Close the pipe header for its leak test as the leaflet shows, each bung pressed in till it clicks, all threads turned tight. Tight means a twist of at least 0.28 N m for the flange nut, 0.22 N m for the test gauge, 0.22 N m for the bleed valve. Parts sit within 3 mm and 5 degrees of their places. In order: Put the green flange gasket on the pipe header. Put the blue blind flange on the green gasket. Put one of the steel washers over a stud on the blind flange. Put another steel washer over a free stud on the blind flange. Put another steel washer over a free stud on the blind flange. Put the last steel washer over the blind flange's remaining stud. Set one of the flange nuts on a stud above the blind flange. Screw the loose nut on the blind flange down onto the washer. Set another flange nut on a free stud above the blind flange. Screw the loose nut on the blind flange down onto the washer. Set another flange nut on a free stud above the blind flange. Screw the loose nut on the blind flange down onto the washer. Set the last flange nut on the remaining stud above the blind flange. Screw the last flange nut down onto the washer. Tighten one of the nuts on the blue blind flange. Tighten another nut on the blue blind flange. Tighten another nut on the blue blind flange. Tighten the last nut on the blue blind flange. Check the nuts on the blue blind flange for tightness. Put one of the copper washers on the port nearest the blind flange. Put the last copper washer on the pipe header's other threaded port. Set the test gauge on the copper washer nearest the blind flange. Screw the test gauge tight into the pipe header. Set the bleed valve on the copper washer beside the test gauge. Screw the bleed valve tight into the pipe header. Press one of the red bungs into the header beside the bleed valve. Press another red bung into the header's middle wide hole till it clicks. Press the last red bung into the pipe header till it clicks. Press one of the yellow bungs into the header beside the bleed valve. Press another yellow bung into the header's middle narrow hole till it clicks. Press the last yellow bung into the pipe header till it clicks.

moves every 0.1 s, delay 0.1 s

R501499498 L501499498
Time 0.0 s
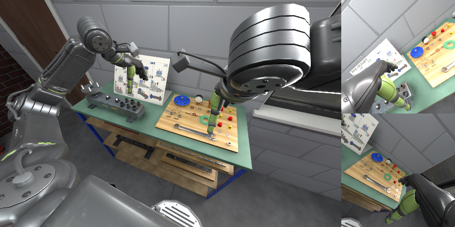C545 R534558306500600500540500592096t515488623i521606624m504606625r487607622l472604602e599513262 L467565360500600500460500408096t515512623i521394624m504394625r487393622l472396602e400559312

R501496499 L501496498
R500489499e499491501 L500489499e500491500
R500481498e499482501 L500480499e500482500
R501475498e499477500 L501474499e500477500
R501474498e499477499 L501473498e502478502
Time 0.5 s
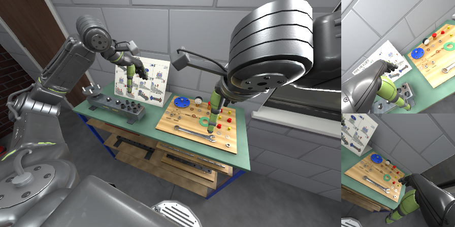C545 R534557306500600500540500592096t515488623i521606624m504606625r487607622l472604602e599514262 L467564360500600500460500408096t515512623i521394624m504394625r487393622l472396602e400560312

R501478499e499479500 L501477498e501480501
R500481499e499481501 L501480498e499481499
R500485498e500483502 L500485499e497482497
R500492498e500490502 L500492499e497489496
hold
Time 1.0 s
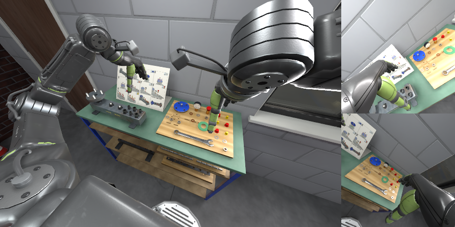C545 R534558306500600500540500592096t515488623i521606624m504606625r487607622l472604602e598513262 L467564360500600500460500408096t515512623i521394624m504394625r487393622l472396602e400560312

hold
R501498498
hold
L501498498
Ri499500500m500493500r500499500
Ri497500500m500467494r500480501l501492504
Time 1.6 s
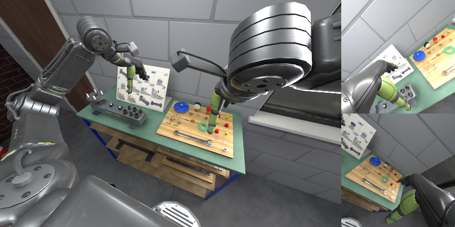C545 R534558306500600500540500592096t515488623i521606624m504606625r487607622l472604602e599512262 L467565360500600500460500408096t515512623i521394624m504394625r487393622l472396602e400559312

Ri495500500m501444473r501448487l503463506
Ri495500500m502448456r502437457l507439486
Rm501470460r502456447l507444457
Rr502484459l505472452
Rr501498486l501496471
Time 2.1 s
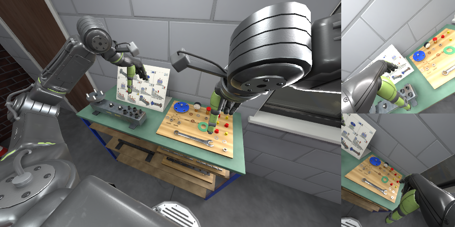C545 R534558306500600500540500592072t515488623i516605624m505545586r489541585l478543591e599512262 L467565360500600500460500408096t515512623i521394624m504394625r487393622l472396602e400559312

Rm501500494r500500498l500501493
Rr500500498l500500498
Rr500501496l500500498
R502499501t500512502i500490502m500500499 L497500495500499500500
R504500506500499500500 L490502490500497500500
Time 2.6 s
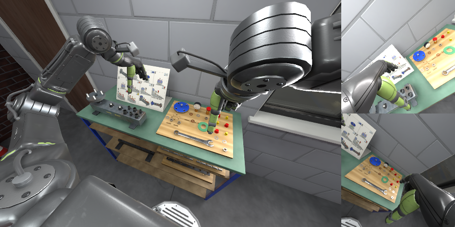C545 R534558306500600500540500592072t515488623i515605624m507544574r490540568l479539561e599512262 L467565360500600500460500408096t515512623i521394624m504394625r487393622l472396602e400559312

R507510512500498500500t500507501i500491501 L482505484500495500500
R509525518500496500500t500503500i500495500 L476507478501493500500
R511537522500495500500t500502500i500497500 L471510474500491500500
R512543523501495500500 L468512472500490500500
R513545523501494500500t500502500i500495500 L468515472500489500500
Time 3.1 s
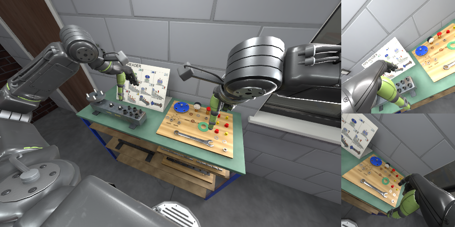C545 R538568315500600499535501594054t515499625i515593625m506544574r490540566l479539560e602520264 L456569351500600500470500405096t515512623i521394624m504394625r487393622l472396602e388554297

R513546523501494500500t500512501i500485501m500500498r500500498l500500498e509527505 L469520472500489500500
R513546524501494500500t500503500i500495500m500500499r500500499l500500499 L472526474500490500500
R512545525501494500500t500499499i500505499m500500501r500500501l501500500 L475530478500490500500e495477453
R513545525500495501500i500510499m500500501r500500501l500500501 L479532482499490500500e498487467
R513546526500495501500 L484530486500491500500
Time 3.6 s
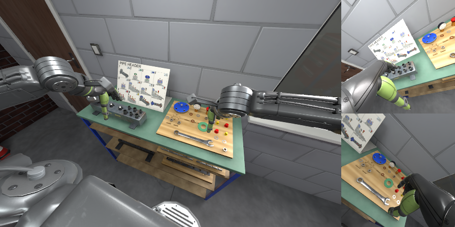C545 R544593329500600500525500597045t515505625i515586626m506544573r490540565l479539559e606536268 L440582339500600501489501401096t515512623i521394624m504394625r487393622l472396602e377536266

R512545525501494500500 L489525490500493501500
R512545524501494500500 L492519492500495501500
R512543523501494500500e495525506 L496511494
R511541521501495500500e494522505 L499503496500499500500
R508534516501496500500e493520505
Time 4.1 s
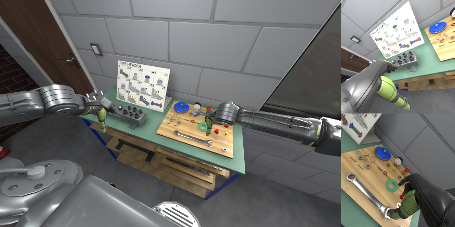C545 R551618343500600499515501599051t515502624i515592625m506544574r490540566l478539560e606552270 L434595333500600500501500400096t515512623i521394624m504394625r487393622l472396602e377533258

R505526511501497500500 Le500501501
R503516506
R501507501
hold
hold
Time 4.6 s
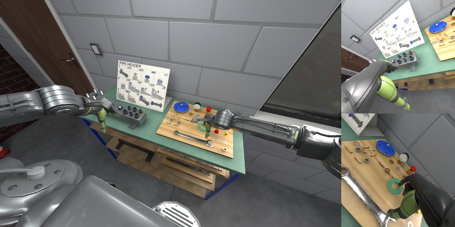C545 R553630348500600500510500600051t515502624i515592625m506544574r490540566l478539560e604559272 L434595333500600500501500400096t515512623i521394624m504394625r487393622l472396602e377533258

hold
R501499499
hold
R502498498 L501498498
hold
hold
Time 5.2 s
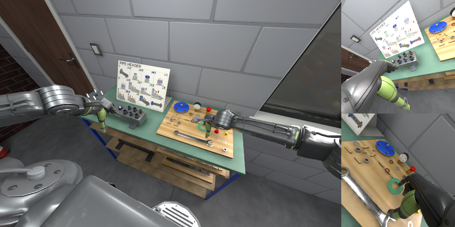C545 R554630348500600500510500599051t515502624i515592625m506544574r490540566l478539560e604559272 L434595333500600500501500400096t515512623i521394624m504394625r487393622l472396602e377533258

hold
R502505502493500501500
R502511505486500502500
R501512504489500502500
R500510501
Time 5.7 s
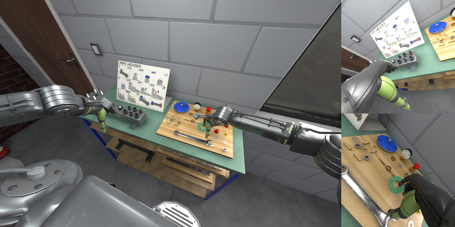C545 R554633349498599487510513599051t515502624i515592625m506544574r490540566l478539560e601560274 L434594333500600500502500400096t515512623i521394624m504394625r487393622l472396602e377533259

R501507498e498501501
R501504497
R500501497
R499500496
R499499495
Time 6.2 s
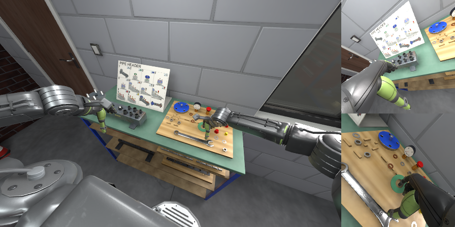C545 R554637349498599486510514599051t515502624i515592625m506544574r490540566l478539560e599561275 L434595333500600500501500400096t515512623i521394624m504394625r487393622l472396602e377533258

R499499495
R499499495
R499499494
R499499495
R499499495
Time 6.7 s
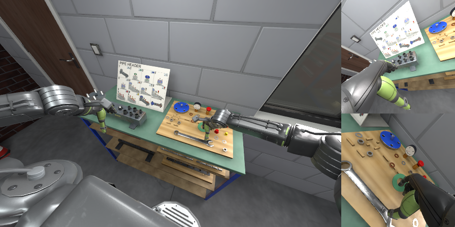C545 R553637347498599486510514599052t515502624i515593625m506544574r490540566l478539560e600561274 L434595333500600500501500400096t515512623i521394624m504394625r487393622l472396602e377533258

R499499495
R499499495
R500498495
R500498495
R499499495
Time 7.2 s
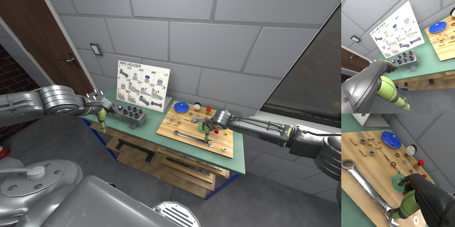C545 R553637345498599486510514599052t515502624i515593625m506544574r490540566l478539560e601561273 L434595333500600500501500400096t515512623i521394624m504394625r487393622l472396602e377533258

R498499495
R499499494
R499499495
hold
R500498498
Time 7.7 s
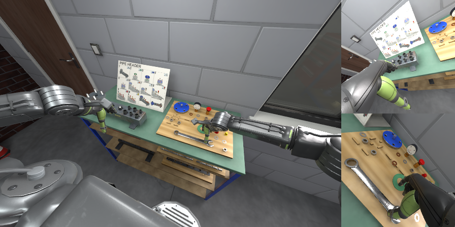C545 R552637343498599486510514599052t515502624i515593625m506544574r490540566l478539560e602561273 L434595333500600500501500400096t515512623i521394624m504394625r487393622l472396602e377533258

R500494498
R501490499502500500500
R501488498508500499500
R500488496513500499500
R500492496510500499500
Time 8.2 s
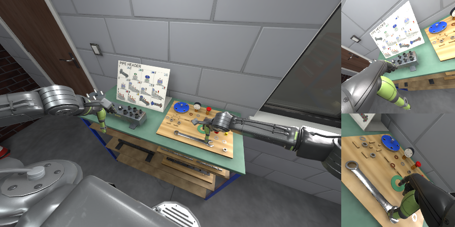C545 R552633343499600494510506599052t515502624i515593625m506544574r490540566l478539560e604559272 L434595333500600500501500400096t515512623i521394624m504394625r487393622l472396602e378533258

R500497497504500500500
hold
hold
hold
hold
hold
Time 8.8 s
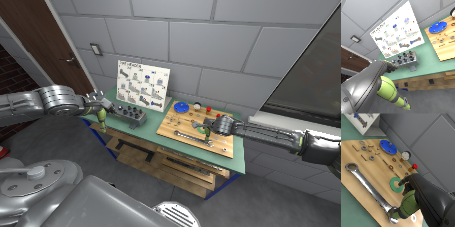C545 R552632342500600500510500599052t515502624i515593625m506544574r490540566l478539560e606560270 L434595333500600500501500400096t515512623i521394624m504394625r487393622l472396602e377533258

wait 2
R501500500t501505497i500491492
R501502502t501512489i500487484e497498503
R501503503t501513483i501488483
R502503504i501491489
R502504504t500509491i502490496
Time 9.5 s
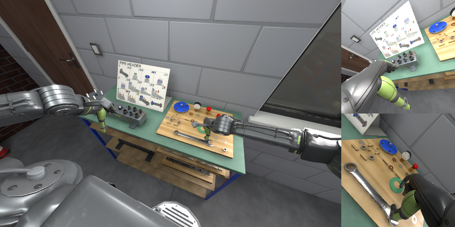C545 R552633344500600500510500599031t517514612i516578609m506544574r490540566l478539560e605559271 L434594333500600500501500400096t515512623i521394624m504394625r487393622l472396602e377533258

R502505504t500510497i501494499
R502505505t500506499i501495500
R502505506i500497501
R502505505
R502505504i500499500
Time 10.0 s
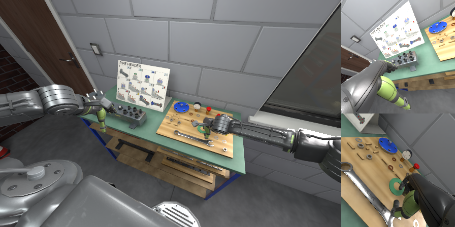C545 R553636347500600500510500599018t517523606i517569608m506544574r490540566l478539560e603561272 L434594333500600500501500400096t515512623i521394624m504394625r487393622l472396602e377533258

R502504503t500499500i500499499
R502503503t500503499i500496498m500500499r500500499l501500499
R502502503t500503500i499500500m500499500r500500501l501500500
R501501502t500504499i500497499m500500499r500500499l500500499
Rt501501501i500502501m500500501r500500501l500500501
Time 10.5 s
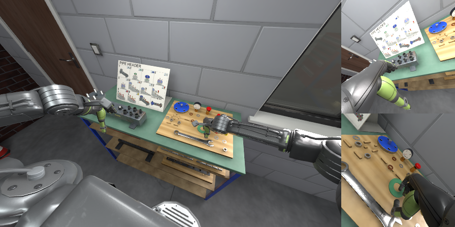C545 R554638349500600500510500599015t517525606i517567607m506543574r490540566l479539559e602563272 L434594333500600500501500400096t515512623i521394624m504394625r487393622l472396602e377533258

hold
Rt500499501
hold
R501499499500500499500
R502499501
R502499503
R502499504
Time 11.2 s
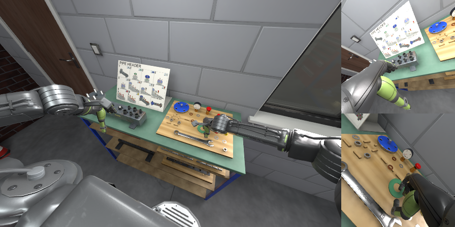C545 R554638350500600500510500599015t517525607i517568608m506544574r490540566l479539560e601563273 L434594333500600500501500400096t515512623i521394624m504394625r487393622l472396602e377533258

R502499504
R502502502
R501505499
R501506498
R501505499
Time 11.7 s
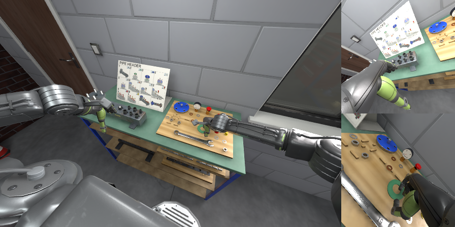C545 R554640352500600500510500599015t517525607i517568608m506544574r490540566l479539560e601564273 L434594333500600500501500400096t515512623i521394624m504394625r487393622l472396602e377533258

R501503499
hold
R500499499
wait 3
R500500499
hold
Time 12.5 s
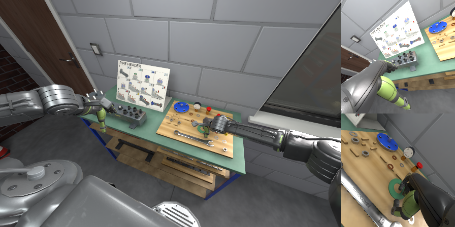C545 R555642352500600500510500599015t517525607i517568608m506544574r490540566l479539560e600565273 L434594333500600500501500400096t515512623i521394624m504394625r487393622l472396602e377533258

R501501498
hold
hold
R500500499
R500501499
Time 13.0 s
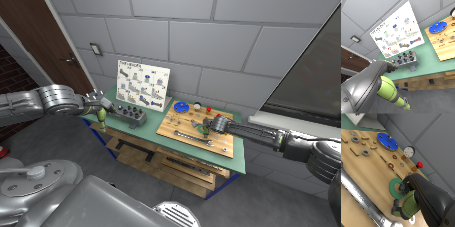C545 R555642352500600500510500599015t517525607i517568608m506544574r490540566l479539560e600566273 L434594333500600500501500400096t515512623i521394624m504394625r487393622l472396602e377533258

R500501499
hold
hold
hold
R500500499
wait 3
Ri499501500
hold
hold
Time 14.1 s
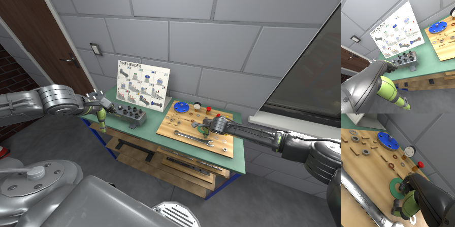C545 R554643352500600500510500599015t517525607i517568607m506544574r490540566l479539560e600567273 L434594333500600500501500400096t515512623i521394624m504394625r487393622l472396602e377533258

Rt500505500i500496501
hold
R501500499
Ri501495500
Ri501495500
Rt500496499
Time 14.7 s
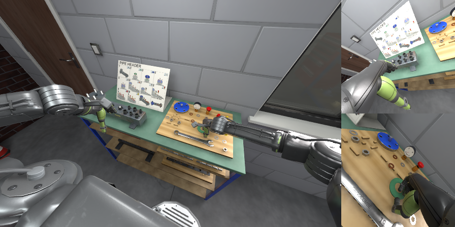C545 R555643352500600500510500599008t517530607i518563608m506544574r490540566l479539560e600567273 L434594333500600500501500400096t515512623i521394624m504394625r487393622l472396602e378533258

Ri500495500
Ri500496501
Rt500499500i500496500
Ri500496500
Ri500495500
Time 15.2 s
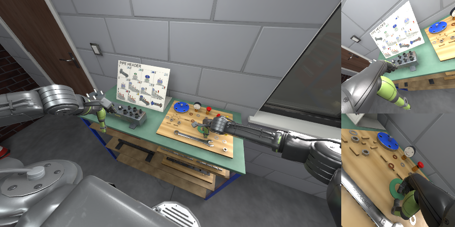C545 R555643352500600500510500599009t517526606i518557608m506544574r490540566l479539560e600567273 L434594333500600500501500400096t515512623i521394624m504394625r487393622l472396602e378533258

R500499498t500499500i500496500
Ri500498500
Rt500503499i500499499m500500499r500500499l500500499
R501500499t501505499i501498498m500500497r500500497l501500497
Rt500504499
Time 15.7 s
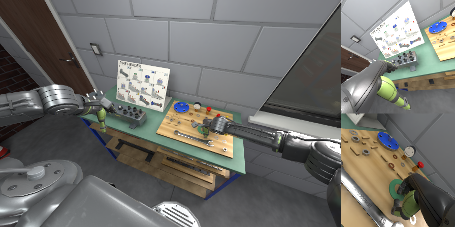C545 R554643352500600500510500599007t517527606i519554607m506544574r490540566l479539560e600567273 L434594333500600500501500400096t515512623i521394624m504394625r487393622l472396602e377533258

Rt500502499i500498499m500500497r500500497
Rt500500499i500498499m500500497r500500497l500500497
Rt500501499m500500497r500500497
Ri500497499m500500497
Rt500503499m500500497r500501498l500501498
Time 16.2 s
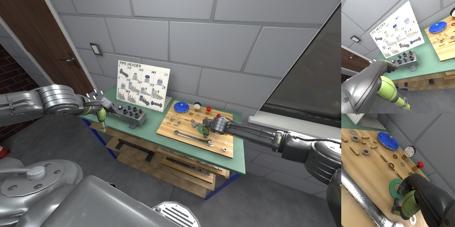C545 R555643352500600500510500599007t517528606i519555607m507544569r490540561l479539555e600567273 L434594333500600500501500400096t515512623i521394624m504394625r487393622l472396602e378533258

Ri500496499m500500497r500501498
hold
R501499499m500501498r499501498l500501499
R501498499
R501496499
R500494499t500501498i500497498
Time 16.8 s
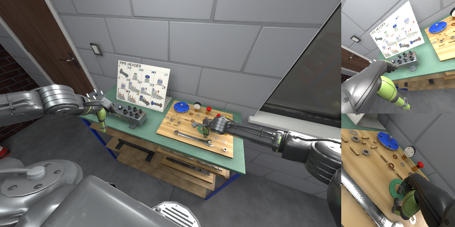C545 R555643352500600500510500599006t517529607i519555608m507545565r490541558l478541553e600566273 L434594333500600500501500400096t515512623i521394624m504394625r487393622l472396602e378533259

R500490498i500498499m500499501r500500501l500500501
R501486497500499501500m500499502
R502481494500498501500i501497498r500500502
R502474490500496500500m500500502l501499501
R502468483500494500500e515476491
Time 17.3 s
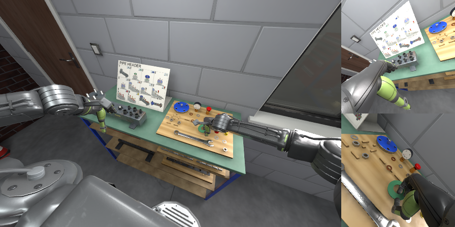C545 R555637351500600500509500600006t517529606i519555608m507544566r490541559l478541554e602563272 L434594333500600500501500400096t515512623i521394624m504394625r487393622l472396602e378533258

R503462478500492500500
R503458473500491500500
R504456469500491500500t500501500
R504456468500491501500i500496498
R504456469499490501500t500502500i500495498m500500499r500500499l500501499e518471475
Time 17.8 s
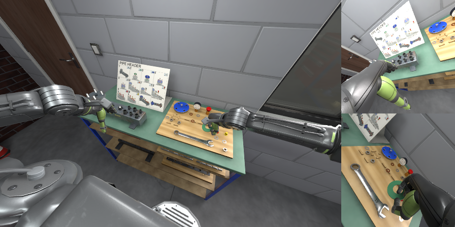C545 R556618339500600501494499600006t517529606i519555608m507544568r490541560l479540554e613550263 L434594333500600500501500400096t515512623i521394624m504394625r487393622l472396602e377533258

R503460472499491500500t500503499m500500498r500501498
R503464475499492500500i501494497l500501498
R502474482499494500500t500503498i501495497r500501498
R501488491m500501499
hold
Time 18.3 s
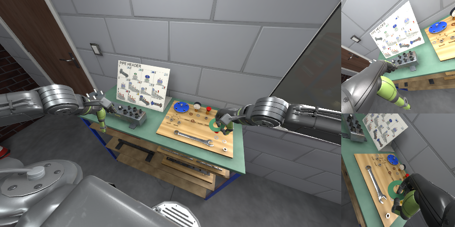C545 R557598326500600500480500598005t517529607i519555609m507544566r490542558l478541553e620539252 L434594333500600500501500400096t515512623i521394624m504394625r487393622l472396602e377533259

hold
hold
hold
B501501501
B502506504
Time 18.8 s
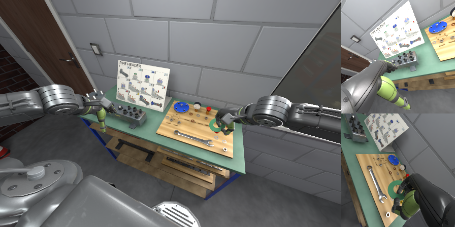C545 R557598325500600500479500598006t517529607i519555609m507545565r490542558l478541552e620538251 L434594333500600500501500400096t515512623i521394624m504394625r487393622l472396602e377533259

R501499499 B505513508
B508520513
R497499502500500500500 B510526517
B512532521
B514538525
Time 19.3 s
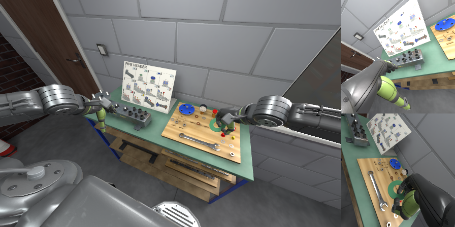C545 R557598325500600500479500598006t517529607i519555609m507545565r490542558l478541552e620538252 L434594334500600500501500400096t515512623i521394624m504394625r487393622l472396602e376533259

B516543529
B518547532
B520552534
B521556537
B521559539
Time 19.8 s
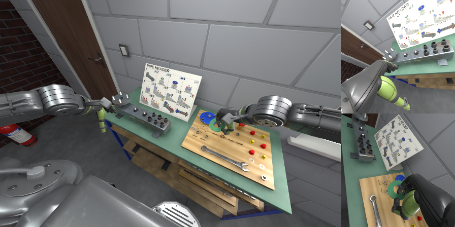C545 R557598325499600500479500598006t517529607i519555609m507545565r490542558l478541552e620538252 L434594334500600500501500400096t515512623i521394624m504394625r487393622l472396602e377533259

B522561540
B522562541
B522562541
B523562541
B523561540
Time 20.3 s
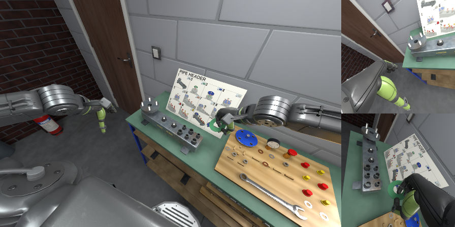C545 R557598325500600500479500598006t517529607i519555609m507545565r490542558l478541552e620538251 L434594333500600500502500400096t515512623i521394624m504394625r487393622l472396602e377533258

B522561540
B521558538
B520555536
B519551533
B517546530
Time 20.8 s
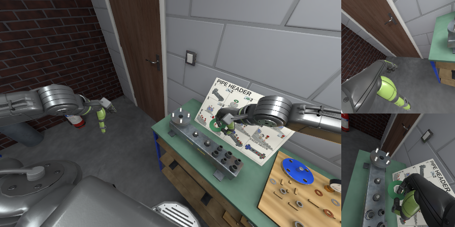C545 R557598325500600500479500598006t517529607i519555609m507545565r490542558l478541552e621538250 L434594333500600500501500400096t515512623i521394624m504394625r487393622l472396602e378533258

B515541528
B514536524
L501498498 B512530520
B509524516
B506517512
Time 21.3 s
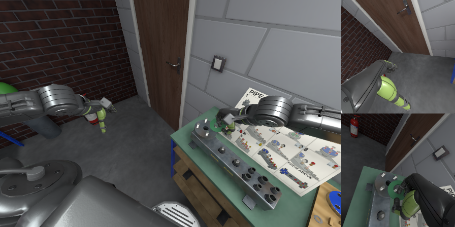C545 R558597324500600500479500598006t517529607i519555609m507545565r490542558l478541552e621538250 L434594333500600500501500400096t515512623i521394624m504394625r487393622l472396602e378533258

Rt498502498 B505511507
hold
hold
hold
hold
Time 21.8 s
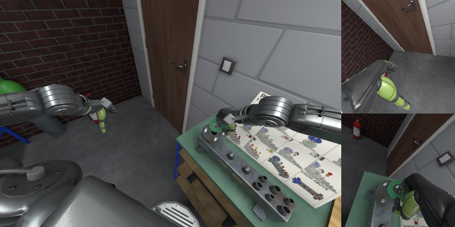C545 R558597325500600500479500598006t516529607i519555609m507545565r490542558l478541552e621538250 L435594333500600500501500400096t515512623i521394624m504394625r487393622l472396602e378533258

hold
hold
hold
hold
hold
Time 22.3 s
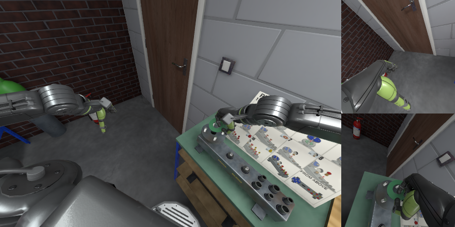C545 R557598325500600500479500598006t515529607i519555609m507545565r490542558l478541552e621538251 L434594334500600500502500400096t515512623i521394624m504394625r487393622l472396602e378533258

R502504500
R503508502500499500500t501502498 L500499499
R502506502
hold
hold
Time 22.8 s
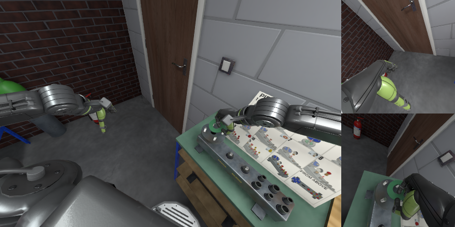C545 R558600326500600500478500598006t516529607i519555609m507545565r490542558l478541552e621540252 L434594334500600500501500400096t515512623i521394624m504394625r487393622l472396602e377533259

hold
R501503498
R501507499
R501508500
R500508500
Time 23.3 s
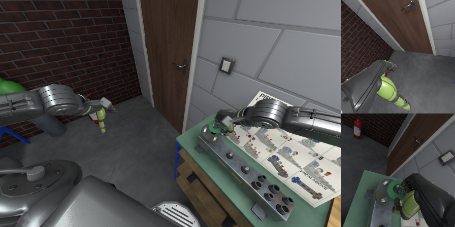C545 R558602326500600500478500598006t516529607i519555609m507545565r490542558l478541552e621541252 L434594334500600500502500400096t515512623i521394624m504394625r487393622l472396602e377533259

R500508500
R500508499
R501504499
hold
hold
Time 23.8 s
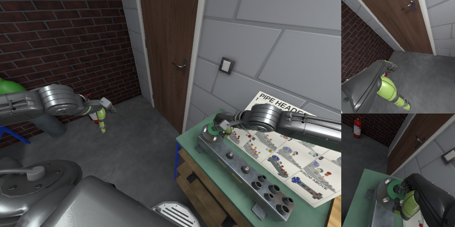C545 R558606327500600500478500598006t516529607i519555609m507545565r490542558l478541552e620543253 L434594334500600500501500400096t515512623i521394624m504394625r487393622l472396602e377533258

hold
R500500499
R501501498
R501501498
R501501498
R501501499
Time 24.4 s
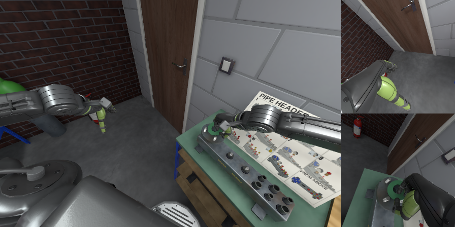C545 R558607327500600500478500598006t516529607i519555609m507545565r490542558l478541552e621544253 L434594334500600500501500400096t515512623i521394624m504394625r487393622l472396602e377533258

R501502499
R500503499
R500504498
R501504498
R501504498
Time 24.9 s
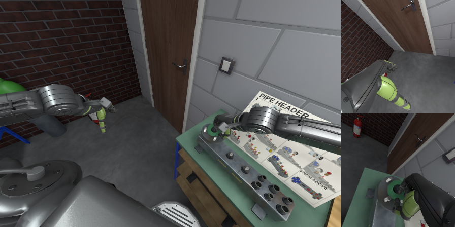C545 R558609327500600500478500598006t516529607i519555609m507545565r490542558l478541552e621545253 L434594334500600500501500400096t515512623i521394624m504394625r487393622l472396602e377533258

R501504499
R500504499
R500504499
R500504499
R501504498
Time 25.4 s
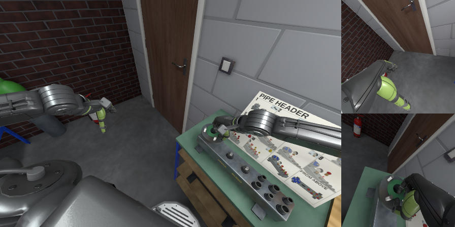C545 R558611327500600500478500598006t517529607i519555609m507545565r490542558l478541552e621547253 L434594334500600500501500400096t515512623i521394624m504394625r487393622l472396602e377533258

R501504498
R501504498
R500504499
R500504499e499500502
R500504499e499500502
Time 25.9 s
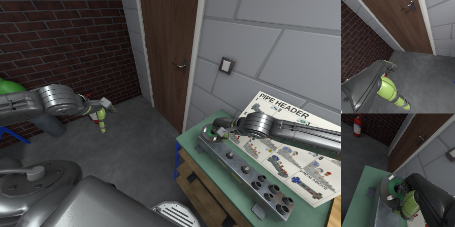C545 R558614327500600500478500598006t517529607i519555608m507545565r490542558l478541552e620548254 L434594334500600500501500400096t515512623i521394624m504394625r487393622l472396602e377533259

R501499499e500501500
hold
R501499498
hold
hold
hold
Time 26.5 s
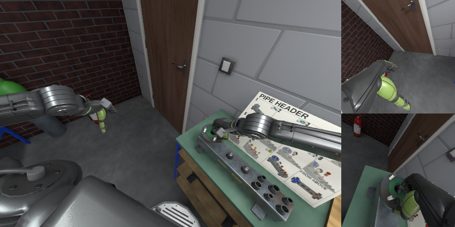C545 R558615327500600500478500598006t517529607i519555608m507545565r490543558l478541552e621549254 L434595334500600500501500400096t515512623i521394624m504394625r487393622l472396602e377533259

Ri501496498
Rt500501499i500498499
Rt500499500i500501500
Rt500497500i500503500
Rt499495500i499505500
Rt500496500i499511500m500499503r500498503l500499502
Rt501501500m500499505r500498505l501498503
Rm500499507r500499506l501498503
Rm500500506r500500507l501498503
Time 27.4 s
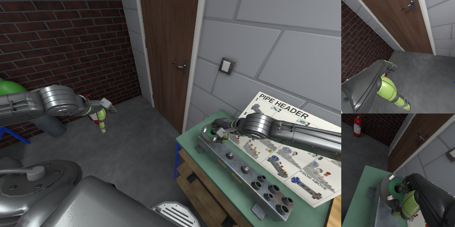C545 R558615327500600500478500598014t517526607i518566608m507544569r490540560l478540555e621549254 L434595334500600500501500400096t515512623i521394624m504394625r487393622l472396602e377533259

Rt500501499i500500499r500501507
Rr500500506l500500502
Rm500500501r500500506
R501501500r500500506l500500501
R501501500l500500502
R502501500
R502501500
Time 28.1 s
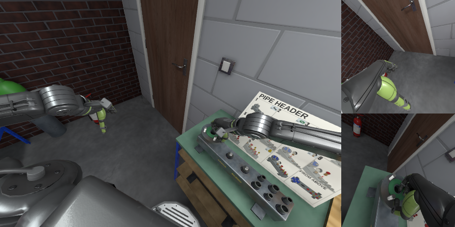C545 R558614327500600500478500598013t517527606i518566607m507544574r490539568l479538559e621549254 L434595334500600500501500400096t515512623i521394624m504394625r487393622l472396602e378533259

hold
R502501500r499500502l500501500
R502500500r499500501
hold
Rr500501499
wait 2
R503491496t499497500i499503500r500501499
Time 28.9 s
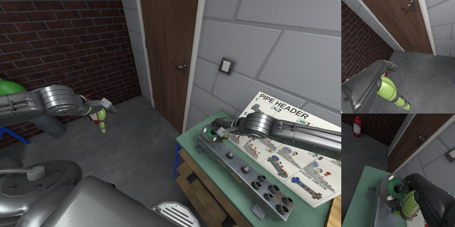C545 R558614327500600500478500598013t517527606i518566607m507544574r490540568l478539559e621548254 L434595334500600500501500400096t515512623i521394624m504394625r487393622l472396602e377533259

R507482490
R514476480t500497500r500500499
R521476470
R526479464
R528482461r500500499
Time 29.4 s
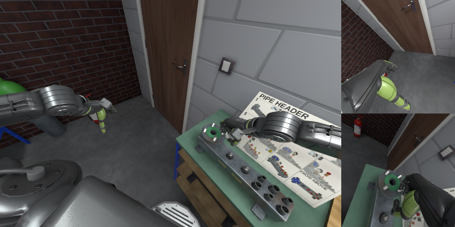C545 R565604317500600500478500598017t517524606i517569607m507544574r490540567l478539559e626544244 L434595333500600500501500400096t515512623i521394624m504394625r487393622l472396602e377533258

R530487459
R531492457e513501441
R531497457e508505440
R531501457
R531504457
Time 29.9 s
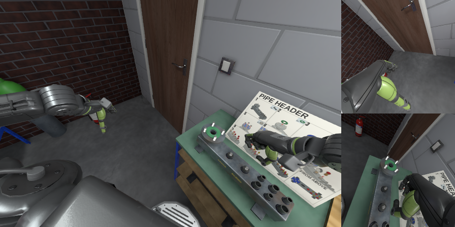C545 R581600295500600501478499598017t517524606i517569607m507544574r490540566l478539559e633545214 L434594334500600500501500400096t515512623i521394624m504394625r487393622l472396602e377533259

R531506458
R530506458
R531506458
R530506459499501500500
R531506459499504500500e471519446
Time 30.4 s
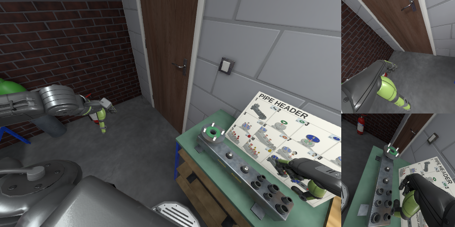C545 R598603272500600501479499598017t517524606i517569607m507544574r490540566l478539559e627554179 L434594334500600500501500400096t515512623i521394624m504394625r487393622l472396602e377533259

R531506459499509500500e466521448
R531506459500514500500
R534508462500516500500
R538510468499516500500
R543512477499516500500e482506485
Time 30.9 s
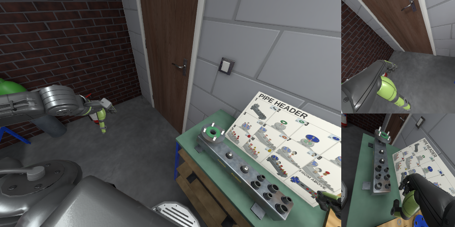C545 R615608251499600501500499600017t517524606i517569607m507544574r490540566l478539559e608563153 L434595334500600500501500400096t515512623i521394624m504394625r487393622l472396602e377533260

R547514485499516499500e493506496
R549517495499516499500
R549517503499516500500
R549518508500516500500
R548518510500516499500e519498518
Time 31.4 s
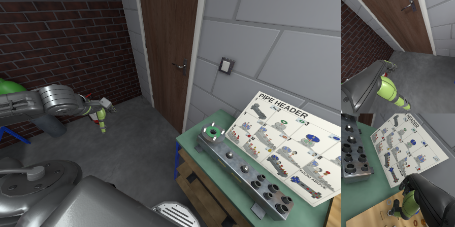C545 R640615246499600500530500595017t517524606i517569607m507544574r490540566l478539559e606563152 L434594334500600500501500400096t515512623i521394624m504394625r487393622l472396602e377533259

R548518510500517499500
R548517510500517499500
R548517510500516499500
R547517510500516499500
R544517509499515499500
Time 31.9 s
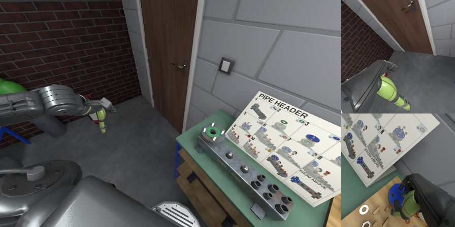C545 R667625250499600501557500582017t517524606i517569607m507544574r490540566l478539559e617560163 L434594334500600500501500400096t515512623i521394624m504394625r487393622l472396602e377533259

R538516508500513499500
R528514507500510498500
R517512505500506499500
R507506503500503499500
hold
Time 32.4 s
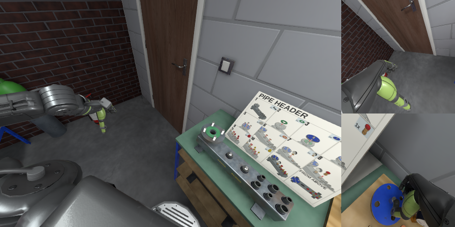C545 R682633253499600500571500570017t517524606i517569607m507544574r490540566l478539559e626556177 L434594334500600500501500400096t515512623i521394624m504394625r487393622l472396602e377533259

hold
hold
hold
R499500502
hold
R499500502
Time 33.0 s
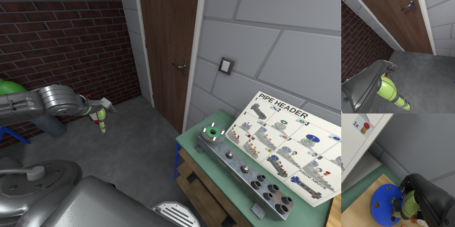C545 R682634253500600500572500570017t517524606i517569607m507544574r490540566l478539559e626556178 L434594334500600500501500400096t515512623i521394624m504394625r487393622l472396602e377533259

hold
hold
hold
R497499498
R495499496
R494499495
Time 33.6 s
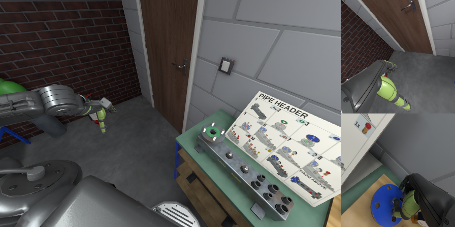C545 R682634253500600500572500570017t517524606i517569607m507544574r490540566l478539559e626556177 L434594334500600500501500400096t515512623i521394624m504394625r487393622l472396602e377533259

R494499495
R494499495
R494500496
R496504497
R498508499
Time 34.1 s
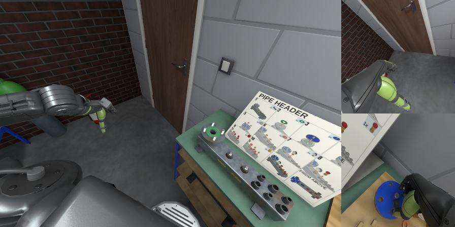C545 R679634250500600500572500570017t517524606i517569607m507544574r490540566l478539559e624557174 L434594334500600500501500400096t515512623i521394624m504394625r487393622l472396602e377533259

R499510500
R500510500
R500507500
R500504501
hold
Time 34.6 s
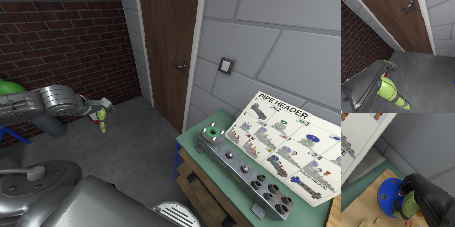C545 R679639250500600500572500570017t517524606i517569607m507544574r490540566l478539559e625556175 L434594334500600500501500400096t515512623i521394624m504394625r487393622l472396602e377533259

hold
Rm499500502
hold
Rt500505500i500495500
Rm500500501
hold
Ri501495500
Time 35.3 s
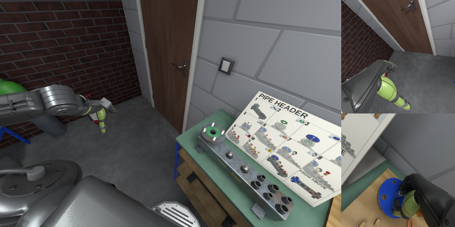C545 R679639250500600500572500570013t517527606i517566608m506543573r490540566l478539559e625556176 L434594334500600500501500400096t515512623i521394624m504394625r487393622l472396602e377533259

Ri501495500
Rt501502500i501495500
Rt501503500i499500500
Rt500504500i499501500
Rt500504500
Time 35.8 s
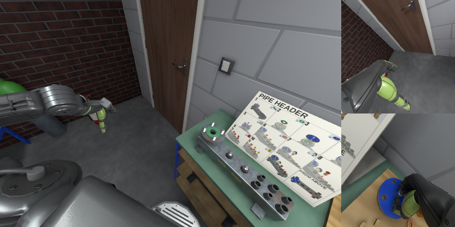C545 R679639250500600500572500570007t518531606i518562608m506543573r490540566l478539559e625556176 L434594334500600500501500400096t515512623i521394624m504394625r487393622l472396602e377533259

Rt500503500
Rt500503500
Rt500498499i500499499
Rt501506496i502491496m500500499r500500498l501500499
Rt502515491i504483490m500500497r500500497l501500497
Rt503520488i505479487
Rm500500497r500500497
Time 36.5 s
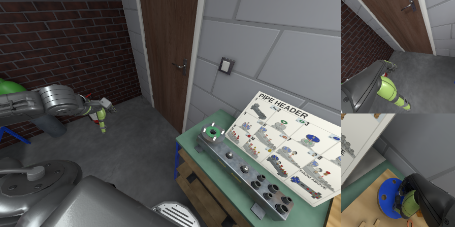C545 R679639250500600500572500570003t518535605i518561607m506543572r490540565l479539558e625556176 L434594334500600500501500400096t515512623i521394624m504394625r487393622l472396602e377533259

Rt503520488m500500497r500500497l501500498
Rm500500497l501501498
Rm500500497r500500497l500501498
Rm500500497l500500498
Ri505479486m500500497r500501497l500500498
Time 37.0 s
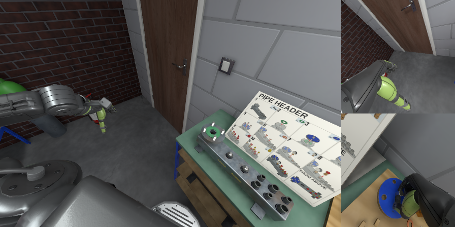C545 R679639250500600500572499570002t518536605i518562608m506543567r490540561l479540555e625556176 L434594334500600500501500400096t515512623i521394624m504394625r487393622l472396602e377533259

hold
Rm500501498r500501498l500501498
hold
Rr500501498
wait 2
R499497500
R499492500m500501499r499501499l500501499
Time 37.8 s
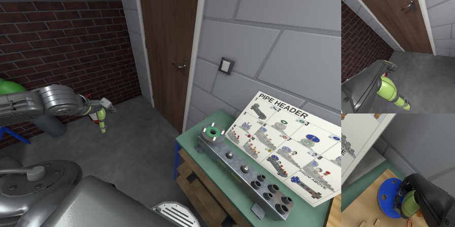C545 R679639250500600500572499570002t518536605i518562608m506544563r490542556l478541551e625556176 L434594334500600500501500400096t515512623i521394624m504394625r487393622l472396602e377533259

R499485501e499497494
R500476502
R499468502
R498459502
R498454502
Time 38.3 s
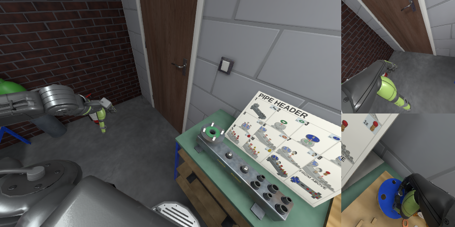C545 R678632250500600500572500570003t519535607i518561609m506545562r489543556l478542550e623556173 L433594334500600500501500400096t515512623i521394624m504394625r487393622l472396602e376533259

R499452501
R500449501
R500444502
R499441502500501500500
R499441501e501503503
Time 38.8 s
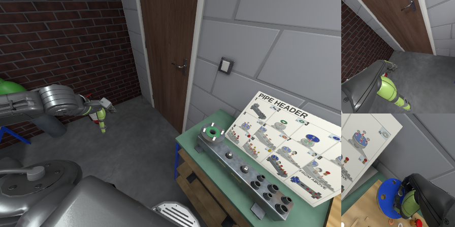C545 R678608250500600500572500570003t519535607i518561609m506545562r489543556l478542550e621556168 L433594334500600500502500400096t515512623i521394624m504394625r487393622l472396602e376533259

R498440502
R496440504
R486447511
R475456518
R463473525500500500500
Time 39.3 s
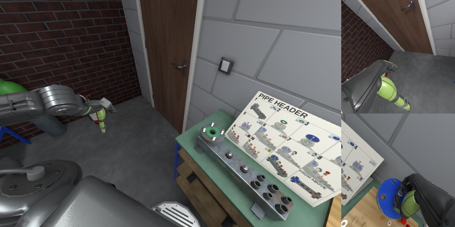C545 R676580252500600500572500569003t519535607i518561609m506545562r489543556l478542550e623555172 L433594334500600500501500400096t515512623i521394624m504394625r487393622l472396602e376533259

R456489529
R453501531
R455505529
R455507529
R454507529
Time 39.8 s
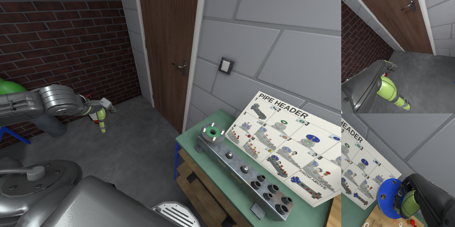C545 R654576266500600500572500569003t519535607i518561609m506545562r489543556l478542550e626552178 L434594334500600500502500400096t515512623i521394624m504394625r487393622l472396602e377533259

R454506529
R454506529500501500500
R454506529e508489534
R454506529t501520486
R455505529501500500500
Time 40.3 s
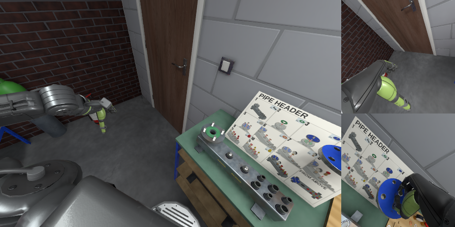C545 R630582282500600499573501568003t519535607i518561609m506545562r489543556l478542550e631549192 L434594334500600500501500400096t515512623i521394624m504394625r487393622l472396602e377533259

R454507529
R455506528
R455506528
R454506528e492494556
R454506528e488494556
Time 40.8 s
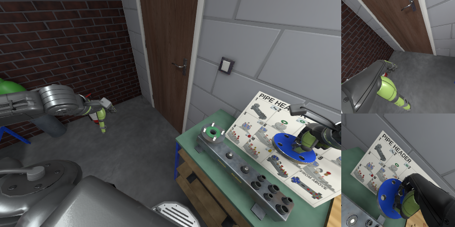C545 R606588298500600500573500568003t518535607i518561609m506545562r489543556l478542550e632544218 L434594334500600500501500400096t515512623i521394624m504394625r487393622l472396602e377533259

R455506528e483494555
R456506528500501500500e479496554
R456506527e475499552
R456505527e472501549
R460506525e471503543
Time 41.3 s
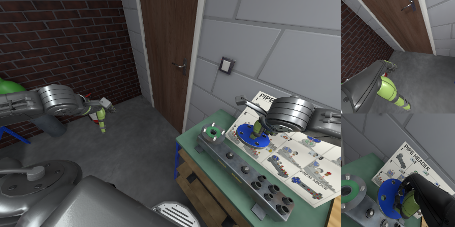C545 R582594314500600499574501568003t518535607i518561609m506545562r489543556l478542550e623543248 L434594333500600500502500400096t515512623i521394624m504394625r487393622l472396602e377533258

R464505523e471503537
R468504520e474502530
R472503516e477502524
R478502513e480502519
R482501510e483503515
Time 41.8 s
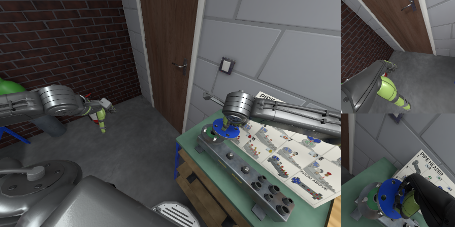C545 R563599327500600499574501568003t518535607i518561609m506545562r489543556l478542550e609545267 L434595333500600500502500400096t515512623i521394624m504394625r487393622l472396602e377533258

R487501507e487504511
R492501504e491501507
R497499501e496499503
Re499500501
hold
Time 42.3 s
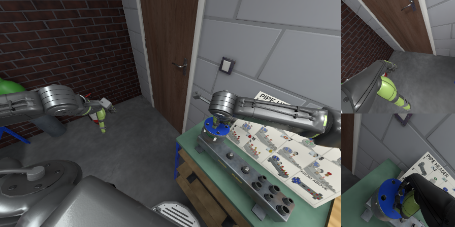C545 R557602331500600499574501568003t518535607i518561609m506545562r489543556l478542550e603546272 L434594333500600500501500400096t515512623i521394624m504394625r487393622l472396602e377533258

R501495498501500500500
hold
hold
R499496497
R498497495500501500500
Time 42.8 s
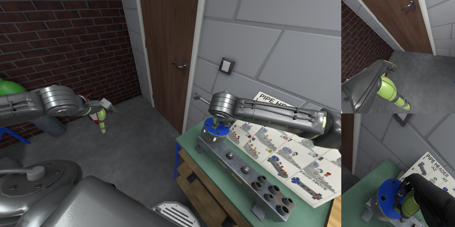C545 R557602331500600500574500568003t518535607i518561609m506545562r489543556l478542550e603547272 L434595333500600500501500400096t515512623i521394624m504394625r487393622l472396602e377533258

R497498494
hold
R500497497
R501498498
R501500498
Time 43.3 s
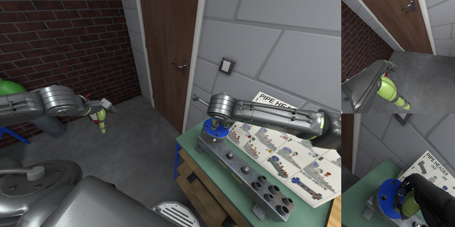C545 R555603330500600500574501567003t518535607i518561609m506545562r489543556l478542550e602548272 L434595333500600500501500400096t515512623i521394624m504394625r487393622l472396602e377533258

R500501499
R500501499
R500500498
R500500498e500499500
R500500498e500499500
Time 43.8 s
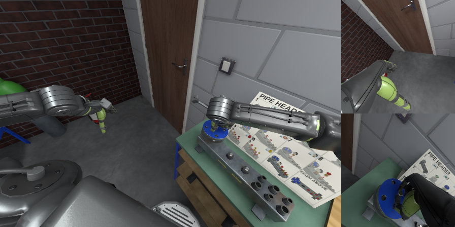C545 R556606330500600499574501567003t518535607i518561609m506545562r489543556l478542550e602549273 L434595333500600500501500400096t515512623i521394624m504394625r487393622l472396602e377533258

R500500499e500500500
R501500499e500501500
R501501498e499502501
R500501498e499502501
R500501499e499502501
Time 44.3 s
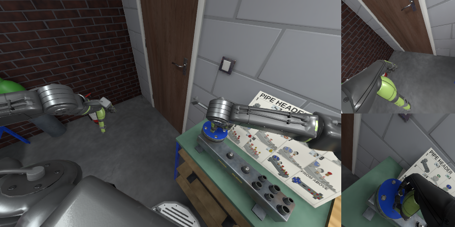C545 R556608330500600499574501567003t518535607i518561609m506545562r489543556l478542550e602550273 L434594333500600500502500400096t515512623i521394624m504394625r487393622l472396602e377533258

R500501498e500501500
R500500498e500499500
R501502498e500502500
R501495498
hold
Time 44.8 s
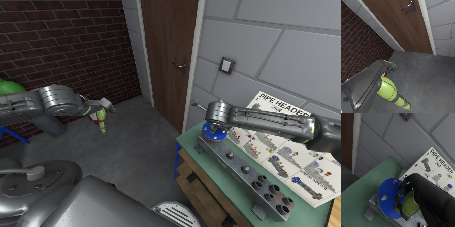C545 R556609330500600500574500567003t518535606i518561608m506545562r489543556l478542550e602551273 L434594333500600500501500400096t515512623i521394624m504394625r487393622l472396602e378533258

hold
R500496499
hold
hold
R500499498t501512493i503487493
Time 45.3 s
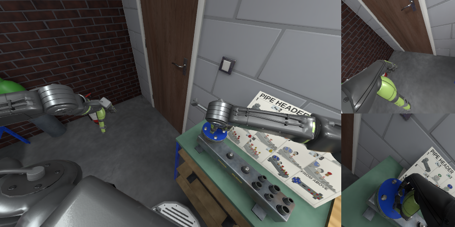C545 R556609330500600500574500567003t518535607i518561608m506545562r489543556l478542550e602550273 L434594333500600500501500400096t515512623i521394624m504394625r487393622l472396602e377533258

Rt500501499i500499499
Rt500498500i500502500
Rt500496500i499504500
R501499499t500492500i499507499m500499502r500499502l500499501
Rt500492501m500498506r500499504l500499503
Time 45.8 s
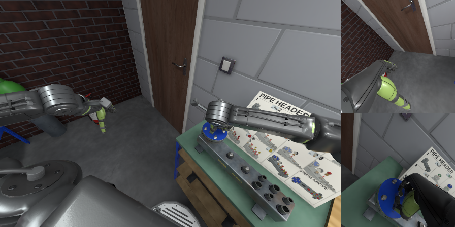C545 R555609330500600500574500567006t518533607i518563609m506545562r489543556l478542550e602551273 L434594333500600500501500400096t515512623i521394624m504394625r487393622l472396602e377533258

Rt499495500i499503499m500498507r500498507l501498506
Rm500499507l501499504
Ri500499500m500500506
Rr500500502l500500502
Rr500500502
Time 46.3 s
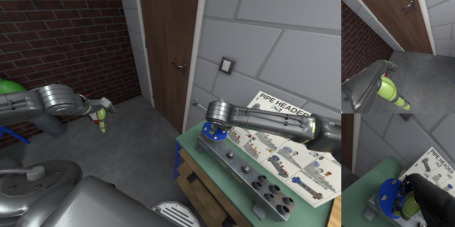C545 R556609330500600500574500567014t517526607i517568608m506543571r490540563l478540556e602551273 L434594333500600500501500400096t515512623i521394624m504394625r487393622l472396602e377533258

Rm500500501
Rm500500501r500500502l500500502
hold
Rl501500501
R501499497
Rl501499501
hold
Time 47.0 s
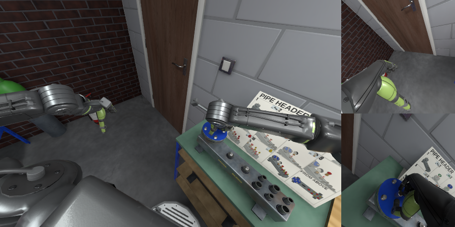C545 R556609330500600500574501567014t517526607i517568608m506543574r490540566l478540559e603551273 L434594333500600500501500400096t515512623i521394624m504394625r487393622l472396602e378533258

hold
R505490495500501500500t500496500i500504500
R511482489
R521480480501502500500
R530483471500503500500
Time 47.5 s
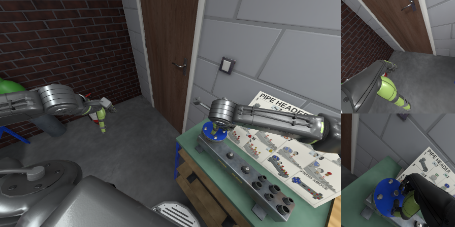C545 R558605328500600500575500566018t517524607i517570608m506543574r490540566l479539560e605549271 L434594333500600500501500400096t515512623i521394624m504394625r487393622l472396602e378533258

R536486465500504500500e531491468
R538490462500504500500e530492464
R539495461500504500500e530497459
R539502462499504500500e528502456
R539506462499505500500e527504452
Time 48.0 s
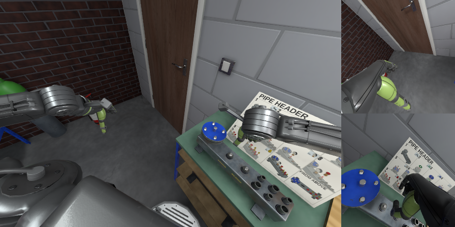C545 R576600310500600501579500561020t517522607i517572608m506543574r490540566l479539560e621546253 L434595334500600500501500400096t515512623i521394624m504394625r487393622l472396602e377533259

R538509462500505500500e522505450
R538513462500504500500
R537515463500504500500
R537516463499504500500
R538517463499504500500
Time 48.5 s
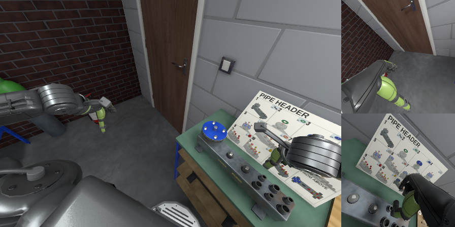C545 R597605290500600501584500555020t517522607i517572608m506543574r490540566l479539560e632549224 L434594334500600500502500400096t515512623i521394624m504394625r487393622l472396602e377533259

R537516463500504500500e502505439
R537516464500504500500
R536518465500504500500
R536521464500505500500
R536521465500505499500
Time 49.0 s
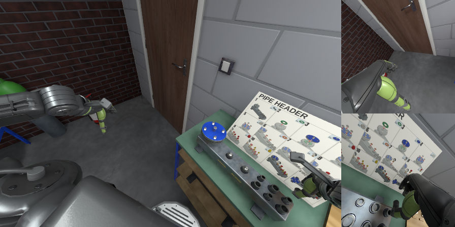C545 R617616271499600500588501548020t517522607i517572608m506543574r490540566l479539560e631554192 L434595334500600500501500400096t515512623i521394624m504394625r487393622l472396602e377533259

R535523466500504499500
R534526467500504500500
R532527469500504500500
R530526471500504500500
R527525474500504500500e492499485
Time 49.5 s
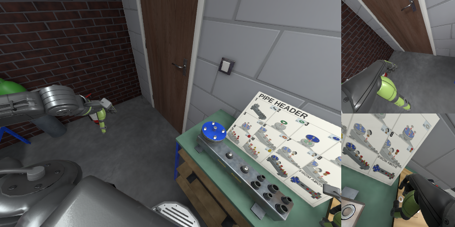C545 R635629253500600500591500541020t517522607i517572608m506543574r490540566l479539560e623553171 L434595334500600500501500400096t515512623i521394624m504394625r487393622l472396602e377533259

R520522481e496501492
R512517489500502499500e500501498
R505509495
hold
hold
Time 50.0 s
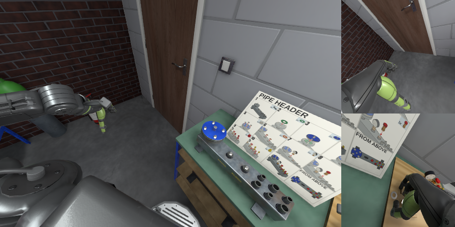C545 R645639244500600500593500537020t517522607i517572608m506543574r490540566l479539560e621553167 L434594334500600500502500400096t515512623i521394624m504394625r487393622l472396602e377533259

hold
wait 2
R500499502
R500499503
hold
hold
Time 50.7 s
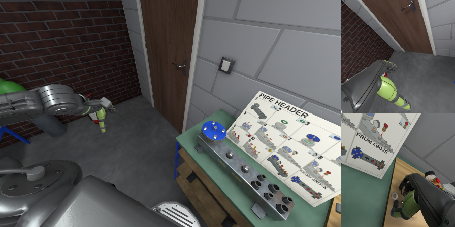C545 R644639244500600500593500537020t517522607i517572608m506543574r490540566l479539560e621553168 L434594334500600500501500400096t515512623i521394624m504394625r487393622l472396602e377533259

hold
R500501501
R499502502
R498504502
R499507501
R500508500
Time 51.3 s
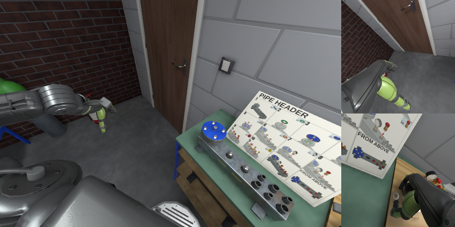C545 R644640245500600500593500537020t517522607i517572608m506543574r490540566l479539560e622553169 L434594334500600500501500400096t515512623i521394624m504394625r487393622l472396602e377533259

R500505500
hold
R500500500
R500501500
hold
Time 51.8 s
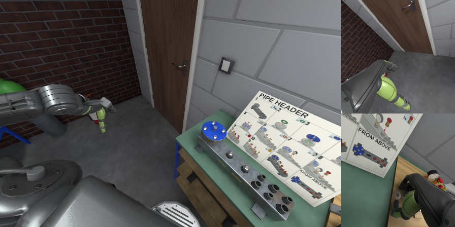C545 R644643245500600500593500537020t517522607i517572608m506543574r490540566l479539560e623553170 L434594334500600500501500400096t515512623i521394624m504394625r487393622l472396602e377533259

R500501501
hold
hold
R499500500
hold
hold
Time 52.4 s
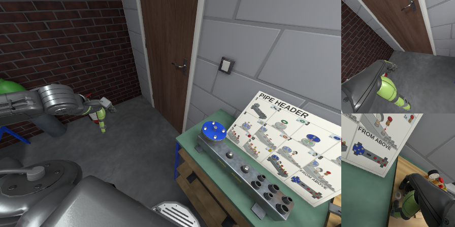C545 R644643245500600500593500537020t517522607i517572608m506543574r490540566l479539560e623553171 L434594334500600500501500400096t515512623i521394624m504394625r487393622l472396602e377533259

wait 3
R500500500
R500501500
hold
hold
Rt500504500i500497500
Rt500505500i500495501
hold
Ri500495501
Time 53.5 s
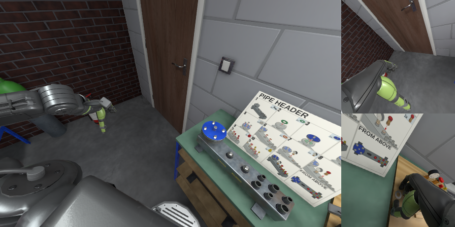C545 R644643245500600500593500537016t517525607i517569607m506543574r490540566l479539560e623553171 L434594334500600500501500400096t515512623i521394624m504394625r487393622l472396602e377533259

Ri500495500
Rt501501500i501495500
Rt501502500i501495500
Rt500503499i500495500
R500500501t500504500i500495501
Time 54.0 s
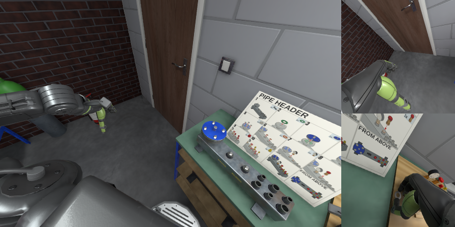C545 R644643245500600500593500537009t518528607i518562608m506543574r490540566l479539560e623553171 L434594334500600500501500400096t515512623i521394624m504394625r487393622l472396602e377533259

Rt500501499i500499499
Rt500504498i500497498m500500497r500500498l500500498
Ri501497497r500500497l501500497
Rt500505498i501495498m500500497
Rt500504498m500500497r500500497l501501497
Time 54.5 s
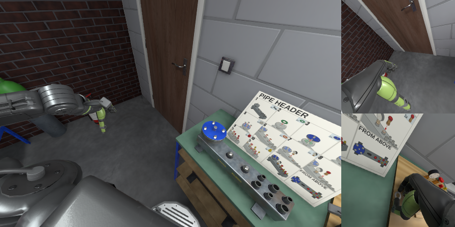C545 R644643245500600500593500537008t518529607i518562608m506543572r490540564l479539558e623553171 L434594334500600500501500400096t515512623i521394624m504394625r487393622l472396602e377533259

Rm500500497r500500497
Rm500500497l500500498
Rm500500497r500501497l500500498
hold
R501499501m500500497r500501498l500501498
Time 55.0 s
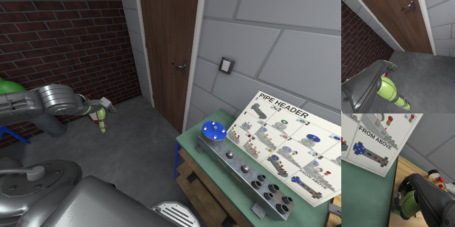C545 R644643245500600500593500537008t518530607i518562608m506543567r490541560l479540554e623553171 L434594334500600500501500400096t515512623i521394624m504394625r487393622l472396602e377533259

R501498501
R501496501m500501498r500501498l500501499
R500494500
R499490501
R497487503500499500500
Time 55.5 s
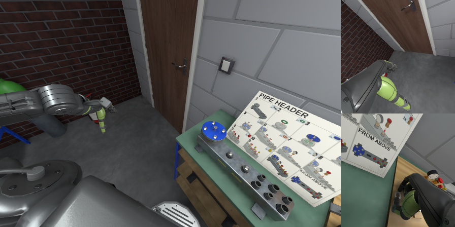C545 R644642245500600500593500537009t518530607i518562608m506544564r490542557l478541552e622553170 L434594334500600500501500400096t515512623i521394624m504394625r487393622l472396602e377533259

R493483509500498500500
R488479515500497500500
R481477523500496500500
R475476529500496500500
R471476533500496501500
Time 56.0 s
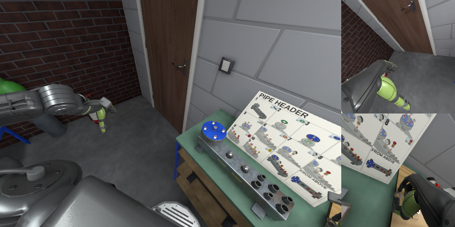C545 R637631252500600501591499541009t518530607i518562608m506544564r490542557l478541552e623553170 L434594334500600500501500400096t515512623i521394624m504394625r487393622l472396602e377533259

R469476535500495501500
R469476536500495500500
R469476536500495500500e515500542
R468476536500494500500e513497546
R468477536500494500500
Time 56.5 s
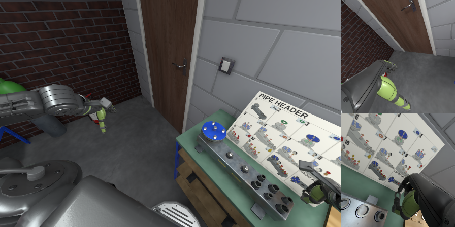C545 R620619271500600501587500549009t518530607i518562608m506544564r490542557l478541552e630555187 L434594334500600500501500400096t515512623i521394624m504394625r487393622l472396602e377534259

R468477535500495500500
R468476536500495500500
R469476535500495500500
R469476535500495501500e496488552 Le500500499
R469476535500494501500e491485551
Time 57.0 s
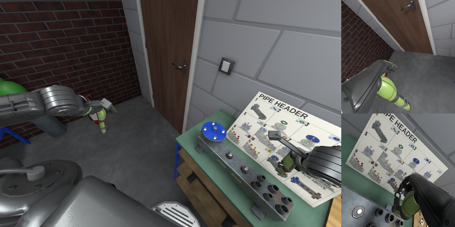C545 R603607290500600501582500558009t518530607i518562608m506544564r490542557l478541552e633553215 L434595334500600500501500400096t515512623i521394624m504394625r487393622l472396602e377533259

R469476535500494500500
R468476535500495500500
R468478535500495500500
R467482536501495500500e479488544
R466489537501495500500
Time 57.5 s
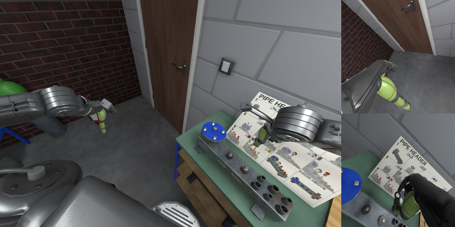C545 R586595310500600500575500566009t518530607i518562608m506544564r490542557l478541552e627547241 L434595334500600500501500400096t515512623i521394624m504394625r487393622l472396602e377533259

R466499537500495500500
R466507537500494500500
R468515535501494500500 L501499499
R470520533501495500500e472509531
R473521528501496501500e474509526
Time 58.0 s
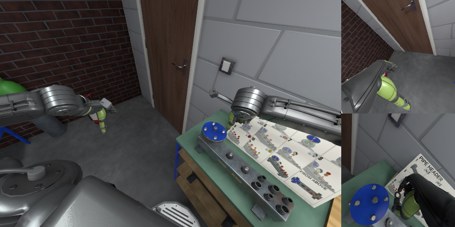C545 R568597330500600499568501573009t518530607i518562608m506544564r490542557l478541552e613546263 L434595334500600500502500400096t515512623i521394624m504394625r487393622l472396602e378533259

R477518524501496501500
R484515518501497500500
R490513511501498500500
R495508505
R499503501501499500500
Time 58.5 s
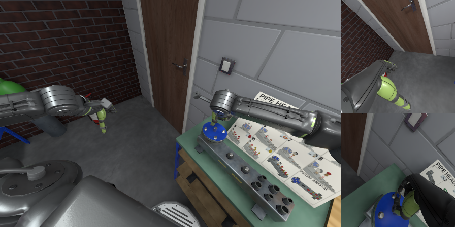C545 R558606341499600499564501577009t518530607i518562608m506544564r490542557l478541552e602551273 L434595333500600500502500400096t515512623i521394624m504394625r487393622l472396602e378533258

hold
hold
hold
hold
R501499497
R501498496
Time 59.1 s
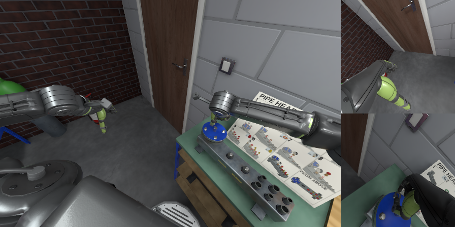C545 R557607341500600500564500577009t518530607i518562608m506544564r490542557l478541552e602552273 L434595333500600500501500400096t515512623i521394624m504394625r487393622l472396602e378533258

hold
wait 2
R501500499
R501501500
R501503500
R500503499
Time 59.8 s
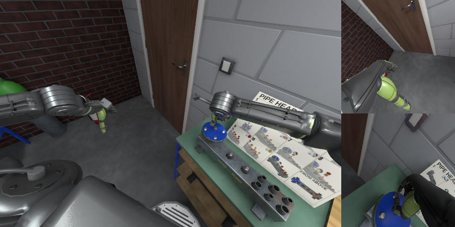C545 R558607341500600500564500577009t518530607i518562608m506544564r490542557l478541552e602552273 L434595333500600500501500400096t515512623i521394624m504394625r487393622l472396602e378533259

R500502499
R500502499
hold
hold
hold
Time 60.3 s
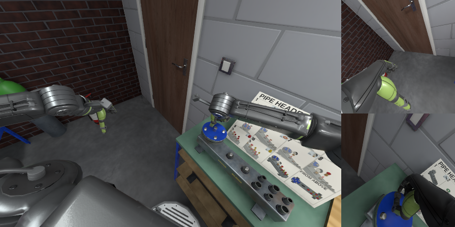C545 R558608341500600500564500577009t518530607i518562608m506544564r490542557l478541552e602553273 L434595333500600500501500400096t515512623i521394624m504394625r487393622l472396602e378533259

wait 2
R501500498
hold
R501501499
R500503499
R500504499
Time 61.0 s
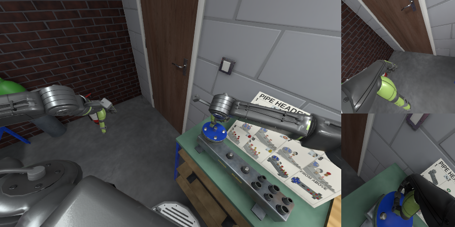C545 R558609341500600500564500577009t518530607i518562608m506544564r490542557l478541552e602553273 L434595333500600500501500400096t515512623i521394624m504394625r487393622l472396602e378533259

R500504499
R500504498
R501504498
R501499499
hold
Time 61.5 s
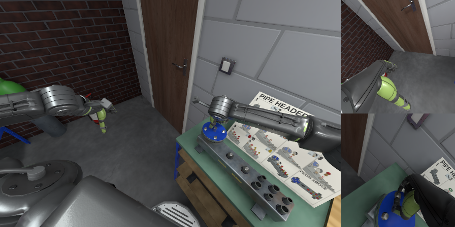C545 R558611341500600501564500577009t518530607i518562608m506544564r490542557l478541552e602554274 L434595334500600500501500400096t515512623i521394624m504394625r487393622l472396602e378533259

hold
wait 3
Rt500503499
Rt500501499i500498499
Rt500499500i500501500
Rt500497500i500503500
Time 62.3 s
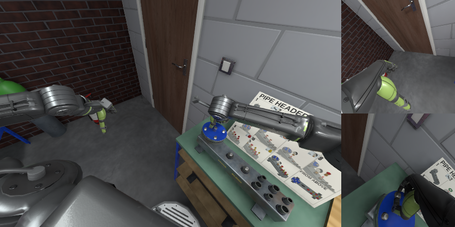C545 R558611341500600500564500577009t518529607i518562608m506544564r490542557l478541552e602554273 L434595333500600500501500400096t515512623i521394624m504394625r487393622l472396602e378533259

Rt500495501i500505500
R500499498t499495500i499507500m500499504r500499502l500499502
Rm500500506r500499504l501498503
Rt499498499m500499507l501497503
Rm500500506l501498503
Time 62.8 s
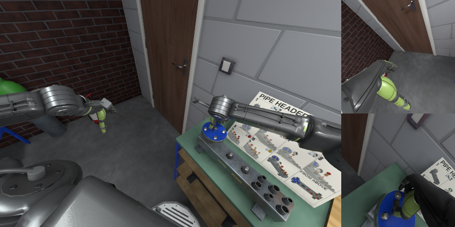C545 R558611341500600500564500577017t517524607i517569608m506544569r490541560l478539555e602554273 L434595333500600500501500400096t515512623i521394624m504394625r487393622l472396602e378533259

Rr500500502l500500502
R501500499r500500502l500500502
Rm500500501r500500502
R501500499m500500501r500500502l501500502
Rt500501500r500500502
R500501498r500500502
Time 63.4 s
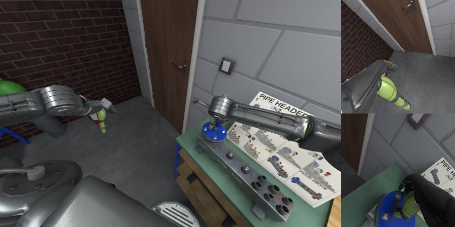C545 R558611341500600500564500577018t517524606i517570608m506543574r490541564l479538558e602554273 L434595333500600500501500400096t515512623i521394624m504394625r487393622l472396602e378533259

Rr500500502l500501501
R501500499
R501500499t501500501
hold
hold
R501489499500501500500t501498501i500502500
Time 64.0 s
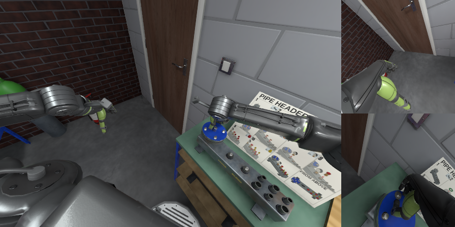C545 R558611341500600500564500577017t517525606i517570608m506543574r490541566l479539560e602555273 L434595334500600500501500400096t515512623i521394624m504394625r487393622l472396602e378533259

R502478497500503500500t501497501
R507471490500505500500t500498500
R514474480500507500500t499499500
R523486469500509500500
R529499460500510500500e527497476
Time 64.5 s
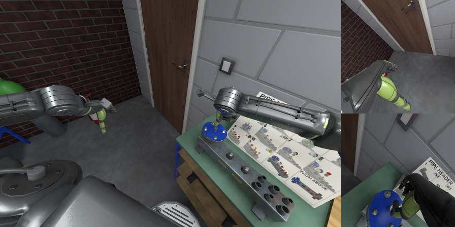C545 R562600335499600500570500571020t517522607i517572608m506543574r490541566l479539560e605550271 L434595333500600500501500400096t515512623i521394624m504394625r487393622l472396602e378533258

R532507457500510500500e527500473
R533509456500510500500
R532510456499510500500
R531508456499510500500
R531510457499509500500
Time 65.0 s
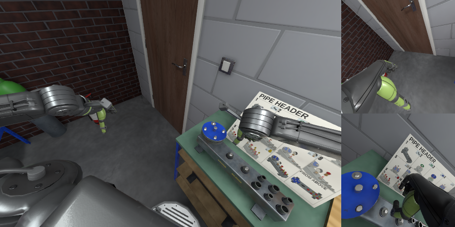C545 R578605313499600501582500557020t517522607i517572608m506543574r490541566l479539560e619551256 L434595334500600500501500400096t515512623i521394624m504394625r487393622l472396602e377533259

R532510456499509500500e522503460
R533509456499510500500e519502458
R533509456500510500500e516502455
R532510456500510500500
R531509457499510500500
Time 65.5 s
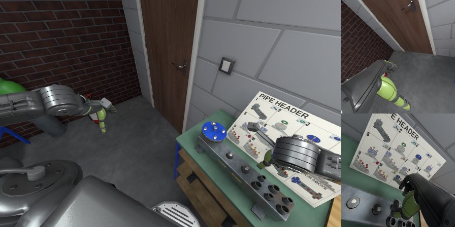C545 R595610290499600501591500541020t517522607i517572608m506543574r490541566l479539560e630553233 L434594334500600500501500400096t515512623i521394624m504394625r487393622l472396602e377533259

R531509457499510500500
R532509458500509499500
R531509458500509499500
R531509458499510500500
R531509457499510500500
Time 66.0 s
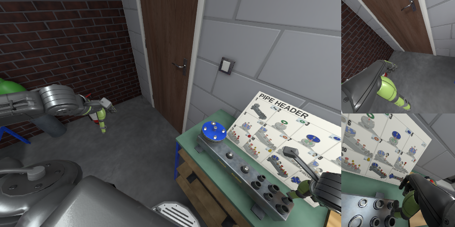C545 R612615267500600501597500524020t517522607i517572608m506543574r490541566l479539560e633555203 L434594334500600500501500400096t515512623i521394624m504394625r487393622l472396602e377533259

R531509457500510500500
R531509457500510500500
R531509459500509500500
R532509458500510500500
R531509459500510499500e475495459
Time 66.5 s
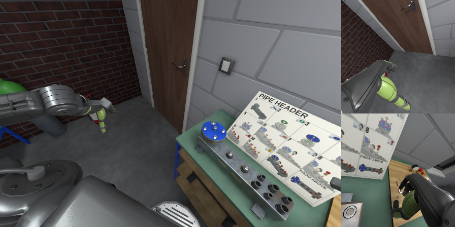C545 R629621244499600500600501506020t517522607i517572608m506543574r490541566l479539560e624553173 L434594334500600500501500400096t515512623i521394624m504394625r487393622l472396602e377533259

R532509459500510499500e475496465
R531509459500510500500e475495469
R532509458499510500500e477494473
R532510458499509500500
R532509459500509499500
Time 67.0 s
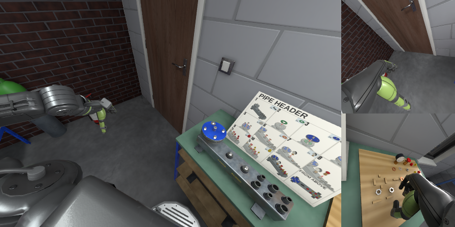C545 R646626221499600500599501487020t517522607i517572608m506543574r490541566l479539560e611550155 L434595334500600500501500400096t515512623i521394624m504394625r487393622l472396602e377533260

R531509459500510499500
R531509458500510500500
R531509459500510500500e491500493
R531509459499510499500e494503495
R531509459499510499500e496502496
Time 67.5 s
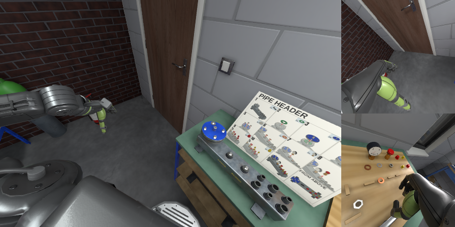C545 R663632198500600500595501469020t517522607i517572608m506543574r490541566l479539560e603548148 L434594334500600500501500400096t515512623i521394624m504394625r487393622l472396602e377533260

R532508459500510500500e500501500
R531509460500509500500e504502503
R529509463499509499500e505503504
R525508467499508499500e506503505
R518510476500506500500e508506506
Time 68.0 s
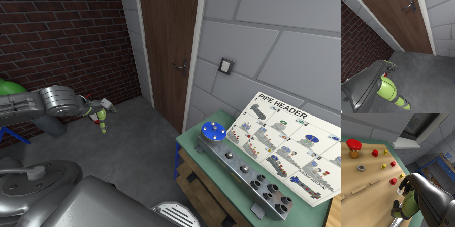C545 R679637176500600500588500453020t517522607i517572608m506543574r490541566l479539560e603549149 L434595334500600500501500400096t515512623i521394624m504394625r487393622l472396602e377533260

R512509485500504500500
R506505494
hold
hold
hold
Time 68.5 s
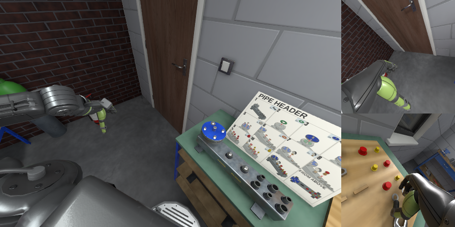C545 R684641170499600501586501449020t517522607i517572608m506543574r490541566l479539560e606551151 L434595334500600500501500400096t515512623i521394624m504394625r487393622l472396602e377533260

hold
hold
R499500502
R499500504
hold
hold
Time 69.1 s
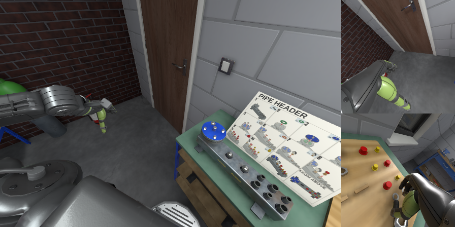C545 R684641171500600500586501449020t517522607i517572608m506543574r490541566l479539560e606551151 L434595334500600500501500400096t515512623i521394624m504394625r487393622l472396602e377533260

hold
R499499501
R497501501
R497503501
R498504501
R499504501
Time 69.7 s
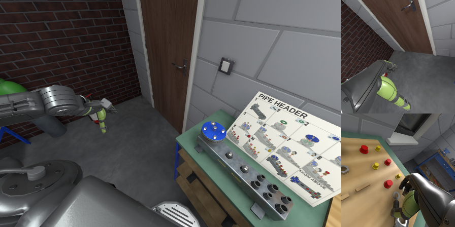C545 R683642171500600500586501449020t517522607i517572608m506543574r490541566l479539560e606551151 L434595334500600500501500400096t515512623i521394624m504394625r487393622l472396602e377533260

R500502501
R500501501
hold
R500500501
hold
R500500502
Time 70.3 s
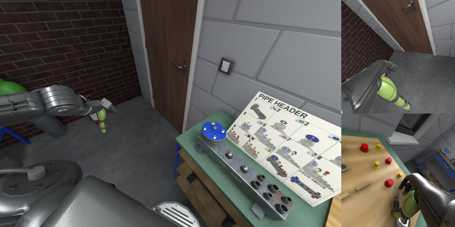C545 R683644171500600500586500449020t517522607i517572608m506543574r490541566l479539560e607552151 L434595334500600500501500400096t515512623i521394624m504394625r487393622l472396602e377533260

R500500502
R500500501
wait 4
R499500501
hold
R500500501
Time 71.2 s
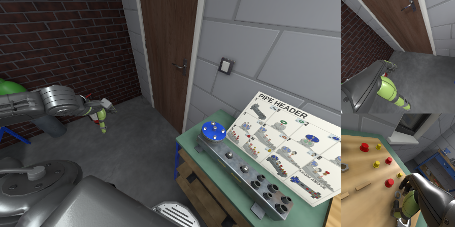C545 R683644171500600500586500449020t517522607i517572608m506543574r490541566l479539560e607552152 L434595334500600500501500400096t515512623i521394624m504394625r487393622l472396602e377533260

hold
R500500502
hold
hold
Rt500505500i500495500
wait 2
Ri501495500
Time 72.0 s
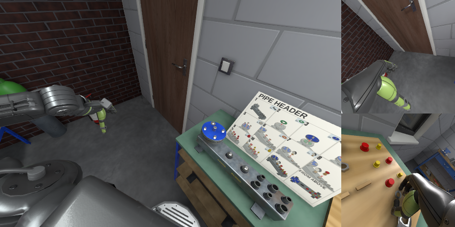C545 R683645171500600500586500449014t517526607i517568607m506543574r490541566l479539560e607552152 L434595334500600500501500400096t515512623i521394624m504394625r487393622l472396602e377533260

Rt501501500
Rt501501500i501495501
R500500501t500503500i500495501
Rt500504499i500495500
Rt500504500i500495500
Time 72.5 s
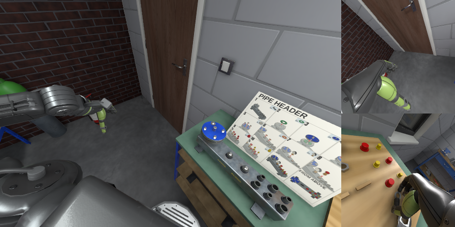C545 R683644171500600500586500449009t517529607i518562608m506543574r490541566l479539560e607552152 L434595334500600500501500400096t515512623i521394624m504394625r487393622l472396602e377533260

Rt500501499i500498499
Rt501503498i501496498m500500497r500500497l500500497
hold
Rt500505498i501495498m500500497r500500497
R500500501i501494498m500500497r500500497l501501498
hold
Rm500500497r500500497l501501498
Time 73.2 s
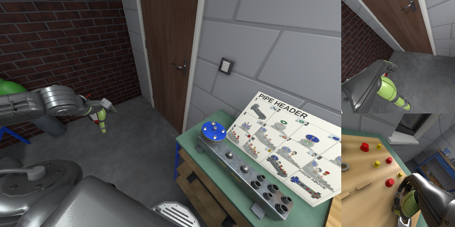C545 R683644171500600500586500449008t518529607i518562608m506544571r490541563l479539556e607552152 L434595334500600500501500400096t515512623i521394624m504394625r487393622l472396602e377533260

hold
Rm500500497r500500497l500500498
R500499501
R500497501
R500495501m500501498r499501499l500501499
R500493501
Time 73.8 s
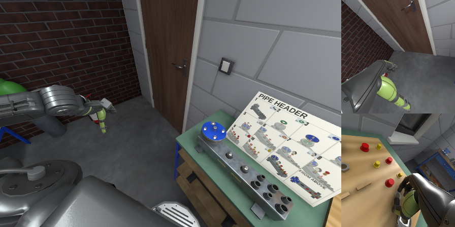C545 R683644171500600500586501449008t517529607i518562609m506544566r490541558l479540553e607552152 L434595334500600500501500400096t515512623i521394624m504394625r487393622l472396602e377533260

R499490503
R498486507499499500500
R497484515499496500500
R495484525500493500500
R494485536500491500500
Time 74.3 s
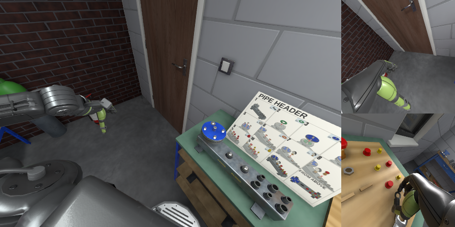C545 R682638174500600500587500451009t517529607i518562609m506545564r490541558l478541553e605550150 L434595334500600500501500400096t515512623i521394624m504394625r487393622l472396602e377533260

R492486543500490500500
R491488549500488500500e506503505
R491489551500487500500
R491488551500487500500
R490489552500487500500
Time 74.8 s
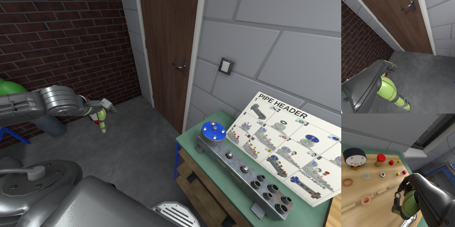C545 R678632197500600500595500470009t517529607i518562609m506545564r490541558l478541553e608550152 L434595334500600500501500400096t515512623i521394624m504394625r487393622l472396602e377533260

R490489551500488500500
R490488551500488501500
R489489550500487501500
R485490549501487500500
R479490547501488500500
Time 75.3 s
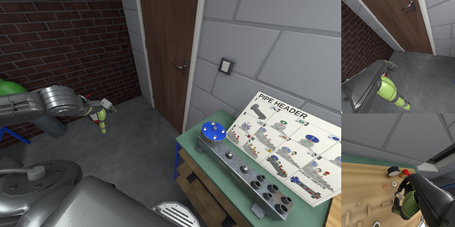C545 R673625224500600499600500493009t517529607i518562609m506545564r490541558l478541553e616551161 L434595334500600500501500400096t515512623i521394624m504394625r487393622l472396602e377533260

R473491544500488500500
R468493539500487500500e510506514
R463494536500487500500
R459495533500487500500
R458495530500488501500
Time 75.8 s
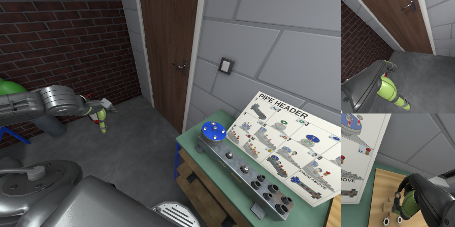C545 R657621247501600500599499517009t517529607i518562609m506545564r490541558l478541553e622552169 L434595334500600500501500400096t515512623i521394624m504394625r487393622l472396602e377533259

R457496529501488501500
R457496530501487500500
R457496530500487500500
R458496529500487501500
R457496530500487501500
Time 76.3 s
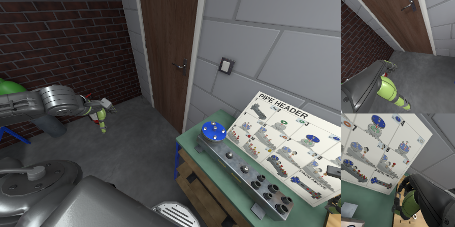C545 R634619263501600500592499540009t517529607i518562609m506545564r490541558l478541553e627554179 L434595334500600500502500400096t515512623i521394624m504394625r487393622l472396602e377533259

R457496530500487500500
R457496530500488500500e510504544
R457496529500488501500e507503546
R458496528500487501500e504502546
R460497527500488500500
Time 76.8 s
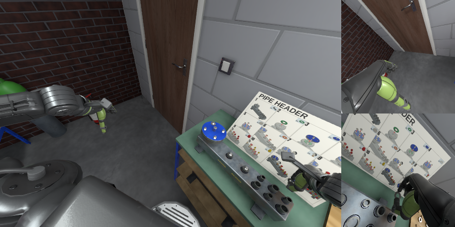C545 R611617279500600500580500560009t517529607i518562609m506545564r490541558l478541553e633556200 L434595334500600500501500400096t515512623i521394624m504394625r487393622l472396602e377533259

R465496524500490500500
R473497518500492501500
R486498509
hold
hold
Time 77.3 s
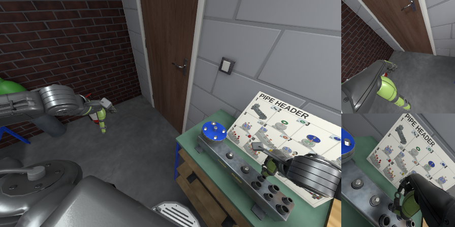C545 R595615290500600500569500572009t517529607i518562609m506545564r490541558l478541553e633557218 L434595334500600500501500400096t515512623i521394624m504394625r487393622l472396602e377533259

hold
hold
R500500499500499499500
R501500498
R501500498500500500500
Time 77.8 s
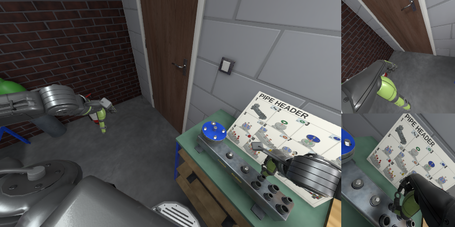C545 R595615290500600500569500572009t517529607i518562609m506545564r490541558l478541553e633558219 L434594334500600500501500400096t515512623i521394624m504394625r487393622l472396602e377533259

R501499499
hold
hold
Re500496501
Re501488502
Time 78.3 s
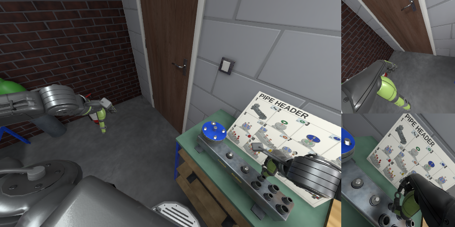C545 R595615290500600500569500572009t517529607i518562609m506545564r490541558l478541553e633558218 L434594334500600500502500400096t515512623i521394624m504394625r487393622l472396602e377533259

Re500483505
Re499481506 Le500500500
Re498479507
Re498479506
R500499499e497477507
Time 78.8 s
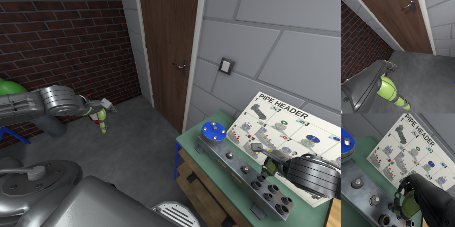C545 R595616290500600500569500573009t517529607i518562609m506545564r490541558l478541553e633549221 L434595334500600500501500400096t515512623i521394624m504394625r487393622l472396602e377533259

Re496476508
Re495475508
Re494477509
hold
hold
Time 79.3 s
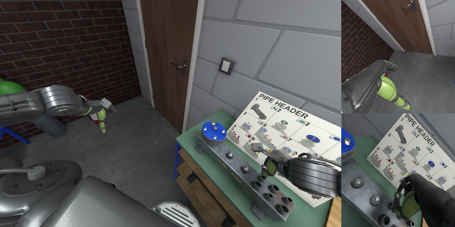C545 R595616290500600500569500573009t517529607i518562609m506545564r490541558l478541553e631537225 L434595334500600500502500400096t515512623i521394624m504394625r487393622l472396602e377533259

hold
hold
R497498505500498500500
R492496511500496500500e499505509
R487494517500494500500e499511512
R484494520500493500500e497507517
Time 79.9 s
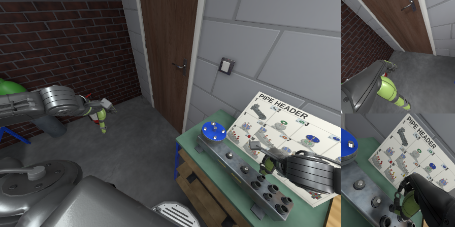C545 R593615292500600500567500574009t517529607i518562609m506545564r490541558l478541553e630537227 L434595334500600500501500400096t515512623i521394624m504394625r487393622l472396602e377533259

R480492526500491500500
R476490532500490500500
R474489535500488501500
R472488537501487501500e483490531
R473489537501488500500
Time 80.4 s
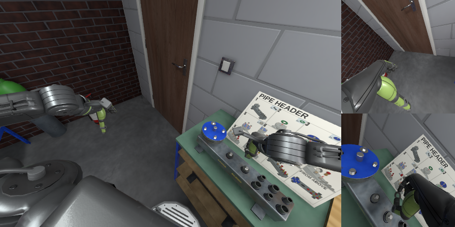C545 R582611307500600499553500585009t517529607i518562609m506545564r490541558l478541553e625536241 L434595334500600500502500400096t515512623i521394624m504394625r487393622l472396602e377533259

R474489535501488500500
R477491530500489501500
R481493525500491501500
R486496518501494500500
R491499512501496500500e491498511
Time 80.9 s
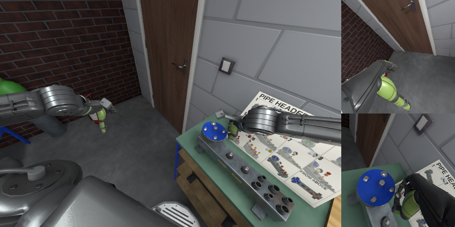C545 R569606326500600499534501594009t517529607i518562609m506545564r490541558l478541553e617533255 L434595334500600500502500400096t515512623i521394624m504394625r487393622l472396602e378533259

R496500506
hold
hold
hold
hold
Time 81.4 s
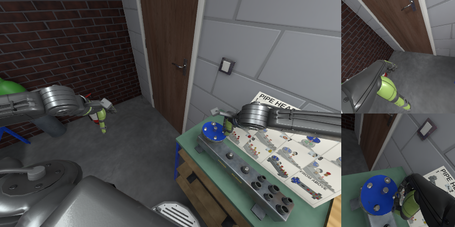C545 R566606329500600500530500595009t517529607i518562609m506545564r490541558l478541553e614533258 L434595334500600500501500400096t515512623i521394624m504394625r487393622l472396602e377533259

hold
R500499498
hold
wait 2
R501500498
R500502498
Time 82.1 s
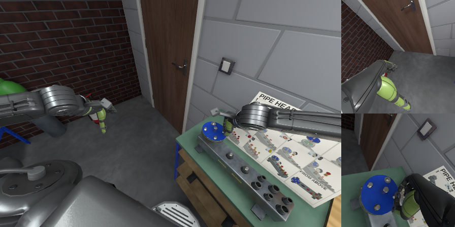C545 R566606329500600500530500595009t517529607i518562609m506545564r490541558l478541553e614533258 L434595334500600500501500400096t515512623i521394624m504394625r487393622l472396602e377533259

R500503499
R500503499
R500502499
R500502499
hold
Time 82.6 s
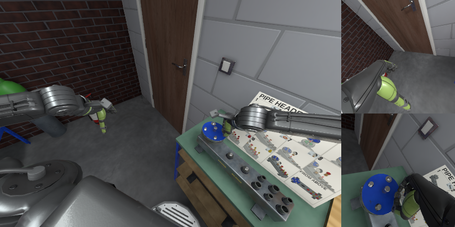C545 R566608329500600500530500595009t517529607i518562609m506545564r490541558l478541553e614534258 L434595334500600500501500400096t515512623i521394624m504394625r487393622l472396602e377533259

R501500498
hold
hold
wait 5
R500501499
R500503499
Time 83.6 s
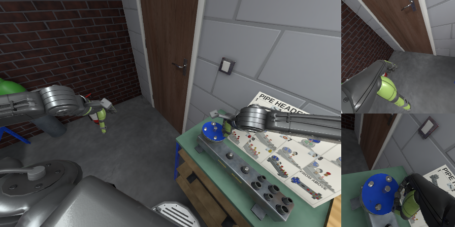C545 R566608329500600500530500595009t517529607i518562609m506545564r490541558l478541553e614534258 L434595334500600500501500400096t515512623i521394624m504394625r487393622l472396602e377533259

R501504499
R501504498
R500504498
R500504499
R500504499
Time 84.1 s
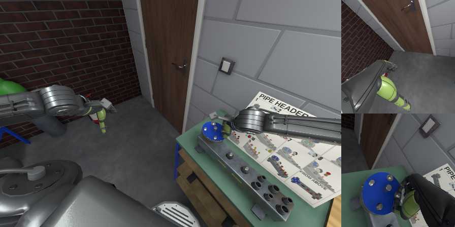C545 R566611329500600500531500595009t517529607i518562609m506545564r490541558l478541553e614536259 L434595334500600500502500400096t515512623i521394624m504394625r487393622l472396602e377533259

R500499498
hold
hold
hold
hold
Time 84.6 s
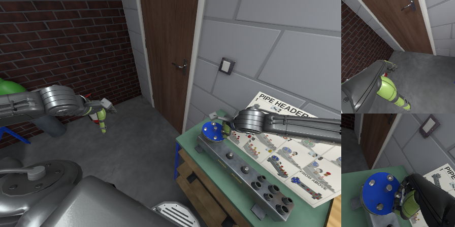C545 R566611329500600500531500595009t517530607i518562608m506545564r490541558l478541553e614536259 L434595334500600500501500400096t515512623i521394624m504394625r487393622l472396602e377533259

hold
Rt500502499i500496499
Rt500501500i500499500
Rt500498500i500502500
Rt500495501i500504500
Rt499493501i499508500m500500502r500500501l500500501
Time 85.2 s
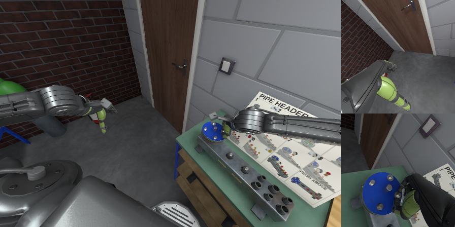C545 R566611329500600500530500595010t517529607i518563608m506545564r490541558l478541553e614536259 L434595334500600500501500400096t515512623i521394624m504394625r487393622l472396602e377533259

R501499499t500496499i499509499m500499505r500500503
Rt500498499i499507499m500500506r500500504l501497503
Rm500500506r500499503l501498504
Ri500499500m500500505r500500502l500499503
Rr500500502l500500502
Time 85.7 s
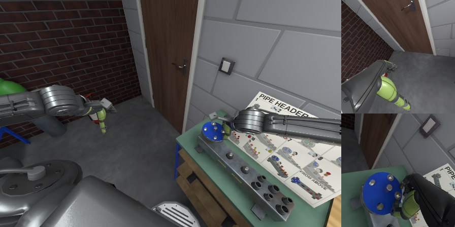C545 R566611329500600500530500595019t517524607i517572607m506544571r490541562l479539556e614536259 L434595334500600500501500400096t515512623i521394624m504394625r487393622l472396602e377533259

R501500499i500498500r500500502l500500502
Rm500500501r500500502
Ri500499500r500500502l501500502
R500501498t500501500r500500502
hold
R500500498
hold
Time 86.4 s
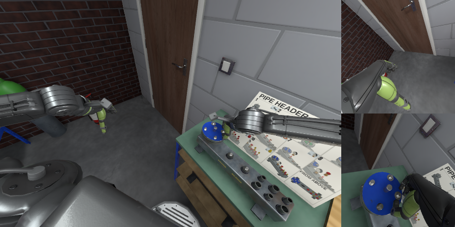C545 R566611329500600500531500595017t517525607i517569607m506544574r490541566l479539559e614536259 L434595334500600500501500400096t515512623i521394624m504394625r487393622l472396602e377533259

Ri500500501
Rt500500499
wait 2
R504494494500501500500t499498500i499502501
R509489487500504500500i499503501
R516490477500510500500
R522497468500514500500t500499500i500501499
R527502463500516500500e515500477
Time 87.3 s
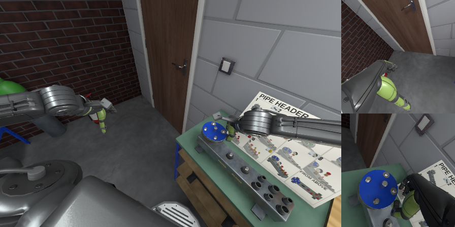C545 R569608324500600500537500593020t516523606i517572608m506544574r490541566l479539559e617535255 L434595333500600500501500400096t515512623i521394624m504394625r487393622l472396602e378533258

R528505462500518500500e514500477
R528506462500518500500
R528507461500518500500
R528506461499518500500
R527506461499518500500e511505473
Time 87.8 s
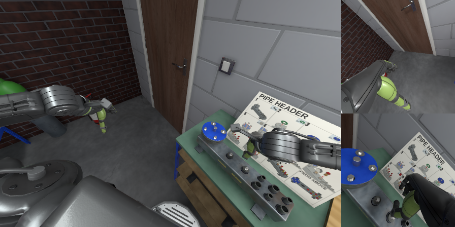C545 R584611304500600501565500576020t516522606i517572607m506544574r490541566l479539559e626537241 L434595334500600500501500400096t515512623i521394624m504394625r487393622l472396602e377533259

R528507461499518499500
R528507461500518499500
R528507461500518500500
R528506461499518500500e508517461
R528507461499518500500
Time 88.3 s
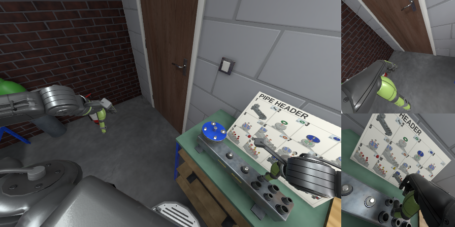C545 R599615283500600501587500550020t516522606i517572607m506544574r490541566l479539559e632542223 L434595334500600500501500400096t515512623i521394624m504394625r487393622l472396602e377533259

R528507461500518499500
R528507461500519499500
R527506462499519500500
R527506462499518500500
R528507462500518500500
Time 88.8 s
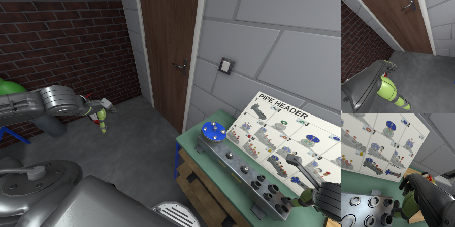C545 R614619262500600500599500517020t516522606i517572607m506544574r490541566l479539559e633550199 L434595334500600500501500400096t515512623i521394624m504394625r487393622l472396602e377533259

R528507461500518499500
R527507462499518499500
R527506463499518500500
R528506462500517500500e481504462
R530507460500511500500
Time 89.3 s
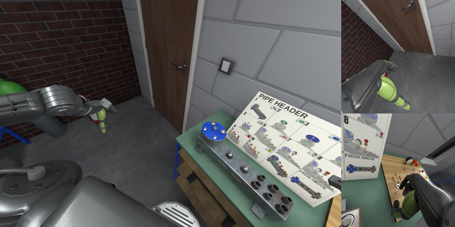C545 R628623242500600500599500483020t516522606i517572607m506544574r490541566l479539559e625556175 L434595334500600500501500400096t515512623i521394624m504394625r487393622l472396602e377533259

R531508458500505499500
R531508457
R531507457
R531507457e468499470
R531507458e471498475
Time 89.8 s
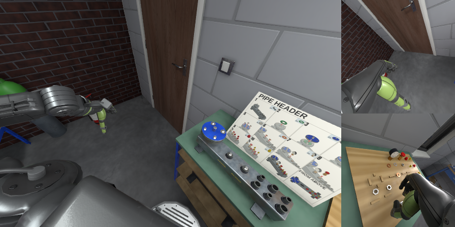C545 R645628219500600500596500473020t516522606i517572607m506544574r490541566l479539559e609557153 L434595334500600500501500400096t515512623i521394624m504394625r487393622l472396602e377533260

R532507458e476498482
R532507458500500500500e480498486
R531508458e484497489
R531508458e489497493
R531508457e492498495
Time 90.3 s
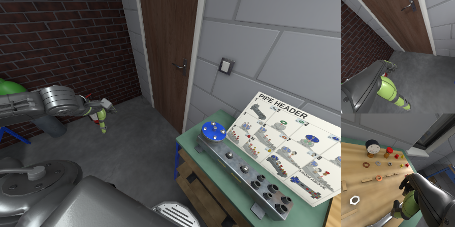C545 R662632195499600500596501473020t516522606i517572607m506544574r490541566l479539559e596555144 L434595334500600500501500400096t515512623i521394624m504394625r487393622l472396602e377533260

R531507458e497498498
R531507458e503499502
R532507458e505500503
R529508461
R526508466
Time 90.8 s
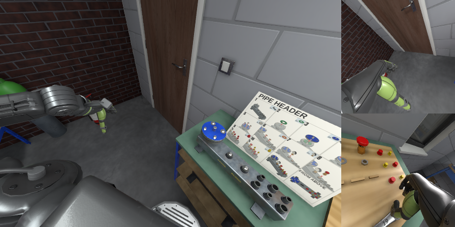C545 R679637172499600501596501473020t516522606i517572607m506544574r490541566l479539559e596554143 L434595334500600500501500400096t515512623i521394624m504394625r487393622l472396602e377533260

R519509475
R512508485
R505505493
hold
R499499501499500500500
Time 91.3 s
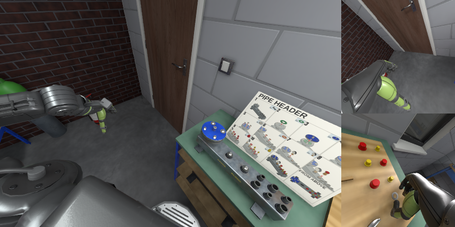C545 R688641160500600501596500473020t516522606i517572607m506544574r490541566l479539559e600555146 L434594334500600500501500400096t515512623i521394624m504394625r487393622l472396602e377533260

hold
R500499502
R500501503
R499503504
R498503504
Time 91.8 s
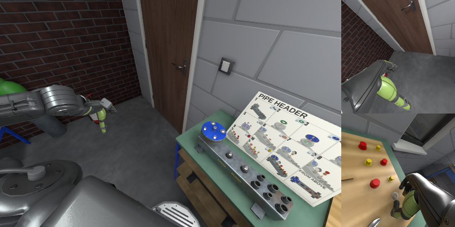C545 R688642160500600500596500473020t516522606i517572607m506544574r490541566l479539559e601555147 L434595334500600500501500400096t515512623i521394624m504394625r487393622l472396602e377533260

R499503502
R499503501
hold
R500500501
hold
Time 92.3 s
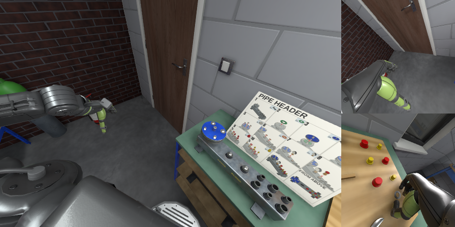C545 R687644160500600500596500473020t516522606i517572607m506544574r490541566l479539559e601556147 L434595334500600500501500400096t515512623i521394624m504394625r487393622l472396602e377533260

R500500501
hold
R500500501
R500500501
hold
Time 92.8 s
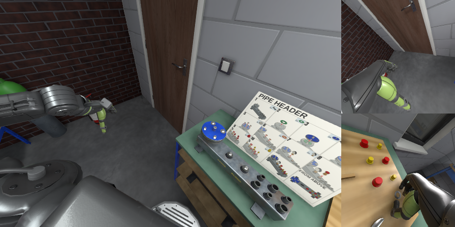C545 R687644160500600500596500473020t516522606i517572607m506544574r490541566l479539559e601556147 L434595334500600500501500400096t515512623i521394624m504394625r487393622l472396602e377533260

hold
hold
R499500501
hold
R500500501
hold
hold
Rt501504500i501496501
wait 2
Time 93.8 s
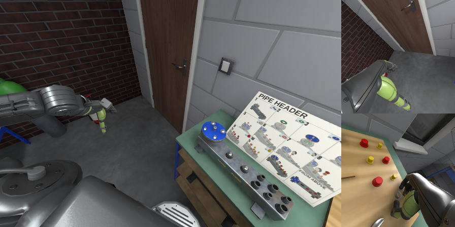C545 R687644160500600500596500473020t517523606i517571607m506544574r490541566l479539559e601557147 L434595334500600500501500400096t515512623i521394624m504394625r487393622l472396602e377533260

Rt500502500i500495500
Rt500502500i500495500
hold
Rt500503500i500496500
Ri500496501
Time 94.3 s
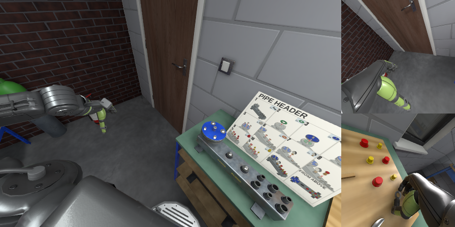C545 R687645160500600500596500473011t517528606i518564607m506544574r490541566l479539559e601557147 L434595334500600500501500400096t515512623i521394624m504394625r487393622l472396602e377533260

Rt500503500i500496500
Rt500500499i500499499
R499501501t501503498i501497498m500500497r500500497l500500498
hold
Rt501504499i501495499m500500497r500500497l501500497
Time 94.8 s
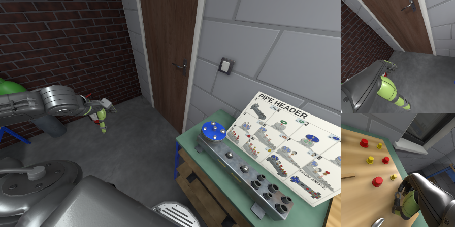C545 R687645160500600500596500473010t517528606i518563607m506544574r490541565l479539559e601557147 L434595334500600500501500400096t515512623i521394624m504394625r487393622l472396602e377533260

Rm500500497r500500497l501501497
Rm500500497
R500500501m500500497r500500497l500500498
Rm500500497r500500497l500500498
hold
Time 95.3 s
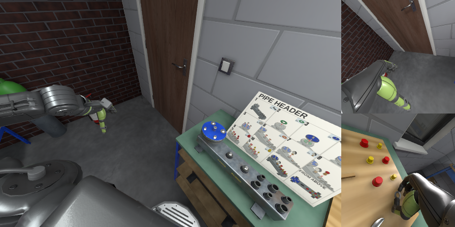C545 R687644160500600500596500473009t518529607i518563608m506544568r490541561l479540555e601556147 L434595334500600500501500400096t515512623i521394624m504394625r487393622l472396602e377533260

R500499502m500500497r500501498l500501498
R500498502
R500495501
R500492501
R499489503
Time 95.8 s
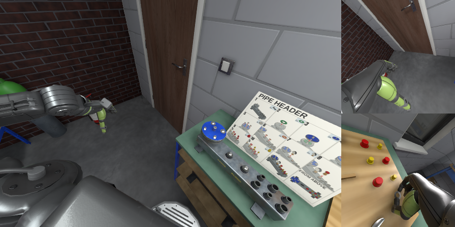C545 R687644160500600500596500473009t518529607i518563608m506544565r490541558l478541553e601556147 L434595334500600500501500400096t515512623i521394624m504394625r487393622l472396602e377533260

R497486507500499500500
R494484515500496500500
R490483524500493500500
R486484535500490500500
R482485542500489500500
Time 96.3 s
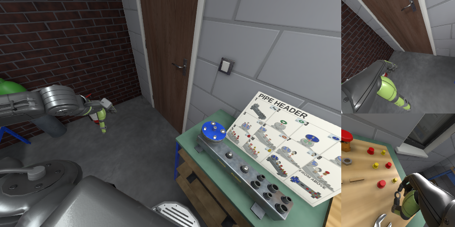C545 R685637167500600500598500479009t518529607i518563608m506544565r490541558l478541552e598552145 L434594334500600500501500400096t515512623i521394624m504394625r487393622l472396602e377533260

R480486547500487500500
R479486548500487500500e497497498
R480487549500487501500e500500500
R480487549500487501500e503498502
R480488549500487501500
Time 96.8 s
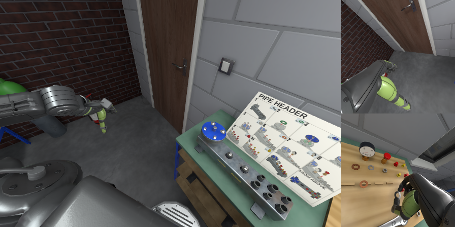C545 R675629191500600500600500502009t518529607i518563608m506544565r490541558l478541552e597550144 L434595334500600500501500400096t515512623i521394624m504394625r487393622l472396602e377533260

R479487550501486500500
R480487550501486500500
R480487550500487500500
R479487550500487501500
R479487550500487501500
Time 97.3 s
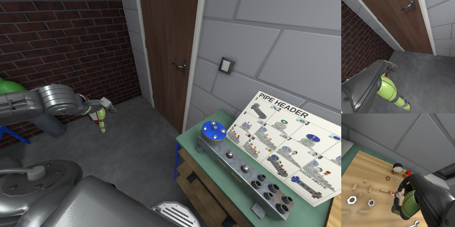C545 R664621217501600500596499526009t518529607i518563608m506544565r490541558l478541552e602548148 L434594334500600500502500400096t515512623i521394624m504394625r487393622l472396602e377533259

R480487549500487500500e520505518
R480487550500486500500e521507520
R480487549500486501500
R479488549500487501500
R477488547501487500500
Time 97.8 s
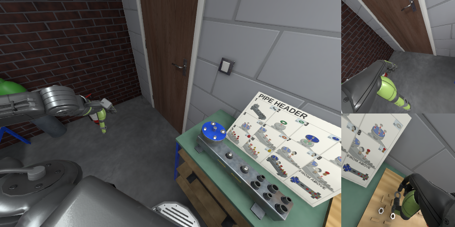C545 R652615243500600500587500550009t518529607i518563608m506544565r490541558l478541552e614551158 L434595334500600500501500400096t515512623i521394624m504394625r487393622l472396602e377533260

R473489545501487500500
R469490542500487500500
R465490540500487500500
R462492537500487500500
R458493534500487500500
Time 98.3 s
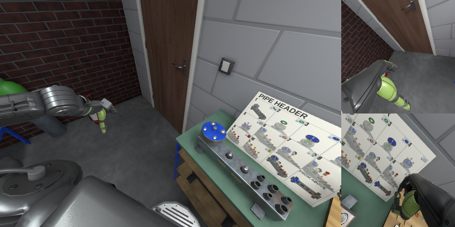C545 R637610267500600500572500569009t518529607i518563608m506544565r490541558l478541552e624553173 L434595334500600500501500400096t515512623i521394624m504394625r487393622l472396602e377533259

R457494532500487501500
R456494531501486501500
R456494531501486500500
R456494531500487500500e510501545
R456495531500487500500e507498548
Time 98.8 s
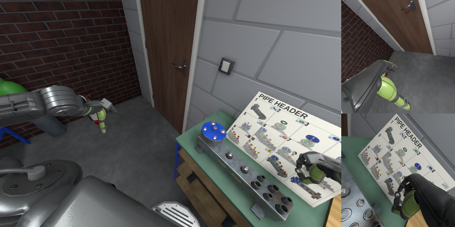C545 R614606285500600500552500585009t518529607i518563608m506544565r490541558l478541552e631554193 L434595334500600500501500400096t515512623i521394624m504394625r487393622l472396602e377533259

R456494531500487500500
R456494531500487501500
R456495530500487501500
R456495530501486500500
R457494530501486500500e490496549
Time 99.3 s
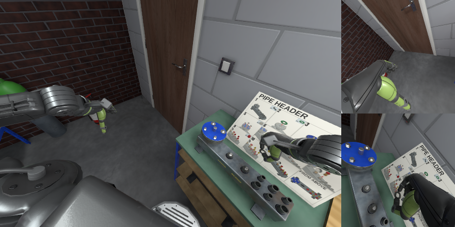C545 R590604302500600500530500595009t518529607i518563608m506544565r490541558l478541552e633554219 L434595334500600500502500400096t515512623i521394624m504394625r487393622l472396602e377533259

R457494530500487501500
R457494530500487501500
R456494530501487500500
R456494529501487500500e478496542
R457495529501487500500
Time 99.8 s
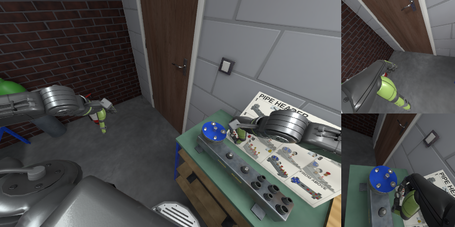C545 R566601319500600500505500600009t518529607i518563608m506544565r490541558l478541552e625553245 L434595334500600500501500400096t515512623i521394624m504394625r487393622l472396602e377533259

R459497528501487500500
R465503523501489501500
R473508517501491501500
R487514508500493500500
R497516502501495500500
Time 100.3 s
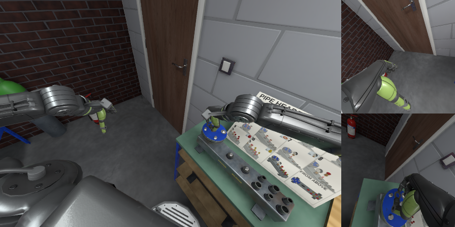C545 R546602332500600500483500599009t518529607i518563608m506544565r490541558l479541552e613554263 L434595333500600500501500400096t515512623i521394624m504394625r487393622l472396602e378533259

R501511498
hold
hold
hold
hold
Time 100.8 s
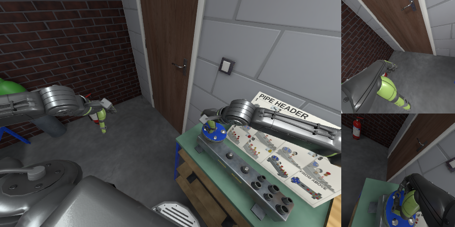C545 R545607333500600500479500598009t518529607i518563608m506544565r490541558l479541552e613557264 L434595333500600500501500400096t515512623i521394624m504394625r487393622l472396602e377533259

Rt499503498i501495497m500501500r500501499l500501500
R501500499
R501501498
R501502498
R501502498
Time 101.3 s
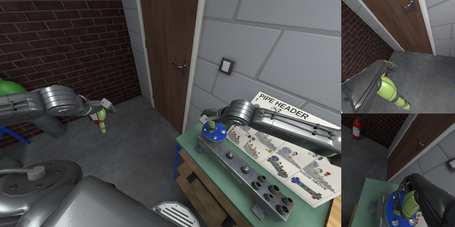C545 R545607333500600500479500598010t517529607i518563608m506545565r490542557l478542552e613557263 L434595333500600500502500400096t515512623i521394624m504394625r487393622l472396602e378533259

R501502498
R501502498
R500501499
hold
R500499499
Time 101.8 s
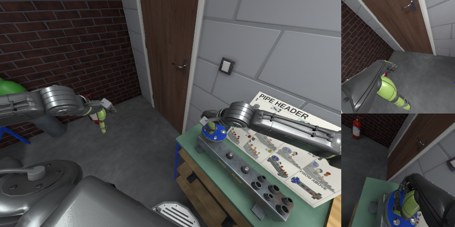C545 R545609333500600500479500598009t516529607i518562607m506545565r490542557l478542552e613558263 L434595334500600500501500400096t515512623i521394624m504394625r487393622l472396602e377533259

Rt501502499i500496499
Rt501501499i500497499m500499501r500500501l501499501
Rm500499502r500499502
R501499499l501499502
Rm500500502r500499502e499497501
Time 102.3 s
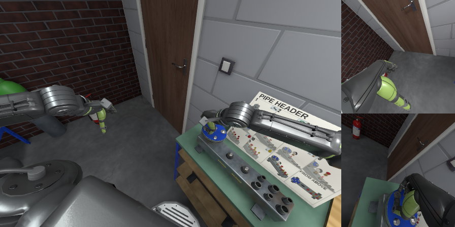C545 R545609333500600500479500598009t517529607i518562608m506544566r490542558l479541553e613558263 L434595334500600500501500400096t515512623i521394624m504394625r487393622l472396602e377533259

R501500499
R501501499
R501503499499500500500
R500504499
R500505499
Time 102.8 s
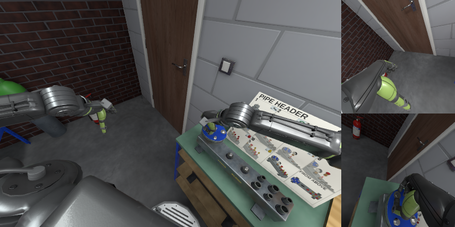C545 R545610333500600500479500598009t517529607i518562608m506544567r490541560l479540554e613558263 L434595334500600500501500400096t515512623i521394624m504394625r487393622l472396602e377533259

R500505499
R500504499
R500499499
hold
hold
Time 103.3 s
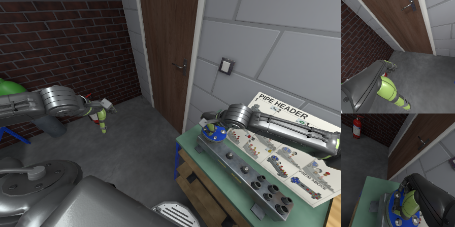C545 R545611333500600500479500598009t517529607i518562607m506544567r490541560l479540554e613559264 L434595334500600500501500400096t515512623i521394624m504394625r487393622l472396602e377533259

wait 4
Ri500499500
Rt500499500i500501500
Rt500497500i500503500
Rt499495501i499505500
R501499498t499495500i499506500m500500502r500500502l500500502
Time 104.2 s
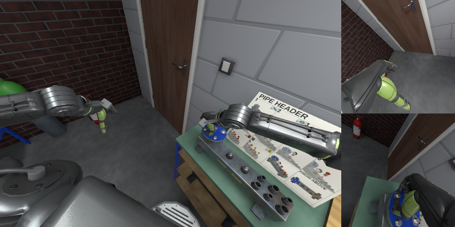C545 R545611333500600500479500598011t517527607i518564607m506544568r490541560l479540554e613559264 L434595334500600500502500400096t515512623i521394624m504394625r487393622l472396602e377533259

Rt500497500i499505500m500500504r500499503l500499502
Rm500500505r500499504l500499504
Rm500500504
Rt500501499m500500503r500500502
Rr500500502l500500501
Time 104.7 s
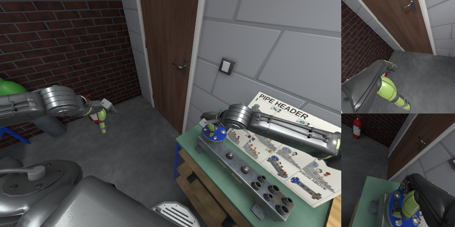C545 R545611333500600500479500598018t517524607i517569607m506544573r490540564l479539559e613559263 L434595334500600500501500400096t515512623i521394624m504394625r487393622l472396602e377533259

Ri500501501l500500501
hold
Rt500498500i500503501
R501491499i499504501
R501481499500502500500
R507474494501505500500i500501500
R515472487501508500500i500499499
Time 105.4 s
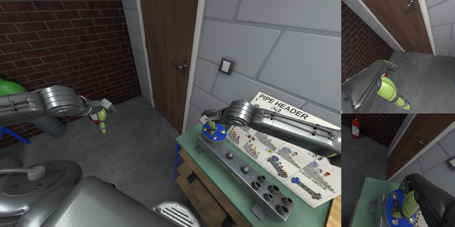C545 R546606333500600500481500598020t517523606i516573608m506544574r490540566l479539559e613557263 L434595333500600500501500400096t515512623i521394624m504394625r487393622l472396602e377533259

R527480478500511500500
R537492470500512500500
R543500466500512500500e526497462
R543504466499512500500
R542505466499512500500
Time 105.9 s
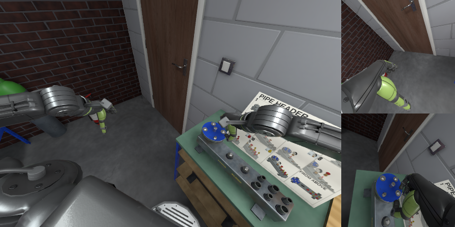C545 R563601319500600501502499600020t517523606i517572607m506544574r490540566l479539559e623553250 L434595333500600500501500400096t515512623i521394624m504394625r487393622l472396602e377533259

R541505467500512500500
R542505467500512500500
R542505466499512500500
R543505466499512500500e509498449
R542505466500512500500e504497449
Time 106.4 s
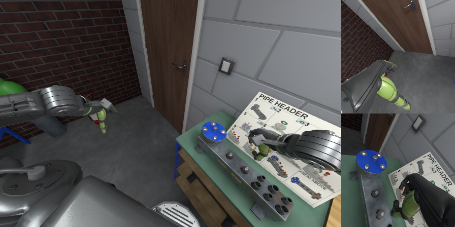C545 R585604302500600500525500597020t517523606i517572607m506544574r490540566l479539559e632555224 L434595334500600500501500400096t515512623i521394624m504394625r487393622l472396602e377533259

R542505467500512500500
R541505467499512499500
R542505467500512499500
R541505467500512500500
R541505467499512500500
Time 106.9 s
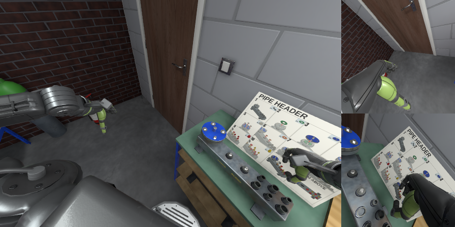C545 R608607284500600501546499589020t517523606i517572607m506544574r490540566l479539559e632554195 L434595334500600500501500400096t515512623i521394624m504394625r487393622l472396602e377533259

R542505467499512500500
R542505468500512500500
R542505468500512500500
R542505468500512499500e484497468
R542505468500512499500e484499472
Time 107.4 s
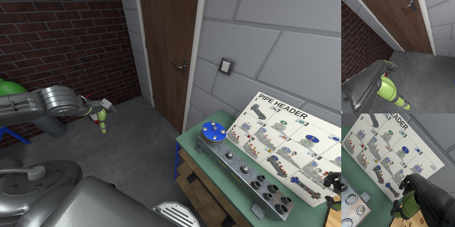C545 R631610266500600500565500576020t517523606i517572607m506544574r490540566l479539559e624552173 L434595334500600500501500400096t515512623i521394624m504394625r487393622l472396602e377533259

R542505468500512500500e485500476
R541505468500512500500
R541505468500512500500
R542506467499512500500
R542505468499512499500
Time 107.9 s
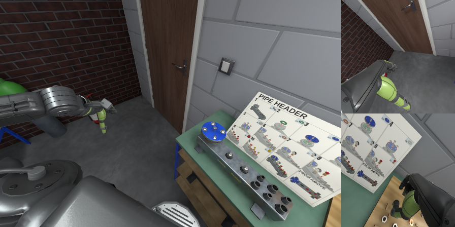C545 R654613248500600500580500560020t517523606i517572607m506544574r490540566l479539559e616551161 L434595334500600500501500400096t515512623i521394624m504394625r487393622l472396602e377533260

R541505468500512499500
R542505468500512499500e496502495
R542505468500512499500e498503498
R541506469500512500500e501502501
R541509469499512500500e503501503
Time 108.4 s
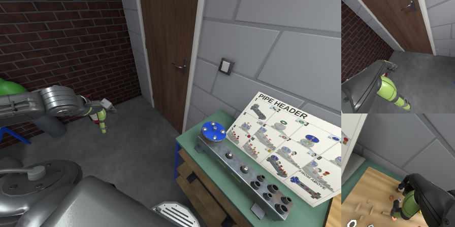C545 R676616230500600500592500540020t517523606i517572607m506544574r490540566l479539559e613550158 L434595334500600500501500400096t515512623i521394624m504394625r487393622l472396602e377533260

R536518473500512499500
R530530477500512499500
R519538485499512499500
R507541495499511499500
R500535500500508499500
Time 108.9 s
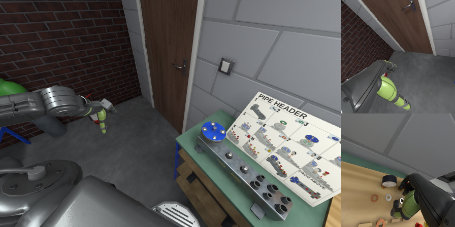C545 R692631218500600500598500519020t517523606i517572607m506544574r490540566l479539559e617552163 L434595334500600500501500400096t515512623i521394624m504394625r487393622l472396602e377533260

R499526501500505499500
R499515501
R499505501500501500500
hold
hold
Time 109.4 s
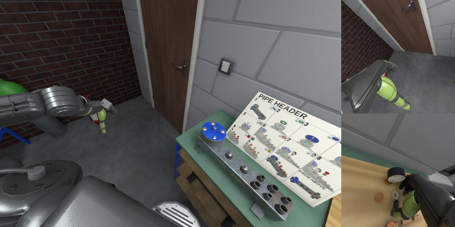C545 R692642218500600500599500512020t517523606i517572607m506544574r490540566l479539559e621553168 L434595334500600500501500400096t515512623i521394624m504394625r487393622l472396602e377533260

R499499501
hold
R499500501
R499502503
R499503504
R500504503
R500504501
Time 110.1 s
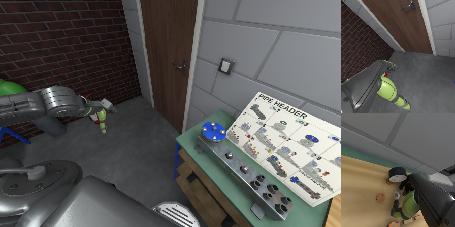C545 R691642219500600500599500512020t517523606i517572607m506544574r490540566l479539559e622553169 L434595334500600500501500400096t515512623i521394624m504394625r487393622l472396602e377533260

R500503500
R499501500
R499500500
R499500500
R500500501
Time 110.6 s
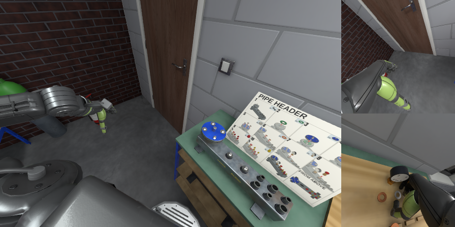C545 R691644219500600500599500512020t517523606i517572607m506544574r490540566l479539559e622553170 L434595334500600500501500400096t515512623i521394624m504394625r487393622l472396602e377533260

R500501501
hold
hold
hold
Rt500505500i500496500
hold
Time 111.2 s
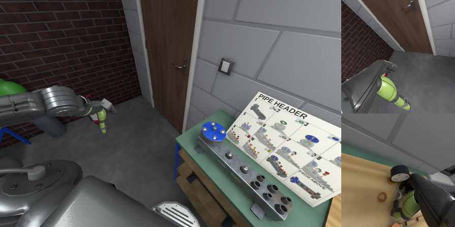C545 R692645219500600500599500512020t517523606i517572607m506544574r490540566l479539559e623553171 L434595334500600500501500400096t515512623i521394624m504394625r487393622l472396602e377533260

Ri501496500
Ri501496500
Ri500496500
Rt501501500i500496500
Rt501502500i500496500
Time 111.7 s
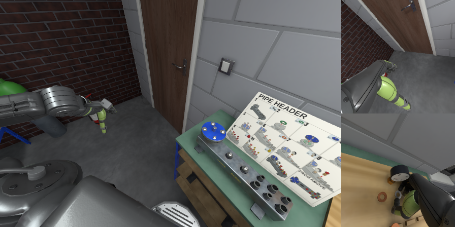C545 R691645219500600500599500512011t517528606i518565607m506544574r490540566l479539559e623553171 L434595334500600500501500400096t515512623i521394624m504394625r487393622l472396602e377533260

Rt500503500i500496500
R499500501t500504500i500496500
Rt500499500i500499500
Rt500502499i500497499m500500499r500500499l500500499
Rt501503498i501497498m500500497r500500497l501500497
Ri501496498
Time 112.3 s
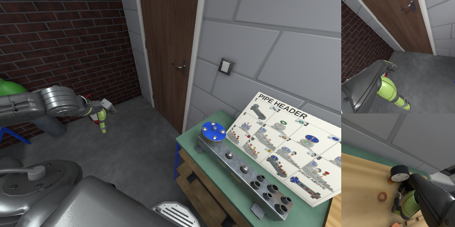C545 R692645219500600500599499512009t517529606i518562607m506544573r490540566l478539559e623553171 L434595334500600500501500400096t515512623i521394624m504394625r487393622l472396602e377533260

Rm500500497r500500497
Rm500500497r500500497l500500498
Ri500496499m500500497l500500498
Rm500500497r500500497l500500498
Rm500500497l500501498
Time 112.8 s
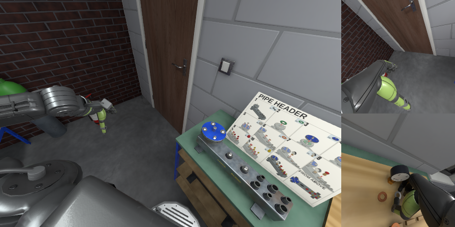C545 R691645219500600500599500512009t518530606i518563607m507544569r491540561l479539555e623553171 L434595334500600500501500400096t515512623i521394624m504394625r487393622l472396602e377533260

R500498501
R500497501t499503498m500500497r499501498l500501498
R500495501
R500492500
R500488500i501495498r500502499l500501499
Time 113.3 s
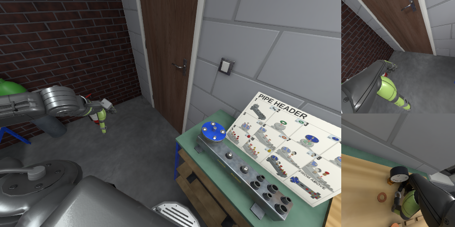C545 R691644219500600500599500512008t518530606i518563608m507544564r490541558l479541553e622553170 L434595334500600500501500400096t515512623i521394624m504394625r487393622l472396602e377533260

R500483500
R499477501
R499469502
R497461503
R490458507
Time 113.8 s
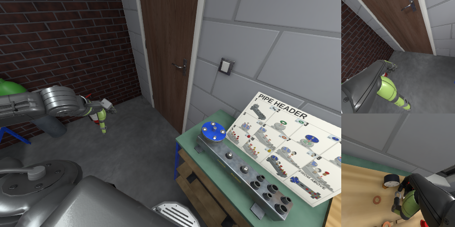C545 R691631219501600500599499512008t518530606i518563608m507544564r490542557l478541552e619552166 L434595334500600500501500400096t515512623i521394624m504394625r487393622l472396602e377533260

R477464517e492501489
R466475526
R460485531
R458492532
R458496532
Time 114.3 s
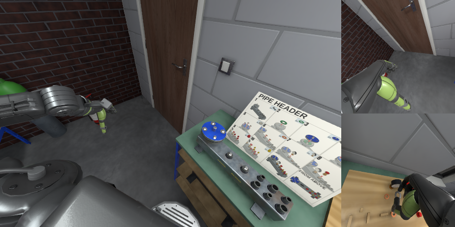C545 R676617231501600500599499512008t518530606i518563608m507544564r490542557l478541552e616551161 L434595334500600500501500400096t515512623i521394624m504394625r487393622l472396602e377533260

R457496533
R458496532
R458496532
R457496532
R457496532
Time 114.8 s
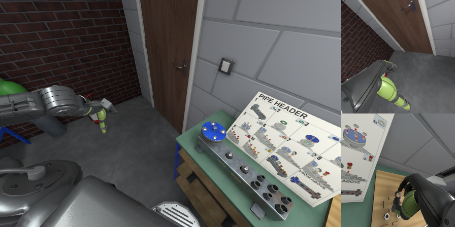C545 R653615248501600500599499512008t518530606i518563608m507544564r490542557l478541552e621551168 L434595334500600500501500400096t515512623i521394624m504394625r487393622l472396602e377533260

R458495531
R458495531500498501500
R458496531499495501500
R458496531499492500500e513504543
R458496532500491500500e511502546
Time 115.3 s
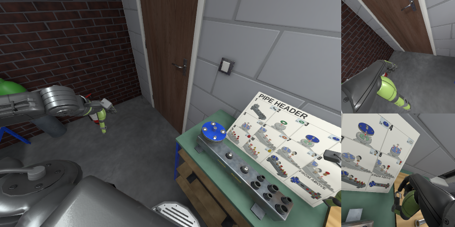C545 R630613264500600500599500517008t518530606i518563608m507544564r490542557l478541552e630554186 L434595334500600500502500400096t515512623i521394624m504394625r487393622l472396602e377533259

R458495532500491500500e509502548
R458496531500491501500e505503550
R457495530500491501500e501501553
R457495530500491500500
R458495531500491500500
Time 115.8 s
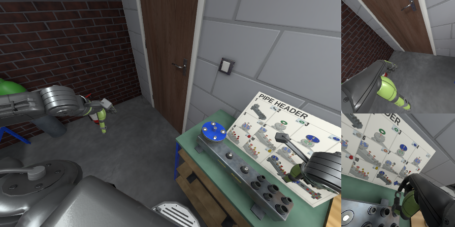C545 R607610281501600500594500533008t518530606i518563608m507544564r490542557l478541552e633555213 L434595334500600500501500400096t515512623i521394624m504394625r487393622l472396602e377533259

R458496531500491501500
R458496530500491501500t499502499i501494497m500501500e485498552
R458496530500491501500e482485552
R458495530500491500500e477479550
R458495530501491500500e473483547
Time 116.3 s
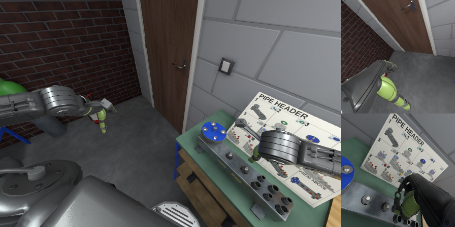C545 R584608299500600499587500549009t518530607i518563608m507545564r490542557l478541552e627554242 L434595334500600500502500400096t515512623i521394624m504394625r487393622l472396602e377533259

R459495529501491500500e471483542
R459494529500491501500e470483538
R462496527500491501500e471491532
R466497524501492500500
R472498519501494500500
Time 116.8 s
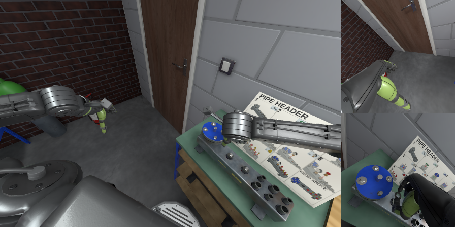C545 R562606314500600499578500563009t518530607i518563608m507545564r490542557l478541552e612545264 L434595334500600500502500400096t515512623i521394624m504394625r487393622l472396602e378533259

R480500514500495501500
R487501509
R494501503501498500500
R499500500501499500500
hold
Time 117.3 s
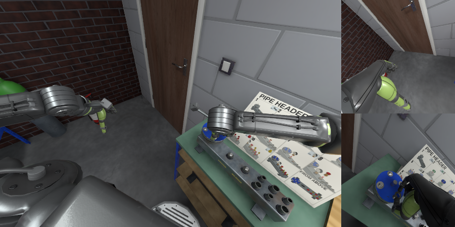C545 R554606321501600500574500567009t518530607i518563608m507545564r490542557l478541552e604546272 L434595333500600500501500400096t515512623i521394624m504394625r487393622l472396602e378533259

hold
R500500498
R500502498
R499503498
R500503498
R501502499
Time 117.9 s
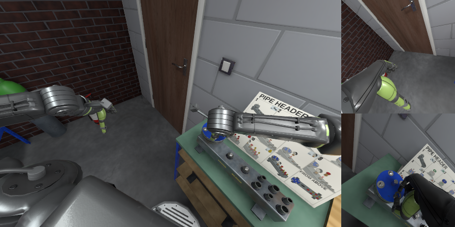C545 R553608321500600500574500567009t518530607i518563608m507545564r490542557l478541552e604547272 L434595334500600500501500400096t515512623i521394624m504394625r487393622l472396602e378533259

R501502499
hold
R500500499
hold
hold
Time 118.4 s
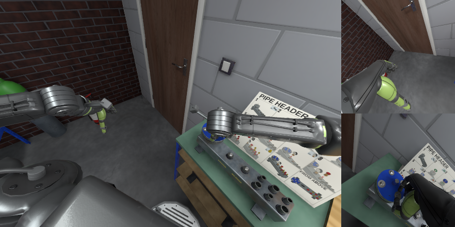C545 R553609321500600500574500567009t517530607i518563608m507545564r490542557l478541552e604548272 L434595334500600500501500400096t515512623i521394624m504394625r487393622l472396602e378533259

hold
hold
hold
R501500498
R501501498
R500503499
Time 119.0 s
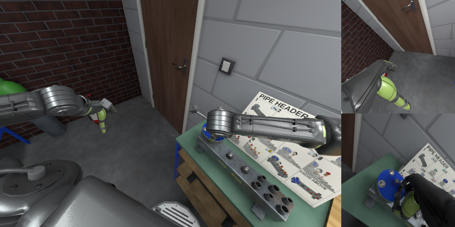C545 R553609321500600500574500567009t517530607i518563608m507545564r490542557l478541552e604548272 L434595334500600500501500400096t515512623i521394624m504394625r487393622l472396602e378533259

R500504499
R500504499
R501504498
R501504498
R501504499
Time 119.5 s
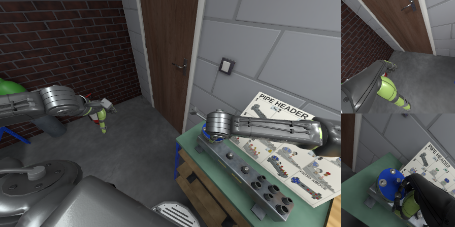C545 R553611321500600500574500567009t517530607i518563608m507545564r490542557l478541552e604549272 L434595334500600500501500400096t515512623i521394624m504394625r487393622l472396602e378533259

R501499499
hold
hold
hold
hold
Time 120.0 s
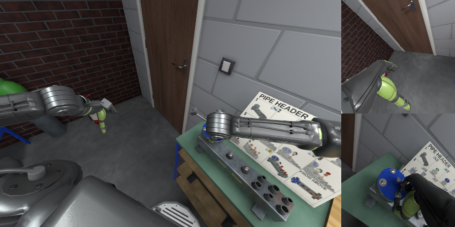C545 R554611321500600500574500567009t517530607i518563608m507545564r490542557l478541552e604550272 L434595334500600500501500400096t515512623i521394624m504394625r487393622l472396602e378533259

hold
Rt500502499i500496499
R500499499t500501500i500499500
Rt500499500i500501500
Rt500496501i500503500
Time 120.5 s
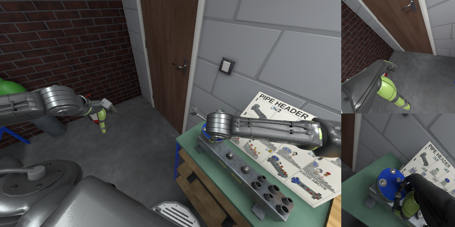C545 R554611321500600500574500567009t517530607i518563608m507545564r490542557l478541552e604550272 L434595334500600500501500400096t515512623i521394624m504394625r487393622l472396602e378533259

Rt499494500i499506499
Ri499506500m500499504r500498503l500500502
Rt500496500m500499507r500497504l501498505
Rt501499499m500499507r500498507l500499504
Rm500500506
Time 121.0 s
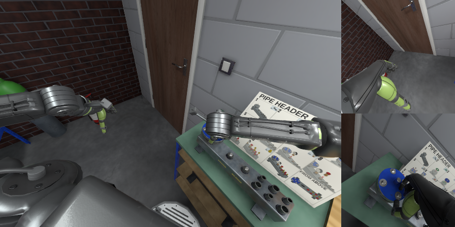C545 R553611321500600500574500567017t516524607i517569607m507544568r490541560l478541554e604550272 L434595333500600500501500400096t515512623i521394624m504394625r487393622l472396602e378533259

Rl500499503
Rt500501500r500500502
Rl501499503
Ri500501500
R502498498i500499500
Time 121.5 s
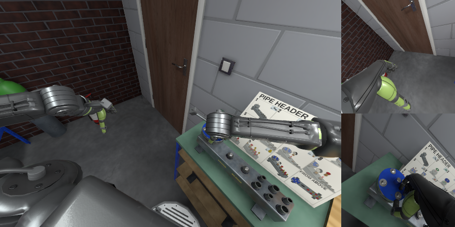C545 R553611321500600500574500567017t517524606i517569607m507544574r490540566l479539559e604550272 L434595334500600500501500400096t515512623i521394624m504394625r487393622l472396602e378533259

R506492494500501500500i500500501m500500501
R513487489500502500500
R524490480500504500500i500501500
R534497472500505500500
R541502467500506500500i500500499e532499466
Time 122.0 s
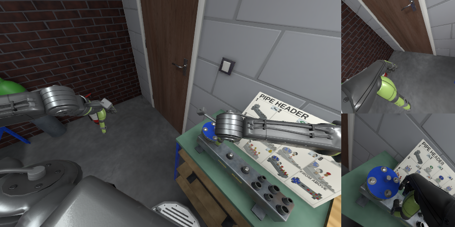C545 R561608314500600500577500564017t517525606i517569608m507544574r490540566l479539559e609548267 L434595333500600500501500400096t515512623i521394624m504394625r487393622l472396602e378533259

R543505465500507500500e531501462
R542505465500507500500e529502459
R543505465500507500500e527502454
R543506466499507500500e526502450
R543506465499507500500e522505446
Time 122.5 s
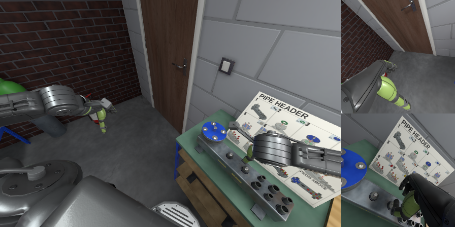C545 R584610297500600500584500554017t517525606i517569607m507544575r490540566l479539559e625548246 L434595334500600500501500400096t515512623i521394624m504394625r487393622l472396602e377533259

R543505465500507500500e517503444
R543507465500507500500
R543505465500507500500
R542506465500507500500
R542506465500507499500
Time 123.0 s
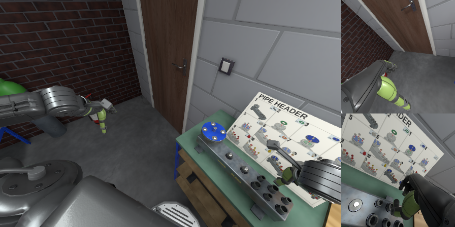C545 R607615278500600500590500543017t517525606i517569607m507544575r490540566l479539559e633552214 L434595334500600500501500400096t515512623i521394624m504394625r487393622l472396602e377533259

R543506466500507499500
R543506466499507500500
R543505466500507500500
R543505467500508499500
R543506466500508499500e480505458
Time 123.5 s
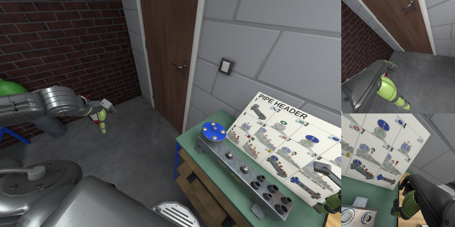C545 R630618260500600500595500530017t517525606i517569607m507544575r490540566l479539559e628554182 L434595334500600500501500400096t515512623i521394624m504394625r487393622l472396602e377533259

R543506466500507500500e479507461
R542506467500507500500e481506468
R542505467500507500500e483503475
R543506467500507500500e485503480
R543506467500507499500
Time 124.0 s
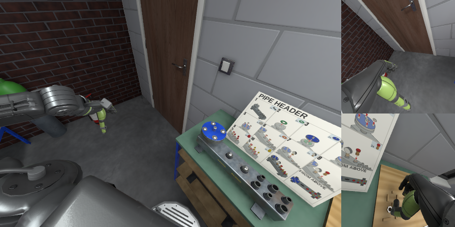C545 R653621241499600500598501517017t517525606i517569607m507544575r490540566l479539559e618556164 L434595334500600500501500400096t515512623i521394624m504394625r487393622l472396602e377533259

R543506467500507499500
R542506467500507499500
R542505467500507499500
R542505467500507500500e498502498
R543506467500507500500e501502501
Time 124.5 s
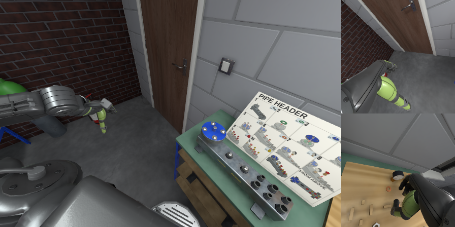C545 R676625223500600500600500504017t517525606i517569607m507544575r490540566l479539559e613556158 L434595334500600500501500400096t515512623i521394624m504394625r487393622l472396602e377533260

R543507468500507499500e504501505
R540510469499507499500e507502509
R532518475499507499500e511500513
R522526484500506499500
R510527492500504499500
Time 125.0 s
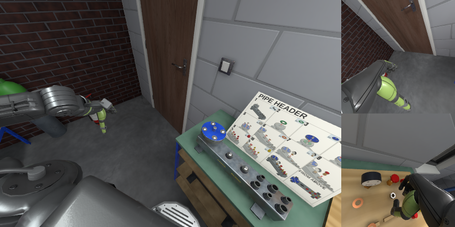C545 R696632207500600500600500492017t517525606i517569607m507544575r490540566l479539559e616556162 L434595334500600500501500400096t515512623i521394624m504394625r487393622l472396602e377533260

R503521498500503499500
R499512501
hold
hold
hold
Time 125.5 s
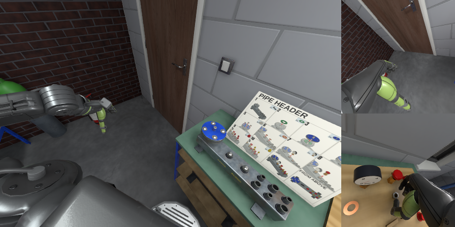C545 R698640205500600500599500488017t517525606i517569607m507544575r490540566l479539559e620556166 L434594334500600500502500400096t515512623i521394624m504394625r487393622l472396602e377533259

hold
hold
R499500502
R499500503
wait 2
R499499501
R499500501500501500500
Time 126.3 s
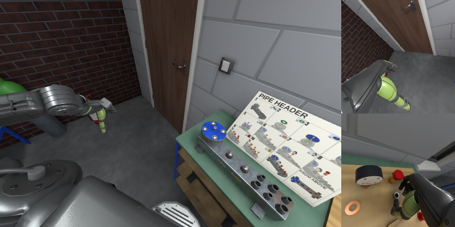C545 R698640206500600500599500488017t517525606i517569607m507544575r490540566l479539559e620556166 L434594334500600500501500400096t515512623i521394624m504394625r487393622l472396602e377533259

R499502501500502500500
R499504501
R499506501
R499505501
hold
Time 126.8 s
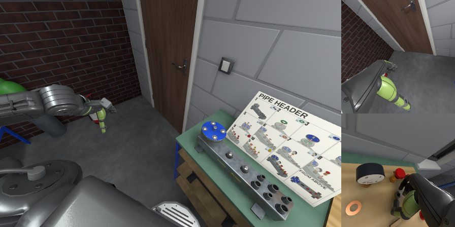C545 R698643206500600500599500486017t517525606i517569607m507544575r490540566l479539559e621556168 L434594334500600500501500400096t515512623i521394624m504394625r487393622l472396602e377533259

R500500501
R500500501
R499500500
R499500500
hold
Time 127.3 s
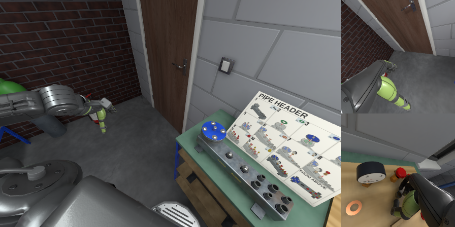C545 R698643206500600500599500486017t517525606i517569607m507544575r490540566l479539559e621556168 L434594334500600500501500400096t515512623i521394624m504394625r487393622l472396602e377533259

R500500501
R500500501
hold
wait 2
R499500501
hold
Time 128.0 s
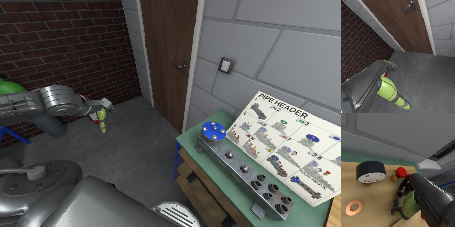C545 R698644206500600500599500486017t517525606i517569607m507544575r490540566l479539559e621556169 L434594334500600500501500400096t515512623i521394624m504394625r487393622l472396602e377533259

R500500501
Ri500500501
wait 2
Rt500505500i500495501
R499501500
hold
R499500500t500502500i500495500
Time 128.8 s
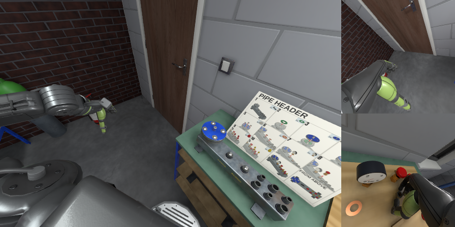C545 R698644206501600500599499486012t517528607i517566608m507544575r490540566l479539559e621556169 L434594334500600500501500400096t515512623i521394624m504394625r487393622l472396602e377533259

Ri500495500
Rt500502500
Rt500499500i500499500
Rt500501499i500498499m500500499
R499501501t501503498i501496498m500500497r500500498l500500498
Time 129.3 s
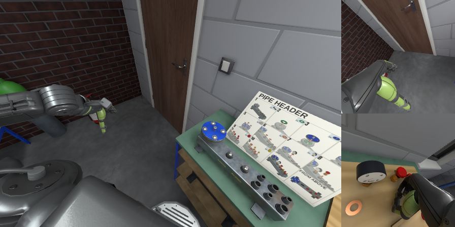C545 R698644206500600500599500486008t517529607i518561608m507544575r490540566l479539559e621556169 L434594334500600500501500400096t515512623i521394624m504394625r487393622l472396602e377533259

Rt501505498i501495498r500500497
R500500501m500500497l501500497
Rt500505498i501494498m500500497r500500497l501501497
Ri501493498m500500497r500500497
Rm500500497l500500498
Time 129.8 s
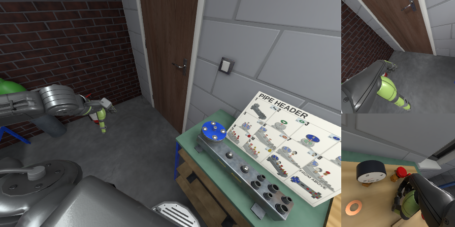C545 R698644206501600500599500486006t518531606i518561607m507544570r490540562l479540556e622556169 L434594334500600500501500400096t515512623i521394624m504394625r487393622l472396602e377533259

Rm500500497r500500497l500500498
hold
Rm500500497r500501497l500501498
R500500501
R500499501m500500497l500501498
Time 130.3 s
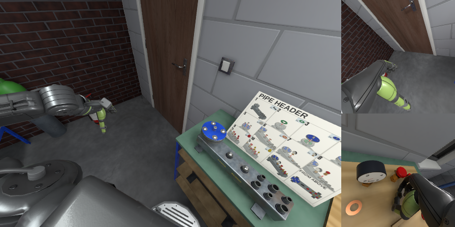C545 R698644206501600500599499486006t518531606i518561608m507544566r490540558l479540553e622556169 L434594334500600500501500400096t515512623i521394624m504394625r487393622l472396602e377533259

R500497501
R500495501m500501498r500501499l500501499
R500492501
R499488501
R499484501500498500500r499501499
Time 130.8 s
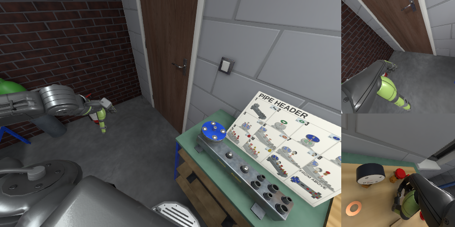C545 R698642206500600500599500486007t518531606i518561608m507545563r490541557l478542551e621556168 L434594334500600500501500400096t515512623i521394624m504394625r487393622l472396602e377533259

R499479500500494500500
R497475502500490500500
R489474505500486501500
R480475509500484501500
R470479513500482500500
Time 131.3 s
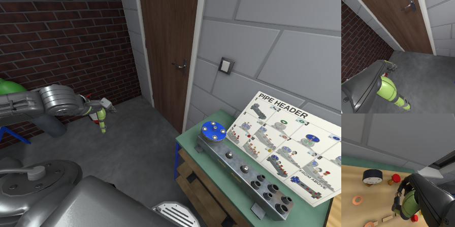C545 R694630208500600500600500504007t518531606i518561608m507545563r490542556l478542551e616555161 L434594334500600500501500400096t515512623i521394624m504394625r487393622l472396602e377533259

R465484516500482500500
R463487517500482500500e482498482
R463489517500482501500e483500484
R463490517500482501500
R463491517500482501500
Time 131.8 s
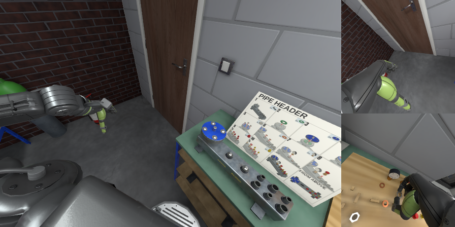C545 R676623216501600500593500536007t518531606i518561608m507545563r490542556l478542551e606554151 L434595334500600500501500400096t515512623i521394624m504394625r487393622l472396602e377533260

R462491517501482501500
R462490517501482501500e488496492
R462489517500482501500e488497491
R463490517500482501500
R463490518500481501500
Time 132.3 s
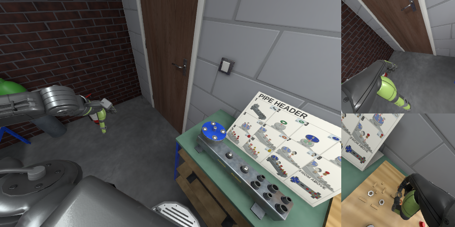C545 R655617225501600500576500565007t518531606i518561608m507545563r490542556l478542551e599552145 L434595334500600500501500400096t515512623i521394624m504394625r487393622l472396602e377533260

R464490517500482501500
R463490517500482501500e495497497
R463490517500482501500e496498497
R464490517500482501500e498499498
R464491518500482501500
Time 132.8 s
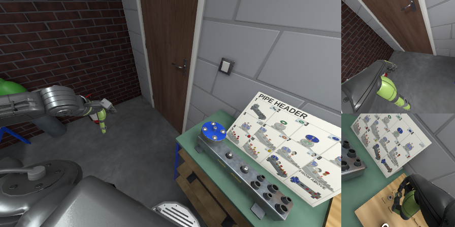C545 R636612233501600499549500587007t518531606i518561608m507545563r490542556l478542551e596549144 L434595334500600500501500400096t515512623i521394624m504394625r487393622l472396602e377533260

R464491521501481501500
R466491523500481501500t499504498i502492496r500501500
R469492526500482500500
R470494529500482500500e523505516
R473495531500482501500e528507523
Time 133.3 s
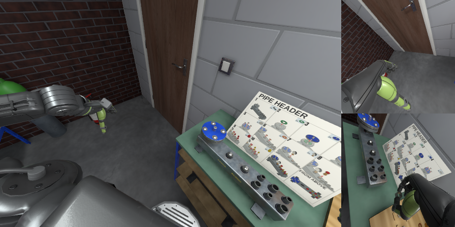C545 R617607245501600500517500599007t518531607i519561608m507545563r490542556l478542551e601548147 L434595334500600500502500400096t515512623i521394624m504394625r487393622l472396602e377533260

R475495533500482501500e531506528
R477496535500482501500
R478497535500482501500
R479497536500482500500
R479496536501482500500
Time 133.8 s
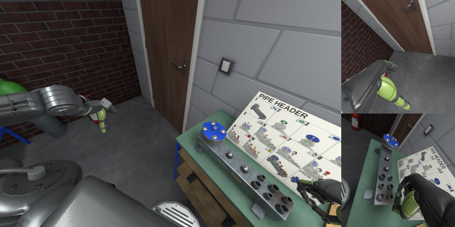C545 R604605263500600499482501598007t517531607i519561608m507545563r490543556l478542551e618551163 L434595334500600500501500400096t515512623i521394624m504394625r487393622l472396602e377533259

R479496535500483500500
R479497535500483500500
R478497535501482500500
R478496536501482500500
R479496535500482501500e510501552
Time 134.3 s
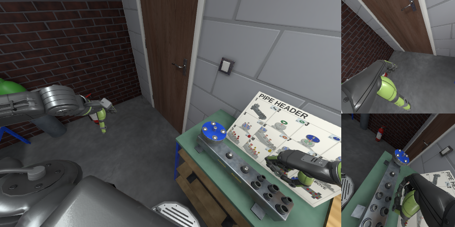C545 R592604282501600500451500587007t517531607i519561608m507545563r490543556l478542551e631554189 L434595334500600500502500400096t515512623i521394624m504394625r487393622l472396602e377533259

R479496535500482501500
R479496535501482500500
R478497535501482500500
R478497535500482500500
R479496534500482500500
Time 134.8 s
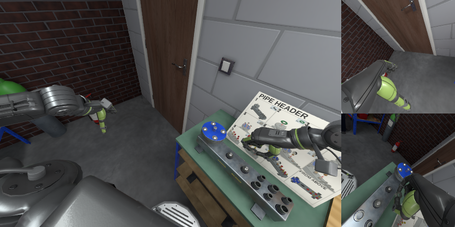C545 R580602302500600500424500565007t517531607i519561608m507545563r490543556l478542551e633555218 L434595334500600500501500400096t515512623i521394624m504394625r487393622l472396602e377533259

R479496534501482500500
R479496534501483500500e484500547
R479496534501483500500e480498548
R479496534501482500500
R479497533500482500500
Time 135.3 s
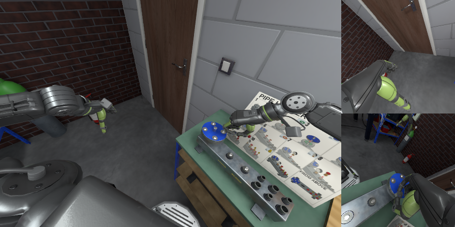C545 R569600321500600500407500537007t517531607i519561608m507545563r490543556l478542551e625555245 L434595334500600500501500400096t515512623i521394624m504394625r487393622l472396602e377533259

R479496534500482500500
R479498533501482500500
R480501530501483500500
R485508523501486500500
R491513515501488500500
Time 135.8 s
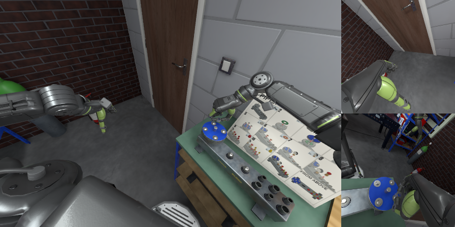C545 R558600339500600500400500504007t517531607i519561608m507545563r490543556l478542551e607557269 L434594333500600500501500400096t515512623i521394624m504394625r487393622l472396602e377533258

R497515506500491499500
R500513500500494499500
R501507498
hold
hold
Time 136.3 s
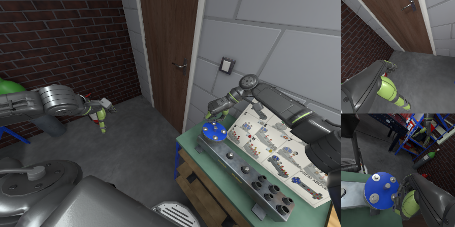C545 R556606342501600500400501492007t517531607i519561608m507545563r490543556l478542551e599560275 L434594333500600500501500400096t515512623i521394624m504394625r487393622l472396602e377533258

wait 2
R501499498
R502499497
hold
Rt501504498i501492495
R500498498
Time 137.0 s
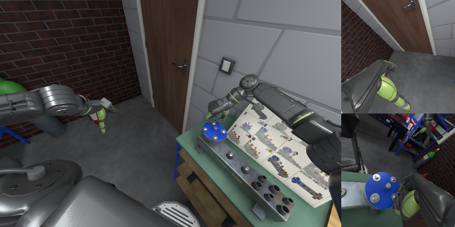C545 R556606341501600500400501492007t517531607i519561608m507545563r490543556l478542551e599560275 L434594333500600500502500400096t515512623i521394624m504394625r487393622l472396602e377533258

hold
hold
R502500498
R503501498
hold
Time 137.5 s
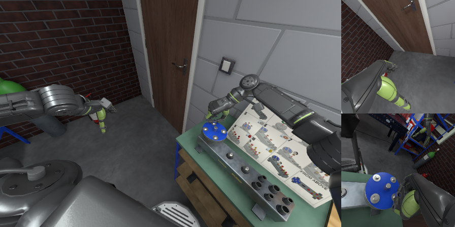C545 R557606341501600500400501492007t519531607i519561608m507545563r490543556l478542551e600560275 L434594333500600500501500400096t515512623i521394624m504394625r487393622l472396602e378533258

R501501499e499498500
R500502499e499497500
R500502499
R501503498
R501503498
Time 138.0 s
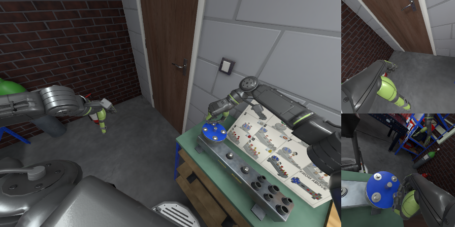C545 R557608341501600500400501492007t519531607i519561608m507545563r490543556l478542551e600560275 L434595333500600500501500400096t515512623i521394624m504394625r487393622l472396602e377533258

hold
hold
R500500498500507500500
R500500498500514500500
R500500498500517500500
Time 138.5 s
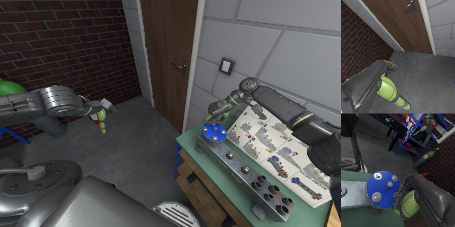C545 R557609341501600500400501496007t518531607i519561607m507545563r490543556l478542551e601561274 L434595333500600500501500400096t515512623i521394624m504394625r487393622l472396602e378533258

R500500498500518500500
R500500498501518500500
R500500498501517500500
R500500498500517500500
R500500499500518500500e510495491
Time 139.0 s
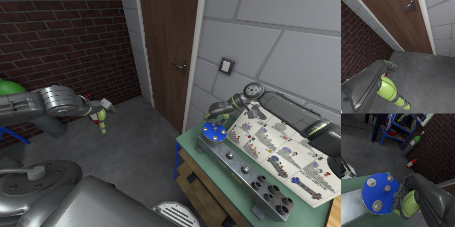C545 R557609341501600501404501528007t518531607i519561607m507545563r490543556l478542551e608561268 L434595333500600500501500400096t515512623i521394624m504394625r487393622l472396602e377533258

R500500499500518500500
R500500498500518500500
R500500498500517500500
R500499498500516500500e507490493
R500498498500510500500
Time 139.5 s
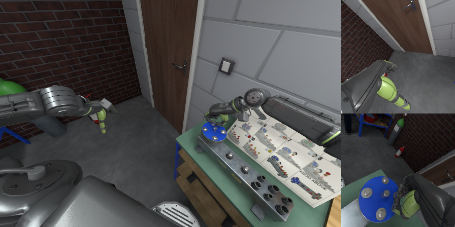C545 R557609341501600500418501558007t518531607i519560607m507545563r490543556l478542551e613559263 L434595333500600500501500400096t515512623i521394624m504394625r487393622l472396602e377533258

R500497498500504500500
R500496499
R500495499
hold
hold
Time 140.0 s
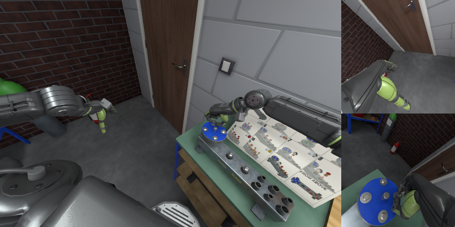C545 R557609341501600499424501565007t518531607i519561608m507545563r490543556l478542551e614556262 L434595333500600500501500400096t515512623i521394624m504394625r487393622l472396602e377533258

hold
R500499498i500493496
hold
hold
hold
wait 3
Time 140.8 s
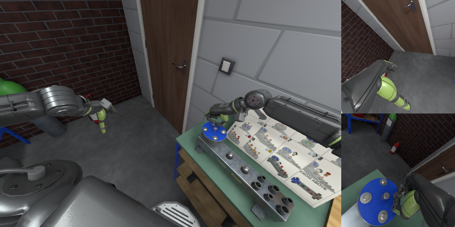C545 R557609341500600500424501565007t518531607i518561607m507545563r490543556l478542551e614556262 L434595333500600500501500400096t515512623i521394624m504394625r487393622l472396602e377533258

hold
Rt500504498i501495498
Rt500501499i500499499
Rt500499500i500501500
Rt500496501i500503500
Rt500494500i499506500m500500501
Rt497483501i497519501m500499505r500499504l500500503
Rt497483509i497525514m500498507l500499504
Rt498481515i498520516m500498508r500498507l500499503
Rt499490513m500500506l501498505
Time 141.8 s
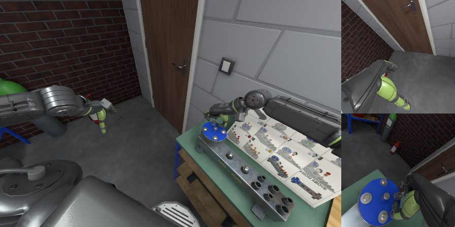C545 R557609341501600500424501565030t516516610i515578612m507544567r490542559l478541554e614556262 L434595333500600500501500400096t515512623i521394624m504394625r487393622l472396602e377533259

Rt500494507i501502504m500501504r500499505l501498503
Rt500494502i500500501r500500502l501499503
R504506498t500493500m500500502r500500502l500500502
Rt501491500
Rl500500501
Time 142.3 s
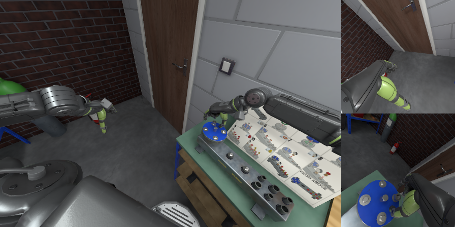C545 R557607342501600500424501565041t515511623i515589624m507544574r490540565l479539558e614555263 L434595334500600500502500400096t515512623i521394624m504394625r487393622l472396602e378533259

R503505497t500492500
R504503496t500493500
R505500495
R505498495
R504496496t500499499
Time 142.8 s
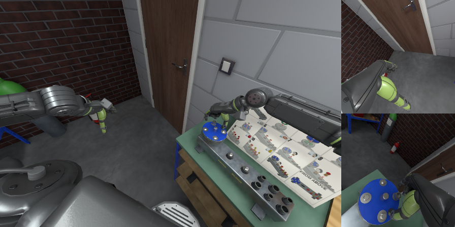C545 R558607341501600499424501565049t515503623i515589624m507543574r490540566l478539559e614555262 L434595333500600500501500400096t515512623i521394624m504394625r487393622l472396602e378533259

R503495496t500502500
R503494496
R504494496t500502501
R504495496
R504497496
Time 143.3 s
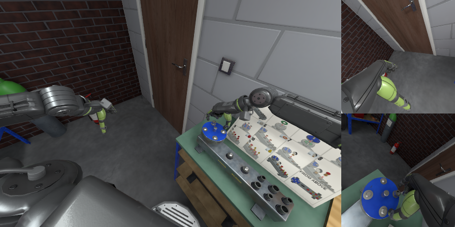C545 R559605339501600500424501565048t515503623i515589624m507543574r490540566l478539559e616555260 L434595333500600500501500400096t515512623i521394624m504394625r487393622l472396602e377533259

R503499496
R503499496
R503499496
R504499496
R505499497
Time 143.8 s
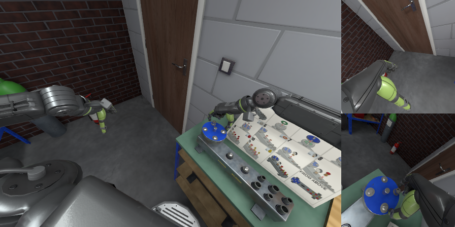C545 R561605338501600500424501565047t515504623i515589624m507543574r490540566l478539559e617555258 L434595333500600500501500400096t515512623i521394624m504394625r487393622l472396602e377533259

R510499500
R514499501
R514500497
R512500492
R508499489
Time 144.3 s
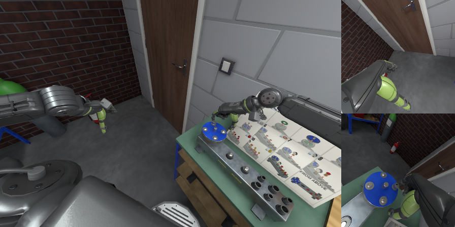C545 R566605338501600500424501565048t515504623i514590624m507543574r490540566l478539559e619555256 L434595333500600500502500400096t515512623i521394624m504394625r487393622l472396602e377533258

R504499487
R500499487i502495501
R496499487i504495501
R491499489i504496501
R488499492i504500500e499496502
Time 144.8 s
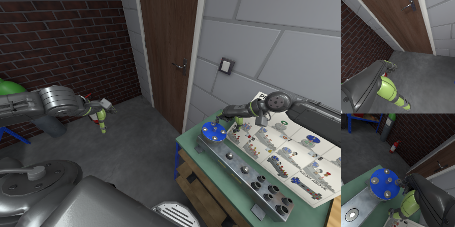C545 R568605333501600500425500566046t515504623i513586624m507543574r490540566l478539559e621555251 L434595333500600500501500400096t515512623i521394624m504394625r487393622l472396602e377533258

R488499498i503503500
R489499502i502505500
R492499506i501508500
R496499509i499509500
R500500510i499509499
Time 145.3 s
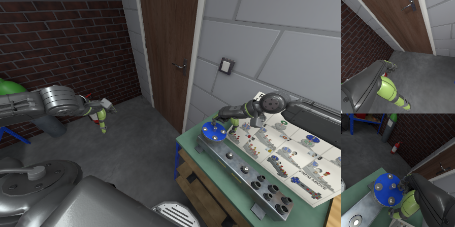C545 R563605333501600499424501565045t515504623i519584625m507543574r490540566l478539559e620554254 L434595334500600500501500400096t515512623i521394624m504394625r487393622l472396602e377533259

R503499509i498507499
R507499508i498504499
R510499505i497500500
R511500499i497498500
R510499495i497496500
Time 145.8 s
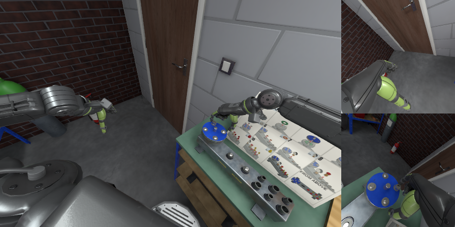C545 R565605337501600500424501565050t515504623i517595624m507543574r490540566l478539559e619555256 L434595333500600500502500400096t515512623i521394624m504394625r487393622l472396602e378533259

R508499492i498493500
R506499490i499491501
R502499488t499500500i501489501
R497499487i503488502
R492499487t499500500i504489501
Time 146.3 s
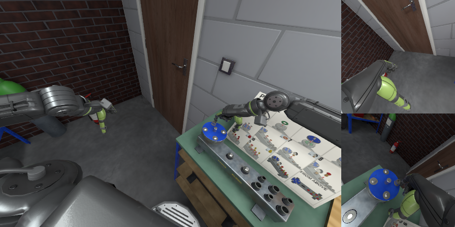C545 R568605334501600500425500566050t515504623i512594623m507543574r490540566l478539559e621555252 L434595333500600500501500400096t515512623i521394624m504394625r487393622l472396602e377533258

R487500488t501500500i504491501
R485500493t501500500
R489499501t499500500i501503500
R493500506t500500499i500505500
R496500509t501500500i499509500e494498509
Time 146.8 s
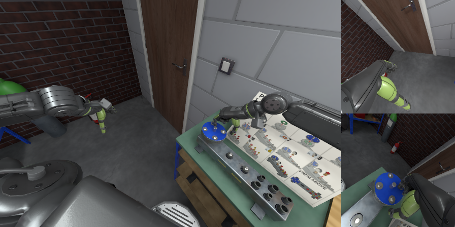C545 R564605332501600500424501565043t515504623i516580624m507543574r490540566l478539559e621555253 L434595334500600500502500400096t515512623i521394624m504394625r487393622l472396602e378533259

R500500510t501500500i498511500e495498507
R504499510i497510499e496498506
R505499507i497507499
Ri497502499
Ri498499500
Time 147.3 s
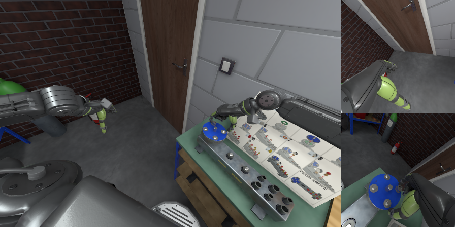C545 R563605336501600499424501565049t515504623i515594623m507543574r490540566l478539559e619554256 L434595334500600500502500400096t515512623i521394624m504394625r487393622l472396602e378533259

Ri499497501
Ri500496501
Ri501495501
R503499500i501494501
R507499501i501493501
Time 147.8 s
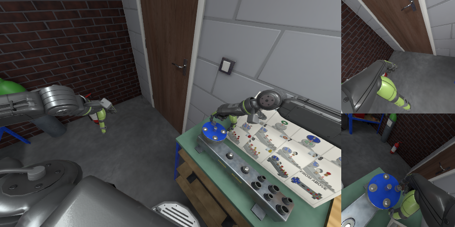C545 R563605336501600500424501565049t515505623i513594624m507543574r490540566l478539559e619554256 L434595333500600500501500400096t515512623i521394624m504394625r487393622l472396602e377533258

R509499500t499500500i501493500
R511499497i501492500
R510500494
R508500490i502490501
R504500488i503489501
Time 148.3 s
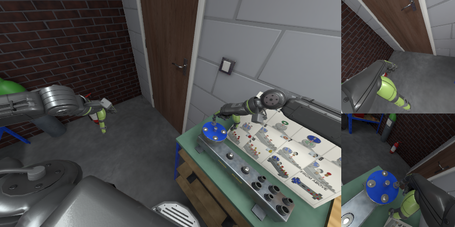C545 R567605336501600500424500565049t514505623i513594623m507543574r490540566l478539559e620555254 L434595333500600500501500400096t515512623i521394624m504394625r487393622l472396602e378533258

R499499486
R494499488
R491499492i501502500
R491500497t501500500i500505500
R491500500i499506500
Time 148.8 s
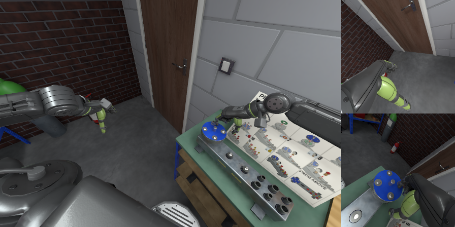C545 R566605332501600500424501565044t514505623i516583624m507543574r490540566l478539559e622555252 L434595334500600500502500400096t515512623i521394624m504394625r487393622l472396602e377533259

R492499504i499508500
R494499507i499511500
R497499510i498513499
R501499511i497512499
R506499510i497509499
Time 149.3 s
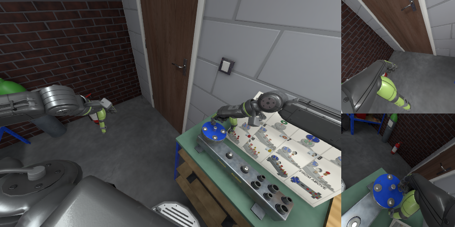C545 R562605334501600499423501564045t515505623i517587625m507543574r490540566l478539559e620555256 L434595334500600500501500400096t515512623i521394624m504394625r487393622l472396602e377533259

R510500506
R511500501i500498500
R510499497i501495500
R508498494i501492501
R506499491i502490501
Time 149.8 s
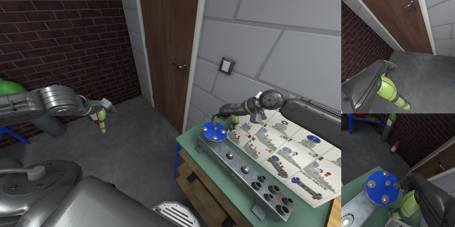C545 R566605337500600500424500565051t515505623i514597623m507543574r490540566l478539559e619556255 L434595333500600500501500400096t515512623i521394624m504394625r487393622l472396602e377533258

R503499488t499499500i502490501
R499499487i503489501e504496494
R494499487i504490501
R490500489t499500500i504495501
R489500494i504501501
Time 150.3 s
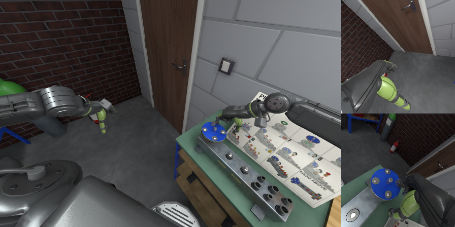C545 R567606333501600500425501566044t514504623i514583624m507543574r490540566l478539559e621555251 L434595333500600500501500400096t515512623i521394624m504394625r487393622l472396602e377533258

R490499500t501500500i501503500
R492499504i499505500
R494499507i498508500
R498499509i497509500
R502499509i497508499
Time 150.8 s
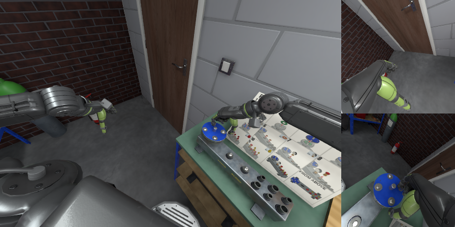C545 R563606333501600499424501565045t515504623i517585625m507543574r490540566l478539559e620555255 L434595334500600500501500400096t515512623i521394624m504394625r487393622l472396602e377533259

R507499509
R510500507i497502499
R512500503i498498500
R511499498i499497500
R509498493i500496500
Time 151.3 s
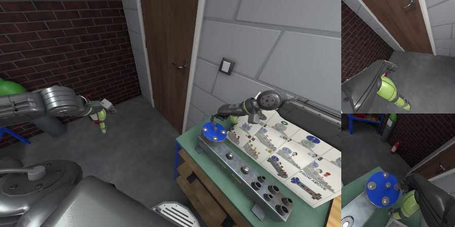C545 R565606337501600500424501565050t515504623i514595623m507543574r490540566l478539559e619556256 L434595333500600500502500400096t515512623i521394624m504394625r487393622l472396602e377533259

R506499490i500493501
R503499489t499500500i501491501
R499499487i503490501
R495499487i503491501
R490500488t499500500i504494501
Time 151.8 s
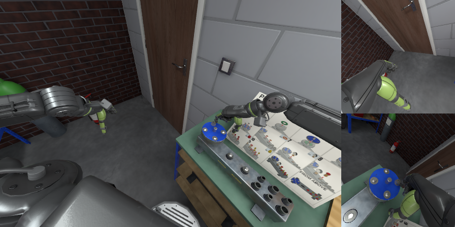C545 R568606334501600500425500566047t515504623i512590623m507543574r490540566l478539559e621556252 L434595333500600500501500400096t515512623i521394624m504394625r487393622l472396602e377533258

R487499494i503500501
R489499500i502503500e497496505
R492499505t501500500i500505500
R495499507i499508500
R498499509i498511500
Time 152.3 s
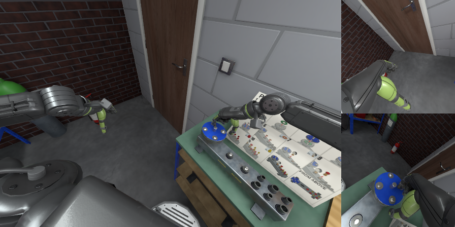C545 R563606332501600499424501565043t514504623i517580624m507543574r490540566l478539559e621555254 L434595334500600500501500400096t515512623i521394624m504394625r487393622l472396602e377533259

R502499510i498511499
R504499509i497509499
hold
Ri497500500
Ri498498500
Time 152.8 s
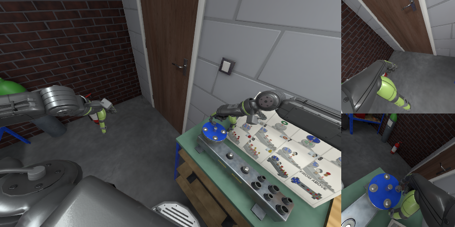C545 R563606336501600499424501565049t515504623i515594624m507543574r490540566l478539559e619555256 L434595334500600500502500400096t515512623i521394624m504394625r487393622l472396602e378533259

Ri499497500
Ri500496500
R501499499i501495500
R504499500t499500500i501495500
R506499500i502494500
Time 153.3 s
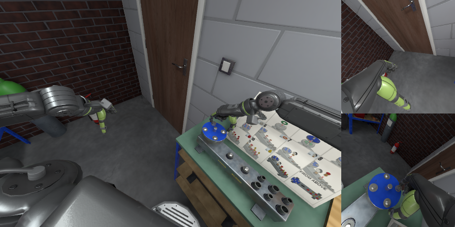C545 R563606336501600500424501565049t515505623i513593623m507543574r490540566l478539559e619555256 L434595333500600500501500400096t515512623i521394624m504394625r487393622l472396602e378533258

R507499499
R507499498i501493501
R508499497i501491501
R508499495i501489501
R507500494i501487501
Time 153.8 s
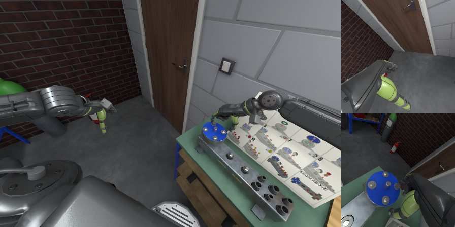C545 R566606336501600500424500565050t514505623i515595623m507543574r490540566l478539559e620556255 L434595333500600500502500400096t515512623i521394624m504394625r487393622l472396602e378533258

R506500492i502486502
R504500490i502486502
R501500489i504488501
R498500491
R498499493i501502500
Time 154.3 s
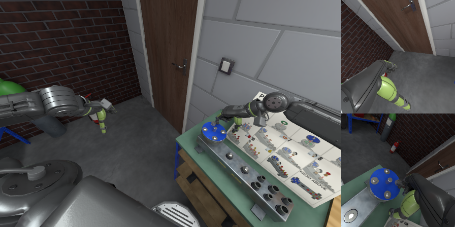C545 R568606334501600500424500565043t514505623i515581625m507543574r490540566l478539559e621556253 L434595333500600500501500400096t515512623i521394624m504394625r487393622l472396602e377533258

R498499494t501500500i499507500
R498500495i498508500
R497500496
R495499496i500506500
R494499496i500507499
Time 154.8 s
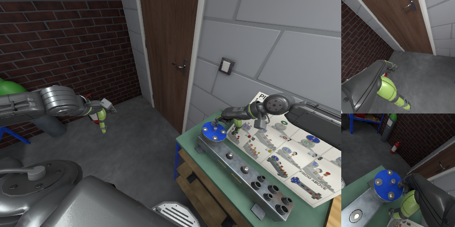C545 R567606332501600500424501565044t515505623i515584625m507543574r490540566l478539559e622556252 L434595334500600500501500400096t515512623i521394624m504394625r487393622l472396602e377533259

R493499499i500507499
R493499501i500508499
R493499502i500510499
R494499504i500511499
R497499506i499509499
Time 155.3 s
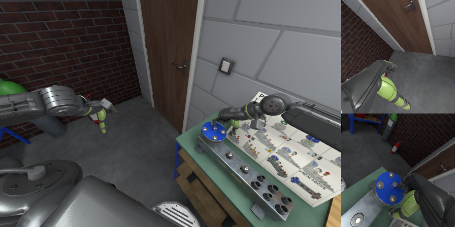C545 R564606331501600499424501565045t515505623i516586624m507543574r490540566l478539559e621556253 L434595334500600500501500400096t515512623i521394624m504394625r487393622l472396602e377533259

R499498506
R500498506
R501499506i498502500
R502499504i499497501
R503499503i500495501
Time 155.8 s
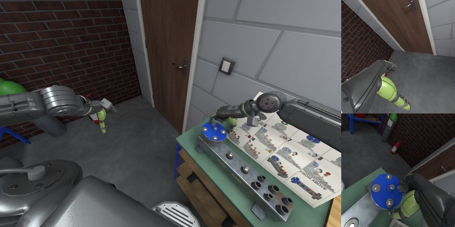C545 R562606334501600500424501565050t515505623i515595623m507543574r490540566l478539559e619556255 L434595334500600500501500400096t515512623i521394624m504394625r487393622l472396602e377533259

R504499502i500493501
R507499502i500493500
R508499501t499500500i499492500e501496499
R509500500i499491500
R508499497i500490501
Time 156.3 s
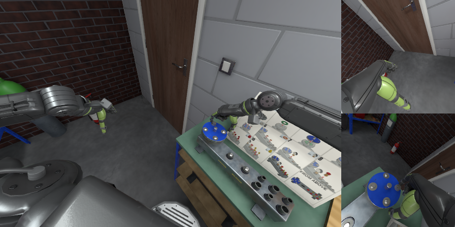C545 R564606336500600500424500565049t515505623i515594623m507543574r490540566l478539559e619555256 L434595333500600500502500400096t515512623i521394624m504394625r487393622l472396602e378533259

R507499495i501489501
R508500494i501488501
R507500493i502485501
R506500491i502483501
R501499498500500500500i503481501
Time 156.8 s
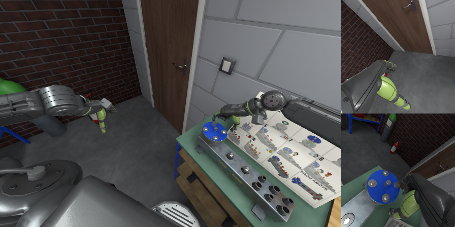C545 R567605336500600500424500565051t514505623i513597623m507543574r490540566l478539559e620555254 L434595333500600500501500400096t515512623i521394624m504394625r487393622l472396602e378533258

R500502500t501500500i503482501
Ri503484500
hold
Rt499500500
Rt500499500
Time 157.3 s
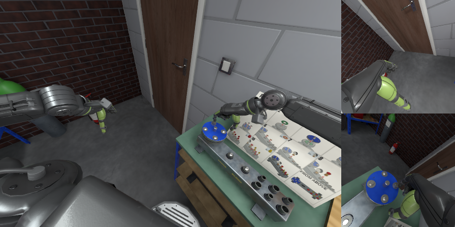C545 R566604337499600501424499565046t515505623i514588624m507543574r490540566l478539559e620555254 L434595333500600500501500400096t515512623i521394624m504394625r487393622l472396602e378533258

R504503495t501501498i502494500
R507497492498501499500t502508492i501499500
R512492488498504499500t501512484i501500500
R518490482499509499500t501511485i501497500
R522493478500514499500t500509490
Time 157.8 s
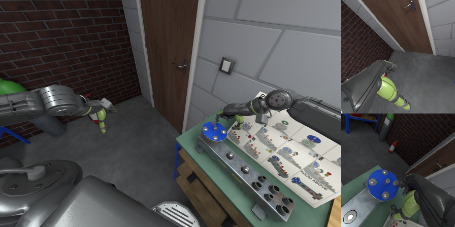C545 R570603334500600500427500569036t516514613i515588623m507543574r490540566l478539559e621554252 L434595333500600500501500400096t515512623i521394624m504394625r487393622l472396602e378533258

R525497476500517500500t501509496
R526500475500518500500t500500499i500493496m500500499
R527501474500518500500t500501500i500496494m499500500e514492464
R527502474500518500500t500501500i501489485e512493464
R528502473499518500500t500502500i501492488
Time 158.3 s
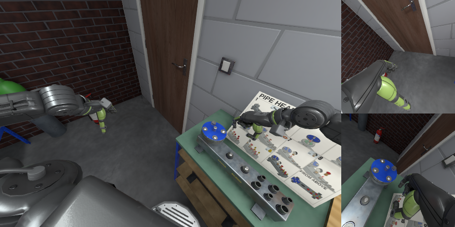C545 R583602321500600500453500588028t517520606i515583619m506543574r490540566l478539559e629551235 L434595334500600500501500400096t515512623i521394624m504394625r487393622l472396602e377533259

R527502473499518500500i501491491
R527501474500518500500i501492498
R528502474500518499500i500494499
R527502474499518499500t500497500i500499500
R527502475499518500500t500501500i500498499m501500499r500500499l500500499
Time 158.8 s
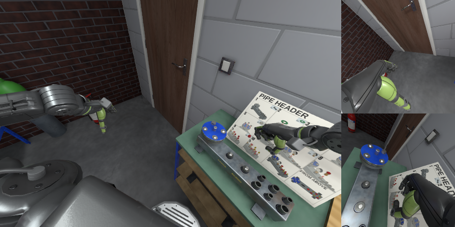C545 R598604307501600500486500599019t517522606i517570608m506543574r490540566l478539559e633551216 L434594334500600500501500400096t515512623i521394624m504394625r487393622l472396602e377533259

R527502475500518500500t500499500i500499500m501500500r501500500l501500500
R527502474500518500500t500503499i501496499m500500499r500500499
R527502474500518500500t500503500i500500501m500500501r500500501l500500501
R527502475499518499500t500502500i500499500m499500500r499500500
R527502475499518499500t500501501i499501501m500500501
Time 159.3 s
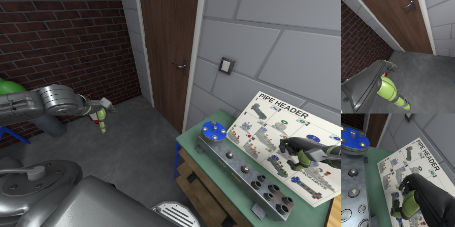C545 R613605294500600500520500598017t517524606i517568607m506543574r490540566l479539559e633552199 L434594334500600500501500400096t515512623i521394624m504394625r487393622l472396602e377533259

R527502475500519500500i500501500
R527502475500518500500
R527502474500518500500
R527502475499518500500
R527502475499518500500
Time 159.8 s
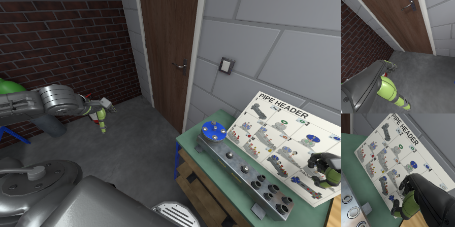C545 R627606280499600500552501585017t517524607i517569608m506543575r490540566l478539560e629553185 L434594334500600500501500400096t515512623i521394624m504394625r487393622l472396602e377533259

R527502475500518499500
R527502475500519499500
R526502475499519500500
R525503474499518500500
R524503472500518500500e491503484 Le500499500
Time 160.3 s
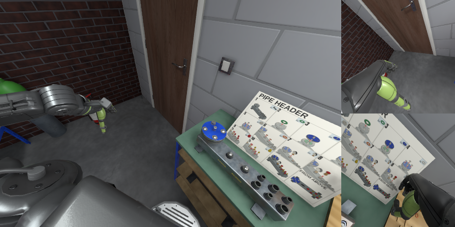C545 R642608266499600499578501562017t517524607i517569608m506543575r490540566l478539560e625553175 L434594334500600500501500400096t515512623i521394624m504394625r487393622l472396602e377533259

R522503471500518500500
R520504470500518499500
R518505468499518499500
R515505467499518500500
R512505466500518500500
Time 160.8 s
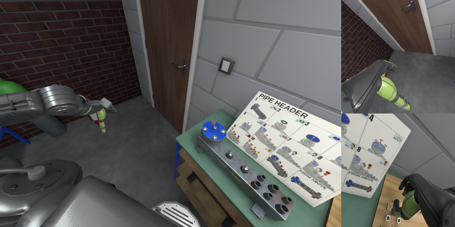C545 R653611250499600500594501533017t517524607i517569608m506543575r490540566l478539560e620554166 L434594334500600500501500400096t515512623i521394624m504394625r487393622l472396602e377533259

R510505465500519500500
R509505465499519500500e488504486
R509506466499518500500
R509506466500518500500
R509506464500518500500
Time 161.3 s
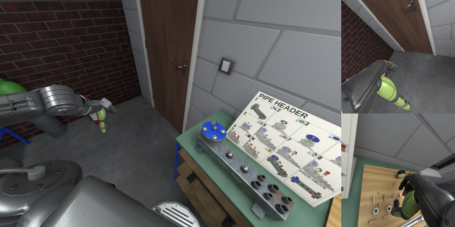C545 R658614231498600500600502499017t517524607i517569608m506543575r490540566l478539560e614555158 L434594334500600500501500400096t515512623i521394624m504394625r487393622l472396602e377533259

R509506465499518500500
R509506466499518500500
R509506466500518499500
R509506465500519499500
R509505465499519500500e492503493
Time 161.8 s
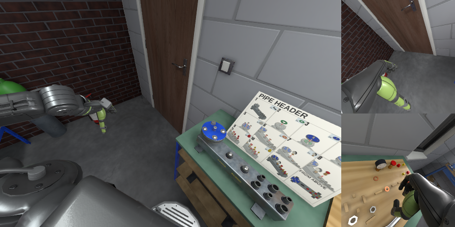C545 R663618211499600501594501465017t517524607i517569608m506543575r490540566l478539560e607554152 L434594334500600500501500400096t515512623i521394624m504394625r487393622l472396602e377533259

R509505466499518500500e493503494
R509506466500518500500e493502494
R508506466500518500500e494503496
R508505466499518500500
R509505466499518500500
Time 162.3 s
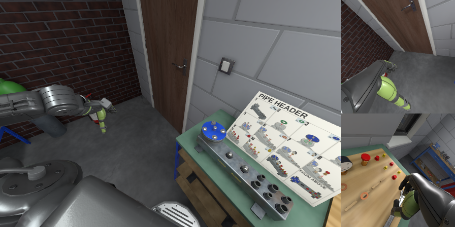C545 R668622192499600502576502435017t517524607i517569608m506543575r490540566l478539560e603556148 L434595334500600500502500400096t515512623i521394624m504394625r487393622l472396602e377533260

R509506466500518500500
R509505466500518499500
R509505465499519500500
R509506466499518500500
R509506466499518500500
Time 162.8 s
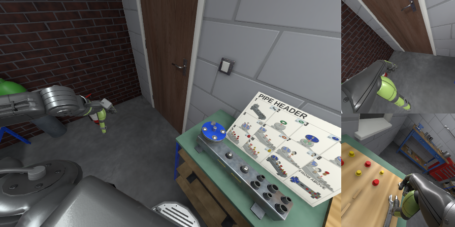C545 R672625173499600502549502413017t517524607i517569608m506543575r490540566l478539560e602557148 L434595334500600500501500400096t515512623i521394624m504394625r487393622l472396602e377533260

R509506466500518499500e502507502
R509507466500518499500
R508510467499518500500
R507513471499518500500
R505520481500517500500
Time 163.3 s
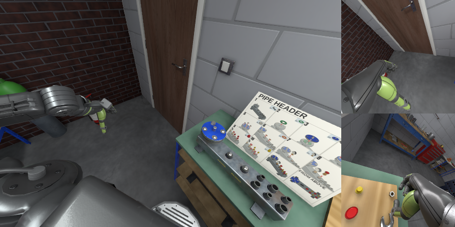C545 R677631154500600502517502402017t517524607i517569608m506543575r490540566l478539560e604559149 L434595334500600500501500400096t515512623i521394624m504394625r487393622l472396602e377533260

R503523490499515499500
R501514497499509499500
hold
R499499501
hold
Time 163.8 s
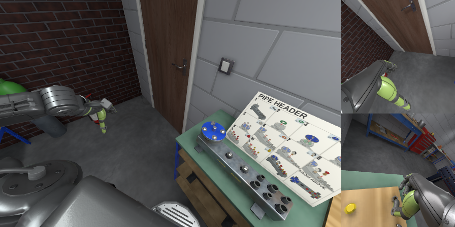C545 R678638150500600502500502400017t517524607i517569608m506543575r490540566l478539560e609562154 L434595334500600500501500400096t515512623i521394624m504394625r487393622l472396602e377533260

R500500501
R500506501500502500500
R500511502500504500500
R500508502500503500500
hold
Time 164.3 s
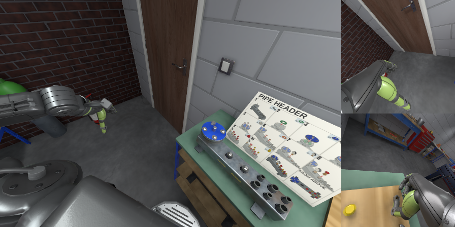C545 R678642150500600502496502400017t517524607i517569608m506543575r490540566l478539560e610562156 L434595334500600500501500400096t515512623i521394624m504394625r487393622l472396602e377533260

hold
hold
hold
hold
R499500503
R499500504
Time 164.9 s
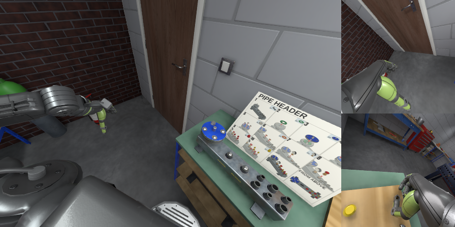C545 R678642150500600502496502400017t517524607i517569608m506543575r490540566l478539560e611563156 L434595334500600500501500400096t515512623i521394624m504394625r487393622l472396602e377533260

hold
hold
hold
R499499503500502500500
R497499506500505500500
R497501506500506500500
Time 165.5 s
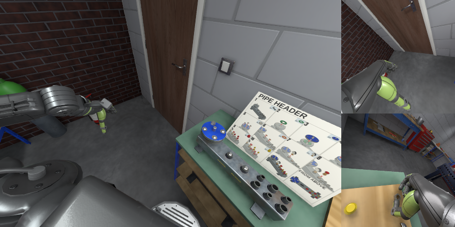C545 R678642151500600502495502400017t517524607i517569608m506543575r490540566l478539560e611563156 L434595334500600500501500400096t515512623i521394624m504394625r487393622l472396602e377533260

R498503504
R499503502
hold
R500500501
R500500501
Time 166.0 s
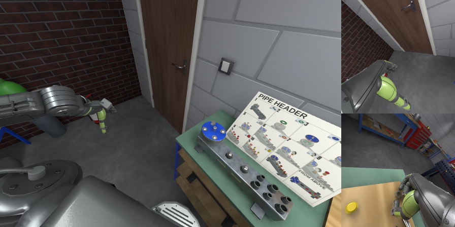C545 R677644152500600502490502401017t517524607i517569608m506543575r490540566l478539560e612563157 L434595334500600500501500400096t515512623i521394624m504394625r487393622l472396602e377533260

R499500501
R499500501
hold
R500500501
hold
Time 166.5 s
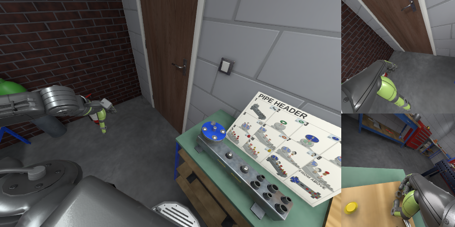C545 R677644152500600502490502401017t517524607i517569608m506543575r490540566l478539560e612563158 L434595334500600500501500400096t515512623i521394624m504394625r487393622l472396602e377533260

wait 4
R500500501
hold
hold
hold
R499499501
hold
R500500501
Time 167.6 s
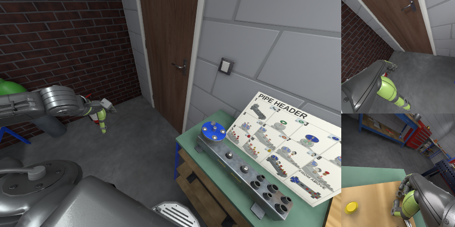C545 R677645152500600502490502401017t517524607i517569608m506543575r490540566l478539560e612563158 L434595334500600500501500400096t515512623i521394624m504394625r487393622l472396602e377533260

hold
hold
R500500501
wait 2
Rt501505500i500496501
hold
Ri501495501
Ri500495500
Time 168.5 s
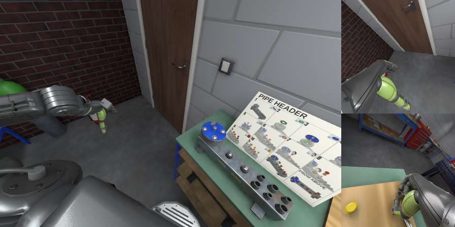C545 R677645152501600502490502401012t517528607i517567608m506543575r490540566l478539560e613563158 L434595334500600500501500400096t515512623i521394624m504394625r487393622l472396602e377533260

Rt500501499i500495500
Rt500502499i500495500
Rt500503500i501495501
Rt500500499i500499500
Rt500502498i500498498m500500498r500500499l501500499
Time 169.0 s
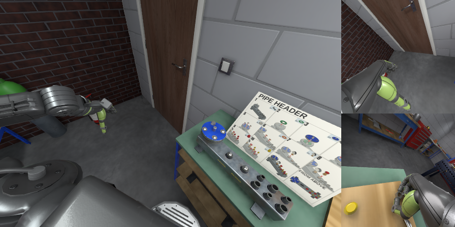C545 R677645152501600502490502401007t517530606i518561608m506543575r490540566l478539560e613563158 L434595334500600500501500400096t515512623i521394624m504394625r487393622l472396602e377533260

Rt501505497i501496497m500500497r500500497l501500497
Rm500500497
Rt500505499i501494498m500500497r500500497
Rm500500497r500500497l501501498
Rm500500497l501501498
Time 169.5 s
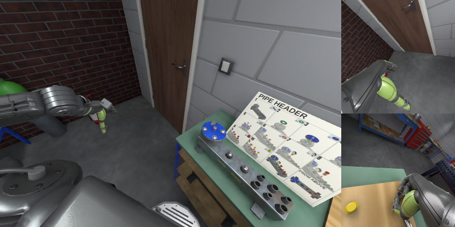C545 R677645152500600502490502401006t518531606i518561607m506543571r490540563l479539557e613563158 L434595334500600500501500400096t515512623i521394624m504394625r487393622l472396602e377533260

Rm500500497r500500497l501500498
Rm500500497r500501497l500500498
R499499501
R499497501m500500497r500501497l500500498
R500495501
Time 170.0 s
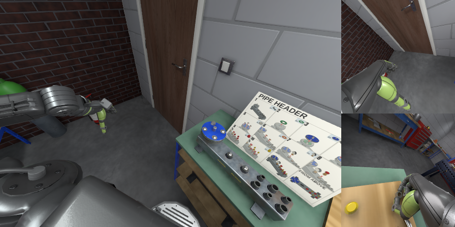C545 R677645152501600502490502401006t518531606i518561608m506544567r490541559l479540554e612563158 L434595334500600500501500400096t515512623i521394624m504394625r487393622l472396602e377533260

R500493502499500500500i501493497m500500497r500501498l500501498
R499490504
R498487506500498500500
R497486511500495500500m500502499r500501499l500501499
R495485518500491500500
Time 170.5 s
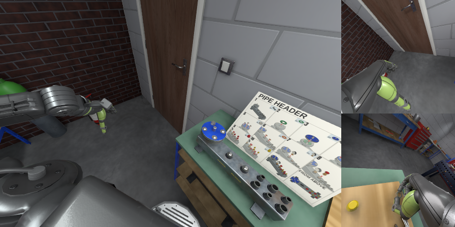C545 R677641153500600502491502400006t518531607i518561608m506544563r490542557l478541552e611562157 L434595334500600500501500400096t515512623i521394624m504394625r487393622l472396602e377533260

R493486527500487500500
R491487532500485500500
R491489537500483500500e495500495
R490490539500482501500
R490491539500482501500
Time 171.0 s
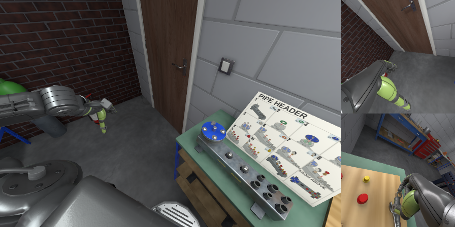C545 R673634167500600502515501401007t518531607i518561608m506545563r490542556l478542551e608560153 L434595334500600500501500400096t515512623i521394624m504394625r487393622l472396602e377533260

R490491539500482500500
R491491539500482500500
R490491539500482500500
R490491538500482500500
R490491539500482501500e506500506
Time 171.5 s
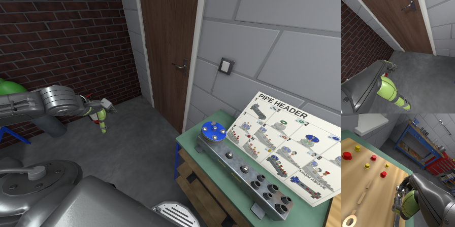C545 R668629188500600501547501412007t518531607i518561608m506545563r490542556l478542551e609558154 L434595334500600500501500400096t515512623i521394624m504394625r487393622l472396602e377533260

R490492539500482501500e507501507
R491491539500482500500e507500507
R491491539500482500500
R491491538501483500500
R490491538501482501500
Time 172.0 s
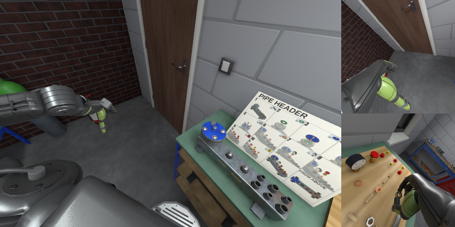C545 R663625208500600500574500433007t518531607i518561608m506545563r490542556l478542551e613557158 L434595334500600500502500400096t515512623i521394624m504394625r487393622l472396602e377533260

R490491538500482501500
R490492539500482500500
R490492539500482500500
R490491538500482500500
R490491538500482500500
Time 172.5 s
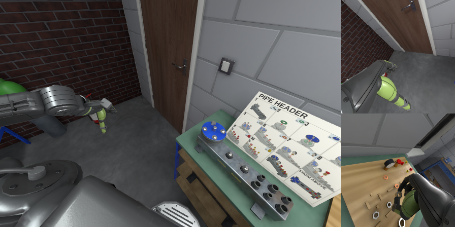C545 R657620229499600500592501461007t518531607i518561608m506545563r490542556l478542551e619556165 L434595334500600500501500400096t515512623i521394624m504394625r487393622l472396602e377533259

R489491538500483500500
R487492537501483500500
R484492536501482500500
R482492535500482500500
R479493534500482500500
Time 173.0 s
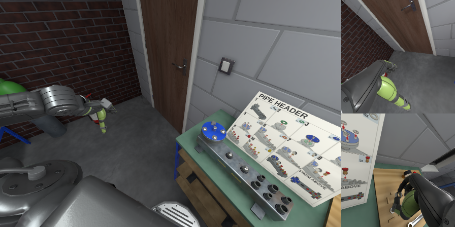C545 R651616249500600500600500494007t518531607i518561608m506545563r490542556l478542551e625555174 L434595334500600500501500400096t515512623i521394624m504394625r487393622l472396602e377533259

R477494532501482501500
R474495530500482501500
R472496528500482500500
R471496527501482500500
R471495526501482500500
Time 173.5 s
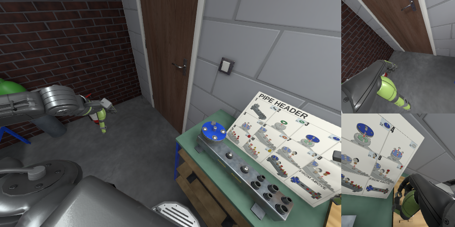C545 R638613266500600500596500527007t518531607i518561608m506545563r490542556l478542551e629554184 L434595334500600500501500400096t515512623i521394624m504394625r487393622l472396602e377533259

R470495526500482500500
R470496526500482500500
R470497526500482501500e505494524 Le500501500
R470496526500482501500
R471495526501482500500
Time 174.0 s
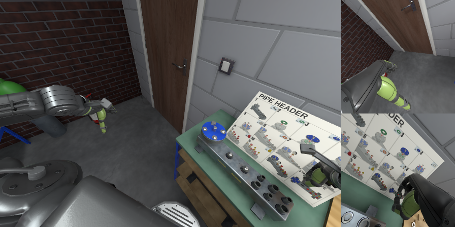C545 R622611280500600499582501558007t518531607i518561608m506545563r490542556l478542551e632552196 L434595334500600500502500400096t515512623i521394624m504394625r487393622l472396602e377533259

R470496526501482500500
R470496526500482500500
R471496526500483501500
R471496526501482501500e499494527
R471496525501482500500
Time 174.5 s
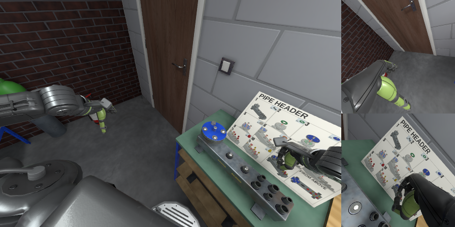C545 R606609295500600499558500582007t518531607i518561608m506545563r490542556l478542551e634550210 L434595334500600500501500400096t515512623i521394624m504394625r487393622l472396602e377533259

R470496525500482500500
R470496526500482500500
R470496526501482501500
R471496525501482501500e493495528
R471496525501483500500e491493530
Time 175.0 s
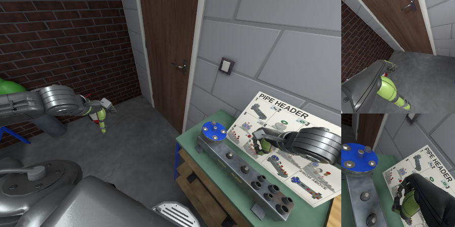C545 R589607309500600500527500596007t518531607i518561608m506545563r490542556l478542551e632548226 L434595334500600500501500400096t515512623i521394624m504394625r487393622l472396602e377533259

R471495525501483500500
R471496524500482501500
R472496523500483501500
R476497521501485500500
R479497518501487500500
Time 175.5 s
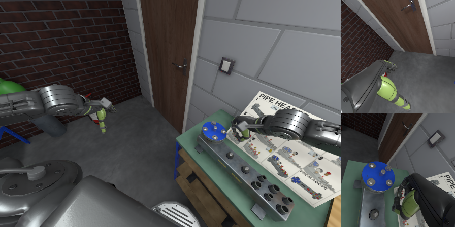C545 R574605323500600499494501600007t518531607i518561608m506545563r490542556l478542551e627545242 L434594334500600500501500400096t515512623i521394624m504394625r487393622l472396602e377533259

R484500513501491501500
R489502508501494501500
R495501503501497500500i501493496r500501500
hold
hold
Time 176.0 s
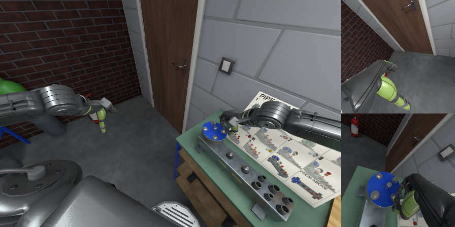C545 R566606330500600500479500598007t518531607i518561608m506545563r490542556l478542551e623546249 L434595334500600500501500400096t515512623i521394624m504394625r487393622l472396602e377533258

R501499498500500500500
hold
R501500499
R501502497
R501504496
R501503496
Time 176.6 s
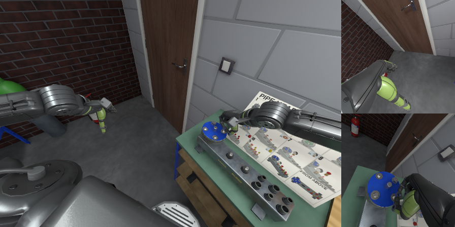C545 R566606330500600500479500598007t518531607i518561608m506545563r490543556l478542551e623546250 L434594334500600500501500400096t515512623i521394624m504394625r487393622l472396602e377533259

R501502498
R500502498e500498500
R500502498
R500502499
R501503499
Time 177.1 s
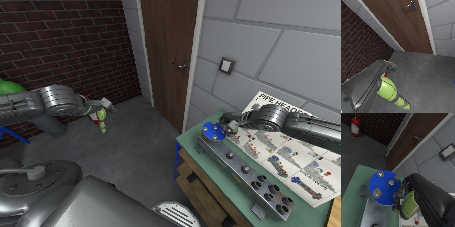C545 R566608329500600501479499598007t518531607i518561608m506545563r490543556l478542551e623546249 L434594334500600500501500400096t515512623i521394624m504394625r487393622l472396602e377533259

hold
hold
R501501498499507500500
R501501498500514500500
R501501498500517500500
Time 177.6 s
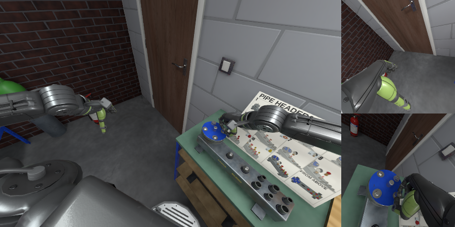C545 R566609329500600500482500598007t518531607i518561607m506545563r490543556l478542551e623547250 L434594334500600500501500400096t515512623i521394624m504394625r487393622l472396602e377533259

R501501499500518500500
R501500499500518500500
R501500498500518500500e492497511
R501500499500518500500
R501500499500518499500
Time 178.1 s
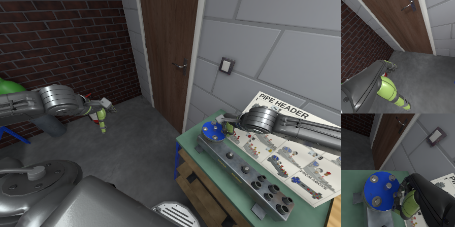C545 R566609329500600501515499599007t518531607i518561607m506545563r490543556l478542551e620547254 L434594334500600500501500400096t515512623i521394624m504394625r487393622l472396602e377533259

R501500499500518500500
R501500499500517500500
R501500499500517500500
R501500499500516500500
R501499499500510500500
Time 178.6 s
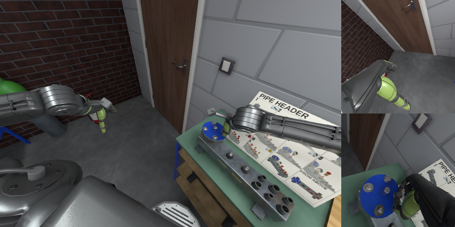C545 R566609329500600501546499589007t518531607i518561607m506545563r490543556l478542551e616548260 L434594334500600500501500400096t515512623i521394624m504394625r487393622l472396602e378533259

R501497499
R501496499
R501495499
R501496499500500500500
hold
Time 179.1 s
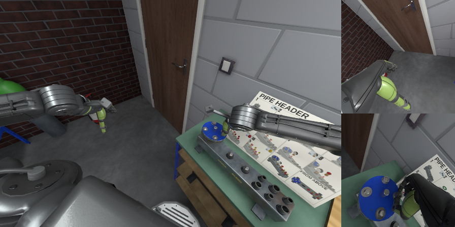C545 R566608329500600500553500585007t518531607i518561608m506545563r490543556l478542551e614548262 L434594333500600500501500400096t515512623i521394624m504394625r487393622l472396602e377533259

hold
R500499498
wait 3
Rt500503498i501496498
Rt500501500i500499500
Rt500498500i500502500
Rt500496500i500504500
R501499499t499492499i499508499m500499502r500499501l500499501
Rt498484504i497520504m500499505r500500503
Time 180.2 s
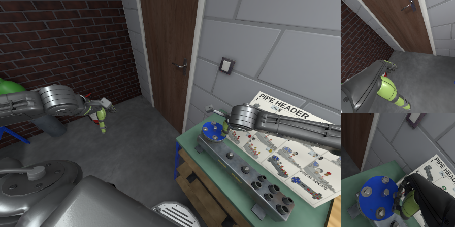C545 R566608329500600500553500585010t518529607i518563608m506545563r490543556l478542551e614548262 L434594333500600500501500400096t515512623i521394624m504394625r487393622l472396602e377533258

Rt497482512i497525516m500499506r500499504l501498505
Rt498482516i498519516m500500506r500497504l501499504
Rt499489511m500500506r500498506l501499506
Rt500492506m500499505r499500504
Rt500491502r500501504l500499504
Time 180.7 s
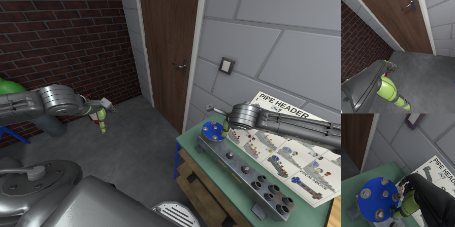C545 R566607330500600501554499584040t515512622i515590624m506544570r490540561l479540556e614547262 L434594334500600500501500400096t515512623i521394624m504394625r487393622l472396602e378533259

Rt500490501r500500502l500500502
Rt500489500m500500501
Rt500488499r500499501
R500506495t499489499
R499503495t499490499
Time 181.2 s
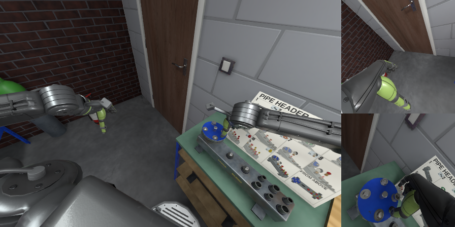C545 R566606330499600500554500584043t515508623i515589624m506543574r490540565l478539560e614547262 L434594334500600500501500400096t515512623i521394624m504394625r487393622l472396602e378533259

R498500494500500499500t500493499
R497498495
R498496495t501501500
R498494495t500504501
R499494495t500505501
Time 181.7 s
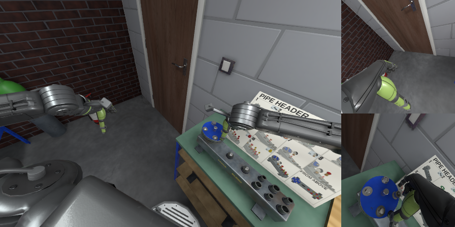C545 R565606328500600500554500584052t515499622i515589624m506543574r490540566l479539560e614547262 L434594334500600500501500400096t515512623i521394624m504394625r487393622l472396602e377533259

R498495496
R498496496
R498497496
R499498496
R499499495
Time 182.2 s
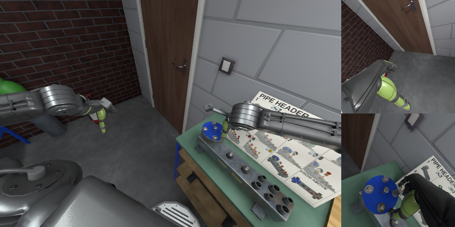C545 R564604326500600500554500584047t515504623i515589624m506543574r490540566l479539560e614546262 L434594334500600500501500400096t515512623i521394624m504394625r487393622l472396602e377533259

R498499495
R498499496
R500499494
R503500488
R504499485
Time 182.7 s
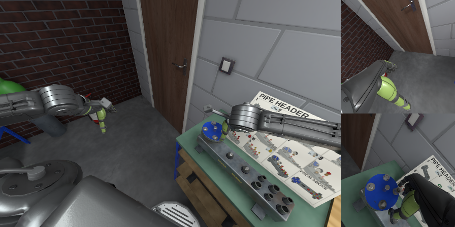C545 R563604324500600500554500584047t515504623i515589624m506543574r490540566l479539560e614546261 L434594334500600500501500400096t515512623i521394624m504394625r487393622l472396602e378533259

R501499485
R496499487
R492499491
R489499495i501498500
R488499498i502496500e493497508
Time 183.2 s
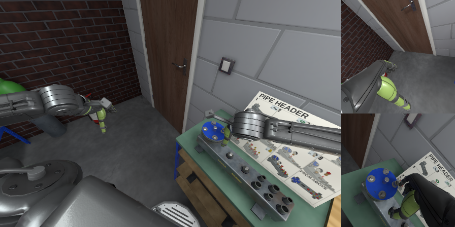C545 R562604318501600500554499584049t515504623i514593624m506543574r490540566l479539560e616546260 L434594334500600500501500400096t515512623i521394624m504394625r487393622l472396602e377533259

R488499501i503495500e493497508
R488499505i504496500e493498508
R488499509i505495501
R489499513
R491499515i506496501
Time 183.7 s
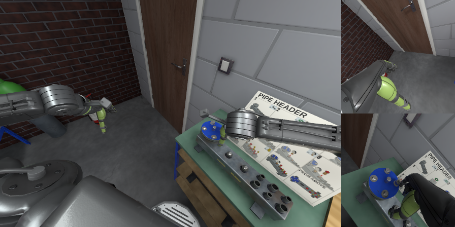C545 R559604319501600500557499582047t515504623i512590623m506543574r490540566l479539560e612545264 L434594334499600500501500400096t515512623i521394624m504394625r487393622l472396602e376533260

R493500515i506499501
R495500513i506502501
R497500511i507505501
R498500508i507508501
R499500503i508511501
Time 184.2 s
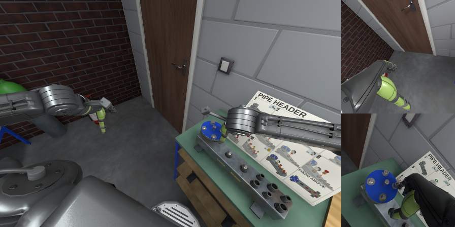C545 R562604322502600500557499582043t515504623i513580624m506543574r490540566l479539560e612545264 L433594334500600501501501400096t515512623i521394624m504394625r487393622l472396602e376533260

R498500499i508510500
R498500493
R497499490i502498500
R494499489i501494501
R492499491i499490501
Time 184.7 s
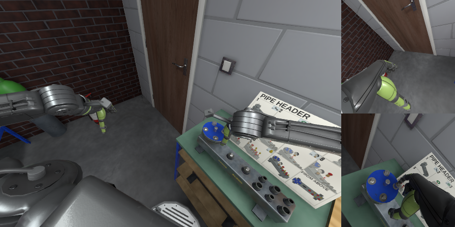C545 R563605319501600500554499584052t515504623i520599623m506543574r490540566l479539560e616546259 L434594333500600500501500400096t515512623i521394624m504394625r487393622l472396602e377533258

R489499495i498485502
R488499498t499500500i498480502
R488498501t500500501i500476503
R489499503t501500500i501473503
R492499504t501500500i501471502
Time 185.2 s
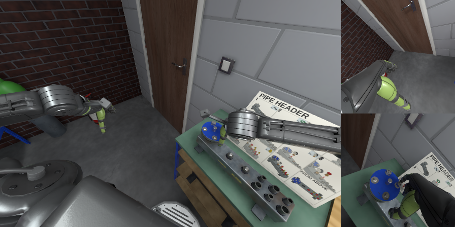C545 R559604319501600500555499584055t514504623i516604622m506543574r490540566l479539560e612546262 L434594333500600500501500400096t515512623i521394624m504394625r487393622l472396602e377533257

R500501504i498474501e498498502
R507500506i498496500
R511500505i498510500
R511500501i498514500
R511500499i497518500
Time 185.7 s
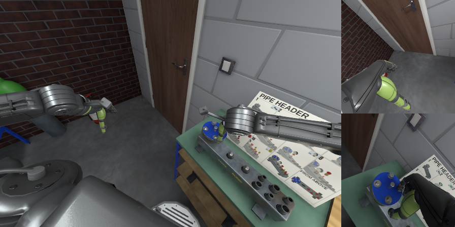C545 R559604323500600500553500585039t515504623i518573624m506543574r490540566l479539560e613545264 L434594334500600500501500400096t515512623i521394624m504394625r487393622l472396602e378533259

R511500499i497521499
Ri496524499
Rt499500500i494525498
Ri492514497
Ri497500500
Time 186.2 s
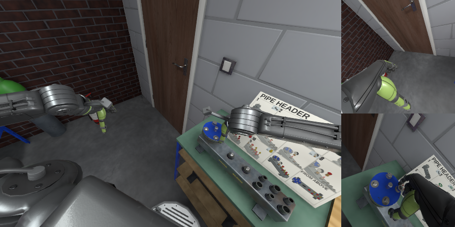C545 R562605322500600500553500585051t515504623i516597623m506543574r490540566l479539560e615546261 L435594333500600500501500400096t515512623i521394624m504394625r487393622l472396602e378533259

R499498497i501492501
R500498495t501500500i503489502
R503499492t500499500
R503499490t499500500i501495501
R501499488i501493501
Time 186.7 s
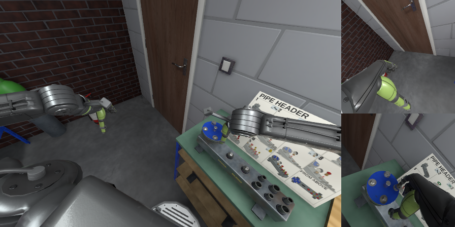C545 R563604321500600500554500584049t515504623i515594623m506543574r490540566l479539560e615546260 L434594334500600500502500400096t515512623i521394624m504394625r487393622l472396602e378533258

R496499489i500492501
R492499492i501491501
R488500496i501491501
R488500500i503492501
R489499505
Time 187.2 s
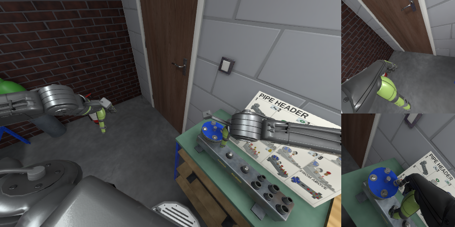C545 R560605317501600500554500584046t513505623i512588624m506543574r490540566l479539560e614546261 L434594334500600500501500400096t515512623i521394624m504394625r487393622l472396602e377533259

R493499509t501500500i503501500
R498500510i502504500
R503501509t501500500i501506500
R507500507i500508500
R511499504i499509499e502496497
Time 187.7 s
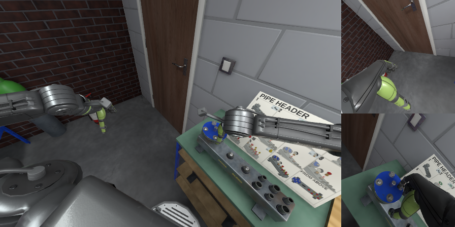C545 R558605321500600500553500585043t514505623i517582625m506543574r490540566l479539560e612546264 L434594334500600500502500400096t515512623i521394624m504394625r487393622l472396602e378533259

R512500500i499510499
R513500497i498509499
R510500493
R507499490i497500500
R502498489i497498500
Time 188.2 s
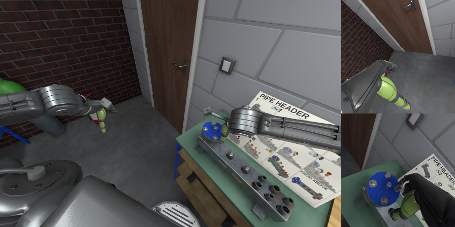C545 R562605322500600500553500585049t515505623i517594624m506543574r490540566l479539560e615546261 L434594333500600500501500400096t515512623i521394624m504394625r487393622l472396602e378533259

R498499490i498496500
R495499491i499495500
R492499493i501494501
R490499497i502494501
R489499500i503493501
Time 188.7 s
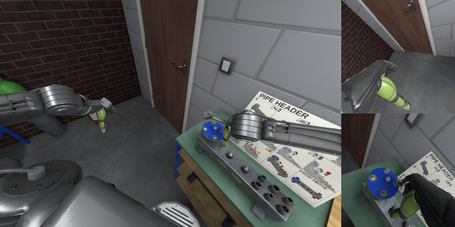C545 R561605318501600500554500584049t515505623i512594623m506543574r490540566l479539560e615546260 L434594334500600500502500400096t515512623i521394624m504394625r487393622l472396602e377533259

R488499504i504493501
R488499508i504493501
R489499512i505493501
R491500514
R492500514i505496501
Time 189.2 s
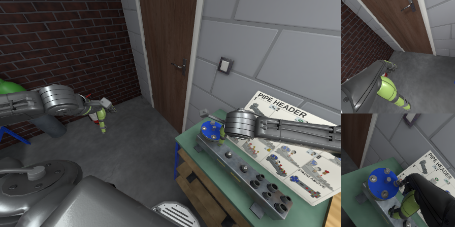C545 R560605320502600500557499582046t515505623i512588624m506543574r490540566l479539560e611546265 L433594334499600500501500400096t515512623i521394624m504394625r487393622l472396602e376533260

R494500512i506499501
R497501510i506502501
R498501507i506505501
R499501503i507507501
R499500497i507502500
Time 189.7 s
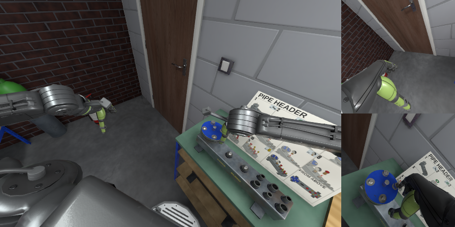C545 R562605322501600500556499583046t515505623i513588624m506543574r490540566l479539560e613546263 L433594334500600500502500400096t515512623i521394624m504394625r487393622l472396602e377533260

R499500490i504498500e504498495
R498499487i503496500e502497497
R495499488e500499500
R492500491i500488501e496500504
R488499494i498484502
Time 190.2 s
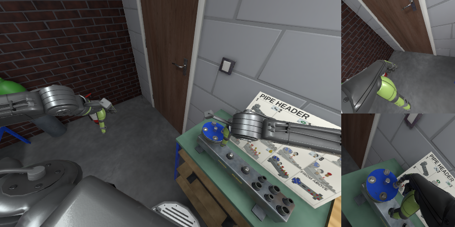C545 R562605318501600501554499584052t515505623i521600623m506543574r490540566l479539560e615546260 L434595333500600500501500400096t515512623i521394624m504394625r487393622l472396602e377533258

R487499497i498480502
R486499500t499499500i499476502
R487499502i500472502
R490499504i501470502
R495499504i501468501
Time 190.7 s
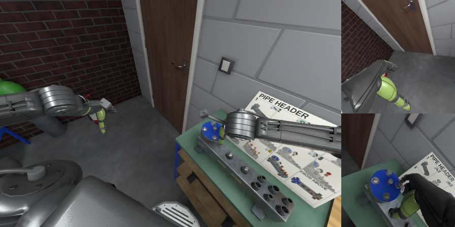C545 R559605319501600500555499583054t514504623i516603622m506543574r490540566l479539560e612546263 L433594333500600500501500400096t515512623i521394624m504394625r487393622l472396602e377533257

R502500502i500470500
R509501501
R512500501i499497500
R511501500i498506501
Rt501500500i497514502
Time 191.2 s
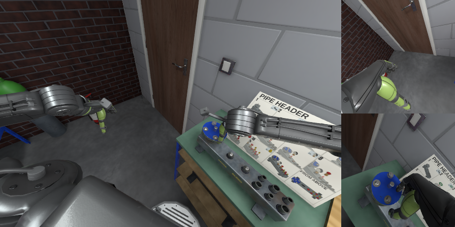C545 R560605322500600500553500585035t514504623i518565622m506543574r490540566l479539560e614547263 L434595334500600500501500400096t515512623i521394624m504394625r487393622l472396602e378533259

Ri497520502
Rt500501500i497525502
Ri497529501
R505502500t499500500i496533500
R500502495t501499500i496536499
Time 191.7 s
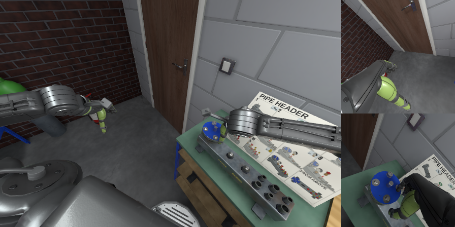C545 R561605322500600501552499585036t514505623i517568623m506543574r490540566l479539560e615547263 L434595334500600500501500400096t515512623i521394624m504394625r487393622l472396602e378533260

R495502491i496537497
R493501489i497534495e494499506
R493500493t499500500i498528494e494496506
R494499503
R496498512t499500500i499515495
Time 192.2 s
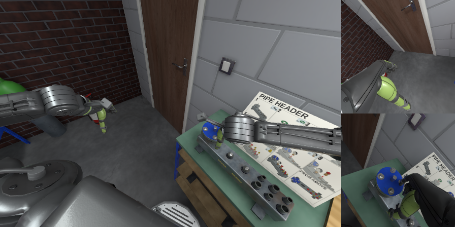C545 R556606316500600500553500585051t515504623i514596623m506543574r490540566l479539560e613546264 L434594334500600500501500400096t515512623i521394624m504394625r487393622l472396602e378533259

R501498516t501500500i500512496
R506499515i499508497
R508499511t500501500i501493502
R510499508t499500500i502483504
R510499504i502483504
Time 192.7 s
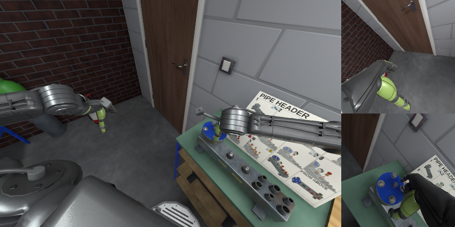C545 R556605323500600500554500584056t515504623i513607620m506543574r490540566l479539560e611546265 L434594333500600500502500400096t515512623i521394624m504394625r487393622l472396602e378533258

R511499501i501488502
R512499499i500495501
R511499497
hold
hold
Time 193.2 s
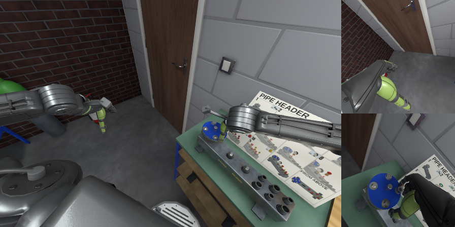C545 R562605324500600500554500584047t514504624i515590624m506543574r490540566l479539560e614546262 L434594334500600500501500400096t515512623i521394624m504394625r487393622l472396602e378533258

Rt501500500
hold
hold
Rt501500500
R502499497
R502499496
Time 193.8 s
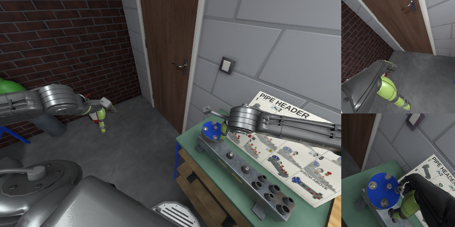C545 R562605324500600500554500584047t515504623i515590624m506543574r490540566l479539560e614546262 L434594334500600500502500400096t515512623i521394624m504394625r487393622l472396602e378533258

hold
hold
hold
R502499500500494500500t500503496i500493491
R504498500500488500500t501510489i501488484
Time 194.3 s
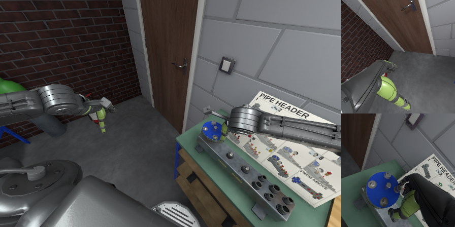C545 R562605323500600500553500585047t515504623i515590624m506543574r490540566l479539560e614546262 L434594334500600500501500400096t515512623i521394624m504394625r487393622l472396602e378533258

R506498500500486500500t501511484i501491490e509496488
R504498500500486501500t501511487i500504507
R503498501500486501500t501510492
R503499502501486500500t501509497i500507508
R504499503501486500500t499499500i500493493
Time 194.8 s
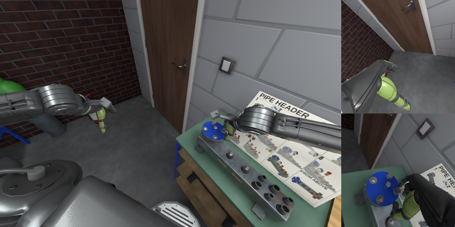C545 R564604325500600500529500596031t517520607i515588623m506543574r490540566l479539560e619545256 L434594334500600500501500400096t515512623i521394624m504394625r487393622l472396602e377533259

R504499502500486500500t499499500i501488491m500500498r500501498l500500498
R503499502500486501500t499500500i501493487m500500501r499500500l501500500
R502499502500486501500i501492491m500500501r500500501
R502499503500486500500i501493494m500500501l500500501
R502499503501486500500t501501500i501492498e503499495
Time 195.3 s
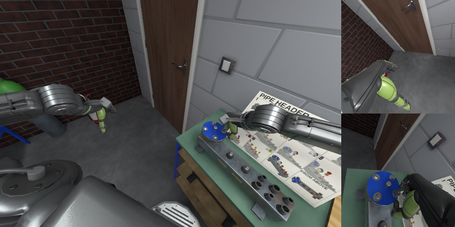C545 R566605327500600500503500600022t516522607i516575609m506543575r490540566l479539559e622546251 L434594334500600500501500400096t515512623i521394624m504394625r487393622l472396602e377533259

R501501502501487501500
R501502502500487501500
R501504502500486500500t499499499i500498499r500500499
R500503502500487500500t500501500i500499500
R500503501500492500500t500503500
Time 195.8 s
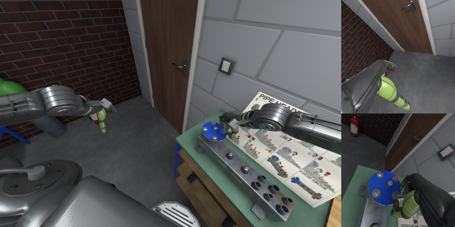C545 R566607329500600501477500597018t516522606i517568607m506543574r490540566l478539560e623548249 L434595334500600500501500400096t515512623i521394624m504394625r487393622l472396602e377533259

R500503500t500501500i500498500
R500503498t500502500i500501500
R500503498i500501500r500500501
Ri500501500
hold
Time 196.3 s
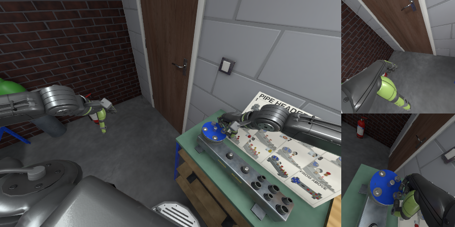C545 R566609329500600500473500596016t517525606i517569608m506543574r490540566l478539560e623549249 L434595334500600500501500400096t515512623i521394624m504394625r487393622l472396602e377533259

hold
R501499499500497500500t501505500i501495500
R502499499500496500500
R502498499500497500500
Ri500495500
Rt500499500i500495500
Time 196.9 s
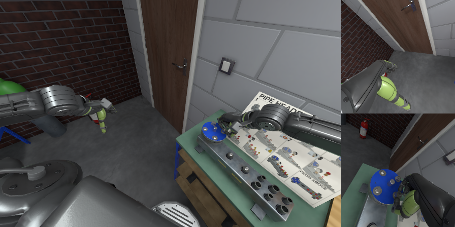C545 R566609329500600500469500595009t517530607i518564608m506543574r490540566l478539560e623549249 L434595334500600500501500400096t515512623i521394624m504394625r487393622l472396602e377533259

Rt499496500i500495500
Rt500500499i500498499r500500499
Rt500506497i501494496m500500498r500500497l501500498
Rt501512495i502491494m500500497l501500497
Rt501511495i502490494m500500497r500500497
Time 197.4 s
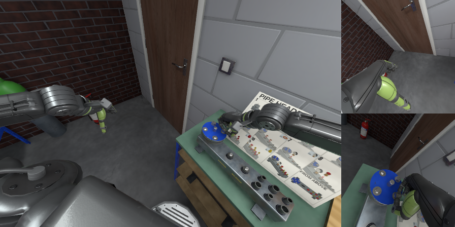C545 R566609329500600500469500595007t517529606i518561608m506543574r490540565l479539559e623549249 L434595334500600500501500400096t515512623i521394624m504394625r487393622l472396602e377533259

Rt501512495i502488494m500500497r500500497l501500497
Rm500500497r500500497
R501499499500501501500m500500497r500500497l500500498
R501500499500506501500i503487493m500500497r500500497l500500498
R501500499501511500500e498498503
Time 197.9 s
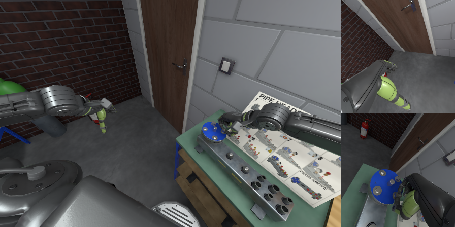C545 R566608329500600500469500595006t517531606i518561608m506543569r490540561l479539555e624549249 L434595334500600500502500400096t515512623i521394624m504394625r487393622l472396602e377533259

R501500499501514499500m500500497r500501497l500501498
R500500498500514500500
R500500498500514500500m500500497l500501498
R500500498500514500500
R500500498500514500500t502511495m500501498r499501499l500501499
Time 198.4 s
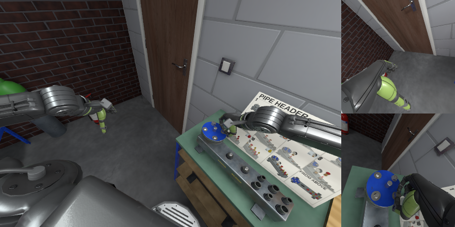C545 R566609329500600501493499600005t517532606i520561608m507543565r491541557l479541552e623549250 L434595334500600500501500400096t515512623i521394624m504394625r487393622l472396602e377533259

R500500498500513500500
R500500499500513500500e494497508
R500500499500514500500m500501499r500502499
R500500498499514500500
R500500499499514500500
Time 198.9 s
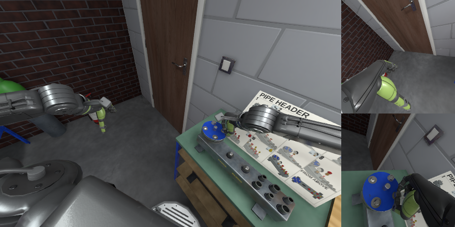C545 R566607329500600501518499598006t517532606i520561608m506545563r490542556l478541551e620547254 L434593334500600500501500400096t515512623i521394624m504394625r487393622l472396602e377533259

R500500499500514500500
R500500499500514499500
R500500499500514499500
R500500499500513500500
hold
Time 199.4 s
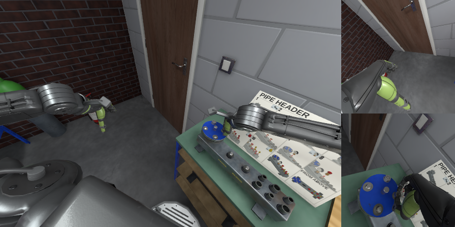C545 R566607329501600501544499590006t517532606i520561608m506545562r490543556l478542551e616547260 L434593334500600500502500400096t515512623i521394624m504394625r487393622l472396602e377533259

R500499499500502500500
hold
hold
Rt502506498i500493497
Rt500501500i500499500
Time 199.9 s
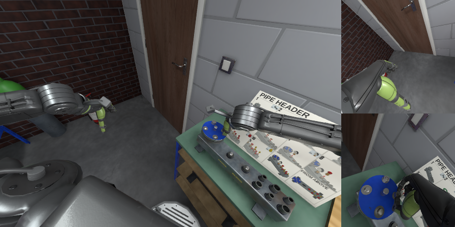C545 R566607329500600501550499587006t517532606i520561608m506545562r490543556l478542551e615548261 L434593334500600500501500400096t515512623i521394624m504394625r487393622l472396602e377533258

Rt500498500i500502500
Rt499495500i500504500
R501500499t499489499i499511499m500499503r500499502l500499502
Rt497481505i497522506m500499506r500497503l500499504
Rt499482513i497522515r500499505l500499503
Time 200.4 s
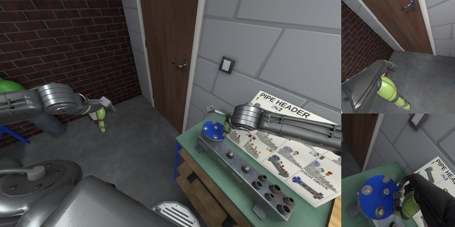C545 R566607329500600501549499587017t516524606i520569608m506545564r490542557l478541552e615548261 L434593334500600500502500400096t515512623i521394624m504394625r487393622l472396602e378533258

Rt499483516i497515514m500500506r500499503l501499505
Rm500500506r500501505
Ri498502502r500499505l501499504
Rt501490502m500499503
Rr500499503
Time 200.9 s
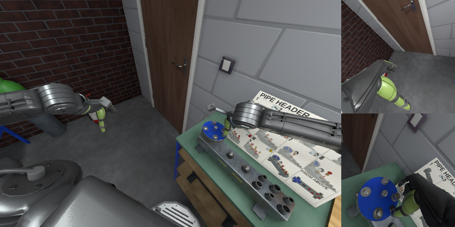C545 R567605330500600501549499587039t515512623i515589624m506544573r490541564l479539558e615547261 L434593334500600500501500400096t515512623i521394624m504394625r487393622l472396602e378533259

Rt501489500m500500501l500500501
Rt501489499
R499506495t499489499
R498504494t500490499
R498501494
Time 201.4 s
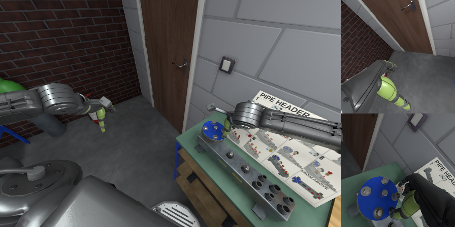C545 R566606329500600500549500587046t515505622i515590624m506544574r490540566l479539560e615547261 L434593334500600500501500400096t515512623i521394624m504394625r487393622l472396602e378533258

R498499494
R498497495t501499500
R498495496t500503500
R498494496t500504501
R498494495
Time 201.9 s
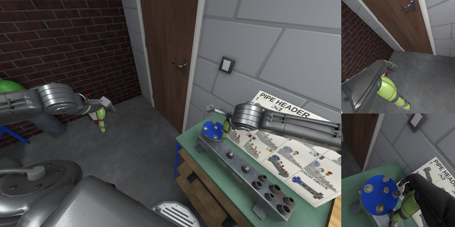C545 R565605327500600500549499587050t515501622i515590624m506544574r490540566l479539560e615547260 L434593334500600500501500400096t515512623i521394624m504394625r487393622l472396602e377533258

R498495495t500502501
R499497496
R499499496
R498499496
R498499495
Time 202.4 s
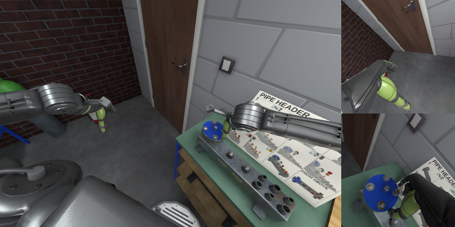C545 R564603325500600501549499587047t515504623i515590624m506544574r490540566l479539560e615546260 L434593334500600500501500400096t515512623i521394624m504394625r487393622l472396602e377533258

R498499495
R500499493
R504499488
R505499484
R501499484i500499500
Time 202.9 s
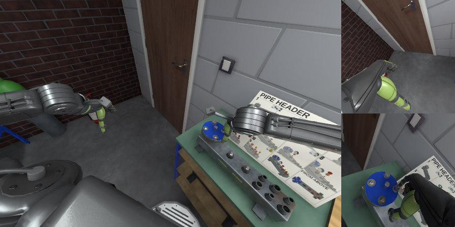C545 R564603321501600501549499587048t515504623i515591624m506544574r490540566l479539560e616546259 L434593334500600500501500400096t515512623i521394624m504394625r487393622l472396602e378533258

R495499487
R491500491i501498500
R489500495i502496501
R487499499i502495501e492496509
R486499503i503495501
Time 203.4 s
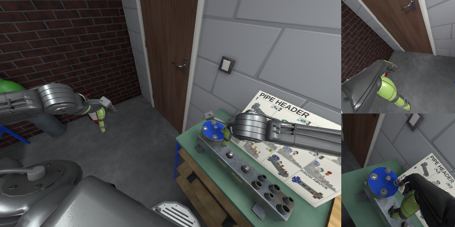C545 R561603317501600501550499586048t515504623i512591623m506544574r490540566l479539560e616546259 L434593334500600500501500400096t515512623i521394624m504394625r487393622l472396602e377533259

R486499508
R486499512i505497501
R493499514i504504501
R502500511i502506500
R508500506i499504499
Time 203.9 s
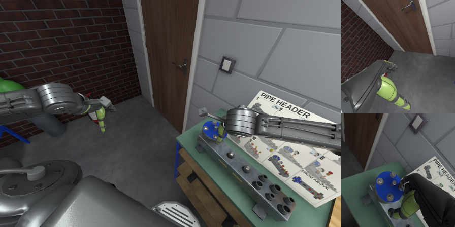C545 R557603321501600500550499587045t515504623i517586625m506544574r490540566l479539560e613545263 L434593334500600500501500400096t515512623i521394624m504394625r487393622l472396602e378533258

R512499501
R512499498
R511499494i498500500
R510500491
R508500488i497496500
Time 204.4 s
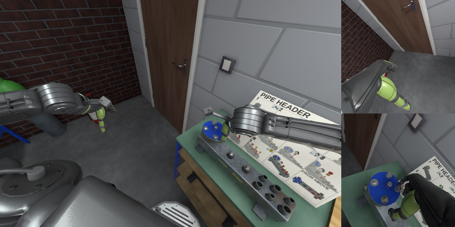C545 R562603321500600501549499587049t515504623i517594624m506544574r490540566l479539560e616546260 L434593333500600500501500400096t515512623i521394624m504394625r487393622l472396602e378533258

R503500487i498494501
R498499488i498492501
R493499491i500492501
R489499495
R488500499t499500500
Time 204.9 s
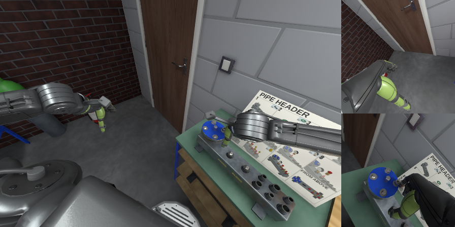C545 R562603317501600501550499587046t515504623i513587624m506544574r490540566l479539560e617546258 L434593334500600500502500400096t515512623i521394624m504394625r487393622l472396602e377533258

R488500504i502499500e492497510
R489499508t500499500i503502500
R494499510t501500500i503505500
R499500510i502506500
R504499508i500506500
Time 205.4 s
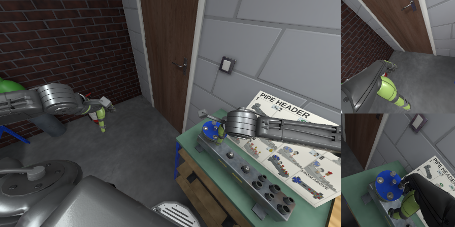C545 R557604320501600500549499587045t515504623i516585624m506544574r490540566l479539560e613546263 L434594334500600500501500400096t515512623i521394624m504394625r487393622l472396602e378533258

R508499505
R510499501
R511499498
R511499496i498500499
R507500496i497499499
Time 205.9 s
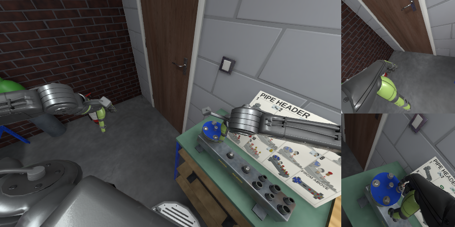C545 R561604322500600501549499587048t515505623i517592624m506544574r490540566l479539560e615546261 L434593333500600500501500400096t515512623i521394624m504394625r487393622l472396602e378533258

Ri497497500
Ri498496500
Ri499495500
Ri499494500
Ri499493501
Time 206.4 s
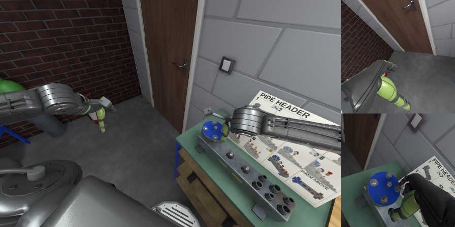C545 R562604322500600501549499587049t515505623i515593623m506544574r490540566l479539560e615546260 L434593333500600500501500400096t515512623i521394624m504394625r487393622l472396602e378533258

R502499495
R505499491i500493501
R506500487i500492500
R502500486i500491500
R497500488i501491500
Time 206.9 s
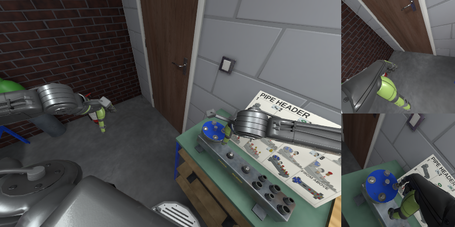C545 R564604319501600501550499587048t516505623i513591624m506544574r490540566l479539560e617546258 L434593333500600500501500400096t515512623i521394624m504394625r487393622l472396602e377533258

R492499491
R488499495
R488500500i501501501
R490500504i501504501e491497510
R492500506i501506500
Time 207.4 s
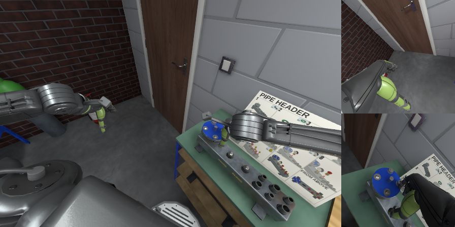C545 R559604318501600501549499587044t516505623i515583624m506544574r490540566l479539560e616547260 L434593334500600500502500400096t515512623i521394624m504394625r487393622l472396602e378533259

R496499508i501507500
R500499509i500507499
R504499508i500509500
R508499506i499508499
R512500502i499506499
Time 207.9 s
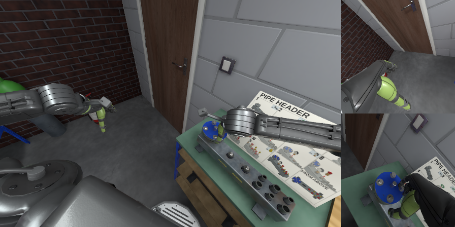C545 R558604322500600500549499587047t516505623i516590624m506544574r490540566l479539560e613546263 L434594334500600500501500400096t515512623i521394624m504394625r487393622l472396602e378533258

R513500498
R512499493
R509499490i499498500
R505499489i499496501
R501499489i499494501
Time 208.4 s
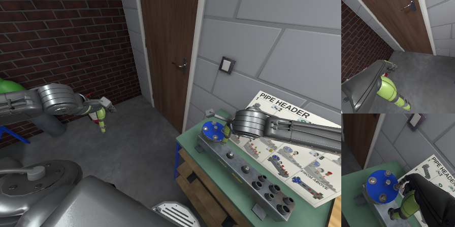C545 R563604320500600501549499587050t515505623i515595623m506544574r490540566l479539560e616546259 L434594333500600500501500400096t515512623i521394624m504394625r487393622l472396602e377533258

R497499490i500494501
R493499492t499500500i501494501
R490499495i502493501
R487499499i503493501e491497510
R486500504
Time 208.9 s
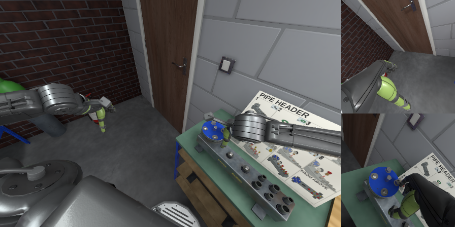C545 R561604317501600500550499586047t515505623i512590624m506544574r490540566l479539560e616547259 L434593334500600500502500400096t515512623i521394624m504394625r487393622l472396602e377533259

R486499508i504497500
R492499511i503503500
R499500511i502504500
R504500508i500504500
R508499505i499503500
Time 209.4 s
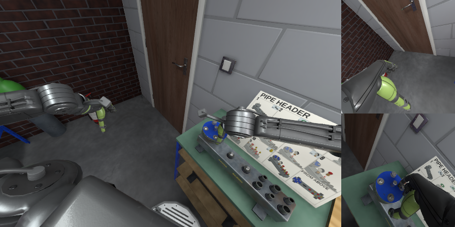C545 R557604321501600500550499587045t515505623i517587624m506544574r490540566l479539560e613546263 L434594334500600500502500400096t515512623i521394624m504394625r487393622l472396602e378533258

R511499501
R512499497i498501500
R512499493
R511500490
R508500488i497496500
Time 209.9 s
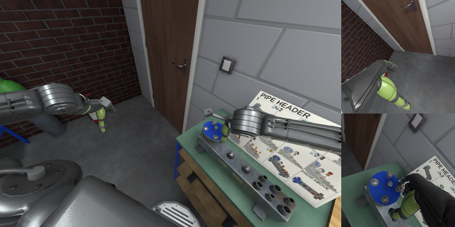C545 R562604321500600501549499587049t514505623i516594624m506544574r490540566l479539560e616546260 L434594333500600500501500400096t515512623i521394624m504394625r487393622l472396602e378533258

R503500486i498494500
R497499488i499493500
R492499492i500494500
R490499497i501497500e494496507
R488500500
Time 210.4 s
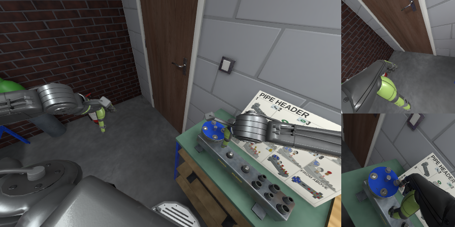C545 R562605317501600501550499587046t514505623i512588624m506544574r490540566l479539560e617547259 L434593334500600500502500400096t515512623i521394624m504394625r487393622l472396602e377533259

R488499504
R489499508t501499500i503502500
R494499510i503505500
R499500510i502506500
R504499508i501506500
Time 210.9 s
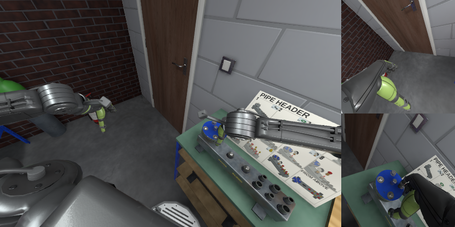C545 R557605320501600500550499587046t515504623i516586624m506544574r490540566l479539560e613546263 L434593334500600500501500400096t515512623i521394624m504394625r487393622l472396602e378533258

R508499505i499502500
R511499501
R513499498i498503500
R512500496i497502500
hold
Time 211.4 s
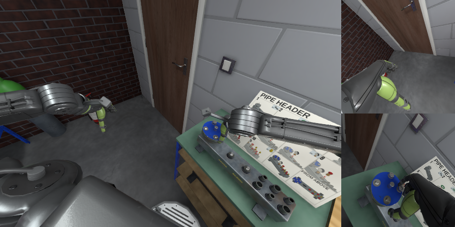C545 R561604322500600501549499587049t516504623i517592624m506544574r490540566l479539560e615546261 L434593333500600500501500400096t515512623i521394624m504394625r487393622l472396602e378533258

Ri497497500
hold
Ri499495500
hold
Rt499500500i499494501
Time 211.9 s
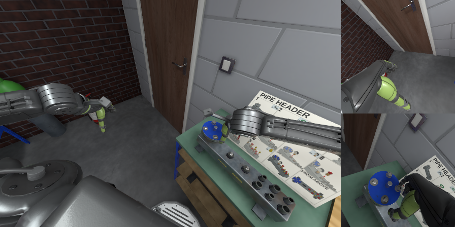C545 R562605322500600501549499587049t516504623i514593624m506544574r490540566l479539560e615547260 L434593333500600500501500400096t515512623i521394624m504394625r487393622l472396602e377533258

R502499496i500493501
R503499494
R504499493i500492500
R504499492i501492500
R503499492i501491500
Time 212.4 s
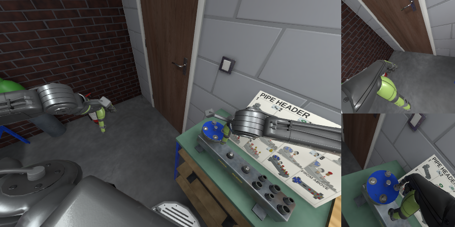C545 R563605321500600501549499587049t515504623i514592624m506544574r490540566l479539560e616547259 L434593333500600500501500400096t515512623i521394624m504394625r487393622l472396602e377533258

R501499492
R499499492
R497499492
R496499493i502495501
R495499495
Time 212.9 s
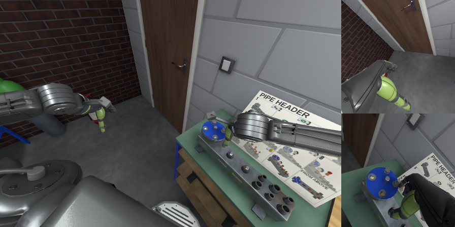C545 R563605318501600501550499587046t515504623i514586624m506544574r490540566l479539560e617547258 L434593334500600500502500400096t515512623i521394624m504394625r487393622l472396602e377533258

R494499496i502498501
R494499497i502501500
R493500499i502502500e496498505
R493500500i502503500e494497506
R493499501i502505500
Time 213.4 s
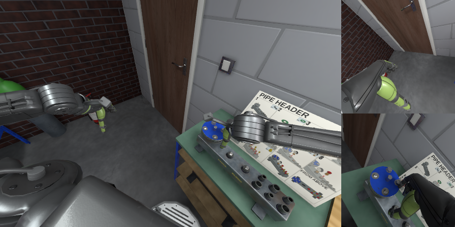C545 R561605317501600500550499587044t515504623i515583624m506544574r490540566l479539560e616547260 L434594334500600500502500400096t515512623i521394624m504394625r487393622l472396602e377533259

R494499502t501500500i502507500
R495499504i501508499
R497499504i500508499
R498499504i500509499
R499499505i499509499
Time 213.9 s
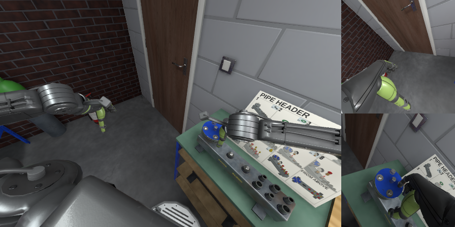C545 R558605318500600500549499587046t515504623i517586624m506544574r490540566l479539560e614546262 L434593334500600500502500400096t515512623i521394624m504394625r487393622l472396602e378533259

R500499505i499508499
R502499505i499508499
R503499506i498507500
R504500505i498505500
R506500503
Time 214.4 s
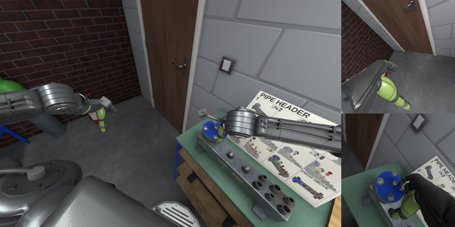C545 R557605321500600500549499587049t515504623i516593624m506544574r490540566l479539560e613546263 L434593334500600500501500400096t515512623i521394624m504394625r487393622l472396602e378533258

R507500501i498500500
R506499501i500496500
R505499499i500495500
R506499498t499500500i500495500
R507499497i499495500
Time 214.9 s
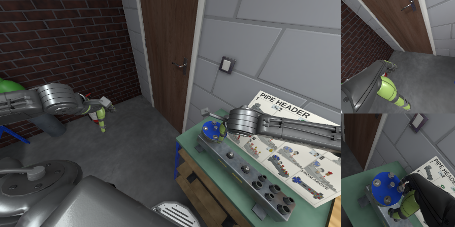C545 R560605322500600501549499587049t515504623i516593624m506544574r490540566l479539560e614547262 L434593333500600500501500400096t515512623i521394624m504394625r487393622l472396602e378533258

R507499496
R506499494t499500500i498495501
R505499493i498494501
R504499493
R504499493i499492500
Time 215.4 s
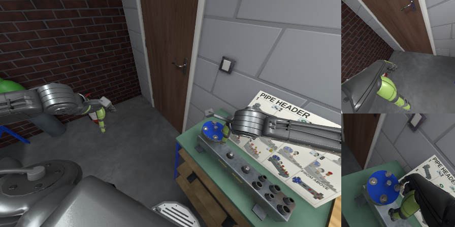C545 R563605321500600501549499587049t514504623i514593624m506544574r490540566l479539560e616547259 L434593333500600500501500400096t515512623i521394624m504394625r487393622l472396602e377533258

R502499492i500492500
R500499492i501492500
R499499492i502493500
R498499493
R496499494t501500500
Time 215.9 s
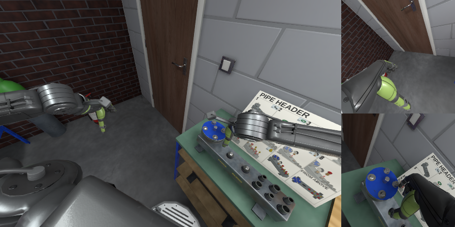C545 R564605318501600501550499587045t514504623i514585624m506544574r490540566l479539560e617547258 L434593334500600500502500400096t515512623i521394624m504394625r487393622l472396602e377533258

R495499495i502500501
R495500496i501502501e496497504
R495500498i501503501
R494499500i501504500
R494499501i502506500
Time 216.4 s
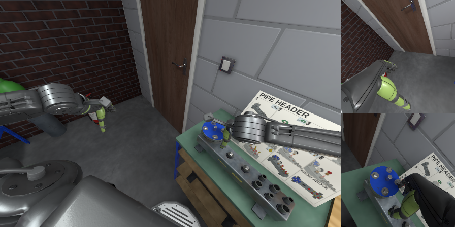C545 R561605317501600501550499587045t515504623i514584625m506544574r490540566l479539560e616546259 L434593334500600500502500400096t515512623i521394624m504394625r487393622l472396602e377533259

R493499502
R493499503i503507500
R493499505i503508499
R494499506i503509499
R497499506i501509499
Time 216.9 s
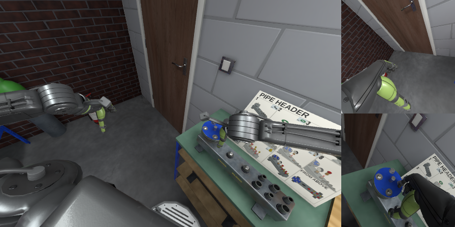C545 R558605318501600500550499587046t515504623i516586624m506544574r490540566l479539560e614546262 L434593334500600500501500400096t515512623i521394624m504394625r487393622l472396602e378533259

R500499505i500508499
R502499505i500509499
R503500505i499505500
R502499505i498502500
R503499503i498499500
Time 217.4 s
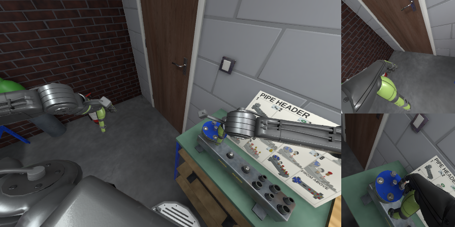C545 R557605321500600500549499587050t515504623i517594624m506544574r490540566l479539560e613547263 L434593334500600500501500400096t515512623i521394624m504394625r487393622l472396602e378533258

R504499502i498498500
R506499502i498498500
R507499500t499500500i498497500
R507499498
R506499497i499496500
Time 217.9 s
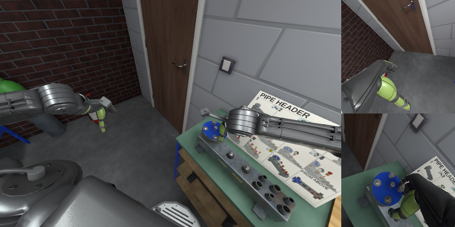C545 R560605322500600500549499587049t515504624i515593624m506544574r490540566l479539560e614547262 L434593333500600500501500400096t515512623i521394624m504394625r487393622l472396602e378533258

R506500497
R506500496i499495500
R506500494i498494500
R506499493
R505499492i498492501
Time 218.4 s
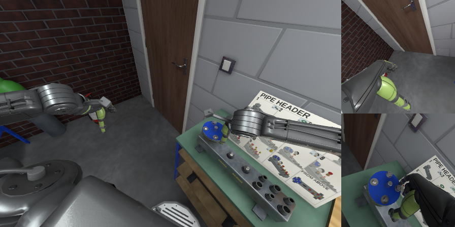C545 R563605321501600501549499587049t514504624i514593623m506544574r490540566l479539560e616547260 L434593333500600500501500400096t515512623i521394624m504394625r487393622l472396602e378533258

R503499492i500493501
R501499493i501493501
R499499493i502493501
R498499493t501500500e499496500
R498499494
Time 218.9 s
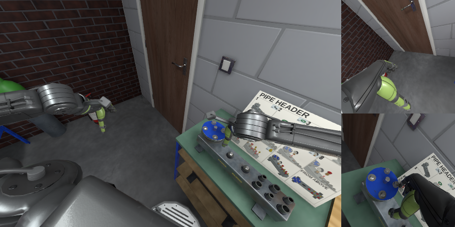C545 R564605319501600501550499587046t514504623i513587624m506544574r490540566l479539560e617547258 L434593334500600500502500400096t515512623i521394624m504394625r487393622l472396602e377533258

R496499495i502498500
R495499495i502499500
R494499496
R494499498i502502500
R493498500i502502500
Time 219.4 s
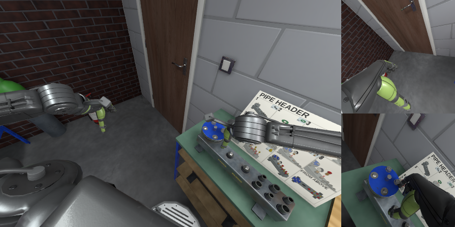C545 R562605317501600500550499587046t515504623i514586624m506544574r490540566l479539560e617546259 L434593334500600500502500400096t515512623i521394624m504394625r487393622l472396602e377533259

R492498501i503501500
R490498502i504501500
R500499499500500500500i505501500
Ri506500501
Ri505500501
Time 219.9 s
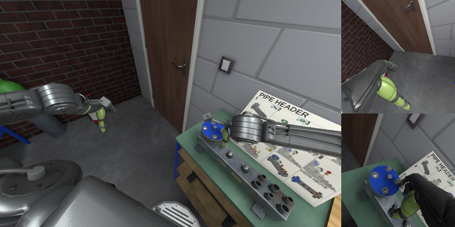C545 R561605317501600500552500585047t515504623i515588624m506544574r490540566l479539560e615547260 L434593334500600500501500400096t515512623i521394624m504394625r487393622l472396602e377533259

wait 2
Ri504501500
R499497500t500503497i501496493
R503491496500497500500t501509490i501489483
R509488489500495501500t501511484
R521493477500492501500t501511486i500491490
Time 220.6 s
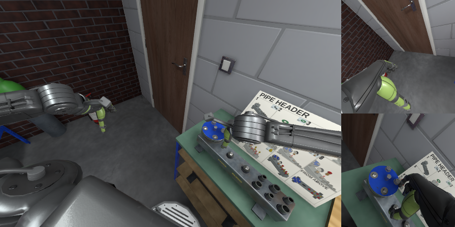C545 R562604316501600500551500586040t515508620i516582617m506544574r490540566l479539560e617546258 L434593334500600500501500400096t515512623i521394624m504394625r487393622l472396602e377533258

R530499468500489500500t501509492i501491498
R536504464500487500500t501509497i501495500e530502439
R537507462500486501500t500505499i500495500
R536507463500487501500i500498500
R536507463500487500500
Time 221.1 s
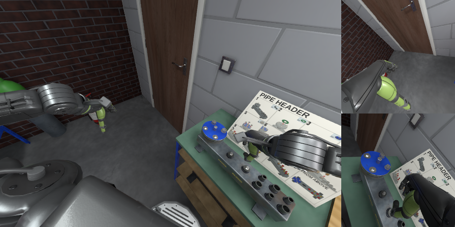C545 R577604300501600500532500595019t517523607i517571608m506544574r490540566l479539560e631547230 L434593334500600500501500400096t515512623i521394624m504394625r487393622l472396602e377533259

R536508463500486500500
R536508462500486501500i500498499
R536508463500487501500i500501500
R537508463500487500500t500501499i500498499
R536508464500487500500t501501500i500501500
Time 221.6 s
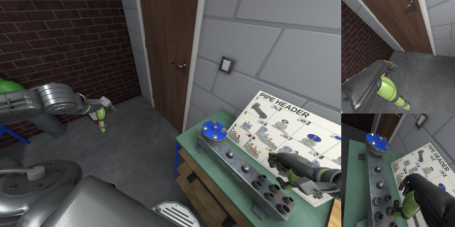C545 R597609280500600501508499600017t516523606i517568607m506544574r490540566l479539560e630553188 L434593334500600500501500400096t515512623i521394624m504394625r487393622l472396602e377533259

R536508464499486500500
R537508464499486500500e476507460
R537508465500486500500e478508467
R535510465500486500500e482505476
R535512464499486500500e486504483
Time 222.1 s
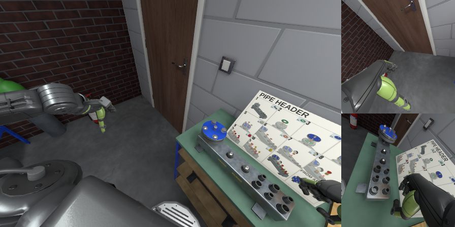C545 R616613261500600501483499599017t517524606i517569607m506544574r490540566l479539560e618557163 L434593334500600500501500400096t515512623i521394624m504394625r487393622l472396602e377533259

R535514466499486500500e490506488
R534516467500486500500
R533520468500486500500
R533523468499486500500
R532525469499486500500
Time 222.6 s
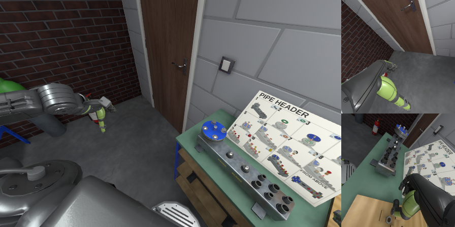C545 R635622242499600501459499591017t517524606i517569607m506544574r490540566l479539560e613559157 L434593334500600500501500400096t515512623i521394624m504394625r487393622l472396602e377533259

R530526471500486500500
R527525474500488499500
R523522478499490499500
R516519484499492499500
R509514491499495499500
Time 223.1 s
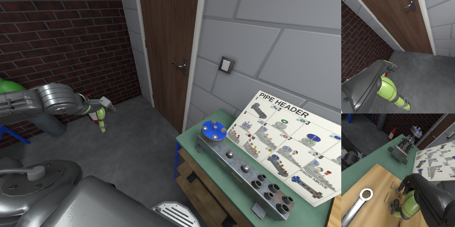C545 R650635227499600500439499580017t517524606i517569607m506544574r490540566l479539560e617559164 L434593334500600500501500400096t515512623i521394624m504394625r487393622l472396602e377533259

R504507496
hold
R499499500500500500500
R499499501
hold
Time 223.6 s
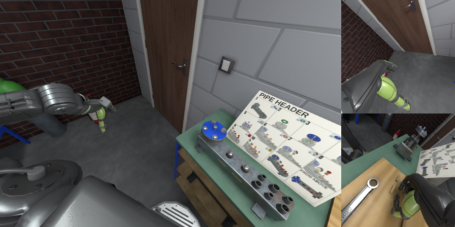C545 R653639224500600500436500577017t517524606i517569607m506544574r490540566l479539560e620559166 L434593334500600500501500400096t515512623i521394624m504394625r487393622l472396602e377533259

R501499501
R503500500500498500500
R504501500500497500500
R502505500
R500507501
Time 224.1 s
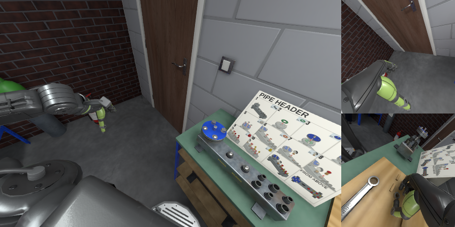C545 R654640224500600500434500575017t517524606i517569607m506544574r490540566l479539560e620559168 L434593334500600500501500400096t515512623i521394624m504394625r487393622l472396602e377533259

hold
R500501501
R499501500
hold
hold
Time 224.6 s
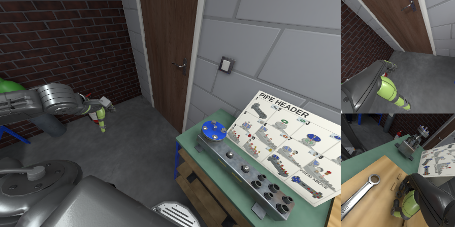C545 R654642224500600500434500575017t517524606i517569607m506544574r490540566l479539560e621559169 L434593334500600500501500400096t515512623i521394624m504394625r487393622l472396602e377533259

R500500501
hold
R500500501
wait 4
R500500500
hold
R499500501
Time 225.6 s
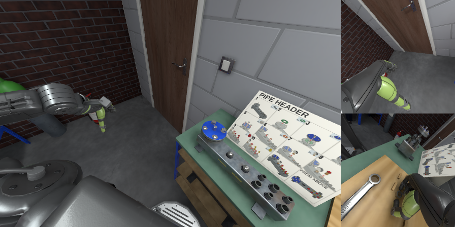C545 R654643224500600500434500575017t517524606i517569607m506544574r490540566l479539560e622559169 L434593334500600500501500400096t515512623i521394624m504394625r487393622l472396602e377533259

Ri500500501
R500500500
R500500500
hold
Rt500502500i500498501
Rt500505500i500495500
hold
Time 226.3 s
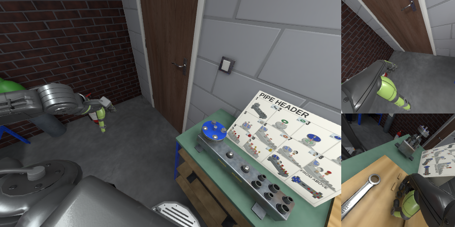C545 R654643224500600500434500575016t517525606i517568608m506544574r490540566l479539560e622559169 L434593334500600500501500400096t515512623i521394624m504394625r487393622l472396602e377533259

Rt500504500i500495500
Ri500496501
Ri500496501
Rt500497500i501495500
Rt500500499i500499499r500500499
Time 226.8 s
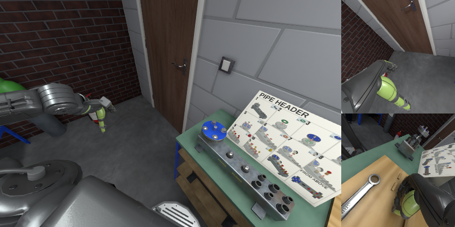C545 R654643224500600500434500575008t517529607i518562608m507544574r490540566l479539560e622558169 L434593334500600500501500400096t515512623i521394624m504394625r487393622l472396602e377533259

Rt500503498i500498498m500500498r500500498l500500498
Rt501507497i501497498m500500497r500500497l501500497
Rt501505498m500500497r500500497
Rt501505499i501494499m500500497r500500497l501501497
Rm500500497r500500497
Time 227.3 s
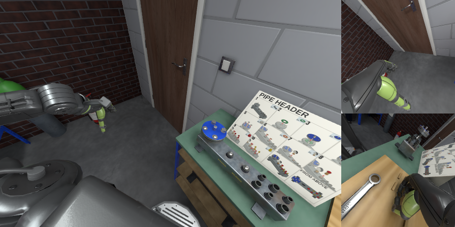C545 R654643224500600500434500575007t518531606i519561607m507544571r490540563l479539557e622559169 L434593334500600500501500400096t515512623i521394624m504394625r487393622l472396602e377533259

Rt500505498m500500497r500500497l500500498
Rm500500497r500500497l500500498
hold
R500500501i501494497m500500497r500501497l500501498
R500498501
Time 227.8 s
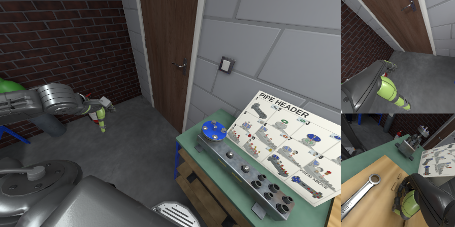C545 R654643224500600500434500575006t518531607i518561608m507544567r490540559l479540554e622559169 L434593334500600500501500400096t515512623i521394624m504394625r487393622l472396602e377533259

R500496501m500500497l500501498
R500494501
R498491502m500501498r499501499
R497488503
R492484508
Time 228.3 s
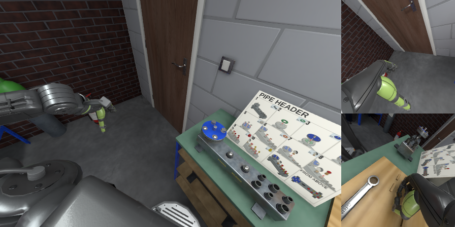C545 R653640224500600500434500575007t518531607i518561608m507545563r490541557l478541552e621559168 L434593334500600500501500400096t515512623i521394624m504394625r487393622l472396602e377533259

R486480514500502500500r500502499l500501499
R479478521500503500500
R473478527500504500500
R468478533500504500500
R466479535500505500500
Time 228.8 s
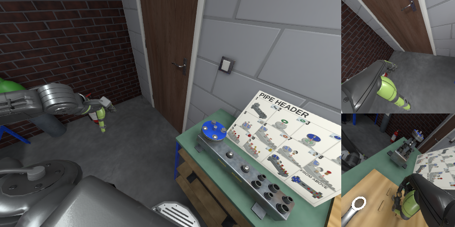C545 R643629234500600500438500578007t518531607i518561608m507545563r490543556l478542551e617558163 L434593334500600500501500400096t515512623i521394624m504394625r487393622l472396602e377533259

R466479535500505501500
R465479535500505501500e503502505
R465479536501505500500
R466479536501505500500
R465479535500504500500
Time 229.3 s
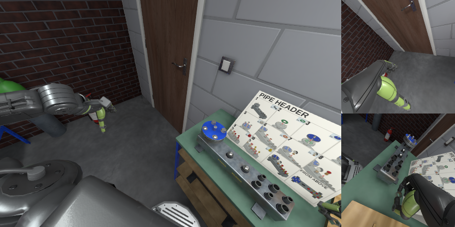C545 R625618253500600500445500583007t518531607i518561608m507545563r490543556l478542551e618558164 L434593334500600500501500400096t515512623i521394624m504394625r487393622l472396602e377533259

R465479535500504500500
R465479535500505501500
R466479535500505501500
R466479535501505500500
R465479535501505500500
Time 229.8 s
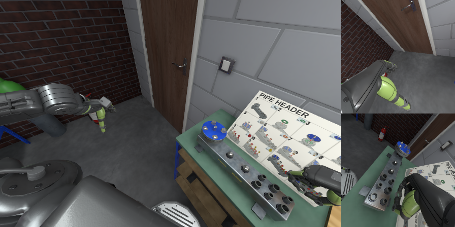C545 R606607272500600499452500588007t518531607i518561608m507545563r490543556l478542551e626554176 L434593334500600500501500400096t515512623i521394624m504394625r487393622l472396602e377533259

R465479534500505500500
R466479535500505500500
R466480535501505500500e508483548
R466480534501505500500e504481551
R465481534500505500500
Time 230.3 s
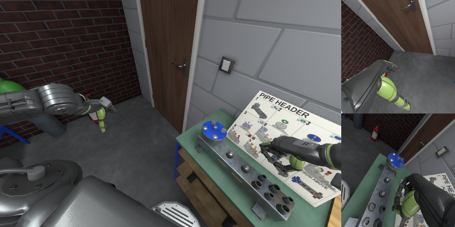C545 R587596291500600500460500591007t518531607i518561608m507545563r490543556l478542551e633548199 L434593334500600500501500400096t515512623i521394624m504394625r487393622l472396602e377533259

R464484535500505501500
R464491536500505500500
R464498537501505500500
R464505536501505500500e483491555
R465512534501504500500e480495552
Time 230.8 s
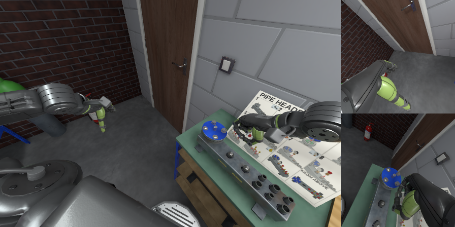C545 R567591311500600499468500595007t518531607i518561608m507545563r490543556l478542551e630540230 L434593334500600500502500400096t515512623i521394624m504394625r487393622l472396602e377533259

R465517533501504500500e477500550
R467519532501505500500
R471518529501505500500
R476516524501504500500
R482514517
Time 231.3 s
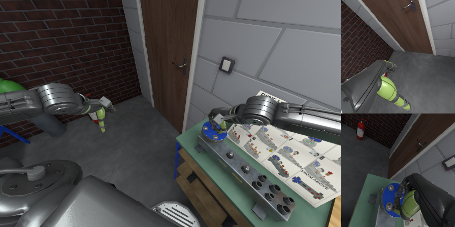C545 R550600328500600499476501597007t518531607i518561608m507545563r490543556l478542551e618540256 L434593334500600500501500400096t515512623i521394624m504394625r487393622l472396602e378533258

R488512512501502500500
R494508506
R498502501
hold
hold
R502501498
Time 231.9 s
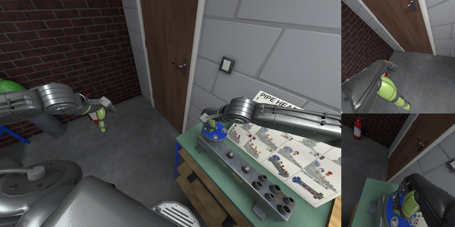C545 R545605333500600500478500598007t518531607i518561608m507545563r490543556l478542551e612544264 L434593333500600500501500400096t515512623i521394624m504394625r487393622l472396602e378533258

R503502497
R502502497
R501502498
R501502498
R501502499
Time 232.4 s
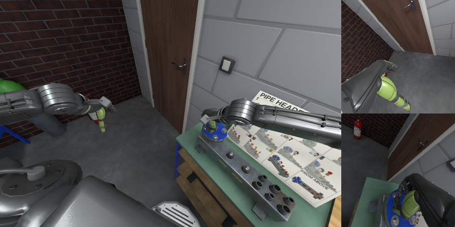C545 R545606333500600500478500598007t518531607i518561608m507545563r490543556l478542551e612545264 L434593334500600500502500400096t515512623i521394624m504394625r487393622l472396602e378533258

R500503499
R500503499
hold
hold
hold
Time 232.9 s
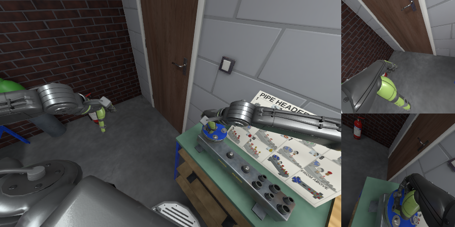C545 R545608333500600500478500598007t518531606i518561608m507545563r490543556l478542551e612546264 L434593334500600500501500400096t515512623i521394624m504394625r487393622l472396602e378533259

R501501499500507500500e497498503
R501501499500515500500
R501501499500518500500
R501500499500517500500
R501500499500517500500e490498509
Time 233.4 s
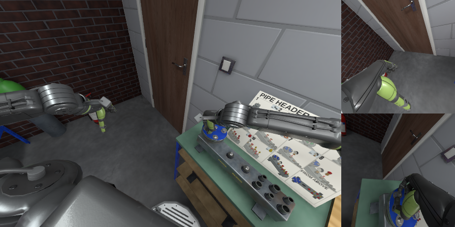C545 R545608333500600500498500600007t517531606i518561608m507545563r490543556l478542551e610546266 L434594334500600500501500400096t515512623i521394624m504394625r487393622l472396602e378533259

R501500499500518500500
R501500499500518500500
R501500499500518500500
R501500499500518500500
R501500499500518499500
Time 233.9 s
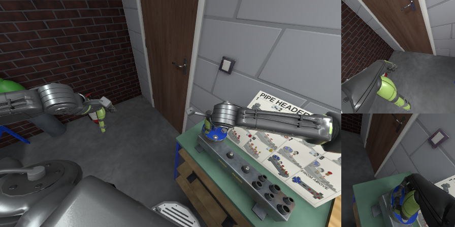C545 R545608333499600500531500595007t517531606i518561607m507545563r490543556l478542551e605545271 L434593334500600500501500400096t515512623i521394624m504394625r487393622l472396602e378533259

R501500499500517499500e485499511
R501500499500516500500
R501499499500510500500
R501497499t502504498
R501496500
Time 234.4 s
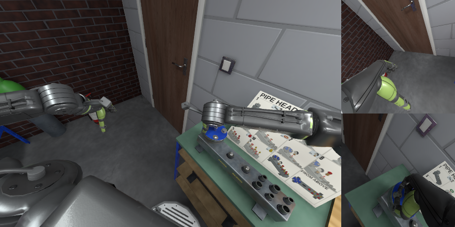C545 R546608333500600500553500585007t517531606i518561608m507545563r490543556l478542551e600546275 L434594334500600500501500400096t515512623i521394624m504394625r487393622l472396602e378533258

R501495500
hold
hold
hold
R500499499
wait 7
Rt500504498i501496498
Rt500501499i500499499
Rt500499500i500501500
Rt500496500i499503500
Rt500494500i500506500m500500501
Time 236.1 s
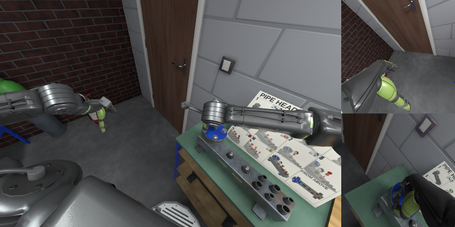C545 R545607333500600500553500585008t519530607i518561608m507545563r490543556l478542551e599545275 L434594334500600500501500400096t515512623i521394624m504394625r487393622l472396602e378533258

Rt498483502i498519501m500499505r500499502l500499501
Rt497482511i497524515m500498507r500498506l501498505
Rt497481515i497520516m500498508r500498504l500498504
Rm500500506r500498507l501498506
Ri500507505m500501504
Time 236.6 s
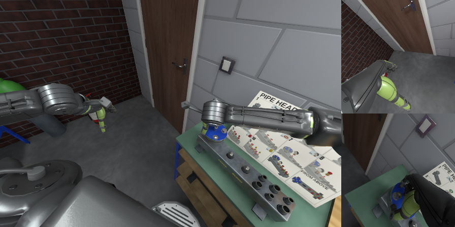C545 R545607333500600501553499585038t516510617i515583620m507543570r490541560l478540554e599545275 L434594333500600500501500400096t515512623i521394624m504394625r487393622l472396602e378533258

Ri501508502r500499505l501499504
Rt500500501i501508501r500500502
Ri501508500m500500501
Ri501508500
Ri500508500
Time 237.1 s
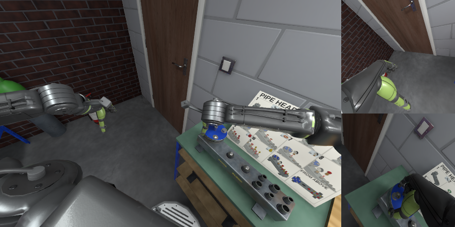C545 R545606333501600502553498585046t515505623i515587625m507544574r490540566l479539559e600545275 L434593334500600500501500400096t515512623i521394624m504394625r487393622l472396602e378533259

R501503498
R500500496i500504499
R500499496
R500497496i500499499
R499495495
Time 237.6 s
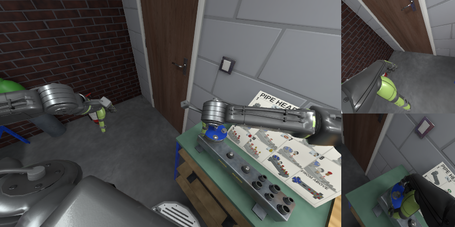C545 R545606332500600501553499585050t515504623i515595624m507544574r490540566l479539559e599545275 L434594333500600500501500400096t515512623i521394624m504394625r487393622l472396602e378533258

R498494495t499500500i499496500
R497494495i500496500
R497495495
R498497496
R499499496
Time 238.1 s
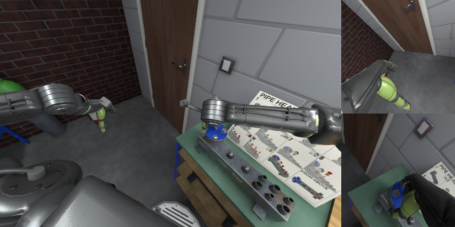C545 R544604330500600500553500585047t514504624i515590624m507544574r490540566l479539559e599543275 L434594333500600500501500400096t515512623i521394624m504394625r487393622l472396602e378533258

R499499495
R498499495
R498499496
R499499494t501500500
R503499489
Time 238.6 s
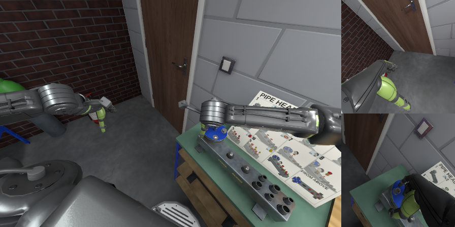C545 R542603328500600500553500585047t514504623i515589624m507544574r490540566l479539559e599543275 L434594333500600500501500400096t515512623i521394624m504394625r487393622l472396602e378533258

R505499485
R502499485
R497499486
R492499490
R490500494i500498501
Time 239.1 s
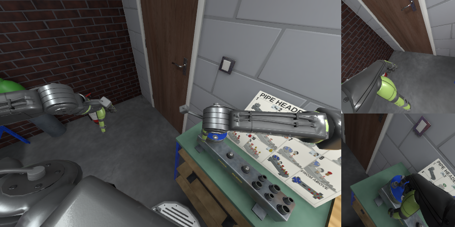C545 R543603322500600500553500585048t515504623i515590624m507544574r490540566l479539559e601543274 L434593333500600500501500400096t515512623i521394624m504394625r487393622l472396602e377533258

R488500497
R487499501i502496501e489498507
R488499505i504496501e490497506
R487499509500498501500
R488499513i505496501
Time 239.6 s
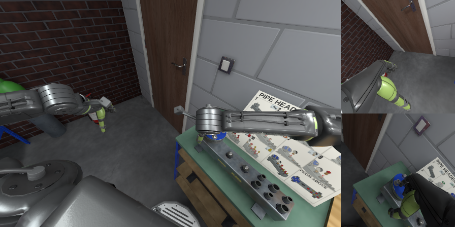C545 R539604322501600500556499583048t515504623i512591624m507544574r490540566l479539559e596543277 L434593334500600500502500400096t515512623i521394624m504394625r487393622l472396602e377533259

R490500515i506496501
R492500515
R494500514i506501500
R497501512i507505500
R499501508i507508500
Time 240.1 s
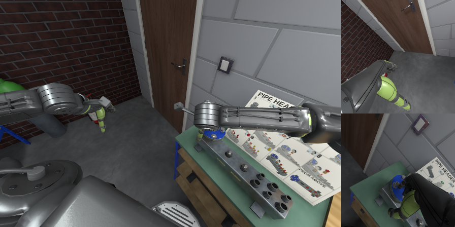C545 R540603325502600499558500582043t515504623i513581624m507544574r490540566l479539559e594543279 L433593334500600501502501400096t515512623i521394624m504394625r487393622l472396602e376533260

R500500504i507511500
R501500500i508513500
R499500495i508508500
R497500491
R494499490i503497501
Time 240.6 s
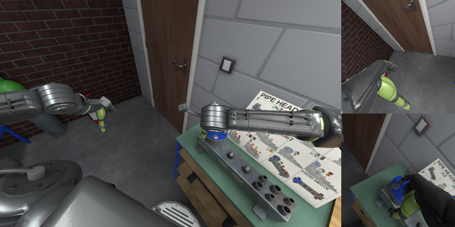C545 R543604323500600500555500584050t515505623i519595623m507544574r490540566l479539559e600543274 L434593333500600500501500400096t515512623i521394624m504394625r487393622l472396602e377533258

R491499491i502494502
R488499495i501489502
R486499499t499500500i499484503
R485499502t498500500i500479503e491498506
R486499504i500476503e490499506
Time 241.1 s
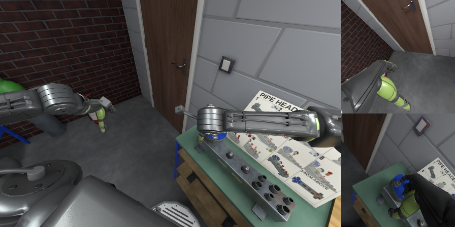C545 R539604322501600500555500583055t515505624i518605622m507544574r490540566l479539559e597544276 L434593333500600500501500400096t515512623i521394624m504394625r487393622l472396602e377533258

R492500504i500473502e493500504
R501500505i498481500e498499501
R508499506i497501500e504501498
R511500505i497509500e505500497
R511500502i497511500e507501496
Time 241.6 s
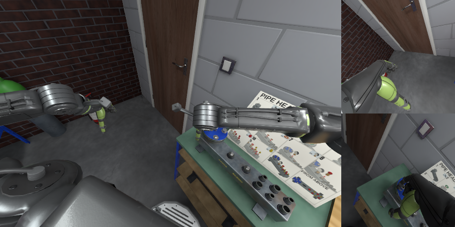C545 R538604326500600500553500584041t513504624i518578625m507544574r490540566l479539559e596543277 L434594333500600500501500400096t515512623i521394624m504394625r487393622l472396602e378533259

R512500498t501500500i497511499e506499496
Ri497510499e505499497
Ri497503499
R502499497i497500499
Rt501500500i497497500
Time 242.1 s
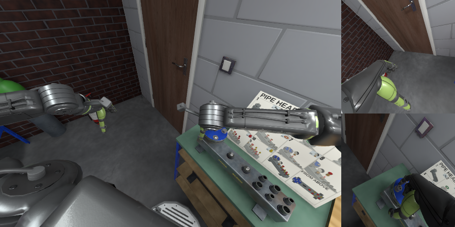C545 R541604326500600500553500585049t514504624i516594624m507544574r490540566l479539559e598543275 L434594333500600500501500400096t515512623i521394624m504394625r487393622l472396602e378533258

Ri498496500
Rt500499500
R499499499t499500500i500495501
Ri501495501
Ri502494501
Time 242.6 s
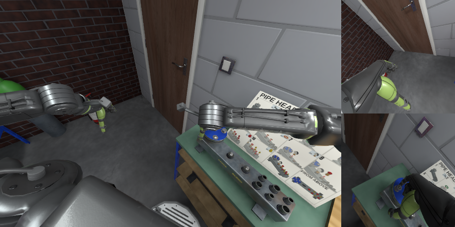C545 R541604326500600500554500584049t515504624i512593623m507544574r490540566l479539559e598543275 L434594333500600500502500400096t515512623i521394624m504394625r487393622l472396602e378533258

R499499498
Ri503493501
hold
Ri503492501
Ri502492500
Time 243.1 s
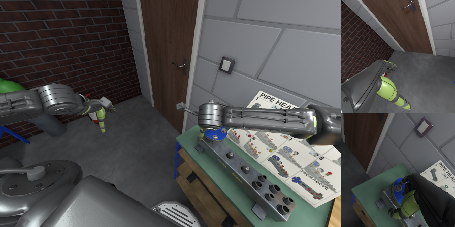C545 R541604326500600500554500584049t514504624i514592624m507544574r490540566l479539559e598543276 L434594333500600500501500400096t515512623i521394624m504394625r487393622l472396602e377533258

Ri502491500
R500499496
R503498492i501491500
R504498488
R501499486i500490501
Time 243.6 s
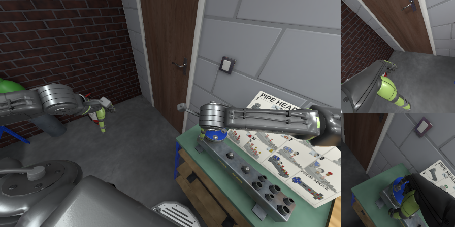C545 R542604325500600500554500584049t514504624i516592624m507544574r490540566l479539559e599543275 L434594333500600500501500400096t515512623i521394624m504394625r487393622l472396602e378533258

R497499487i500488501
R492499490t501500500
R488499495
R486499500
R488500504i501501500
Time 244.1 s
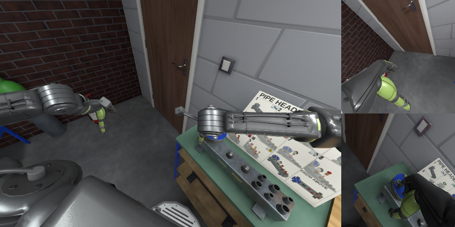C545 R539604321500600500554500584043t515504624i516581624m507544574r490540566l479539559e598543276 L434594334500600500502500400096t515512623i521394624m504394625r487393622l472396602e377533259

R492500507i500507500
R496499508i499508500
R500499508
R503499507
R507499505i500502500
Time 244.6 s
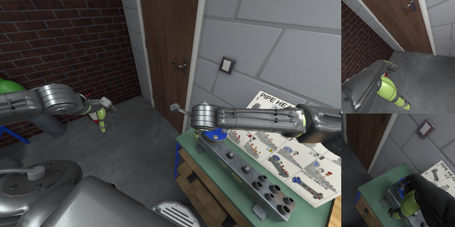C545 R536604325500600500553500585046t515504624i515587625m507544574r490540566l479539559e594544278 L434594333500600500501500400096t515512623i521394624m504394625r487393622l472396602e378533258

R511499502
R513499498i499502499
R512499493e509496494
R511499490
R508499487
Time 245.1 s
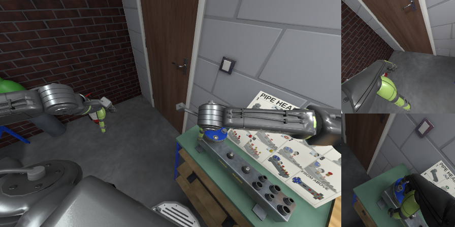C545 R541604325500600500553500585049t515504624i516594623m507544574r490540566l479539559e598544275 L434594333500600500501500400096t515512623i521394624m504394625r487393622l472396602e378533258

R503499486i499494501
R497499488i499493501
R492499492i500493501
R489499496i501495500
R487499500t499500500
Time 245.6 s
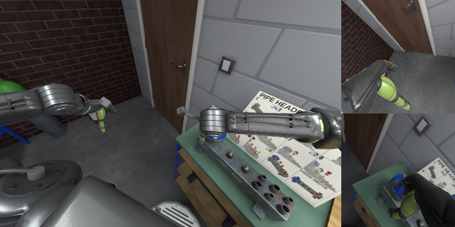C545 R541604321500600500554500584047t515504624i512589624m507544574r490540566l479539559e599543275 L434594334500600500502500400096t515512623i521394624m504394625r487393622l472396602e377533258

R486499504i503497500
R487499509t500500499
R493500511t501500500i503504501
R499500510i501505501
R505499507i500504500
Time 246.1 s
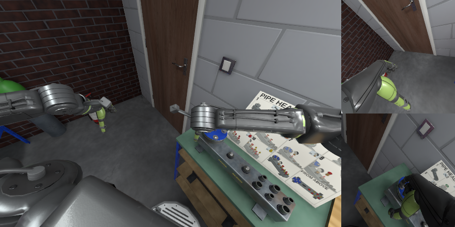C545 R535604325500600500554500584046t515504623i516586624m507544574r490540566l479539559e594544278 L434594334500600500502500400096t515512623i521394624m504394625r487393622l472396602e378533258

R508499504
R510499501
R512499498
R512499494e509496494
R512499490i498500500
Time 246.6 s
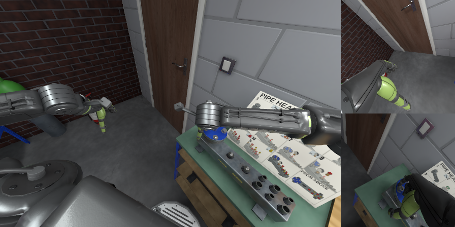C545 R540604326500600500553500585048t515504623i517591624m507544574r490540566l479539559e597544276 L434594333500600500501500400096t515512623i521394624m504394625r487393622l472396602e378533258

R509499487i497497500
R503500486i497494501
R497499488i498493501
R492499491i500492501
R488499495t499500500
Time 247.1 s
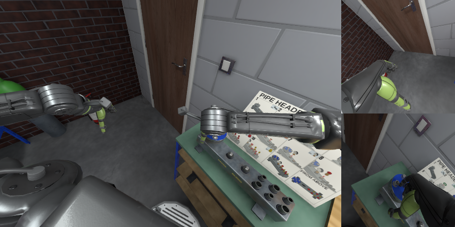C545 R541605322500600500554500584047t515504624i513590624m507544574r490540566l479539559e600544274 L434594333500600500501500400096t515512623i521394624m504394625r487393622l472396602e377533258

R487500500i502497500
R487500504i503498500
R489499508i503502500
R494499510t501500500i503505500
R499500510i501505500
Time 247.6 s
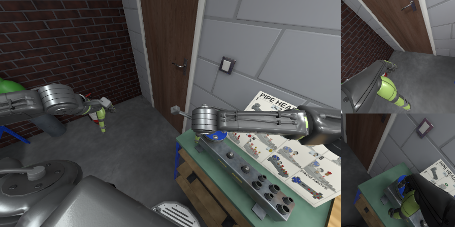C545 R536605323500600500554500584045t514504624i515585624m507544574r490540566l479539559e595544278 L434594334500600500502500400096t515512623i521394624m504394625r487393622l472396602e378533259

R504499508i500503500
R508499505i499502500
R510499501
R512499497
R511499495e507497495
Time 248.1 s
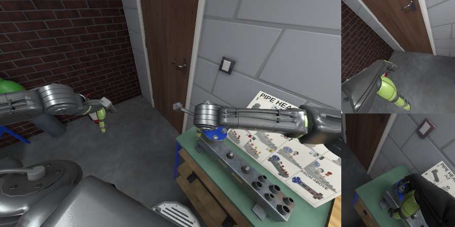C545 R538605327500600500553500585047t515504624i516589624m507544574r490540566l479539559e596545277 L434594333500600500501500400096t515512623i521394624m504394625r487393622l472396602e378533258

Re504496497
Ri497498500
Ri497496500
hold
Ri499494500
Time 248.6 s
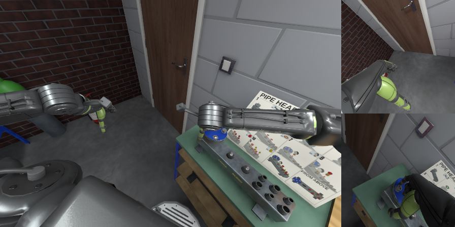C545 R541604326500600500553500585049t515504624i515593624m507544574r490540566l479539559e598544275 L434594333500600500501500400096t515512623i521394624m504394625r487393622l472396602e378533258

Rt499500500i499494500
Ri499493500
R501499496
R502499494i500493500
R503499492i500492500
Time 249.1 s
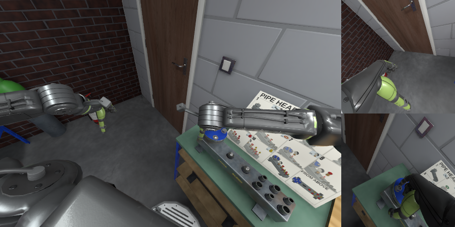C545 R541605326500600500553500585048t514505624i514592624m507544574r490540566l479539559e598543275 L434594333500600500502500400096t515512623i521394624m504394625r487393622l472396602e378533258

R503499492
R503498492i501491500
R501498491i501491500
R498499492
R497499492i502493501
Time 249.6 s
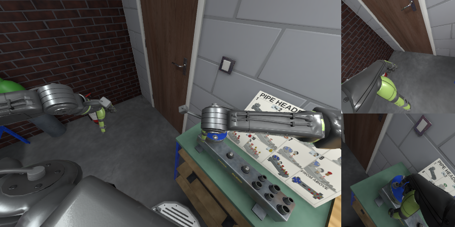C545 R542604323500600500554500584046t514504623i514588623m507544574r490540566l479539559e600543274 L434594333500600500502500400096t515512623i521394624m504394625r487393622l472396602e377533258

R496499493i502495501
R495499495t501500500i502497501
R493499496i502499501
R493499497i502501500
R493500499i502503500
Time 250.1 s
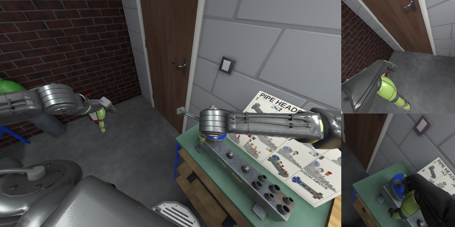C545 R540604321500600500554500584044t515504623i515583624m507544574r490540566l479539559e599544275 L434594334500600500501500400096t515512623i521394624m504394625r487393622l472396602e377533259

R493500500i502504500
R493500501i502506500
R494499502i502507500
R495499503i501508500
R496499504i500508500
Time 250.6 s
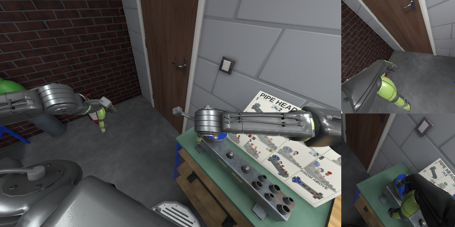C545 R537604321500600500554500584045t515504624i516584624m507544574r490540566l479539559e597544277 L434594334500600500502500400096t515512623i521394624m504394625r487393622l472396602e378533259

R497500504i500508500
R498500505i499509499
R499499505
R500499506i499509499
R502499506i499507499
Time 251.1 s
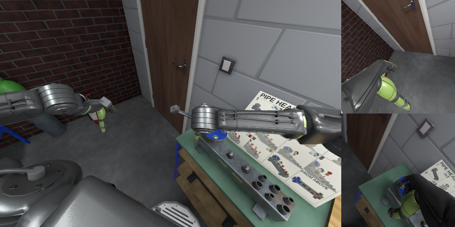C545 R536605324500600500553500585047t515504624i516590624m507544574r490540566l479539559e595544278 L434594334500600500501500400096t515512623i521394624m504394625r487393622l472396602e378533259

R503499505
R504499503i499499500
R504499501i500495500
R505499500
R506499500t499500500i500496500
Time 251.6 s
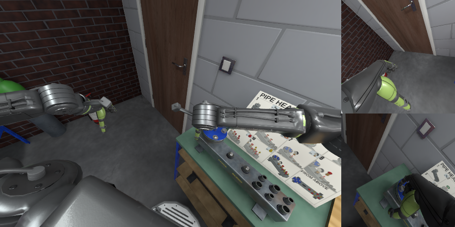C545 R537605326500600500553500585048t515504624i515592624m507544574r490540566l479539559e595545278 L434594333500600500501500400096t515512623i521394624m504394625r487393622l472396602e378533258

R506499499
R506499498i499499501e502495498
R507499496e502496498
R508499495i498499500
R507500494t501500500i498497500
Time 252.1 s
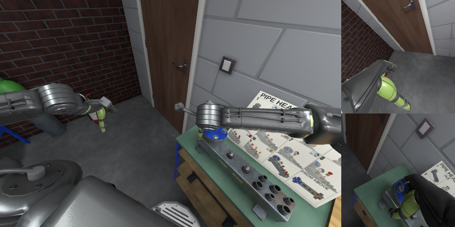C545 R540604326500600500553500585048t514504623i516592624m507544574r490540566l479539559e597543276 L434594333500600500501500400096t515512623i521394624m504394625r487393622l472396602e378533258

R505500493
R504500493i498494500
R503499492
R502499492t499500500i499493500
R501499492i500493500
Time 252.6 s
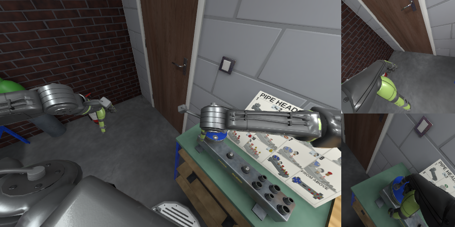C545 R542605324500600500553500585048t515504624i513592624m507544574r490540566l479539559e599544274 L434594333500600500501500400096t515512623i521394624m504394625r487393622l472396602e378533258

R499499492i501493500
R498499492
R496499494i502494501
R495499495
R493499496
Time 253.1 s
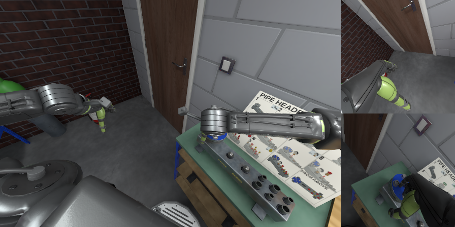C545 R542605322500600500554500584046t514504624i513587624m507544574r490540566l479539559e600544274 L434594333500600500502500400096t515512623i521394624m504394625r487393622l472396602e377533258

R493499497t501500500i502498501
R493499498
R494500500i503502500
R494500502i502504500
R494499502i502506500
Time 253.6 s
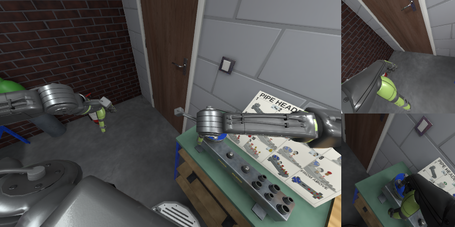C545 R539605321500600500554500584044t515504624i515583625m507544574r490540566l479539559e598544276 L434594334500600500501500400096t515512623i521394624m504394625r487393622l472396602e378533259

R495499503i502507500
R497499504i501507499
R498500504i501508499
R498499505i500509499
R498499505i499509499
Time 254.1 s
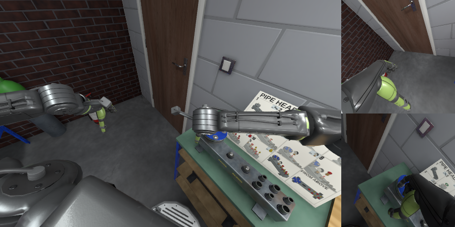C545 R536605323500600500553500585045t515504624i517585624m507544574r490540566l479539559e596544278 L434594334500600500501500400096t515512623i521394624m504394625r487393622l472396602e378533259

R500499506i499509499
R502499505i498506499
R503499504i499501500
R503499503i499496501
R504499502i500495501
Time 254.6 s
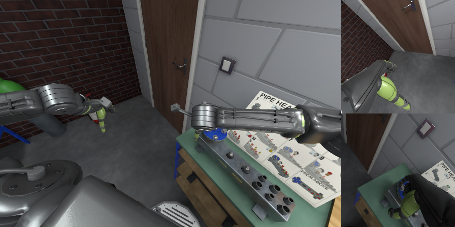C545 R536605326500600500553500585049t515504624i515594623m507544574r490540566l479539559e594545278 L434594333500600500501500400096t515512623i521394624m504394625r487393622l472396602e378533258

R505499501
R506499500t499500500i500498500
R507499499i499499500
R507500497e505497497
R508500496e504496497
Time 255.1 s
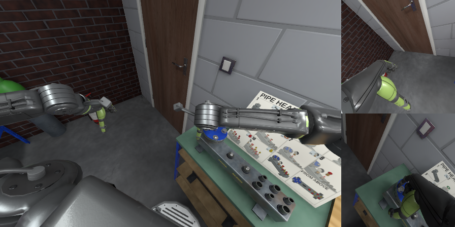C545 R539605327500600500553500585047t514504623i516589624m507544574r490540566l479539559e596545277 L434594333500600500502500400096t515512623i521394624m504394625r487393622l472396602e378533258

R508499495t501500500
R507499494i498498500
R505499493
R504499493i498495500
R503499492
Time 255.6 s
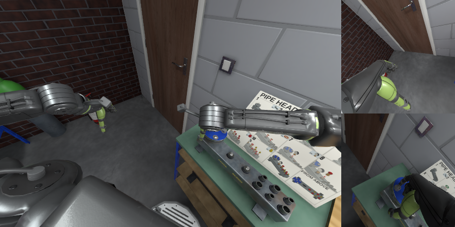C545 R541605325500600500553500585049t515504624i515593624m507544574r490540566l479539559e599543275 L434593333500600500501500400096t515512623i521394624m504394625r487393622l472396602e378533258

R502499492i499493500
R500499492t499500500
R499499492i501493500
R498499493
R497499494i502494500
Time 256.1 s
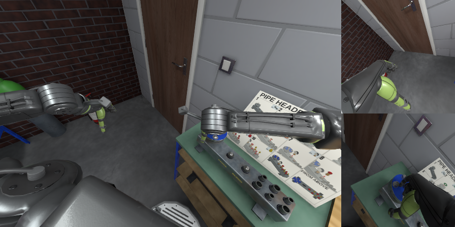C545 R542605322500600500554500584047t515505624i513589623m507544574r490540566l479539559e600543274 L434593333500600500502500400096t515512623i521394624m504394625r487393622l472396602e377533258

R495499495
R494499496t501500500
R493499497i502499501
R493500499i502501501
R493500501i503502501
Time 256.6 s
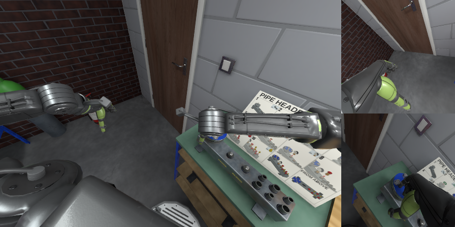C545 R540605321500600500554500584045t515504623i513585624m507544574r490540566l479539559e599544275 L434593334500600500501500400096t515512623i521394624m504394625r487393622l472396602e377533259

R493499502
R493499503i503505500
R495499503i503507500
R497500503i501507500
R498500504i501508500
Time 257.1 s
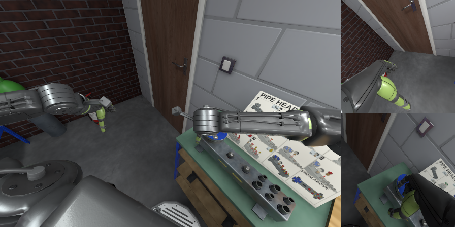C545 R537605322500600500554500584045t515504623i517585624m507544574r490540566l479539559e596544277 L434593334500600500502500400096t515512623i521394624m504394625r487393622l472396602e378533258

R499499504i500507500
R499499504i499506499
R500499505
R501499505i498503499
R502499504i498501500
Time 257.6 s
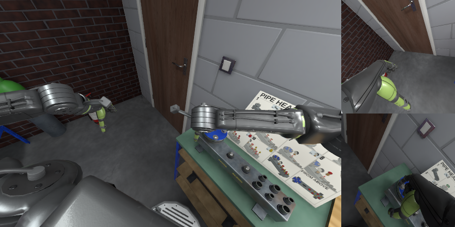C545 R536605325500600500553500585049t515505624i517593624m507544574r490540566l479539559e594544278 L434593333500600500501500400096t515512623i521394624m504394625r487393622l472396602e378533258

R503499503i499497500
R505499501i499496500
R506499501
R506499500t499500500
R506499499
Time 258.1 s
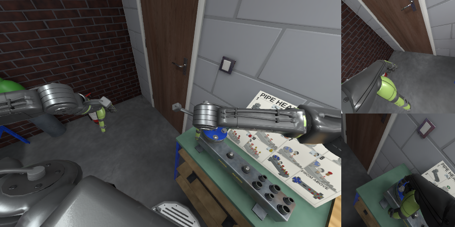C545 R538605327500600500553500585047t515505624i516589624m507544574r490540566l479539559e595545278 L434593333500600500501500400096t515512623i521394624m504394625r487393622l472396602e378533258

R507499497
R507499496e505497497
R507500495i498499500e503497498
R506500495t501500500e503498498
hold
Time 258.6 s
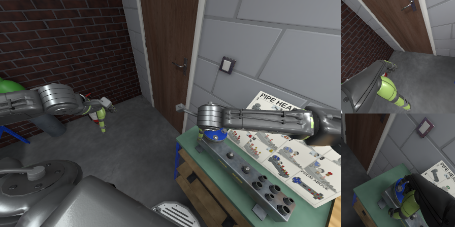C545 R540605326500600500553500585048t514505623i516592624m507544574r490540566l479539559e598544276 L434594333500600500501500400096t515512623i521394624m504394625r487393622l472396602e378533258

R501499497i498495501
hold
Ri499494501
Ri499493500
Ri500493500
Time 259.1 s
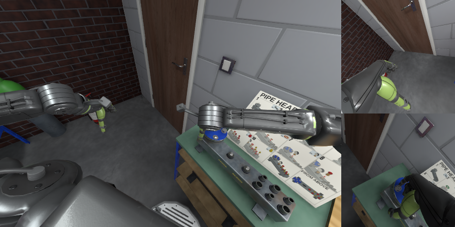C545 R541605326500600500553500585048t515505624i514592624m507544574r490540566l479539559e598544275 L434593333500600500502500400096t515512623i521394624m504394625r487393622l472396602e378533258

R500499496t499500500i500493500
R501499494i500493500
R502500492i500492500
R503500491i500491500
R503500491i500490500
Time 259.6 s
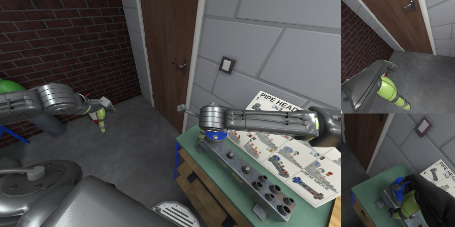C545 R542605325500600500553500585048t515505623i514592624m507544574r490540566l479539559e599544275 L434593333500600500501500400096t515512623i521394624m504394625r487393622l472396602e378533258

R501499491
R498499491i501490501
R496499492
R496500494i502497501
R495500496i502498500
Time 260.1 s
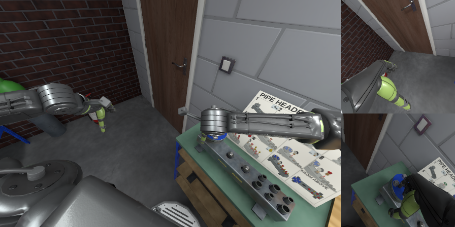C545 R542605322500600500554500584044t514504623i514583624m507544574r490540566l479539559e600544275 L434593334500600500502500400096t515512623i521394624m504394625r487393622l472396602e377533258

R494499497t501500500i502502500
R494499498i502504500
R495499499i501506500
R495499500i501507500
R494499502i501508500
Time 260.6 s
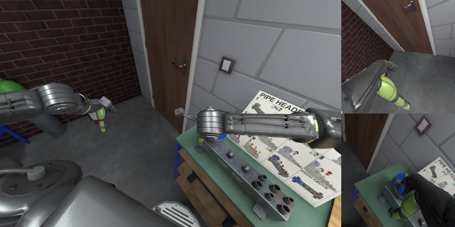C545 R539605321500600500554500584044t515505624i515583624m507544574r490540566l479539559e598544276 L434593334500600500501500400096t515512623i521394624m504394625r487393622l472396602e378533259

R494499503i502508500
R495500504i502509500
R497500504i501508499
R499499504i500508499
R499499505i499508499
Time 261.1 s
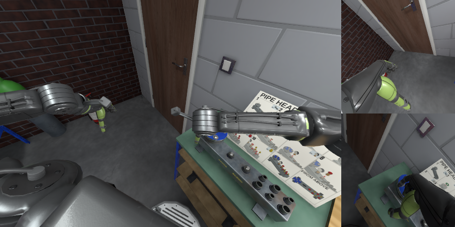C545 R536605322500600500553500585046t516505624i517587624m507544574r490540566l479539559e596545277 L434593334500600500502500400096t515512623i521394624m504394625r487393622l472396602e378533258

R499499505i498508499
R501499505
R502499505i498501500
R503499505i499499500
R503499503i499498500
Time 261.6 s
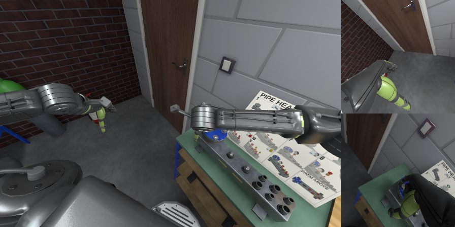C545 R536605325500600500553500585049t515505624i515594624m507544574r490540566l479539559e594545278 L434593333500600500501500400096t515512623i521394624m504394625r487393622l472396602e378533258

R505499501i499498500
R506499500t499500500i499498500
R507499500i500498500
R506499499i500497500e503496498
R506499497i500496500
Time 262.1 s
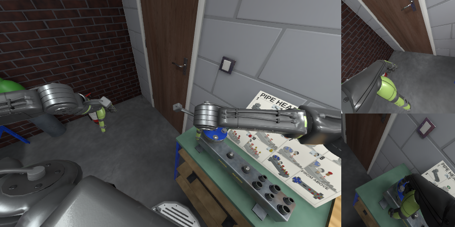C545 R538605327500600500553500585048t515505623i515592624m507544574r490540566l479539559e596545277 L434593333500600500501500400096t515512623i521394624m504394625r487393622l472396602e378533258

R506499496
R506499495i499496500
R507499494
R506499493i497495501
R506499492i497494501
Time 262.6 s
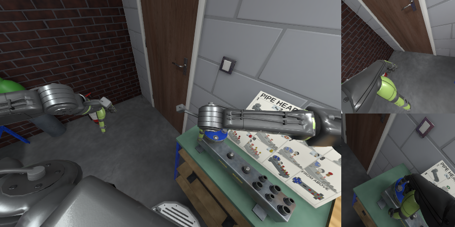C545 R541605326500600500553500585049t514505623i517593624m507544574r490540566l479539559e598544275 L434594333500600500501500400096t515512623i521394624m504394625r487393622l472396602e378533258

R505499491i496492501
R503499492i499491500
R500499493i500491500
R497499493
R497499493i502497500
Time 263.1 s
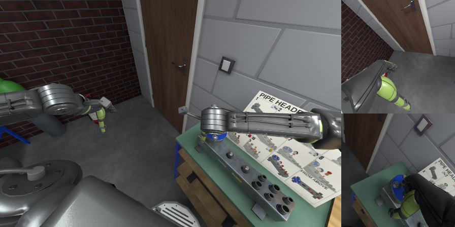C545 R542605323500600500554500584045t514505623i513586624m507544574r490540566l479539559e600544274 L434594333500600500502500400096t515512623i521394624m504394625r487393622l472396602e377533258

R497499494
R496499496t501500500i503499500
R494499497i503500501
R493499497i503502501
R493499499i502503501
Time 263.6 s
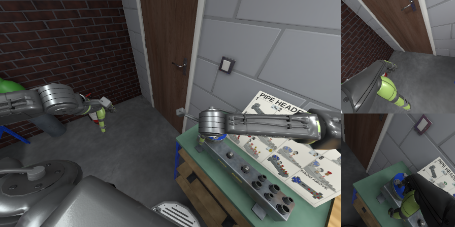C545 R540605321500600500554500584045t515504623i514585624m507544574r490540566l479539559e599544275 L434594334500600500501500400096t515512623i521394624m504394625r487393622l472396602e377533259

R492499502i503502500
R491499503i504501500
R500499499500499501500i505501500
Ri506501501
hold
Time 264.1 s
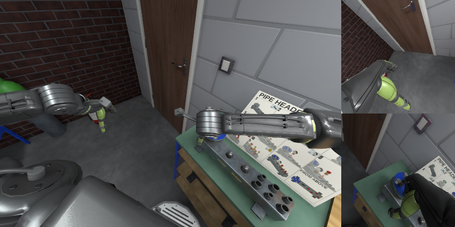C545 R540606320500600499555500583046t515504623i514588624m507544574r490540566l479539559e597545276 L434594334500600500501500400096t515512623i521394624m504394625r487393622l472396602e377533259

hold
R499499501i505501500
hold
R500497500501497501500t500502497i502496492
R504491496501495501500t500509490i501489483
R512487490501493501500t501511484
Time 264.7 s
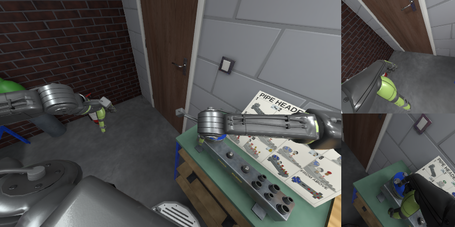C545 R540605320500600499555500584046t516505623i515588623m507544574r490540566l479539559e599545276 L434594334500600500501500400096t515512623i521394624m504394625r487393622l472396602e377533259

R526492479500489500500t500511486i500490491
R536500471500484500500t501509491i501491498
R541505467500482501500t501509497i501495500e547501448
R541507467500482501500t501504499i501496500
R540506467500481500500
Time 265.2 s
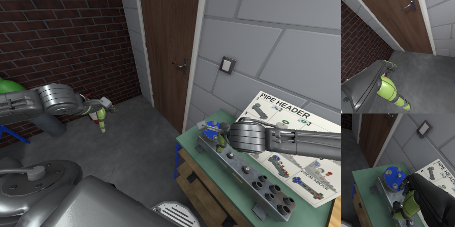C545 R554604309500600500534500594021t517521606i517570608m507544574r490540566l479539559e617543257 L434594333500600500501500400096t515512623i521394624m504394625r487393622l472396602e378533258

R540507467499481500500
R540508467499482501500t500501500
R541508467500482501500
R541507466500481500500t500499500i500499500
R541507467500481500500t500502499i500496499m500500498r500500499l500501499
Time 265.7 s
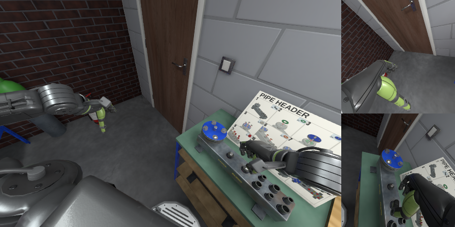C545 R576608292499600500500500600018t517524606i517569608m507544574r490540566l479539559e633549216 L434594334500600500501500400096t515512623i521394624m504394625r487393622l472396602e377533259

R542508468500481500500t500501500i499500500m499500500r500500501l500500501
R541508468500482500500l500500501
R541508468500483500500m500500501r500500501l500500501
R542508468500486500500i500501500
R543509467500492500500e481509462
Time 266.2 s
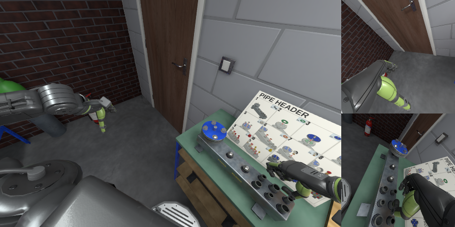C545 R598612274499600500467500594016t517525606i517569608m506544574r490540566l479539560e628554180 L434593334500600500501500400096t515512623i521394624m504394625r487393622l472396602e377533259

R542510467e481510468
R541512467499499500500e483509474
R541516468e485506478
R540520469e488506484
R539522470
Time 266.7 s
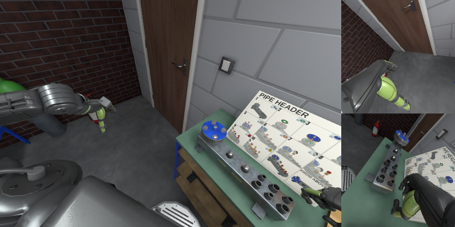C545 R620619257499600500461499592017t517525606i517569608m506544574r490540566l479539560e618559164 L434593334500600500502500400096t515512623i521394624m504394625r487393622l472396602e377533259

R538525470
R537527471
R534526474
R529523478
R521520484e503506505
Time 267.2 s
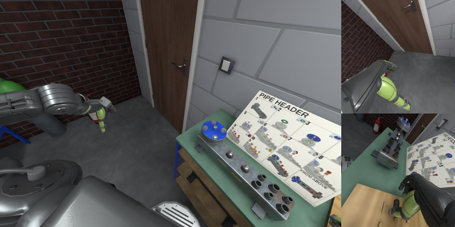C545 R640632241499600500461500592017t517525606i517569608m506544574r490540566l479539560e615560161 L434593334500600500501500400096t515512623i521394624m504394625r487393622l472396602e377533259

R512515491
R505507497
hold
hold
hold
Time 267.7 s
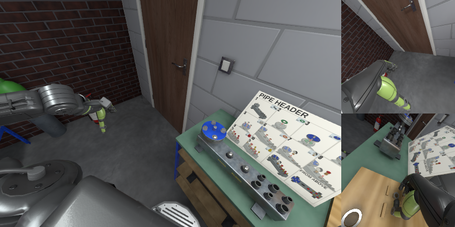C545 R647639235499600500461500592017t517525606i517569608m506544574r490540566l479539560e616562162 L434594334500600500501500400096t515512623i521394624m504394625r487393622l472396602e377533259

hold
R500500501
R500500502
hold
hold
hold
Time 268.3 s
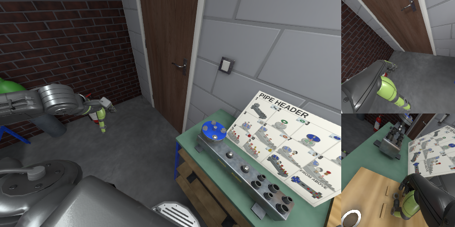C545 R647639236499600500461500592017t517525606i517569608m506544574r490540566l479539560e617562162 L434594334500600500501500400096t515512623i521394624m504394625r487393622l472396602e377533259

R500501500500501500500
R500503499500503500500
R500505499
R500506499
R500505501
hold
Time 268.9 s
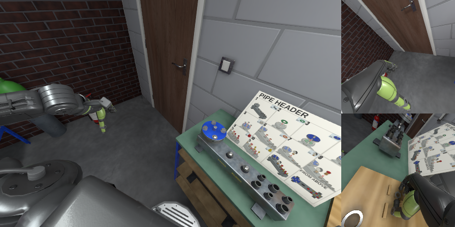C545 R647642235499600500463500593017t517525606i517569608m506544574r490540566l479539560e616562162 L434594334500600500501500400096t515512623i521394624m504394625r487393622l472396602e377533259

R500500501
R500500500
R500501500
hold
R500501501
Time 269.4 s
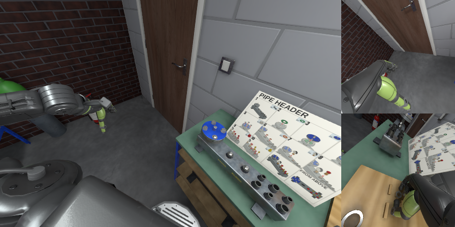C545 R647643235499600500463500593017t517525606i517569608m506544574r490540566l479539560e617562163 L434594334500600500501500400096t515512623i521394624m504394625r487393622l472396602e377533259

hold
hold
Rt500502500i500498500
Rt500505500i500496500
hold
Ri500496500
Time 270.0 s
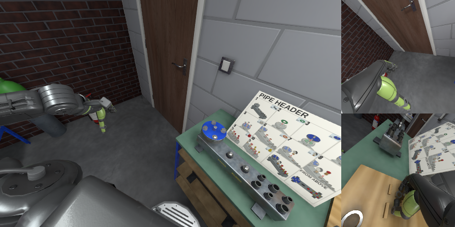C545 R647643236499600500463500593013t517527606i517566607m506544574r490540566l479539560e617562163 L434594334500600500501500400096t515512623i521394624m504394625r487393622l472396602e377533259

Rt500502500i500496501
Ri500496501
Rt500497500i500496500
Rt500499499i500499499
R500501500t501502499i501498499m500500499r500500498l500500499
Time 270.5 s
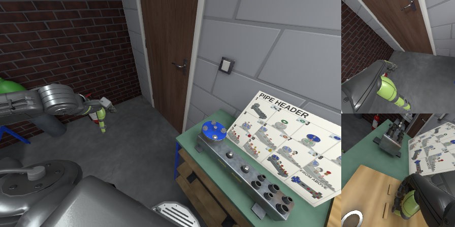C545 R647643236499600500463500593009t517528606i518562608m506544574r490540566l479539560e617562163 L434594334500600500501500400096t515512623i521394624m504394625r487393622l472396602e377533259

Rt501506498i501496498m500500497r500500497l501500497
R500500500t501506498i501495498
Rt500506498i500494498m500500497r500500497
Ri501494498m500500497r500500497l501500497
Rm500500497
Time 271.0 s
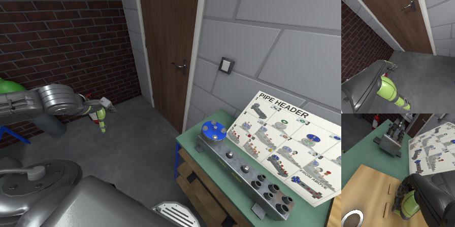C545 R647643235499600500463500593007t517531606i518561607m506544571r490540563l479539557e617562163 L434594334500600500501500400096t515512623i521394624m504394625r487393622l472396602e377533259

Rm500500497r500500497
Rm500500497r500500497l500500498
hold
Rm500500497r500501497l500500498
hold
R500498501
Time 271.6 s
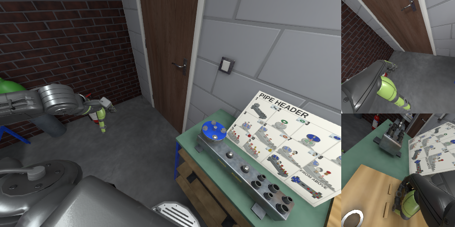C545 R647643235499600500463500593006t517531606i518562607m506544566r491540558l479539553e617562163 L434594334500600500501500400096t515512623i521394624m504394625r487393622l472396602e377533259

R500496501m500501498r499501499l500501499
R500494501
R498491501
R497487503i501493497r500502499l500501499
R492482508500498500500
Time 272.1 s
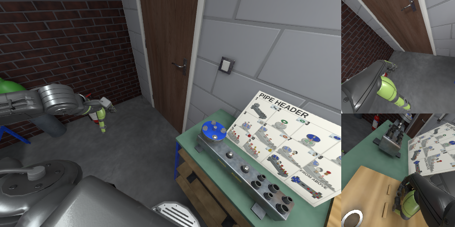C545 R647641235499600500463500593007t517532606i518562608m506545563r490541557l479540552e616562162 L434594334500600500501500400096t515512623i521394624m504394625r487393622l472396602e377533259

R487478513500495500500
R480475519500492500500
R473474525500490500500
R469474529500489500500
R466474532500488501500e510497513
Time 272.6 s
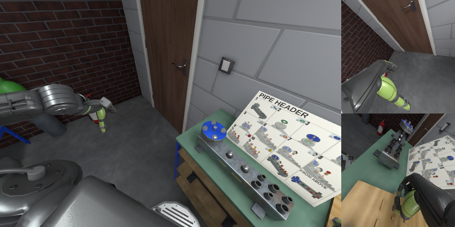C545 R638629243500600500453500589007t517531606i518561608m506545563r490543556l478541551e616560162 L434594334500600500501500400096t515512623i521394624m504394625r487393622l472396602e377533259

R465476533500489501500e512498517
R464478535500489500500
R463483535500488500500
R461486535500488501500
R462489535500489501500
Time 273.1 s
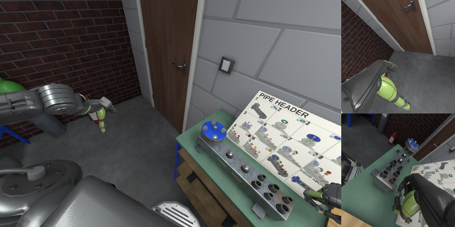C545 R619617261500600499435500576007t517531606i518561608m506545563r490543556l478541551e624557173 L434593334500600500501500400096t515512623i521394624m504394625r487393622l472396602e377533259

R462491535500489500500
R461492535501488500500
R460492536501488500500
R461492535500489501500e507485554
R461493535500489501500e504484554
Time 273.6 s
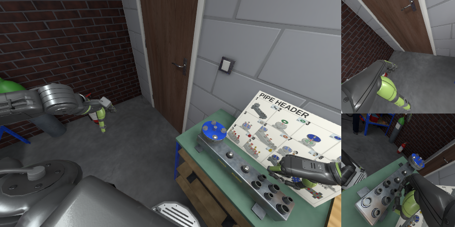C545 R598612280500600499420501560007t517531606i518561608m506545563r490543556l478541551e632550197 L434593334500600500502500400096t515512623i521394624m504394625r487393622l472396602e377533259

R462492536501489500500e499486555
R461492535501488500500
R462492535501489500500
R461491535501489500500
R461492534501488500500e482493553
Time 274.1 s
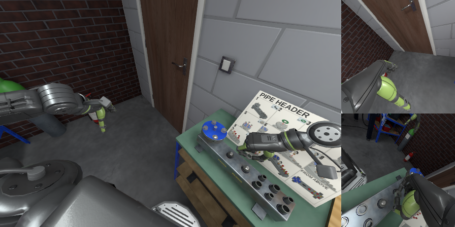C545 R577608300500600499409501542007t517531606i518561608m506545563r490543556l478541551e631543227 L434593334500600500501500400096t515512623i521394624m504394625r487393622l472396602e377533259

R462493533500489501500e478494551
R466493531501490501500
R470495526501491500500
R477497520501493500500
R484500513500495500500
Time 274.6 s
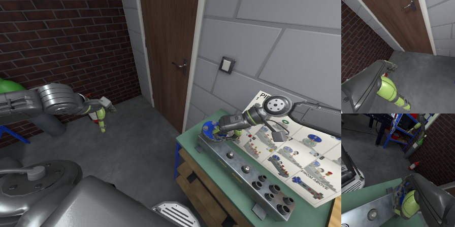C545 R557605317500600499403500522007t517531606i518561608m506545563r490543556l478541551e620542253 L434594334500600500502500400096t515512623i521394624m504394625r487393622l472396602e377533258

R492501507
hold
R501499499
R501499499501500500500
R500499499
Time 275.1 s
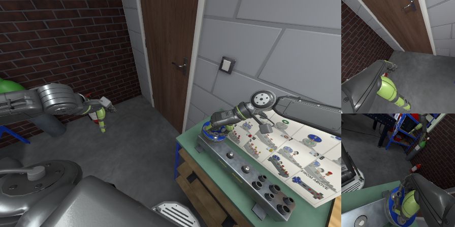C545 R553605321500600499402500518007t517531606i518561608m506545563r490543556l478541551e616544259 L434593333500600500501500400096t515512623i521394624m504394625r487393622l472396602e377533258

R501499498
R503500497
R504501497
R502502497
R501502498
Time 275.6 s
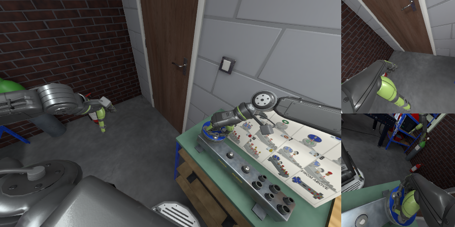C545 R553606321500600499402500518007t517531606i518561608m506545563r490543556l478541551e617544258 L434593334500600500502500400096t515512623i521394624m504394625r487393622l472396602e378533258

R500502499
R500503499
R501503499
R501502498
hold
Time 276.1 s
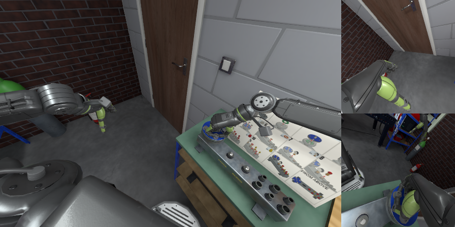C545 R553608321500600499402500518007t517532606i518561608m506545563r490543556l478541551e617545258 L434593334500600500501500400096t515512623i521394624m504394625r487393622l472396602e377533258

hold
R501501498500507500500e501494498
R501501498500514500500
R501500498500518500500
R501500499500518500500
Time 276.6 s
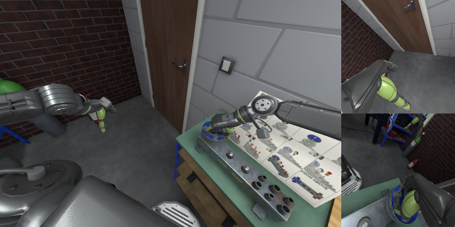C545 R553608321500600500405500531007t517532606i519562608m506545563r490543556l478541551e618543257 L434594334500600500501500400096t515512623i521394624m504394625r487393622l472396602e377533258

R501500499500518500500
R501500499500518500500e500481494
R501500499500517500500
R501500499500517500500t502504498l500501500
R501500499500518500500
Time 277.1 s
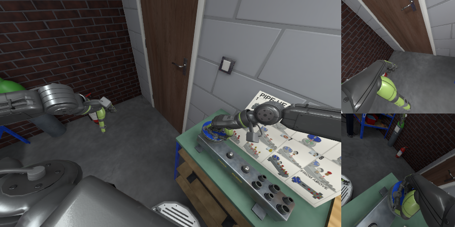C545 R554608321500600499420500560007t517532606i519561608m506545563r490543556l478541551e618535254 L434594334500600500501500400096t515512623i521394624m504394625r487393622l472396602e377533259

R501500499500518499500e493481500
R501500499500517499500e494486500
R501500498501516500500e495489500
R500498499501510500500
R500497499500504500500e502503499
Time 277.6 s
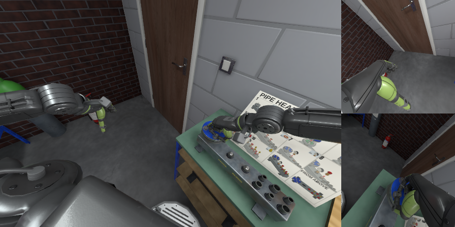C545 R554608321500600500442500581007t518531606i519561608m506545563r490543556l478542551e615526253 L434593334500600500501500400096t515512623i521394624m504394625r487393622l472396602e378533259

R500496499e505508498
R501495499e504506498
Re502503499
hold
hold
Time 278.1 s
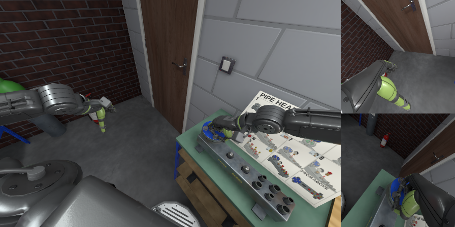C545 R554607321500600500443500582007t519531607i519561608m506545563r490543556l478542551e617528252 L434594334500600500501500400096t515512623i521394624m504394625r487393622l472396602e377533258

hold
Rt499502499i500497499
Rt499500500i500499500
Rt500498500i500502500
Rt500495501i500504500
Rt499489499i499511499m500499503r500499502l500499501
Rt497483506i497522507m500499507r500497503l501497503
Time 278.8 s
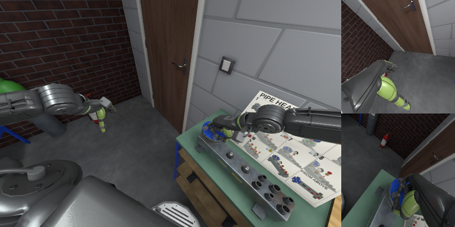C545 R554607321500600500443500582011t519528607i518564608m506545563r490543556l478542551e617528252 L434594334500600500501500400096t515512623i521394624m504394625r487393622l472396602e377533258

Rt497482513i497524516m500498507r500498506l500499504
Rt498484515i498516514m500499507r500499504l500499503
Rm500500505r500500503l501499506
Ri500504502r500500502
Ri500505501r500500502
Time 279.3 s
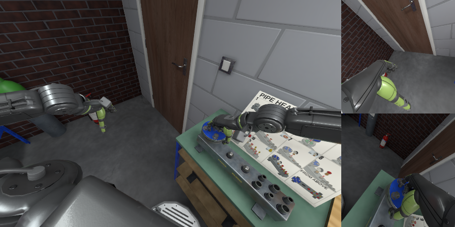C545 R554606322500600501443499582045t516505623i515586623m507543573r490540562l479539557e617527252 L434594334500600500501500400096t515512623i521394624m504394625r487393622l472396602e377533259

Ri500505501r500500502
Ri500506501m500500501r500500502
Ri501506501r500500502
R501503498r500500502
R501502497i501505500
R502500496
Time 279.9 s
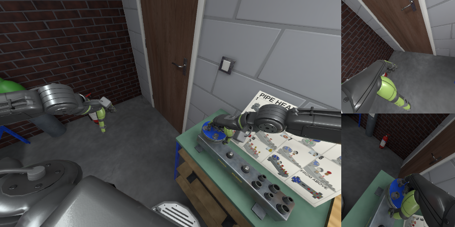C545 R554606321499600501443499582046t516505623i515589625m506543574r490540565l479539559e617527252 L434594334500600500501500400096t515512623i521394624m504394625r487393622l472396602e377533259

R502499495
R502497495i500502499
R502495495i500500499
R502495495i500497499
R502495495i500497500
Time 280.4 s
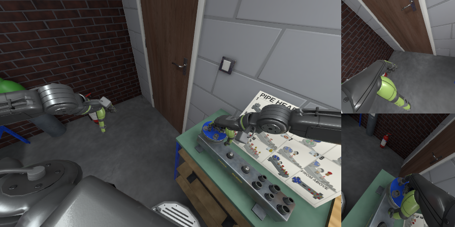C545 R555605319500600500443500582048t516505623i515593624m506543574r490540566l479539559e618527250 L434594334500600500501500400096t515512623i521394624m504394625r487393622l472396602e378533258

R503496495i500497500
R503497496
R502499496
R502499495
R502499495
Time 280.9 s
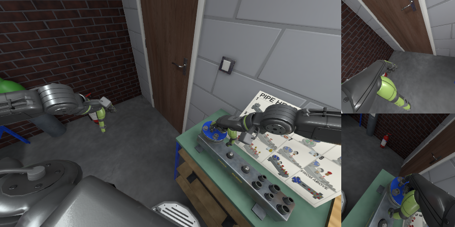C545 R556603318500600500443500582047t516505623i515589624m506543574r490540566l479539559e619526248 L434594334500600500501500400096t515512623i521394624m504394625r487393622l472396602e377533258

R503499495
R507499496
R513499498
R515500496
R513500492
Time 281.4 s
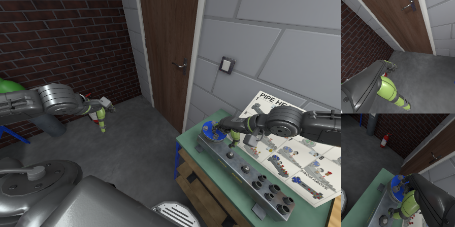C545 R559603316500600500443500582047t516505623i515589624m506543574r490540566l479539559e621527245 L434594334500600500502500400096t515512623i521394624m504394625r487393622l472396602e378533258

R508500489
R503499488
R498499487
R494499487i501496501e504506495
R491499489
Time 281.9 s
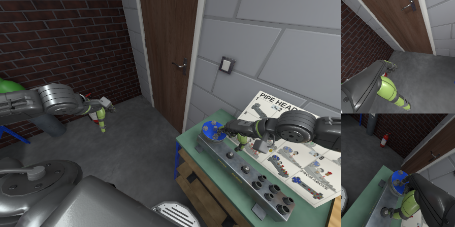C545 R562604312500600500444500583048t516505623i513591623m506543574r490540566l479539559e624528239 L434594334500600500501500400096t515512623i521394624m504394625r487393622l472396602e377533258

R487499491i504497501
R484499495
R486499502i503504500
R491500506i502506500
R495500510i501509500
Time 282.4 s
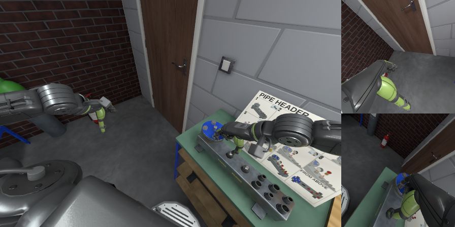C545 R558603310500600500444500583043t516505623i516582624m506543574r490540566l479539559e624529241 L434593334500600500501500400096t515512623i521394624m504394625r487393622l472396602e377533259

R501500511i499509500
R506500511i499509499
R510499509i499507499
R512499505i498502499
R512499501i498498500
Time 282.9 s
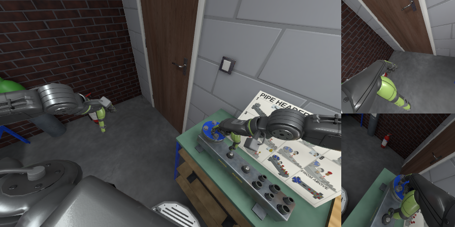C545 R558604314500600500443500582049t516505623i518595624m506543574r490540566l479539559e623530244 L434594334500600500502500400096t515512623i521394624m504394625r487393622l472396602e378533258

R510500496i497496500
R507499492i498495501
R504499489i498493501
R499499489t499499500i500494501
R495499489i502494501
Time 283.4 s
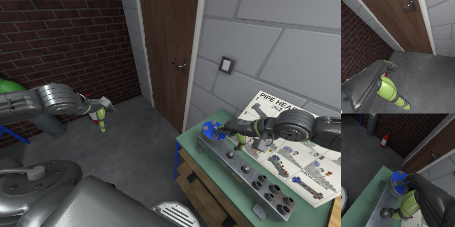C545 R562604312500600500443500583049t516505623i513593624m506543574r490540566l479539559e625531239 L434593334500600500501500400096t515512623i521394624m504394625r487393622l472396602e377533258

R491499489i503494501e499495500
R487500491e497495504
R484499495i504500500e496498508
R487499502i503504500e495498510
R491500506i502506499
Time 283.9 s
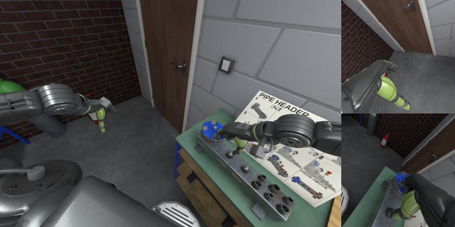C545 R558604309500600500444500583044t515504623i515583625m506543574r490540566l479539559e624529240 L434593334500600500501500400096t515512623i521394624m504394625r487393622l472396602e377533259

R496500510i501509499
R501500511i499509499
R506499510i499506500
R507499508i498504500
R506499504
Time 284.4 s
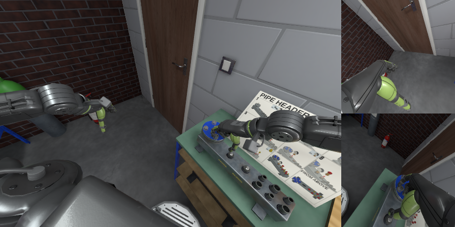C545 R557604313500600499443501582048t515504623i518591624m506543574r490540566l479539559e623529244 L434594334500600500501500400096t515512623i521394624m504394625r487393622l472396602e378533258

Ri497498500
hold
Ri498495500
R503498499i499495501
R507498499i500494501
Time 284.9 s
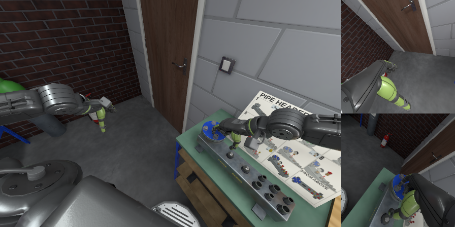C545 R558604314500600500443500582050t515504623i514594623m506543574r490540566l479539559e622530244 L434594334500600500501500400096t515512623i521394624m504394625r487393622l472396602e377533258

R510498498i500494501
R510499494i501494500
R508499491i501493500
R504500488i502492500
R499500488i502494501
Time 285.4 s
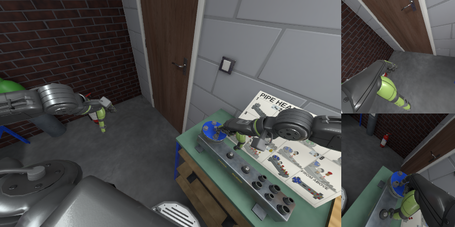C545 R562603313500600500444500583048t515504623i513591624m506543574r490540566l479539559e624531240 L434594333500600500501500400096t515512623i521394624m504394625r487393622l472396602e377533258

R494499488e500495497
R490499491
R487499494i502501500
R488499498i501503500
R491499502i501505500
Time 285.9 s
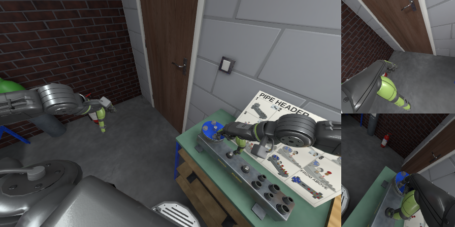C545 R559604309500600500443500582044t515504623i515583624m506543574r490540566l479539559e624529240 L434594334500600500501500400096t515512623i521394624m504394625r487393622l472396602e377533259

R494500506i500507500
R498500509
R502499510i499505499
R506499509i498504499
R510499507i498504499
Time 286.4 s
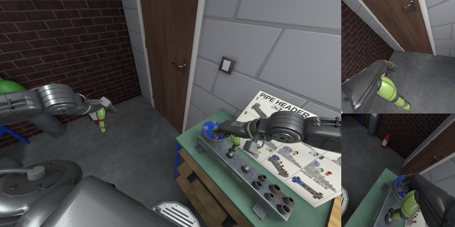C545 R556604312500600499443500582047t515504623i517588624m506543574r490540566l479539559e623529244 L434594334500600500501500400096t515512623i521394624m504394625r487393622l472396602e378533259

R513499504i497501500
R513500500i497498500
R511500495i498495500
R507500492i500495500
R503499489i501494501e503497492
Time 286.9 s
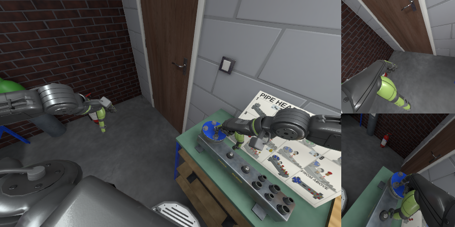C545 R561604314500600500443500582049t515504623i513594623m506543574r490540566l479539559e624531241 L434594334500600500501500400096t515512623i521394624m504394625r487393622l472396602e377533258

R499499488i502495501e501495494
R495499488
R490500490i503498501
R487499493
R487498498i503503500
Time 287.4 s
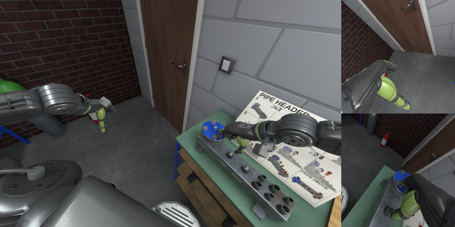C545 R561604309500600500444500583045t515504623i513584624m506543574r490540566l479539559e624529239 L434593334500600500501500400096t515512623i521394624m504394625r487393622l472396602e377533258

R489499503i502505500
R492499507i501506500
R497499509i500507500
R503500510i498506499
R507500509i498503499
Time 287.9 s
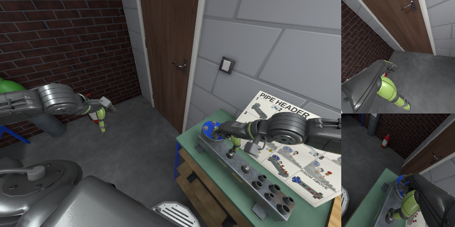C545 R556604311500600500443500582047t515504623i517589625m506543574r490540566l479539559e623529243 L434594334500600500501500400096t515512623i521394624m504394625r487393622l472396602e378533259

R510499507
R512499504i497499500
R513499500
R512500495i498494500
R508500491
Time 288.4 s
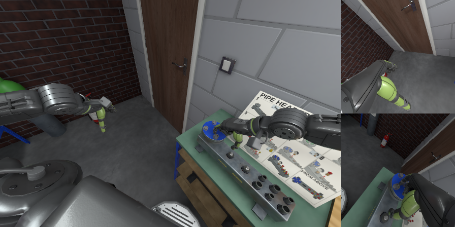C545 R560604314500600500443500582050t515504623i514595623m506543574r490540566l479539559e623530242 L434594334500600500501500400096t515512623i521394624m504394625r487393622l472396602e378533258

R503499489i500494500
R498499488i501494501e501496495
R494499488i502494501e500495497
R491499490i503496501
R487499492i503499501
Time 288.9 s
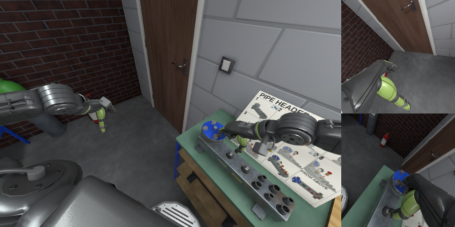C545 R562604310500600500444500583046t515504623i512587624m506543574r490540566l479539559e624530238 L434594334500600500502500400096t515512623i521394624m504394625r487393622l472396602e377533258

R487499498i503503500
R489499503i502505500
R493499507i501506500
R498499509i500507500
R503500509i499505500
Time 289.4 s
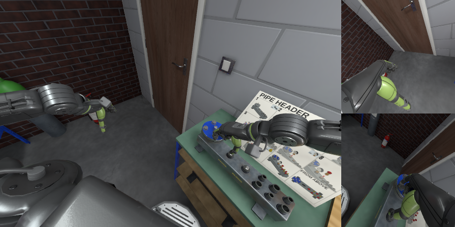C545 R556604310500600500443500582046t515504623i517586624m506543574r490540566l479539559e623529243 L434594334500600500501500400096t515512623i521394624m504394625r487393622l472396602e378533259

R507500509
R508499507i498503499
Ri497500499
Ri497498499
Ri497496500
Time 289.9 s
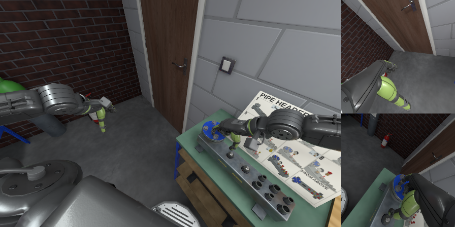C545 R558604314500600500443500582050t515504623i517594624m506543574r490540566l479539559e622530244 L434594334500600500501500400096t515512623i521394624m504394625r487393622l472396602e378533259

Ri498495500
Ri499494501
Ri499493501
Ri499492501
R504500498i500492501
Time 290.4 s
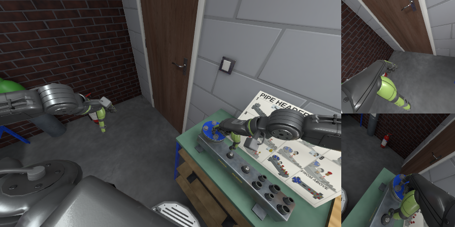C545 R558604314500600500443500582049t515504623i514593623m506543574r490540566l479539559e623530244 L434594334500600500501500400096t515512623i521394624m504394625r487393622l472396602e378533258

R506500498i500492501
R508500498i501491501
R508500498
R506500496i501490500
R505500494
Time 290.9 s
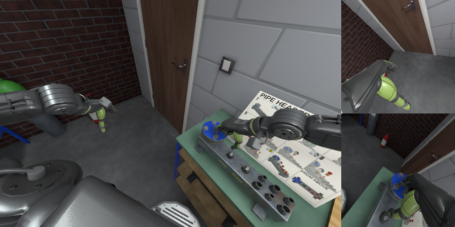C545 R560604315500600500443500582048t515504623i514591624m506543574r490540566l479539559e623530242 L434594333500600500501500400096t515512623i521394624m504394625r487393622l472396602e378533258

R504499492i502492500e502499495
R503499492e501497495
R501499492
R499499492i502499500
R499499492i502503500
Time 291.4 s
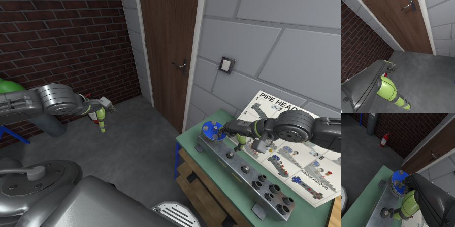C545 R562604312500600500444500583044t515504623i515582624m506543574r490540566l479539559e624530240 L434593333500600500501500400096t515512623i521394624m504394625r487393622l472396602e377533258

R497499493i502504500
R495499494i502505500
R494499494i501506500
R494499494i501507500
R494499496i501508500
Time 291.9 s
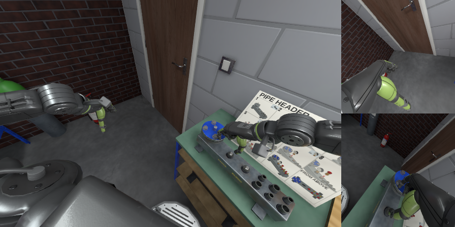C545 R561604310500600500444500583045t515504623i516584624m506543574r490540566l479539559e624529239 L434593334500600500502500400096t515512623i521394624m504394625r487393622l472396602e377533259

R494499498i500508500
R494499499i500508500
R494499500i499509500
R494499502i499509500
R495499504i499509499
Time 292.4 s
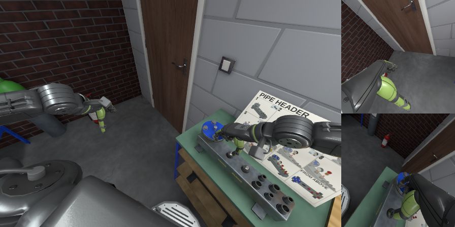C545 R558604309500600500443500582046t515504623i516587625m506543574r490540566l479539559e624529240 L434593334500600500501500400096t515512623i521394624m504394625r487393622l472396602e377533259

R496499505
R498499505i498505499
R500500505i498502499
R501500505i499497500
R502499505i500495500
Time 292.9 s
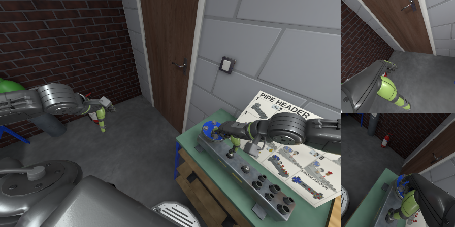C545 R556604311500600500443500582050t515504623i515595624m506543574r490540566l479539559e623529243 L434593334500600500501500400096t515512623i521394624m504394625r487393622l472396602e378533258

R503499504i500494500
R505499503
R506499503i499495500
R507499503i499495501e500498499
R508500502e501498498
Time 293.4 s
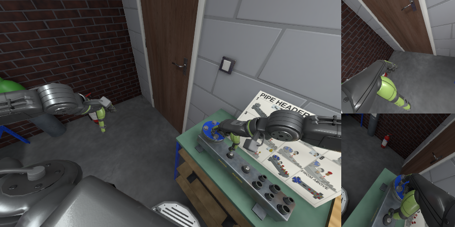C545 R557604314500600500443500582049t515504623i516592623m506543574r490540566l479539559e623530244 L434593334500600500502500400096t515512623i521394624m504394625r487393622l472396602e378533259

R509500500i498493501e502500497
R509500498e502500496
R508500497i499492500
R507501495i500491500
R505501494i501492500
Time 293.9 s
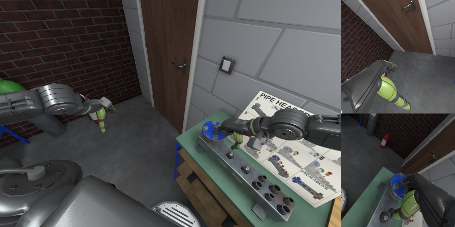C545 R560604314500600500443500582048t515504623i513591624m506543574r490540566l479539559e623529242 L434594333500600500501500400096t515512623i521394624m504394625r487393622l472396602e378533258

R504500493i502493501
R503500492
R501500491i503495501
R499500491
R497500491i503499500
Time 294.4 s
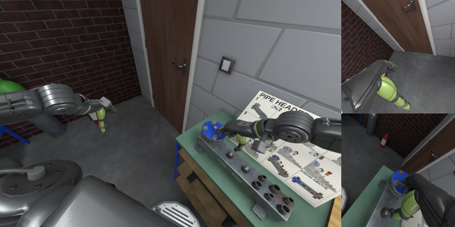C545 R562604312500600500444500583045t515504623i514585624m506543574r490540566l479539559e624530240 L434594334500600500501500400096t515512623i521394624m504394625r487393622l472396602e377533258

R497499493i502503500
R496499495i501505500
R496499495i500506500
R495499495i500506499
R495499497i500506499
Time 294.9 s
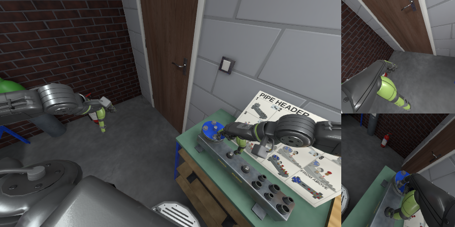C545 R561605309500600500443500582045t515504623i516584625m506543574r490540566l479539559e625530239 L434594334500600500502500400096t515512623i521394624m504394625r487393622l472396602e377533259

R495499499i500506499
R494499499i499507500
R494499500i499508500
R494499503i499509500
R495499505i499510499
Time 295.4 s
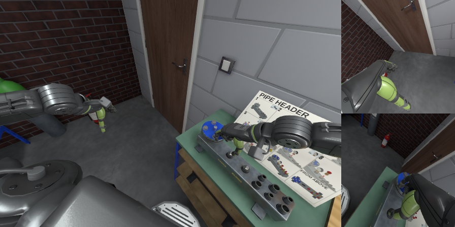C545 R558605309500600500443500582045t515504623i516585624m506543574r490540566l479539559e624529241 L434593334500600500501500400096t515512623i521394624m504394625r487393622l472396602e377533259

R496500505i499512499
R498500505
R501500505
R502500505i499500500
R502499504i500495500
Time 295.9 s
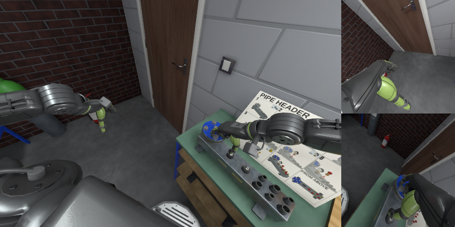C545 R556605311500600500443500582051t515504623i515596623m506543574r490540566l479539559e623529243 L434594334500600500501500400096t515512623i521394624m504394625r487393622l472396602e378533258

R503499503i500494500e498497502
R504499503i500494500
R506499503i500495501
R507499502i500495501
R508500500i500494501
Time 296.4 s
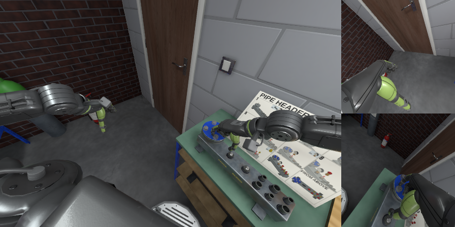C545 R557605314500600500443500582049t515504623i516593623m506543574r490540566l479539559e622529244 L434594334500600500502500400096t515512623i521394624m504394625r487393622l472396602e378533258

R509500499i499493501
R509501498i499492501
R507501496i500492500
R505500494i501491500
R505500493
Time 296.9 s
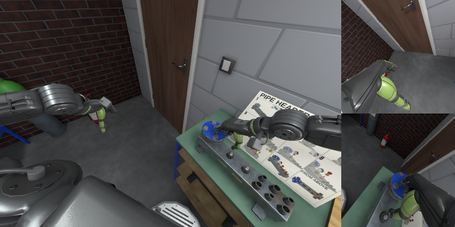C545 R561605315500600500443500582049t515504623i514592624m506543574r490540566l479539559e623530242 L434594333500600500501500400096t515512623i521394624m504394625r487393622l472396602e377533258

R504500492i502492501
R501500491
R499500491i502497501
R498499492i502501500
R497499492i502501500
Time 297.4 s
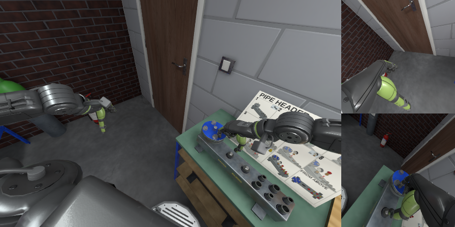C545 R562605312500600500444500583045t515504623i514585624m506543574r490540566l479539559e624530240 L434594334500600500501500400096t515512623i521394624m504394625r487393622l472396602e377533258

R495499492i503500500
R493499491i504500500
R492499491
R499499499500499501500i505499501
Ri506499501
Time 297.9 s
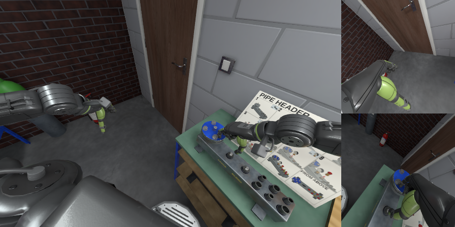C545 R562605310501600500445500584047t515504623i512589624m506543574r490540566l479539559e624530238 L434594333500600500501500400096t515512623i521394624m504394625r487393622l472396602e377533257

R498499499500498500500i505499501
Ri504500500
hold
R497499497i504501500
R497497497500496501500t501505496i501494489
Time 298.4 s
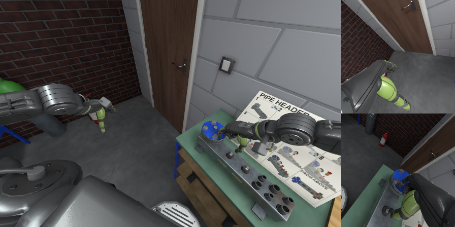C545 R563605311500600500445500584046t515504623i515587624m506543574r490540566l479539559e624530239 L434594333500600500501500400096t515512623i521394624m504394625r487393622l472396602e377533258

R495493498500494501500t502511487i501490483
R494491499500491501500t501511484i500490485
R496494501500487500500t501510488i500492493
R498498502500484500500t501510494i501491499
R498499502500482500500t501510498i501495500
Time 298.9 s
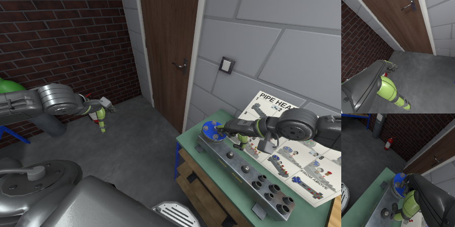C545 R561602312500600500435500576028t516516608i516576608m506543574r490540566l479539559e625531240 L434594334500600500501500400096t515512623i521394624m504394625r487393622l472396602e378533259

R498499502500482500500t500504499i501495500
R497499502500482500500
R496499502500481500500i500498500
R496499502500481501500t500500501e496510512
R496500502500482501500t501503500
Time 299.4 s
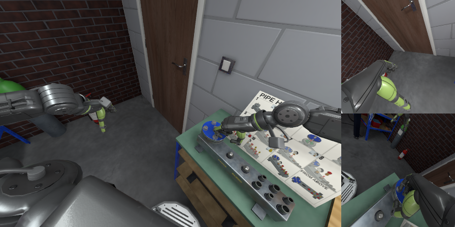C545 R559602313500600500413500550017t517523606i518568608m506543574r490540566l479539559e625539244 L434594334500600500501500400096t515512623i521394624m504394625r487393622l472396602e377533259

R497500502500482500500t500500499i500498499
R497500502500482500500t500503498i500496498m500500498r500500498l500501498
R497500502500482500500t500501500i500499500m499500500r499500500l500501500
R497500502500482500500t500503500i500498500m500500499r500500499l500500499
R497500502500482500500t500500501i499502501m500500501r500500501l500500501
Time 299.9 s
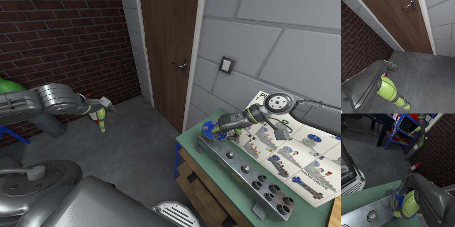C545 R557602315500600499402500518013t517526605i518565607m506543573r490540565l479539558e621544252 L434594334500600500501500400096t515512623i521394624m504394625r487393622l472396602e377533258

R497500502500482500500e488502517
R497501502500482500500l500500501
R497500502500482500500i500501500
R497500502500482500500
R496500502500482500500
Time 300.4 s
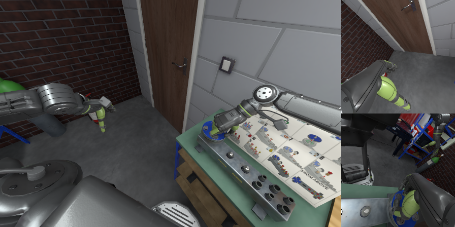C545 R555603317500600499401500484014t517526606i517567608m506543574r490540566l479539559e615547260 L434593334500600500502500400096t515512623i521394624m504394625r487393622l472396602e377533258

R496500502500482500500
R497500502500483500500
R497501502500483500500e483500516
R497501501500483500500
R497500501500484500500
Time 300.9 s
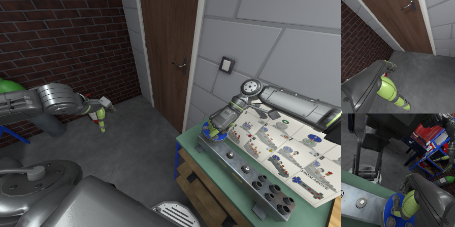C545 R553604319500600499412500452014t517526606i517567608m506543574r490540566l479539560e607549269 L434593333500600500501500400096t515512623i521394624m504394625r487393622l472396602e377533258

R498501501500487500500
R499501501500490500500
R499501500500494500500
hold
hold
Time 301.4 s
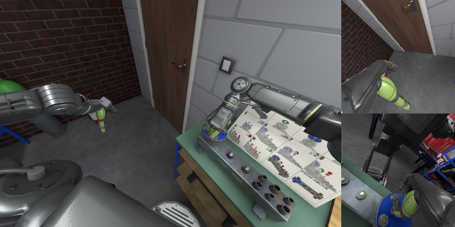C545 R552605320500600499425499434014t517526606i517567608m506543574r490540566l479539560e601550274 L434594333500600500501500400096t515512623i521394624m504394625r487393622l472396602e378533258

hold
hold
R501499498
R502499497
hold
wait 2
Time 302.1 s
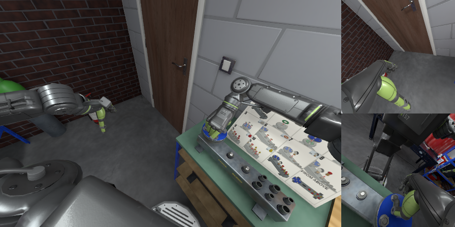C545 R552605319500600499425500434014t517526606i517567608m506543574r490540566l479539560e602550273 L434594333500600500501500400096t515512623i521394624m504394625r487393622l472396602e378533258

R502499501500501500500
R504500503500502500500
R503505502500502500500
R501509500
R501509499
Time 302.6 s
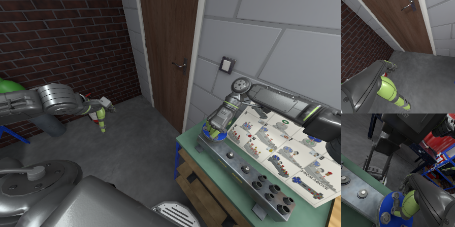C545 R553606321500600499423499436014t517526606i517567608m506543574r490540566l479539560e601551274 L434594333500600500501500400096t515512623i521394624m504394625r487393622l472396602e378533258

R501506499
hold
hold
R500499498
hold
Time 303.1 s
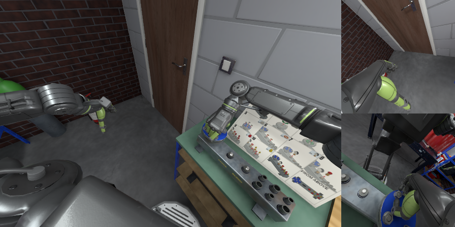C545 R553609321500600499423499436014t517526606i517567608m506543574r490540566l479539560e601553274 L434594333500600500501500400096t515512623i521394624m504394625r487393622l472396602e378533258

Rt500505500i500495500
R500499499
hold
Ri501495500
Ri500499500
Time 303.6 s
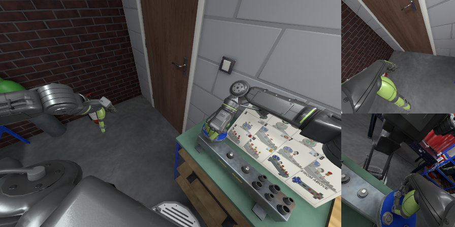C545 R553609321500600499423499436007t517531607i518563608m506543574r490540566l479539560e601553274 L434594333500600500501500400096t515512623i521394624m504394625r487393622l472396602e378533258

Rt501502498i501495498
Rt502512494i503487492m500500497r500500498l500500498
Rt503520488i505480486r500500497l501500497
Rt503522487i505478485m500500497
Rt503524486i504476484m500500497r500500497l501501497
Rm500500497r500500497
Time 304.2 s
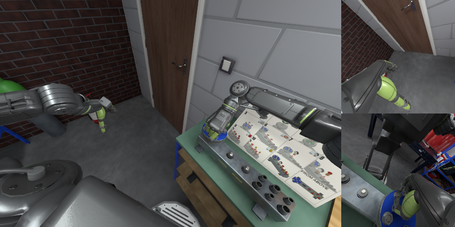C545 R553609321500600499423500436006t517531606i518562607m506543571r490540563l479539557e601553274 L434594333500600500501500400096t515512623i521394624m504394625r487393622l472396602e378533258

Rm500500497l500500498
Rt504524485i505476483m500500497r500500497l500500498
R501500499500501500500e500497499
R501500499500507500500m500500497r500501497l500501498e504497497
R500500499500514500500
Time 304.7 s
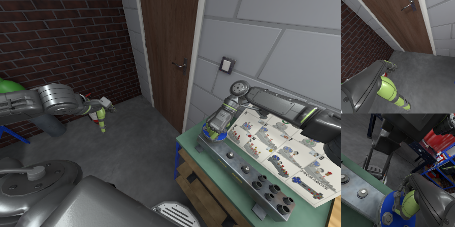C545 R553609321500600499422500437006t517532607i518561608m506543567r490540559l479540554e601552274 L434594333500600500501500400096t515512623i521394624m504394625r487393622l472396602e378533258

R500500500500517500500m500500497l500501498
R500500500500517500500m500501498r499501498
R500500500501518500500
R500500501501518500500e512496489
R500500501500518500500m500501499r500502499l500501499
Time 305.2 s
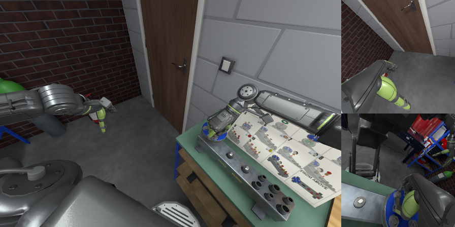C545 R553609321501600499407500464006t516532607i519561608m506544563r490542556l478541551e607552269 L434594334500600500501500400096t515512623i521394624m504394625r487393622l472396602e377533259

R501500501500518500500
R501500501500518501500
R501500501500518501500
R501500502501518500500e509494490
R501500502501518500500
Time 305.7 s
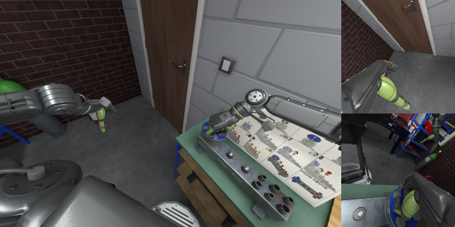C545 R553609321500600499400500496006t515532607i519561608m506545562r490543556l478542550e613550263 L434594334500600500501500400096t515512623i521394624m504394625r487393622l472396602e377533259

R502500502500516500500
R502500502500513500500
R502500502500512500500
R502500502501511500500t507524484
R502500503501509500500
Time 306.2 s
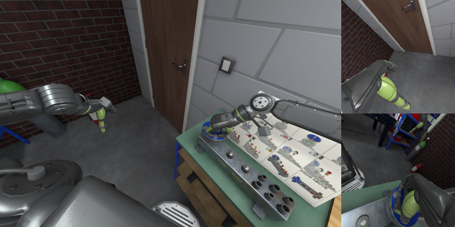C545 R553608321500600499402500520006t515532607i519561608m506545562r490543556l478542550e617548259 L434594334500600500501500400096t515512623i521394624m504394625r487393622l472396602e378533259

R502500503500506500500
R502500502500505500500
R502500502500505500500e500493499
R502500502500505500500e500494499
R502500502501505500500
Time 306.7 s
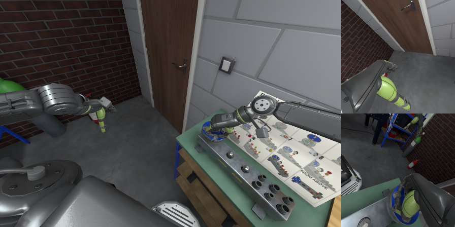C545 R553608322500600499404500528006t515532607i519561608m506545562r490543556l478542550e618546257 L434594334500600500501500400096t515512623i521394624m504394625r487393622l472396602e378533259

R502500502501505500500
R502500502500505500500
R502500502500505500500
R502500502500505500500
R502500502500505500500t508525483
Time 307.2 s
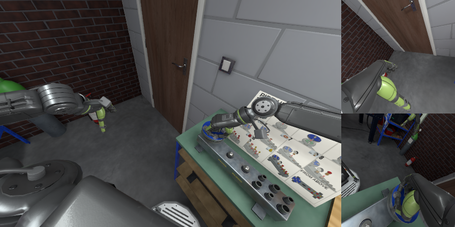C545 R553608322500600499406500535006t515532607i519561608m506545562r490543556l478542550e619544256 L434593334500600500501500400096t515512623i521394624m504394625r487393622l472396602e378533259

R503500502501505500500
R503500502501508500500
R503500502500510500500
R503500502500509500500
R503500502500507500500
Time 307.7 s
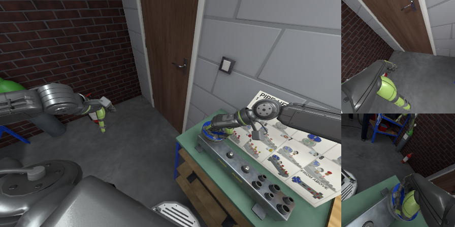C545 R554608322499600499410500544006t515532607i519561608m506545562r490543556l478542550e619543255 L434593334500600500501500400096t515512623i521394624m504394625r487393622l472396602e378533259

R503500501500506500500
R503500501500505500500
R503500501500505500500
R503500501501506500500
R503500501501505500500
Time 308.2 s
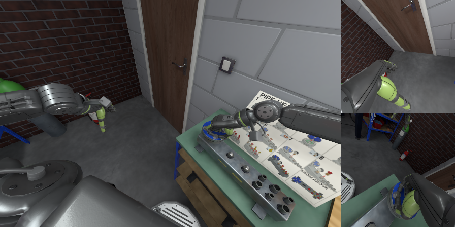C545 R554608322499600499414500551006t515532607i519561608m506545562r490543556l478542550e620541254 L434593334500600500501500400096t515512623i521394624m504394625r487393622l472396602e378533259

R503500501500505500500
R503500501500506500500
R503500501500505500500e498493501
R503500501500505500500
R503500501500506500500
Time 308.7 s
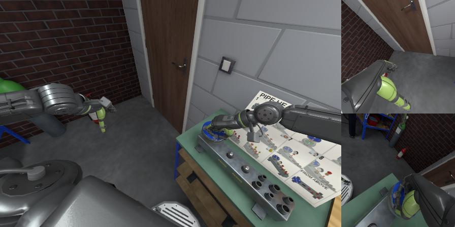C545 R554609322499600499417500556006t515532607i519561608m506545562r490543556l478542550e620539253 L434594334500600500501500400096t515512623i521394624m504394625r487393622l472396602e378533259

R503500501500508500500
R503500501500511500500
R501499499500499500500
Rt510525482i504476483
hold
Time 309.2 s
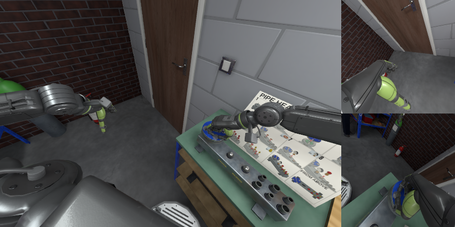C545 R554608321499600499419500559006t515532607i519561609m506545562r490543556l478542550e620537253 L434594334500600500501500400096t515512623i521394624m504394625r487393622l472396602e378533259

hold
hold
R501499499500494500500t507520487i503481488
R501500499500487500500t503507497i501493497
R501500499500484500500t499499500i500501500
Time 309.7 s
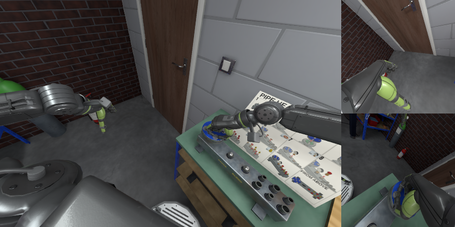C545 R554608321499600499415500552006t517532607i519561609m506545562r490543556l478542550e620539253 L434594334500600500501500400096t515512623i521394624m504394625r487393622l472396602e378533258

R500500499500485500500t498496501i500503500
R500500498500487500500t498494501i500505500
R500499498500491500500t499493500i499507500m500499505r500498504l500498504
R500499499500495501500t501497499i499505499m500498507l500499503
R500499499i499502499m500499508r500498507l501498506
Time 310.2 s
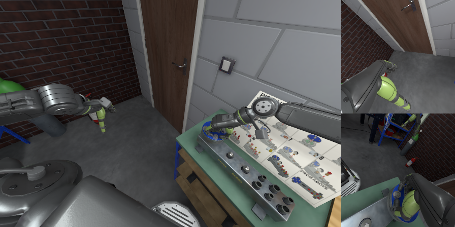C545 R554609321499600499405500532015t516525608i518567609m506544565r490542557l478541552e619546256 L434594334500600500501500400096t515512623i521394624m504394625r487393622l472396602e377533258

Rt501501499m500500506r500500504l501499502
Rm500500505r500500503l501498504
Rr500500502
Rr500500502
R502498499r500500502l500500502
R506492499501499499500r500500502e500493499
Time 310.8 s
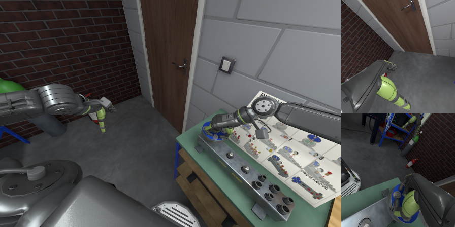C545 R553609321499600499405499531015t517526606i518568608m506543574r490541564l479539558e619546256 L434594334500600500501500400096t515512623i521394624m504394625r487393622l472396602e377533258

R511486499501496499500
R520484498500492500500r500499501
R530485498500489500500
R538486498500487500500
R540486499500486499500e502498496
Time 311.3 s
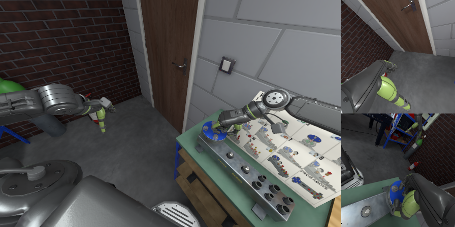C545 R562602321500600500402500521015t517526606i518568608m506543574r490540566l478539559e620545253 L434594334500600500501500400096t515512623i521394624m504394625r487393622l472396602e378533258

R537487499501487499500
R530489499501489500500
R517494498500494500500
hold
R501499499
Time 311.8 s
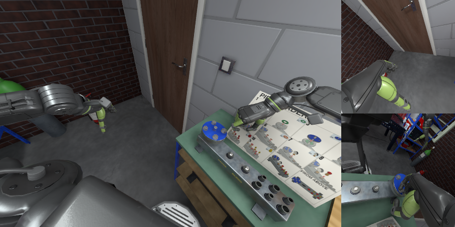C545 R579597321500600501400500500015t517526606i518568608m506543574r490540566l478539559e621545252 L434594334500600500501500400096t515512623i521394624m504394625r487393622l472396602e377533258

hold
B500500501
B498498507
B496495520
B493491535
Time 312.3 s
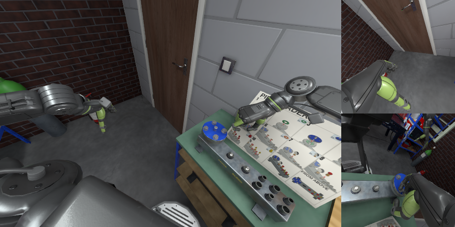C545 R579597321500600501400500500015t517526606i518568608m506543574r490540566l478539559e621545252 L434594333500600500501500400096t515512623i521394624m504394625r487393622l472396602e377533258

B491488547
B488485558
B487483566
B486481571
B486480573
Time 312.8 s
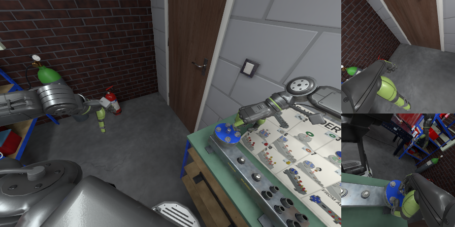C545 R579597321500600501400500500015t517526606i518568608m506543574r490540566l478539559e621545252 L434594333500600500501500400096t515512623i521394624m504394625r487393622l472396602e378533258

B486481574
B487482569
B488484563
B489486553
B491489542
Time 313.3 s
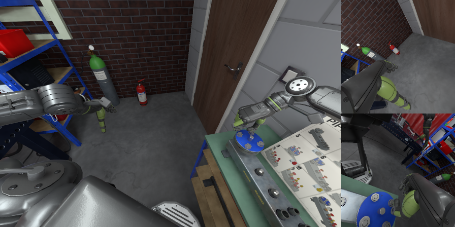C545 R579597321500600501400500500015t517526606i518568608m506543574r490540566l478539559e621545253 L434594334500600500501500400096t515512623i521394624m504394625r487393622l472396602e377533259

B494493528
B498497514
hold
hold
hold
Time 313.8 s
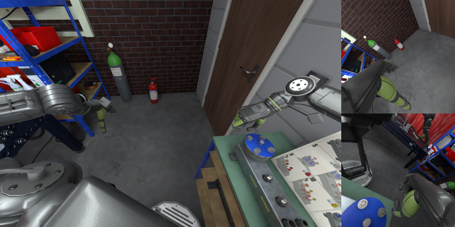C545 R579597321500600501400500500015t517526606i518568608m506543574r490540566l478539559e621545253 L434594334500600500501500400096t515512623i521394624m504394625r487393622l472396602e377533259

hold
hold
R511501497500497500500
R522505498500493500500
R532508498500489500500
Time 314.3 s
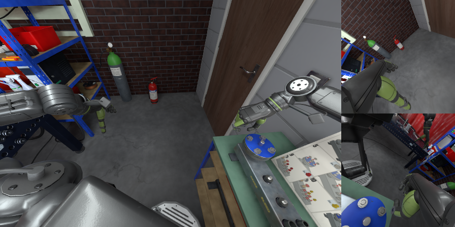C545 R581597321501600501400501499015t517526606i518568608m506543574r490540566l478539559e621546252 L434594333500600500501500400096t515512623i521394624m504394625r487393622l472396602e377533258

R539510497500487500500
R541510496499487500500e494505509
R537509496499488500500
R529508497500490500500
R520508498500493500500
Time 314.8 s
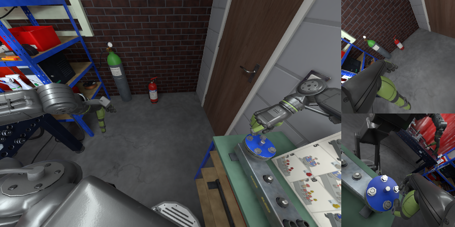C545 R600602320500600500403500477015t517526606i518568608m506543574r490540566l478539559e619549256 L434593333500600500502500400096t515512623i521394624m504394625r487393622l472396602e377533258

R511505498
hold
hold
hold
R501499499500499500500
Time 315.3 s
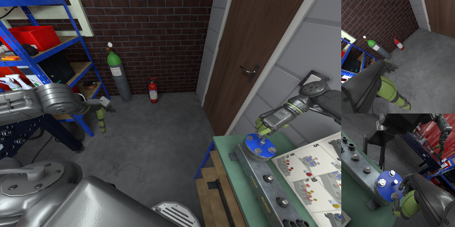C545 R605605319500600500404500471015t517526606i518568608m506543574r490540566l478539559e617551258 L434593333500600500501500400096t515512623i521394624m504394625r487393622l472396602e377533258

hold
R501501499500499500500
R501502499500498500500
R501504499
R500506499
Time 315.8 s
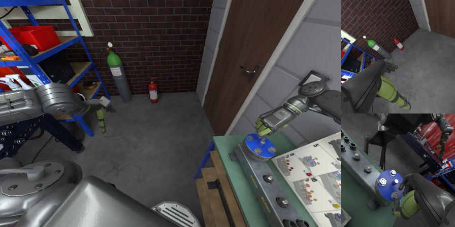C545 R606605320500600500405500469015t517526606i518568608m506543574r490540566l478539559e617551259 L434593333500600500501500400096t515512623i521394624m504394625r487393622l472396602e377533258

R500506499
R500505499
hold
hold
hold
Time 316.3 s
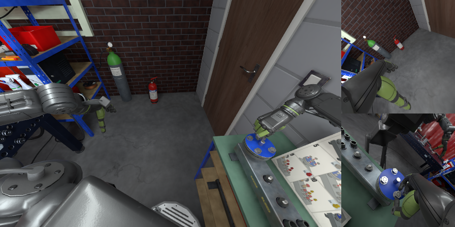C545 R606608320500600500405500468015t517526606i518568608m506543574r490540566l478539559e616553259 L434593333500600500501500400096t515512623i521394624m504394625r487393622l472396602e377533258

hold
R501499498t500505500i500495500
hold
R500499498i500495500
Ri500495500
Ri500495500
Rt500497500i500499500
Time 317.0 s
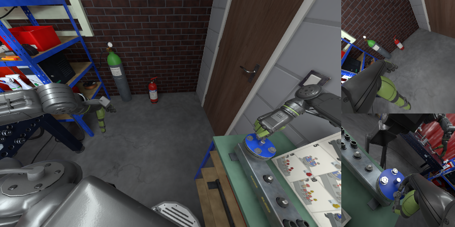C545 R605608320500600500405500468007t517531606i518562608m506543574r490540566l478539559e617553259 L434593333500600500501500400096t515512623i521394624m504394625r487393622l472396602e377533258

Rt501507496i502491495m500500499r500500499l501501499
R501500498t502517491i504484489m500500497r500500497l501501497
Rt503523487i505478484
Rm500500497r500500497
Rt503524486i505476484m500500497r500500497l500500498
Rm500500497l500500498
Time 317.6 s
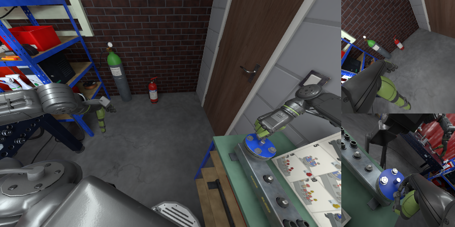C545 R605608319500600500405500469006t518532606i518561608m507543570r490540563l479540556e617553259 L434593333500600500501500400096t515512623i521394624m504394625r487393622l472396602e377533258

Ri505476483m500500497r500500497l500500498
Rt503524485m500500497r500500497l500501498
hold
Rm500500497r500501497l500501498
hold
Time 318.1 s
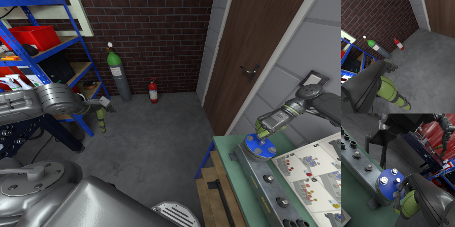C545 R606608319500600500405500469005t518532606i518561609m507543566r490540559l479541553e617553259 L434593333500600500501500400096t515512623i521394624m504394625r487393622l472396602e377533258

hold
R501501498500504500500m500501498r500501499l500501499
R501501498500511500500
R501501499500516500500
R501501499500517500500i505475482m500501500r499501499e511498486
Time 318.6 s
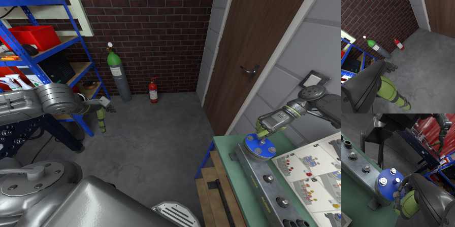C545 R606608319500600500402500479006t516532607i519561609m507544563r490542557l478542551e618553257 L434593333500600500501500400096t515512623i521394624m504394625r487393622l472396602e378533258

R501501500500518500500
R501501501500518500500
R501501501501518500500
R501501501501519500500
R501502502501517500500e507497486
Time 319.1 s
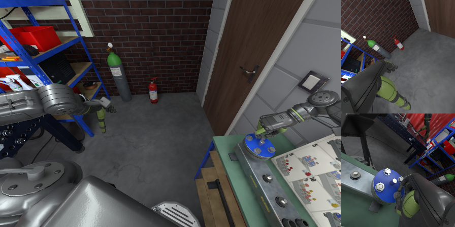C545 R606608320500600500400500510006t512532607i519562609m507545563r490542556l478542551e624553249 L434594334500600500501500400096t515512623i521394624m504394625r487393622l472396602e377533259

R502502502500512500500
R502502503500509500500t510524484r500501500
R502502503500508500500
R502502503501507500500
R502502503501507500500
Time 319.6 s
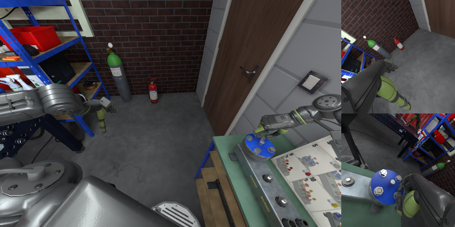C545 R606608320500600500404500526006t512533607i519562609m507545563r490543556l478542551e626552244 L434594334500600500501500400096t515512623i521394624m504394625r487393622l472396602e378533259

R502502503500508500500
R502502503500508500500t511524483
R502502503500508500500
R502502503500508500500
R502502503500508500500
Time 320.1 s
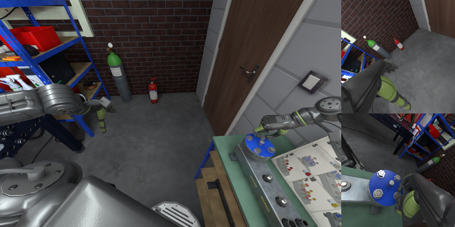C545 R606608320500600500407500537006t512533607i519562609m507545563r490543556l478542551e628551241 L434594334500600500501500400096t515512623i521394624m504394625r487393622l472396602e378533259

R502502503501508500500
R503502503501507500500
R503502503500506500500t512524483i505475482
R503502503500506500500
R503502503500506500500
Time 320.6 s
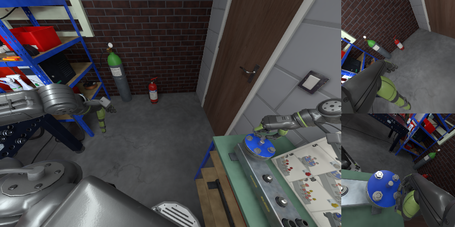C545 R606608320500600500411500545006t513532607i519562609m507545563r490543556l478542551e629551239 L434594334500600500501500400096t515512623i521394624m504394625r487393622l472396602e378533259

R501500500500499500500
R501500500500497500500
hold
Rt511525482i506476482
hold
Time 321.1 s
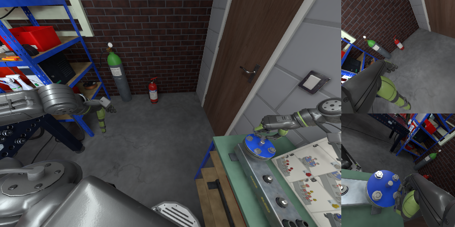C545 R606608319500600500410500543006t514532607i518562609m507545563r490543556l478542551e628551239 L434594334500600500501500400096t515512623i521394624m504394625r487393622l472396602e377533259

R501500500500498500500t506514493i502486493
R501500500500491500500t499500500i500499500
R501500499500487500500t499498500i500502500
R501500499500485500500t498495501i500505500
R501500499500486501500t499492501i499508499m500499503r500499502l500499501
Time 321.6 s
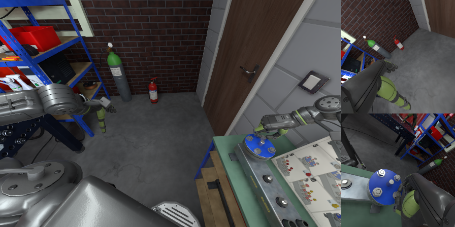C545 R606608320500600500404500529008t515531607i518563609m507545563r490543556l478542551e627552242 L434594334500600500501500400096t515512623i521394624m504394625r487393622l472396602e377533259

R500499499500488501500t501495500m500499507r500500504l501498505
R500499498500493500500t502498499i499502499m500498507r500499504l500499503
R499499498500497500500i500499499m500499507r500497504l501499505
Rt502501499m500500505r500498504l500499504
R500499499r500498504
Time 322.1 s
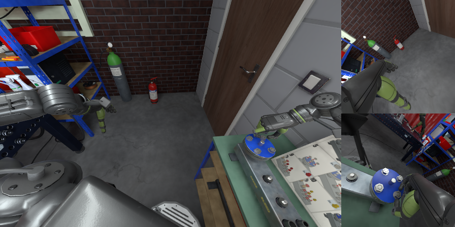C545 R606608320499600500401499514015t516526607i517568608m507543571r490540561l478540556e625553246 L434594333500600500501500400096t515512623i521394624m504394625r487393622l472396602e377533258

Rr500500502l501499502
Rr500500502l501500501
hold
Rr500500502
hold
hold
R500499499
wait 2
R500494499500502499500
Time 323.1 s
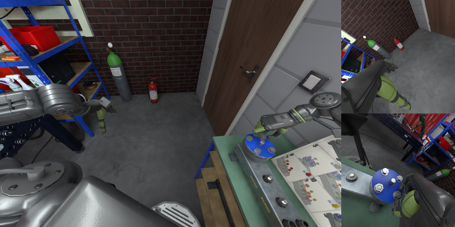C545 R606608320499600500401499515014t517526606i517568608m507544574r490540566l479539559e625553247 L434594334500600500501500400096t515512623i521394624m504394625r487393622l472396602e377533258

R499489499500505499500e502491495
R500488499501510500500
R500490499501514500500
R500491498500516500500
R500490499500517500500
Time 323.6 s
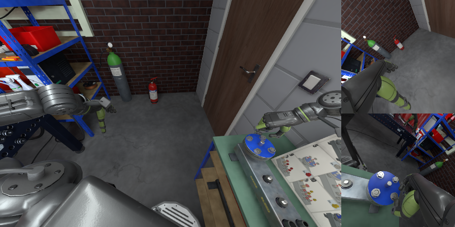C545 R606604320500600500405500531014t517526606i517568608m507544574r490540566l479539559e627550242 L434594334500600500501500400096t515512623i521394624m504394625r487393622l472396602e377533258

R500491499500517500500
R500491498500517500500
R500491496501518500500e506492482
R501493494501518500500e506492479
R501495492500517500500e505494481
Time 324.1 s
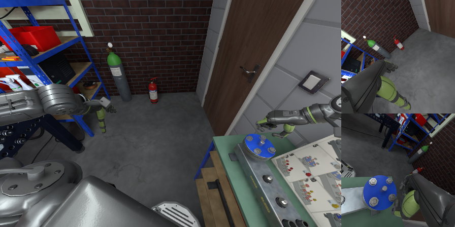C545 R606600319500600500420500560014t517526606i517568608m507544574r490540566l479539559e630547234 L434594334500600500501500400096t515512623i521394624m504394625r487393622l472396602e377533258

R501498491500517500500e504493482
R501500491500517500500e504495480
R501501490500517500500e503496482
R501501491500518499500
R501502490500518499500
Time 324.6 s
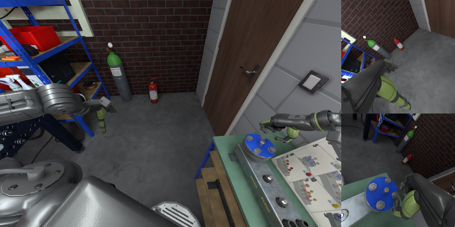C545 R606599315500600500443500582014t517526606i517568608m507544574r490540566l479539559e632543224 L434593334500600500501500400096t515512623i521394624m504394625r487393622l472396602e377532259

R500501491501517500500
R500503491500518500500
R501503491500518500500
R501503492500517500500
R501503492500517500500
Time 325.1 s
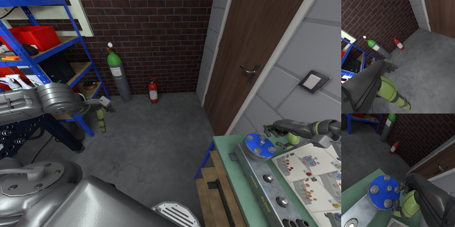C545 R607601310500600500473500596014t517526606i517568608m507544574r490540566l479539559e633542216 L434593334500600500502500400096t515512623i521394624m504394625r487393622l472396602e377533259

R500503491500518500500
R501503491500518500500
R501503492500517500500e500497496
R500503493500516500500
R500502494500514500500
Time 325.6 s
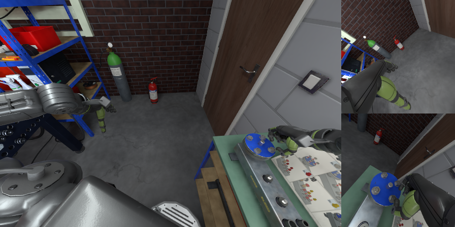C545 R607603306500600500505500600014t517526606i517568608m507544574r490540566l479539559e633542212 L434593334500600500501500400096t515512623i521394624m504394625r487393622l472396602e377533259

R501504495500512500500
R501503496500509500500
hold
hold
hold
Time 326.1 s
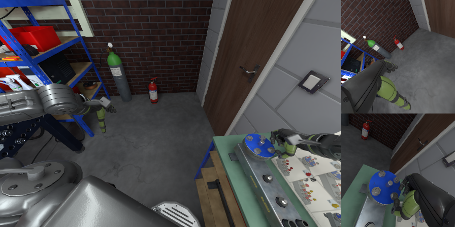C545 R607605304500600500521500598014t517526606i517568608m507544574r490540566l479539559e633543211 L434594334500600500501500400096t515512623i521394624m504394625r487393622l472396602e377533259

R499501499500499500500
R499503498500498500500
R500506498
R500508499500499500500
R500508499
R500505499
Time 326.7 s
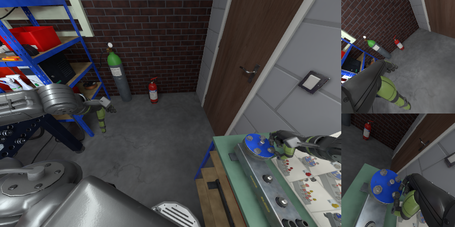C545 R607607304500600500519500598014t517526606i517568608m507544574r490540566l479539559e633543211 L434594334500600500501500400096t515512623i521394624m504394625r487393622l472396602e377533259

R500502499
hold
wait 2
R501499500t501505500i501495500
R501499501
Rt500504500
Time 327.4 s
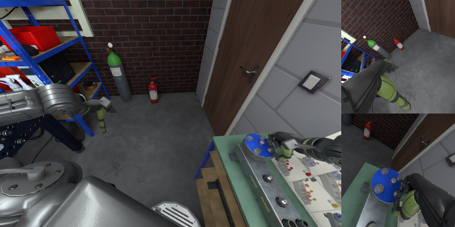C545 R607609304500600500519500598013t517527606i517567608m507544574r490540566l479539559e633544211 L434594334500600500501500400096t515512623i521394624m504394625r487393622l472396602e377533259

Rt500501500i500495500
Rt499497500i500495500
Rt500498500i500499500
Rt501508496i502492495m500500499r500501498l500500499
Rt502518491i503484489m500500497r500500497l500500497
Rt502516493i503486492
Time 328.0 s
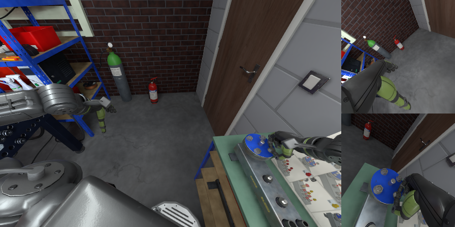C545 R607609304500600500519500598008t517529606i518561608m507544574r490540566l479539559e633544212 L434594334500600500501500400096t515512623i521394624m504394625r487393622l472396602e377533259

Ri501486493m500500497r500500497
Rt503515493i498485492m500500497r500500497l501501498
Rt504516492i500483490m500500497l501501498
R500500499500501500500t504518491i502481489m500500497r500500497l501501498
R499500499500507500500t505520488i498480486m500500497l500500498
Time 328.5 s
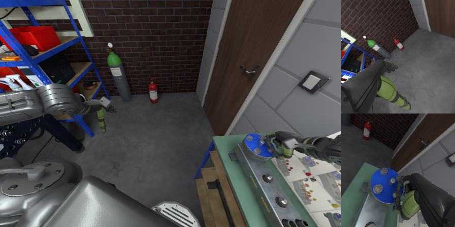C545 R608609304500600500519500598005t516532606i525560608m507544569r490540561l479540555e633544212 L434594334500600500501500400096t515512623i521394624m504394625r487393622l472396602e377533259

R501500499500514499500t505522487i502478485m500500497r500501497l500500498
R501500499500517500500t504524485i506476483m500500497l500500498
R501500499500518500500t504525484i506475481m500500497r500501498l500501498
R501500499500518500500m500501498r500501498e498495514
R501500499500518499500
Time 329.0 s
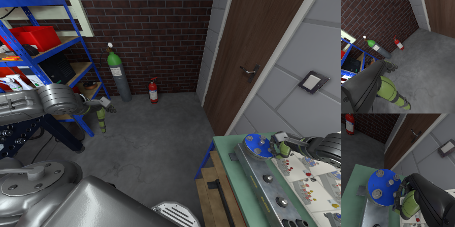C545 R607609304500600500541500591006t517532607i518561609m507544564r490541558l479541552e633544215 L434594334500600500501500400096t515512623i521394624m504394625r487393622l472396602e377533259

R502500498500517499500
R502500498500517500500r499502499l500501499
R502500498500517500500
R502500498500518500500
R502500497500518500500
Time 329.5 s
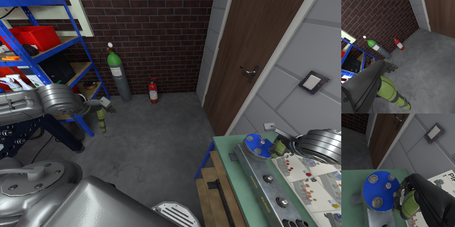C545 R607609304500600500568500573006t518532607i518561609m507545563r490543556l478542551e632542223 L434594334500600500501500400096t515512623i521394624m504394625r487393622l472396602e378533259

R502500497500517500500
R501500497500515500500e496496514
R501500497500512500500
R502500496499511500500
R502500496499511500500
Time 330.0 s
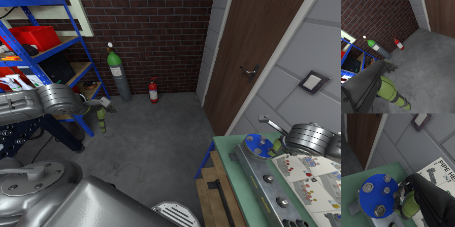C545 R607609303500600500586500551006t516532607i518561609m507545563r490543556l478542551e630541230 L434594334500600500501500400096t515512623i521394624m504394625r487393622l472396602e377533258

R501500496500511500500
R501500496500511500500
R501500496499511500500
R501500496499511500500
R501500496500511500500
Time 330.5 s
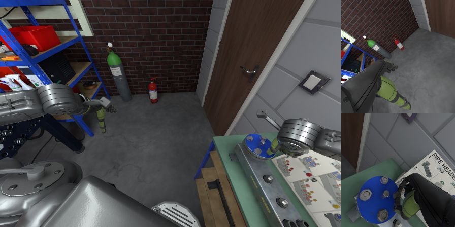C545 R607609303500600500594500533006t516532607i518561609m507545563r490543556l478542551e629541235 L434594333500600500501500400096t515512623i521394624m504394625r487393622l472396602e377533258

R501500496500511500500
R501500495499511500500
R501500495499511500500e496497509
R501500496500509500500
R501500496500506501500
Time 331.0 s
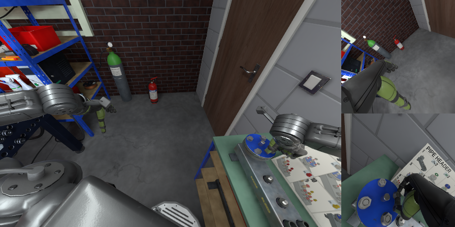C545 R607609303500600500599500515006t516532607i518561609m507545563r490543556l478542551e627541240 L434594333500600500501500400096t515512623i521394624m504394625r487393622l472396602e377533258

R501500495499505501500
R501500495499505500500
R500500495500505500500
R500500495500504500500
R500500495499504501500
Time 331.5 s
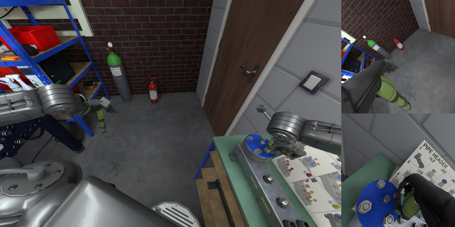C545 R607609303500600500600500507006t515532607i518561609m507545563r490543556l478542551e626541241 L434594333500600500501500400096t515512623i521394624m504394625r487393622l472396602e377533258

R500500495499505501500
R500500495500505500500t507525483i505476482
R500500495500505500500
R500500495499505501500
R500500496499504501500
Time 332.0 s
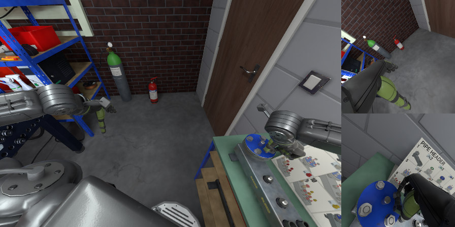C545 R607609303500600500600500501006t515532607i519561609m507545563r490543556l478542551e625541243 L434594333500600500501500400096t515512623i521394624m504394625r487393622l472396602e377533257

R500500496500504500500
R500500496500505500500
R500500496499505501500
R500500496499505501500
R500500496500505500500
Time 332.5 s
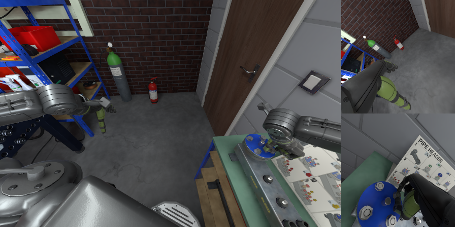C545 R607609303500600500600500494006t515532607i519561609m507545563r490543556l478542551e625542244 L434594333500600500501500400096t515512623i521394624m504394625r487393622l472396602e377533258

R500500495500505500500
R500500495500507501500t509525483
R500500496499509501500
R500500496499507500500
R500500496500504500500
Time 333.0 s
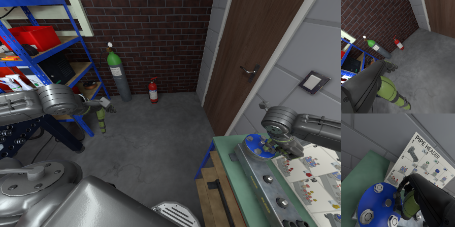C545 R607609303500600500599500484006t515532607i519561609m507545563r490543556l478542551e624542246 L434594333500600500501500400096t515512623i521394624m504394625r487393622l472396602e377533258

hold
hold
R500499498500500500500
hold
hold
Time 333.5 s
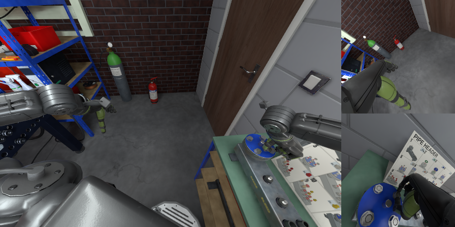C545 R607609303500600500598500483006t515532607i519561609m507545563r490543556l478542551e624542247 L434594333500600500501500400096t515512623i521394624m504394625r487393622l472396602e377533258

hold
R500499499500500500500
hold
hold
hold
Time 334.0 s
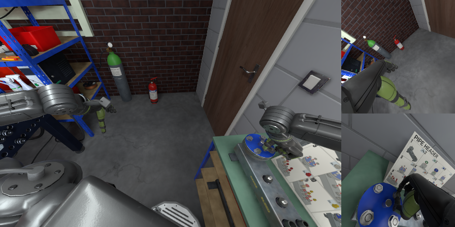C545 R607609303501600500599499484006t516532607i519561609m507545563r490543556l478542551e624542247 L434594334500600500501500400096t515512623i521394624m504394625r487393622l472396602e377533258

Rt509525485
R500500498500496501500t505513494i502487493
R500500497499489501500t500499500i500500501
R500500497499486501500t499497500i499502500
R500500498500485501500t498495500i499505500
R500500498500487500500t499493500i499508499m500499503r500498502l500499502
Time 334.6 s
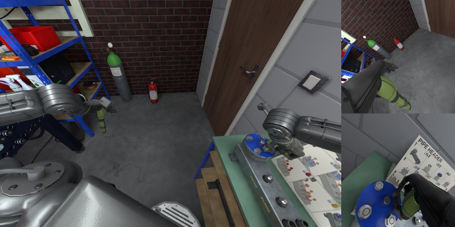C545 R607609303500600499600500498007t517531607i519562610m507545563r490543556l478542551e625542244 L434594334500600500501500400096t515512623i521394624m504394625r487393622l472396602e377533259

R500499498500491500500t500496499i499507498m500499507r500499504l500499503
R500499499500495500500i499503499m500498507r501497505l501498506
Rt501501499i499499499m500500506r500499506l501499503
Rt501501500m500500505
Rr500500504l501498503
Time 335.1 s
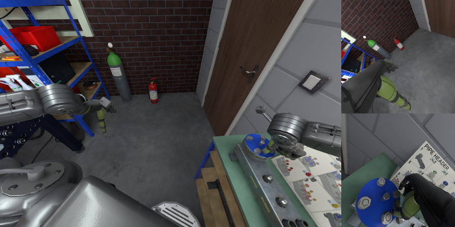C545 R606609303500600499599500513015t516525606i517569608m507543570r490540561l478540556e627542241 L434594334500600500501500400096t515512623i521394624m504394625r487393622l472396602e377533259

Rr500500502
Rr500500502
R500499499501499500500r500500502l500500501
R500499499501493500500l500501501
R501499499500487500500
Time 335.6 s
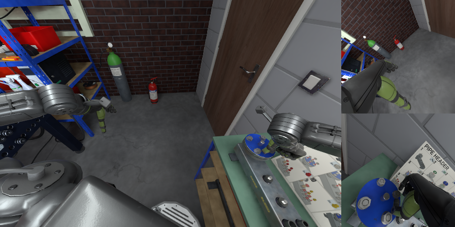C545 R606609303500600500599500513014t517526607i517568608m507543574r490540565l479538558e627542241 L434594334500600500501500400096t515512623i521394624m504394625r487393622l472396602e377533259

R501499499500484501500
R500500499500483501500e504497487
R500500500500484500500
R500499500500484500500
R501499500500484500500
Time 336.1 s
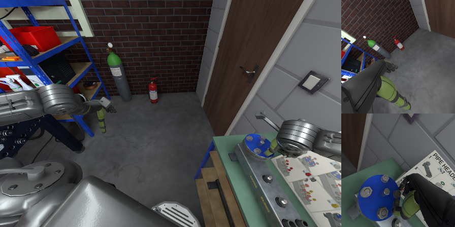C545 R606609303500600499592500540014t517526607i517568608m507543574r490540566l479539559e629542235 L434594334500600500502500400096t515512623i521394624m504394625r487393622l472396602e377533259

R501499500501484500500
R500499499501484501500
R500499499500484501500
R501499500500484500500
R501499500500484500500
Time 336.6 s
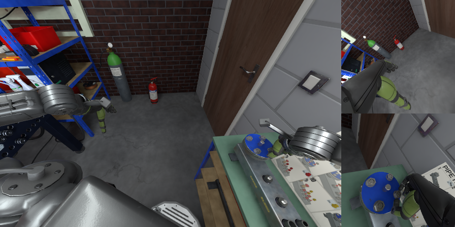C545 R607609304500600499575501566014t517526607i517568608m507543574r490540566l479539559e631543226 L434594334500600500501500400096t515512623i521394624m504394625r487393622l472396602e377533259

R500499500500484501500
R500500500501483501500e502499484
R501499500501484500500
R500499500500485500500
R501499500500491500500
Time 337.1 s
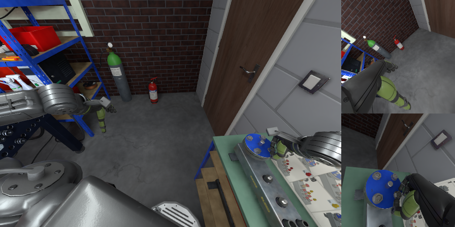C545 R607609304500600500552500585014t517526607i517568608m507543574r490540566l479539559e632543218 L434594334500600500501500400096t515512623i521394624m504394625r487393622l472396602e377533259

hold
hold
hold
Rt500505500i500495500
hold
hold
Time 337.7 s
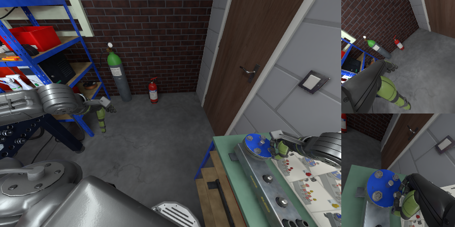C545 R607609304500600499545500589013t517527607i517567608m507543574r490540566l479539559e633543217 L434594334500600500501500400096t515512623i521394624m504394625r487393622l472396602e377533259

Ri500495500
Rt500497500i501495500
Ri500499500
Rt501508496i502492495m500500499r500500498l500500499
Rt502518491i503484489m500500497r500500497l500500497
R500499498500499500500t503525486i505479484r500500497l501500497
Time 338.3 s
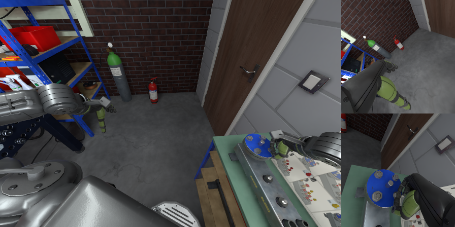C545 R607609304500600499545500589008t517529606i518561608m507543574r490540566l479539559e633543216 L434594334500600500501500400096t515512623i521394624m504394625r487393622l472396602e377533259

Ri504479485m500500497r500500497
Rt502524486i503476484m500500497r500500497l501501498
R500499499500500500500m500500497r500500497l500500498
Ri505476483m500500497r500500497l500500498
Rt503524484m500500497r500500497l500500498
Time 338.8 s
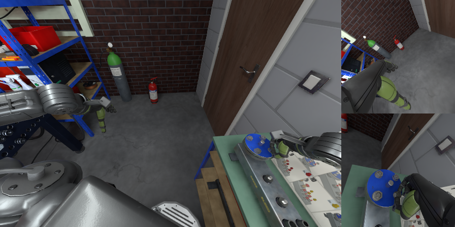C545 R607609304500600499544501590005t517532607i518561608m507543569r490540561l479540555e633543216 L434594334500600500501500400096t515512623i521394624m504394625r487393622l472396602e377533259

hold
Rm500500497r500501497l500501498
hold
hold
R501500499500504500500m500501498r499501499l500501499
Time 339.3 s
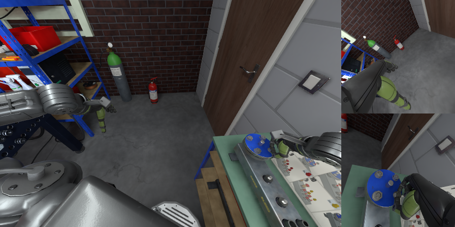C545 R607609304500600499544501590005t517532607i518561608m507544564r490541557l479540552e633543216 L434594334500600500501500400096t515512623i521394624m504394625r487393622l472396602e377533259

R501500498500512500500
R502500498500515500500
R502500498500512500500m500501500r500502499
R502500497500510500500
R503500497500509499500
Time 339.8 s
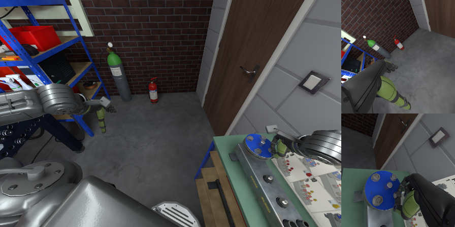C545 R607609304500600499560501580006t515532607i519561609m507545563r490542556l478541551e633543219 L434594334500600500501500400096t515512623i521394624m504394625r487393622l472396602e378533258

R503500496500509499500
R503500496500509500500
R504500496500509500500
R504500496500507500500t508523484
R504500495500505500500
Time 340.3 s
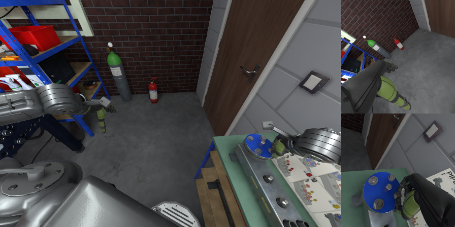C545 R607608304500600500570500571006t513533607i519562609m507545563r490543556l478541551e632543223 L434594333500600500501500400096t515512623i521394624m504394625r487393622l472396602e378533258

R504500495500504500500
R504501495499504500500
R504501495499505500500
R504501495500505500500t509524484
R504501495500505500500
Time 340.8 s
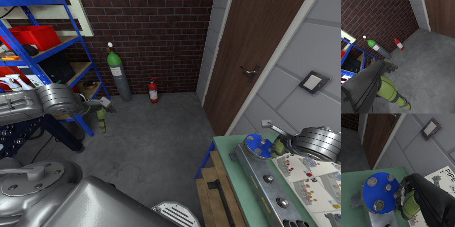C545 R607608304500600500573500568006t513532607i519562609m507545563r490543556l478541551e632543224 L434594333500600500501500400096t515512623i521394624m504394625r487393622l472396602e378533258

R504501495500505500500
R504501495500505500500
R503501495499505500500
R503501495499505500500
R503501495500505500500t510524483
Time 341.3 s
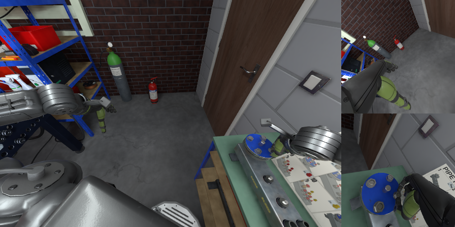C545 R607608304500600500577500564006t513532607i519562609m507545563r490543556l478541551e632543225 L434594333500600500501500400096t515512623i521394624m504394625r487393622l472396602e378533258

R503501495500505500500
R503501495499505500500
R503501495499505500500
R503501495500505500500e499497503
R503501495500505500500
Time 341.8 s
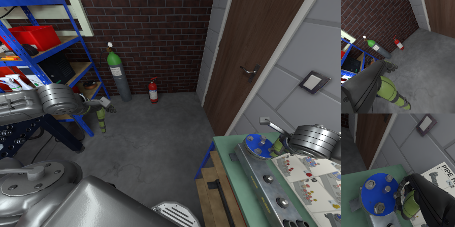C545 R607608304500600500580500561006t513532607i520562609m507545563r490543556l478541551e631542227 L434594333500600500501500400096t515512623i521394624m504394625r487393622l472396602e378533258

R503501495500505500500
R503501495500506500500t511525483
R503501495499506500500
R501499498500499500500
hold
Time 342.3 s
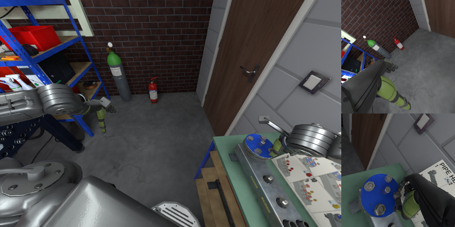C545 R607608304500600500582500557007t513532607i520562609m507545563r490543556l478541551e631542228 L434594333500600500502500400096t515512623i521394624m504394625r487393622l472396602e378533258

Rt512525482
hold
hold
R500499499500500500500
hold
hold
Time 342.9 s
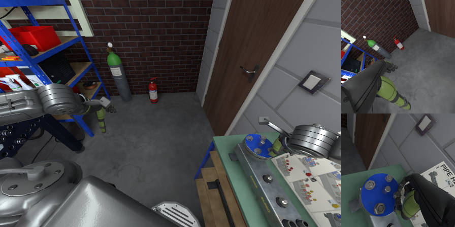C545 R607608304500600500580500560007t514532608i519562609m507545563r490543556l478541551e631542228 L434594334500600500502500400096t515512623i521394624m504394625r487393622l472396602e377533258

hold
R500499498500496500500t508517491i502484490
R501499498500489500500t501503499i500497499
R501499498500485500500t499498500i500502500
R501499498501485500500t499496500i500504500
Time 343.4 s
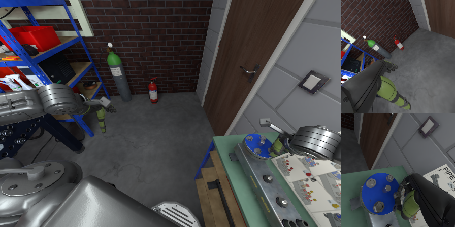C545 R607608304500600500574500567007t515532608i518562609m507545563r490543556l478541551e631542225 L434594334500600500501500400096t515512623i521394624m504394625r487393622l472396602e377533258

R500500498501488500500t499493501i500508500m500499502r500499501l500499501
R500500499500491500500t501495500i499506499m500499505r500499502l500499504
R500499500500495500500t502498499i499503499m500498507r500498506l500499503
Ri499500499m500499507r500499504l501499506
Rt502501499i499499499m500500506r500497504
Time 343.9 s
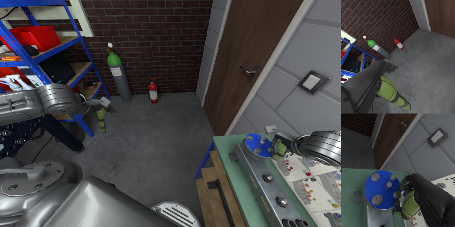C545 R607609304501600500559500581016t515526607i518569608m507544567r490542558l478540554e632544220 L434594334500600500501500400096t515512623i521394624m504394625r487393622l472396602e377533259

Rr500498503l501499504
Rm500500503r500499503l500500502
hold
R500498500l500500501
R499489501500498501500r500501501
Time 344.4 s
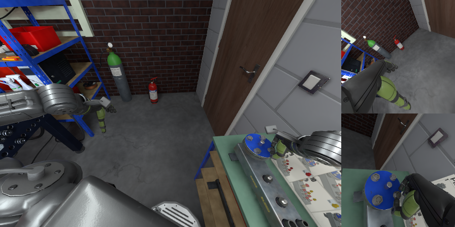C545 R607608304500600500559499581014t517527606i517568607m507543574r490539564l478539559e632544220 L434594334500600500501500400096t515512623i521394624m504394625r487393622l472396602e377533259

R495480504500497501500r500501501
R486478512500494500500r500501501e496485512
R478482519500492500500r500500501e493486524
R473495523499491500500e492493531
R472508524500492500500e491499534
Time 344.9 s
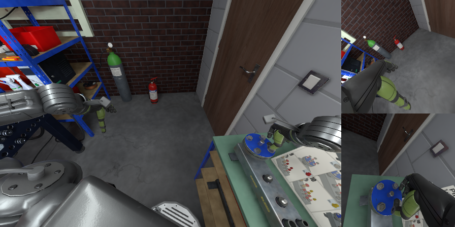C545 R600600311500600500551500586014t517527606i517568607m507543574r490540565l478539560e631539225 L434593334500600500501500400096t515512623i521394624m504394625r487393622l472396602e377533259

R478513519500493500500
R486511512500495501500
R493506505
hold
hold
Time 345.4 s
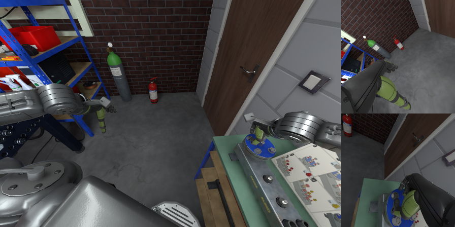C545 R591605318499600499543501590014t517527606i517568607m507543574r490540566l478539560e628539236 L434594334500600500501500400096t515512623i521394624m504394625r487393622l472396602e377533258

hold
R501500499500499500500
R502502500500498500500
R502505499
R501507499
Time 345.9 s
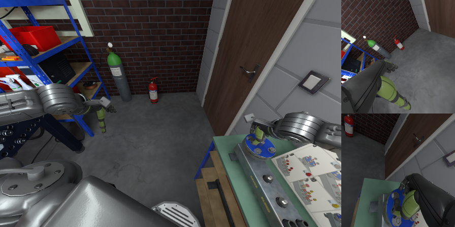C545 R591606318499600499541501591014t517527606i517568607m507543574r490540566l478539560e628540236 L434594334500600500501500400096t515512623i521394624m504394625r487393622l472396602e377533259

R500506499
R500505499
hold
hold
hold
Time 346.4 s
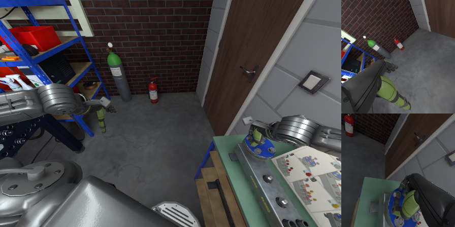C545 R591609318499600499541501591014t517527606i517568607m507543574r490540566l478539560e628541237 L434594334500600500501500400096t515512623i521394624m504394625r487393622l472396602e377533259

R500500499t501505500i501495500
hold
R501500499t500504500
Ri500495500
Rt499497500
Ri500495500
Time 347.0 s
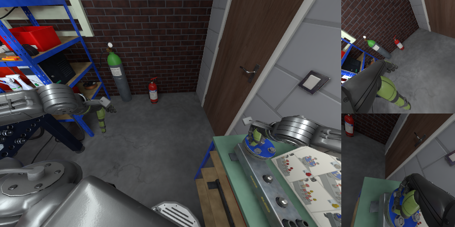C545 R592609318499600499541501591007t517530607i518562608m507543574r490540566l478539560e628542237 L434594334500600500501500400096t515512623i521394624m504394625r487393622l472396602e377533259

Rt501508496i502493496m500500498r500500499l500500499
Rt502518491i503485490m500500497r500500497l501500497
Rt503525486i505479484m500500497
Ri503479485m500500497r500500497
Rt504525486i501477484m500500497r500500497l501500497
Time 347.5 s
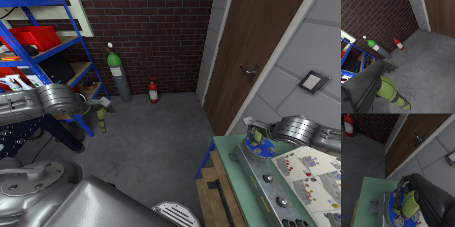C545 R592609318499600500541501591005t516531606i521560608m507543571r490540563l479539557e628542237 L434594334500600500501500400096t515512623i521394624m504394625r487393622l472396602e377533259

Rm500500497
R501500499500501500500i505476483m500500497r500500497
R501500498500507500500t506524484i505476482m500500497r500500497l500500498
R501500498500514500500
R501500498500517499500m500500497r500501498l500501498
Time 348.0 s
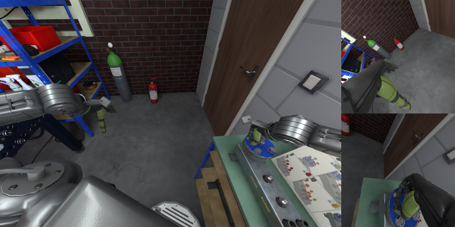C545 R592609318499600500547501588005t517532607i518561609m507543567r491540559l479539554e628542238 L434594334500600500501500400096t515512623i521394624m504394625r487393622l472396602e377533259

R501500498500518499500e494497514
R501500498500517500500
R501500498500517500500m500501498r499501499l500501499
R501500498500518500500
R502500497500518500500
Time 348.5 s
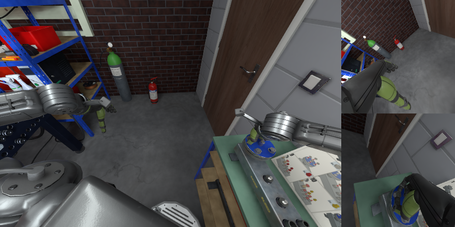C545 R592609318499600500573501568006t516532607i518561609m507544564r490541557l479541552e625541245 L434594334500600500501500400096t515512623i521394624m504394625r487393622l472396602e378533258

R502500497500518500500m500501499r500501499l500501499e492499514
R501500497500518499500
R501500496500518499500
R501500496500517500500t506524484r500502499
R501500496500515501500
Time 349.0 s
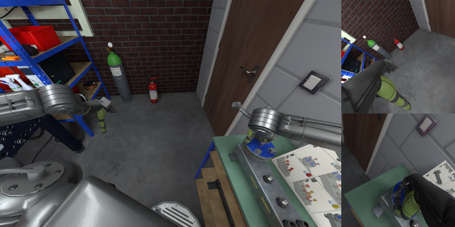C545 R592609317500600501591500542006t515532607i519561609m507545562r490542556l478542551e621542252 L434594333500600500501500400096t515512623i521394624m504394625r487393622l472396602e378533258

R501500496500512500500
R501500496499509500500
R502500496499506500500e496498505
R502500496500505500500
R502500496500505500500
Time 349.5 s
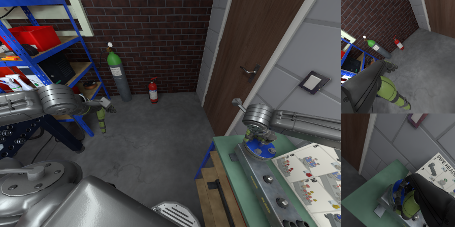C545 R591609317500600501596500527006t515532607i519561609m507545562r490543555l478542551e618542255 L434594333500600500501500400096t515512623i521394624m504394625r487393622l472396602e378533258

R502500496499505501500
R501500496499504501500
R501500496500504500500
R501500496500505500500
R501500495500505500500
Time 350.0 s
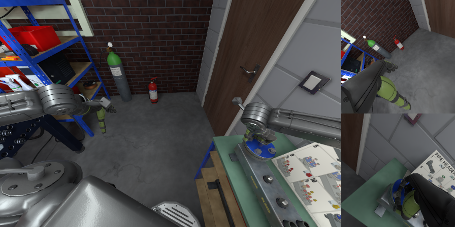C545 R591609317500600501598500520006t515532607i519561609m507545562r490543555l478542551e617542257 L434594333500600500501500400096t515512623i521394624m504394625r487393622l472396602e378533258

R501500495500504500500
R501500495499504500500
R501500495499504501500
R501500496500503501500t508524484
hold
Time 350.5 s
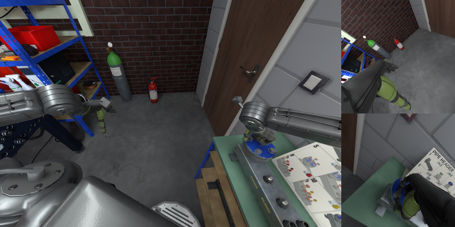C545 R591609317500600501599500515006t515532607i519561609m507545562r490543555l478542551e617542258 L434594333500600500501500400096t515512623i521394624m504394625r487393622l472396602e378533257

hold
R500499498500500500500
hold
hold
hold
R500499499500500500500
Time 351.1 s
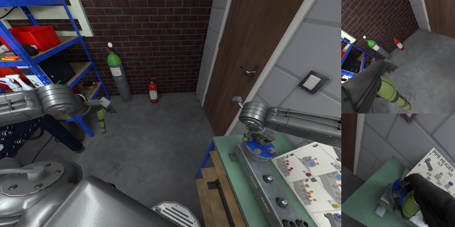C545 R591609317500600501599500515006t515532607i519561609m507545562r490543555l478542551e616543258 L434594333500600500501500400096t515512623i521394624m504394625r487393622l472396602e377533258

hold
hold
hold
R501499497499496501500t506518490i503482488
R501500496499489501500t502506497i501494497
R501500496500486500500t500499500i500501500
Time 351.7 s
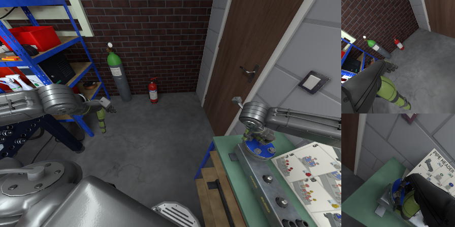C545 R591609317500600500598500519006t516532607i519561609m507545562r490543555l478542551e617542258 L434594333500600500501500400096t515512623i521394624m504394625r487393622l472396602e377533258

R501500497500485500500t498496500i499504500
R501500497500487501500t498494500i499507500m500500501
R501499498500490501500t499493501i499507499m500499505r500499502l500499501
R501499499500495500500t501497500i499504499m500499506r500498506l501498505
Ri499501499m500500506r500496506l500498504
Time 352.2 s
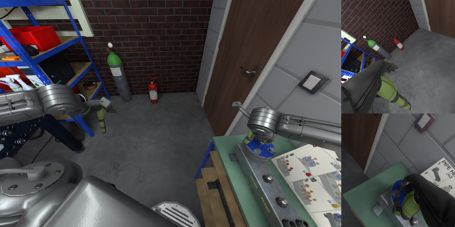C545 R591609317499600500591501542015t515526607i518567609m507545564r490543556l478542551e621542252 L434594334500600500501500400096t515512623i521394624m504394625r487393622l472396602e377533259

Rt502501499i500499500m500500506r500498506l501498506
R500499499t501501499i500499500m500500505r500499504l500499504
Rm499499504r500501503l501500504
Rr500500502l500500502
Rr500500502
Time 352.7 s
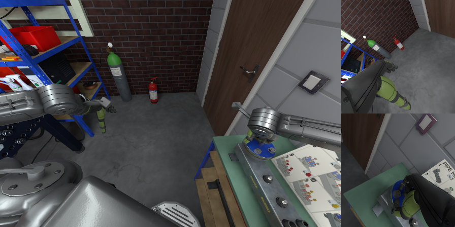C545 R591609317500600500590500543015t517526606i517568608m506544573r490540564l479539559e621542252 L434594334500600500501500400096t515512623i521394624m504394625r487393622l472396602e377533259

Rm500500501
R500497499501498500500
R500495499501495500500
R501494498500492500500
R501495498500488500500
R500496499500484500500e507495487
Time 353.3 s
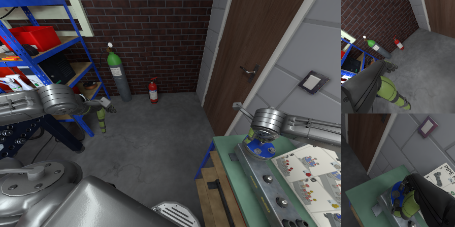C545 R591608317500600500586500551015t517526606i517568608m506543574r490540566l479539559e622542250 L434594334500600500501500400096t515512623i521394624m504394625r487393622l472396602e377533258

R501497499500483500500e507495486
R501497499500482501500
R501497499500482501500
R500496499501482500500
R500496499501482500500
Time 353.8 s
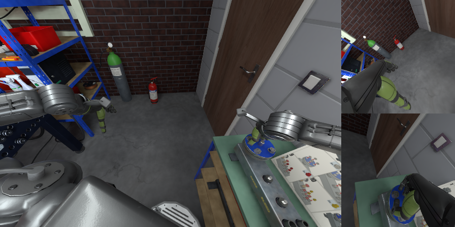C545 R591606317500600500565500576015t517526606i517568608m506543574r490540566l479539559e625540243 L434594334500600500501500400096t515512623i521394624m504394625r487393622l472396602e377533259

R501496500500482500500
R501497500500483501500
R500497500500482501500
R500498500500482500500e504498488
R501498501501483500500
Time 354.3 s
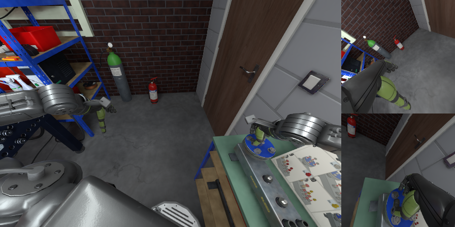C545 R591605318500600500536500593015t517526606i517568608m506543574r490540566l479539559e629541235 L434594334500600500501500400096t515512623i521394624m504394625r487393622l472396602e377533259

R501498501501485501500
R501499500500488501500
R500501500500491500500
R500502500500494500500
hold
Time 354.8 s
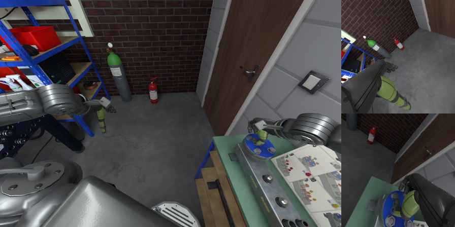C545 R591605319500600500513500599015t517526606i517568608m506543574r490540566l479539559e630541231 L434594334500600500501500400096t515512623i521394624m504394625r487393622l472396602e377533259

hold
hold
R501500498500499500500
R501502498
R501505499
R500507499
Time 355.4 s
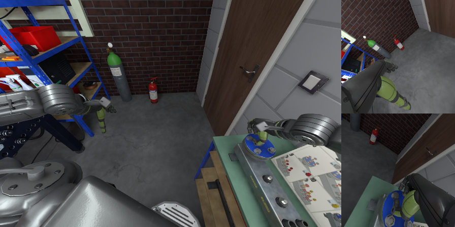C545 R592606318500600500511500599015t517526606i517568608m506543574r490540566l479539559e630542231 L434594334500600500501500400096t515512623i521394624m504394625r487393622l472396602e377533259

R500506499
R500504499
hold
R500500499
hold
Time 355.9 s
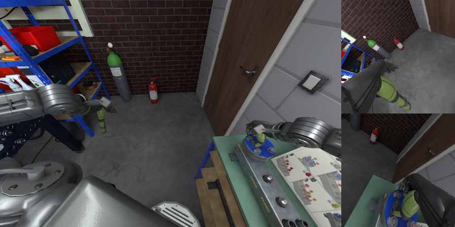C545 R591609318500600500511500599015t517526606i517568608m506543574r490540566l479539559e630543231 L434594334500600500501500400096t515512623i521394624m504394625r487393622l472396602e377533259

hold
Rt500505500i500495500
hold
Ri500495500
Ri501495500
Rt500497500i501495500
Ri501495500
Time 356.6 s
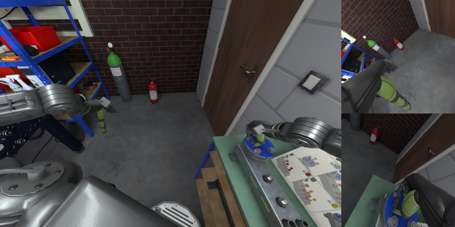C545 R591609319500600500511500599008t517530606i518563608m506543574r490540566l479539559e630543231 L434594334500600500501500400096t515512623i521394624m504394625r487393622l472396602e377533259

Rt501507496i501492495m500500499r500500499l500500499
Rt502518492i503484489m500500497r500500497l501500498
Rt503525487i505479483l501500497
Rm500500497r500500497
Rt503525486i505476483m500500497r500500497l501500497
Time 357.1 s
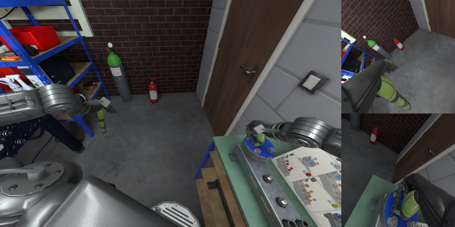C545 R591609319500600500511500599006t518531606i519561608m506544572r490540564l479539558e630543231 L434594334500600500501500400096t515512623i521394624m504394625r487393622l472396602e377533259

Rm500500497r500500497
Rm500500497r500500497l500501498
Rt503524485i505475482m500500497r500500497l500500498
hold
Rm500500497r500501498l500501498
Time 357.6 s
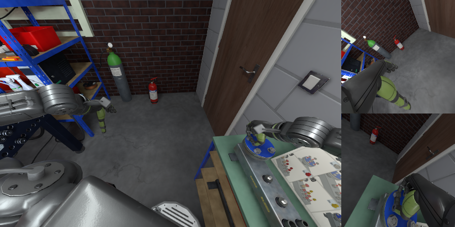C545 R591609319500600500511500599006t517532607i518561609m506544567r491540559l479540554e630543231 L434594334500600500501500400096t515512623i521394624m504394625r487393622l472396602e377533259

hold
hold
R501501499500504500500i505475481m500501498r499501499l500501499
R501500499500511500500
R502500499501514500500
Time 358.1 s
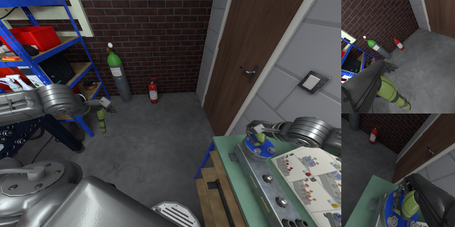C545 R592609319500600500513500599006t517532607i519561609m506544564r491541557l479541552e630543232 L434594334500600500501500400096t515512623i521394624m504394625r487393622l472396602e377533259

R502500499501512500500t504524484r500501499l500501499e497498507
R503500498500510500500
R503500498500509500500
R504500498500509500500
R504500498500508499500
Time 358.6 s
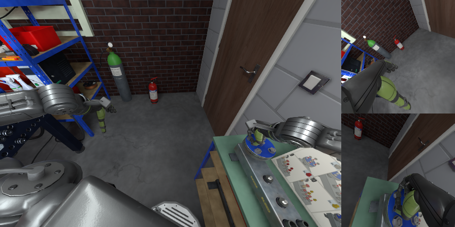C545 R592609318499600501533500594006t514532607i519561609m506545563r490542556l478542551e630543234 L434594334500600500502500400096t515512623i521394624m504394625r487393622l472396602e378533258

R504500498500508499500
R505500498500506500500
R505500497500505500500
R505501497500505500500
hold
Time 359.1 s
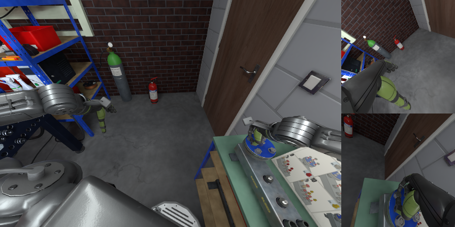C545 R592609318499600501542499591006t513532607i519561609m506545563r490542556l478542551e629543236 L434594334500600500501500400096t515512623i521394624m504394625r487393622l472396602e378533258

R505501497499504500500t509524483r500501500
R505501497499505500500
R505501497500505500500
R505501497500505499500
R505501497500505499500
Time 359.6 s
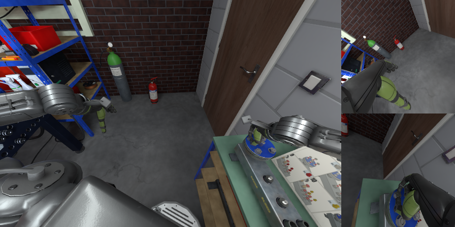C545 R592609318499600501547500588006t513532607i519561609m506545563r490543556l478542551e629543237 L434594333500600500501500400096t515512623i521394624m504394625r487393622l472396602e378533258

R505501497500504500500
R505501497500504500500
R505500497500505500500
R505501497499505500500
R504501497499505500500
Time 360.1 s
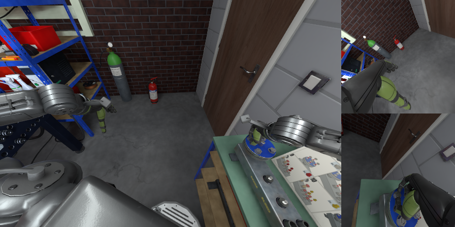C545 R592609318500600501551499586006t514532607i519561609m506545563r490543556l478542551e628543238 L434594333500600500501500400096t515512623i521394624m504394625r487393622l472396602e378533258

R504501497500505500500
R504501497500505500500t509524483i504475482
hold
R504501497500506500500
R504501496500509500500
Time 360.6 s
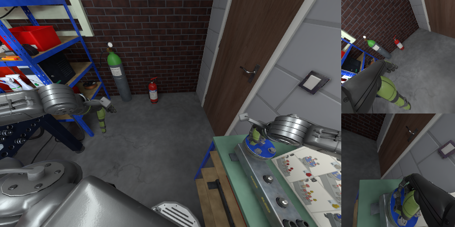C545 R592609318499600501555500583006t514532607i519561609m506545563r490543556l478542551e628543239 L434594333500600500501500400096t515512623i521394624m504394625r487393622l472396602e378533258

R504501496499510499500
R504501497499510499500e496497509
R504501496500509500500t510525482e496497507
R504501496500507500500
R504501496499505500500
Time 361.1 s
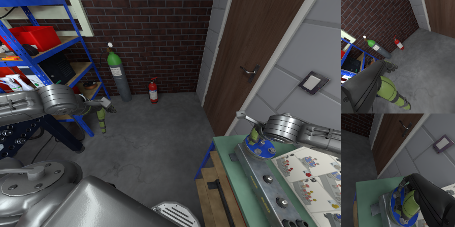C545 R592609318500600501565499576006t514532607i519561610m506545563r490543556l478542551e626542242 L434594333500600500502500400096t515512623i521394624m504394625r487393622l472396602e378533258

R504501497499505500500
R503501497500505500500
R503501497500505500500
R503501497500505500500
R503501496499505500500
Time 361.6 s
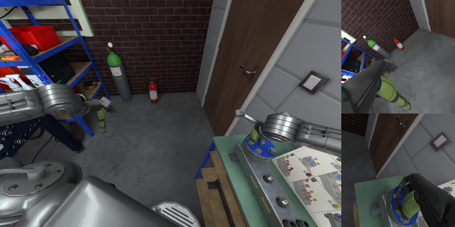C545 R592608318500600501569499572006t514532607i519562610m506545563r490543556l478542551e626542244 L434594333500600500501500400096t515512623i521394624m504394625r487393622l472396602e378533258

R503501496499505500500
R503501496500505500500
R503501496500505500500
R503501496499505500500
R503501496499506500500
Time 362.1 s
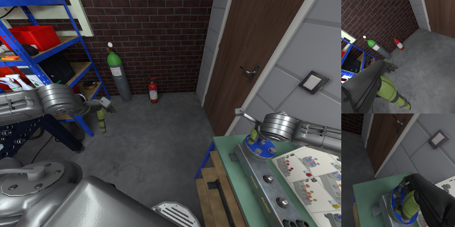C545 R592608318500600501573499569006t514532607i519562610m506545563r490543556l478542551e625542244 L434594333500600500501500400096t515512623i521394624m504394625r487393622l472396602e378533258

R503501496500506500500t511525481i504475481
R501499498500499500500
R501499499500497500500
R499499500
hold
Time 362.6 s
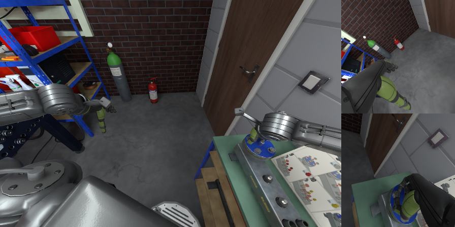C545 R592609318500600501573500568006t517532608i518561609m506545563r490543556l478542551e625542245 L434594334500600500501500400096t515512623i521394624m504394625r487393622l472396602e377533259

hold
R499499500500494500500t505515492i502485492
R499499500500487500500t500502499i500498499
R499499500500484501500t500498500i501502500
R498499500500484501500t499495502i500504500
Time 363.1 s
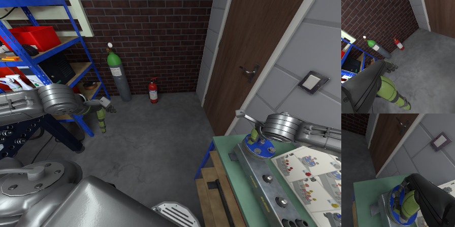C545 R592609318500600500566499575006t518532607i518561609m506545563r490543556l478542551e626543243 L434594334500600500502500400096t515512623i521394624m504394625r487393622l472396602e377533259

R499499499500487500500t500492500i500508499m500499502r500499502l500499501
R500499498501491500500t500495499i499507499m500499506l500498504
R501499499501495500500t500499498i500503499m500498507r500498506l501497504
Ri500500499m500499507r500499504l501498505
Rm500500505
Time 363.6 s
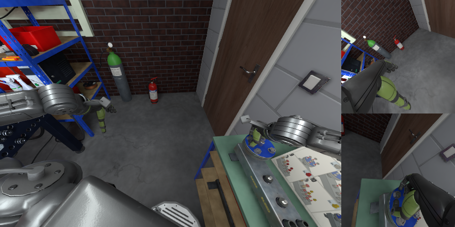C545 R591608318500600501549499587016t517525607i517569608m506543568r490541559l478540554e628543238 L434594334500600500501500400096t515512623i521394624m504394625r487393622l472396602e377533259

Rm500501504r500500502
Rr500500502l500500502
hold
Rr500500502l500500502
R501494499500498500500r500500502
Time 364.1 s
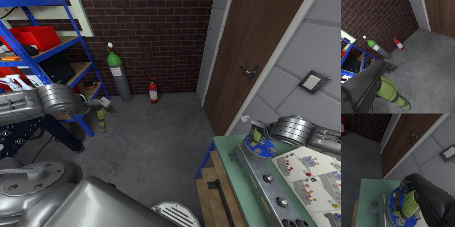C545 R592608318500600501549499587015t517526606i518568608m506544574r490541563l479539558e628543238 L434594334500600500501500400096t515512623i521394624m504394625r487393622l472396602e377533259

R502490499500495500500e502493493
R503490499500490500500r500500502l500500501e502493491
R504493499500486500500
R505494499500484501500
R506495499500483501500
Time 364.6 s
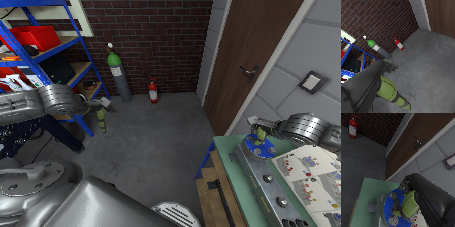C545 R593605318500600501534499594015t517526606i518568608m506544574r490541566l478539560e629541234 L434594334500600500502500400096t515512623i521394624m504394625r487393622l472396602e377533259

R506495500500483500500
R506495500500483500500
R505495500500483500500
R506496500500483501500
R506496499500482501500
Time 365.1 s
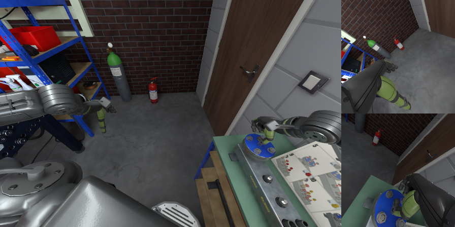C545 R596603319500600500502500600015t517526606i518568608m506544574r490541566l478539560e631542227 L434594334500600500501500400096t515512623i521394624m504394625r487393622l472396602e377533259

R507496499500482500500
R507496500500483500500
R506496500500483500500e500501500
R506496500500483500500e500500500
R506496500500482500500
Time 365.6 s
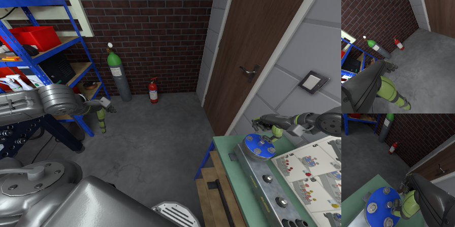C545 R599601319499600500470500595015t517526606i518568608m506544574r490541566l478539560e631543225 L434594334500600500501500400096t515512623i521394624m504394625r487393622l472396602e377533259

R506496500500482500500
R507496500500482500500
R507497500500482500500
R507497500500482500500
R507498499500483500500
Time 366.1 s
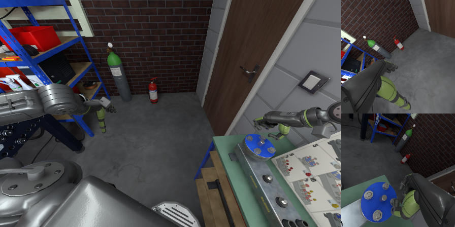C545 R602599319500600499440500580015t517526606i518568608m506544574r490541566l478539560e631545228 L434594334500600500501500400096t515512623i521394624m504394625r487393622l472396602e377533259

R506499500500483500500
R505501500500482500500
R504504499500482500500e496503513
R503505499500483500500
R502505499500483500500
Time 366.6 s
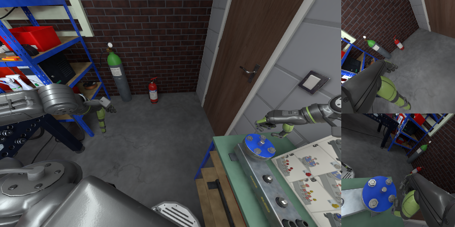C545 R605600320500600499418500557015t517526606i518568608m506544574r490541566l478539560e630548234 L434594334500600500501500400096t515512623i521394624m504394625r487393622l472396602e377533259

R500506499500483500500
R500506499500483500500
R500505499500484500500
R500504499500486500500
R500505498500489500500
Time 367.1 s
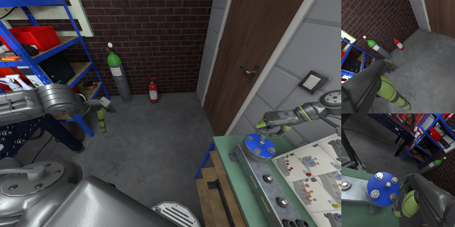C545 R605604320500600500404500529015t517526606i518568608m506544574r490541566l478539560e627551242 L434594334500600500501500400096t515512623i521394624m504394625r487393622l472396602e377533258

R500504498500492500500
hold
R500500499
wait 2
R501501499500499500500
R501502500500498500500
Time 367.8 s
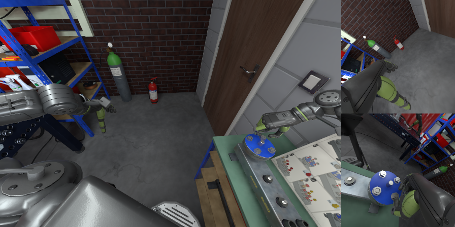C545 R605605320500600500402500520015t517526606i518568608m506544574r490541566l478539560e625553245 L434594334500600500501500400096t515512623i521394624m504394625r487393622l472396602e377533258

R501505500
R500506499
R500506498
R500504498e500499501
hold
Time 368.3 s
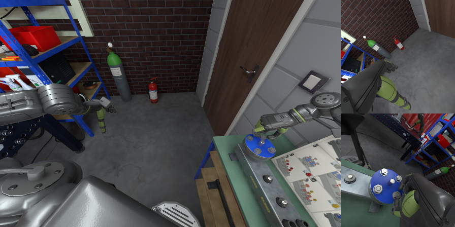C545 R606608320500600499402500518015t517526606i518568608m506544574r490541566l478539560e625554246 L434594334500600500501500400096t515512623i521394624m504394625r487393622l472396602e377533258

hold
R500500499
hold
Rt500505500i500495500
hold
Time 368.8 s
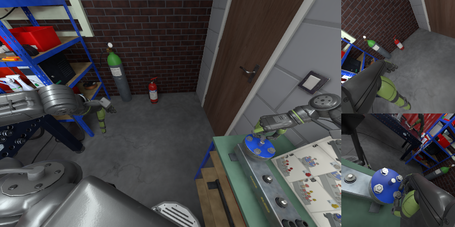C545 R606609320500600499402500518015t517526606i518568608m506544574r490541566l478539560e625554246 L434594334500600500501500400096t515512623i521394624m504394625r487393622l472396602e377533258

Ri500495500
Ri500495500
Rt500497500i501495500
Ri500497500
Rt501507496i502492495m500500499r500500498l501500499
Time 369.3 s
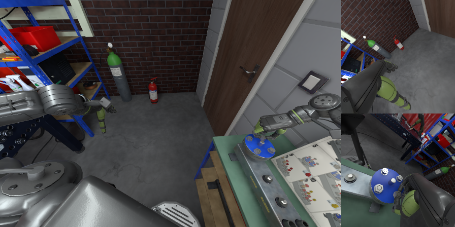C545 R606609320500600499402500518008t517530607i518562608m506543574r490541566l478539560e625554246 L434594334500600500501500400096t515512623i521394624m504394625r487393622l472396602e377533258

Rt502518491i503484489m500500497r500500497l501500497
Rt503525486i505479484
R501499498t502523487m500500497r500500497
Rt502525486i503476484m500500497r500500497l501500497
Rm500500497
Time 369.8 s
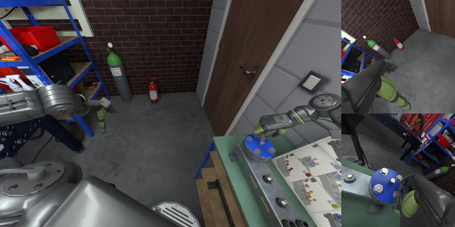C545 R606609320500600499402500518006t518531606i519561608m506544571r490541563l479539557e625554246 L434594333500600500501500400096t515512623i521394624m504394625r487393622l472396602e377533258

Rm500500497r499500497
Ri505476482m500500497r499500497l500500498
hold
Rm500500497r500501497l500501498
hold
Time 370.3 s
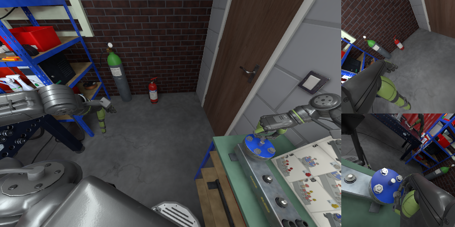C545 R606609320500600499402500518006t517532607i518561609m506544566r490541558l479539553e625554246 L434594334500600500501500400096t515512623i521394624m504394625r487393622l472396602e377533258

hold
R500500499500504500500m500501498r500501499l500501499
R501500499501511500500
R501500500501514500500
R501500500500512500500r500501499l500501499
R502500501500510500500
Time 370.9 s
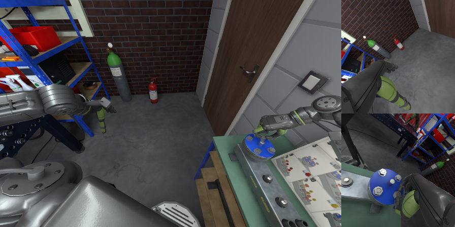C545 R606609320500600500404500530006t516532607i518561609m506545563r490542557l478541551e627554243 L434594334500600500501500400096t515512623i521394624m504394625r487393622l472396602e377533259

R502500501500509500500
R502500502501509500500
R503500502501509500500
R503500502500509500500
R503500503500510499500t508524484e503495494
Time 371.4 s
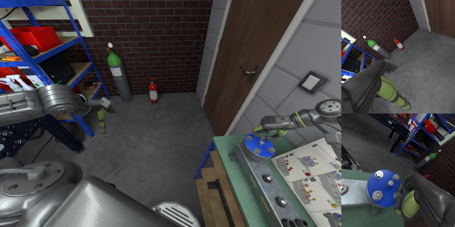C545 R606609320500600500410500544006t514532607i519561609m506545563r490543556l478542551e629554239 L434594334500600500501500400096t515512623i521394624m504394625r487393622l472396602e377533259

R503500503501509499500
R503500503501506500500
R503500502500505500500
R503500502500505500500
R503500502500504500500
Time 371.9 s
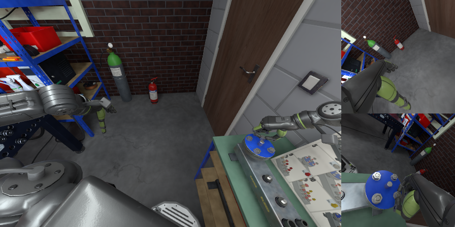C545 R606609320500600499416500554006t515532607i519561609m506545563r490543556l478542551e629553237 L434594334500600500501500400096t515512623i521394624m504394625r487393622l472396602e377533259

R503500502501504500500
R503500502501505500500
R503500502500505500500
R503500502500504500500
R503500502500504499500
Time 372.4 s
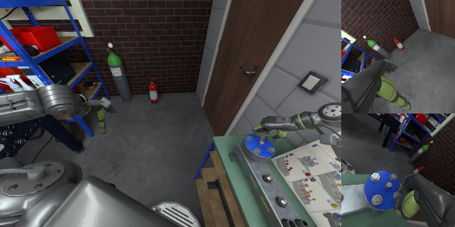C545 R606609320500600500419500558006t515532607i519561609m506545563r490543556l478542551e630553235 L434594334500600500501500400096t515512623i521394624m504394625r487393622l472396602e378533259

R503500502500505499500
R503500502501505500500
R503500502501506500500
R503500502500507500500
R504500502500508500500
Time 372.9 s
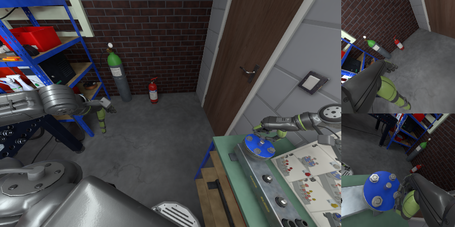C545 R606609320500600500422500563006t515532607i519561609m506545563r490543556l478542551e630552234 L434594334500600500501500400096t515512623i521394624m504394625r487393622l472396602e378533259

R504501502500507500500t509525483
R503501502500505500500
R503501501500505500500
R503501501500505500500
R503501501500504500500
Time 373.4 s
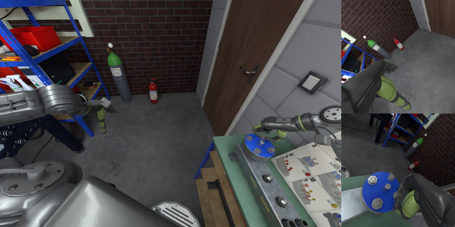C545 R606609320500600499427500569006t515532607i519561609m506545563r490543556l478542551e631552232 L434594334500600500501500400096t515512623i521394624m504394625r487393622l472396602e378533259

R503500501501504500500
R503501501500505499500
R503501501500505499500
R503501501500505500500
R503501501500505500500
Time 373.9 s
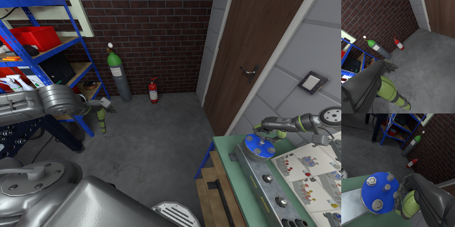C545 R606609320500600500431501572006t515532607i519561609m506545563r490543556l478542551e631552231 L434594334500600500501500400096t515512623i521394624m504394625r487393622l472396602e378533259

R503501501500505500500
R503501501500505500500
R503501501500505500500e500495498
R503501501500505500500
hold
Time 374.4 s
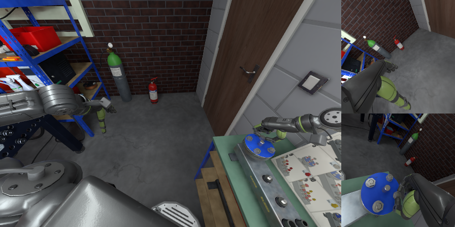C545 R606609320500600499435500576006t515532607i519561609m506545563r490543556l478542551e631550231 L434594334500600500501500400096t515512623i521394624m504394625r487393622l472396602e378533259

R504501501500505500500
R504501501500505500500
R504501501500506500500
R504501500501509500500t510525483i505476483
R504501500501508500500
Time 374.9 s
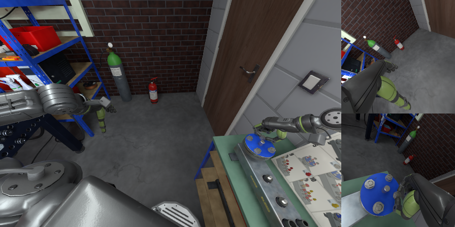C545 R607609320500600499439500579006t515532607i519561609m506545563r490543556l478542551e631549230 L434594334500600500502500400096t515512623i521394624m504394625r487393622l472396602e378533259

R503501501500505500500
R501501499
hold
hold
R499499498500500500500
hold
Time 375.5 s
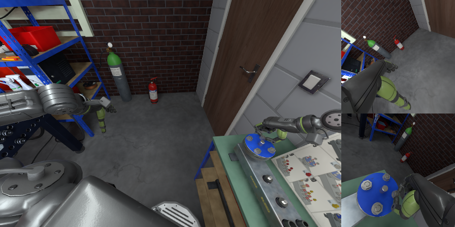C545 R607609320500600500444500583006t519531607i518561609m506545563r490543556l478542551e631549228 L434594334500600500501500400096t515512623i521394624m504394625r487393622l472396602e377533258

hold
hold
R499500498500495500500t503516491i503485491
R499500498499488500500t501503499i501497499
R499500497499484500500t500498500i500502500
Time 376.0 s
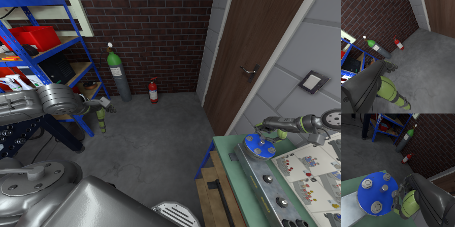C545 R607609321500600500439500579006t520532607i518561609m506545563r490543556l478542551e631549228 L434594333500600500501500400096t515512623i521394624m504394625r487393622l472396602e377533258

R498501497500484500500t499495500i500504500
R499500497500487500500t498492501i499507499m500500502r500499501l500499501
R500499498500490500500t498494500i499506499m500499506r500497503
Rt498498499i499504499r500498506l500499504
Rt499501499i500500499m500500506l501499504
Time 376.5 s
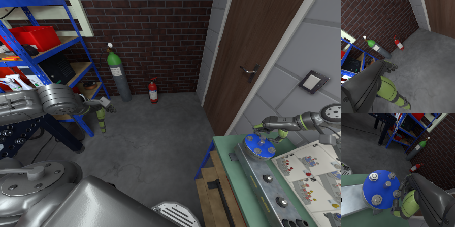C545 R607609320500600500422500563017t519524608i517568608m506544566r490541558l478541552e630552233 L434594334500600500501500400096t515512623i521394624m504394625r487393622l472396602e377533258

Rt499502499m500500506r500500503l501499506
Ri500499500m500500505r500500502
Rr500500502l500500503
Rl500500502
R500498499500499500500t500504500i501495500m500500501r500500503
R498498499500496500500t500504500
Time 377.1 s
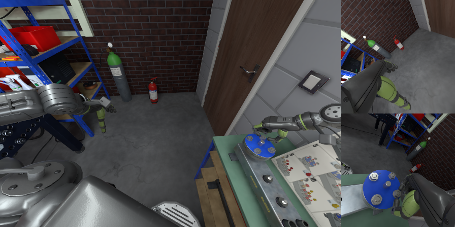C545 R607609320500600500422500563014t517526606i517568608m506544574r490540564l478540558e630552234 L434594334500600500501500400096t515512623i521394624m504394625r487393622l472396602e377533259

R497498498500493500500t500504500i501495500
Ri500495500
Rt500502500i500495500
Rt500497500i500499500
R500499499t501507496i502492495m500500498r500500499l500500499
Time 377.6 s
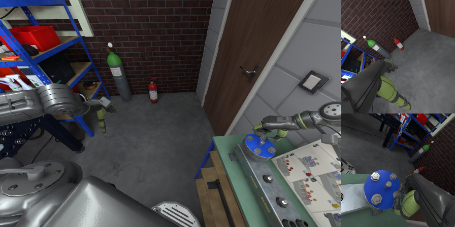C545 R606609320500600499418500557007t517530607i518561609m506543574r490540566l479539559e630552235 L434594334500600500501500400096t515512623i521394624m504394625r487393622l472396602e377533258

Rt502517491i504483489m500500497r500500497l500500497
Rt503524487i505478484m500500497l501500497
Rm500500497r500500497
Rt503525486i505476484m500500497r500500497l501501498
Rm500500497l500500498
Ri505476483m500500497r500500497l500500498
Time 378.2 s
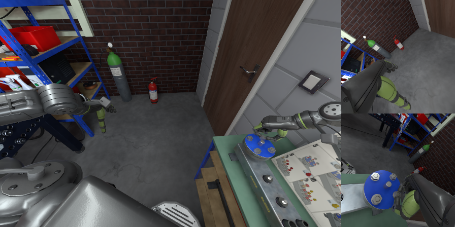C545 R606608320500600499418501557006t518531606i518561608m506544570r490540562l479540556e629552235 L434594334500600500501500400096t515512623i521394624m504394625r487393622l472396602e377533259

R500500498500501500500t503525484i505476482m500500497r500500497l500500498
R500500499500507500500
R501500499501513500500m500500497r500501498l500501498e503495490
R501500499501514500500
R502500500500511500500
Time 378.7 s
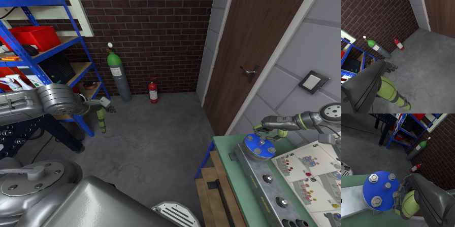C545 R606608320500600500424501565006t516532607i519561609m506544566r491540558l479540553e630551233 L434594334500600500501500400096t515512623i521394624m504394625r487393622l472396602e377533259

R502500500500509500500m500501498r499501499l500501499
R503500500500508500500
R503500501500509500500
R503500501501509500500r500501499
R503500501501507500500
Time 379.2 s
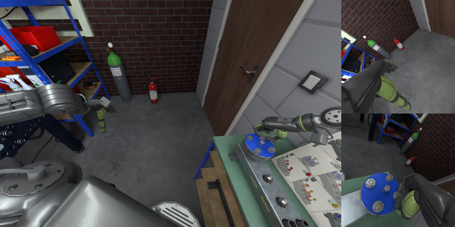C545 R606608320500600499436501577006t514532607i519561609m506545563r490541557l478542551e631550230 L434594334500600500501500400096t515512623i521394624m504394625r487393622l472396602e378533259

R504501501500505500500
R504501502500504500500
R504501502500504500500
R504501502501505500500
R504501502501505500500t509525483r500501499
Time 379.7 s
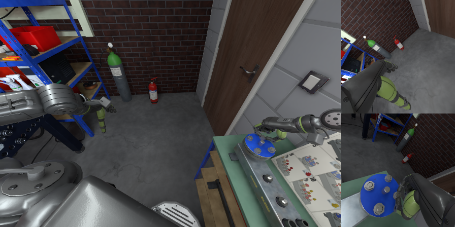C545 R606608320500600499442501581006t513532607i519561609m506545563r490542556l478542551e632549229 L434594334500600500501500400096t515512623i521394624m504394625r487393622l472396602e378533259

R504501502500504500500
R505501502500504500500
R505501502500504500500
R505501502501505500500
R505501502501505500500t511525483
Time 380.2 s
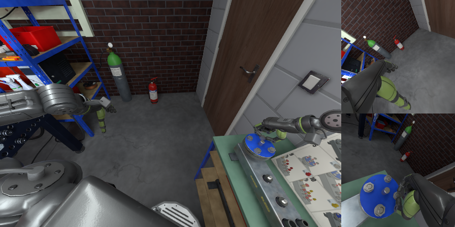C545 R606608320500600499446501584006t512532607i519561609m506545563r490543556l478542551e632549228 L434594334500600500501500400096t515512623i521394624m504394625r487393622l472396602e378533259

R505501502500505500500
R505501502500505500500
hold
R505501501500504500500
R505501501500505500500e500496499
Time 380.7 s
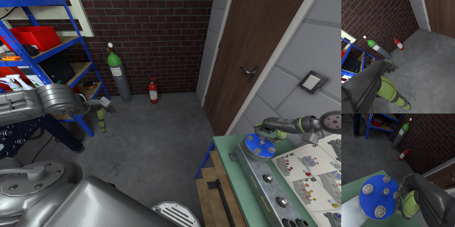C545 R606608320500600499450500586006t512532607i519561609m506545563r490543556l478542551e632549228 L434594334500600500501500400096t515512623i521394624m504394625r487393622l472396602e378533259

R505501501501505500500t512525482e500494498
R505501501501505500500e500496499
R505501501500505500500e500498499
R501500500500499500500
Rt513526481
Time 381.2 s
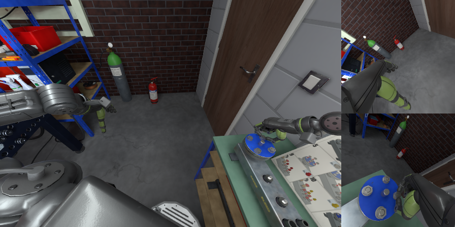C545 R606608320500600499454500589006t512532607i520561609m506545563r490543556l478542551e632547227 L434594334500600500501500400096t515512623i521394624m504394625r487393622l472396602e378533259

hold
hold
hold
R501500500500495500500t510518490i502482489
R501500500500488500500t503505498i500495498
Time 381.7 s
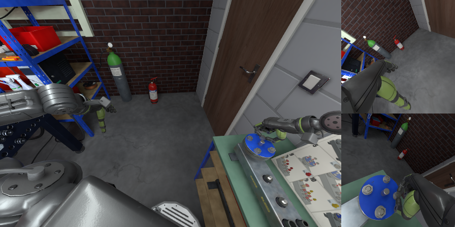C545 R606608320500600500450500587006t512532608i519561609m506545563r490543556l478542551e632547227 L434594334500600500501500400096t515512623i521394624m504394625r487393622l472396602e377533259

R501500499500485501500t499498500i500501500
R501500499500485501500t498496501i500504500
R501500499500487500500t498493500i500508500m500500501r500500501l500500501
R500499499501491500500t502493500i499508499m500499505r500498504
R500499499501495500500t503497499i498504499m500498507r500499504l501498505
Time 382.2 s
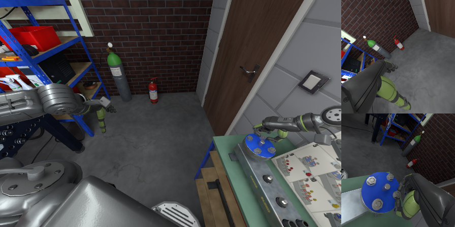C545 R606608320500600499429500571014t512527608i519567609m506545563r490543556l478542552e631550231 L434594334500600500501500400096t515512623i521394624m504394625r487393622l472396602e377533258

R499499499t504500499i498500499m500498508r500498507l500499503
Rm500500506r500499505l501498506
Rt502501499m500501504r500500503
Rm500501503r500500502
Rr500500502l500500502
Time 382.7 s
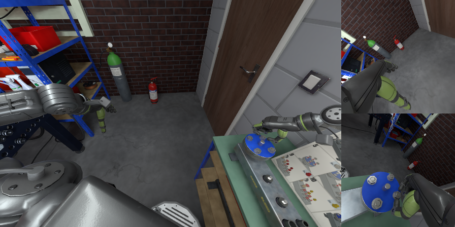C545 R606608320500600500427500569015t517526606i517568608m506543573r490541564l479539558e631551232 L434594334500600500501500400096t515512623i521394624m504394625r487393622l472396602e377533259

R500498498
R499494497500498500500
R497489495500494500500r500500501
R494488492500490500500
R492489490500486500500e499495503
R490491488500484500500
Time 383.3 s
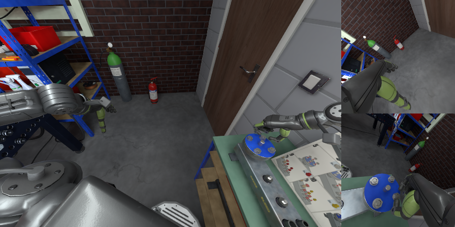C545 R605605318500600500422500563015t517526606i517568608m506543574r490540566l479539560e631550231 L434594334500600500501500400096t515512623i521394624m504394625r487393622l472396602e377533259

R489492488500483500500
R489492487500483500500
R489493487499482501500
R489493487499482501500
R489494487500483500500
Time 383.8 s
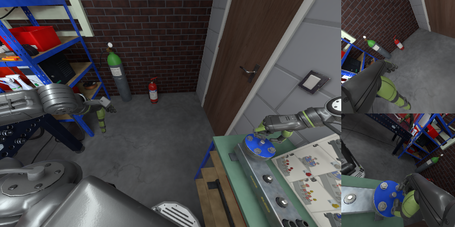C545 R599601312500600500406500535015t517526606i517568608m506543574r490540566l479539560e630549233 L434594334500600500501500400096t515512623i521394624m504394625r487393622l472396602e377533259

R489494487500483500500
R489495486500482500500e498496505
R489499487500482500500
R490503488500483500500
R494508492499484501500
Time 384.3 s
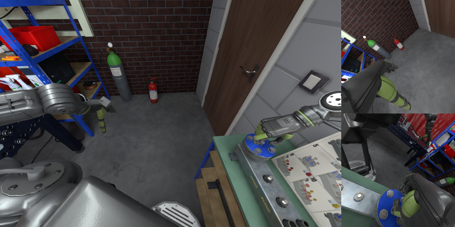C545 R593599306501600500400501502015t517526606i517568608m506543574r490540566l479539560e629548235 L434593334500600500501500400096t515512623i521394624m504394625r487393622l472396602e377533259

R498511496499486501500
R500511499500489500500
R500510499500492500500
R500505499500496500500
hold
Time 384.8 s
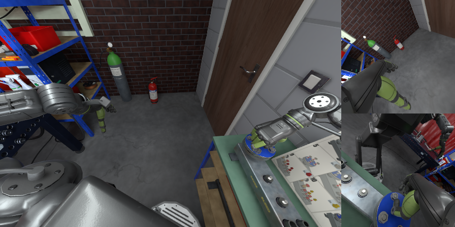C545 R591604304500600500402500479015t517526606i517568608m506543574r490540566l479539560e628551240 L434593334500600500501500400096t515512623i521394624m504394625r487393622l472396602e377533258

hold
R501500499
R501503499
R500506499
R500507499
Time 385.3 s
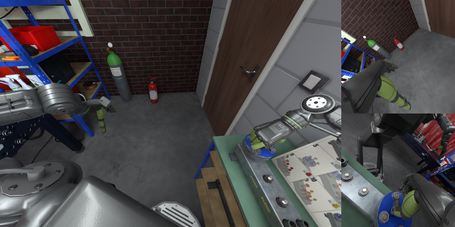C545 R591606304500600500402500478015t517526606i517568608m506543574r490540566l479539560e627552241 L434593334500600500501500400096t515512623i521394624m504394625r487393622l472396602e377533258

R500506499
R500505498
hold
hold
R500499499
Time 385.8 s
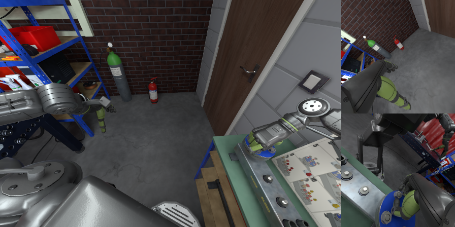C545 R591609304500600500402500478015t517526606i517568608m506543574r490540566l479539560e627553241 L434593334500600500501500400096t515512623i521394624m504394625r487393622l472396602e377533258

hold
Rt501505500i501494499
hold
R500499499
Rt500502500i501495500
Rt500497500i500499500
Rt500506497i501491496m500500498r500500498l500500499
R501499499t501516491i503484489m500500497r500500497l500500497
Rt502520490i504481488m500500497l501500497
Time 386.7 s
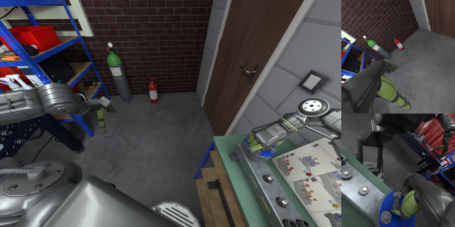C545 R591609304500600500402500478008t518530606i518562608m506543574r490541566l479539560e627553241 L434593334500600500501500400096t515512623i521394624m504394625r487393622l472396602e377533258

Rt502520489i504481487m500500497r500500497
Rt502522488i504478485m500500497r500500497l501501498
Rt502522487m500500497l501500498
Rt503524485i506475483m500500497r500500497l500500498
Rm500500497l500500498
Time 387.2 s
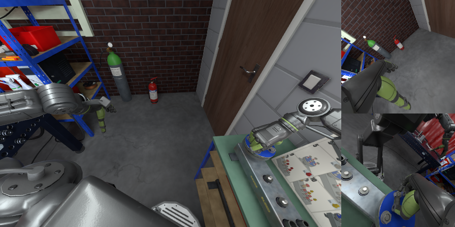C545 R591609304500600500402500478006t518531606i518562608m506544569r490540561l479540556e627553241 L434593334500600500501500400096t515512623i521394624m504394625r487393622l472396602e377533259

R500499499500501500500m500500497r500500497l500500498
R500499500500507500500e503497495
R501500501500514500500m500500497r499501498l500501498
R501500501500514500500
R501500501501511500500
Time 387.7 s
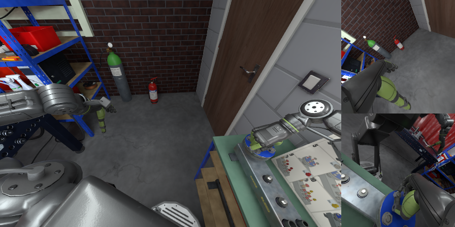C545 R591609304500600499401500489006t517532607i518561608m506544565r491540558l479540553e628553239 L434594334500600500501500400096t515512623i521394624m504394625r487393622l472396602e377533259

R501500501501508500500m500501499r500501499l500501499
R501500502500508500500
R502500502500509500500
R502500502500509500500t506524484m500501500r500501499
R502500503501509500500
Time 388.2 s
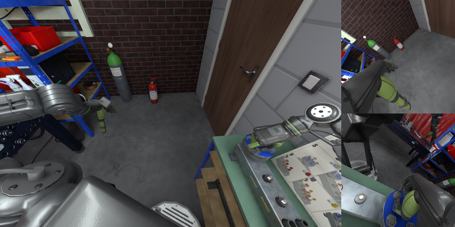C545 R591609304500600499400500505006t515532607i518561608m506545563r490542557l478542551e630553235 L434594334500600500501500400096t515512623i521394624m504394625r487393622l472396602e377533259

R502500503501509500500e502497494
R502500503500507500500
R502500503500505500500
R502500503501505500500
R502500503501505500500
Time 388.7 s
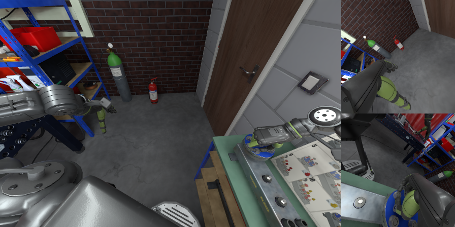C545 R592609305500600499401500516006t514532607i518561609m506545563r490542556l478542551e631553233 L434594334500600500501500400096t515512623i521394624m504394625r487393622l472396602e377533259

R502500503500504500500
R502500503500504500500
R502500503500504500500
R502500503500505500500
R502500503500505500500
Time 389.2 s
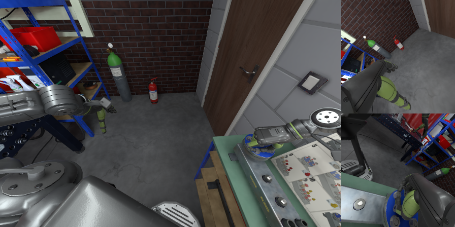C545 R592609305500600499402500521006t514532607i518561609m506545563r490542556l478542551e631553231 L434594334500600500501500400096t515512623i521394624m504394625r487393622l472396602e377533259

R502500503501504500500
R502500503501504500500t508524483i505476483
R502500503500505499500
R502500503500507499500
R502500503500509500500
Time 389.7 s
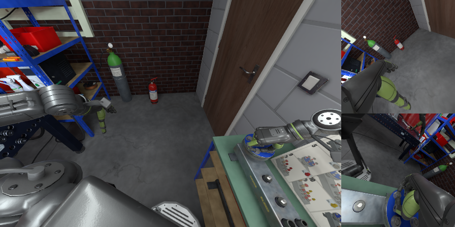C545 R592609305500600499403500526006t514532607i519561609m506545563r490542556l478542551e631553230 L434594334500600500501500400096t515512623i521394624m504394625r487393622l472396602e377533259

R503501503501510500500
R503501503501510500500
R503501503500510500500t509525483
R503501503500510500500
R503501503500508500500
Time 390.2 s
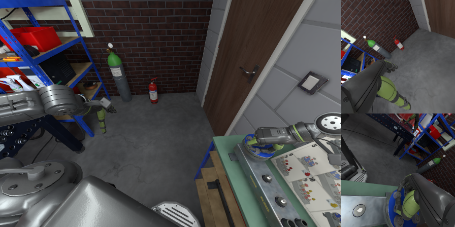C545 R592609305500600500408500539006t513532607i519562609m506545563r490542556l478542551e632553227 L434594334500600500501500400096t515512623i521394624m504394625r487393622l472396602e378533260

R503501503500506500500t511525482
R503501504500505499500
R503501504501505499500
R503501503501505500500
R501500501500500500500
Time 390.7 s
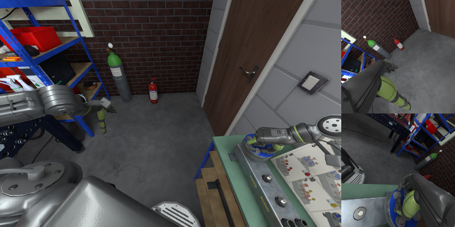C545 R592609305500600499411500546006t512532607i519562609m506545563r490542556l478542551e633552225 L434594334500600500501500400096t515512623i521394624m504394625r487393622l472396602e378533259

Rt513525481
hold
hold
hold
R501500501500501500500t513526483
R501500501500495500500t507513493i501487493
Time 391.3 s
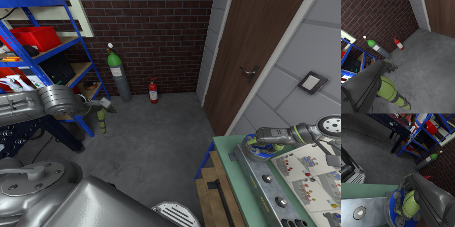C545 R592609304500600499411501545006t512532608i519562609m506545563r490542556l478542551e632552225 L434594334500600500501500400096t515512623i521394624m504394625r487393622l472396602e377533259

R501500501500489500500t500499500i500500501
R501500501500486500500t499497500i500502500
R501500500500485500500t498495500i500505500
R501500499500487501500t500493500i499508499m500499503r500499502l500499501
R500500499500490500500t503496499i499506499m500498507r500499504l501497503
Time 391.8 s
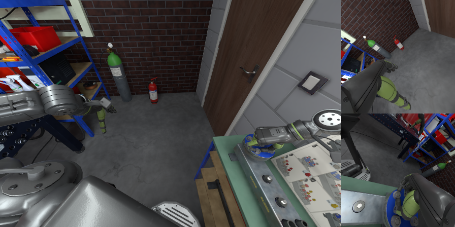C545 R592609304501600499403501526010t512529608i519563609m506545563r490542556l478542551e631553229 L434594334500600500501500400096t515512623i521394624m504394625r487393622l472396602e377533259

R500499499500495500500t504499499i498502499m500498507r500497505l500498505
Rt504501499m500499507r500499506l500499503
Rm500500505l500500502
Rr500501503l501500502
Rr500500502
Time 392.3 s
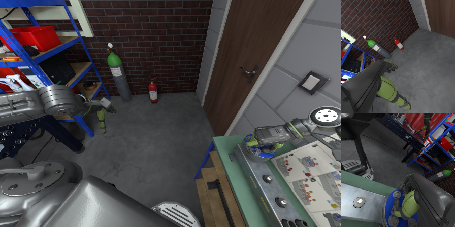C545 R592609304500600499401500517014t517526606i517568608m506543572r490540563l478539556e631554232 L434594334500600500501500400096t515512623i521394624m504394625r487393622l472396602e377533259

Rr500500502
R500498499m500500501r500500502l500500502
R500495500500503500500
R500491501500506500500l500500502
R500492502500510500500
R500495502500514500500e501494491
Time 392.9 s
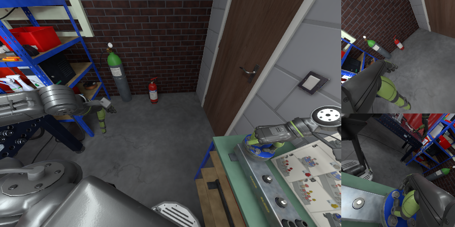C545 R592608305500600499402500521014t517526606i517568608m506543574r490541566l479539559e631553231 L434594334500600500501500400096t515512623i521394624m504394625r487393622l472396602e377533259

R500497502500517500500e503494488
R500497503501518500500
R500498503501518500500
R500498503500519500500
R500498504500519500500
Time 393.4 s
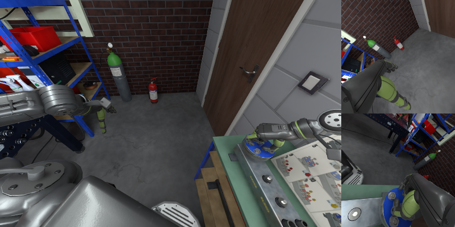C545 R592606307500600500413500550014t517526606i517568608m506543574r490541566l479539559e632551226 L434594334500600500501500400096t515512623i521394624m504394625r487393622l472396602e377533259

R500498504500518499500
R500498504500518499500e501492493
R500498504501518500500
R500498504501518500500
R500499503500518500500
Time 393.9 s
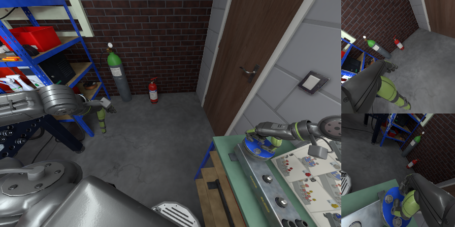C545 R592605310500600500435500576014t517526606i517568608m506543574r490541566l479539559e632548222 L434594334500600500501500400096t515512623i521394624m504394625r487393622l472396602e377533259

R500499504500518500500
R500499504500519500500
R500499504500519499500
R499499504500518499500e499493504
R499499503500518500500e499493504
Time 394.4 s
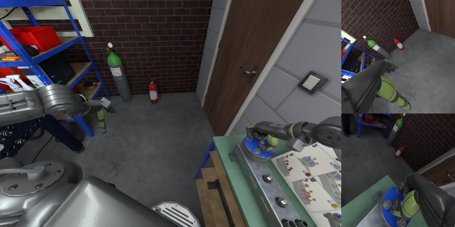C545 R592605312500600499465501594014t517526606i517568608m506543574r490541566l479539559e632546222 L434594334500600500501500400096t515512623i521394624m504394625r487393622l472396602e377533259

R500499504500519500500
R500499504500519500500
R500499504500518500500
R500499504500518500500
R500499504501518499500
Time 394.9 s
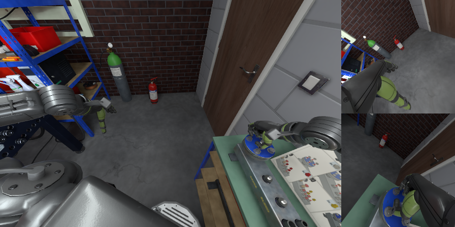C545 R592605315500600499499501600014t517526606i517568608m506543574r490541566l479539559e632544226 L434594334500600500501500400096t515512623i521394624m504394625r487393622l472396602e377533259

R500499504501519499500
R500499504500519500500
R500499504500517500500e496496514
R500500503500515500500e495494514
R500501502500511500500
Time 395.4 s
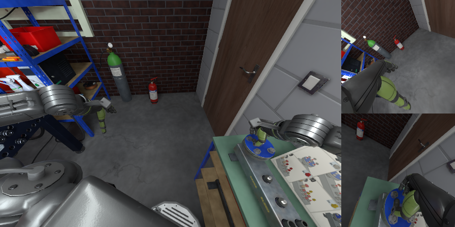C545 R592605317500600500532500595014t517526606i517568608m506543574r490541566l479539559e630544233 L434594334500600500501500400096t515512623i521394624m504394625r487393622l472396602e377533259

R500501501500508499500
R500500500
R500500499500501500500
hold
R501499499
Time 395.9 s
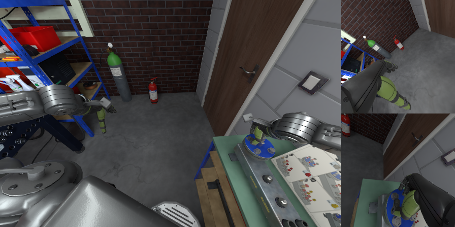C545 R591606318500600500544500590014t517526606i517568608m506543574r490541566l479539559e628543237 L434594334500600500501500400096t515512623i521394624m504394625r487393622l472396602e377533259

R501499499
R500500498500501500500
R499502498
R499505498
R500507498
R500507498
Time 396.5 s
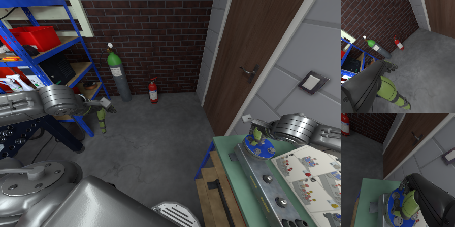C545 R591608318500600500545500589014t517526606i517568608m506543574r490541566l479539559e628544237 L434594334500600500501500400096t515512623i521394624m504394625r487393622l472396602e377533259

R501505499
hold
R500500499
hold
hold
Rt501505500i501495500
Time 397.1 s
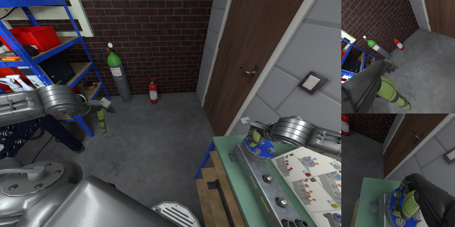C545 R591610318500600500545500589014t517526606i517568608m506543574r490541566l479539559e628545237 L434594334500600500501500400096t515512623i521394624m504394625r487393622l472396602e377533259

hold
Ri501495500
Rt500502500i501494500
Rt499498500
Rt500501498i501496497
Rt501511494i502488492m500500497r500500497l500500498
Rt503521489i504481486l501500497
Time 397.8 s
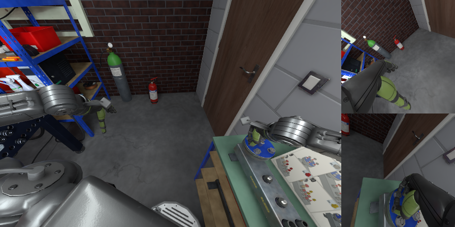C545 R591610318500600500545500589007t518530606i519561608m506543574r490541566l479539559e628545237 L434594334500600500501500400096t515512623i521394624m504394625r487393622l472396602e377533259

Rt503523488i504479486m500500497
Rt503524486i505476484m500500497r500500497l501501497
Rt503524486m500500497
R500499499m500500497r500500497l500500498
Rt503524485m500500497r500500497l500500498
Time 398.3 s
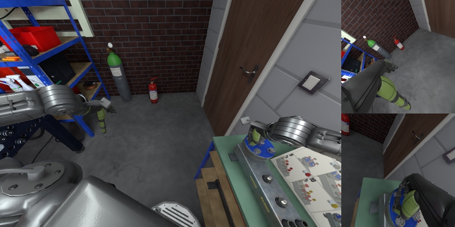C545 R591610318500600500545500589005t518532606i518561608m507543569r490541561l479540555e628545237 L434594334500600500501500400096t515512623i521394624m504394625r487393622l472396602e377533259

hold
Ri505476482m500500497r500501497l500501498
hold
Rm500500497l500501498
Rm500501498r499501498
hold
R500500499500501500500
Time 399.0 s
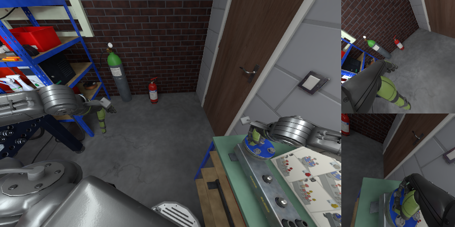C545 R591610318500600500545500589006t518532607i518561609m507544564r490542557l479541551e628545237 L434594334500600500501500400096t515512623i521394624m504394625r487393622l472396602e377533259

R500499498500508500500
R501499498500514500500
R501499498500514500500
R502499497500511499500
R502499497500509499500
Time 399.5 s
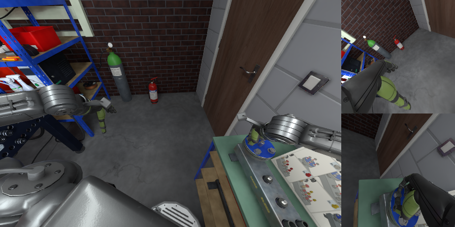C545 R591609318500600499559501580005t515532607i519561609m507544563r490542556l478541551e627545240 L434594334500600500501500400096t515512623i521394624m504394625r487393622l472396602e377533258

R502499496500508500500
R503500496500509500500
R503500496500509500500t508524484m500501499r500501500l500501500
R503500496500507500500
R503500496500505500500
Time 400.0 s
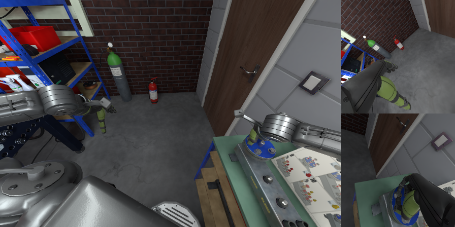C545 R591609318500600500570500572006t514533607i519562609m507545563r490542556l478542551e626545243 L434594333500600500501500400096t515512623i521394624m504394625r487393622l472396602e378533258

R503500496500505500500
R503500496500505500500
R503500495499504500500
R503500495499504500500
R503500495500505500500
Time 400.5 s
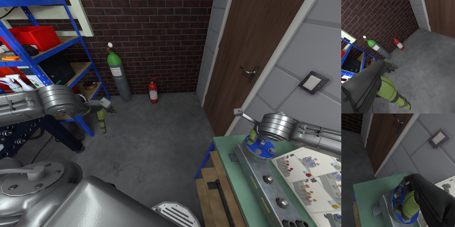C545 R591609317500600500573500568006t514532607i519562609m507545563r490543556l478542551e625546245 L434594333500600500501500400096t515512623i521394624m504394625r487393622l472396602e378533258

R503500495500505500500
R503500495499504500500
R503500495499505500500e498498504
R503500495500505500500e498497503
R503500495500505500500t510524483i504475481
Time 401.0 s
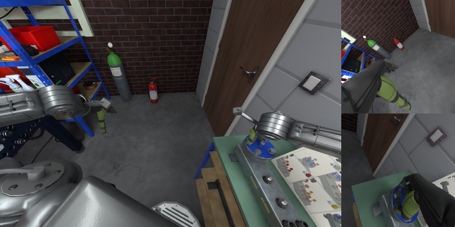C545 R591610317500600500577500564006t514532607i519562609m507545563r490543556l478542551e625546246 L434595333500600500502500400096t515512623i521394624m504394625r487393622l472396602e378533258

hold
R503500495499504500500
R503500495499505500500
R503500495500505500500
R503500495500505500500
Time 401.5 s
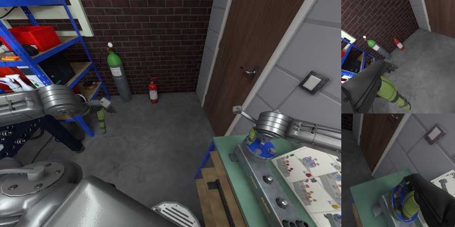C545 R591609317500600500580500561006t514532607i519562609m507545563r490543556l478542551e624545247 L434594333500600500501500400096t515512623i521394624m504394625r487393622l472396602e378533258

R503500495500505500500
R501499498500499500500t511525482
hold
hold
hold
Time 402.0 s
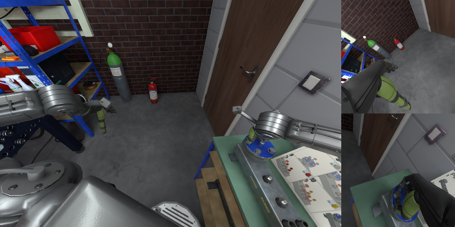C545 R591609318500600501579500561006t514532607i519562609m507545563r490543556l478542551e624545247 L434594333500600500501500400096t515512623i521394624m504394625r487393622l472396602e377533258

hold
R500499499500500500500
hold
hold
hold
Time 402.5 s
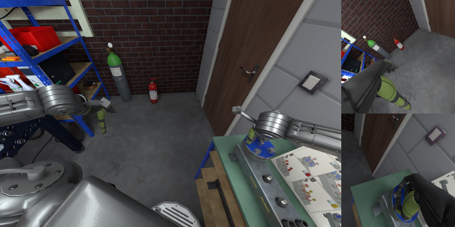C545 R591609318500600500578500563006t514532607i519562609m507545563r490543556l478542551e624545247 L434594334500600500501500400096t515512623i521394624m504394625r487393622l472396602e377533258

R500499498500496500500t509519489i503480487
R501499498500489500500t503506497i500494497
R500499498500486500500t499499500i500501500
R500499498500486500500t499496500i501504500
R500499498500487501500t499494500i501506500m500500501
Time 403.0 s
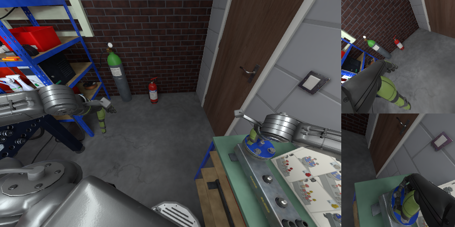C545 R591609318500600500567500575007t515532607i519563609m507545563r490543556l478542551e626545244 L434594334500600500501500400096t515512623i521394624m504394625r487393622l472396602e377533258

R501499499501490501500t501493501i499507499m500499505r500499504l500500503
R500499499501495500500t502497500i498503499m500499506l501498505
R500499499m500500506r500498507l501497504
Rt502501499i499499499m500500506l501498504
Rm500499505r500499505l500500503
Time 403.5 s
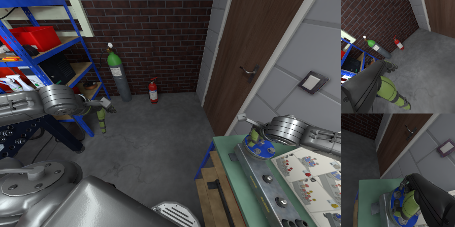C545 R591609318500600501557500582016t516526607i517569608m507544569r490541562l479540556e627546240 L434594334500600500501500400096t515512623i521394624m504394625r487393622l472396602e377533259

Rm500499504r500500502l500500503
Ri500499500r500500502
R501498498t500496500i500503500
R503492497500501500500
R507485494500503500500
R514483487499508500500e503490489
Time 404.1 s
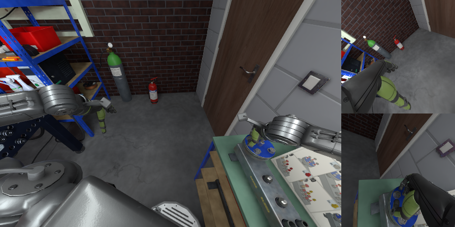C545 R591608318500600501558500582018t517524607i517570608m507543574r490540566l478539559e628545239 L434594334500600500501500400096t515512623i521394624m504394625r487393622l472396602e377533259

R521485481499512500500e505491483
R526486477500514500500e507494477
R530489474500516500500
R531491474500517500500
R529496475499516500500
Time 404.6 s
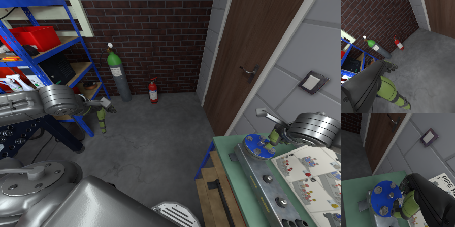C545 R603601308500600500574500567020t517522607i517571608m507543574r490540566l478539559e631542229 L434594334500600500501500400096t515512623i521394624m504394625r487393622l472396602e377533259

R520507482499514500500
R511516490499511499500
R505513496500506499500
R501504499500502500500
hold
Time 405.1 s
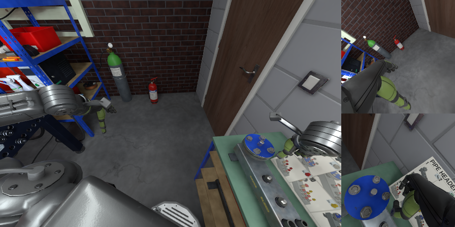C545 R612604300500600500587500549020t517522607i517571608m507543574r490540566l478539559e632545224 L434594334500600500501500400096t515512623i521394624m504394625r487393622l472396602e377533259

hold
B499500499
B494500491
B485500476
B475501459
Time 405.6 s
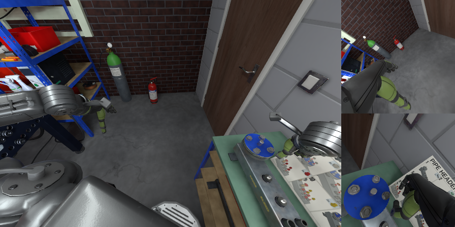C545 R612604300499600499587501548020t517522607i517571608m507543574r490540566l478539559e632545223 L434594333500600500501500400096t515512623i521394624m504394625r487393622l472396602e377533258

B466502445
B461503437
B458503433
B460503434
B464502441
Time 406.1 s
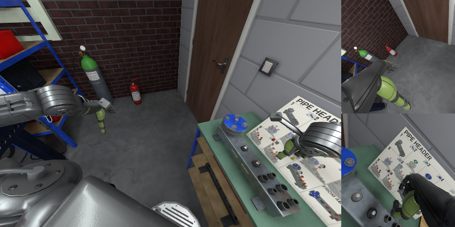C545 R612604300499600500588500548020t517522607i517571608m507543574r490540566l478539559e632545224 L433594333500600500502500400096t515512623i521394624m504394625r487393622l472396602e377533258

B471501453
B480501468
B491501484
hold
hold
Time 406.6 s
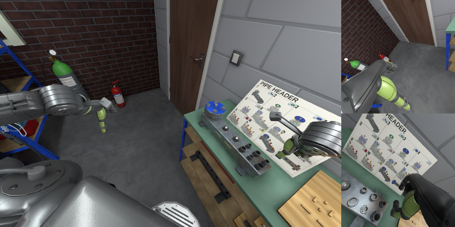C545 R612604301500600500587500548020t517522607i517571608m507543574r490540566l478539559e632545225 L434594334500600501501501400096t515512623i521394624m504394625r487393622l472396602e378533261

hold
hold
hold
hold
hold
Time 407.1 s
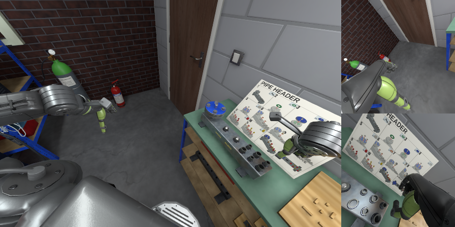C545 R612604300499600500587501548020t517522607i517571608m507543574r490540566l478539559e632545224 L434594334500600500501500400096t515512623i521394624m504394625r487393622l472396602e377533259

hold
R506503495500503500500
R513506489500507500500
R519509483500511500500
R523511480500514500500
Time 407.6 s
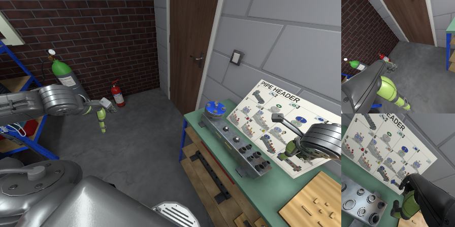C545 R615606298499600500590501544020t517522607i517571608m507543574r490540566l478539559e632546222 L434594334500600500501500400096t515512623i521394624m504394625r487393622l472396602e377533259

R526513478500516500500
R528513477500517499500
R529514476500518499500
R528514476500517500500e501503483
R528514475500517500500
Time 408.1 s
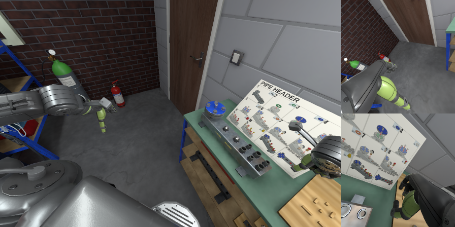C545 R628613287500600500599500516020t517522607i517571608m507543574r490540566l478539559e633550213 L434594334500600500501500400096t515512623i521394624m504394625r487393622l472396602e377533259

R528513476500517499500
R529515476499518499500
R528514477500517500500
R528514477500517500500
R528514476500517499500
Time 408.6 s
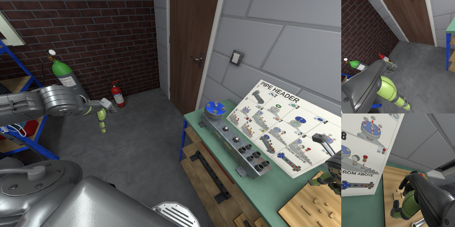C545 R644621274500600500599501483020t517522607i517571608m507543574r490540566l478539559e633553205 L434595334500600500501500400096t515512623i521394624m504394625r487393622l472396602e377533259

R528513476500517499500
R528513477500517500500
R528514477500517500500
R527514477500517499500
R527514477499517499500e501500502
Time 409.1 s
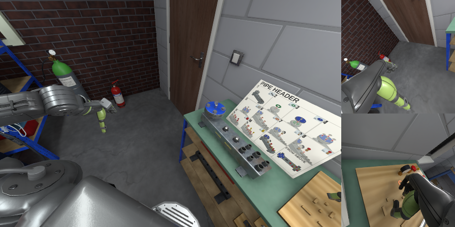C545 R659629261500600500588501453020t517522607i517571608m507543574r490540566l478539559e633555201 L434595334500600500501500400096t515512623i521394624m504394625r487393622l472396602e377533259

R528514477499517500500
R525512480500516500500
R521512482500514499500
R515512486500510499500
R510511491500506499500
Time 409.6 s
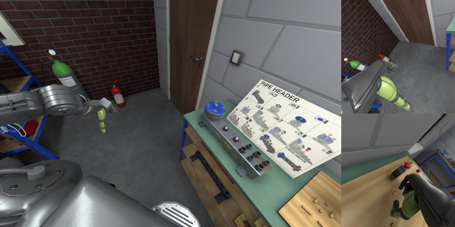C545 R673637250500600500570500429020t517522607i517571608m507543574r490540566l478539559e633556202 L434594334500600500501500400096t515512623i521394624m504394625r487393622l472396602e377533259

R504506496
R501501499500501500500
hold
hold
hold
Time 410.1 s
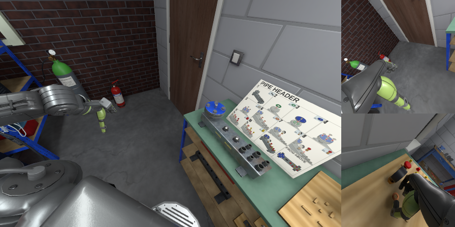C545 R676640247500600500566500425020t517522607i517571608m507543574r490540566l478539559e633557204 L434594334500600500501500400096t515512623i521394624m504394625r487393622l472396602e377533259

hold
R499499501
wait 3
R499500500
R499502500
R498504500500499500500
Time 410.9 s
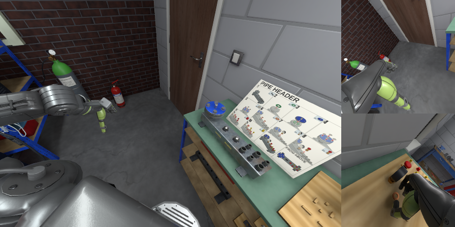C545 R675641248500600500566500425020t517522607i517571608m507543574r490540566l478539559e633557204 L434594334500600500501500400096t515512623i521394624m504394625r487393622l472396602e377533259

R499505500
R500504500
R500502500
R499501499
hold
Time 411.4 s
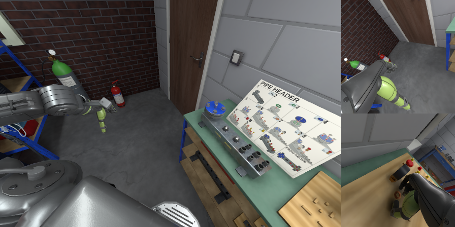C545 R675643248500600500566500425020t517522607i517571608m507543574r490540566l478539559e633558205 L434594334500600500501500400096t515512623i521394624m504394625r487393622l472396602e377533259

R500500499
R500500500
hold
R499500500
R499501500
hold
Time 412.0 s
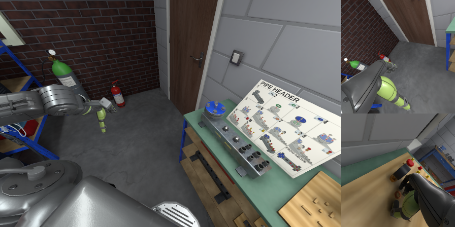C545 R675643248500600500566500425020t517522607i517571608m507543574r490540566l478539559e633558205 L434594334500600500501500400096t515512623i521394624m504394625r487393622l472396602e377533259

hold
Rt500505500i500495500
hold
hold
R500500500i501495500
Rt501502500
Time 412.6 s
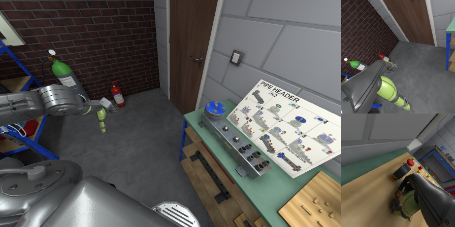C545 R675644248500600500566500425013t517527607i517567607m507543574r490540566l478539559e633558205 L434594334500600500501500400096t515512623i521394624m504394625r487393622l472396602e377533259

Ri501495500
Rt500503500i500495500
R500501499t500503500
Rt500500499i500499500
R499501499t501503498i501497498m500500498r500500498l501500499
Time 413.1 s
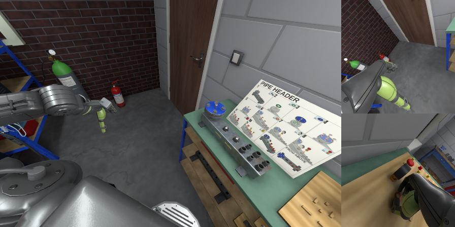C545 R675644248500600500566500425009t517528607i518562608m507543574r490540566l478539559e633558205 L434594334500600500501500400096t515512623i521394624m504394625r487393622l472396602e377533259

Rm500500497r500500497l501500497
R500500500t500504499i500496499m500500497
Rm500500497r500500497
R500500499m500500497r500500497l500500498
hold
Ri501495498m500500497r500500497l500500498
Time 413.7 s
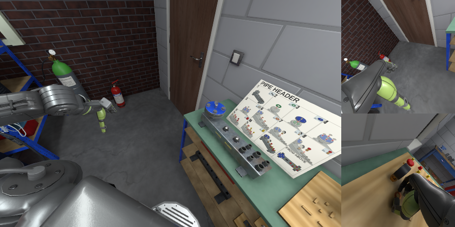C545 R675644248500600500566500425008t518529607i518562608m507544569r490540562l479539556e633558205 L434594334500600500501500400096t515512623i521394624m504394625r487393622l472396602e377533259

R500499499
R500498499m500500497r500501498l500501498
R500495500
R499492500
R497489501m500501499r500501499l500501499
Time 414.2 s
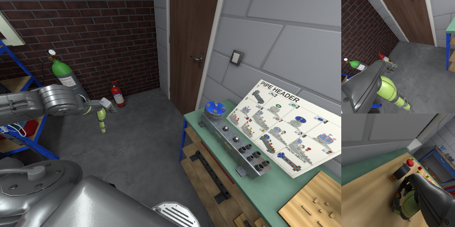C545 R675643248500600500566500425008t518529607i518562608m507544565r490541559l478540553e633558205 L434594334500600500501500400096t515512623i521394624m504394625r487393622l472396602e377533259

R494486502500498500500
R486483506500494500500
R477482508500490500500
R468482512500486500500
R461483514500483500500
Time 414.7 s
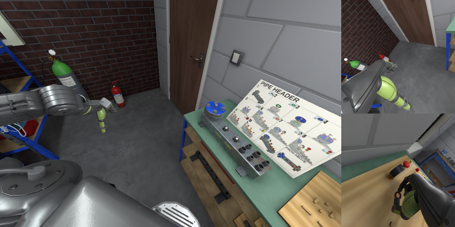C545 R669636250500600500572500431009t518529607i518562608m507544564r490542558l478541552e633556200 L434594334500600500501500400096t515512623i521394624m504394625r487393622l472396602e377533259

R457484516500482501500
R456485517500482501500
R455486517500482500500
R456486517500482500500e502496507
R456485517500482501500e501496511
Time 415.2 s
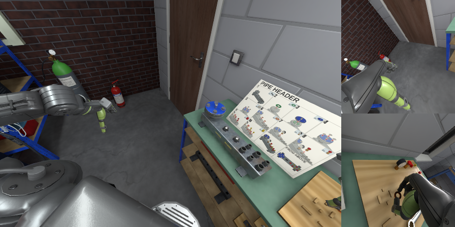C545 R647627259501600500591499459009t518529607i518562608m507544564r490542558l478541552e632555198 L434594334500600500501500400096t515512623i521394624m504394625r487393622l472396602e377533259

R456485517500481501500e502496513
R456486519500481501500
R457486521500482501500
R460487525500482501500
R463488530500481501500
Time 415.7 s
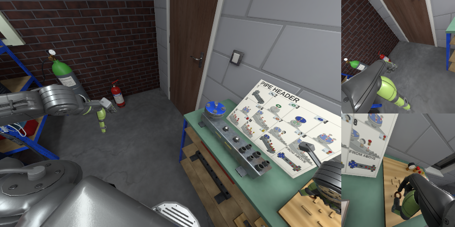C545 R623620269500600500600500492009t518529607i518562608m507544564r490542558l478541552e633553206 L434594334500600500501500400096t515512623i521394624m504394625r487393622l472396602e377533259

R468490535500481501500e497492538
R472492539500482500500
R475493542500482500500
R478494543500481501500
R480494544500481501500
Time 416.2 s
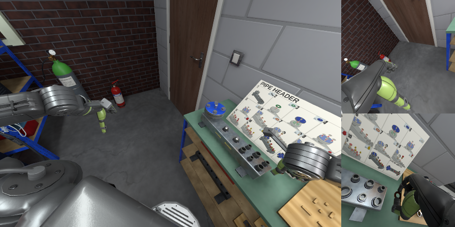C545 R606615289501600500596500527009t518529607i518562608m507544564r490542558l478541552e632551227 L434595334500600500501500400096t515512623i521394624m504394625r487393622l472396602e377533259

R480494544501482500500
R480494544501482500500e490494528
R480494544501481501500e488493527
R481494544501481501500e486495527
R481494544501482500500
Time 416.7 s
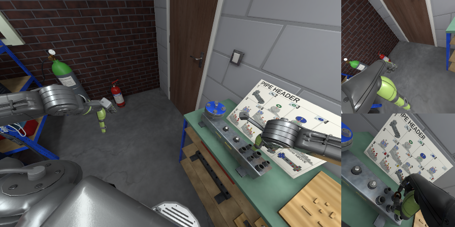C545 R595612313500600499581501558009t518529607i518562608m507544564r490542558l478541552e626548243 L434594334500600500501500400096t515512623i521394624m504394625r487393622l472396602e377533259

R480494544501482500500
R480495543501481500500
R481499542501481500500
R483504540501482501500
R488515528501484501500e488509516
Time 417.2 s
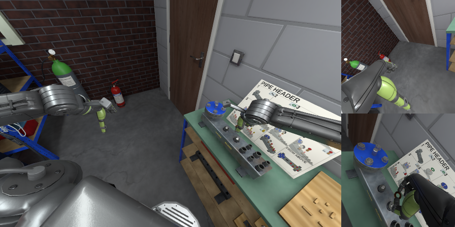C545 R584610337501600499556500583009t518529607i518562608m507544564r490542558l478541552e618548257 L434594334500600500502500400096t515512623i521394624m504394625r487393622l472396602e377533259

R494524514501487500500e495510506
R499525504501490500500
R501520499501493500500
R502509498
R501504498
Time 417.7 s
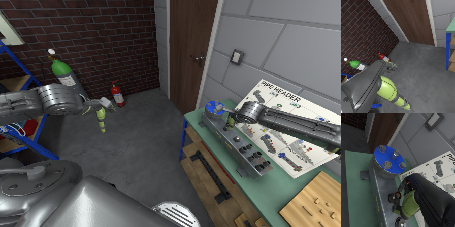C545 R580619346501600500536500593009t518529607i518562608m507545564r490542558l478541552e615552261 L434594333500600500501500400096t515512623i521394624m504394625r487393622l472396602e377533258

hold
hold
hold
hold
R501498498
R502498497
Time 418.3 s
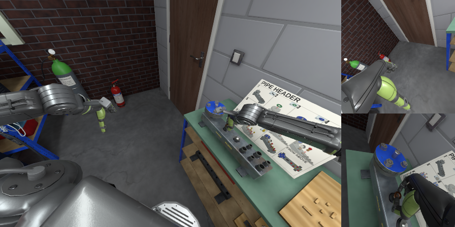C545 R580621346501600500536500593009t518529607i518562608m507545564r490542558l478541552e615553261 L434594333500600500501500400096t515512623i521394624m504394625r487393622l472396602e377533258

hold
R501499499
Rt499503498r499501499
hold
R500500499
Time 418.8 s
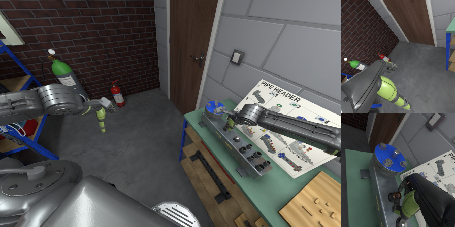C545 R581620346501600500536500593009t517530607i518562608m507545564r490542557l478541552e615553261 L434594333500600500501500400096t515512623i521394624m504394625r487393622l472396602e377533258

R500501500
R500502500
R500502499
R500502499
R500502499
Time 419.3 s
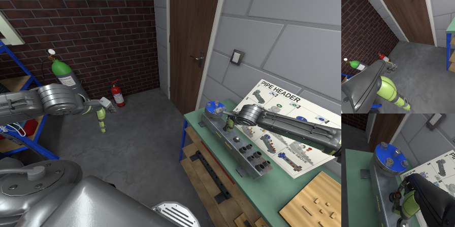C545 R581622346501600500536500593009t517530607i518562608m507545564r489542557l478541552e615554261 L434594333500600500501500400096t515512623i521394624m504394625r487393622l472396602e377533258

hold
R501499499
hold
hold
hold
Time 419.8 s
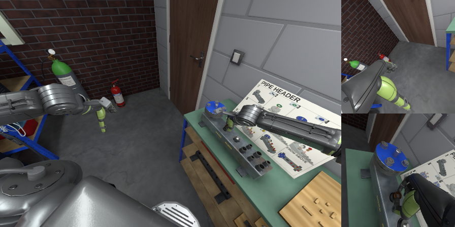C545 R581622346501600500536500593009t517530607i518562608m507545564r489542557l478541552e615554261 L434594334500600500501500400096t515512623i521394624m504394625r487393622l472396602e377533258

hold
hold
hold
R501498498
hold
hold
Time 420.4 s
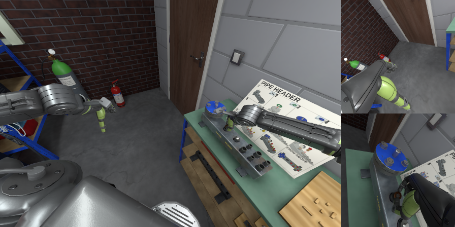C545 R581622346501600500536500593009t517530607i518562608m507545564r489542557l478541552e615554261 L434594333500600500501500400096t515512623i521394624m504394625r487393622l472396602e377533258

R501499499
R502500499
R501501499
R501502498
R501504498
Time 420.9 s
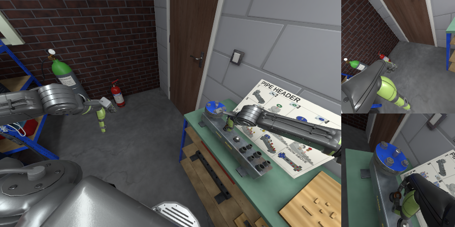C545 R581622346501600500536500593009t517529607i518562608m507545564r489542557l478541552e615554261 L434594334500600500501500400096t515512623i521394624m504394625r487393622l472396602e378533258

R501505499
R501504499
R501503499
R501504499
R501504499
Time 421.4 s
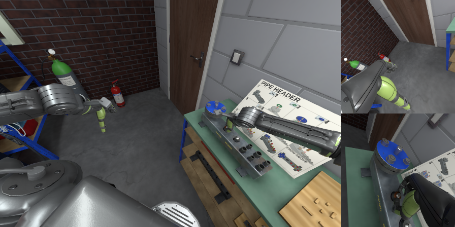C545 R581624346501600500536500593009t517529607i518562608m507545564r489542557l478541552e615556261 L434594334500600500501500400096t515512623i521394624m504394625r487393622l472396602e378533258

R501499499
hold
hold
hold
hold
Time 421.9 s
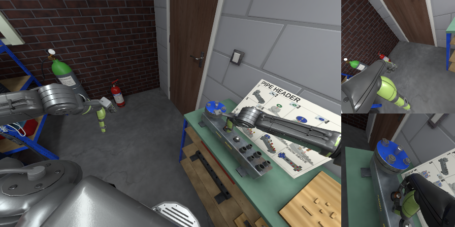C545 R581624346501600500536500593009t517529607i518562608m507545564r489542557l478541552e615556261 L434594334500600500501500400096t515512623i521394624m504394625r487393622l472396602e378533258

hold
Rt500502498i501497499
Rt500501500i500499500
Rt500498500i500502500
Rt499496500i499504500
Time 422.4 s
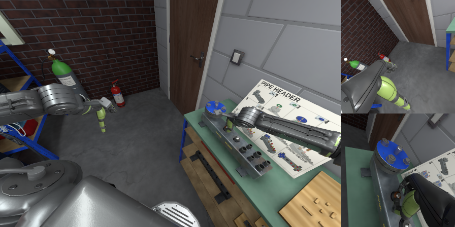C545 R581624346501600500536500593009t517529607i518562608m507545564r489542557l478541552e615556261 L434594334500600500501500400096t515512623i521394624m504394625r487393622l472396602e378533259

Rt499493500i499508500m500500502r500499501l500499501
Rt500496500i499506500m500499505r500500502l501498503
Rm500500506r500498506
Rm500500506l501498503
Rt500501499m500500505r500500504l500500504
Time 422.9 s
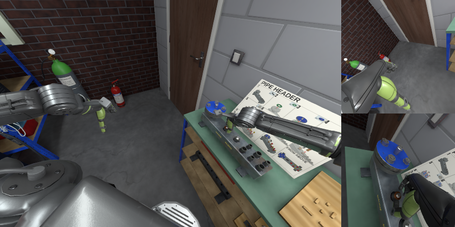C545 R581624346501600500536500593018t517524607i517570608m507544570r490541561l479539555e615556261 L434594333500600500502500400096t515512623i521394624m504394625r487393622l472396602e377533258

Rr500500502l500500504
Rr500500502
Rr500500502
Rr500500502
R502496497t500498500i500502499
R505489492500501501500
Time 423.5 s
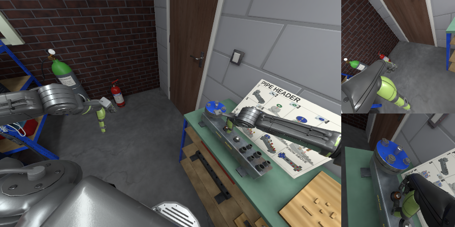C545 R581624346501600500536500593017t517524606i517570608m507544574r490541565l478539559e615556261 L434594333500600500501500400096t515512623i521394624m504394625r487393622l472396602e377533258

R512484484500504501500m500500501
R521485473500507500500
R528489463500509500500
R532493458500510500500e521493465
R533495457499511500500
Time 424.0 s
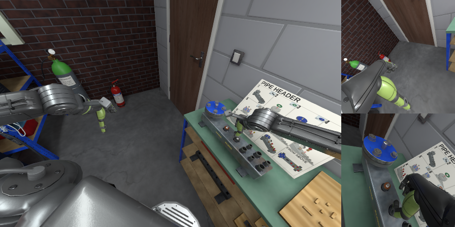C545 R589619335500600500544500590020t517522606i517572607m507544574r490541566l478539559e622553251 L434594333500600500501500400096t515512623i521394624m504394625r487393622l472396602e378533258

R533496457499511500500
R533497457500511500500
R533498456500511500500
R533499456499510500500e510499455
R534499456499511500500e508498453
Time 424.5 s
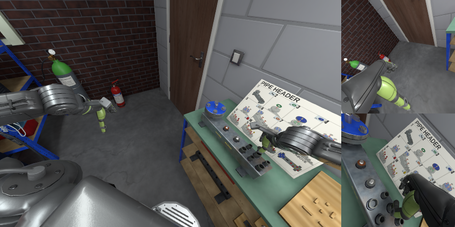C545 R607617312500600501562499579020t517522606i517572607m507544575r490541566l478539559e631552228 L434594334500600500501500400096t515512623i521394624m504394625r487393622l472396602e377533259

R533498457500511500500e505501452
R533499456499511500500e502502451
R533500457499510500500e498502452
R533500457500511500500
R533500457500511500500
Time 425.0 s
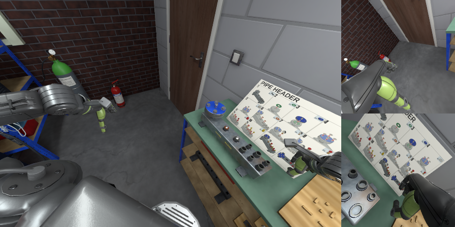C545 R625617289500600500576500565020t517522606i517572607m507544575r490541566l478539559e633553202 L434594334500600500502500400096t515512623i521394624m504394625r487393622l472396602e377533259

R533501456499511500500
R533503457499511500500
R533507458500511500500
R532511459500511500500
R531516460500511500500e485504471
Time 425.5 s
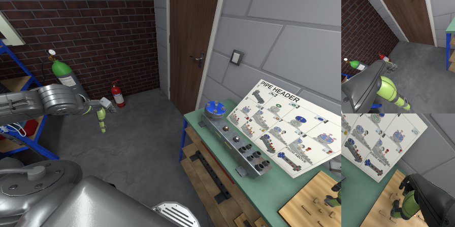C545 R643619266499600500588500548020t517522606i517572607m507544575r490541566l478539559e627554178 L434594334500600500501500400096t515512623i521394624m504394625r487393622l472396602e377533259

R530520462500511500500e486504476
R529524462500511500500e489503482
R528525465500510499500e491501487
R525526467499510500500
R521522473500508500500
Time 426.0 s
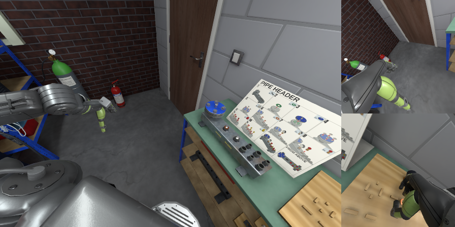C545 R659630245499600500596501529020t517522606i517572607m507544575r490541566l478539559e620555166 L434593334500600500502500400096t515512623i521394624m504394625r487393622l472396602e377533259

R514519481500506499500
R509514489500504499500
hold
R500501500
hold
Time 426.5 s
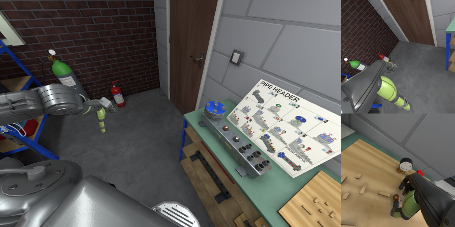C545 R666640236500600501598500520020t517522606i517572607m507544575r490541566l478539559e619555166 L434594334500600500501500400096t515512623i521394624m504394625r487393622l472396602e377533259

hold
R500499500
hold
R499500497
R498501494
R498504495
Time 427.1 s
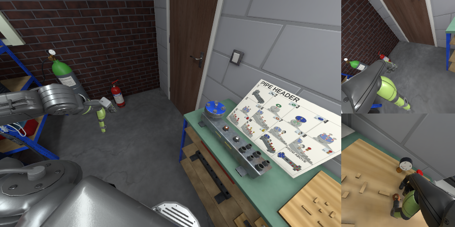C545 R665640234500600501598500520020t517522606i517572607m507544575r490541566l478539559e619555165 L434594334500600500501500400096t515512623i521394624m504394625r487393622l472396602e377533259

R499507498
R500506500
R500503501
hold
R500500500
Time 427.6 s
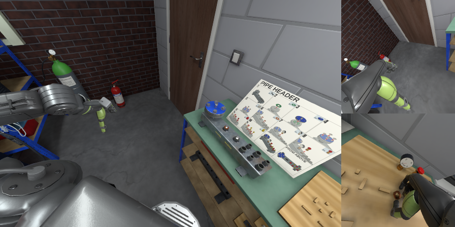C545 R665643234500600501598500520020t517522606i517572607m507544575r490541566l478539559e619555165 L434594334500600500501500400096t515512623i521394624m504394625r487393622l472396602e377533259

R500501500
hold
hold
R500500501
hold
hold
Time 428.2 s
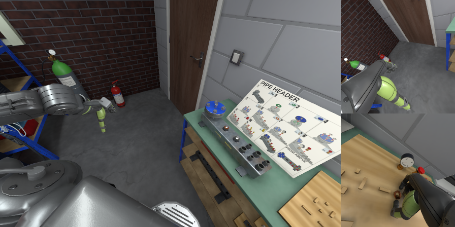C545 R665643234500600501598500520020t517522606i517572607m507544575r490541566l478539559e620555166 L434594334500600500501500400096t515512623i521394624m504394625r487393622l472396602e377533259

R499500500
Ri500500501
hold
R500501500
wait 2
Rt500503500i500497501
Rt500505500i500495500
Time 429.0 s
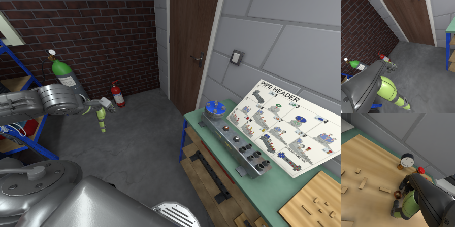C545 R665643234500600501598500520020t517522606i517571607m507544575r490541566l478539559e620555166 L434594334500600500501500400096t515512623i521394624m504394625r487393622l472396602e377533259

hold
Ri500495500
Ri500496501
Rt500501500i500496501
R500500501t500502500i500496501
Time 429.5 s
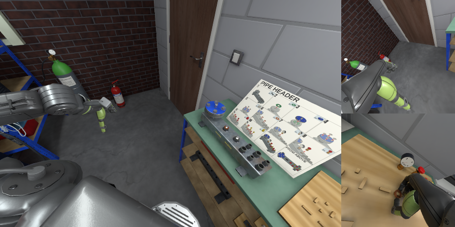C545 R665643233500600501598500520011t517528606i518564607m507544575r490541566l478539559e620555166 L434594334500600500501500400096t515512623i521394624m504394625r487393622l472396602e377533259

Rt501503500i501496500
Rt501504500i501495500
Rt500504500i500495500
Rt500504500
Rt500503500i500496501
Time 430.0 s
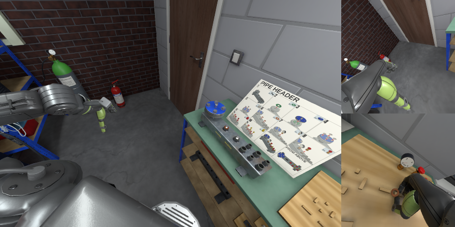C545 R665643234500600501598500520004t518532606i518558607m507544575r490541566l478539559e620555166 L434594334500600500501500400096t515512623i521394624m504394625r487393622l472396602e377533259

R499501500t500503500i500496501
R499501500t500499500i500499500
Rt500500498i500498498m500500498r500500498l501500499
R499501500t501501498i501497498m500500497r500500497l501500497
R499500500t501503498i501496498m500500497
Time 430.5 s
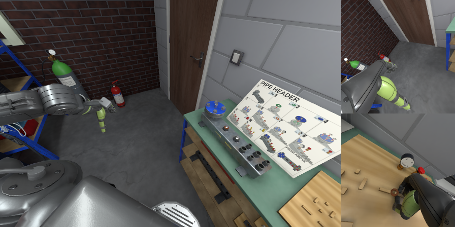C545 R665643234500600501598500520002t517534606i518557607m507544574r490541565l479539559e620555166 L434594334500600500501500400096t515512623i521394624m504394625r487393622l472396602e377533259

Rm500500497r500500497
Rt500502500m500500497r500500497l501500498
Rm500500497l501501498
R498501500m500500497r500500497l500501498
Rm500500497l500501498
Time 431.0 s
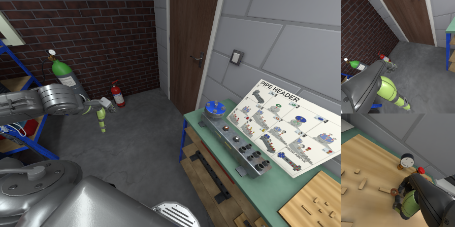C545 R665643234500600501598500520000t518536605i519557607m507544569r490540561l479540555e620555166 L434594334500600500501500400096t515512623i521394624m504394625r487393622l472396602e377533259

Rm500500497r500501498
Rm500500497r500501498l500501498
Rm500501498
Rr500501499
Rr500501499
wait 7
R500499500500500500500
hold
Rt500502499i500495498
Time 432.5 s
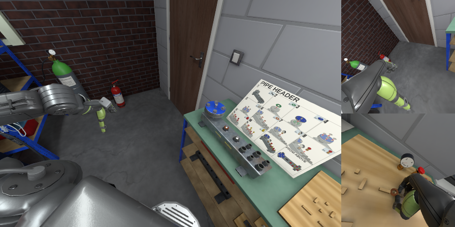C545 R665643234500600501598500520000t518536605i519557607m507545564r490542557l478541552e620555166 L434594334500600500501500400096t515512623i521394624m504394625r487393622l472396602e377533259

hold
Ri500497499
R498500500t500501500i501500500
Rt500498500i500502500
Rt500496501i500504500
Rt500491500i499509499m500500502r500500501l500500501
Rt499489500i498516499m500499505r500500502
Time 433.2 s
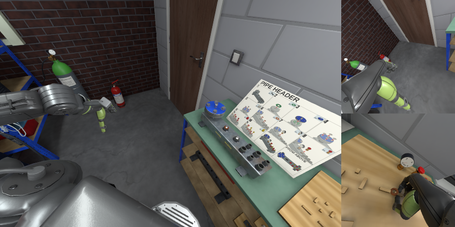C545 R665643233500600501598500520004t518533606i519559607m507545564r490542557l478541552e620555166 L434594334500600500501500400096t515512623i521394624m504394625r487393622l472396602e377533259

Rt499491500i497516499m500499507r500498506l500498505
Ri498508500m500499507
Rt500498501i500500501r500500504l500500503
Rr500500502l500500503
Ri500497501m499500501r500500502
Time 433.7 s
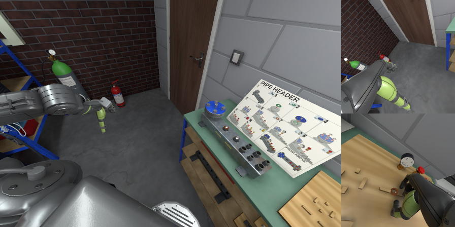C545 R665643234500600501598500520020t517523606i517573607m507543573r490541563l478540557e620555166 L434594334500600500501500400096t515512623i521394624m504394625r487393622l472396602e377533259

hold
Ri500498501r500500502l501500501
Rm500500501
R500500500499500501500
R500499500
R500497501
R499495501
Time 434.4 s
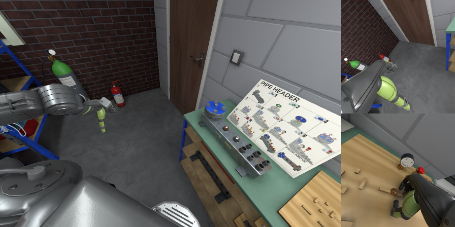C545 R665643233499600500598501520019t517523606i517570608m506543574r490540566l479539559e620555166 L434594334500600500501500400096t515512623i521394624m504394625r487393622l472396602e377533259

R500494501i500501500
R500493501i500501499
R500493501
hold
hold
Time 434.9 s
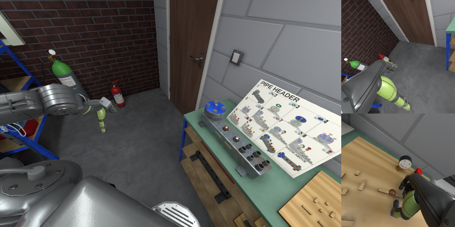C545 R665640233499600500598501520020t517523606i517571607m506543574r490540566l479539559e619555165 L434594334500600500501500400096t515512623i521394624m504394625r487393622l472396602e377533259

hold
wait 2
R499500502
hold
hold
R500499501
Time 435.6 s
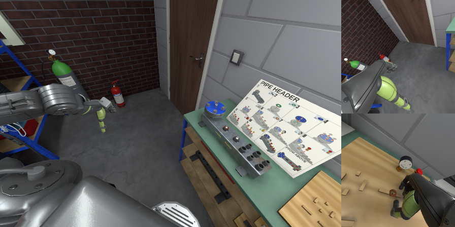C545 R665640234499600500598501520020t517523606i517571607m506543574r490540566l479539559e619555165 L434594334500600500501500400096t515512623i521394624m504394625r487393622l472396602e377533259

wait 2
R499492503
R499486506500500499500
R499494509
R499507509
R500508506
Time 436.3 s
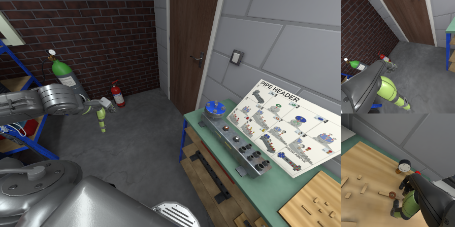C545 R665637236500600500598500520020t517523606i517571607m506543574r490540566l479539559e619555165 L434594334500600500501500400096t515512623i521394624m504394625r487393622l472396602e377533259

R500503502
hold
hold
hold
hold
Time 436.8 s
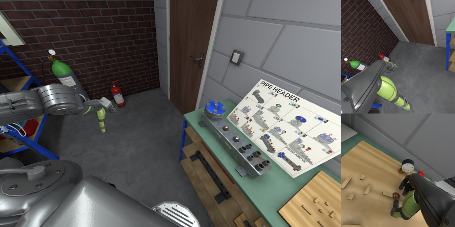C545 R664639238500600500598500520020t517523606i517571607m506543574r490540566l479539559e621555167 L434594334500600500501500400096t515512623i521394624m504394625r487393622l472396602e377533259

R500500500500507500500
R499501500500514499500
R498501501500517499500
R499501501500517500500
R499503500500511500500
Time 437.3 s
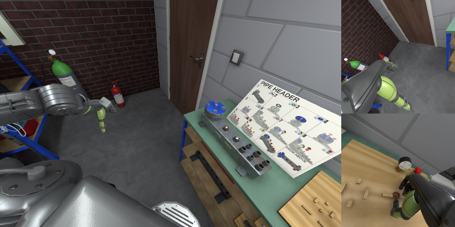C545 R664640237501600500600499503020t517523606i517571607m506543574r490540566l479539559e623555171 L434594334500600500501500400096t515512623i521394624m504394625r487393622l472396602e377533259

R500504500
R500504500
R499503501
hold
R500500500
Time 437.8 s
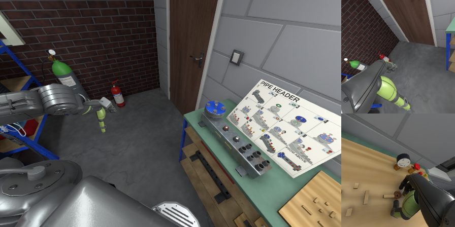C545 R664642237501600500600499493020t517523606i517571607m506543574r490540566l479539559e624555174 L434594334500600500501500400096t515512623i521394624m504394625r487393622l472396602e377533259

hold
hold
Rt500505500i500495500
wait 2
Ri500495500
R500500501t500501500
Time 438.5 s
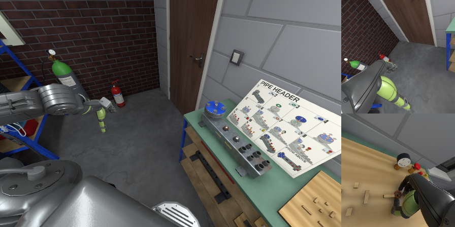C545 R664642237501600500600499494013t517527606i517567608m506543574r490540566l479539559e624555174 L434594334500600500501500400096t515512623i521394624m504394625r487393622l472396602e377533259

Rt500501500i500495500
Rt501503500i501495500
Rt500504500i500501500
Rt500500499i500499499
Rt500502498i500496498m500500498r500500498l500500498
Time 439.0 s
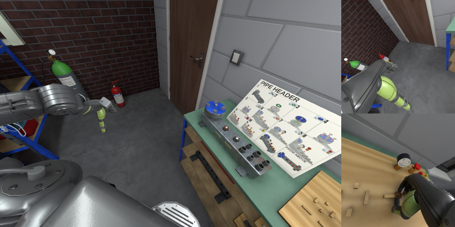C545 R664642237501600500600499494009t517529607i518563608m506543574r490540566l479539559e624555174 L434594334500600500501500400096t515512623i521394624m504394625r487393622l472396602e377533259

Rm500500497r500500497
Rm500500497l500500497
Rm500500497r500500497
Rt500500501m500500497r500500497l500500498
Rm500500497l500501498
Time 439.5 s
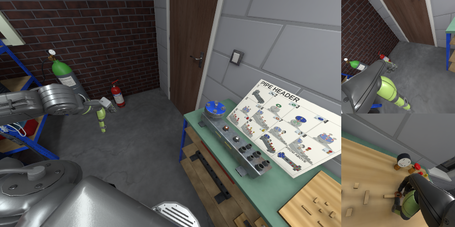C545 R664642237501600500600499494008t517530605i518563608m506543571r490540563l479540556e624555174 L434594334500600500501500400096t515512623i521394624m504394625r487393622l472396602e377533259

Rr500501498
hold
hold
Rt500501499i501496498
Rm500501499
Rt500502499i501495498m500501498r499501499l500500499
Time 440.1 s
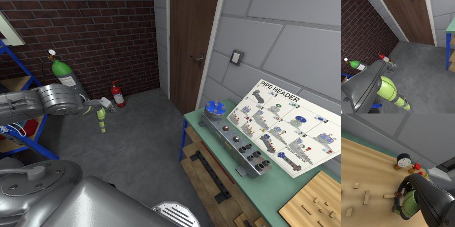C545 R664642237501600500600499494008t517530606i518563608m506543568r490541560l478540555e624555174 L434594334500600500501500400096t515512623i521394624m504394625r487393622l472396602e377533259

Rr499501498l500500498
Rm500500498
Rm500500498l500501499
Rr500500499
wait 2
R500498500
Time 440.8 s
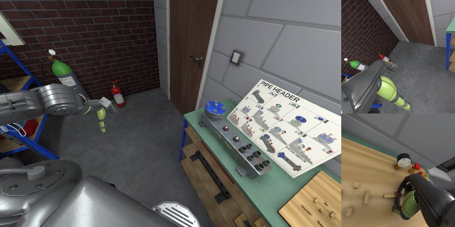C545 R664642237501600500600499494008t517531606i518563608m506544565r490542558l478541553e624555174 L434594334500600500501500400096t515512623i521394624m504394625r487393622l472396602e377533259

R500497500
R500495501t500501500
R500493501t500499500i501497498m500500501r500500501l501499500
R498489502m500500502l501499501
R496485505500498500500r500500502
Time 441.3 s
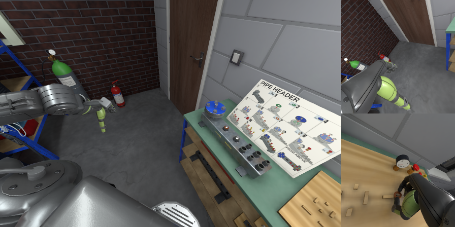C545 R664640237501600500600499494009t518530606i518563608m506544565r490542558l478541553e624555173 L434594334500600500501500400096t515512623i521394624m504394625r487393622l472396602e377533259

R492481510500495501500t500501500i500497499m500500502l500500502
R487477516499493501500
R480474525499490500500
R475473531500487500500
R471474535500486500500
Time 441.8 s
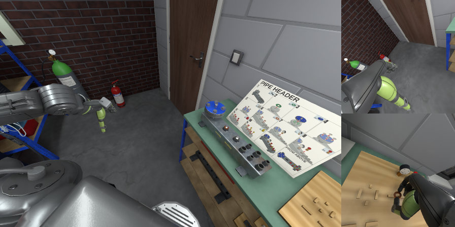C545 R657628246500600500600500507009t518530607i518563608m506544567r490542560l478541555e623555172 L434594334500600500501500400096t515512623i521394624m504394625r487393622l472396602e377533259

R469476537500486500500
R468481539500486500500
R467485541500486501500
R466491541500486501500
R466495541500485501500e512496537
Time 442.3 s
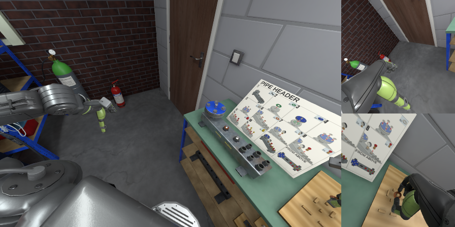C545 R640618267500600500595500532009t518530607i518563608m506544567r490542560l478541555e628554182 L434594334500600500501500400096t515512623i521394624m504394625r487393622l472396602e377533259

R466498541500485500500e510494542 Le501497501
R466498542501486500500e507494545
R465499542500486500500e505494547
R465500541500486501500
R465500541500486501500
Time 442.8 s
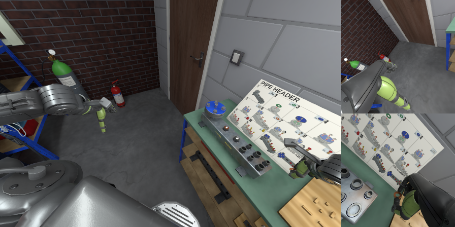C545 R621617289500600499582500557009t518530607i518563608m506544567r490542560l478541555e633551205 L434594334500600500501500400096t515512623i521394624m504394625r487393622l472396602e377532259

R466500540500486500500
R465500541501485500500
R465501540501485500500e491498543
R466500540501486500500e488498543
R467501539500487500500e487500540
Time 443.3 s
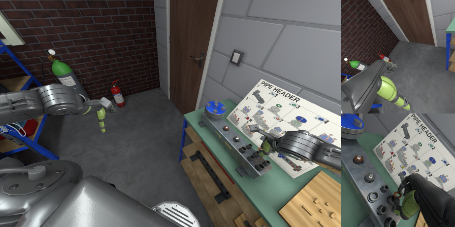C545 R602618312501600499564500577009t518530607i518563608m506544567r490542560l478541555e631551230 L434594334500600500502500400096t515512623i521394624m504394625r487393622l472396602e377532259

R470501534500488501500t499501499r500499500e486500535
R475501528501489501500e487500528
R482504521501492500500
R488505514501495500500i501496498l501500499
R495503506t500502499r500500499
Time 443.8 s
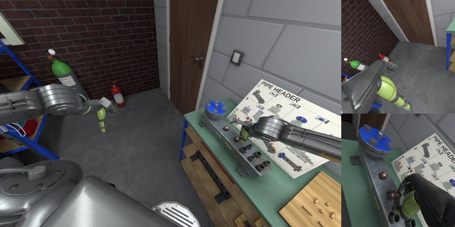C545 R589620328500600499548501588009t517530606i518563608m506544567r490541560l478541555e624551247 L434594334500600500502500400096t515512623i521394624m504394625r487393622l472396602e378532258

Rl501500500
Rr500501500
Rr500500501
R500499499
hold
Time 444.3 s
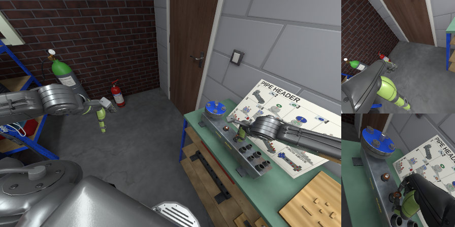C545 R588620329500600500547500588008t518530606i518563608m506544567r490541560l479541554e623552249 L434594334500600500501500400096t515512623i521394624m504394625r487393622l472396602e377532258

R500499498
R501498497
R501498497
hold
hold
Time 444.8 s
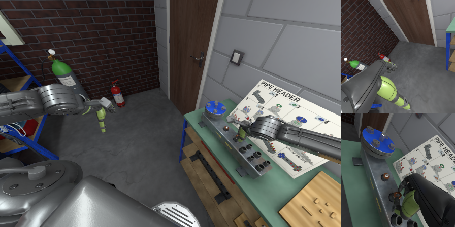C545 R588620328500600500547500588008t518530606i518563608m506544567r490541560l479541555e624551249 L434594334500600500501500400096t515512623i521394624m504394625r487393622l472396602e377532259

hold
R501502499
R502504500
R502504499
R501502499
R500502498
R500502499
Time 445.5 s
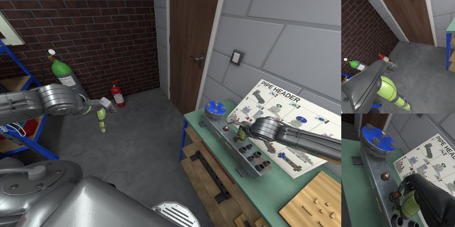C545 R588622329500600500547500588008t518530606i518563608m506544567r490541560l479541555e623552249 L434594334500600500501500400096t515512623i521394624m504394625r487393622l472396602e377532258

hold
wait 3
R501499498
hold
hold
R501500498
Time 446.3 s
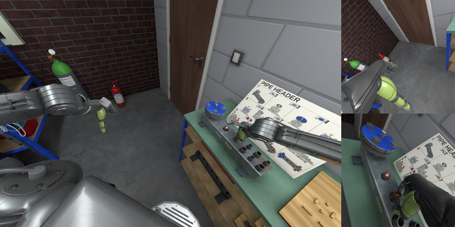C545 R588623329500600500547500588008t518530606i518563608m506544567r490541560l479541555e623553249 L434594334500600500501500400096t515512623i521394624m504394625r487393622l472396602e377532259

R501502498
R501504498
R501504499
R500499499
hold
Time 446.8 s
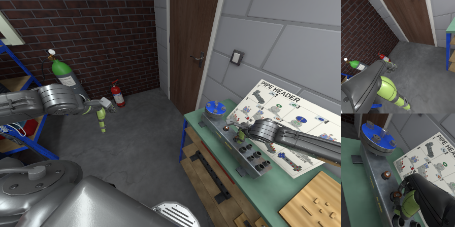C545 R589624329500600500547500588008t518530606i518563608m506544567r490541560l479541555e624554249 L434594334500600500501500400096t515512623i521394624m504394625r487393622l472396602e378532259

hold
hold
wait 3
R501499499
R502499499
hold
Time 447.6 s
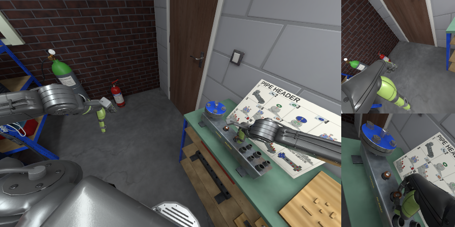C545 R589623329500600500547500588008t518530606i518563608m506544567r490541560l479541555e624554249 L434594334500600500501500400096t515512623i521394624m504394625r487393622l472396602e377532259

R503499499
hold
R502500499
R502502500
R502503500t499501499
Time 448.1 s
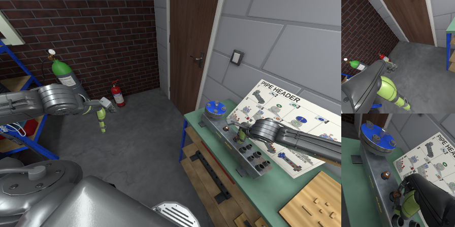C545 R589623329500600500547500588008t518530606i518562608m506544567r490541560l479541555e624554249 L434594334500600500501500400096t515512623i521394624m504394625r487393622l472396602e378532259

R501499499t499502499i501495498r500500499
Rm500500499l500500499
Rr500501498
Rm500500498
Rl500500499
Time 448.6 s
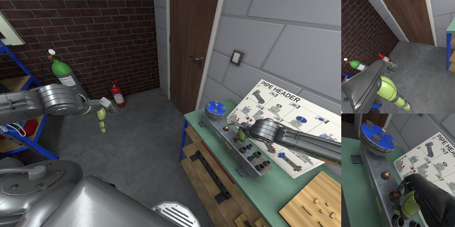C545 R589623329500600500547500588008t518530606i518562608m506544567r490541559l478541554e624554248 L434594334500600500501500400096t515512623i521394624m504394625r487393622l472396602e378532259

hold
R502500500i500496498
R502499500t500501500i500499500
Rt500499500i500501500l500500501
Rt500496501i500504500
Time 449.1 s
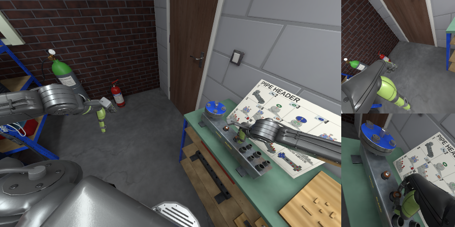C545 R589623329500600500547500588008t518530607i518562608m506544565r490542558l478541553e624554249 L434594334500600500501500400096t515512623i521394624m504394625r487393622l472396602e378532259

Rt500494500i500506500
Rt499491501i499509500m500499504r500498503l500500502
Rt498491500m500500506l500500503
Rt499497499m500499507r500499503
Rt499501499i499501499m500500505r500500502
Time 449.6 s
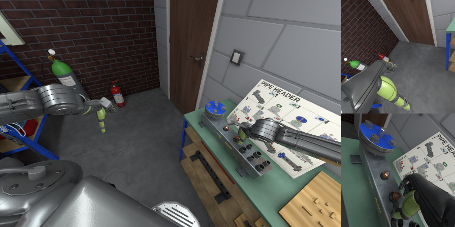C545 R589623329500600500548500588023t517520607i517571608m506544570r490540561l478540556e624554248 L434594334500600500501500400096t515512623i521394624m504394625r487393622l472396602e377532258

Rr500500502l500500502
Rt500502500r500500502
R500497499m500500501r500500502l501500501
R500494499r500500502
R501492498r500500502l501499501
R501491498
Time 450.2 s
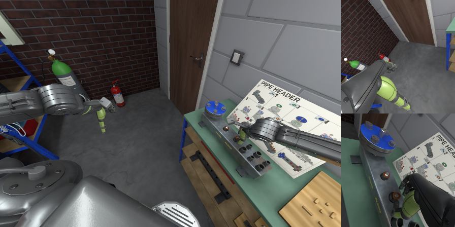C545 R589622329500600500547500588020t517522606i517572607m506543574r490540564l478541558e624553248 L434594334500600500501500400096t515512623i521394624m504394625r487393622l472396602e377532258

R500490499r500500501
R500490499l500499501
R501493499
hold
hold
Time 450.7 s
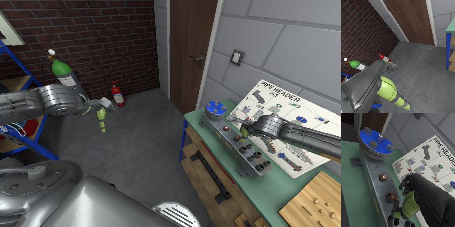C545 R589618329500600500547500588020t517523606i517572607m506543574r490540566l479539560e624551248 L434594334500600500501500400096t515512623i521394624m504394625r487393622l472396602e378532259

hold
R504501501
R508503503
R510503504
R509503504
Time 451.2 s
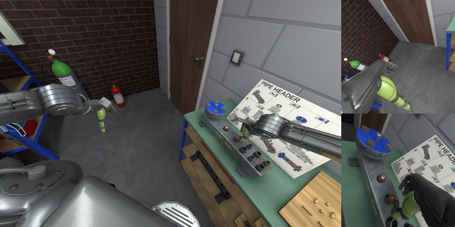C545 R592619330500600500547500588020t517523606i517572607m506543574r490540566l478539560e624552248 L434594334500600500501500400096t515512623i521394624m504394625r487393622l472396602e378532259

R505504502
R502505500
R500504499
R500504499
R500505498
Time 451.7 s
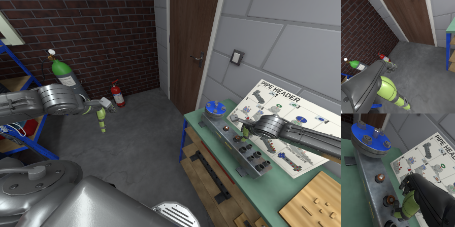C545 R593622331500600500547500588020t517523606i517572607m506543574r490540566l478539560e624553248 L434594334500600500501500400096t515512623i521394624m504394625r487393622l472396602e377532258

R500504498
hold
hold
R501494499
R500489498
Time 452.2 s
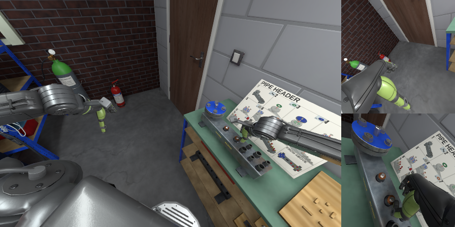C545 R593623331500600500547500588020t517523606i517572607m506543574r490540566l478539560e624554248 L434594334500600500501500400096t515512623i521394624m504394625r487393622l472396602e377532258

R497489496e499491500
R493492494e500493500
R491493494
R492494493
R495495495
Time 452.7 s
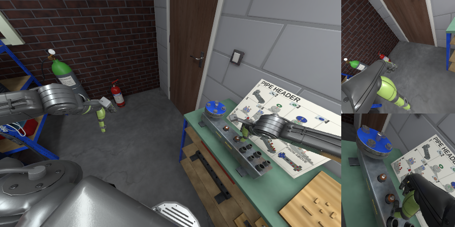C545 R590619329500600500547500588020t517523606i517572607m506543574r490540566l478539560e624551248 L434594334500600500502500400096t515512623i521394624m504394625r487393622l472396602e378532258

hold
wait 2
Rt500499501i500501502
Rt501495509i499508511
Rt502483516i498520517
Rt499472516i498527514
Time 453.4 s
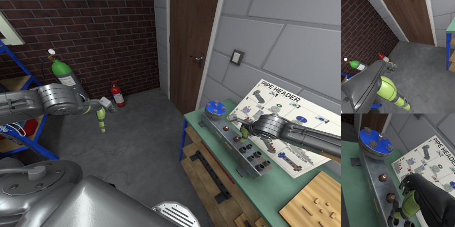C545 R589618329500600500547500588025t517520611i516577615m506543574r490540566l478539560e624551248 L434594334500600500501500400096t515512623i521394624m504394625r487393622l472396602e377532258

Rt500472508i500521506
Rt498481501i501513499
Rt498491498
Rt498497499
hold
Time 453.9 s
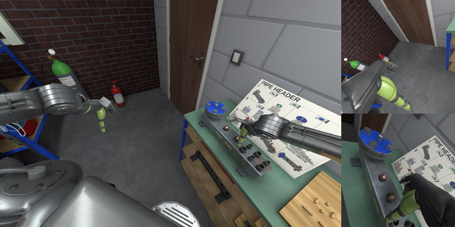C545 R589618329500600500547500588071t516488623i515605624m506543574r490540566l478539560e624551248 L434594334500600500501500400096t515512623i521394624m504394625r487393622l472396602e377532258

Ri500501500
hold
R502497498t500513502i500485502
R506490495t500517502i500482502
R513484489500502500500t500516501i500485501
R524485479500505500500t500511500i500489500
R534490471500506500500t500511500i500488500
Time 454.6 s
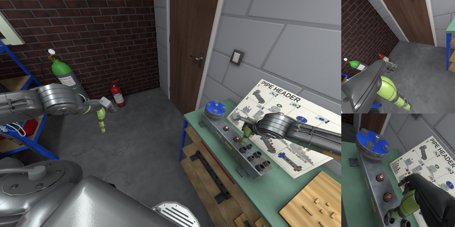C545 R592615327500600500548500587048t515503625i515589626m506543574r490540566l478539560e626549244 L434594334500600500501500400096t515512623i521394624m504394625r487393622l472396602e378532258

R539493467500507500500t500513500i500488500e514496460
R541495466500508500500t500512500i500489500e512496458
R541496466500508500500t500509500i500495500
R542496465500508500500t500499500i500497500
R541496466499508500500t500504499i500492499m500500498r500500498l501501498
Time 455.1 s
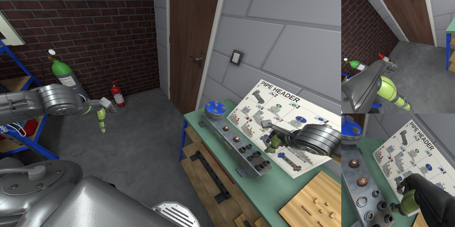C545 R612612310500600500560500580024t515519625i515574626m506543574r490540566l478539560e632549222 L434594334500600500501500400096t515512623i521394624m504394625r487393622l472396602e377532259

R541496466499508500500t500500499i500498500m500501500r499500500l501500500
R541496466500507500500t500506499i500495499m500500499r500500499l500500499
R542496465500508500500t500501500i500503500m500500501r500500501l500500501
R541496466500508500500
R541496466500508500500m500500501
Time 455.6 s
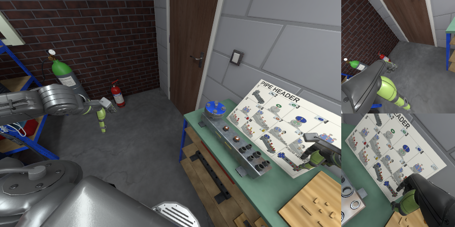C545 R635610292500600500571500570019t515523624i516569625m506544573r490540565l479539559e633551199 L434594334500600500501500400096t515512623i521394624m504394625r487393622l472396602e377532259

R541496466500508500500t500499500
R541497467500508500500
R541498467499508499500
R541500466499508499500
R541503466500508500500
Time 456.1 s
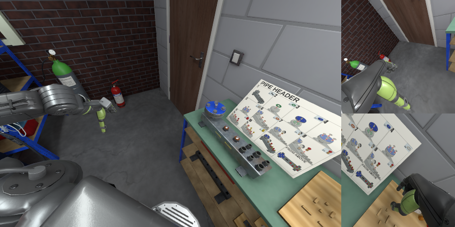C545 R657608273500600500581500559021t515522624i516572625m506544574r490540566l479539560e628553182 L434594334500600500501500400096t515512623i521394624m504394625r487393622l472396602e377532259

R541506467500508500500e492505484
R540510467500508499500e493505488
R539512468500508500500e495503491
R535512472500507500500e496501495
R530513476500506499500e498502498
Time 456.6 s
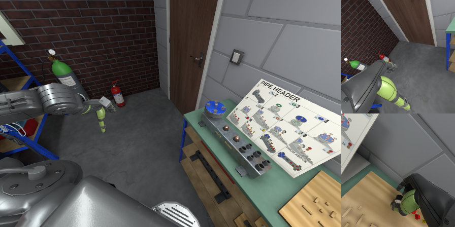C545 R679612255499600500589500547021t515521624i516572625m506544574r490540566l479539560e625555175 L434593334500600500502500400096t515512623i521394624m504394625r487393622l472396602e377532259

R522512482500504499500
R513511489500503499500
R504506496
hold
hold
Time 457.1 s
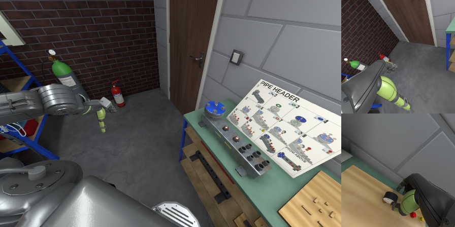C545 R689619247500600500592500540021t515521624i516572625m506544574r490540566l479539560e624555174 L434594334500600500501500400096t515512623i521394624m504394625r487393622l472396602e377532259

hold
R500499500
hold
R499500500500497500500
R498502501500493500500
R498505500500494500500
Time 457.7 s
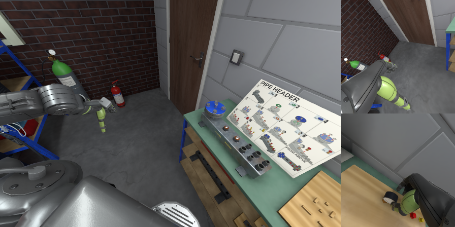C545 R689619247500600500590500543021t515521624i516572625m506544574r490540566l479539560e624555174 L434594334500600500501500400096t515512623i521394624m504394625r487393622l472396602e377532259

R499509500
R499511500
R499511501
R500508501500500500500
R500505500
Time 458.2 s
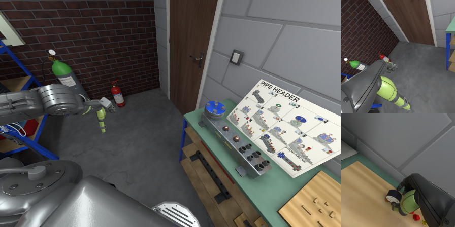C545 R689624247500600500589500546021t515521624i516572625m506544574r490540566l479539560e625555175 L434594334500600500501500400096t515512623i521394624m504394625r487393622l472396602e377532259

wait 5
R499499501
hold
R499499501
hold
hold
Rt500504500i500496500
hold
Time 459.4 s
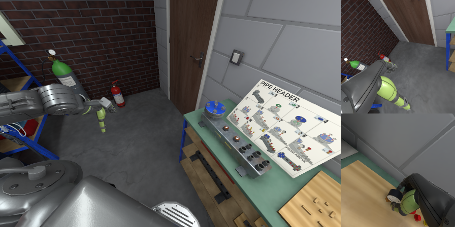C545 R689625247500600500589500546021t515521624i516572625m506544574r490540566l479539560e625555175 L434594334500600500501500400096t515512623i521394624m504394625r487393622l472396602e377532259

Rt500504500
Rt500503500i500496500
Rt500503500
Rt500503500i500496500
Rt500503500i500496500
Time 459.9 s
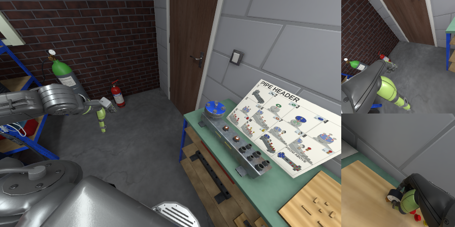C545 R689625247500600500589500546014t515526624i516567625m506544574r490540566l479539560e625555175 L434594334500600500501500400096t515512623i521394624m504394625r487393622l472396602e377532259

Rt500503500i500496500
Rt500503500i500495500
Rt500501500i500497499
Rt500510497i501488496m500500498r500500498l500500498
Rt501520493i503480492m500500497r500500497
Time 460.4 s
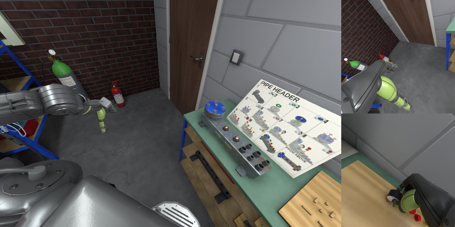C545 R689625247500600500589500546009t515529624i515563626m506544574r490540566l479539560e625555175 L434594334500600500501500400096t515512623i521394624m504394625r487393622l472396602e377532259

Rt502524491i504477491l501500497
Rm500500497r500500497
Rt503523492i504477491m500500497r500500497l501501498
Rm500500497l501500498
Rm500500497r500500497l500500498
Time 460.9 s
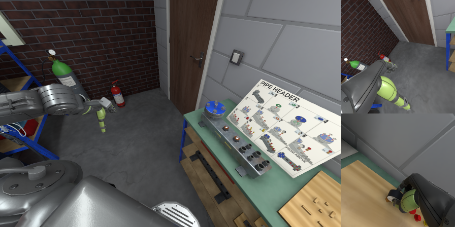C545 R689625247500600500589500546007t515531624i516562625m506544569r490540561l479540556e625555175 L434594334500600500501500400096t515512623i521394624m504394625r487393622l472396602e377532259

hold
Rt503523491m500500497r500501497l500500498
hold
Rm500500497r500501498l500501498
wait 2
Rm500501498r499501499l500501499
hold
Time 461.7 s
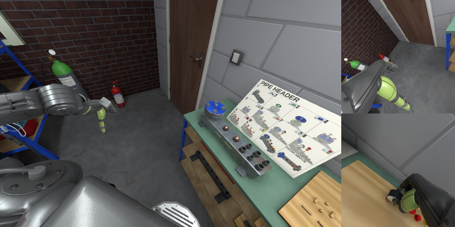C545 R689625247500600500589500547007t515532624i515562625m507544563r490541557l478541552e625555175 L434594334500600500501500400096t515512623i521394624m504394625r487393622l472396602e377532259

hold
R498493501r500502499
R496487503
R490482509500498500500
R482479516500496501500
R473477524500494500500
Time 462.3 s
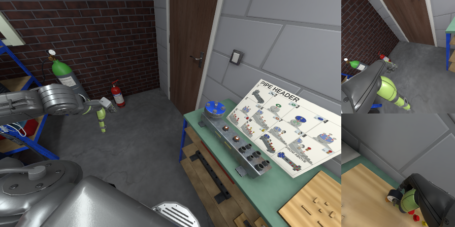C545 R686620250500600500588500548007t515532624i515562625m507545562r490543556l478541551e624555174 L434594334500600500501500400096t515512623i521394624m504394625r487393622l472396602e377532259

R468477529500494500500
R465478532500493500500
R464479533500493500500
R463479533500493501500
R463478533500493501500
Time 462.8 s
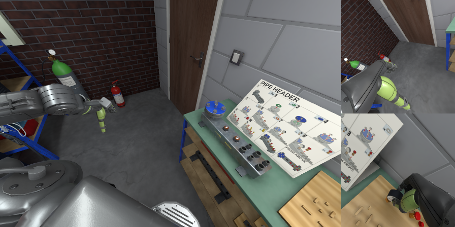C545 R668609265500600500581500558007t515532624i515562625m507545562r490543556l478541551e626554177 L434594334500600500501500400096t515512623i521394624m504394625r487393622l472396602e377532259

R464480533500493500500
R463484534500493500500
R462492534499493501500
R462502534500493501500e508492530 Le500500500
R465515531500493500500
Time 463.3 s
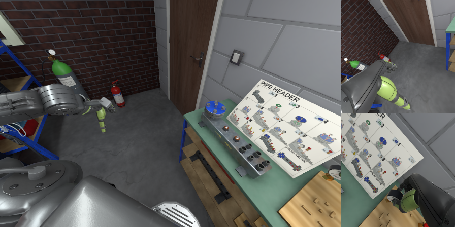C545 R648602284500600500573501569007t515532624i515562625m507545562r490543556l478541551e630552188 L434594334500600500501500400096t515512623i521394624m504394625r487393622l472396602e377532259

R470524527500493500500
R473528522500494501500
R479523517501495500500
R488514509
hold
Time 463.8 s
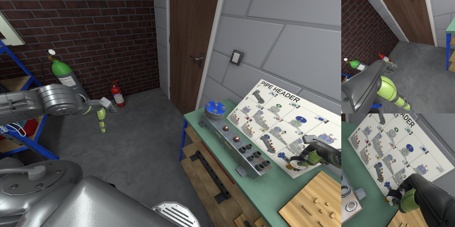C545 R634614296500600500565500576007t516532624i515562625m507545562r490543556l478541551e633551202 L434594334500600500501500400096t515512623i521394624m504394625r487393622l472396602e377532259

hold
R500498499
hold
hold
hold
Re499492502
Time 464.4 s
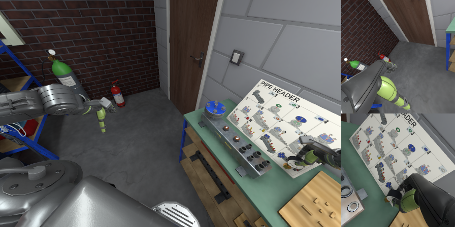C545 R634615296500600500565500576007t516532624i515562625m507545562r490543556l478541551e633551203 L434594334500600500501500400096t515512623i521394624m504394625r487393622l472396602e377532259

Re499486505
Re499485505
Re499487504
Re499487504
Re499486504
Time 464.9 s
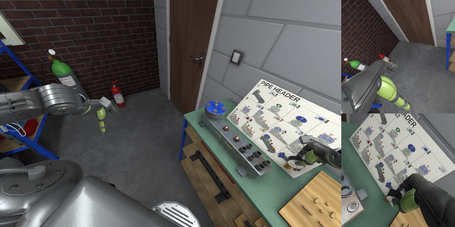C545 R634614296500600500565500576007t516532624i515562625m507545562r490543556l478541551e633545205 L434594334500600500502500400096t515512623i521394624m504394625r487393622l472396602e377532259

Re498483506
Re497482507
Rt501522492i504476490
hold
hold
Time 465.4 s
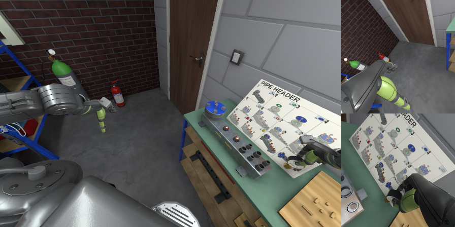C545 R634614296500600500565500576007t516532624i515562625m507545562r490543556l478541551e632538207 L434594334500600500501500400096t515512623i521394624m504394625r487393622l472396602e377532259

hold
R495492504500499500500
R489484509500497500500e500498504
R483477514500496500500e500500508
R479474518500495500500e500501512
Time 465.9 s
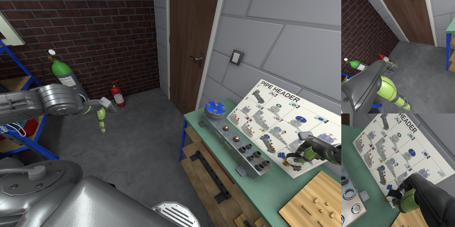C545 R631611299500600500563500578007t515531624i515562625m507545562r490543556l478541551e632537208 L434594334500600500502500400096t515512623i521394624m504394625r487393622l472396602e377533259

R474473523500494500500e500502518
R469475527500493500500e498497526
R466482530500493500500
R464488532500493500500
R463494532500493500500
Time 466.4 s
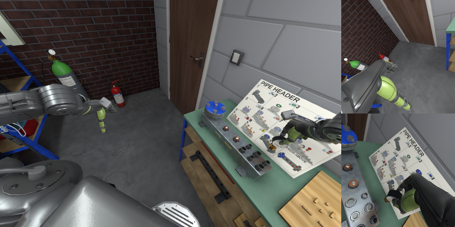C545 R615599313500600499553500585007t515531624i516562625m507545562r490543556l478541551e631536220 L434594334500600500501500400096t515512623i521394624m504394625r487393622l472396602e377532259

R463499532500493500500e487492540
R463501532501493501500e485493539
R464502531501493500500e483496539
R464502531501493500500e481499539
R465502531500493500500e480501536
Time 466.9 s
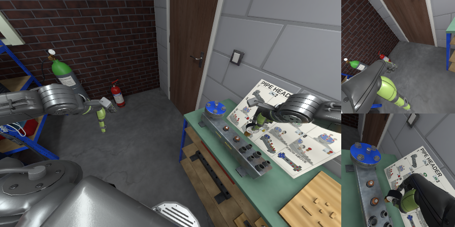C545 R595600331500600499541500591007t515532624i516562625m507545562r490543556l478541551e624532242 L434594334500600500501500400096t515512623i521394624m504394625r487393622l472396602e377532259

R468502527500494500500e480501532
R473502522501495500500e482501526
R480503516501496501500
R487504510
R494502505501499500500
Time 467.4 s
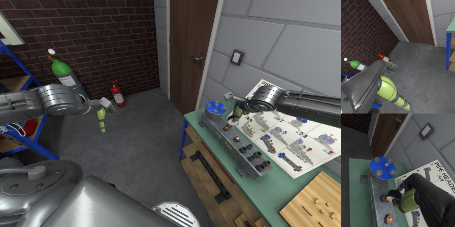C545 R581602344500600499532501595007t515532624i516562625m507545562r490543556l478541551e614533258 L434594333500600500501500400096t515512623i521394624m504394625r487393622l472396602e378532258

hold
hold
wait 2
R501498498
R502498497
hold
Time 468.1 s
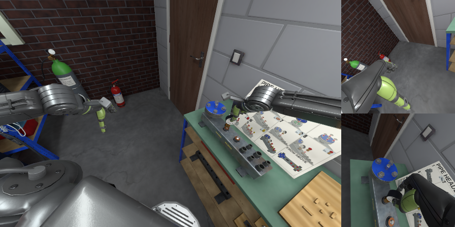C545 R580602345500600500532500595007t515532624i516562625m507545562r490543556l478541551e613533260 L434594333500600500501500400096t515512623i521394624m504394625r487393622l472396602e378532258

hold
R501499498
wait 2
R502501500500502500500
R505503501500503500500
R504503501500503500500
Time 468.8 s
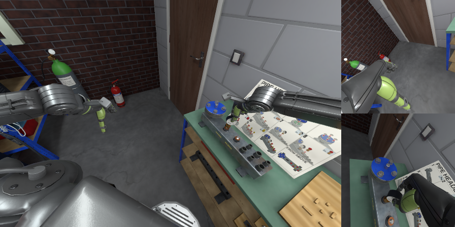C545 R580603345500600500533500594007t515532624i516562625m507545562r490543556l478541551e613534259 L434594333500600500501500400096t515512623i521394624m504394625r487393622l472396602e378532258

R502502500
R501501499
R501502498
R501504498
R501505498
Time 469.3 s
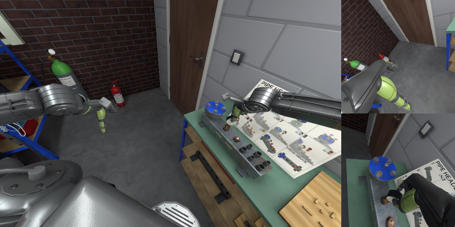C545 R581604346500600500535500594007t515532624i516562625m507545562r490543556l478541551e613535260 L434594333500600500501500400096t515512623i521394624m504394625r487393622l472396602e378532258

hold
hold
R503504497500507500500
R503504497500514500500
R502504497499518499500t503523492
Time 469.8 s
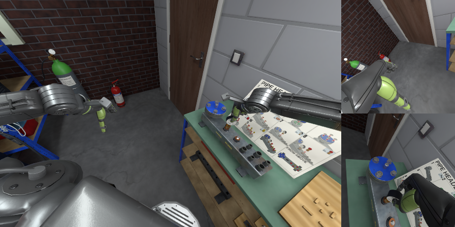C545 R581604346500600500539500592007t515532624i516562625m507545562r490543556l478541551e613535261 L434594334500600500501500400096t515512623i521394624m504394625r487393622l472396602e378532259

R502504497499518499500
R502504497500518500500e488499512
R502503497500517500500e488498511
R504500497499511499500
R504497497
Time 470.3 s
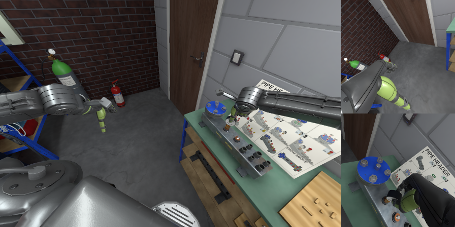C545 R581604346500600501565500576007t516531624i516561625m507545562r490543556l478541551e608534266 L434594334500600500502500400096t515512623i521394624m504394625r487393622l472396602e378532259

R504496497
R503495497500501500500t501525490i503478491
R503495497
hold
hold
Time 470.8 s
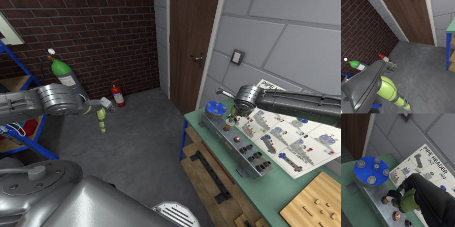C545 R581604345499600499568501573007t517531624i515561625m507545562r490543556l478541551e607533265 L434594333500600500501500400096t515512623i521394624m504394625r487393622l472396602e378532258

R501498498500500500500
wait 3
Rt500515495i502486495
Rt500503499i500498499
Rt500498500i500502500
Rt500496500i500504500
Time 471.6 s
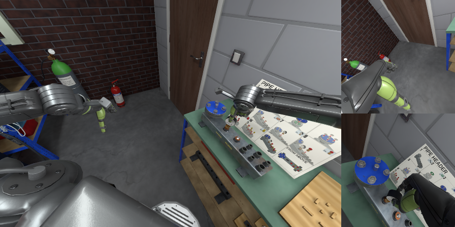C545 R580604345499600499568501573008t516530624i515562625m507545562r490543556l478541551e607534266 L434594333500600500501500400096t515512623i521394624m504394625r487393622l472396602e378532258

Rt500492500i500507500m500500502r500499501l500499501
Rt499479500i500521500r500499502l500499504
Rt499482500i500518500m500499508r500498506l500499503
R499500499m500498508r500499504l501499506
Rt499496500m500499508r500498506l501499504
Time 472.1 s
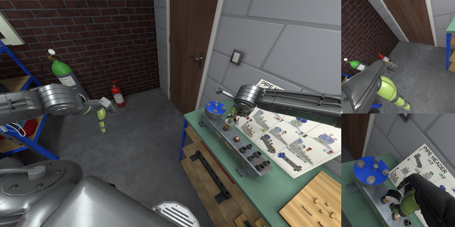C545 R581604345500600499568501573035t516513624i515581625m507544565r490542558l478540554e607534266 L434594333500600500501500400096t515512623i521394624m504394625r487393622l472396602e378532258

Rr500499505l501499504
Rm500501503
hold
Rr500500501l500500501
hold
R501499498
R501499497
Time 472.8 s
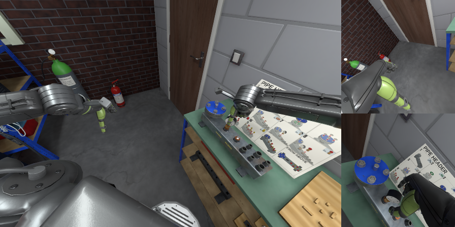C545 R580604345500600499568501573040t515509624i515584625m507544574r490540566l479539560e607534266 L434594333500600500501500400096t515512623i521394624m504394625r487393622l472396602e378532258

R500499496
R499500496
R498502496
R497503496
R497503496
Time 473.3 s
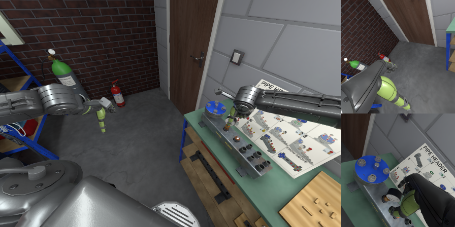C545 R580605344500600499568501573040t515509624i515584625m507544574r490540566l478539560e607534266 L434594333500600500501500400096t515512623i521394624m504394625r487393622l472396602e378532258

R498503497
R498503497
R497502496
R499502493
R504501486
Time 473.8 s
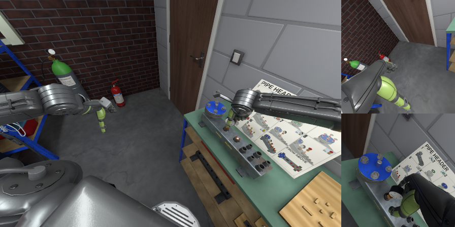C545 R578607343500600499568501573040t515509624i515584625m507544574r490540566l478539560e607535266 L434594333500600500502500400096t515512623i521394624m504394625r487393622l472396602e378532258

R505499480
R500498478501501500500
R492499480e502494496
R485499486i500496501
R480499493
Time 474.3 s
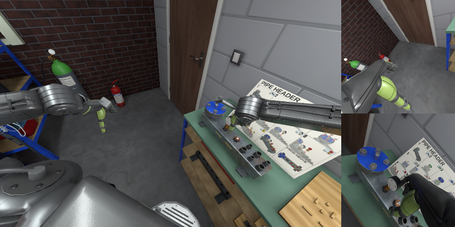C545 R578607334500600500569500573042t515509624i515587625m507544574r490540566l478539560e610533262 L434594333500600500501500400096t515512623i521394624m504394625r487393622l472396602e377532258

R479499501i500495501
R481500508
R486500515i501498500
R494499520
R503499520i501502500
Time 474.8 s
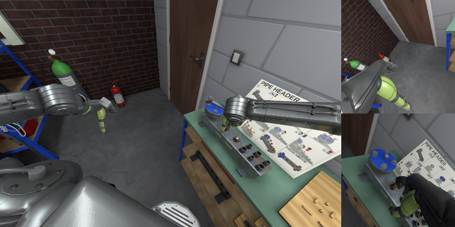C545 R568608336500600500569500572038t515509624i514581626m507544574r490540566l478539560e605534268 L434594334500600500502500400096t515512623i521394624m504394625r487393622l472396602e378532259

R511499517i501504500
R517500512e501500499
R520500505i501505500
R521499496500500500500
R519499489i499504499
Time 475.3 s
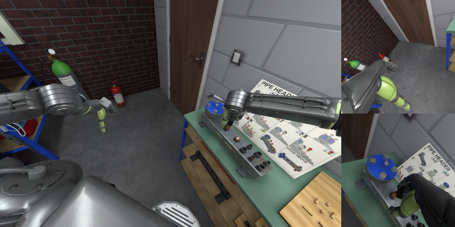C545 R574608344500600500568500573039t515509624i516582626m507544574r490540566l478539560e604535269 L434594333500600500501500400096t515512623i521394624m504394625r487393622l472396602e378532258

R515499483
R507499479i498501499
R499499478
R491499481i499497500
R484499486i499496501
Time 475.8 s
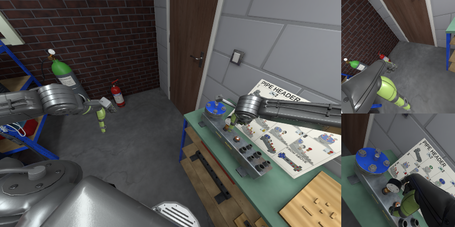C545 R579608336500600500568500573043t515509624i515589625m507544574r490540566l478539560e610534263 L434594333500600500501500400096t515512623i521394624m504394625r487393622l472396602e377532258

R480499493i500494501e491496508
R479499501e486495512
R481499508i502494500e485500514
R485499515e486503513
R493500520i502500500
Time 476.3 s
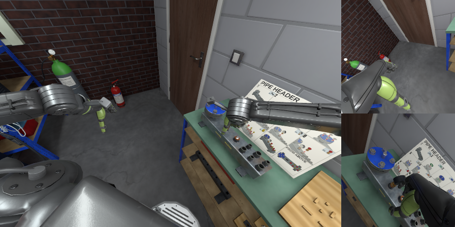C545 R570608334500600500569500572039t515509624i514582625m507544574r490540566l478539560e606533267 L434594334500600500501500400096t515512623i521394624m504394625r487393622l472396602e377532259

R503500520
R511499517i501504501
R517499512
R520499505i500505500
R521500497
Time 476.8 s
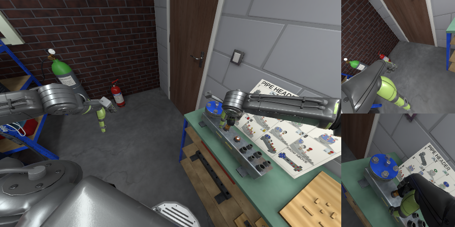C545 R572608343500600499568501573039t515509624i516581626m507544574r490540566l478539560e603535270 L434594333500600500501500400096t515512623i521394624m504394625r487393622l472396602e378532258

R519500489i499504499
R514499483e512495488
R507499479i498501500e509492489
R499499478e507494491
R491499480i498497500
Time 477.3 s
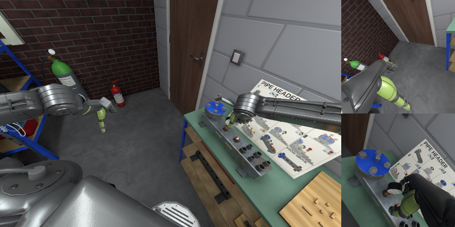C545 R579608338500600500568500573042t515509624i516588625m507544574r490540566l478539560e609534264 L434594333500600500501500400096t515512623i521394624m504394625r487393622l472396602e377532258

R484499486i499495500
R481499493i500494500
R479499501i501494500
R480499508i502495500
R485500515
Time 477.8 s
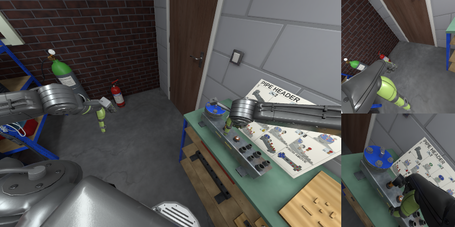C545 R572608333500600500569500572041t515509624i513585625m507544574r490540566l478539560e608533265 L434594334500600500501500400096t515512623i521394624m504394625r487393622l472396602e377532259

R493500520i502500501
R503499521i502502501
R511499518i501503501
R517500512i501504500e501500499
R517500506i500505500
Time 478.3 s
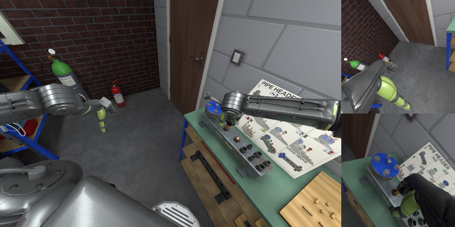C545 R570608342500600499568501573038t515509624i516580626m507544574r490540566l478539560e603536270 L434594333500600500502500400096t515512623i521394624m504394625r487393622l472396602e378532258

R511498501
Ri499504499
hold
hold
R509499495
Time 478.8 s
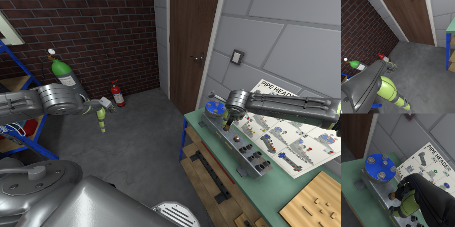C545 R574608344500600499568501573040t515509624i516584625m507544574r490540566l478539560e604535269 L434594333500600500501500400096t515512623i521394624m504394625r487393622l472396602e378532258

R516500490i498502500
R516500484
R510499480i498500500
R501499479
R493499480i499497500
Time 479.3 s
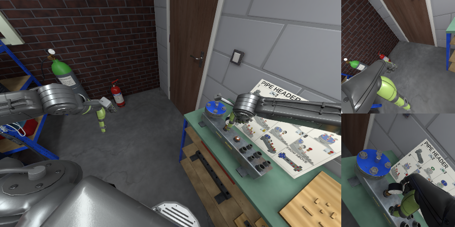C545 R579608339500600500568500573042t515509624i515588625m507544574r490540566l478539560e609535264 L434594333500600500501500400096t515512623i521394624m504394625r487393622l472396602e377532258

R486499484i500496500
R481499490i500495501e493495506
R479499498i501494501
R480499506i502494501
R484500514
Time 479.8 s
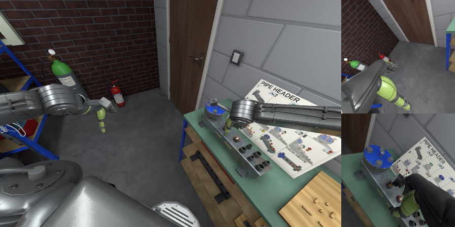C545 R572609333500600500569500572041t515509624i513585625m507544574r490540566l478539560e608534265 L434594334500600500502500400096t515512623i521394624m504394625r487393622l472396602e377532259

R491500519i502499500
R501499520i502502500
R509499518i501503500
R515499513i501505500
R519499507i500505499
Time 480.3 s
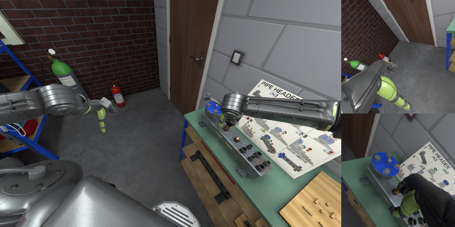C545 R570609342500600499569501573038t515509624i516579626m507544574r490540566l478539560e603536270 L434594333500600500502500400096t515512623i521394624m504394625r487393622l472396602e378532258

R521499499i500506499e508499493
R520500492i499505499e511496489
R516499485
R511499481i498502500
R505499486i498499500
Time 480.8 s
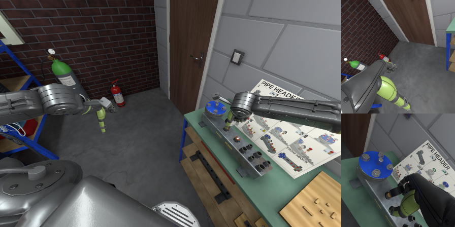C545 R579609341500600500568501573041t515509624i516587625m507544574r490540566l478539560e608535266 L434594333500600500501500400096t515512623i521394624m504394625r487393622l472396602e378532258

hold
Ri499496500
Ri499495501
R500498499i499494501
R501496505i500493501
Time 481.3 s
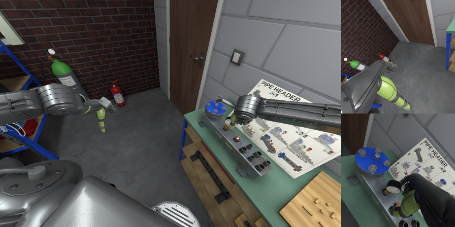C545 R580609338500600500568500573042t515509624i514589625m507544574r490540566l478539560e610535264 L434594333500600500502500400096t515512623i521394624m504394625r487393622l472396602e378532258

R501495511
R500494515i501495500
R501494515i501500500
R501496509500502500500i501502500
R501498502501504500500
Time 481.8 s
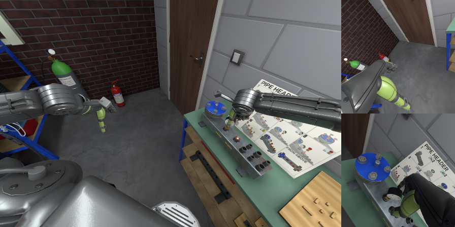C545 R580607344500600499569501573039t515509624i515581626m507544574r490540566l478539560e607535267 L434594333500600500501500400096t515512623i521394624m504394625r487393622l472396602e378532258

R501499499501504500500
hold
hold
hold
Rt500505500i500496500
hold
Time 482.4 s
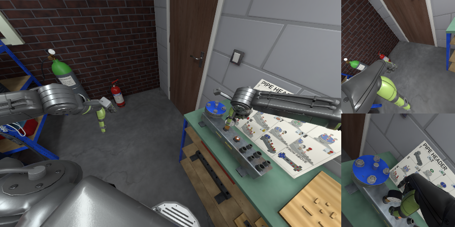C545 R580606345500600500572500570040t515509624i515584626m507544574r490540566l478539560e606536268 L434594333500600500501500400096t515512623i521394624m504394625r487393622l472396602e378532258

Rt500505500i500496500
Rt500504500i500495500
Rt500504500i500495500
Ri500495500
Rt500504500i499494500
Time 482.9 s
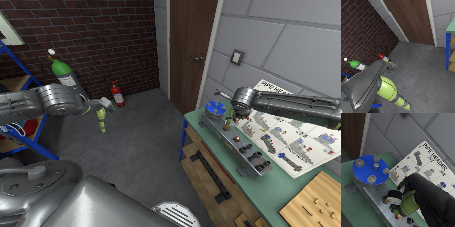C545 R580606345500600500572500570029t515516624i515576626m507544574r490540566l478539560e606536268 L434594333500600500501500400096t515512623i521394624m504394625r487393622l472396602e378532258

Rt500504500i499494500
Rt500504500i500494500
Rt500504500i500493499
Rt500504500i500493500
Rt500504500i500494500
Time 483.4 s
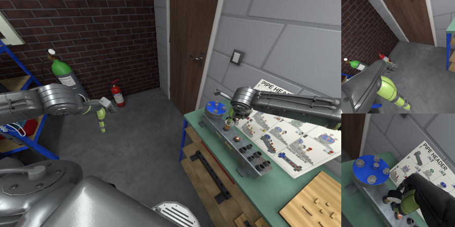C545 R580606345500600500572500570019t515521624i515567625m507544574r490540566l478539560e606536268 L434594333500600500501500400096t515512623i521394624m504394625r487393622l472396602e378532258

Rt500504500i501495500
Rt500504500i500499499
Rt500505500
Rt500505500
Rt500505500
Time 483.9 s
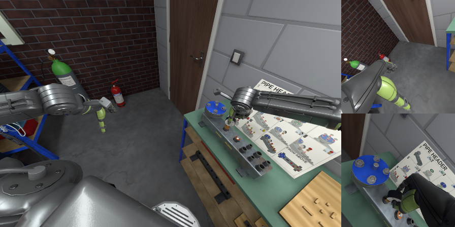C545 R580606345500600500572500570012t515528624i515565625m507544574r490540566l478539560e606536268 L434594333500600500501500400096t515512623i521394624m504394625r487393622l472396602e378532258

Rt500505500i500500501
Rt500501500i500499500
Rt502517494i503482494m500499498r500500499l500500498
Rt504532485i507466484m500500497r500500497l501500497
Rt506542476i509458475
R501498499500493500500m500500497r500500497l501501497
R501498498500481500500t506542477i509459476m500500497r500500497e511497489
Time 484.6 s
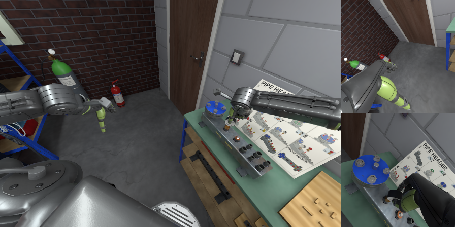C545 R580607345500600500571500571006t515533624i515563625m507544572r490540563l479539557e606536268 L434594333500600500501500400096t515512623i521394624m504394625r487393622l472396602e378532258

R501498499500479500500m500500497l501500498
R501498499500489500500i509458475m500500497r500500497l500500498
hold
Rm500500497r500501497l500500498
hold
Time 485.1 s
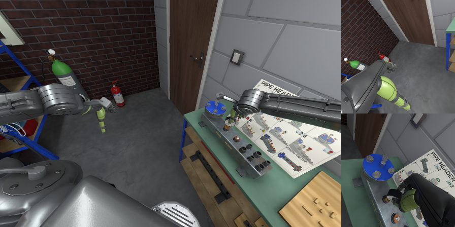C545 R580607345500600499554500584005t517533624i515563625m507544568r490540559l479540554e610535264 L434594334500600500501500400096t515512623i521394624m504394625r487393622l472396602e377532258

Rm500500497r500501498l500501498
hold
Rm500501497r499501499
hold
Rt503541477r499501499l500501499
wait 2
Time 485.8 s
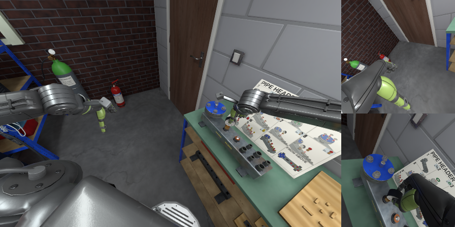C545 R580607345500600499554500584006t517533624i515563625m507545563r490542556l478542551e610535264 L434594334500600500501500400096t515512623i521394624m504394625r487393622l472396602e378532258

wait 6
R500498499500503500500
R500498499501510500500
R500498499501514500500
R501498499500516500500
R501498499500516500500
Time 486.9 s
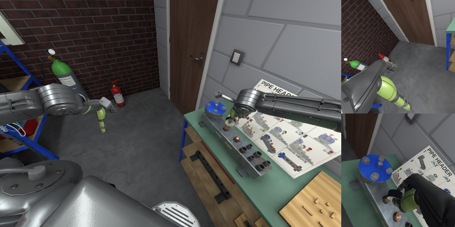C545 R580607345500600500564500577006t515533624i515563625m507545563r490542556l478542551e608535266 L434594334500600500501500400096t515512623i521394624m504394625r487393622l472396602e378532258

R501498499500516500500e488499510
R502498499500516500500
R502498498500517500500
R502498498500517500500
R502498498500516500500
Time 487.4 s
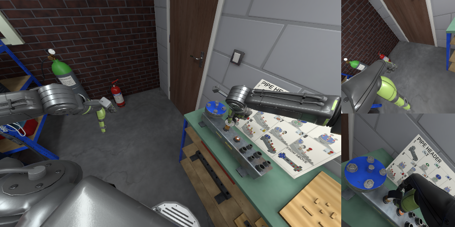C545 R580607345500600500584500554006t512533623i516563625m507545563r490542556l478542551e602536271 L434594333500600500501500400096t515512623i521394624m504394625r487393622l472396602e378532258

R502498498500516499500
R502498498500517499500e485500510
R502498497500516500500t510541477r500501499
R502498497499513500500
R502498497499511500500t513541478
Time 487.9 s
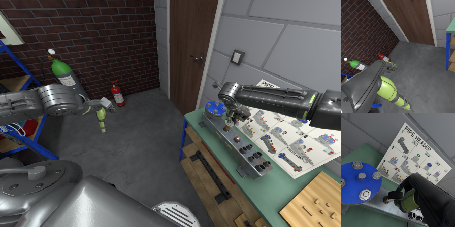C545 R580607345500600501596500527006t510533623i517563625m507545563r490542556l478542551e596537275 L434594333500600500501500400096t515512623i521394624m504394625r487393622l472396602e378532258

R502498497500511500500
R502498497500511500500
R502498497499511500500
R502498497499511500500t514541477
R502498497500511500500
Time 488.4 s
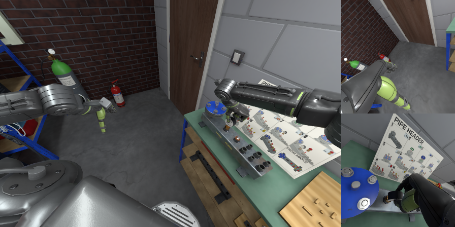C545 R580607345499600500600501507006t510533623i517563625m507545563r490543556l478542551e592539278 L434594333500600500501500400096t515512623i521394624m504394625r487393622l472396602e378532258

R502498496500511499500
R502497496500511499500
R502497496500509500500
R502498496500507500500t516542476
R502498496499505500500
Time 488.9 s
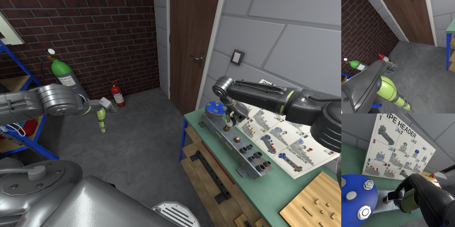C545 R580607345500600501599500489006t509533623i517563625m507545563r490543556l478542551e589541280 L434594333500600500501500400096t515512623i521394624m504394625r487393622l472396602e378532257

R502497496499504500500
R502497496500504500500t517542476i507460476
R502498496500505500500
R501498496499505500500t518542475
R501497496499504500500
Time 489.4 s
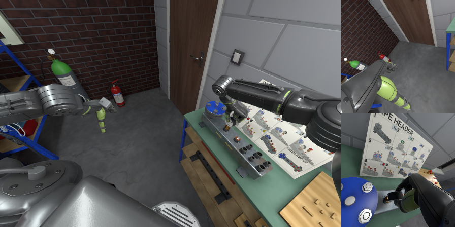C545 R580607345500600501598500482006t509533623i517562625m507545563r490543556l478542551e587542281 L434594333500600500501500400096t515512623i521394624m504394625r487393622l472396602e378532257

R501497496500504500500
R501497496500505500500t520543475
R501497496499505500500
R501497496499504500500
R501497496500504500500
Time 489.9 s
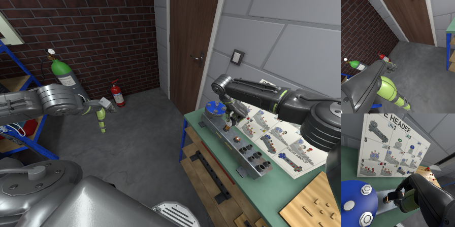C545 R580607345500600500597500476006t510533623i517563625m507545563r490543556l478542551e585543282 L434594333500600500501500400096t515512623i521394624m504394625r487393622l472396602e378532257

R501497496500505500500
R501497496500505500500e493499503
R501497496500505500500
R501497496499505500500
R501497496499505500500
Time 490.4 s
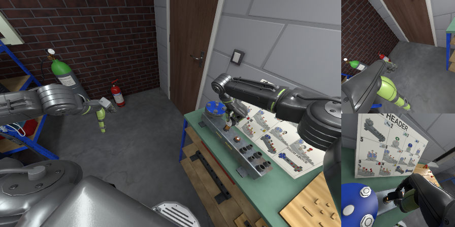C545 R580607345500600501595500470006t510533623i518563625m507545563r490543556l478542551e584543282 L434594333500600500501500400096t515512623i521394624m504394625r487393622l472396602e378532257

R500499498501499500500
hold
R501498497
hold
hold
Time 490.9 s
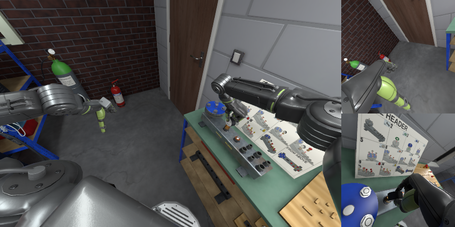C545 R580607345500600502595501470006t510533623i517563625m507545563r490543556l478542551e584543283 L434594333500600500501500400096t515512623i521394624m504394625r487393622l472396602e378532258

R501498497499505500500
R501498497500508500500
R500498497500507500500
hold
hold
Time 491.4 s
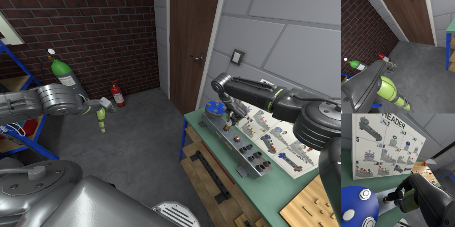C545 R580607345500600501593501464006t508533623i517563625m507545563r490543556l478542551e582544283 L434594333500600500501500400096t515512623i521394624m504394625r487393622l472396602e378532257

R500499498500500500500
hold
hold
hold
R501499499500500500500
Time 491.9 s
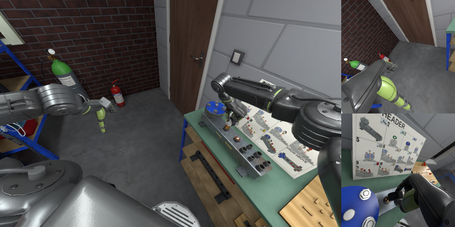C545 R580607346500600501594500465006t508533623i517563625m507545563r490543556l478542551e582544283 L434594333500600500501500400096t515512623i521394624m504394625r487393622l472396602e378532258

hold
hold
hold
R501499498500501500500i507461478
R500499498500496500500t512522492i502480492
R500498497499489501500t500499500i500501500
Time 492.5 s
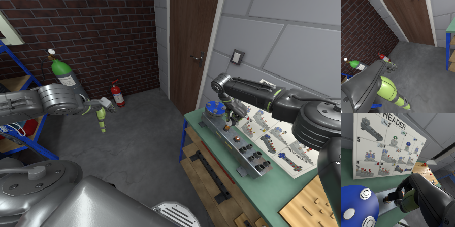C545 R580607346500600501594500466006t508533623i517563625m507545563r490543556l478542551e583544283 L434594333500600500501500400096t515512623i521394624m504394625r487393622l472396602e378532258

R500498497499484501500t500498500i500502500
R501499497500483500500t499496500i500504500
R501499497500486500500t501488500i499510500m500499503r500498502l500499502
R500499498500490500500t504487500i498511500m500498507r500499503l500499503
R500499499500494500500t505492500i498506500m499498508r500498507l501498506
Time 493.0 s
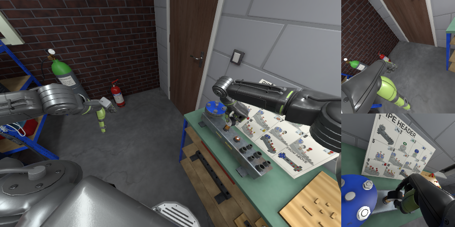C545 R580607345500600500600500491013t509528623i517568625m507545563r490542556l478542551e589541280 L434594333500600500501500400096t515512623i521394624m504394625r487393622l472396602e378532258

Rt504499500i498499500m499499507l501499504
Rm499500505
Rt502502501r500500502l500500502
Rr500500502
Rm500501501r500500502
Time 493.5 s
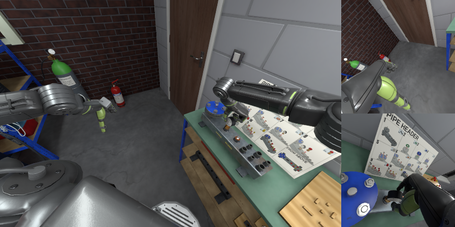C545 R580607345500600500600500497021t514521624i515573625m506543573r490540563l478540557e590541280 L434594333500600500501500400096t515512623i521394624m504394625r487393622l472396602e378532258

R501497499t500495500i500505500r500500502l500500502
R501487499500499500500t500495500r500500502
R502477497500498500500m500500501l501500501
R512477487500495501500l501499501e517480486
R524483475500492501500
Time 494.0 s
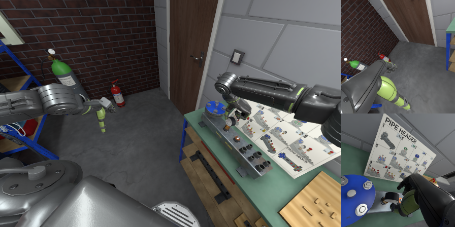C545 R581601344500600500600500499028t515517624i515577625m506543574r490540566l478540559e591538279 L434594333500600500501500400096t515512623i521394624m504394625r487393622l472396602e378532258

R534492466500490500500
R539498461500489500500
R540502460500489501500
R539502460500490501500e538495454
R538503460499490500500
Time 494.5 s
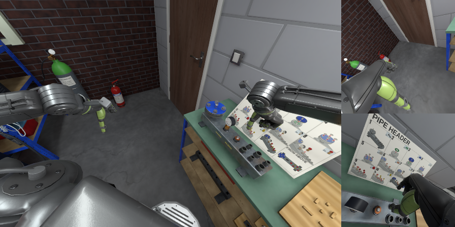C545 R599599326499600501598501518029t515517624i515578625m506543574r490540566l479539560e612532260 L434594333500600500501500400096t515512623i521394624m504394625r487393622l472396602e377532258

R539502460499489500500
R540502460500489500500
R540503461500490500500e524508442
R539503461500490500500e519510440
R539502460500489500500e514515438
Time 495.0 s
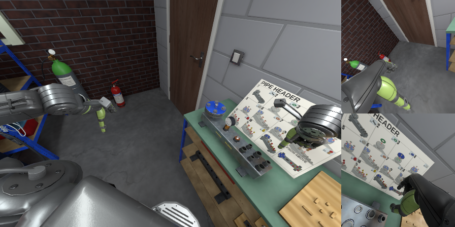C545 R621600305499600500593500537029t515517624i515578625m506543574r490540566l479539560e628533231 L434594334500600500501500400096t515512623i521394624m504394625r487393622l472396602e377532259

R539502460500489500500e510524435
R538503461500490500500e504528438
R539503461500490500500
R539503461500489500500
R539502462500489500500
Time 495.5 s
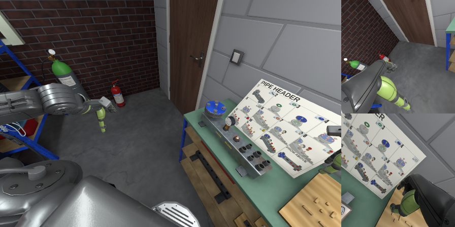C545 R642602284499600501583500555029t515517624i515578625m506543574r490540566l479539560e632545197 L434593334500600500501500400096t515512623i521394624m504394625r487393622l472396602e377532259

R539502461499489500500
R538503462499489500500
R539503462500489500500
R539503462500490500500
R539503462500490500500
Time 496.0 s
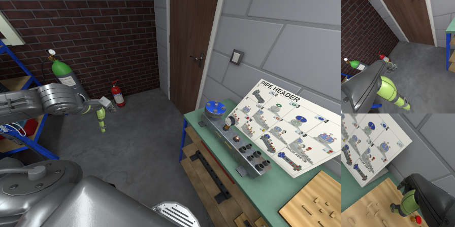C545 R663604263499600500570501571029t515517624i515578625m506543574r490540566l479539560e624558174 L434593334500600500501500400096t515512623i521394624m504394625r487393622l472396602e377532259

R539503462500489499500e490512486
R538502462500489499500e494509492
R539502462500489500500e498506498
R539504462499489500500
R538508463499489499500
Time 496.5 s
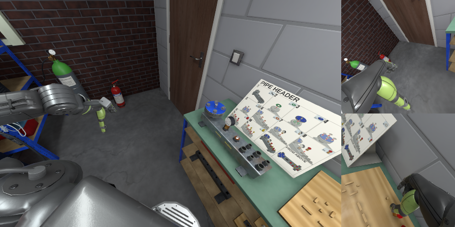C545 R684606242499600500555500583029t515517624i515578625m506543574r490540566l479539560e620563168 L434594334500600500501500400096t515512623i521394624m504394625r487393622l472396602e377532259

R535514466500489499500
R525525476500489500500
R514533487500490499500
R505531494499493499500
R501523498499496499500
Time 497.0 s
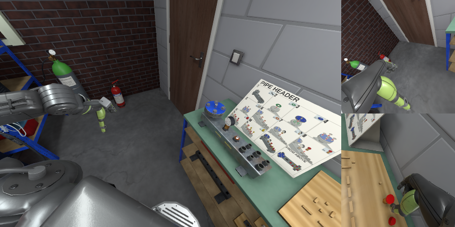C545 R698618229499600500538500592029t515517624i515578625m506543574r490540566l479539560e624560174 L434593334500600500501500400096t515512623i521394624m504394625r487393622l472396602e377532259

R499512500
hold
hold
hold
hold
hold
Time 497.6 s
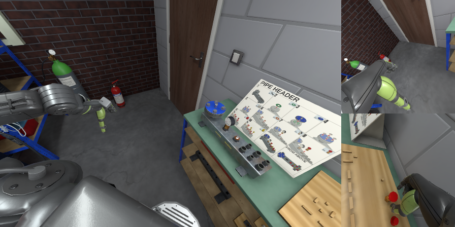C545 R698623228500600500536501593029t515517624i515578625m506543574r490540566l479539560e625559176 L434593334500600500501500400096t515512623i521394624m504394625r487393622l472396602e377532259

R499499502
R498499503
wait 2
R500500500500501500500
R500502499500502500500e500496499
R500504499
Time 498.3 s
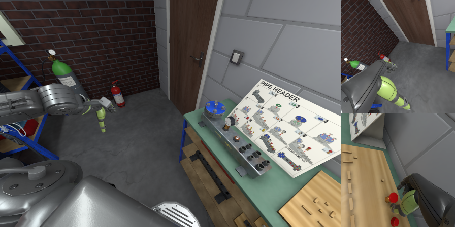C545 R698623229500600500537501593029t515517624i515578625m506543574r490540566l479539560e625559176 L434594334500600500501500400096t515512623i521394624m504394625r487393622l472396602e377532259

R499506500
R500506501
R499506501
R499504500
R499502500
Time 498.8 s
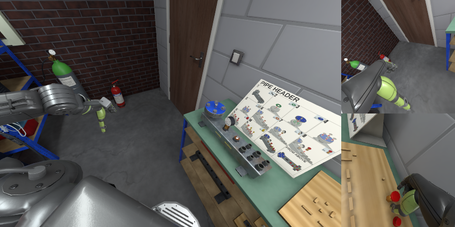C545 R698627229499600499538501593029t515517624i515578625m506543574r490540566l479539560e626557177 L434594334500600500501500400096t515512623i521394624m504394625r487393622l472396602e377532259

hold
R500500501
hold
hold
Rt500506500i500495500
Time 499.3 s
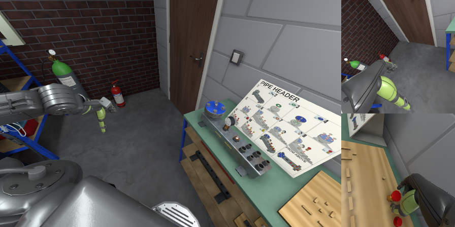C545 R698628229500600500538501592029t515517624i515578625m506543574r490540566l479539560e626557178 L434594334500600500501500400096t515512623i521394624m504394625r487393622l472396602e377532259

hold
R500499500
Rt500505500i500495500
Rt500504500
Rt500504500i500495500
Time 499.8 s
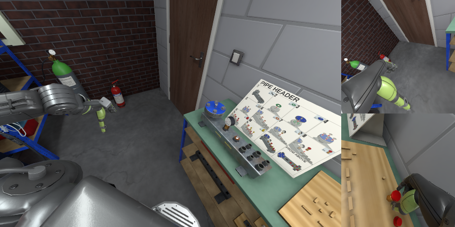C545 R698628229500600500538501593020t515523624i515573625m506543574r490540566l479539560e626557178 L434594334500600500501500400096t515512623i521394624m504394625r487393622l472396602e377532259

Rt500505500i500495500
Rt500503499i500497499
Rt501510498i501491498m500500498r500500498l500501498
R499499501t501516495i502484495m500500497r500500497l501500497
Rt502518495i503482495m500500497
Rt502519495m500500497r500500497l501500497
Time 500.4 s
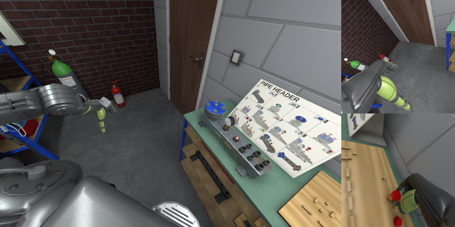C545 R698628229500600500538501593015t515526624i515569625m506543573r490540565l479539558e626557178 L434594334500600500501500400096t515512623i521394624m504394625r487393622l472396602e377532259

Rt502518495i502482495m500500497r500500497
Rm500500497l500500497
Rm500500497r500500497l500500498
hold
R499498501m500500497r500501497l500501498
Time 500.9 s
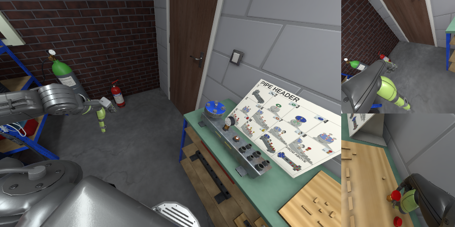C545 R698628229500600500538501593014t515527624i515569625m506543568r490540561l479539554e626557178 L434594334500600500501500400096t515512623i521394624m504394625r487393622l472396602e377532259

R498493502
R496487503m500500497r500501498l500501498
R490482509500497500500
R482479516500494500500
R475478523500492500500m500501499r500501499l500501499
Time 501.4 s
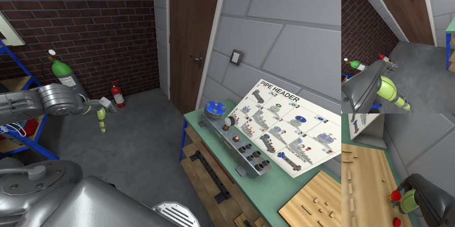C545 R696624230500600500536501593014t515527624i515569625m506543564r490541557l478540552e625558175 L434594334500600500501500400096t515512623i521394624m504394625r487393622l472396602e377532259

R469477528500491500500
R465478531500490500500
R463479533500490500500m500501499r499501499
R463481533501490501500
R463482534501489501500
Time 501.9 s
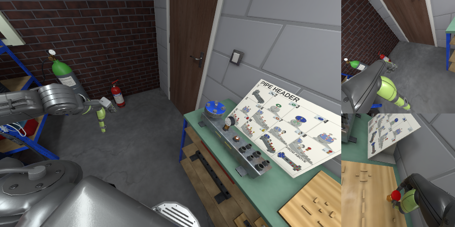C545 R680613245500600499520501598015t515527624i515569625m506545563r490542556l478541551e622559171 L434594334500600500501500400096t515512623i521394624m504394625r487393622l472396602e377532259

R463485534500489501500
R462487534500490500500
R462489534500490500500
R461490535500489501500
R461491535500489501500
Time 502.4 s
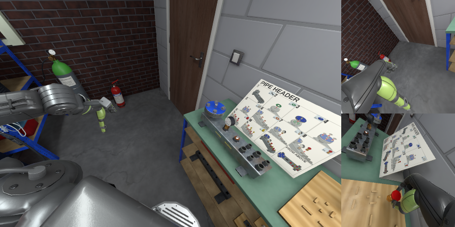C545 R660605263500600500501500600015t515527624i515569625m506545562r490542556l478541551e625556175 L434594334500600500501500400096t515512623i521394624m504394625r487393622l472396602e377532259

R461492535501490500500
R461492534501490500500
R462492534500490501500
R462492535500489501500
R462492534501489500500e506485531
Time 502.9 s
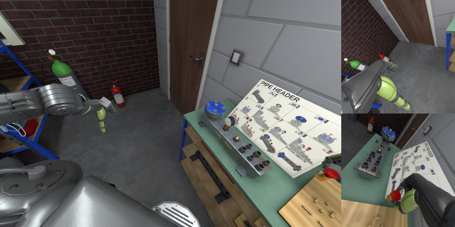C545 R639601282500600499481500598015t515527624i515569625m506545562r490542556l478541551e630552186 L434594334500600500501500400096t515512623i521394624m504394625r487393622l472396602e377532259

R461493534501490500500e506485533
R462493534501490500500e504485536
R461497533500490500500e503489538
R462497534500490500500e501490541
R461501534500489501500e499492542
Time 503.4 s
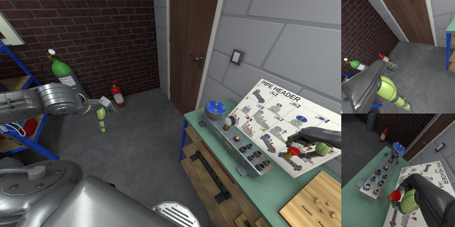C545 R618598301500600500462500592015t515527624i515569625m506545562r490542556l478541551e633544205 L434593334500600500502500400096t515512623i521394624m504394625r487393622l472396602e377532259

R462504534501489500500e496493543
R462506533501490500500e493495545
R464507531501491500500e491498543
R466507528501491500500e490501539
R471506525501492500500e489503536
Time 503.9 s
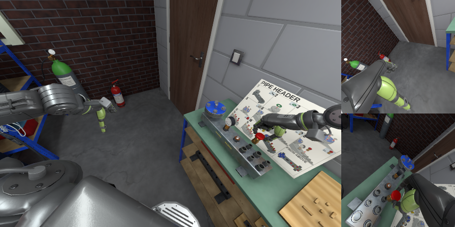C545 R598601319500600499445500583015t515527624i515569625m506545562r490542556l478541551e630541229 L434594334500600500501500400096t515512623i521394624m504394625r487393622l472396602e377532259

R479506518501494500500e491503526
R486506511501496500500
R493503504
R498501500
hold
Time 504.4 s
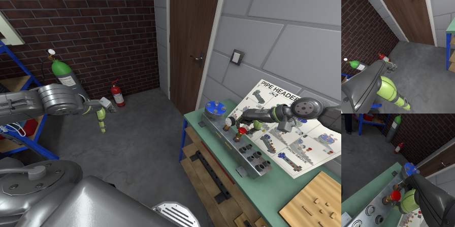C545 R587605329500600500437500577015t515527624i515569625m506545562r490542556l478541551e626542241 L434594333500600500501500400096t515512623i521394624m504394625r487393622l472396602e377532258

hold
hold
hold
R501498498
R502498497t501518495r500501500
hold
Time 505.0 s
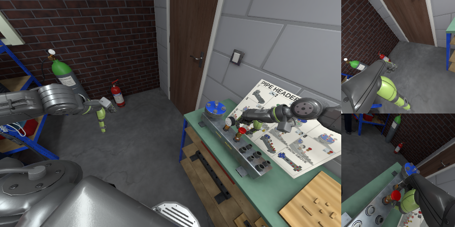C545 R587605329500600500437500577015t515527624i515569625m506545562r490542556l478541551e626542241 L434594334500600500501500400096t515512623i521394624m504394625r487393622l472396602e377532258

R501499498
hold
hold
R501501498
R501503497
R501503497
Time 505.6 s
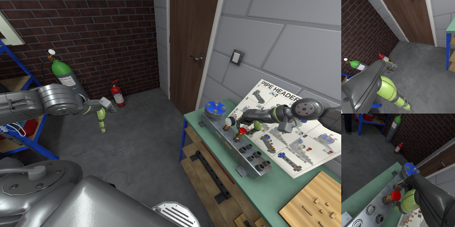C545 R588605328500600500437500577015t514527624i515569625m506545562r490543556l478541551e627543240 L434594334500600500501500400096t515512623i521394624m504394625r487393622l472396602e377532258

hold
R500501498
R500502499
R500503499
R500502499
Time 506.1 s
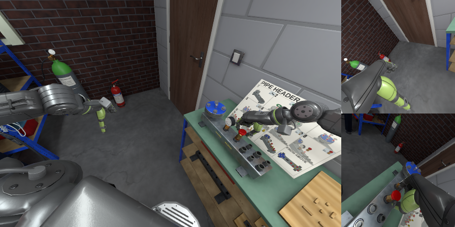C545 R588607328500600500437500577015t514527624i515569625m506545562r490543556l478541551e627543240 L434594334500600500501500400096t515512623i521394624m504394625r487393622l472396602e377532258

hold
hold
R500502498499507501500
R500502498499514500500
R501502498500517500500
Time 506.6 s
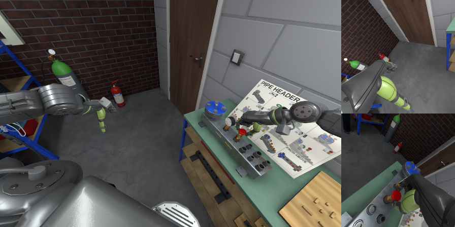C545 R588607328500600500440500580015t513527624i515569625m506545562r490543556l478541551e627543240 L434594334500600500501500400096t515512623i521394624m504394625r487393622l472396602e377532259

R500502498500518500500e497482499
R500502498500518500500
R499501498500516500500e498491500
R499499498500510500500
R500498499499504500500e501502499
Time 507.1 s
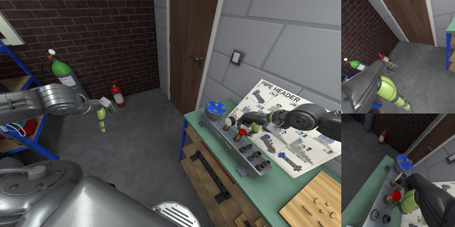C545 R588607328500600501468499595015t513527624i515569625m506545562r490543556l478541551e626536240 L434594334500600500501500400096t515512623i521394624m504394625r487393622l472396602e378532259

R501496499t504518495
hold
R501496499
hold
hold
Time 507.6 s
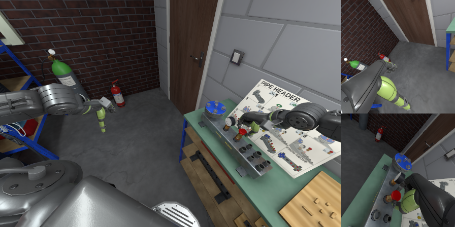C545 R588606328500600500471500596015t514527624i515569625m506545562r490543556l478541551e626536239 L434594334500600500501500400096t515512623i521394624m504394625r487393622l472396602e377532258

hold
hold
R500498498501499500500
R500498498501493500500
R500498499500486500500
R500499499500483500500
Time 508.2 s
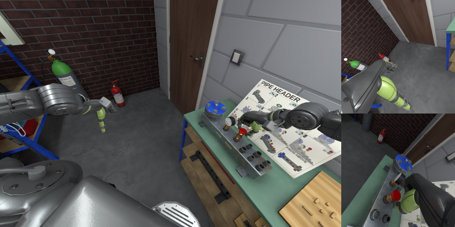C545 R588606328500600500464500593015t514527624i515569625m506545562r490543556l478541551e627537239 L434594334500600500501500400096t515512623i521394624m504394625r487393622l472396602e377532259

R500499499500483500500
R501499499500482501500
R500499499500483501500
R500500499500490500500
R500500499
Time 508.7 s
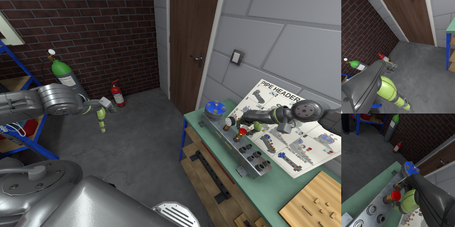C545 R588606328499600500438500578015t514527624i515569625m506545562r490543556l478541551e627544240 L434594334500600500501500400096t515512623i521394624m504394625r487393622l472396602e377532258

R500500498
R500502498
R500503498
R501502499
hold
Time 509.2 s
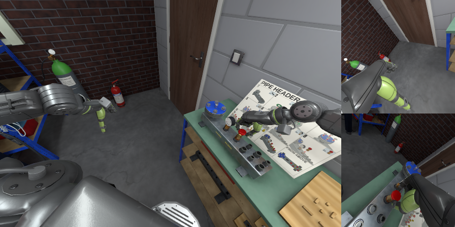C545 R588607328500600500437500578015t514527624i515569625m506545562r490543556l478541551e627545240 L434594334500600500501500400096t515512623i521394624m504394625r487393622l472396602e377532258

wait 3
R500501498
R500502498
hold
hold
R500501498500507500500
R500501498500514500500e499488499
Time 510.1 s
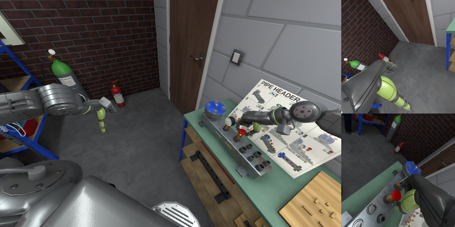C545 R588608328500600500438500578015t514527624i515569625m506545562r490543556l478541551e627545241 L434594334500600500501500400096t515512623i521394624m504394625r487393622l472396602e377532258

R500501498500517500500
R500501498500518500500
R500501499500518500500
R500501499500516500500
R500499499500510500500e497489502
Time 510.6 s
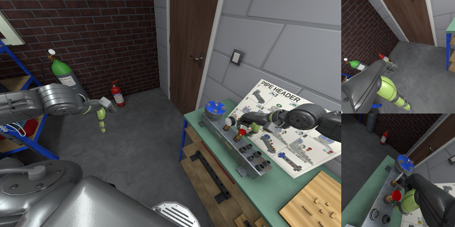C545 R588608328500600500465500594015t513527624i515569625m506545562r490543556l478541551e627538239 L434594334500600500501500400096t515512623i521394624m504394625r487393622l472396602e378532259

R500497499t505518495
R500496499
hold
R500496498
hold
hold
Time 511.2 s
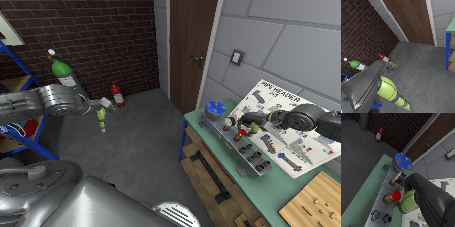C545 R588608328500600500471500596015t515527624i515569625m506545562r490543556l478541551e626536239 L434594333500600500501500400096t515512623i521394624m504394625r487393622l472396602e377532258

R500498498
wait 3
Rt503515496i502484496
Rt501506499i501493499
Rt500499500i500501500
Rt500497500i500503500
R500499499t500495500i500504500
Rt500484500i500514500m500499504r500498503l500499503
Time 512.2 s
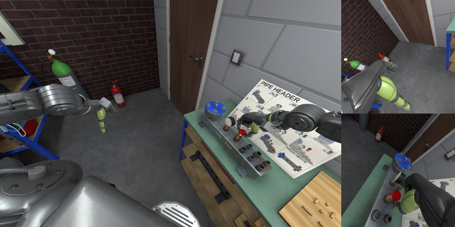C545 R588607328500600500471500596018t514525624i514572625m506545562r490543556l478541551e626536239 L434594333500600500501500400096t515512623i521394624m504394625r487393622l472396602e377532258

Rt501484500m500498507r500497504
Rt501488500i501509500m500499508r500498506l501498506
Rm500499507
Rt500499500m500500505r500500503l500500503
Rr500500502l500500502
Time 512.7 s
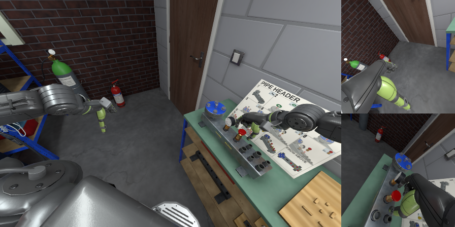C545 R588608328500600500471500596040t515509624i515585626m506543572r490540562l479539557e626536240 L434594334500600500501500400096t515512623i521394624m504394625r487393622l472396602e377532259

Rr500500502
Rr500500502
R501499497m500500501r500500502l501500501
R501498496l501500501
R502499495
R502500494
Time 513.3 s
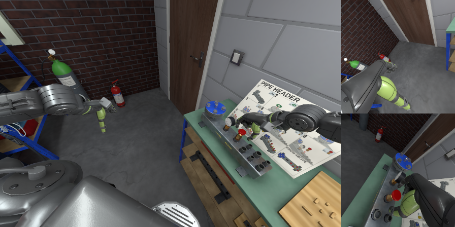C545 R588607327500600500471500596040t515509624i515585626m506543574r490540566l479539559e626536239 L434594334500600500501500400096t515512623i521394624m504394625r487393622l472396602e377532259

R502501494
R502501495
R507501495
R513500495
R515499492
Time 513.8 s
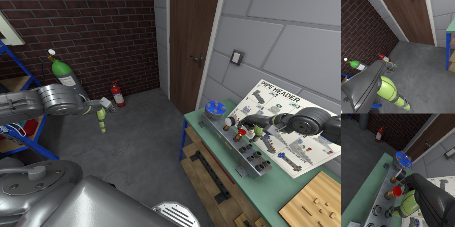C545 R590608325500600500471500596040t515509624i515585626m506543574r490540566l479539559e627536237 L434594334500600500501500400096t515512623i521394624m504394625r487393622l472396602e378532259

R512499489
R507499486i500497500
R503499485i500495500
R499500484i501492500
R495499485i502491500
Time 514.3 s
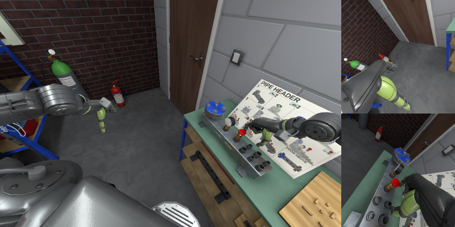C545 R595608320500600500471499596042t515509624i513590625m506543574r490540566l479539559e629538229 L434594333500600500501500400096t515512623i521394624m504394625r487393622l472396602e377532258

R491499486i503491500
R487499489i504494501
R485500494
R485500498i502502501e499502505
R486500502i501505500e499503507
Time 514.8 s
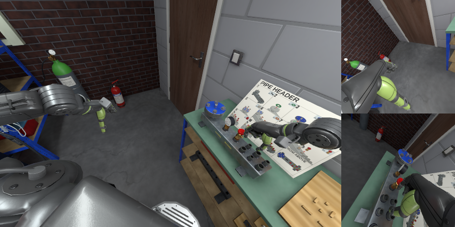C545 R591608315500600501471499596036t515509624i516577625m506543574r490540566l479539559e630538227 L434594334500600500501500400096t515512623i521394624m504394625r487393622l472396602e377532259

R488500506i501507500
R492500509i500507500
R495500511i500509500
R499500512i499510500
R503499513i498509500
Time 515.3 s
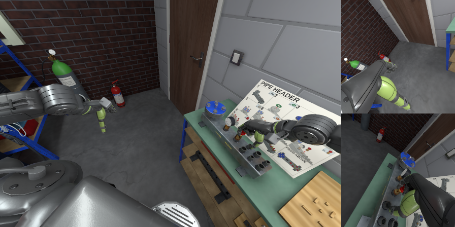C545 R586609319500600500470500595037t515509624i517581626m506543574r490540566l479539559e630539232 L434594334500600500501500400096t515512623i521394624m504394625r487393622l472396602e378532259

R508499512
R512500509i498505499
R514500505i497501499
R514499501i498498499
R513499496i498495500
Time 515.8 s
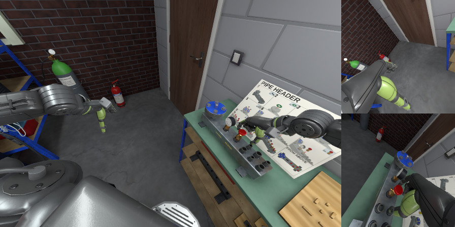C545 R590609323500600500470500596043t515509624i515591625m506543574r490540566l479539559e629539234 L434594334500600500501500400096t515512623i521394624m504394625r487393622l472396602e377532258

R510499492i499494500
R508499489i500492501
R505499487i501491501
R501500486i502489501
R497500485i503489501
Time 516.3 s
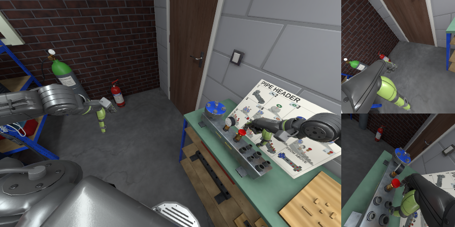C545 R595609320500600500471499596043t515509624i512590624m506543574r490540566l479539559e630540229 L434594333500600500501500400096t515512623i521394624m504394625r487393622l472396602e377532258

R492499486i503489501e501496493
R487500488i504492501
R484500494
R485500498i502501500
R488499502i501503500
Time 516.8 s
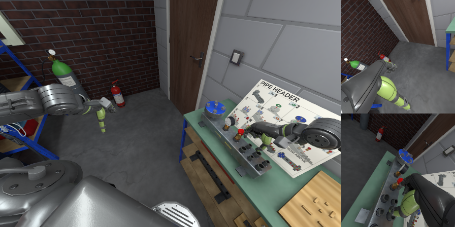C545 R591609315500600500471500596035t515509624i516576626m506543574r490540566l479539559e631539227 L434594334500600500501500400096t515512623i521394624m504394625r487393622l472396602e377532259

R489500505i500506500
R492500508i500507500
R495499511i499508500
R500499513i499510500
R504499513i498510499
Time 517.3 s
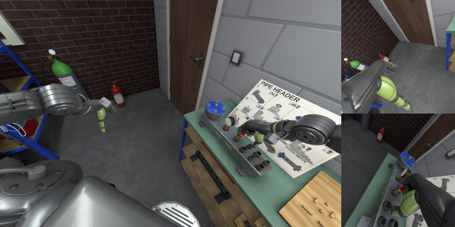C545 R586609319500600500470500595037t515509624i517579626m506543574r490540566l479539559e630539232 L434594334500600500501500400096t515512623i521394624m504394625r487393622l472396602e378532259

R508499511
R512500509i497507499
R515500505i497502500
R514500500i498499500
R513499496i498496500
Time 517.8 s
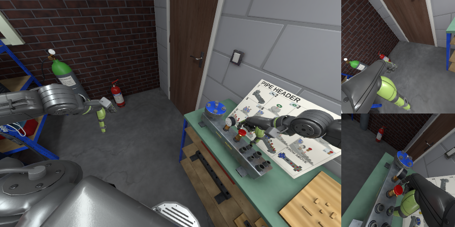C545 R591609323500600500470500596043t515509624i515591625m506543574r490540566l479539559e629540234 L434594334500600500501500400096t515512623i521394624m504394625r487393622l472396602e377532258

R510499493i499495500
R508499490i500493501e503497489
R505499487i502492501
R501499486i503491501
R497499485i503489501
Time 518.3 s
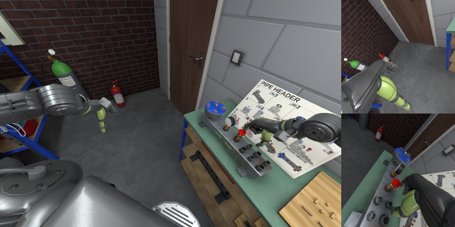C545 R595609320500600500471500596043t515509624i512591625m506543574r490540566l479539559e630540229 L434594333500600500501500400096t515512623i521394624m504394625r487393622l472396602e377532258

R491499486i504489501
R487500488i504491501
R489500494
Ri502501500
Ri501503500
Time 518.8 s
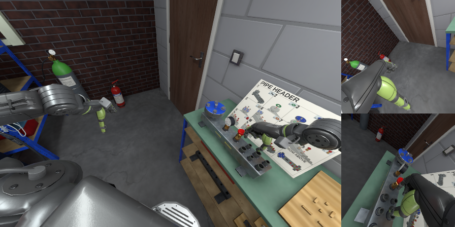C545 R592609315500600500471500596036t515509624i516577626m506543574r490540566l479539559e631540226 L434594334500600500502500400096t515512623i521394624m504394625r487393622l472396602e377532259

R500499500500500500500i501506500
R500499499i500508500
Ri500509500
Ri499510500
R498499501i499510500
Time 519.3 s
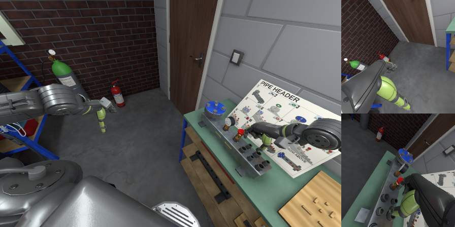C545 R592609315500600500471500596036t515509624i517578625m506543574r490540566l479539559e631540226 L434594334500600500501500400096t515512623i521394624m504394625r487393622l472396602e377532259

R494499501i499511500
R490499502i499512499
R487499505i499513499
R488499508i499514499
R491499512i499515499
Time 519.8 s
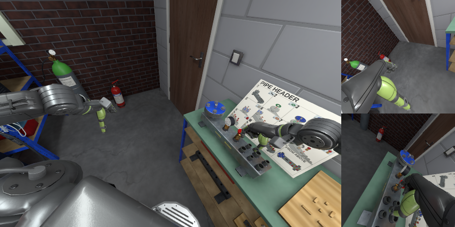C545 R588609316500600500471500596037t515509624i516580625m506543574r490540566l479539559e630540228 L434594334500600500501500400096t515512623i521394624m504394625r487393622l472396602e377532259

R496499515i499514499
R501499514i498510499
R506500512i498505499
R508500509i499495500
R509499506i500491501
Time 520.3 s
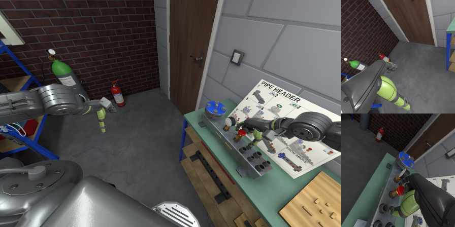C545 R587609322500600500471500596044t515509624i514594624m506543574r490540566l479539559e629539233 L434594334500600500501500400096t515512623i521394624m504394625r487393622l472396602e377532258

R510499503i501491501e500497499
R512499499i501492501
R513499495i500492500
R512500491i500491500
R509500488i500490500
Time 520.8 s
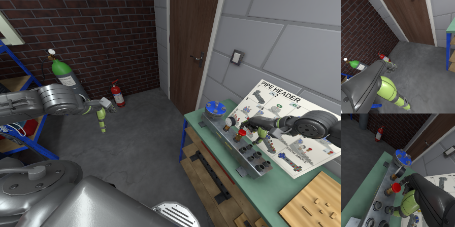C545 R593609323500600500471499596042t515509624i515590625m506543574r490540566l479539559e629539233 L434594334500600500501500400096t515512623i521394624m504394625r487393622l472396602e378532258

R505499485i501489500
R500499484i502488501
R495499485i503489501
R490500487i503492501
R487500490i503497500
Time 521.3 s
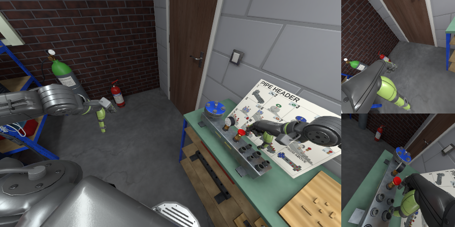C545 R594609317500600501472499596036t515509624i514578625m506543574r490540566l479539559e630540227 L434594333500600500501500400096t515512623i521394624m504394625r487393622l472396602e377532258

R486500495i502501500
R487500499i501505500
R489500502i500507500
R489500505i499510500
R492500509i499511500
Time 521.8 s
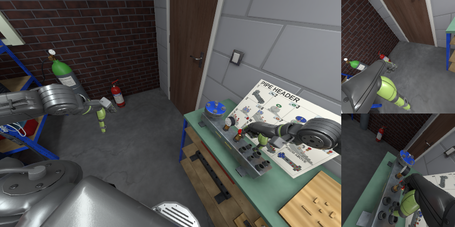C545 R588609316500600500471500596035t515509624i516576625m506543574r490540566l479539559e630540228 L434594334500600500501500400096t515512623i521394624m504394625r487393622l472396602e377532259

R495499512i499512500
R500499513i498513500e496495511
R505499513i498511499
R510499511
R512500508
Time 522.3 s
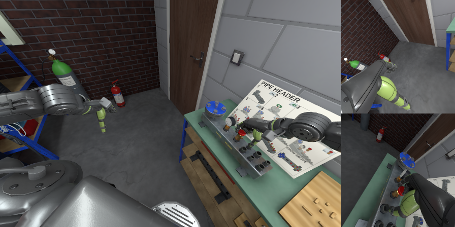C545 R587609322500600500470500596042t515509624i516590625m506543574r490540566l479539559e629539234 L434594334500600500501500400096t515512623i521394624m504394625r487393622l472396602e378532259

R513500503i498499500
R513499499i499497500
R511499495i500494501
R510499492i501493501
R508499489i501492501
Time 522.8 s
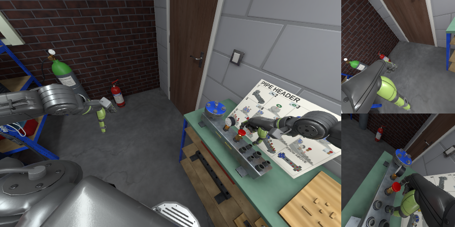C545 R593609323500600500471500596043t515509624i514592625m506543574r490540566l479539559e629540233 L434594334500600500502500400096t515512623i521394624m504394625r487393622l472396602e377532258

R504500487i502490501
R500500485i502489501
R495499485i503488501
R490499486i504489500
R486500489i504493500
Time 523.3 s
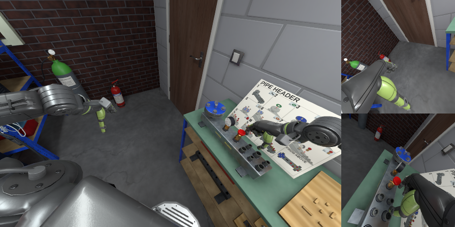C545 R594609317500600501472499596038t515509624i513581625m506543574r490540566l479539559e630541227 L434594333500600500501500400096t515512623i521394624m504394625r487393622l472396602e377532258

R485500495i503499500
R486500499i502502501e497495508
R488500503i500506500
R490500506i499508500
R493499509i498509500
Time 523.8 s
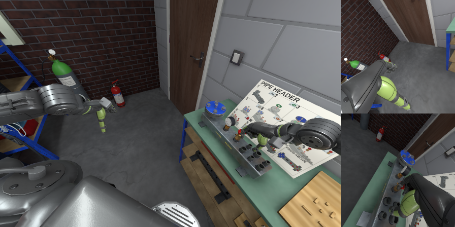C545 R588610316500600500471500596035t515509624i517577625m506543574r490540566l479539559e630539228 L434594334500600500502500400096t515512623i521394624m504394625r487393622l472396602e378532259

R496499511i498510500
R500499513i498511500
R505499514i498510499
R510499512i497509499
R513499508
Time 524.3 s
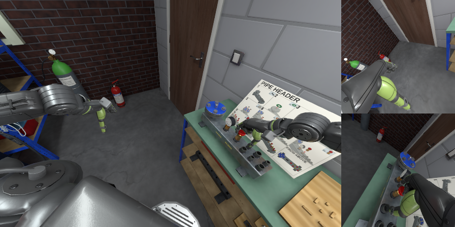C545 R587610322500600500470500596041t515509624i516588625m506543574r490540566l479539559e629539234 L434594334500600500501500400096t515512623i521394624m504394625r487393622l472396602e378532259

R514500503
R513500499i499498500
R511499495i500496501
R510499492i500494501
R508499489i501492501
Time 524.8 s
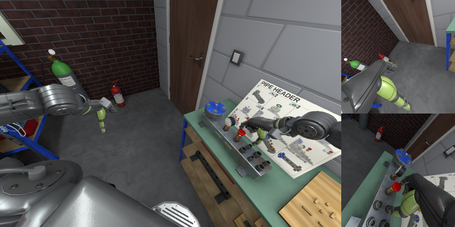C545 R593610323500600500471500596043t515509624i513592625m506543574r490540566l479539559e629540233 L434594334500600500501500400096t515512623i521394624m504394625r487393622l472396602e377532258

R504499487i501491501
R500499486i502490501
R496499486i503488501
R491499486i504489500e500496496
R487500489i504492500
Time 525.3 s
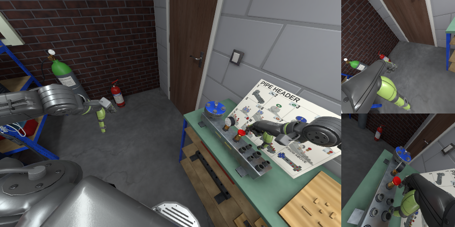C545 R595610317500600501472499596039t515509624i513582625m506543574r490540566l479539559e630541227 L434594333500600500501500400096t515512623i521394624m504394625r487393622l472396602e377532258

R489499495
R494500498i502502500
Ri501504500
Ri501506500
Ri500508500
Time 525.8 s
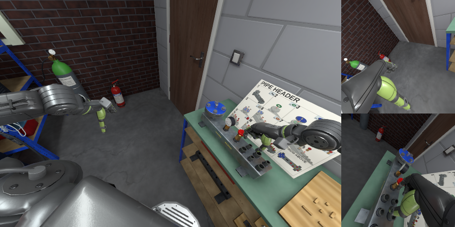C545 R592610315500600500471500596035t515509624i516576625m506543574r490540566l479539559e631540226 L434594334500600500501500400096t515512623i521394624m504394625r487393622l472396602e378532259

R499500500i500509500
R495500501i499510500
R490499502i499511500
R487499504i499512500
R488500508i499513500
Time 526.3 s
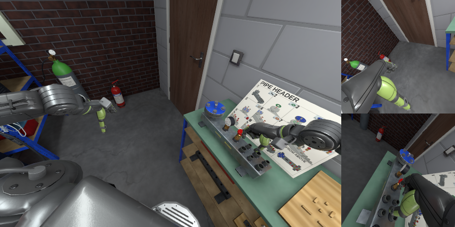C545 R590610315500600500471500596036t515509624i516579625m506543574r490540566l479539559e630540227 L434594334500600500501500400096t515512623i521394624m504394625r487393622l472396602e377532259

R492500511i499513500
R496500514i498513499
R501499515i498510499
R505499513
R509499510i498502500
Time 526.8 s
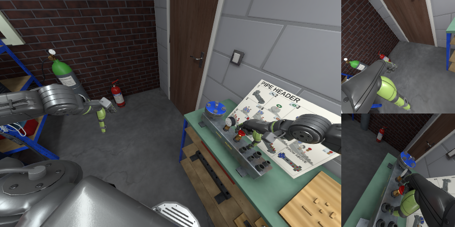C545 R587610321500600500471500596043t515509624i515592625m506543574r490540566l479539559e629539233 L434594334500600500501500400096t515512623i521394624m504394625r487393622l472396602e378532259

R509499506i499498500
R506499502i500493500
R502499500i501492500
Ri501493500
Ri501492501
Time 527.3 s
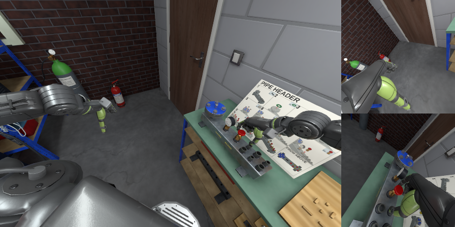C545 R589610324500600500471500596042t515509624i515590625m506543574r490540566l479539559e629540235 L434594334500600500501500400096t515512623i521394624m504394625r487393622l472396602e377532259

R500498499i500492501
R499498502i500492501
R497498507i500492500
R496497510i501493500
R497497510500502500500i500497500
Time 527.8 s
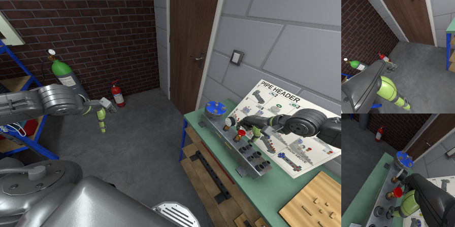C545 R588610326500600500471500596038t515509624i515581626m506543574r490540566l479539559e628540237 L434594334500600500501500400096t515512623i521394624m504394625r487393622l472396602e377532259

R498498506500513500500i500503500e497500507
R500499501500524499500e498500505
R500498499501520499500i500504500
R500497499501509500500
hold
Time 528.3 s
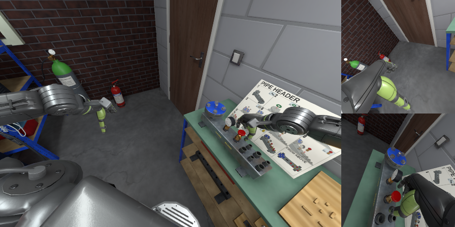C545 R588609329500600500496500600039t515509624i515584626m506543574r490540566l479539559e626540240 L434594334500600500501500400096t515512623i521394624m504394625r487393622l472396602e378532259

hold
Rt500504500i500497500
Rt500505500i500496500
hold
Rt500504500i500496500
Rt500503500i500495500
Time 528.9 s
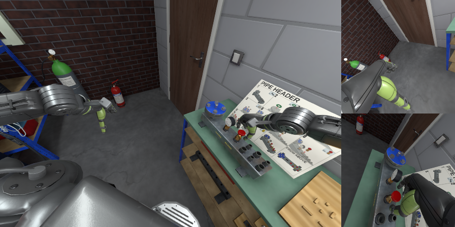C545 R588609329500600500497500600033t515514624i515581626m506543574r490540566l479539559e626540240 L434594334500600500501500400096t515512623i521394624m504394625r487393622l472396602e377532259

Rt500503500i500495500
Rt500504500i500494500
Rt500504500i500494500
Rt500504500i500494500
Rt500504500i500494500
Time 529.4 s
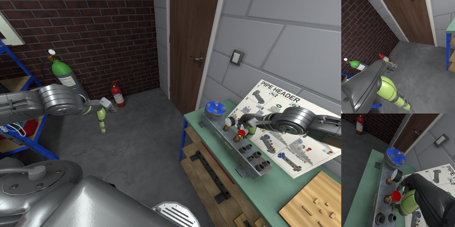C545 R588609329500600500497500600024t515519624i515572626m506543574r490540566l479539559e626540241 L434594334500600500501500400096t515512623i521394624m504394625r487393622l472396602e377532259

Rt500504500i500494500
Rt500504500i500498500
Rt500505500
Rt500502500
Rt501514497i502482495m500500499r500500499
Rt503530489i505466486m500500497r500500497l500500498
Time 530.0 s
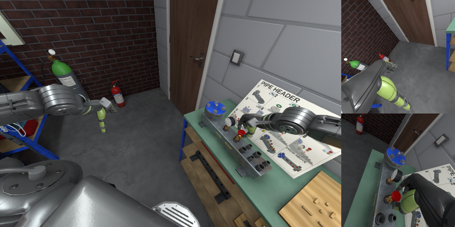C545 R588609329500600500497500600018t515524625i515570626m506543574r490540566l479539559e626540241 L434594334500600500501500400096t515512623i521394624m504394625r487393622l472396602e377532259

Rt505544479i509454475
Rm500500497r500500497l501500497
Rt505543479i508455475m500500497r500500497
Rm500500497l501501498
Rm500500497r500500497l500500498
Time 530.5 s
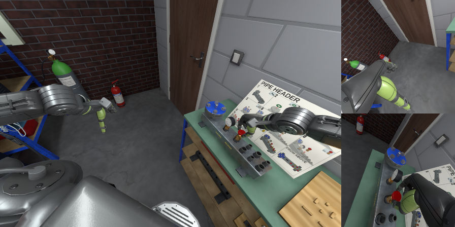C545 R588609328500600500496500600014t515527624i515568625m506543570r490540562l479539556e626540241 L434594334500600500501500400096t515512623i521394624m504394625r487393622l472396602e378532259

hold
Rm500500497r500501497l500500498
hold
Rm500500497r500501498l500501498
hold
Rm500501498r500501498l500501498
hold
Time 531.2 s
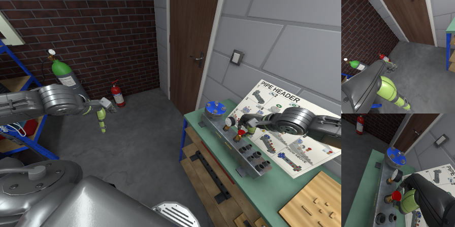C545 R587609328500600500496500600014t515527624i515568625m506544564r490542557l478541552e627540241 L434594334500600500501500400096t515512623i521394624m504394625r487393622l472396602e378532259

hold
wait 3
R502499500500503500500
R502499500500511500500
R502499500500517499500
R501499500500519499500
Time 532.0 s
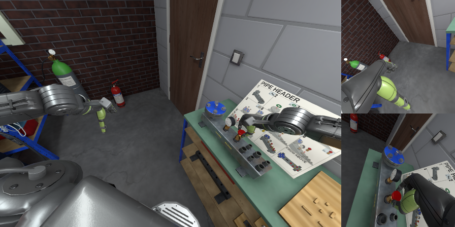C545 R588609329500600500507500600014t516527624i515568625m506544564r490542556l478541551e626540241 L434594334500600500501500400096t515512623i521394624m504394625r487393622l472396602e378532259

R502499499500520500500
R502499499500520500500e494498511
R502499499500520499500
R502498499500519499500
R502498499500519500500
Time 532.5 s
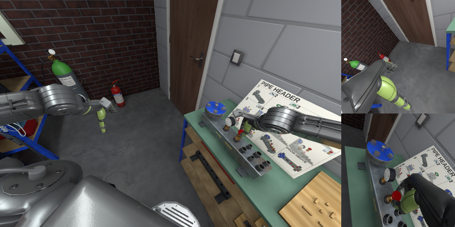C545 R588609328500600500542500591014t516527624i515568625m506544564r490542556l478541551e624539246 L434594334500600500501500400096t515512623i521394624m504394625r487393622l472396602e378532259

R502498499500520500500e491497514
R502498499500520499500
R502498499500519499500
R502498498500519500500
R502498498500520500500
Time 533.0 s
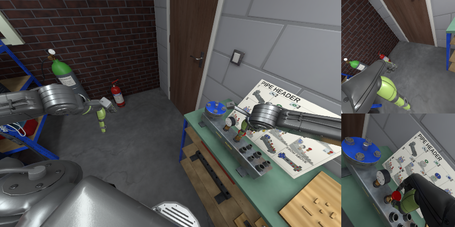C545 R588609328500600500571500571014t516527624i515568625m506544564r490542556l478541551e619539254 L434594334500600500501500400096t515512623i521394624m504394625r487393622l472396602e378532258

R502498498500518499500t503541479i509454474m500501499r499501500l500501500e489498514
R501498498500514499500
R502498498500510500500
R502498498500508500500
R502498498500508500500
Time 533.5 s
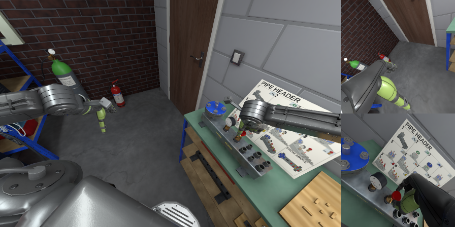C545 R588609328500600500587500550015t515527624i516568625m506545563r489543556l478542551e615539259 L434594333500600500501500400096t515512623i521394624m504394625r487393622l472396602e378532258

R501498498500509500500
R501498498500509500500
R502498497499508499500
R501498497499508499500
R501498498500508500500
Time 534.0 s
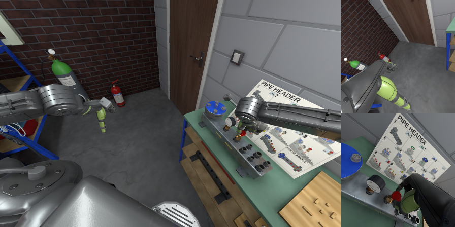C545 R588609328500600500593500536014t515527624i516568625m506545563r489543556l478542551e613540262 L434594333500600500501500400096t515512623i521394624m504394625r487393622l472396602e378532258

R502498497500507500500
hold
hold
R501499498500500500500
hold
hold
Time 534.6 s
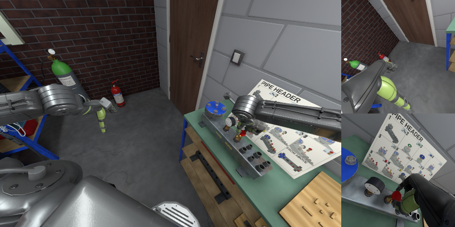C545 R588609328500600500596500528014t515527624i516568625m506545563r489543556l478542551e611541264 L434594333500600500501500400096t515512623i521394624m504394625r487393622l472396602e378532258

hold
R501499498500499500500t505540481i508456476
R501498498500492500500t502520494i503477493
R502498497499485500500t500499500i501500500
R501498497499482501500t499498500i500503500
R501498498500482501500t499497500i500505500
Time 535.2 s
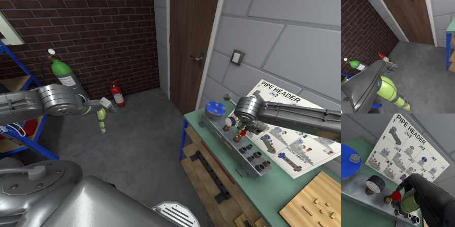C545 R588609328500600500592500539016t516525624i516568626m506545563r489543556l478542551e613540262 L434594333500600500501500400096t515512623i521394624m504394625r487393622l472396602e378532258

R500499498500485500500t498490500i499510500m500499503r500499502l500499502
R500499498500488500500t499490500m500498507r501497504l500499503
Rt499493500i499504500m500498507r500498506l501498505
Rt500499500m500499507r500499504l501499503
Rm500500505l501498504
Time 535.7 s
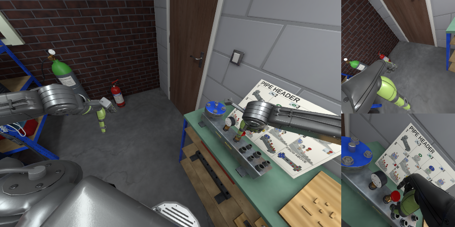C545 R588609328500600500581500559031t514515624i515578626m506543569r490540560l478541554e617540258 L434594334500600500501500400096t515512623i521394624m504394625r487393622l472396602e377532259

Rr500500502
Rl501499503
Rm500500501r500500502
Rr500500502
R501499500r500500502l500500501
R501500501500497500500
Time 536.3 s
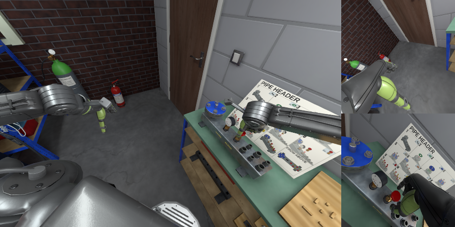C545 R588609328500600500581500559030t515516624i515577626m506543574r490540564l479539559e617540257 L434594334500600500501500400096t515512623i521394624m504394625r487393622l472396602e378532258

R500500500500481500500e509496487
R500499498500466501500
R501498497500458501500
R501499497501457501500e517502471
R501500498501456501500
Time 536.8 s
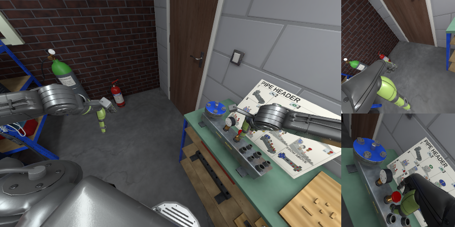C545 R588609329500600499550501587030t515516624i515577626m506543574r490540566l479539560e622540249 L434594333500600500501500400096t515512623i521394624m504394625r487393622l472396602e378532258

R500500499500459501500e508497482
R500499500501474501500
hold
hold
R501499498500500500500
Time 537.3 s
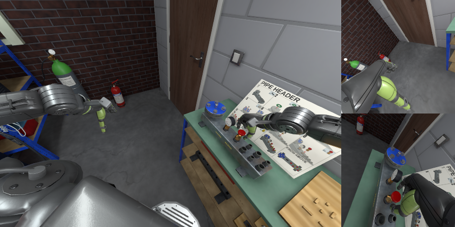C545 R588609329500600500496500600030t515516624i515577626m506543574r490540566l479539560e626539241 L434594334500600500501500400096t515512623i521394624m504394625r487393622l472396602e377532259

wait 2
R500499499t500505500i500494500
hold
Ri500494500
Rt500504500i500494500
Rt500504500i500494500
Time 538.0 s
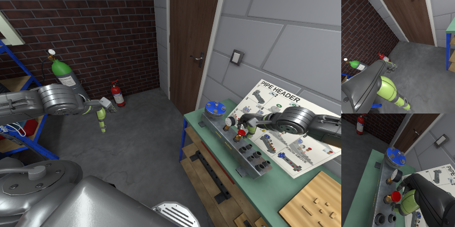C545 R588609329500600500496500600023t515520624i515572626m506543574r490540566l479539560e626539241 L434594334500600500501500400096t515512623i521394624m504394625r487393622l472396602e377532259

Rt500504500i500494500
Rt500504500i500498500
Rt501508498i501489497
Rt502526492i504473490m500500497r500500498l501501498
Rt505541482i508459479r500500497l501500497
Rt505544480i509457476m500500497
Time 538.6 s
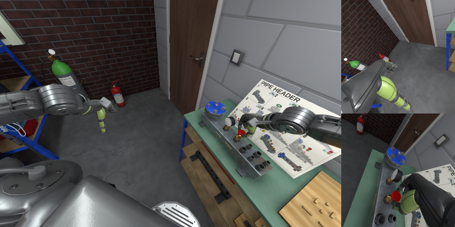C545 R588609329500600500496500600015t515524624i515566625m506543573r490540565l479539559e626539241 L434594334500600500501500400096t515512623i521394624m504394625r487393622l472396602e377532258

Rt505544479i509456475m500500497r500500497l501500497
Rt505544479m500500497r500500497
Rm500500497l501500498
Rm500500497r500501497l500500498
hold
Rm500500497r500501497l500500498
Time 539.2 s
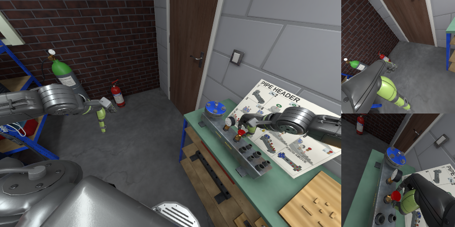C545 R588609329500600500496500600014t515526624i515566625m507543568r490540560l479539555e626539241 L434594334500600500501500400096t515512623i521394624m504394625r487393622l472396602e377532259

hold
Rm500500497r500501498l500501498
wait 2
R500498499500503500500m500502499r499501499l500501499
R500498499500508500500
R500498500500512500500
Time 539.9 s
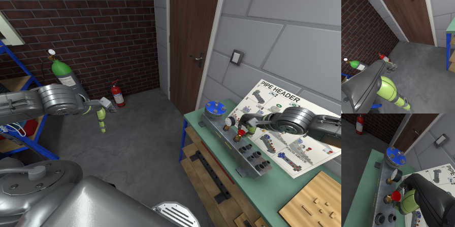C545 R588609329500600500498500600014t515526624i515567625m507544563r490542557l478540551e626539241 L434594334500600500501500400096t515512623i521394624m504394625r487393622l472396602e377532259

R500498500500513500500e496496507
R501498499500513499500
R501498499501514499500
R501498499500512500500
R501498499500510500500
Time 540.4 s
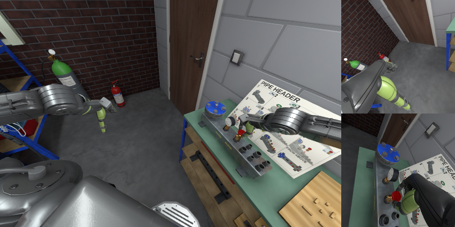C545 R588609329500600500522500598015t512526624i516566625m507545563r490542556l478541551e625539244 L434594334500600500501500400096t515512623i521394624m504394625r487393622l472396602e378532259

R501498499500509500500
R501498499500508500500t510543479r500501500l500501500
R501498499500508500500
R501498499500508499500
R501498499500508499500
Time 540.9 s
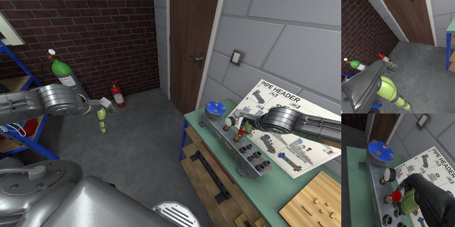C545 R588609329500600500537500593015t513526624i516566625m507545563r490543556l478542551e624539246 L434594334500600500501500400096t515512623i521394624m504394625r487393622l472396602e377532259

R501498499500508500500
R500498499500508500500
R500498499500508500500e495496507
R501498499500508500500
R501498499500508500500
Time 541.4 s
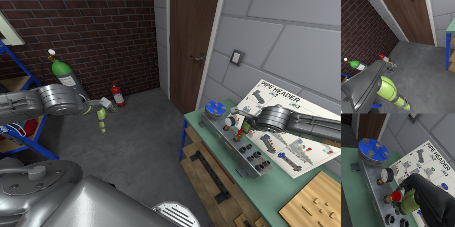C545 R588609329500600500551500586015t513526624i516566625m507545563r490543556l478542551e622538249 L434594334500600500501500400096t515512623i521394624m504394625r487393622l472396602e377532259

R500498499500508500500
R500498499500508500500
R501498499500508500500
R501498499500508500500t510543479
R500498499500509499500
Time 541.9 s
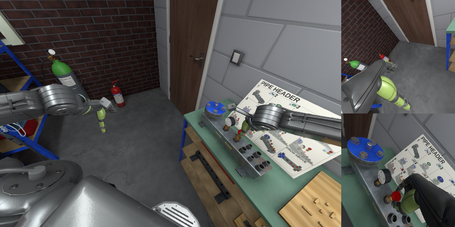C545 R588609329500600500563500577015t513526624i516566625m507545563r490543556l478542551e620538252 L434594334500600500501500400096t515512623i521394624m504394625r487393622l472396602e377532259

R500498499500509499500
R500498499500508500500
R500498499501508500500
R500498499501508500500
R500498500500508500500
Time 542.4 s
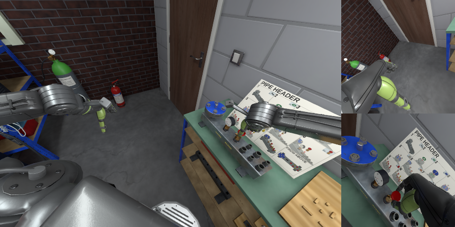C545 R588610329500600500575500566015t515526624i516566625m507545563r490543556l478542551e617539256 L434594334500600500501500400096t515512623i521394624m504394625r487393622l472396602e377532259

R500498500500508500500e494497507
R500498499500508500500
R500497499500508500500
R500497500500508500500
R500498500500508500500
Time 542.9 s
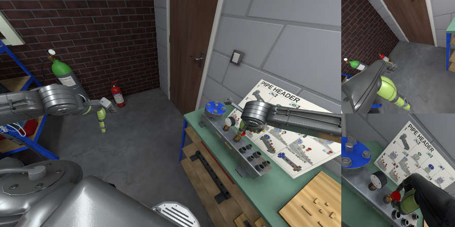C545 R588610328500600500584500554015t516526624i516566625m507545563r490543556l478542551e615538259 L434594334500600500502500400096t515512623i521394624m504394625r487393622l472396602e377532259

R500497499501508500500
R500497500501508500500
R500498500500508500500
R500497500500508500500
R500497499500508499500
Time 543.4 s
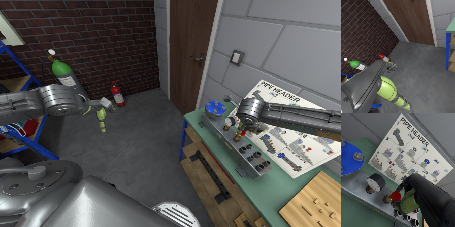C545 R588610329500600500591500541015t515526624i515566625m507545563r490543556l478542551e613539262 L434594334500600500501500400096t515512623i521394624m504394625r487393622l472396602e377532259

R500497500500508499500
R500497500500508500500
R500497499501506500500
R500497499501503500500
hold
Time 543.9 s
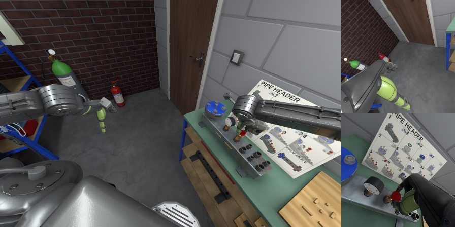C545 R588610328500600500596500528015t515526624i515566625m507545563r490543556l478542551e611540264 L434594334500600500501500400096t515512623i521394624m504394625r487393622l472396602e377532258

hold
R500497500500492500500t504524492i504475491e502496497
R500497500500485500500t499500500i500499500
R500498500500481500500t500498500i500502500
R500498500500481500500t500496500i499504500
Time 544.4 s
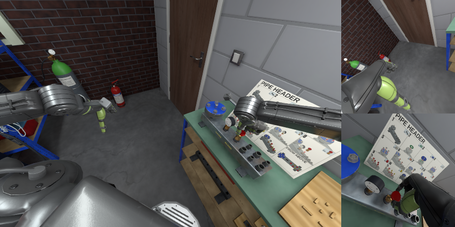C545 R588610328500600500593500537016t516525624i516567626m507545563r490543556l478542551e612539263 L434594334500600500501500400096t515512623i521394624m504394625r487393622l472396602e377532258

R500498499500485500500t500491499i500510499m500499503r500499502l500499501
R500499498500489501500t500490500i500511500m500499506r500500504l501498505e506497492
Rt500494500i500506500r500499504l501499503
Rt500499500m500500506r501497505l501499506
R501500498t500502500m500500506r500497504l501499504
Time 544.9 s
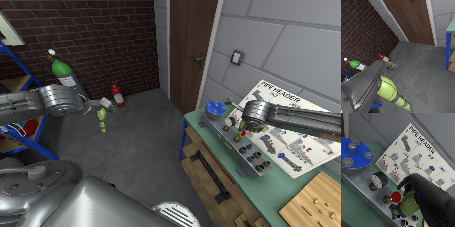C545 R588609329500600500581500558032t515514624i515579626m507544568r490542560l478540554e616538258 L434594334500600500501500400096t515512623i521394624m504394625r487393622l472396602e378532259

Rm500499505r500499504
Rr500501503l500500502
Rr500500502l500500501
Rr500500502l500500501
hold
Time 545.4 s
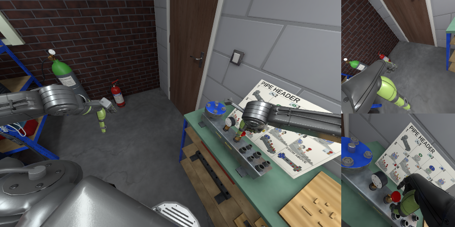C545 R588609329500600500581500558029t516516624i515578626m507543574r490540565l478539559e616538258 L434594334500600500501500400096t515512623i521394624m504394625r487393622l472396602e378532258

R500498499500497500500
R500499499500481500500
R500499499500465500500
R501499497501458501500e520500469
R501499497501456501500
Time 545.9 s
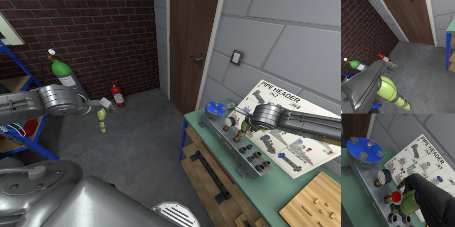C545 R588609329500600499557500582029t516516624i515578626m507543574r490540566l478539560e620539253 L434594333500600500501500400096t515512623i521394624m504394625r487393622l472396602e378532258

R501499498500457501500
R501499499500459501500
R500498500501473501500
hold
R500499499
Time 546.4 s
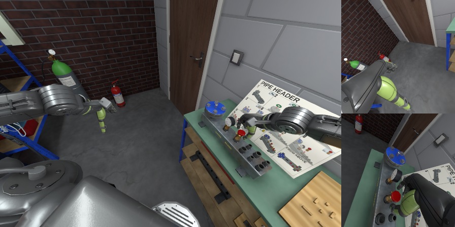C545 R587609329500600500497500600029t516516624i515578626m507543574r490540566l478539560e626540241 L434594334500600500501500400096t515512623i521394624m504394625r487393622l472396602e377532259

R501499499500500500500
hold
hold
Rt500504501i500495500
hold
Rt500504500i500495500
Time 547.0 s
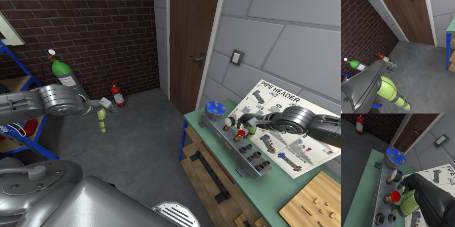C545 R588609329500600500497500600028t516517624i515577626m507543574r490540566l478539560e626540241 L434594334500600500501500400096t515512623i521394624m504394625r487393622l472396602e377532259

Rt500505500i500494500
Rt499505500
Ri499494500
Rt500505500i500494500
Rt500502499i500498499
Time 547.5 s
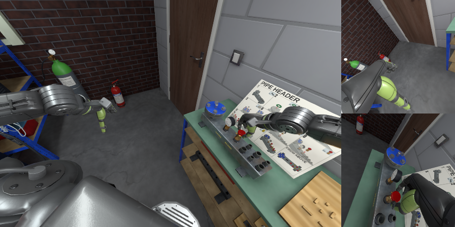C545 R588609329500600500497500600018t515523625i515569626m507543574r490540566l478539560e626540241 L434594334500600500501500400096t515512623i521394624m504394625r487393622l472396602e377532259

Rt501518495i502483495m500500499r500500499l500500499
Rt503534487i505468486m500500497r500500497l501500497
Rt505546477i508457476
Rt505545478m500500497r500500497
Rm500500497r500500497l501500498
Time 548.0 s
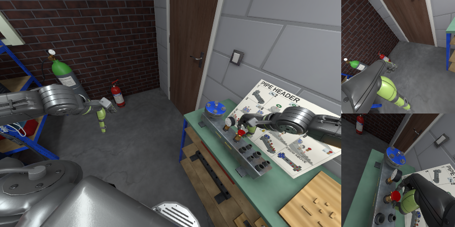C545 R588609329500600500497500600014t514526624i517566625m507543571r490540563l479539557e626540241 L434594334500600500501500400096t515512623i521394624m504394625r487393622l472396602e377532259

Rt507544478m500500497l501500498
Ri507457476m500500497r500500497l500500498
Rm500500497r500500497l500500498
hold
Rt508544478m500500497r500501497l500501498
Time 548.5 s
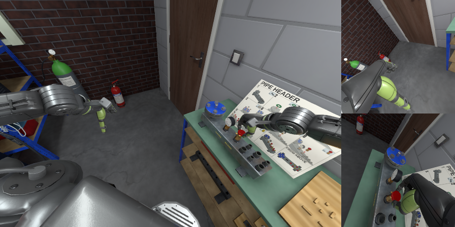C545 R588609329500600500496500600013t513527624i516567625m507543566r490540559l479539554e626540241 L434594334500600500501500400096t515512623i521394624m504394625r487393622l472396602e377532259

hold
hold
R500499499500503500500m500501498r499501499l500501499e499496501
R500499500501508500500e498496503
R500498500501511500500
R500498499500513500500t509544478m500501500r500502499l500501499
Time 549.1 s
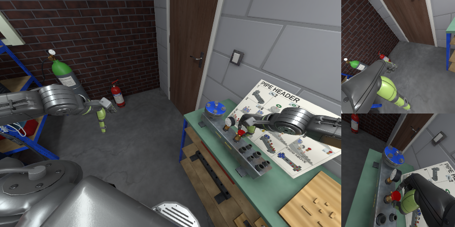C545 R588609329500600500504500600014t514527624i516567625m507544563r490541557l478541552e626539241 L434594334500600500502500400096t515512623i521394624m504394625r487393622l472396602e377532259

R500499500500513500500
R501498500500513500500
R500498499500512499500
R500498500500510499500
R500498500500509500500
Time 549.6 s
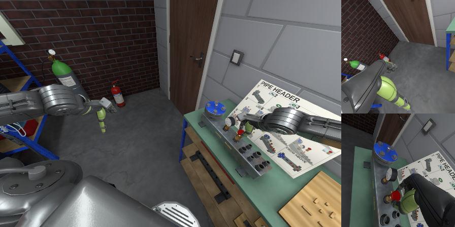C545 R588609329500600500527500596014t515527624i516567625m507545563r490543556l478542551e625539244 L434594334500600500501500400096t515512623i521394624m504394625r487393622l472396602e377532259

R500498499501509500500
R500498499501508500500
R500498500500508500500
R500498500500508500500e495496507
R500498499500508500500
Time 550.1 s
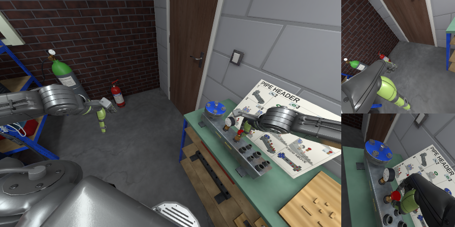C545 R588609329500600500542500591014t515527624i516567625m507545563r490543556l478542551e623539247 L434594334500600500501500400096t515512623i521394624m504394625r487393622l472396602e377532259

R500498499500508500500
R500498500500508499500
R500498499500508499500
R500498499500508500500
R500498500500508500500
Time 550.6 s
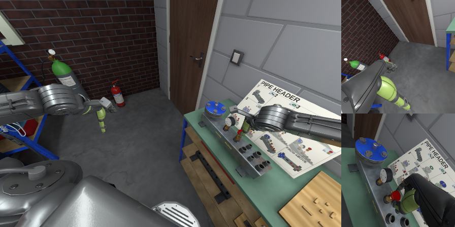C545 R588609329500600500555500584014t515527624i516567625m507545563r490543556l478542551e621538250 L434594334500600500501500400096t515512623i521394624m504394625r487393622l472396602e377532259

R500498499501508500500
R500498499501508500500
R500498499500509500500
R501498499500509500500
R501498499500508500500
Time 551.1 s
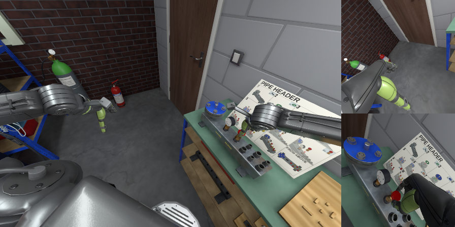C545 R588609328500600500567500574014t515527624i516567625m507545563r490543556l478542551e619538253 L434594334500600500501500400096t515512623i521394624m504394625r487393622l472396602e377532259

R501498499500508500500
R500498499500508499500e494495507
R500498499500508499500
R501498499500508500500
R501498499500508500500
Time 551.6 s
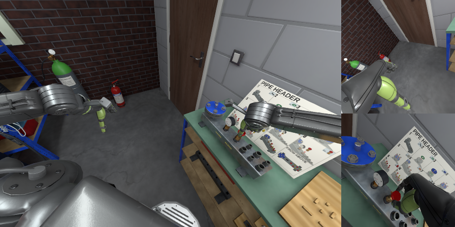C545 R588609328500600500577500563014t514527624i516567625m507545563r490543556l478542551e617538257 L434594334500600500501500400096t515512623i521394624m504394625r487393622l472396602e377532258

R501498499500509500500
R501498499500509500500
R501498499501508500500
R501498499501508499500
R501498499500509499500
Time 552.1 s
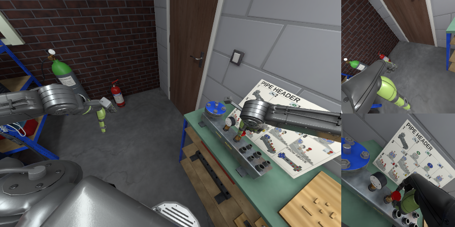C545 R588609329500600500586500551014t513527624i516567625m507545563r490543556l478542551e615538259 L434594334500600500501500400096t515512623i521394624m504394625r487393622l472396602e378532258

R501498499500509500500
R501498498500508500500t512543478
R501498498500508500500
R501498499500509500500
R501498499500509500500
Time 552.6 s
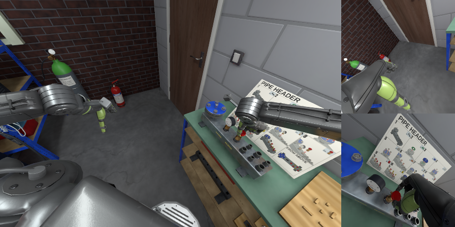C545 R588609328500600500593500538014t513527624i516567625m507545563r490543556l478542551e612539262 L434594333500600500501500400096t515512623i521394624m504394625r487393622l472396602e378532258

R501498499500509500500
R501498499500507500500
hold
hold
R501498498500493500500t511536485i505464483e502495497
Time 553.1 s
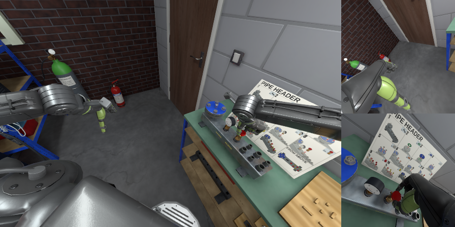C545 R588609328500600500596500528014t512527624i517567625m507545563r490543556l478542551e611540264 L434594333500600500502500400096t515512623i521394624m504394625r487393622l472396602e378532258

R501498498500486500500t504515496i501485496
R501498499500483500500t499499500i500501500
R500498499500482500500t498497500i500503500
R500498498500485500500t498496499i501505500
R500499498500489500500t499489499i500511500m500499505r500499502l500500502
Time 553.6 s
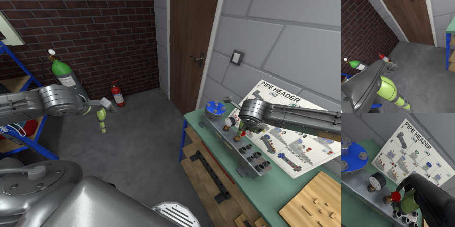C545 R588609329500600500585500552019t513523624i516570625m507545563r490543556l478542551e614539260 L434594333500600500501500400096t515512623i521394624m504394625r487393622l472396602e378532258

Rt501490500i499511500m500498507r500498506l501498505
Rt502494501i499505500m500498507r500499504l501497505
Rt502500501i499499500m499500506r500499503l501498505
Rm499500504r500498503l500500503
Rm500501503r500498504l500500503
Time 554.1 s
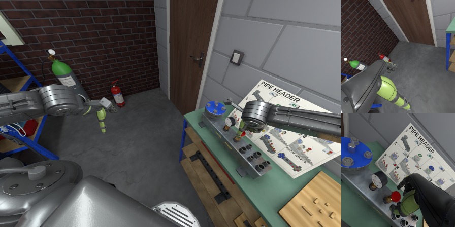C545 R588609329500600500582500558031t514515625i515578626m506543572r490541561l479539557e616539258 L434594334500600500501500400096t515512623i521394624m504394625r487393622l472396602e378532258

R501499498m500500502
Rr500500502
R501499499
R501499499500497500500r500501501
R501500499500481501500r500501501e510498486
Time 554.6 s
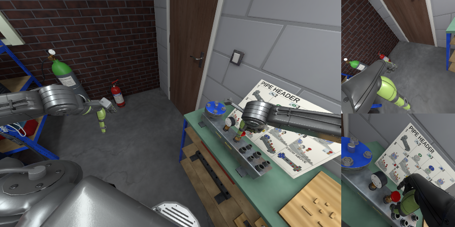C545 R588609329500600500581500558029t515516625i515577626m506543574r490539565l478539559e616539258 L434594334500600500502500400096t515512623i521394624m504394625r487393622l472396602e378532259

R501500499500465501500
R501499498501458501500
R501499498501456501500e519501468
R500499498500456501500
R500499499500459501500
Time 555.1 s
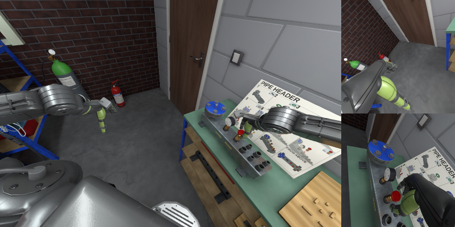C545 R588609329500600500528500596029t515516625i515577626m506543574r490540566l478539559e623539246 L434594334500600500501500400096t515512623i521394624m504394625r487393622l472396602e377532259

R500498499501474501500
R501498499501491500500
hold
hold
Rt500505500i500495500
hold
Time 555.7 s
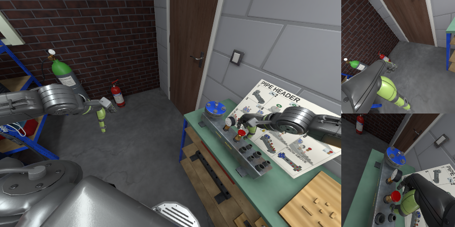C545 R588609329500600500497500600029t515516625i515577626m506543574r490540566l478539559e626539241 L434594334500600500501500400096t515512623i521394624m504394625r487393622l472396602e377532259

Rt500505500i500495500
Rt500505500i500495500
Rt500505500i500494500
Rt500505500i500494500
Rt500505500i500494500
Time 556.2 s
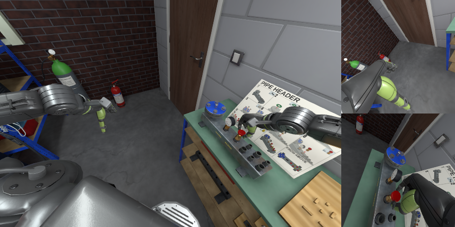C545 R588609329500600500497500600018t515523625i515569626m506543574r490540566l478539559e626539241 L434594334500600500501500400096t515512623i521394624m504394625r487393622l472396602e377532259

Rt501507498i501492498
Rt502525492i503475491m500500498r500500498l501500499
Rt505540482i507461480m500500497r500500497l501500497
Rt506545478i509457476m500500497
Rt506545477i509457476m500500497r500500497
Rm500500497r500500497l500500498
Rt506544478m500500497l500500498
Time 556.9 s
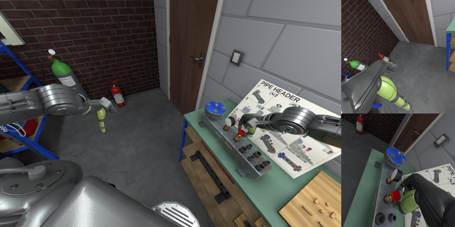C545 R588609328500600500497500600013t515527624i515567625m506543570r490540562l479539556e626539241 L434594334500600500501500400096t515512623i521394624m504394625r487393622l472396602e377532259

Rm500500497r500500497l500501498
hold
Ri509455475m500500497r500501497l500501498
hold
Rm500500497l500501498
Rm500501498r500501498l500501498
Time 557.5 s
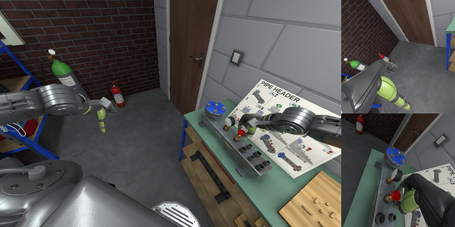C545 R588609328500600500497500600013t515527624i515568625m506544565r490541558l478541552e626539241 L434594334500600500501500400096t515512623i521394624m504394625r487393622l472396602e377532259

hold
hold
R500499500500502500500m500501499r499502499
R500498500500507500500
R501498500500512500500
R501498500501514500500e497496505
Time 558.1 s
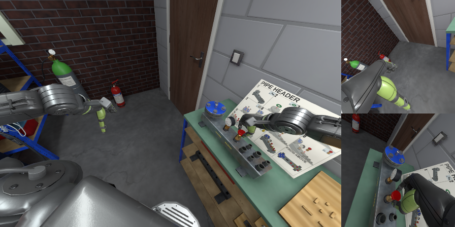C545 R588609329500600500503500600014t513527624i515568625m506545563r490543556l478542551e626539241 L434594334500600500501500400096t515512623i521394624m504394625r487393622l472396602e377532259

R501498500501513500500
R502498500500514500500
R502498500500513500500
R502498500500511499500t513543478
R503498500500509499500
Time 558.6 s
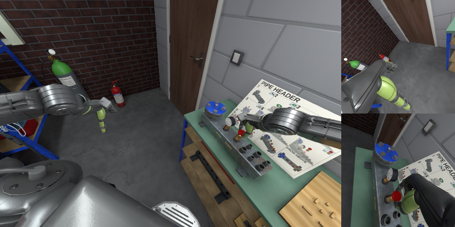C545 R588609329499600500526500597013t507528623i517567625m506545563r490543556l478542551e625539244 L434594334500600500501500400096t515512623i521394624m504394625r487393622l472396602e378532259

R503498500500506500500t516543478i507456476
R503498499500504500500
R503498499500504499500t517544478i507457476
R503498499500504499500
R503498499500504500500t518544477
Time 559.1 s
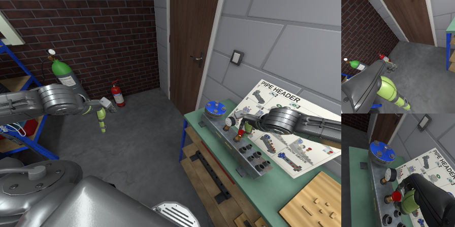C545 R588609329500600500534500594013t508528623i517567625m506545563r490543556l478542551e624539246 L434594334500600500501500400096t515512623i521394624m504394625r487393622l472396602e378532259

R503498499500504500500
R503498499500504500500
R502498499500504499500
R502498499500504499500t519544477i507457477
R503498499500504500500
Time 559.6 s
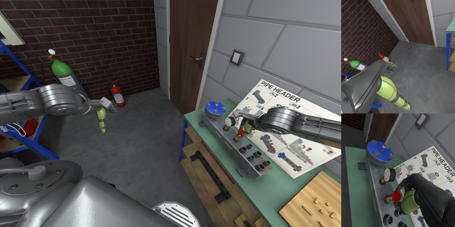C545 R588609329500600501538499592014t508527624i517567625m506545563r490543556l478542551e624539246 L434594334500600500501500400096t515512623i521394624m504394625r487393622l472396602e378532259

R503498499500504500500
R502498499500505500500
R502498499500505500500t519545476
R501499499500500500500
hold
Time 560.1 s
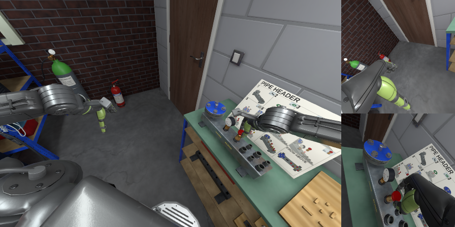C545 R588609329500600500542500591014t509527624i517567625m506545563r490543556l478542551e623539247 L434594334500600500501500400096t515512623i521394624m504394625r487393622l472396602e378532258

hold
Rt520545476i508458478
hold
Rt519545477
R501499499500497500500t510523493i502479493
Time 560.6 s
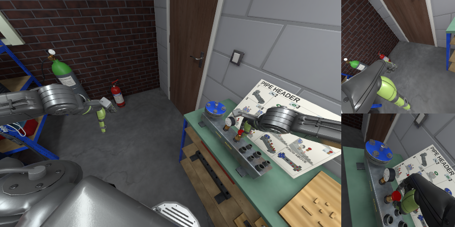C545 R588609329500600500540500592014t511527624i516567625m506545563r490543556l478542551e623539247 L434594334500600500501500400096t515512623i521394624m504394625r487393622l472396602e378532259

R501499498500489500500t499500500i501500500
R501499498501484500500t499498500i501503500
R501499498501483500500t499496499i501504500
R500499498500485500500t500488499i500511500m500499503r500498502l500499502
R500499499500488501500t503488500i499511500m500498507r500499504l500499503
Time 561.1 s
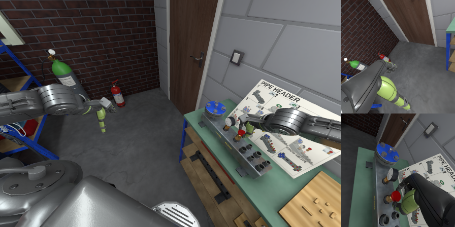C545 R588609329500600501517499599020t510523624i516571625m506545563r490543556l478542551e625540243 L434594334500600500501500400096t515512623i521394624m504394625r487393622l472396602e377532259

R500500499500493501500t504493500i499505500m500498507r500497505l501498506
R500500499500497500500t503500501m500499507r500499506l500499504
Rm500500505l500500503
Rt501502500r500500504l500500502
Rt501501500
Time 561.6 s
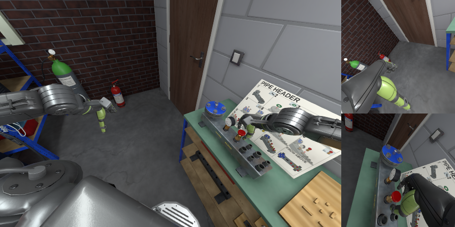C545 R588609329500600500508500600030t514515624i515578625m506543573r490540563l478540557e626540241 L434594334500600500501500400096t515512623i521394624m504394625r487393622l472396602e377532259

Rr500500502
Rt501501500i500499500m500500501r500500502l501499502
R502494495t501505500i500496500e500494497
R505486491500501500500t500505500
R512481481500503500500i500495500
R520483469500505501500t500504500i500496500
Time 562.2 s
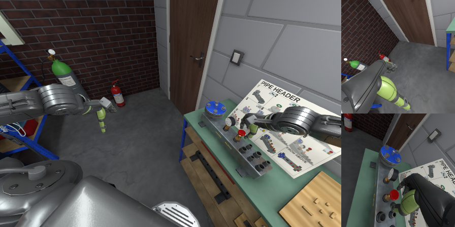C545 R589606326500600500509500600024t515520624i515574625m506543574r490540566l479539560e626538239 L434594334500600500501500400096t515512623i521394624m504394625r487393622l472396602e378532258

R526486461500506501500t500504500i500496500
R529488456500507500500t500506499i500495499r500500499
R530490455499507500500t501520495i502481495m500500497r500500497l500501498e508505448
R530492455499507500500t500507499i500493499m500500499r500500499l500500499
R529495455499507500500t501515496i502485496m500500497r500501498l500501498
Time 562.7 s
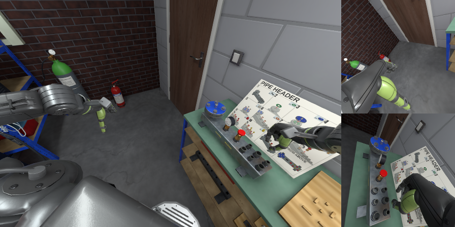C545 R603599305499600501521499598004t516533622i516561623m506543573r490540565l479539559e632539215 L434594334500600500501500400096t515512623i521394624m504394625r487393622l472396602e377532259

R530498455499507500500t499489503i498511503m500500502r500500502l500500501
R530500455500507500500
R529502455500507500500
R530504455499507500500
R530506456499507500500i500501500
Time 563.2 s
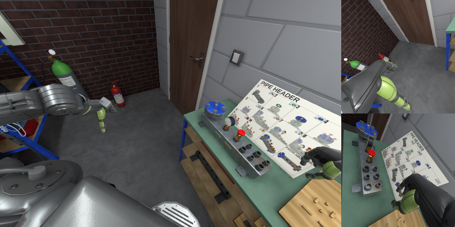C545 R619599280499600501534499594015t515525624i515569625m506543574r490540566l478539559e629552185 L434594334500600500501500400096t515512623i521394624m504394625r487393622l472396602e377532259

R530506456499507500500e475531456
R530506456499508499500
R529506458500507500500
R529507457499507500500
R530506456499507500500e472519474
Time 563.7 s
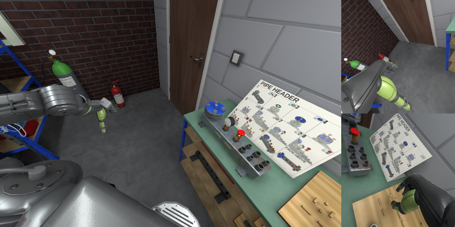C545 R635603256499600501547499589017t515524625i515569625m506543574r490540566l478539559e615567162 L434594334500600500501500400096t515512623i521394624m504394625r487393622l472396602e377532259

R530506456499507500500e472518476
R530508457500507500500e474514481
R530510458499508499500e477509484
R529514458499508499500e479508487
R528517459500507500500e481508489
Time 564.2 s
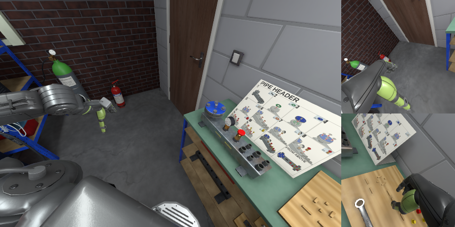C545 R652608232500600501559500581017t515524625i515569625m506543574r490540566l478539559e601575150 L434594334500600500501500400096t515512623i521394624m504394625r487393622l472396602e377532259

R527520460500507500500e484507492
R527523461499507500500e487506494
R527525462499507500500e489507496
R526526462500507499500e492507498
R525526464500507499500e494506499
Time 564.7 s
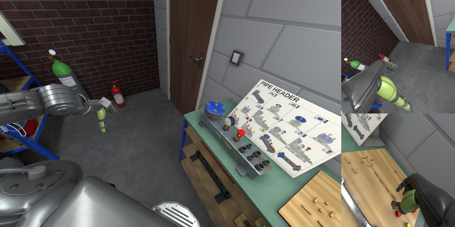C545 R666620210499600501569500573017t515524625i515569625m506543574r490540566l478539559e592579146 L434594334500600500501500400096t515512623i521394624m504394625r487393622l472396602e377532259

R522524468499507500500e498507502
R517521475499505500500
R511518485499503499500
R506511492500502499500
R502504498
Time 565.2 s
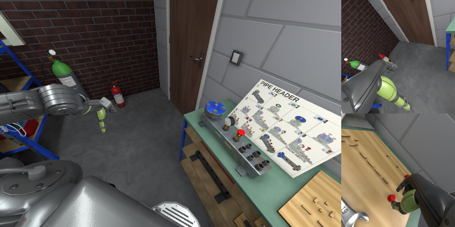C545 R675632196500600500575500566017t515524625i515569625m506543574r490540566l478539559e591582147 L434594334500600500501500400096t515512623i521394624m504394625r487393622l472396602e377532260

hold
R500499501499500500500
R500499501
R499500502
R498501503
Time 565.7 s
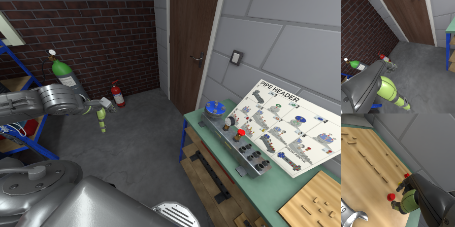C545 R676633196500600500575500566017t515524625i515569625m506543574r490540566l478539559e591583147 L434594334500600500501500400096t515512623i521394624m504394625r487393622l472396602e377532260

R498503502
R498506502
R499507501
R500507501
R501506501
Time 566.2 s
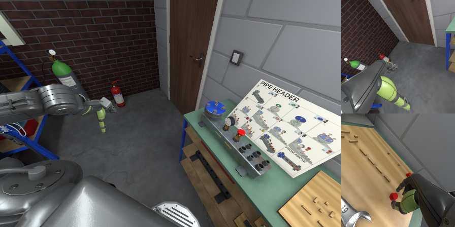C545 R675636196500600500575500566017t515524625i515569625m506543574r490540566l478539559e590583147 L434594334500600500501500400096t515512623i521394624m504394625r487393622l472396602e377532259

R500504501
hold
R500500501
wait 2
R500499502
hold
Rt500506500i500495500
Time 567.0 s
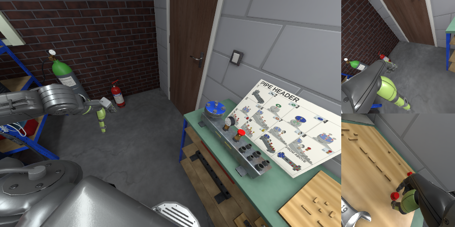C545 R675637196500600500575500566017t515524625i515569625m506543574r490540566l478539559e590584147 L434594334500600500501500400096t515512623i521394624m504394625r487393622l472396602e377532260

hold
Rt500506500i500495500
R500500501t500505500i500495500
Rt500505500i500495500
Rt500501500i500499500
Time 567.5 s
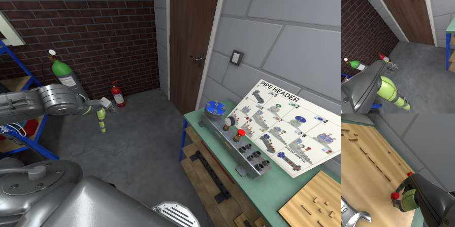C545 R675637196500600500575500566008t515531625i515564626m506543574r490540566l478539559e590584147 L434594334500600500501500400096t515512623i521394624m504394625r487393622l472396602e377532259

Rt501514495i502486495m500500498r500500498l501500499
Rt503526489i505475489m500500497r500500497l501500497
Rt504534484i506467484m500500497
Rm500500497r500500497
Rt509531485i500468483m500500497r500500497l501500498
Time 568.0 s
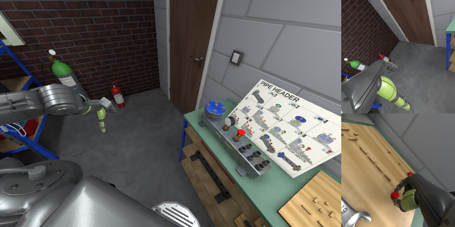C545 R675638196500600500575500566002t512535623i522561625m506543572r490540564l479539557e590584148 L434594334500600500501500400096t515512623i521394624m504394625r487393622l472396602e377532260

Rm500500497l501501498
Rt512531485m500500497r500500497l500501498
Rt511532485i505468484m500500497r500500497l500500498
hold
Rm500500497r500501497l500501498
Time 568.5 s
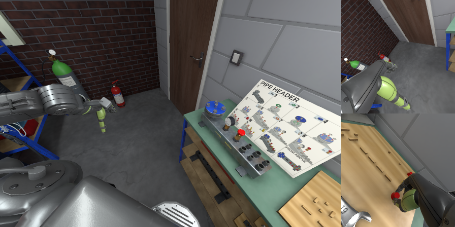C545 R675638196500600500575500566004t515533624i516561625m507543567r490540560l479540554e590584147 L434594334500600500501500400096t515512623i521394624m504394625r487393622l472396602e377532259

hold
hold
Rm500501498r500501499l500501499
hold
R500499503
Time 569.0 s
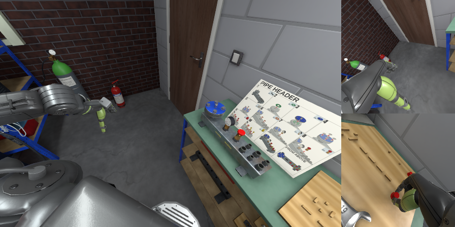C545 R675638196500600500575500566004t516533624i516561625m507544564r490541557l478542552e590584147 L434594334500600500501500400096t515512623i521394624m504394625r487393622l472396602e377532260

R499499504m500501499r499501499
hold
hold
R499494504
R497487507
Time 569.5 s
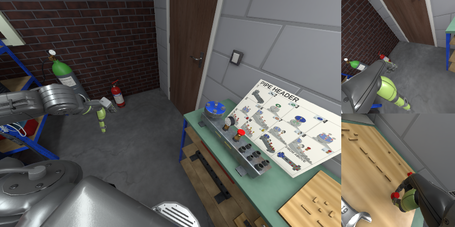C545 R675637197500600500575500566005t515533624i516561625m507545562r490542556l478542551e590584148 L434594334500600500501500400096t515512623i521394624m504394625r487393622l472396602e377533260

R491481514e498498498
R484479522500499500500
R478478530500498500500
R474478536500497500500
R472478540e503497500
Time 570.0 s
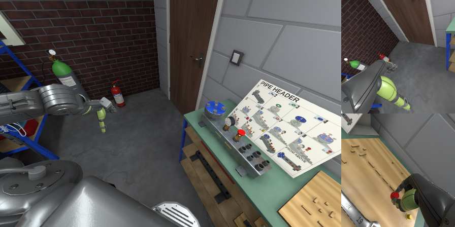C545 R667627208500600500574500567005t517533624i516561625m507545562r490542556l478542551e590582146 L434594334500600500501500400096t515512623i521394624m504394625r487393622l472396602e377532260

R471480541500498500500e506499503
R470482542500497501500e510498505
R469484542500497501500e514496507
R469486543500498500500e518496510
R469488544500498500500e522495513
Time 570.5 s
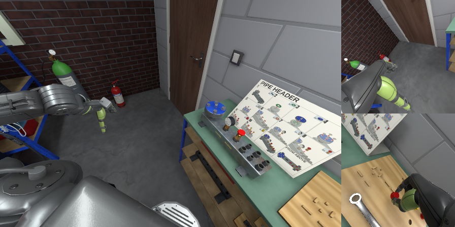C545 R651617230500600500571500571005t517533624i516561625m507545562r490542556l478542551e594580148 L434594334500600500501500400096t515512623i521394624m504394625r487393622l472396602e377532259

R469490544500497501500e526493517
R469492544500497501500e530490521
R469493544500497500500
R469492543e538469529
R469491543501498500500e540456535
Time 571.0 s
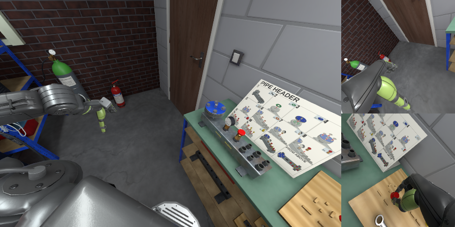C545 R634613253500600500567500574005t517533624i516561625m507545562r490542556l478542551e609575158 L434594334500600500501500400096t515512623i521394624m504394625r487393622l472396602e377532259

R468493544501497501500t503533485r500501499e538456545
R467493544500497501500
R468492544500498500500
R468495544500498500500e523471565
R468497544500498500500
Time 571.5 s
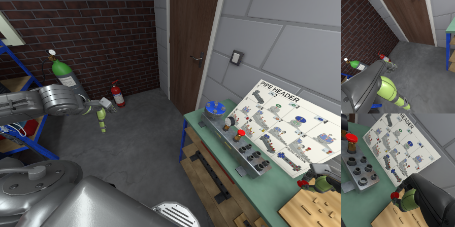C545 R617609277500600500564500577005t516533624i516561625m507545562r490543556l478542551e629553183 L434594334500600500502500400096t515512623i521394624m504394625r487393622l472396602e377532259

R467499544501497501500
R469500543501497500500
R468502543
R469504542500498500500e491489562
R472505538500498500500e487493555
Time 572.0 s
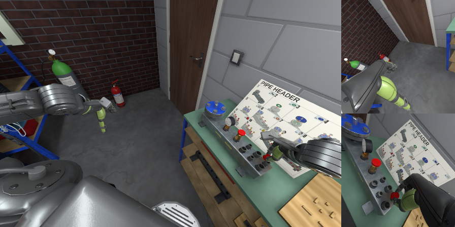C545 R599609300500600500561500579005t516533624i516561625m507545562r490543556l478542551e632543219 L434594334500600500502500400096t515512623i521394624m504394625r487393622l472396602e377532259

R476505532501498500500e487495543
R481506524501498500500e489500532
R488506516
R495503507
R499500501
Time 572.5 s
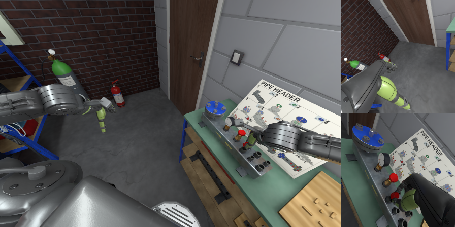C545 R589613315500600500558500581005t516533624i516561625m507545562r490543556l478542551e626541241 L434594334500600500501500400096t515512623i521394624m504394625r487393622l472396602e378532258

hold
hold
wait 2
R501499497
R501499496
hold
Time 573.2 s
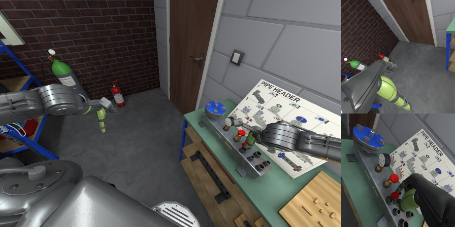C545 R589613315500600500558500581005t516533624i516561625m507545562r490543556l478542551e626542242 L434594334500600500501500400096t515512623i521394624m504394625r487393622l472396602e378532259

hold
hold
R501502497
R501505495
R501505495
R501504497
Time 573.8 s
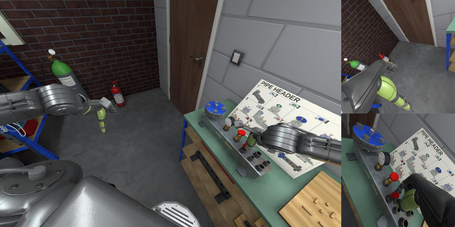C545 R589614313500600500558500581005t516533624i516561625m507545562r490543556l478542551e627542241 L434594334500600500501500400096t515512623i521394624m504394625r487393622l472396602e378532259

R501502499
R501502499
R500502499
R500502499
hold
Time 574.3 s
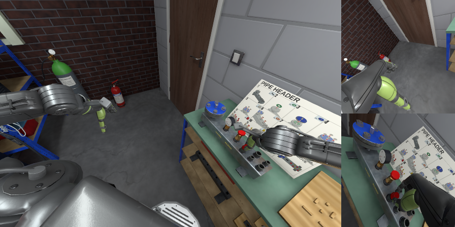C545 R589616313500600500558500581005t516533624i516561625m507545562r490543556l478542551e627543241 L434594334500600500501500400096t515512623i521394624m504394625r487393622l472396602e378532259

hold
hold
R501502498
R501505498
R501508498
R500511498
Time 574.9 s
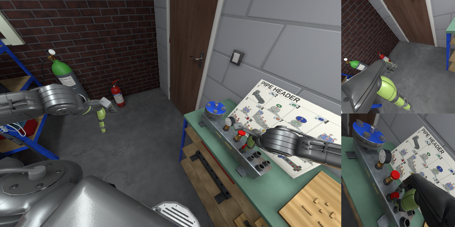C545 R589616313500600501558499581005t516533624i516561625m507545562r490543556l478542551e627544241 L434594334500600500501500400096t515512623i521394624m504394625r487393622l472396602e378532259

R501513498
R501515498
R502516498
R501513498
hold
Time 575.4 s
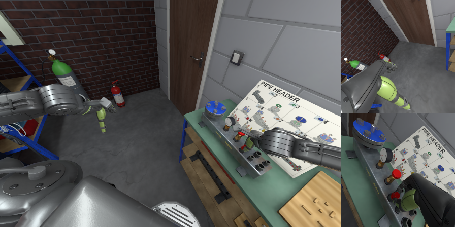C545 R590618314501600502558498581005t515534624i516561625m507545562r490543556l478542551e627545242 L434594334500600500502500400096t515512623i521394624m504394625r487393622l472396602e378532259

hold
hold
R501510498
R501507498
R501504498e499498501
R501501498e499496501
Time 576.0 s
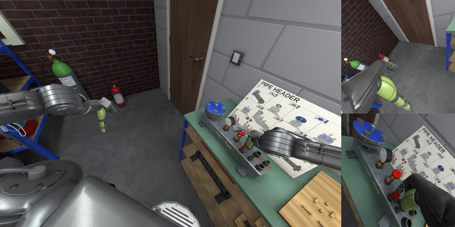C545 R589618314500600501558499581005t515534624i516561625m507545562r490543556l478542551e627545242 L434594334500600500501500400096t515512623i521394624m504394625r487393622l472396602e378532259

R501501498
hold
hold
hold
R501499499500500500500
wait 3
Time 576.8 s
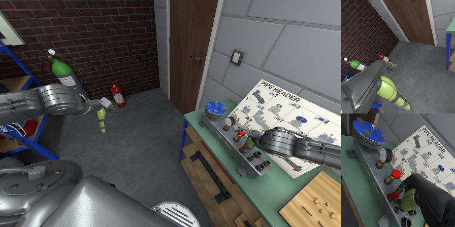C545 R589617313500600500558499581005t516533624i517562625m507545562r490543556l478542551e627544241 L434594334500600500501500400096t515512623i521394624m504394625r487393622l472396602e378532259

Rt502521492i503480492
Rt500504499i500496499
Rt500498500i500502500
Rt500496500i499504500
Rt500493500i500505500m500499502r500499501l500499501
Rt500493500i499506500m500499506r500499502l500500503
Rt500496500i499502500r500498506l500499504
Rm500500506r500499504l501497504
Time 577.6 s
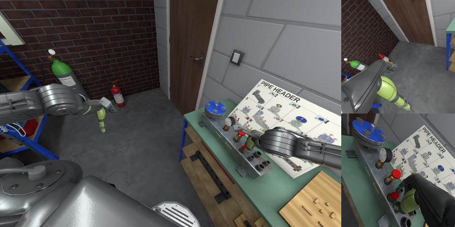C545 R589617313500600500558500581016t516525624i516568625m507544566r490542557l478542553e627544241 L434594334500600500501500400096t515512623i521394624m504394625r487393622l472396602e377532259

Rt499501500m500500506l501498505
Rr500498503
Rm500499503r500498503
Rm500500502r500499503l500500502
hold
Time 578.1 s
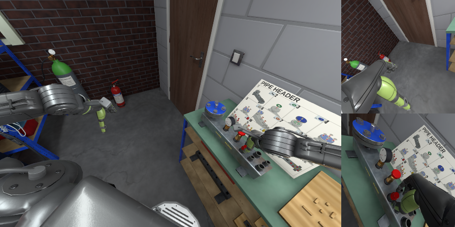C545 R589617313500600500558500581015t515526624i516568625m507543573r490539564l478539559e627544241 L434594334500600500501500400096t515512623i521394624m504394625r487393622l472396602e378532259

Rr500501502
Rl501500500
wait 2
R505493495t500499500i499502500
R511487489
R521487480500501500500r500500501
R530492472500502501500
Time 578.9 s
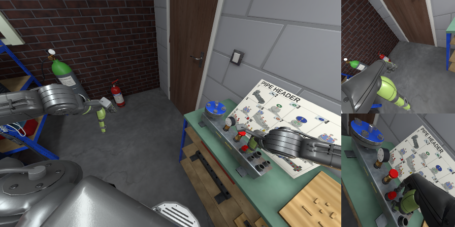C545 R591615311500600500558499581016t515525624i515569625m507544574r490540565l479539559e628543237 L434594334500600500501500400096t515512623i521394624m504394625r487393622l472396602e378532258

R537496467500502501500e511503450
R540498466500502500500e509505445
R540499465499502500500e506509442
R539500465499502500500e501512444
R539500465500503500500e497513442
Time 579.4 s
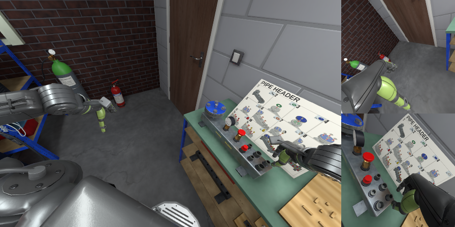C545 R610613295500600500561500579017t515525624i515569625m507544574r490540566l479539559e633545210 L434594334500600500501500400096t515512623i521394624m504394625r487393622l472396602e377532259

R539499465
R539499466500502500500
R540499466499503500500
R540499466
R539499468500502500500
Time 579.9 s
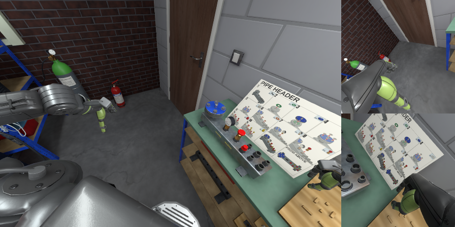C545 R632613276499600500565500576017t515525624i515569625m507544574r490540566l479539559e628554182 L434594334500600500501500400096t515512623i521394624m504394625r487393622l472396602e377532259

R534500471500502500500
R529500475
R517500486500501499500
Re497505496
hold
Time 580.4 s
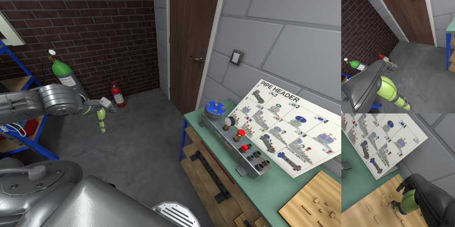C545 R648613262499600500567500574017t515525624i515569625m507544574r490540566l479539559e621559168 L434594334500600500501500400096t515512623i521394624m504394625r487393622l472396602e377532259

hold
hold
Re501496501
R500499500e502490502
Re502488501
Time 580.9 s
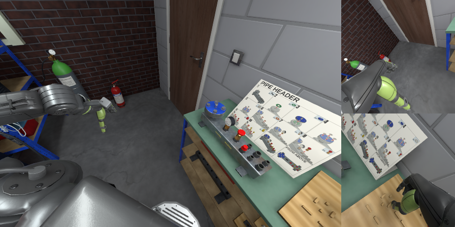C545 R648613262500600500567500574017t515525624i515569625m507544574r490540566l479539559e621560168 L434594334500600500501500400096t515512623i521394624m504394625r487393622l472396602e377532259

Re502489502
Re502490501
Re502491501
Re502491501
Re501490502 Le501498501
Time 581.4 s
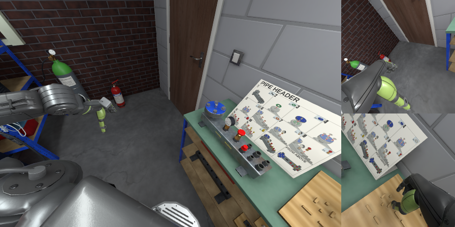C545 R648613262500600500567500574017t515525624i515569625m507544574r490540566l479539559e621554168 L434594334500600500501500400096t515512623i521394624m504394625r487393622l472396602e377532259

hold
Re501491502 Le501501500
R500498500500500500500
Re500489503
hold
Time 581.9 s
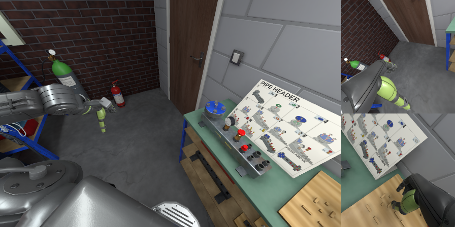C545 R648613262500600500567500574017t515525624i515569625m507544574r490540566l479539559e622549169 L434594334500600500501500400096t515512623i521394624m504394625r487393622l472396602e377532259

Re500490502
Re500488502
Re501489505
Re501489505
Re500488503
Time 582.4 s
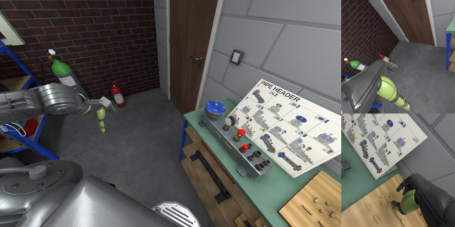C545 R648613262500600500567500574017t515525624i515569625m507544574r490540566l479539559e622543171 L434593334500600500502500400096t515512623i521394624m504394625r487393622l472396602e377532259

Re500488504
Re500489504
hold
hold
hold
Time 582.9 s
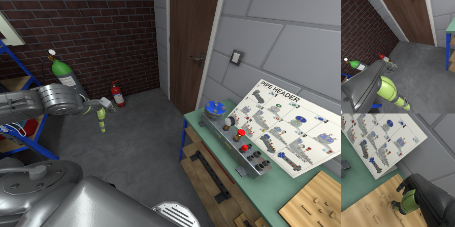C545 R648613262500600500567500574017t515525624i515569625m507544574r490540566l479539559e622538172 L434594334500600500501500400096t515512623i521394624m504394625r487393622l472396602e377532259

hold
R508501494
R516504487500501500500
R524506480500502500500
R529508475500502500500
R533509471500502500500
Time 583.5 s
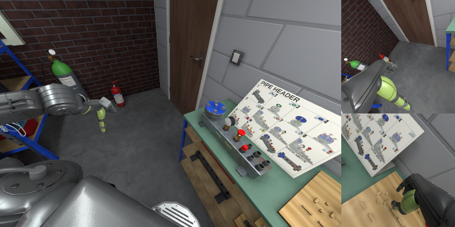C545 R654615257500600500568500573017t515525624i515569625m507544574r490540566l479539559e621535171 L434594334500600500501500400096t515512623i521394624m504394625r487393622l472396602e377532259

R535510470500502500500
R537510469500502500500
R537510469500502500500
R537509469500502499500
R536510469500502499500
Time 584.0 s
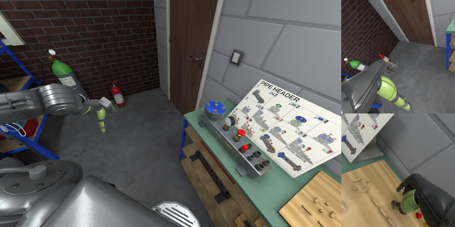C545 R673620240499600500571501571017t515525624i515569625m507544574r490540566l479539559e619532171 L434594334500600500501500400096t515512623i521394624m504394625r487393622l472396602e377532259

R536510469500502500500
R536510469499502500500
R536510470499502499500
R535510470500502499500
R533510472500502500500
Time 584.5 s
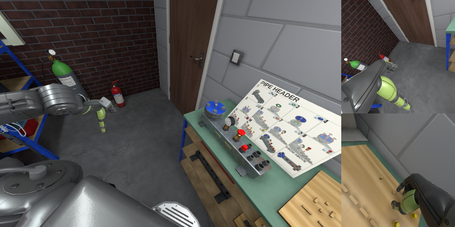C545 R693626223499600500574500568017t515525624i515569625m507544574r490540566l479539559e621541170 L434594334500600500501500400096t515512623i521394624m504394625r487393622l472396602e377532259

R528510477
R520510484499501499500
R512509490
R505505495
hold
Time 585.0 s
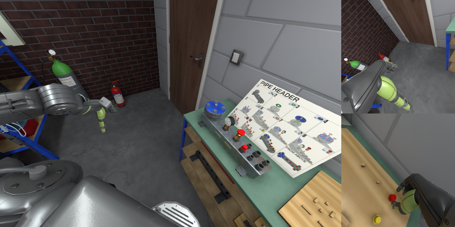C545 R706632212499600500575500566017t515525624i515569625m507544574r490540566l479539559e625551175 L434593334500600500501500400096t515512623i521394624m504394625r487393622l472396602e377532259

R500498500
hold
hold
R498501501
R498503501
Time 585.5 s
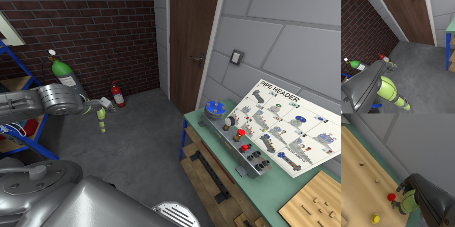C545 R707633212500600500575500566017t515525624i515569625m507544574r490540566l479539559e625551176 L434594334500600500501500400096t515512623i521394624m504394625r487393622l472396602e377532259

R498504501
R499505501
R499506501
R500505501
R500504501
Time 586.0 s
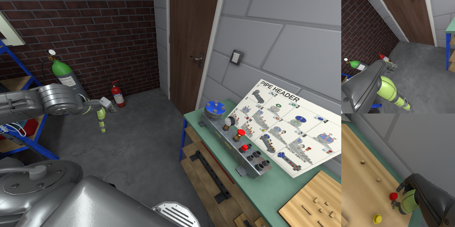C545 R706636212500600500575500566017t515525624i515569625m507544574r490540566l479539559e626552177 L434594334500600500501500400096t515512623i521394624m504394625r487393622l472396602e377532259

R499503500
hold
hold
hold
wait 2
R499498502
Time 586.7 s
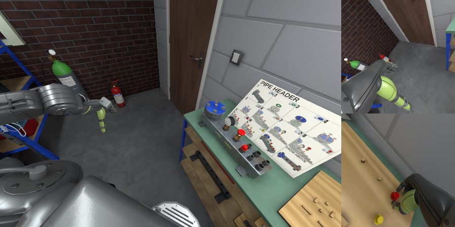C545 R706637212500600500575500566017t515525624i515569625m507544574r490540566l479539559e626553177 L434594334500600500501500400096t515512623i521394624m504394625r487393622l472396602e377532259

R498498503
hold
hold
R500500500t500502500i500498500
Rt500505500i500495500
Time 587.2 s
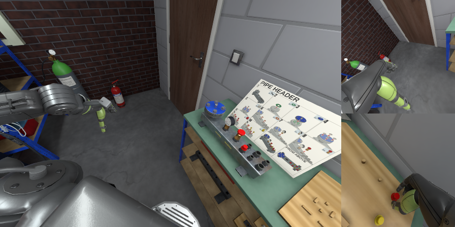C545 R706637212500600500575500566017t515525624i515569625m507544574r490540566l479539559e626553177 L434594334500600500501500400096t515512623i521394624m504394625r487393622l472396602e377532259

R500500500
Rt500504500i500495500
Rt500504500i500495500
Ri500495500
Rt500504500
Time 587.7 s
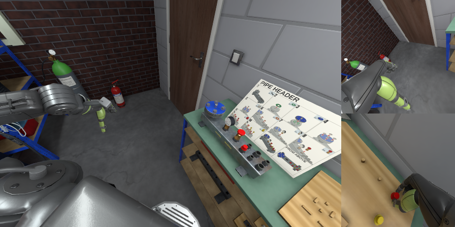C545 R706638212500600500575500566008t515530624i515563626m507544574r490540566l479539559e626553178 L434594334500600500501500400096t515512623i521394624m504394625r487393622l472396602e377532259

Rt501511497i502488496m500500499r500501499l500500499
Rt503524491i505476490m500500497r500500497l500500497
Rt505533484i507467483
Rm500500497r500500497
Rt508531485i500466482m500500497r500500497l501501498
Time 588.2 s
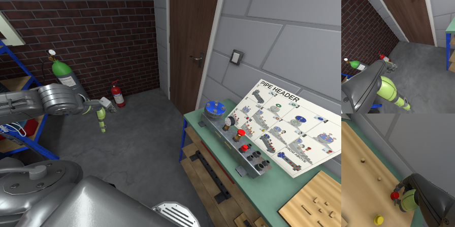C545 R706638212500600500575500566003t511534623i520561626m507544571r490540564l479539557e626553178 L434594334500600500501500400096t515512623i521394624m504394625r487393622l472396602e377532259

Ri505466483m500500497r500500497l501501498
Rt509532485i506467483m500500497r500500497l501501498
Rm500500497r500500497l500500498
hold
R499497501m500500497r500501497l500500498
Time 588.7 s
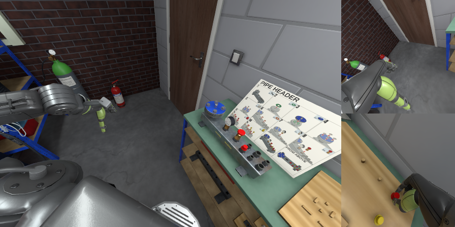C545 R706638212500600500575500566004t515533624i516561625m507544567r490540559l479540554e626553178 L434594334500600500501500400096t515512623i521394624m504394625r487393622l472396602e377532259

R498492502
R496487503m500500497l500501498
R489483509500499500500
R482480517m500501498r499501499
R474478524500498500500
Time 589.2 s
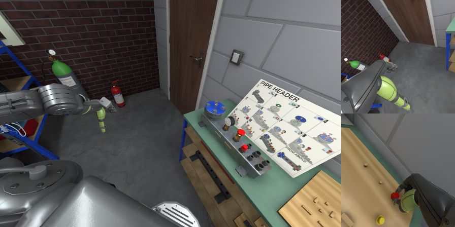C545 R703632215500600500575500566004t515533624i516561625m507544563r490541557l478541551e624550175 L434594334500600500501500400096t515512623i521394624m504394625r487393622l472396602e377532259

R468477530500498500500
R465477533500498500500r500502499l500501500
R464479534501497500500
R463481535501497501500
R463483535500498501500
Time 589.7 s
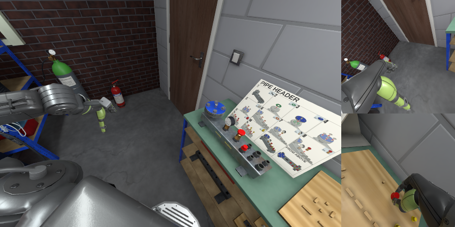C545 R686621231501600500572499570005t515533624i516561625m507545563r490543556l478542551e620538169 L434594334500600500502500400096t515512623i521394624m504394625r487393622l472396602e377532259

R462486535500498500500
R462488536500498500500e499494501
R461490537500498501500
R462491537501498501500
R462492536501497500500
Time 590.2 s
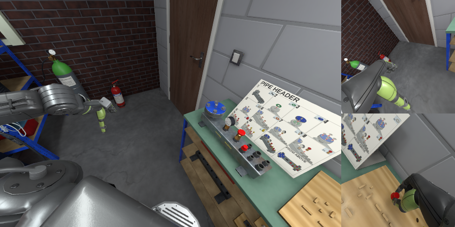C545 R665614250500600500569500573005t515533624i516561625m507545563r490543556l478542551e619532170 L434594334500600500501500400096t515512623i521394624m504394625r487393622l472396602e377532259

R461492536500497500500
R461493536500498501500
R462493536500498501500
R462493536500497500500
R462493536500497500500
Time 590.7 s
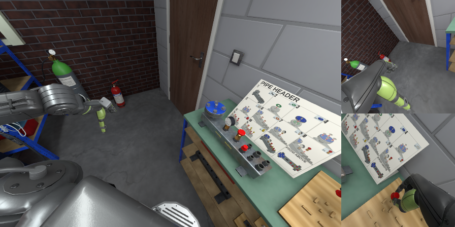C545 R644610269500600500565500576005t515533624i516561625m507545563r490543556l478542551e624542175 L434594334500600500501500400096t515512623i521394624m504394625r487393622l472396602e377532259

R461494536500497500500
R461497536
R461500536500498500500
R462501536500497500500e502542549
R462504535500497500500e498536550
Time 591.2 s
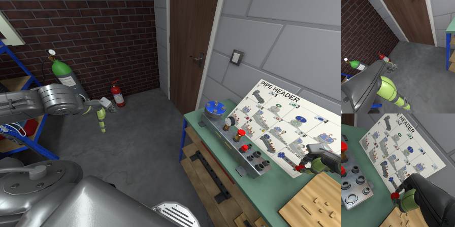C545 R624608289500600500562500579005t515533624i516561625m507545563r490543556l478542551e630566193 L434594334500600500501500400096t515512623i521394624m504394625r487393622l472396602e377532259

R462505534500498500500e494532551
R465506531500498500500
R470506527500498500500
R478507519500498500500
R485507512
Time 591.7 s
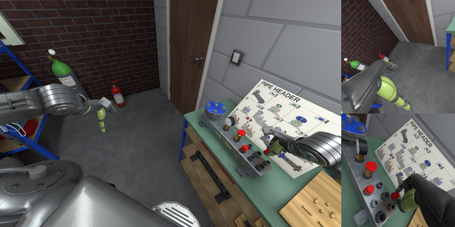C545 R605612306500600500558500581005t515533624i516561625m507545563r490543556l478542551e627582218 L434594334500600500501500400096t515512623i521394624m504394625r487393622l472396602e378532259

R493504506
R498501501501500500500
hold
hold
hold
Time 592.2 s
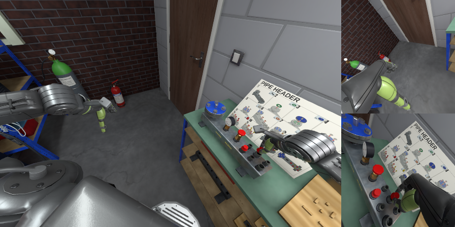C545 R603613308500600500558500581005t515533624i516561625m507545563r490543556l478542551e626585223 L434594334500600500501500400096t515512623i521394624m504394625r487393622l472396602e378532259

hold
R501499498
hold
R501500498
hold
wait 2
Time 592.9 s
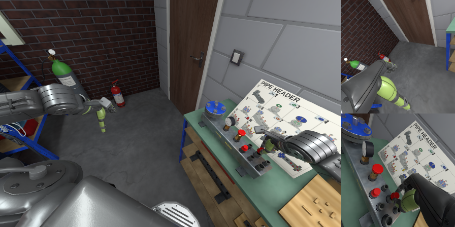C545 R603614308500600500558500581005t515533624i516561625m507545563r490543556l478542551e626585222 L434594334500600500501500400096t515512623i521394624m504394625r487393622l472396602e378532259

R502501499
R502503498
R502504498
R501504499
R500503499
R500502499
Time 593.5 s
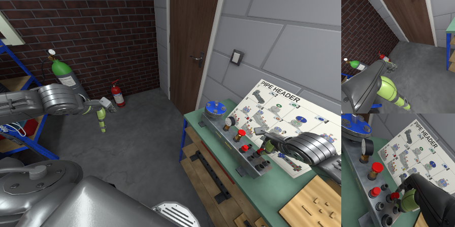C545 R604615308500600500558500581005t515533624i516561625m507545563r490543556l478542551e626585221 L434594334500600500501500400096t515512623i521394624m504394625r487393622l472396602e378532259

R500502499
R501502499
R501502499
hold
hold
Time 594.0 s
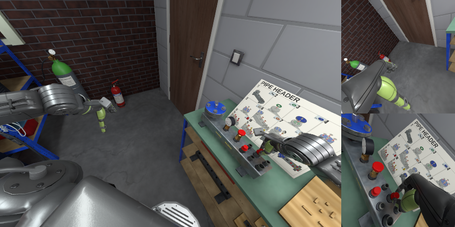C545 R604616308500600501558500581005t516533624i516561625m507545563r490543556l478542551e626586221 L434594334500600500501500400096t515512623i521394624m504394625r487393622l472396602e378532259

hold
R501502499
R500505499
R500508499
R501511499
R501513498
R501515498
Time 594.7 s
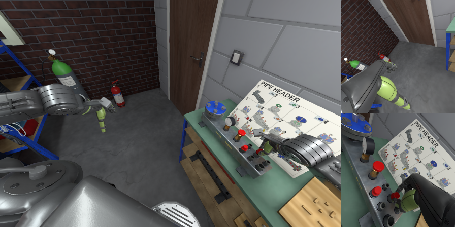C545 R604617308500600501558499581005t516533624i516561625m507545563r490543556l478542551e626586221 L434594334500600500501500400096t515512623i521394624m504394625r487393622l472396602e378532259

R501516499t503532485
R501513499
hold
R501513499
hold
R501510499
R501506499
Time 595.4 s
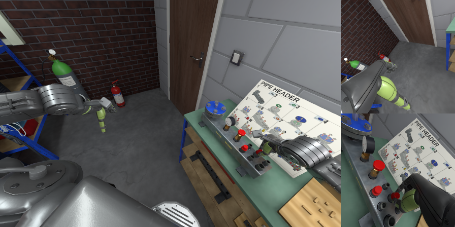C545 R604618308501600502558498581005t515533623i516560625m507545563r490543556l478542551e626587221 L434594334500600500502500400096t515512623i521394624m504394625r487393622l472396602e378532259

R501503499
R501501499
R501501499
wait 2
Rt502517494i503482493
Rt500499500i500499500
Rt500498500i500502500
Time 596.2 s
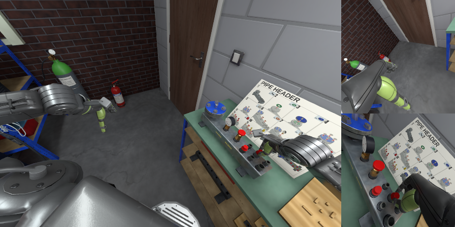C545 R604618308500600501558499581006t515532624i516561625m507545563r490543556l478542551e626586221 L434594334500600500501500400096t515512623i521394624m504394625r487393622l472396602e378532259

Rt500496500i500504500
Rt500495500i500506500m500500502r500499502l500499501
Rt500495501i500506500m500497504r500497503l501498505
Rt500497501i500503500m499499506r500499505l500499503
Rm499500506r500499503l501498505
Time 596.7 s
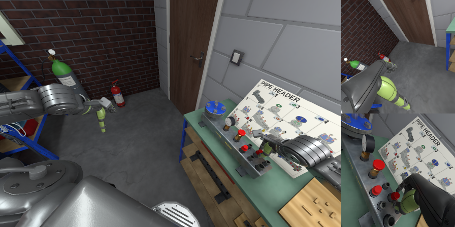C545 R604618307500600500558500581015t515526624i515568625m507543565r490541558l478541554e625586221 L434594334500600500501500400096t515512623i521394624m504394625r487393622l472396602e378532259

Rm500500506r500501505l501499504
Rt500501500m500500505r500499505
Rm500499503r500499505l500500502
R500499499m500500502l500500502
Rm500500502
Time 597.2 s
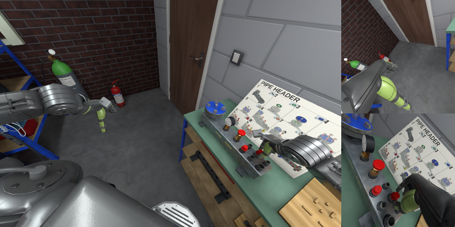C545 R604618307500600500558500581015t515526625i516568625m506543573r490540566l478539559e625586220 L434594334500600500501500400096t515512623i521394624m504394625r487393622l472396602e378532259

hold
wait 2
R504491495t500498500i500501500
R509483489
R518481478500501500500i499501500
R526485467500502500500
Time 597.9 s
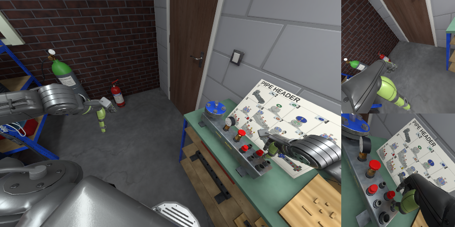C545 R606614304500600500558500581017t515524625i516569625m506543574r490540566l479539560e627584218 L434594334500600500501500400096t515512623i521394624m504394625r487393622l472396602e378532259

R531488460500503500500e511466450
R533490458
R534492458499502501500
R534493458499502501500
R534494458500503500500
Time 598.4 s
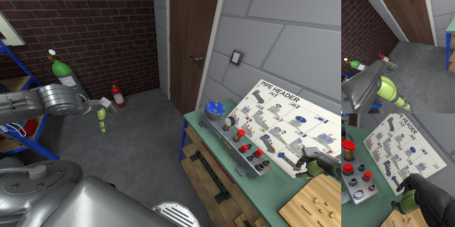C545 R623609283500600500562500579017t515524625i515569625m506543574r490540566l479539560e630565193 L434594334500600500501500400096t515512623i521394624m504394625r487393622l472396602e377532259

R534495458500503500500
R534497458500502500500
R535498458500502500500e475450470
R534499458500503500500e476462477
R535499458500503500500
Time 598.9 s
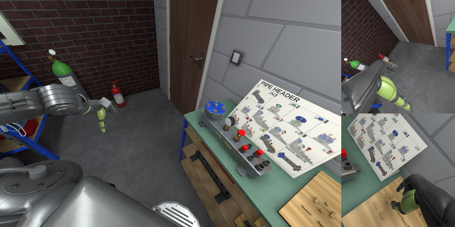C545 R641607260500600500565500576017t515524625i515569625m506543574r490540566l479539560e621534171 L434594334500600500501500400096t515512623i521394624m504394625r487393622l472396602e378532259

R534499458500502500500
R534500459500502500500
R534499459500503500500e486482495
R534499459e489491493
R534501459499502500500e492505488
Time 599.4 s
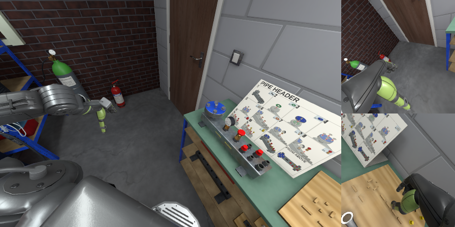C545 R660607237500600500569500573017t515524625i515569625m506543574r490540566l479539560e610519165 L434594334500600500501500400096t515512623i521394624m504394625r487393622l472396602e378532259

R533505459499502500500
R533510459500502500500
R532514460500502500500
R531520463499502500500
R530524464499502500500
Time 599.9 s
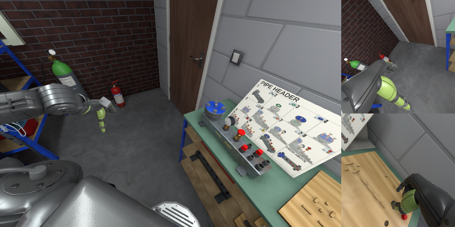C545 R678612215500600501572500570017t515524625i515569625m506543574r490540566l479539560e608529157 L434593334500600500501500400096t515512623i521394624m504394625r487393622l472396602e377532259

R529526465499502500500
R528527465499502499500
R525526469499502499500
R522524473499502499500
R516520480
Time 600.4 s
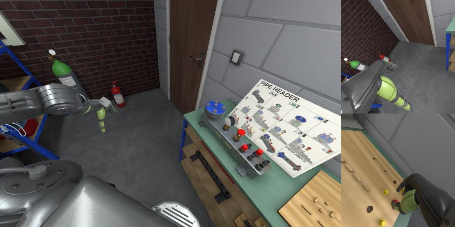C545 R692627197500600500574500567017t515524625i515569625m506543574r490540566l479539560e611545157 L434593334500600500501500400096t515512623i521394624m504394625r487393622l472396602e377532259

R510515488
R505508495500501500500
hold
R499499501
hold
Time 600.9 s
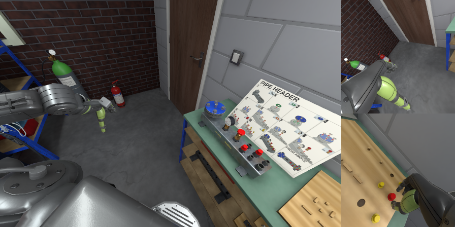C545 R697633192500600500575500566017t515524625i515569625m506543574r490540566l479539560e614552159 L434593334500600500501500400096t515512623i521394624m504394625r487393622l472396602e377532259

hold
hold
R499499502
R499499503
hold
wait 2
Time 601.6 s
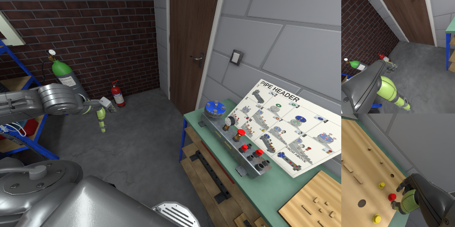C545 R696633192500600500575500566017t515524625i515569625m506543574r490540566l479539560e614551159 L434593334500600500501500400096t515512623i521394624m504394625r487393622l472396602e377532259

R500501501
R500502501
R500504501
R499506501
R499506501
R499506501
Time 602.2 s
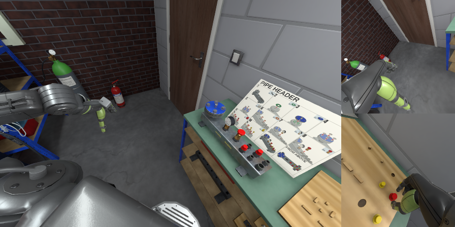C545 R696635192500600500575500566017t515524625i515569625m506543574r490540566l479539560e615553160 L434593334500600500501500400096t515512623i521394624m504394625r487393622l472396602e377532259

R500505501
R500503501
hold
hold
hold
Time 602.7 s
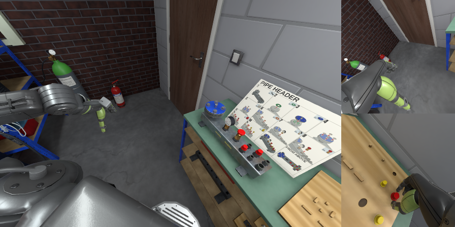C545 R696637192500600500575500566017t515524625i515569625m506543574r490540566l479539560e615554160 L434593334500600500501500400096t515512623i521394624m504394625r487393622l472396602e377532259

Rt500506500i500495500
hold
Rt500506500i500495500
Rt500505500i501495500
Rt500505500i501495500
Rt500505500i501494500
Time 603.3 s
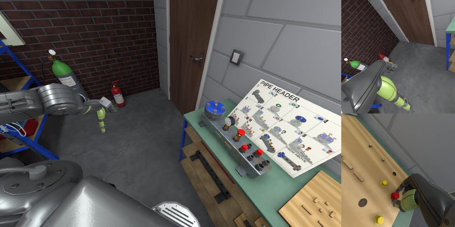C545 R696637192500600500575500566008t515531625i515563626m506543574r490540566l479539560e615554160 L434593334500600500501500400096t515512623i521394624m504394625r487393622l472396602e377532259

Rt501512496i502488496m500500499r500500499l500500499
R500500501t503525490i504476490m500500497r500500497l501500497
Rt504534483i506467482
Ri506468483m500500497r500500497
R499499501t504534484i505467483m500500497r500500497l501500497
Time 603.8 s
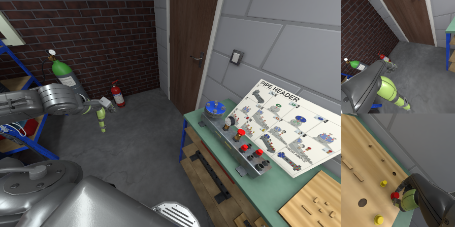C545 R697637192500600500575500566004t515533624i517561625m506543572r490540564l479539557e615554161 L434593334500600500501500400096t515512623i521394624m504394625r487393622l472396602e377532259

Rt505534484m500500497
Rm500500497r500500497
Rm500500497r500500497l500500498
hold
Rm500500497r500501497l500500498
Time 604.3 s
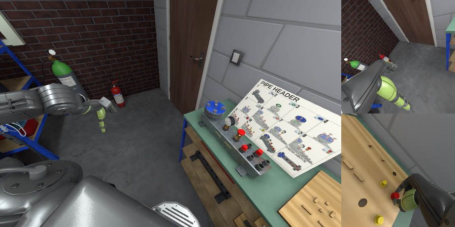C545 R696637192500600500575500566004t514533624i516561625m507543567r490540559l479540554e615554160 L434593334500600500501500400096t515512623i521394624m504394625r487393622l472396602e377532259

hold
Rt506534484m500500497l500501498
hold
Rm500501498r499501499
hold
Rr500502499l500501499
hold
R499496502
R499489502
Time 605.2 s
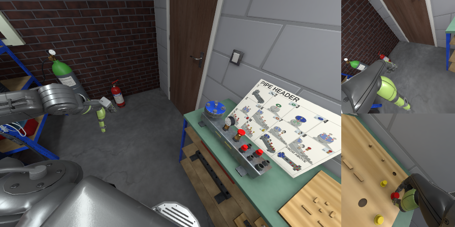C545 R696637192500600500575500566005t515533624i516561625m507544563r490542556l478541551e615554160 L434593334500600500501500400096t515512623i521394624m504394625r487393622l472396602e377532259

R498482506
R496476514
R493471523499499500500
R490467532
R488469539500499500500
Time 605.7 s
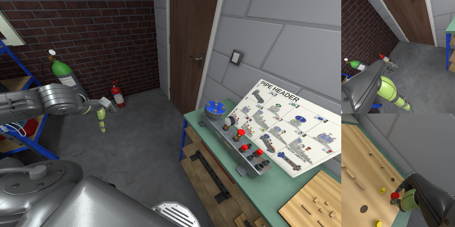C545 R695628197500600500575500566005t515533624i516561625m507544563r490543556l478541550e614548159 L434593334500600500502500400096t515512623i521394624m504394625r487393622l472396602e377532260

R486475545
R485483549500499500500
R485489551500499500500
R485492552501499500500t507534484m500501500r499501500
R484494552501499500500
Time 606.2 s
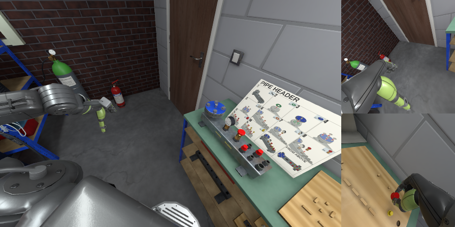C545 R688616221500600499574500568005t515533624i516561625m507544563r490543556l478541550e615538163 L434593334500600500501500400096t515512623i521394624m504394625r487393622l472396602e377532259

R483495551500499500500
R480496550500499500500
R475496547
R469497543500499500500
R463497538
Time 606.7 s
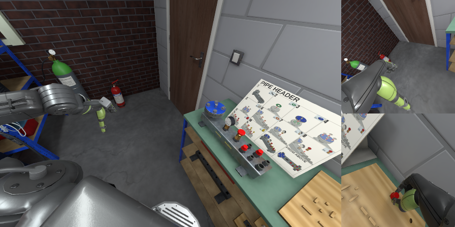C545 R677614248500600500572500569005t517533624i516561625m507545563r490543556l478541550e621540170 L434593334500600500501500400096t515512623i521394624m504394625r487393622l472396602e377532259

R458497533501499500500
R455497529501499500500
R453498525500499500500
R452498524
R452499524500499501500
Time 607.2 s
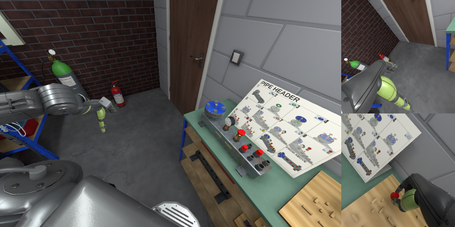C545 R655613265501600500571500570005t517533624i516561625m507545563r490543556l478541550e624545175 L434594334500600500501500400096t515512623i521394624m504394625r487393622l472396602e377532259

R452499524
R452499524500498500500
R452498524
R452499524
R453499524500499501500
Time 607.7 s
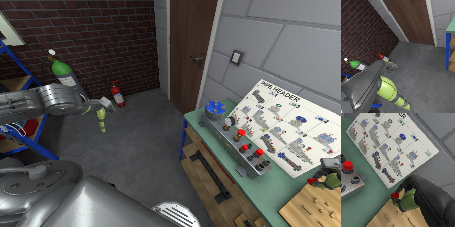C545 R629612278501600500570499572005t517533624i516561625m507545563r490543556l478541550e629556185 L434594334500600500501500400096t515512623i521394624m504394625r487393622l472396602e377532259

R453499524e504530545
R455499522500499500500
R460499520
R468501516499499500500
R477503511
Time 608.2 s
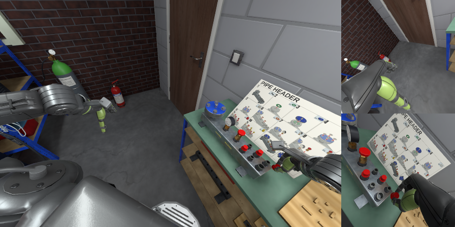C545 R605612290500600500569500573005t517533624i516561625m507545563r490543556l478541550e631573208 L434594334500600500502500400096t515512623i521394624m504394625r487393622l472396602e378532259

R486504506
hold
hold
hold
hold
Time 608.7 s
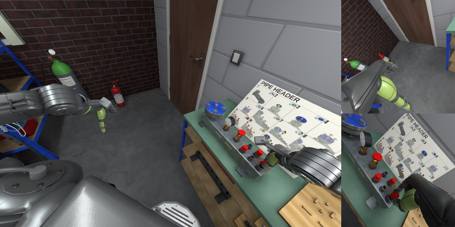C545 R598613294500600499568500573005t517533624i516561625m507545563r490543556l478541550e629577216 L434594334500600500501500400096t515512623i521394624m504394625r487393622l472396602e378532259

hold
hold
R501500498
hold
R500499499
hold
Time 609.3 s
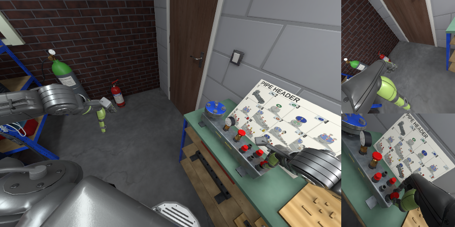C545 R598613293500600499568500573005t517533624i516561625m507545563r490543556l478541550e630577216 L434594334500600500501500400096t515512623i521394624m504394625r487393622l472396602e378532259

hold
R501502499
R501505499
R501505499t504534484
R500503499
R500502499
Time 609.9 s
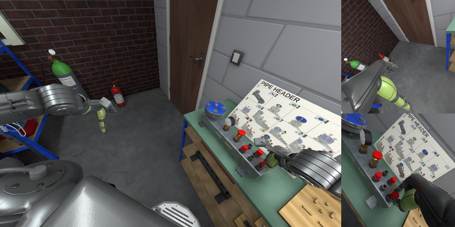C545 R598615293500600499568500573005t517533624i516561625m507545563r490543556l478541550e629578215 L434594334500600500501500400096t515512623i521394624m504394625r487393622l472396602e378532259

R500502499
R500503499
R500503499
hold
hold
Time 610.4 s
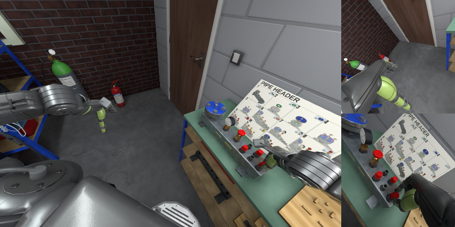C545 R598616293500600500568500573005t517533624i516561625m507545563r490543556l478541550e629578215 L434594334500600500501500400096t515512623i521394624m504394625r487393622l472396602e378532259

hold
R501503499
R501506499
R501509499
R501512499
R501515499
R501517499t503534484
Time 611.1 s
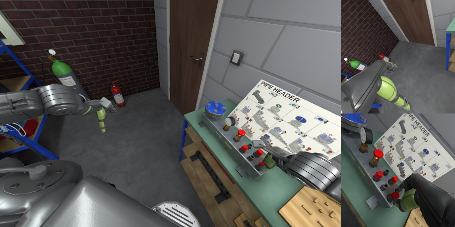C545 R599617294501600501568499573005t517533624i516561625m507545563r490543556l478541550e630579215 L434594334500600500501500400096t515512623i521394624m504394625r487393622l472396602e378532259

R501516499
hold
hold
hold
hold
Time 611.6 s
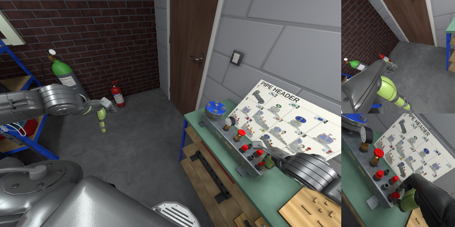C545 R599618294501600501568498573005t516533624i516560625m507545563r490543556l478541550e630579215 L434594334500600500501500400096t515512623i521394624m504394625r487393622l472396602e379532260

R501511498
R501507498
R501504499
R501501499
R501500499
hold
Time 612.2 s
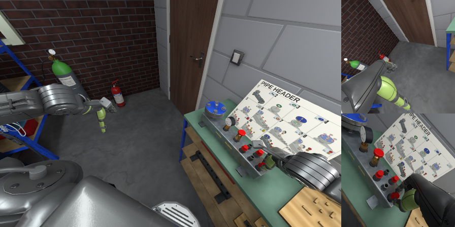C545 R599618293500600500568500573005t516533624i516560625m507545563r490543556l478541550e629579215 L434594334500600500501500400096t515512623i521394624m504394625r487393622l472396602e378532259

hold
Rt501518494i502483494
Rt499500500i500499500
Rt500498500i500502500
Rt500496500i500504500
Rt500494500i500506500m500500502r500499502l500499501
Ri499507500m500498507r500498506l500499503
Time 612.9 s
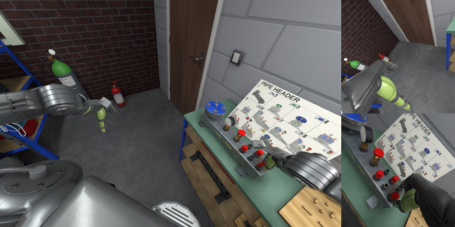C545 R599618293500600499568500573009t516530624i516563625m507545563r490543556l478541550e629579215 L434594334500600500501500400096t515512623i521394624m504394625r487393622l472396602e378532259

Rt499497500i499503500m500499504r500499504l501498506
Rm500500506r500497504l500500504
Rm500500505r500498504l500499503
Rr500499505l500500502
Rt500501500m499499504
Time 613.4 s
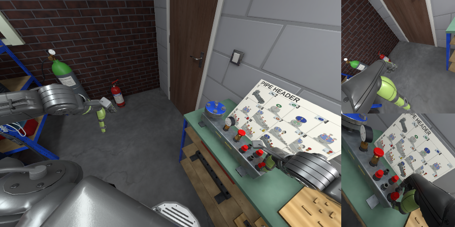C545 R599618293500600499568500573016t515525624i515568625m507544570r490540562l478540556e629579215 L434594334500600500501500400096t515512623i521394624m504394625r487393622l472396602e378532259

Rl501500502
hold
Rl501500502
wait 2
R505493495i500499500
R511487490
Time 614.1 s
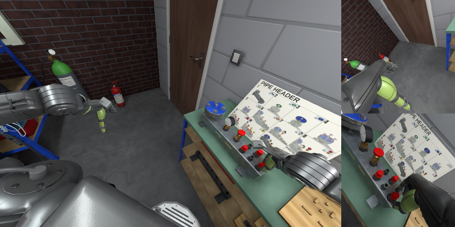C545 R599618293500600499568500573014t515526624i515568625m506543574r490540566l479539559e629579215 L434594334500600500501500400096t515512623i521394624m504394625r487393622l472396602e378532259

R521490482
R531496475
R537502469
R540504466
R541505466
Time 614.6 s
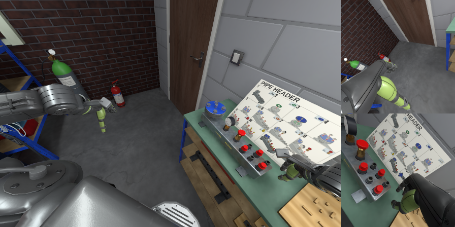C545 R611615283500600499568500573014t515526624i515568625m506543574r490540566l479539559e631567197 L434594334500600500501500400096t515512623i521394624m504394625r487393622l472396602e378532259

R539505468
R540505467500503500500
R540505467500507500500e486467472
R539505468500509500500e487475478
R540505468500510500500
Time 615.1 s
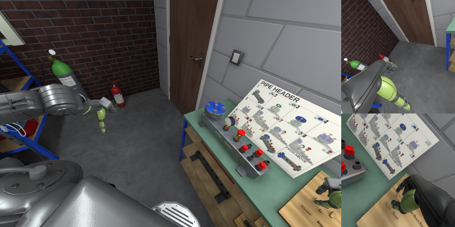C545 R633618265500600499572500570014t515526624i515568625m506543574r490540566l479539559e625545175 L434594334500600500501500400096t515512623i521394624m504394625r487393622l472396602e378532259

R540505468500510500500
R540506468500510500500
R539505468500510500500
R540505468500510500500
R539505468500510500500
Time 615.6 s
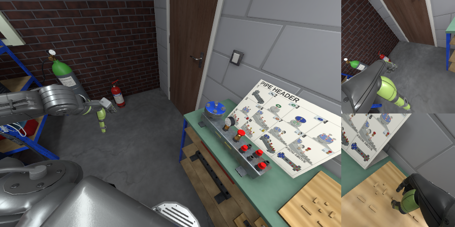C545 R654622247500600500583500555014t515526624i515568625m506543574r490540566l479539559e619536168 L434594334500600500501500400096t515512623i521394624m504394625r487393622l472396602e377532259

R540505467500510499500
R540505468500510499500
R539505468499510499500
R539505468499509500500
R539505469500508500500
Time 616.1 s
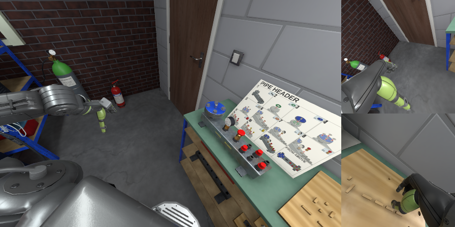C545 R676625229500600500592500539014t515526624i515568625m506543574r490540566l479539559e618533168 L434594334500600500501500400096t515512623i521394624m504394625r487393622l472396602e377532259

R539505469
R539505468e506509506
R540505467e507516505
R539505469
R536505471
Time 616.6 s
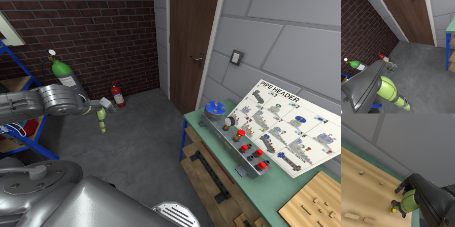C545 R697628212499600500595500532014t515526624i515568625m506543574r490540566l479539559e621537171 L434594334500600500501500400096t515512623i521394624m504394625r487393622l472396602e377532259

R531506475
R523507482
R515508489
R507505495
hold
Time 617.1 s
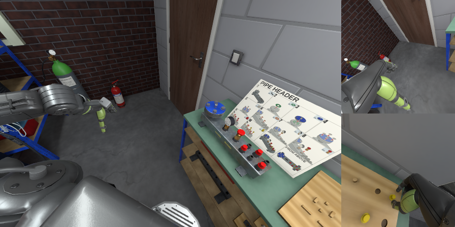C545 R712633200500600501595500532014t515526624i515568625m506543574r490540566l479539559e624549175 L434594334500600500501500400096t515512623i521394624m504394625r487393622l472396602e377532259

hold
hold
hold
hold
R498498502
hold
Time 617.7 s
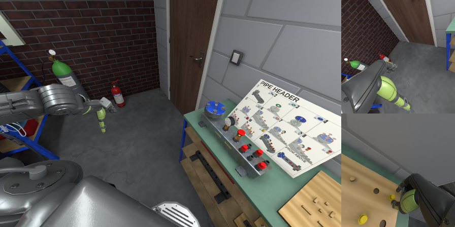C545 R712633199500600500595500532014t515526624i515568625m506543574r490540566l479539559e625550175 L434594334500600500502500400096t515512623i521394624m504394625r487393622l472396602e377532259

hold
hold
R499501501
R498502501500501500500
R498504501
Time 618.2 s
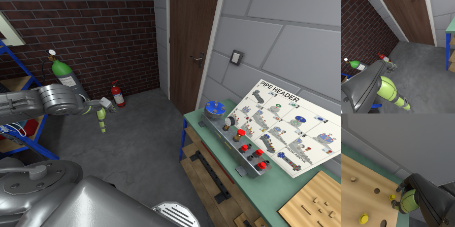C545 R712633200500600500595500532014t515526624i515568625m506543574r490540566l479539559e625550175 L434594334500600500501500400096t515512623i521394624m504394625r487393622l472396602e377532259

R499505501
R500506501
R500505501
R499504501
R499503501
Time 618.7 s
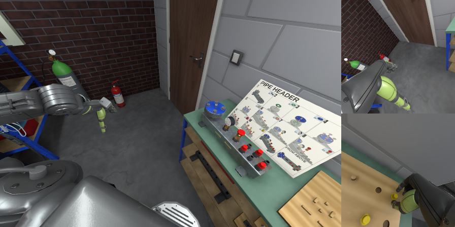C545 R712637200500600500595500532014t515526624i515568625m506543574r490540566l479539559e625551176 L434594334500600500501500400096t515512623i521394624m504394625r487393622l472396602e377532259

hold
hold
R499499500
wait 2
Rt500505500i500495500
R500499500
Rt500505500i500495500
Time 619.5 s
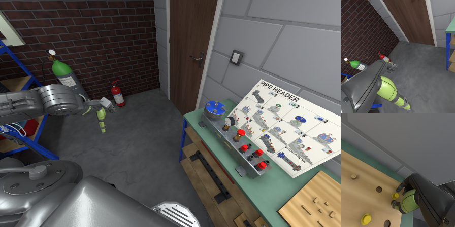C545 R712638200500600500595500532013t515527624i515567625m506543574r490540566l479539559e626552177 L434594334500600500501500400096t515512623i521394624m504394625r487393622l472396602e377532259

Rt500504500i501495500
Rt500504500i501495500
Rt500504500i501495500
Rt500504500i500494500
Rt500505498i500493498
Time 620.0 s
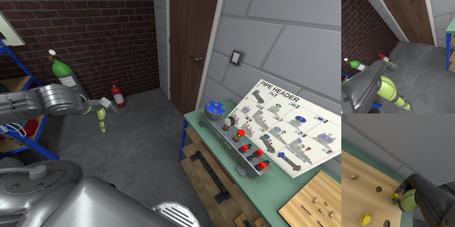C545 R712638199500600500595500532003t515533625i516560626m506543574r490540566l479539559e626552177 L434594334500600500501500400096t515512623i521394624m504394625r487393622l472396602e377532259

Rt502518493i503481492m500500498r500500498l500500498
Rt503530486i506470484m501500497r500500497
Rt504533484i507468482l501500497
Rt504533484i506468482m500500497r500500497
Rm500500497r500500497l501501498
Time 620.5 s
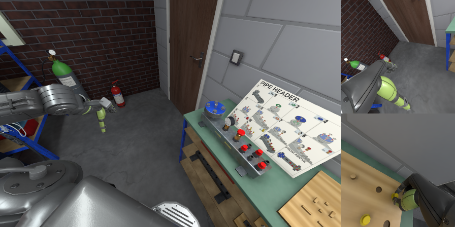C545 R712638199500600500595500532000t515535624i516558625m507543572r490540564l479540557e625552177 L434594334500600500501500400096t515512623i521394624m504394625r487393622l472396602e377532259

Rm500500497l500500498
Rm500500497r500500497l500500498
hold
R499498501m500500497r500501497l500501498
R498493502
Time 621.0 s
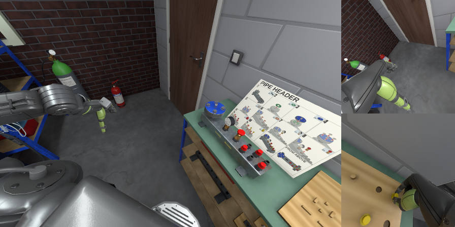C545 R712638199500600500595500532000t515536624i516558625m506544567r490540560l479540554e626552177 L434594334500600500501500400096t515512623i521394624m504394625r487393622l472396602e377532259

R496487504m500500497r500501498l500501498
R490483510500498500500
R483480518500497500500i506468482m500501498r500501498l500501498
R475480526500496500500
R470480531500495500500
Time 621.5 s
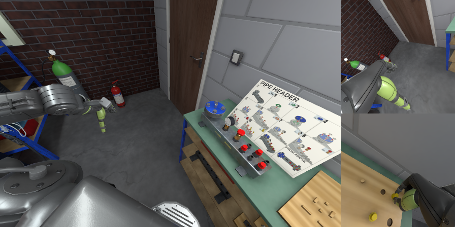C545 R707630205500600500594500534000t514536624i516558625m507544564r490541557l478541551e623546173 L434594334500600500501500400096t515512623i521394624m504394625r487393622l472396602e377532259

R467480535500495500500t506532484m500501499r500502499
R465480537500495500500
R464481537500495501500
R465481536501495501500
R466482536501494500500
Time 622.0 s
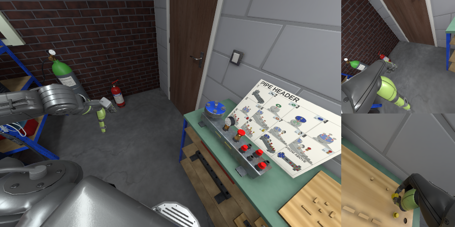C545 R689620223500600500590500543001t514536624i516558625m507545563r490543556l478542551e619532170 L434594334500600500502500400096t515512623i521394624m504394625r487393622l472396602e377532259

R466482536500494500500
R466482536500495501500
R466481536500495501500
R466482536500495501500t507532484e501505499
R465482536500494501500
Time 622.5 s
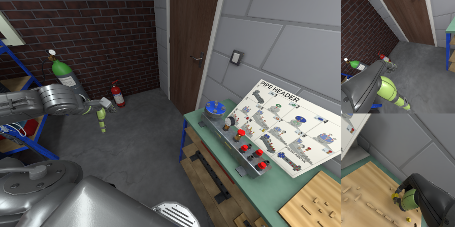C545 R671610243500600500585500552001t514536624i516558625m507545563r490543556l478542551e617529169 L434594334500600500501500400096t515512623i521394624m504394625r487393622l472396602e377532259

R466482536500494500500
R466482536500495500500
R466482536500495501500
R466482536500494501500
R466482536500494500500
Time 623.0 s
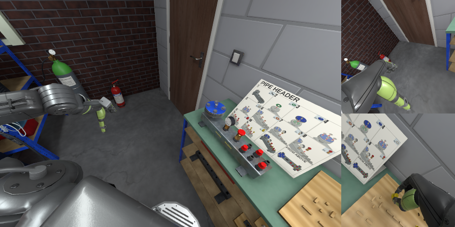C545 R652600262500600500579500561001t515536624i516558625m507545563r490543556l478542551e621535172 L434594334500600500501500400096t515512623i521394624m504394625r487393622l472396602e377532259

R466482536500495500500
R466483536500495500500
R466485536500495500500e515556546
R465490537500495500500
R464496538500494500500
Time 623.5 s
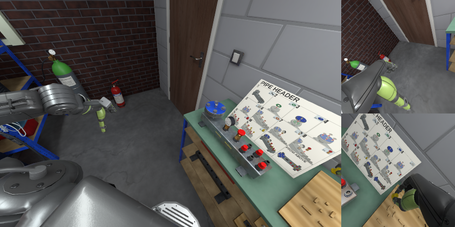C545 R633591281500600500573499568001t515536624i516558625m507545563r490543556l478542551e630559188 L434594334500600500502500400096t515512623i521394624m504394625r487393622l472396602e377532259

R464505537500494500500
R465512535500495500500
R467519533500495500500
R467524532500494500500
R469526531500495500500t507532484
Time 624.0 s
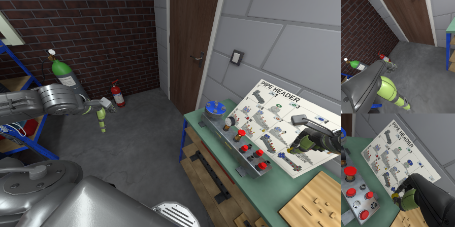C545 R615597301500600500566500575001t515536624i516558625m507545563r490543556l478542551e629578216 L434594334500600500501500400096t515512623i521394624m504394625r487393622l472396602e378532259

R470526530500495500500
R473524527501495500500
R477521522501496500500
R483517516501497500500
R489513510e495505508
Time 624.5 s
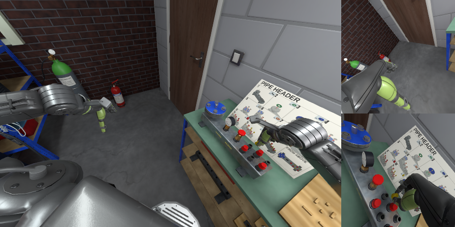C545 R600611316500600500559500581001t515536624i516558625m507545563r490543556l478542551e622588231 L434594334500600500501500400096t515512623i521394624m504394625r487393622l472396602e378532259

R495507504500499500500
hold
R500499499
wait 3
R501500498
R502500497
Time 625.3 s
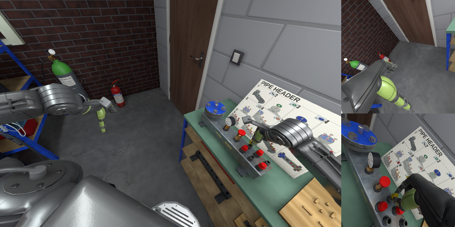C545 R598613318501600500558500582001t515536624i516558625m507545563r490543556l478542551e621589234 L434594334500600500501500400096t515512623i521394624m504394625r487393622l472396602e378532259

R502499497
hold
hold
hold
R501501499
R502502499
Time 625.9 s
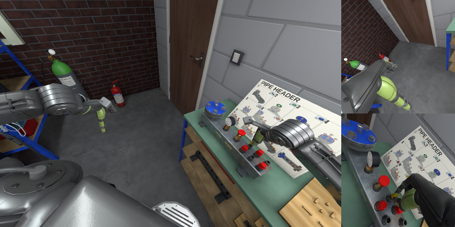C545 R599613317501600500558500582001t515536624i516558625m507545563r490543556l478542551e621589233 L434594334500600500501500400096t515512623i521394624m504394625r487393622l472396602e378532259

R502503499
R501503499
R500502499
R500502499
R500502499
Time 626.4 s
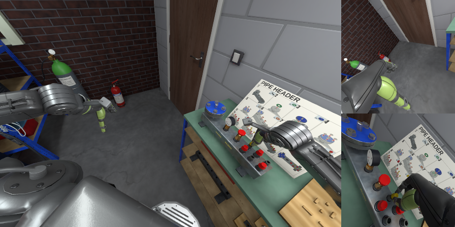C545 R599615317501600500558500581001t515536624i516558625m507545563r490543556l478542551e621590233 L434594334500600500501500400096t515512623i521394624m504394625r487393622l472396602e378532259

R500502499
hold
hold
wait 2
R501504499
R501508499
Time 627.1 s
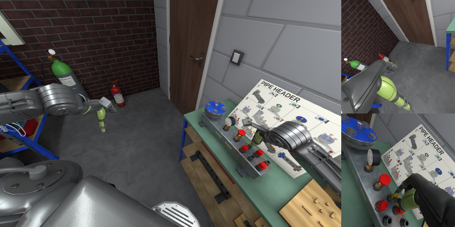C545 R599616318501600500558500581001t515536624i516558625m507545563r490543556l478542551e621590233 L434594334500600500501500400096t515512623i521394624m504394625r487393622l472396602e378532259

R500510498
R500512498
R501515499
R501516499t508532485
Rt504532484
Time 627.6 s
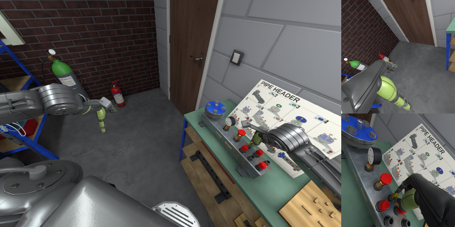C545 R600618318501600501558499581001t515536624i516557625m507545563r490543556l478542551e621591232 L434594334500600500501500400096t515512623i521394624m504394625r487393622l472396602e378532259

hold
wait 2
R501509498
R501505498
R501502499
R501500499
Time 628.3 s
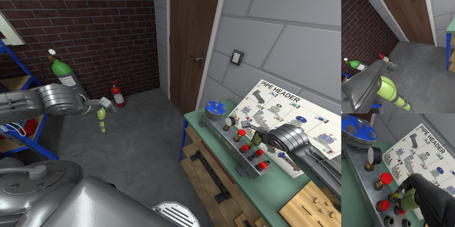C545 R600618318501600501558499581001t514536623i516557625m507545563r490543556l478542551e621591232 L434594334500600500501500400096t515512623i521394624m504394625r487393622l472396602e378532259

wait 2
Rt503525489i504475488
Rt501509497i501491497
Rt500499500i500501500
Rt500497500i499503500
Rt500495500i500505500
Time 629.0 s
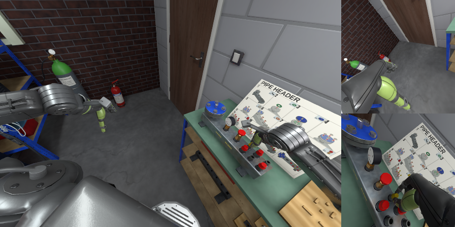C545 R599617318501600500558500581003t514534624i516559625m507545563r490543556l478542551e621591232 L434594334500600500501500400096t515512623i521394624m504394625r487393622l472396602e378532259

Rt500494500i499507500m500498503r500498504l500498504
Rt501495501m500499504l500499503
R500498499i499503500m500500506r500498507l501498506
Rm500500504l501499503
Rm500498505r500500502l500500502
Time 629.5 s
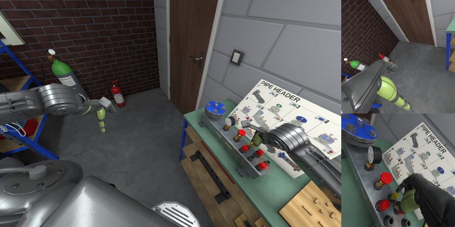C545 R599618317501600500558500581013t515527624i515566625m507544568r490541561l478540555e620591232 L434594334500600500501500400096t515512623i521394624m504394625r487393622l472396602e378532259

Rt500501500m500498504r500500502l500500502
Rm499500505r500500502
Rm500500502
Rm500501502r500500502l500500502
hold
Rr500499501
Rl501500501
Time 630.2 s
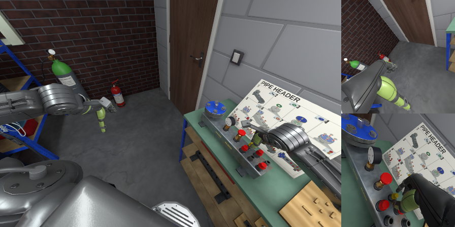C545 R599618317501600500558500582012t515528624i515566625m507543574r490540566l478539560e620591232 L434594334500600500501500400096t515512623i521394624m504394625r487393622l472396602e378532259

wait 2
R503491494t500498500i500501500
R507484488500501501500
R515483477
R521486466500502500500
R525489459500503500500
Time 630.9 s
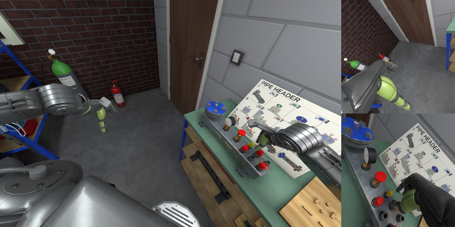C545 R602613312500600500559500581014t515526625i515567625m507543574r490540566l479539560e623588227 L434594334500600500501500400096t515512623i521394624m504394625r487393622l472396602e378532258

R527491456500503501500
R528493455500503501500e513469444
R526495457500503500500e509462445
R520505467500503500500
R513514478
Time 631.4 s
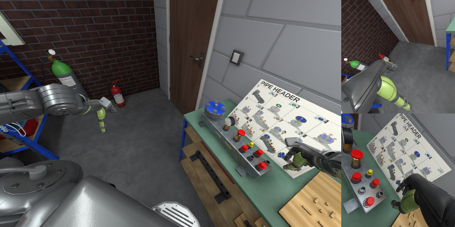C545 R616609290500600500563500578014t515526625i515567625m507543574r490540566l479539560e630574200 L434594334500600500502500400096t515512623i521394624m504394625r487393622l472396602e377532259

R507511489500501500500
R502503497500501500500
hold
hold
hold
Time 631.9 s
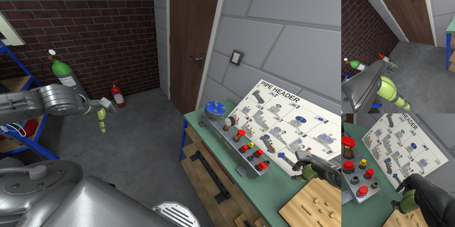C545 R619613284500600501565500576014t515526625i515567625m507543574r490540566l479539560e630568192 L434594334500600500501500400096t515512623i521394624m504394625r487393622l472396602e378532259

hold
hold
hold
R500500501
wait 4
Re502490501
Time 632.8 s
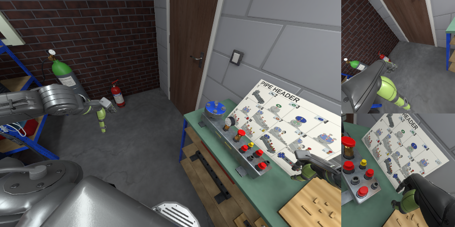C545 R619613284500600500565500576014t515526625i515567625m507543574r490540566l479539560e630569192 L434594334500600500501500400096t515512623i521394624m504394625r487393622l472396602e378532259

Re503485501
Re502487501
Re502488500
hold
R501499499e501490501
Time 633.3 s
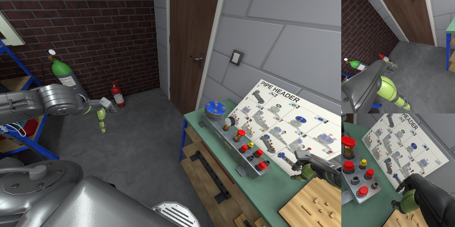C545 R619613284500600500565500576014t515526625i515567625m507543574r490540566l479539560e631563193 L434594334500600500502500400096t515512623i521394624m504394625r487393622l472396602e378532259

Re501489501
hold
Re501493502
hold
R500499500e501491502
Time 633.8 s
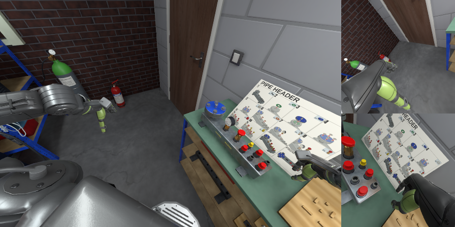C545 R620613284500600500565500576014t515526625i515567625m507543574r490540566l479539560e631559193 L434594334500600500501500400096t515512623i521394624m504394625r487393622l472396602e378532259

Re501490502 Le499502500
hold
Re501494501 Le500503500
hold
Re501492503
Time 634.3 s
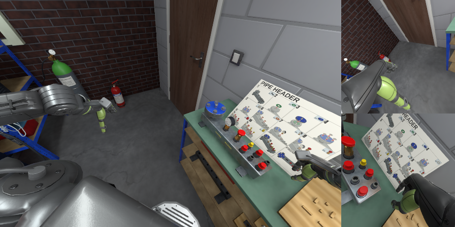C545 R620613284500600500565500576014t515526625i515567625m507543574r490540566l479539560e632555194 L434594334500600500501500400096t515512623i521394624m504394625r487393622l472396602e377533259

Re501490503 Le500500500
hold
Re500489502 Le500499500
hold
Re500489503 Le500500500
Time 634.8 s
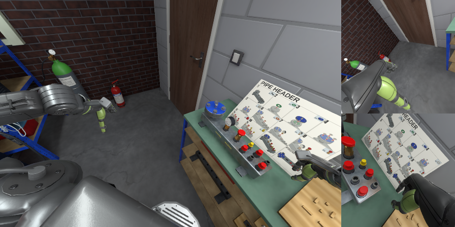C545 R619613284500600500565500576014t515526625i515567625m507543574r490540566l479539560e632550194 L434594334500600500501500400096t515512623i521394624m504394625r487393622l472396602e377532259

hold
hold
hold
hold
R505501491500501501500
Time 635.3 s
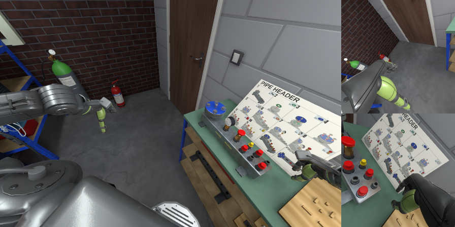C545 R620613284500600500565500576014t515526625i515567625m507543574r490540566l479539560e632548195 L434594334500600500501500400096t515512623i521394624m504394625r487393622l472396602e377532259

R511503481
R518504470500502500500
R523505463500503500500
R525506459500504500500e479521450
R526507456500504500500e473518452
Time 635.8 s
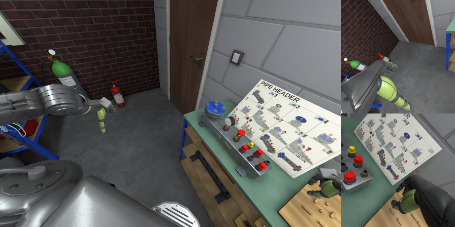C545 R628615270499600501568500573014t515526625i515567625m507543574r490540566l479539560e627555179 L434594334500600500501500400096t515512623i521394624m504394625r487393622l472396602e377532259

R527507456499503500500e470518454
R528507457500503500500e468516459
R527508457500503500500e468513465
R527507456499504500500e469508468
R527507457499504500500e472506475
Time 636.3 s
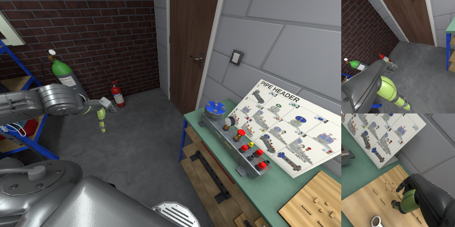C545 R643620246499600500572500569014t515526625i515567625m507543574r490540566l479539560e611564156 L434594334500600500501500400096t515512623i521394624m504394625r487393622l472396602e377533259

R527507457500503499500
R528507457500503499500
R528508457499504500500e481499486
R527507458499504500500e484500489
R527507457500504500500e486499491
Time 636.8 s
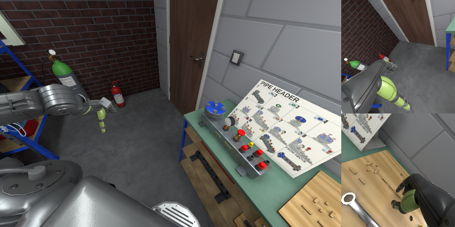C545 R657624223499600500577500564014t515526625i515567625m507543574r490540566l479539560e597565145 L434594334500600500501500400096t515512623i521394624m504394625r487393622l472396602e377533259

R528507457500504500500e489499493
R528508457500503500500e493500496
R527508458499503500500e496502498
R527507457499504500500e497504499
R525507461
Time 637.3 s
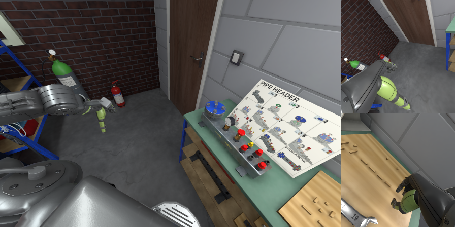C545 R672628199499600500581501559014t515526625i515567625m507543574r490540566l479539560e592565142 L434594334500600500501500400096t515512623i521394624m504394625r487393622l472396602e377532260

R522508466500503499500
R516509476
R510509485499501500500
R505505493499501500500
hold
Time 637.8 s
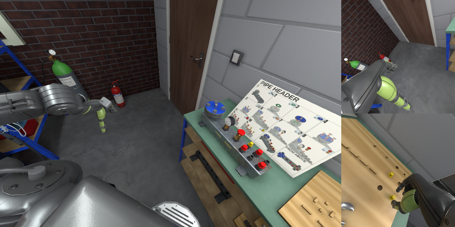C545 R681633184499600500583501556014t515526625i515567625m507543574r490540566l479539560e593568144 L434594334500600500501500400096t515512623i521394624m504394625r487393622l472396602e377533260

hold
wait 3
R500499502
hold
R499499502
hold
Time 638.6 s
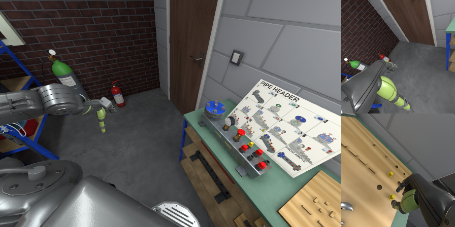C545 R681633184499600500583501555014t515526625i515567625m507543574r490540566l479539560e594568144 L434594334500600500501500400096t515512623i521394624m504394625r487393622l472396602e377533260

hold
R500501501
R500502501
R500504502
R500505502
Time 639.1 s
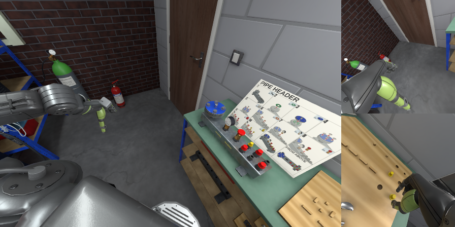C545 R681634184499600500583501555014t515526625i515567625m507543574r490540566l479539560e594568144 L434594334500600500501500400096t515512623i521394624m504394625r487393622l472396602e377533260

R500506501
R500506501
R500505501
R500503501
hold
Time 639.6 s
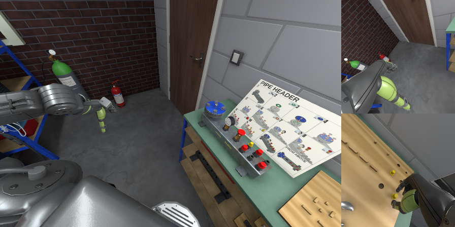C545 R681637184499600500583501555014t515526625i515567625m507543574r490540566l479539560e594570144 L434594334500600500501500400096t515512623i521394624m504394625r487393622l472396602e377533260

hold
hold
Rt500506500i500495500
hold
R500500501t500506500i500495500
Rt500505500i500495500
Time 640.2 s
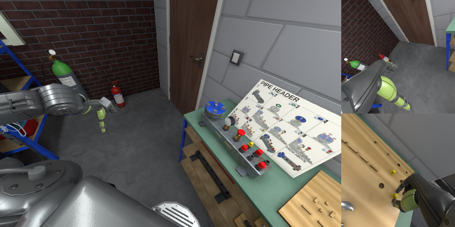C545 R681637184499600500583501555007t515531625i515563626m507543574r490540566l479539560e594570144 L434594334500600500501500400096t515512623i521394624m504394625r487393622l472396602e377533260

Rt500505500i500495500
Rt500505500i501495500
Rt500506498i501494498
Rt502518493i503482493m500500498r500500498l500500498
Rt504530486i506471485m500500497r500500497
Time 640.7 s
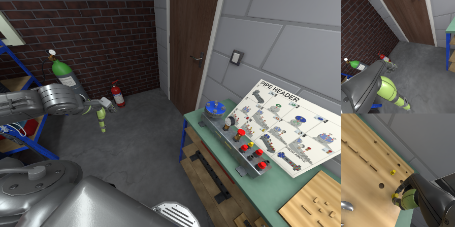C545 R681638184499600500583501555002t515535625i516559626m507543574r490540566l479539560e594570144 L434594334500600500501500400096t515512623i521394624m504394625r487393622l472396602e377533260

Rt504533483i506468482l501500497
Rt504533484i507467482m500500497r500500497l501500497
Rm500500497r500500497
Rm500500497l500500498
Rm500500497r500500497l500500498
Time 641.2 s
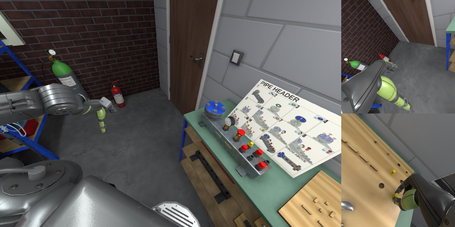C545 R681638184499600500583501555000t515536624i516558625m507544570r491540561l479540556e594570144 L434594334500600500501500400096t515512623i521394624m504394625r487393622l472396602e377533260

hold
Rm500500497r500501497l500500498
hold
Rm500500497r499501498l500501498
hold
hold
Rm500501498r500502499l500501499
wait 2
R499493502
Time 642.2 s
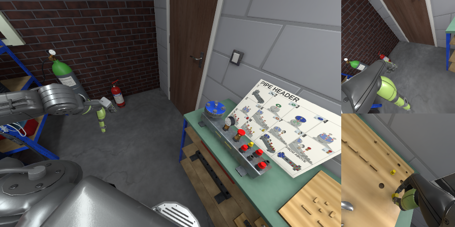C545 R681638184499600500583501555000t515536624i516558625m507545563r490542556l478541551e594570144 L434594334500600500501500400096t515512623i521394624m504394625r487393622l472396602e377533260

R497487505500499500500
R490484513
R483484523500498500500e492493494
R476486532500497500500e491495494
R472488538500497500500
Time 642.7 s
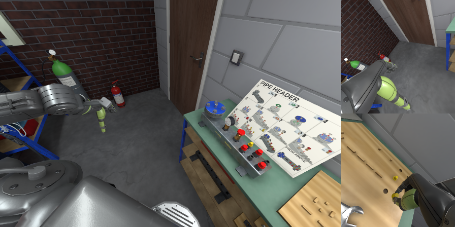C545 R676631191500600500582500557000t515536624i516558625m507545563r490543556l478541551e592567143 L434594334500600500502500400096t515512623i521394624m504394625r487393622l472396602e377533260

R469488541500497500500
R468488542500496500500
R468488542500496500500e501498500
R469487542500496500500e504503503
R469486542501497501500e507502504
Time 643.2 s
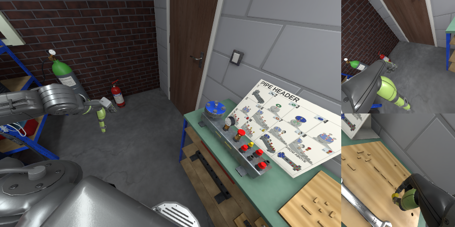C545 R659625213500600499578500563000t515536624i516558625m507545563r490543556l478541551e591564141 L434594334500600500501500400096t515512623i521394624m504394625r487393622l472396602e377533260

R469487542500497501500e512502507
R468487542500496500500e516502511
R469486542500496500500e519501512
R469487541500496501500e523500516
R468487543500496501500e528499520
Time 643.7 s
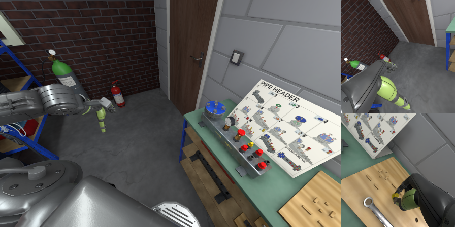C545 R642618235500600500574500567000t515536624i516558625m507545563r490543556l478541551e598565145 L434594334500600500501500400096t515512623i521394624m504394625r487393622l472396602e377533259

R469487542500497500500
R469487541500497500500
R469487542500496501500
R469487542500496501500
R469486542500496500500
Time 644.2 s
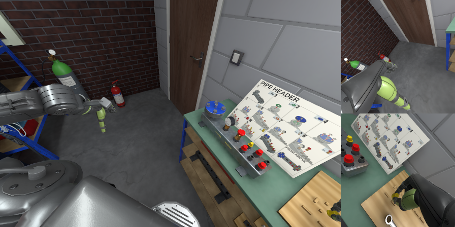C545 R625611257500600500569500572000t515536624i516558625m507545563r490543556l478541551e615561161 L434594334500600500501500400096t515512623i521394624m504394625r487393622l472396602e377533259

R470486542500496500500
R470485542500497500500
R471485542500497500500
R472485543501496500500e512473563
R472487543501496500500e506475563
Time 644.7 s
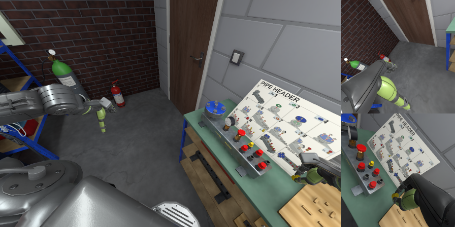C545 R608603280500600500564500577000t515536624i516558625m507545563r490543556l478541551e631550191 L434594334500600500501500400096t515512623i521394624m504394625r487393622l472396602e377532259

R473494543500497500500e501480563
R474507540500497501500t506533484i507468483e496488559
R480519532501496500500
R486526521501497500500
R491526512500498500500
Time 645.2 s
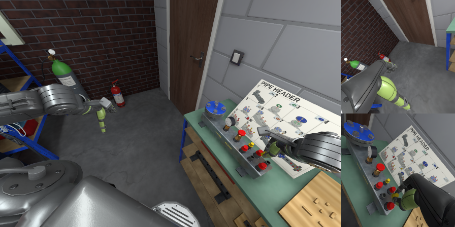C545 R596606300500600500559500581000t516536624i516558625m507545563r490543556l478541551e632541222 L434594334500600500502500400096t515512623i521394624m504394625r487393622l472396602e378532258

R495520506
R499510502501499500500
R500503500
hold
hold
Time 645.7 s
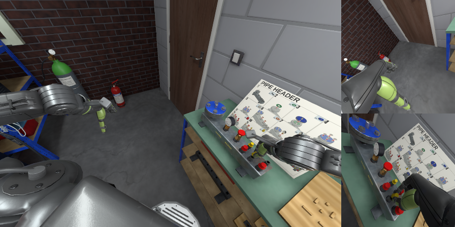C545 R594614304500600500558500582000t516536624i516558625m507545563r490543556l478541551e631545229 L434594334500600500501500400096t515512623i521394624m504394625r487393622l472396602e377532259

hold
hold
R501499497
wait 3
R500501499
R500504499
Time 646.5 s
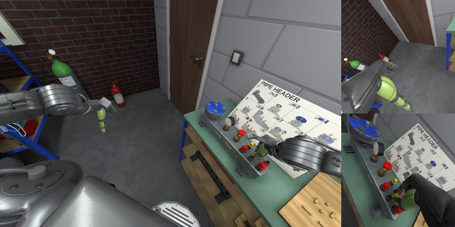C545 R594614303500600500558500582000t516536624i516558625m507545563r490543556l478541551e631545229 L434594334500600500501500400096t515512623i521394624m504394625r487393622l472396602e377532259

R500505499t504533484
R500503500
R500502500
R501502499
R501502499
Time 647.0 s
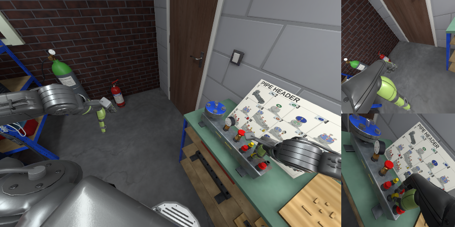C545 R594616303500600500558500582000t516536624i516558625m507545563r490543556l478541551e631546229 L434594334500600500501500400096t515512623i521394624m504394625r487393622l472396602e377532259

R500502499
hold
hold
R501501498
R501502498
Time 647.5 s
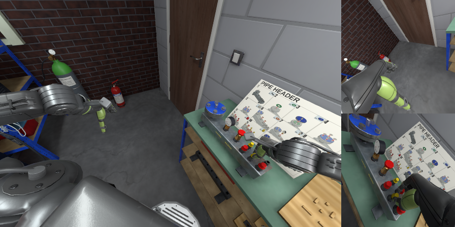C545 R594616303500600500558500582000t516536624i516558625m507545563r490543556l478541551e631547229 L434594334500600500501500400096t515512623i521394624m504394625r487393622l472396602e378532259

R501504499
R500507499
R500509498
R501512498e500502502
R501514498
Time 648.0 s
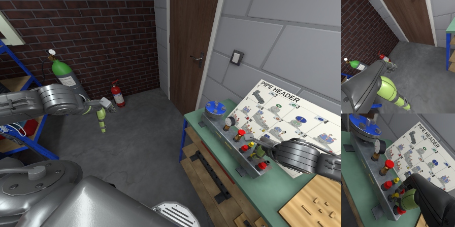C545 R594617304500600501558499582000t516536624i516558625m507545563r490543556l478541551e631547230 L434594334500600500501500400096t515512623i521394624m504394625r487393622l472396602e378533259

R501514498
R501511499
hold
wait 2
R501508498
R501505498
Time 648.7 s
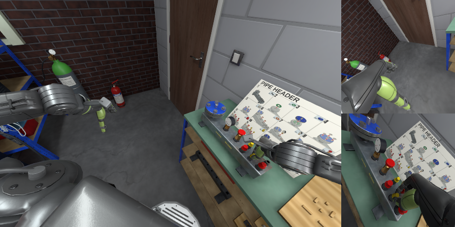C545 R594618304501600502558498582000t515536624i516558625m507545563r490543556l478541551e631547231 L434594334500600500501500400096t515512623i521394624m504394625r487393622l472396602e378533259

R501503499
R501500499
hold
hold
hold
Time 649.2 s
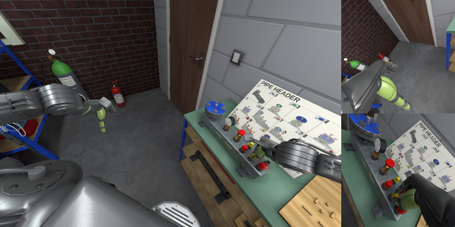C545 R594618303500600500558500582001t516536624i516558625m507545563r490543556l478541551e631547230 L434594334500600500501500400096t515512623i521394624m504394625r487393622l472396602e378532259

Rt501518493i503483493
Rt500499500i500499500
Rt500498500i500502500
Rt500496500i499504500
Rt500493500i499507500m500500502r500499502l500499501
Rt500493500i500507500m500497504r500497503l500499504
Rt500496500i500503500m500500505r500498506l500499503
Rm500500504r500499504l501499506
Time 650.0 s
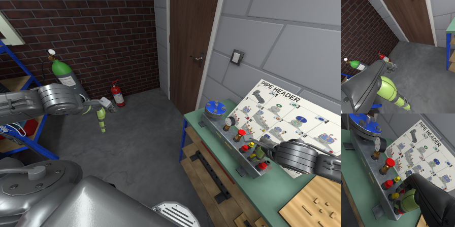C545 R594618303500600500558500582011t516529624i515565625m507544564r490541558l478541553e631547230 L434594334500600500501500400096t515512623i521394624m504394625r487393622l472396602e377532259

Rm499501507r500500503
Rr500500502l501499504
Rm499500505r500500502l500500502
Rm500500502r500500502
Rr500500502l500500501
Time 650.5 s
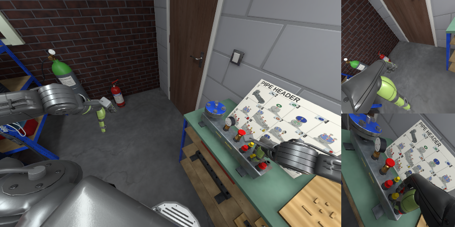C545 R594618303500600500558500582012t516528624i515566625m506544573r490540564l479539559e631547230 L434594334500600500501500400096t515512623i521394624m504394625r487393622l472396602e377532259

Rm500500501r500500502
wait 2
R502488496t500499500i500501500
R505478491500501500500
R513476480500502500500
R520480468500502500500
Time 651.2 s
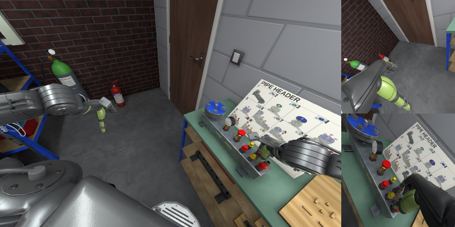C545 R595612300500600500558500581013t515527624i515567625m506544574r490540566l479539560e632545226 L434594334500600500501500400096t515512623i521394624m504394625r487393622l472396602e377532258

R525488459500502500500
R529496454500503500500
R530502454
R532505455499502500500
R534505458499503500500
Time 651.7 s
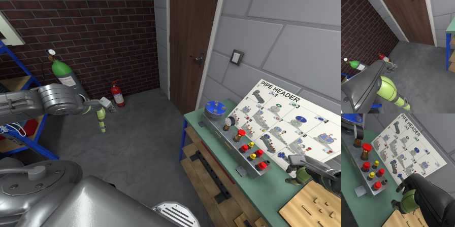C545 R610609278500600500562499579014t515527624i515567625m506544574r490540566l479539560e632550195 L434594334500600500501500400096t515512623i521394624m504394625r487393622l472396602e377532259

R536505460500503500500
R538505462500503500500e470521444
R540505463e469519454
R541504465500502500500e470516462
R541505464499503500500e472512468
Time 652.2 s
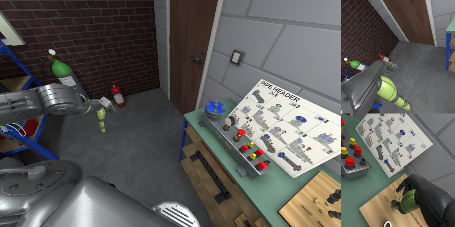C545 R630612257500600500565500576014t515527624i515567625m506544574r490540566l479539560e618560163 L434593334500600500501500400096t515512623i521394624m504394625r487393622l472396602e377532259

R541505465500503500500
R541505466500503500500
R542505465e483503485
R541504465499502500500e487504489
R541505465500503500500e491502493
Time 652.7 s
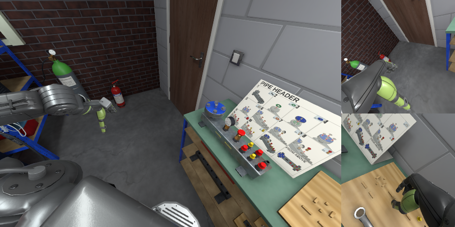C545 R653615237500600500569500572014t515527624i515567625m506544574r490540566l479539560e605565151 L434594334500600500501500400096t515512623i521394624m504394625r487393622l472396602e377533259

R541507465500503499500e494500495
R541509466500503499500e497502498
R540512466e502502502
R539516467499502500500e504503504
R537520468499503500500e507505507
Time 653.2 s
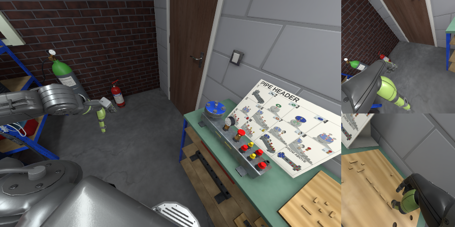C545 R675620218500600501572500569014t515527624i515567625m506544574r490540566l479539560e603565149 L434594334500600500501500400096t515512623i521394624m504394625r487393622l472396602e377532259

R534520472500503499500e508506508
R530521475e509505509
R522519482499502499500e508506509
R513515489
R505508496
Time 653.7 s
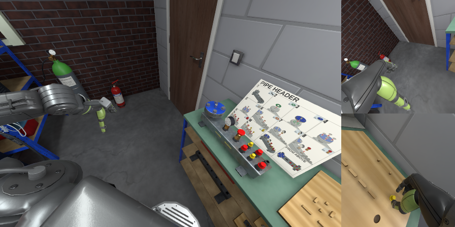C545 R690631205500600500575500566014t515527624i515567625m506544574r490540566l479539560e607568154 L434594334500600500501500400096t515512623i521394624m504394625r487393622l472396602e377533259

R501502499
hold
hold
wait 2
R499500503
hold
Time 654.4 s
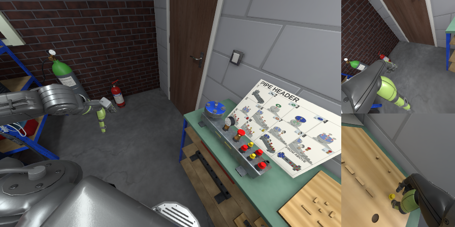C545 R691633204500600500576500566014t515527624i515567625m506544574r490540566l479539560e608569154 L434594334500600500501500400096t515512623i521394624m504394625r487393622l472396602e377533259

hold
hold
R500500502
R500502502
R500507502500499500500
R500510501
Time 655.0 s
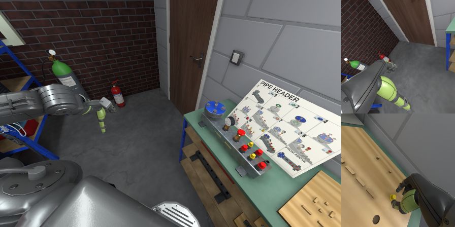C545 R691634204500600500575500566014t515527624i515567625m506544574r490540566l479539560e608569155 L434594334500600500501500400096t515512623i521394624m504394625r487393622l472396602e377533259

R500508501
R500504501
hold
R499500501
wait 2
R500499500t500505500i500495500
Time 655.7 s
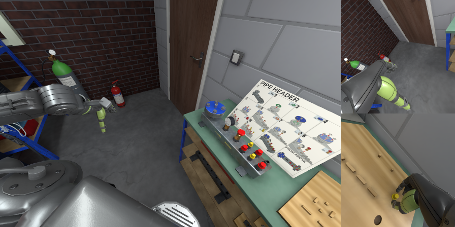C545 R691637204500600500575500566014t515527624i515567625m506544574r490540566l479539560e608570156 L434594334500600500501500400096t515512623i521394624m504394625r487393622l472396602e377533259

hold
R500499500i500495500
Rt499504500i500495500
Rt499503500i500495500
Rt500504500i501495500
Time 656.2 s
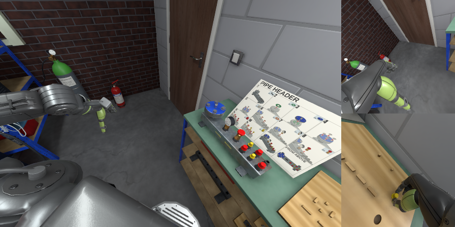C545 R691637204500600500575500566005t515532624i516561626m506544574r490540566l479539560e608570155 L434594334500600500501500400096t515512623i521394624m504394625r487393622l472396602e377533259

Rt500502500i500499500
Rt501512496i502487495m500500499r500500499l500500499
Rt503524490i505475488m500500497r500500497l500500497
Rt505533484i507467482l501500497
Rm500500497r500500497
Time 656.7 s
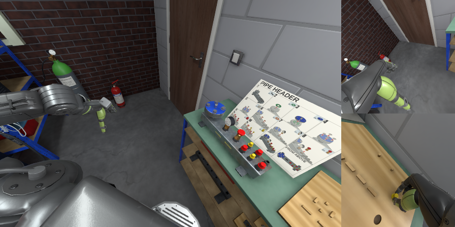C545 R691637204500600500575500566001t515535624i516557625m506544573r490540564l478539558e608570155 L434594334500600500501500400096t515512623i521394624m504394625r487393622l472396602e377533259

Rm500500497r500500497l501501497
Rt504532485m500500497
Rm500500497r500500497
Rm500500497r500500497l500500498
hold
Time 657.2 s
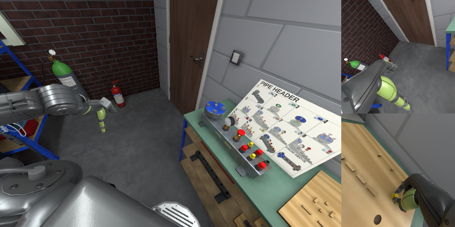C545 R691637204500600500575500566000t515535624i516557625m506544568r490540560l479540555e608570155 L434594334500600500501500400096t515512623i521394624m504394625r487393622l472396602e377533259

R499498501m500500497r500501498l500500498
R498493502
R496488505
R488486513m500500497r499501499l500501499
R480486522
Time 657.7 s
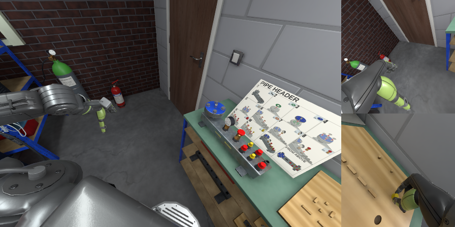C545 R689634206500600500575500566000t514535624i516557625m506544565r491541557l479540552e608569155 L434594334500600500501500400096t515512623i521394624m504394625r487393622l472396602e377533259

R473487531500499500500
R468488537m500501499r500501499l500501499e496495495
R465489540500499500500e498499498
R465490541500499500500e501497500
R464491542e505497504
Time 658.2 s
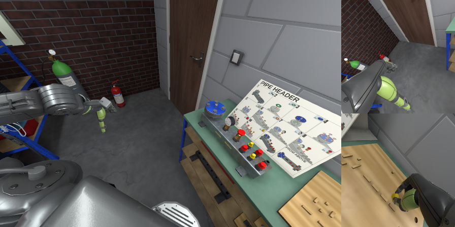C545 R673628223501600500574500567001t514535624i516557625m506545562r490542556l478542551e606566152 L434594334500600500501500400096t515512623i521394624m504394625r487393622l472396602e377533259

R464491541500499501500e508499507
R464490542501498501500e511499511
R464491541e513499513
R464490541500499500500e517496517
R465491541500499500500e520494521
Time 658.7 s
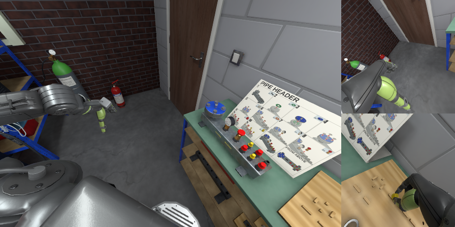C545 R654623245500600500572500569001t514535624i516557625m506545562r490542556l478542551e610565156 L434594334500600500501500400096t515512623i521394624m504394625r487393622l472396602e377532259

R465491541500498501500t506532484r500501500e523491527
R465491540
R465491540500499500500
R464490540500499500500
R464491540
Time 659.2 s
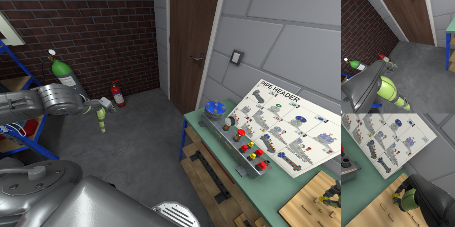C545 R635618267500600500571500571001t515536624i516557625m506545562r490543556l478542551e623559171 L434594334500600500501500400096t515512623i521394624m504394625r487393622l472396602e377532259

R464491540500499501500
R464491541500498500500
R465491539
R468492536500499500500
R472494531
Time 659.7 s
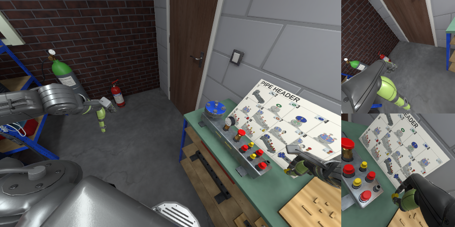C545 R616614289500600500569500572001t515536624i516557625m506545562r490543556l478542551e633548201 L434594334500600500502500400096t515512623i521394624m504394625r487393622l472396602e377532259

R479497523
R486499516501499500500
R493500507
hold
hold
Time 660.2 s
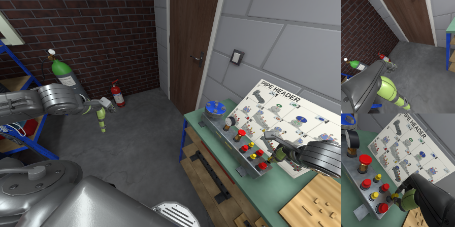C545 R607613298500600500568500573001t515536624i516557625m506545562r490543556l478542551e633545218 L434594334500600500501500400096t515512623i521394624m504394625r487393622l472396602e377532259

hold
R500500500
R500501500e500497501
R501503499
R502504498
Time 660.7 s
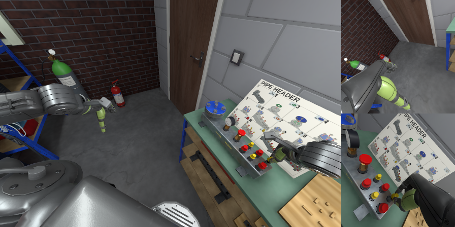C545 R607614298500600500568500573001t515536624i516557625m506545562r490543556l478542551e633544218 L434594334500600500502500400096t515512623i521394624m504394625r487393622l472396602e377533259

R501504498
R500502499
R500502499
R500502499
R500502499
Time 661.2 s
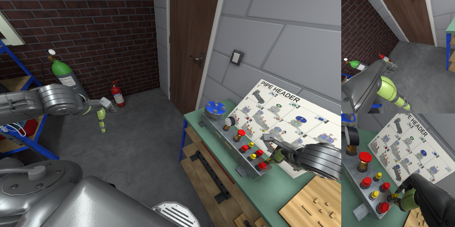C545 R608616298500600500568500573001t515536624i516557625m506545562r490543556l478542551e633545218 L434594334500600500501500400096t515512623i521394624m504394625r487393622l472396602e377532259

R500502499
hold
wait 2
R501502499
R501504499
R501507499
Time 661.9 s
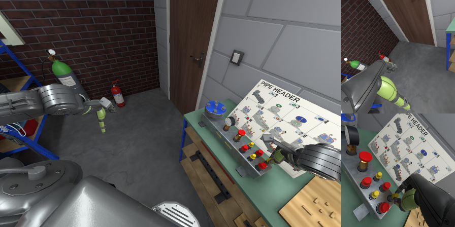C545 R608616298500600501568500573001t515536624i516557625m506545562r490543556l478542551e633545218 L434594334500600500501500400096t515512623i521394624m504394625r487393622l472396602e378532259

R501509499
R501511499
R501512499
R501513498
R501513498t505531485
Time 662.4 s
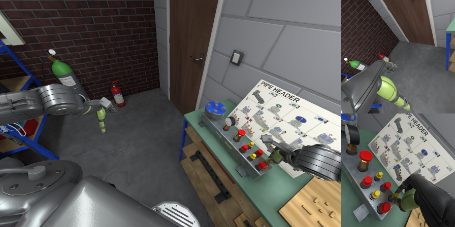C545 R608618298501600501568499573001t515536623i516558625m506545562r490543556l478542551e633546219 L434594334500600500501500400096t515512623i521394624m504394625r487393622l472396602e378533259

hold
R501510499
hold
R501507499
R501505499
R501503499
R501501499
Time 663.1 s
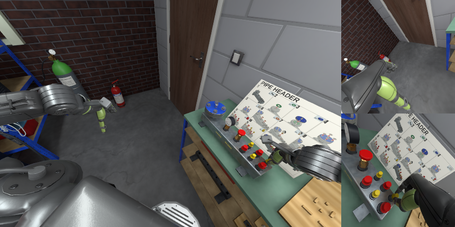C545 R608618298500600501568499573001t514535623i516557625m506545562r490543556l478542551e633546219 L434594334500600500501500400096t515512623i521394624m504394625r487393622l472396602e378533259

R501500499
hold
R500501499
hold
Rt503524490i505475488
Rt501509497i502491497
Rt500499500i500501500
Rt500497500i499503500
Rt500495500i499505500
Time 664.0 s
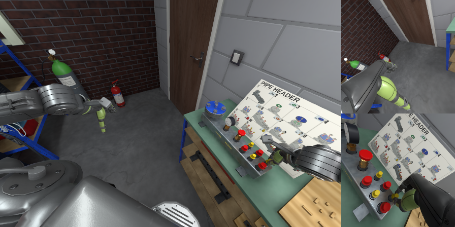C545 R608618298500600501568499573003t514534624i516558625m506545562r490543556l478542551e633546219 L434594334500600500501500400096t515512623i521394624m504394625r487393622l472396602e377532259

Rt501494500i499507500m500499505r500498503l500498504
Rt501495501m500499504r500498506l500499503
Ri500503500m500500506r500499505l501498506
Rt500499501m500500503r500499503l500500503
Rm500498505r500500502l500500503
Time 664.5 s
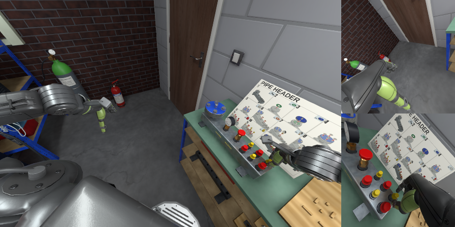C545 R608618298500600500568500573013t515527624i515566625m506544567r490541561l478540555e633546219 L434594334500600500501500400096t515512623i521394624m504394625r487393622l472396602e377532259

Rm500499505r500500502l500500502
Rm500499504r500500502
Rr500500502
Rm500501502r500500502l501500501
hold
Rr500500502
Rl500499501
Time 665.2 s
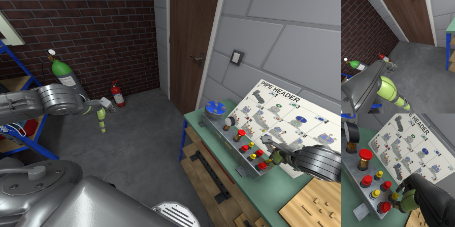C545 R608618298500600500568500573013t515527625i515566625m507544574r490541565l479540559e633546219 L434594334500600500501500400096t515512623i521394624m504394625r487393622l472396602e377532259

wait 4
R501499498
hold
hold
hold
R501490496t500490500i499510500
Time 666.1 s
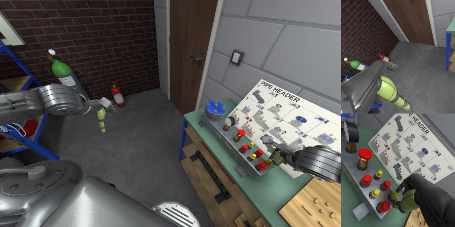C545 R608618297500600500568500573013t515527625i515566625m507544574r490541566l479539560e633546218 L434594334500600500501500400096t515512623i521394624m504394625r487393622l472396602e377532259

R504480492t500482500i499518500
R508473483i500517500
R511471475e500495462
R515468469
R517468466
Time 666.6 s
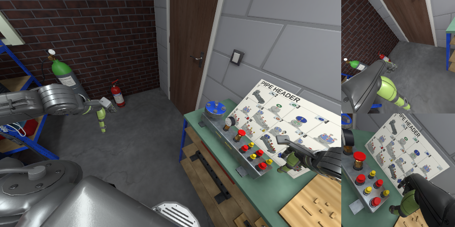C545 R611608291500600501568499573038t515510625i515584625m507544574r490541566l479539560e633545207 L434594334500600500501500400096t515512623i521394624m504394625r487393622l472396602e377532259

R518468465
R517469465499500501500
R516472468
R514476472
R511485479
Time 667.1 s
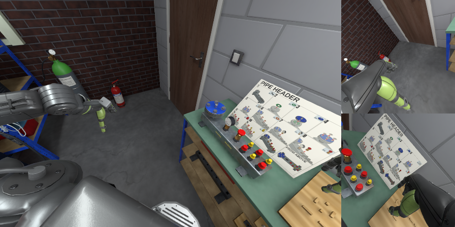C545 R620591272499600500568500573040t515509625i515584625m507544574r490541566l479539560e628553182 L434594334500600500501500400096t515512623i521394624m504394625r487393622l472396602e377532259

R508493485
R504498493
hold
hold
hold
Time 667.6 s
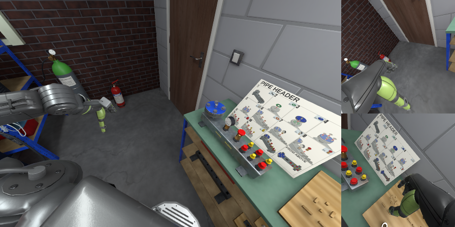C545 R623587265500600500568500573040t515509625i515584625m507544574r490541566l479539560e625557175 L434594334500600500501500400096t515512623i521394624m504394625r487393622l472396602e377532259

hold
hold
R501500501
hold
hold
hold
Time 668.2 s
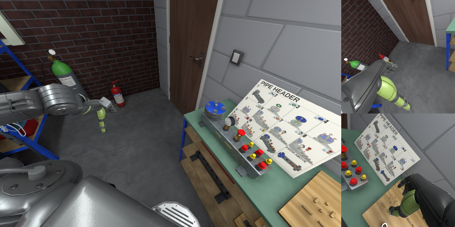C545 R624587265499600500568500573040t515509625i515584625m507544574r490541566l479539560e625557175 L434594334500600500501500400096t515512623i521394624m504394625r487393622l472396602e377532259

hold
hold
hold
hold
hold
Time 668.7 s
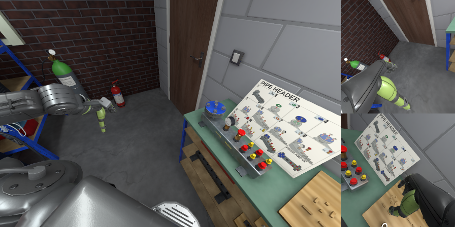C545 R624587265500600500568500573040t515509625i515584625m507544574r490541566l479539560e625557175 L434594334500600500501500400096t515512623i521394624m504394625r487393622l472396602e377532259

hold
hold
hold
hold
hold
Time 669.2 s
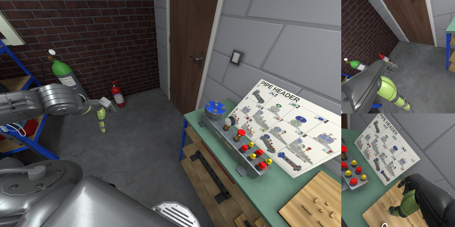C545 R624587265500600500568500573040t515509625i515584625m507544574r490541566l479539560e625557175 L434594334500600500501500400096t515512623i521394624m504394625r487393622l472396602e377532259

done
